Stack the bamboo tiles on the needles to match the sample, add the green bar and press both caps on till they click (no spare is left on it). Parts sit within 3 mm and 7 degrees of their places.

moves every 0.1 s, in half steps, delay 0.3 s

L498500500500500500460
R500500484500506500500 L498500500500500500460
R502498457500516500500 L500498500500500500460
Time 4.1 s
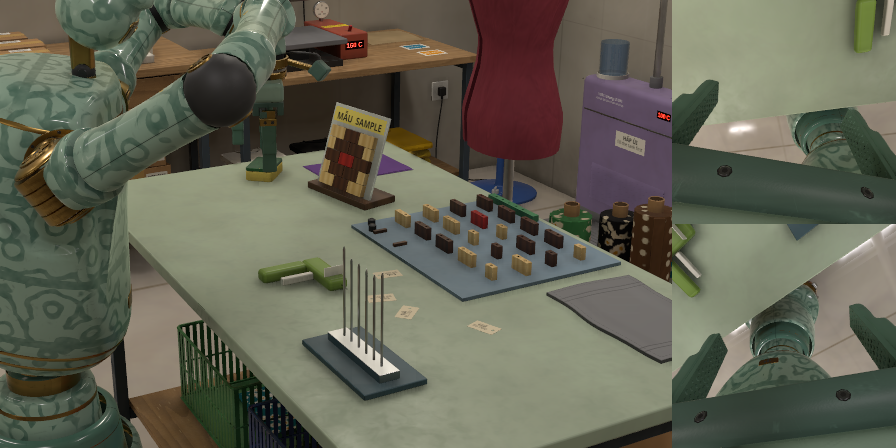C521 R473630667500600499510499401110e463584596 L454646761499600500510500400110e408597817

R506498432500526500500 L500498498500500500460
R508498416500534500500 L498498498500500500463
R507500410500536500500
R507500408498536500500
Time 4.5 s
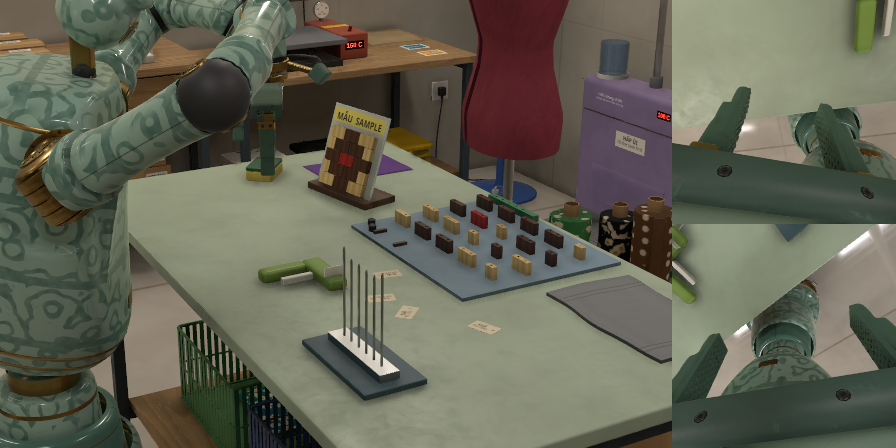C521 R473630661500600499502499400110e462585592 L454646762499600500510500400044e408597817

R509498408498538500500
R509498408498538500500
R509500410498536500500 L500500498
R508500414498534500500
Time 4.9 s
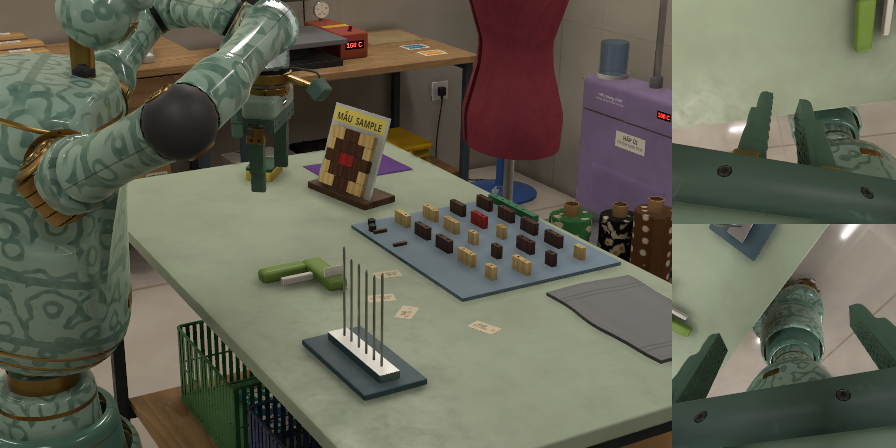C521 R475630642500600500475500403110e453589577 L454646762499600499510500400021e408597817

R506500428500528500500
R505498449498520500500
R502498469498512500500
hold
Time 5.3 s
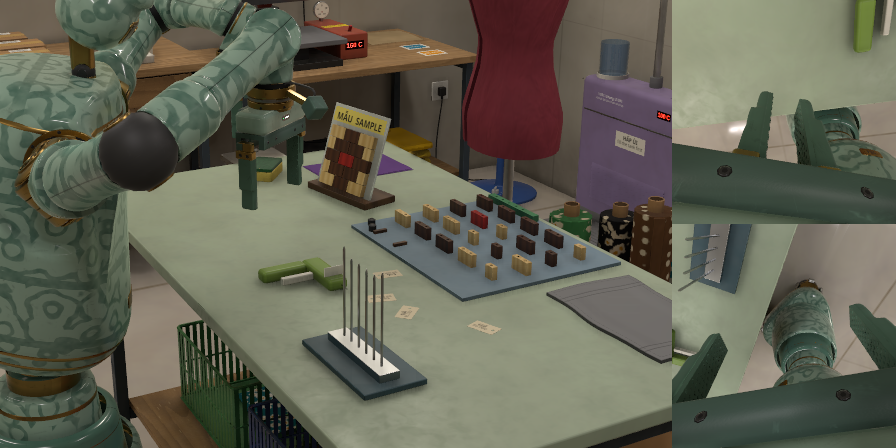C521 R477630623499600500450500413110e442595565 L454646761499600499510500400021e408597817

hold
R500498500
hold
hold
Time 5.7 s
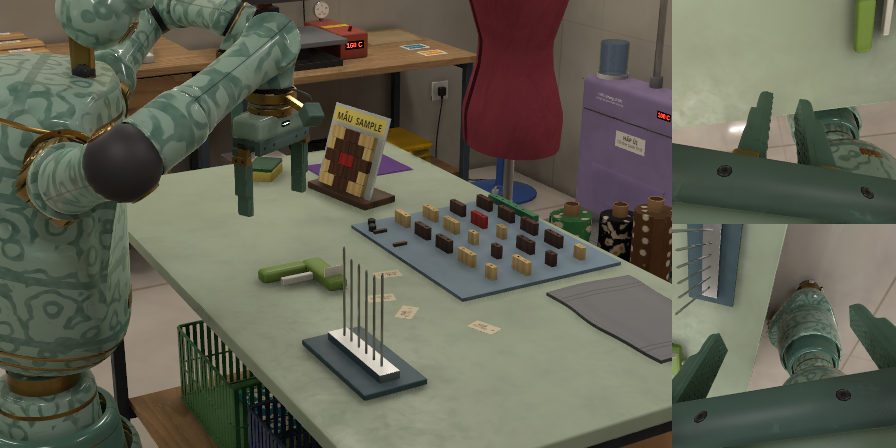C521 R477630617499600500444500417110e438597561 L454646761499600500510500401021e408597817

L505496503
L515492508500504498500
R500500500 L530484514501508494500
L548476521501512492500
L561470529501514490500
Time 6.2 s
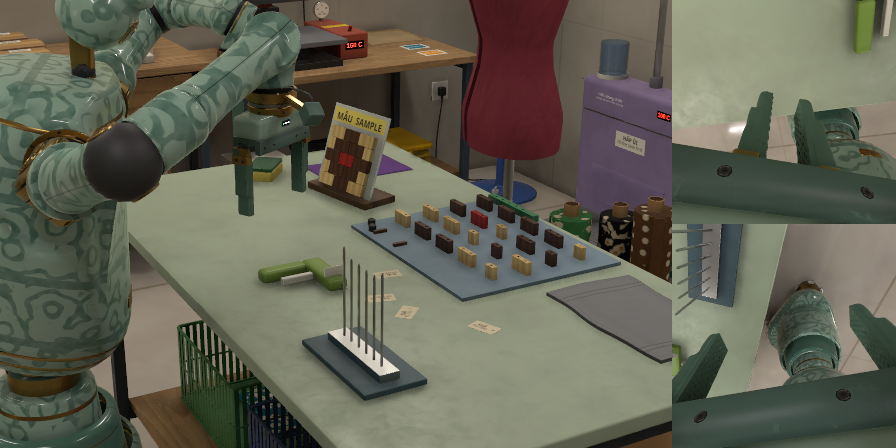C521 R478630617499600500444499417110e438597561 L455646762500600499509499400021e408597817

L571466540502518488500
L579460553504520487500
L582454565506522487500
L584452575508524485500
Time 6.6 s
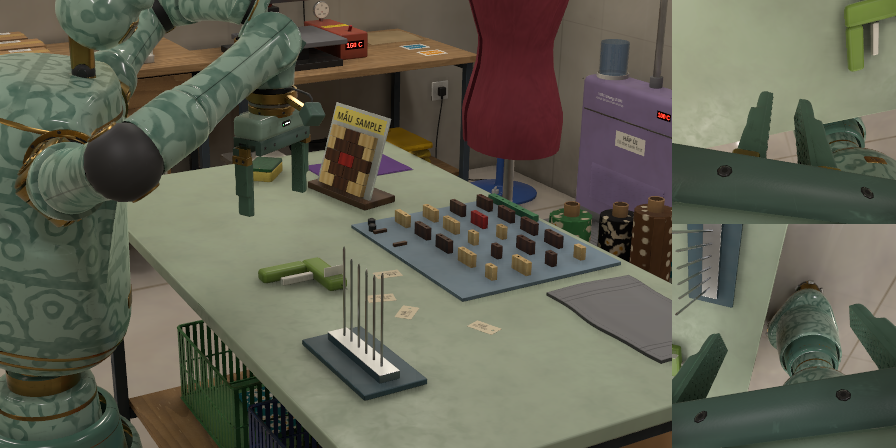C521 R478630617499600500444499417110e438597561 L466641767506600499500499400021e410596816

L581454587508526487500
L577456598510526488500
L566460608513526492500
L553466616513526494500e529512494
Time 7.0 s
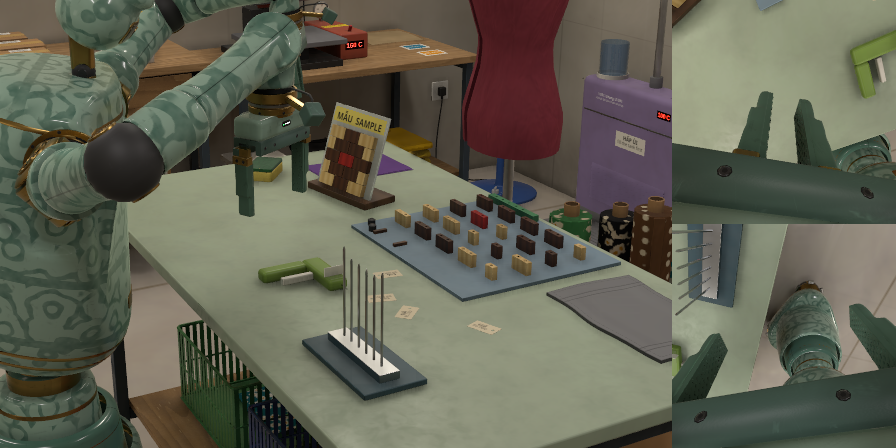C521 R478630617500600500444499417110e438597561 L484631782515599501483504402021e414596815

L542474619514524496500e527514494
L528488619512524500500e527516494
L511498616511524504500
L498510609507524509500
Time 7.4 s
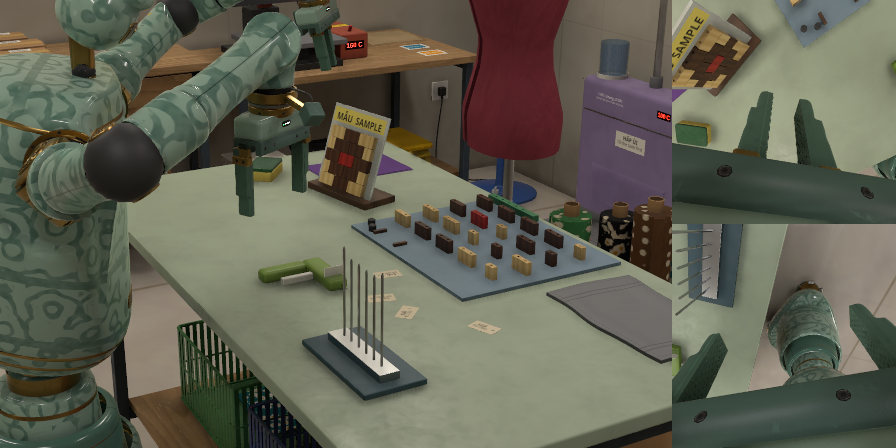C521 R478630617500600500444499417110e438597561 L498624806519598505464512408021e420597813

L486518601506522511500
L477526590504522512500
L469532581502520512500
L465534568500518512500
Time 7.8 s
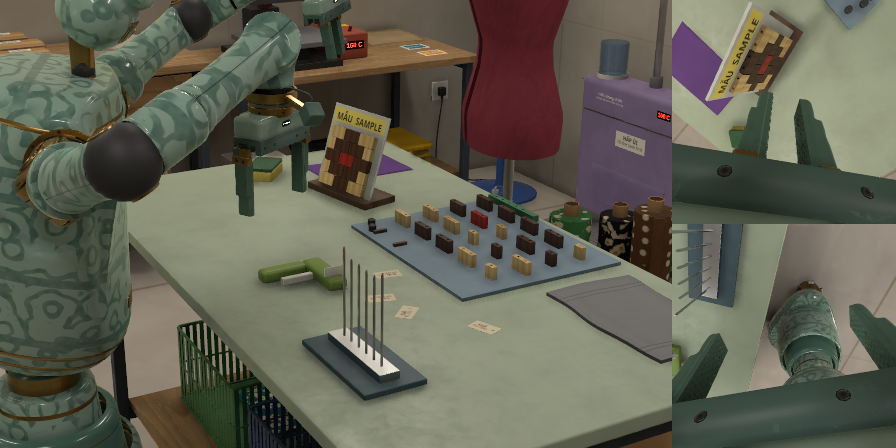C521 R478630617500600500444499417110e438597561 L499625830515599506447513417021e426600811

L465534554498516512500
L468530541497514510500
L470524531497512508500
L477518522497508507500
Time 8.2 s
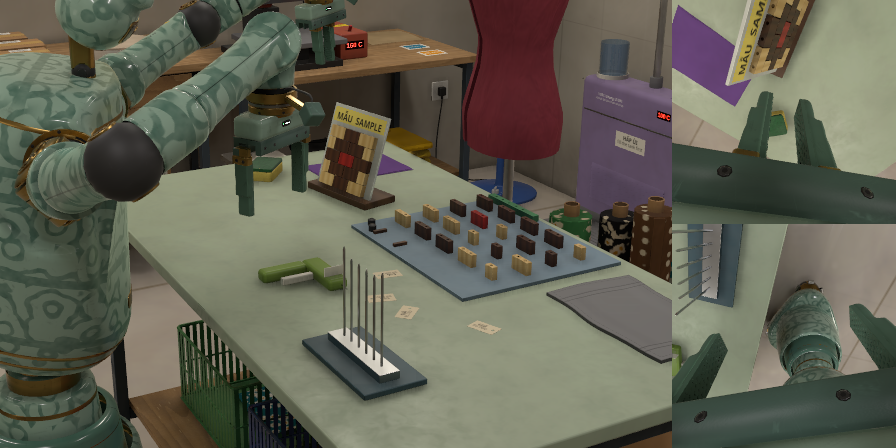C521 R478630617499600500444499417110e438597561 L492632847506600503434507425021e431602810

L486512512499504504500
L493506505500502502500
hold
hold
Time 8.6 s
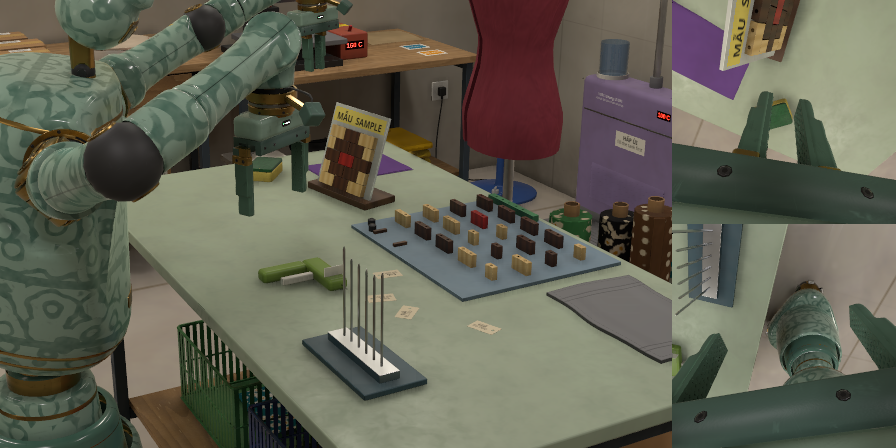C521 R478630617499600500444499417110e438597561 L487637852500600500428500431021e433604808

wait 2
B500500499
B503498494
B508495485
B512492475
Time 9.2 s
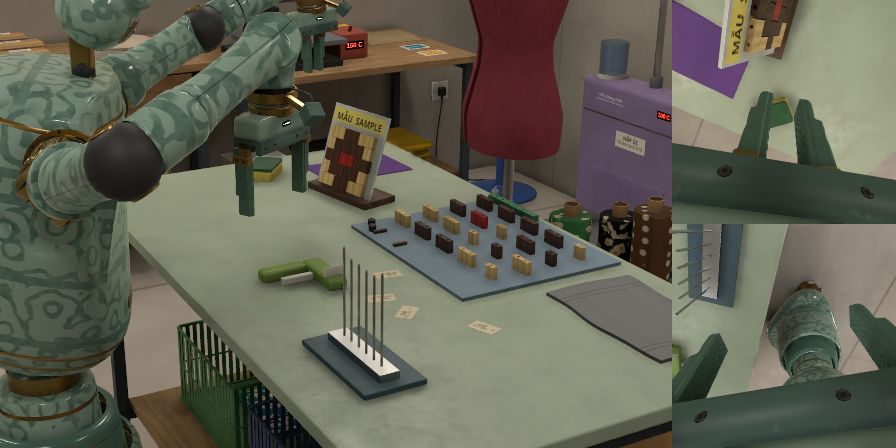C521 R478630617499600500444499417110e438597561 L486638853500600500427500431021e433604809

B516489466
B519487460
B520486457
B521486456
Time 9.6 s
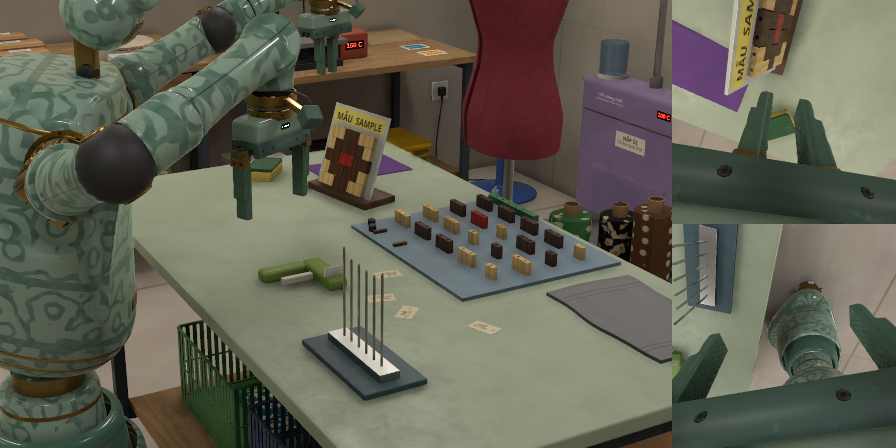C521 R478630611499600499440499420110e436597557 L497638846500600500425500434021e442604804

B521486457
B519487460
B516489467
B512492476
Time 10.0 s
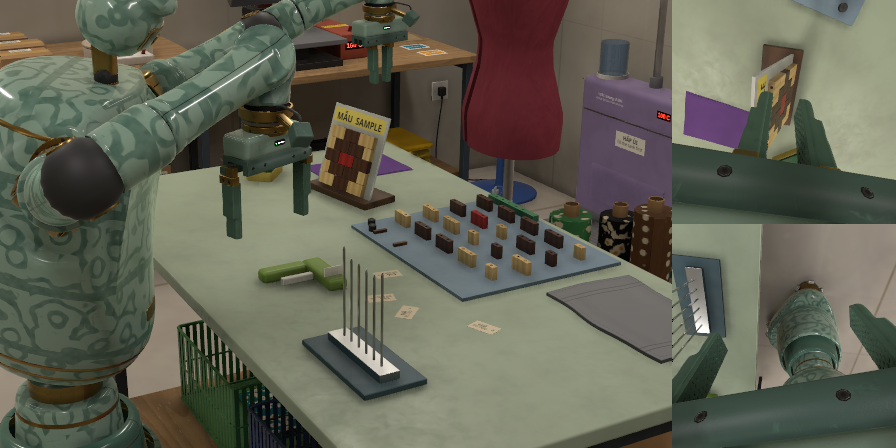C521 R477630593499600500431499428110e428597544 L526638823500600500417500445021e466604789

B507496486
hold
hold
hold
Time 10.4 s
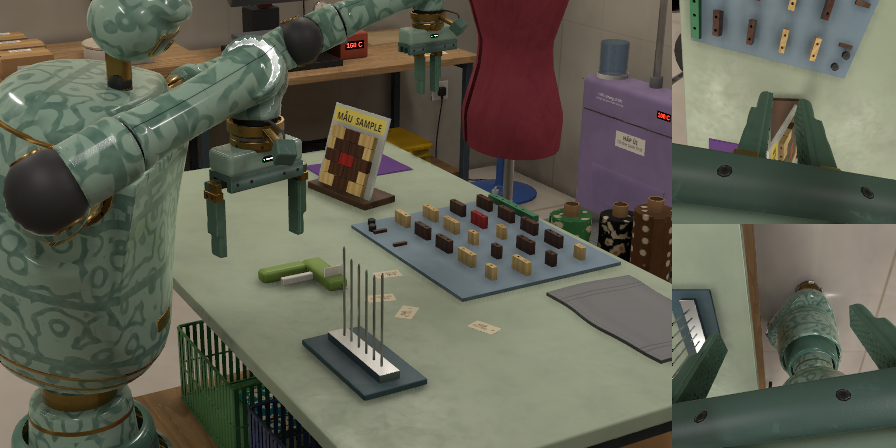C521 R475630578499600500424499435110e421597535 L547638803500600500412500453021e483604775

hold
hold
R500508500e506514497 L500510500e504516501
R502526500e515538494 L502526500e509544509
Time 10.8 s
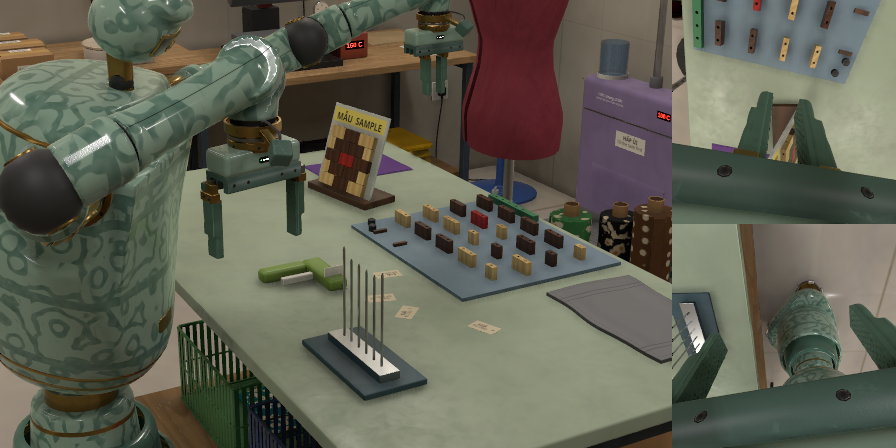C521 R474630577499600500423499436110e421597534 L548638801500600500411500454021e485604774

R504542499500500502500e517554491 L502542500500500502500e506562515
R502548500e517560491 L502548500e503566520
R498540500e515560492 L498542500e499562520
R494528501e513554494 L494530501e499550518
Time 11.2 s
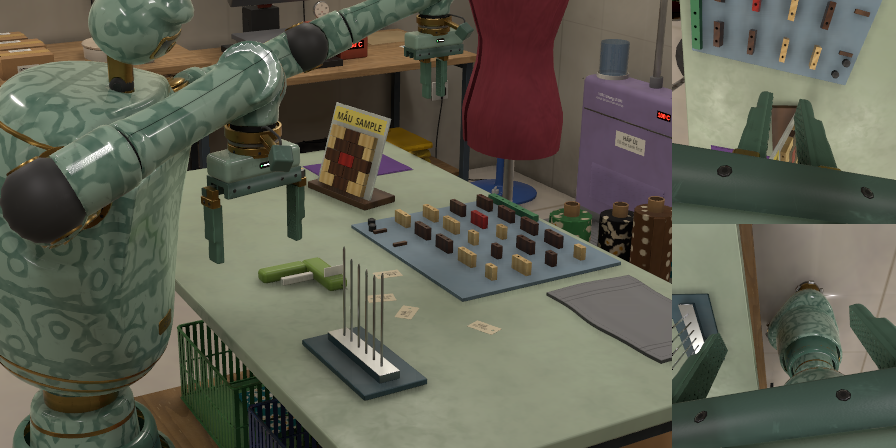C521 R475633577500600500423499436110e422600534 L548641801500600500411500454021e485609774

R494512503500500498500e510530497 L494510501500500498500
R496500501e502510498
hold
hold
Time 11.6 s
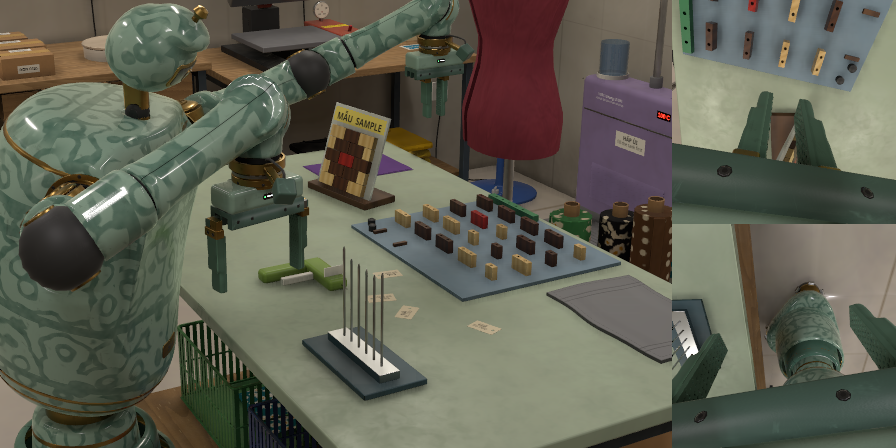C521 R475642577499600500423499436110e426613532 L548650801499600501411500454021e486622779

hold
L500526498
L500552498498500500500
L502576500
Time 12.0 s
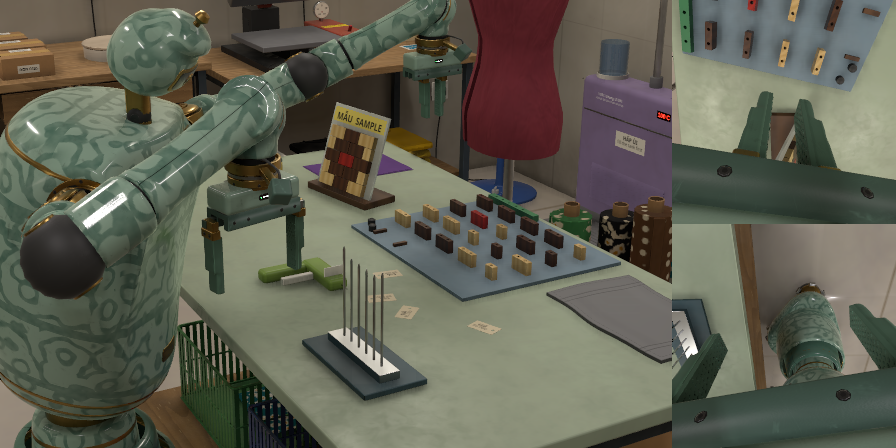C521 R474642577500600500423500436110e426614532 L548650801500600501411500454021e485623780

L502588500
L502594500
L502592500
L502588500
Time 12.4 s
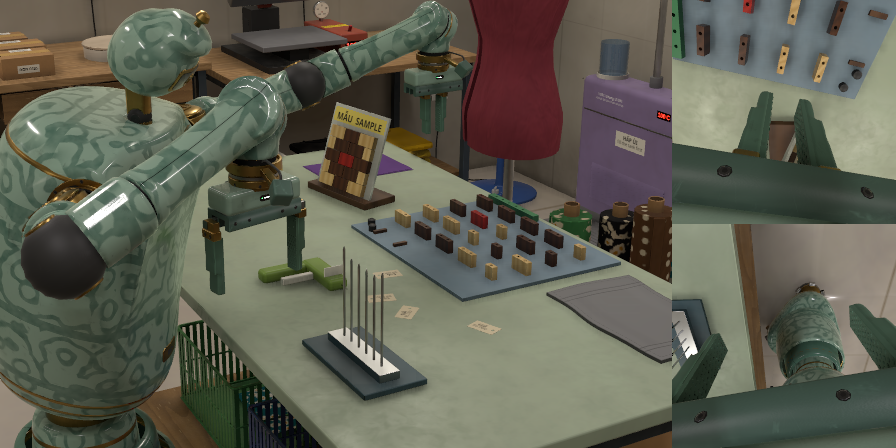C521 R474642577500600500423499436110e426614532 L548660801500600500411500454021e483629783

L502578498498502498500
L500560498
L500538500
L500518500500500500500
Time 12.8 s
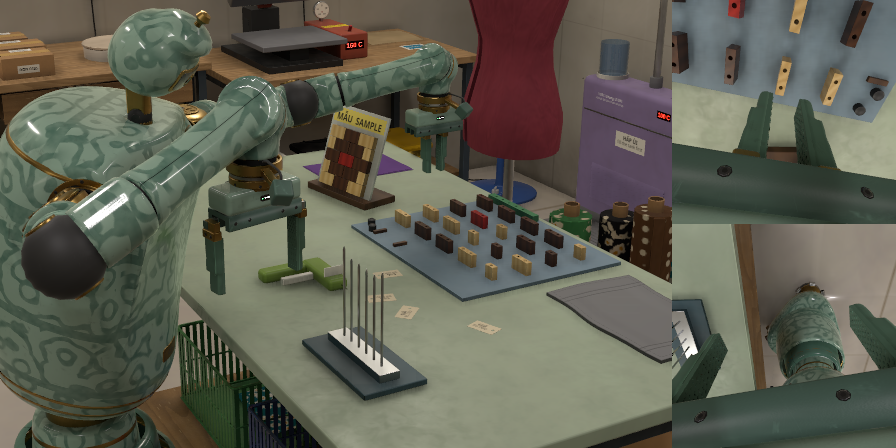C521 R474642577500600500423499436110e426614532 L549683801499600500411500454021e479640786

hold
hold
hold
hold
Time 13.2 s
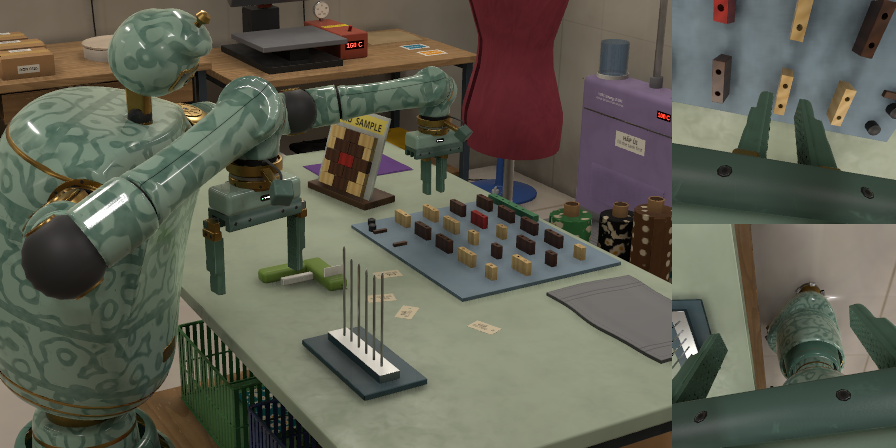C521 R474642577500600500423499436110e426614532 L549690801500600500411500454021e479641786

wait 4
L500498498e498486502
Le496482503
Le498482502
L498498500
L498498502e498484502
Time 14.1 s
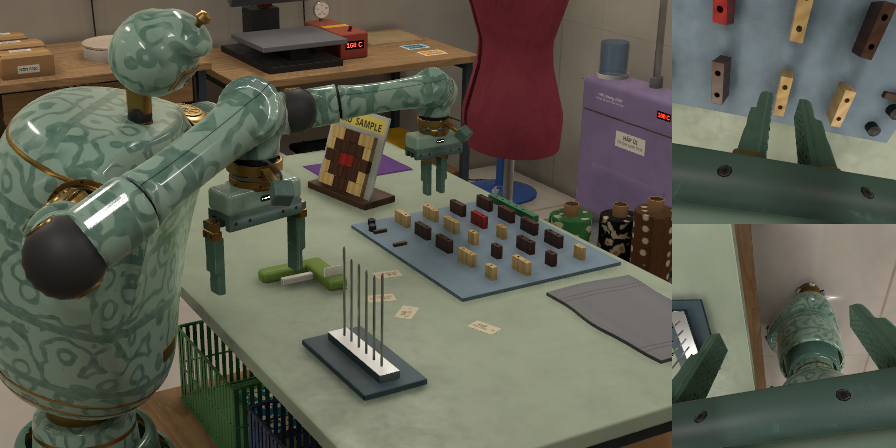C521 R474642577499600500423499436110e426615532 L549690801500600500411500454021e479640786

hold
hold
hold
L495518507
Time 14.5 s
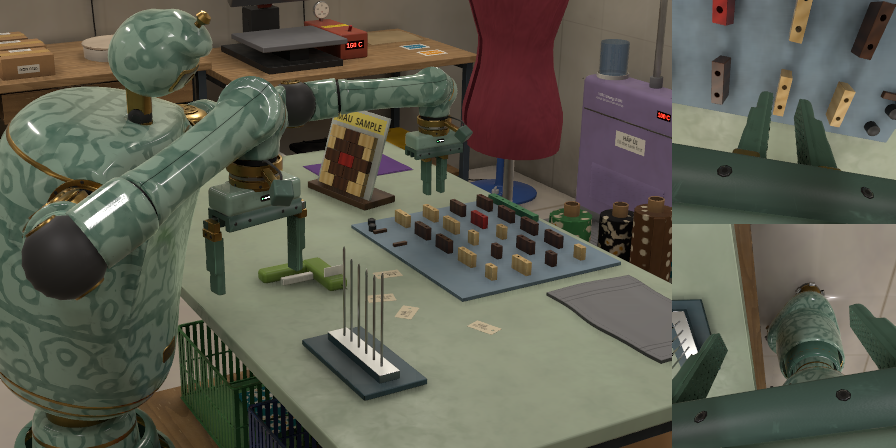C521 R474642577499600500423499436110e426615532 L549690801500600500411500454021e478637787

L492536511500498500500
L493542509
L497540505
L498534500
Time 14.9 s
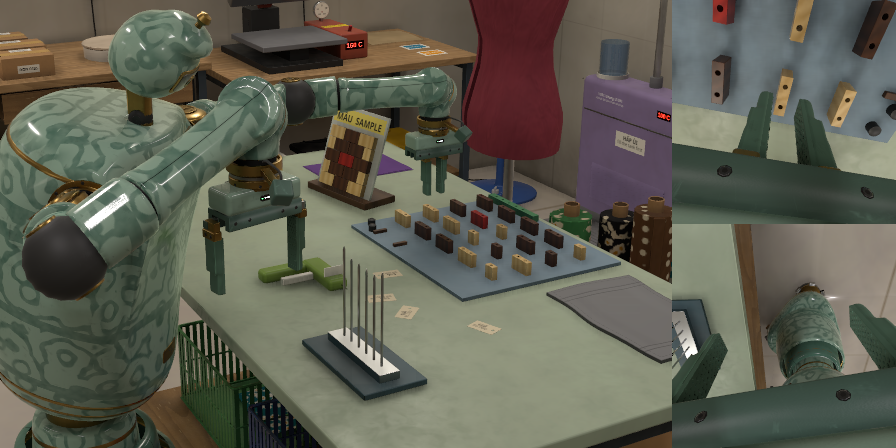C521 R474642577500600500423499436110e426615532 L549691801500600500411500454021e478637787

L500526500
L500514500
hold
hold
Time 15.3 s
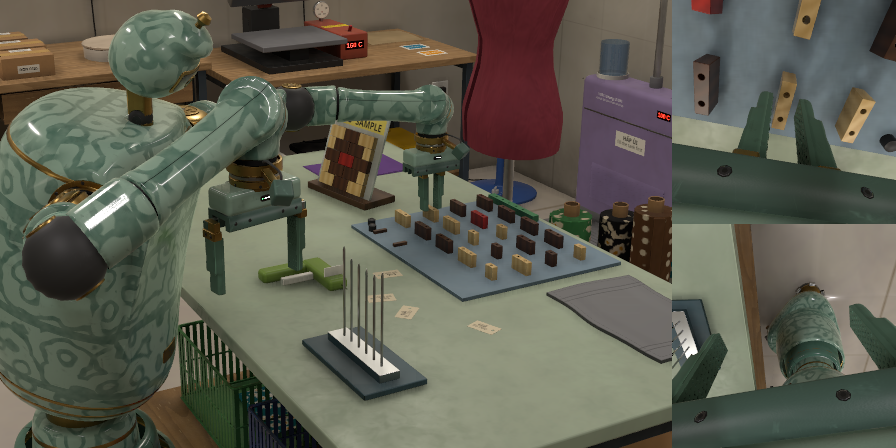C521 R474642577499600500423499436110e426615532 L548700803500600500411499454021e478640787

L498498500500500500487
hold
hold
hold
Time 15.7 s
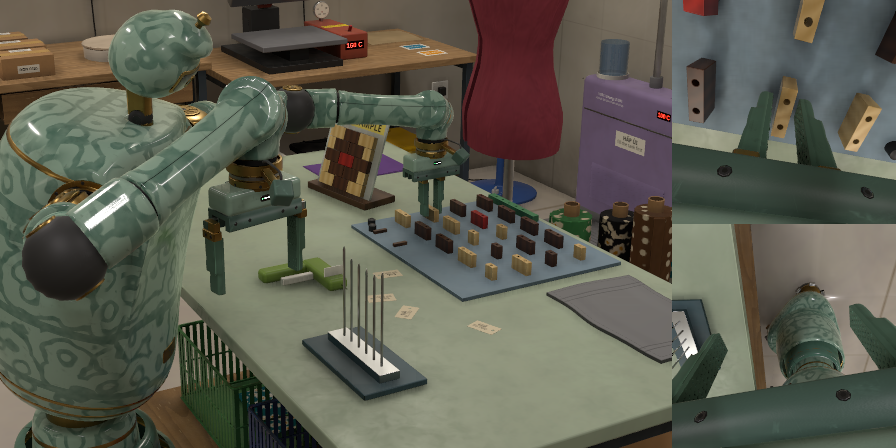C521 R474642577500600500423499436110e426615532 L548702803500600500411500454021e478641787

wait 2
L500494500
L500468500
L497440494
L489424477
L483424454
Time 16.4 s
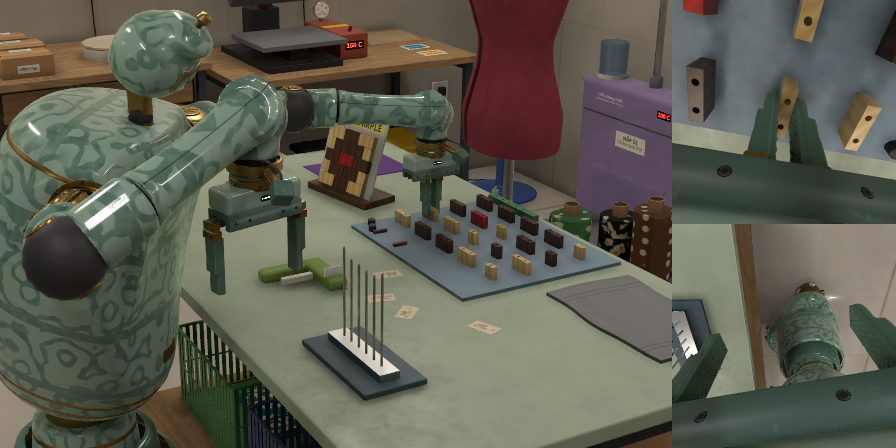C521 R474642577499600500423499436110e426615532 L548702803500600500411500454012e478640787

L475442429
L469462410
L467472402
L467474400
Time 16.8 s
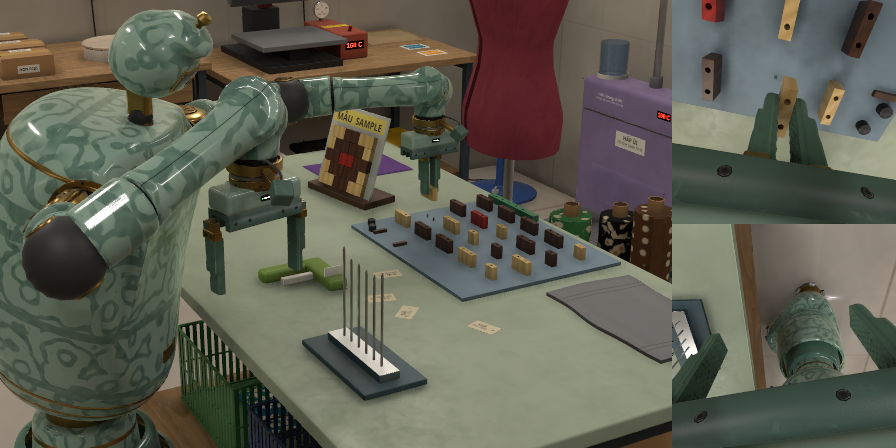C521 R474642577499600500423499436110e426615532 L546687798500600500411500454012e474636790

L467476400e500486500
L467474400e502484498
L467474398
L467476400498500502500
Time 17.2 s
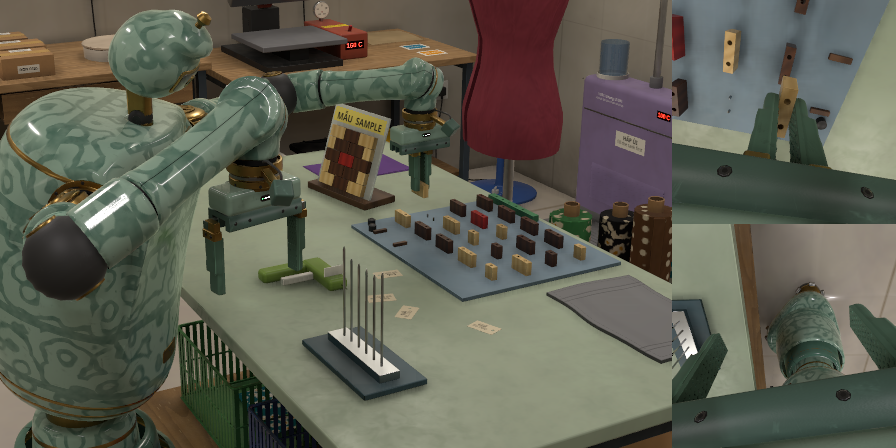C521 R474642577499600500423499436110e426615532 L540680777501600501411501454012e470635792

L467476400
L467474400
L467474402
L469474399
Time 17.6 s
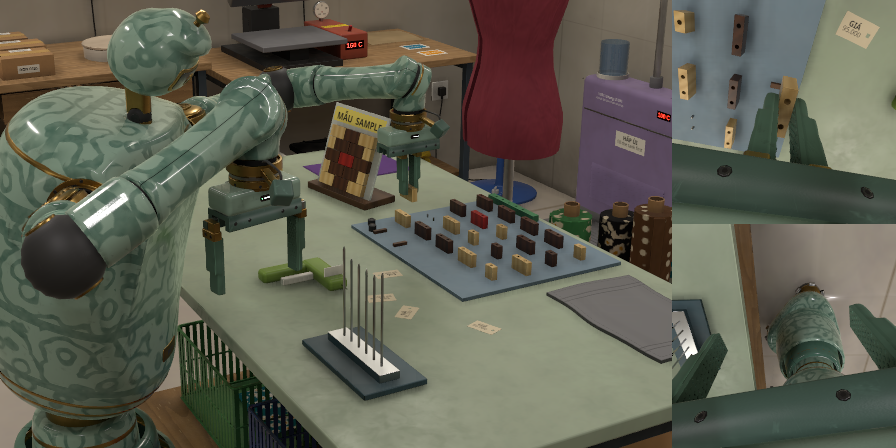C521 R474642577499600500423499436110e426614532 L534675756501600500411501454012e472632791

L469476399
L469476399
L469476401
L469476401500500502500
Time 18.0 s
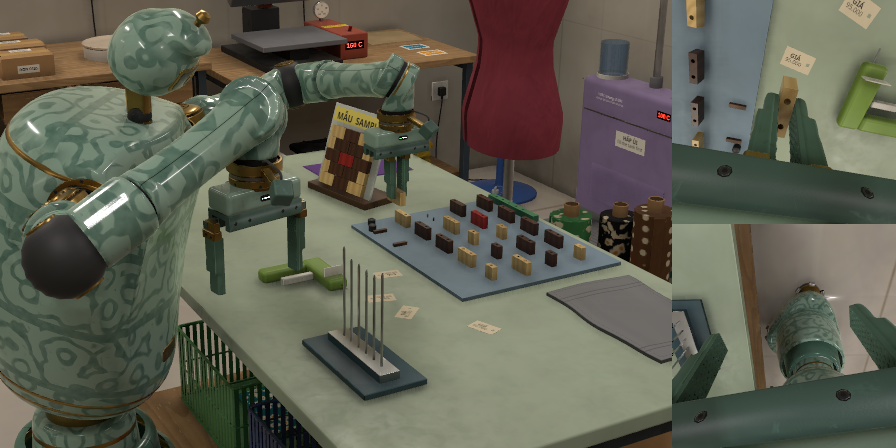C521 R474642577499600499423499436110e426614532 L527669734501600500411501453012e479628786

L469476399
L469476399
L469476401
L471476401
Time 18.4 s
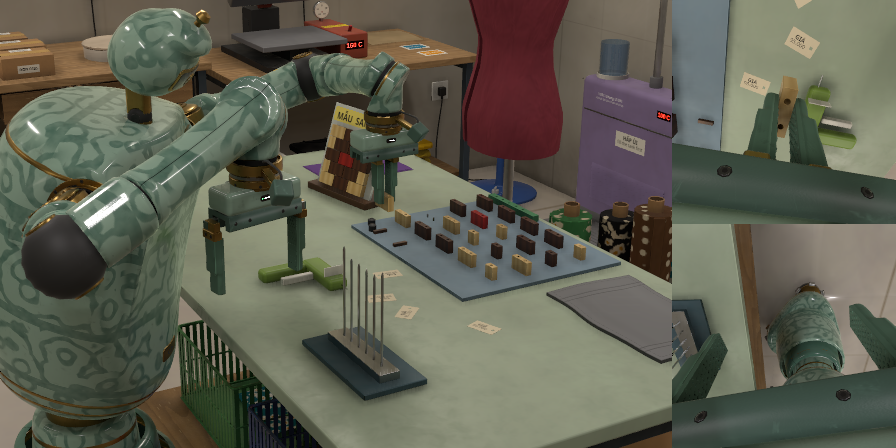C521 R474642577499600499423499436110e426614532 L521664712500600501411500454012e489621775

L471476401
L471478401
L471478399
L471478401
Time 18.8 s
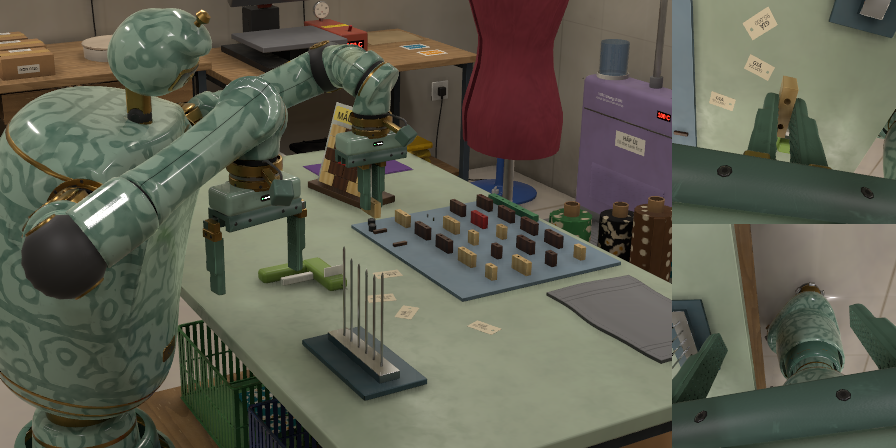C521 R474642577499600499423499436110e426614532 L515658691500600501411500454012e497612759

L472476403
L475478411
L480484430
L487490453
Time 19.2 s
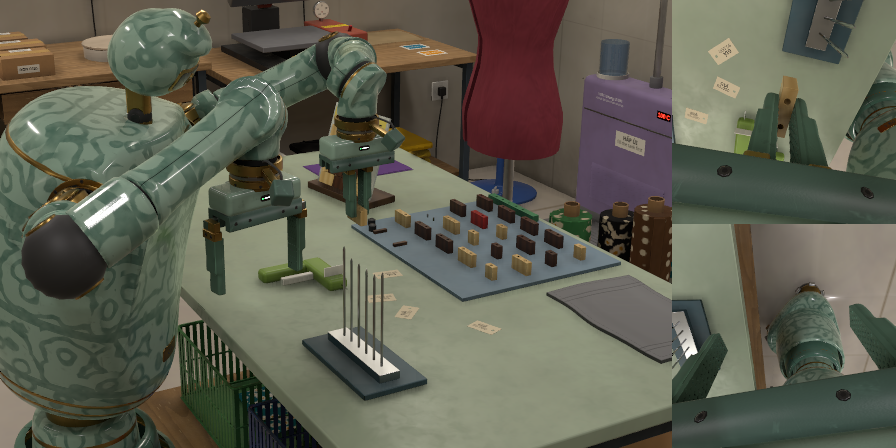C521 R474642577499600499423499436110e426614532 L509653669500600501411500454012e501605740

L495494477
hold
hold
L498500502500498500500
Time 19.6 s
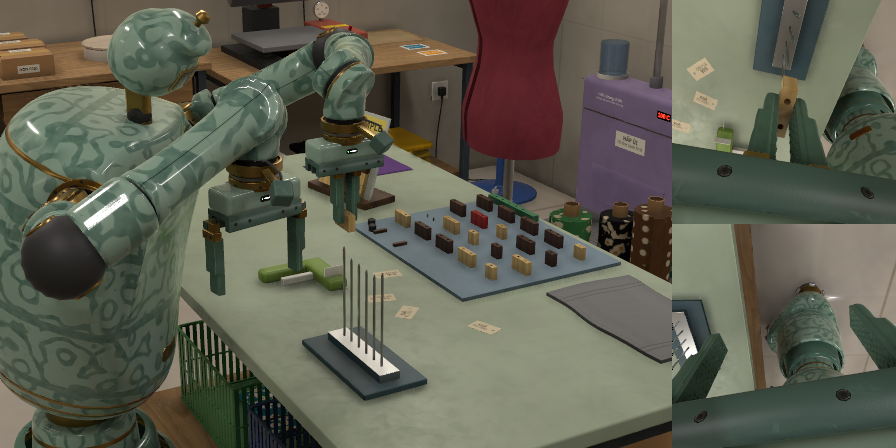C521 R474642577499600500423499436110e426614532 L504650653500600500411500454012e501600725

hold
hold
L500504502
L501508504500502498500
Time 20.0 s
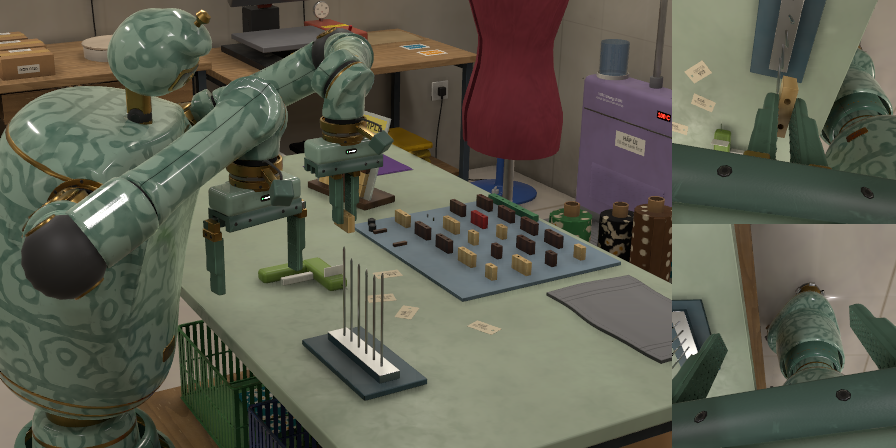C521 R474642577500600500423499436110e426614532 L504650652500600500412500453012e501600724

L499506504
L498500502500500500500
hold
hold
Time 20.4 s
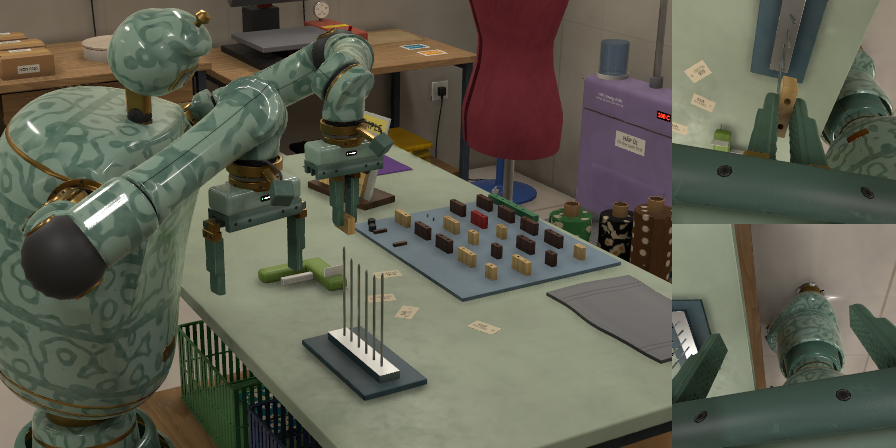C521 R474642577499600500423499436110e426614532 L504651653500600500411500454012e501601725

L505494493498500498500
L508488489497498496500
L505490491498498498500
hold
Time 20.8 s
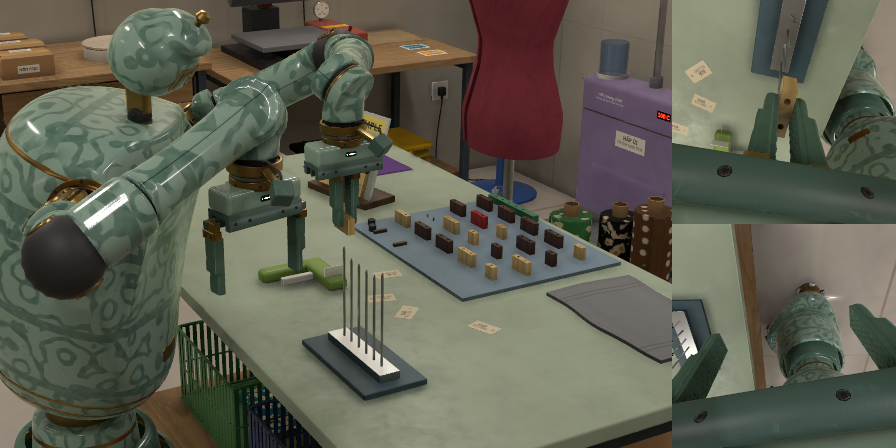C521 R474642577499600500423499436110e426614532 L504651653500600500411500454012e501601725

L500500500
hold
L498502500
L499520504
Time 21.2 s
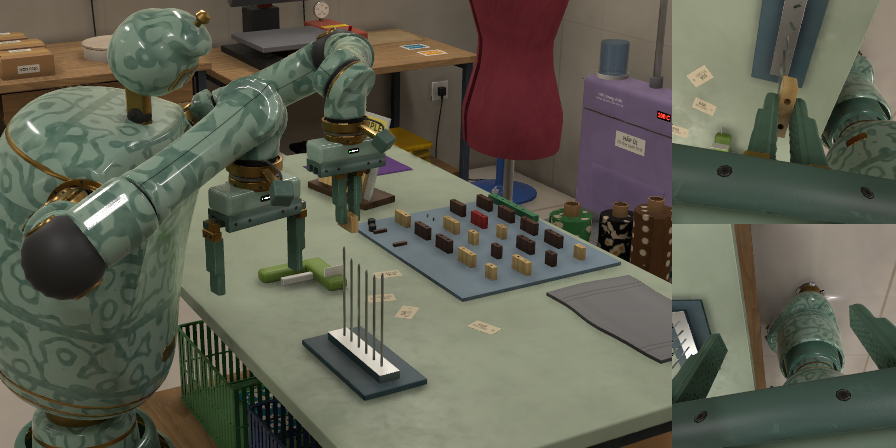C521 R474642577500600500423499436110e426614532 L505649651501600498412500453012e501600724

L499540508
L499540508498502502500
L499532506
L498528502
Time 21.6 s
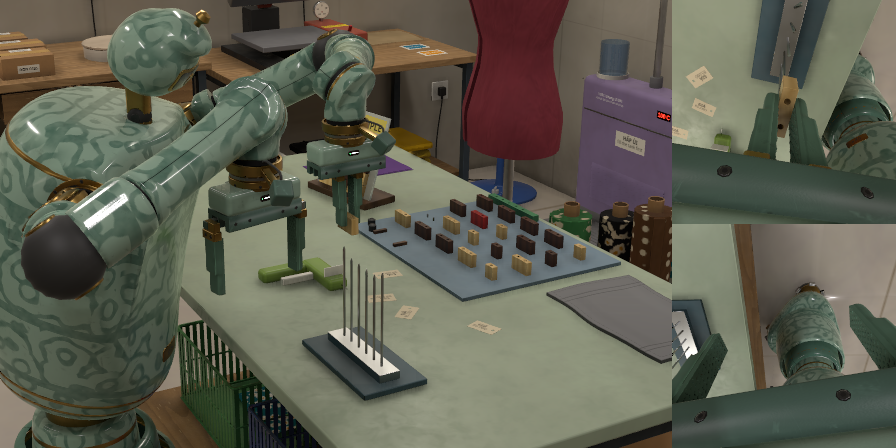C521 R474642577500600500423499436110e426614532 L505651652501600498412500453012e502601724

L498530500
L498546500
L500560500
L500568500
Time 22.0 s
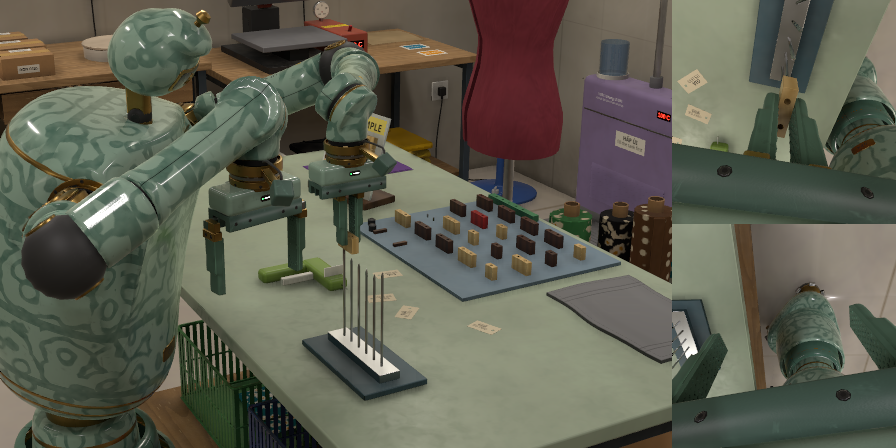C521 R474642577500600500423499436110e426614532 L505660653500600498412499453012e504607726

L500568500
L498556500
L498540500500500500519
L500522500
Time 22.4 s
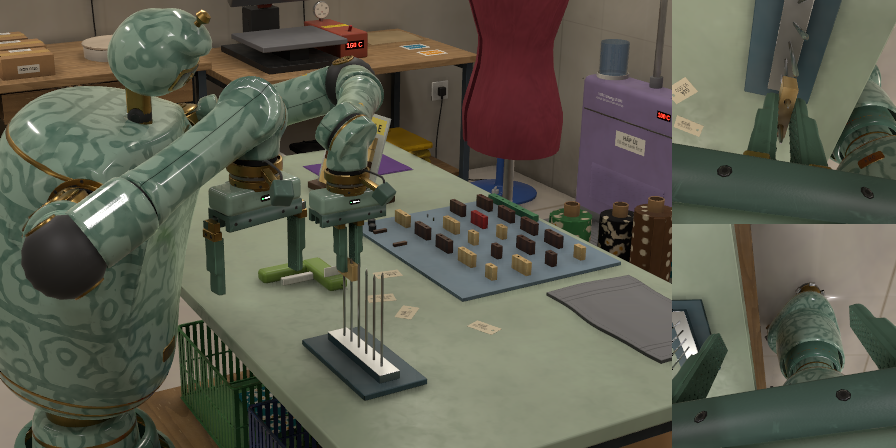C521 R474642577500600500423499436110e426614532 L505672653500600498412499453012e507614726

hold
hold
hold
hold
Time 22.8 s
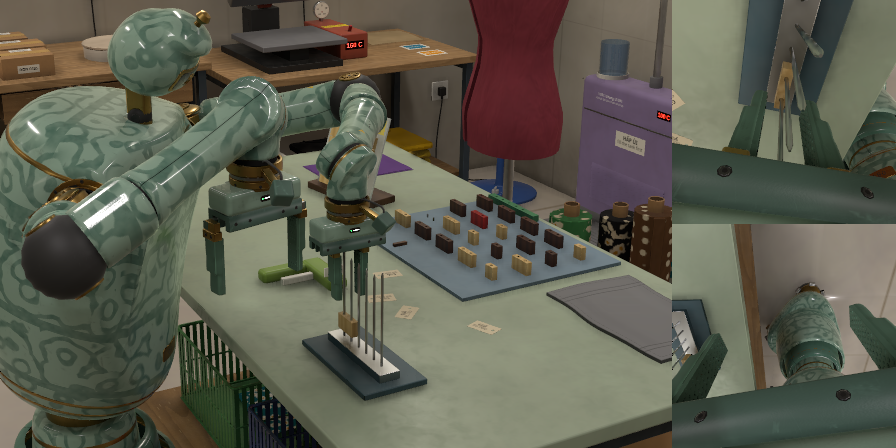C521 R474642577499600500423499436110e426614532 L505682653500600499412500453031e508620725

L488484518
L478472540e496488541
L467478567e491490566
L464494588500500500491
L480502598
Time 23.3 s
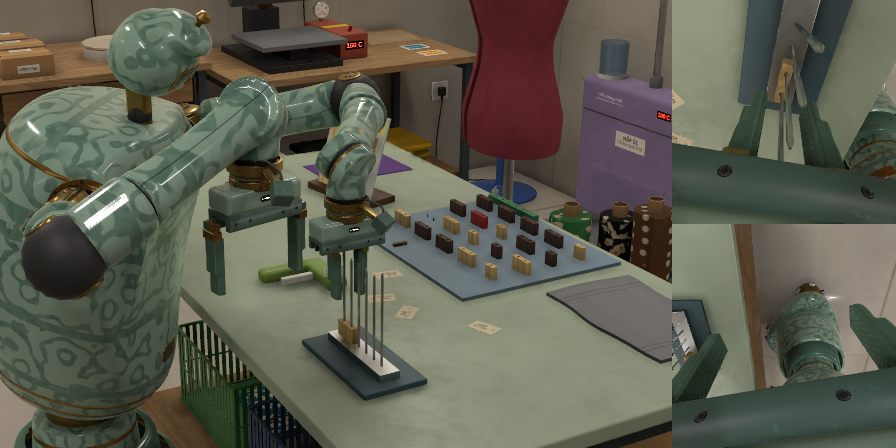C521 R474642577499600500423499436110e426615532 L504680655501600498412500453031e508619729

L503506601
L523508600
L535510598
L539512597
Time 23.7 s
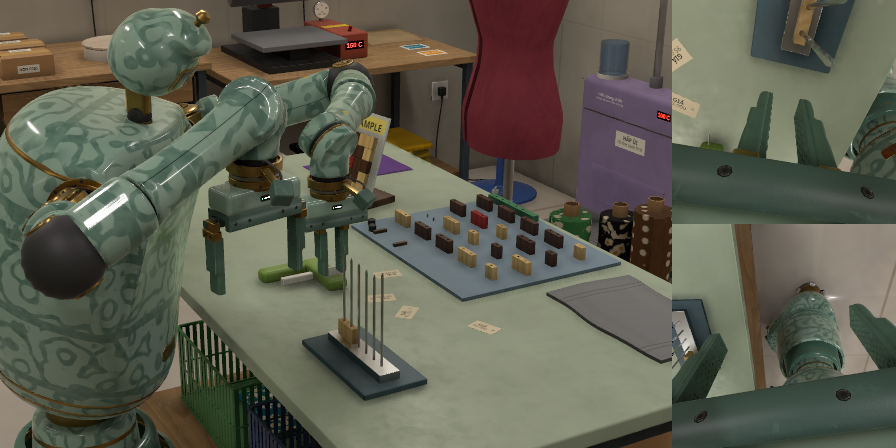C521 R474642577500600500423499436110e426614532 L499678671501600497412500453022e505618744

L540512597
L542510597
L543510599
L540510597
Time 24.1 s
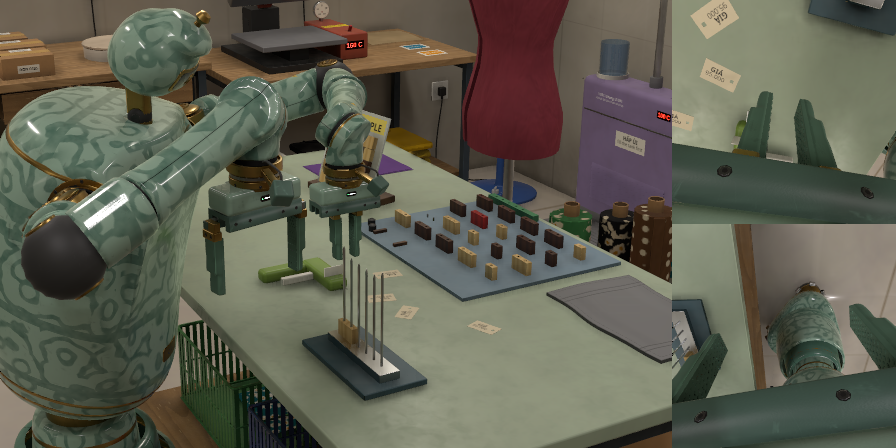C521 R474642577500600500423499436110e426614532 L506680693501600497412500453022e497623766

L542512597
L542512597
L542510597
L542510597
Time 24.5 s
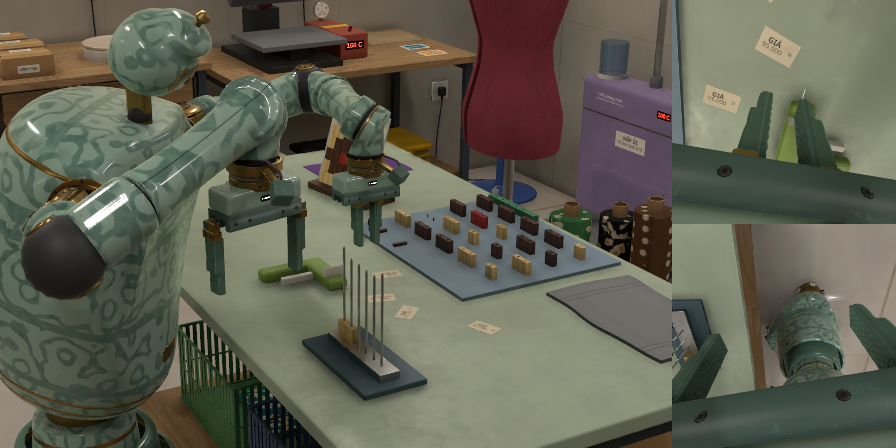C521 R474642577500600500423499436110e426614532 L515683714501600498412499453022e485629781

L542510597502500500500
L542510597
L542510597
L542510597
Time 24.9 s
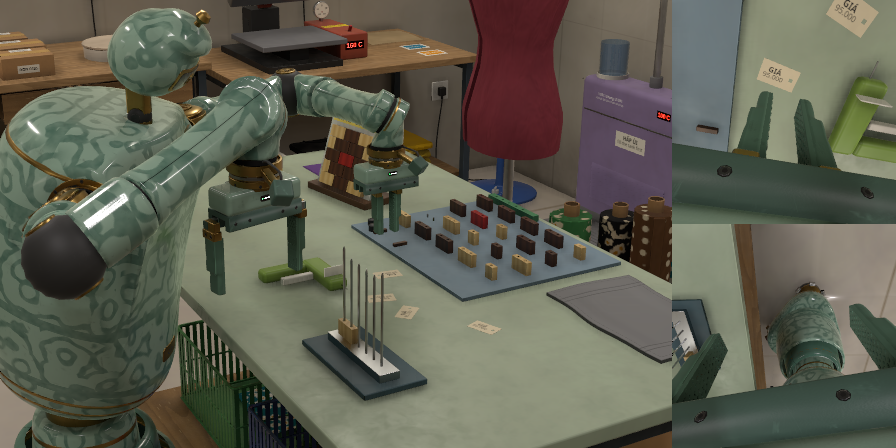C521 R474642577500600500423499436110e426614532 L524685735500600498412499453022e475633789

L540510597504500497500
L540510593
L537510586
L530506568
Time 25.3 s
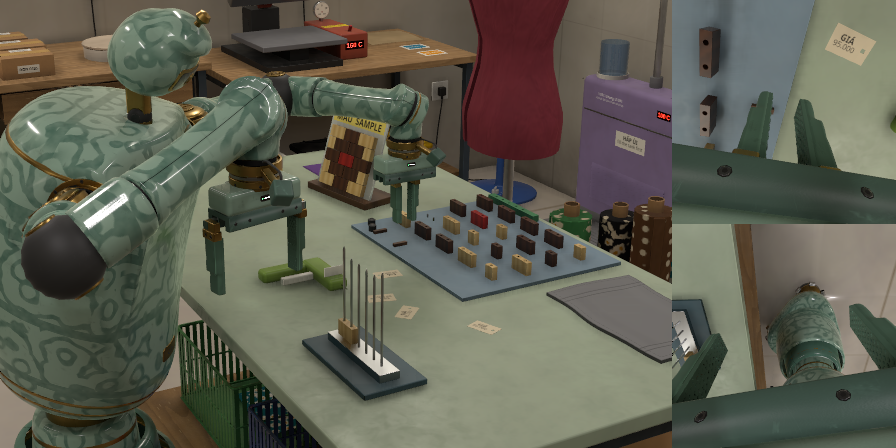C521 R474642577500600500423499436110e426614532 L533688756500600498412499453022e471635792

L521504545
L509502523
L503500508
hold
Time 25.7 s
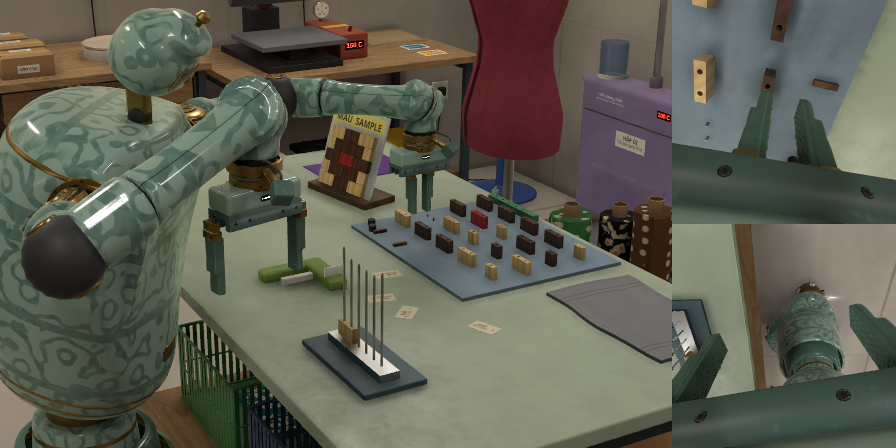C521 R474642577500600500423499436110e426614532 L541690774500600499411500453022e471636792

hold
L500518500
L502536502
L502542502
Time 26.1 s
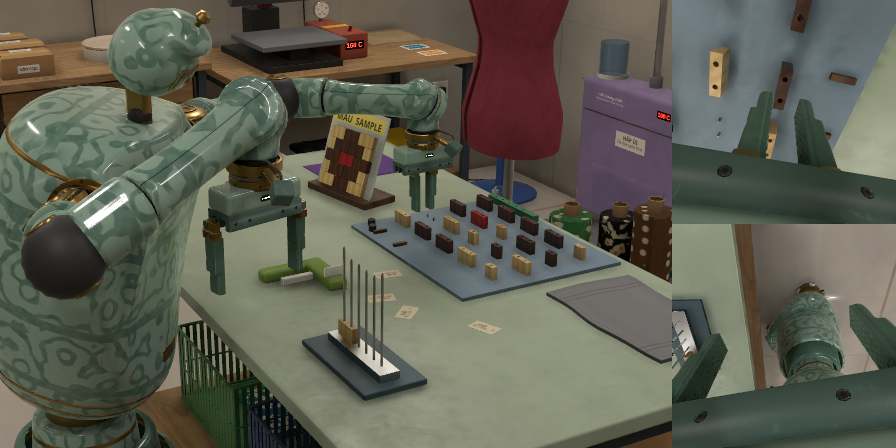C521 R474642577500600500423499436110e426614532 L542690777500600500411500453022e471636791

L500538500
L498532500
L498524500
L500512500
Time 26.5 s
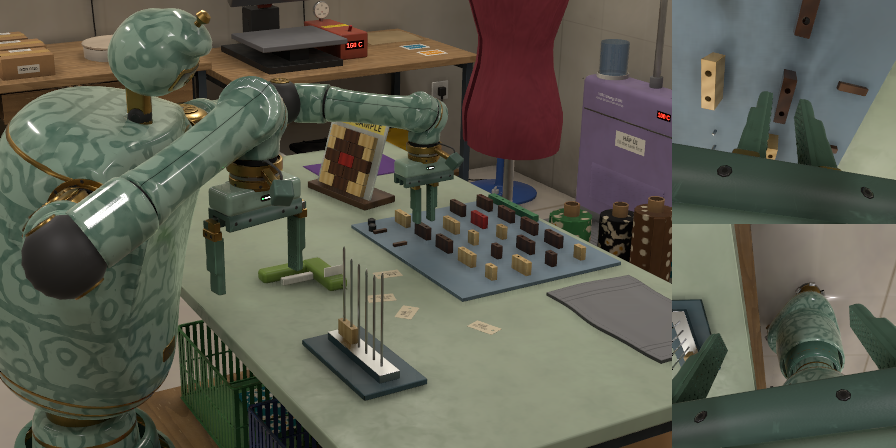C521 R474642577499600500423499436110e426614532 L543698777500600500412500453022e472638791

hold
hold
L498500500500500500487
hold
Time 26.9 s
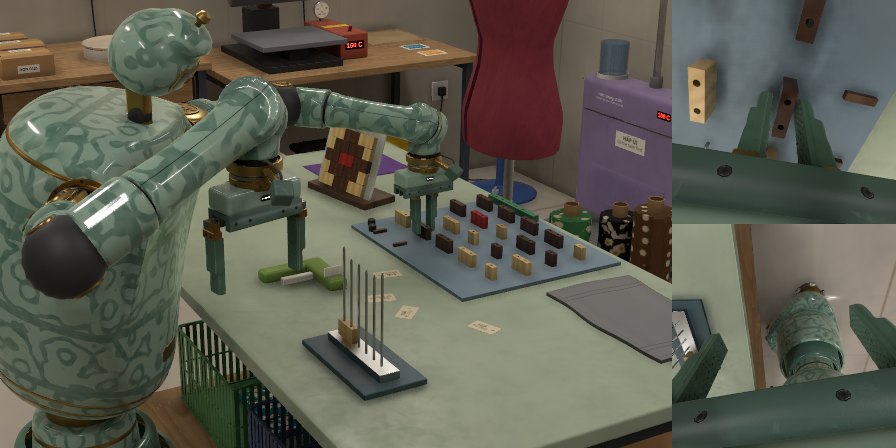C521 R474642577500600500423499436110e426614532 L543702777500600500412500453022e472639791

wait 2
L500498500500500500497
L500498500500500500504
L500492500
L498466498
L497438494
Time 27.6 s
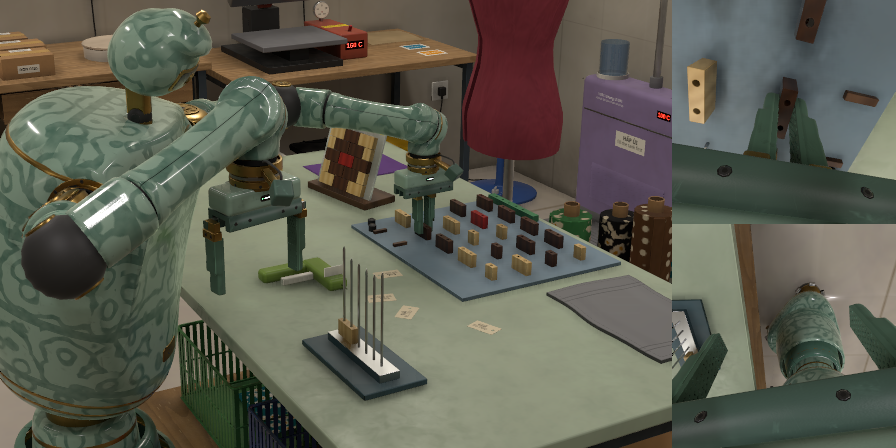C521 R474642577499600500423499436110e426614532 L543702777500600500412500453012e472639791

L492420475
L487418451e506472497
L481436426
L476452406500500502500
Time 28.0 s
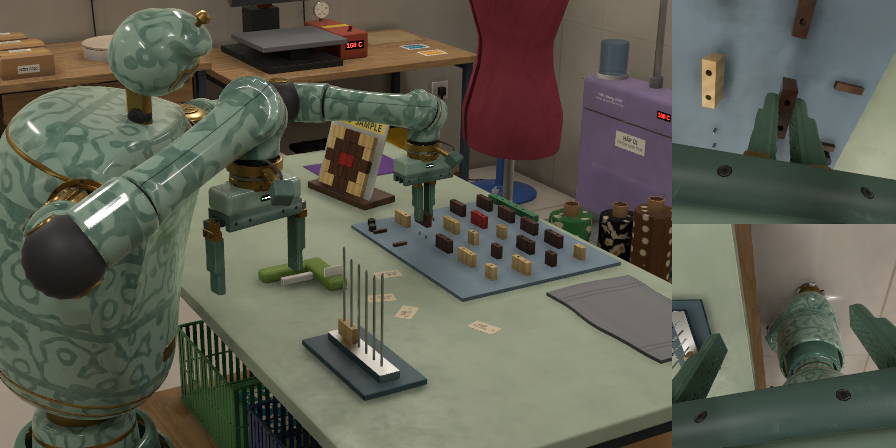C521 R474642577499600500423499436110e426614532 L542693776501600500412501453012e472638791

L475462401
L477462398
L475464399
L475466397
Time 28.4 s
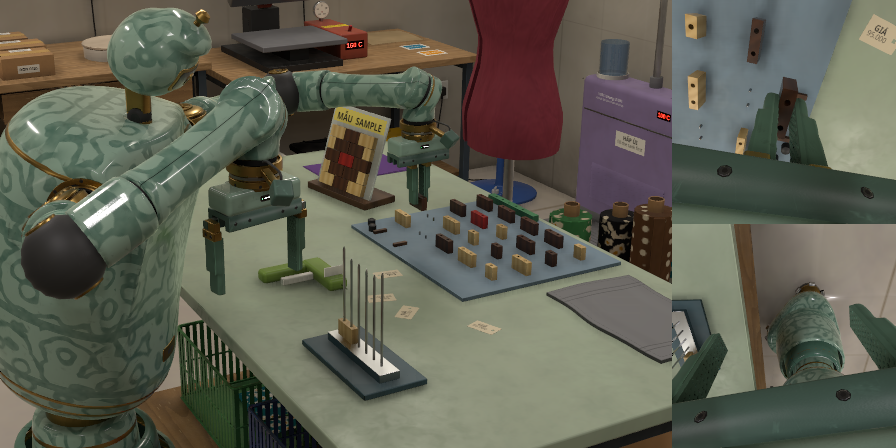C521 R474642577499600499423499436110e426614532 L539680759501600501412501453012e473633790

L474466395
L477466396e541462460
L477468396500500502500e544462453
L477468396e545466447
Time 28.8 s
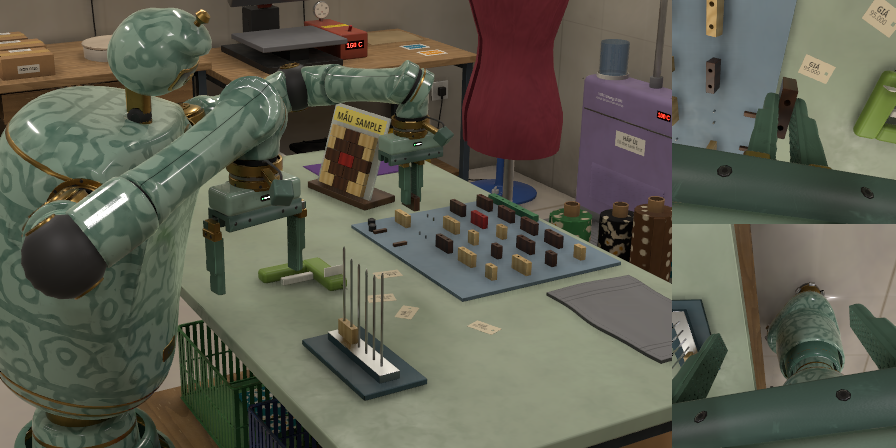C521 R474642577499600499423499436110e426614532 L534672737501600500412501453012e480629785

L477470398e542468443
L475470397e538462440
L475474397e537466434
L477476396
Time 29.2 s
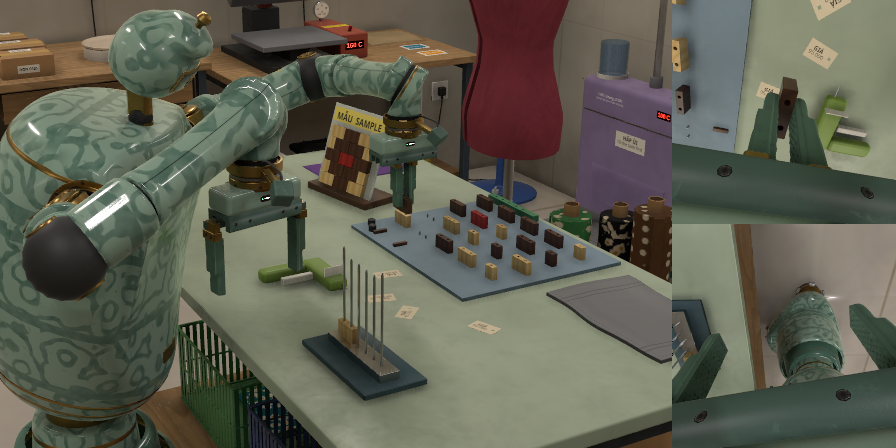C521 R475642577499600499423499436110e426615532 L529665714500600501412501453012e489621775

L475476397
L475478397
L474482395
L474484395
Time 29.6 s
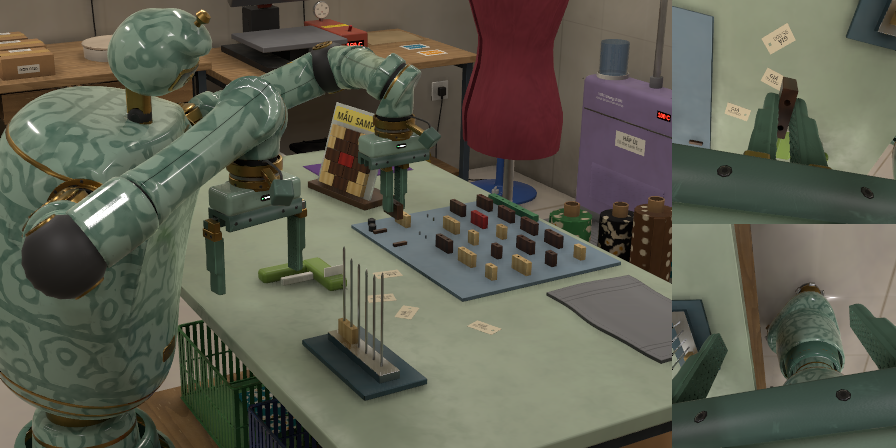C521 R474642577499600499423499436110e426614532 L524660691500600501411500454012e497613760

L473488397
L473490397498498498500
L471494399
L472496405
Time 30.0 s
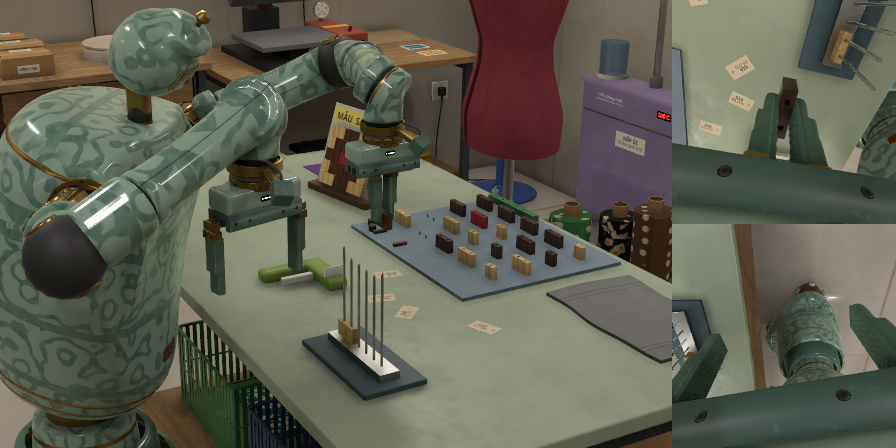C521 R474642577499600499423499436110e426614532 L519656668500600501411500454012e502607740

L479498426
L485500452
L493500477
hold
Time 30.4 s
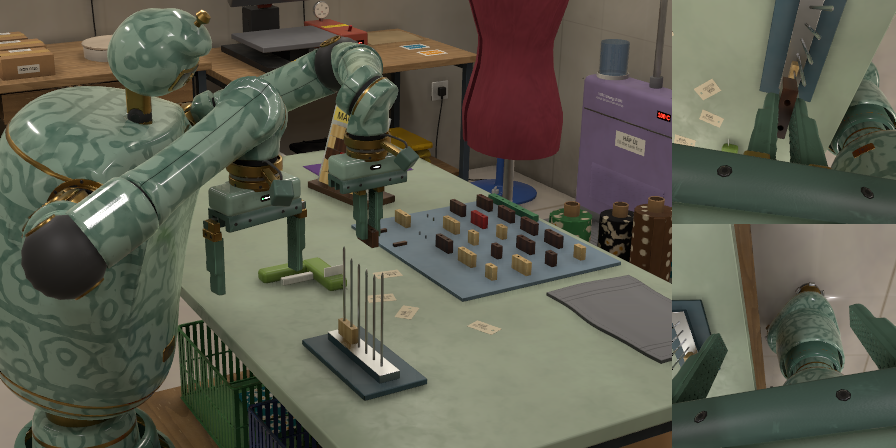C521 R474642577499600499423499436110e426614532 L512655647500600501412500453012e502603720

hold
hold
L498516498498500500500
L498534498496502501500
L498534500
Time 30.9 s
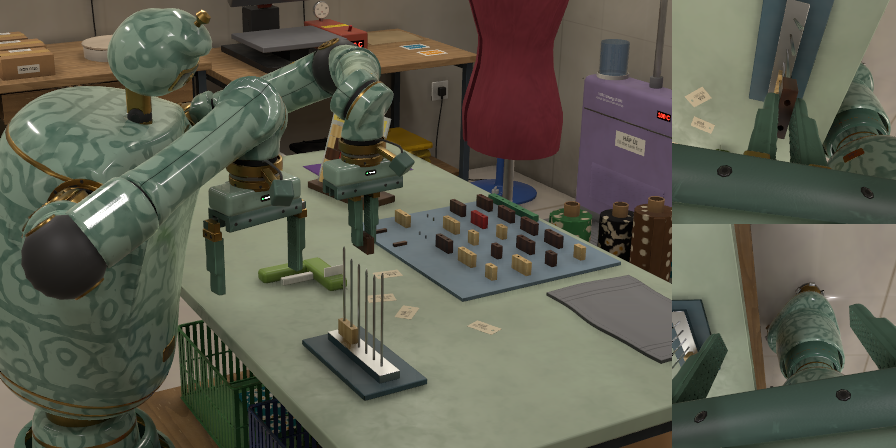C521 R474642577500600500423499436110e426614532 L511655642500600500412500453012e502603714

L498528500
L500526500
L500532500
L500548500
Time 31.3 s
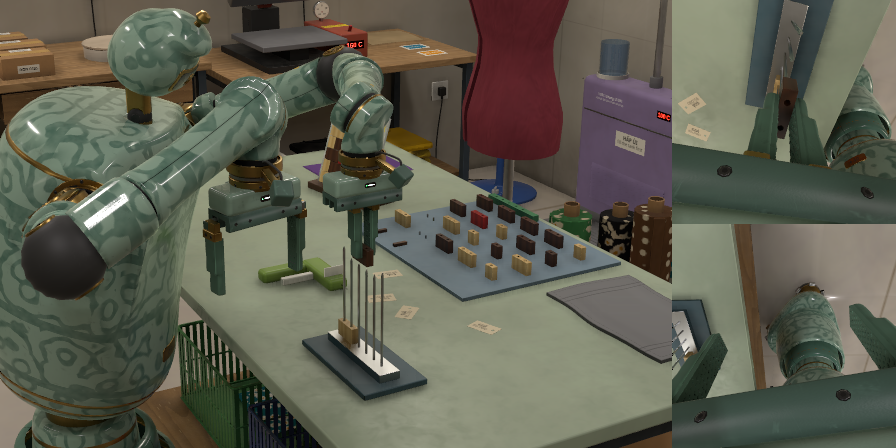C521 R475642577499600500423499436110e426614532 L511661642500600498411499454012e504607715

L500562502
L500566500
L498562500
L498552500498500500500
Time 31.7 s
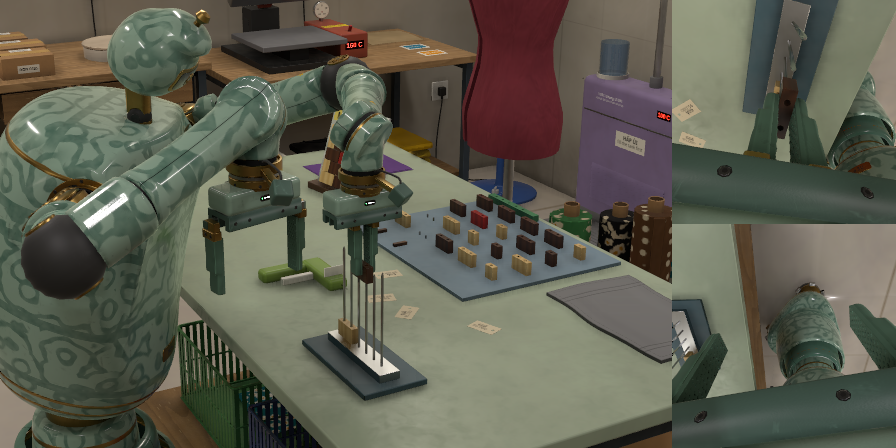C521 R474642577500600500423499436110e426614532 L511669642500600498412499453012e505611715

L500538500498500500519
L500520500
hold
hold
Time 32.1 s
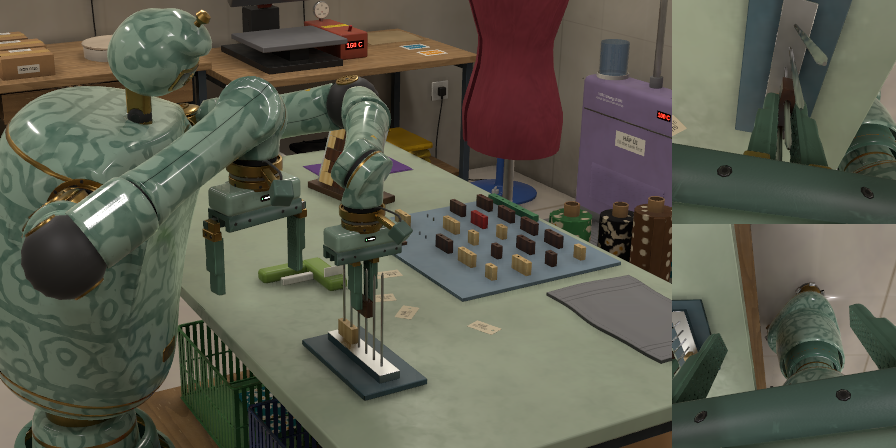C521 R474642577500600500423499436110e426614532 L511682642500600498412499453012e508620715

hold
hold
L493474509
L485452524e497474523
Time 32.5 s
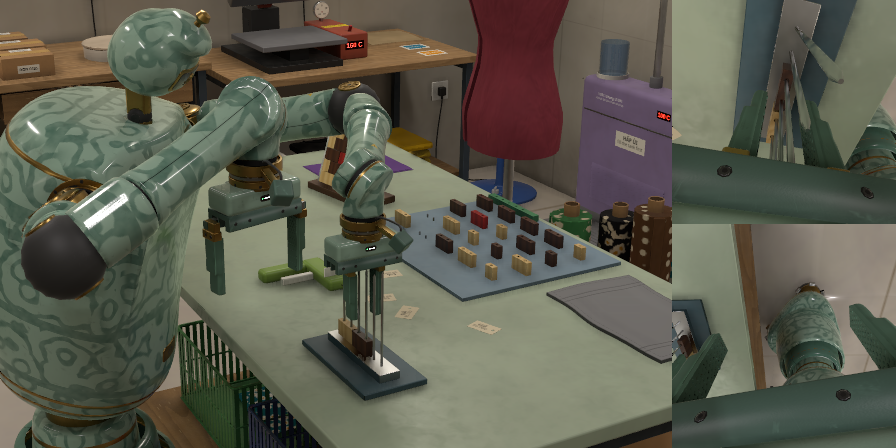C521 R474642577500600500423499436110e426614532 L511685642500600498412499453031e508622715

L470462555
L456488583
L450498598
L454500600502500502491
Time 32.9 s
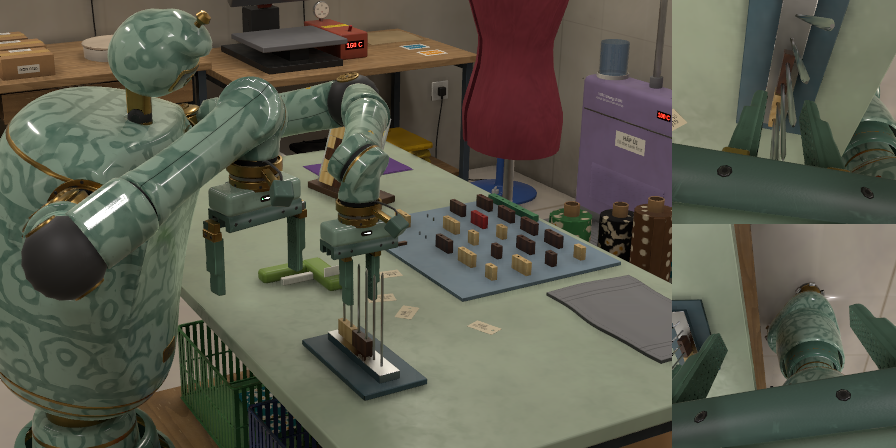C521 R474642577499600500423499436110e426615532 L509679646500600497412499453031e508619717

L474504601
L497506604
L523508602
L543508599
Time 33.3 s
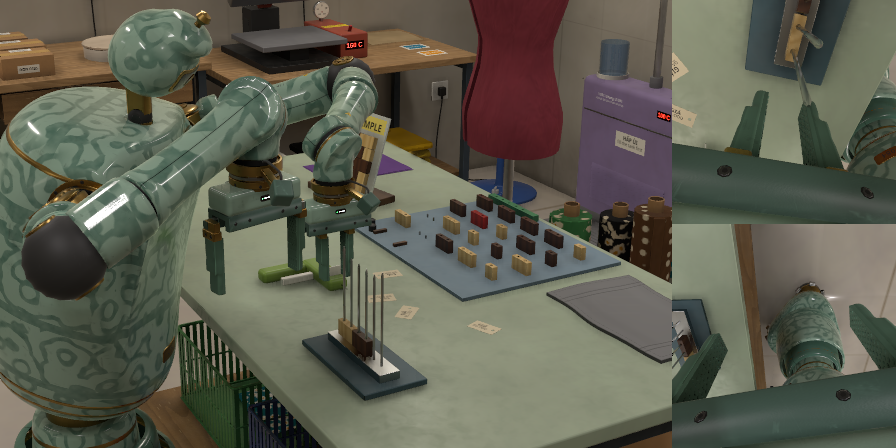C521 R474642577500600500423499436110e426615532 L500678666501600497411499454021e506616737

L551508598
L551510598
L550510596
L552510595
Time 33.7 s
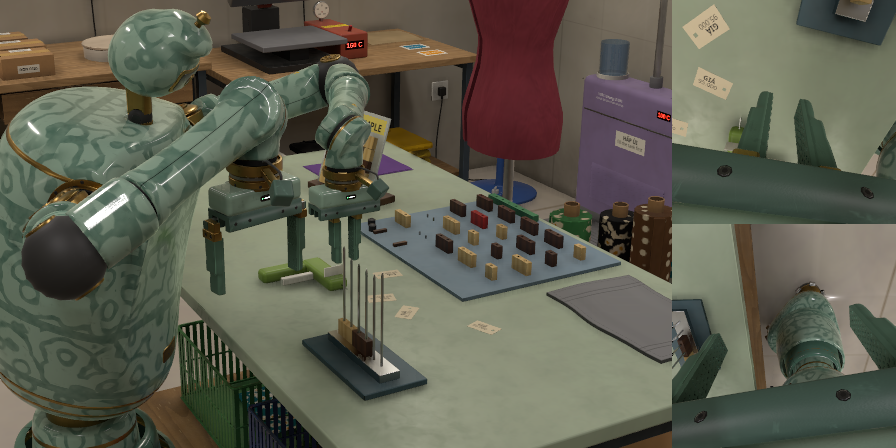C521 R474642577500600500423499436110e426615532 L506680688500600497411499454022e500619759

L552510595
L552510595
L553508597
L553510597
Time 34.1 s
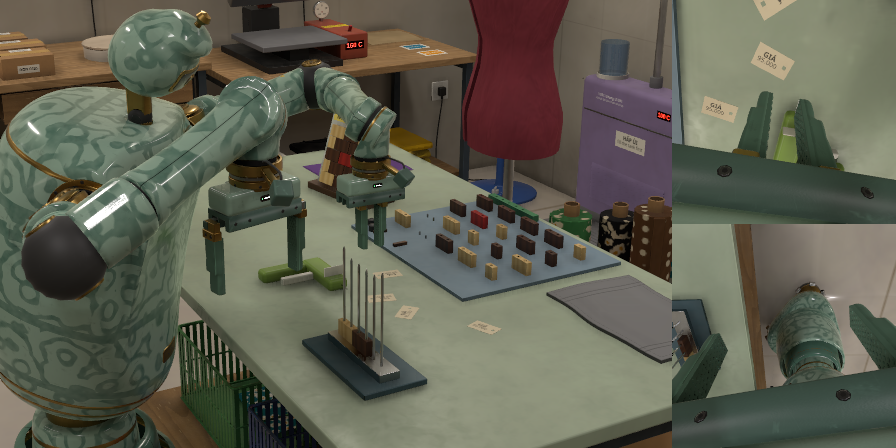C521 R474642577500600500423499436110e426615532 L517682709500600498411499454022e490625775

L553510597
L553510597
L553508597504500497500
L553508597
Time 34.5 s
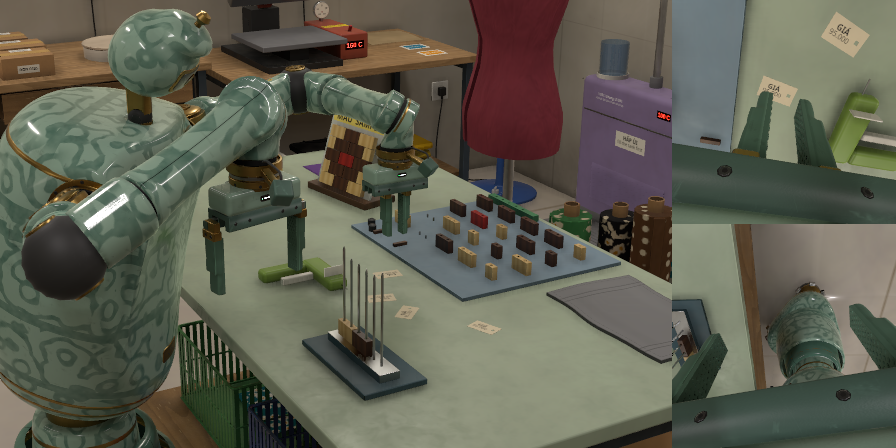C521 R474642577500600500423499436110e426615532 L528684730499600498411498454022e481630784

L553510597
L551510598
L553508597
L553510597
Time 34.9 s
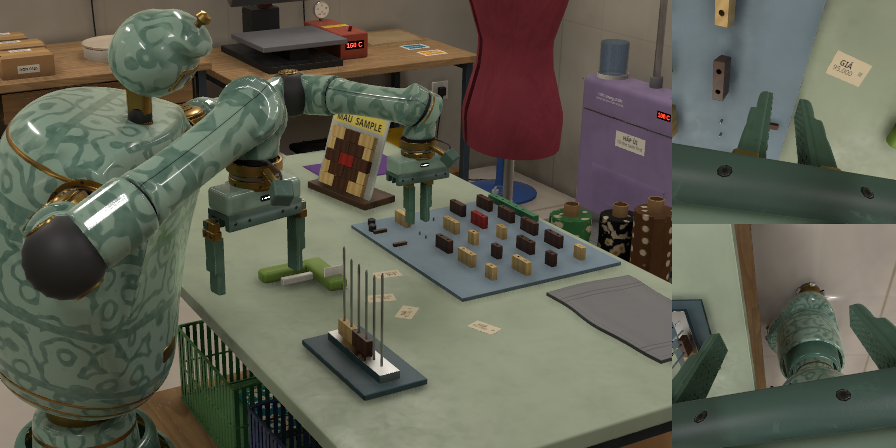C521 R474642577500600500423499436110e426615532 L541687754499600499411499454022e477633788

L552508595
L547508588504498497500
L536506569
L523504549
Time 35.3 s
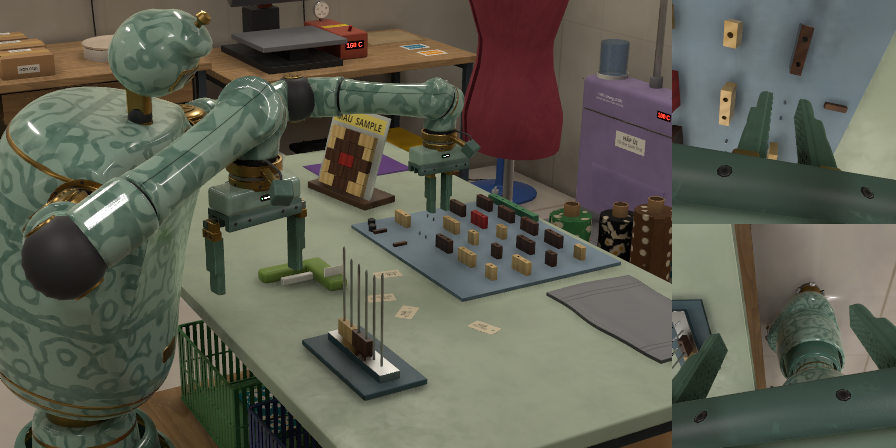C521 R474642577500600500423499436110e426615532 L550689772499600499411499453022e479634786

L512502525
hold
L500500502502500500500
hold
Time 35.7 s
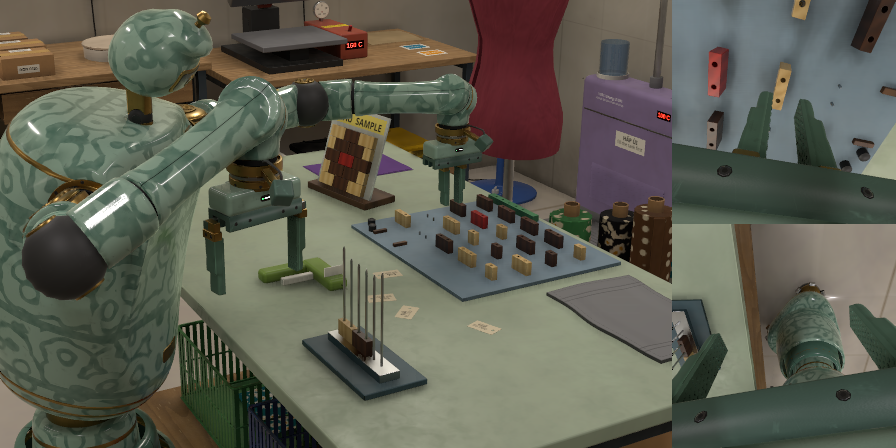C521 R474642577500600500423499436110e426615532 L557690785500600499412499453022e485636781

hold
L500518500
L498536500500502500500e498506500
L498542500
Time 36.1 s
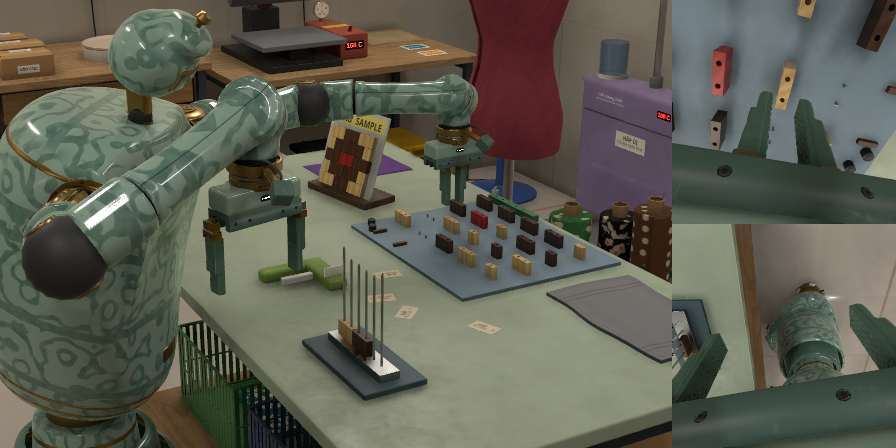C521 R474642577499600500423499436110e426615532 L557690785500600500412500453022e486636781

L500536500
L500534498
L500526500
L498514500
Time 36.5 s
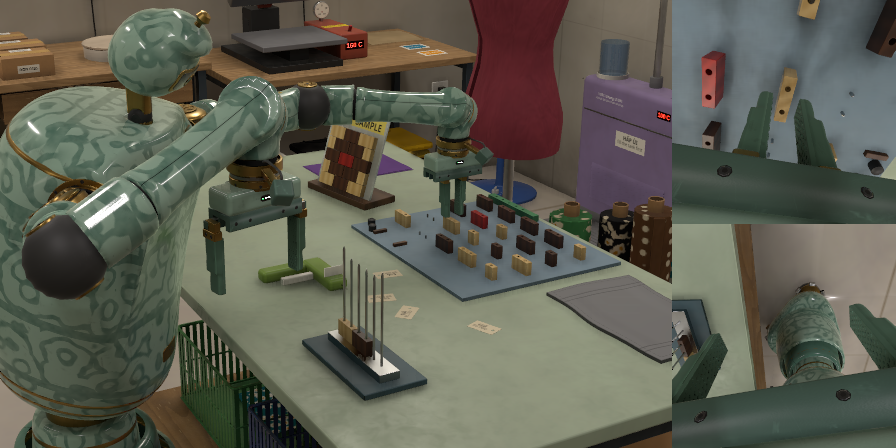C521 R474642577500600500423499436110e426614532 L557698785499600500411500454022e486637781

hold
hold
L500498500500500498487
hold
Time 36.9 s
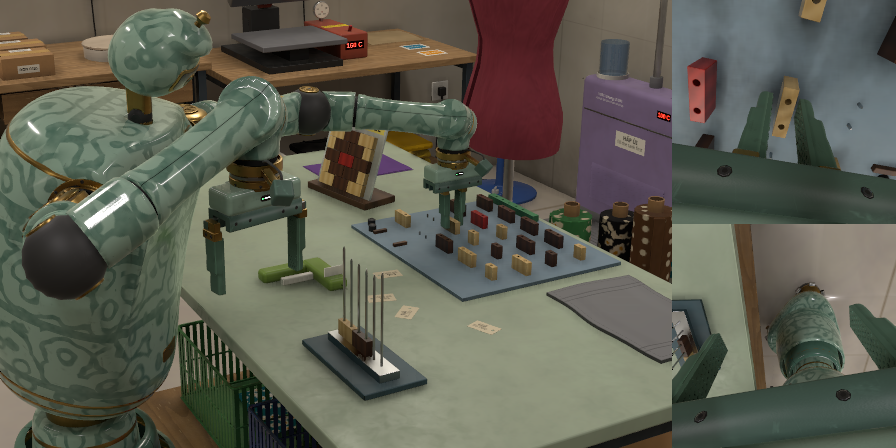C521 R474642577499600500423499436110e426614532 L557703785500600500411500454022e486640780

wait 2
L498498500500500500497
L498498500500500500497
L500494500500500500497
L500466498500500500504
L495436493
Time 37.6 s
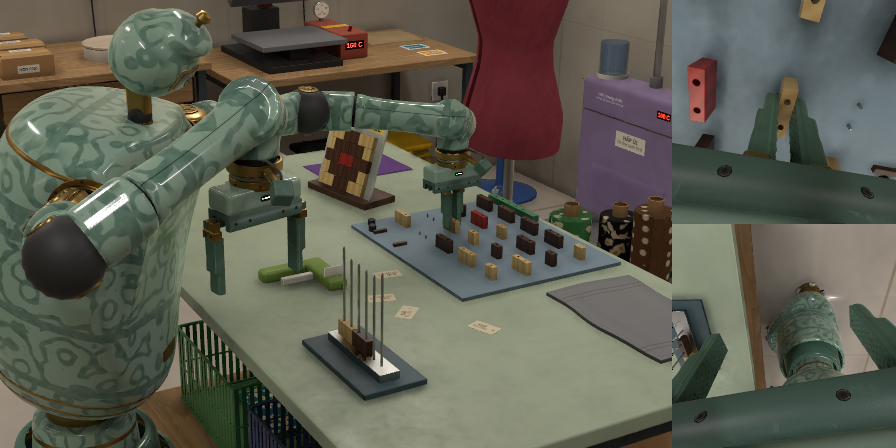C521 R474642577499600500423499436110e426614532 L557702785500600500411500454012e485640781

L484420472500498500500
L474422445500496502500
L464440422500494502500
L458458407498494502500
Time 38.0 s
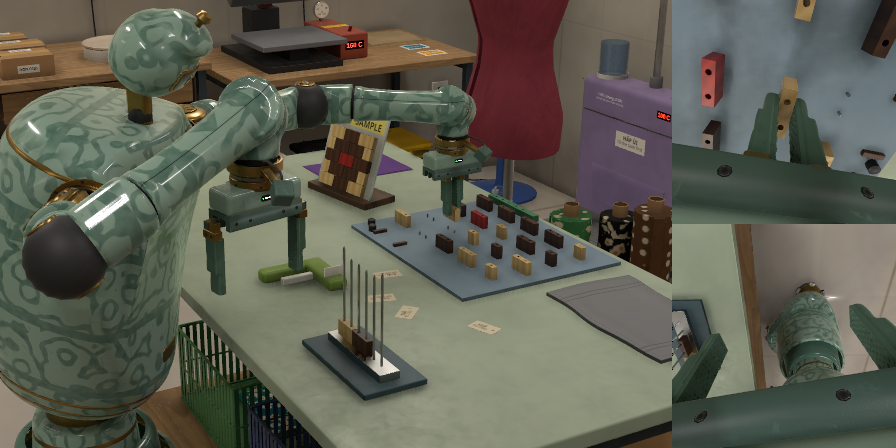C521 R474642577499600500423499436110e426614532 L557693784501600500412501453012e485637782

L455468401498492502500
L455468399498492502500e498478500
L455468401498494502500
L453470402498494502500
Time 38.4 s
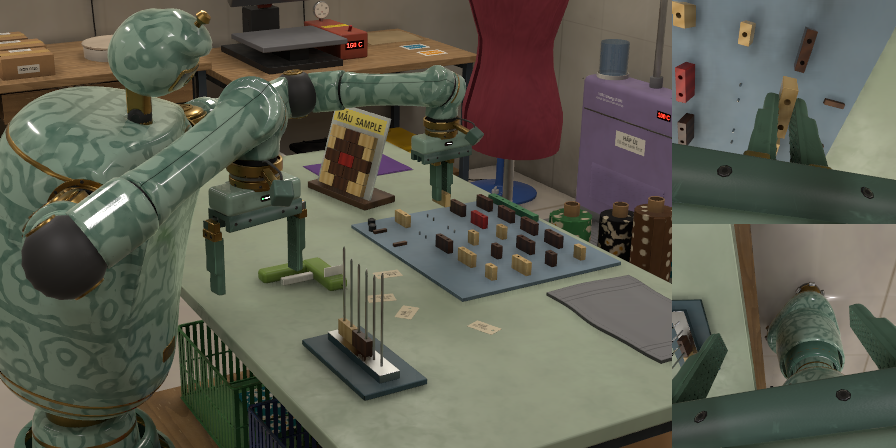C521 R474642577499600500423499436110e426614532 L550681766501600501414501450012e480632785

L453470400498492502500
L455468399498492502500
L457468401498492502500
L457470401498492502500
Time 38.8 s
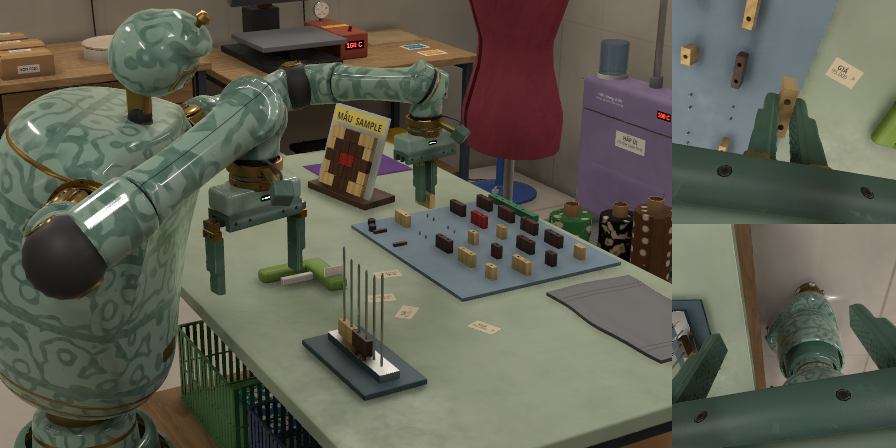C521 R474642577499600500423499436110e426614532 L540674745501600501417502445012e480628785

L455470401500494502500
L455468399500494502500
L455468401498492502500
L455470401498492502500
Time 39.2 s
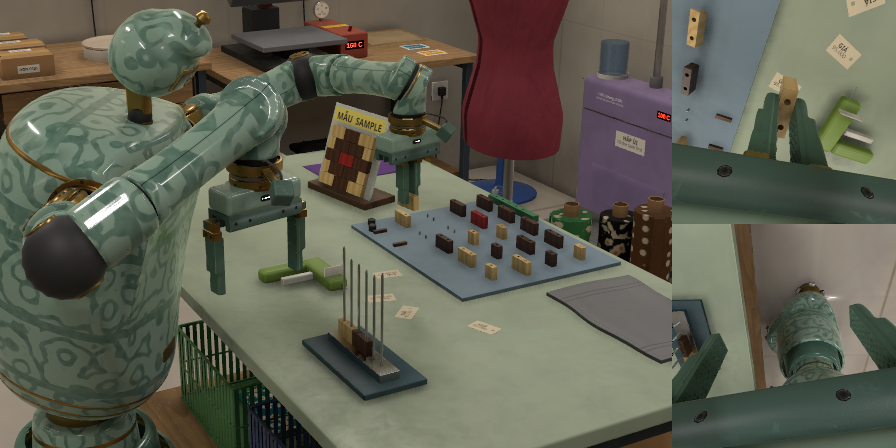C521 R474642577499600499423499436110e426614532 L531667723501600501420501440012e485622780

L455470399498492500500
L457468401500492500500
L458468403500492500500
L461472411498494500500
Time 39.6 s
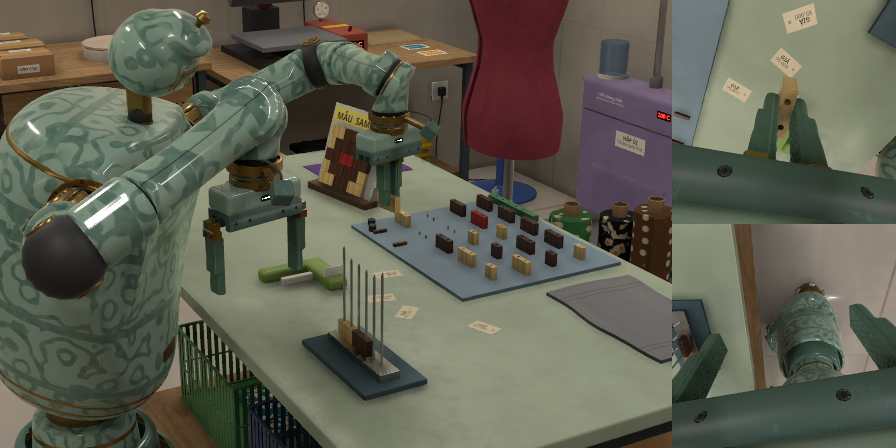C521 R474642577499600499423499436110e426614532 L522660702500600501423501436012e492613768

L468478430498496500500
L479486451498496502500
L488492475
L495498493
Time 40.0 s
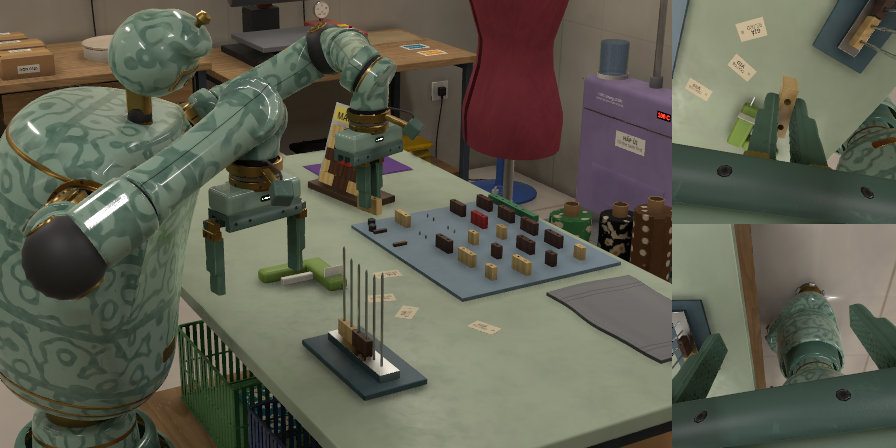C521 R474642577499600499423499436110e426614532 L514654682501600501427501432012e496603753

hold
hold
L500498500 B500500498
B503498489
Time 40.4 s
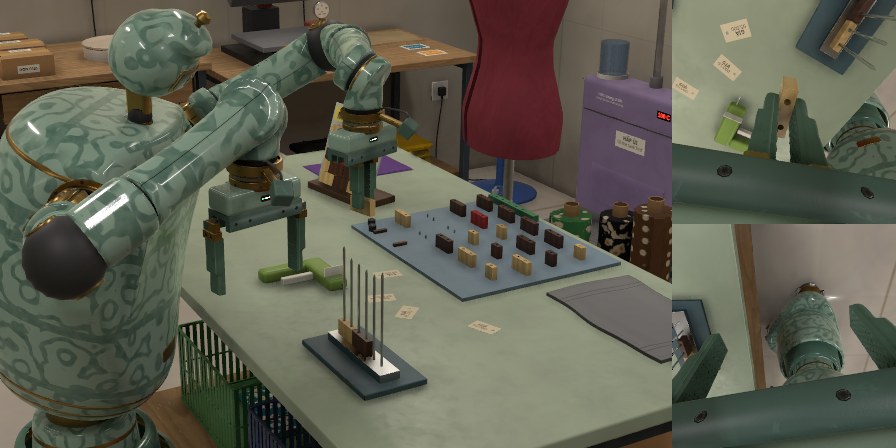C521 R474642577499600500423499436110e426615532 L512653677500600500428500431012e497601747

B508494474
B512490458
B514487446
B515486440
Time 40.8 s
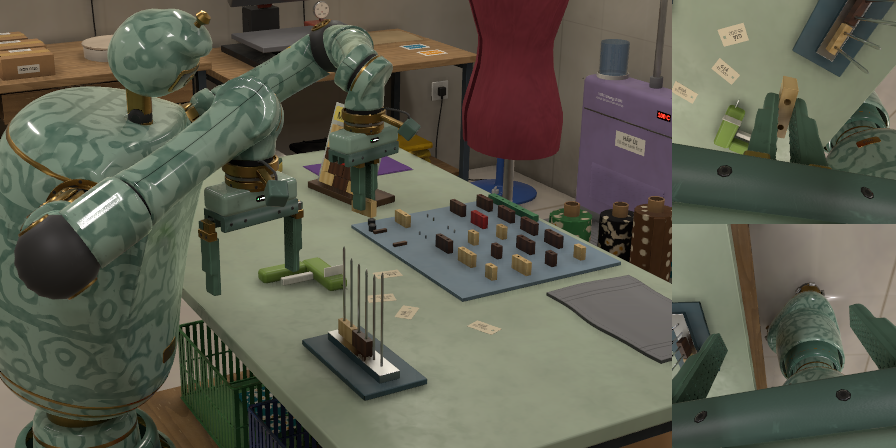C521 R473642575500600499421499438110e424615531 L513652674500600500426500433012e499601745

B515486441
B513488450
B510492464
B505496483
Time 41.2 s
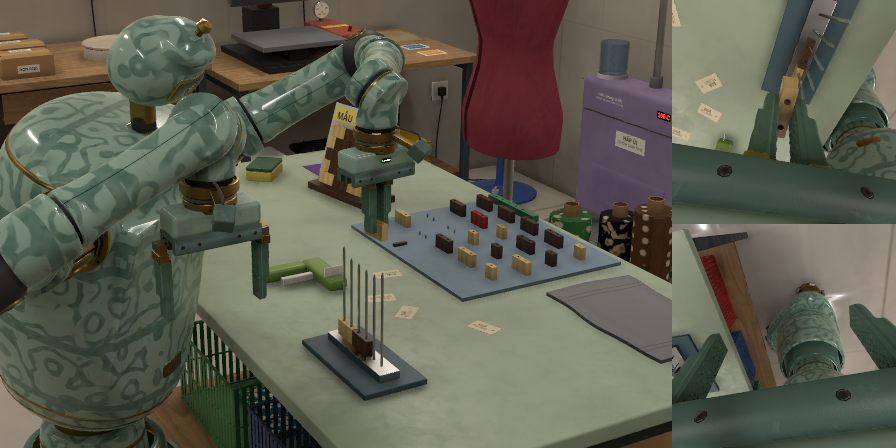C521 R461642555499600500412499452110e407615521 L516653646500600501416500446012e514601722

hold
hold
hold
hold
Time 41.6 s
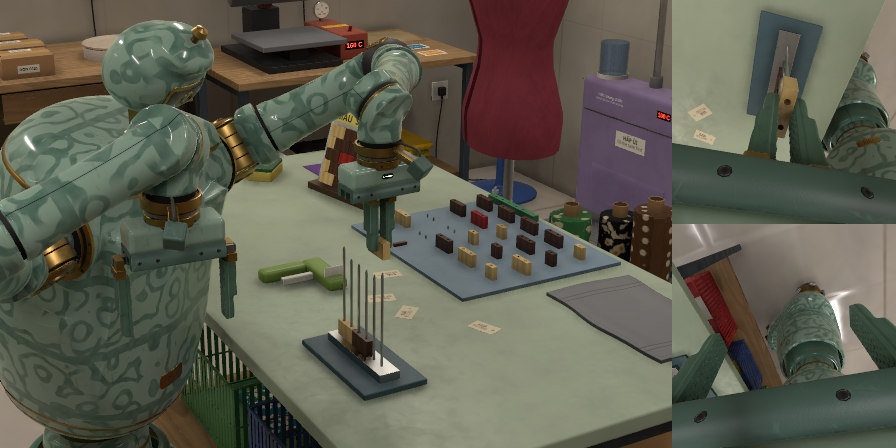C521 R453642546499600500408499460110e394615516 L517653631500600501412500453012e522600703

L500516498498500500500
L500532498
L500534498498500498500
L498526498
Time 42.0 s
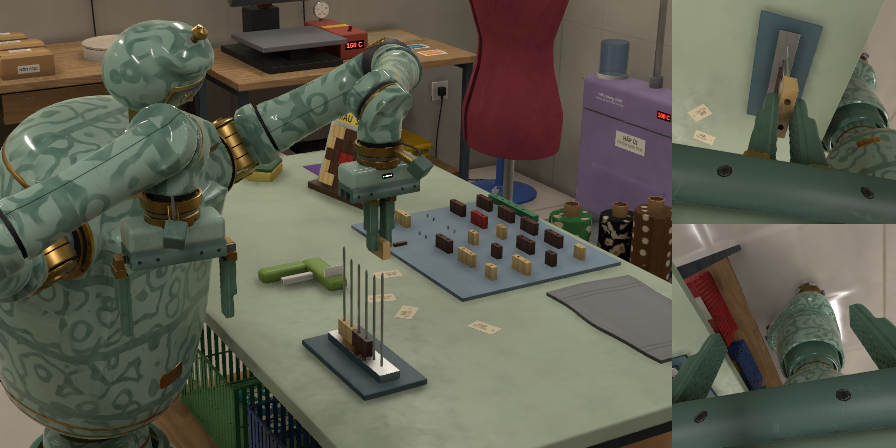C521 R453642546499600500408499460110e394615516 L517653632500600500412500453012e522601703

L498526500
L500534500
L500548500
L500560500
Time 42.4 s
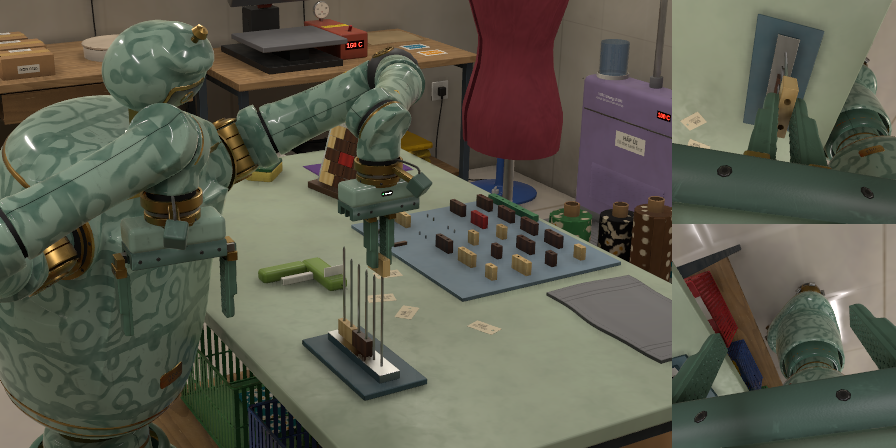C521 R453642546499600500409499460110e394615516 L516660631500600499412500453012e524605703

L500566500
L500562500
L500552500
L500538500498500500519
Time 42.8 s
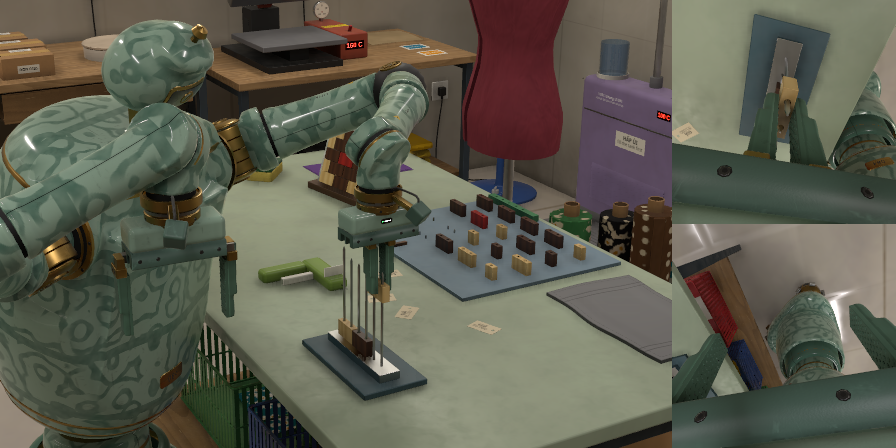C521 R453642546499600500409499460110e394615516 L517672631500600499412500453012e526610703

L498520500
hold
hold
L500498500
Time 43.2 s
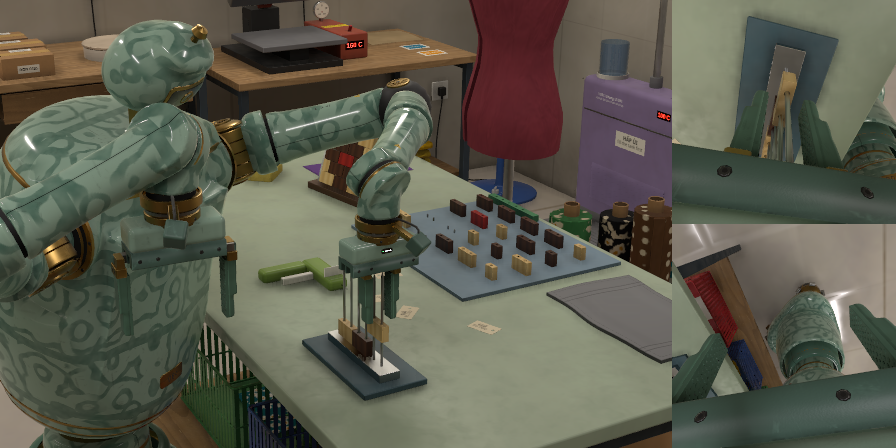C521 R453642546499600500409499460110e394615516 L517682631500600499412500453031e528618702

hold
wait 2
L495470507
L492438513
L487416524
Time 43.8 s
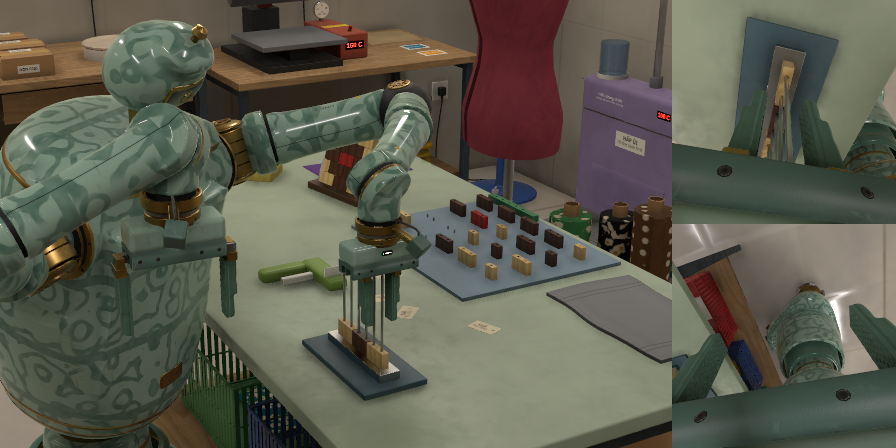C521 R453642546499600500409499460110e394615516 L517682631500600499412500453031e528618703

L485410533502500500500
L496414543
L512428553504500497500
L538460567503500495500
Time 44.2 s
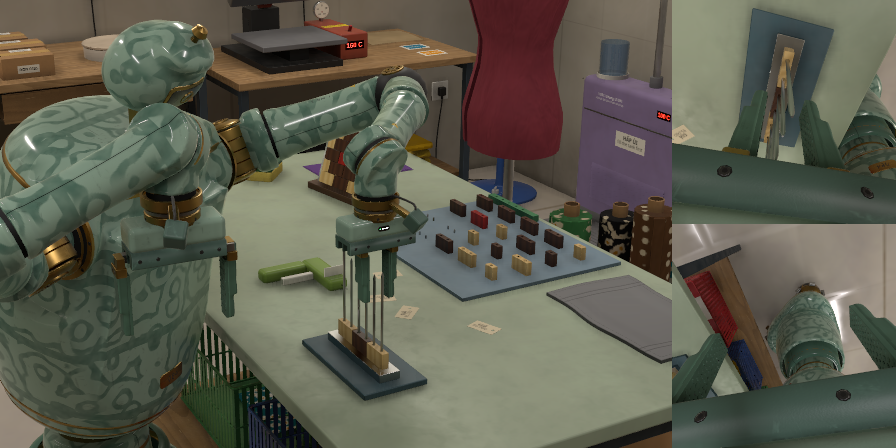C521 R453642546499600500409499460110e394615516 L515671634500600498412500453031e526611706

L562488576505500493500
L572504580505500493500
L574508580507500493490
L572512578507500493500
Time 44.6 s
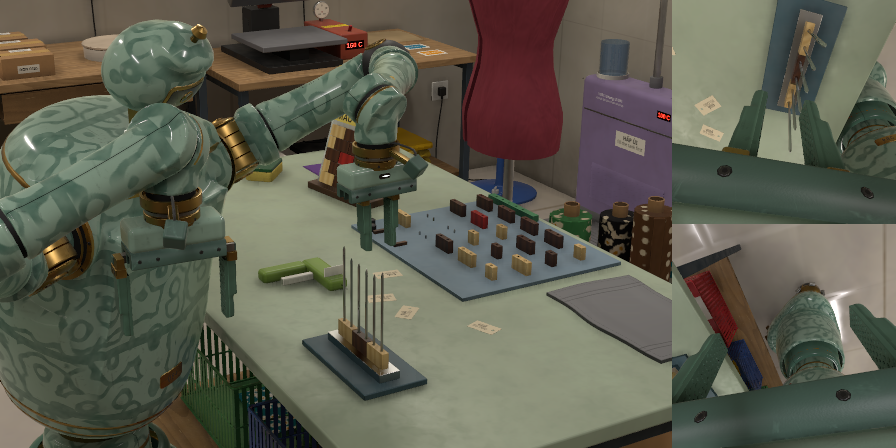C521 R453642546499600500409499460110e394615516 L518656645503600499412502453031e521604718

L572516578505500491500
L572520578505500491500
L572522580507500491500
L572526578507500491500
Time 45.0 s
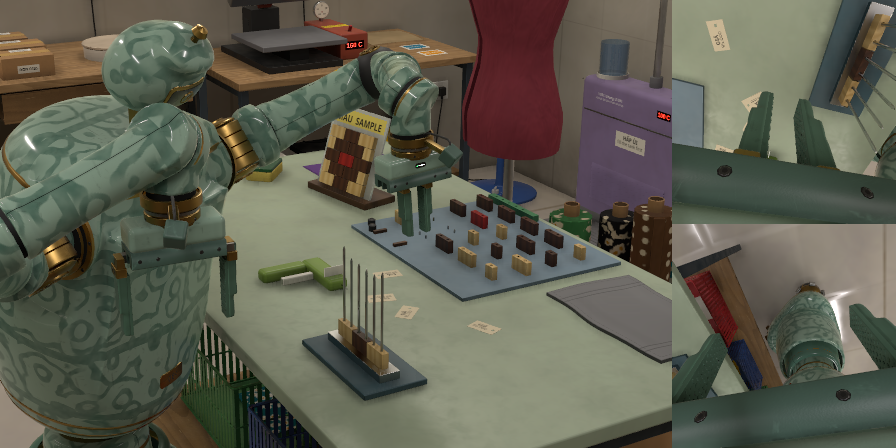C521 R453642546499600500409499460110e394615516 L536659664508600503412509453021e518612735

L572528576505500491500
L572530576505500491500
L572530576504500489500
L570532577504500489500
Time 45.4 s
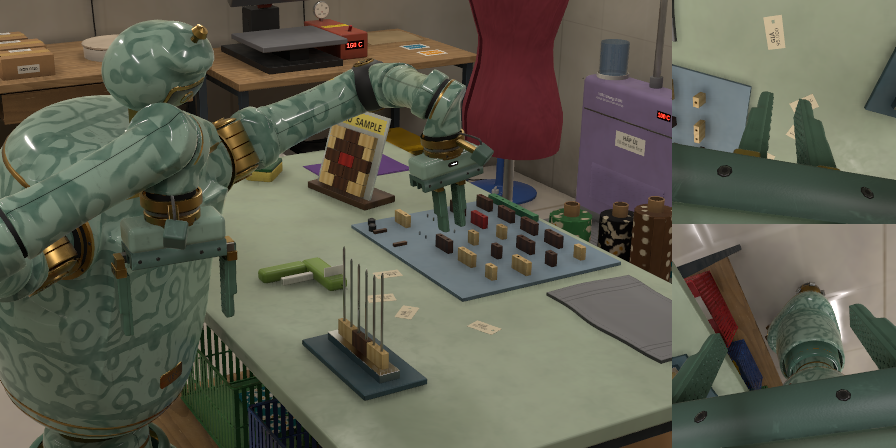C521 R453642546499600500409499460110e394615516 L552664682514599507412515454021e514621744

L570532577505500491500
L572532576505498491500
L572532576504498489500
L572532576506500489500
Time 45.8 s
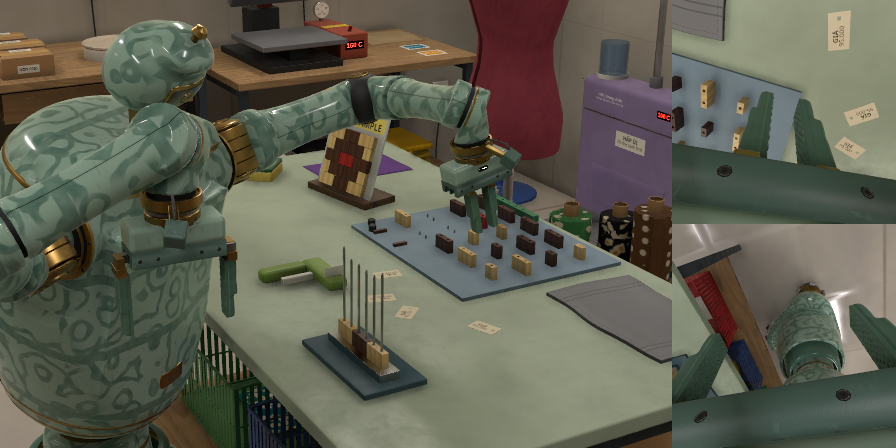C521 R453642546499600500409499460110e394615516 L565670696519598509413521454021e512626748

L572530576506500489500
L572530576504500489500
L572530578504500489500
L572530578507500491500
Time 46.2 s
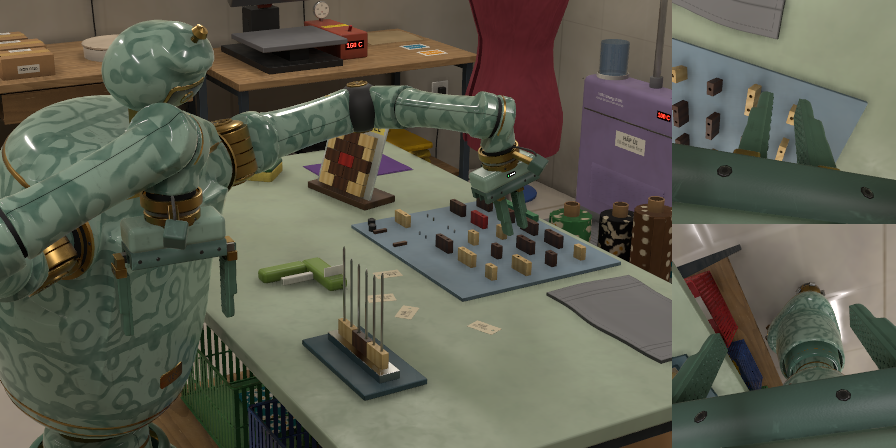C521 R453642546499600500409499460110e394615516 L581677713524596513415527455021e511630750

L572530576507500491500
L569528573504500489500e519508475
L565524569504500489500e524506468
L551516555505500491500
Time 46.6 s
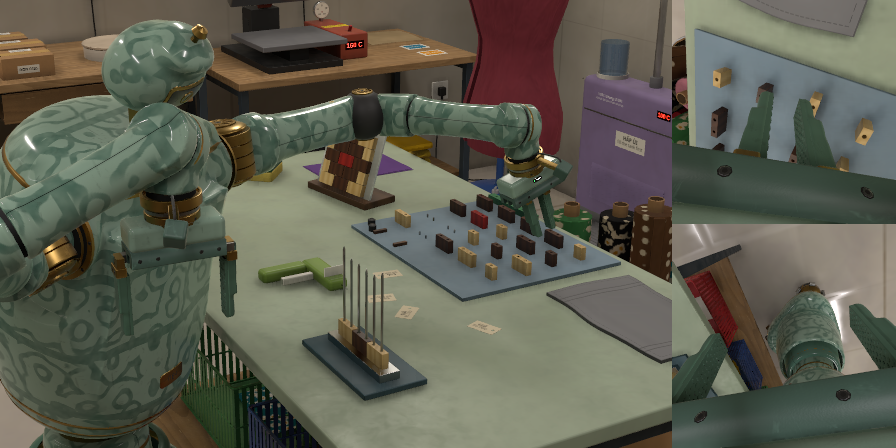C521 R453642546499600500409499460110e394615516 L596684729529594516417534456021e513634748

L534514538
L517506520503500495500
hold
hold
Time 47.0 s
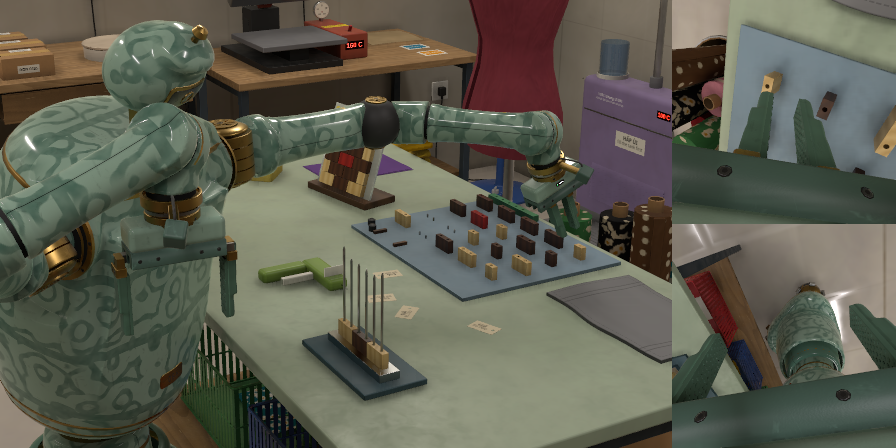C521 R453642546499600500409499460110e394615516 L609690743534592518419539456021e518635741

hold
L509518505
L516538510
L518544510
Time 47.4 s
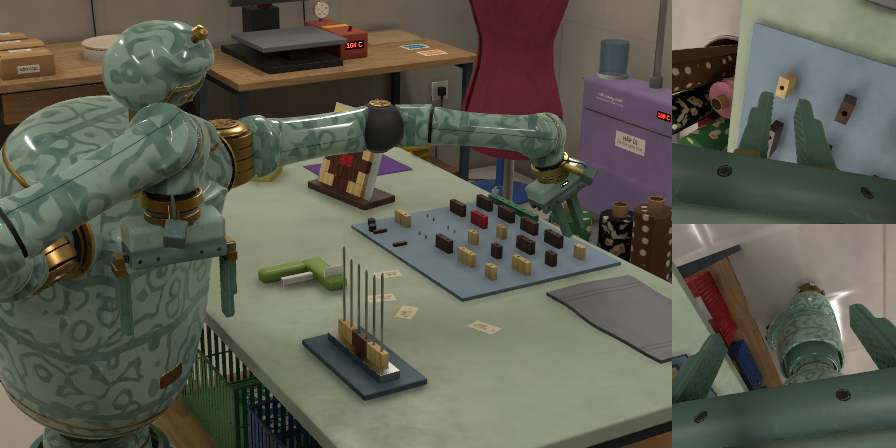C521 R453642546499600500409499460110e394615516 L611691746536591519419541457021e519636739

L515538508
L507530503500502498500
L498522500
L496512501500500500500
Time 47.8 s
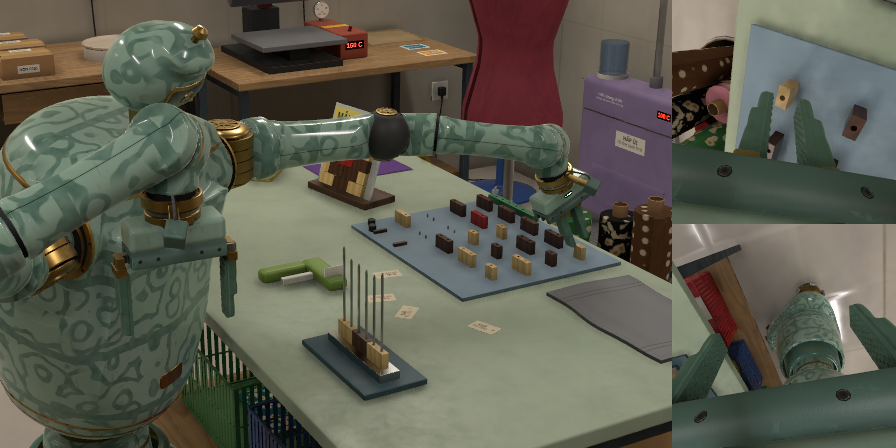C521 R454642546499600500409499460110e395615516 L614697747536591519419540457021e522639734

hold
hold
hold
L500498500500500500488
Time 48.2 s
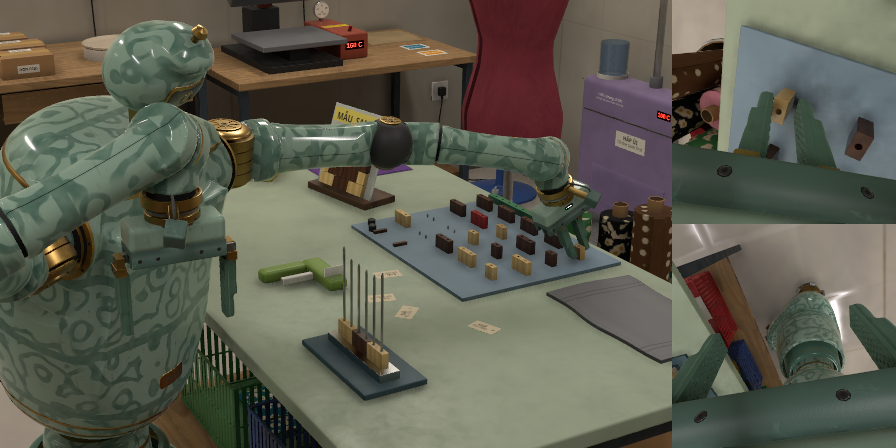C521 R453642546499600500409499460110e394615516 L614702748536591519419541457021e523642732

hold
hold
hold
hold
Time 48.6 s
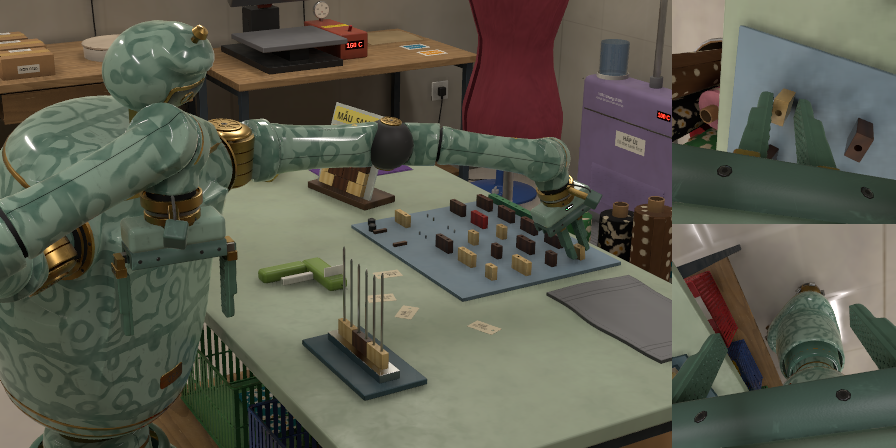C521 R453642546499600500409499460110e395615516 L614703748536591519419541457021e523642732

L498498500500500500497
L498482500500500500504
L498452500
L488428490
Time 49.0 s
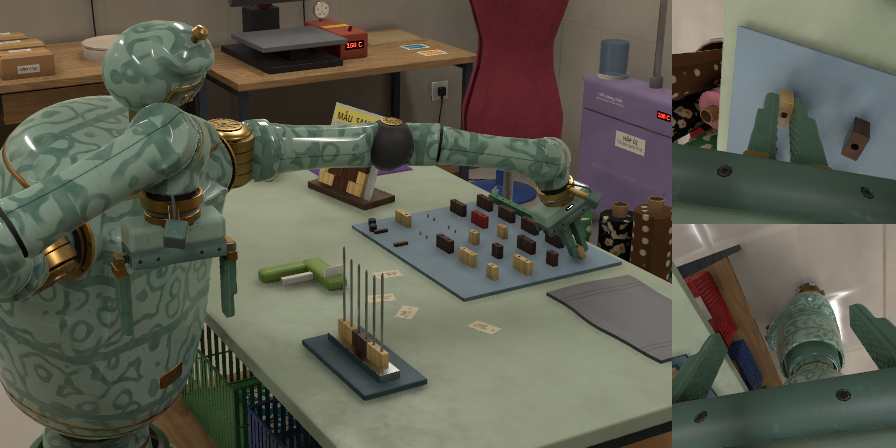C521 R453642546499600500409499460110e395615516 L614703748536591519419541457012e523642732

L471420468498500502500
L454432448497500507500
L441452430495500509500e473472538
L434468419495500509500
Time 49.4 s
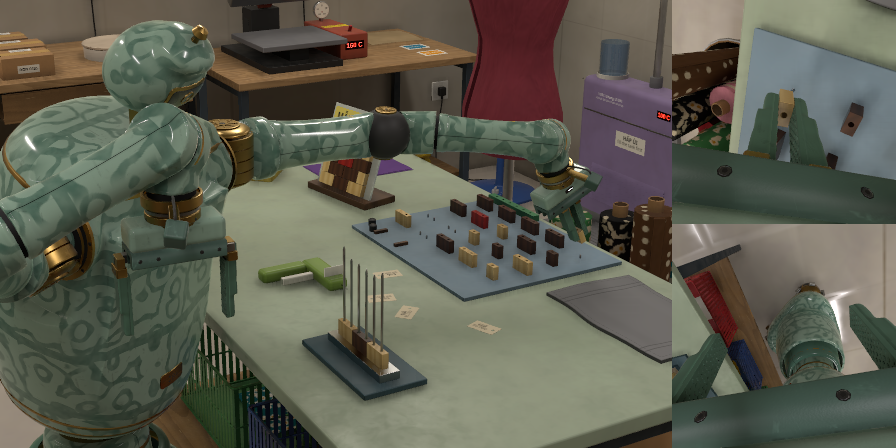C521 R453642546499600500409499460110e395615516 L612689744536591519419541457012e520636738

L429472415496500511500
L429474417496500511500
L431474415496500511500
L431474415496500511500
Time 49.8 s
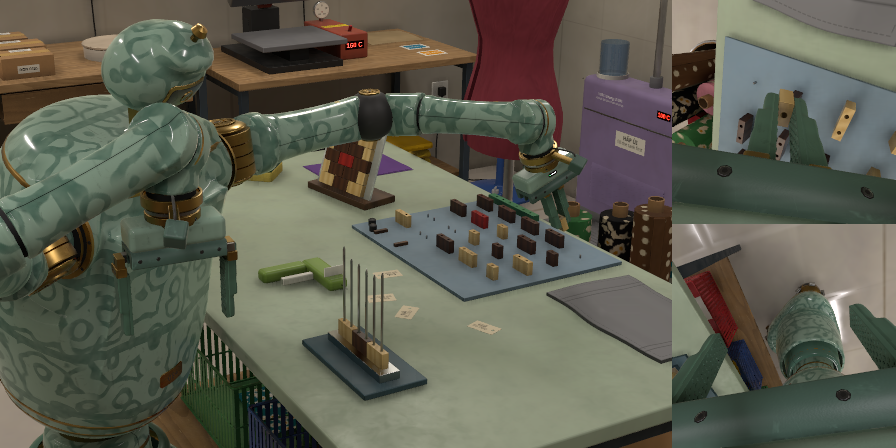C521 R453642546499600500409499460110e394614516 L601681730532593517418536456012e516632745

L429474415496500511500
L429474415494500511500e505478491
L429474417496500511500e506472487
L429474415496500511500
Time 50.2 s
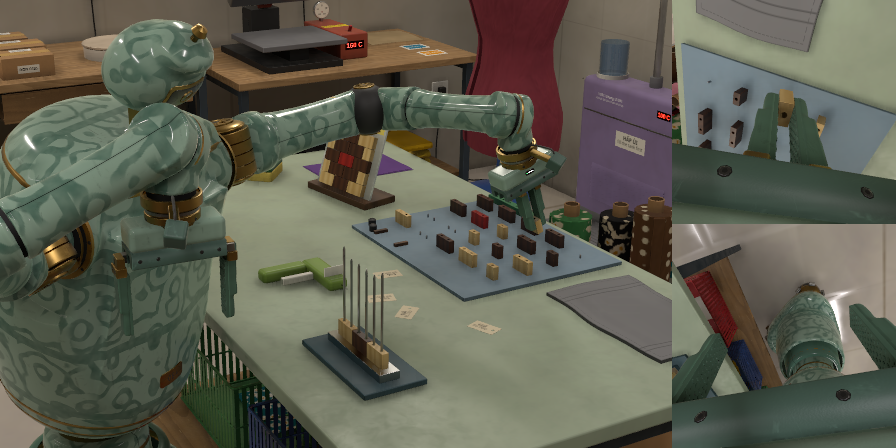C521 R453642546499600500409499460110e394614516 L586675712527595514416530456012e514630747

L429474415496500511500
L427476416495500509500
L427476416495500509500
L429476415496500511500
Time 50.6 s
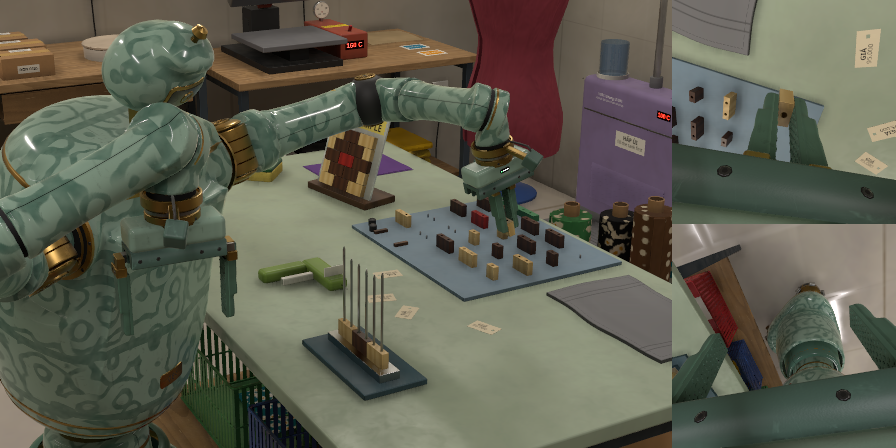C521 R453642546499600500409499460110e394614516 L571669694521597511414523455012e515625744

L429476415496500511500
L427478416496500511500
L427478416495500509500
L429478415495500509500
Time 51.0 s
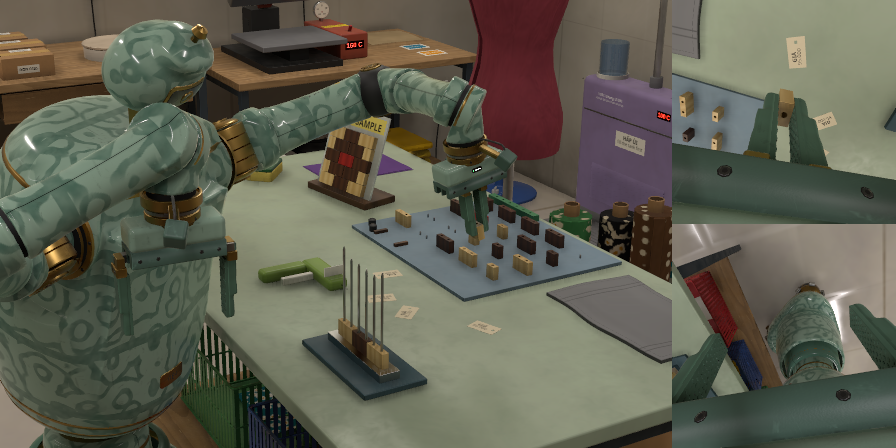C521 R453642546499600500409499460110e394614516 L555663673514599507413516454012e519617735

L429478415495500509500
L427480416495500509500
L427482416495500509500
L429484417495500509500
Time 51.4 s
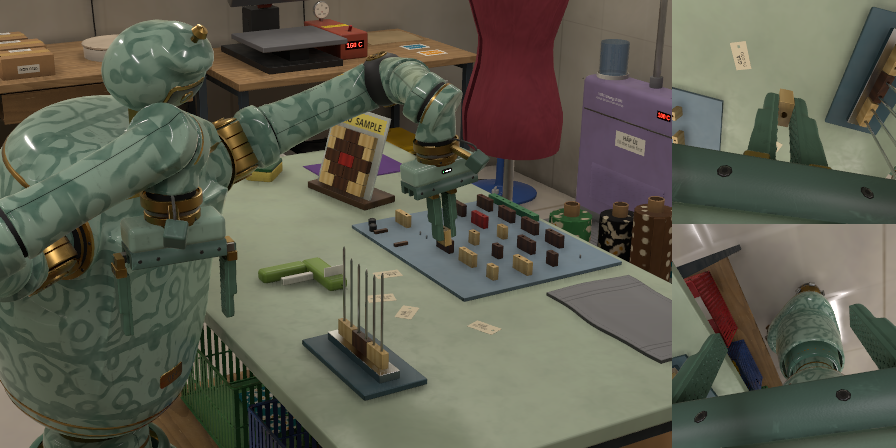C521 R453642546499600500409499460110e394614516 L541659657510599505412511454012e521611726

L431484417495500509500
L441486428495500509500
L456490448
L473494470497500505500
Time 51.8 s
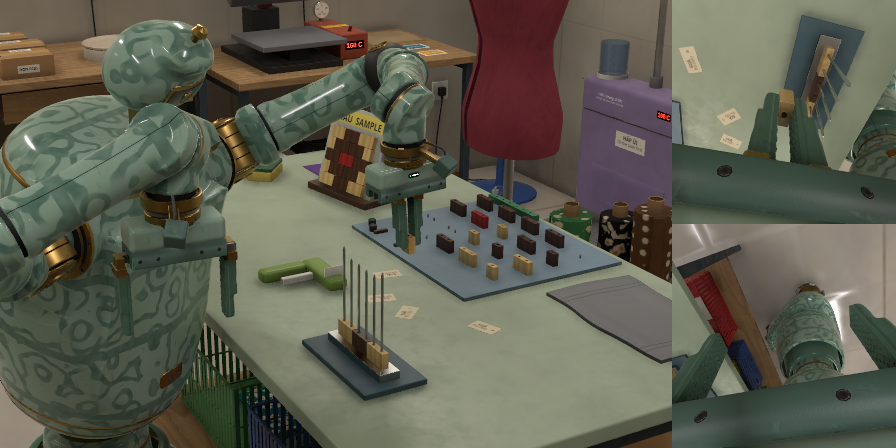C521 R453642546499600500409499460110e394614516 L526655639504600502412505454012e523604711

L488498488
hold
hold
hold
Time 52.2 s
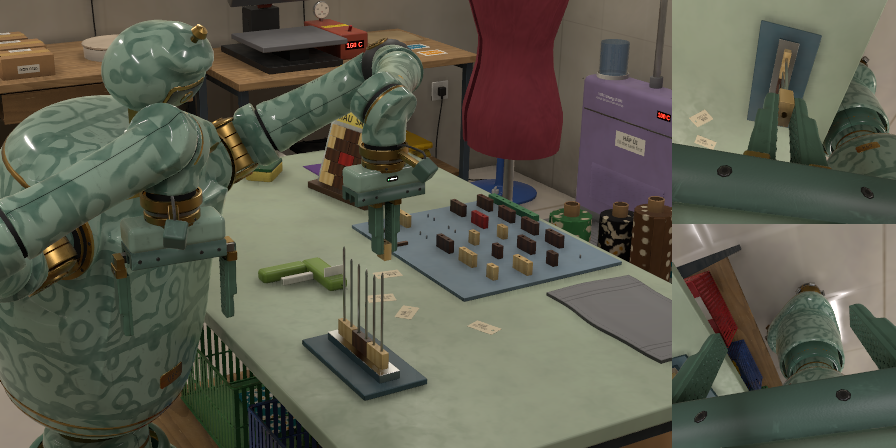C521 R453642546499600500409499460110e394614516 L518653629500600500411500453012e522600701

L498514502
L498528502498498498500
L498530500
L498526500498500500500
L498528500
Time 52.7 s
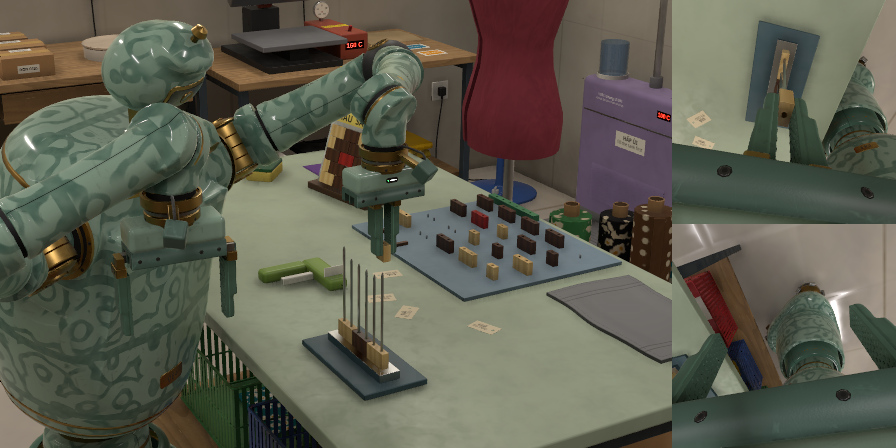C521 R453642546499600500409499460110e394615516 L518655629500600500412500453012e523602701

L498534502
L498548500
L500558500
L500564500
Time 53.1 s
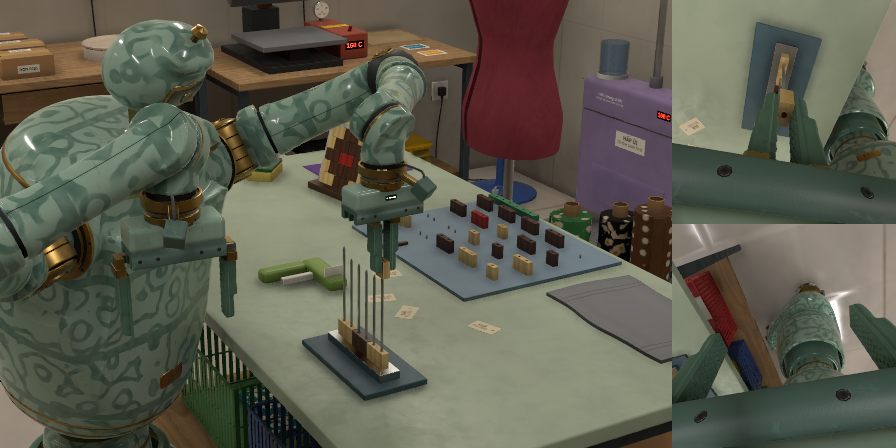C521 R453642546499600500409499460110e394615516 L518661629500600498412500453012e524605701

L500562500
L500552500
L498536500498500500510
L500518500
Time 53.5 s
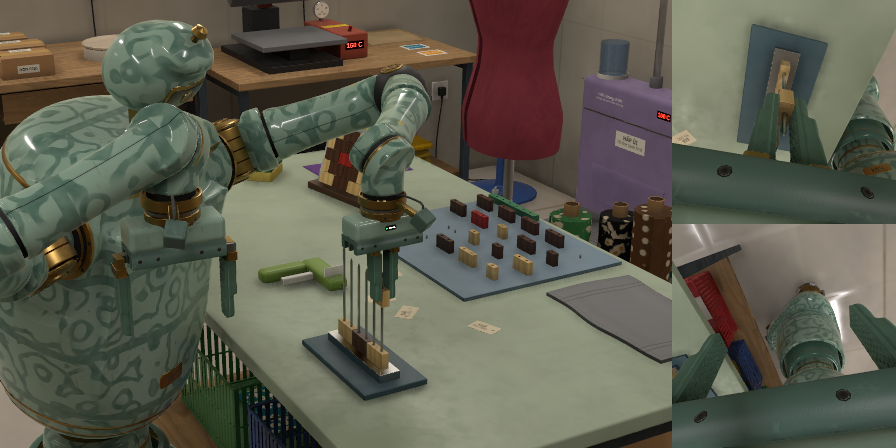C521 R453642546499600500409499460110e394615516 L518673629500600499412500453012e527612701

hold
hold
L498498502
L498498502500500500492
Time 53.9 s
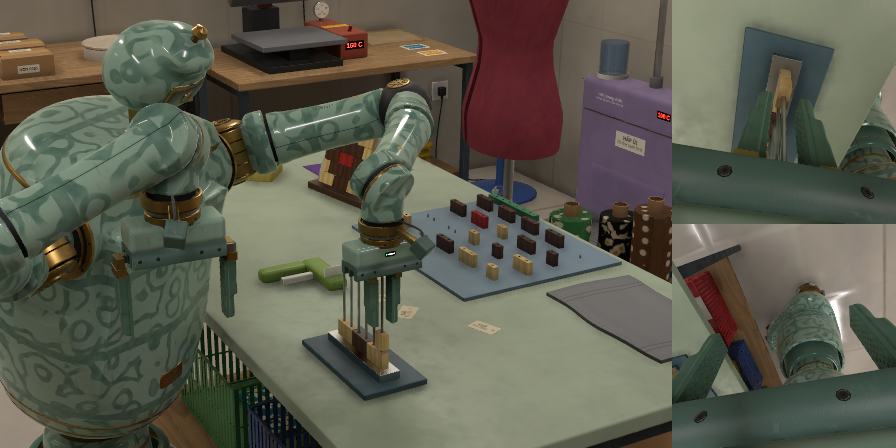C521 R453642546499600500409499460110e394615516 L518682629500600498412499453022e528617701

hold
hold
hold
hold
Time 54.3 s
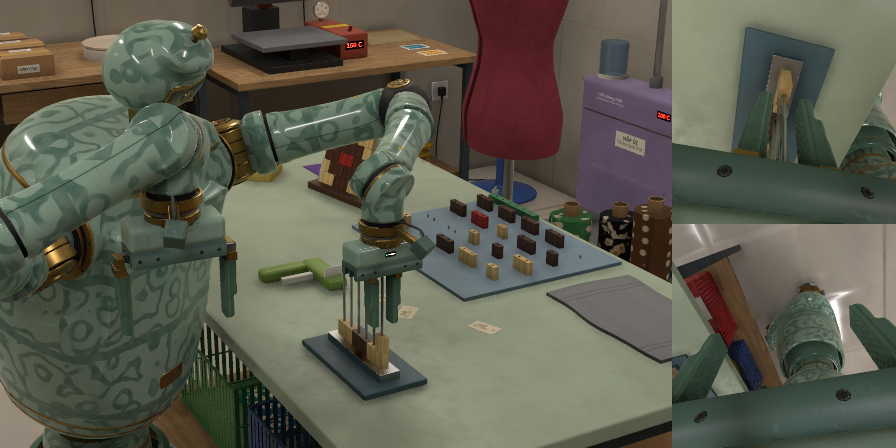C521 R453642546499600500409499460110e394615516 L518682629500600498412499453014e528617701

L497468507500500500516
L492436513
L485412524
L483404535502500500500
L499416551
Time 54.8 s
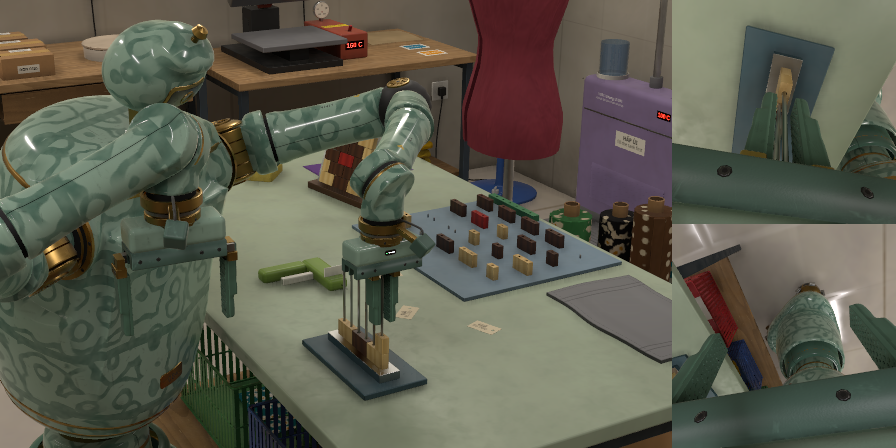C521 R454642546499600500409499460110e394615516 L518680629500600498412499453028e528616701

L519436564504500497500
L544466578503500495500
L561492586505500493500
L570506589505500493500
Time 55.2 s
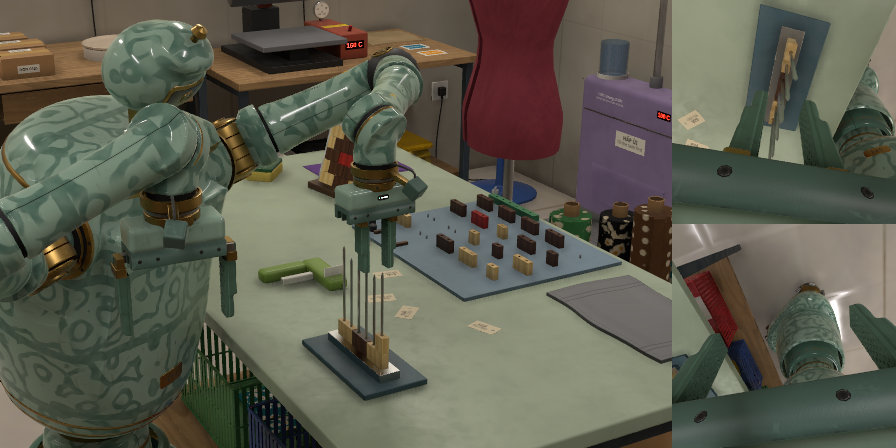C521 R453642546499600500409499460110e394615516 L517659638501600498412500453030e522603713

L572510589505500493500
L572512591505500493500
L570516589505500493491
L570520589507500493500
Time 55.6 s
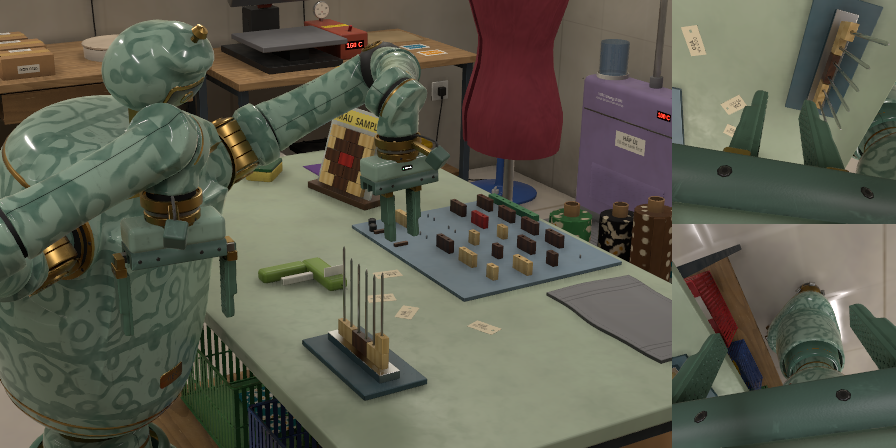C521 R453642546499600500409499460110e394615516 L528657654505600500412504453030e520607726

L572522589507500493500
L569524587505500491500
L568528589505500491500
L566530589505498491500
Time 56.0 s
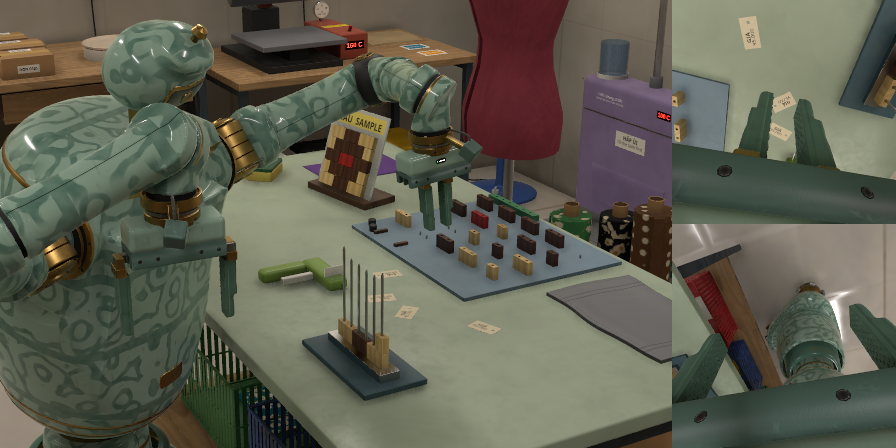C521 R453642546499600500409499460110e394615516 L543660674510599503412510453021e516615740

L566532589505498493500
L564532590505500493500
L562532592505500491500
L560534592505500491500
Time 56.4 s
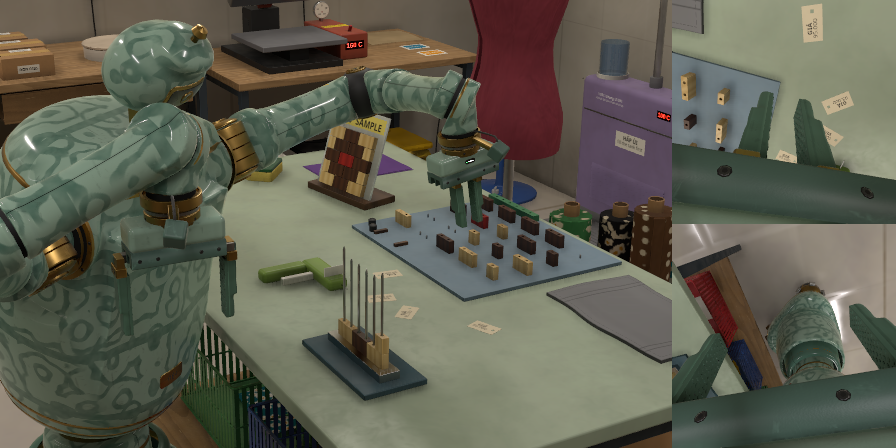C521 R453642546499600500409499460110e394615516 L558666693515599506413516453021e511623749

L560534594505500491500
L560534594505500491500
L558532595505500491500
L558532595505500491500
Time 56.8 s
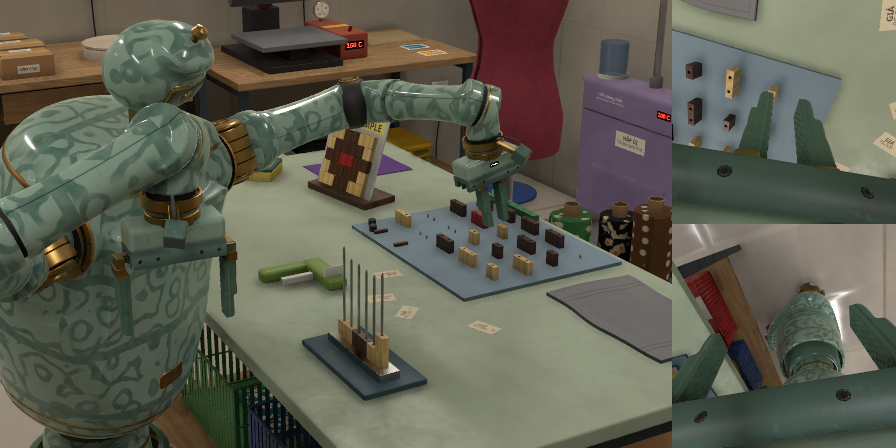C521 R453642546499600500409499460110e394615516 L571673712519598509414521454021e507629754

L558532595507500491500
L557530597507500491500
L556530595505500491500e512502488
L554528593505500491500
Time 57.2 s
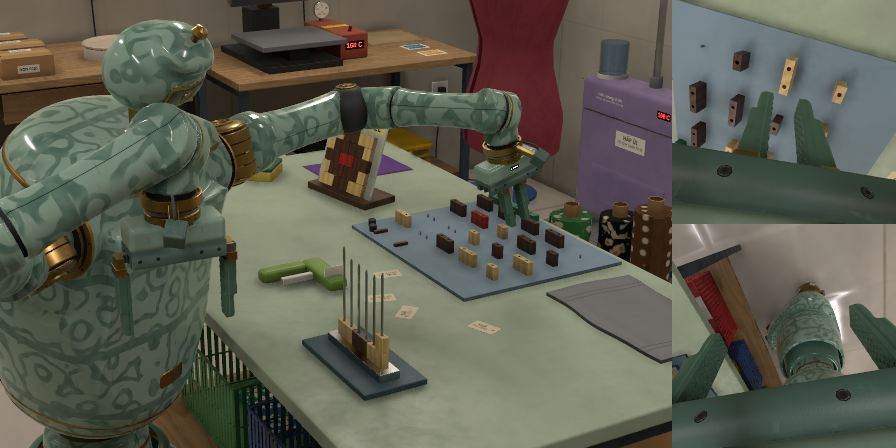C521 R453642546499600500409499460110e394615516 L586681735524596512415527455021e506633756

L551526589505498491500
L539522571505498491500
L527514549505500493500
L514504526
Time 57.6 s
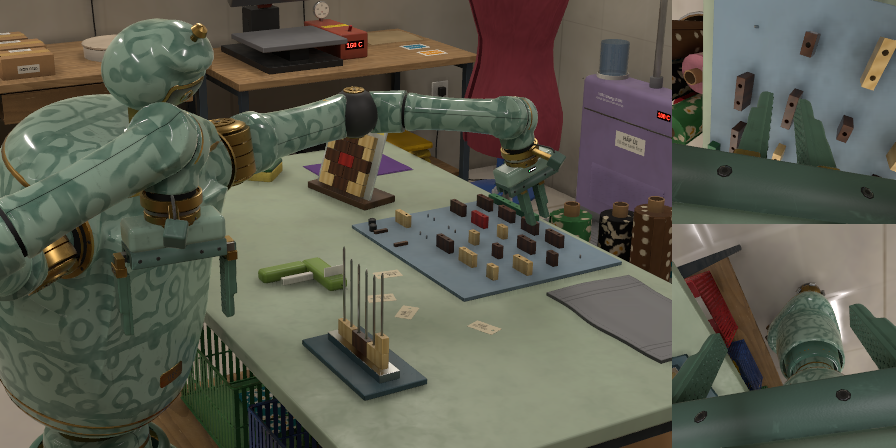C521 R453642546500600500409499460110e394614516 L596687753528595515416532456021e509634753

hold
hold
hold
hold
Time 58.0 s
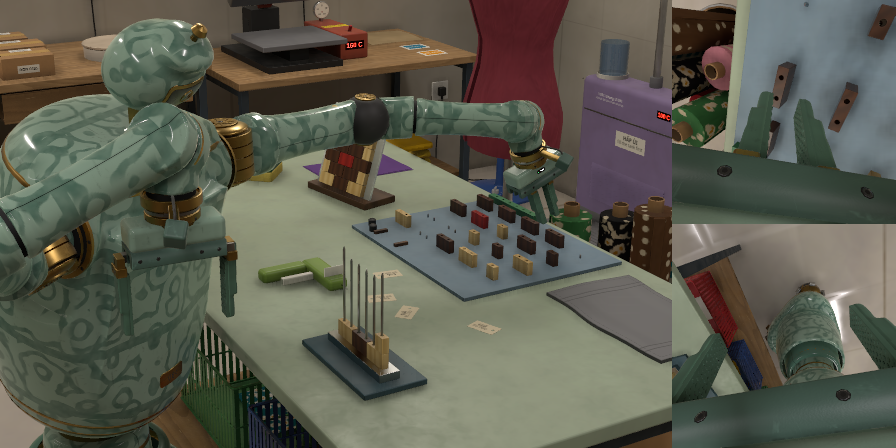C521 R453642546499600500409499460110e394614516 L602691764531594516417535456021e513635748

hold
L507518505
L515538508500502500500
L517542508
L513538508
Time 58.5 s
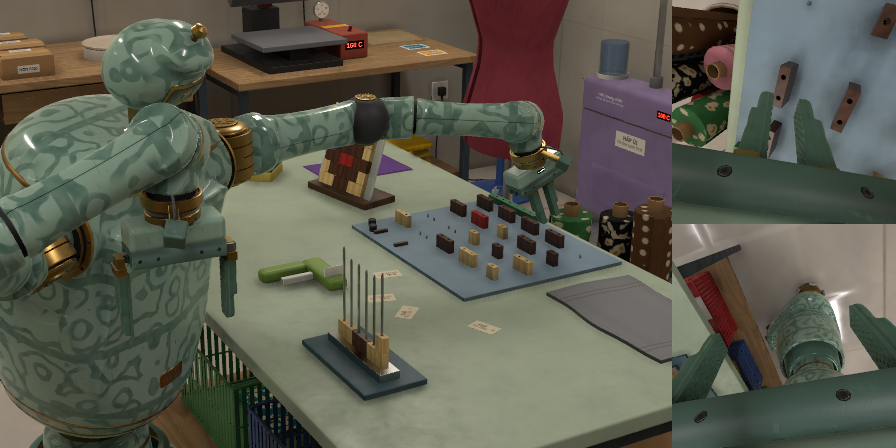C521 R453642546499600500409499460110e394614516 L602691764532593517418536456021e513635748

L505530503
L500522500
L498510500
L498504500
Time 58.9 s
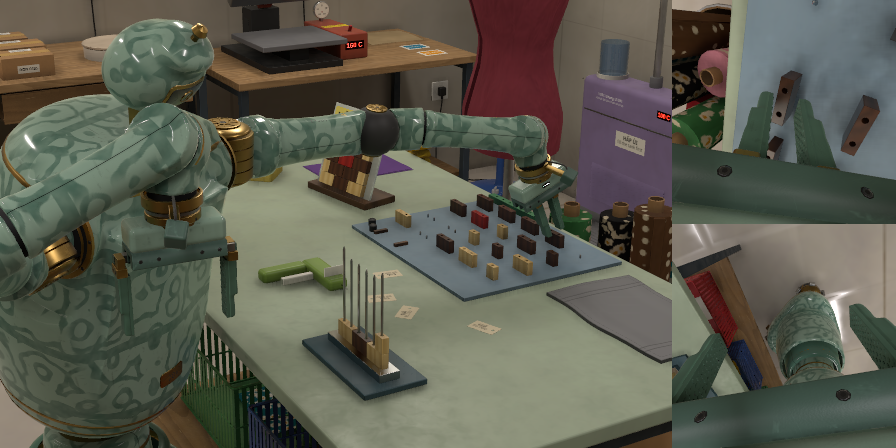C521 R454642546499600500409499460110e394614516 L605699766532593517417536457021e518640742

hold
L498500500
L498500500500500500488
hold
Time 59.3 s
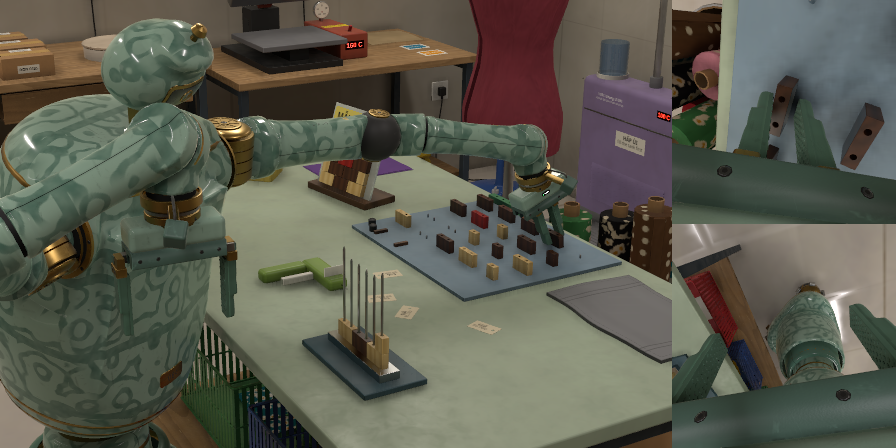C521 R453642546499600500409499460110e394614516 L605702766532593517417536457021e518641741

hold
hold
hold
L500498500500500500497
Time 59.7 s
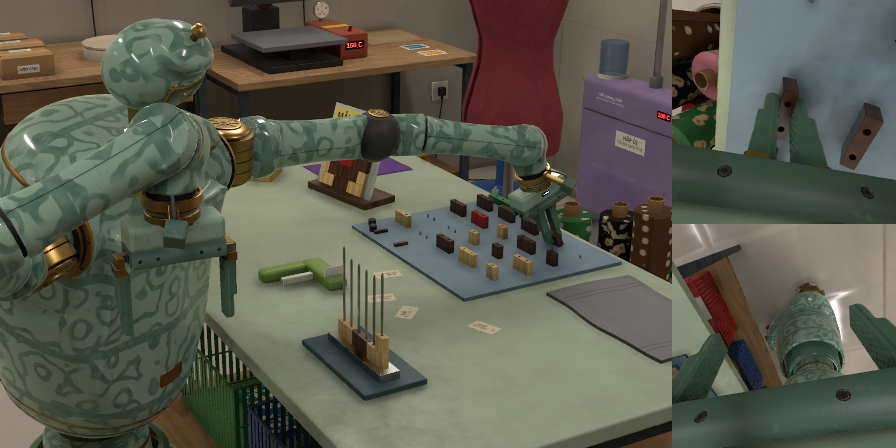C521 R453642546499600500409499460110e394614516 L605703766532593517417536457012e518641742

L500492500500500500504
L500468500
L495440497
L485426480
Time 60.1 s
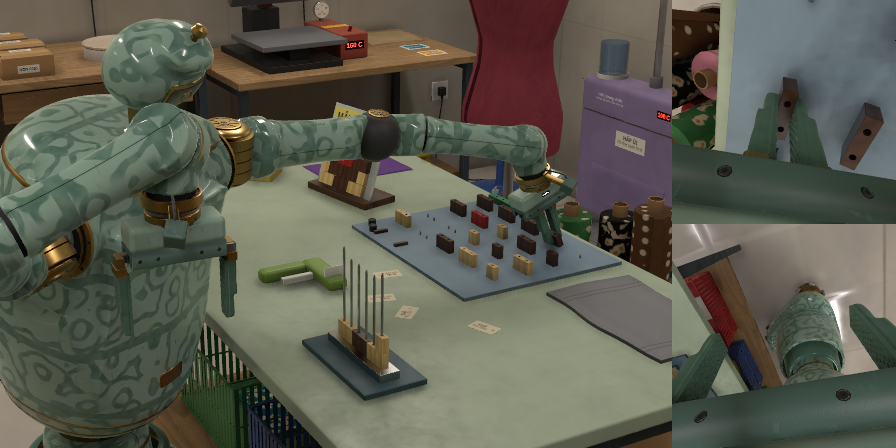C521 R453642546499600500409499460110e394614516 L605703766532593517417536457012e518641741

L472426460498500502500e470462541
L458444437497500507500
L446466419495500509500
L441476414495500509500
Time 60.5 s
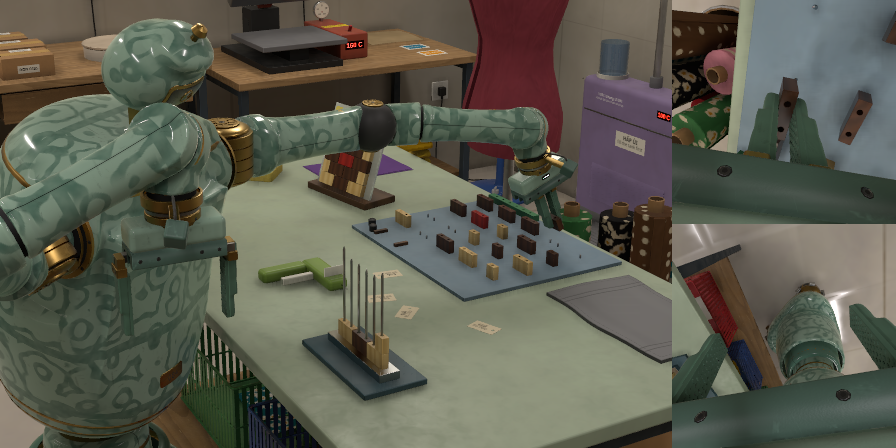C521 R453642546499600500409499460110e394614516 L604690762532593517417536457012e513634748

L441476414495500509500
L441474412495500509500
L439474414495500509500
L437474416495500509500
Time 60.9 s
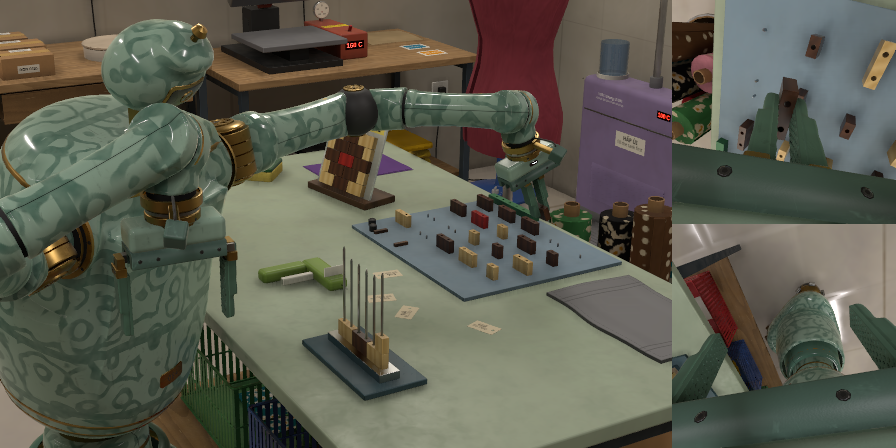C521 R453642546499600500409499460110e394614516 L593682745528595515416532456012e507632755

L435474416495500509500
L435472416495500509500
L435472416495500509500
L435474416495500509500e512478488
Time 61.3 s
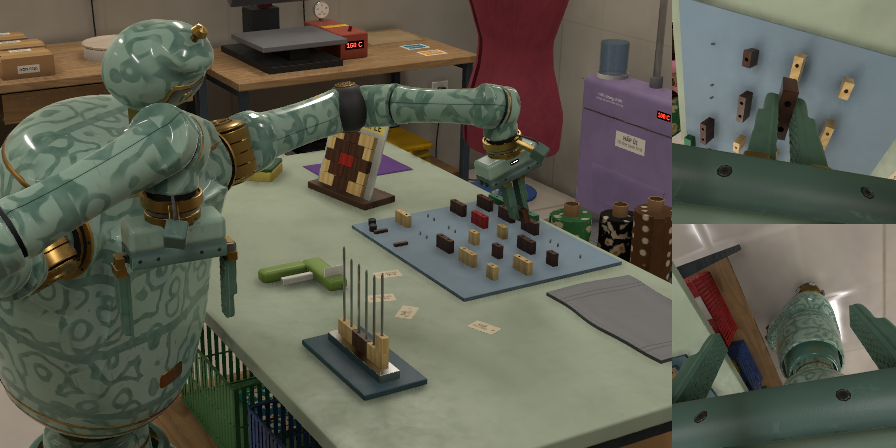C521 R453642546499600500409499460110e394614516 L582676729524596513415527455012e505632756

L436474418497500508500
L434474419497500508500
L433476417497500508500
L433476417496500511500
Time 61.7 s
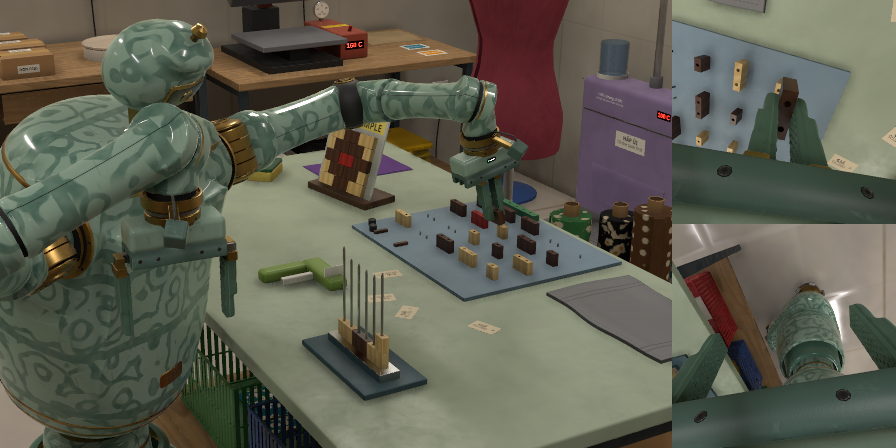C521 R453642546499600500409499460110e394614516 L568670711520597510414522454012e506629755

L433476417496500511500
L433478417495500509500
L433480417497500507500e522456454
L435482416497500508500e523454448
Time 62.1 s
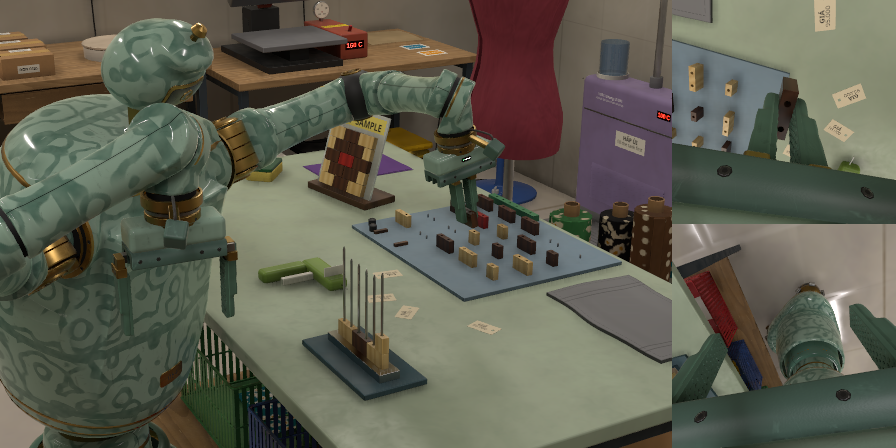C521 R453642546499600500409499460110e394614516 L554665693515599508413517454012e510624750

L435482415495500509500
L435484415495500509500
L435486415495500507500
L436488410495500507500
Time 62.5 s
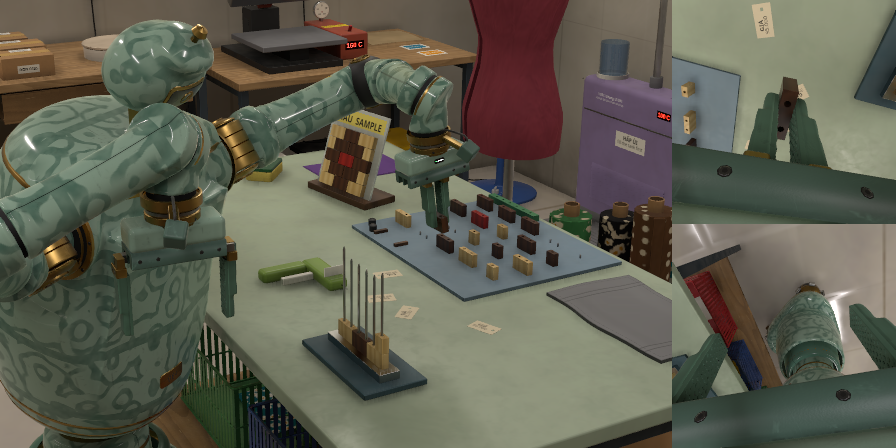C521 R453642546499600500409499460110e394614516 L540660675510599506412512454012e515615741

L439490412495500509500
L441492414495500509500
L444494419495500507500
L456496436497500505500
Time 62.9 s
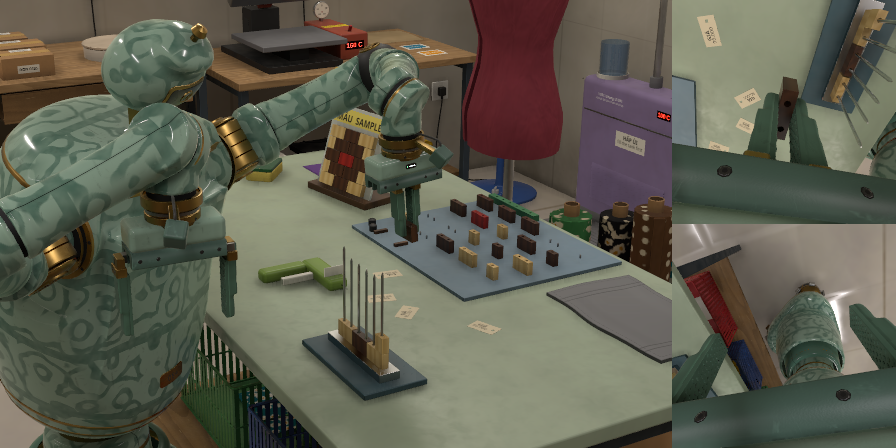C521 R453642546499600500409499460110e394614516 L527657656506600503412507453012e520607726

L470496458497500505500
L485498478
hold
hold
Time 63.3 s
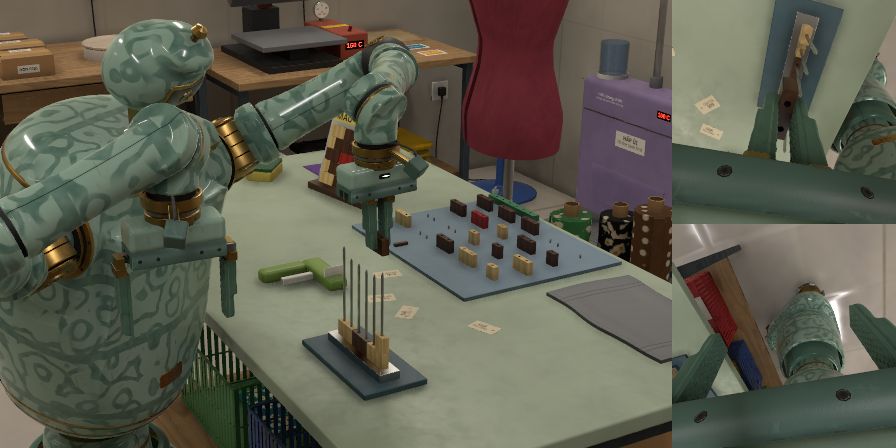C521 R453642546499600500409499460110e394614516 L516656639502600501412502453012e521601711

hold
L496518501500500502500
L496536503
L498536502500500502500
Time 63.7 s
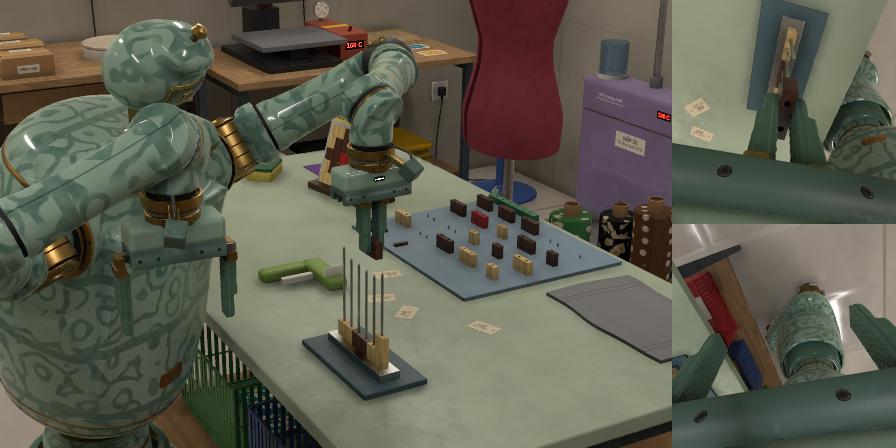C521 R453642546499600500409499460110e394614516 L514655637500600500412500453012e522601708

L500530500
L498536500
L498546500
L500558500
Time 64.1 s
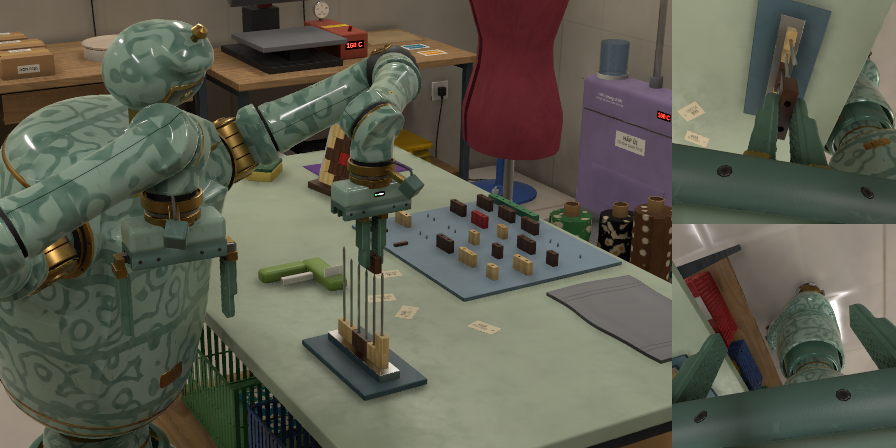C521 R453642546499600500409499460110e394614516 L514662637499600500412499453012e523604708

L500566500
L498560500
L498544500500500500518
L500524502
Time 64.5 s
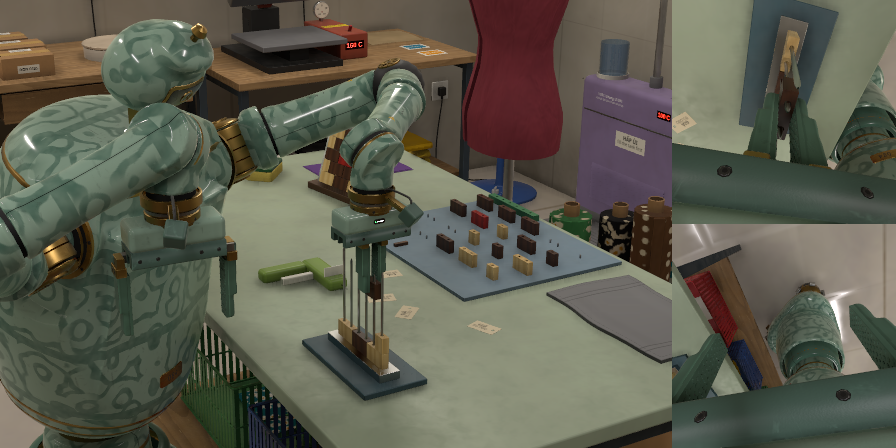C521 R453642546499600500409499460110e394614516 L514674637499600501412499453012e526610707

L500506500
hold
L498498500
hold
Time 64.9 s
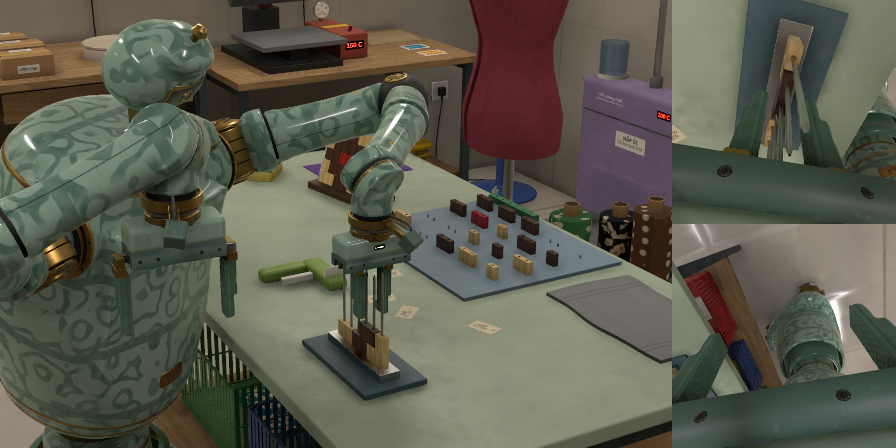C521 R453642546499600500409499460110e394614516 L514682637499600501412499453030e528616706

hold
L497468507
L492436513
L485414524
L485408535
L500414544
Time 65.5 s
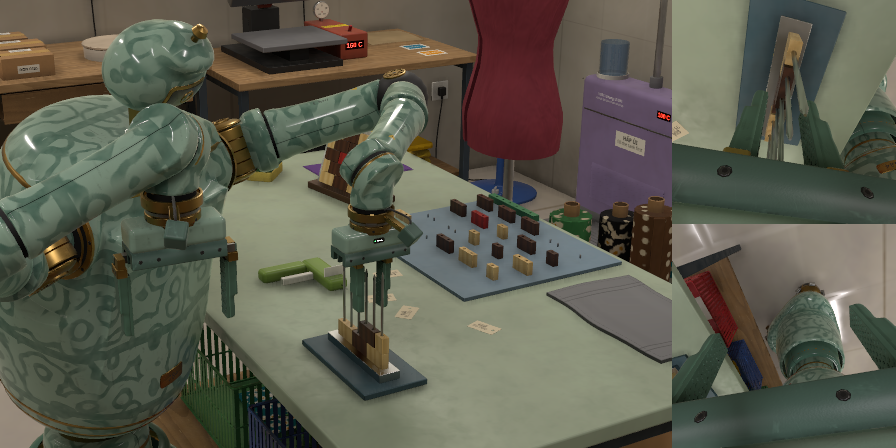C521 R454642546499600500409499460110e394614516 L513677638499600501412499453030e527615707

L520432556502502500500
L546462566502504500500
L565490573500504500491
L574510576500504500500
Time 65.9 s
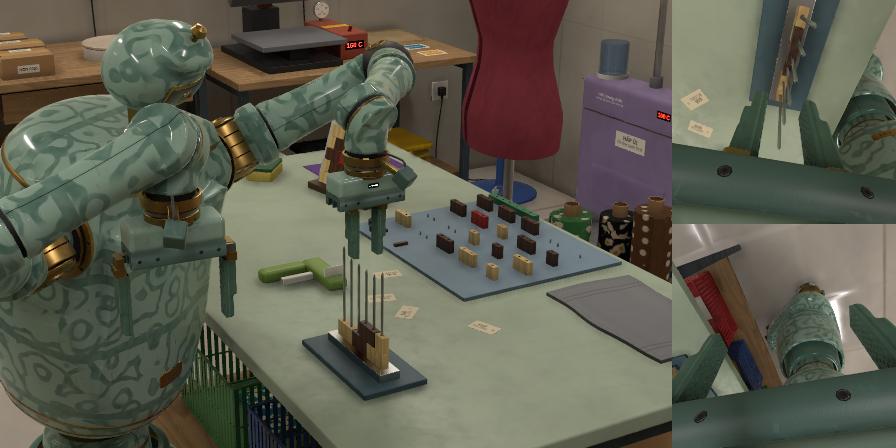C521 R453642546499600500409499460110e394614516 L512659646499600500412499453030e522604716

L574520580502504500500
L570528579502504500500
L568536579502504500500
L564542580502504498500
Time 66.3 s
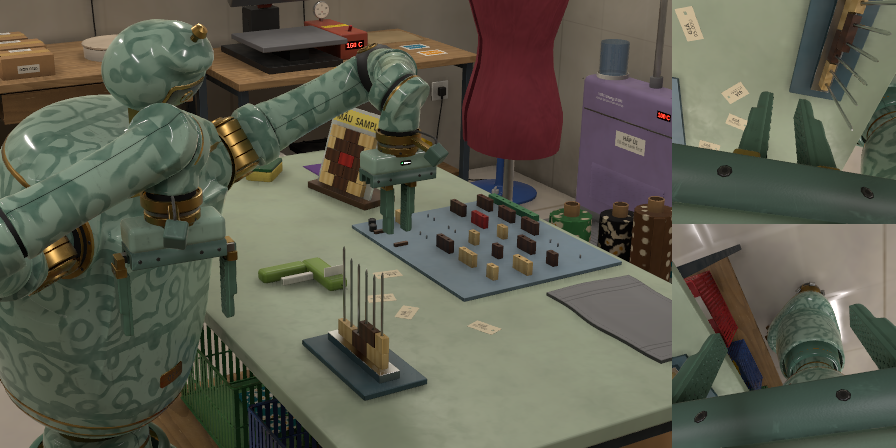C521 R453642546499600500409499460110e394614516 L526657661499600500410499456021e518609731

L562546580500504498500
L560548578500504498500
L560550578502504498500
L560552576502504498500
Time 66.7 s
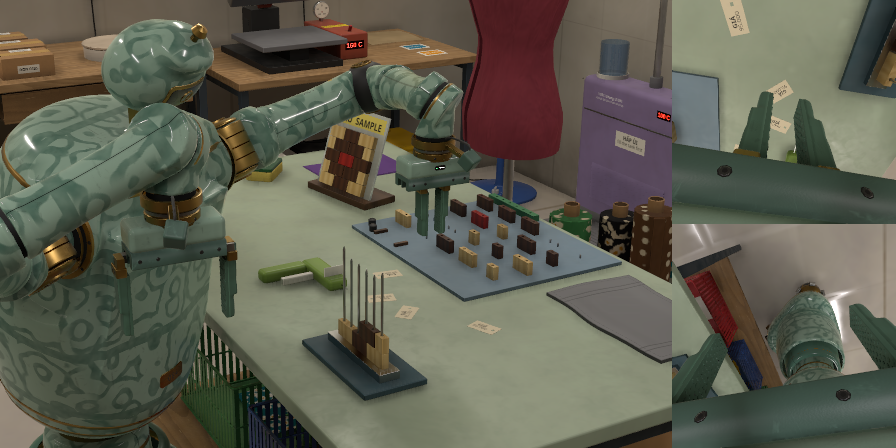C521 R453642546499600500409499460110e394614516 L541665679499600500409499459021e515619743

L560552578502504498500
L560552580500504498500
L560548578500506498500
L562544578
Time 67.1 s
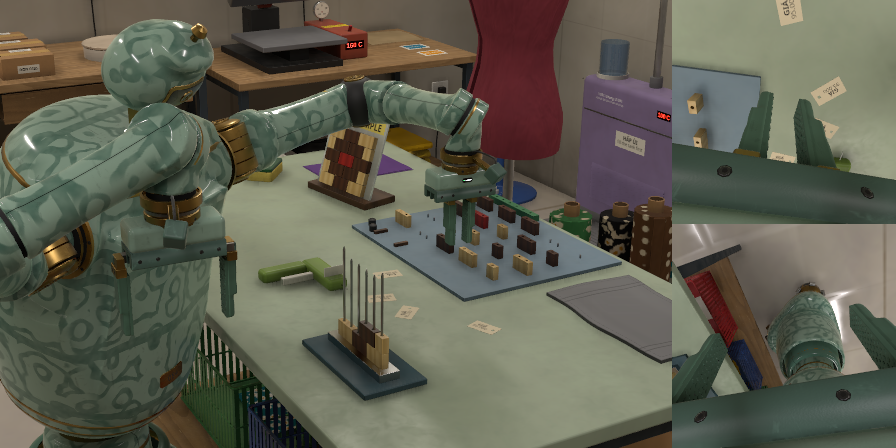C521 R453642546499600500409499460110e394614516 L555678697499600500408499462021e509629752

L559540572502504498500
L545530556
L530520540502502498500
L515510522
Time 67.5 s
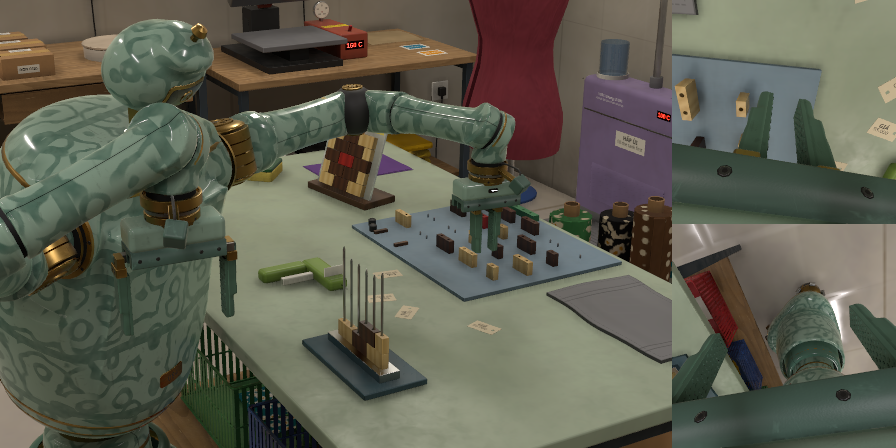C521 R453642546499600500409499460110e394614516 L567687712499600499406499465021e508632754

hold
hold
L500498500
B499501501
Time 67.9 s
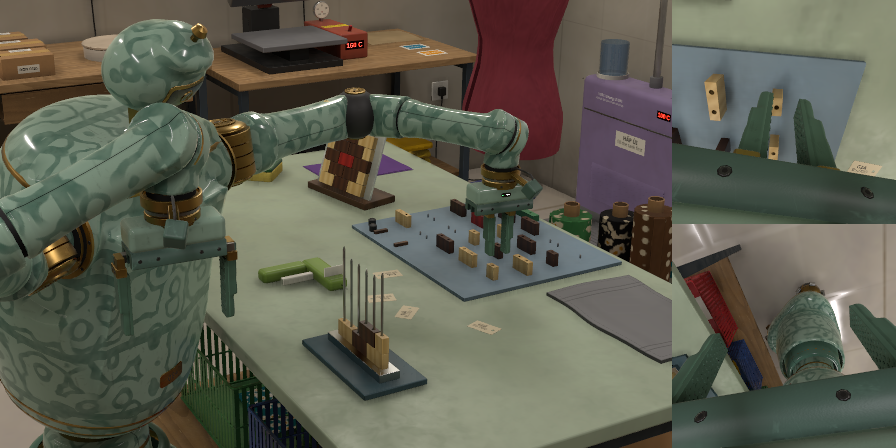C521 R453642546499600500409499460110e394614516 L572691719499600500406500466021e509634753

B493505508
B483512522
B474518534
B469521539
B470520537
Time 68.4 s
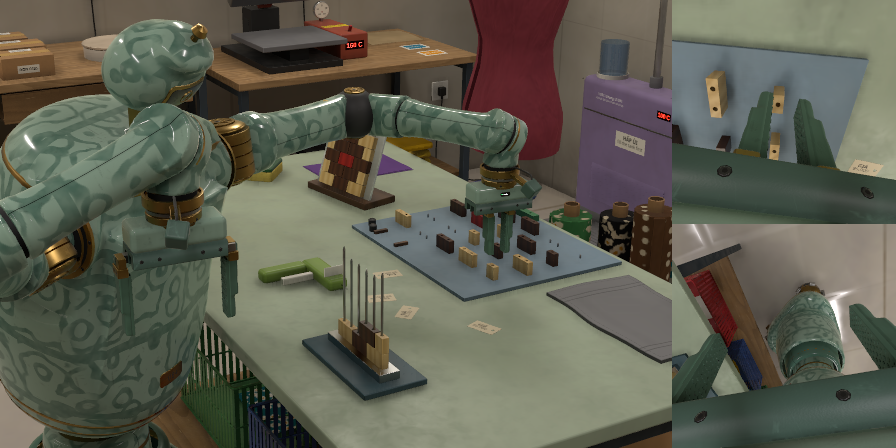C521 R454642547499600500409499459110e395614517 L571690721500600501406500465021e507634755

B478515528
B489507514
hold
hold
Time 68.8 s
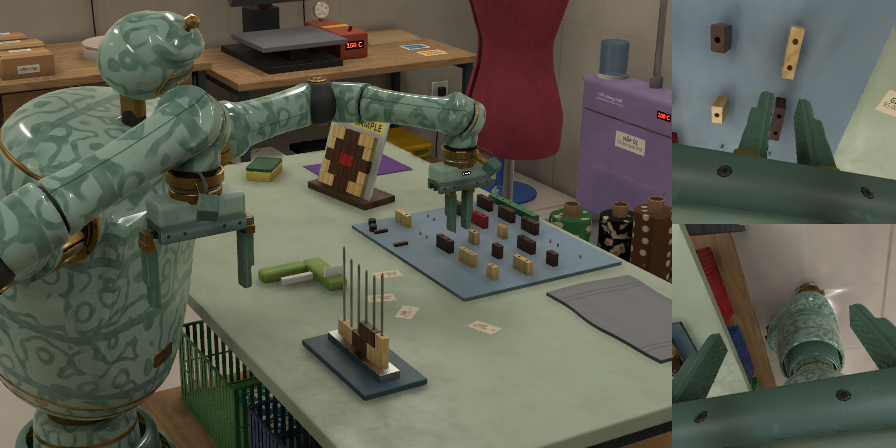C521 R458642568499600499414499449110e403614530 L555691754500600500411500455021e489634779

hold
hold
L502518502
L504536499
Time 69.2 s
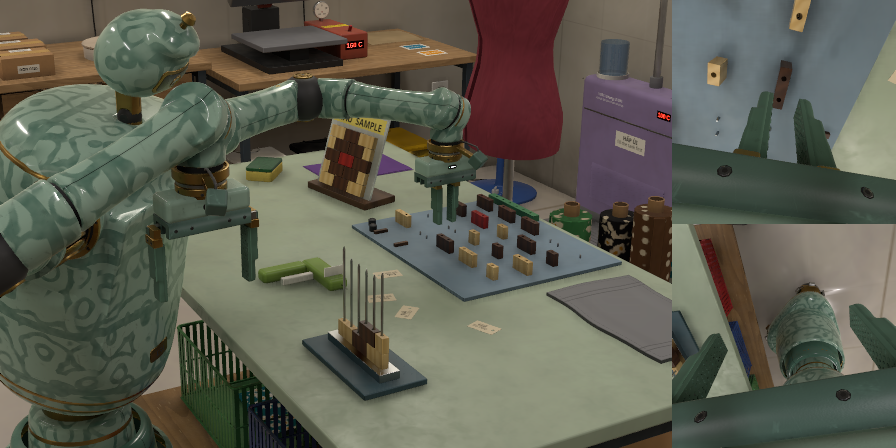C521 R459642571499600500415499447110e404614533 L552690759500600500412500453021e484634784

L502542502
L500538502498502498500
L500530500
L500524500
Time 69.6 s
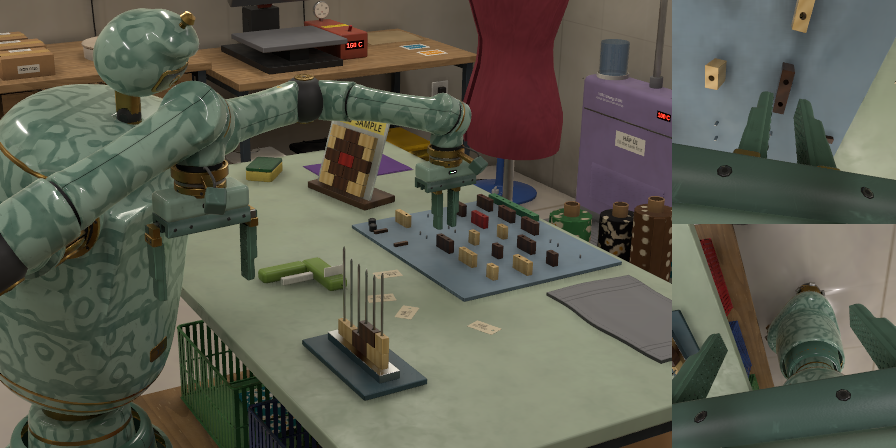C521 R458642572499600500415499447110e404614533 L552694760500600500412500453021e484635784

L500514500
hold
hold
L500498500500500500488
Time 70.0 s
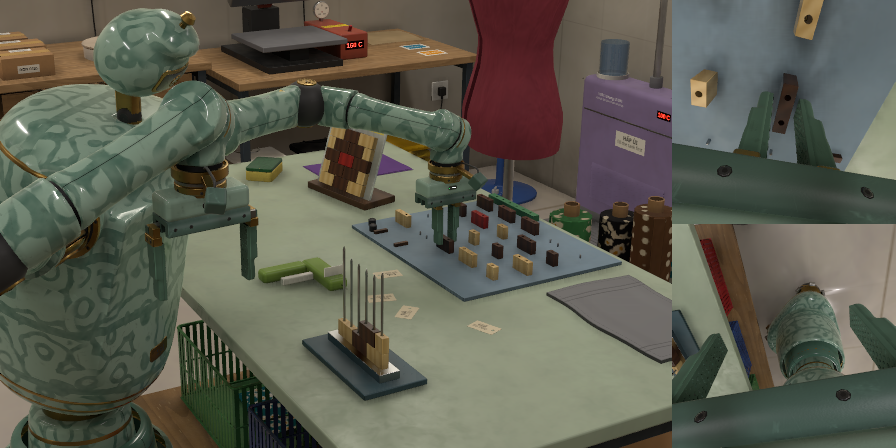C521 R458642572499600500415499447110e404614533 L552702760500600500411500454021e485637784

L500498500
hold
hold
L498498500500500500497
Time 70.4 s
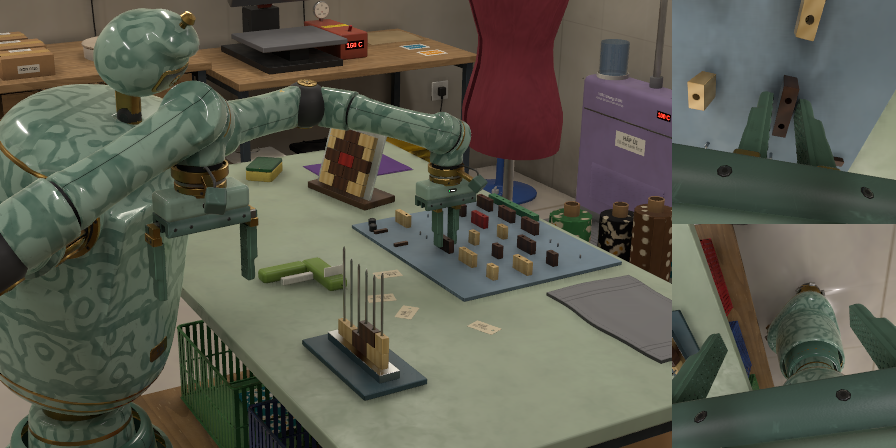C521 R458642572499600500415499447110e404614533 L552702760500600500411500454011e485637784

L498498500500500500504
L498494500
L500468500
L497440496
L491422479
L484420458
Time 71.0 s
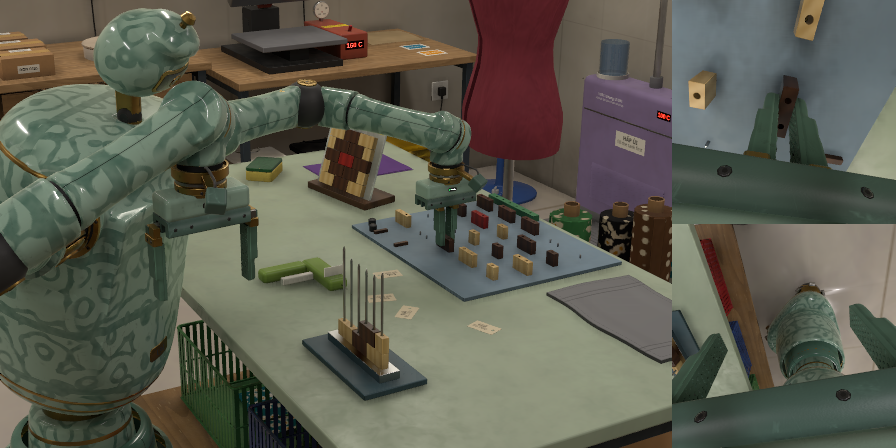C521 R458642572499600500415499447110e404614533 L552701760500600500411500454012e485637784

L474434435
L467450416
L466458408
L464460406500500502500e523476478
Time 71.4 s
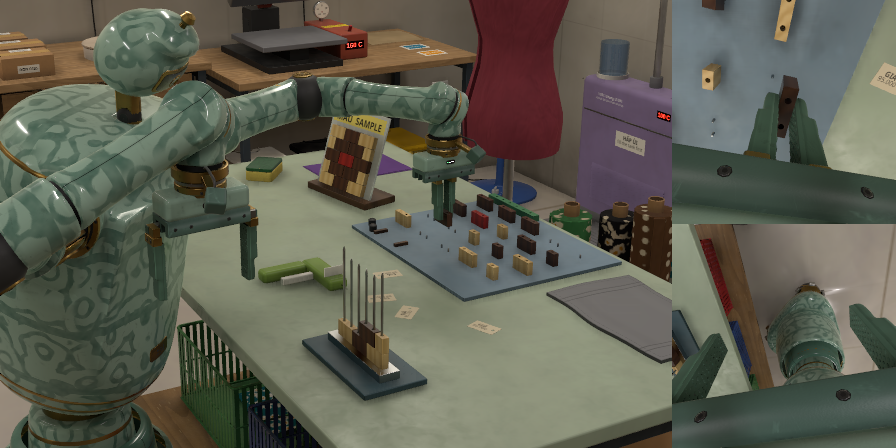C521 R458642572499600500415499447110e404614533 L549684751501600500411501454012e485632784

L464462406e525468474
L462462407
L462460407
L462462407
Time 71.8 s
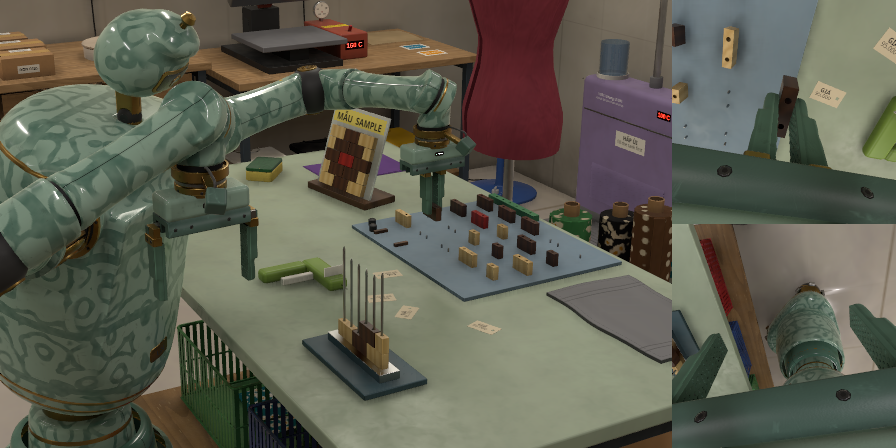C521 R458642572499600500415499447110e404614533 L543676734501600500411501454012e488629781

L460464409
L460466409500498502500
L460466407
L460470407
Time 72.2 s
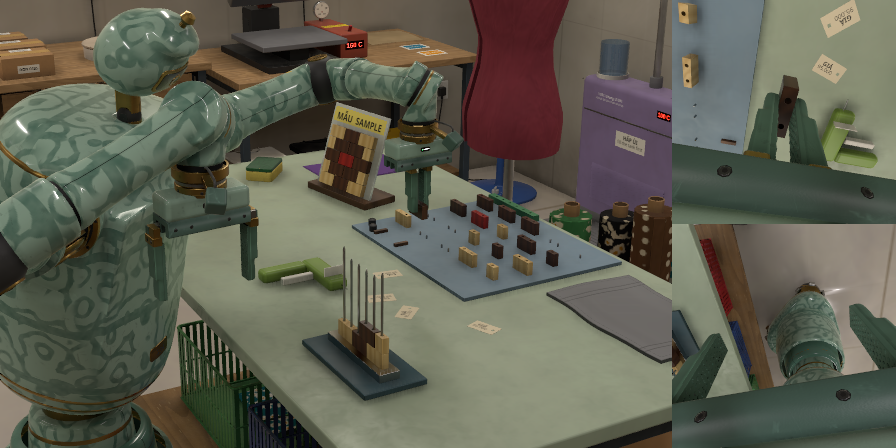C521 R458642572499600500415499447110e404614533 L535668713501600500411501454012e494622773

L458472407
L458474405
L460480405
L460484405
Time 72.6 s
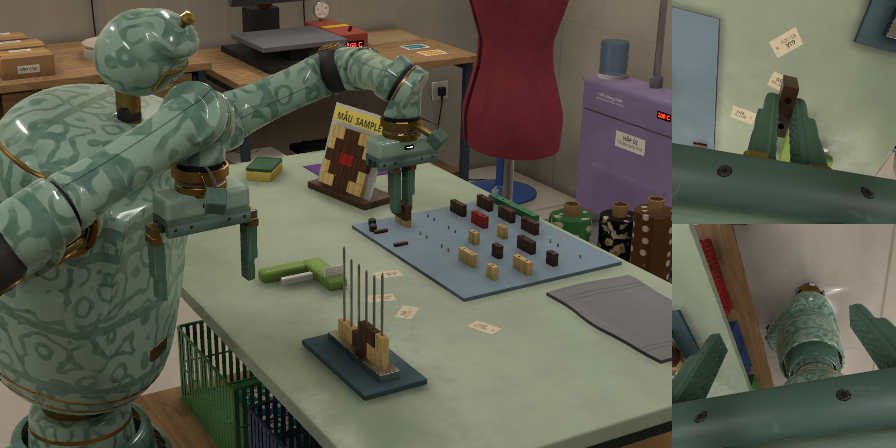C521 R458642572499600500415499447110e404614533 L527661693500600501412500453012e500614761

L460486405
L458488405
L460494405
L465496412
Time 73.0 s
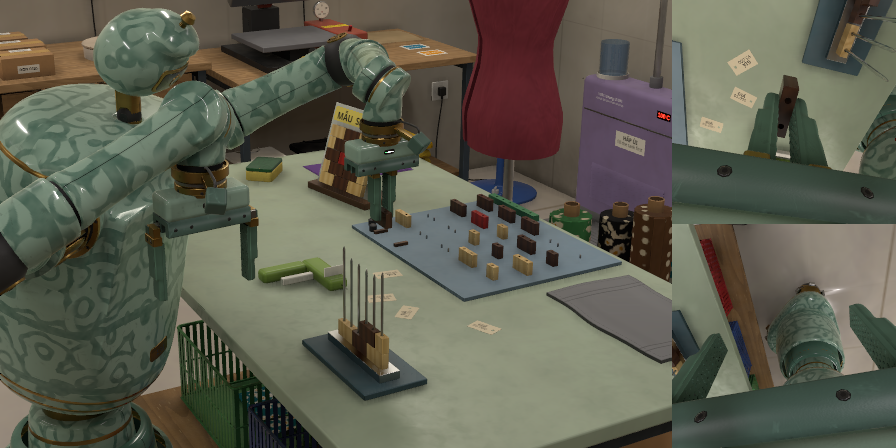C521 R458642572499600500415499447110e404614533 L518656672500600501412500453012e505607744

L472498433
L481498454
L491498477
hold
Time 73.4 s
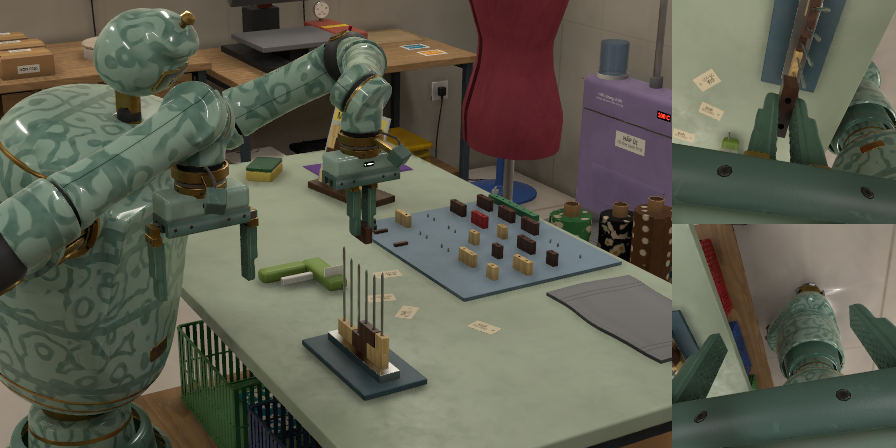C521 R458642572499600500415499447110e404614533 L510655652500600501412500453012e506602725

L500500500
hold
hold
hold
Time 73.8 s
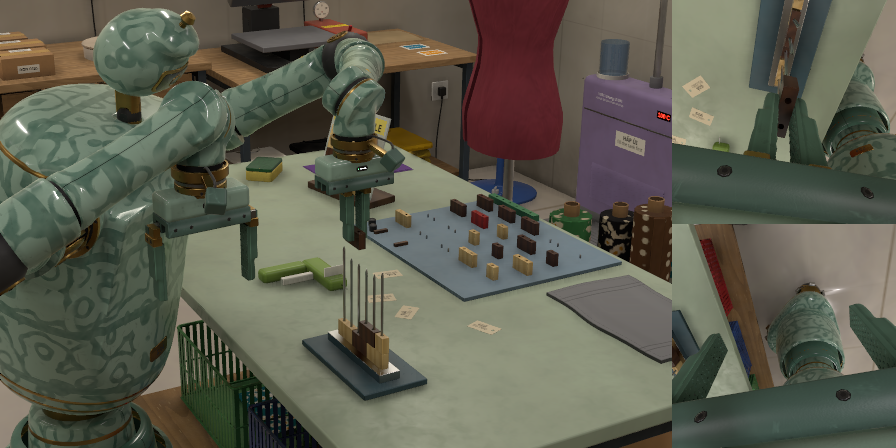C521 R458642572499600500415499447110e404614533 L508655647500600500412500453012e506601720

L498500502
hold
L498498502
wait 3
L498518500498500498500
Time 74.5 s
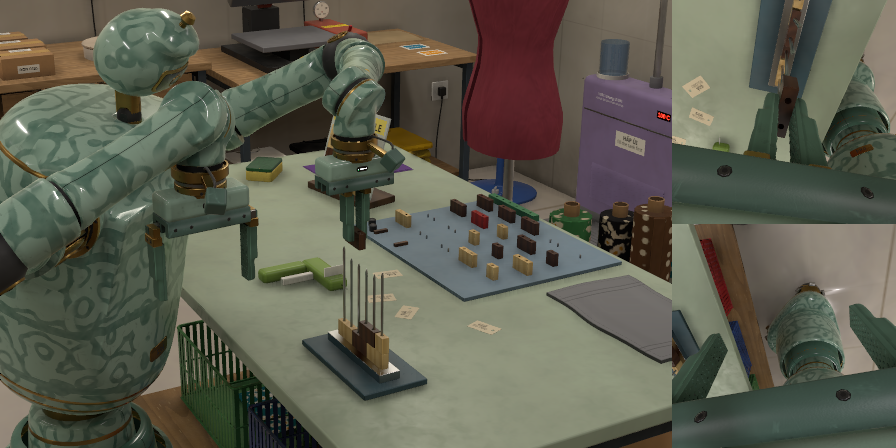C521 R458642572499600500415499447110e404614533 L508655648500600500412500453012e506601720

L498534500493500497500
L500534502
L500526502
L498528500
L498532500
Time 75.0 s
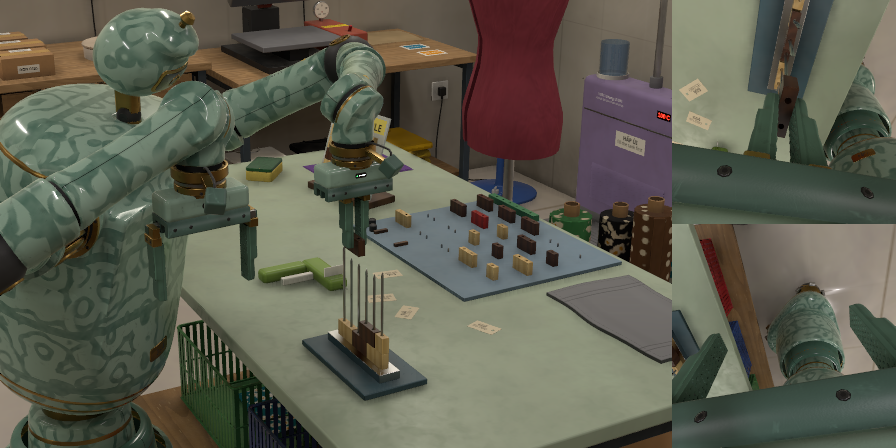C521 R458642572499600500415499447110e404614533 L508660648501600497412500453012e507605722

L500546500
L500560500
L498566500
L500562500
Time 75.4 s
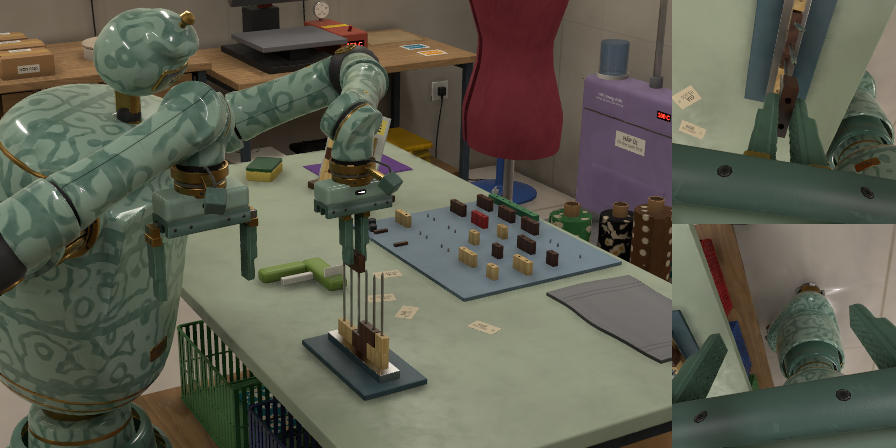C521 R458642572499600500415499447110e404614533 L508666648501600497412500453012e508608721

L500552502
L498538500498502500519
L498520500
L500506500500500500500
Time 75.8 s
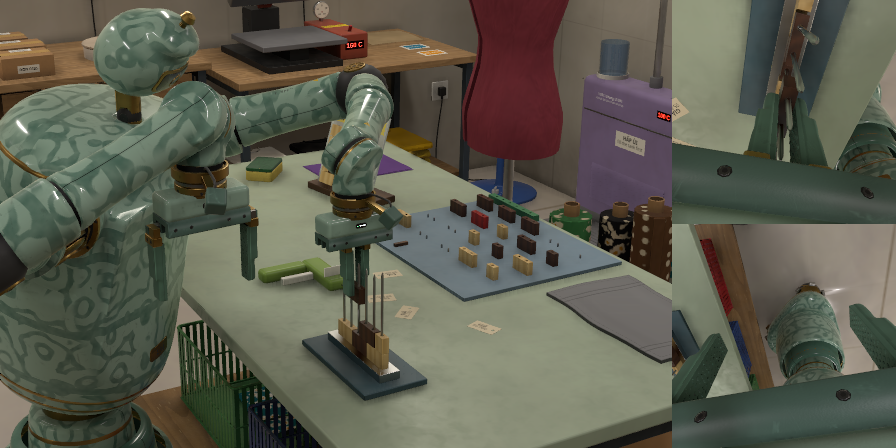C521 R458642572499600500415499447110e404614533 L508680648501600497412500453012e511616721

hold
hold
hold
L493472509
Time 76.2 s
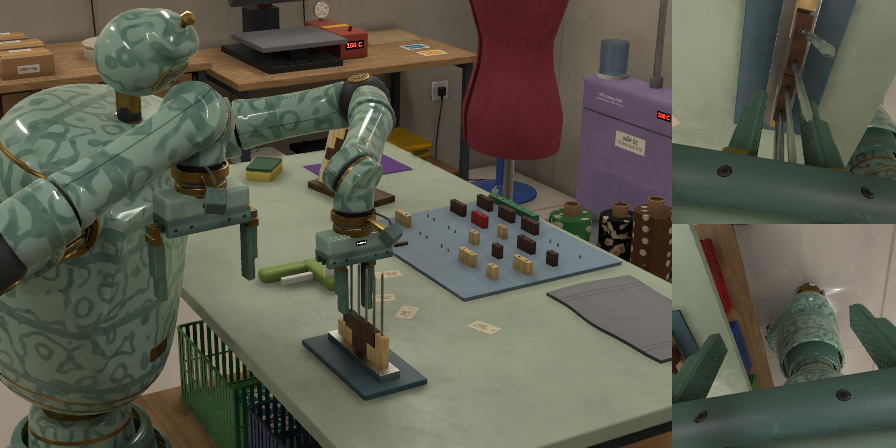C521 R458642572499600500415499447110e404614533 L508685648501600497411499453031e512620721

L487452522
L471462553
L459486581500500500491
L462500597
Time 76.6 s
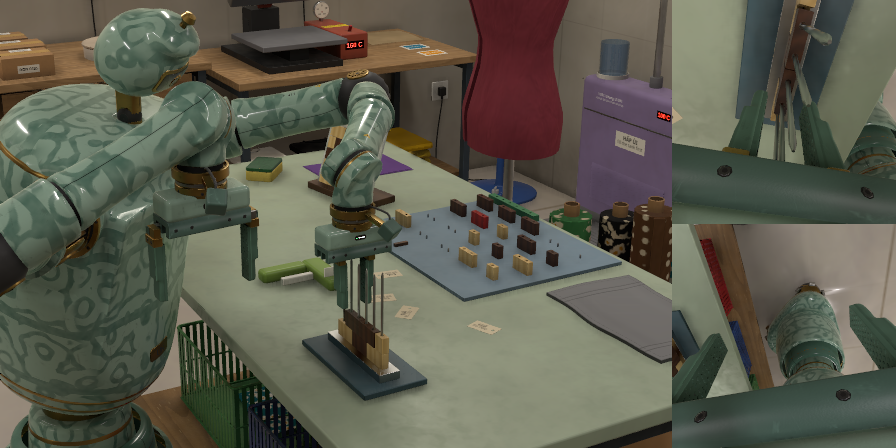C521 R459642572499600500415499447110e404614533 L507681649501600497412499453031e512618721

L472504601
L502504597
L534506592502500502500
L553510589
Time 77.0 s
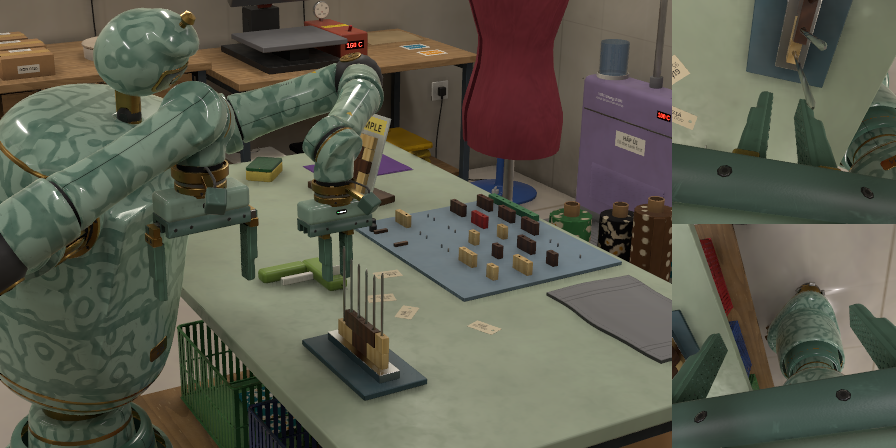C521 R458642572499600500415499447110e404614533 L500679667502600496412500453022e509614737

L559512586
L563510586
L563508584
L563510586
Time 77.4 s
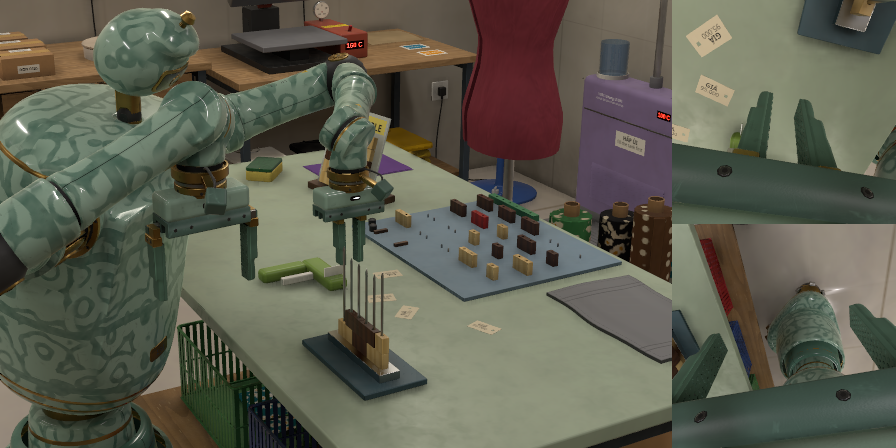C521 R458642572499600500415499447110e404614533 L509681689501600496412499453022e501620762

L563510586
L563510586504500499500
L565510585
L565510585
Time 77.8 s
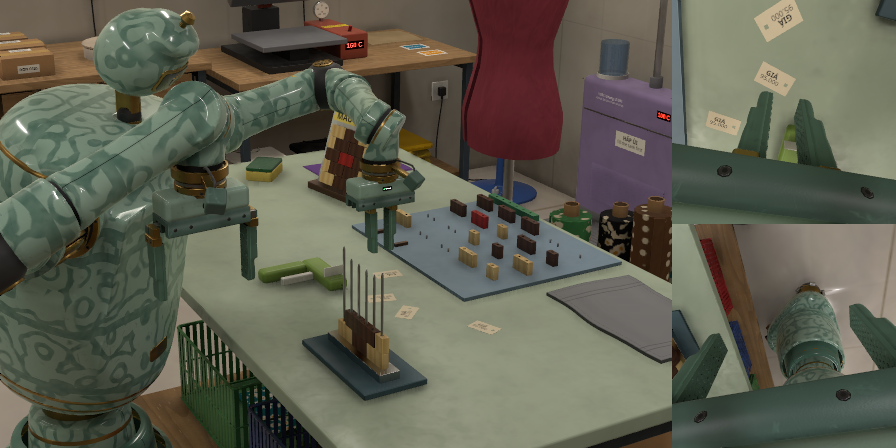C521 R458642572500600500415499447110e404614533 L521683705500600497412499453022e495625772

L563510586
L563510588
L563510586
L565510585
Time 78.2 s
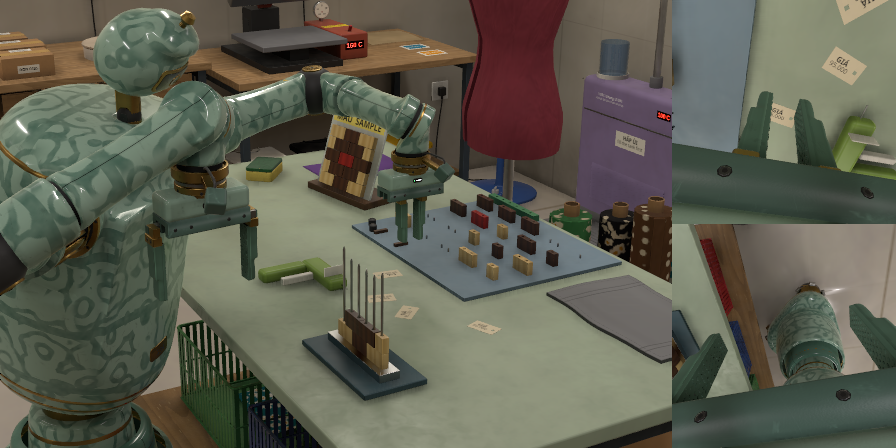C521 R458642572500600500415499447110e404614533 L535685724500600498412499453022e489629779

L565510585504500497500
L565508587
L563508586
L561508584
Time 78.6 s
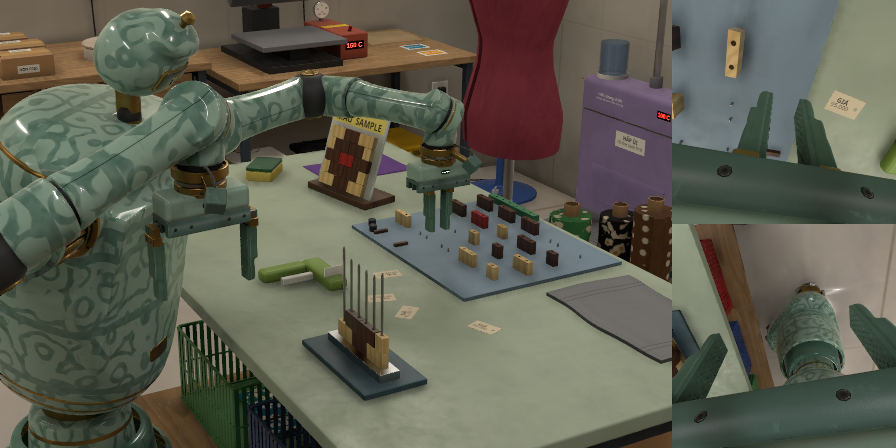C521 R458642572500600500415499447110e404614533 L549687742500600498412499453022e488632781

L556508579
L545506560
L530504540504498497500
L515502522
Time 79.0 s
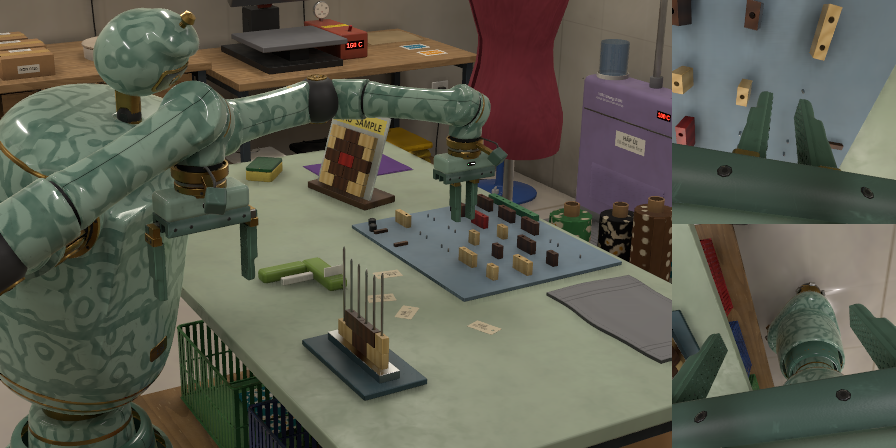C521 R458642572500600500415499447110e404614533 L563690762499600499411499453022e493633776

hold
hold
hold
L500518500e500500500
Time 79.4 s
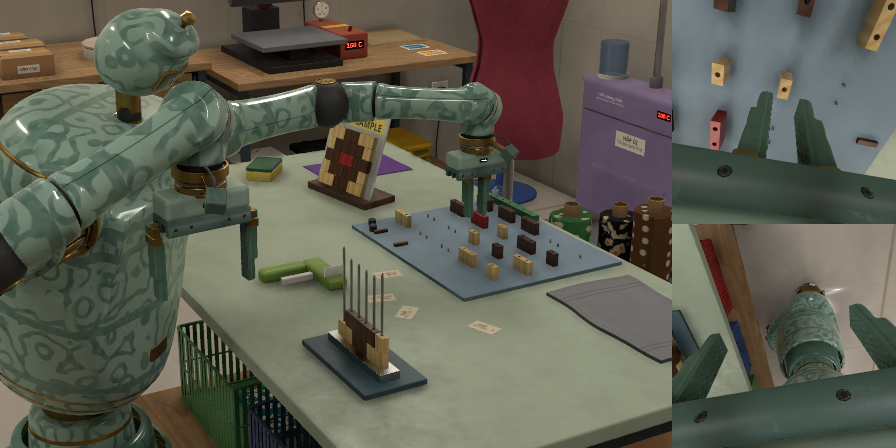C521 R458642572499600500415499447110e404614533 L567690768500600500412500453022e495634774

L500536498500502500500
L500542498
L498538500
L498532500
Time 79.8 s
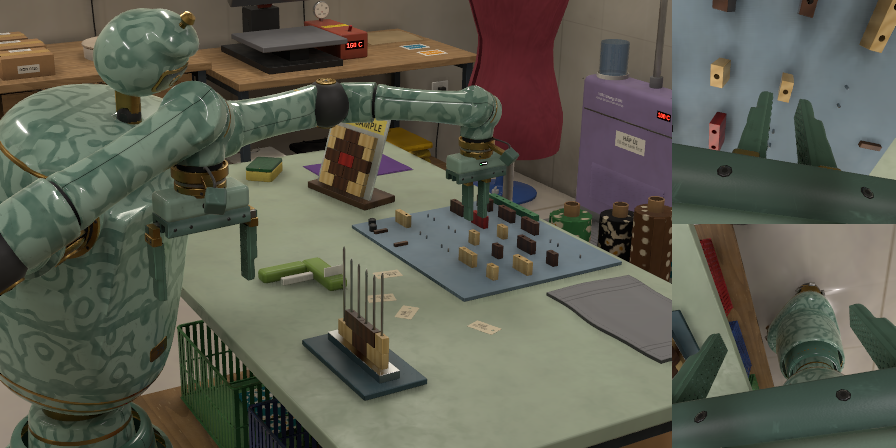C521 R458642572499600500415499447110e404614533 L567694768500600500412500453022e495635773

L500524500
L500514500
hold
hold
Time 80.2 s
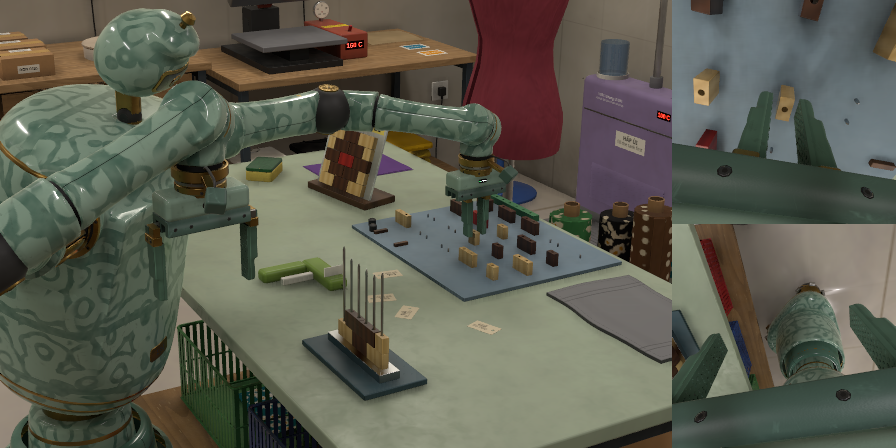C521 R458642572499600500415499447110e404614533 L567701768500600500411500453022e496637773

L498498500500500500487
hold
hold
hold
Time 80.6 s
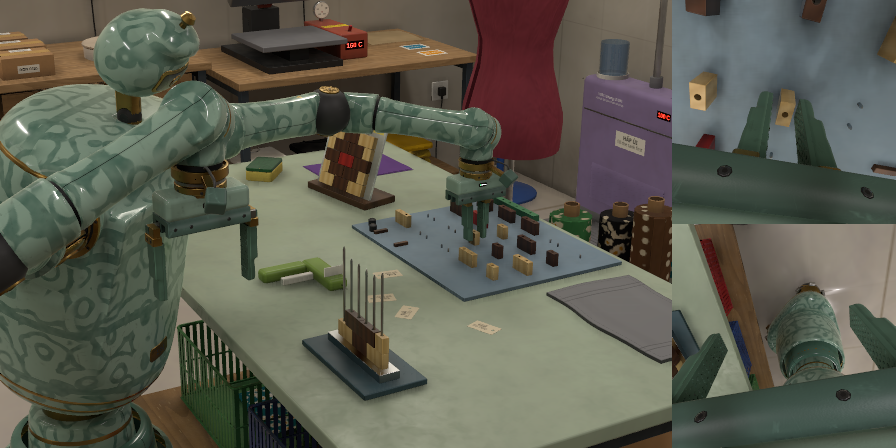C521 R458642572499600500415499447110e404614533 L567702768500600500411500453022e496638773

hold
L500498500500500500497
L498494500500500500504
L498468498
L497440496
L487424482
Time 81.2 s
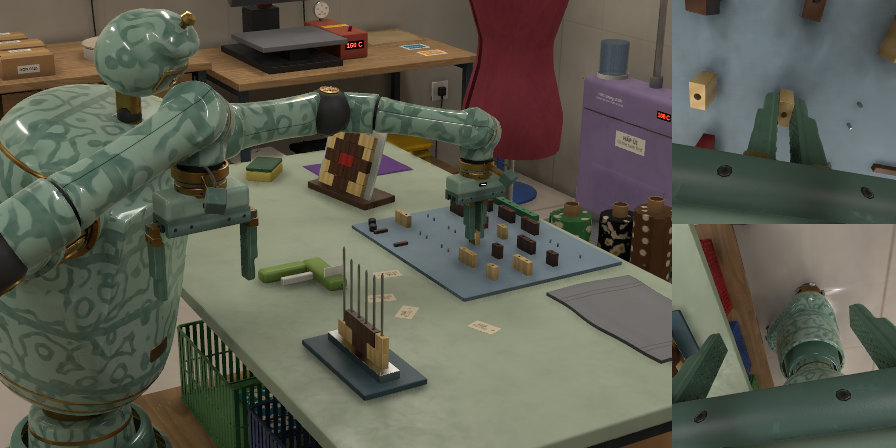C521 R458642572499600500415499447110e404614533 L567702768500600500411500453012e496638773

L476422461
L465438438
L456458422e488480512
L451468412e491478507
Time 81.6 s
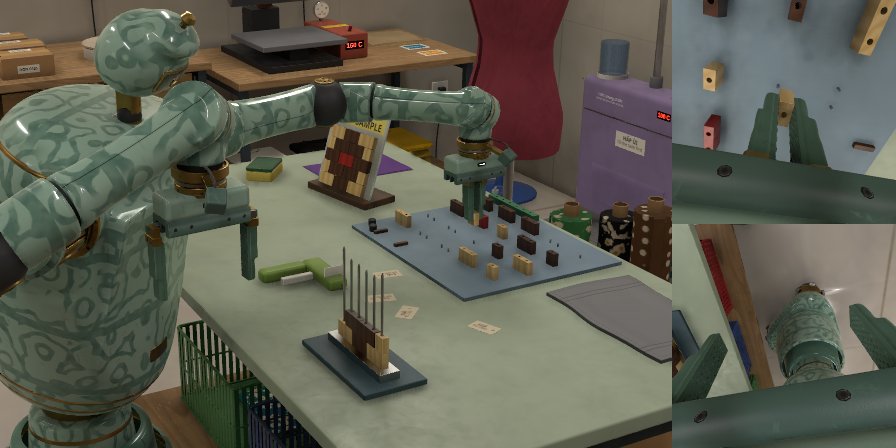C521 R458642572499600500415499447110e404614533 L566689765501600500412501453012e494634775

L451468412
L449468412
L449468412
L449470412
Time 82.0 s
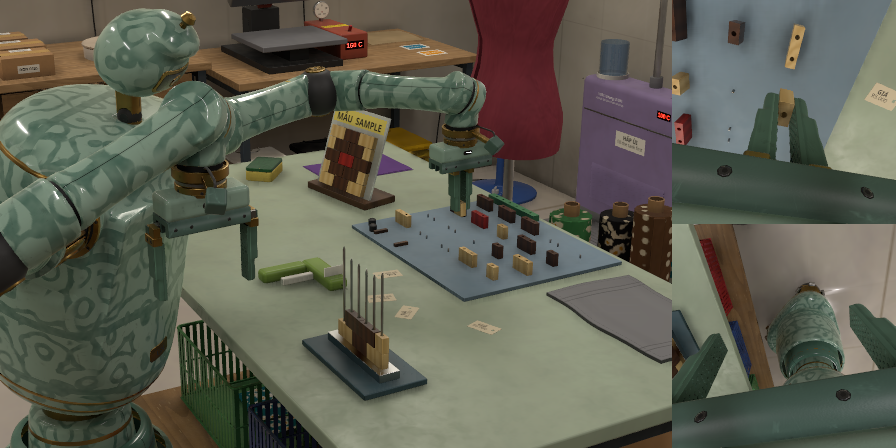C521 R458642572499600500415499447110e404614533 L557680747501600501411501454012e491629778

L449470412
L449468414
L449468412
L447470413
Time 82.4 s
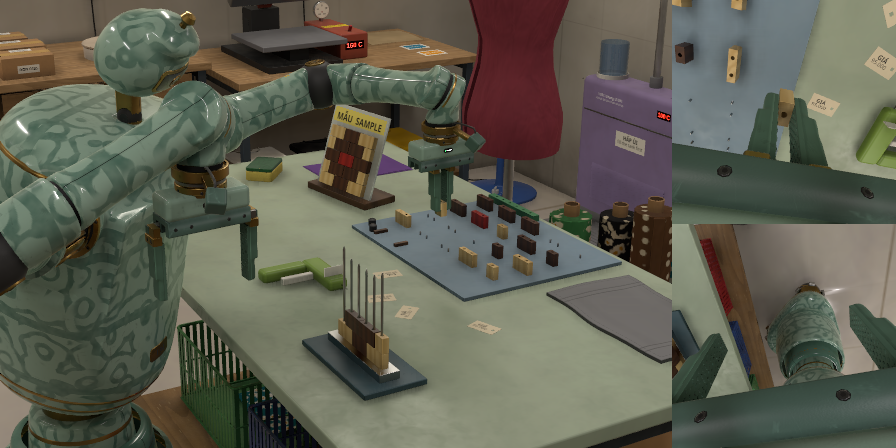C521 R458642572499600500415499447110e404614533 L546673728501600501411501454012e492626776

L447470413
L447472415
L447472415
L447472413500500502500e520454443
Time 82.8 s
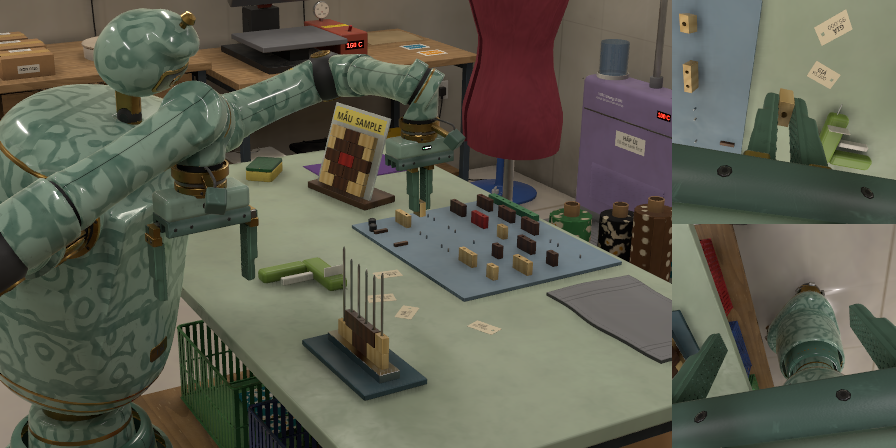C521 R458642572499600500415499447110e404614533 L536666710501600501411501454012e495620771

L449472412
L449472412
L449474414
L451474414
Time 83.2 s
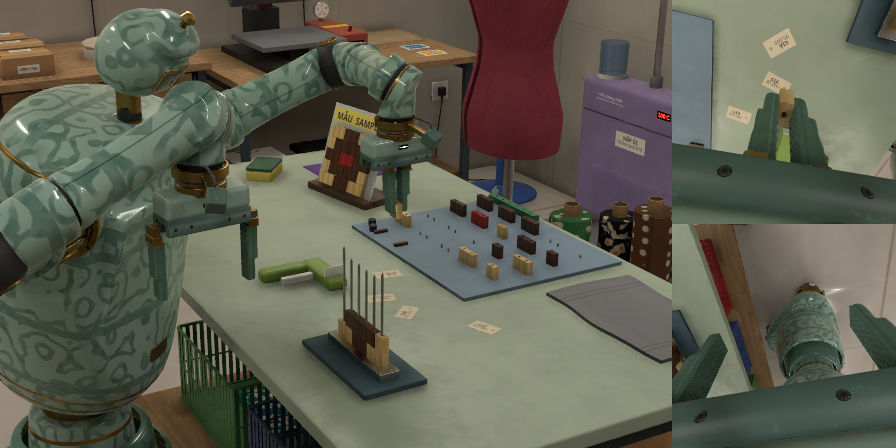C521 R458642572499600500415499447110e404614533 L524660691501600501411501454012e500611760

L449474412
L451476416
L456478423
L467484440
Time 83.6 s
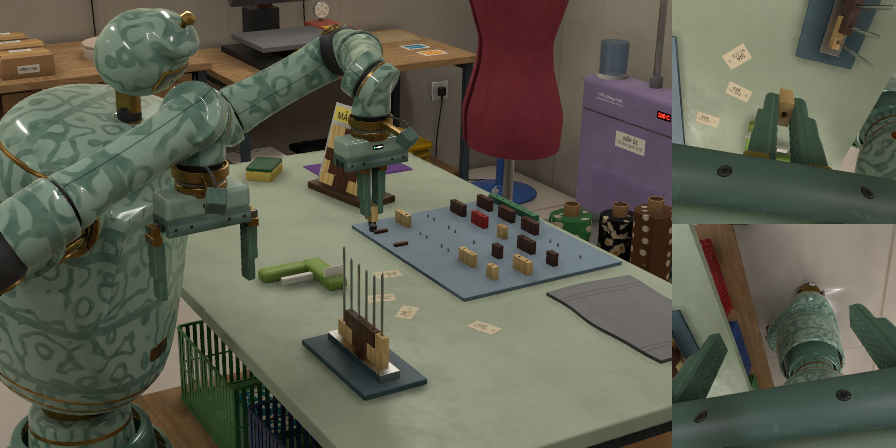C521 R458642572499600500415499447110e404614533 L514654671501600501411501454012e503602744

L478488461
L489492481
hold
hold
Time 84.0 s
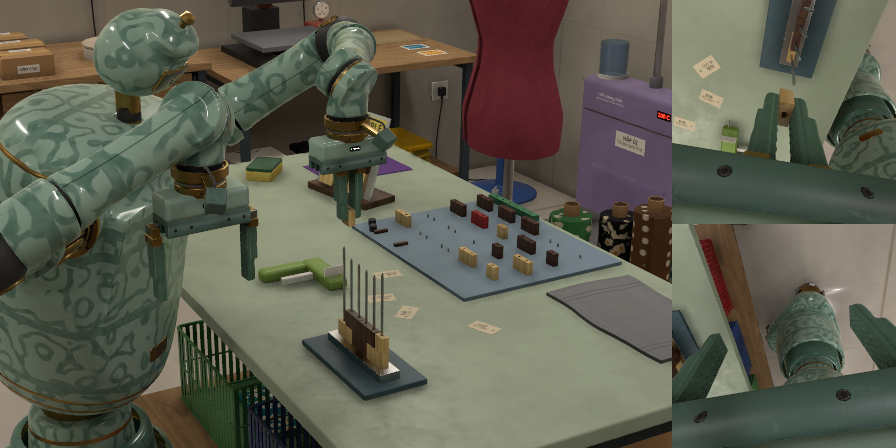C521 R458642572499600500415499447110e404614533 L505650656500600501411501454012e502596729

hold
L498522502498498500500
L497544505
L497544505498500500500
L498534502498500500500
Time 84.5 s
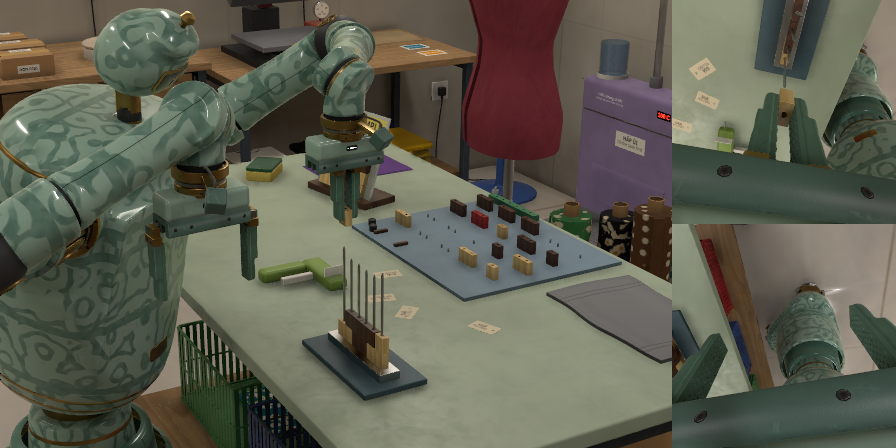C521 R458642572499600500415499447110e404614533 L504650655500600500411500454012e503596727

L498528500498500500500
L498530500
L500546502
L500562500
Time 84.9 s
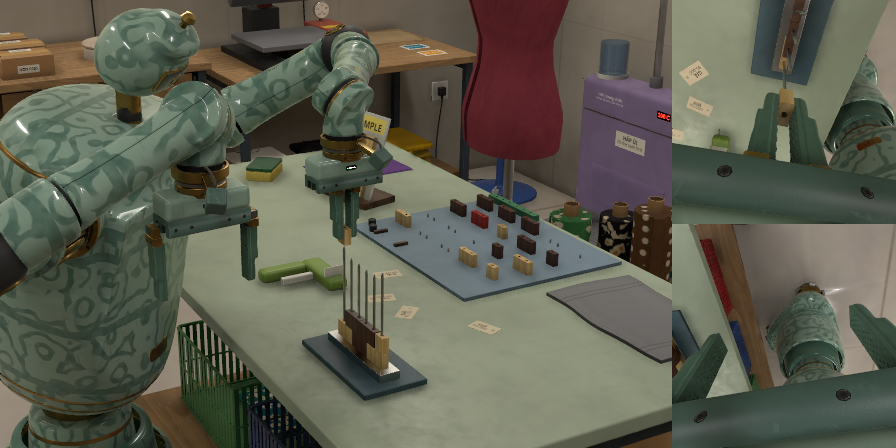C521 R458642572499600500415499447110e404614533 L504658655500600499412499453012e505600728

L500568500
L500568500
L500558500
L500544500498500500510
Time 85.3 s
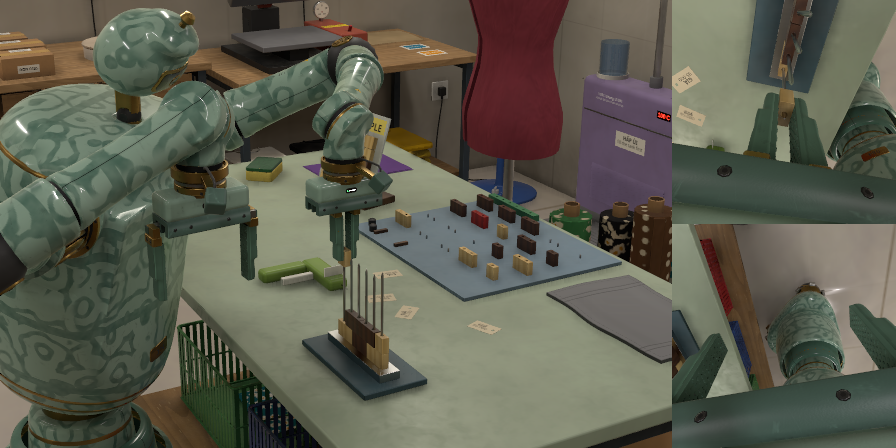C521 R458642572499600500415499447110e404614533 L504668655500600498412499453012e508606728

L500522500
L500506500
L498500502
hold
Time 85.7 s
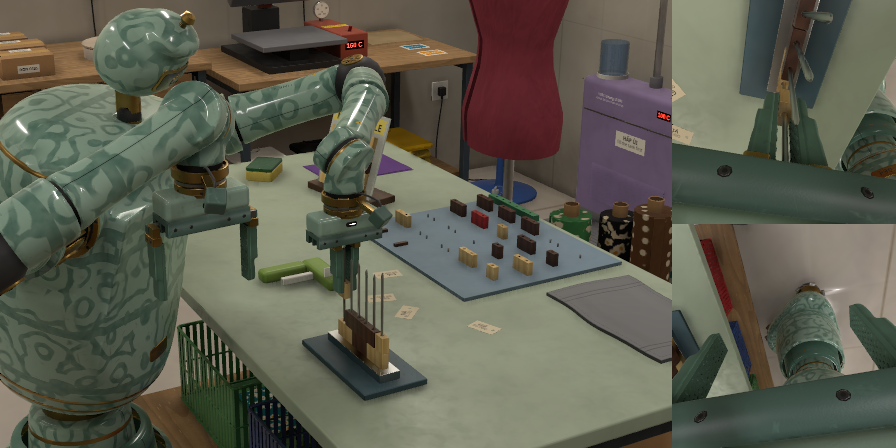C521 R458642572499600500415499447110e404614533 L504681655500600498412499453012e510614727

L498498500500500500492
L500498500
hold
hold
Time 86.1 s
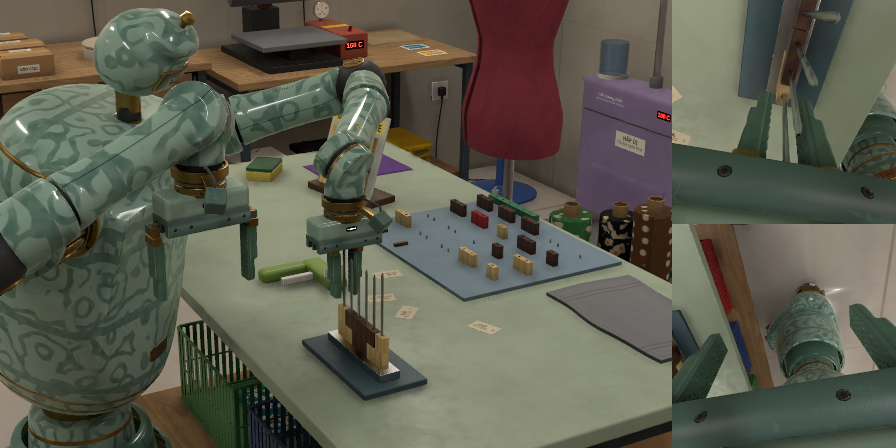C521 R458642572499600500415499447110e404614533 L504682655500600498412499453022e511614727

hold
L489484520500500498516
L478472542500500498507
L476478570502500500500
L485494591
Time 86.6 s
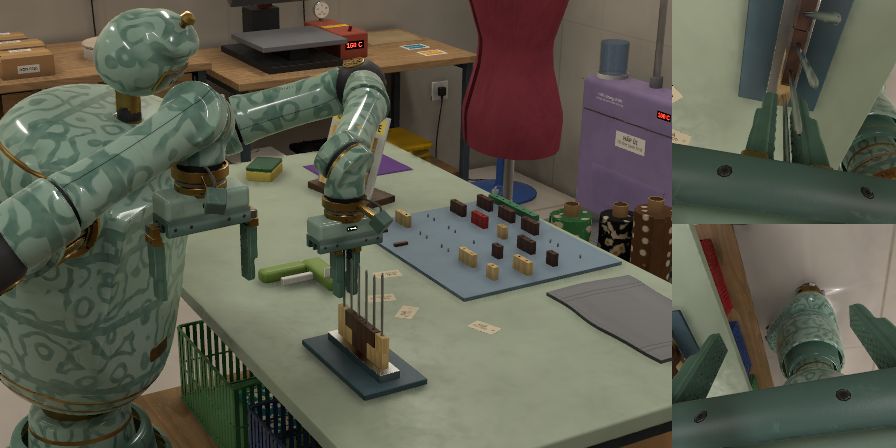C521 R458642572499600500415499447110e404614533 L504682655500600498412499453014e511614727

L518504592502500498500
L553508585
L572510578504500497500
L578510576505500495500
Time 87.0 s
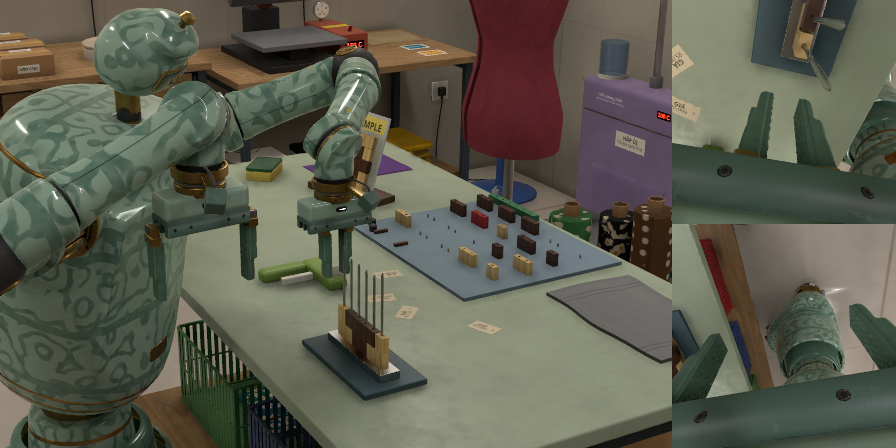C521 R458642572499600500415499447110e404614533 L500678669501600498412500453021e508611741

L580510575505500495500
L580510575503500495500
L582510575503500493500
L582510575505500493500
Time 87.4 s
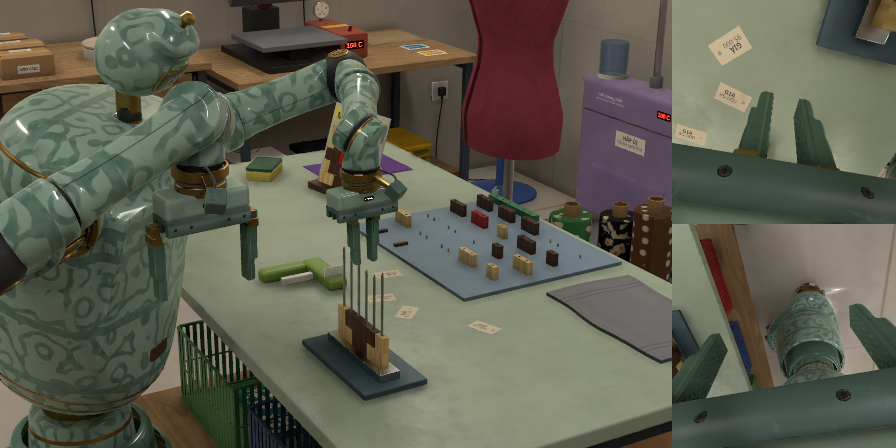C521 R458642572499600500415499447110e404614533 L514680687503600500412503453021e503617758

L582508575505498493500
L582508575503498493500
L584508577503500493500
L582510575503500493500
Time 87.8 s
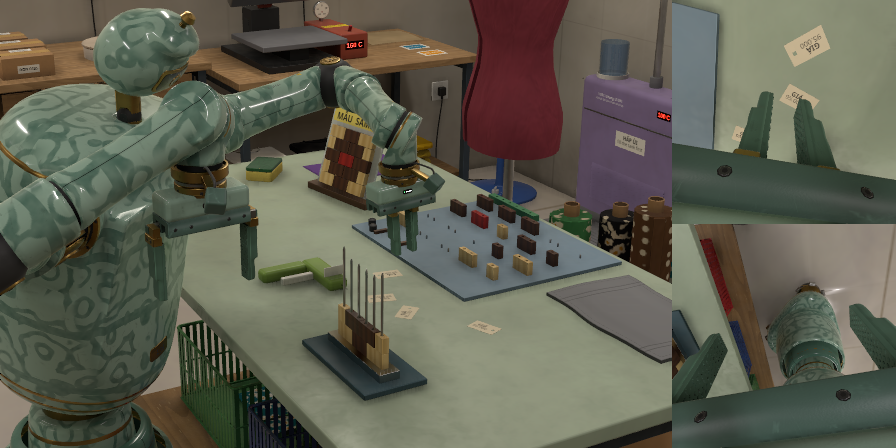C521 R458642572500600500415499447110e404614533 L532683703507600502412507453021e498623768

L582510577505500493500
L582508577505500493500
L582508575503500493500
L584508575503500493500
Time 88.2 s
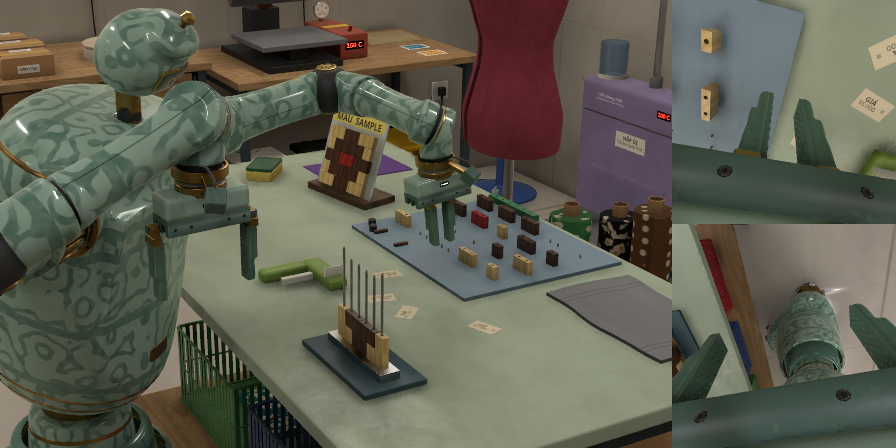C521 R458642572500600500415499447110e404614533 L552685722510599505412511453021e496628771

L584508577505500493500
L582508575505500493500
L579508573503500492500
L577508568503500492500
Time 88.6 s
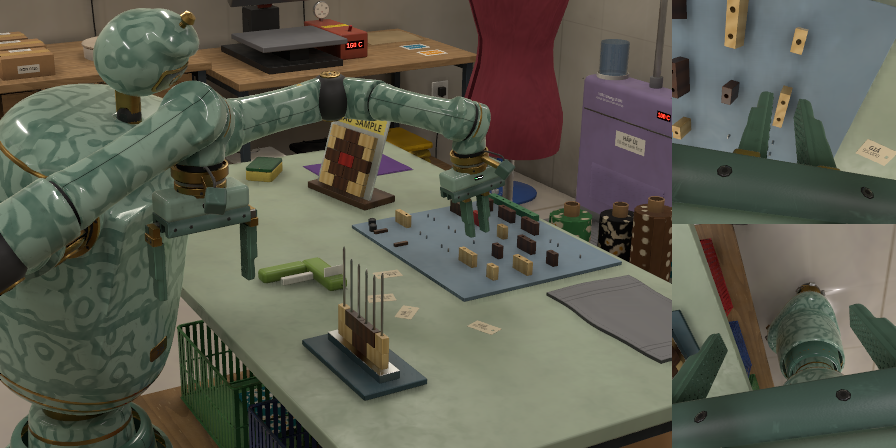C521 R458642572500600500415499447110e404614533 L567687736513599506413515453021e498630770

L560506554505500493500
L540502537
L521500519
L507500507
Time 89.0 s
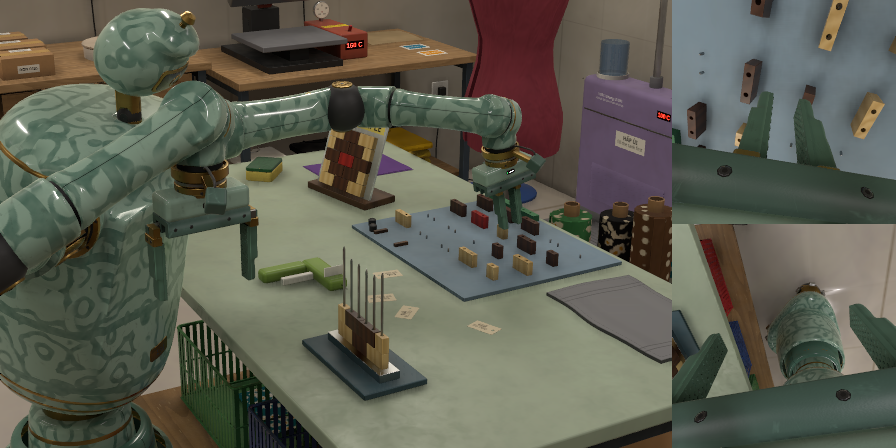C521 R458642572500600500415499447110e404614533 L584690752517598508413518454021e504633761

hold
hold
L502518502
L507538503500500498500
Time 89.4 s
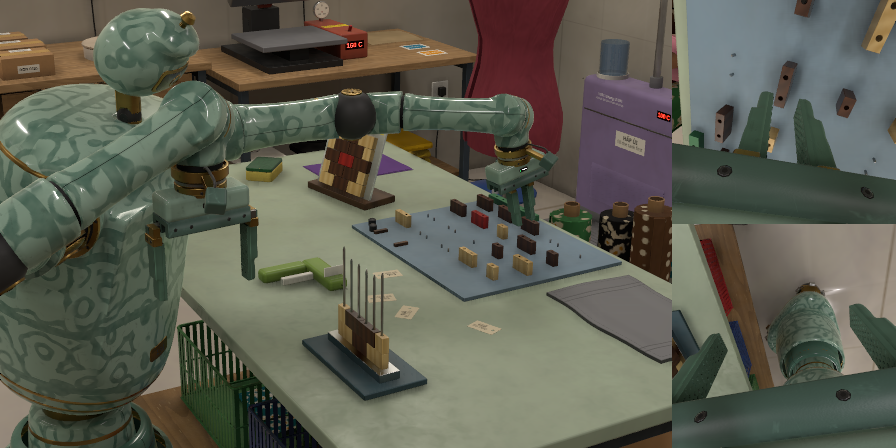C521 R458642572499600500415499447110e404614533 L589690757518598509414520454021e507635754

L508544503
L507540503
L503532504
L500524500
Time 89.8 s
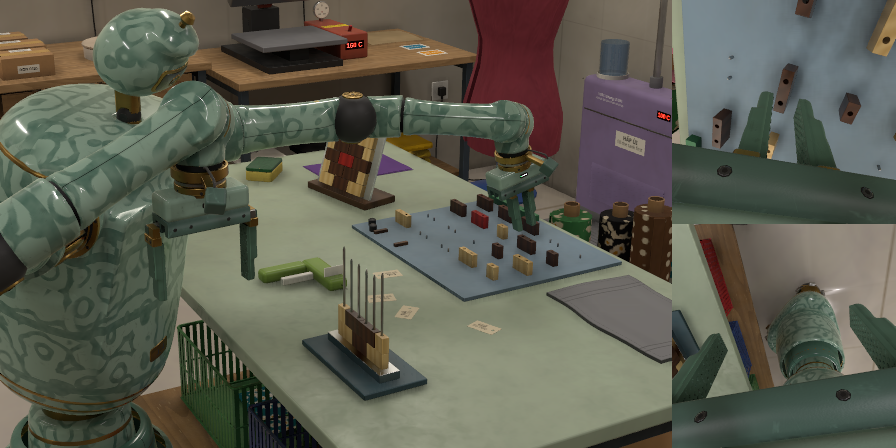C521 R458642572499600500415499447110e404614533 L590695757518598510414521454021e508637753

hold
L498502500
hold
hold
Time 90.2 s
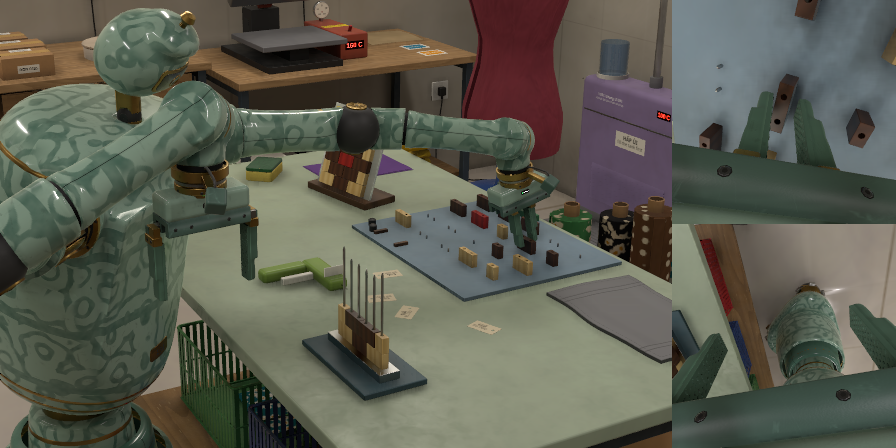C521 R458642572499600500415499447110e404614533 L591702758519598510414521454021e509641751

L500500500500500500488
hold
hold
hold
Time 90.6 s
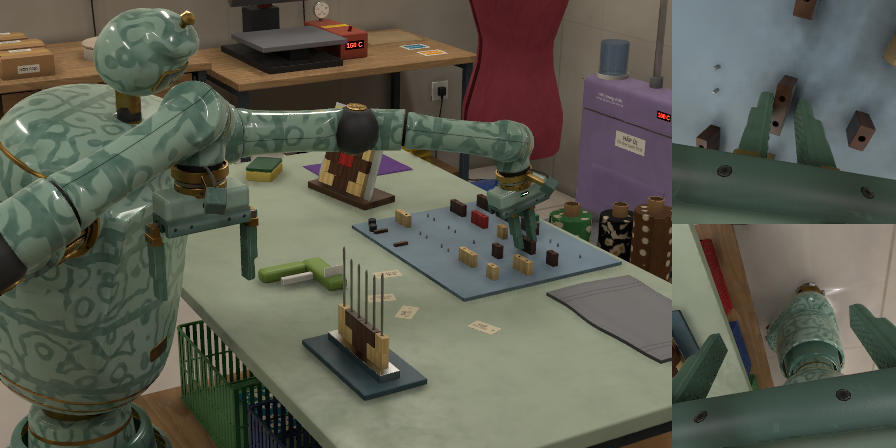C521 R458642572499600500415499447110e404614533 L591703758519598510414521454021e509641751

hold
L498498500500500500497
L498492500500500500504
L498468500e499478506
L497440496
L485424480
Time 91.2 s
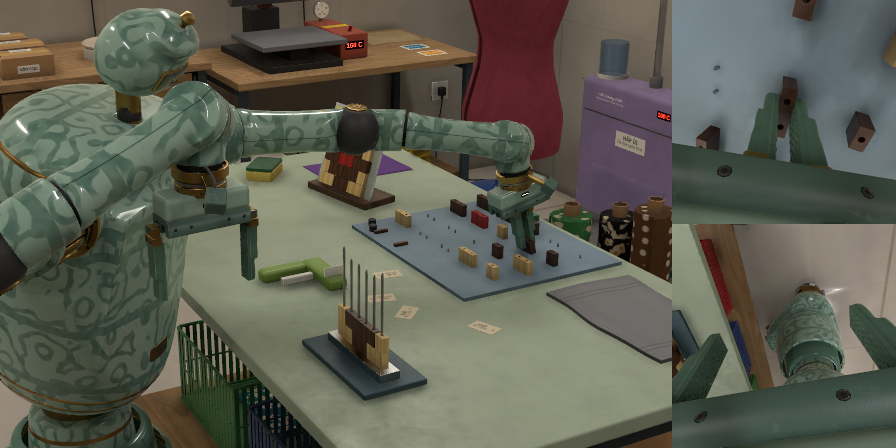C521 R458642572499600500415499447110e404614533 L591703758519598510414521454012e509641751

L472422460500500502500
L457440440499500504500
L448460421497500507500
L443470413e487474520
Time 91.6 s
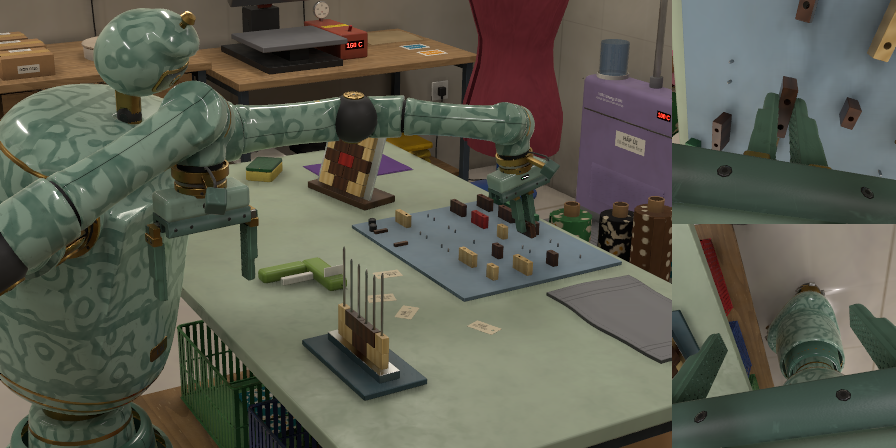C521 R458642572499600500415499447110e404614533 L590692756519598510414521454012e507634754

L443470411497500507500
L442470409
L443472411497500507500
L443472411497500507500
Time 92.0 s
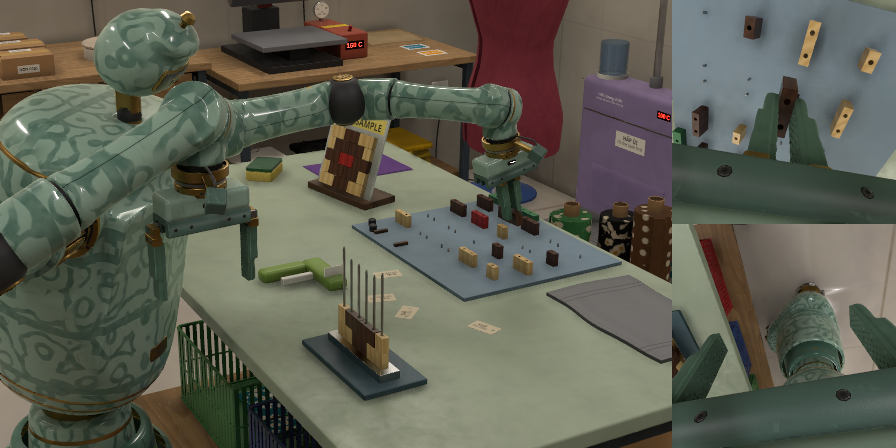C521 R458642572499600500415499447110e404614533 L580681740517598509413520454012e503628761

L442472409497500507500
L445472411497500507500
L445470411e508464469
L444472409497500505500
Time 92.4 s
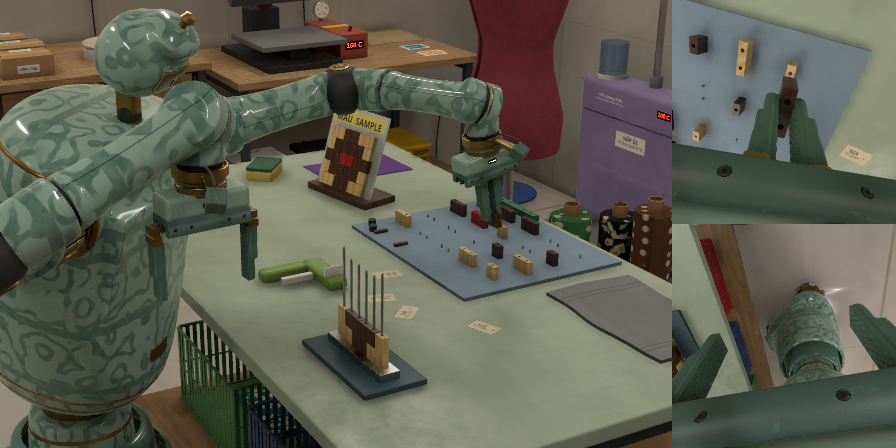C521 R458642572499600500415499447110e404614533 L568675721514599508413516454012e503623760

L444472409497500507500
L445474411
L445474411497500505500
L445476411497500505500
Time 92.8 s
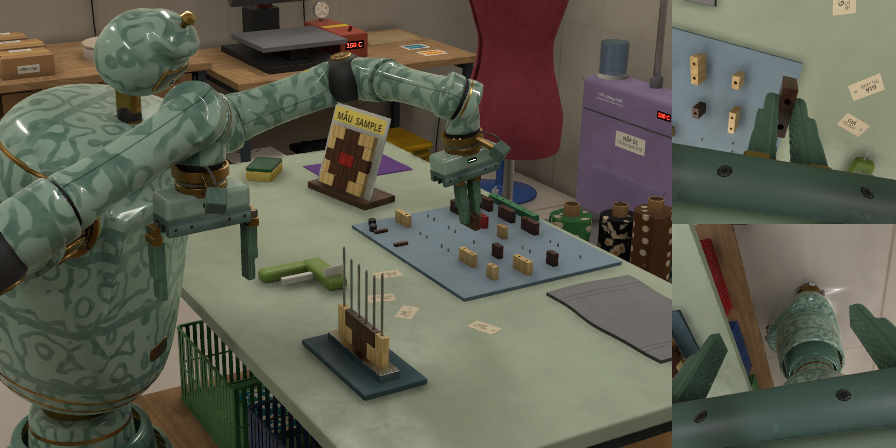C521 R458642572499600500415499447110e404614533 L557668701512599506413513453012e505617754

L447474411497500505500
L447476411499500504500
L447476411499500504500
L447478411497500505500
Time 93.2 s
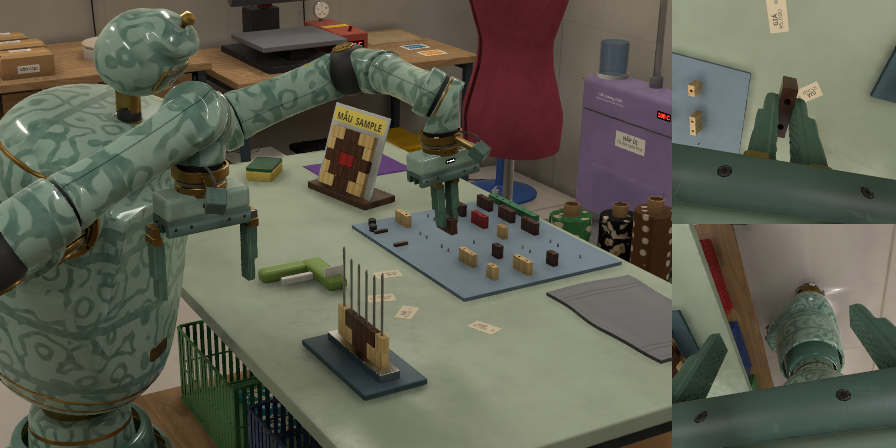C521 R458642572499600500415499447110e404614533 L545663682508600504412509453012e507610743

L449478411497500505500
L448480409497500505500
L449482411
L451484412496500503500
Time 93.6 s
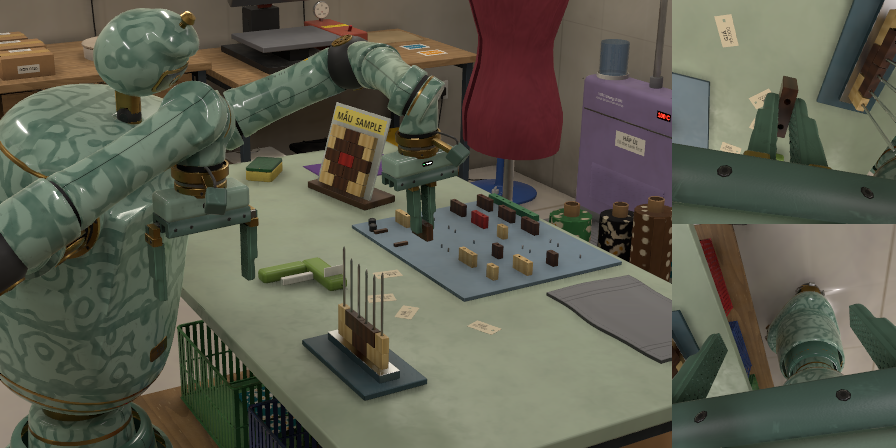C521 R458642572499600500415499447110e404614533 L533658662505600503412506453012e507604728

L454486418
L464490436498500502500
L476494459498500502500
L487498480
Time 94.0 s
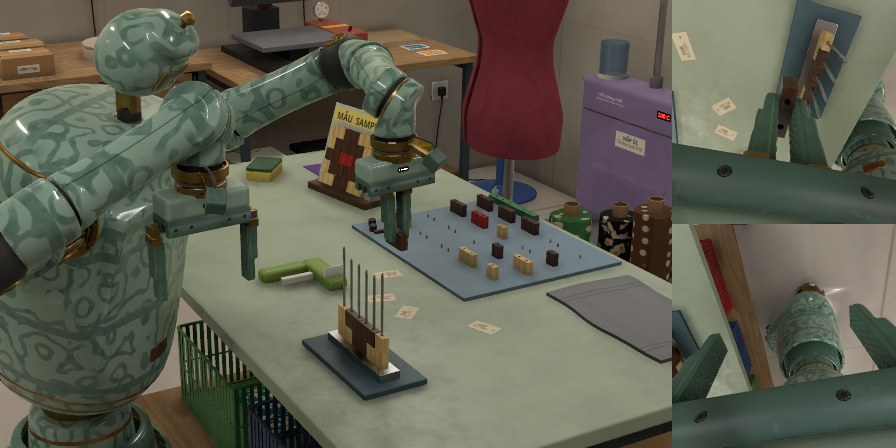C521 R458642572499600500415499447110e404614533 L522654642502600502412503453012e504600711

hold
hold
hold
L498514502498502500500
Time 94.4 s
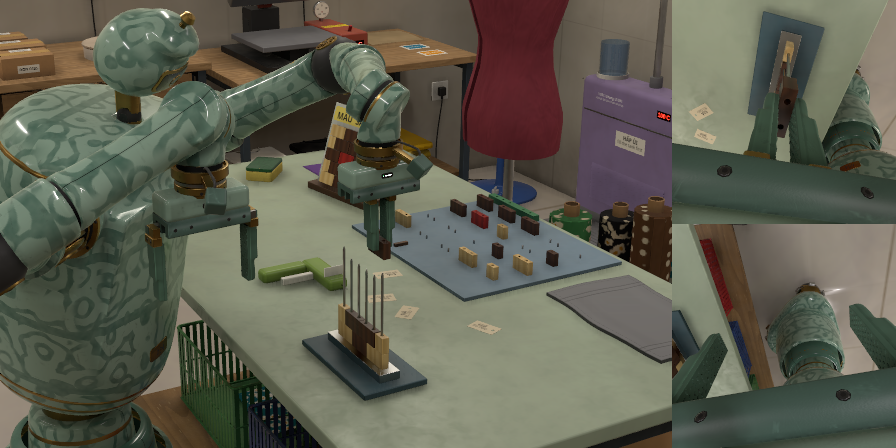C521 R458642572499600500415499447110e404614533 L517653631501600501412501453012e502600702

L499528504496502503500
L501530504
L500526502498500500500
L498528500
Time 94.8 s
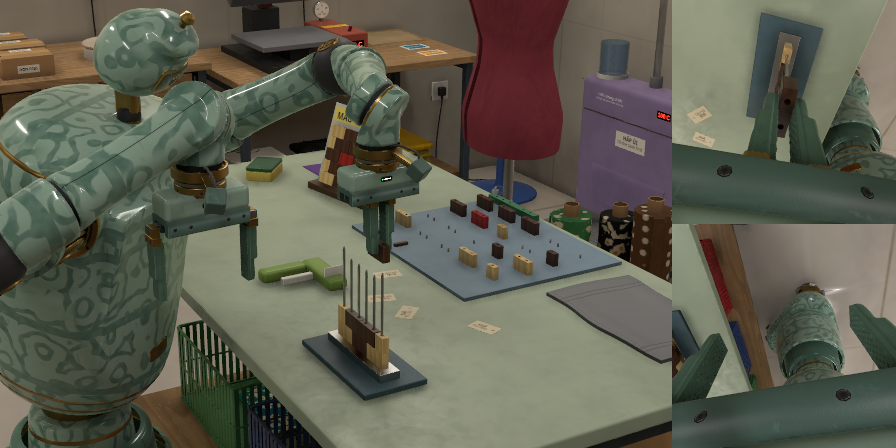C521 R458642572499600500415499447110e404614533 L516655632500600500411500454012e502601702

L498536500
L500548500
L500560500
L500564502
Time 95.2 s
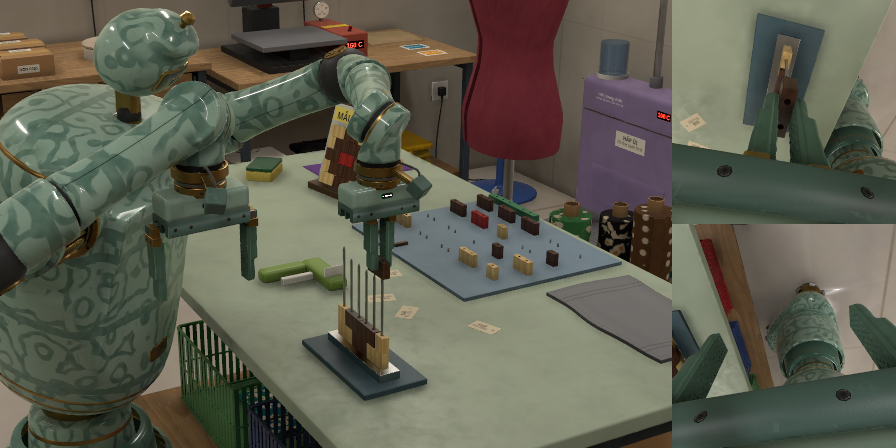C521 R458642572500600500415499447110e404614533 L517662632500600499412499453012e505604704

L500562502
L500552502e508524499
L500538502500500500519e504514499
L500518500
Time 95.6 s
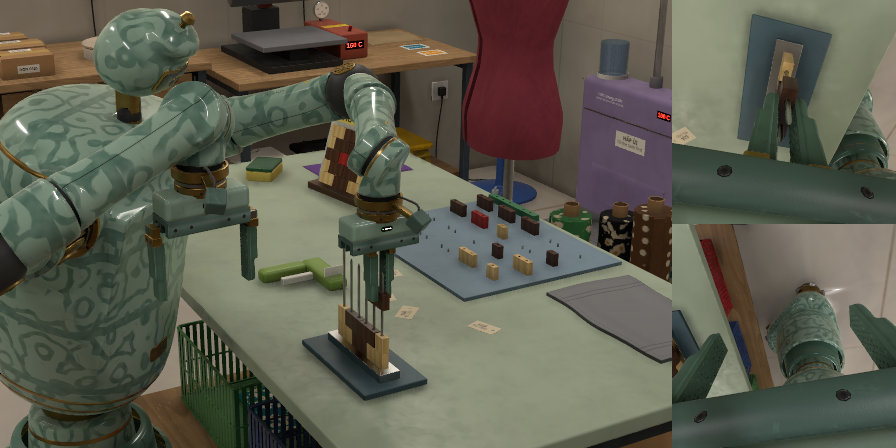C521 R458642572499600500415499447110e404614533 L516677632499600499412499453012e508613704

hold
L498500500
hold
hold
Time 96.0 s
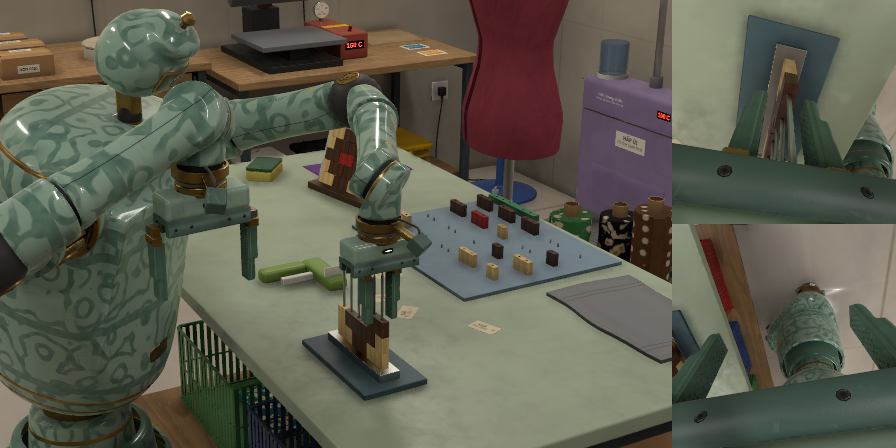C521 R458642572499600500415499447110e404614533 L517682632499600499412499453031e508615703

hold
L489482520
L478470542
L463478566
L452492586
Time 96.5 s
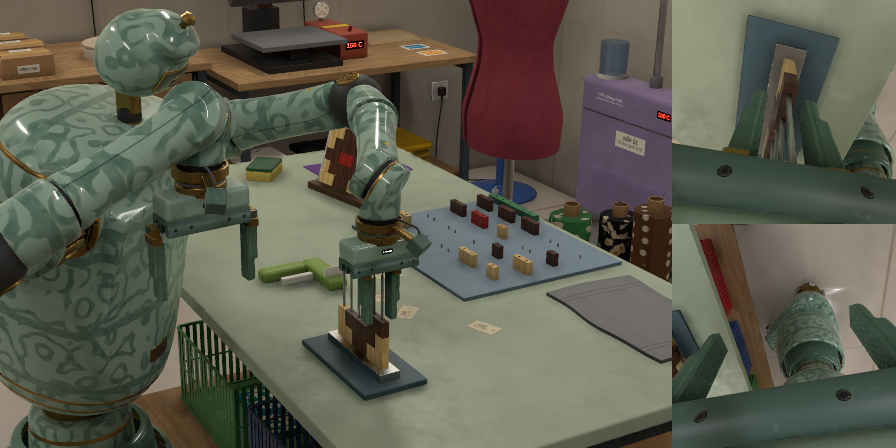C521 R458642572499600500415499447110e404614533 L516682632499600499412499453031e508615703

L449498596
L447500597
L450500598
L458500601502500502490
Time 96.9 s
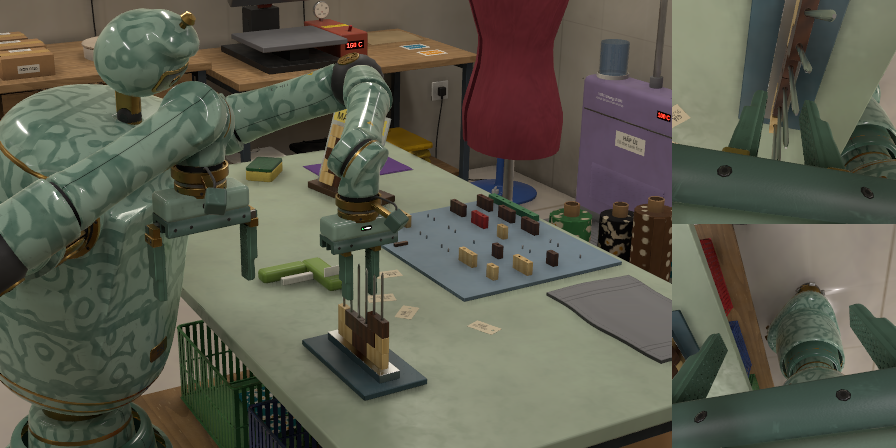C521 R458642572499600500415499447110e404614533 L508678648500600498412499453031e509610717

L484504601
L513506601
L537508598504500499500
L548508594
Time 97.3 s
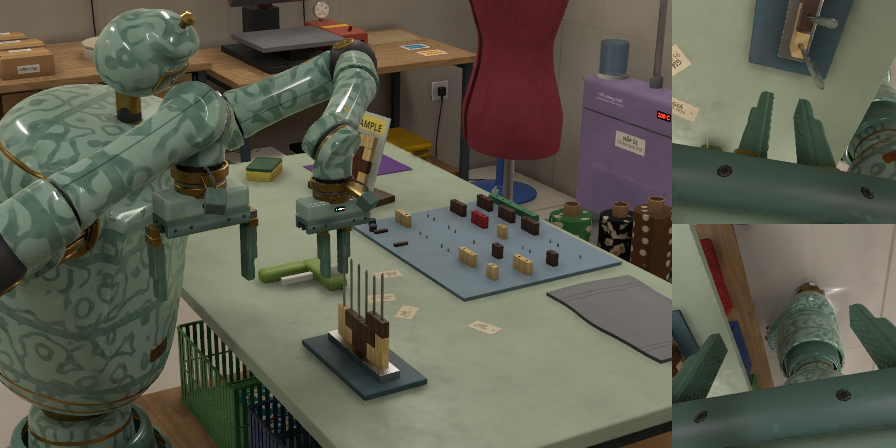C521 R458642572499600500415499447110e404614533 L499678669501600498412500453021e507608738

L554508593504500497500
L556508593
L558508593
L558508593502500498500
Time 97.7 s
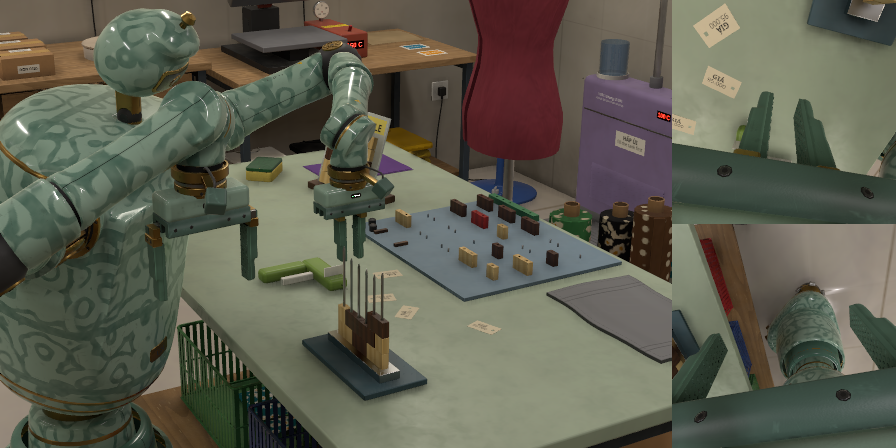C521 R458642572499600500415499447110e404614533 L508680690501600499412500453021e501613759

L556508593503500495500
L556508591
L558510591504500497500
L560510594
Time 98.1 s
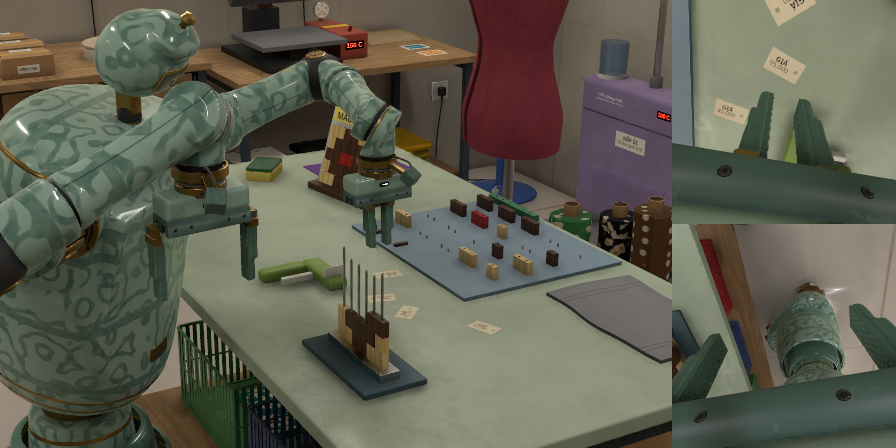C521 R458642572499600500415499447110e404614533 L520682710502600499412502453021e492621775

L558508593503500495500
L556508593
L558508593501500496500
L558508593501500496500
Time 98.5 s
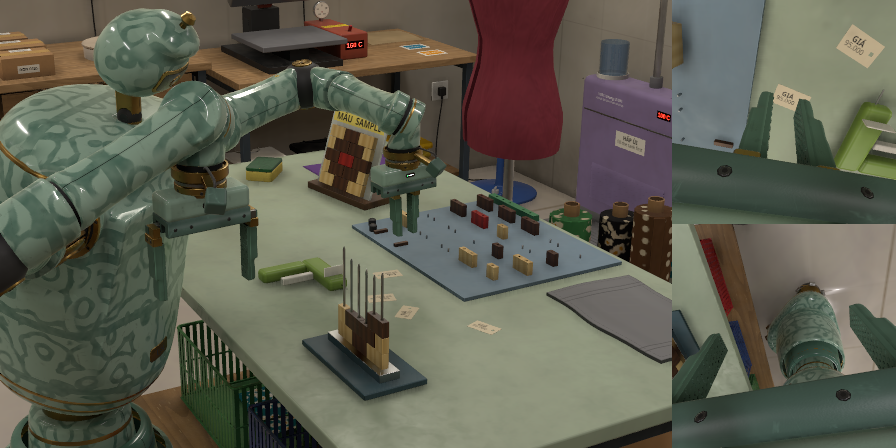C521 R458642572499600500415499447110e404614533 L533684730503600501412504453021e485627783

L558508595503500495500
L558508595e506498497
L558508593504500497500
L558506593503500495500
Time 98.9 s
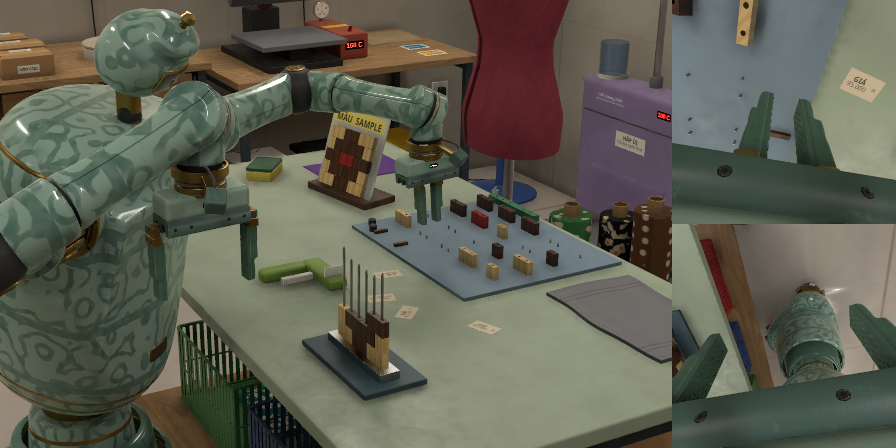C521 R458642572500600500415499447110e404614533 L545686750506600502412506453021e481630787

L558508593503500495500
L558508595503500495500
L558506591503500495500
L553506583503500495500
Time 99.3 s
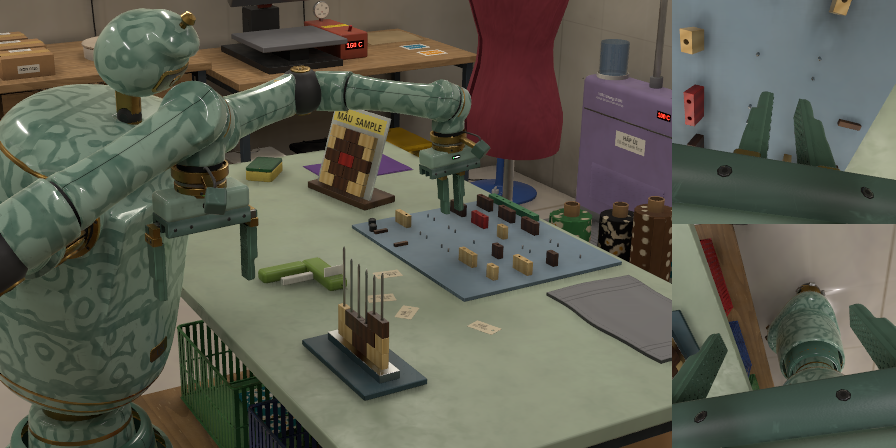C521 R458642572500600500415499447110e404614533 L558688770507600503412507453021e483631785

L542504565
L529502546
L516500524
hold
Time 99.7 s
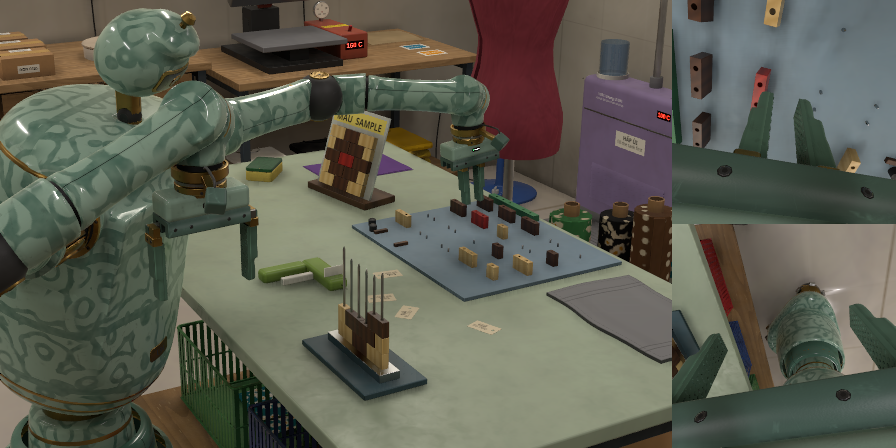C521 R458642572500600500415499447110e404614533 L569690789508600504412509453021e492632777

hold
L500498500502500498500
hold
hold
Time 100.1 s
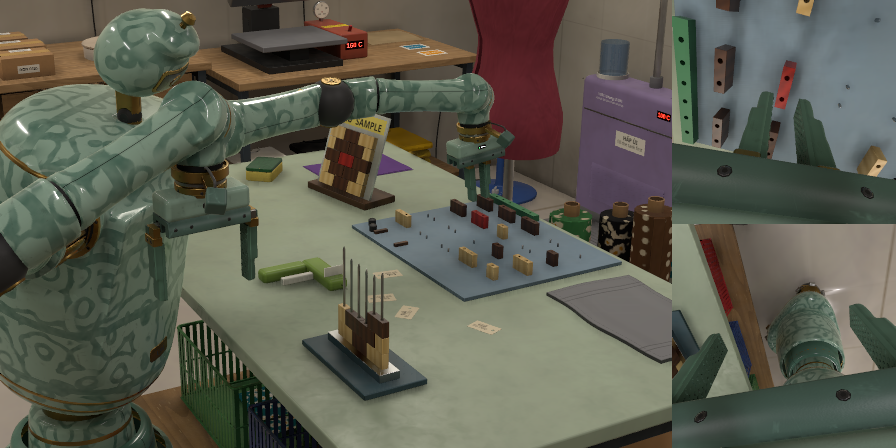C521 R458642572499600500415499447110e404614533 L572691793509600504412510454021e497633771

L502518500
L504536499
L504542499
L502538500
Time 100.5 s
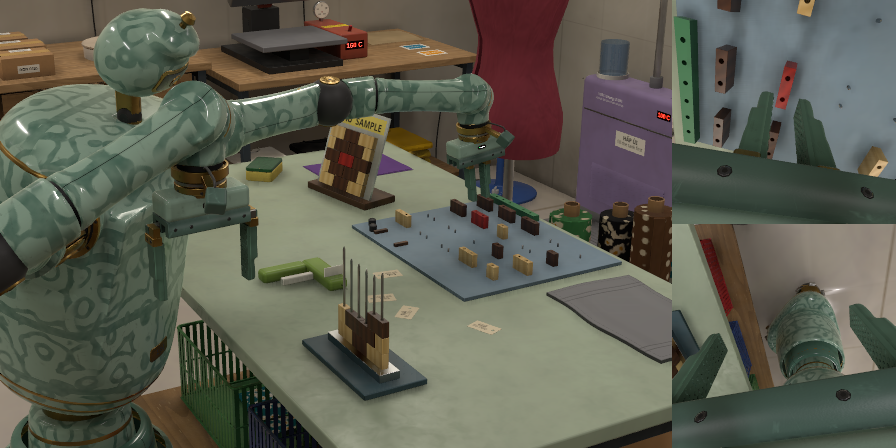C521 R458642572499600500415499447110e404614533 L572691793510599505412511454021e496633772

L500532500
L498524500
L498512500
hold
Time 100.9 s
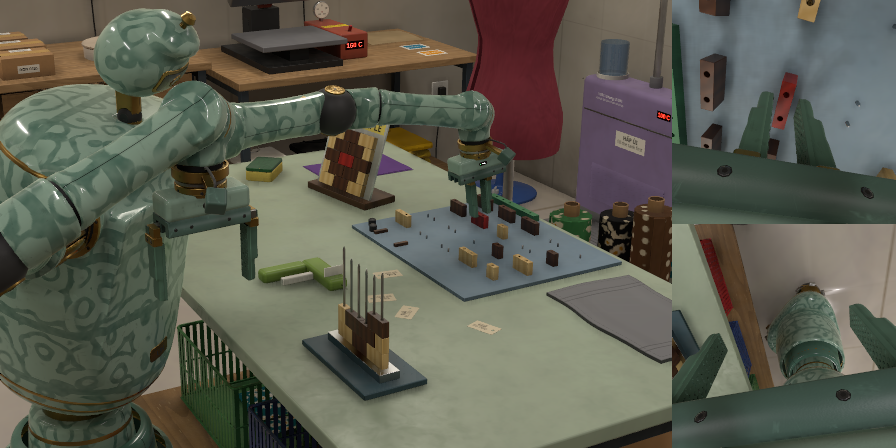C521 R458642572499600500415499447110e404614533 L572700793509599505412511454021e498637770

hold
L500500500500500500488
hold
hold
hold
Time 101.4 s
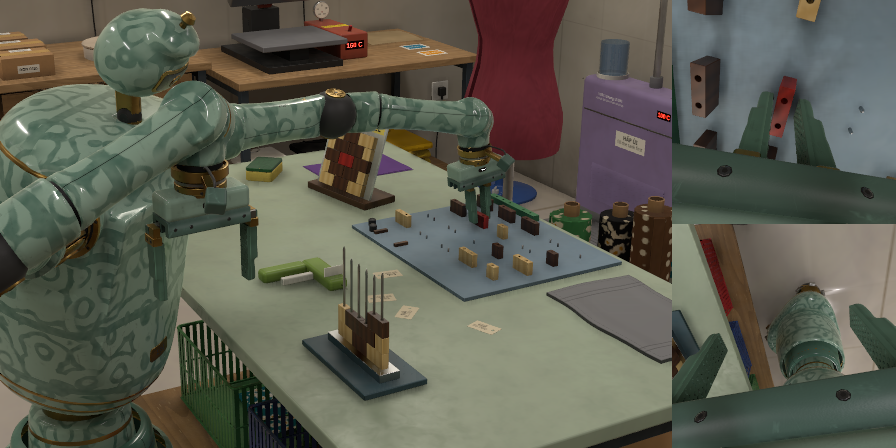C521 R458642572499600500415499447110e404614533 L572702793510599505412511454021e498638770

hold
L498498500500500500497
L498494500500500500504
L498468500e499480504
L497438494e493464509
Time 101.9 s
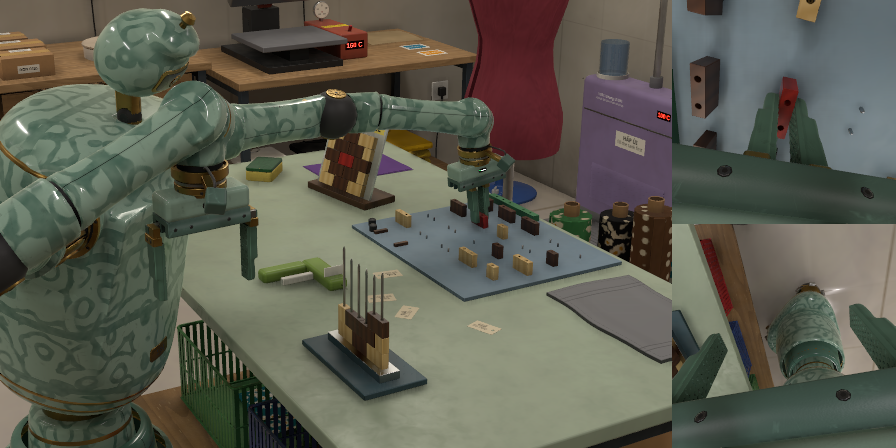C521 R458642572499600500415499447110e404614533 L572703793509599505412511454012e498639769

L486422476
L477426451
L465446426498500502500
L460466409497500505500
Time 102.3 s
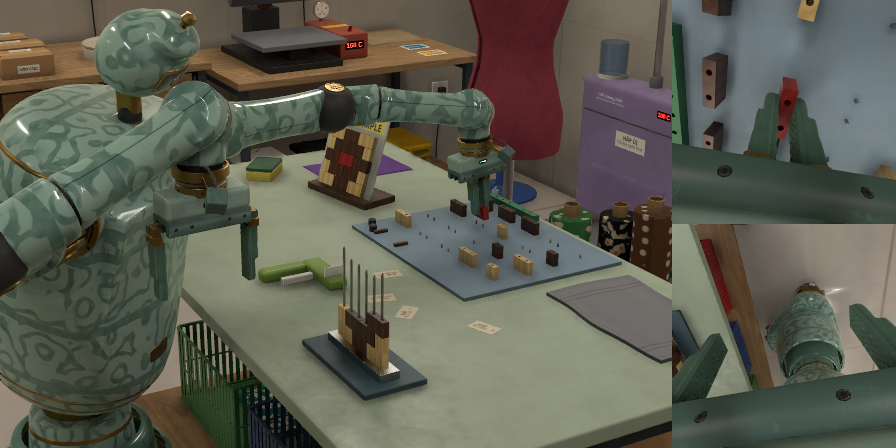C521 R459642572499600500415499447110e404614533 L572696792510599505412511454012e497634771

L457474401
L457474399499500504500
L457474401499500504500e493482505
L459474401497500505500
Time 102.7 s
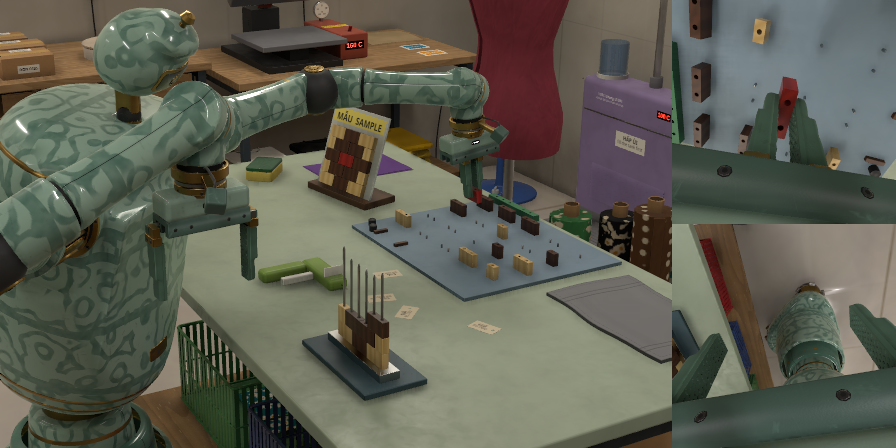C521 R458642572499600500415499447110e404614533 L566684778509599505412510453012e489629780

L459474401497500505500
L459474401
L459472399499500504500
L461472399
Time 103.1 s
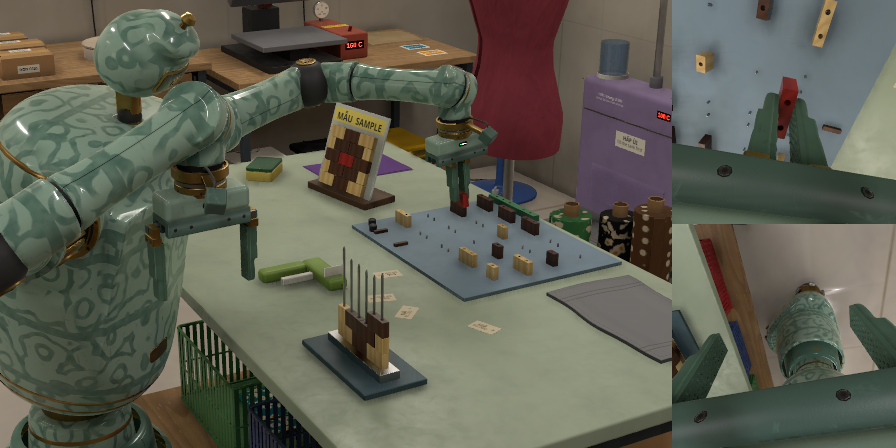C521 R458642572499600500415499447110e404615533 L557677753508600504412509453012e487625781

L461472401499500504500
L461472401e523460462
L461472403496500503500
L461472401
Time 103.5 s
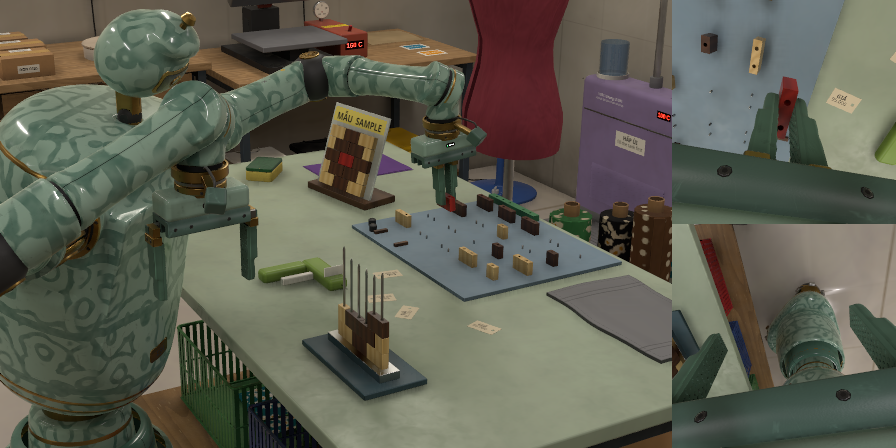C521 R458642572499600500415499447110e404615533 L550672734506600504412507453012e490621777

L461474401499500504500
L461474401
L459476401498500502500
L459478401
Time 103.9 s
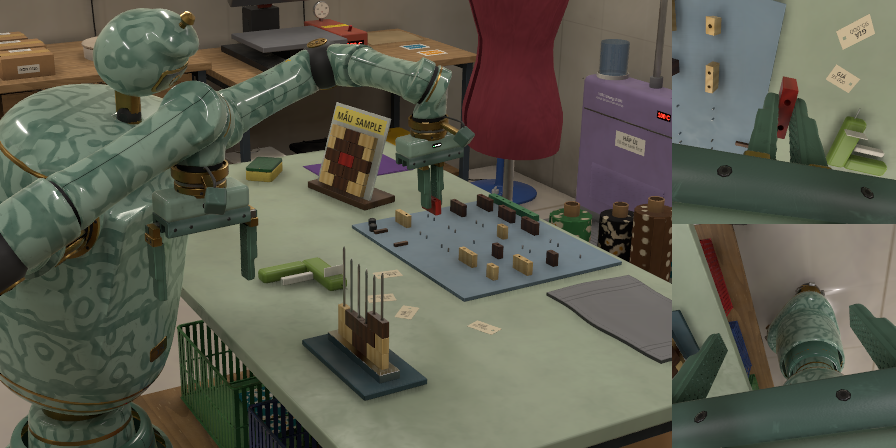C521 R458642572499600500415499447110e404614533 L541666713505600503412506453012e495613769

L460480403498500502500
L457482401
L457484401496500503500
L455484401
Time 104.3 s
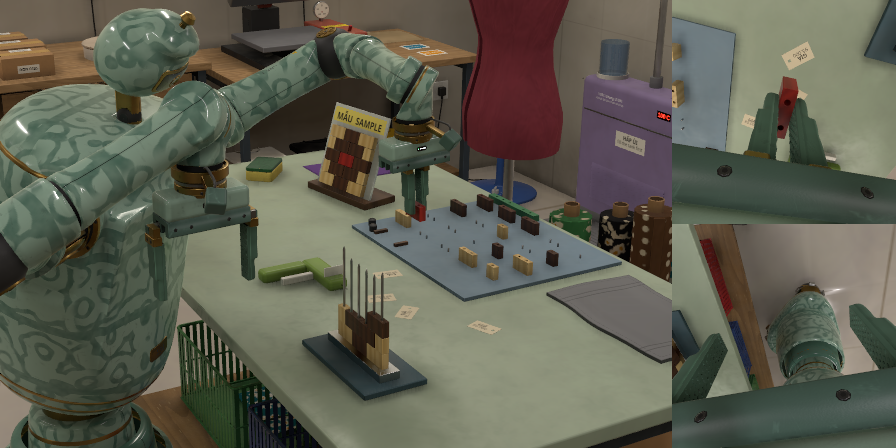C521 R458642572499600500415499447110e404614533 L533661691503600502412504453012e500605755

L456488403
L456490403498500502500
L454492406
L457494411
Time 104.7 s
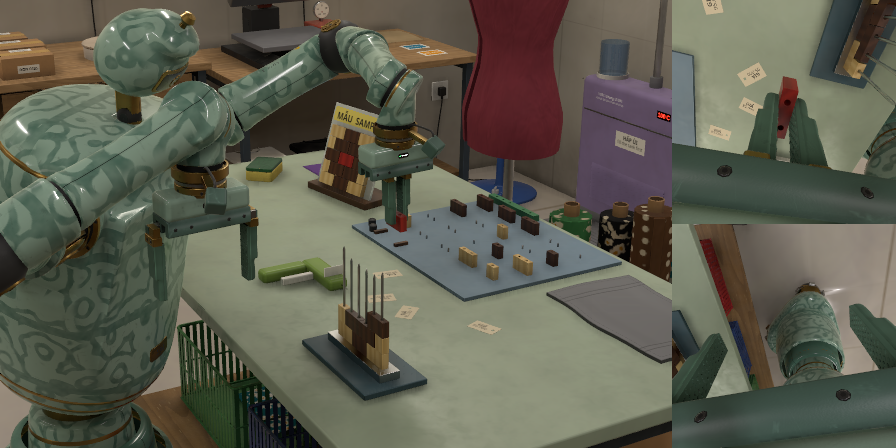C521 R458642572499600500415499447110e404614533 L522657666502600501412502453012e503598733

L466496432e491490439
L477498455496502501500e492492459
L489498477e497498480
hold
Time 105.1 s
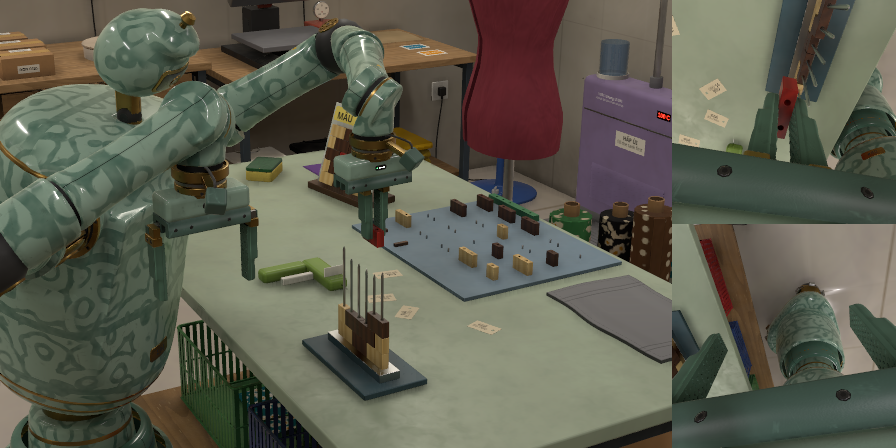C521 R458642572499600500415499447110e404614533 L514655648500600501412501453012e502595719

hold
hold
L500516500
L500532500498500500500
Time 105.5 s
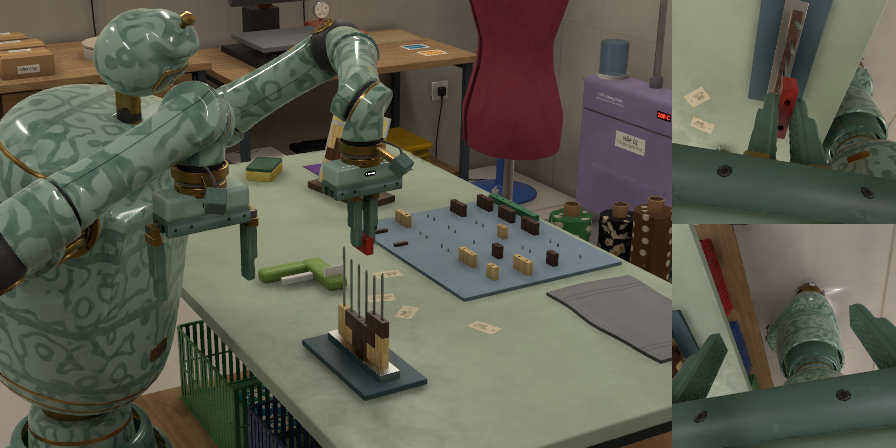C521 R458642572499600500415499447110e404614533 L511655642500600500411500453012e501594714

L500534500496500501500
L498528500
L498526500
L498530500
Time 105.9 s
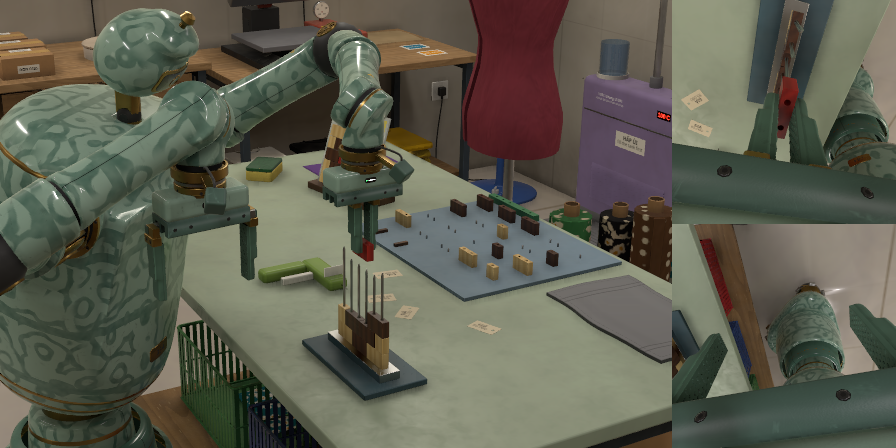C521 R458642572499600500415499447110e404614533 L511659642500600499412499453012e502596714

L500544502
L500558502
L500566500
L500564500
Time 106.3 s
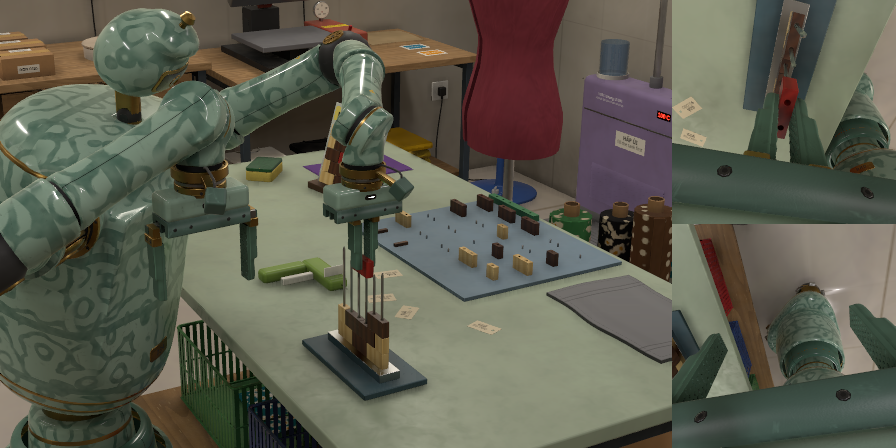C521 R458642572499600500415499447110e404614533 L511666642500600498411499453012e504600714

L500550502
L498536502500500498519
L500520500
hold
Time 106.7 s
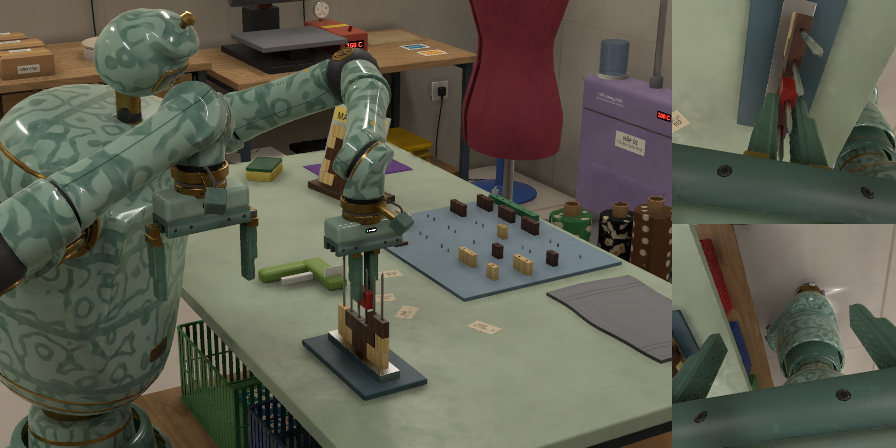C521 R458642572499600500415499447110e404614533 L511679642499600499412499453012e508607713

L498498500
hold
hold
hold
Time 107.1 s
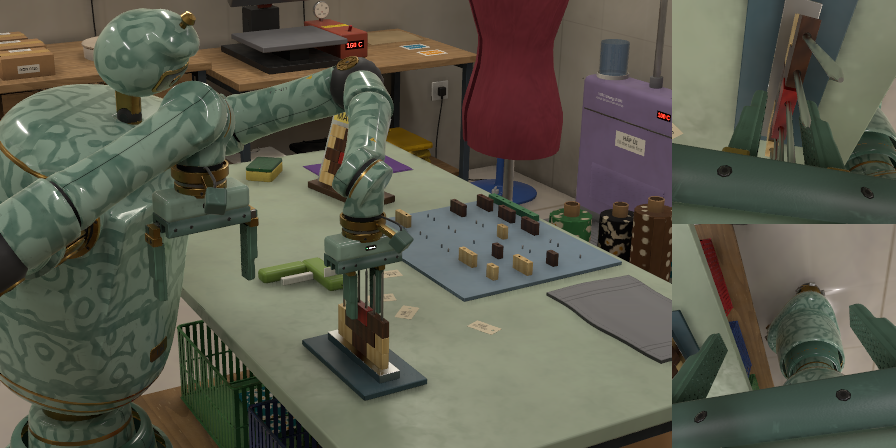C521 R458642572499600500415499447110e404614533 L511685642500600499412499453031e509610713

L494476513
L484456529
L468466557
L456490583500500502500
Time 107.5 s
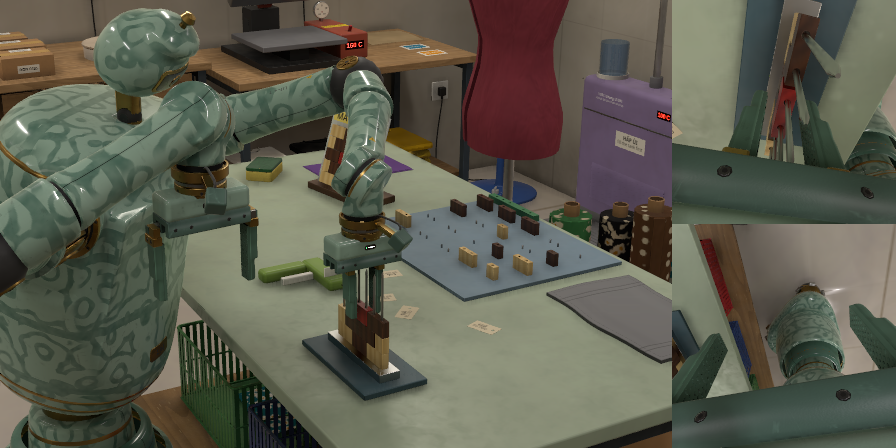C521 R458642572499600500415499447110e404614533 L511684642500600499412499453031e509610713

L452500598
L456502599
L480502600504500499500
L511502600506500497500
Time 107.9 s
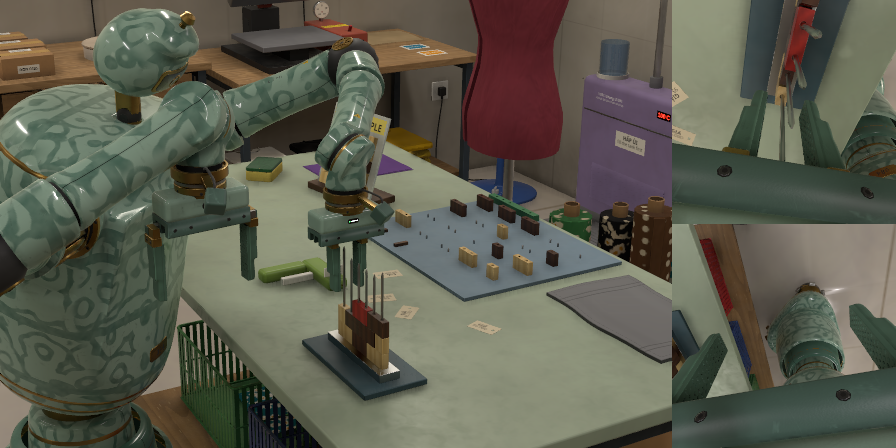C521 R458642572499600500415499447110e404614533 L503678656500600498412499453031e507605725

L538502593505500495500
L558504591505500493500
L565504587505500491500
L567504587507500491500
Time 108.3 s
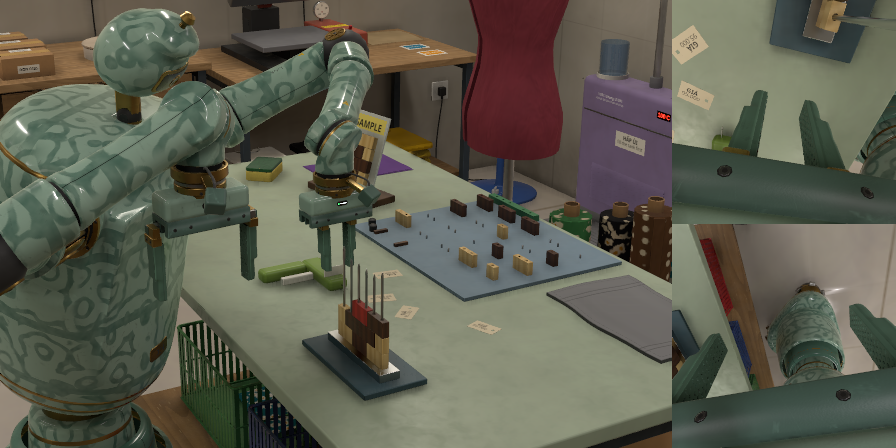C521 R458642572499600500415499447110e404614533 L502679678502600499412502453031e504605745

L569504587507500493500
L569506587505500493491
L570506589505498491500
L568506589506498489500e468524545
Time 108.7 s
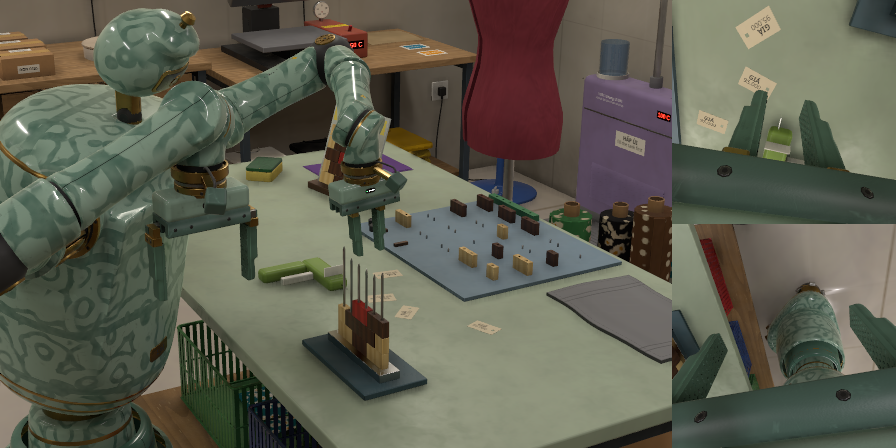C521 R458642572499600500415499447110e404614533 L516680697508600502412508454031e498611763

L566506589507500491500
L566504589507500491500
L566506591507500491500
L564508592507500491500
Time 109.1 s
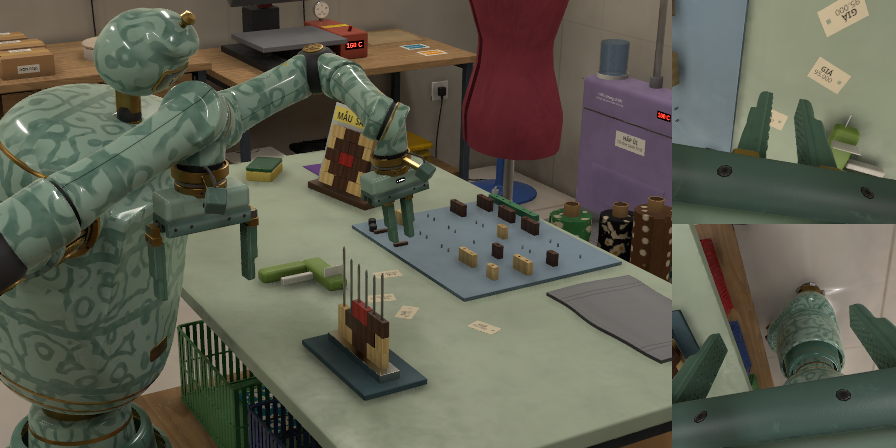C521 R458642572500600500415499447110e404614533 L531681716514599506413515454022e491618775

L562508592505500491500
L560506594504500489500
L559506597506500489500
L557508599507498491500
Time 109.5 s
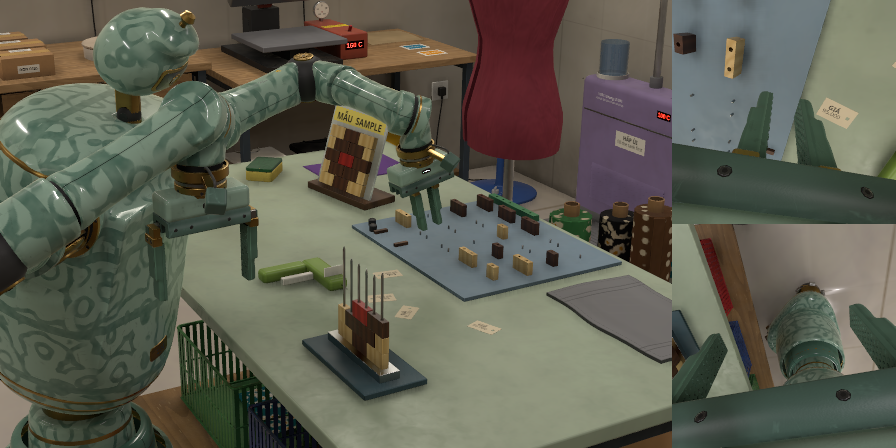C521 R458642572499600500415499447110e404614533 L545683735519598509414521454022e485624782

L555508599505498491500
L553508599506500489500
L547508602506500489500e495504507
L543508603507500491500
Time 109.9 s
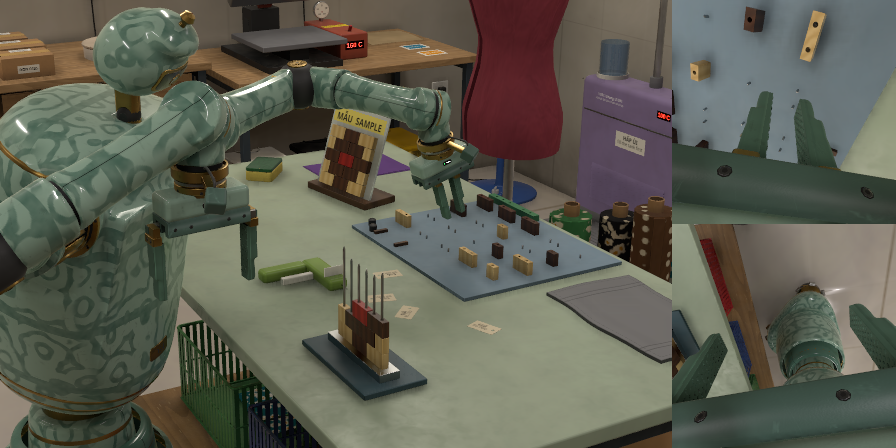C521 R458642572500600500415499447110e404614533 L557685756525596513415528455022e482628786

L540508605507500491500
L536510606507500491500
L530508607504500489500
L524510610504498489500
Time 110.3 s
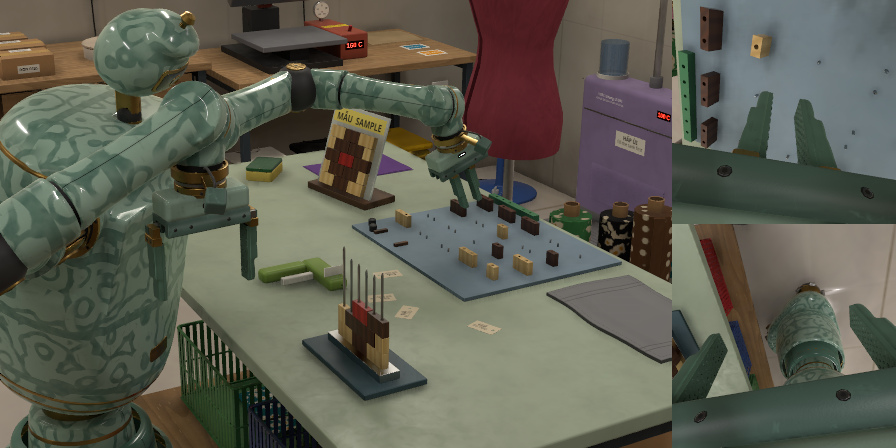C521 R458642572500600500415499447110e404614533 L567687778531594516417534456022e480629787

L516510609507498491500
L509510600507500491500
L503506578505500493500
L500504555505500495500
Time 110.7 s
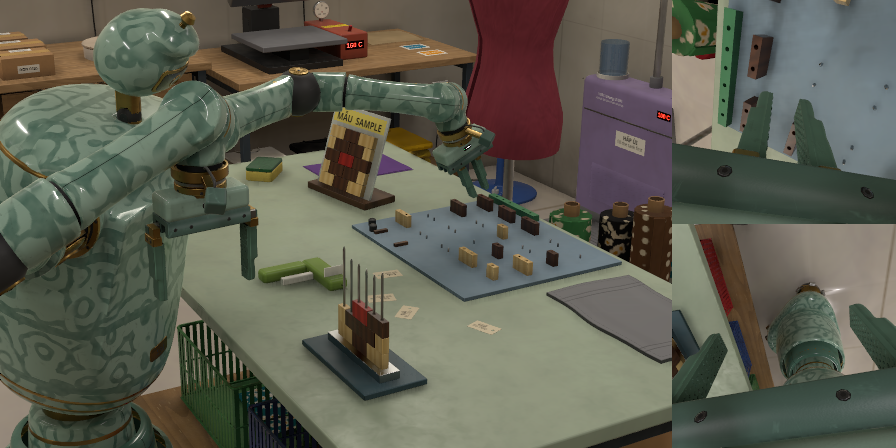C521 R458642572500600500415499447110e404614533 L573689801536591518420541457022e481632786

L500502528
L499500510
hold
hold
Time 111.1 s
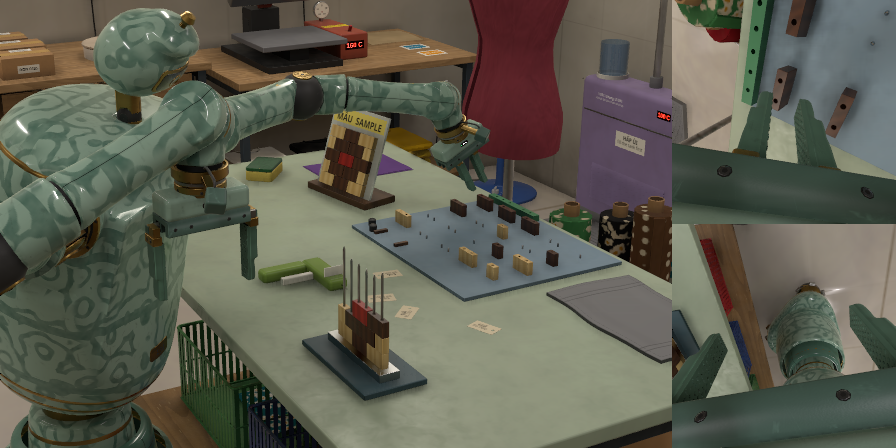C521 R458642572499600500415499447110e404614533 L574691816540589521421545458022e482633786

L509518507
L518536512e532504473
L520540511
L516534510
L505530503
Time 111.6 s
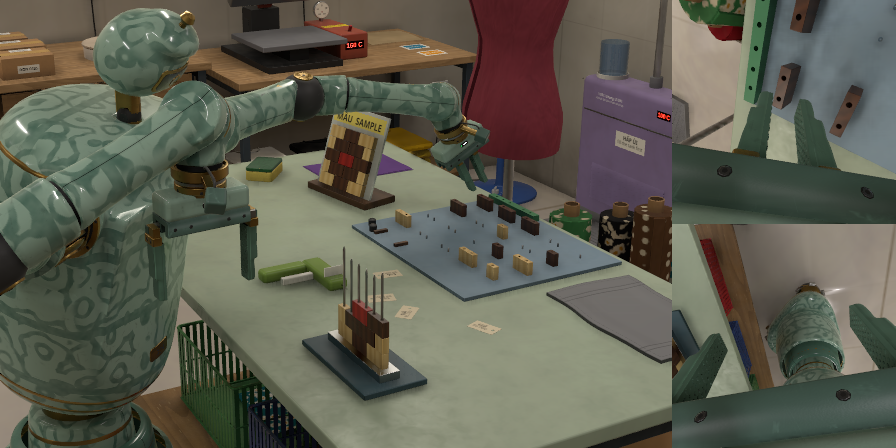C521 R458642572500600500415499447110e404614533 L574692817540589522421546458022e484634785

L498522500
L496512499
hold
hold
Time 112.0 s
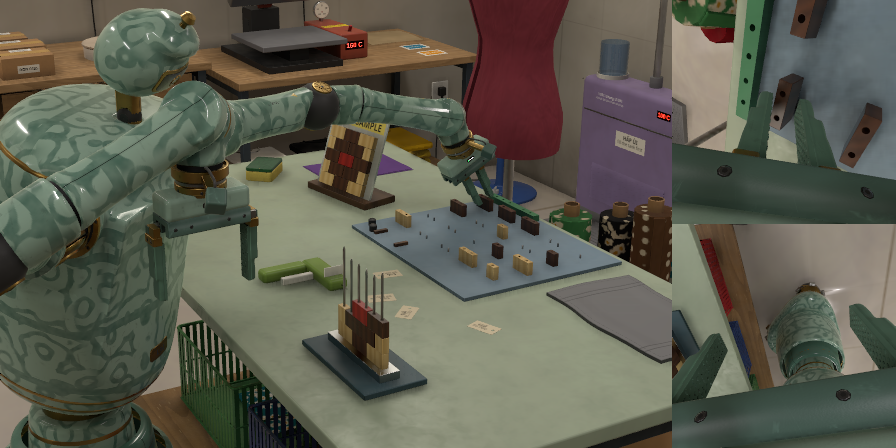C521 R458642572499600500415499447110e404614533 L578701818540589521421546458022e490637779

hold
L498500500498500500487
hold
L500498500
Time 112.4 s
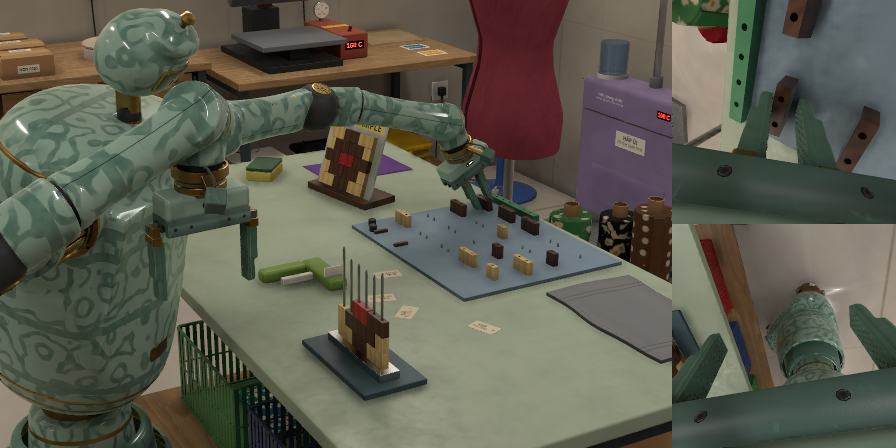C521 R458642572499600500415499447110e404614533 L577702818540589522421546459022e490638779

hold
L500498500500500500497
L500498500500500500497
L500482500500500500497
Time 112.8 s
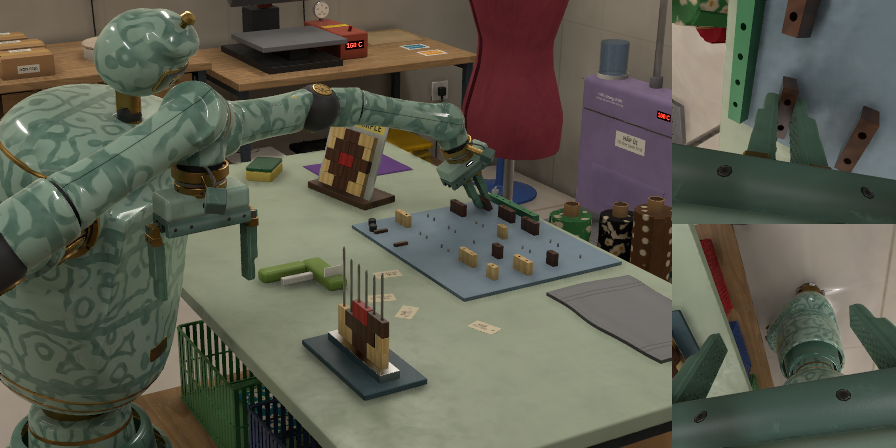C521 R458642572499600500415499447110e404614533 L577702818540589521421545458012e490638779

L500452500500500500504
L496430488
L491422465500500502500
L485432438499500504500
L481456414497500507500
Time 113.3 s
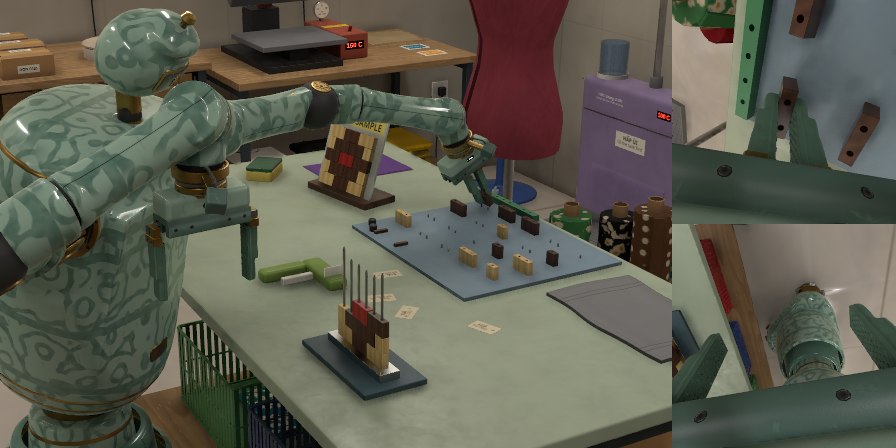C521 R459642572499600500415499447110e404614533 L577698818540589521421545458012e489636780

L478472402495500507500
L473476397495500509500
L469478397495500509500e491486505
L467478398495502509500
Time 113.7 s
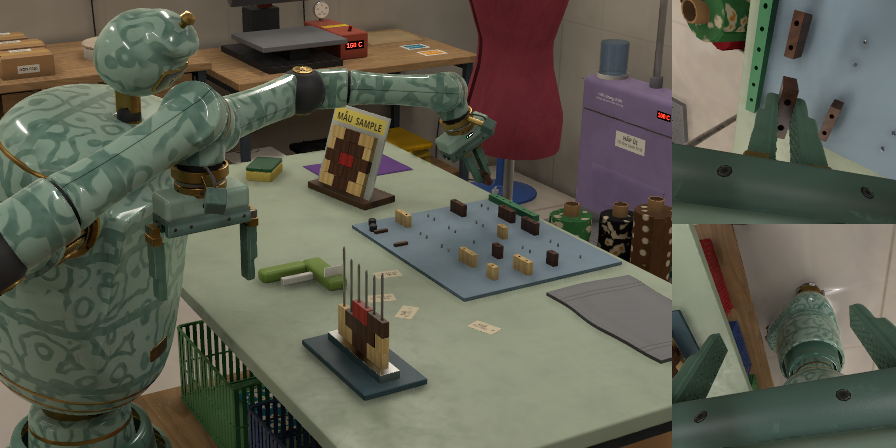C521 R458642572499600500415499447110e404614533 L575684806538590520420543458012e483630785

L465478400493502509500
L463480398493500509500
L461478399495500509500
Re500500502 L455478401495500509500e511480490
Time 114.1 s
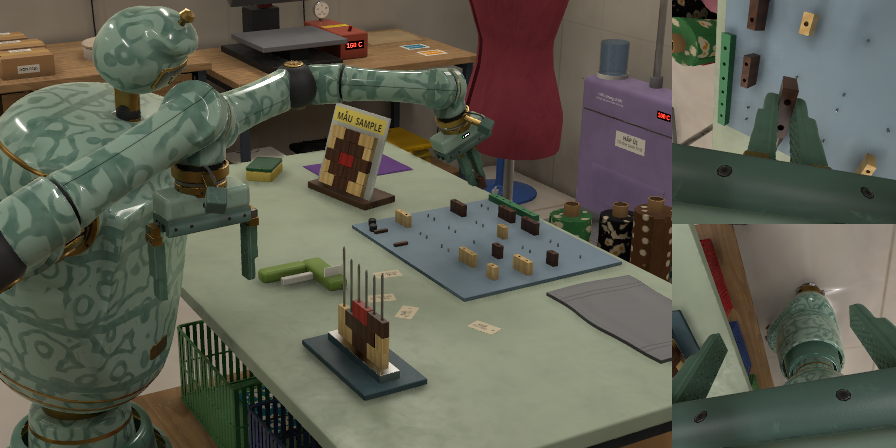C521 R458642572499600500415499447110e404614533 L569679784534592518418538457012e480628787

L454478404496500511500
L454478406496500511500
L452478404495500509500
L450480404495500509500
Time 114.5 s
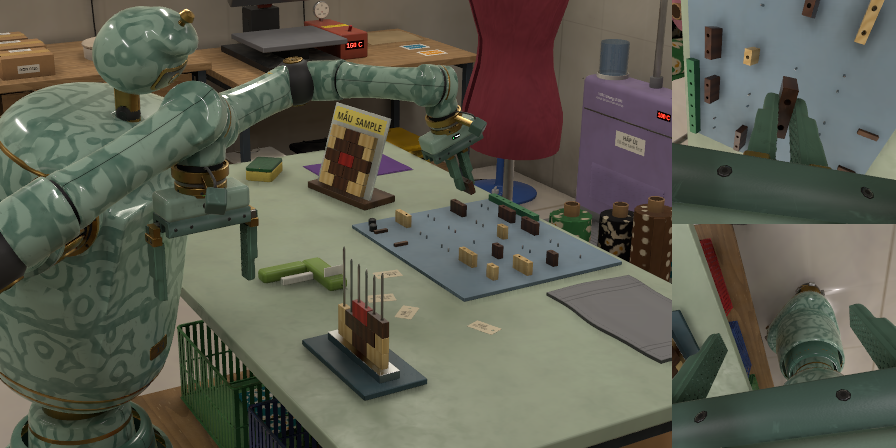C521 R458642572499600500415499447110e404614533 L560673760529595515416532456012e481624785

L450480404495500509500e522466472
L450480404496500511500e523456466
L448480405496500511500
L448480405495500509500
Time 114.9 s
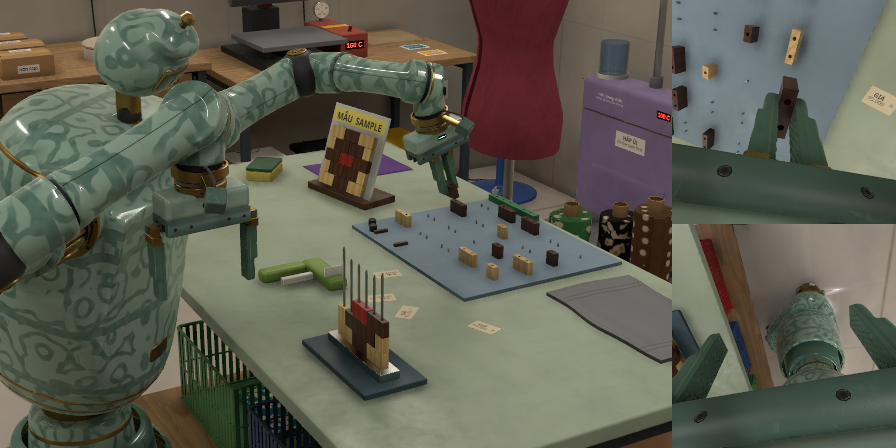C521 R458642572499600500415499447110e404614533 L551669742524596512415527455012e484621783

L448480407495500509500
L448480407495500509500
L448480407495500509500
L448480405495500509500
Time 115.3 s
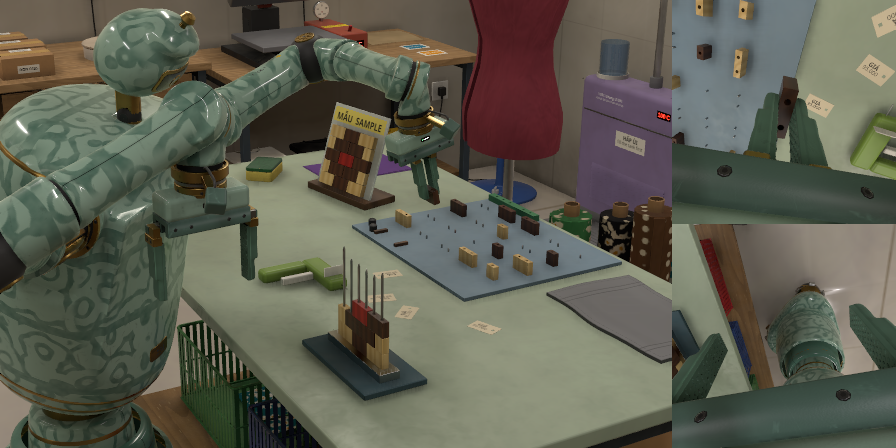C521 R458642572499600500415499447110e404614533 L541664721519598510414521454012e489612775

L450482404495500509500
L450482404495500509500
L450480404495500509500
L452480404495500509500
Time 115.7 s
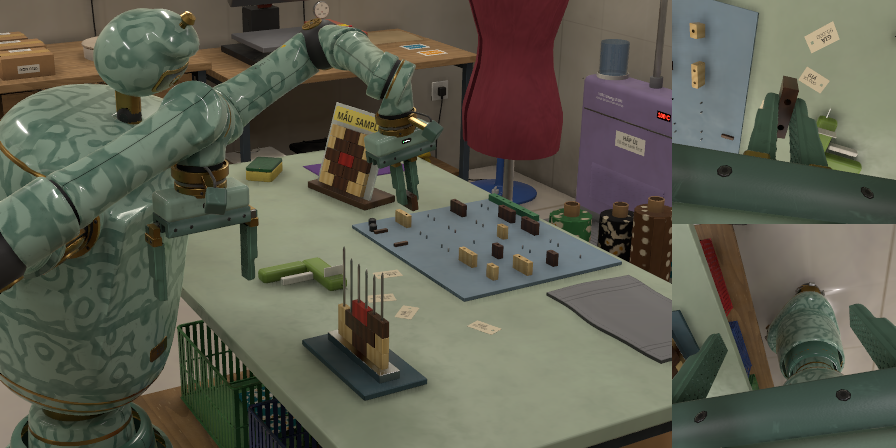C521 R458642572499600500415499447110e404614533 L529659698513599507413514454012e495600759

L452482404495500509500
L452482404495500509500e502466417
L454482404495500507500e498470419
L456482407495500507500
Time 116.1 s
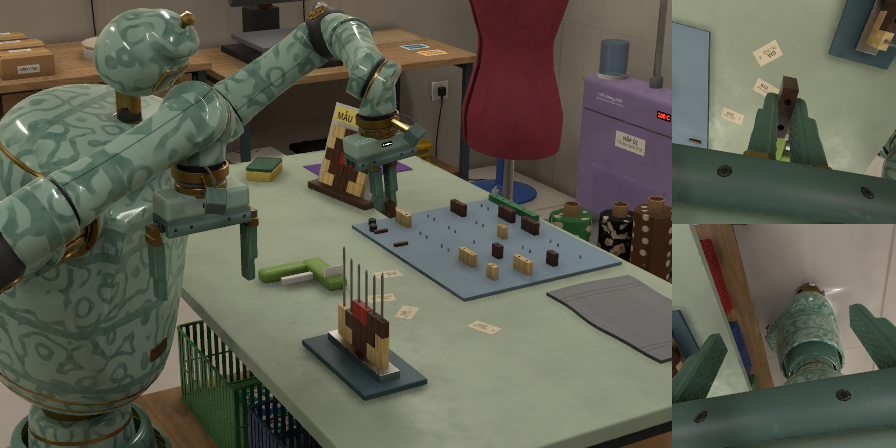C521 R458642572499600500415499447110e404614533 L520655680508600504412509453012e497594747

L462484421495500507500
L471488442
L483494466497500505500
L492498485
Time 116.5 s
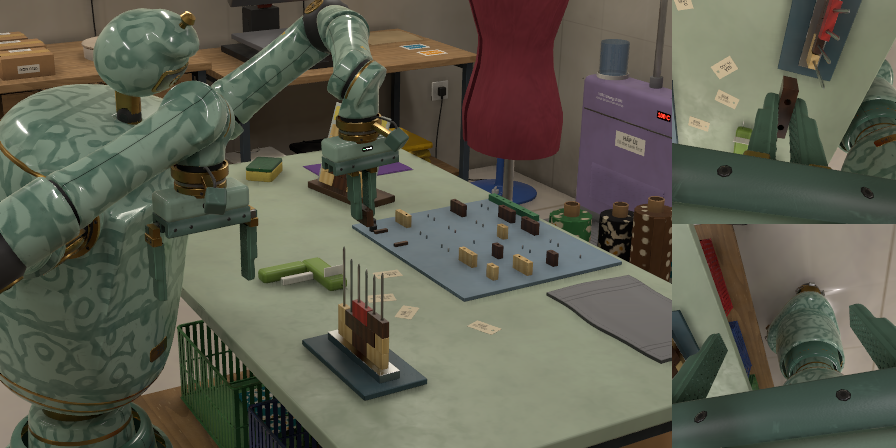C521 R458642572499600500415499447110e404614533 L510651660503600502412503453012e497588730

hold
hold
hold
L495522507498500498500
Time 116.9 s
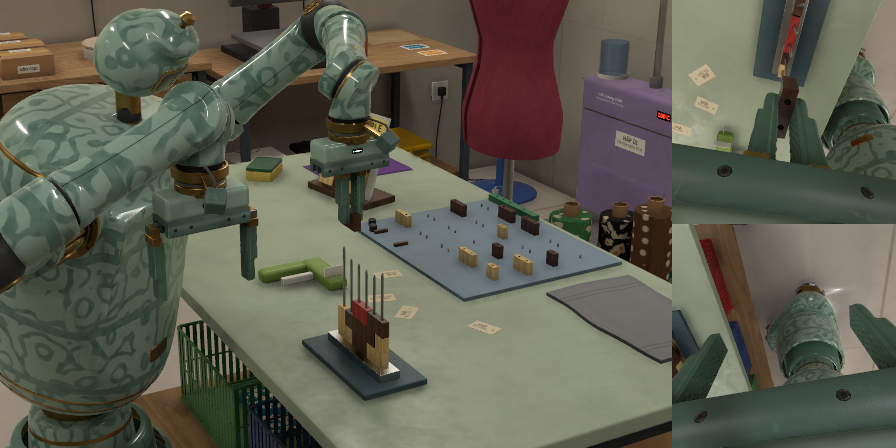C521 R458642572499600500415499447110e404614533 L506649651500600500412500453012e497587722

L492542511496500499500
L494542511
L497534507
L498528502
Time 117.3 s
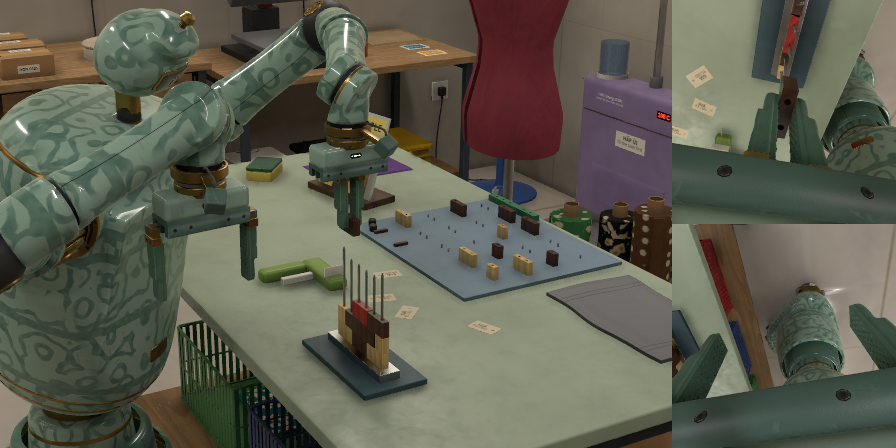C521 R458642572499600500415499447110e404614533 L505653652500600499412500453012e498588723

L498530500
L498544500
L500560500498500500500
L500570500
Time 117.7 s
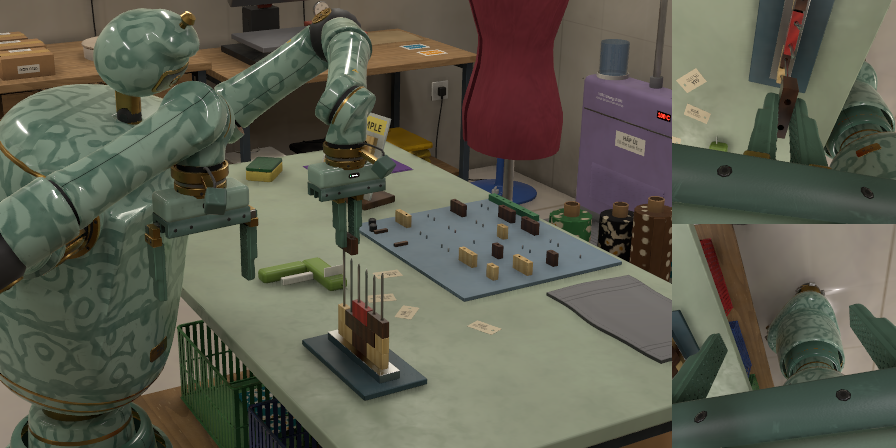C521 R458642572499600500415499447110e404614533 L505660653500600498412499453012e500592725

L498570502
L498556502
L500542500500500500519
L498522500
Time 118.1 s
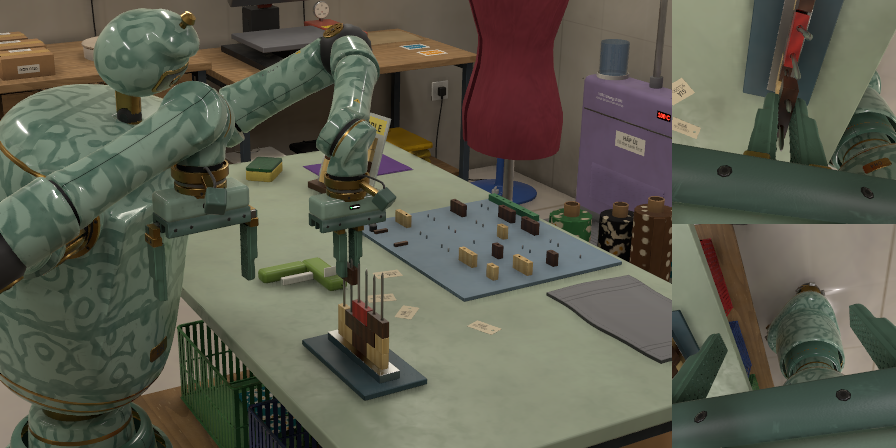C521 R458642572499600500415499447110e404614533 L505676653500600498412499453012e505600723

hold
hold
hold
L500500502
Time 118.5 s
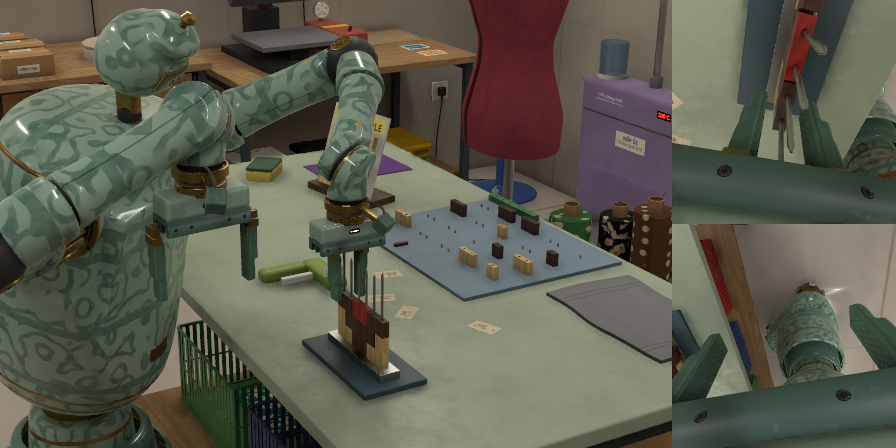C521 R458642572499600500415499447110e404614533 L505682653500600498412499453031e507603722

hold
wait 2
L488484518
L478470540
L467476567
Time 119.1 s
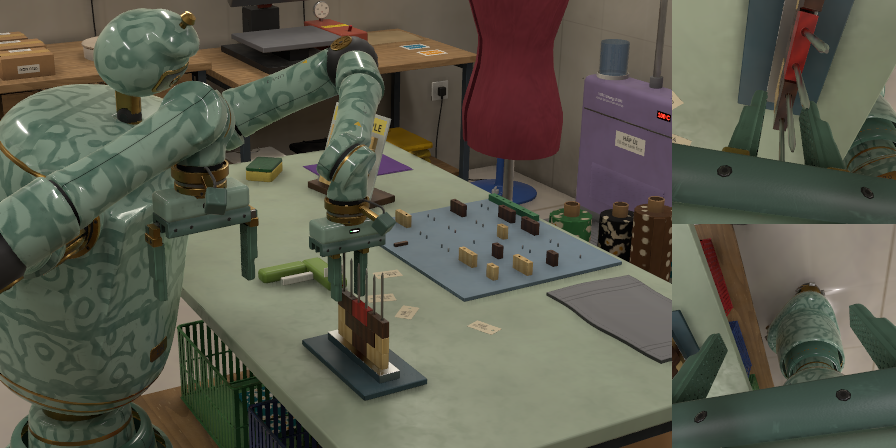C521 R458642572499600500415499447110e404614533 L505682653500600498412499453031e507603723

L466492588500500500490
L484502599
L509506602502500500500
L527508601
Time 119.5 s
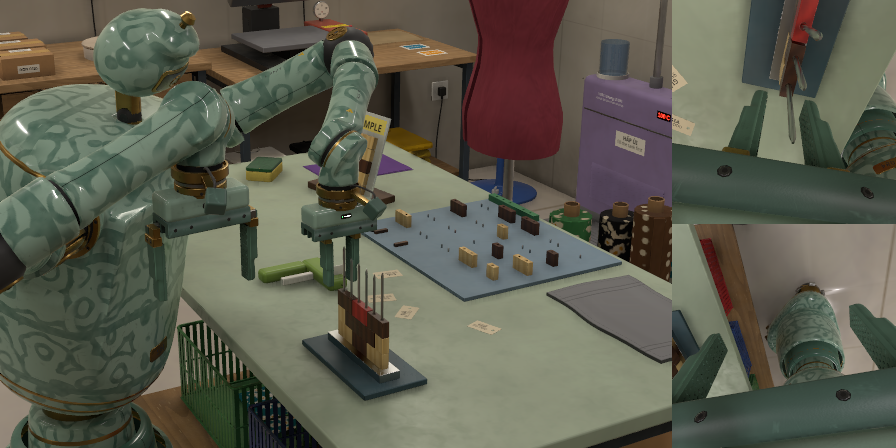C521 R458642572499600500415499447110e404614533 L501678661500600498412499453031e505600731

L539508599504500497500
L545508599e461530591
L544508597504500497500e458534583
L547508598504500497500e457554581
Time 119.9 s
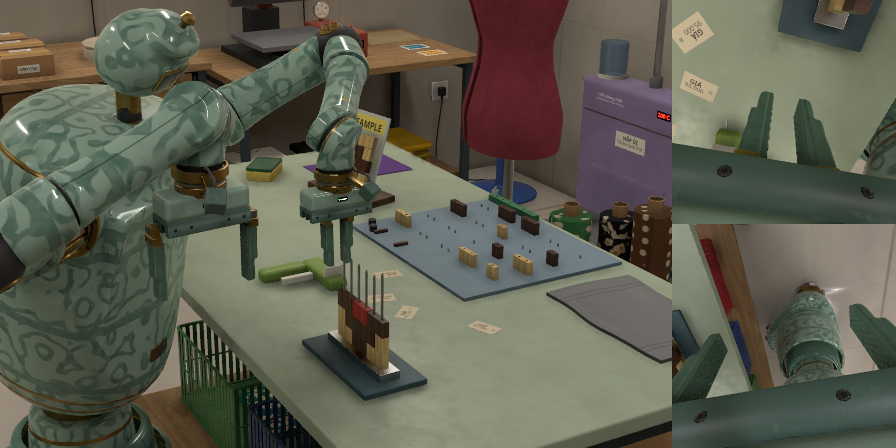C521 R458642572499600500415499447110e404614533 L502679683501600497412500453021e500604754

L547506598504500497500e456562573
L547508598504500497500e453552564
L547508598503500495500
L547508598
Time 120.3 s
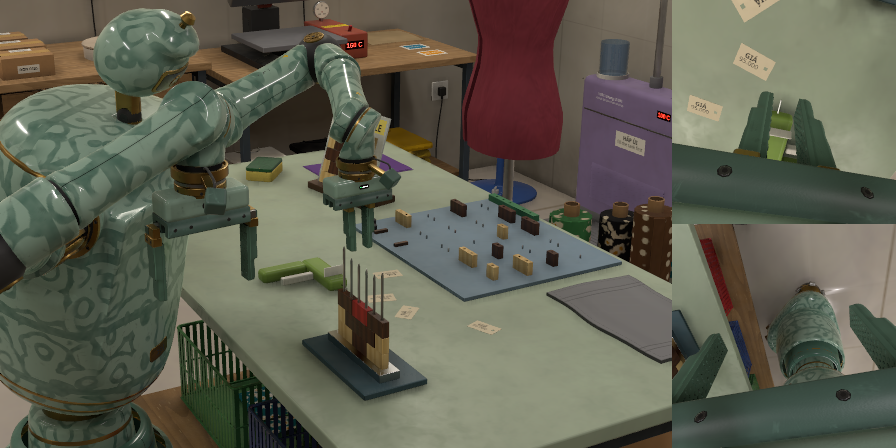C521 R458642572499600500415499447110e404614533 L512681704503600499412502453021e491613773

L547508598504500497500
L549508598506500497500
L549508598
L547508598503500495500
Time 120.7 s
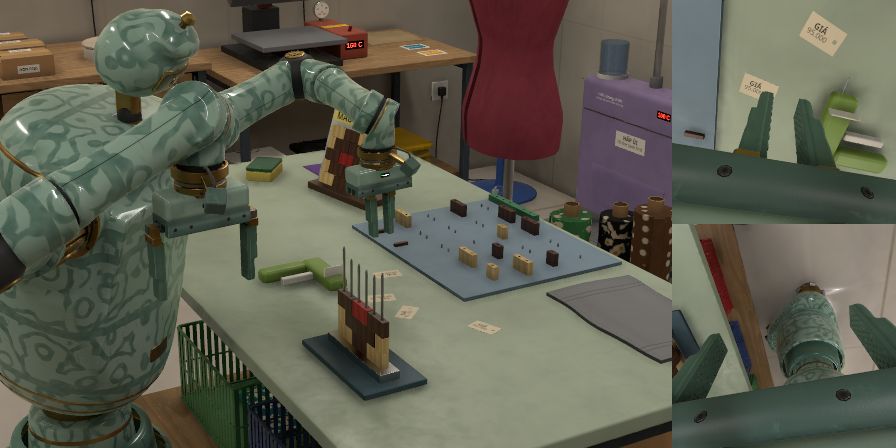C521 R458642572500600500415499447110e404614533 L522683725505600500412504453021e480624786

L547508600503500495500
L547508600503500495500
L547508600
L547506600504498497500
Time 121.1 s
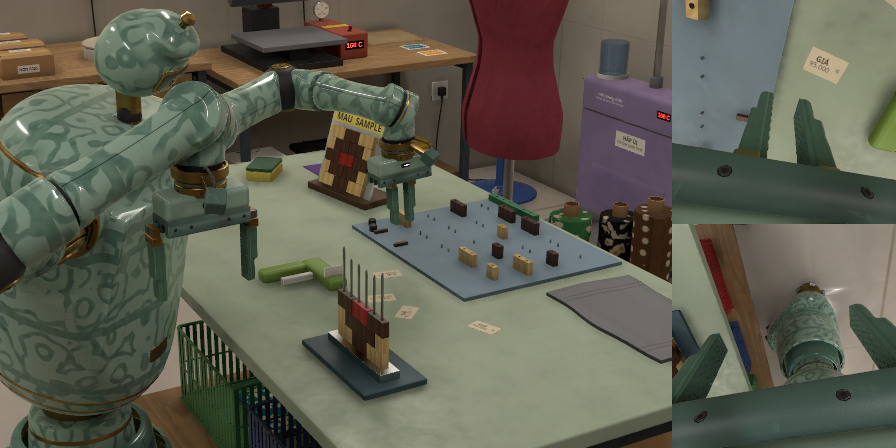C521 R458642572499600500415499447110e404614533 L532685746506600501412506453021e473631791

L547506600505498495500
L547508600
L549508600503500495500
L549508598503500495500
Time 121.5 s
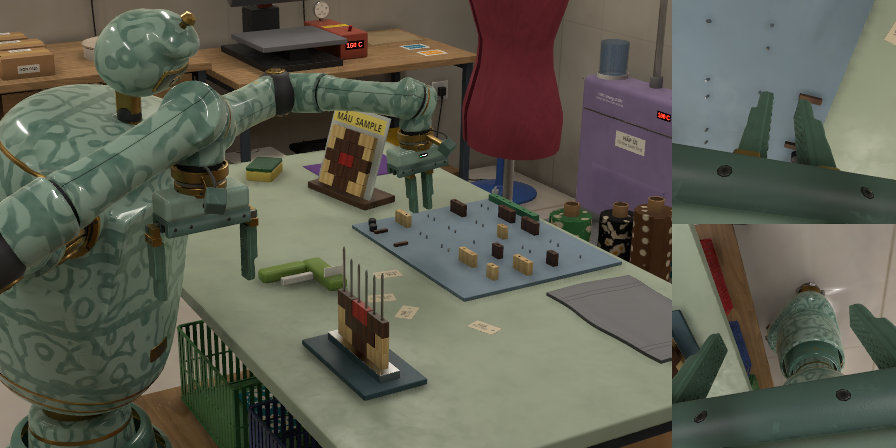C521 R458642572499600500415499447110e404614533 L542686768508600503412508453021e471633793

L547506598505500495500
L544506597e542484472
L542506591
L533502572503500495500
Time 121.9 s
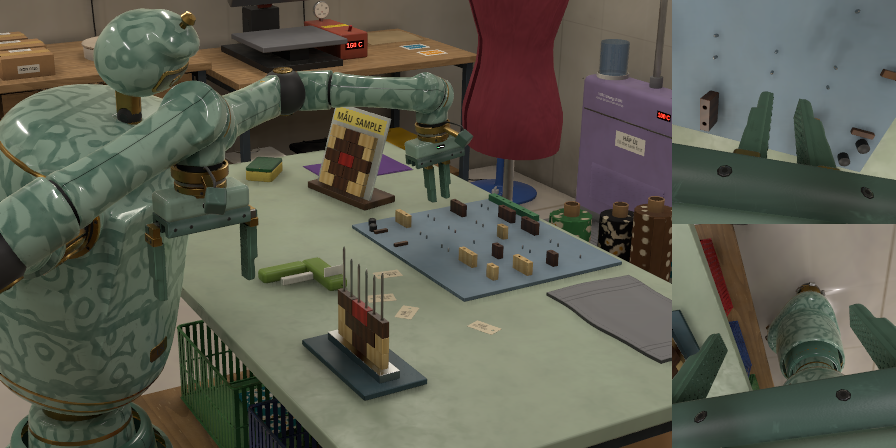C521 R458642572500600500415499447110e404614533 L552689789509599504412510453021e475632790

L523502549
L512500527504500497500
hold
hold
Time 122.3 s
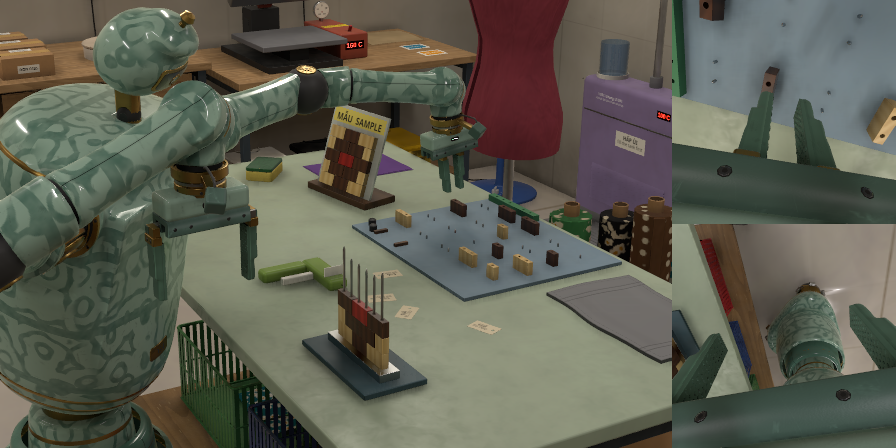C521 R459642572499600500415499447110e404614533 L561690808511599505413512453021e488631781

hold
hold
L500500500
Le502510502
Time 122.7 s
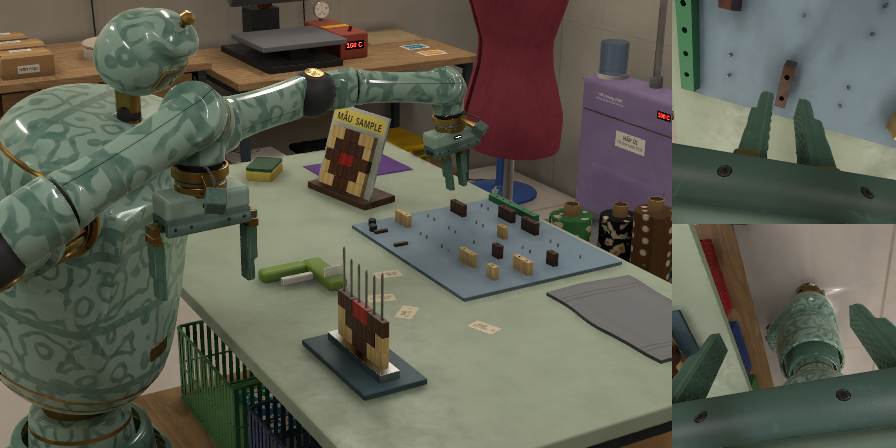C521 R458642572499600500415499447110e404614533 L562690810512599506413513453021e488631780

hold
L500498500e502514502
Le502514502
L498500502
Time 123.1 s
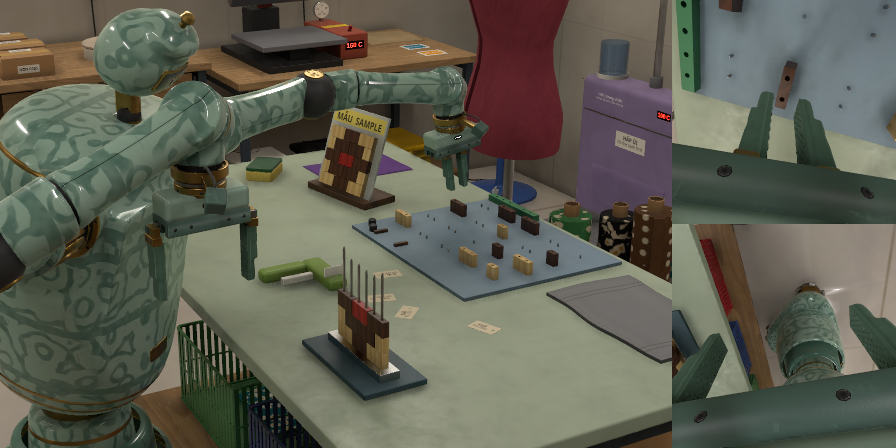C521 R458642572499600500415499447110e404614533 L562690810512599506413513453021e488632781

hold
hold
hold
L500518498
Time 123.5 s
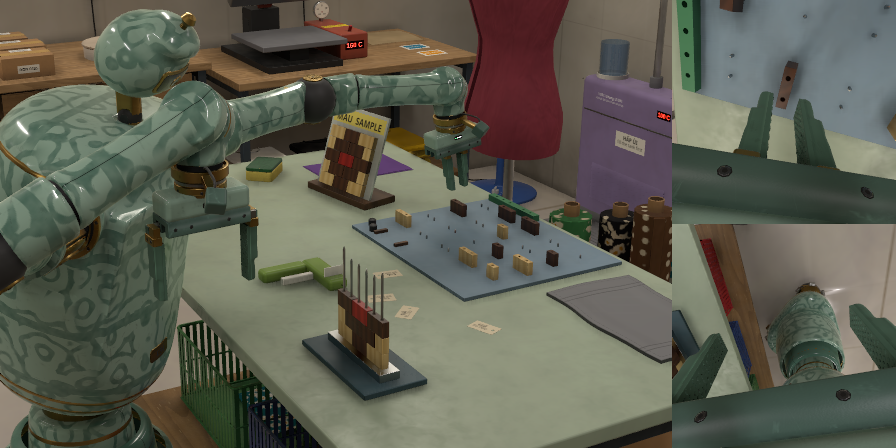C521 R458642572499600500415499447110e404614533 L562690811512599506413513453021e488634781

L502538498
L504542499
L504538501
L502530500
L500524500
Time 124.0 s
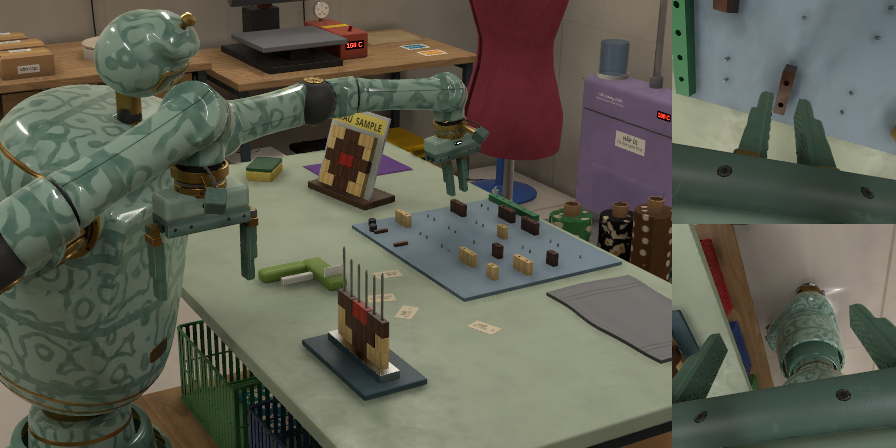C521 R458642572499600500415499447110e404614533 L562694810512599506413513453021e489635780

L498514500
hold
hold
hold
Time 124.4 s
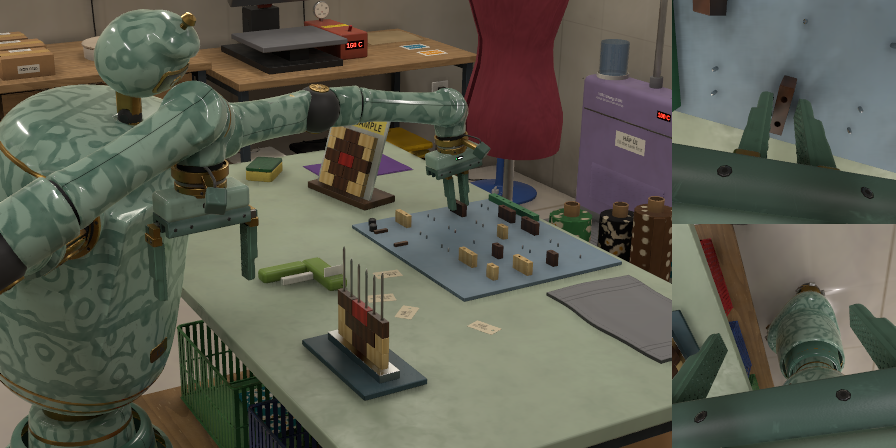C521 R458642572499600500415499447110e404614533 L563702810512599506413513453021e490638779

L500498500500500500488
hold
hold
hold
hold
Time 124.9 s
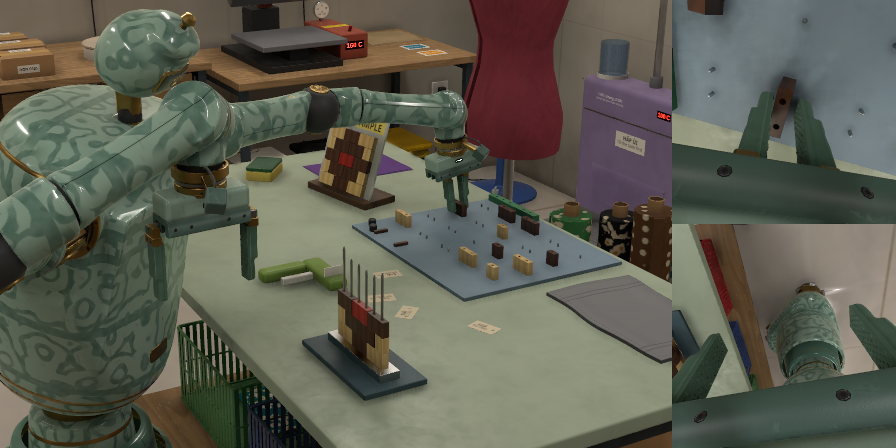C521 R458642572499600500415499447110e404614533 L563702810512599506413513453011e490639779

L498498500500500500497
L498482500500500500504
L498452500
L496430486
L492422461500500502500
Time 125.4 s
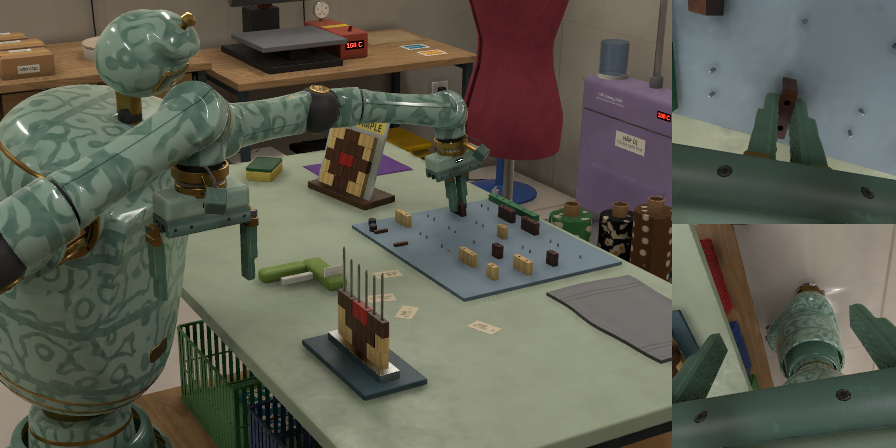C521 R458642572499600500415499447110e404614533 L563702810512599506413513453012e490639779

L486434435
L481454412498500502500
L477468400497500505500
L476474394
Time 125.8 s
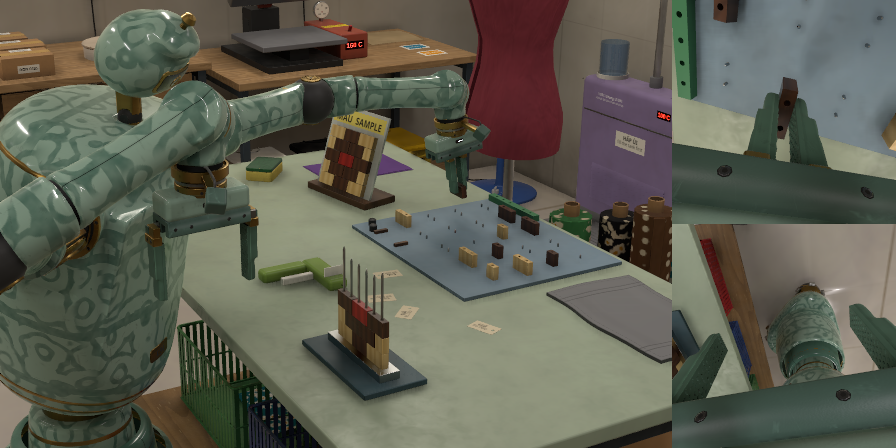C521 R458642572499600500415499447110e404614533 L562687805512599507413514453012e485633784

L474474395497502505500
L471474397e498486502
L469474399497500505500
L469474397
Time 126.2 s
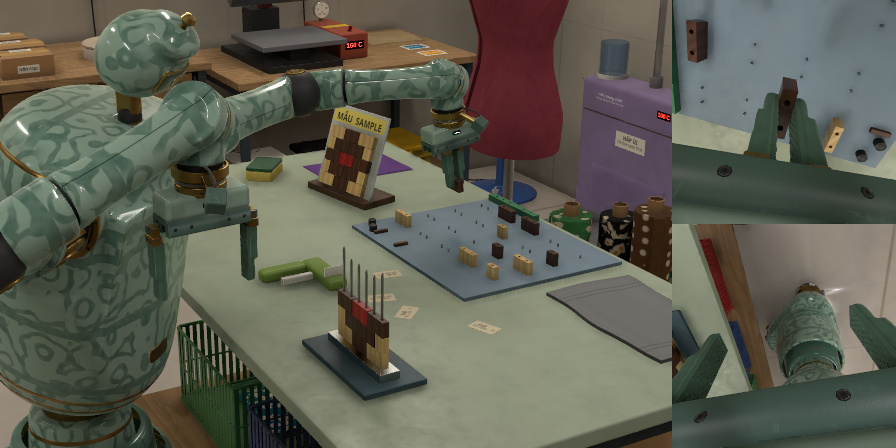C521 R458642572499600500415499447110e404614533 L558681786511599507413513453012e481632787

L469474397497500505500
L467474398
L465474400499500504500
L463474400499500504500
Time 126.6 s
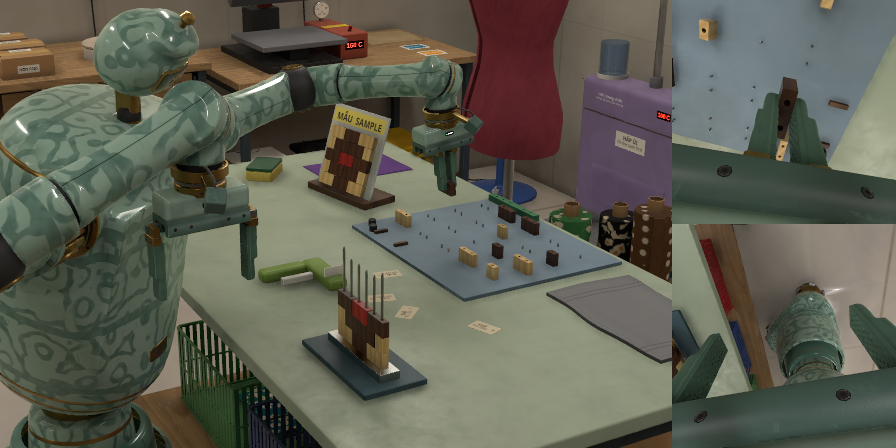C521 R458642572499600500415499447110e404614533 L553675764509599505412511453012e481630787

L463476400497500505500
L463476398e530470469
L461478399499502504500e531466465
Re498500500 L459478399499502504500e532464459
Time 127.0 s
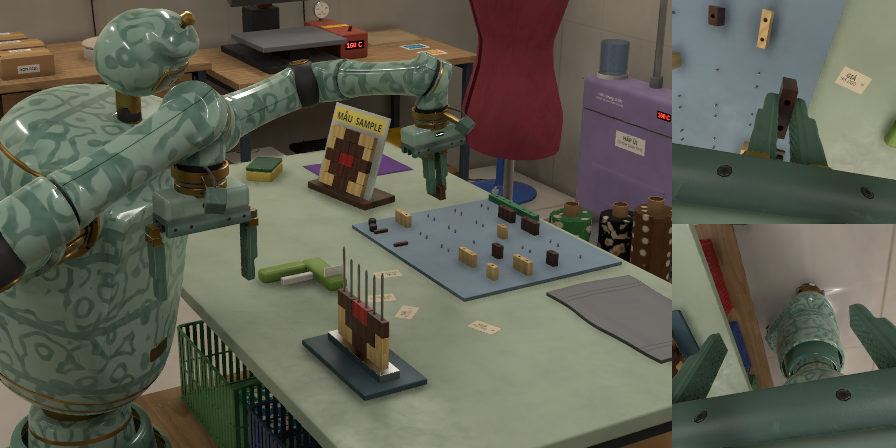C521 R458642572499600500415499447110e404614533 L545669740508600505412509453012e486625781

L461480403497500505500
L461480403
L459480401498500502500
L457480401498500502500
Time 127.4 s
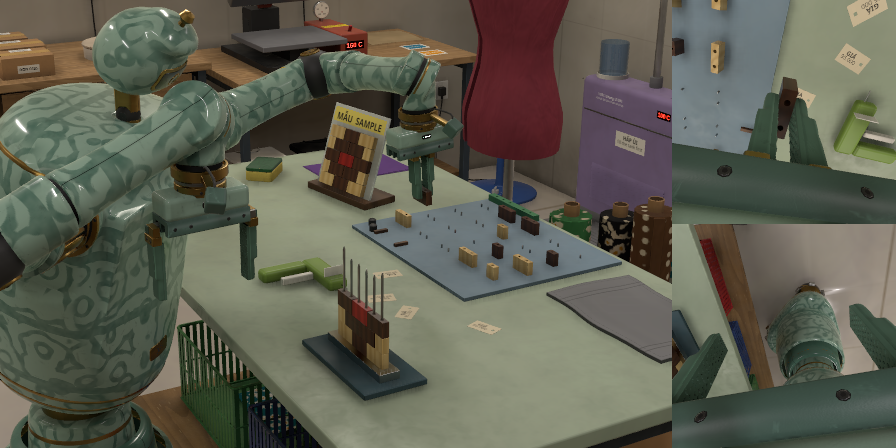C521 R458642572499600500415499447110e404614533 L538664720506600504412507454012e491619775

L457482401499500504500
L460486403
L459486401496500503500
L457486401496500503500
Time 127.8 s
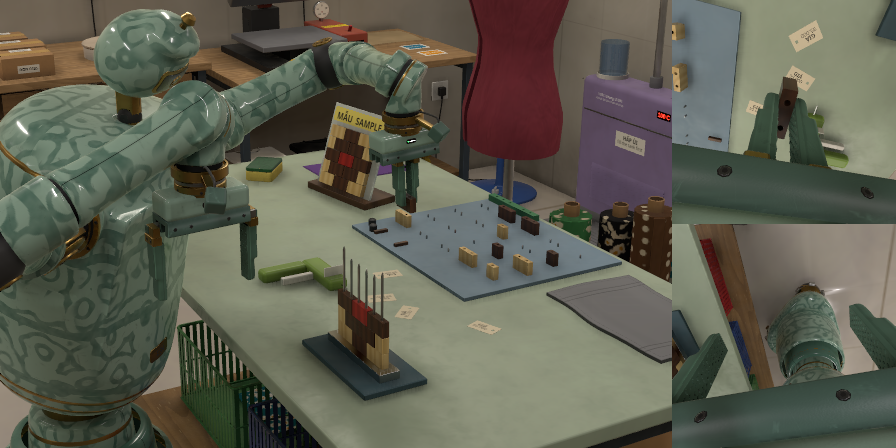C521 R458642572499600500415499447110e404614533 L529660699504600503412505453012e498612763

L457490401
L457492401498500502500
L460494403496500503500
L460496405
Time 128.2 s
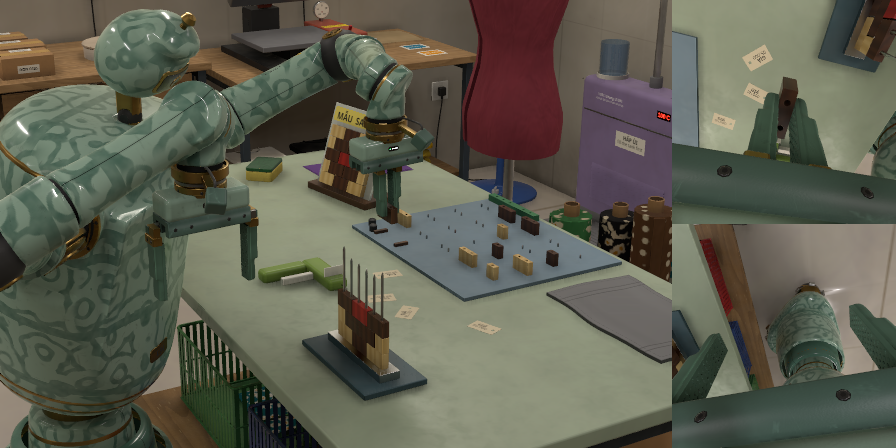C521 R458642572499600500415499447110e404614533 L521657677502600502412503453012e503604746

L464498420
L473498441498500502500
L485498466
L494500487
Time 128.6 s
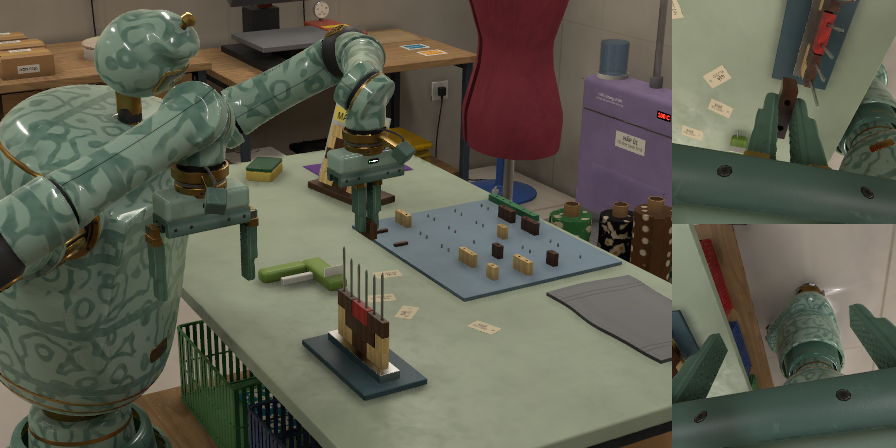C521 R458642572499600500415499447110e404614533 L512655656501600501412501453012e505600727

hold
hold
L500516500496502499500
L500532502494502499500
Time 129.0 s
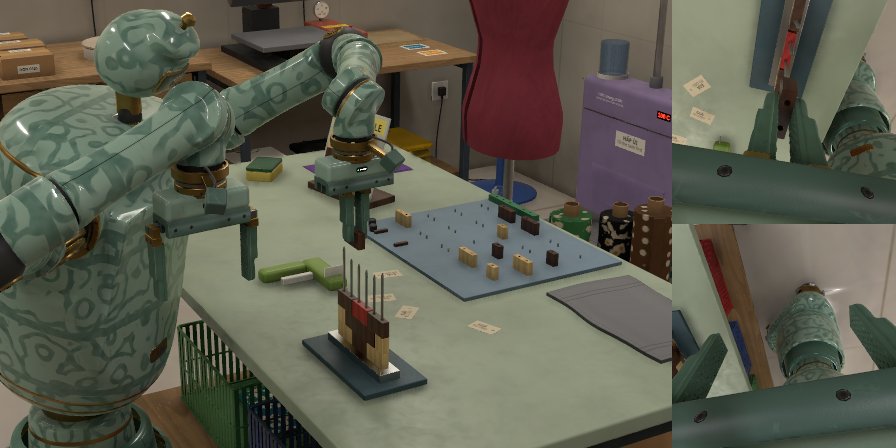C521 R458642572499600500415499447110e404614533 L508655647500600501412500453012e504599719

L500534502
L500526500
L498528500
L500534500
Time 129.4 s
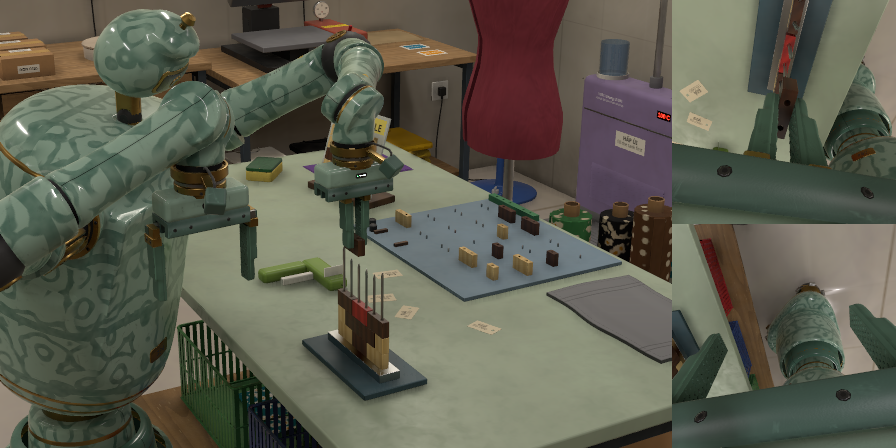C521 R458642572499600500415499447110e404614533 L508660647500600498411499454012e506603721

L500548502
L500558500
L500552500
L498538500498500500519
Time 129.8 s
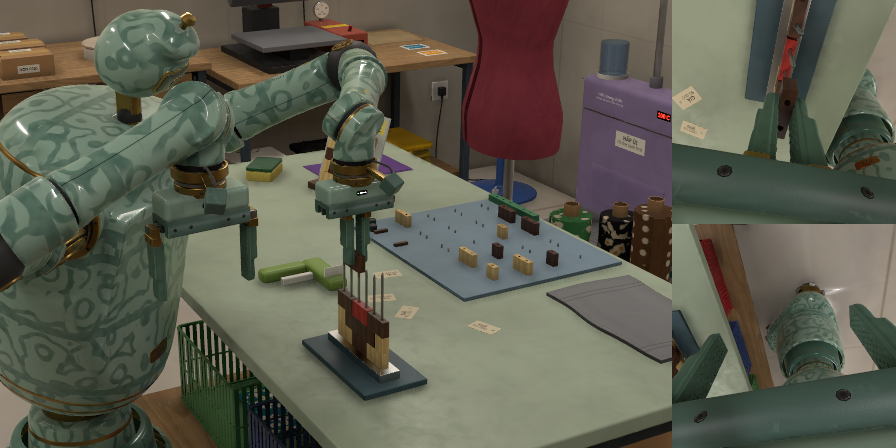C521 R458642572499600500415499447110e404614533 L508667647500600498411499454012e508607720

L498520500
L498506502500500500500
L500498502
hold
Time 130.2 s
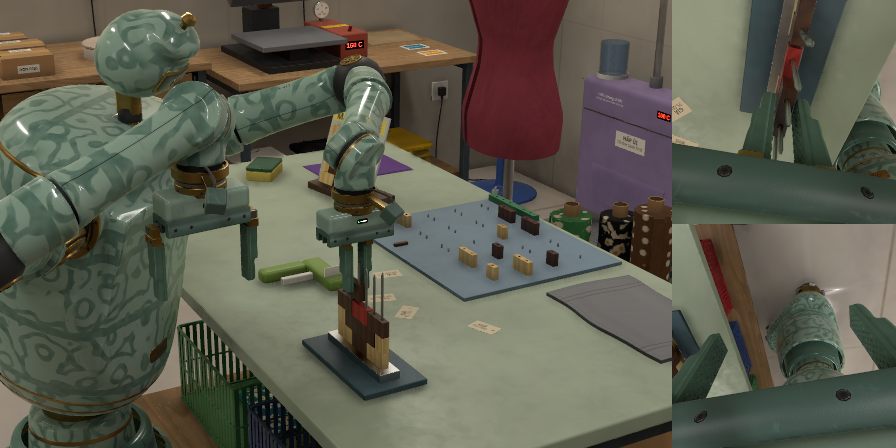C521 R458642572499600500415499447110e404614533 L508677647500600498411499454031e510612720

hold
hold
L488484518
L478472540
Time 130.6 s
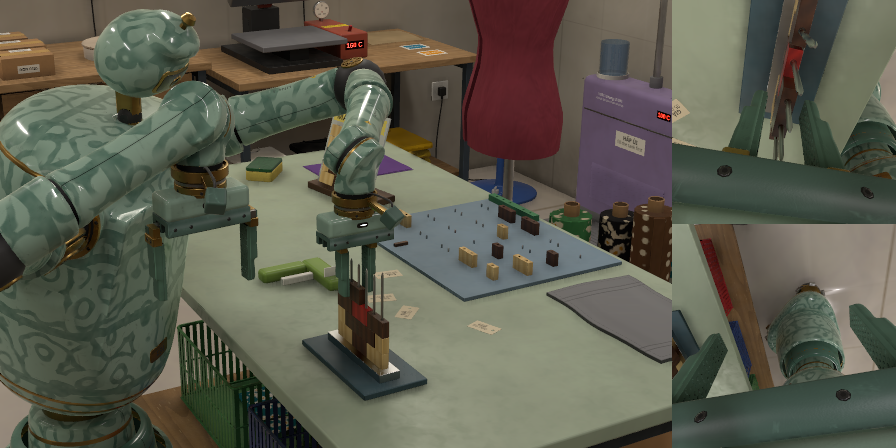C521 R458642572499600500415499447110e404614533 L508678647500600498411499454031e510613720

L465478564
L458492583500500500490
L466502598
L484504601
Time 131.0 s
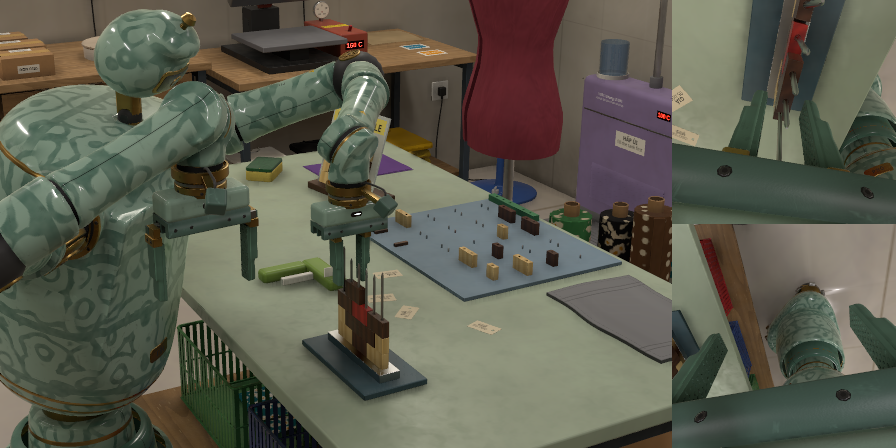C521 R458642572499600500415499447110e404614533 L505674653501600497411499454031e509610724

L516508595504500499500
L545510588
L561512584504500499500
L565512584504500497500
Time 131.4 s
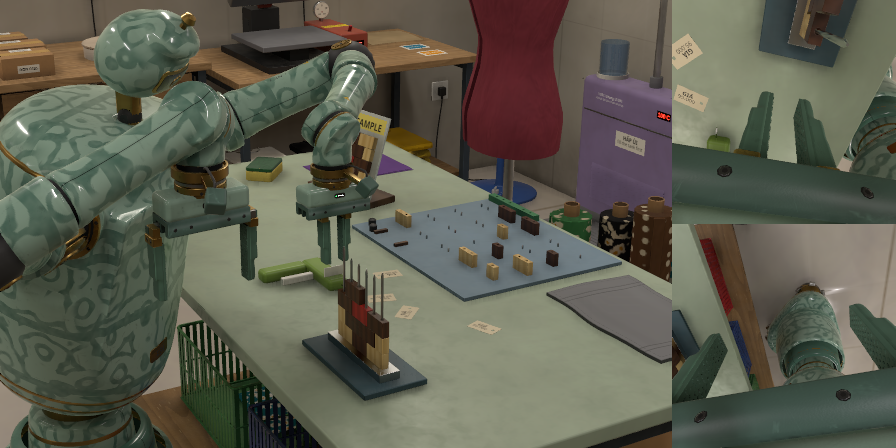C521 R458642572499600500415499447110e404614533 L502675676502600497411500453021e505611749

L566512581
L566512581504500497500
L566512581
L567512583503500495500
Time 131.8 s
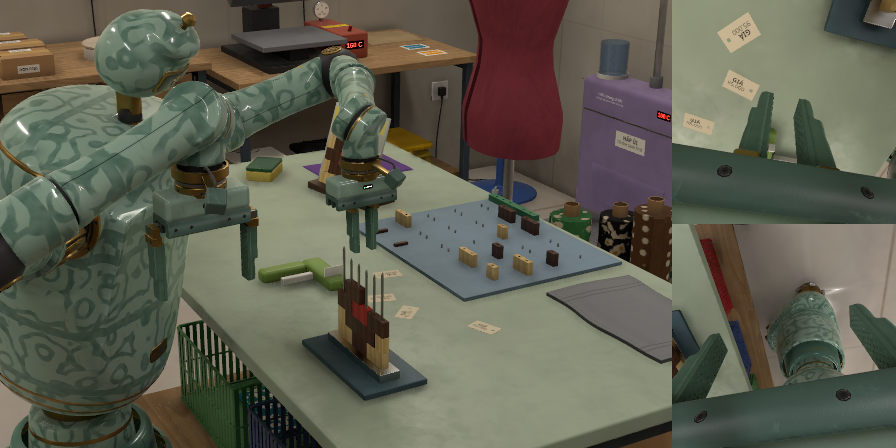C521 R458642572499600500415499447110e404614533 L514677692503600499411502454021e501616762

L567512583
L569512583503500495500
L569512583
L566512581503500495500
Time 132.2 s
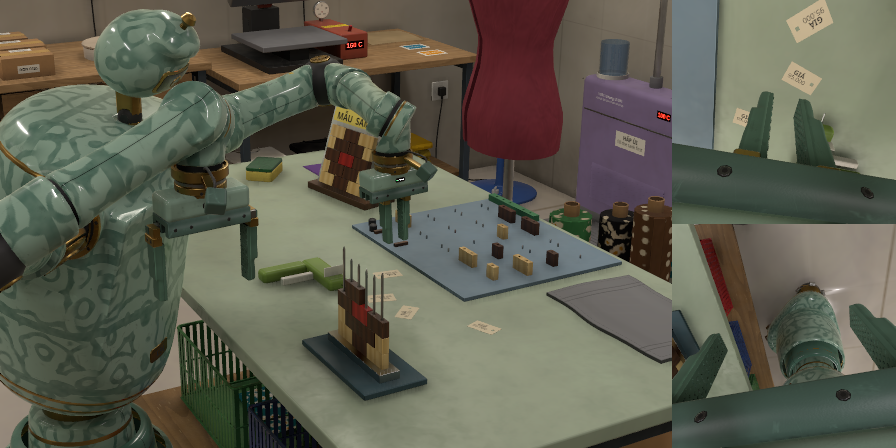C521 R458642572499600500415499447110e404614533 L528680710504600500412504454021e494623773

L569512583
L569512585503500495500
L569512583
L569512583503500495500
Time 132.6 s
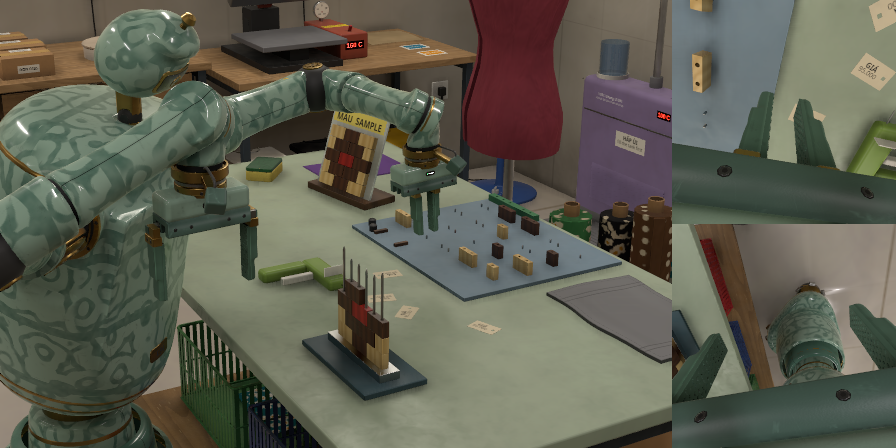C521 R458642572499600500415499447110e404614533 L543683728506600502412506454021e490628779

L567512583
L567512583503500495500e510504488
Re504506499 L569510583503500493500e521500479
L569510583
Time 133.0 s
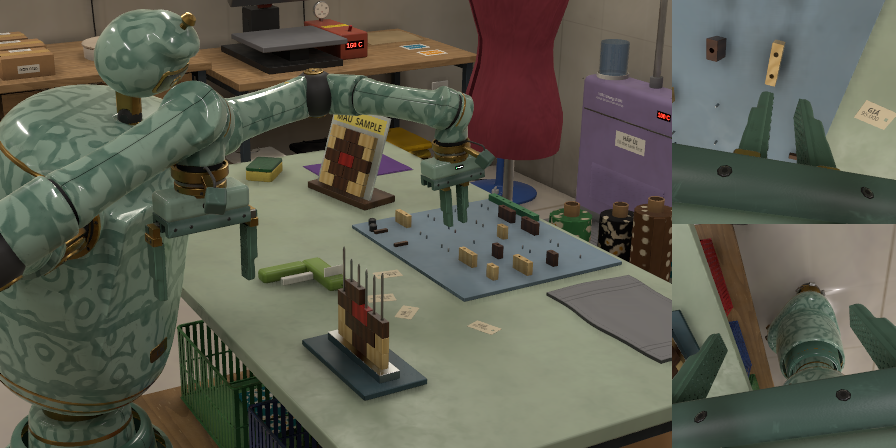C521 R458642572499600500415499447110e404614533 L557686745507600503412508454021e490630779

L566510581503498495500
L562510576505498495500
L547508558
L532504540503500495500
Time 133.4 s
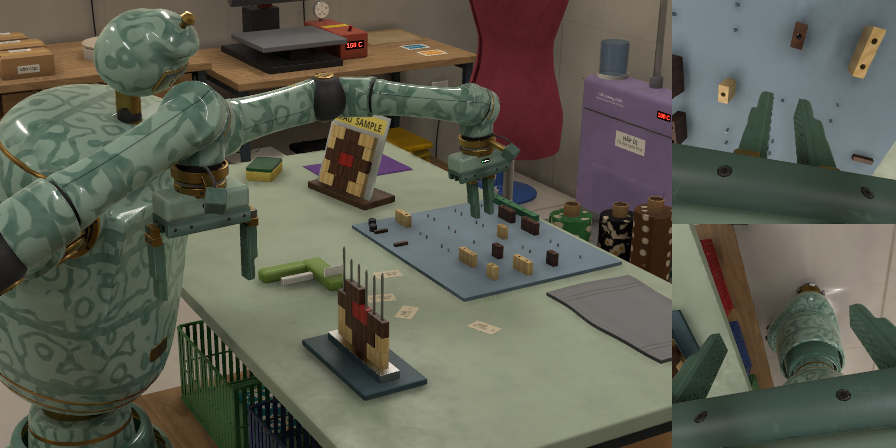C521 R458642572500600500415499447110e404614533 L572688763509600504412510454021e494631774

L517500520
hold
hold
hold
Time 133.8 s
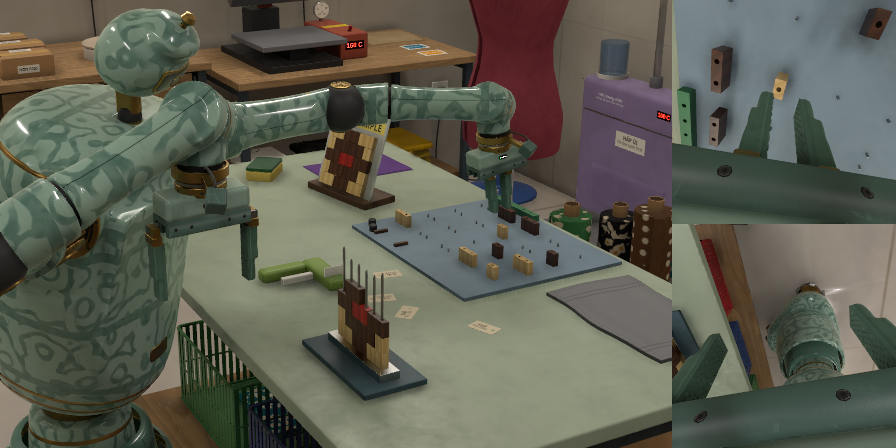C521 R458642572499600500415499447110e404614533 L581690774511599505412512453021e502634763

L502520502
L507540503
L507546503
L504540501
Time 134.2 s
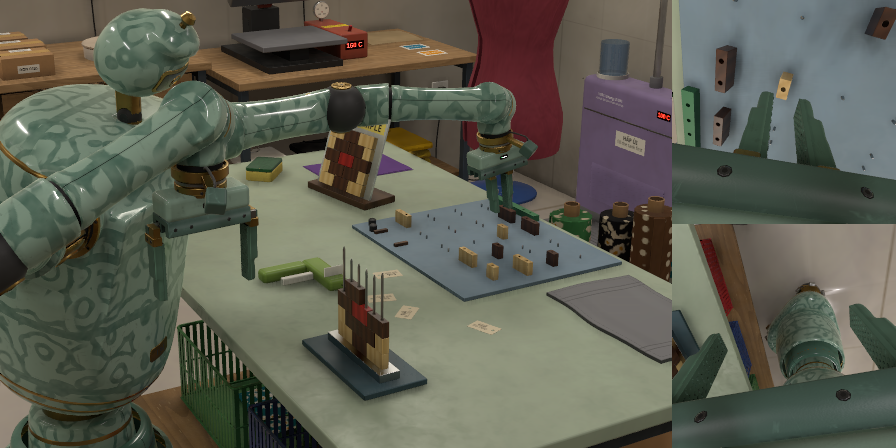C521 R458642572499600500415499447110e404614533 L581691775512599506413513453021e502634764

L502532502
L500524500
L500514500
hold
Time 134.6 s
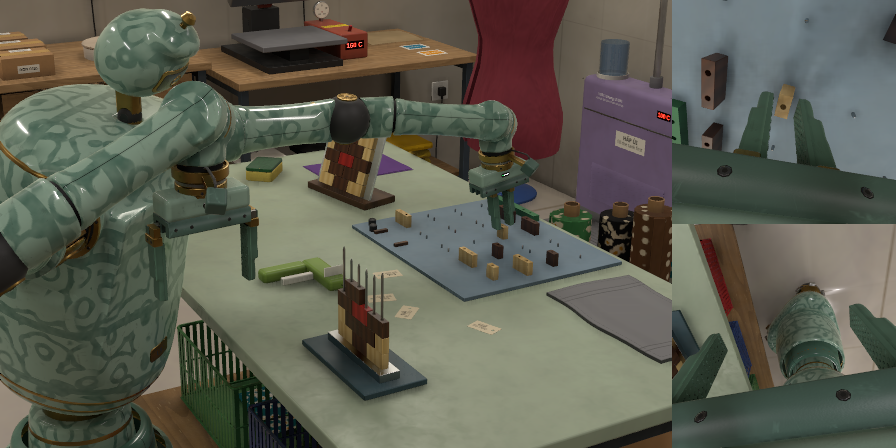C521 R458642572499600500415499447110e404614533 L582700775511599506413513453021e504638760

L498498500
L498498500500500500488
hold
hold
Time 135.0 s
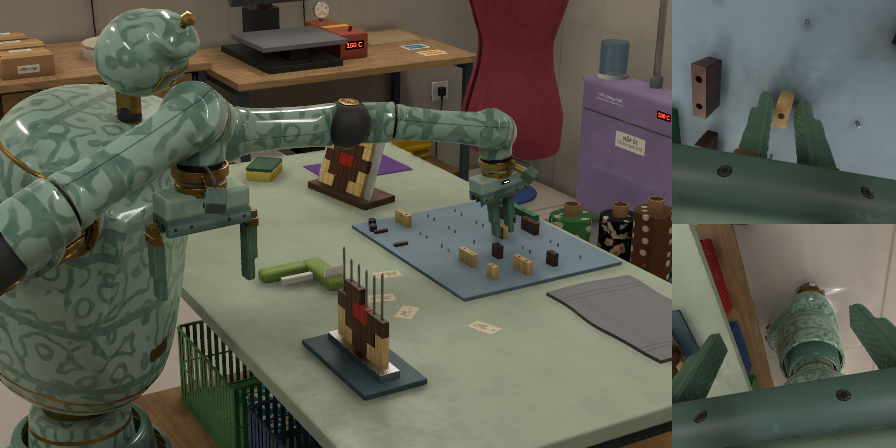C521 R458642572499600500415499447110e404614533 L582703775512599506412513453021e505640759

hold
L500498500500500500497
L500498500500500500497
L500494500500500498504
L500470500
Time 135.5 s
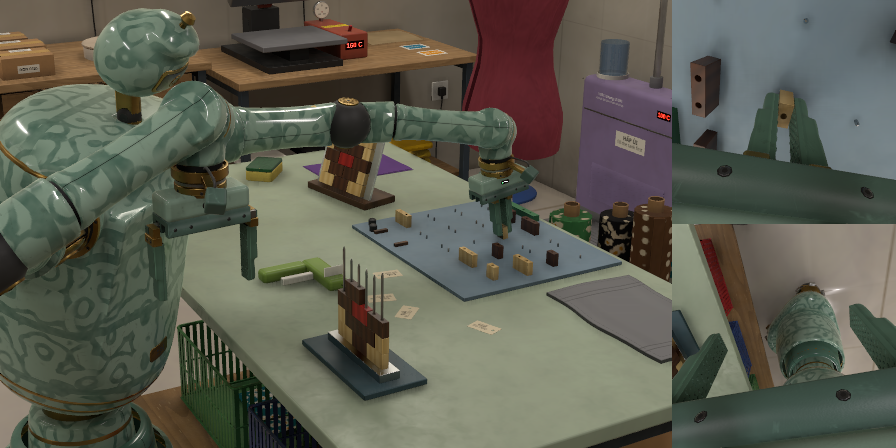C521 R458642572499600500415499447110e404614533 L582703775511599506412513453012e505640759

L495440497500500500500
L483424478e481456533
L470424458500500502500
L455442438499500504500
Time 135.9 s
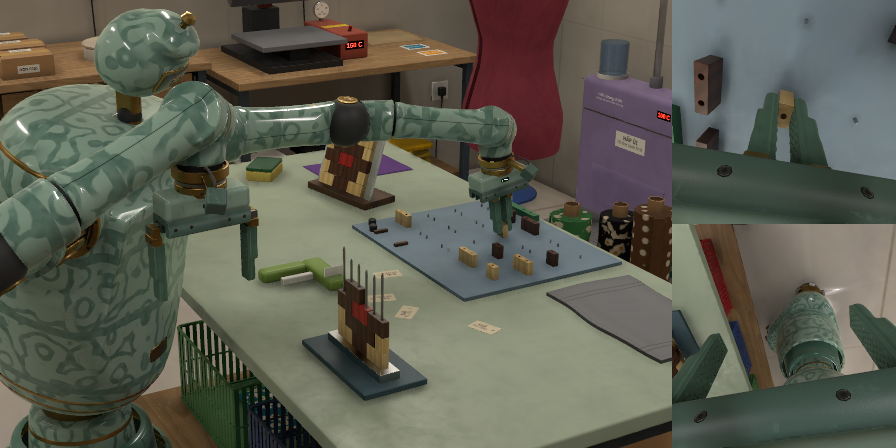C521 R458642572499600500415499447110e404614533 L582700775512599506413513453012e504639761

L446462421
L441472414497500505500
L441474414
L441474414497500505500
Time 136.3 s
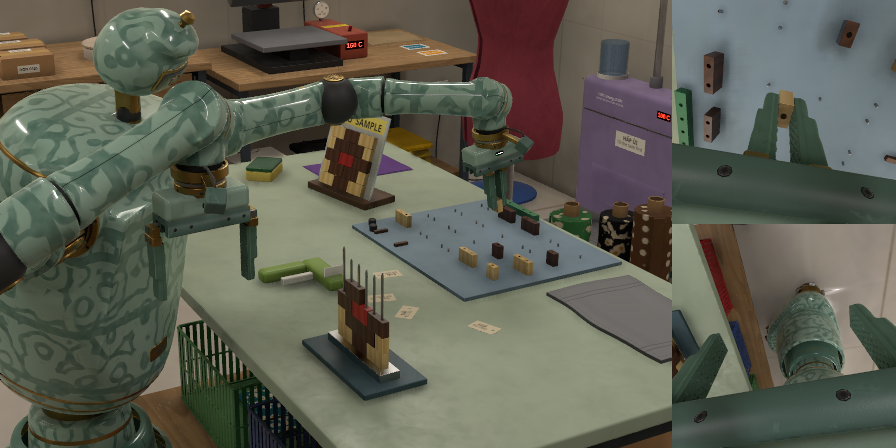C521 R458642572499600500415499447110e404614533 L577685767512599506413513453012e498631769

L441474414497500507500e494478503
L441474416
L441474414499502504500
L443474415497500505500
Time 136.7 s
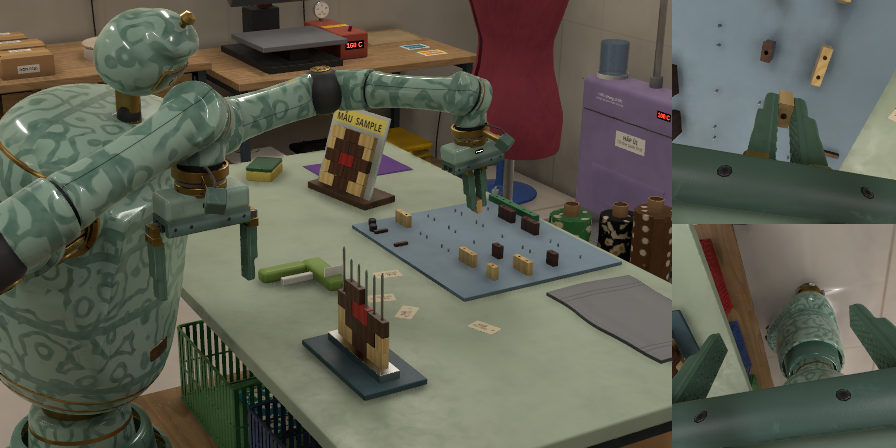C521 R458642572499600500415499447110e404614533 L564679748511599505412512453012e493628775

L443474413497500507500
L441474414
L441472414499500504500
L443472413499500504500
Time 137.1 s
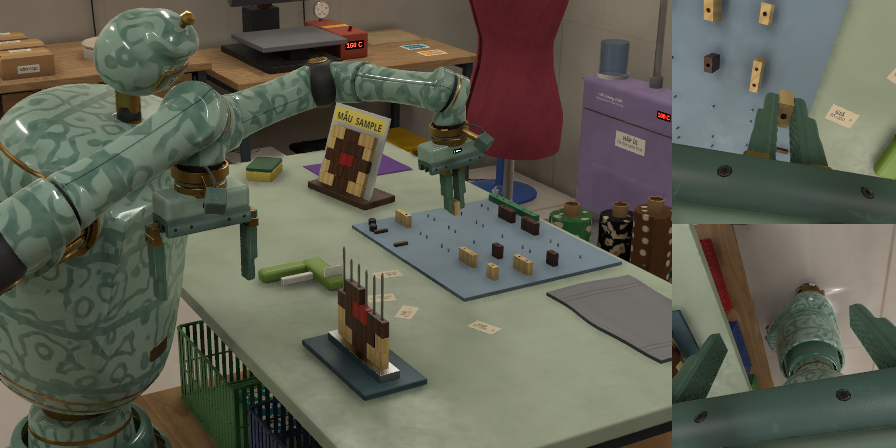C521 R458642572499600500415499447110e404614533 L553673730509600504412510453012e493623774

L443474413499500504500
L441474414499500504500
L441474414497500505500e517460451
L443472413e516458445
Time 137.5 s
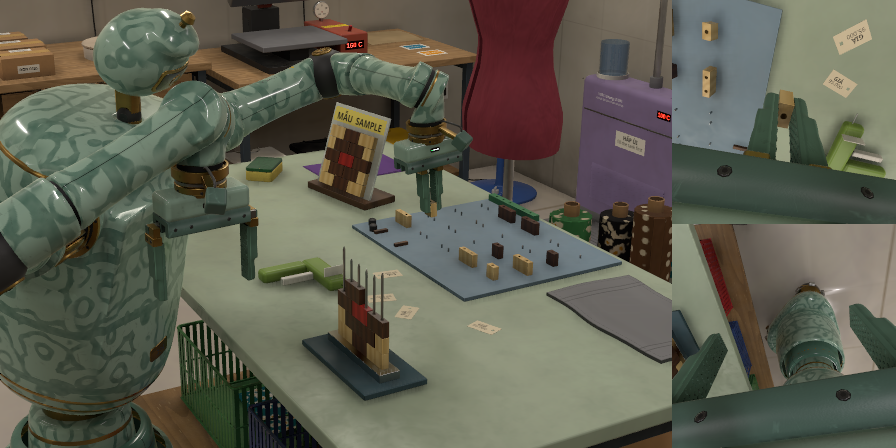C521 R458642572499600500415499447110e404614533 L541667711507600503412507453012e497618768

L445474415499500504500e514456441
L443474415e513460437
L443472415499502504500e510462432
L443472415
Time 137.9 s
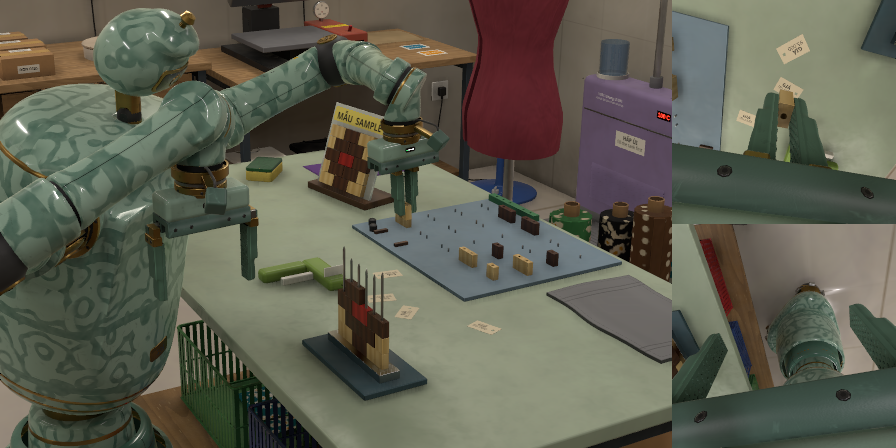C521 R458642572499600500415499447110e404614533 L528661692505600502412505453012e500609758

L445474415496500503500
L445474417
L451476424498500502500
L461480441498500502500
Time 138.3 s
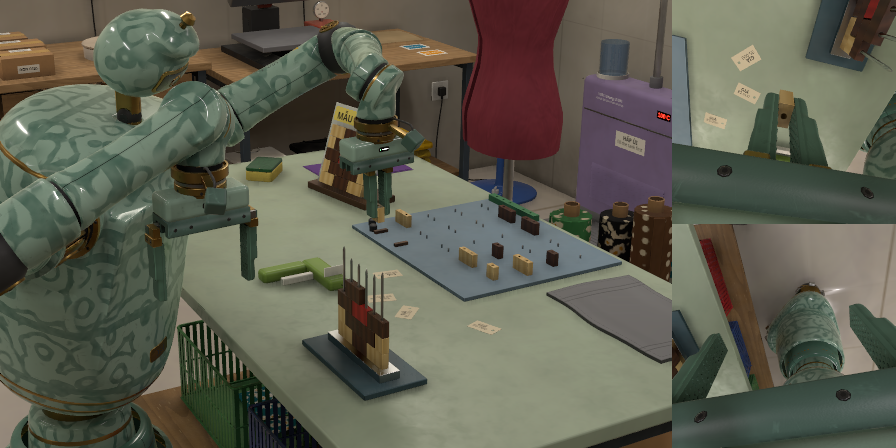C521 R458642572499600500415499447110e404614533 L516655673502600502411503454012e502600743

L474486461
L487494482
hold
hold
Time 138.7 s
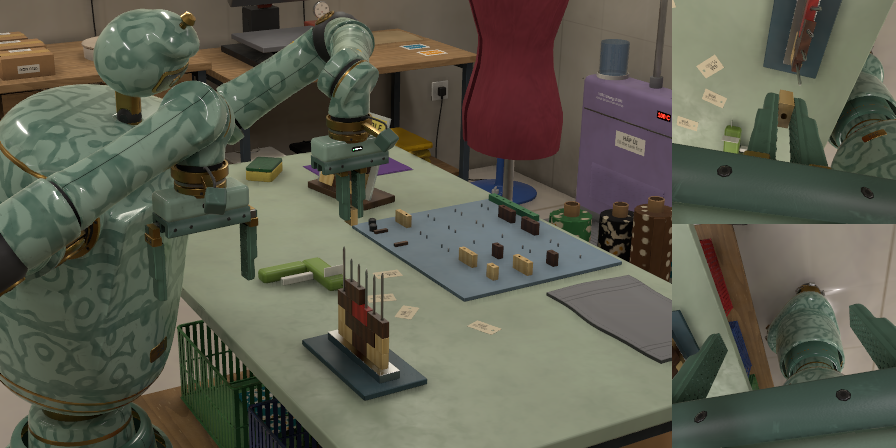C521 R458642572499600500415499447110e404614533 L506650657501600501411501454012e501594729

hold
L498520502498500502500
L496540503
L499542504498500500500
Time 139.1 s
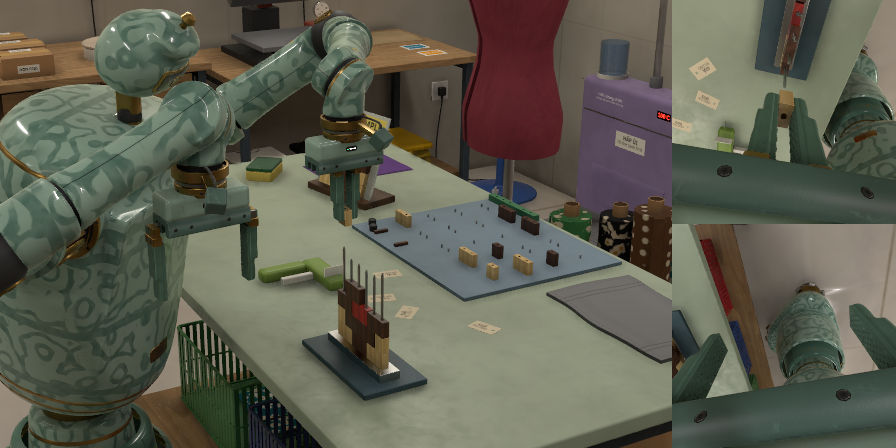C521 R458642572499600500415499447110e404614533 L504649655501600500411501454012e501593727

L498532502498500500500
L498526500
L500526500
L500536502
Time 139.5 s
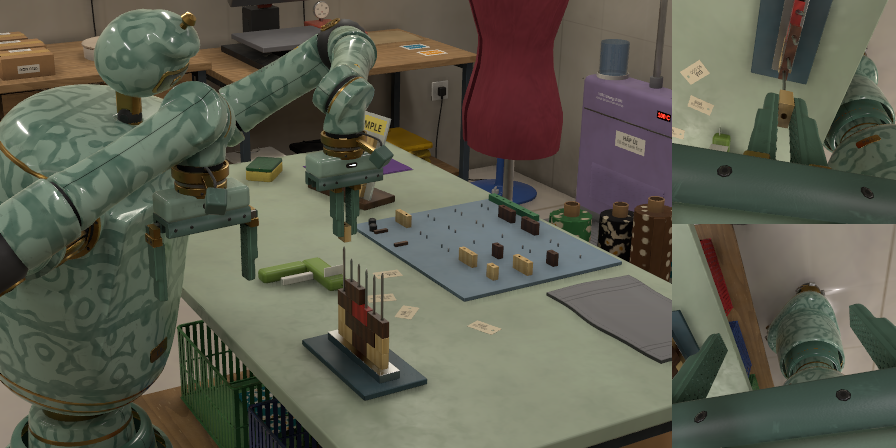C521 R458642572499600500415499447110e404614533 L504657655500600499411499453012e503597727

L500548500498500500500
L500558500
L500560500
L500550500
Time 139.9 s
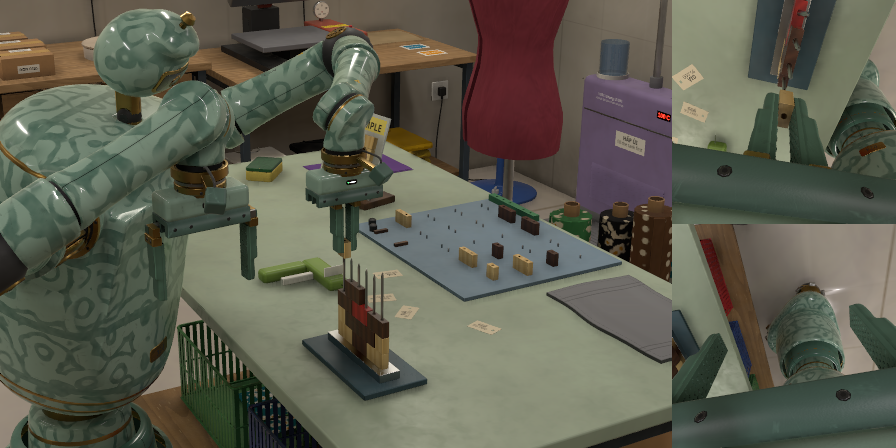C521 R458642572499600500415499447110e404614533 L504666655499600499412499453012e506602728

L500536500500500500510
L500518500
L498506500
hold
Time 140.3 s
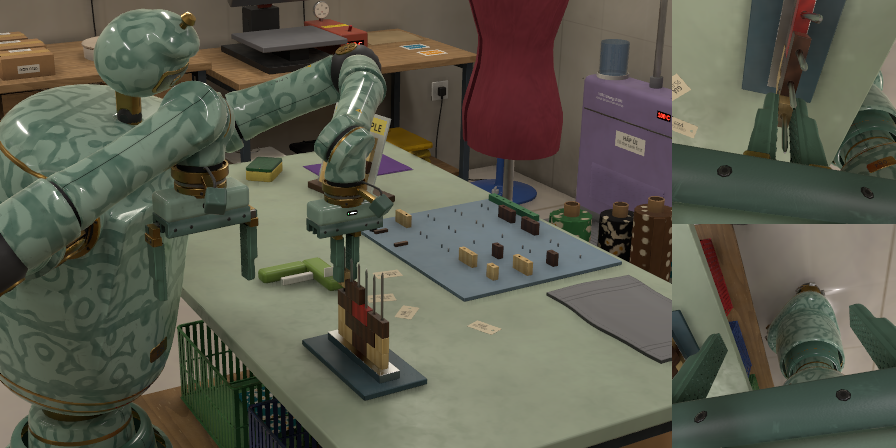C521 R458642572499600500415499447110e404614533 L504676655499600499412499453014e508608727

hold
L498498500500500500492
hold
hold
hold
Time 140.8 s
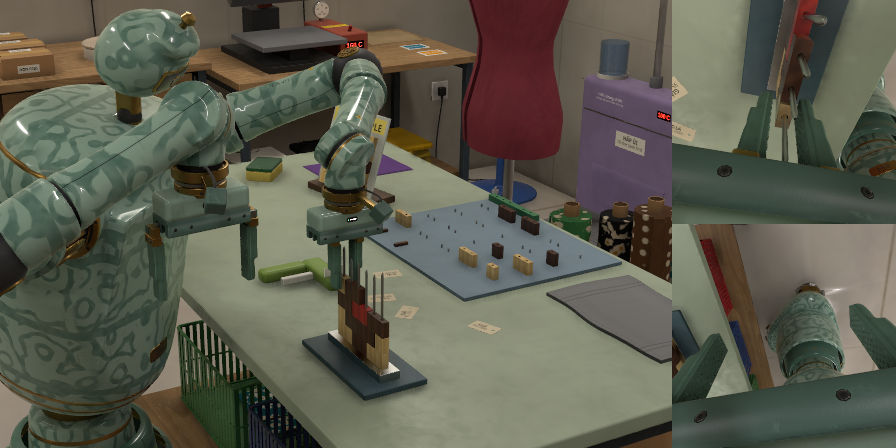C521 R458642572499600500415499447110e404614533 L504678655499600499412499453022e509609727

hold
L490484518500500500516
L481472537500500500507
L475480562
L480496582
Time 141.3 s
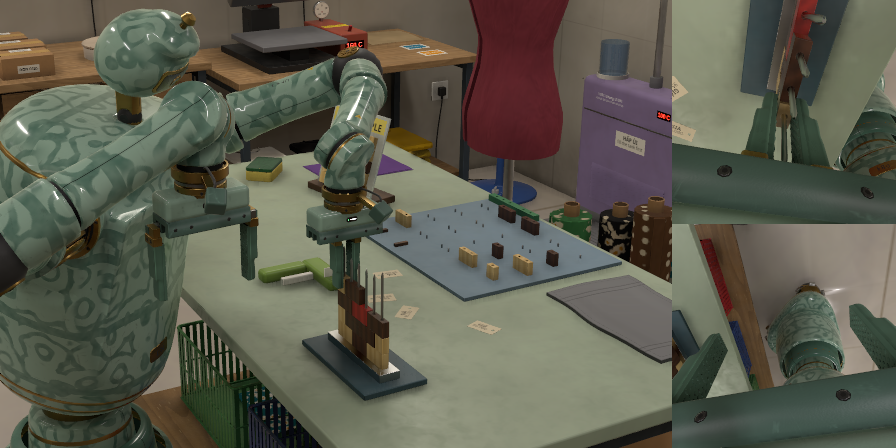C521 R458642572499600500415499447110e404614533 L504678655499600499412499453014e509609727

L512508585
L550514578
L570516567
L577516559
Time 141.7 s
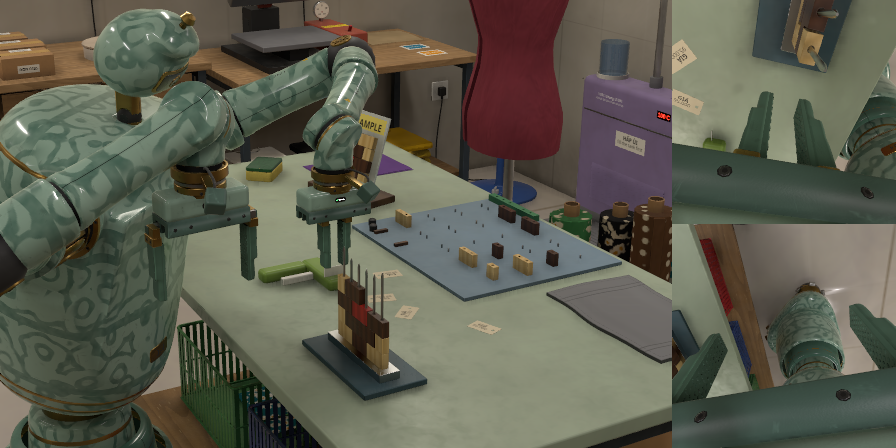C521 R458642572499600500415499447110e404614533 L500674670500600498411499454021e506607739

L581518559
L581518559
L584518561
L584518561
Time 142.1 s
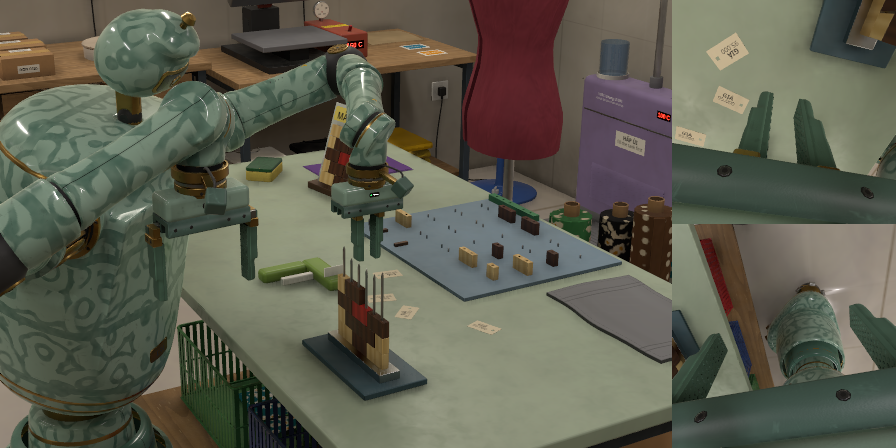C521 R458642572499600500415499447110e404615533 L515678684499600498412498453021e504614754

L581518559
L583518559
L583516559
L583516559502500498500
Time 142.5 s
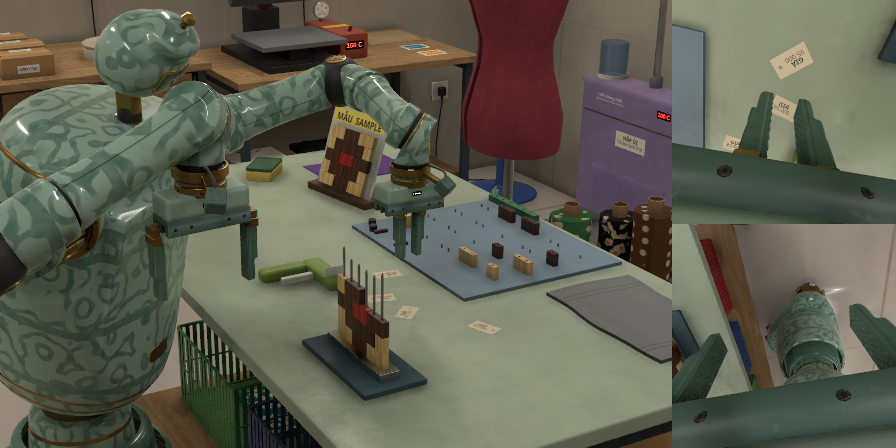C521 R458642572500600500415499447110e404614533 L533682697499600499412498453021e502620762

L583518559
L581518559
L579516557
L572514552501500496500
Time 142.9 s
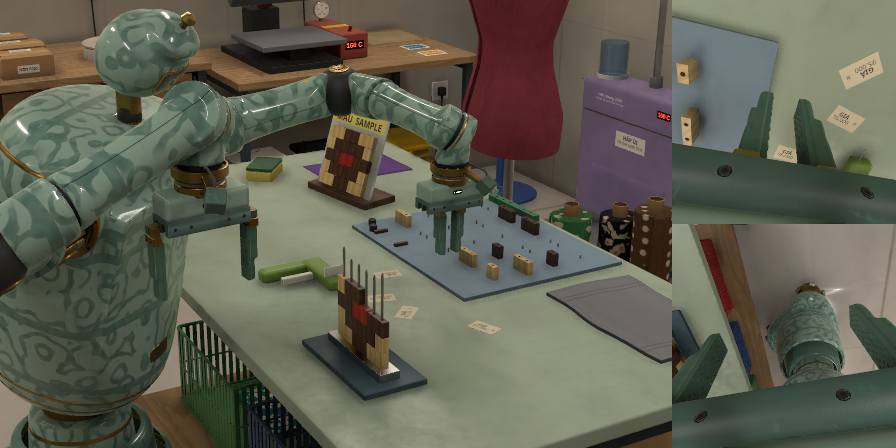C521 R458642572500600500415499447110e404614533 L551686710498600499412498453021e502625763

L556512540
L538508527
L520504513
L505500505
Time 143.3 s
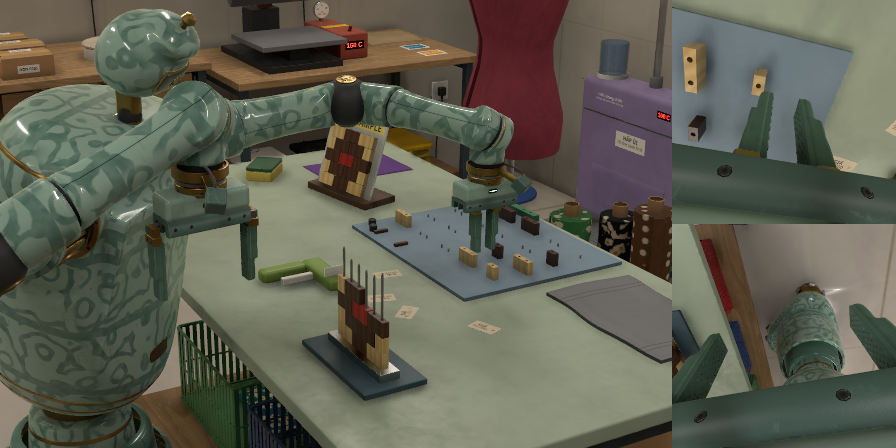C521 R458642572499600500415499447110e404614533 L567690722499600499412499453021e505629759

hold
hold
L502518498
L504536497
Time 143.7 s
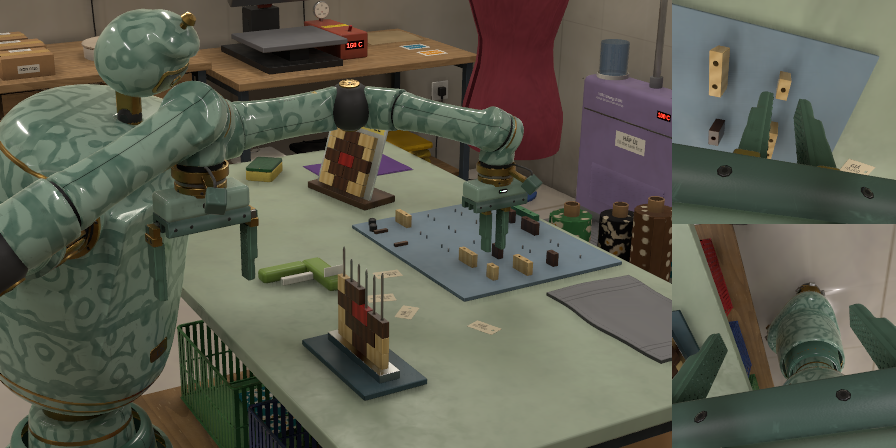C521 R458642572499600500415499447110e404614533 L571691724500600500412499453021e506631756

L502540500
L500536500
L500530500
L500524500e500506498
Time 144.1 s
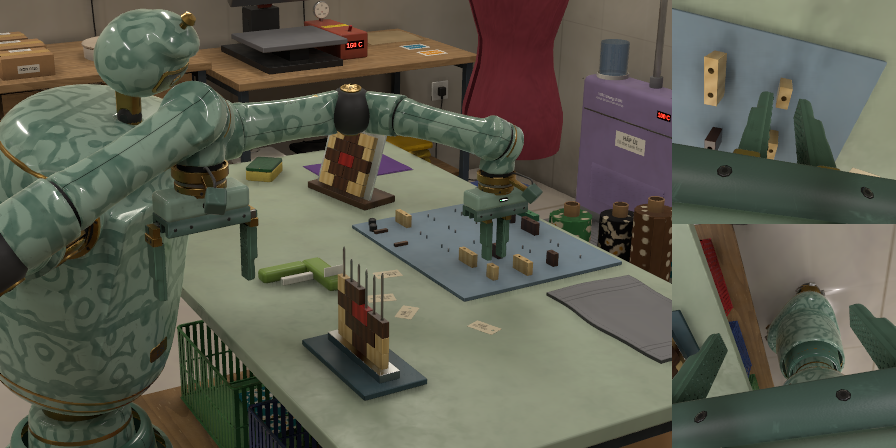C521 R458642572499600500415499447110e404614533 L571696724500600500412500453021e507633755

L498514502e500498500
hold
hold
L500498500500500500488
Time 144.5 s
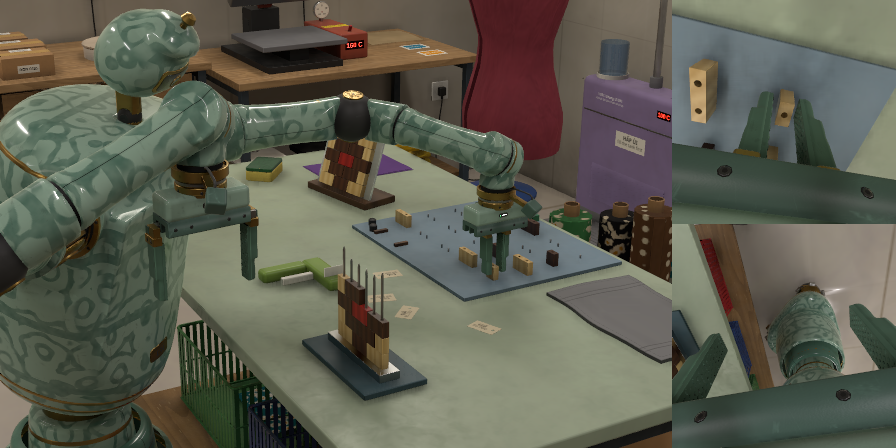C521 R458642572499600500415499447110e404614533 L571703724500600500412500453021e507635755

hold
hold
hold
L498498500500500498497
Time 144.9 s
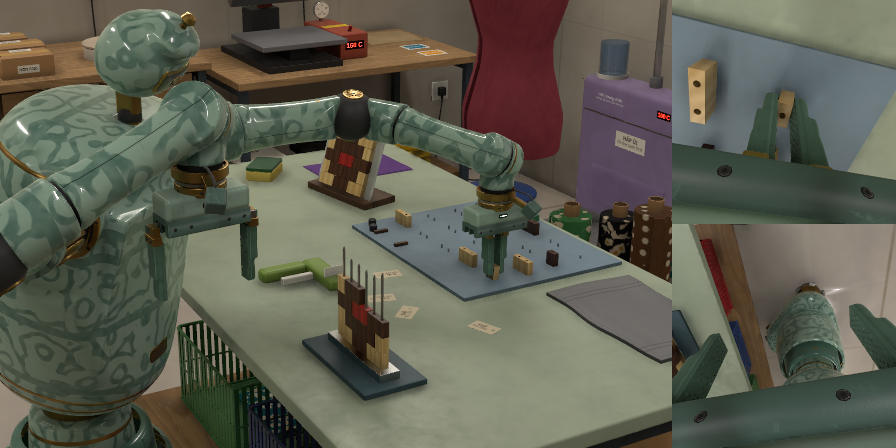C521 R458642572499600500415499447110e404614533 L571703724500600500412500453012e507635755

L498498500500500498504
L500492500
L500468500
L497440496
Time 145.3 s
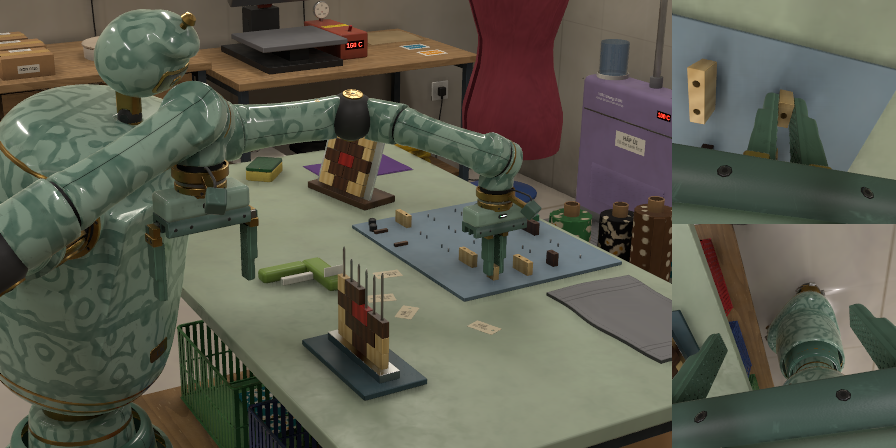C521 R458642572499600500415499447110e404614533 L571703724500600500412500453012e507635755

L487420482
L476416463
L467430438
L458446421500500502500
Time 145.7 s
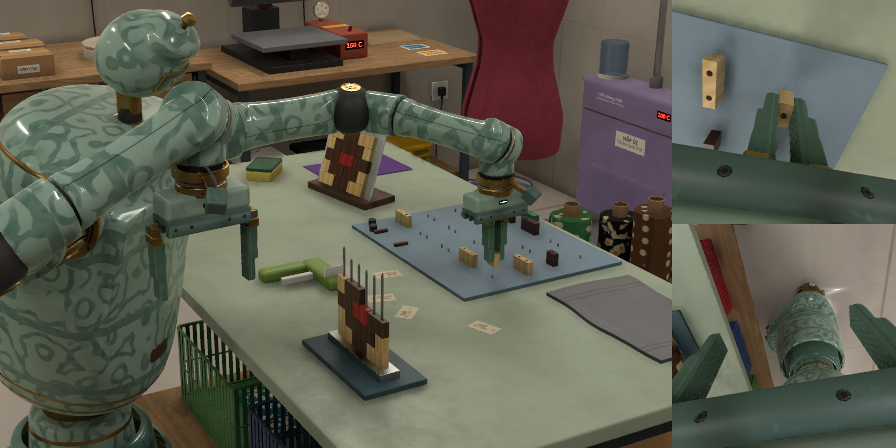C521 R458642572499600500415499447110e404614533 L571694723501600500412501453012e507632756

L453456414
L453456412500500502500
L451456414e507460463
L451460414
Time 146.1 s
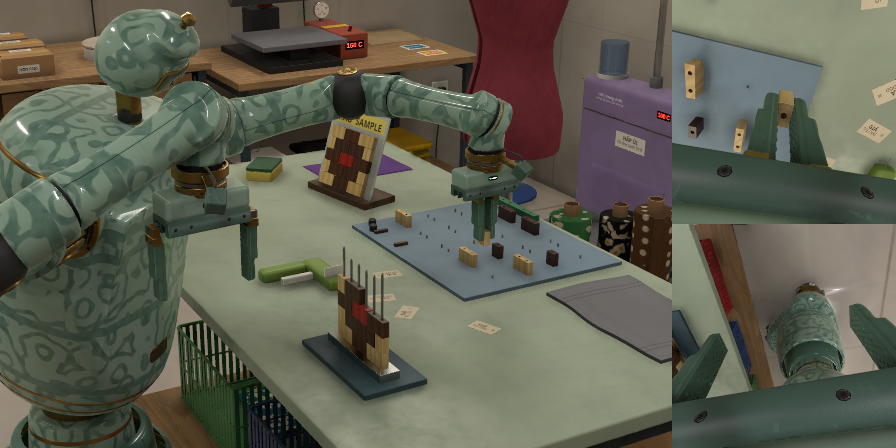C521 R458642572499600500415499447110e404614533 L564680709501600500412501453012e506624754

L451462414
L449462412500500502500
L449464412
L449466414
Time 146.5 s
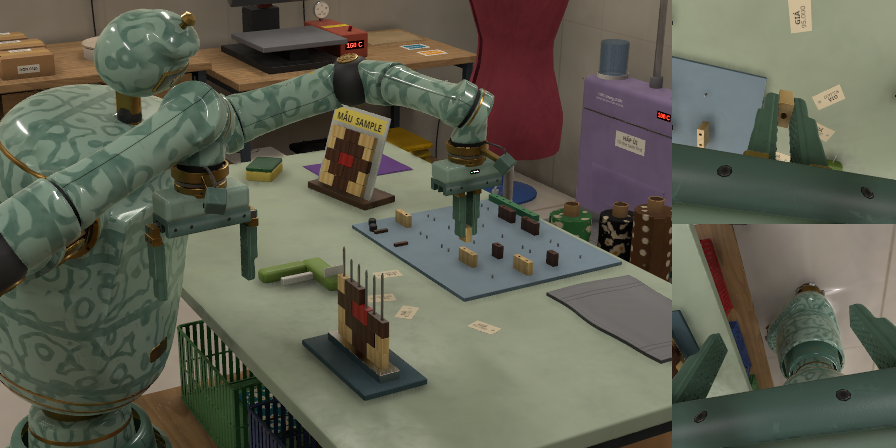C521 R458642572499600500415499447110e404614533 L554670690501600500412501453012e508617747

L449468414
L447470413
L447472411
L447474411
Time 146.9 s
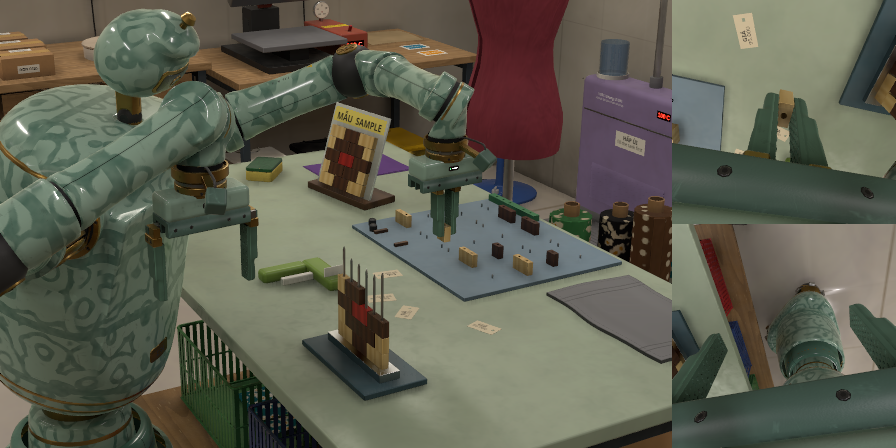C521 R458642572499600500415499447110e404614533 L541662668500600501412500453012e508608732

L447476413
L447478413
L447482415
L452486420
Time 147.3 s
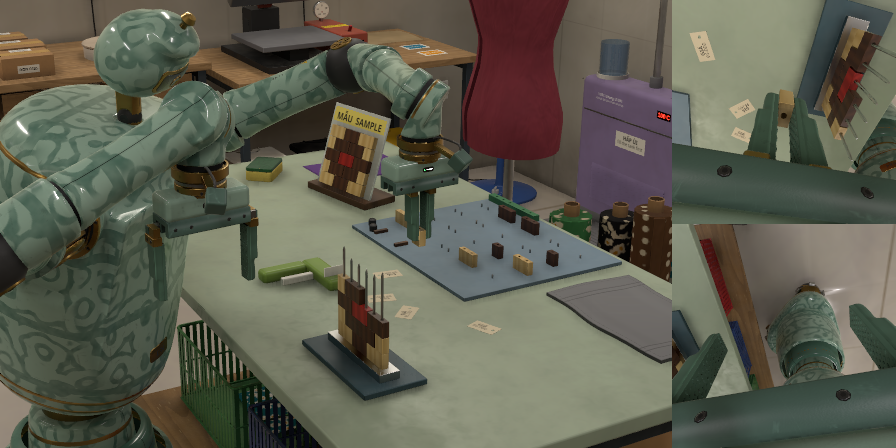C521 R458642572499600500415499447110e404614533 L531657651500600501412500453012e507604720

L462490437e478488445
L474494459
L487496480
hold
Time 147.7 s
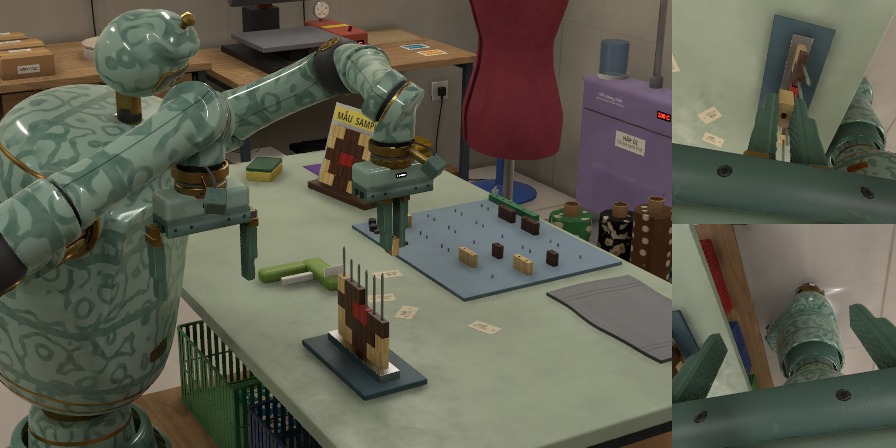C521 R458642572499600500415499447110e404614533 L520653633500600501411500454012e503600704

hold
hold
L496512503498498500500
L497524505
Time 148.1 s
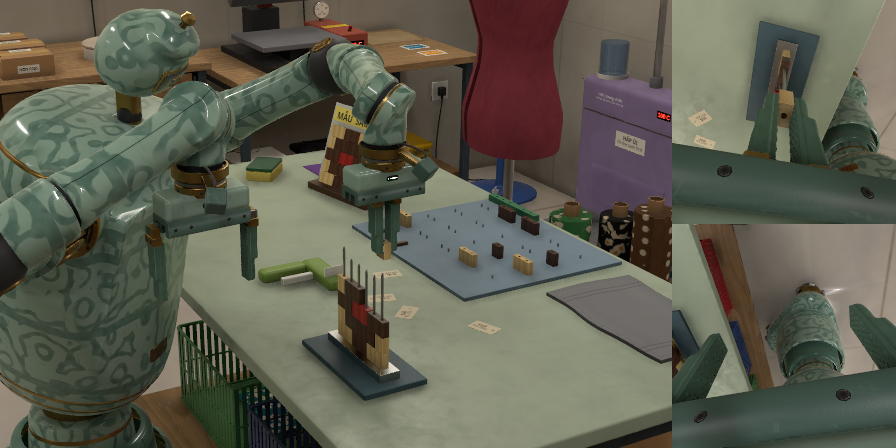C521 R458642572499600500415499447110e404614533 L518653628500600500411500453012e500599698

L499526504498500500500
L498520502
L498514500
L498512500
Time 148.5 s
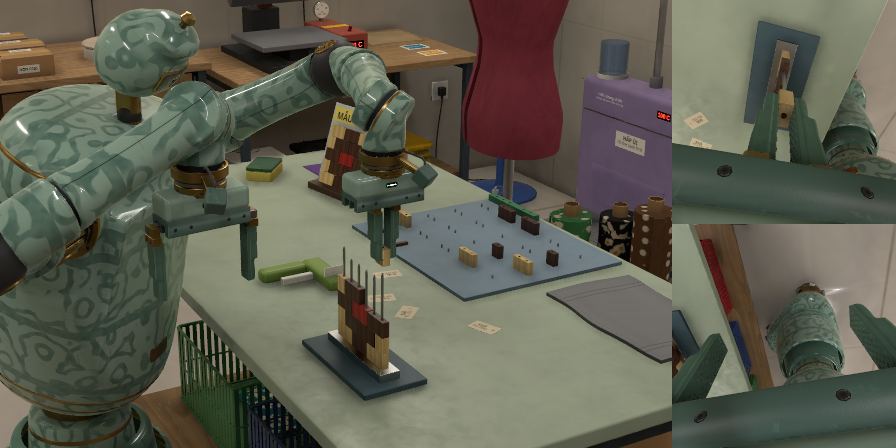C521 R458642572499600500415499447110e404614533 L518656629500600499412499453012e501600700

L498508500
hold
hold
hold
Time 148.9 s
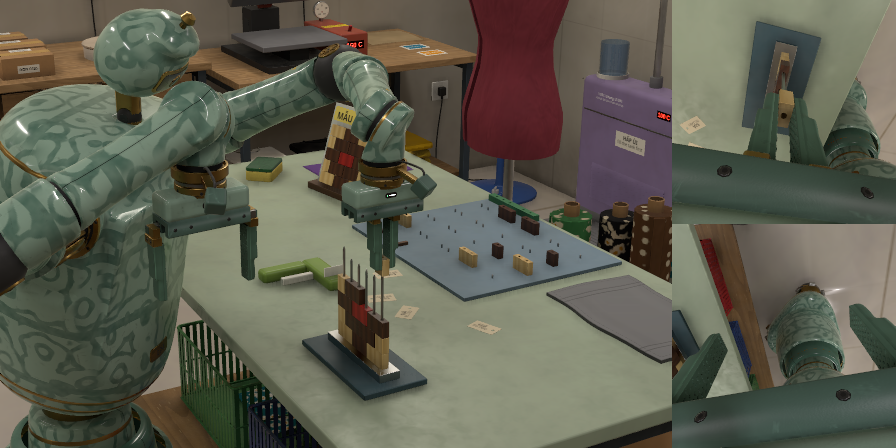C521 R458642572499600500415499447110e404614533 L518660629500600499412499453012e503602700

L500522502
L500548502
L500562500
L498562500498500500500
L498554500
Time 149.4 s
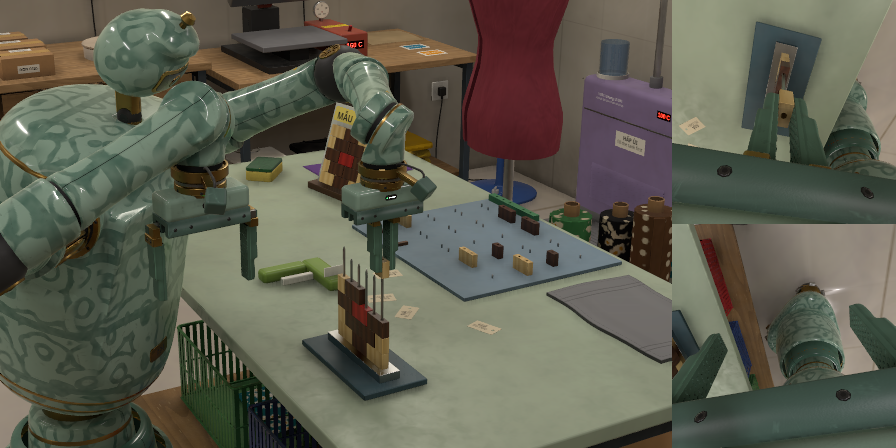C521 R458642572500600500415499447110e404614533 L518662629500600499412499453012e503604700

L498540500500500500510
L498520502
hold
hold
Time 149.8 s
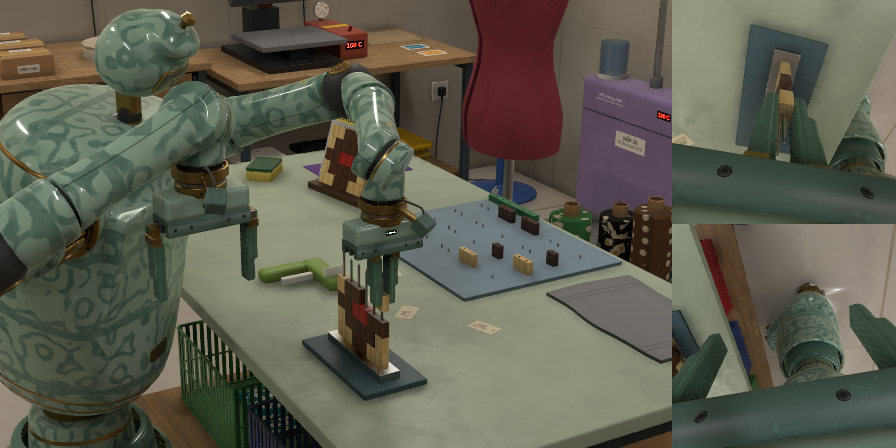C521 R458642572499600500415499447110e404614533 L518675629500600498412499453012e506611701

L500498500
L500500500500500498492
hold
hold
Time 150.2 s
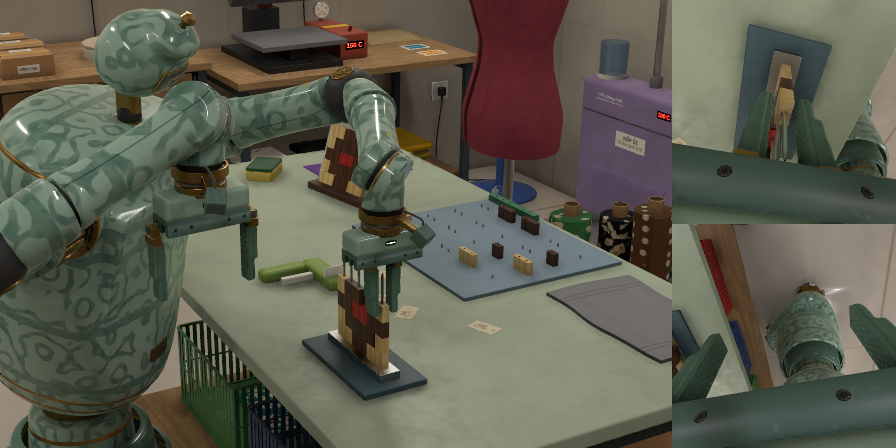C521 R458642572499600500415499447110e404614533 L518678629499600499412499453022e507612701

hold
hold
L488482518500500500517
L478470542
L463478568
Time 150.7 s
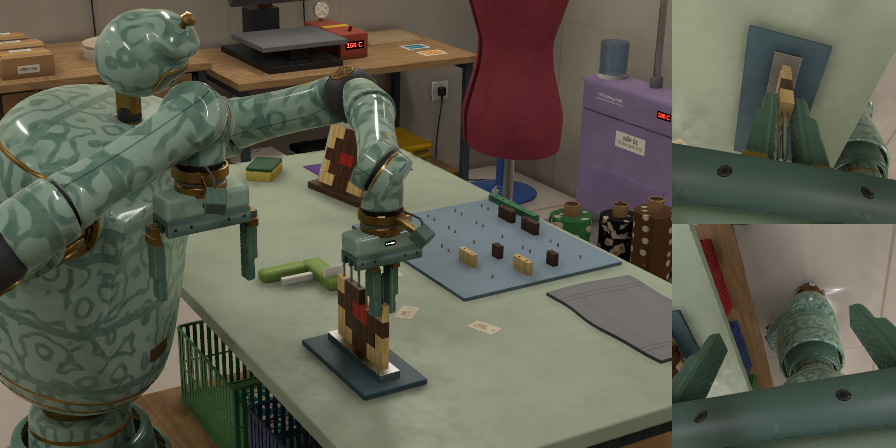C521 R458642572499600500415499447110e404614533 L518678629500600498412500453014e507612701

L452492588500500502500
L447500597
L447500597
L447500597
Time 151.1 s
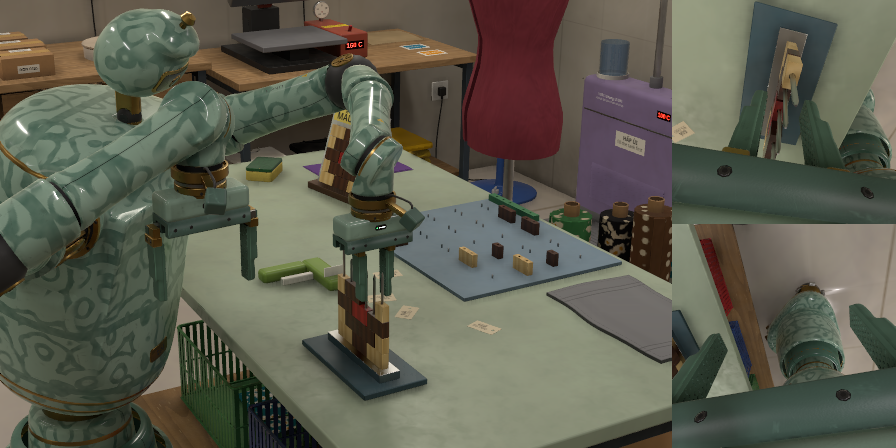C521 R458642572499600500415499447110e404614533 L513674637501600498412500453031e507607710

L452500600502500502490
L475502603502500500500
L501506605504500497500
L529510599506500497500
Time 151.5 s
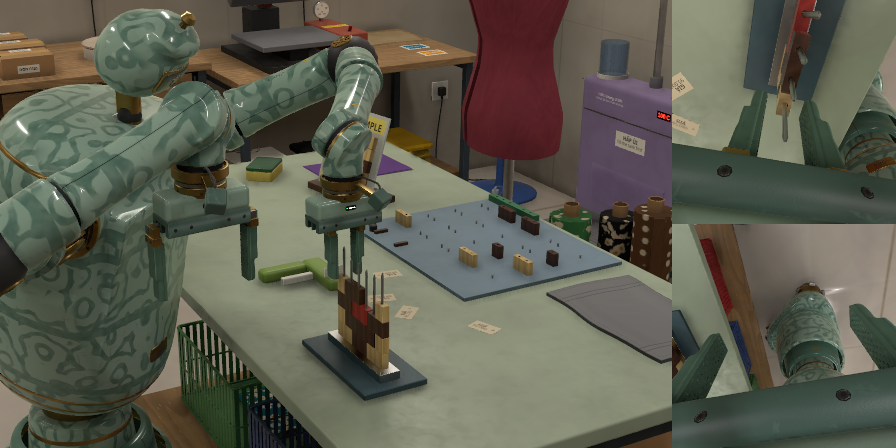C521 R458642572499600500415499447110e404614533 L503674658501600498412500453031e507604730

L550510594507500495500
L560512592507500493500
L560512590507500491500
L562512592505500491500
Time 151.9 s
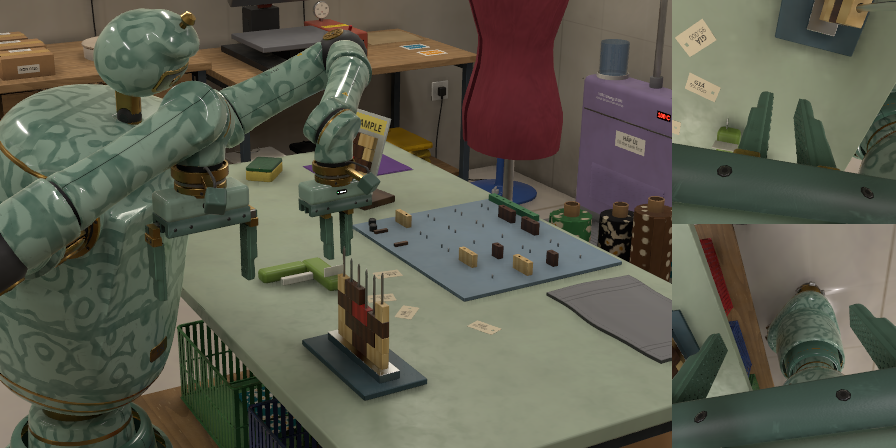C521 R458642572499600500415499447110e404614533 L502675680503600499412502453021e502606751

L562512590505500491500
L562512590507500491500
L562510590507500491500
L562510592507500491500e462526544
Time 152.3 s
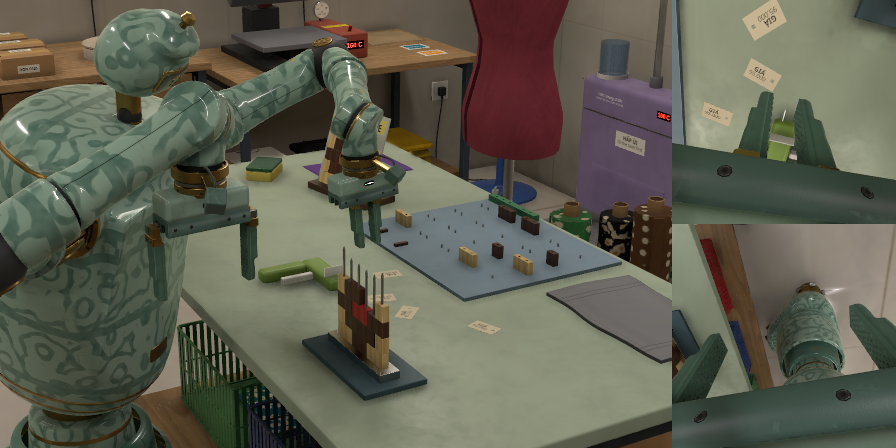C521 R458642572499600500415499447110e404614533 L516678700509600502412509453021e495614768

L564512592507500491500
L564510592507500491500
L564510592504498489500
L564512592504498489500
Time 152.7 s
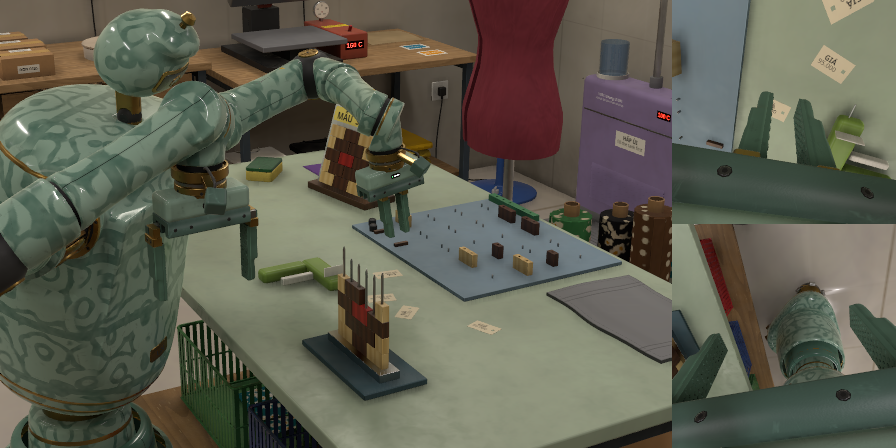C521 R458642572499600500415499447110e404614533 L529680719514599506413516454021e487622780

L564512594507500491500
L562510592507500491500
L562510592506500489500
L564510592506500489500
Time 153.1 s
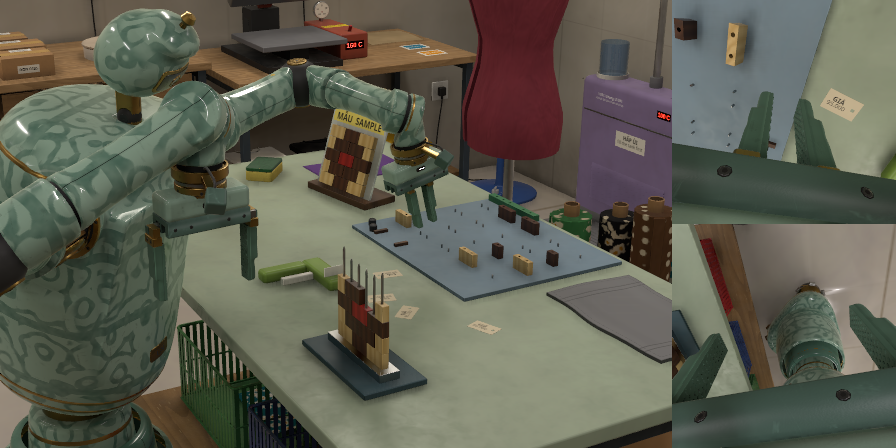C521 R458642572500600500415499447110e404614533 L545683742521597510414523454021e481628786

L562510592505500491500
L562510592504500489500e508500497
L564510594506500489500e509494493
L564508594506500489500
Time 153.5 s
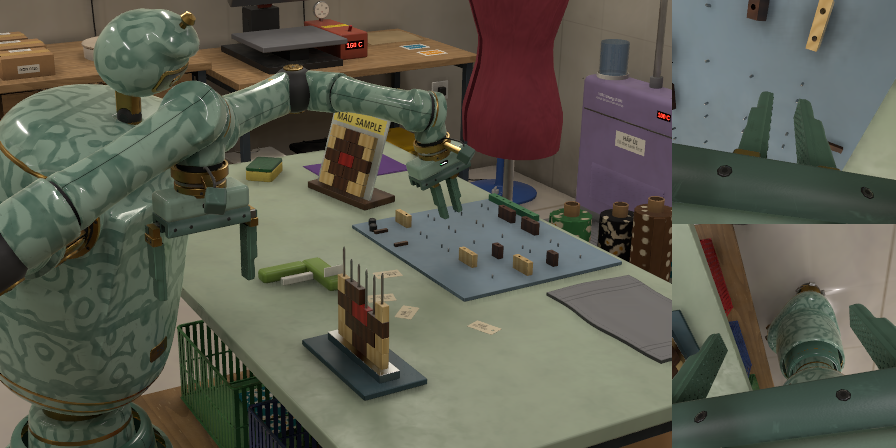C521 R458642572500600500415499447110e404614533 L557686759526596514416530455021e480630787

L564508592506500489500
L562510590506500489500
L557508585505500491500
L544506566505498493500
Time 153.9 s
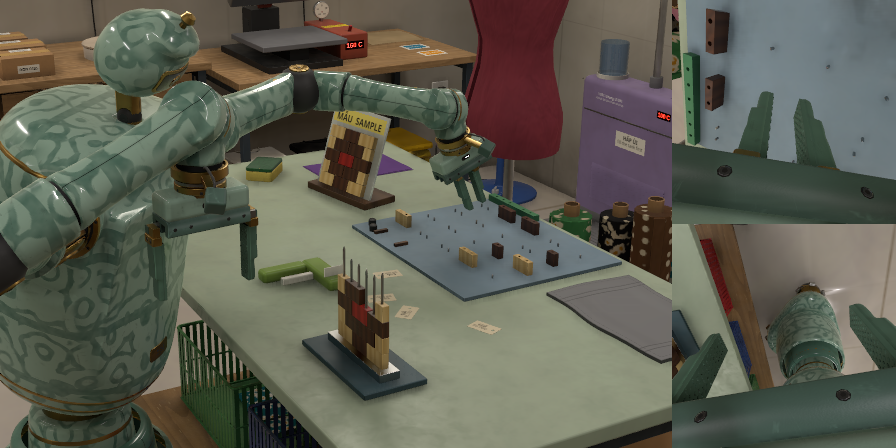C521 R458642572500600500415499447110e404614533 L570688779532593516418536456021e482630785

L530502542505498493500
L515500522
hold
L500498502
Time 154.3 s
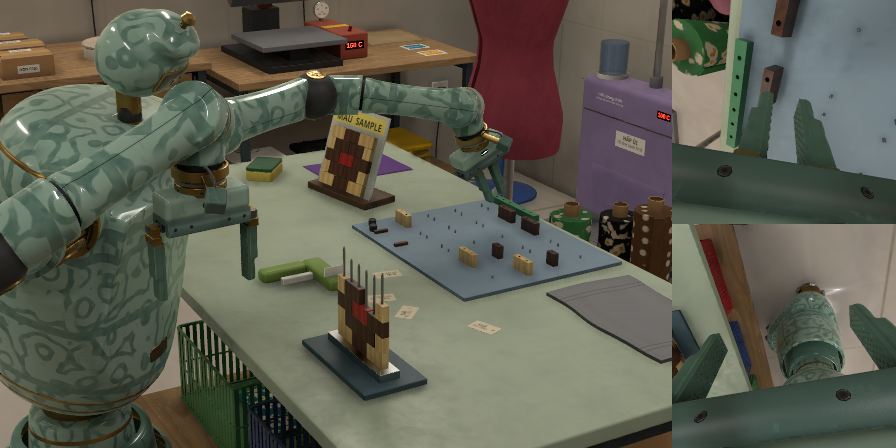C521 R458642572500600500415499447110e404614533 L582691796536591519420541457021e490632779

hold
L500502502
L507518507500502500500
L514534510
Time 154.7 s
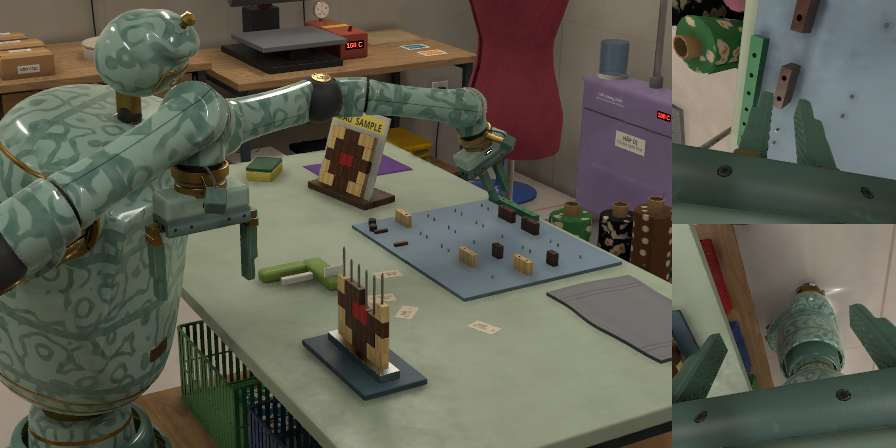C521 R458642572499600500415499447110e404614533 L584691799538590521421543457021e492632777

R500500500 L518540510
L515536508
L507530503
L498522500
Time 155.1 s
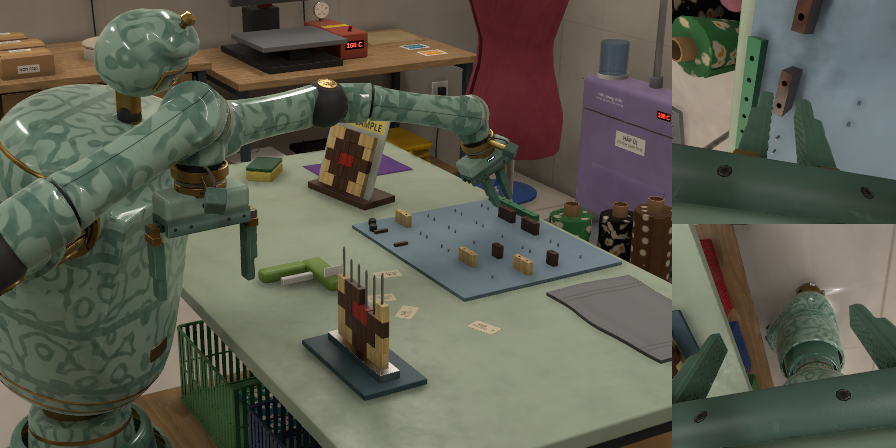C521 R458642572499600500415499447110e404614533 L586696800538590520420543458021e494635775

L496510499
L498504500500502500500
hold
hold
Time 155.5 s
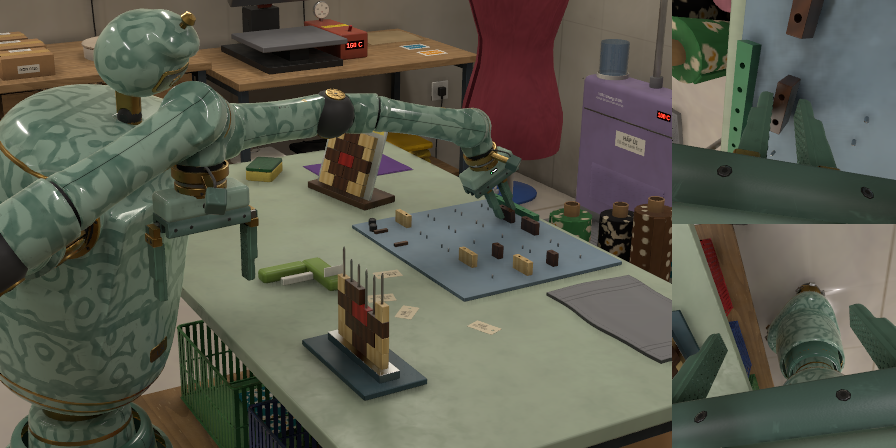C521 R458642572499600500415499447110e404614533 L587702801538590520420543458021e497639771

hold
L498498500500500500488
hold
L500500500
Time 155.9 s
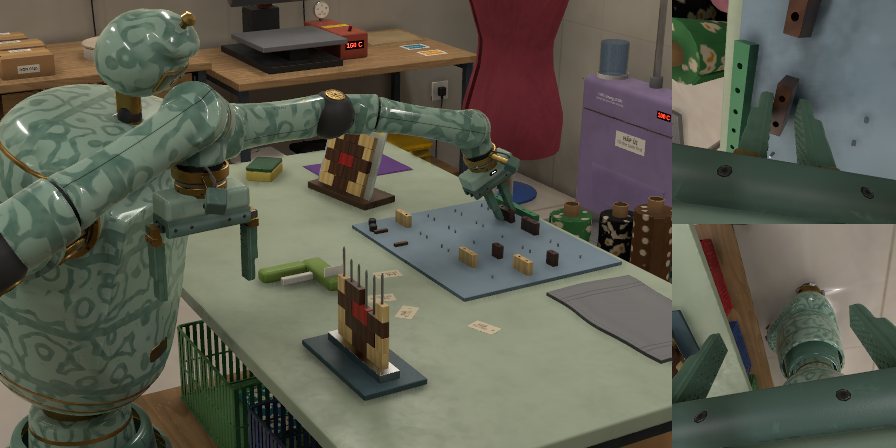C521 R458642572499600500415499447110e404614533 L587702801538590520420543459021e497639771

L500500500
L500500500500500500496
hold
L500482500
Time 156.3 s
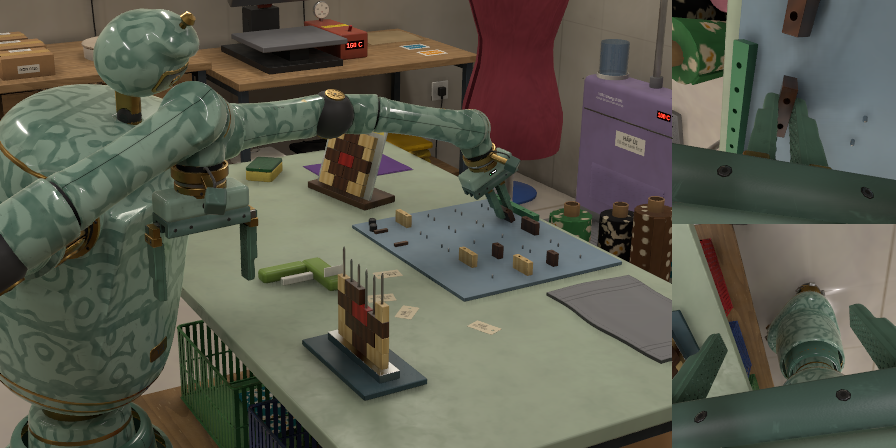C521 R458642572499600500415499447110e404614533 L587702801538590520420543459012e497639771

L500450500
L494428487e483458521
L482424462498500502500
L472436433497500505500
L463458412497500507500
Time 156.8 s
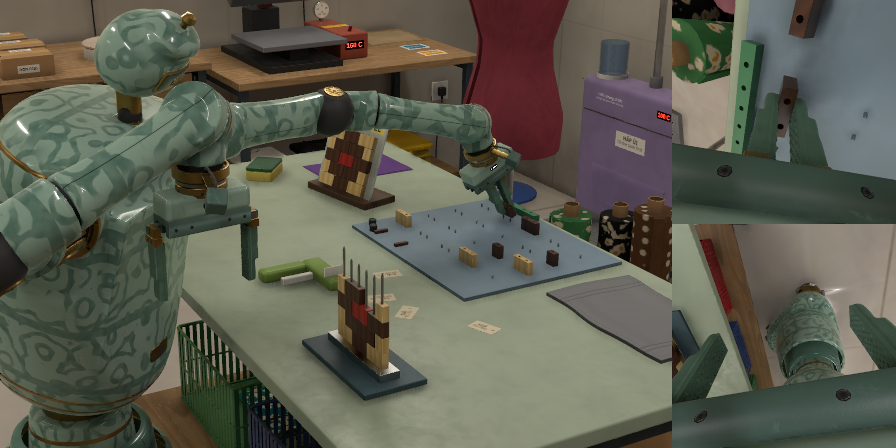C521 R459642572499600500415499447110e404614533 L587698801538590520420543459012e497637772

L460472403495500509500
L459476399495500509500
L457476397495500509500e496480503
L455474397495500509500
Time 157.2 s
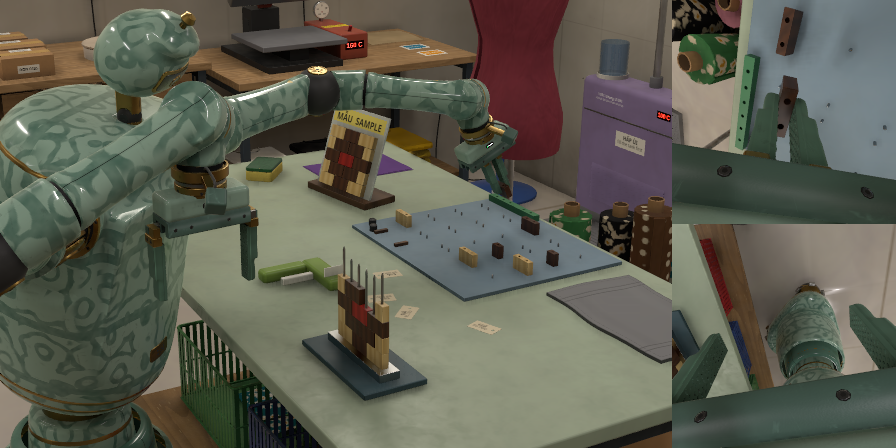C521 R458642572499600500415499447110e404614533 L582684787537591519419541458012e490629779

L455474397496500511500
L455476401496500511500
L455474401495500509500
Re500500500 L455474399495500509500e515470478
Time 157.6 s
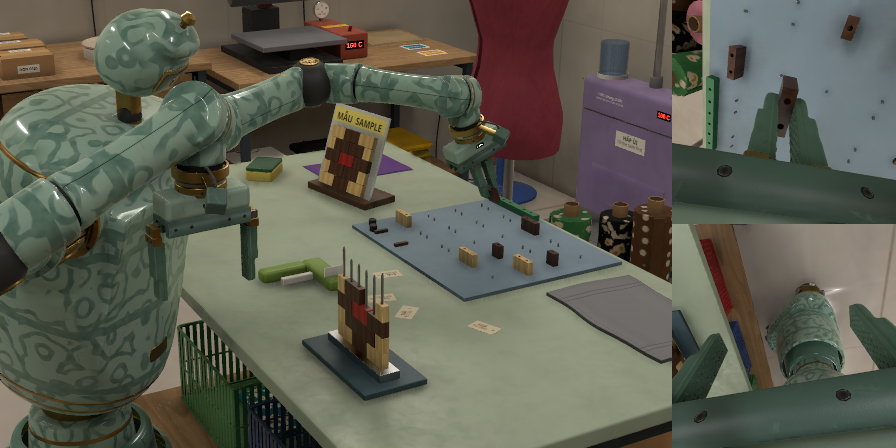C521 R458642572499600500415499447110e404614533 L573679765532593516417536457012e488625780

L453474398495500509500
L453476400495500509500
L453476400495500509500
L453476400495500509500
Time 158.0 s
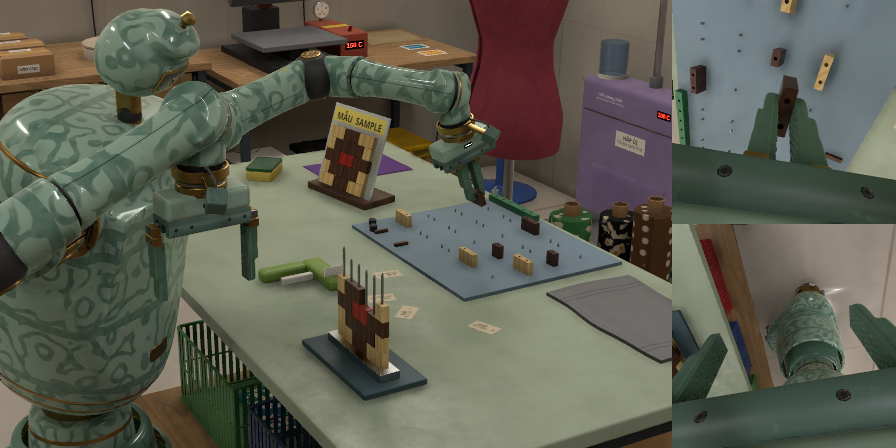C521 R458642572499600500415499447110e404614533 L564673744526595514415530456012e490620777

L453478400495500509500
L453478400497500508500e522456444
L451480400497500508500
L451480400495498509500
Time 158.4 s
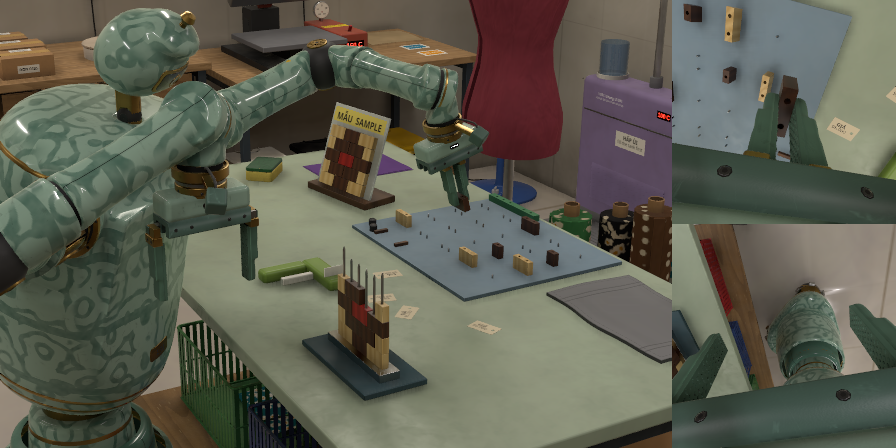C521 R458642572499600500415499447110e404614533 L554668722521597511414524455012e494614770

L451480400495500509500
L451480400495500509500
L451482402495500509500
L453486402495500507500
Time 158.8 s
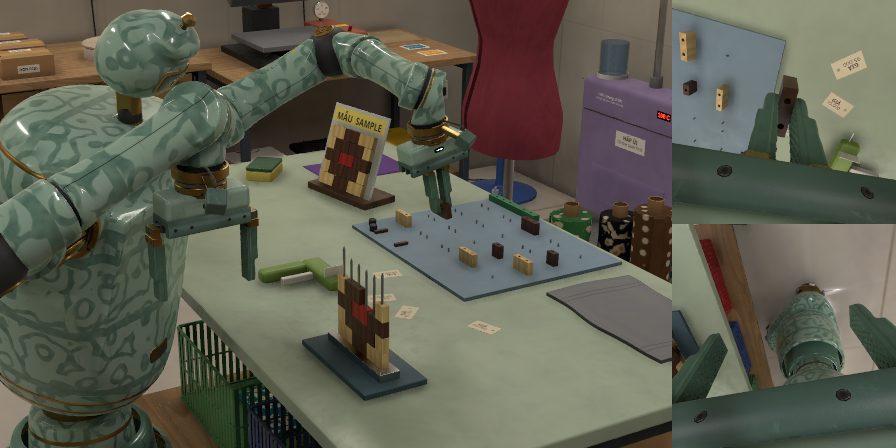C521 R458642572499600500415499447110e404615533 L544663700516598509413518454012e498605758

L451486400495500507500
L451486400495500507500
L451488400495500507500
L451490400495500507500
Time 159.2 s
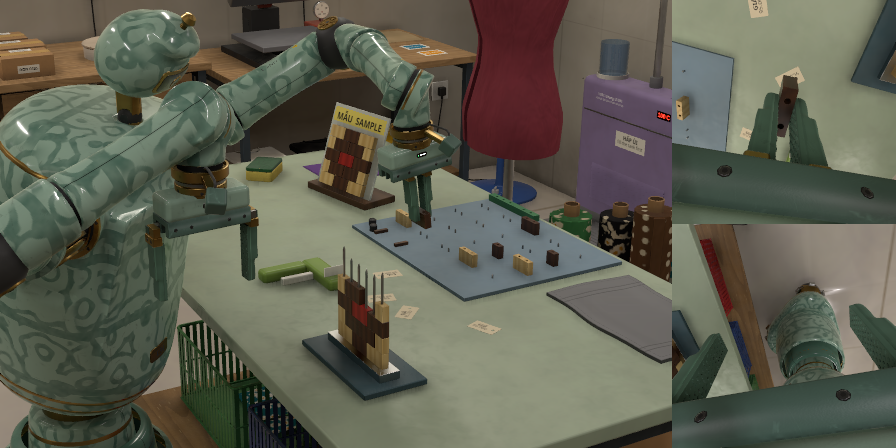C521 R458642572499600500415499447110e404615533 L534659678510599506412512453012e501598742

L451492402495500507500
L452492406495500507500e490490421
L458494421495500507500e488492431
L469496442
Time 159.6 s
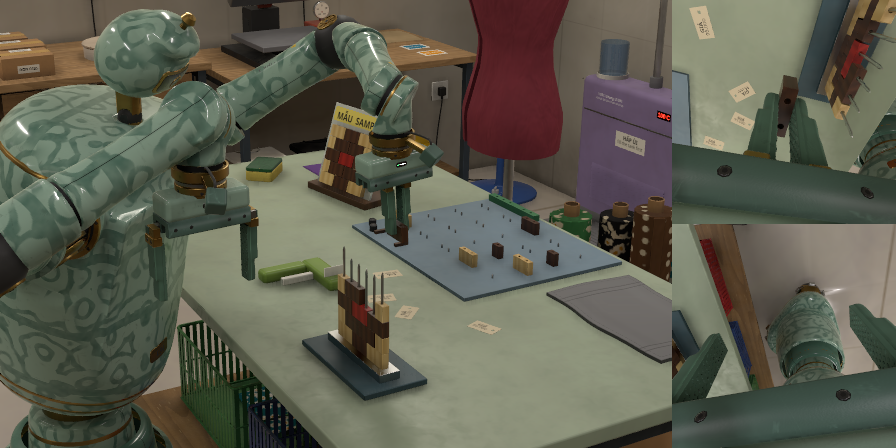C521 R458642572499600500415499447110e404615533 L523657656505600503412506453012e502595724

L483498466
L494498487
L498498498
hold
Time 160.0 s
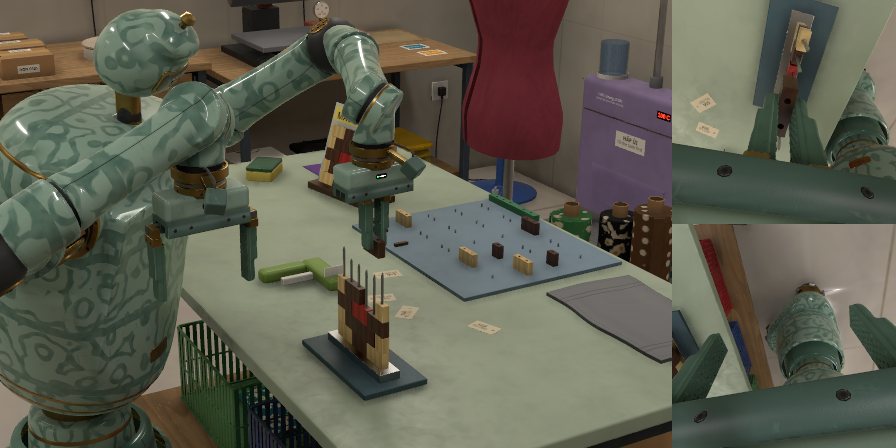C521 R458642572499600500415499447110e404615533 L514655639500600501412501453012e500593709

hold
L498516500498502502500
L498532500
L500532502
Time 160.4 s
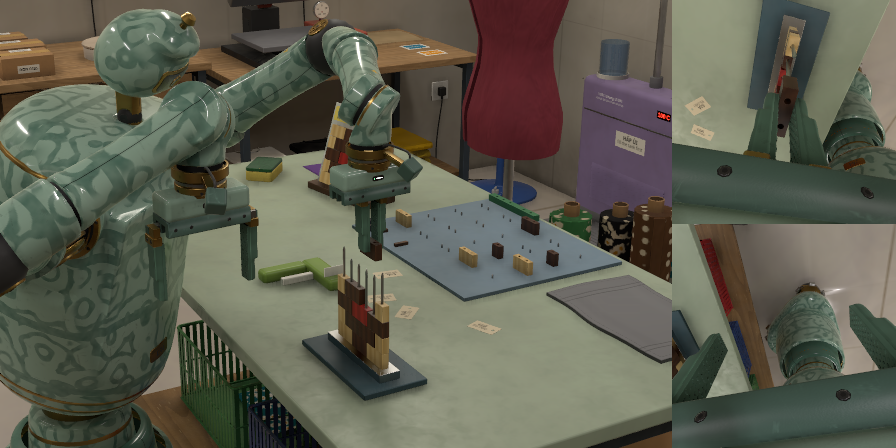C521 R458642572499600500415499447110e404615533 L514655637500600500412500453012e499593708

L500526502
L498528500
L498534500
L500546500
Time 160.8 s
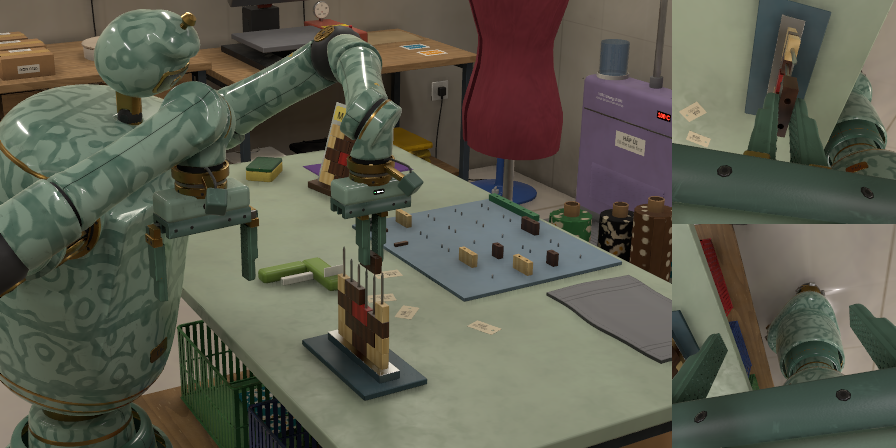C521 R459642572499600500415499447110e404615533 L514661637499600500411499454012e501596708

L500558502
L500552502
L500538500498500500519
L500520500
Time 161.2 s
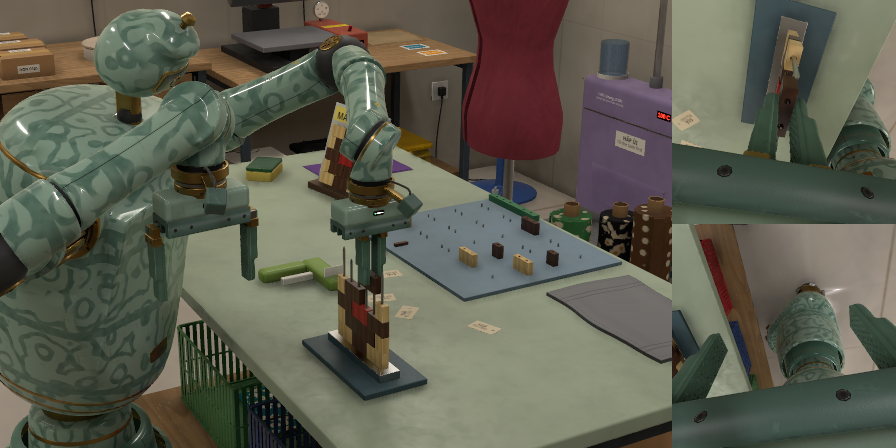C521 R458642572499600500415499447110e404615533 L513670637499600500411499453012e503600707

hold
hold
hold
hold
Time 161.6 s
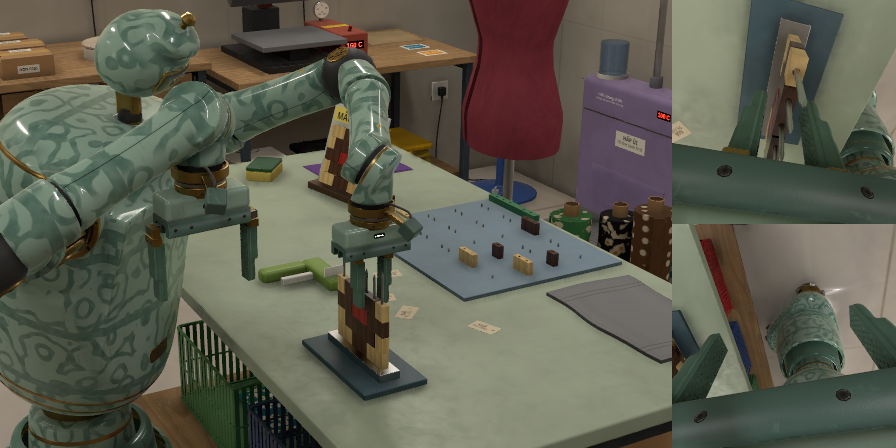C521 R459642572499600500415499447110e404615533 L514678637499600499412499453031e506605707

L488484518
L478470540
L465476564
L456492583
L451500592502500502500
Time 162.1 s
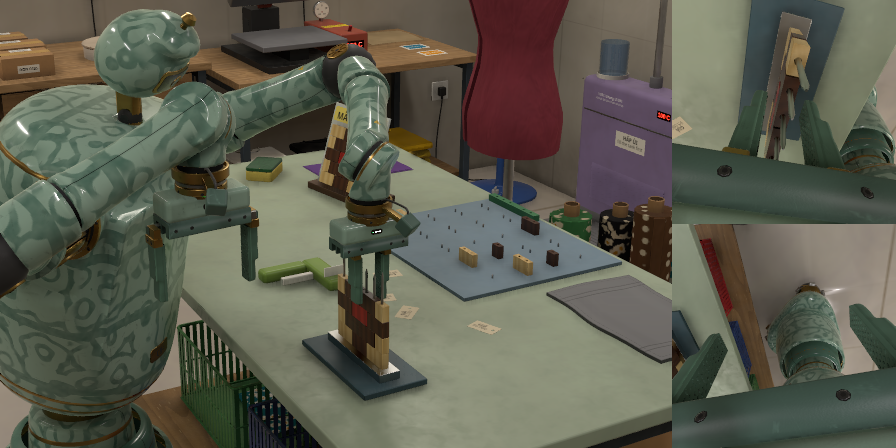C521 R459642572499600500415499447110e404615533 L512676639499600499411499454031e506604709

L453500596502500502490
L468502596
L488504597
L527508585e488518583
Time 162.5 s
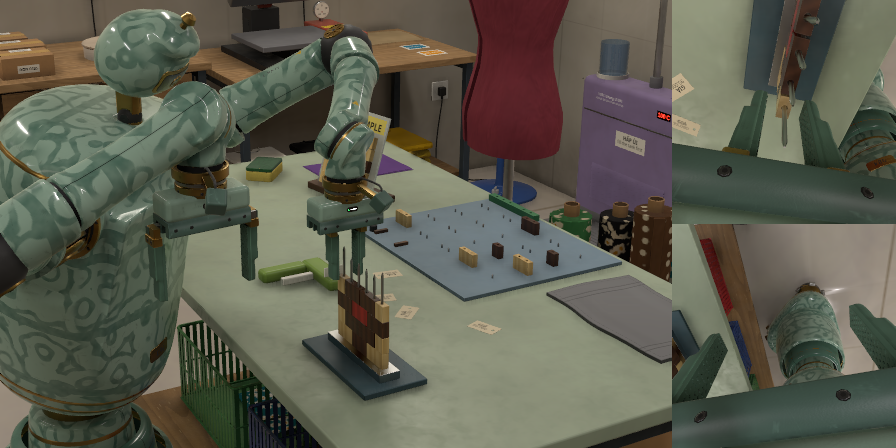C521 R459642572499600500415499447110e404615533 L503674657500600499411499454031e504599725

L563512570e492526568
L580516561e496532553
L583516559502500500500
L586514560502500498500
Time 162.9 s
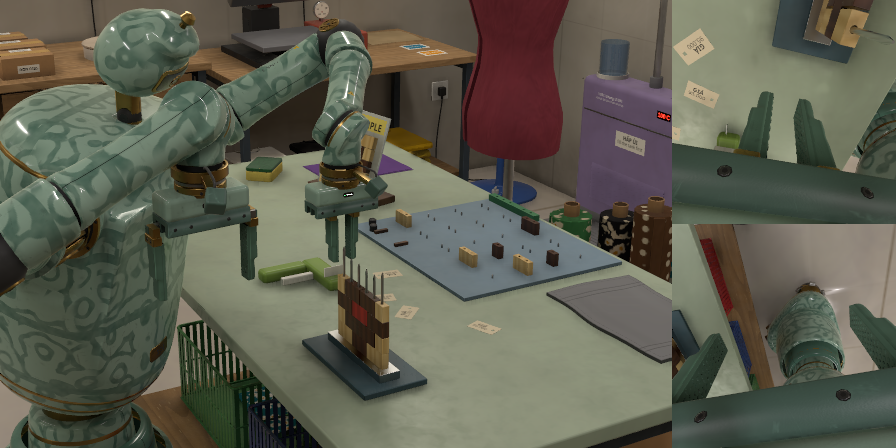C521 R458642572500600500415499447110e404615533 L505675676500600499411499454021e502600745

L586514560
L585514558502500498500
L587514558
L587514558
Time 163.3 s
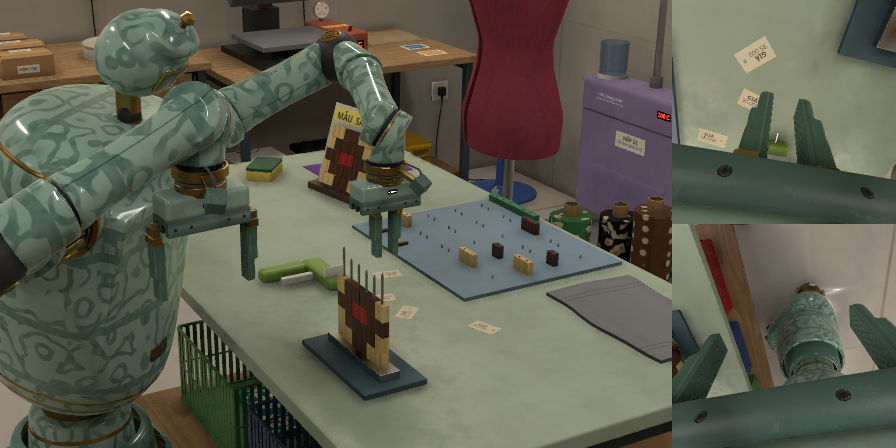C521 R458642572500600500415499447110e404615533 L525679691499600499411499454021e500609757

L588514560502500498500
L588514560
L588514560501500496500
L587514558
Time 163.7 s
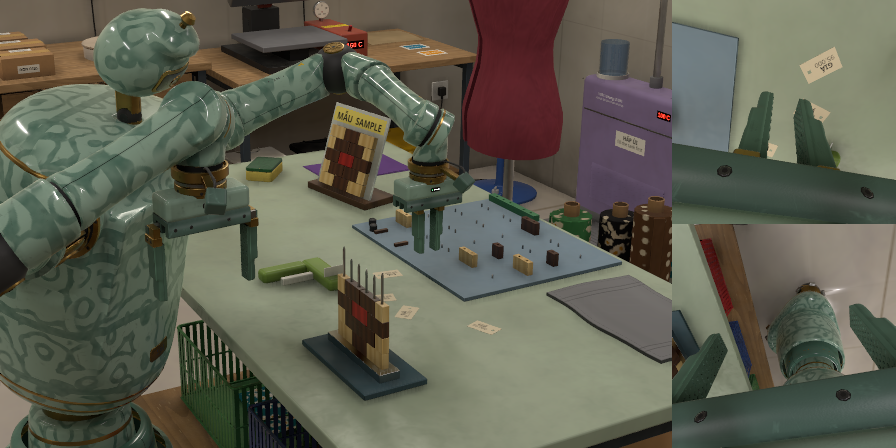C521 R458642572500600500415499447110e404615533 L542682702500600500411500454021e501614760

L587514558
L588514560e521518467
L585514558501500496500
L583512557
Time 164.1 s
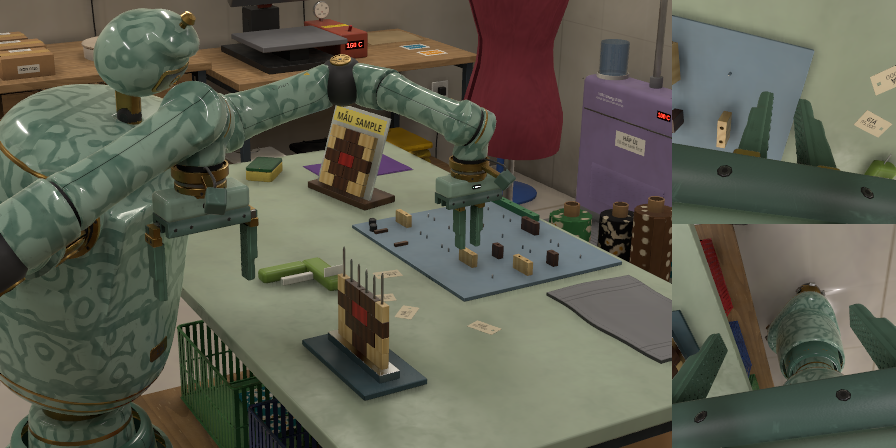C521 R458642572500600500415499447110e404614533 L561686715500600500411500454021e503620759

L579512553
L563510541
L542506526
L522502513
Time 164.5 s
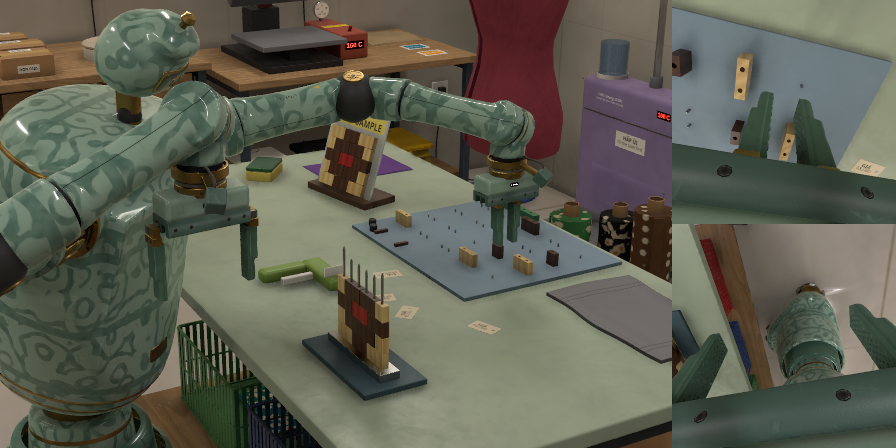C521 R458642572500600500415499447110e404615533 L580689729501600500411501454021e510627746

hold
hold
L500498500502500498500
L500498500
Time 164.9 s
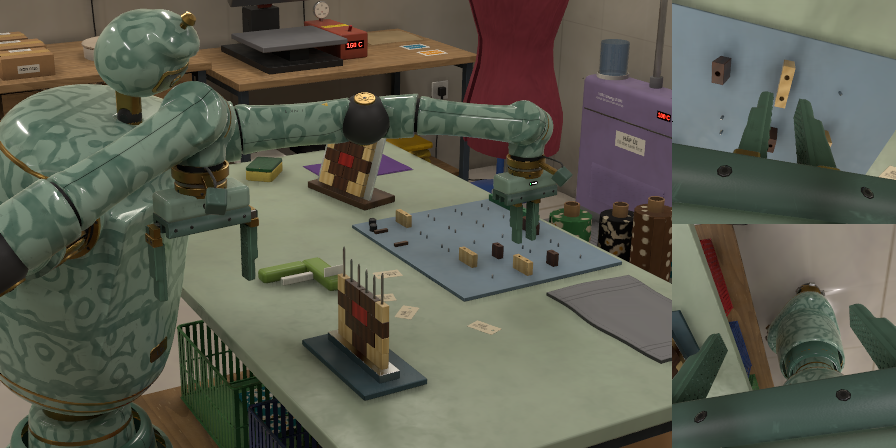C521 R458642572499600500415499447110e404615533 L586691732501600500411501453021e513632736

hold
L500502500
L500518500
L498536498
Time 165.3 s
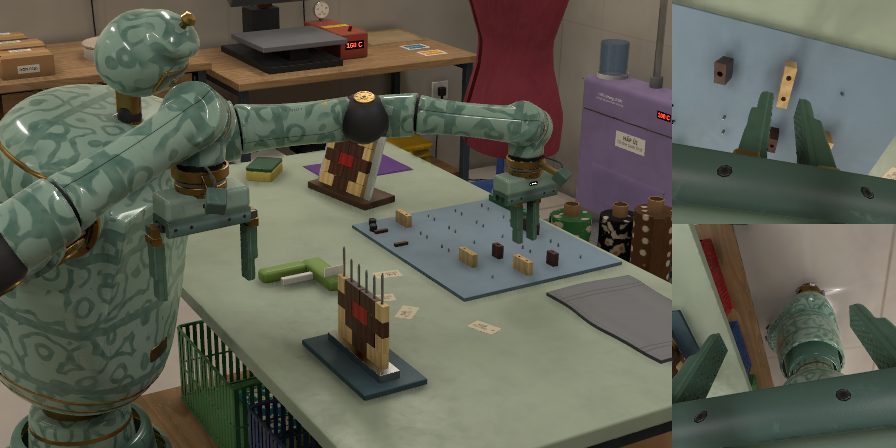C521 R458642572499600500415499447110e404615533 L586690732502600501411502454021e513631737

L498542498
L500538500
L500532500
L500526500
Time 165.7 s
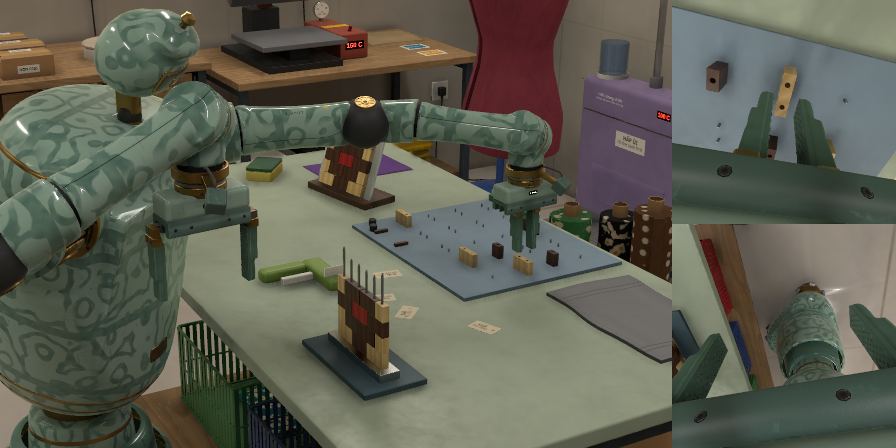C521 R459642572499600500415499447110e404615533 L586697732502600501411502454021e513635737

L500514500
hold
hold
L500498502500498498488
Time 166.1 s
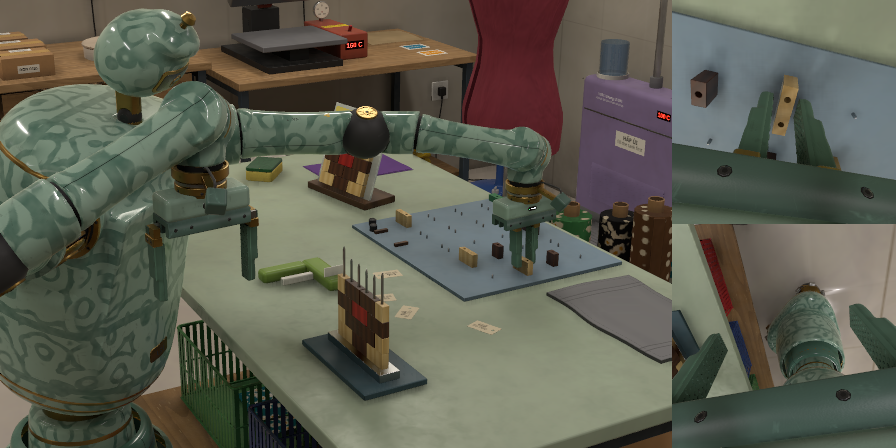C521 R458642572499600500415499447110e404615533 L586703732502600501411502454021e513638735

hold
L498500500500500500500
hold
L500498500500500500497
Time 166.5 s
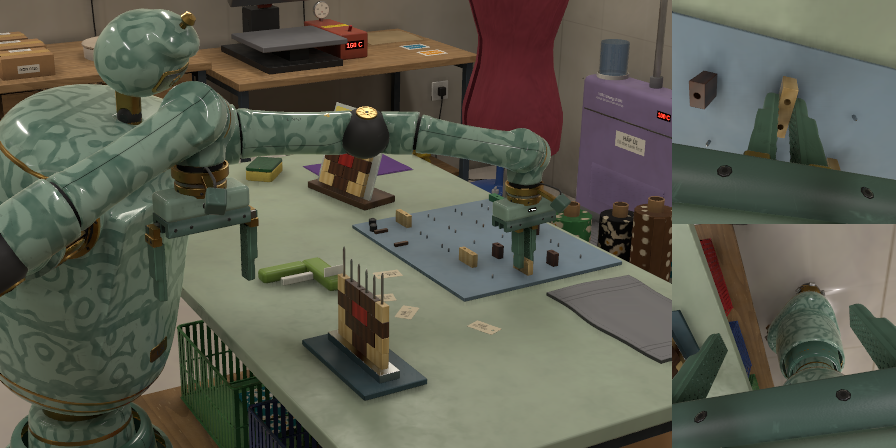C521 R458642572499600500415499447110e404615533 L586703732503600501412503453012e513638736

L500498500500500500504
L500494500
L498470500
L495442497
L483424482e491444534
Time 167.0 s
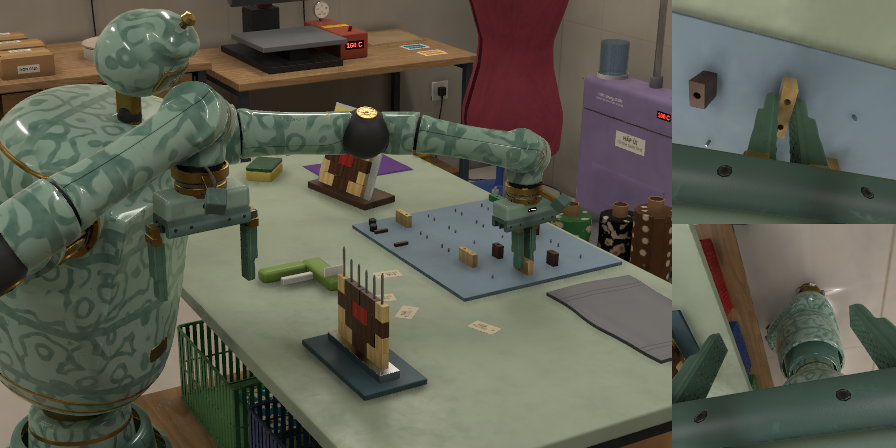C521 R458642572499600500415499447110e404615533 L586703732502600501412503453012e513638735

L468422462500498502500e483436539
L453436444498496502500
L443454427498496502500
L440466422498496502500
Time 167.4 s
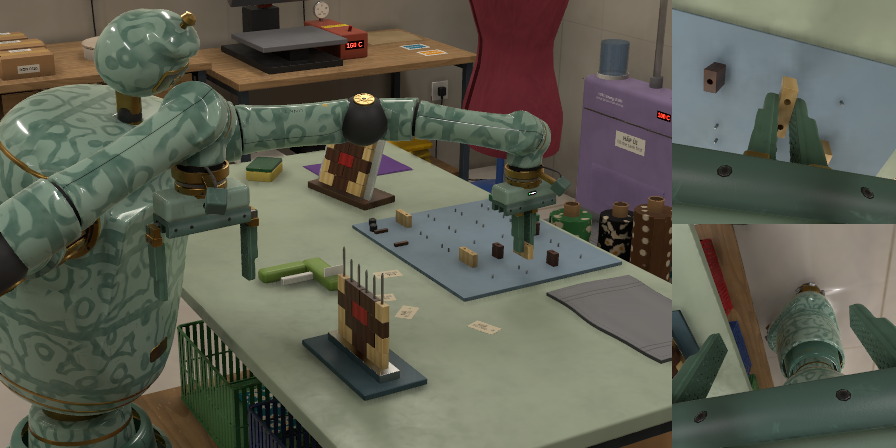C521 R459642572499600500415499447110e404615533 L585692730503600501412503453012e512631740

L440468420498496502500
L440468420499496504500e491464495
L440468420499496504500e494460485
L440468420
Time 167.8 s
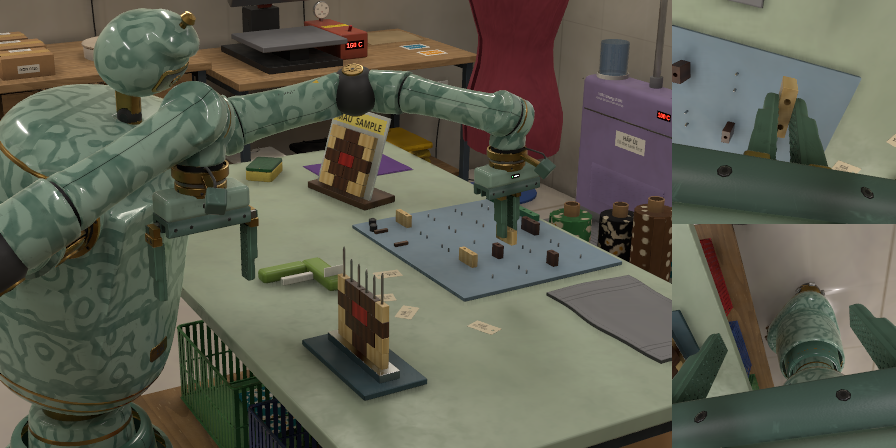C521 R458642572499600500415499447110e404615533 L574681715503600501413503451012e508620747

L442468420500496502500
L442468420
L442468420498496502500
L442466420498496502500
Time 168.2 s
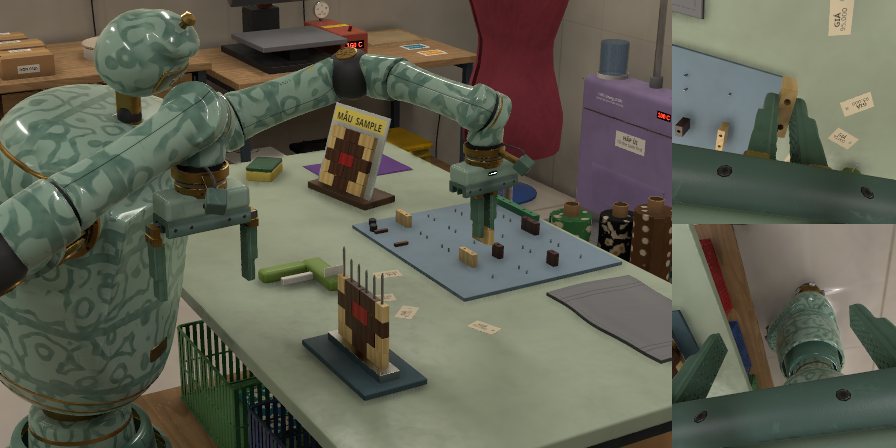C521 R458642572499600500415499447110e404615533 L562674698502600501414502448012e507612745

L442466420498496502500
L442468422500496500500
L442468422500496500500e488462447
L442468420498496502500e486462443
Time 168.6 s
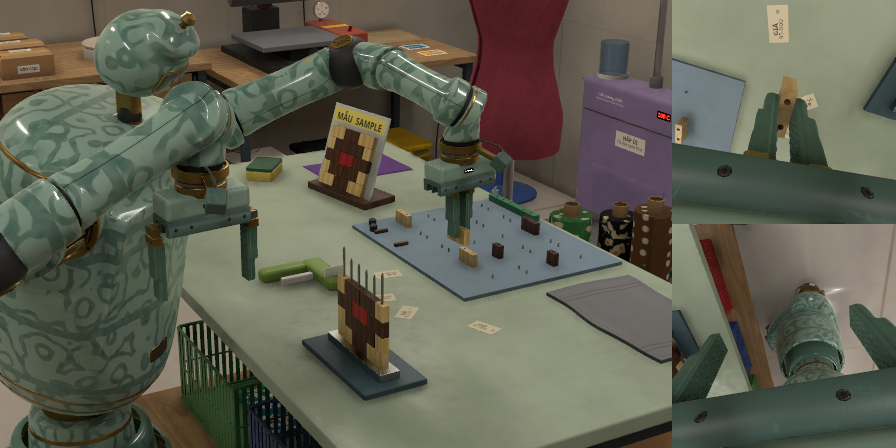C521 R458642572499600500415499447110e404615533 L549667680501600501416501446012e506605738

L444468421498496502500
L445468425498496500500
L449472431e493492453
L460478445500498500500e496500462
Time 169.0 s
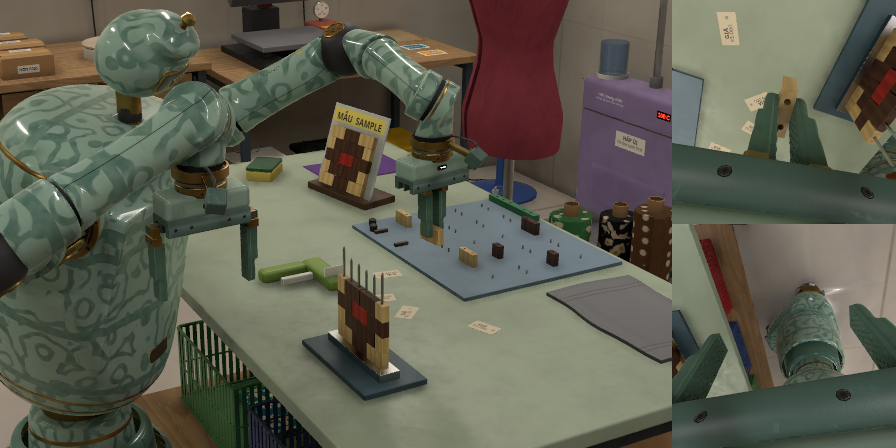C521 R458642572499600500415499447110e404614533 L537660663501600501418501443012e504598727

L474486463500498502500
L488492484
L495496497
hold
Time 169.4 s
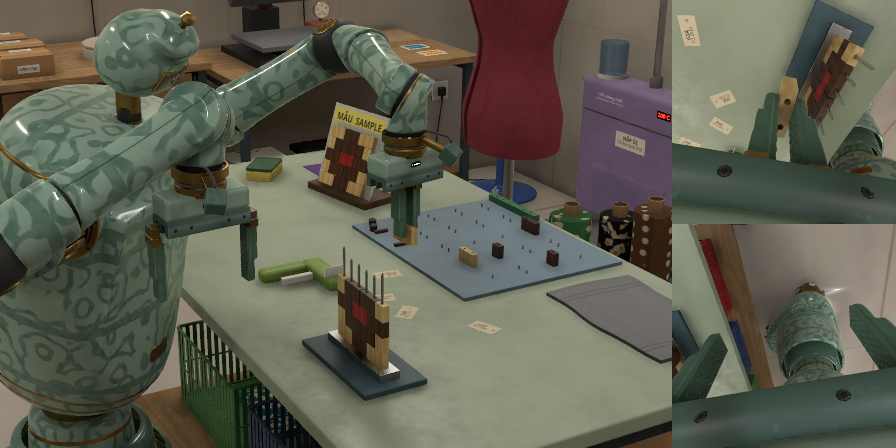C521 R459642572499600500415499447110e404614533 L526653647500600501419501441012e501594714

hold
B500500499
B497502489
L498500500 B494506472
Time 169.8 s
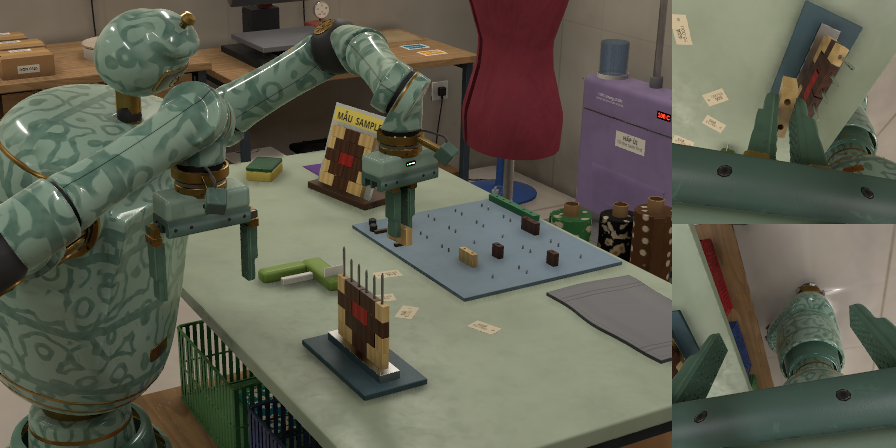C521 R458642572499600500415499447110e404614533 L525653645500600500419500441012e501594714

B491509459
B490509455
B492507462
B496504479
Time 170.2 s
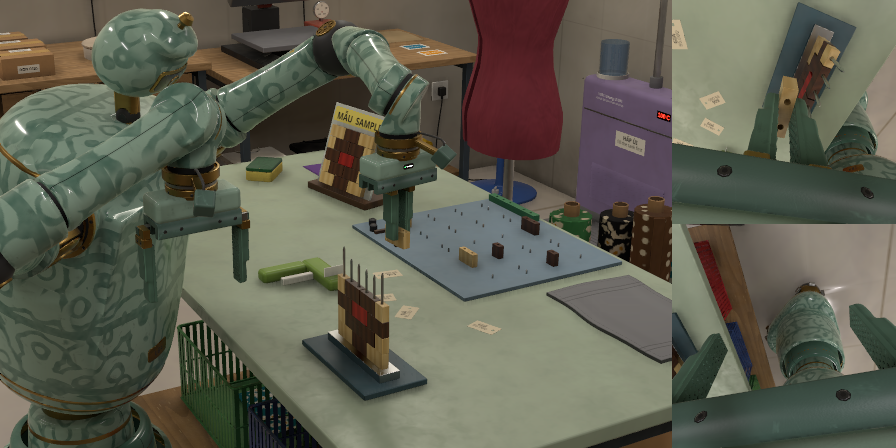C521 R454642571499600500413499450110e398614534 L523653641500600500417500444012e502594711

hold
hold
hold
hold
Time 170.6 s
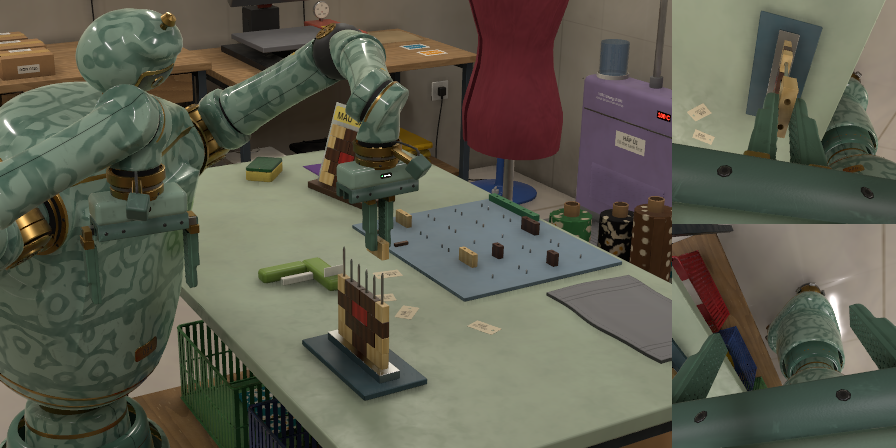C521 R440642568500600500408500460110e381615538 L516653631500600501412500453012e503594702

L498516500498500500500
L498532500
L498534502498500500500
L498528500
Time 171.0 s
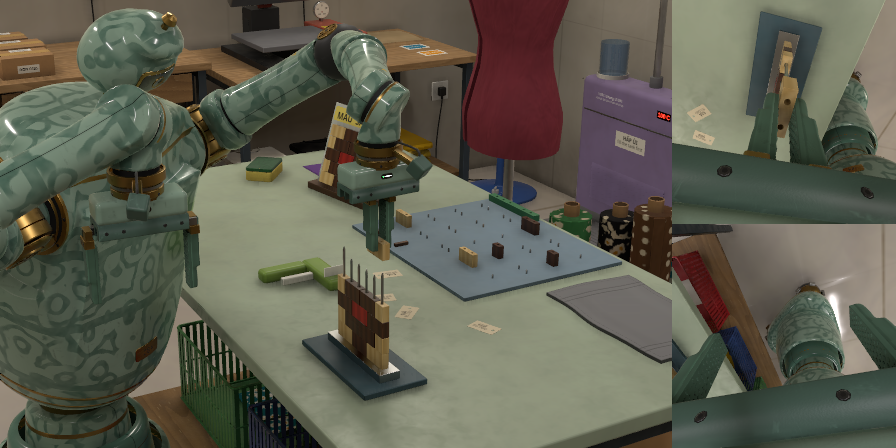C521 R440642568499600500408499460110e381614538 L516653631500600500412500453012e503594702

L498536500
L500548500
L500550500
L498540500498502500519
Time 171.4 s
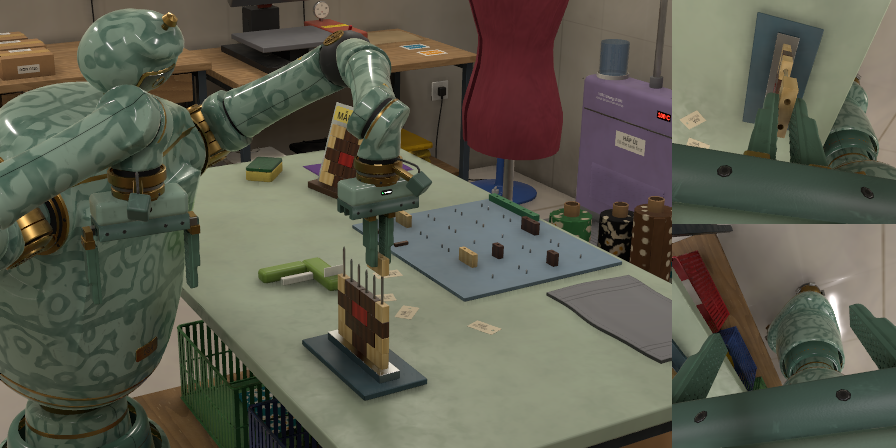C521 R440642568499600500408499460110e381614538 L516661631500600499412499453012e506599703

L498522502
L498506502500500500500
hold
L500500500
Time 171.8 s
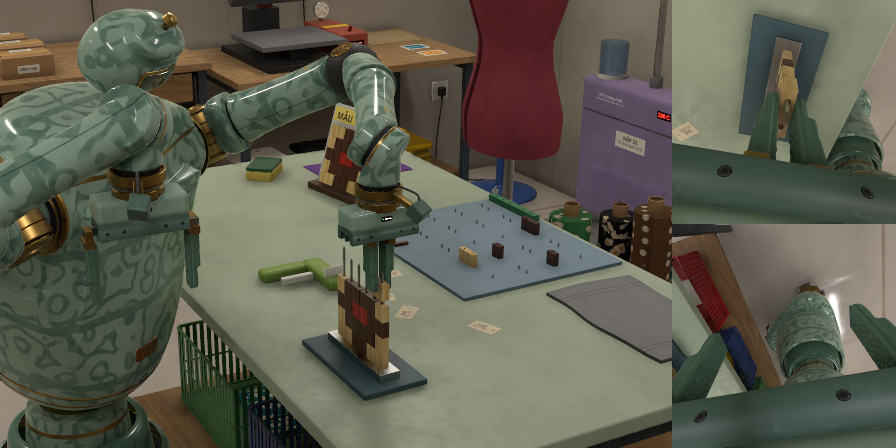C521 R440642568499600500408499460110e381614538 L516670631499600499411499453023e508603703

hold
hold
L498498500
hold
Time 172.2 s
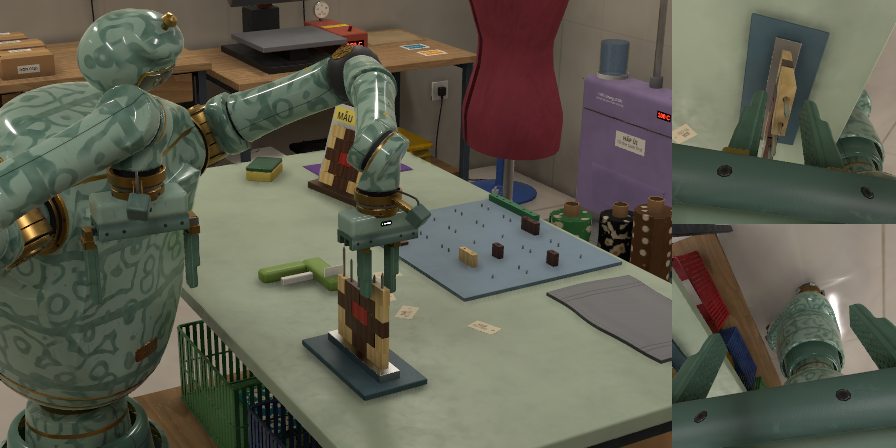C521 R440642568499600500408499460110e381614538 L516671631499600499411499453031e508603703

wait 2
L489484520
L478470542
L463476568
L454492588
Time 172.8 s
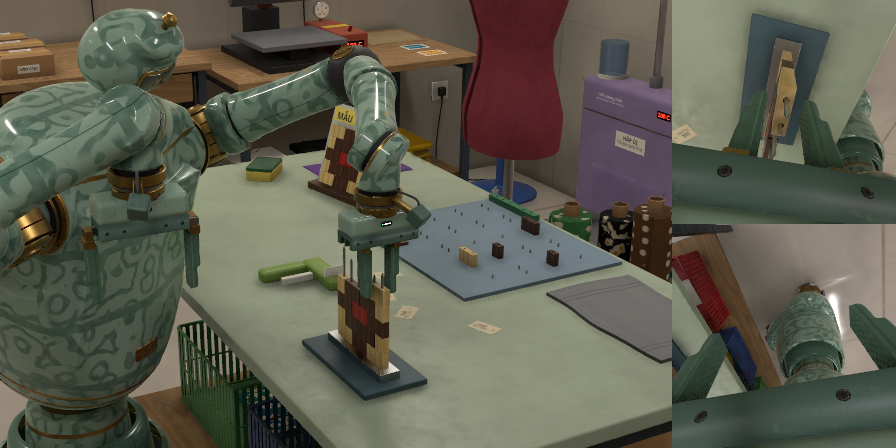C521 R440642568499600500408499460110e381614538 L516671631499600499411499453031e508603703

L449500596
L448500599e487482591
L452500600
L460502601502500500491
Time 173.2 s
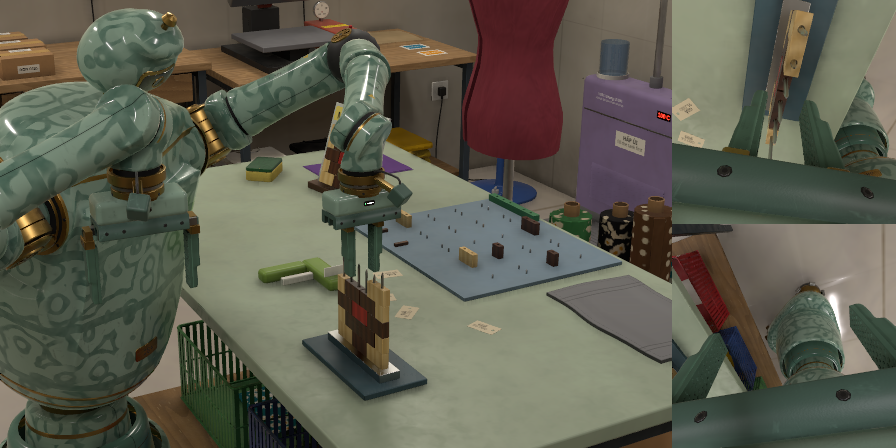C521 R440642568499600500408499460110e381615538 L509667645500600498411499454031e508598717

L492506600504500497500
L526510597506500497500
L551514589505500495500e488546585
L565516585507500493500e491560578
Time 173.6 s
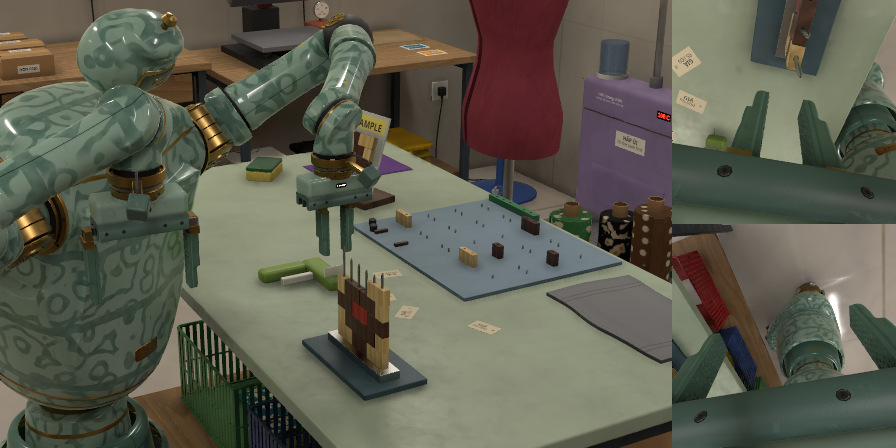C521 R440642568499600500408499460110e381615538 L499667669501600498411500454022e504597743

L571516583507500493500e486554569
L573514582507500491500
L573514582507500491500
L573516584507498491500
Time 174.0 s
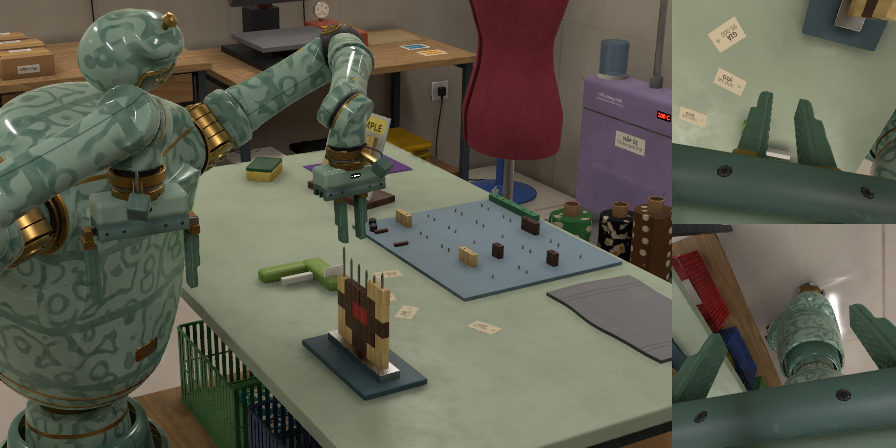C521 R440642568499600500408499460110e381615538 L509670686505600501411505454022e502606757

L573516584504498489500
L573514584504500489500
L573514584507500491500
L573516582507500491500
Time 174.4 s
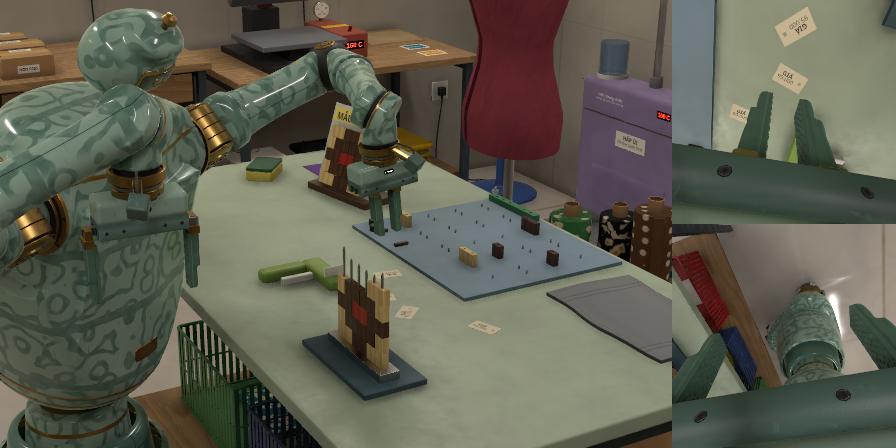C521 R440642568499600500408499460110e381615538 L525674704510599505412511454022e497616770

L575516582506500489500
L575514584506500489500
L573514584504500489500
L573514584505500491500
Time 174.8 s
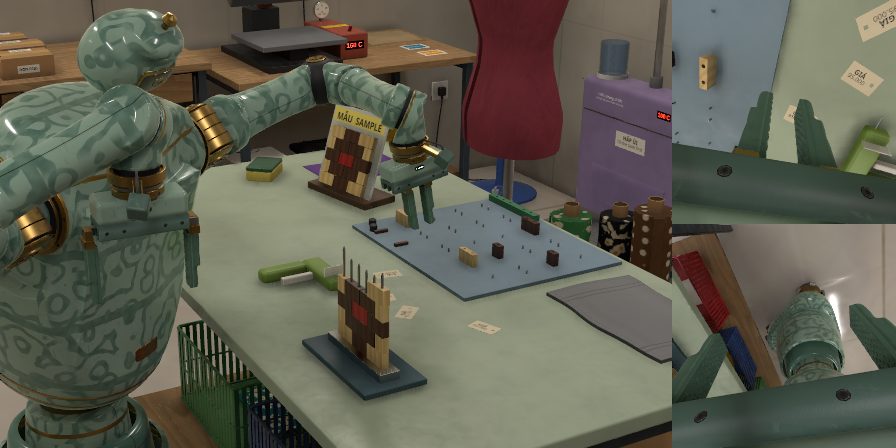C521 R440642568499600500408499460110e381614538 L540678722516598508413518454022e492625778

L573514584507500491500
L575514584506500489500e500502502
L573514584504500489500e506498497
L573512586506500489500e511498490
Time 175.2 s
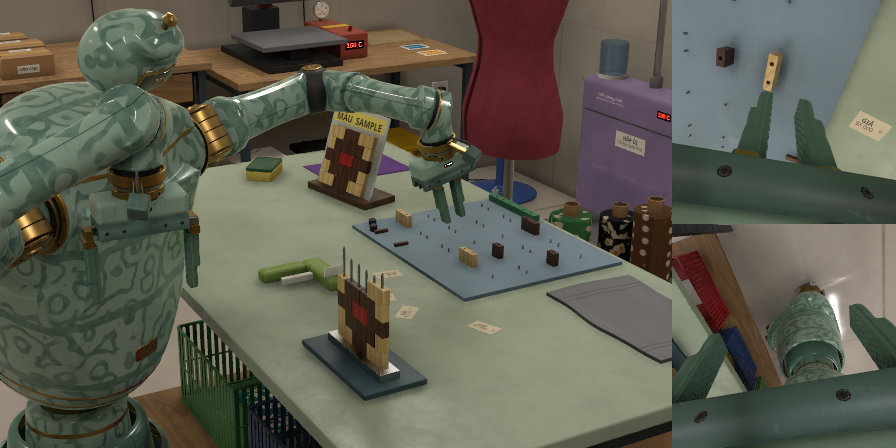C521 R440642568499600500408499460110e381614538 L556681740522597511414525455022e489629781

L575512586506500489500e516498486
L575514584506500489500
L570514581504498489500
L566510577504500489500
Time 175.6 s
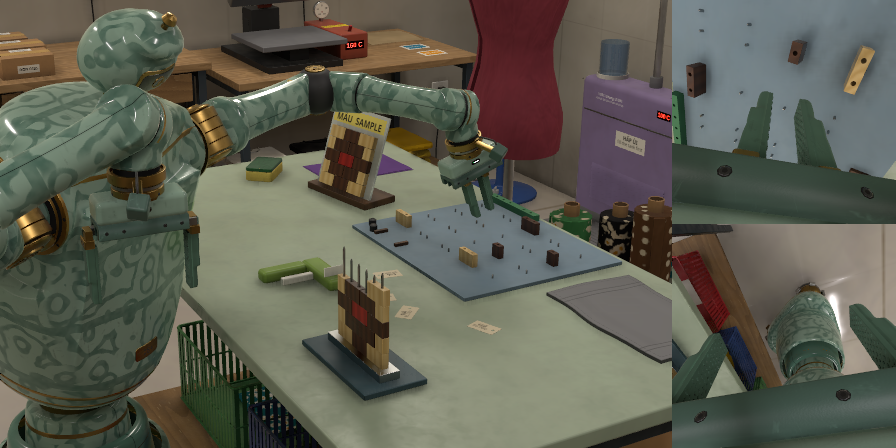C521 R440642568499600500408499460110e381615538 L572685758528595514416531456022e491629780

L551508561505500491500
L534504541505500493500
L517500522
hold
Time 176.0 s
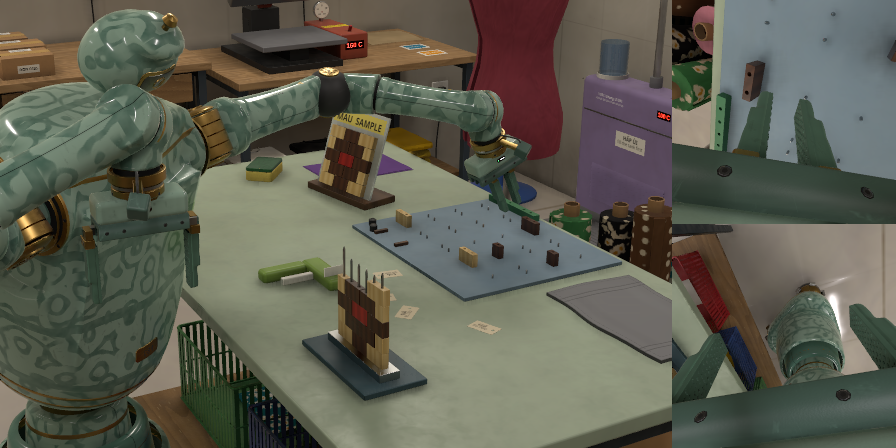C521 R440642568500600500408499460110e381615538 L587688775534593517418538457022e497629773

L502498502
hold
hold
hold
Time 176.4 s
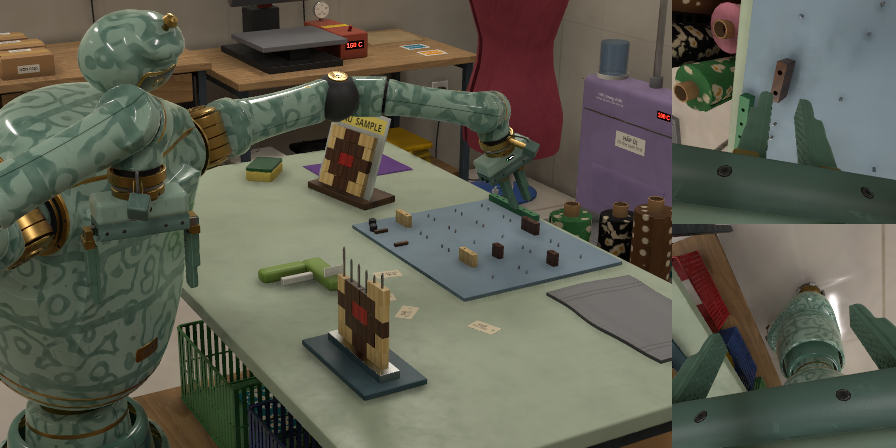C521 R440642568499600500408499460110e381615538 L591689781536591519419541458022e500630770

hold
B501500500
B503501501
B504502501
hold
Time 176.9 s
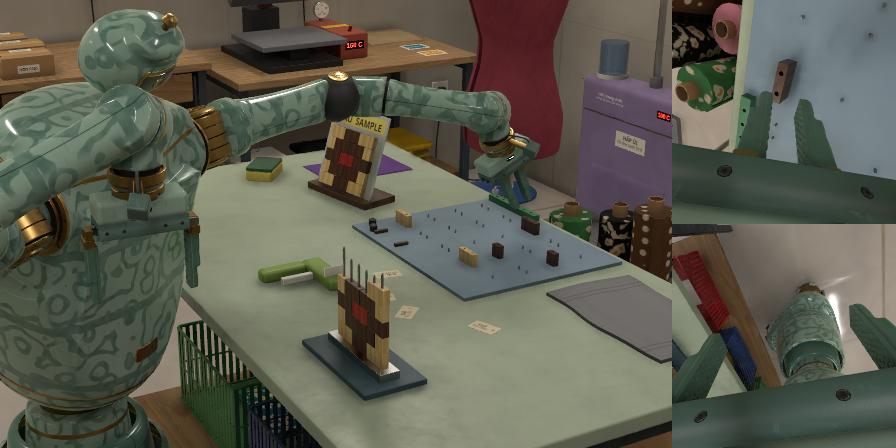C521 R440642568499600500408499460110e381615538 L592689781536591519419541458022e500630770

hold
hold
hold
hold
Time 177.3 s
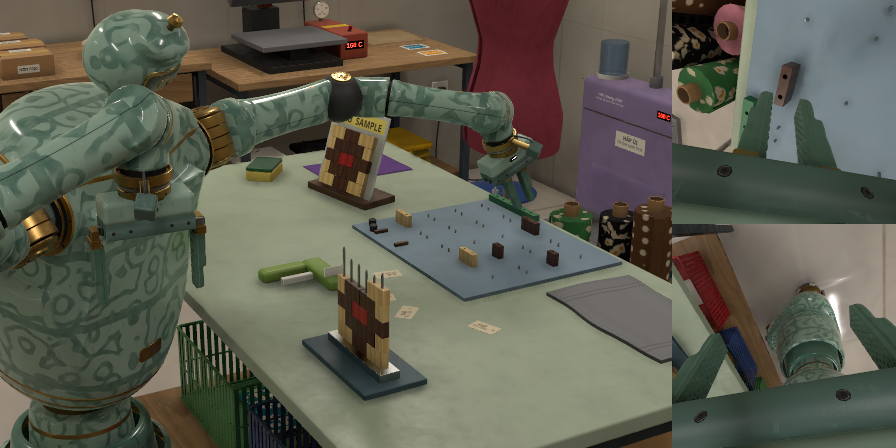C521 R442642568499600500408499460110e383615538 L593689781536591519419541458022e501630770

hold
Le498510502
hold
L500500500e498518502
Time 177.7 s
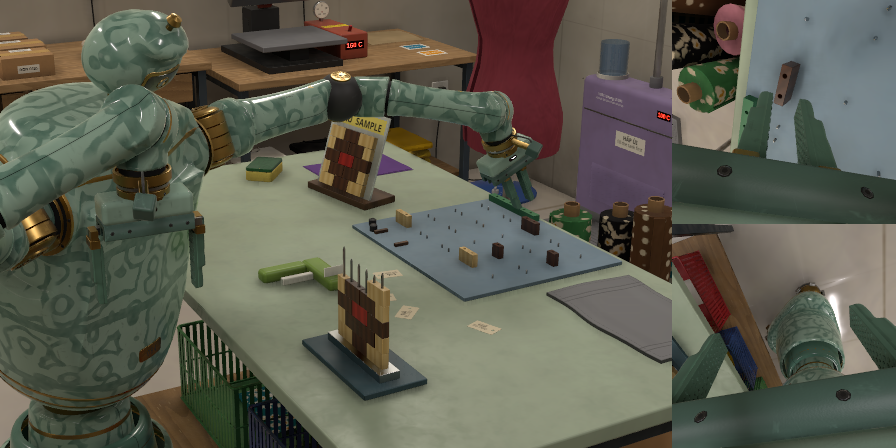C521 R442642568499600500408499460110e383615538 L593689781536591519419541458022e501630770

Le498520502
hold
Le496514503
hold
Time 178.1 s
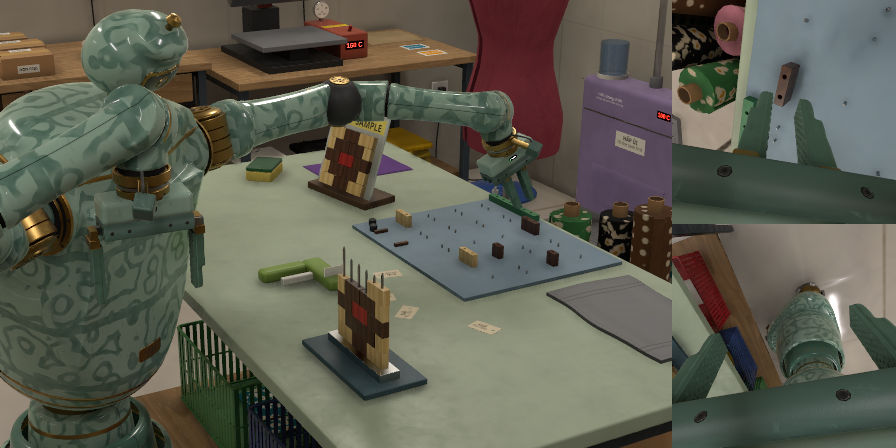C521 R442642568499600500408499460110e383615538 L593689781536591519419541458022e501633771

hold
hold
L507522505
L516544510
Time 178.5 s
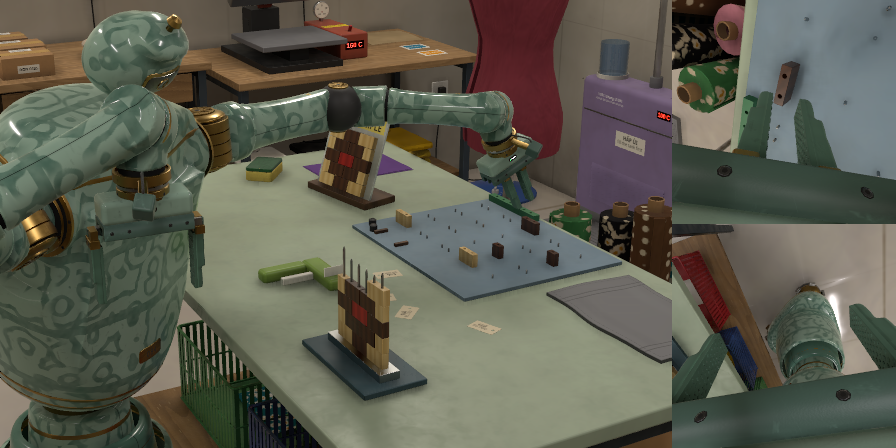C521 R442642568499600500408499460110e383615538 L593689781536591519419541458022e501635771

L518548512
L516542510
L507534505
L500526500
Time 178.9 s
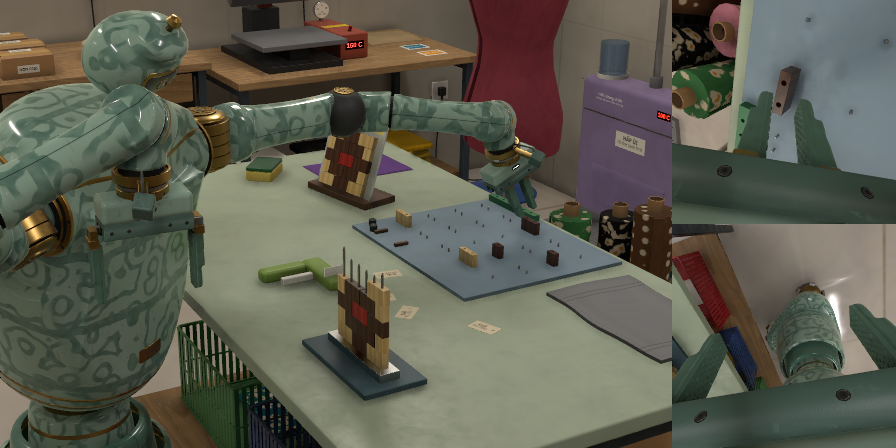C521 R442642568499600500408499460110e383615538 L595695782536591519419541458022e503637768

hold
L498504500
hold
hold
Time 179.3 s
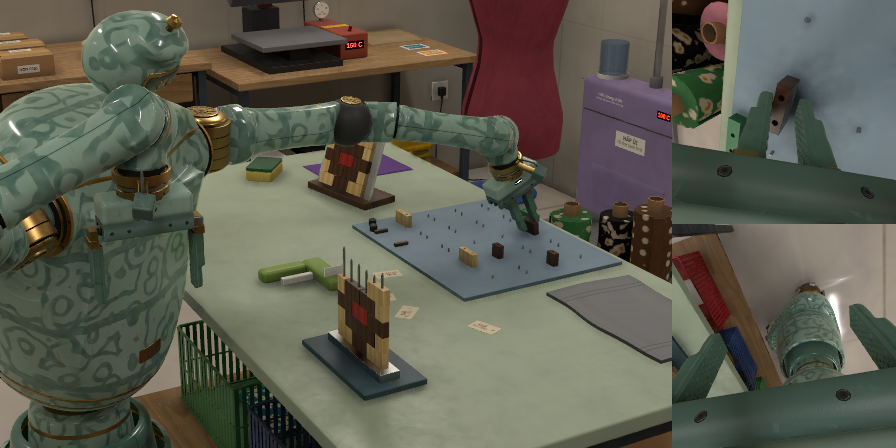C521 R442642568499600500408499460110e383615538 L596702783536591519419541457022e506641765

hold
L500500500498500500487
hold
L500498500500502500500
hold
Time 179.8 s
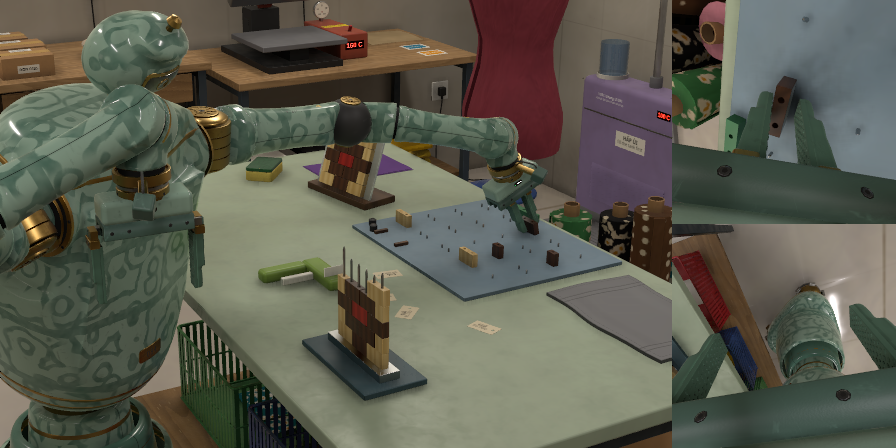C521 R442642568499600500408499460110e383615538 L596702783536591519419541458022e505641765

hold
L500498500500500500497
L500482500500500500497
L500452500500500498497
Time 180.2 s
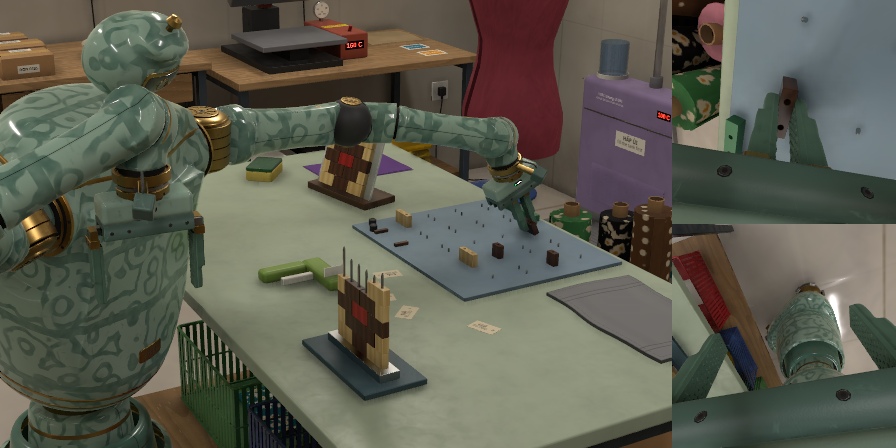C521 R442642568499600500408499460110e383615538 L596702783536592518419540458012e506641765

L490428489500500500504
L475422467
L459434443499500504500
L446458423497500508500
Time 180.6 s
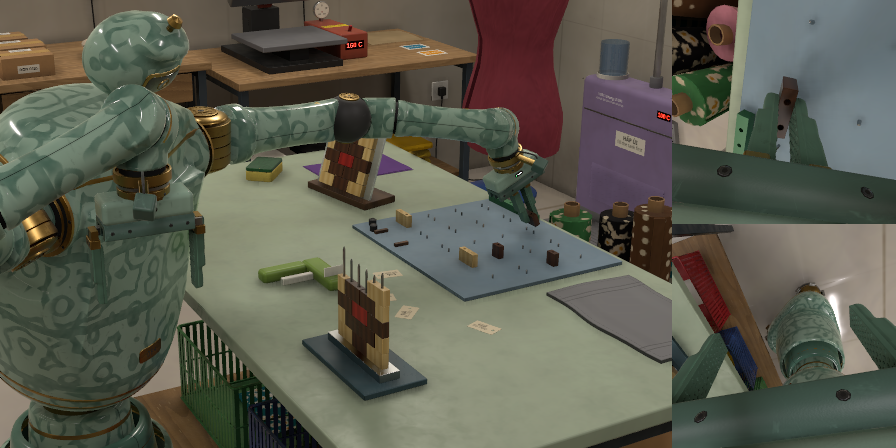C521 R442642568499600500408499460110e383615538 L596693782536592518419540458012e504638767

L441472412495500509500
L440476410495500509500e484486516
L438476410496500511500
L438476408494500511500
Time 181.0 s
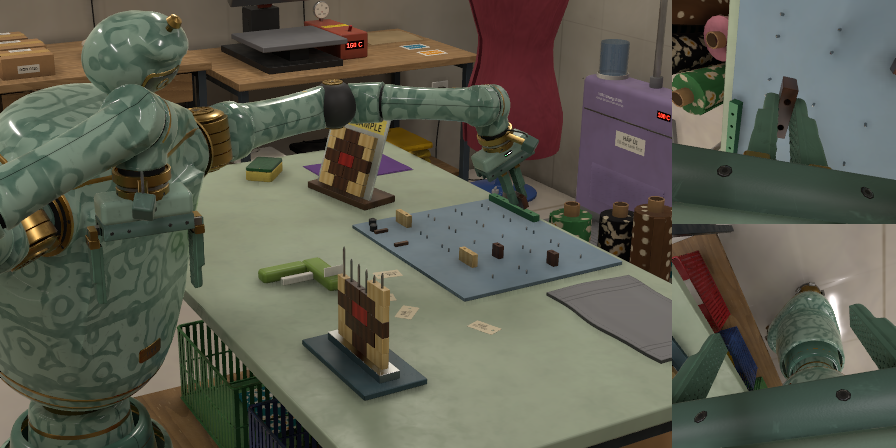C521 R442642568499600500408499460110e383615538 L586683767533593517418537457012e498634775

L440476406493500509500
L440476408495500509500
L440474410497500510500
L440474408496500511500
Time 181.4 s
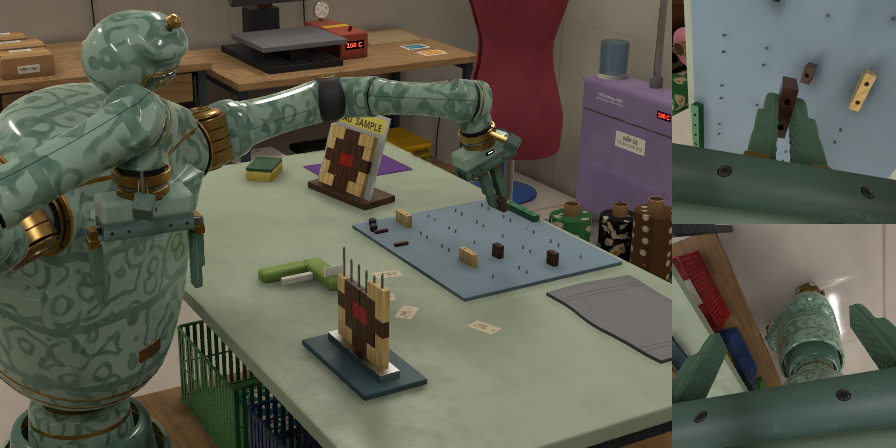C521 R442642568499600500408499460110e383615538 L575678749529595514416532456012e496632776

L442474405496500511500
L442476405495500509500e522470471
L442476407497500508500e523468466
L440474408497500508500
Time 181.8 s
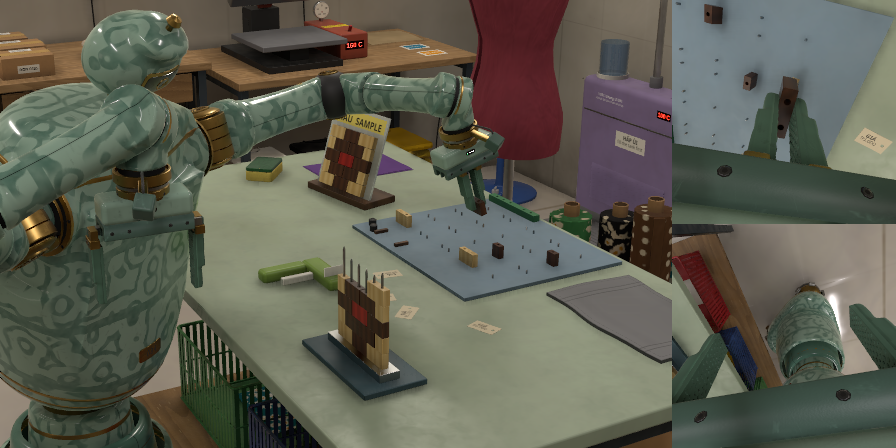C521 R442642568499600500408499460110e383615538 L562672730523597512414526455012e498630774

L442476407496500511500
L444476407496500511500
L442476407495500509500
L442476407495500507500
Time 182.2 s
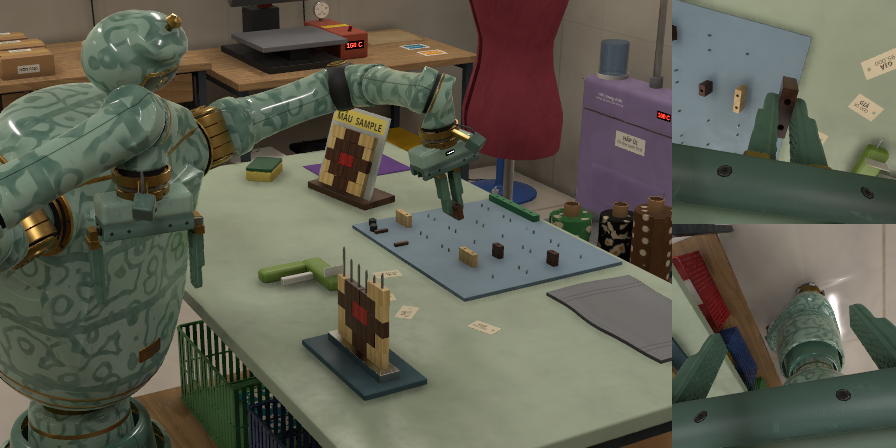C521 R442642568499600500408499460110e383615538 L550667709518598509413521455012e503624766

L444478405497500508500
L444480405497500508500
L444482407495500509500
L442482407495500507500
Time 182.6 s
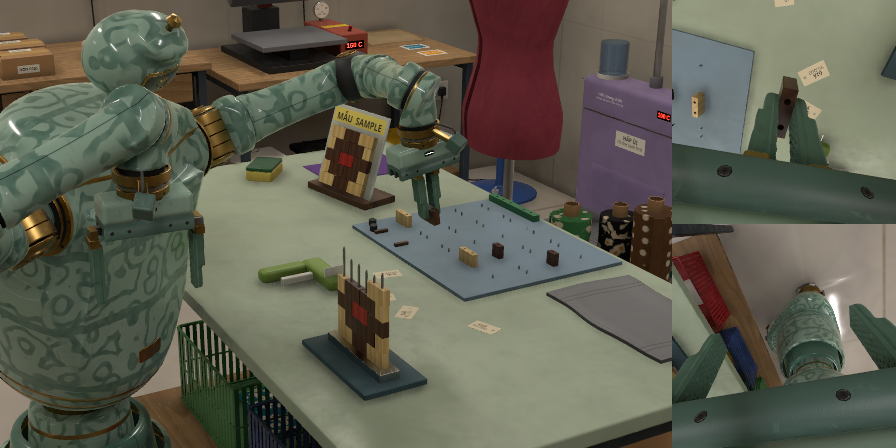C521 R442642568499600500408499460110e383615538 L538661689513599506412514454012e508617755

L442484407495500507500
L444486405495500509500
L444488405495500509500
L444492409495500507500
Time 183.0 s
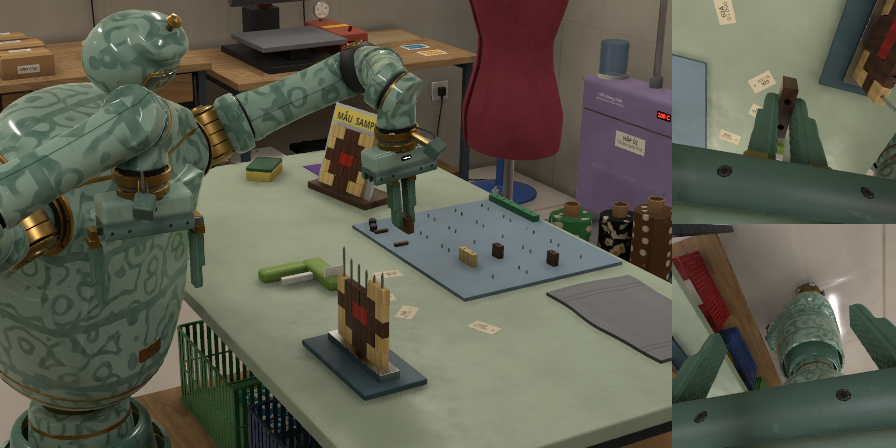C521 R442642568499600500408499460110e383615538 L526657668507600504412509454012e512609739

L453496424495500505500
L466498444497500505500
L479500467
hold
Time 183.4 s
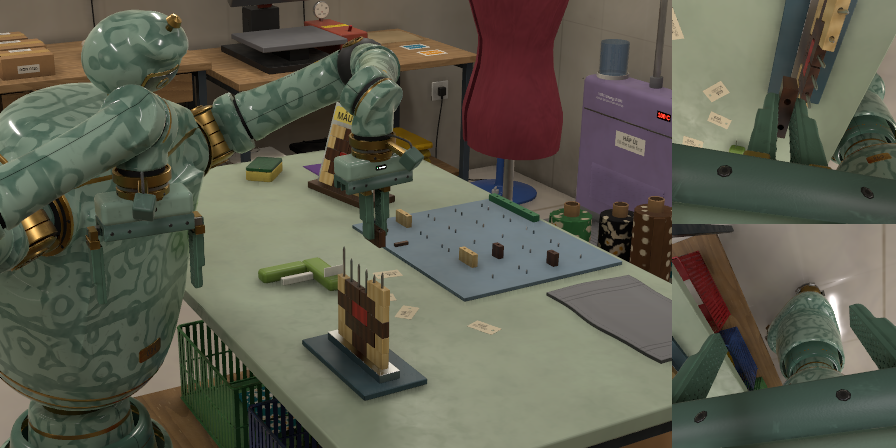C521 R442642568499600500408499460110e383615538 L514655648502600502412502454012e512604721

L498500498498500500500
hold
hold
L500516500496500501500
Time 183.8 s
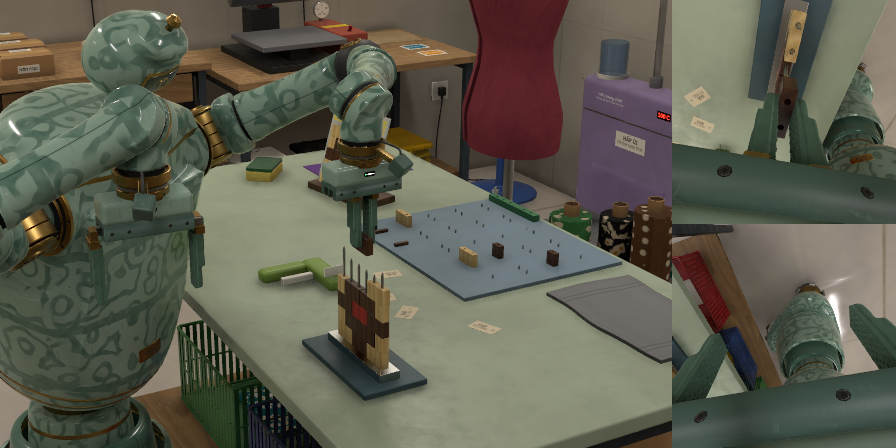C521 R442642568499600500408499460110e383615538 L511655642500600501412500453012e511603714

L500532502494500499500
L501534504
L500528502498500500500
L500530500
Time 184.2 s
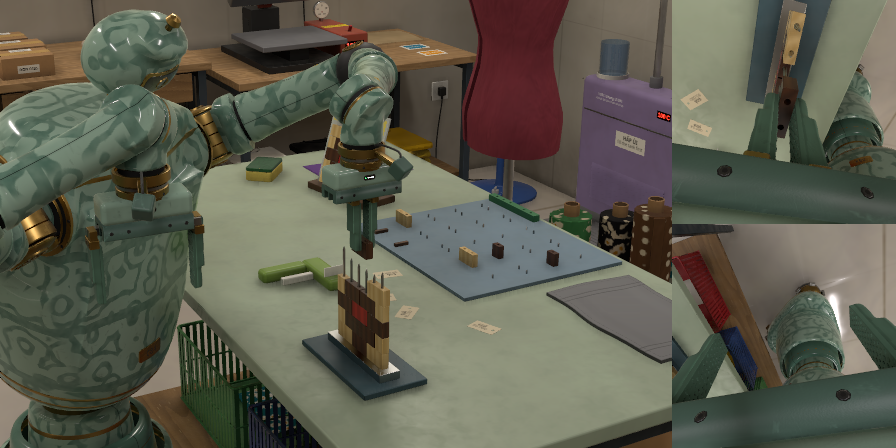C521 R441642568499600500408499460110e383615538 L511658642500600499412499453012e512604714

L498536500
L500536500
L500534500500500500519
L498520500
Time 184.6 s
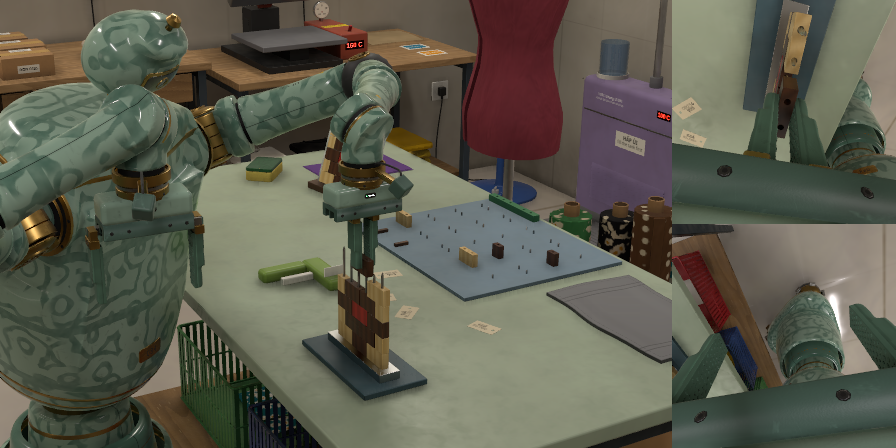C521 R442642568499600500408499460110e383615538 L511665642500600497412499453012e514609716

L498506500
hold
hold
hold
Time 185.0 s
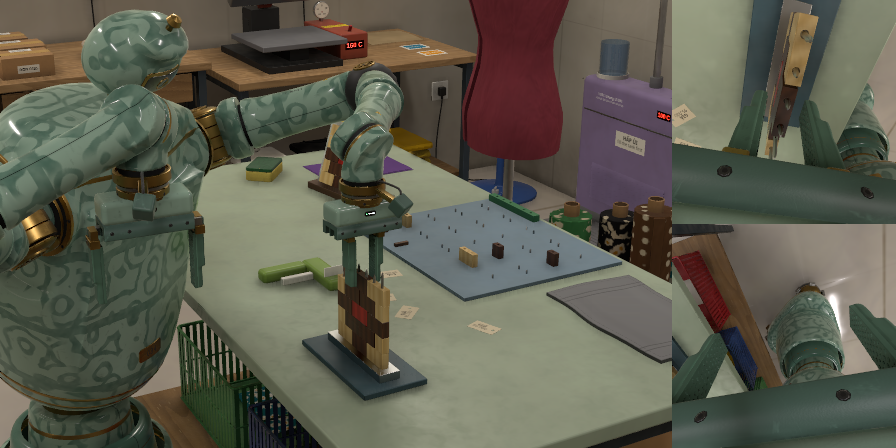C521 R442642568499600500408499460110e383615538 L511671642500600498412499453031e515613715

L489484520
L478472544
L461478568
L452492588
L454502600
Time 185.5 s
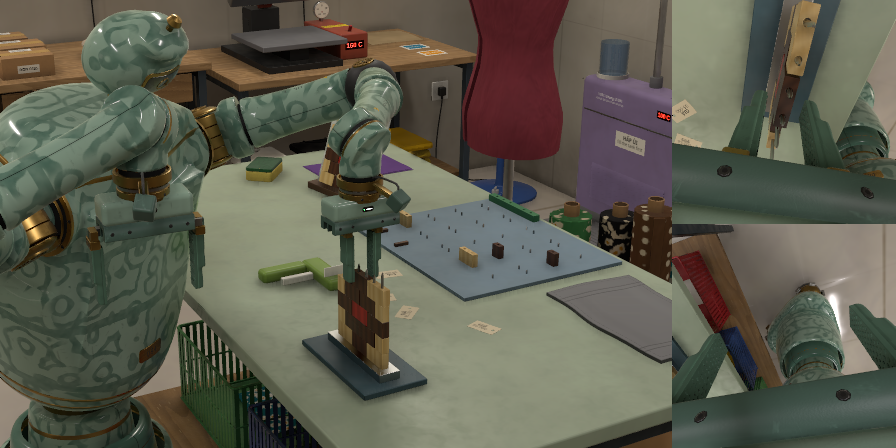C521 R442642568499600500408499460110e383615538 L509669645500600497412499453031e515612717

L463504604502500502490
L496510600
L532518594
L555522587
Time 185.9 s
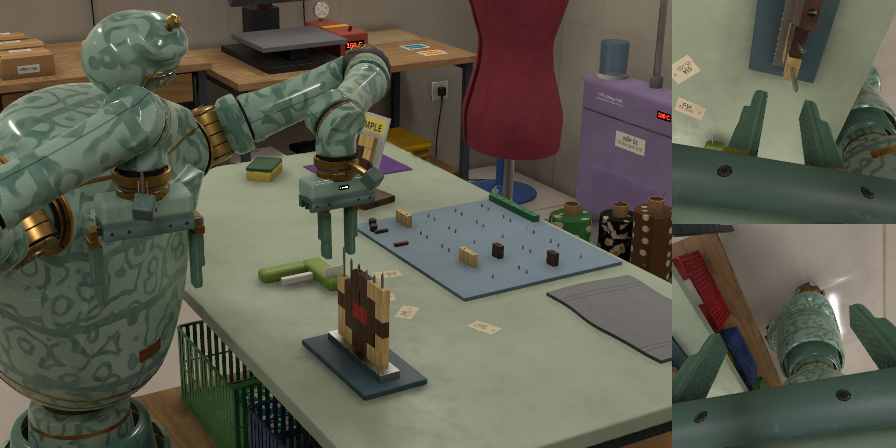C521 R442642568499600500408499460110e383615538 L501668664501600496412499453031e513610734

L566524581
L570524579
L572524578
L572524578
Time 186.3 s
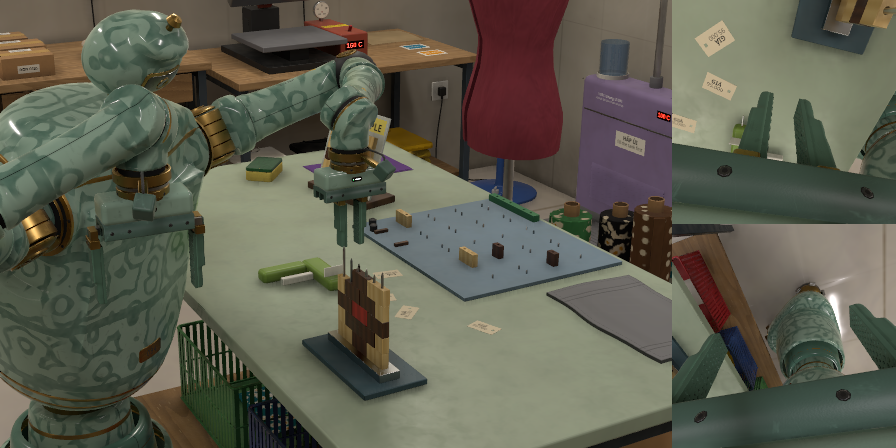C521 R442642568499600500408499460110e383615538 L509672684500600497412499453021e508616755

L574524580
L574524580
L572526580
L572526580
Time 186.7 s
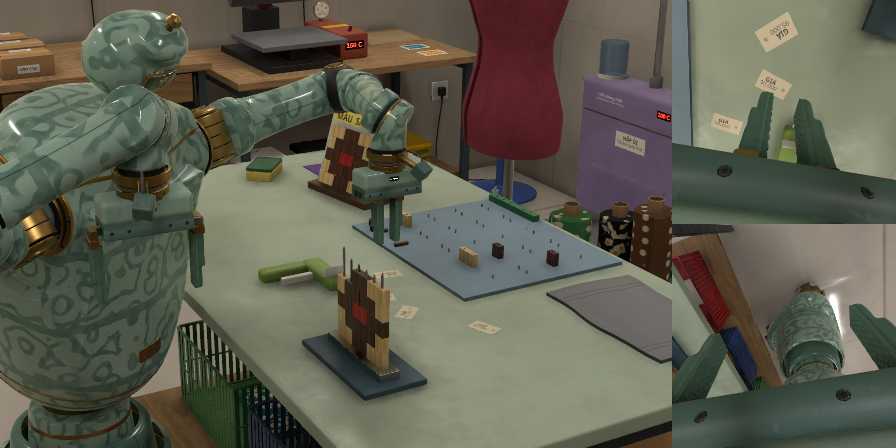C521 R442642568499600500408499460110e383615538 L524677701500600497412498453021e501625769

L574524580504500497500
L574524580
L572524578
L572524578
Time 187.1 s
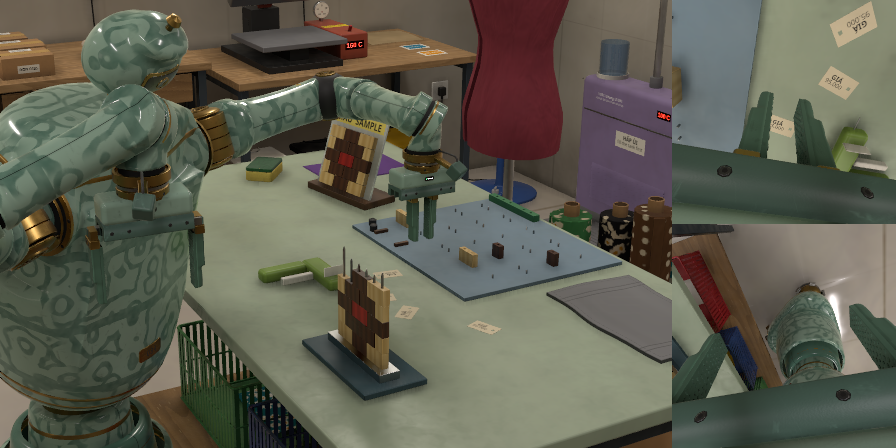C521 R442642568499600500408499460110e383615538 L540683718499600498412499453021e496631776

L567522573
L553516557
L534510539
L517504522
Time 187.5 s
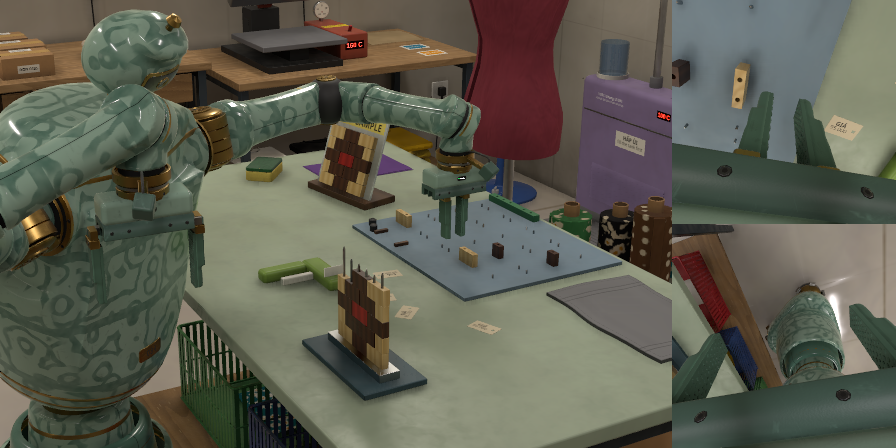C521 R442642568499600500408499460110e383615538 L555688735499600499412499453021e496633776

hold
hold
L500500500
L500502500
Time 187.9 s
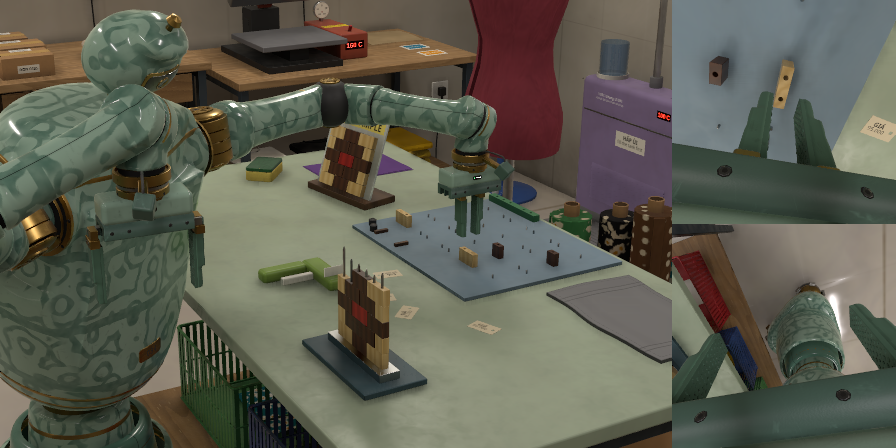C521 R442642568499600500408499460110e383615538 L562690743500600499412499453021e497634775

L500518498
L502534498502502500500
L502540498e503502495
L500538498
L500530500
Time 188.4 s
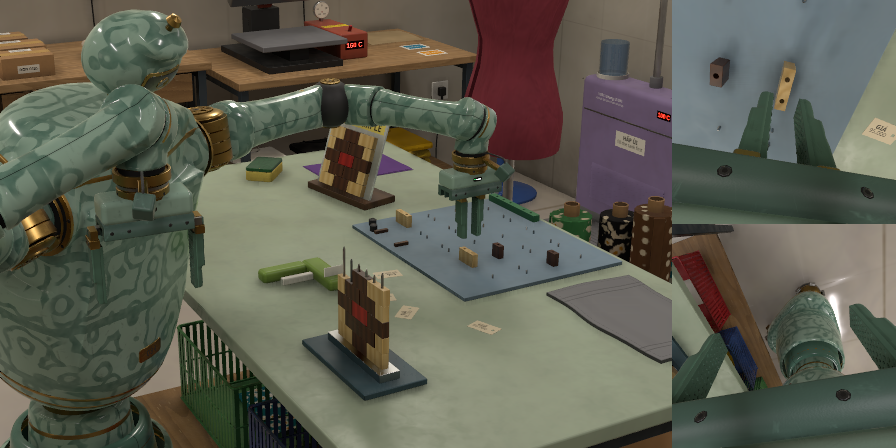C521 R442642568499600500408499460110e383615538 L562692742500600500412500453021e497635775

L500526500
L500514500
hold
L498498500
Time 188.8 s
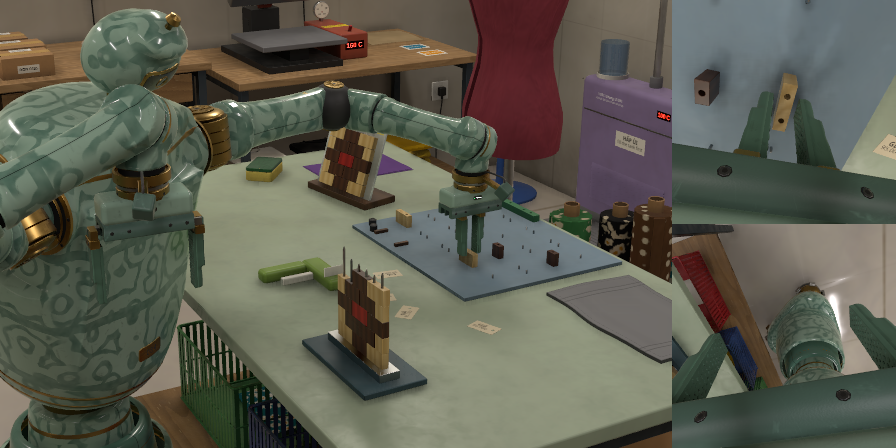C521 R442642568499600500408499460110e383615538 L562700742500600501411500454021e498636774

L498498500500500500488
hold
hold
hold
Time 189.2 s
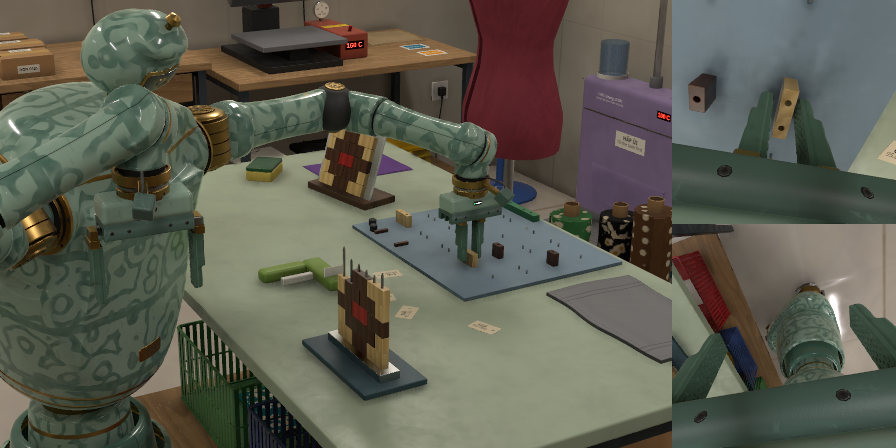C521 R442642568499600500408499460110e383615538 L562702742500600500411500454021e498636774

L500500500500500500497
L500500500500500500504
L498494500
L498468500
L497440496
L487422482
L475418465
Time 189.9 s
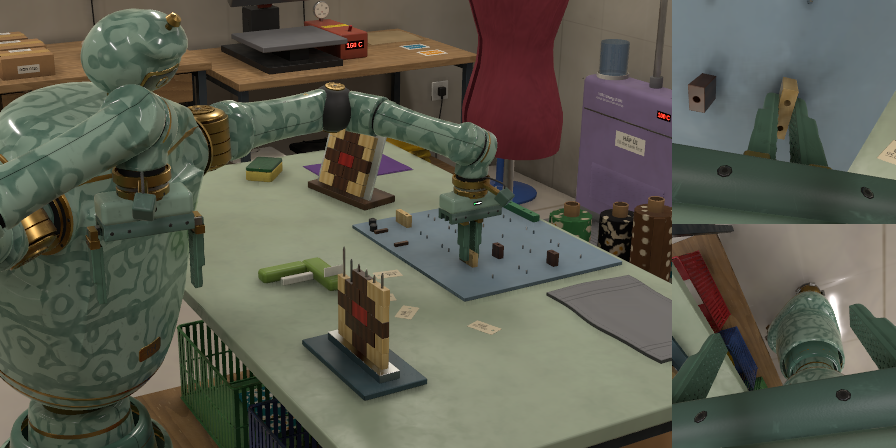C521 R442642568499600500408499460110e383615538 L562702742500600501411500454012e498636774

L460432445
L449450429
L446460419
L445460417
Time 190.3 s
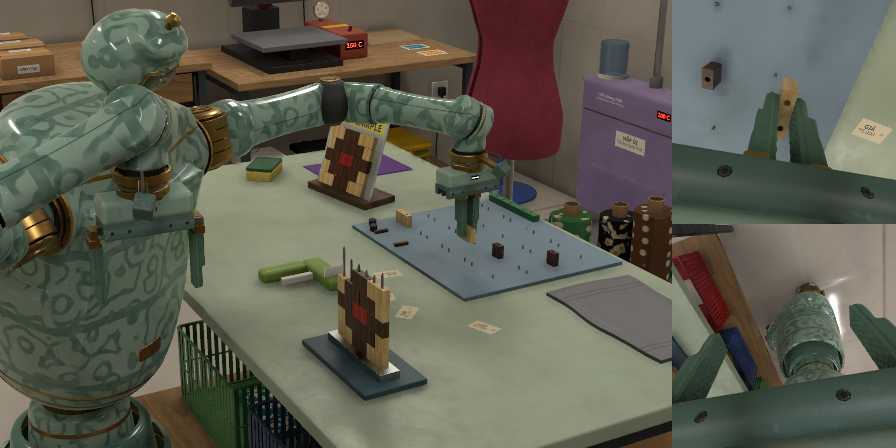C521 R442642568499600500408499460110e383614538 L560687738501600500411501454012e497633775

L445462415e517470477
L445462415e520466471
L445462417500498502500
L445464417
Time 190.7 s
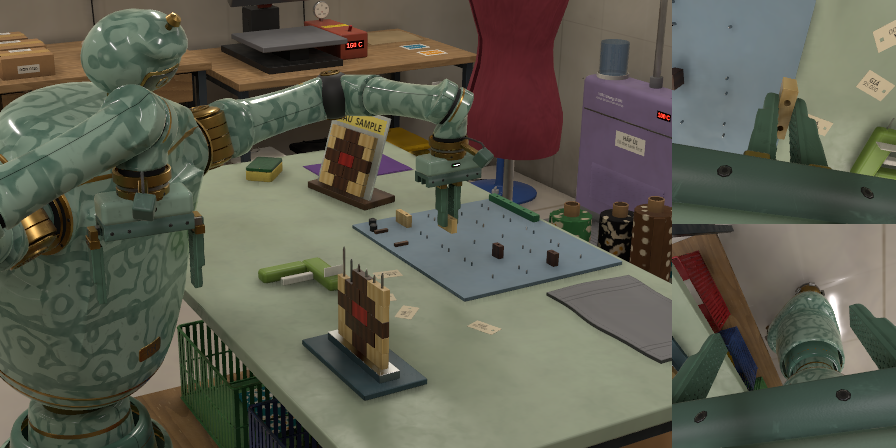C521 R442642568499600500408499460110e383615538 L549677721501600501411501454012e499629773

L445464415
L445464415
L445464415
L447464417
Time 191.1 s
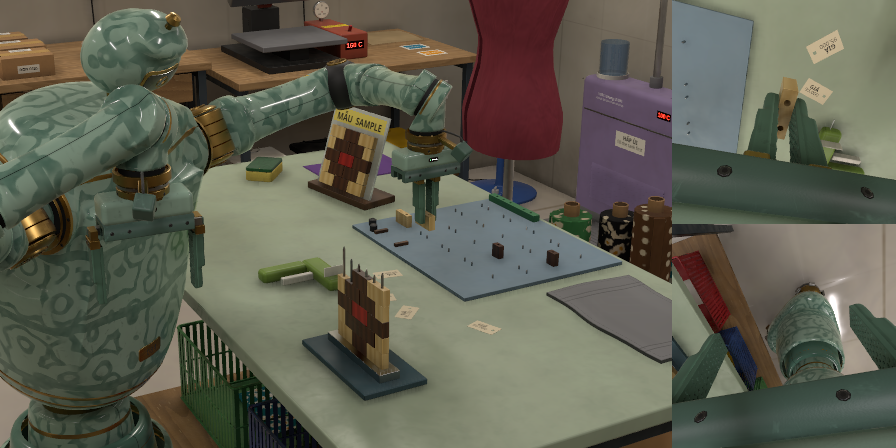C521 R442642568499600500408499460110e383614538 L538669703501600501412501453012e503622765

L447466417
L447468415
L447468415
L447468415
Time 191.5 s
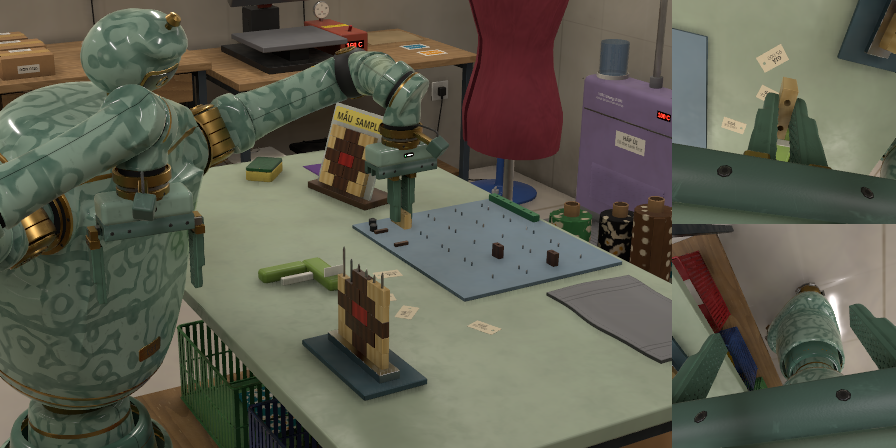C521 R442642568499600500408499460110e383614538 L526661684501600501412501453012e508614753

L450472418
L453474424
L463480441
L474486459
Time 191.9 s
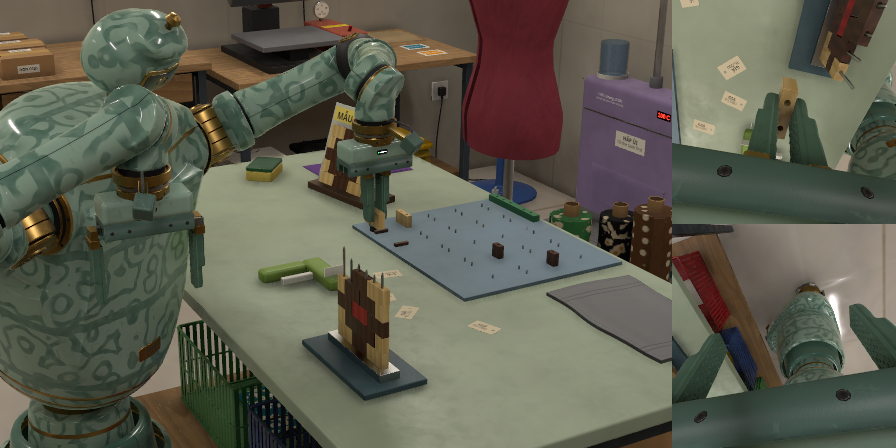C521 R442642568499600500408499460110e383614538 L515654665500600501412501453012e510604737

L487494482
hold
hold
hold
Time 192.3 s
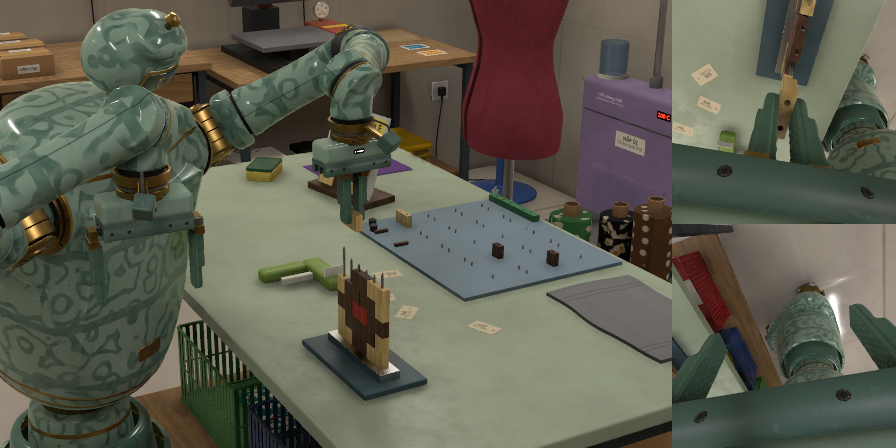C521 R442642568499600500408499460110e383614538 L507650652500600500411500453012e509599724

L497520505498498500500
L495540507496498499500
L495540507496500499500
L497532505
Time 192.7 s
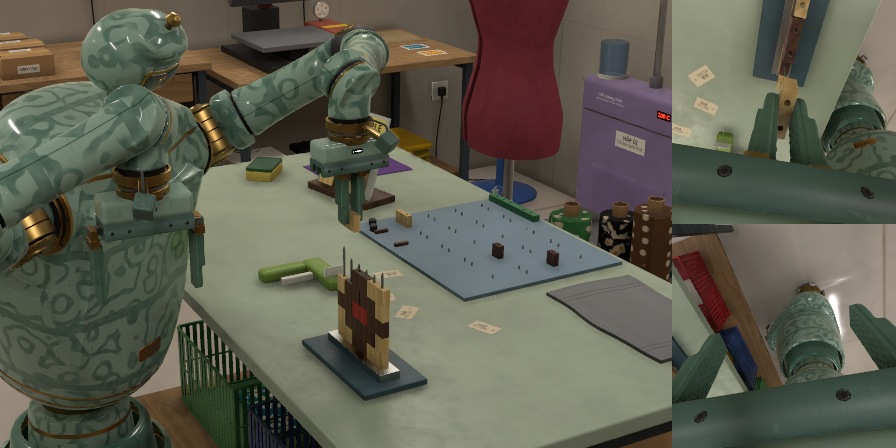C521 R442642568499600500408499460110e382614538 L506650651500600500412500453012e510599724

L498526502498500500500
L498528502
L498538502
L500548500
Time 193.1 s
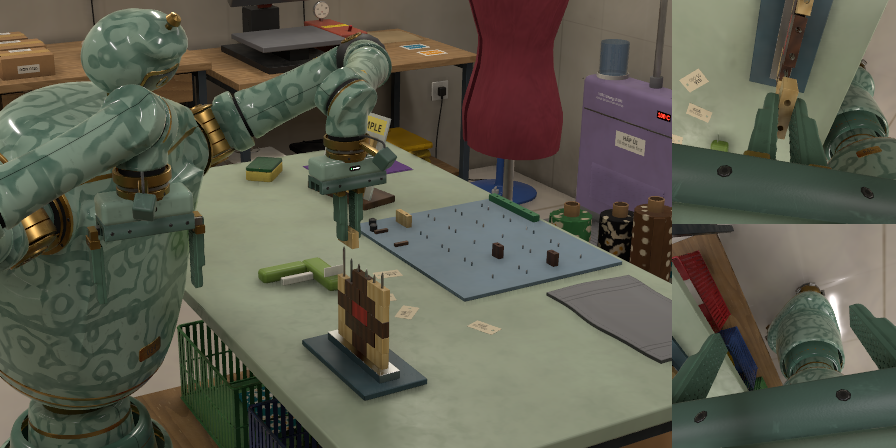C521 R442642568499600500408499460110e382614538 L505658652501600498412499453012e512604726

L500546500
L498536500500500500519
L500520500
hold
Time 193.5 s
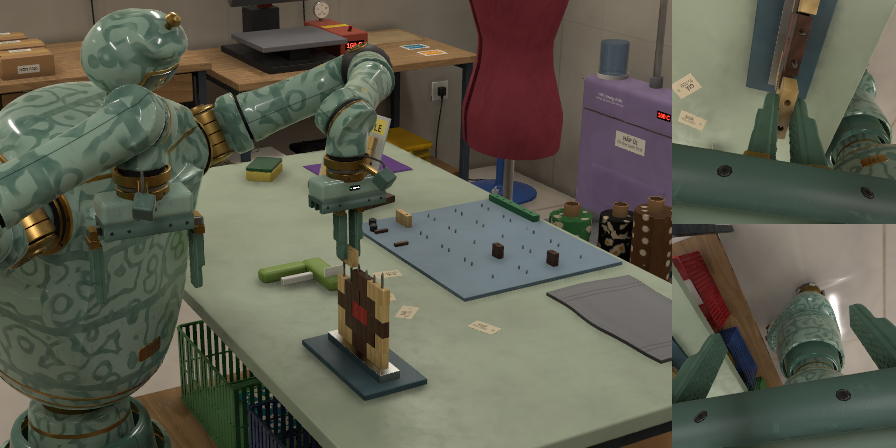C521 R442642568499600500408499460110e382614538 L506668653501600497412499453012e514610725

hold
hold
hold
hold
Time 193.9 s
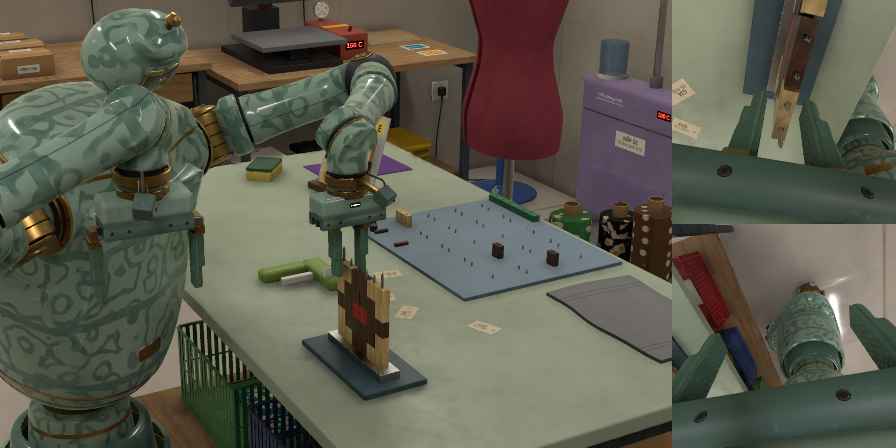C521 R442642568499600500408499460110e382614538 L506671652500600498412499453031e515611725

L489484520
L476472544
L466478570
L465494590502502500500
L488508601508506501500
L519516602513508504500
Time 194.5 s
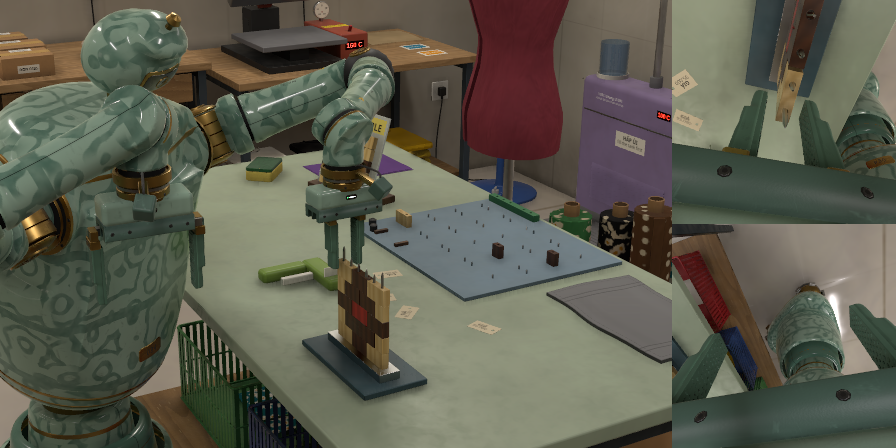C521 R442642568499600500408499460110e383614538 L503668657501600497412499453031e514609730

L541518599517510504500
L552520595519510503500
L556518595521510503500
L559518597521512503523
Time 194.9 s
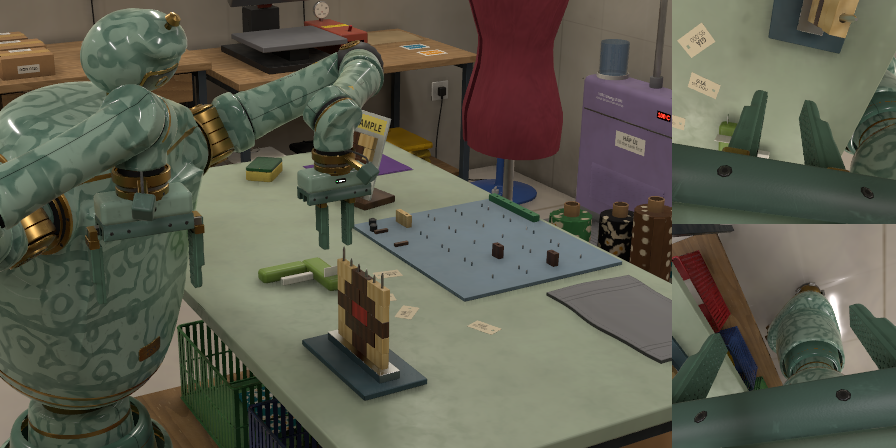C521 R441642568499600500408499460110e382614538 L501669677500600501410501456031e510611748

L559516597520512501500
L557516597520512501500
L557512597518512501500
L559512597518510501500
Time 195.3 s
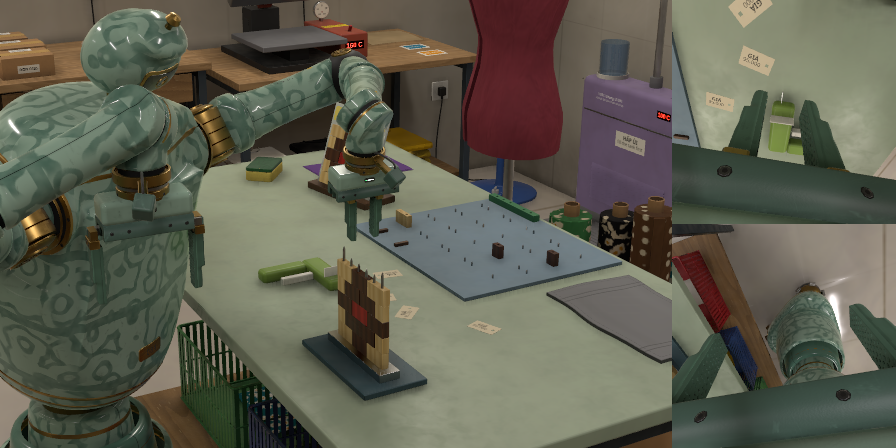C521 R442642568499600500408499460110e382614538 L514674698498599515407504464031e505618762

L559510599520510501500
L557510599520512501500
L557506599520512501500
L557504597520512501500
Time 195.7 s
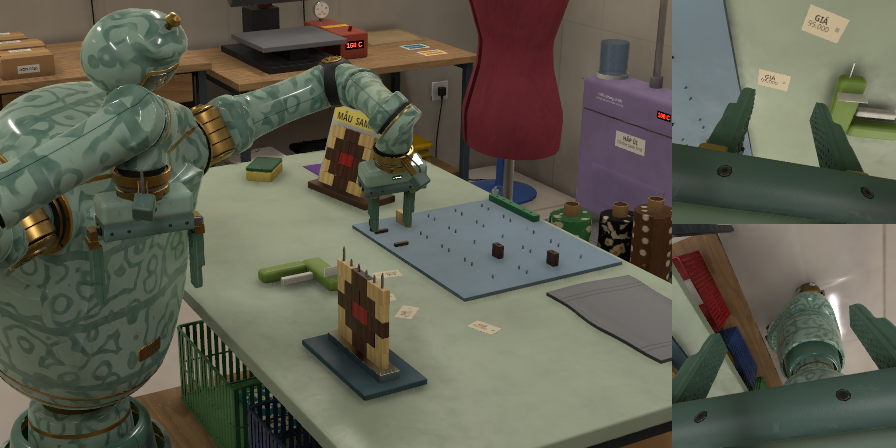C521 R442642568499600500408499460110e382614538 L526677719498596527404506472054e499623771

L557502599520512501500
L557500599518512501500
L557498599518512501500
L557496601520512501500
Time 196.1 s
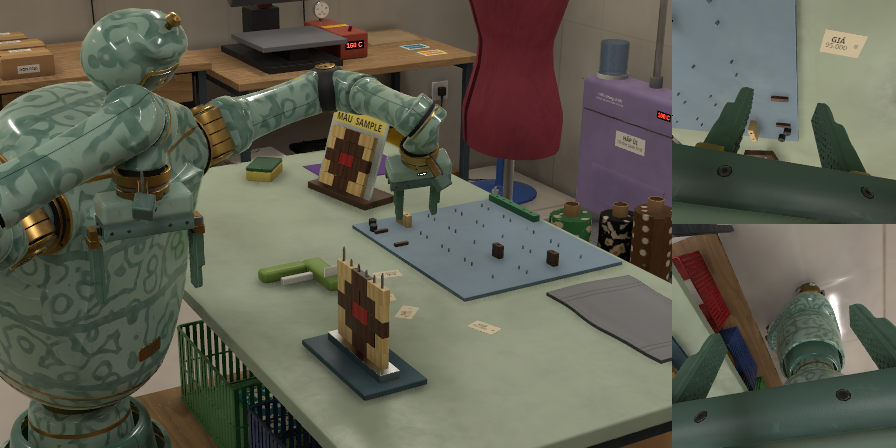C521 R442642568499600500408499460110e382614538 L538679741499591541402507482054e496627776

L555494601520512501500
L555492601520512499500
L555488601520512499500
L555486601520512501500
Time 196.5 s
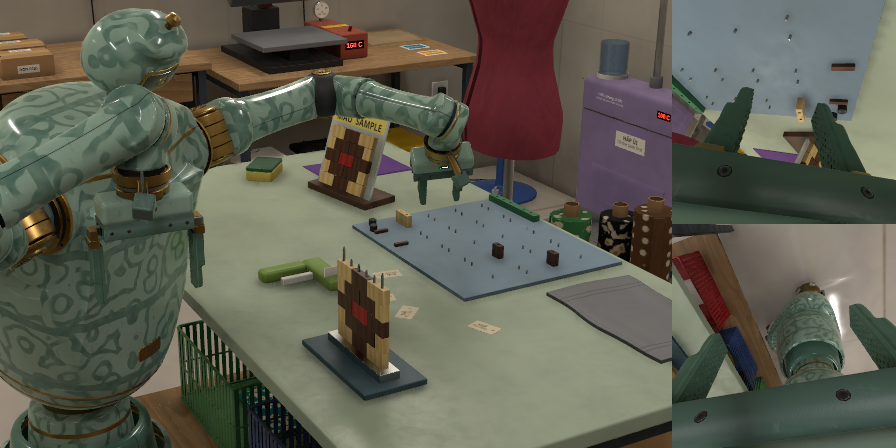C521 R442642568499600500408499460110e382614538 L551679762501585553401507491054e494631778

L553484599518512501500
L553482601518514499500
L553480601520514499500
L553478599520514501500e519496481
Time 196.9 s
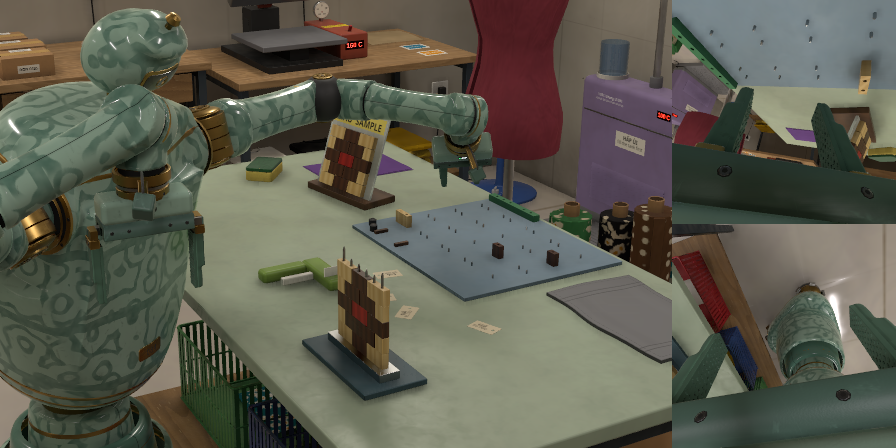C521 R442642568499600500408499460110e382614538 L562677784504577564400505500054e494633778

L551476598520514501500e525490476
L548474592520512499500e526496472
L536478569516510498500
L525482547512508498500
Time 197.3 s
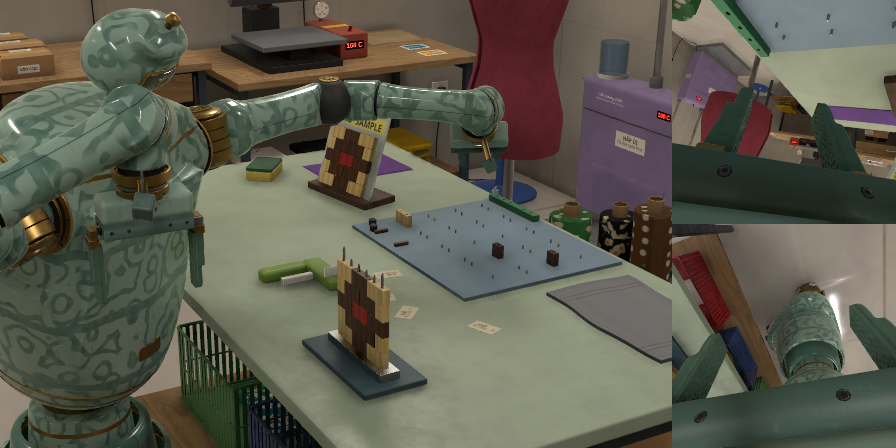C521 R442642568499600500408499460110e382614538 L573673806508569572400502509054e497633775

L514488524
hold
hold
hold
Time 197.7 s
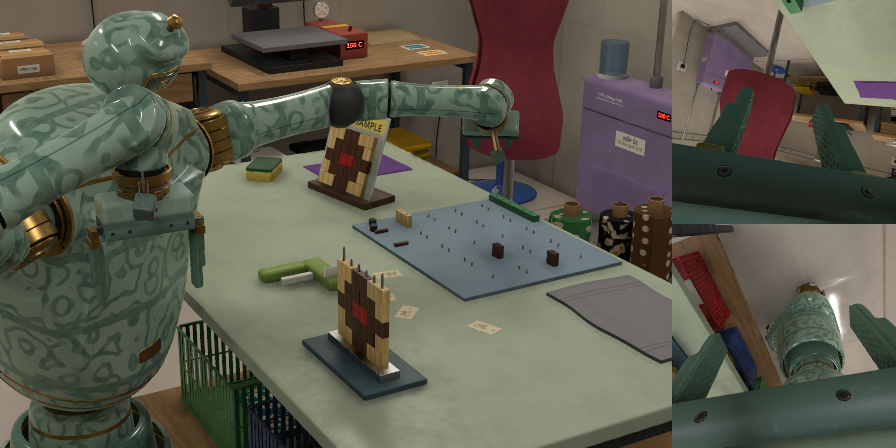C521 R442642568499600500408499460110e383615538 L581669821513561578401500516054e502633769

L500500502
R500510500e504512497 L502512500500500502500e502524498
R502528500e509532493 L502530498e505554503
R504544497500500502500e511548490 L502546500e501570510
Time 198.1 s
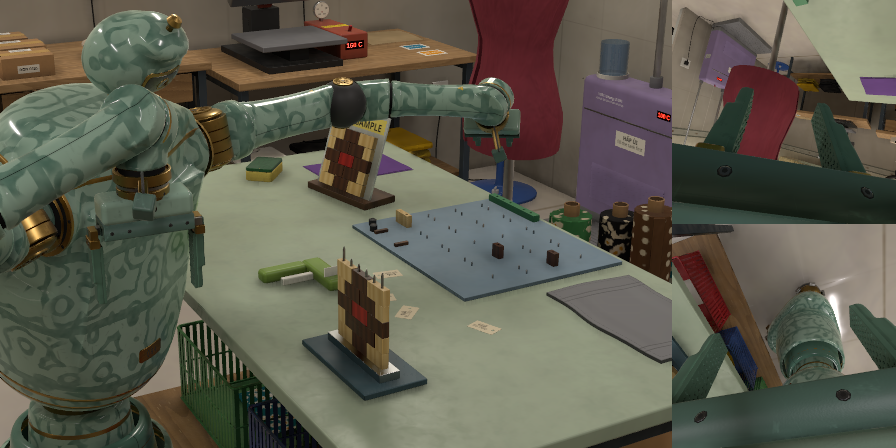C521 R442642568499600500408499460110e383615538 L582669822514560579401501517054e503633768

R502550500e511554490 L502550502e500574512
R498548500e508556489 L500550500e500574512
R496540501e509552491 L496542503e498568512
R496528503e509544493 L496528503e497560510
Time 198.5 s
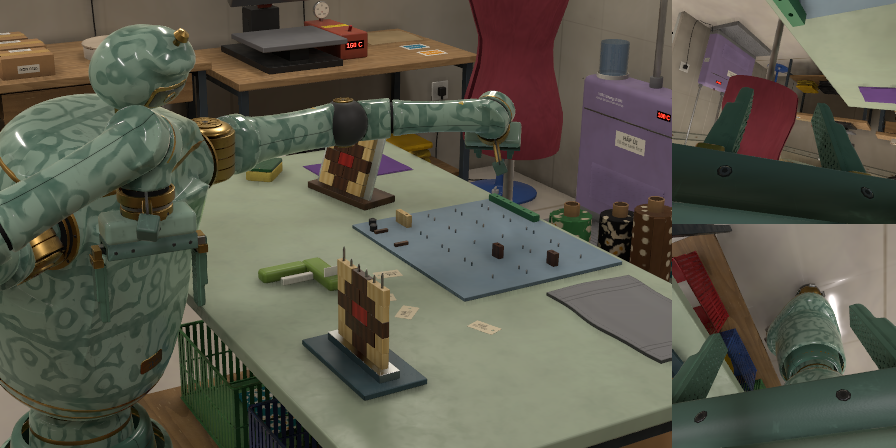C521 R442650568499600500408499460110e384621536 L582677822513560579401500517054e504642769

R494512503500500498500e505524495 L496510503500500498500e497540507
R496500503 Le498516500
L494496503
hold
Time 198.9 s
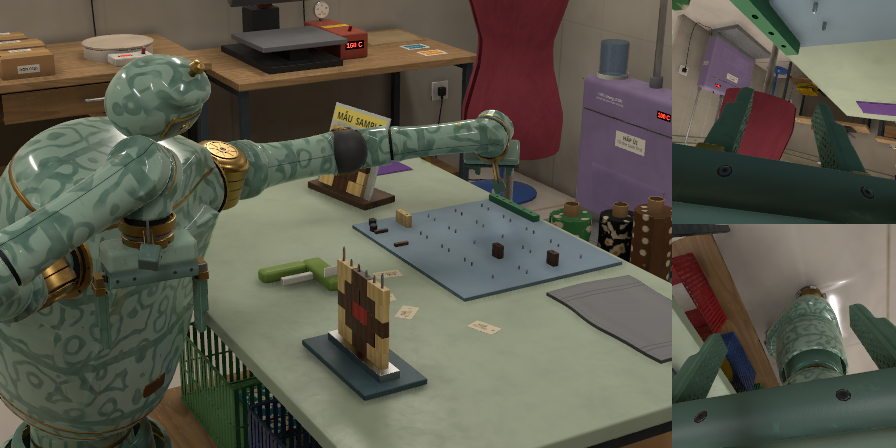C521 R442658568499600500408499460110e386632534 L582685822513560579401500517054e503657772

hold
hold
B502499499
B506497497
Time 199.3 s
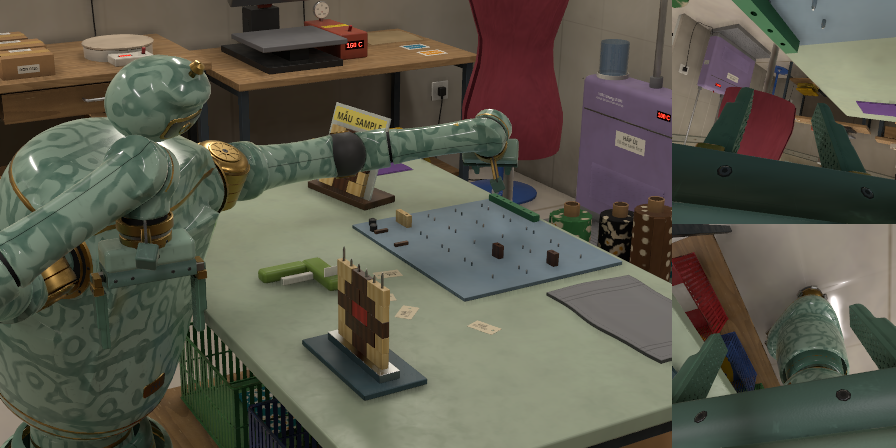C521 R442657568500600499408499460110e386633534 L582684822514560579401500517054e503659772

B509495496
B507496497
B504498499
B504497499
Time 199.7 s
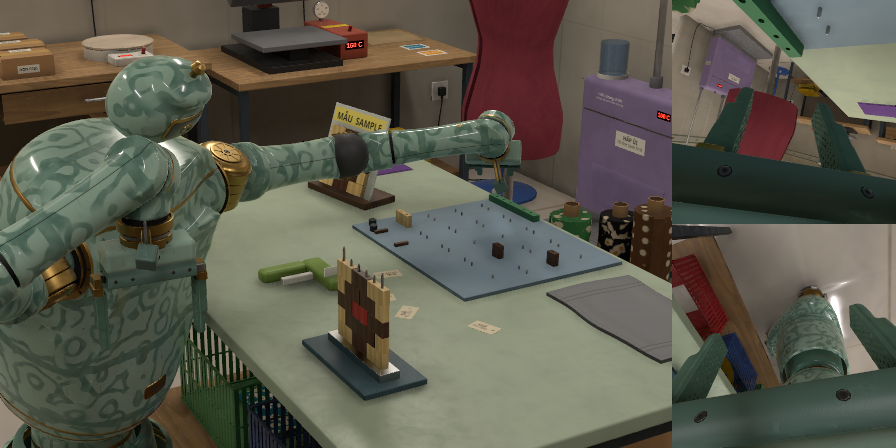C521 R442657567500600499408499460110e386633533 L584684820514560579402500517054e504659770

B507496497
B508496496
B506497497
B504498499
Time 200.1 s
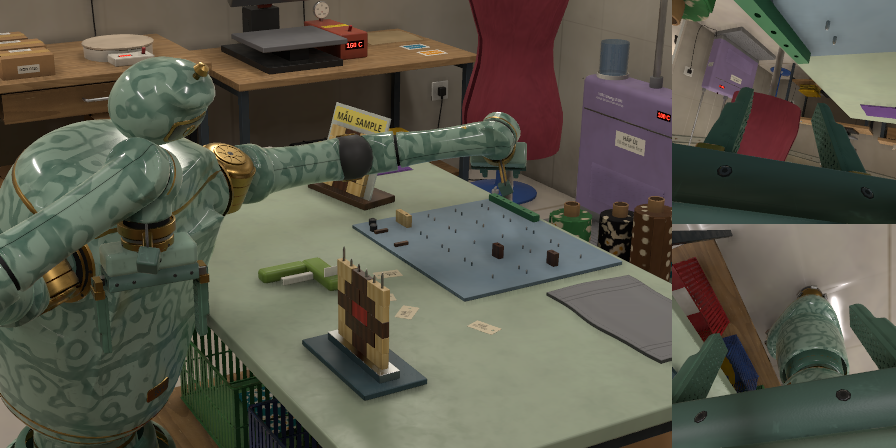C521 R443657564500600499408499461110e387633530 L586684817514560579402500518054e506659767

B505497498
B508495496
B508496497
hold
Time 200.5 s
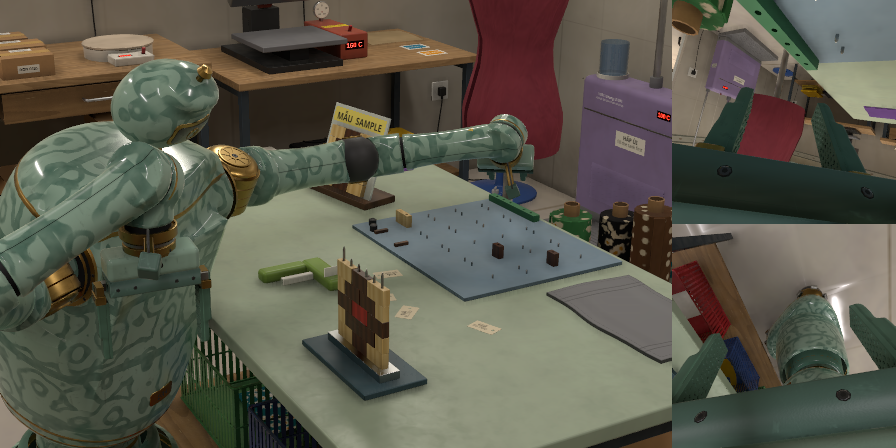C521 R444657561500600499408499462110e388633528 L589684813515560579402500518054e509659764

B504498498
B507496497
B508495497
B506496497
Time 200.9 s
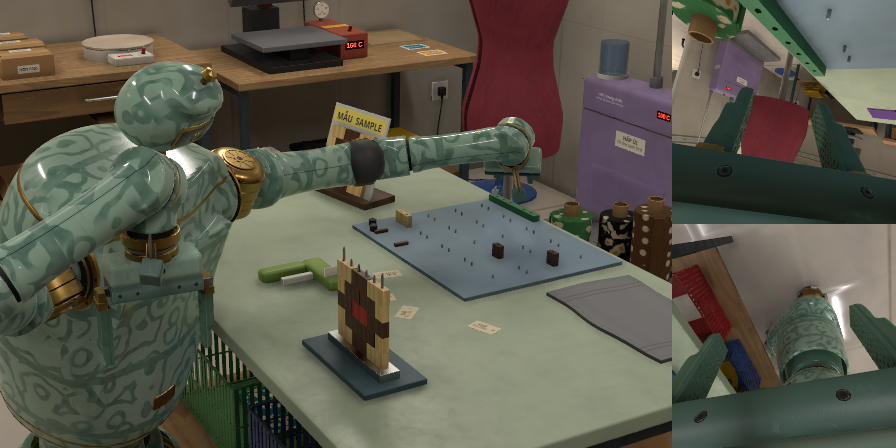C521 R445657558500600499407499462110e388633526 L592685809516560579402500519054e511659760

hold
hold
hold
hold
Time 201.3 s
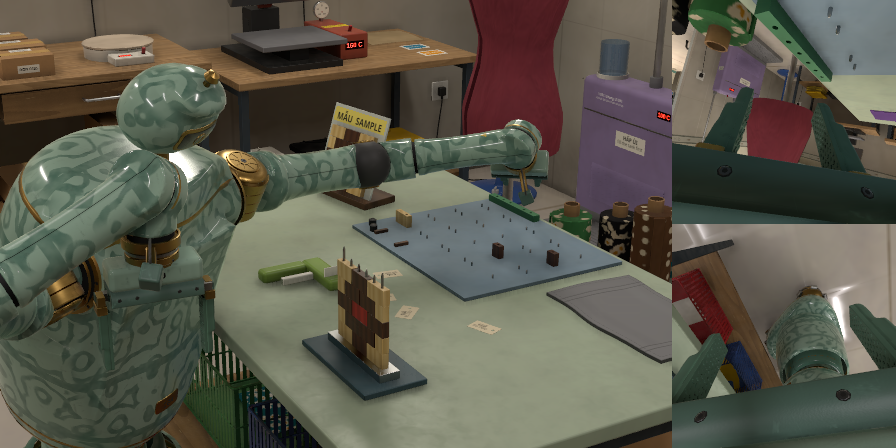C521 R445657555500600500407499463110e389633523 L595684804516560578402500520054e514659756

hold
hold
L500528500
L500554500
L500556502
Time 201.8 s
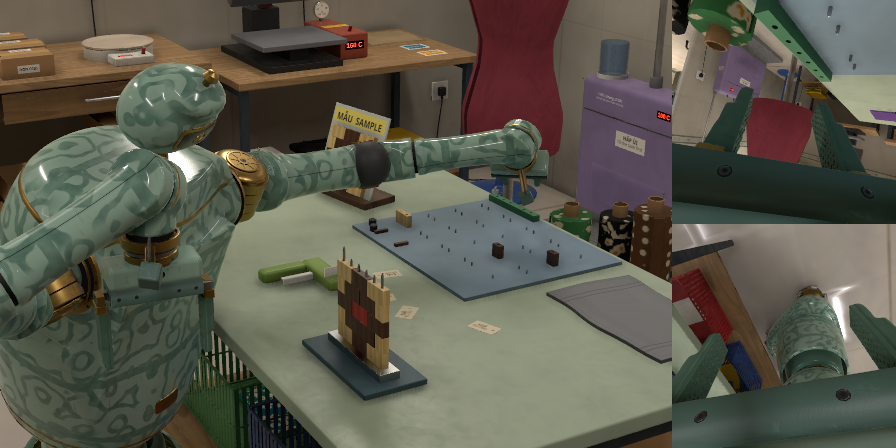C521 R445657555500600499407499463110e389633523 L594684804516560578402500520054e514659756

L498544502498500500500
L498524500
hold
hold
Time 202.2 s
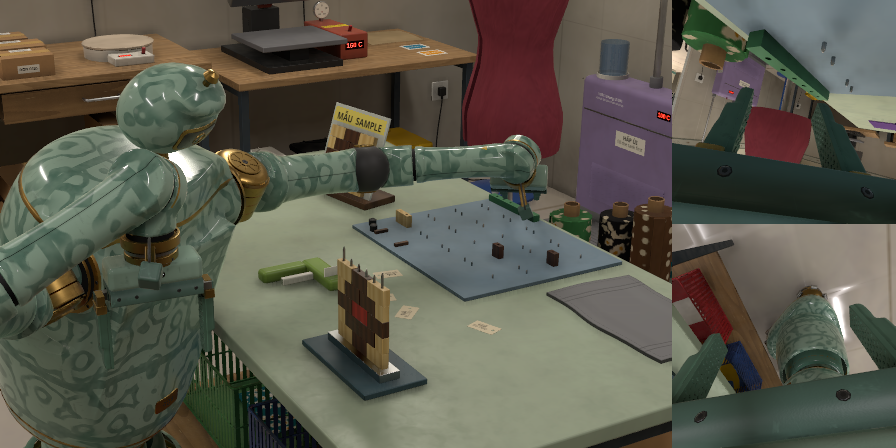C521 R445657555500600500407499463110e389633523 L595693804516560579402500520054e514662756

hold
L498506516500498500500
L501514532500494500500
L503516536
L504516530500498500500
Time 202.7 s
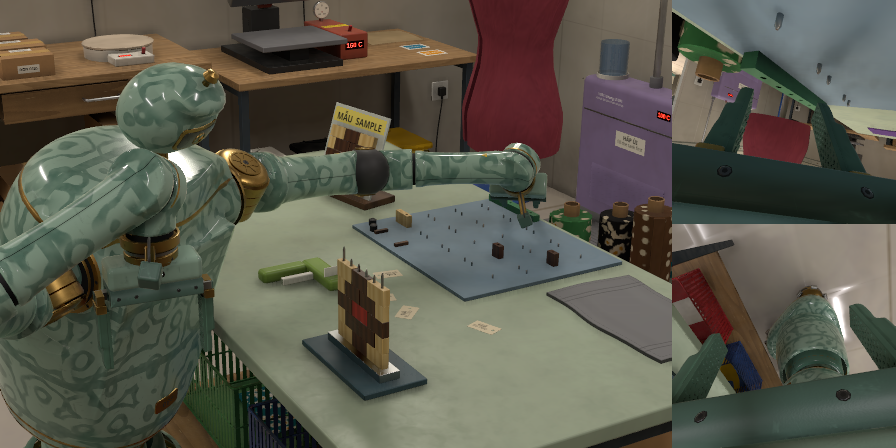C521 R445657555500600499407499463110e389633523 L595696804516560578402500520054e514663756

L504514526
L503512520
L503506510
L501502504
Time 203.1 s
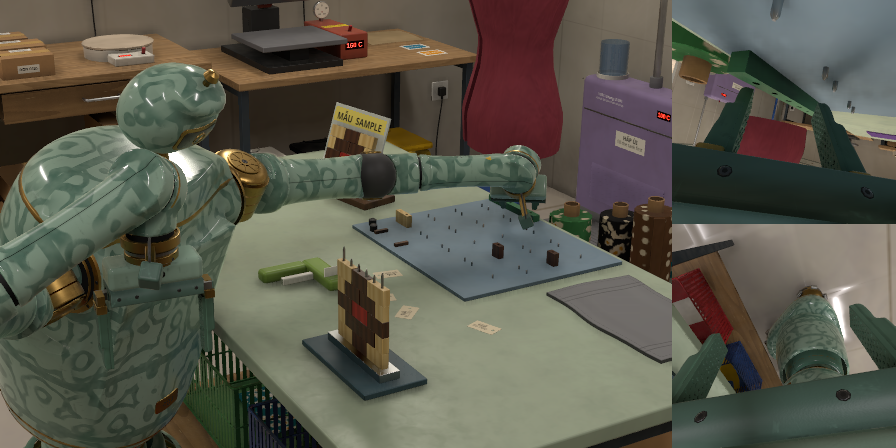C521 R445657555500600499407499463110e389633523 L595700811513561578401500517054e517664751

hold
L500498500502500500485
hold
hold
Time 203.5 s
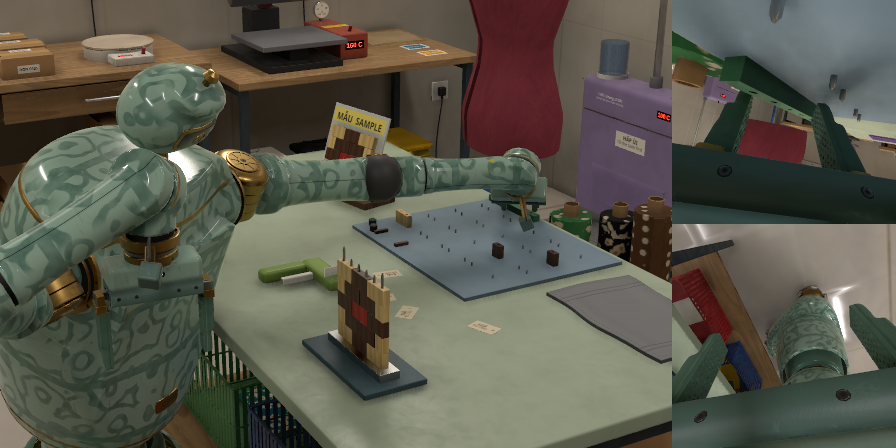C521 R445657555500600499407499463110e389633523 L595702814513561578401500517054e519664748

hold
L498500502500500500488
hold
L498500502498500500497
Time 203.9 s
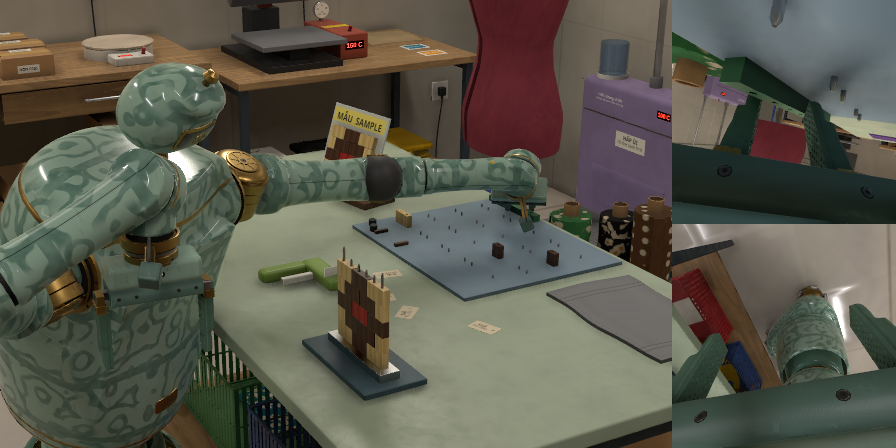C521 R445657555500600499407499463110e389633523 L595702813513560579401500517039e519664748

L498500500498500500490
L498500500500500500487
hold
hold
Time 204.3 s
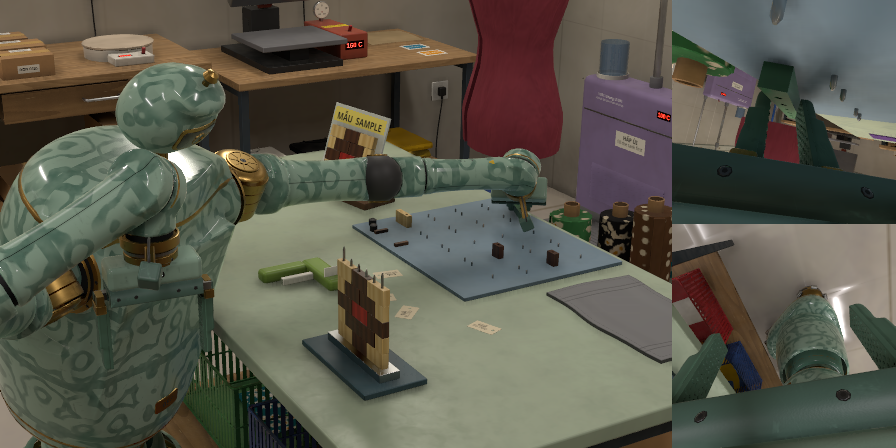C521 R445657555500600499407499463110e389633523 L595702814513560579401500517024e519664748

hold
L500498500500500500495
hold
hold
hold
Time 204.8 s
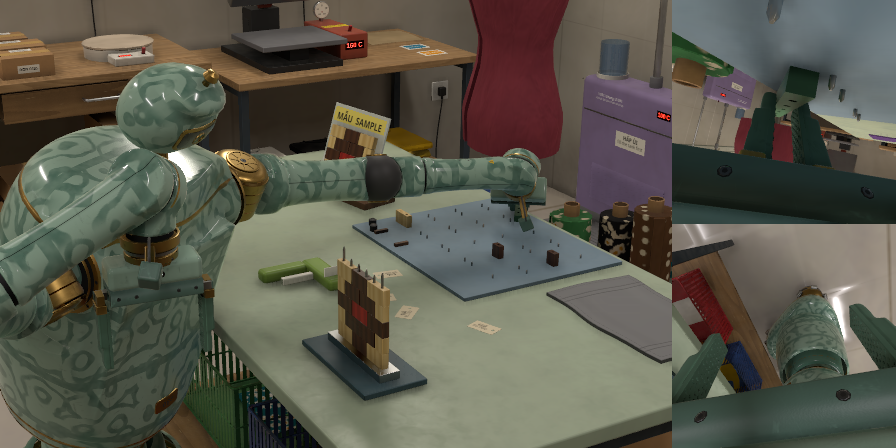C521 R445657555500600499407499463110e389633523 L595702814513560579401500517016e519664748

hold
L498478500
L497460494500502500500
L492462473500512498500
L487474451500520500500
L482478434498526502500
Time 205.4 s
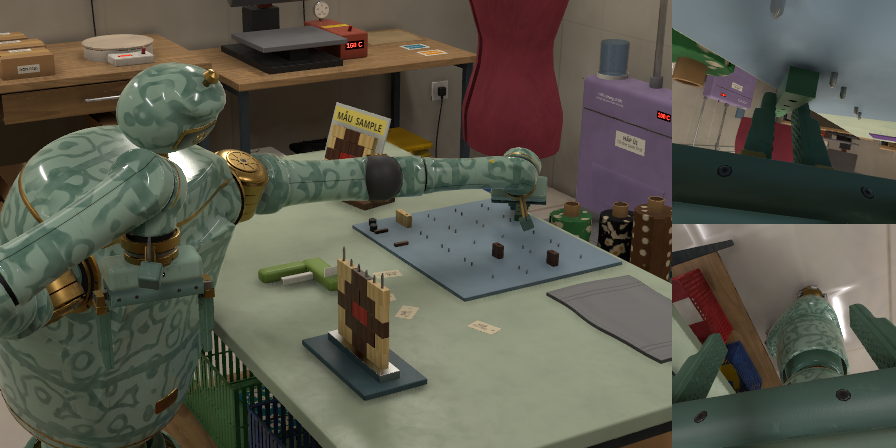C521 R445657555500600499407499463110e389633523 L595700814513560579401500517016e519663749

L480478420498532502500
L477476410498536502500
L476478406498538502500
L476480404498538502500
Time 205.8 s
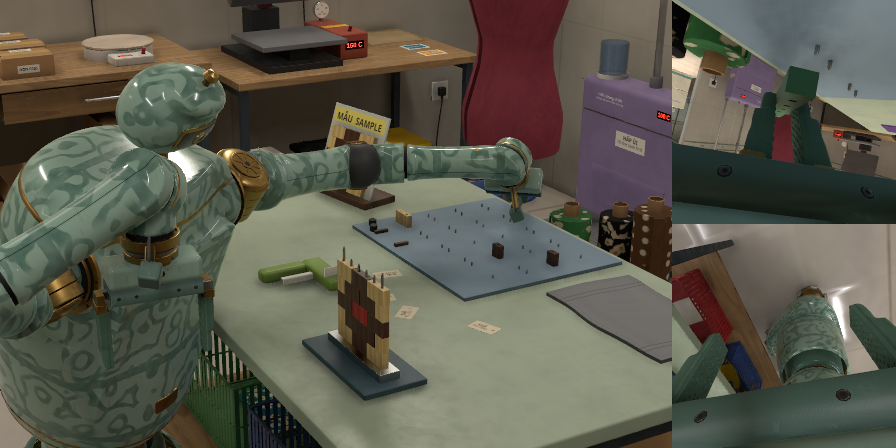C521 R445657555500600499407499463110e389633523 L594693804524560576405500530016e508660762

L476482404498538500500
L478486406498538500500
L478490404498538502500e475480512
L478492404498538502500e479486509
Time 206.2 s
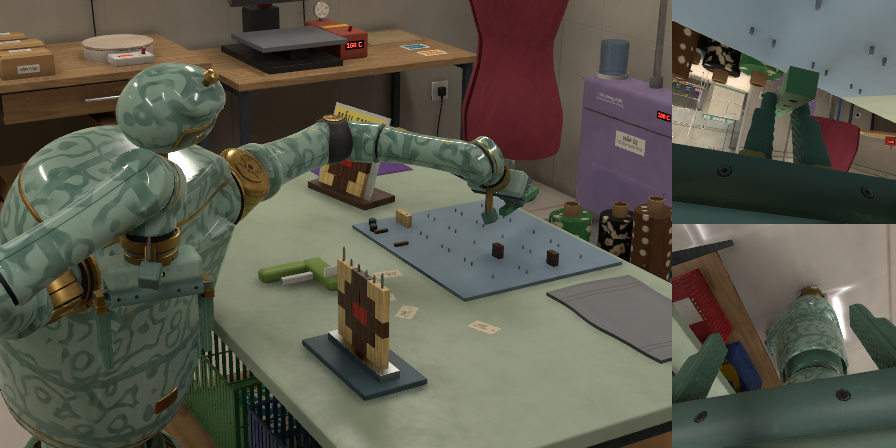C521 R445657555499600499407499463110e389633523 L589688784545560567417499556016e497650771

L478494404498538500500e479486509
L478498404498538500500e485488506
L478498402498538500500e489494506
L477498400500538500500
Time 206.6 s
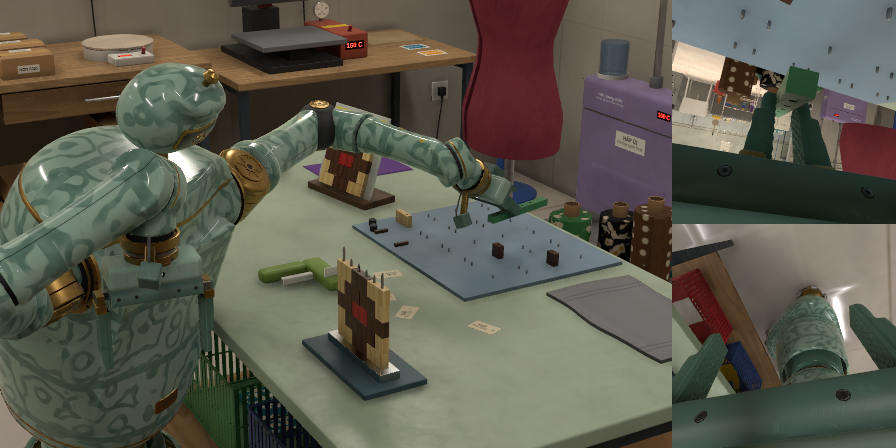C521 R445657555499600499407499463110e389633523 L585685763561560551436499577016e491645774

L475498401500540500500
L475500401498540500500
L476498402498538500500
L473498401500538500500
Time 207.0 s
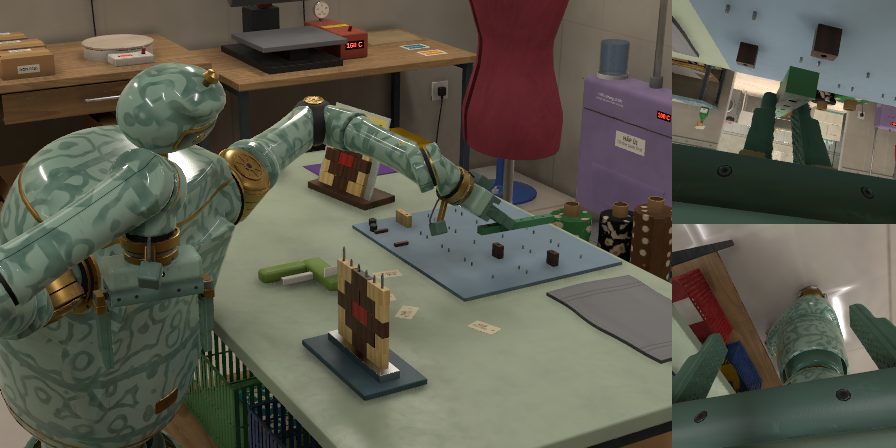C521 R445657555500600499407499463110e389633523 L580685742573561532460499592016e489643774

L473498401500540500500
L474498403498540500500
L474496403498538500500
L471496401500538500500
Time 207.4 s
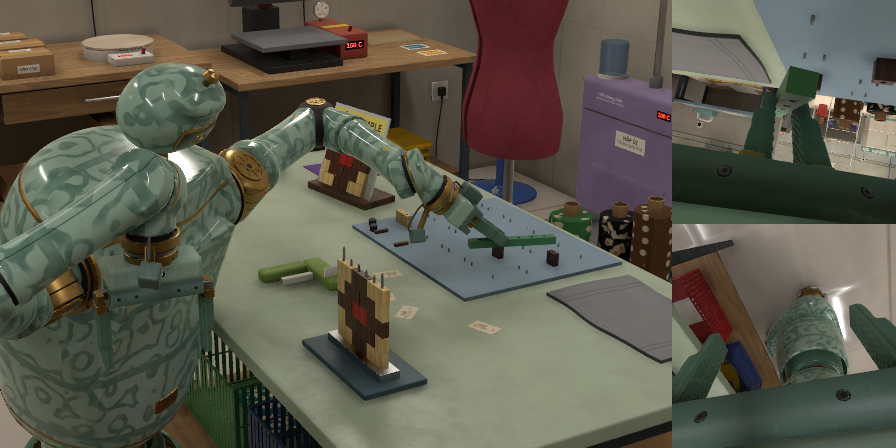C521 R445657555500600499407499463110e389633523 L575685720579561510488499599016e491644774

L471496401500540498500
L472496403498540498500
L472496403498538500500
L470496403500538500500
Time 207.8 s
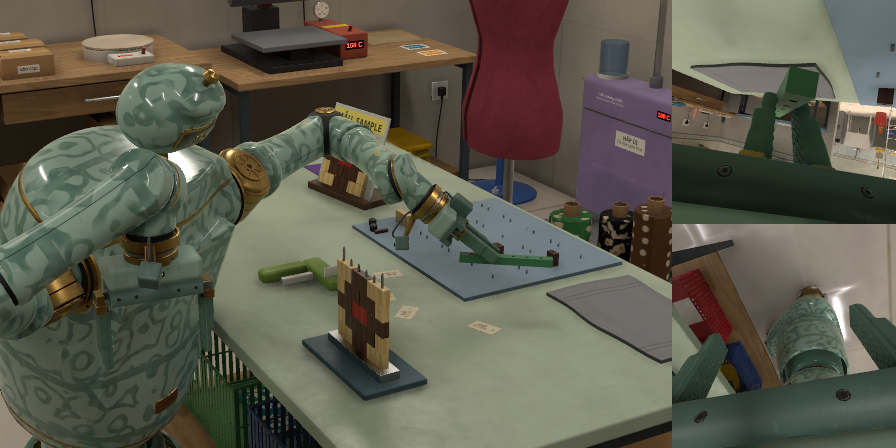C521 R445657555500600499407499463110e389633523 L569685699578562487517499599016e496649771

L470496405500538500500e541534466
L470496407500538498500e541530462
L471496409498536498500
L475498423498530500500
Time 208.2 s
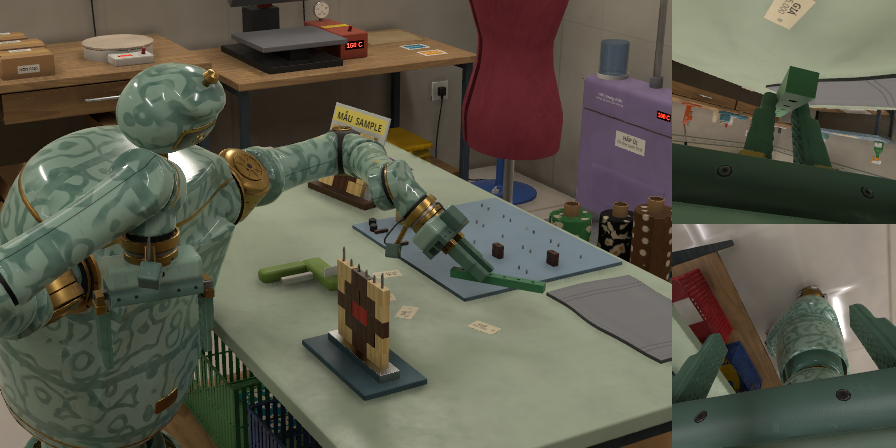C521 R445657555500600499407499463110e389633523 L562685675569562463548500588016e507659763

L480498444500522500500
L487496468500514500500
L494498489
hold
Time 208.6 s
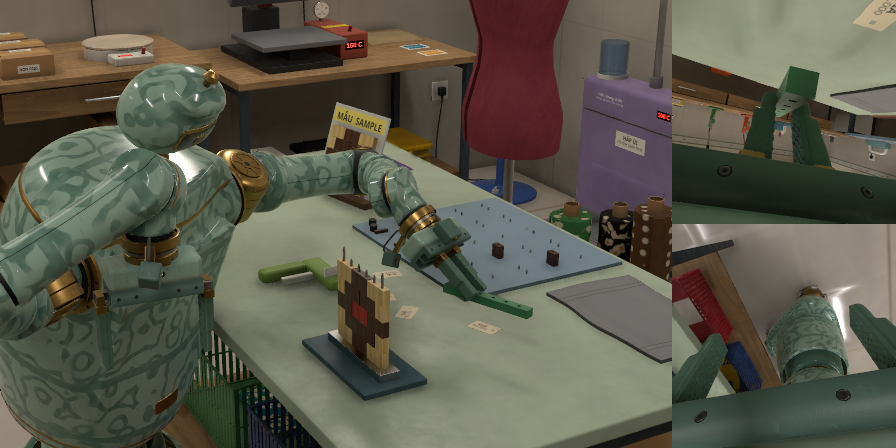C521 R445657555500600499407499463110e389633523 L557685658559562448566500575016e513664756

hold
hold
R498496500 L498494500
R496484503e496484503 L498482502500500498500e496488501
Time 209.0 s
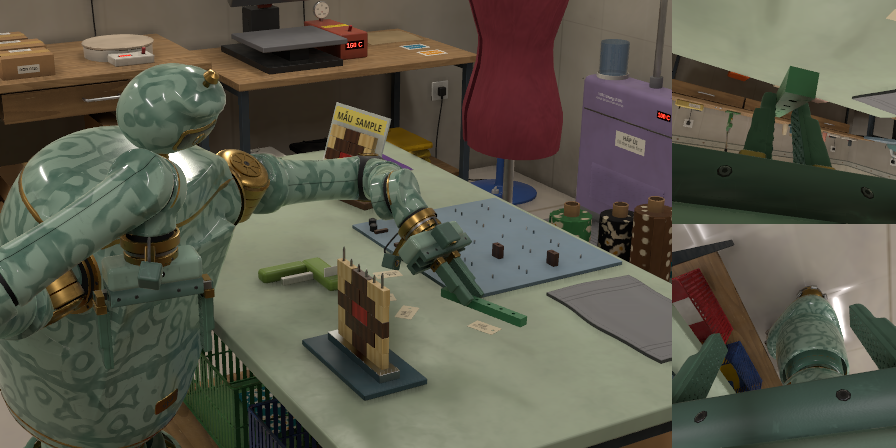C521 R445657555500600499407499463110e389633523 L556684654555562444571500571016e515665754

R496468503500500498500e493468507 L498466502e490476501
R494456503e489454510 L496452503e488464500
R496448501e490446512 L496444501e492458497
R498444500e494444511 L498444500500500500500e493458497
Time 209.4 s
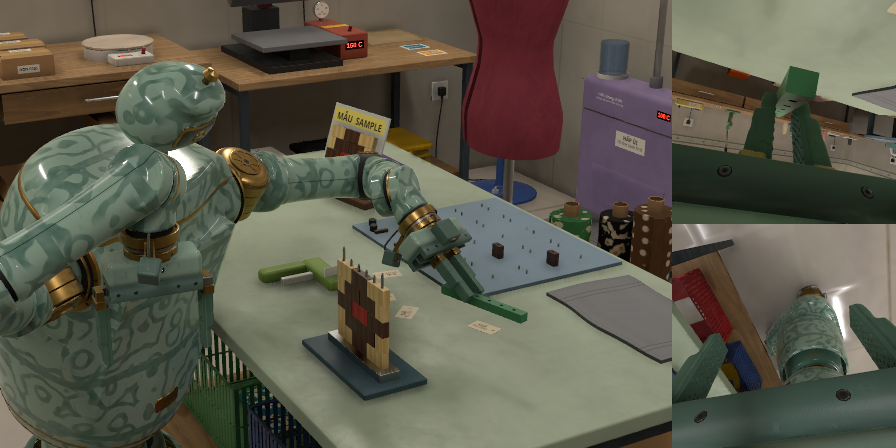C521 R445655555500600500407500463110e388632523 L556682654556562444571500571016e515664754

R500450500e494450511 L500450500e492460497
R498454500e493452509 L498452500e492460497
R498458500e491452509 L498456500e490460499
R500458500e493450509 L500456500e490460499
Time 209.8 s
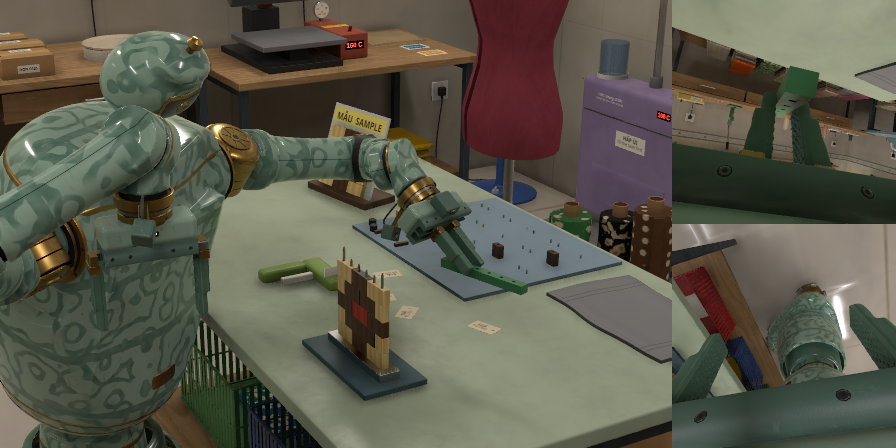C521 R444643555500600500407500463110e386621525 L555670654556561444571500571016e513655753

R500454500e493450509 L500456500e492458497
R500456500e493450509 L500458500e492460497
R500460500e493452509 L498460500e492462497
R502464500e495454509 L500464498e492462497
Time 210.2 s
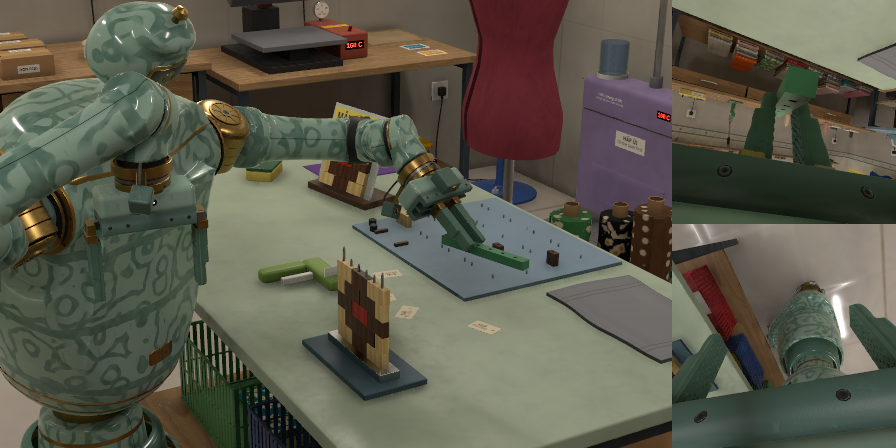C521 R444634555500600500407500463110e385610527 L555660654556561444571500571016e511647753

R502472498e495460507 L500472500e490464499
R502486498e497474505 L502486500e494478499
R500496500500500502500
hold
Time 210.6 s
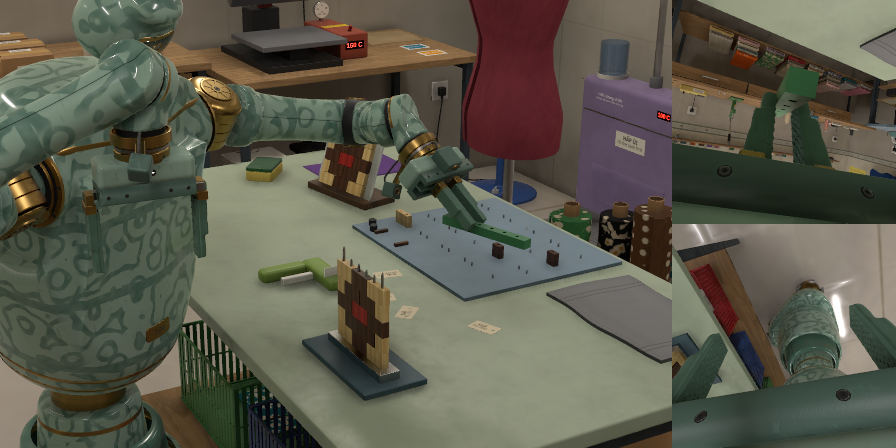C521 R445625555500600500407500463110e383599529 L556652654556561444571500571016e509638752

hold
hold
hold
B501499505
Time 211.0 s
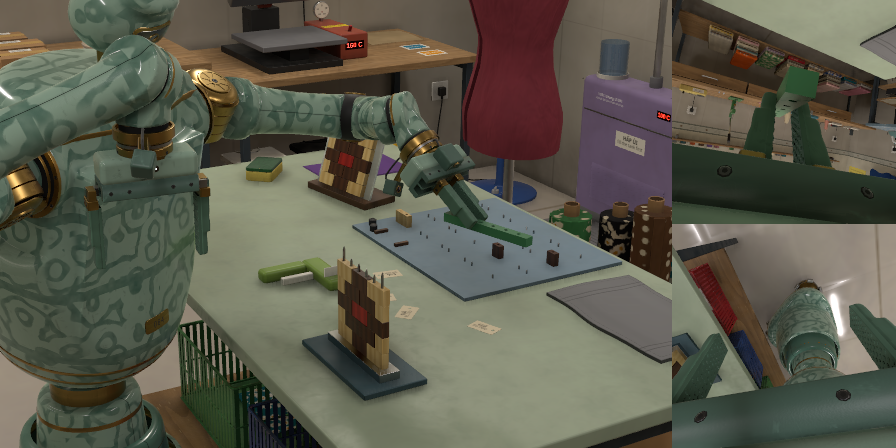C521 R445625555499600500407499463110e383596530 L556652654556562444571500571016e508635752

B502495519
B503491534
B504490539
B504492531
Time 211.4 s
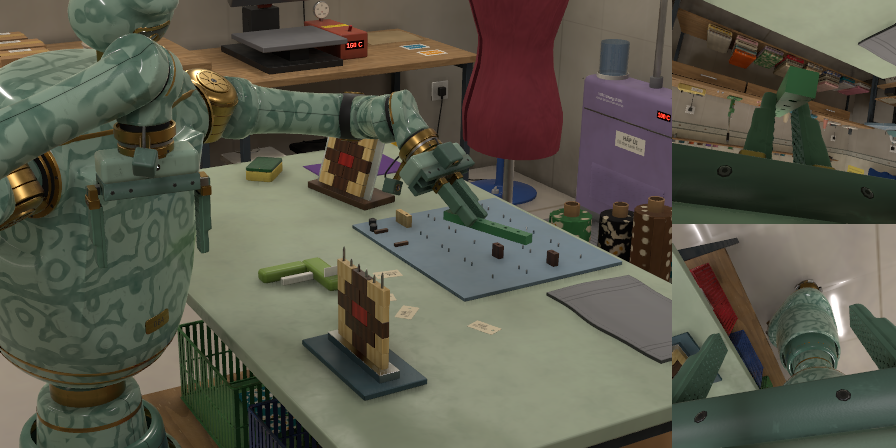C521 R448625555499600500408499461110e387596528 L556652657557561446569500572016e506635754

B502495517
B501496516
B502493527
B503490537
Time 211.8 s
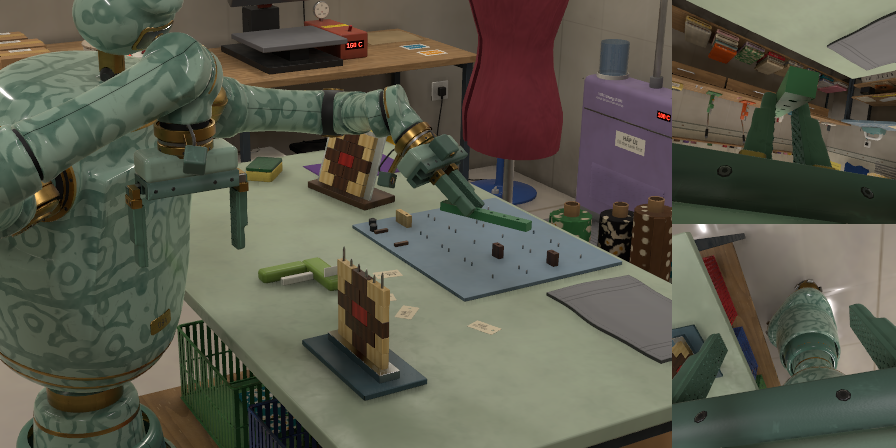C521 R457625557499600500412499453110e398596525 L556652667562561451563500578016e498635759

B503490537
B502494524
B501496514
B501495520
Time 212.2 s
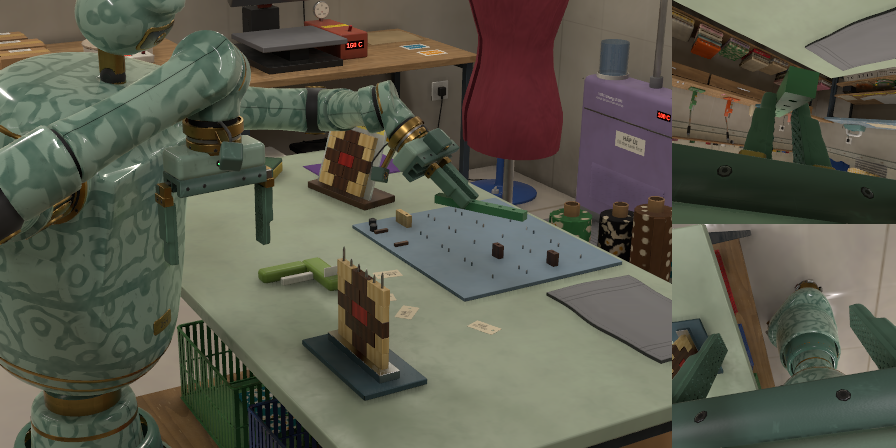C521 R466625559499600500416499445110e408596523 L555652678566561456555500583016e490635764

B502491533
B502489539
B501491532
B501495517
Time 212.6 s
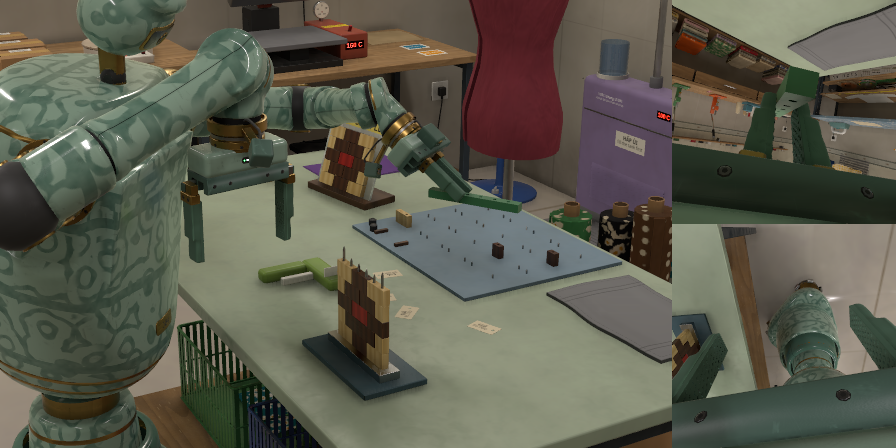C521 R472624562499600500420499440110e417596521 L553651686569561461550500587016e483635768

R498498500500500498500 B500496515
B500493526
B501489537
B501490536
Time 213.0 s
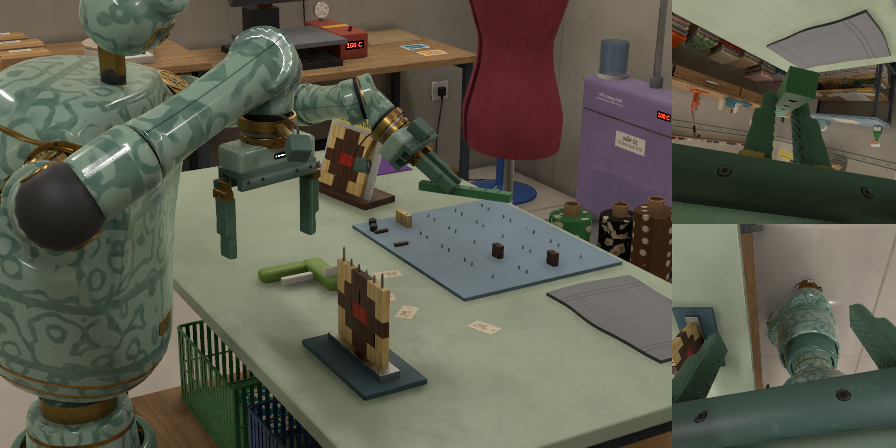C521 R480624565499600500425499434110e429596520 L550651695571561466543500590016e473635772

B500494524
hold
hold
hold
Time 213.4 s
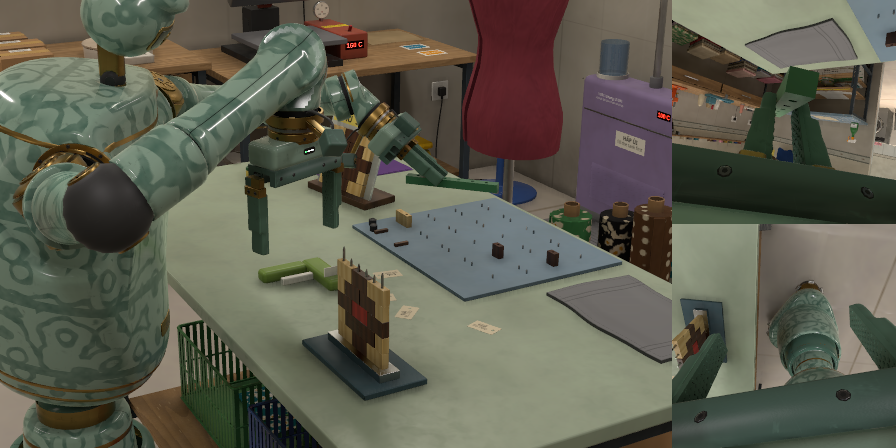C521 R488625570500600500432500427110e442596520 L545652707574561474533500594016e461635775

hold
L482500472500510500500
L461500441500520500500
L448500419500526500500
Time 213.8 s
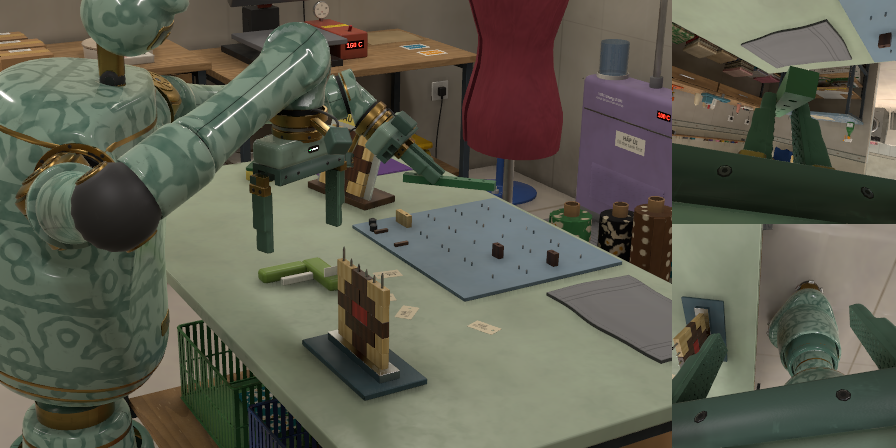C521 R489625570500600500433500426110e444596521 L545652708575561474533500594016e459635775

L442500407500530500500
L437500402500534500500
L435500402500534500500
L435500402500534500500
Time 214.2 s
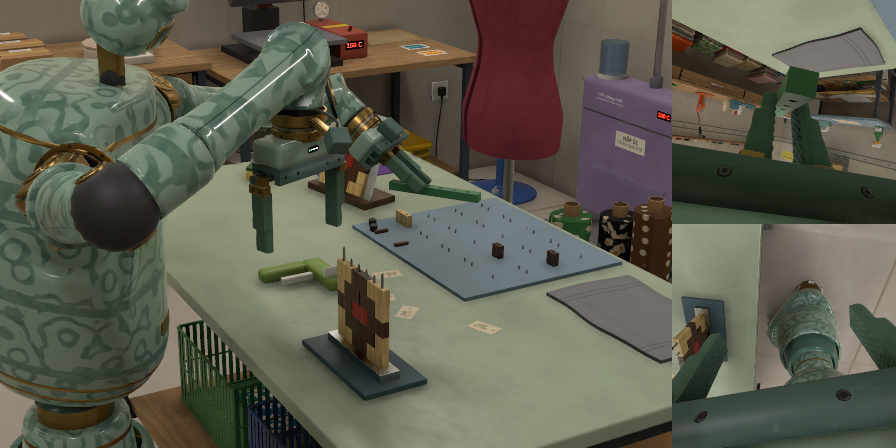C521 R488625570500600500433500426110e443596521 L536652694570561463547500588016e461636774

L437502404500534500500
L437502404500532500500
L435500404500532500500
L436500408500532500500
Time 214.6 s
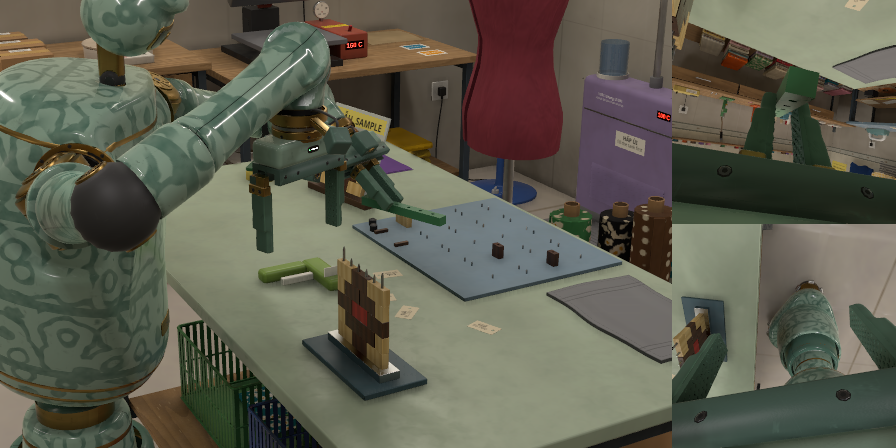C521 R488625570500600499433500426110e443596521 L523652672558562447568500574016e468639768

L441500414500530500500
L454500434500524500500
L469500456500516500500
L485500480
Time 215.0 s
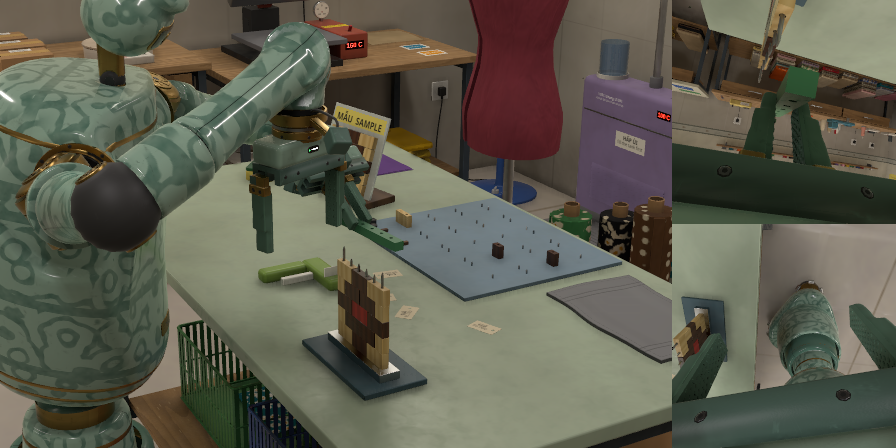C521 R488625570500600499433500426110e443596521 L509652651544562435583500555016e477642756

L495498495
L498498500
L498498500500502500500
hold
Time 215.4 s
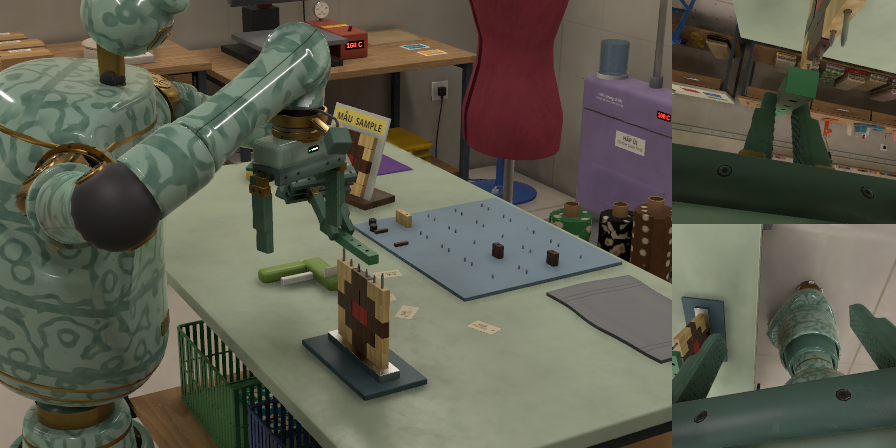C521 R489625570500600499433500426110e443596521 L504653643537562431588500547016e482643749

hold
L516512510498498500500
L529522520498496502500
L527524520
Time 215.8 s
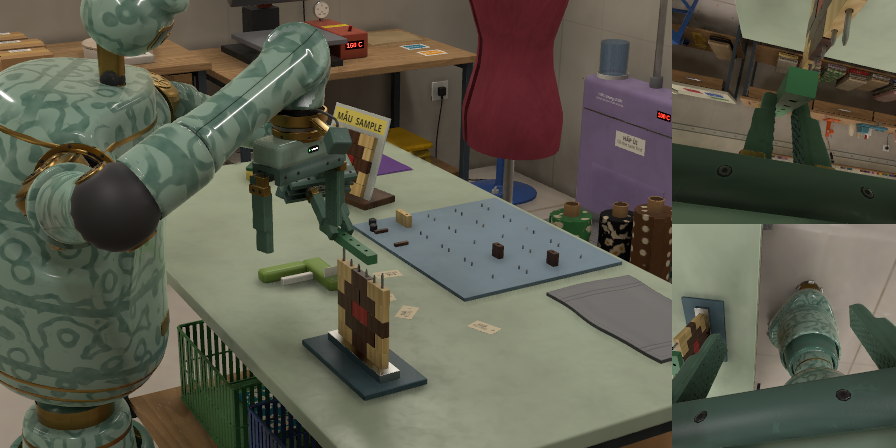C521 R489625570500600500433500426110e443596521 L504653643537562430589500546016e482643749

L518522514500498500500
L509522507
L502518502500498500500e492518499
L500510500e495514497
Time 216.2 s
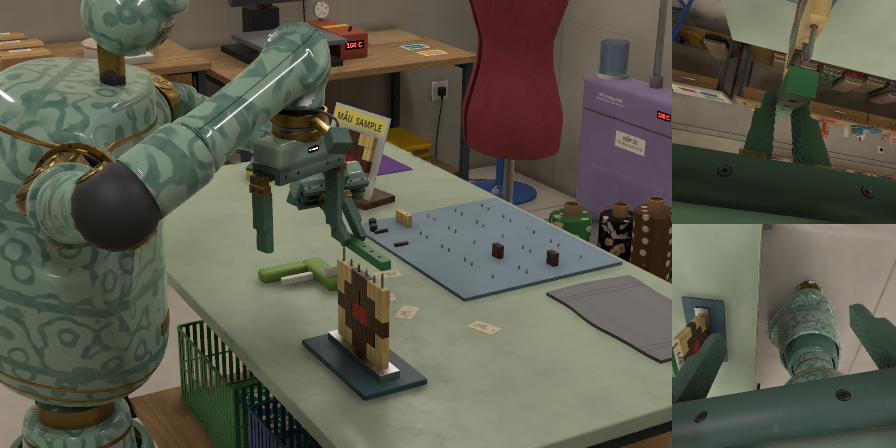C521 R489625570500600500433500426110e443596521 L509657647537562431588501548016e480645752

hold
hold
L498510500
L498522500
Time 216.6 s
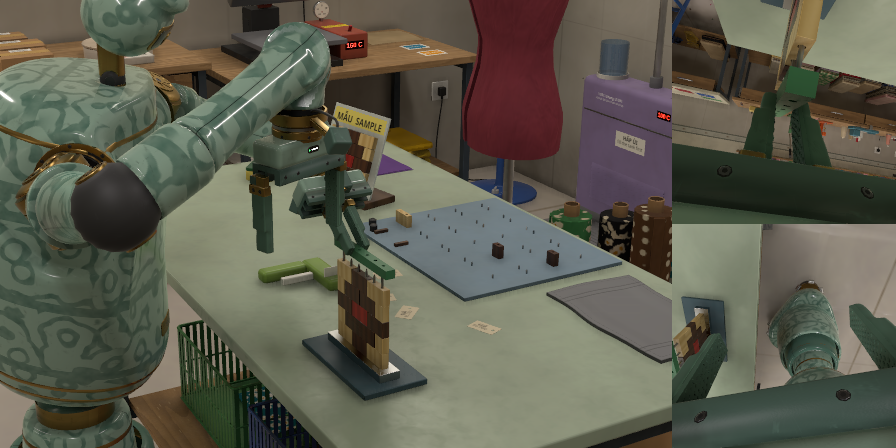C521 R489625570500600500433500426110e443596521 L510661647538562431587501549016e478648752

L500522500
L500516500500500500518
L500510500
hold
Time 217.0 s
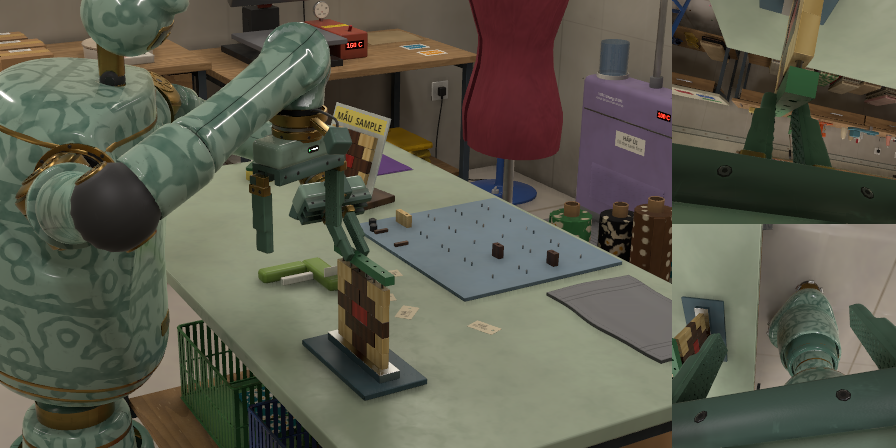C521 R489625570500600500433500426110e443596521 L509664647538562431587501549016e477650752

L498498500
hold
hold
hold
L494474513
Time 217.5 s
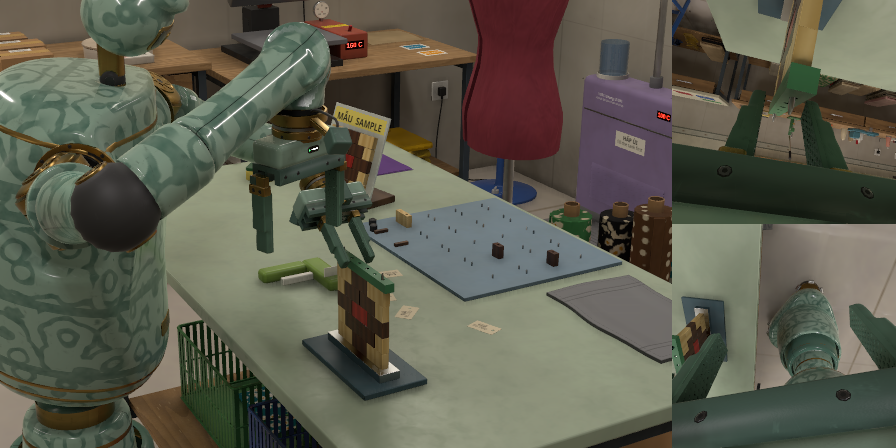C521 R488625570500600500433500426110e443596521 L509665647538562431587501549034e476651752

L488450526
L489446546499492504500
L498454559497484508500
L517474558496476511500
L534490550492470513500
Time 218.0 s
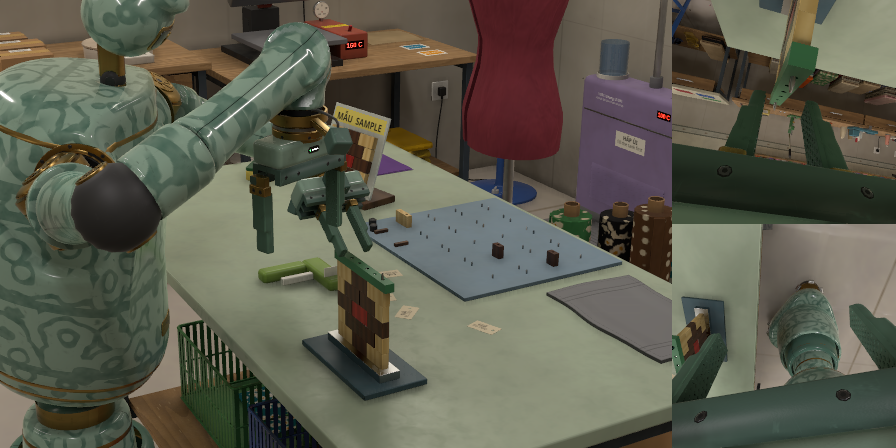C521 R489625570500600500433500426110e443596521 L508660650538562431587501549034e476647755

L539498547492468515500
L539500549492466515500
L537502549492466513500
L534504550494466513500
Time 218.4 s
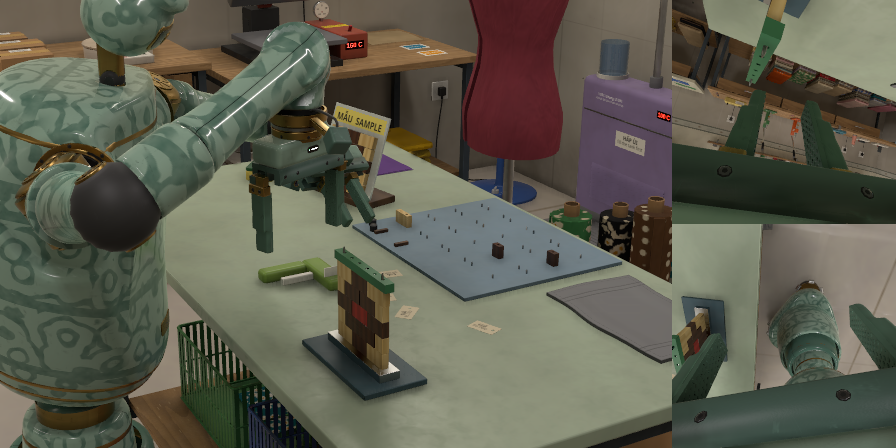C521 R488625570500600500433500426110e443596521 L511654662544562436577510563034e471641764

L532504554494466515500
L530506554492466515491
L526508555492466513500
L524510555494468513500
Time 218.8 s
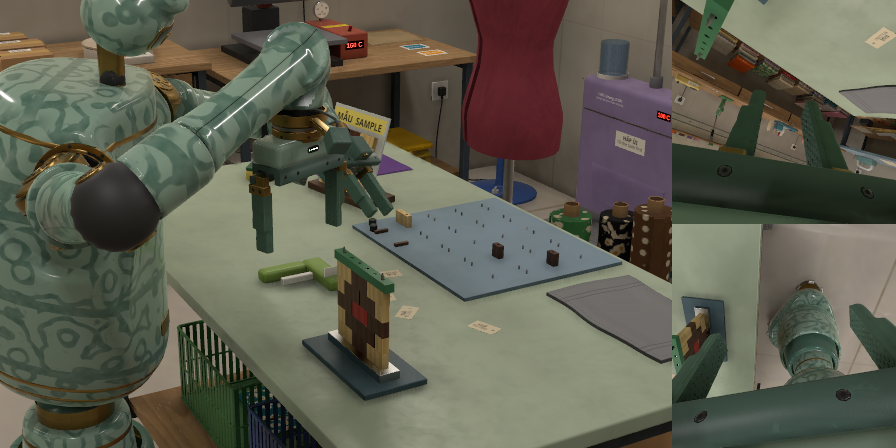C521 R488625570500600500433500426110e443596521 L520654673553564445557521579034e467639768

L520512556494468515500
L519512558492466515500
L517514558492466515500
L514516557492466515500
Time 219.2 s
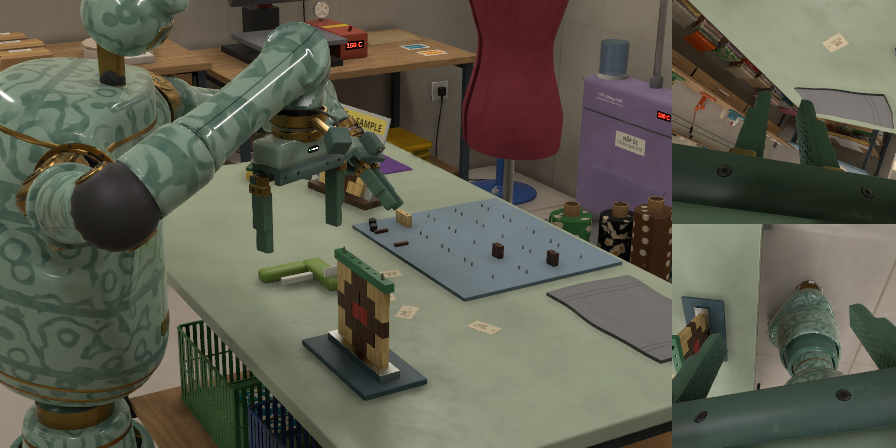C521 R488625570500600500433500426110e443596521 L526656685559567455533531589025e463637772

L510516557494466515500
L508516557494468513500
L507518560492468513500
L505520560492466515500
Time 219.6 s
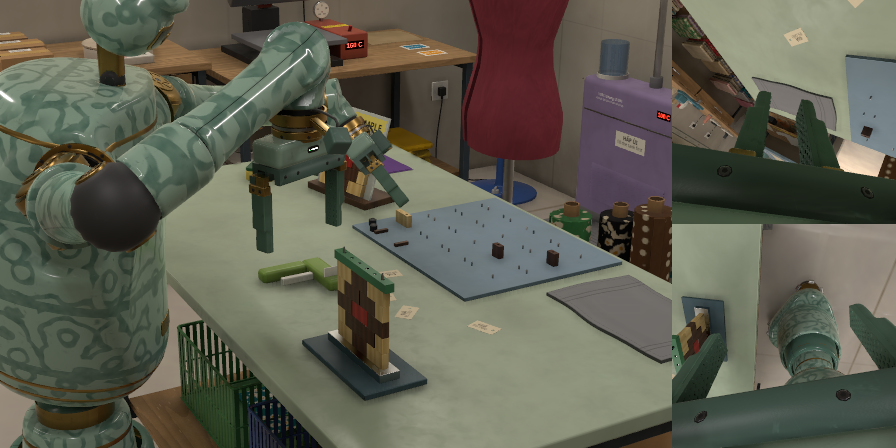C521 R488625570500600500433500426110e443596521 L530660699561573468501539592025e458635776

L502520558494466515500
L500520557494466515500
L498520557492468515500
L497520559492468515500
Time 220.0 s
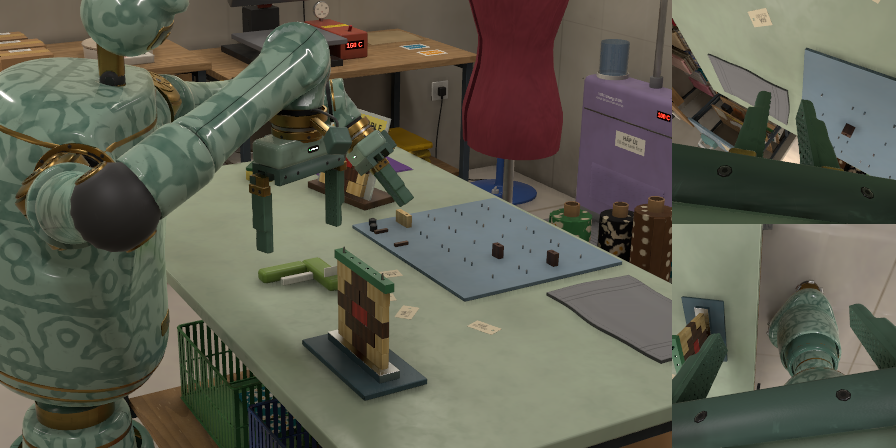C521 R488624570500600500433500426110e443596521 L531664712559578479474543586025e453633779

L494520557492466515500
L494522557494466515500
L494522555494468515500
L494522557492466515500
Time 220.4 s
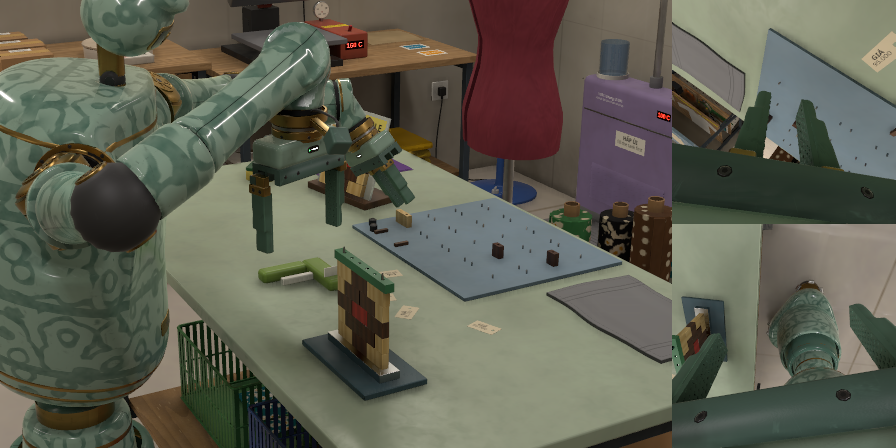C521 R488625570500600500433500426110e443596521 L531668723555583488452544576025e450631781

L492522558492466515500
L490522556494466513500
L490522556494466513500
L490522556492466515500
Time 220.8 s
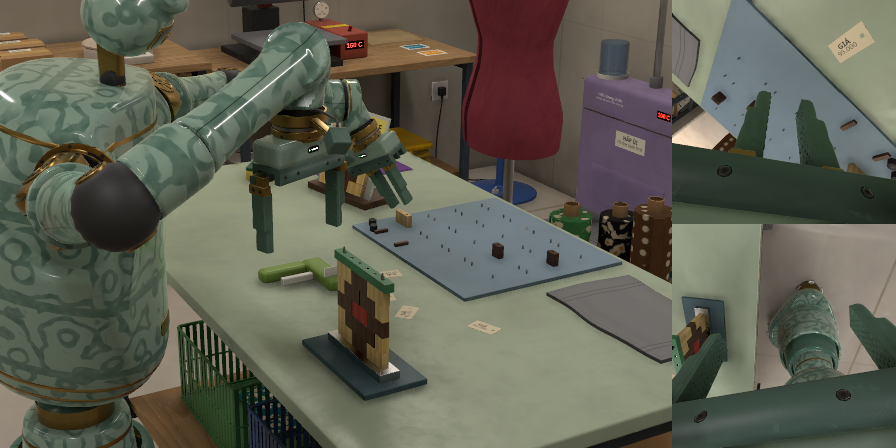C521 R488625570500600500433500426110e443596521 L530673736548588496429541558025e447630782

L490520556492468515500
L488520554492468515500
L488522554492466515500
L488522554494466515500
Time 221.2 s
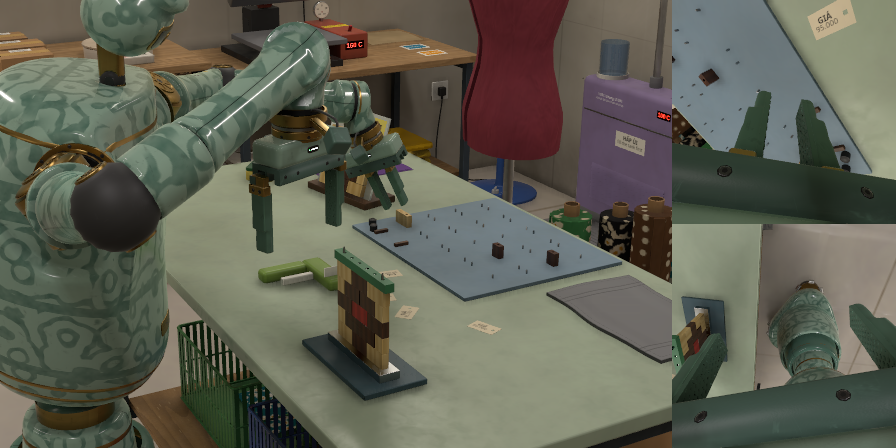C521 R488625570500600500433500426110e443596521 L527678750537593503412534532025e444628784

L488522554494468515500
L487522552492468513500
L487520552492466513500
L485520553494466515500
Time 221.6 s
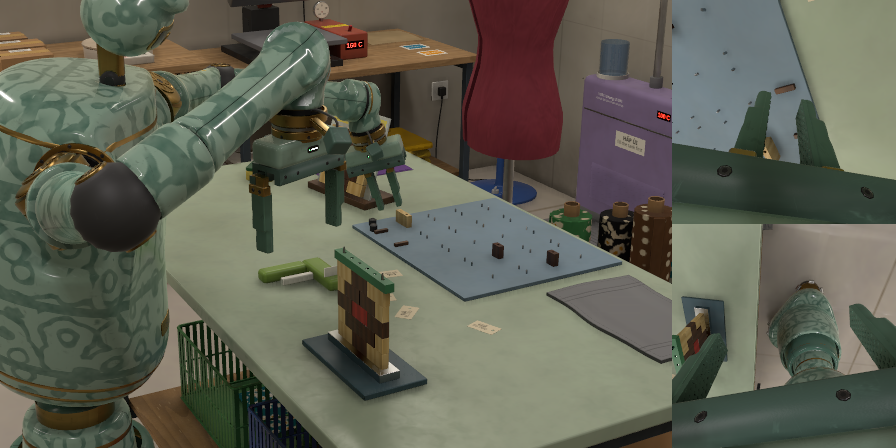C521 R488625570500600500433500426110e443596521 L525683760526596505404526510025e443628784

L487520552494468515500
L487520552492468515500
L487520550492468513500
L487518546494470513500
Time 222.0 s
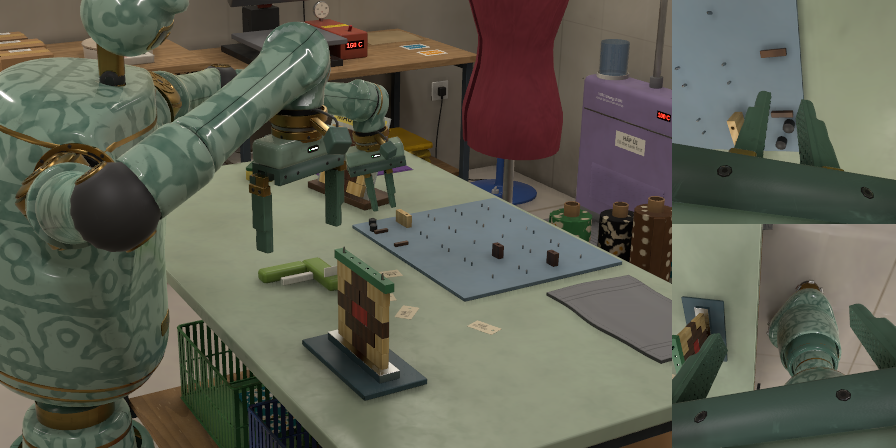C521 R488624570500600500433500426110e443596521 L522687772514599505402515484025e444629784

L489514536496476511500
L494508525499484506500
hold
L498500502500498500500
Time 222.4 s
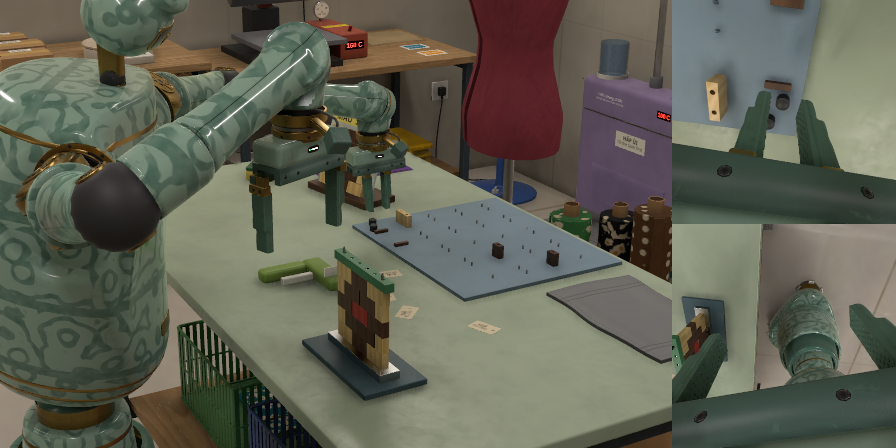C521 R488624570500600500433500426110e443596521 L519692783503600501408503460025e446630783

hold
hold
hold
Le504488501
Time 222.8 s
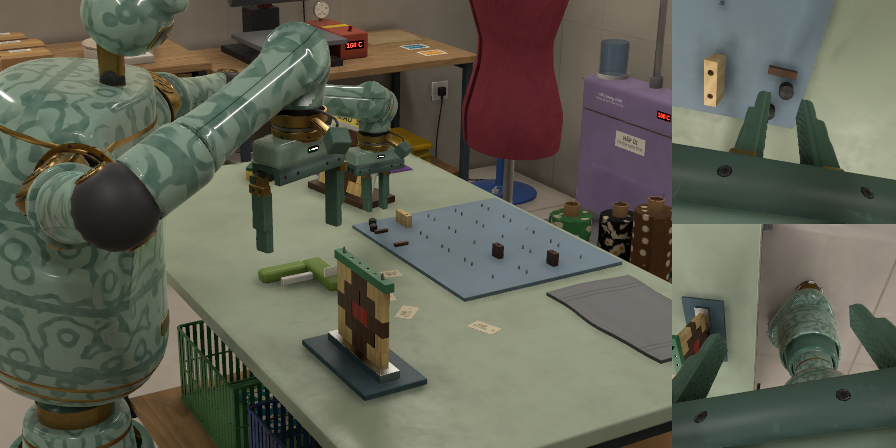C521 R488625570500600500433500426110e443596521 L518693786500600500412500453025e447631782

hold
L500498502500500500500e504482501
Le504478501
hold
Le500484500
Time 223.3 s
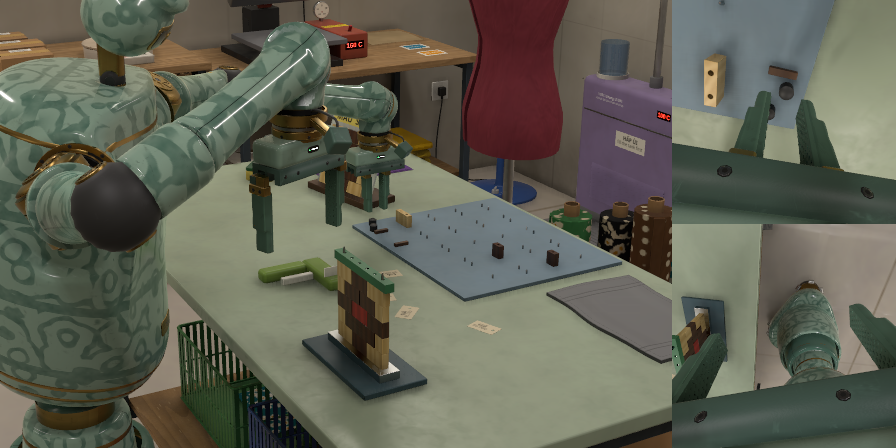C521 R488625570500600499433500426110e443596521 L518693786500600500411500453025e447629782

hold
hold
hold
L500498500
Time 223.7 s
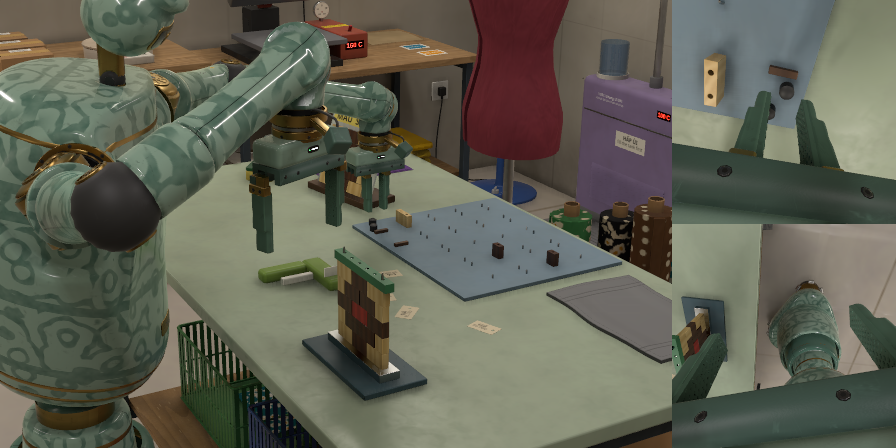C521 R489624570500600499433500426110e443596521 L518694786500600500411500454025e448625783

hold
hold
L496516499
L494534499
L494540501
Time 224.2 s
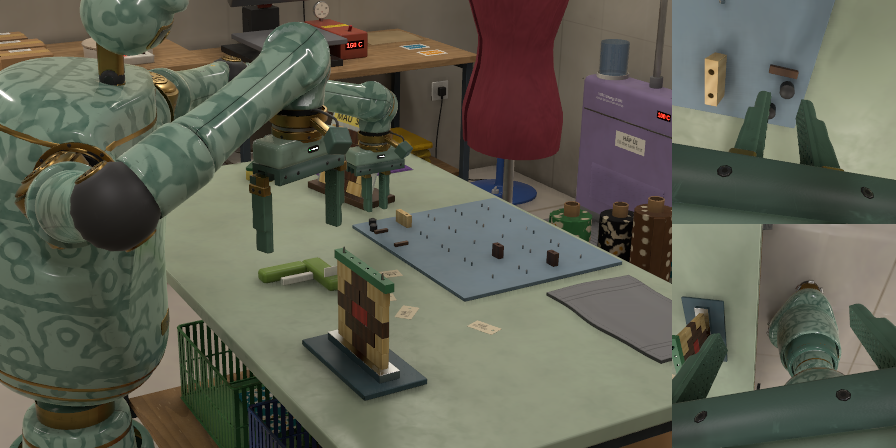C521 R488625570500600500433500426110e443596521 L518693786500600500411500453025e448625782

L496536501e508504499
L498530498
L500522500
L498514500
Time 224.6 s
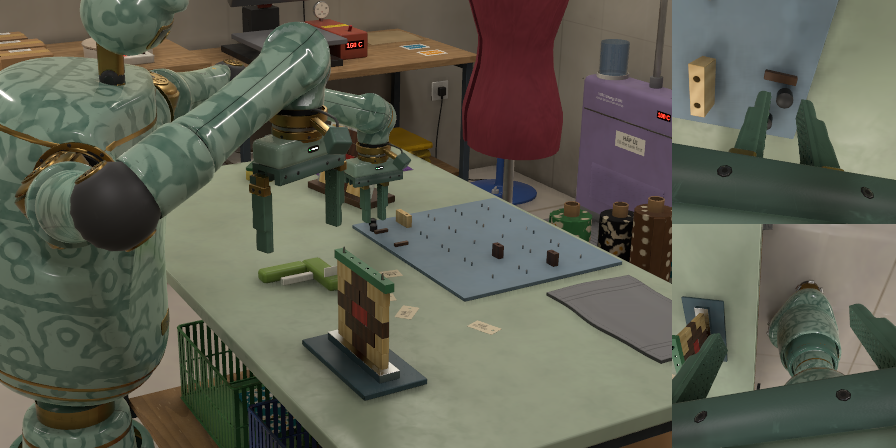C521 R488624570500600500433500426110e443596521 L517700786500600500411500454025e448626782

hold
hold
L500498500500500500483
hold
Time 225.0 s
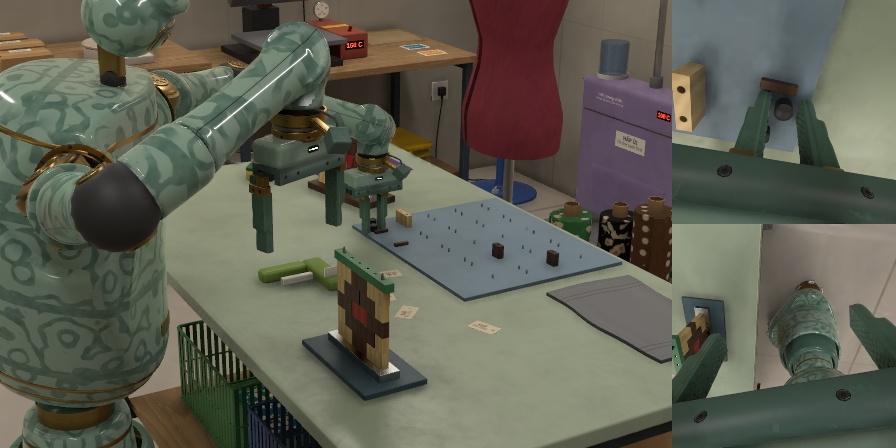C521 R488624570500600499433500426110e443596521 L517705786500600500411500454025e449627782

hold
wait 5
L500494500
L498470500
L497442496
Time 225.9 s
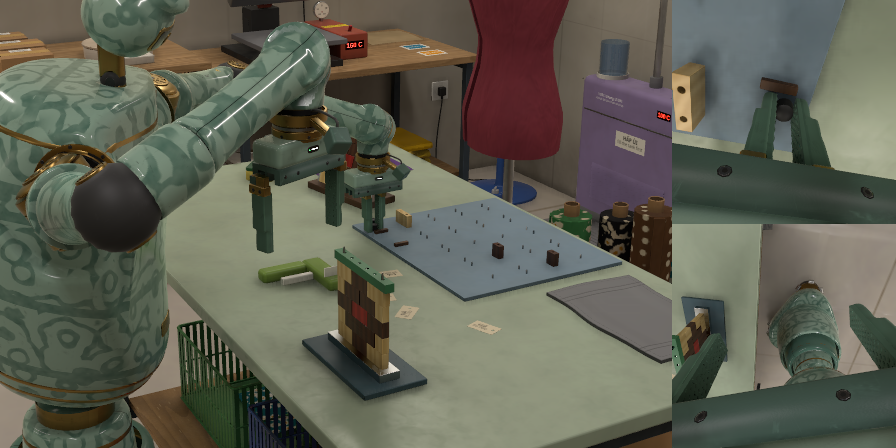C521 R488625570500600499433500426110e443596521 L517705786500600500411500454015e449627782

L496426474
L495424450
L491444426
L488464407
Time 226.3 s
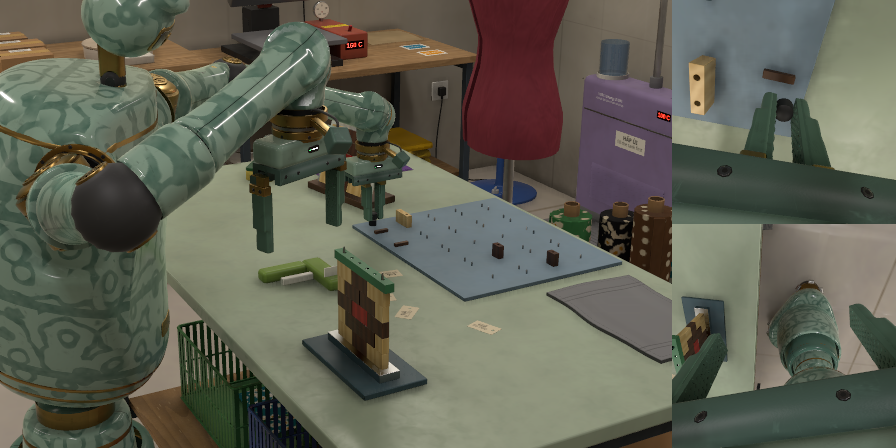C521 R488624571500600499433500426110e444596521 L517696785500600500412500453015e447625783

L489472398
L489472397
L487472395
L487470397
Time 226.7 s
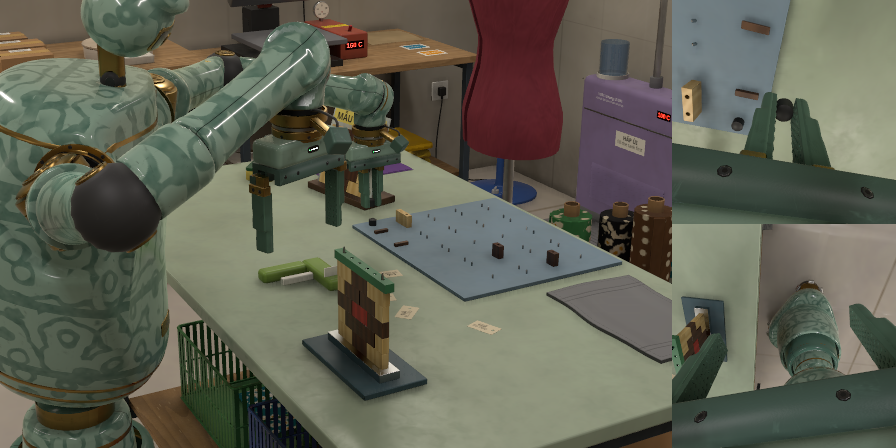C521 R488625570500600499433500426110e444596521 L516685768501600501412501453015e445622784

L487470397e536486485
L487468399
L487468399500500502500
L487468399
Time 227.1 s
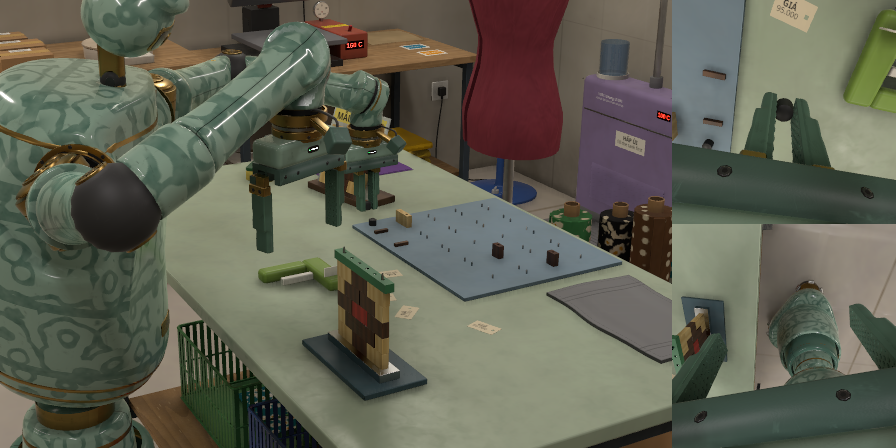C521 R489624570500600499433500426110e443596521 L513678743501600500411501453015e452620781

L488466401
L488466401
L488468401
L488468403
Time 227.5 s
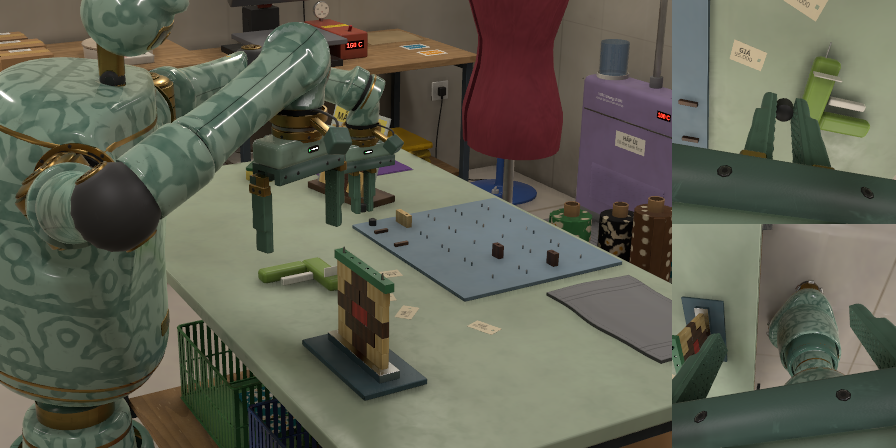C521 R489625570500600499433500426110e443596521 L511671721500600501412501453015e463617775

L488468401
L488468403
L488470403
L487472399
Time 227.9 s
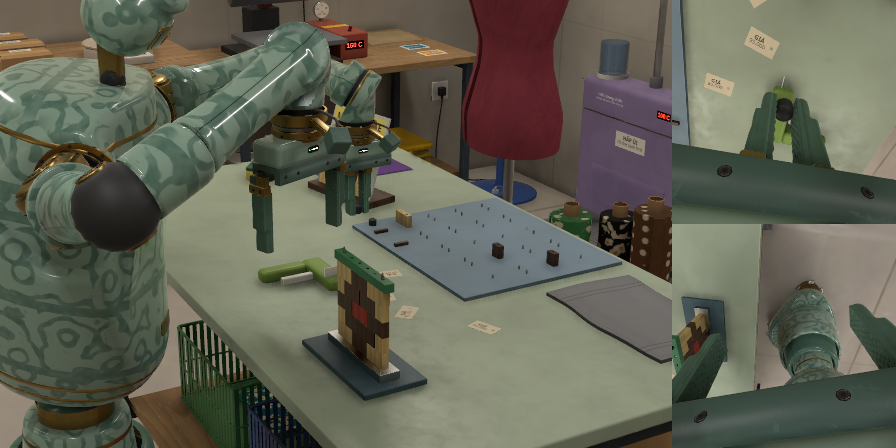C521 R489625570500600499433500426110e443596521 L509665702500600501412501453015e473613766

L489474398
L489476400500500500500
L490480402
L491482408
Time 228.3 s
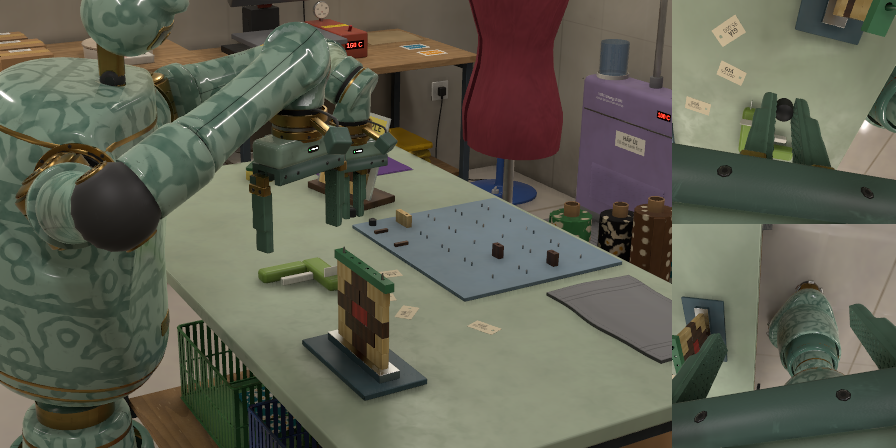C521 R489625570500600499433500426110e443596521 L507658680500600501411500454015e484606751

L494488430
L495492454
L497496478
L499498494
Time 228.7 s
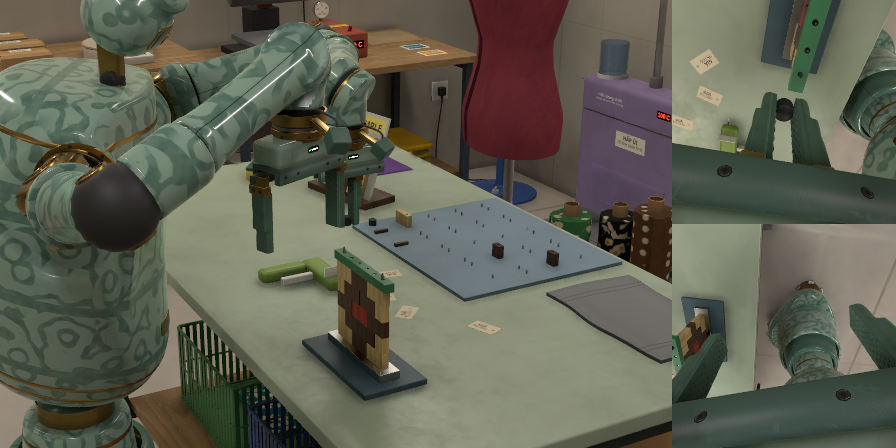C521 R489625570500600499433500426110e443596521 L504654659500600501411500454015e492599731

hold
hold
hold
L498514502498498500500
L497528505
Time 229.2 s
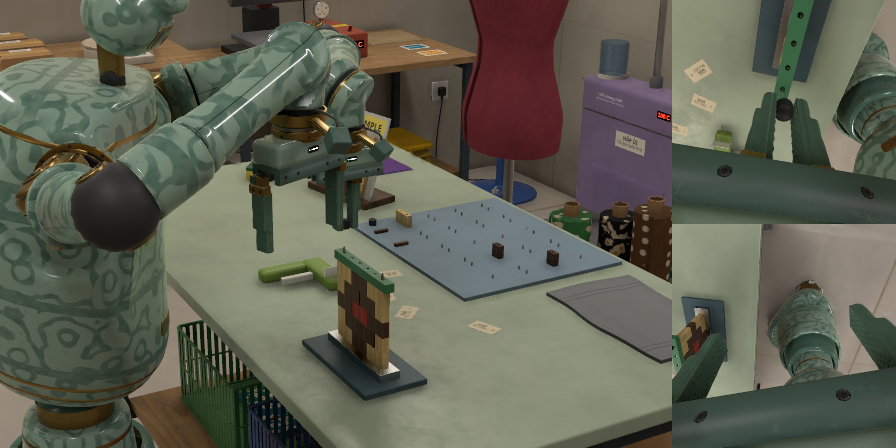C521 R489625570500600499433500426110e443596521 L504654655500600500411500454015e493598726

L497530505498500500500
L498524502
L498520502
L498516502
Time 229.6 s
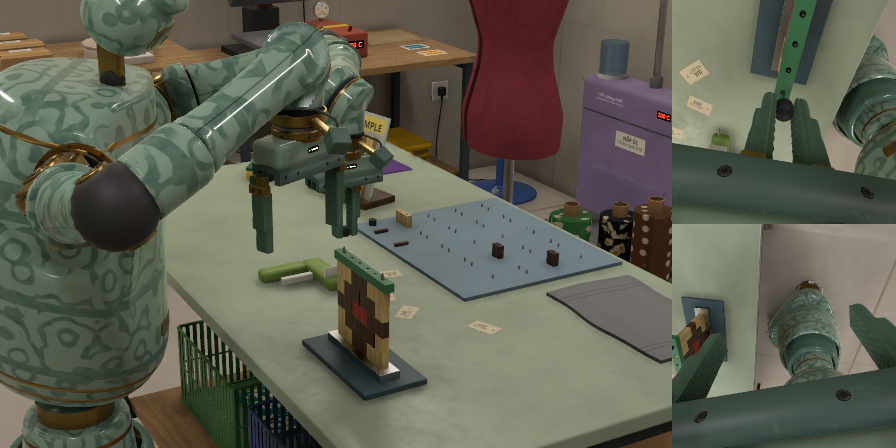C521 R489625570500600500433500426110e443596521 L504658655500600499412499453015e493600727

hold
hold
hold
L500506500
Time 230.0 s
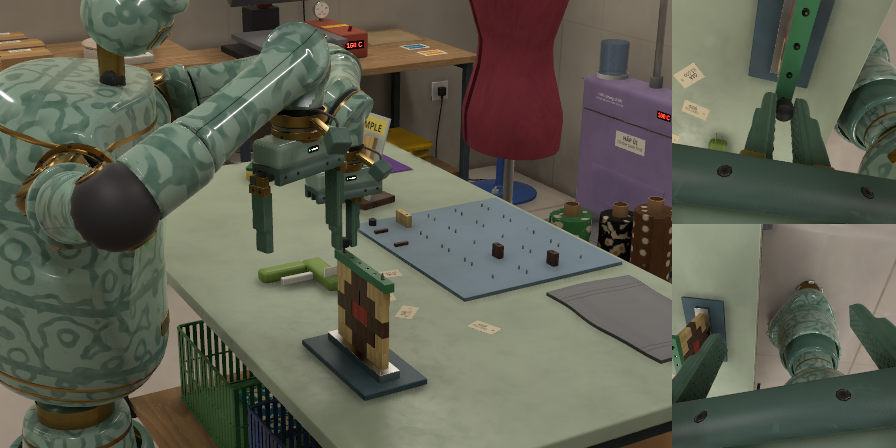C521 R489625570500600500433500426110e443596521 L504662656500600499412499453015e494604727

L500514500
L498518500
L498516500
hold
hold
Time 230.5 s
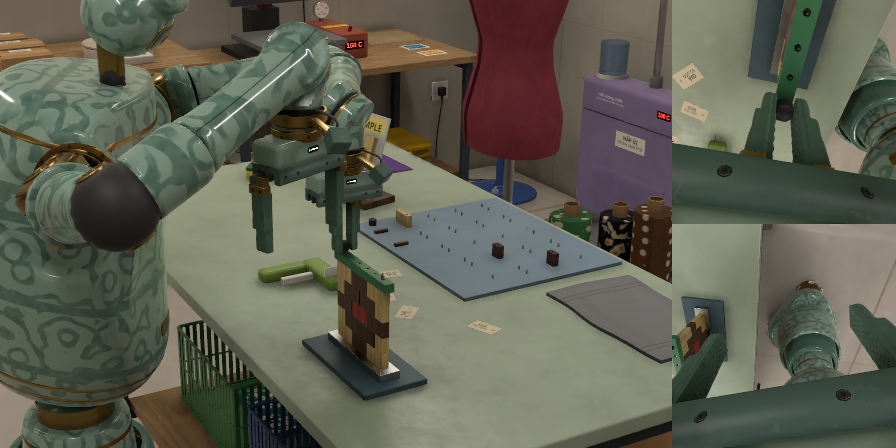C521 R488625570500600500433500426110e443596521 L504663656500600499412499453015e494605727

L500502500
L498496500
L498494500
hold
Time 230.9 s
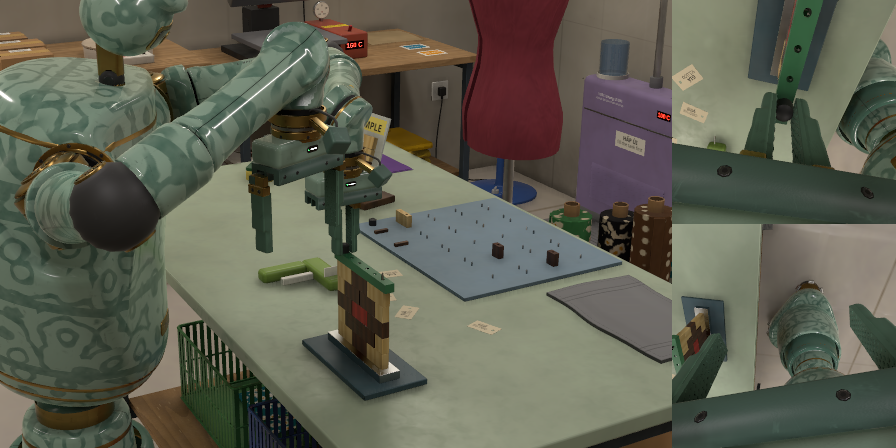C521 R488625570500600500433500426110e443596521 L504664656500600499412500453015e494605727

hold
L498498500
hold
hold
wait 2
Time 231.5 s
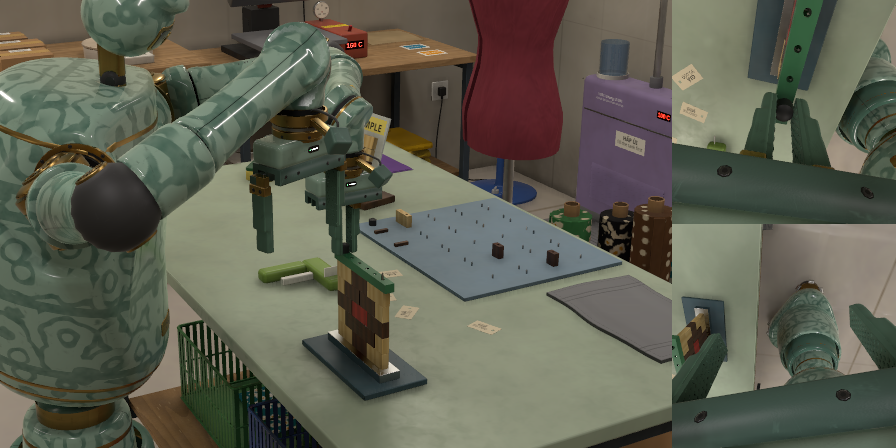C521 R489625570500600500433500426110e443596521 L504664656500600499412499453015e494605727

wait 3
L498498500500500500521
hold
hold
L500500500
hold
hold
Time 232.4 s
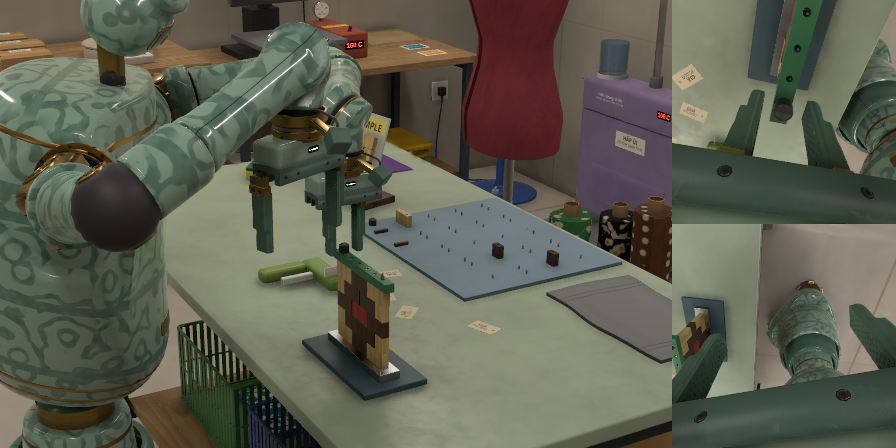C521 R488625570500600500433500426110e443596521 L504664656500600499412500453036e494605727

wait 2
L498494500
L498474502
L502458512
L507464546
L510480581
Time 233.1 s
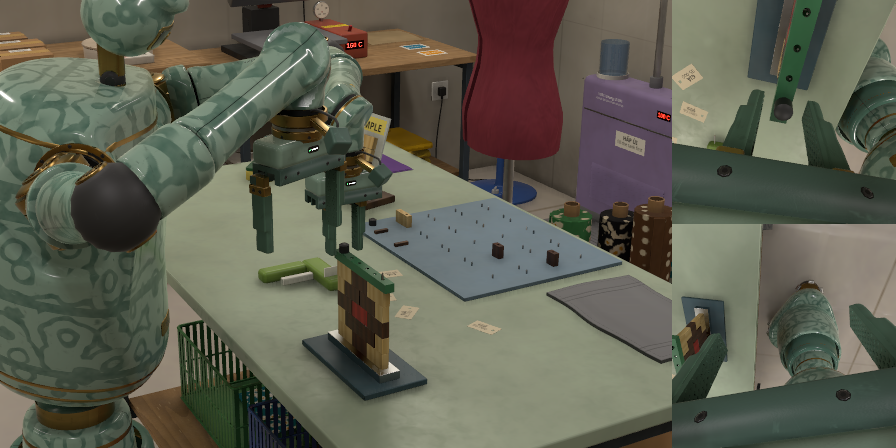C521 R489625570500600500433500426110e443596521 L504663656500600499412499453036e494605727

L513496601
L515506605
L516512607
L516514607502500500489
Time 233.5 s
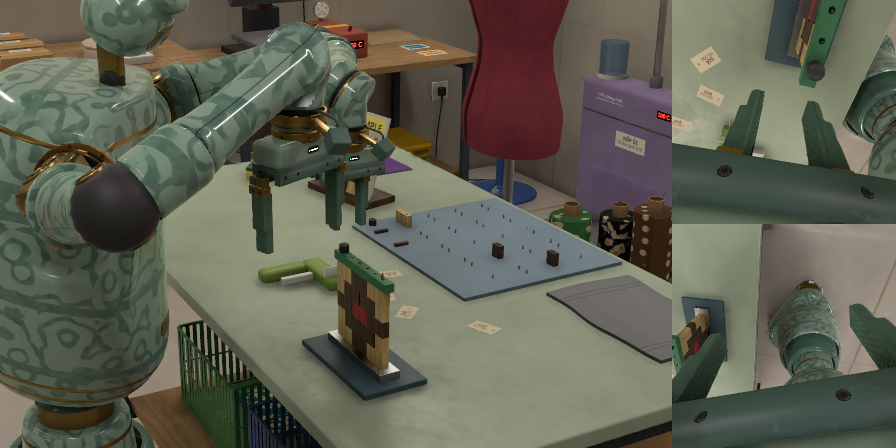C521 R489625570500600500433500426110e443596521 L506657668500600499412499453036e490601736

L513514605
L513516605
L513520605
L513524605
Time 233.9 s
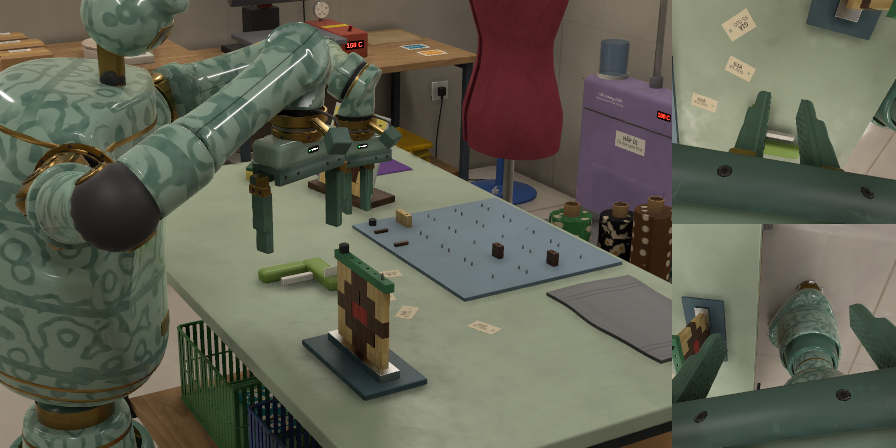C521 R489625570500600500433500426110e443596521 L509659691500600499412500453025e481606756

L513526605
L513526601500502500500
L511528602
L511530602
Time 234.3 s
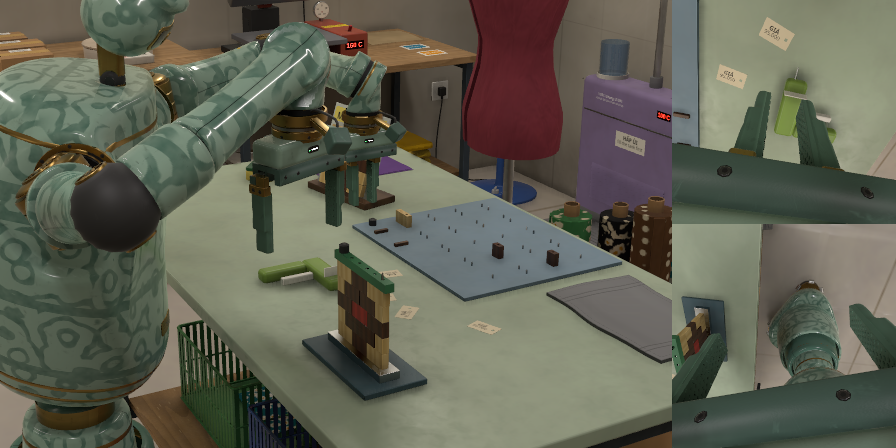C521 R489625570500600500433500426110e443596521 L512664714500600499412499453025e469611770

L511532602
L509534602
L509534600
L509534600502500498500
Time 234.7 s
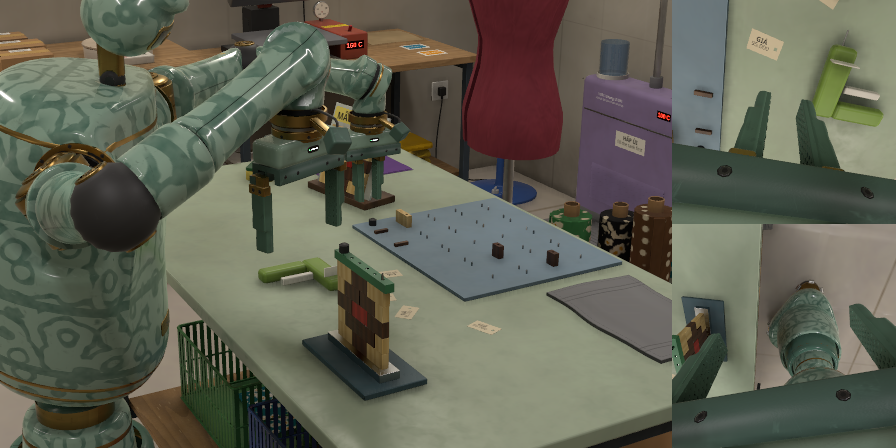C521 R488625570500600500433500426110e443596521 L515672740499600499411499454025e455618780

L509536600
L507540600
L506540598
L506540598
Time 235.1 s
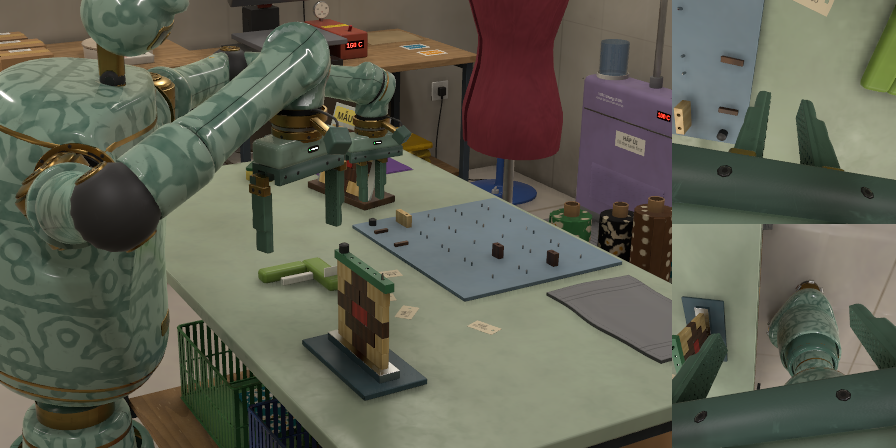C521 R488625570500600500433500426110e443596521 L516679760500600499411499454025e449620782

L506538596
L505536588
L504528566
L502518542504500497500
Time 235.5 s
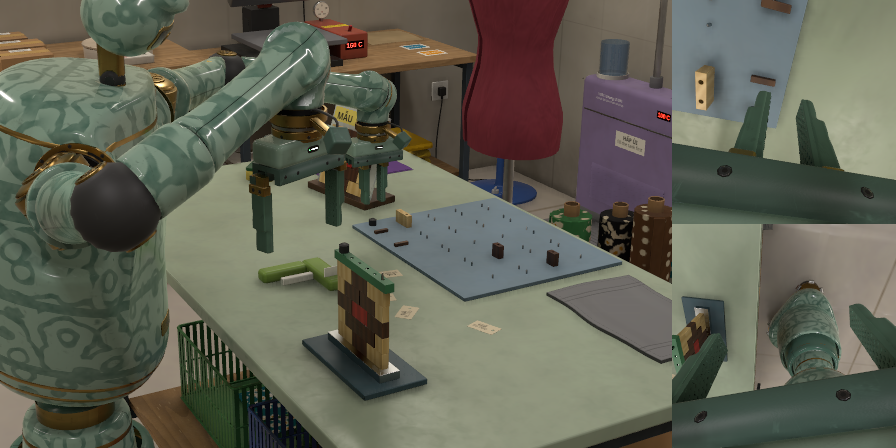C521 R488624570500600500433500426110e443596521 L517688781499600499411499454025e446622783

L503508520
hold
hold
hold
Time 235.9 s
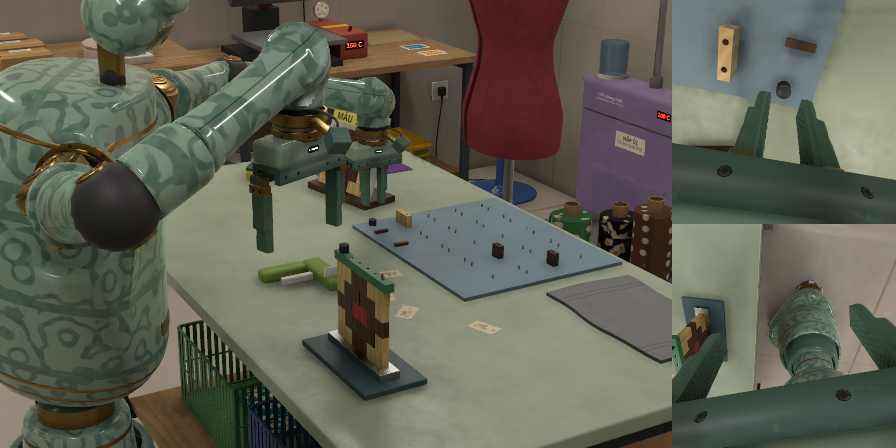C521 R489625570500600500433500426110e443596521 L517693795500600500411500454025e448624783

hold
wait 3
L498516498
L496534499
L496542501
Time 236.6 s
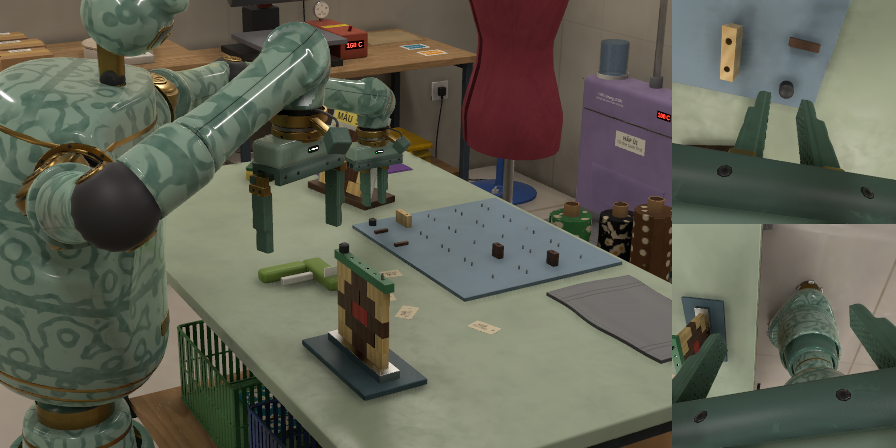C521 R488625570500600499433500426110e443596521 L518693794500600500411500454025e448625783

L498538500
L498530500
L498524500
L498514500
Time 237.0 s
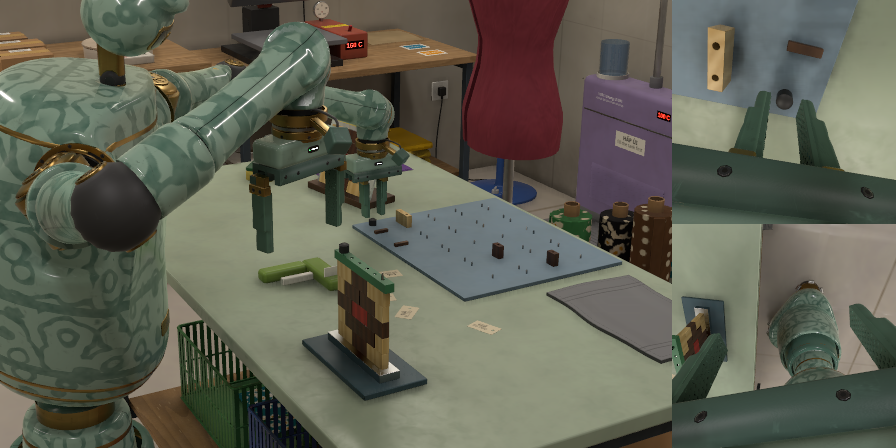C521 R489625570500600499433500426110e443596521 L517701794500600500411500454025e448626782

hold
hold
L500500500498500500483
hold
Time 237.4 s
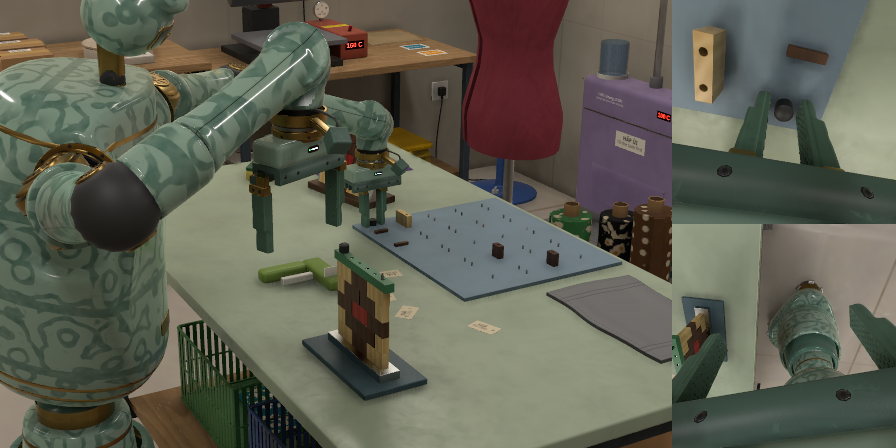C521 R488625570500600500433500426110e443596521 L517705794500600500411500454025e449628782

L498500500500500500500
hold
hold
hold
hold
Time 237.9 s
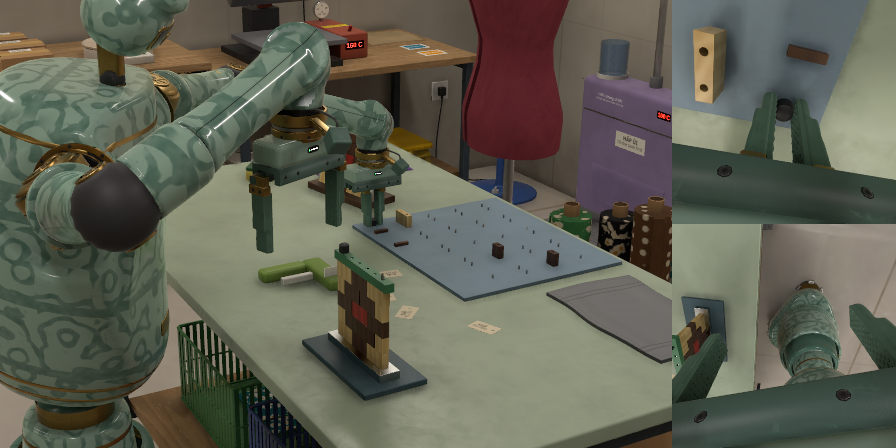C521 R489625570500600500433500426110e443596521 L517705794500600500411500454015e449628781

hold
L500496500
L500470498
L499440494
L498424474
L497426450
L497444424e495478505
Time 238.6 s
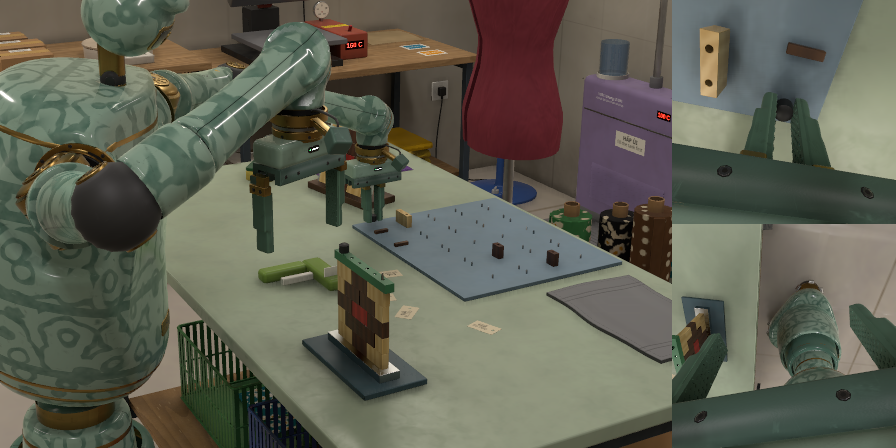C521 R489625571500600499433500426110e443596521 L517700794500600500411500454015e449627782

L496464404
L497472395498500502500
L495470396
L495468398
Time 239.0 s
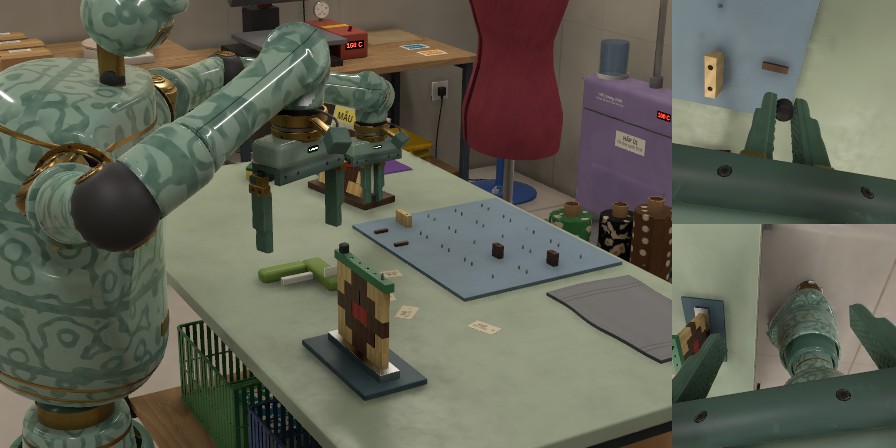C521 R488625570500600499433500426110e443596521 L517687782501600500411501454015e445622784

L497468397
L497466397
L495464398
L495464398
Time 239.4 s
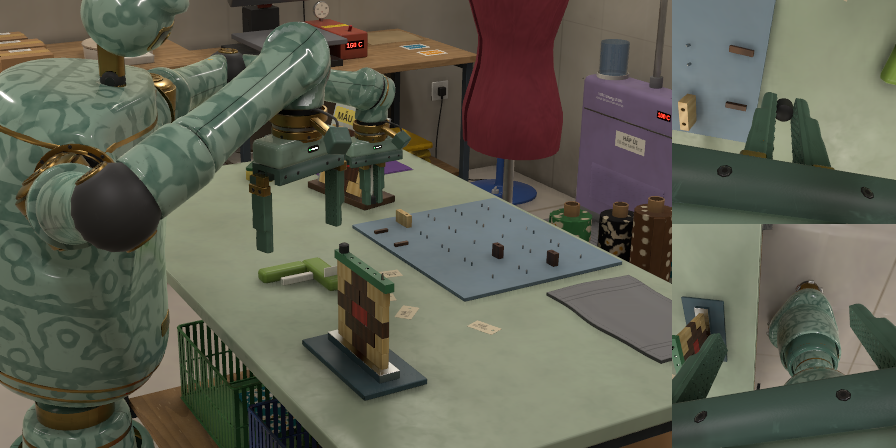C521 R488624570500600499433500426110e444596521 L516680759500600500411501454015e448621783

L495464400
L495464400e550476470
L495466400
L495466400500500502500
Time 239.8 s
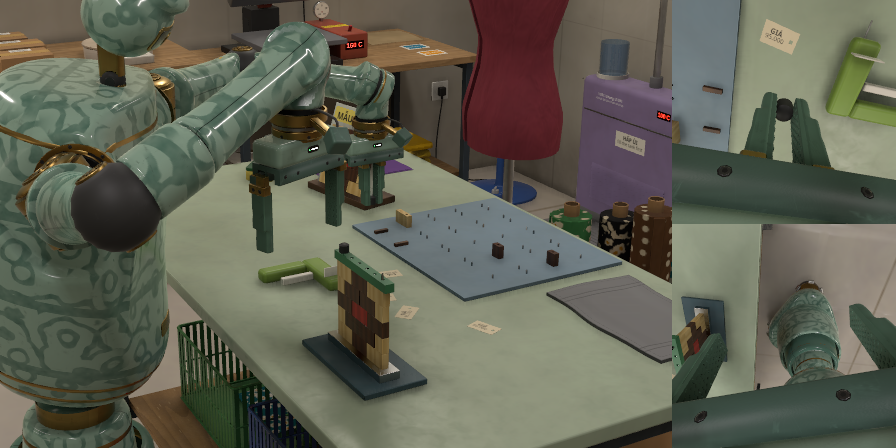C521 R488625570500600499433500426110e444596521 L516672734500600500411500454015e458619778

L496468402
L495470400
L495472398
L495474400
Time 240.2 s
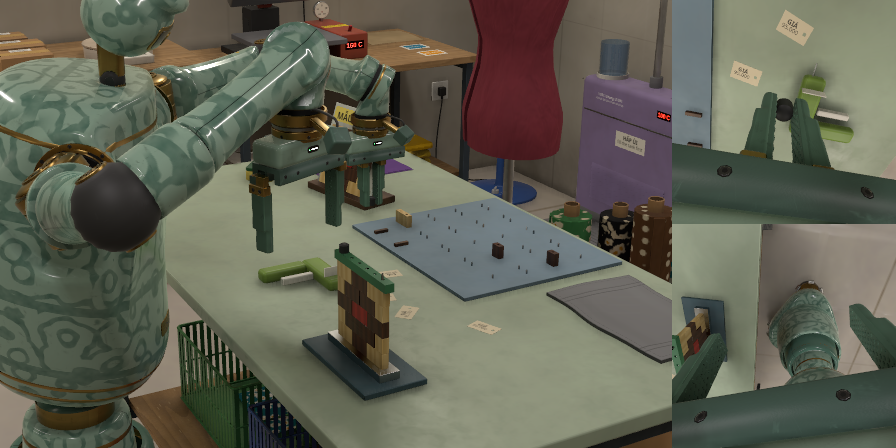C521 R488625570500600499433500426110e443596521 L515665715500600501411500454015e468614771

L497476399
L497480397
L497482397
L495486398
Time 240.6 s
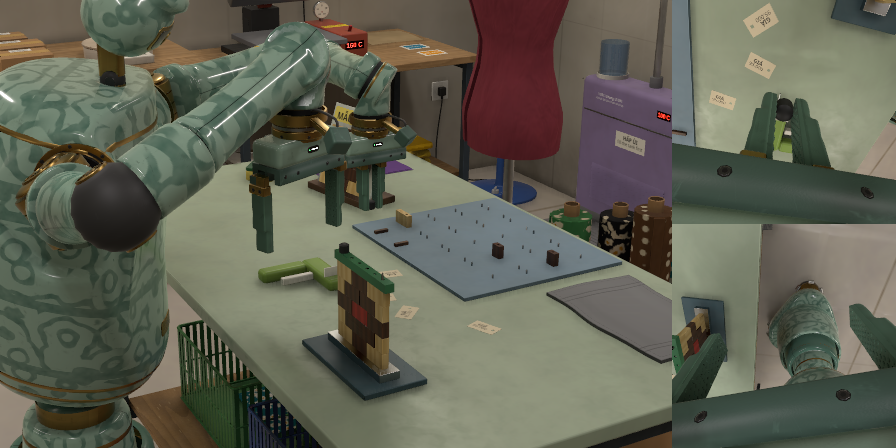C521 R488625570500600499433500426110e443596521 L515659692500600500411500454015e480608758

L495488396498498498500
L497492395
L499496397
L497500399
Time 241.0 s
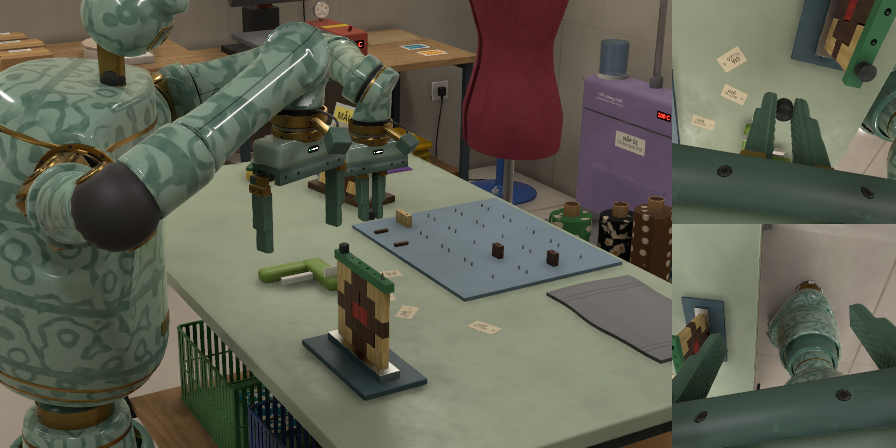C521 R489625570500600499433500426110e443596521 L514656666500600500412500453015e491601735

L499502407
L499502427
L499500452
L499500476
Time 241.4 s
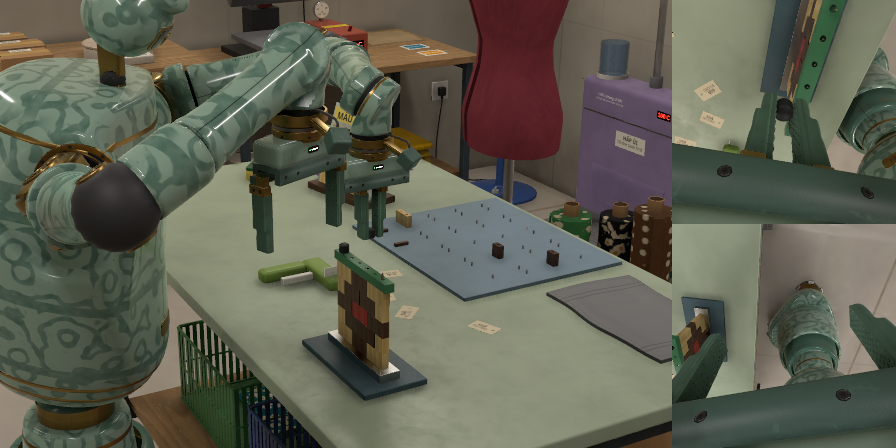C521 R489625570500600499433500426110e443596521 L514655647499600500412500453015e494600719

L499500494500500500500
hold
hold
hold
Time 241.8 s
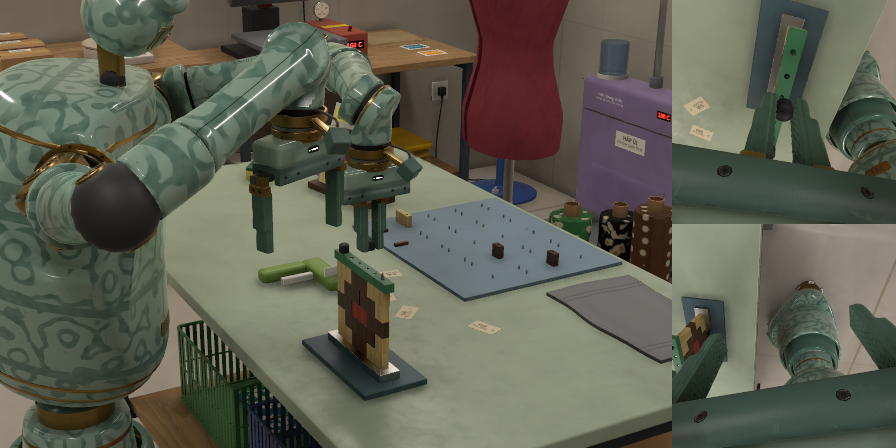C521 R489625570500600499433500426110e443596521 L513656638500600500412500453015e495600708

hold
hold
L498500502
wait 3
B502497500
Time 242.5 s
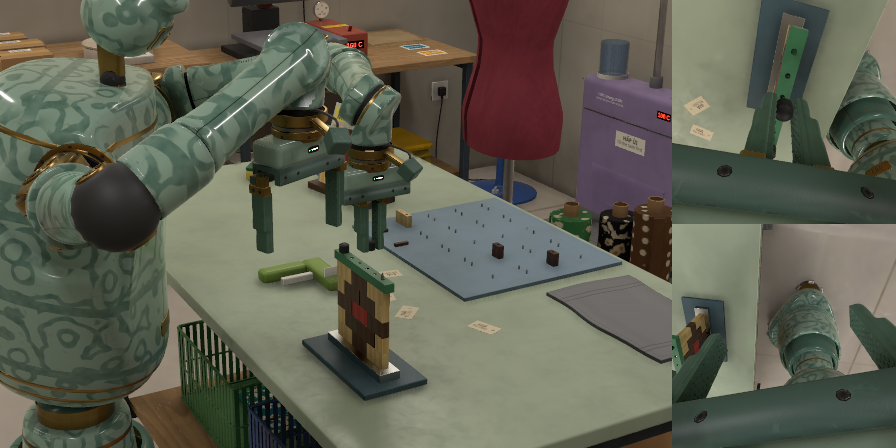C521 R489625570500600500433500426110e443596521 L513656638500600500412500453015e495600708

B506490500
B510482501
L501500496 B511479501
B509483500
B505492500
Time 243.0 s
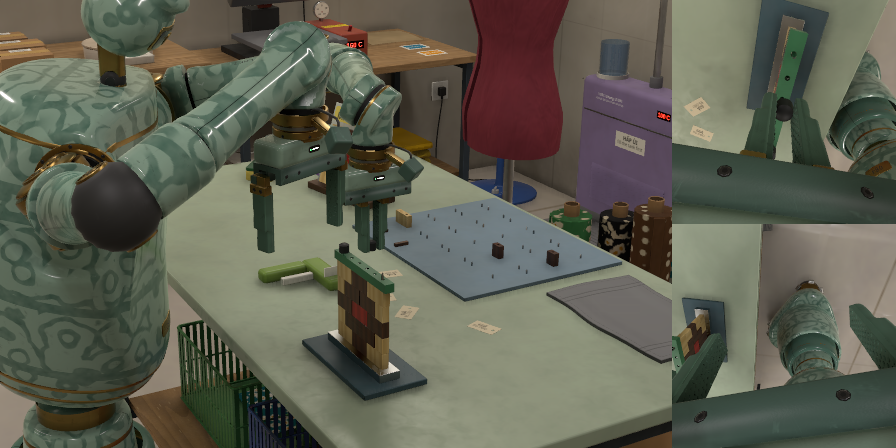C521 R489624569500600499433500426110e445596519 L514656637500600499412500453015e496600706

hold
hold
hold
hold
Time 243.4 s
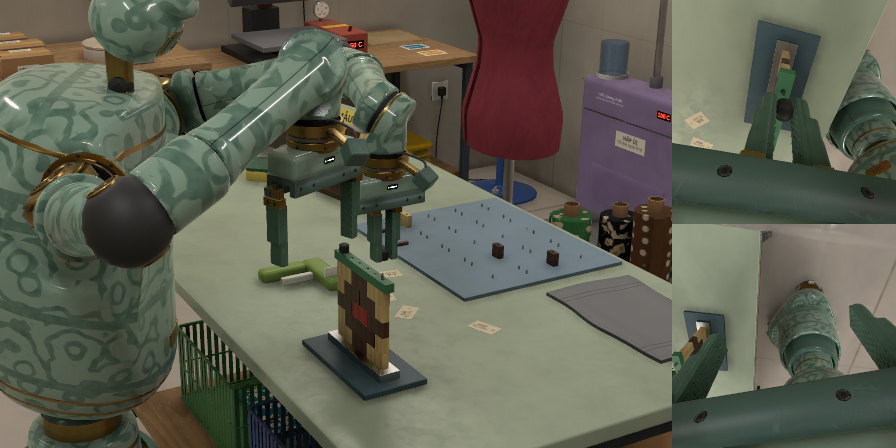C521 R493625561500600500433500426110e448596512 L518656629500600500412500453015e499600699

L496500499
L492500499500502500500
hold
hold
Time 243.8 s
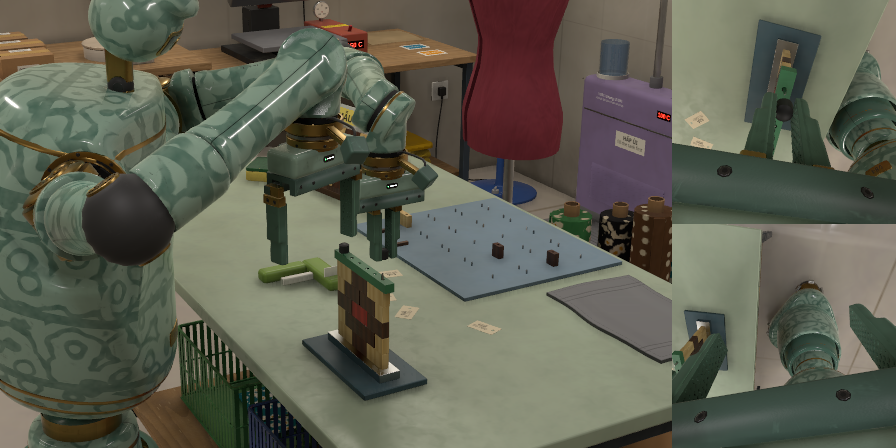C521 R493625561500600500433500426110e448596512 L518656629500600500412500453015e499600699

L498498500
hold
hold
hold
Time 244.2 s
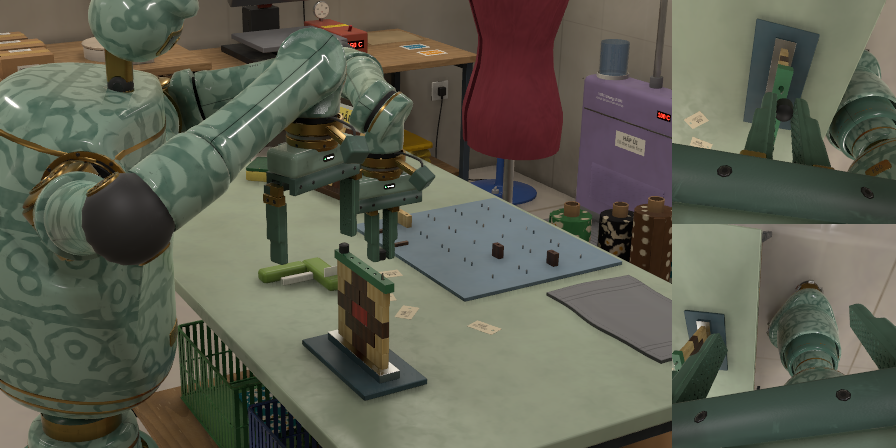C521 R493625562500600500433500426110e448596512 L517656629500600500412500453015e499600699

L502514500500500498500
L504528499497498496500
L504530499
L502520502
L500510500500500498500
L498502500
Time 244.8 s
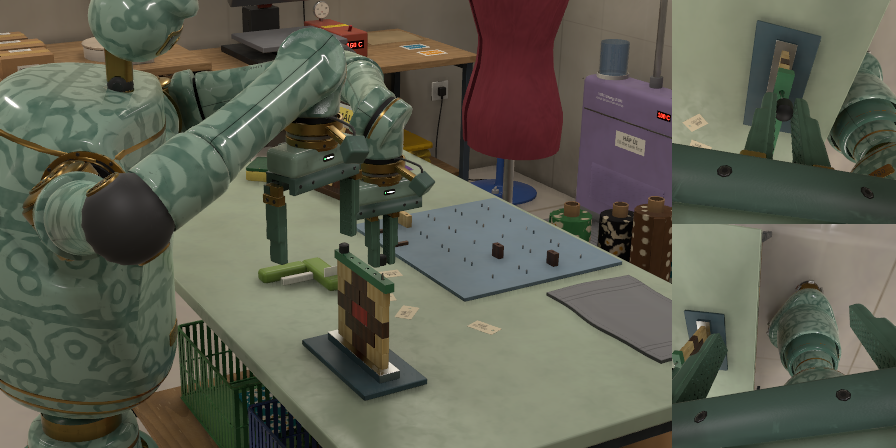C521 R493625562500600500433500426110e448596512 L517659629501600499412500453015e500602699

hold
hold
L500506500
L500514500
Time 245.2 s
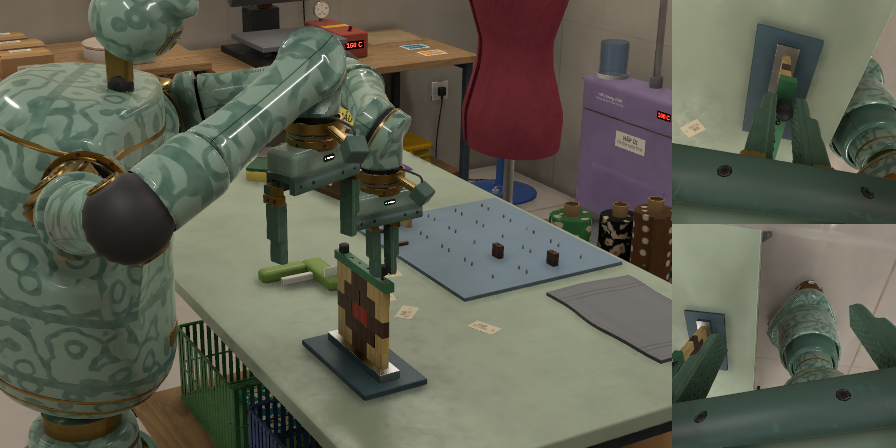C521 R493625562500600500433500426110e448596512 L518662629502600499412501453015e500604700

L498516500
L498514500
L498514500
L498512500
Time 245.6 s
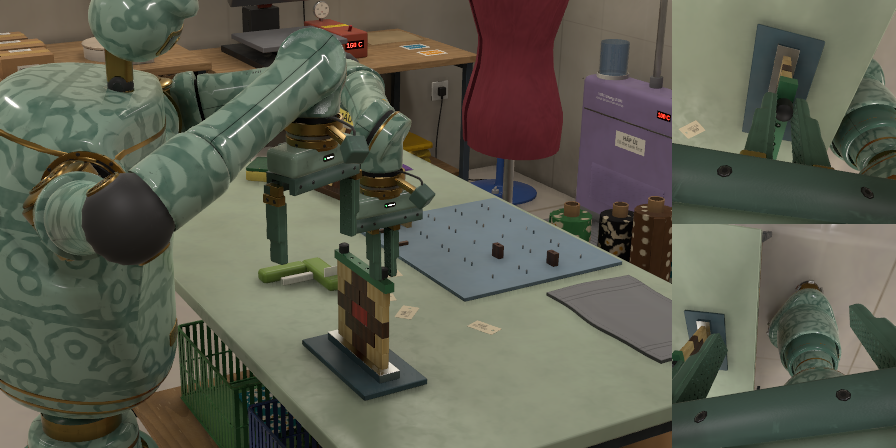C521 R493625562500600500433500426110e448596512 L518664629502600499412501453015e500605700

L498504500
L498496500
hold
hold
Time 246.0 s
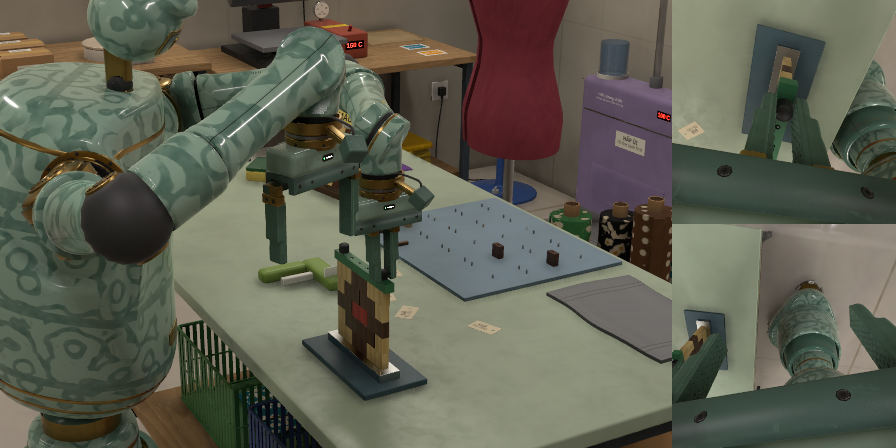C521 R493624562500600499433500426110e448596512 L518664629502600499412501452015e500605700

L498494500500500500521
hold
L498496500
hold
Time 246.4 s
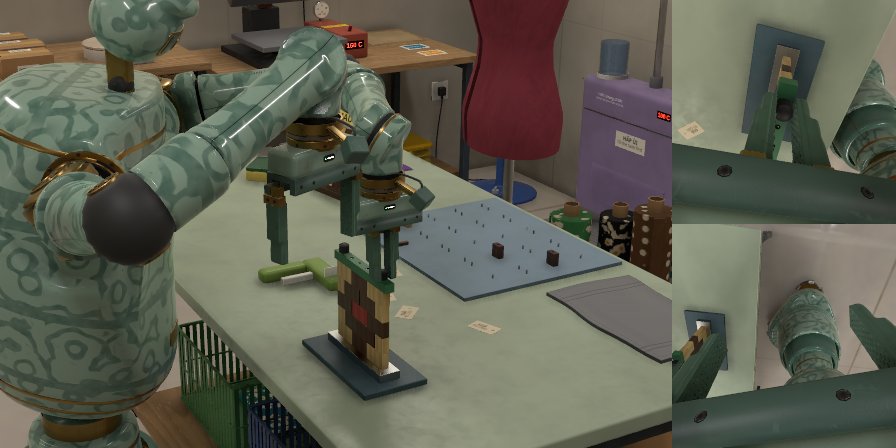C521 R493625562500600500433500426110e448596512 L518664629502600499412501453015e500605700

L500500500
hold
hold
hold
L498496500
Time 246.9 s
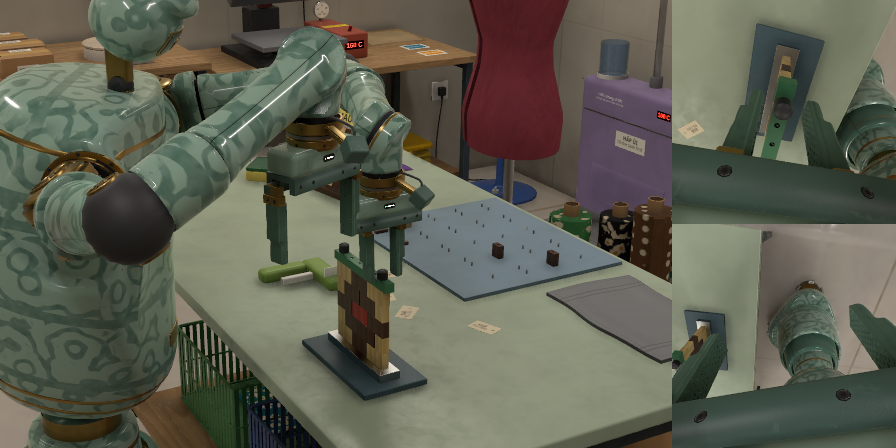C521 R493625562500600500433500426110e448596512 L518663629501600499412501453036e500605700

L498484500
L496470499
L475458492
L449456483
L430464476502500502500
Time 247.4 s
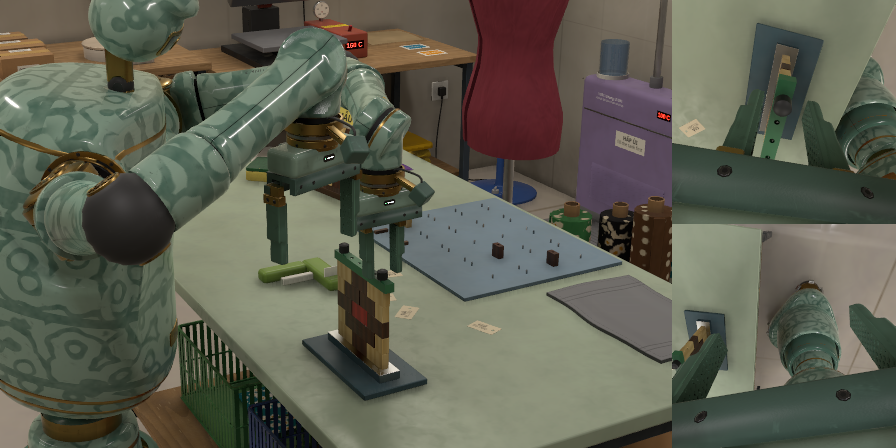C521 R493625562500600500433500426110e448596512 L518661629501600499412501453036e500604700

L419474471
L419478471502500502500
L428482476
L445486482
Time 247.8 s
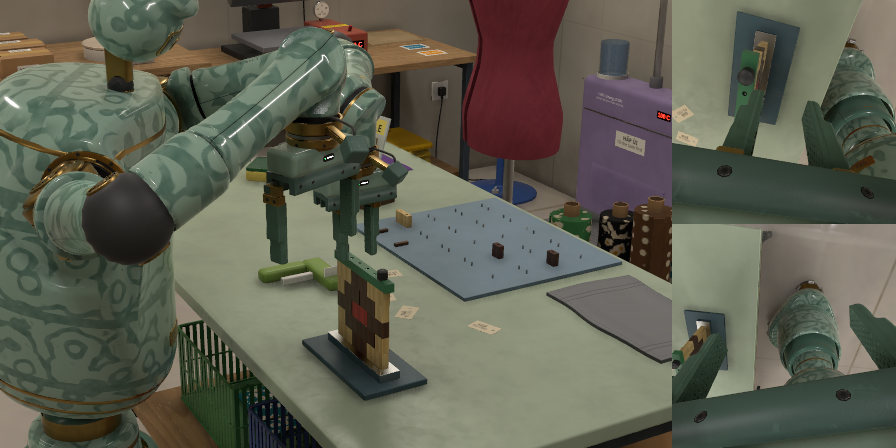C521 R493625562500600500433500426110e448596512 L506653625501600499412501453036e498596697

L462490487500500502500
L481494495
hold
hold
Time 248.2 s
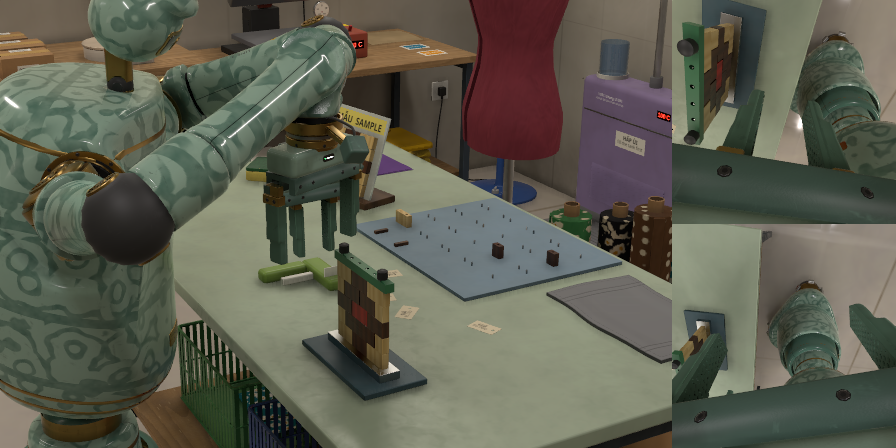C521 R493625562500600500433500426110e448596512 L492649620501600500412501453036e495589692

L500500500
hold
hold
hold
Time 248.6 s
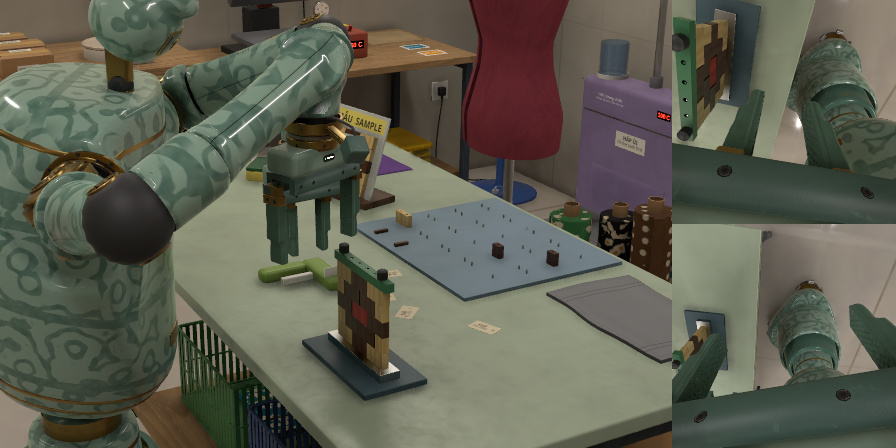C521 R493625562500600500433500426110e448596512 L491649619500600500412500453036e495588691

hold
hold
hold
hold
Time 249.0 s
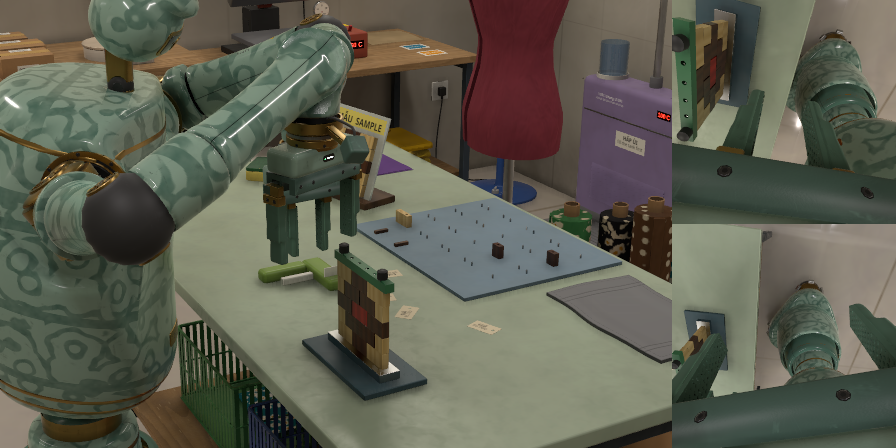C521 R493625562500600500433500426110e448596512 L491649619500600500412500453036e495589691

done
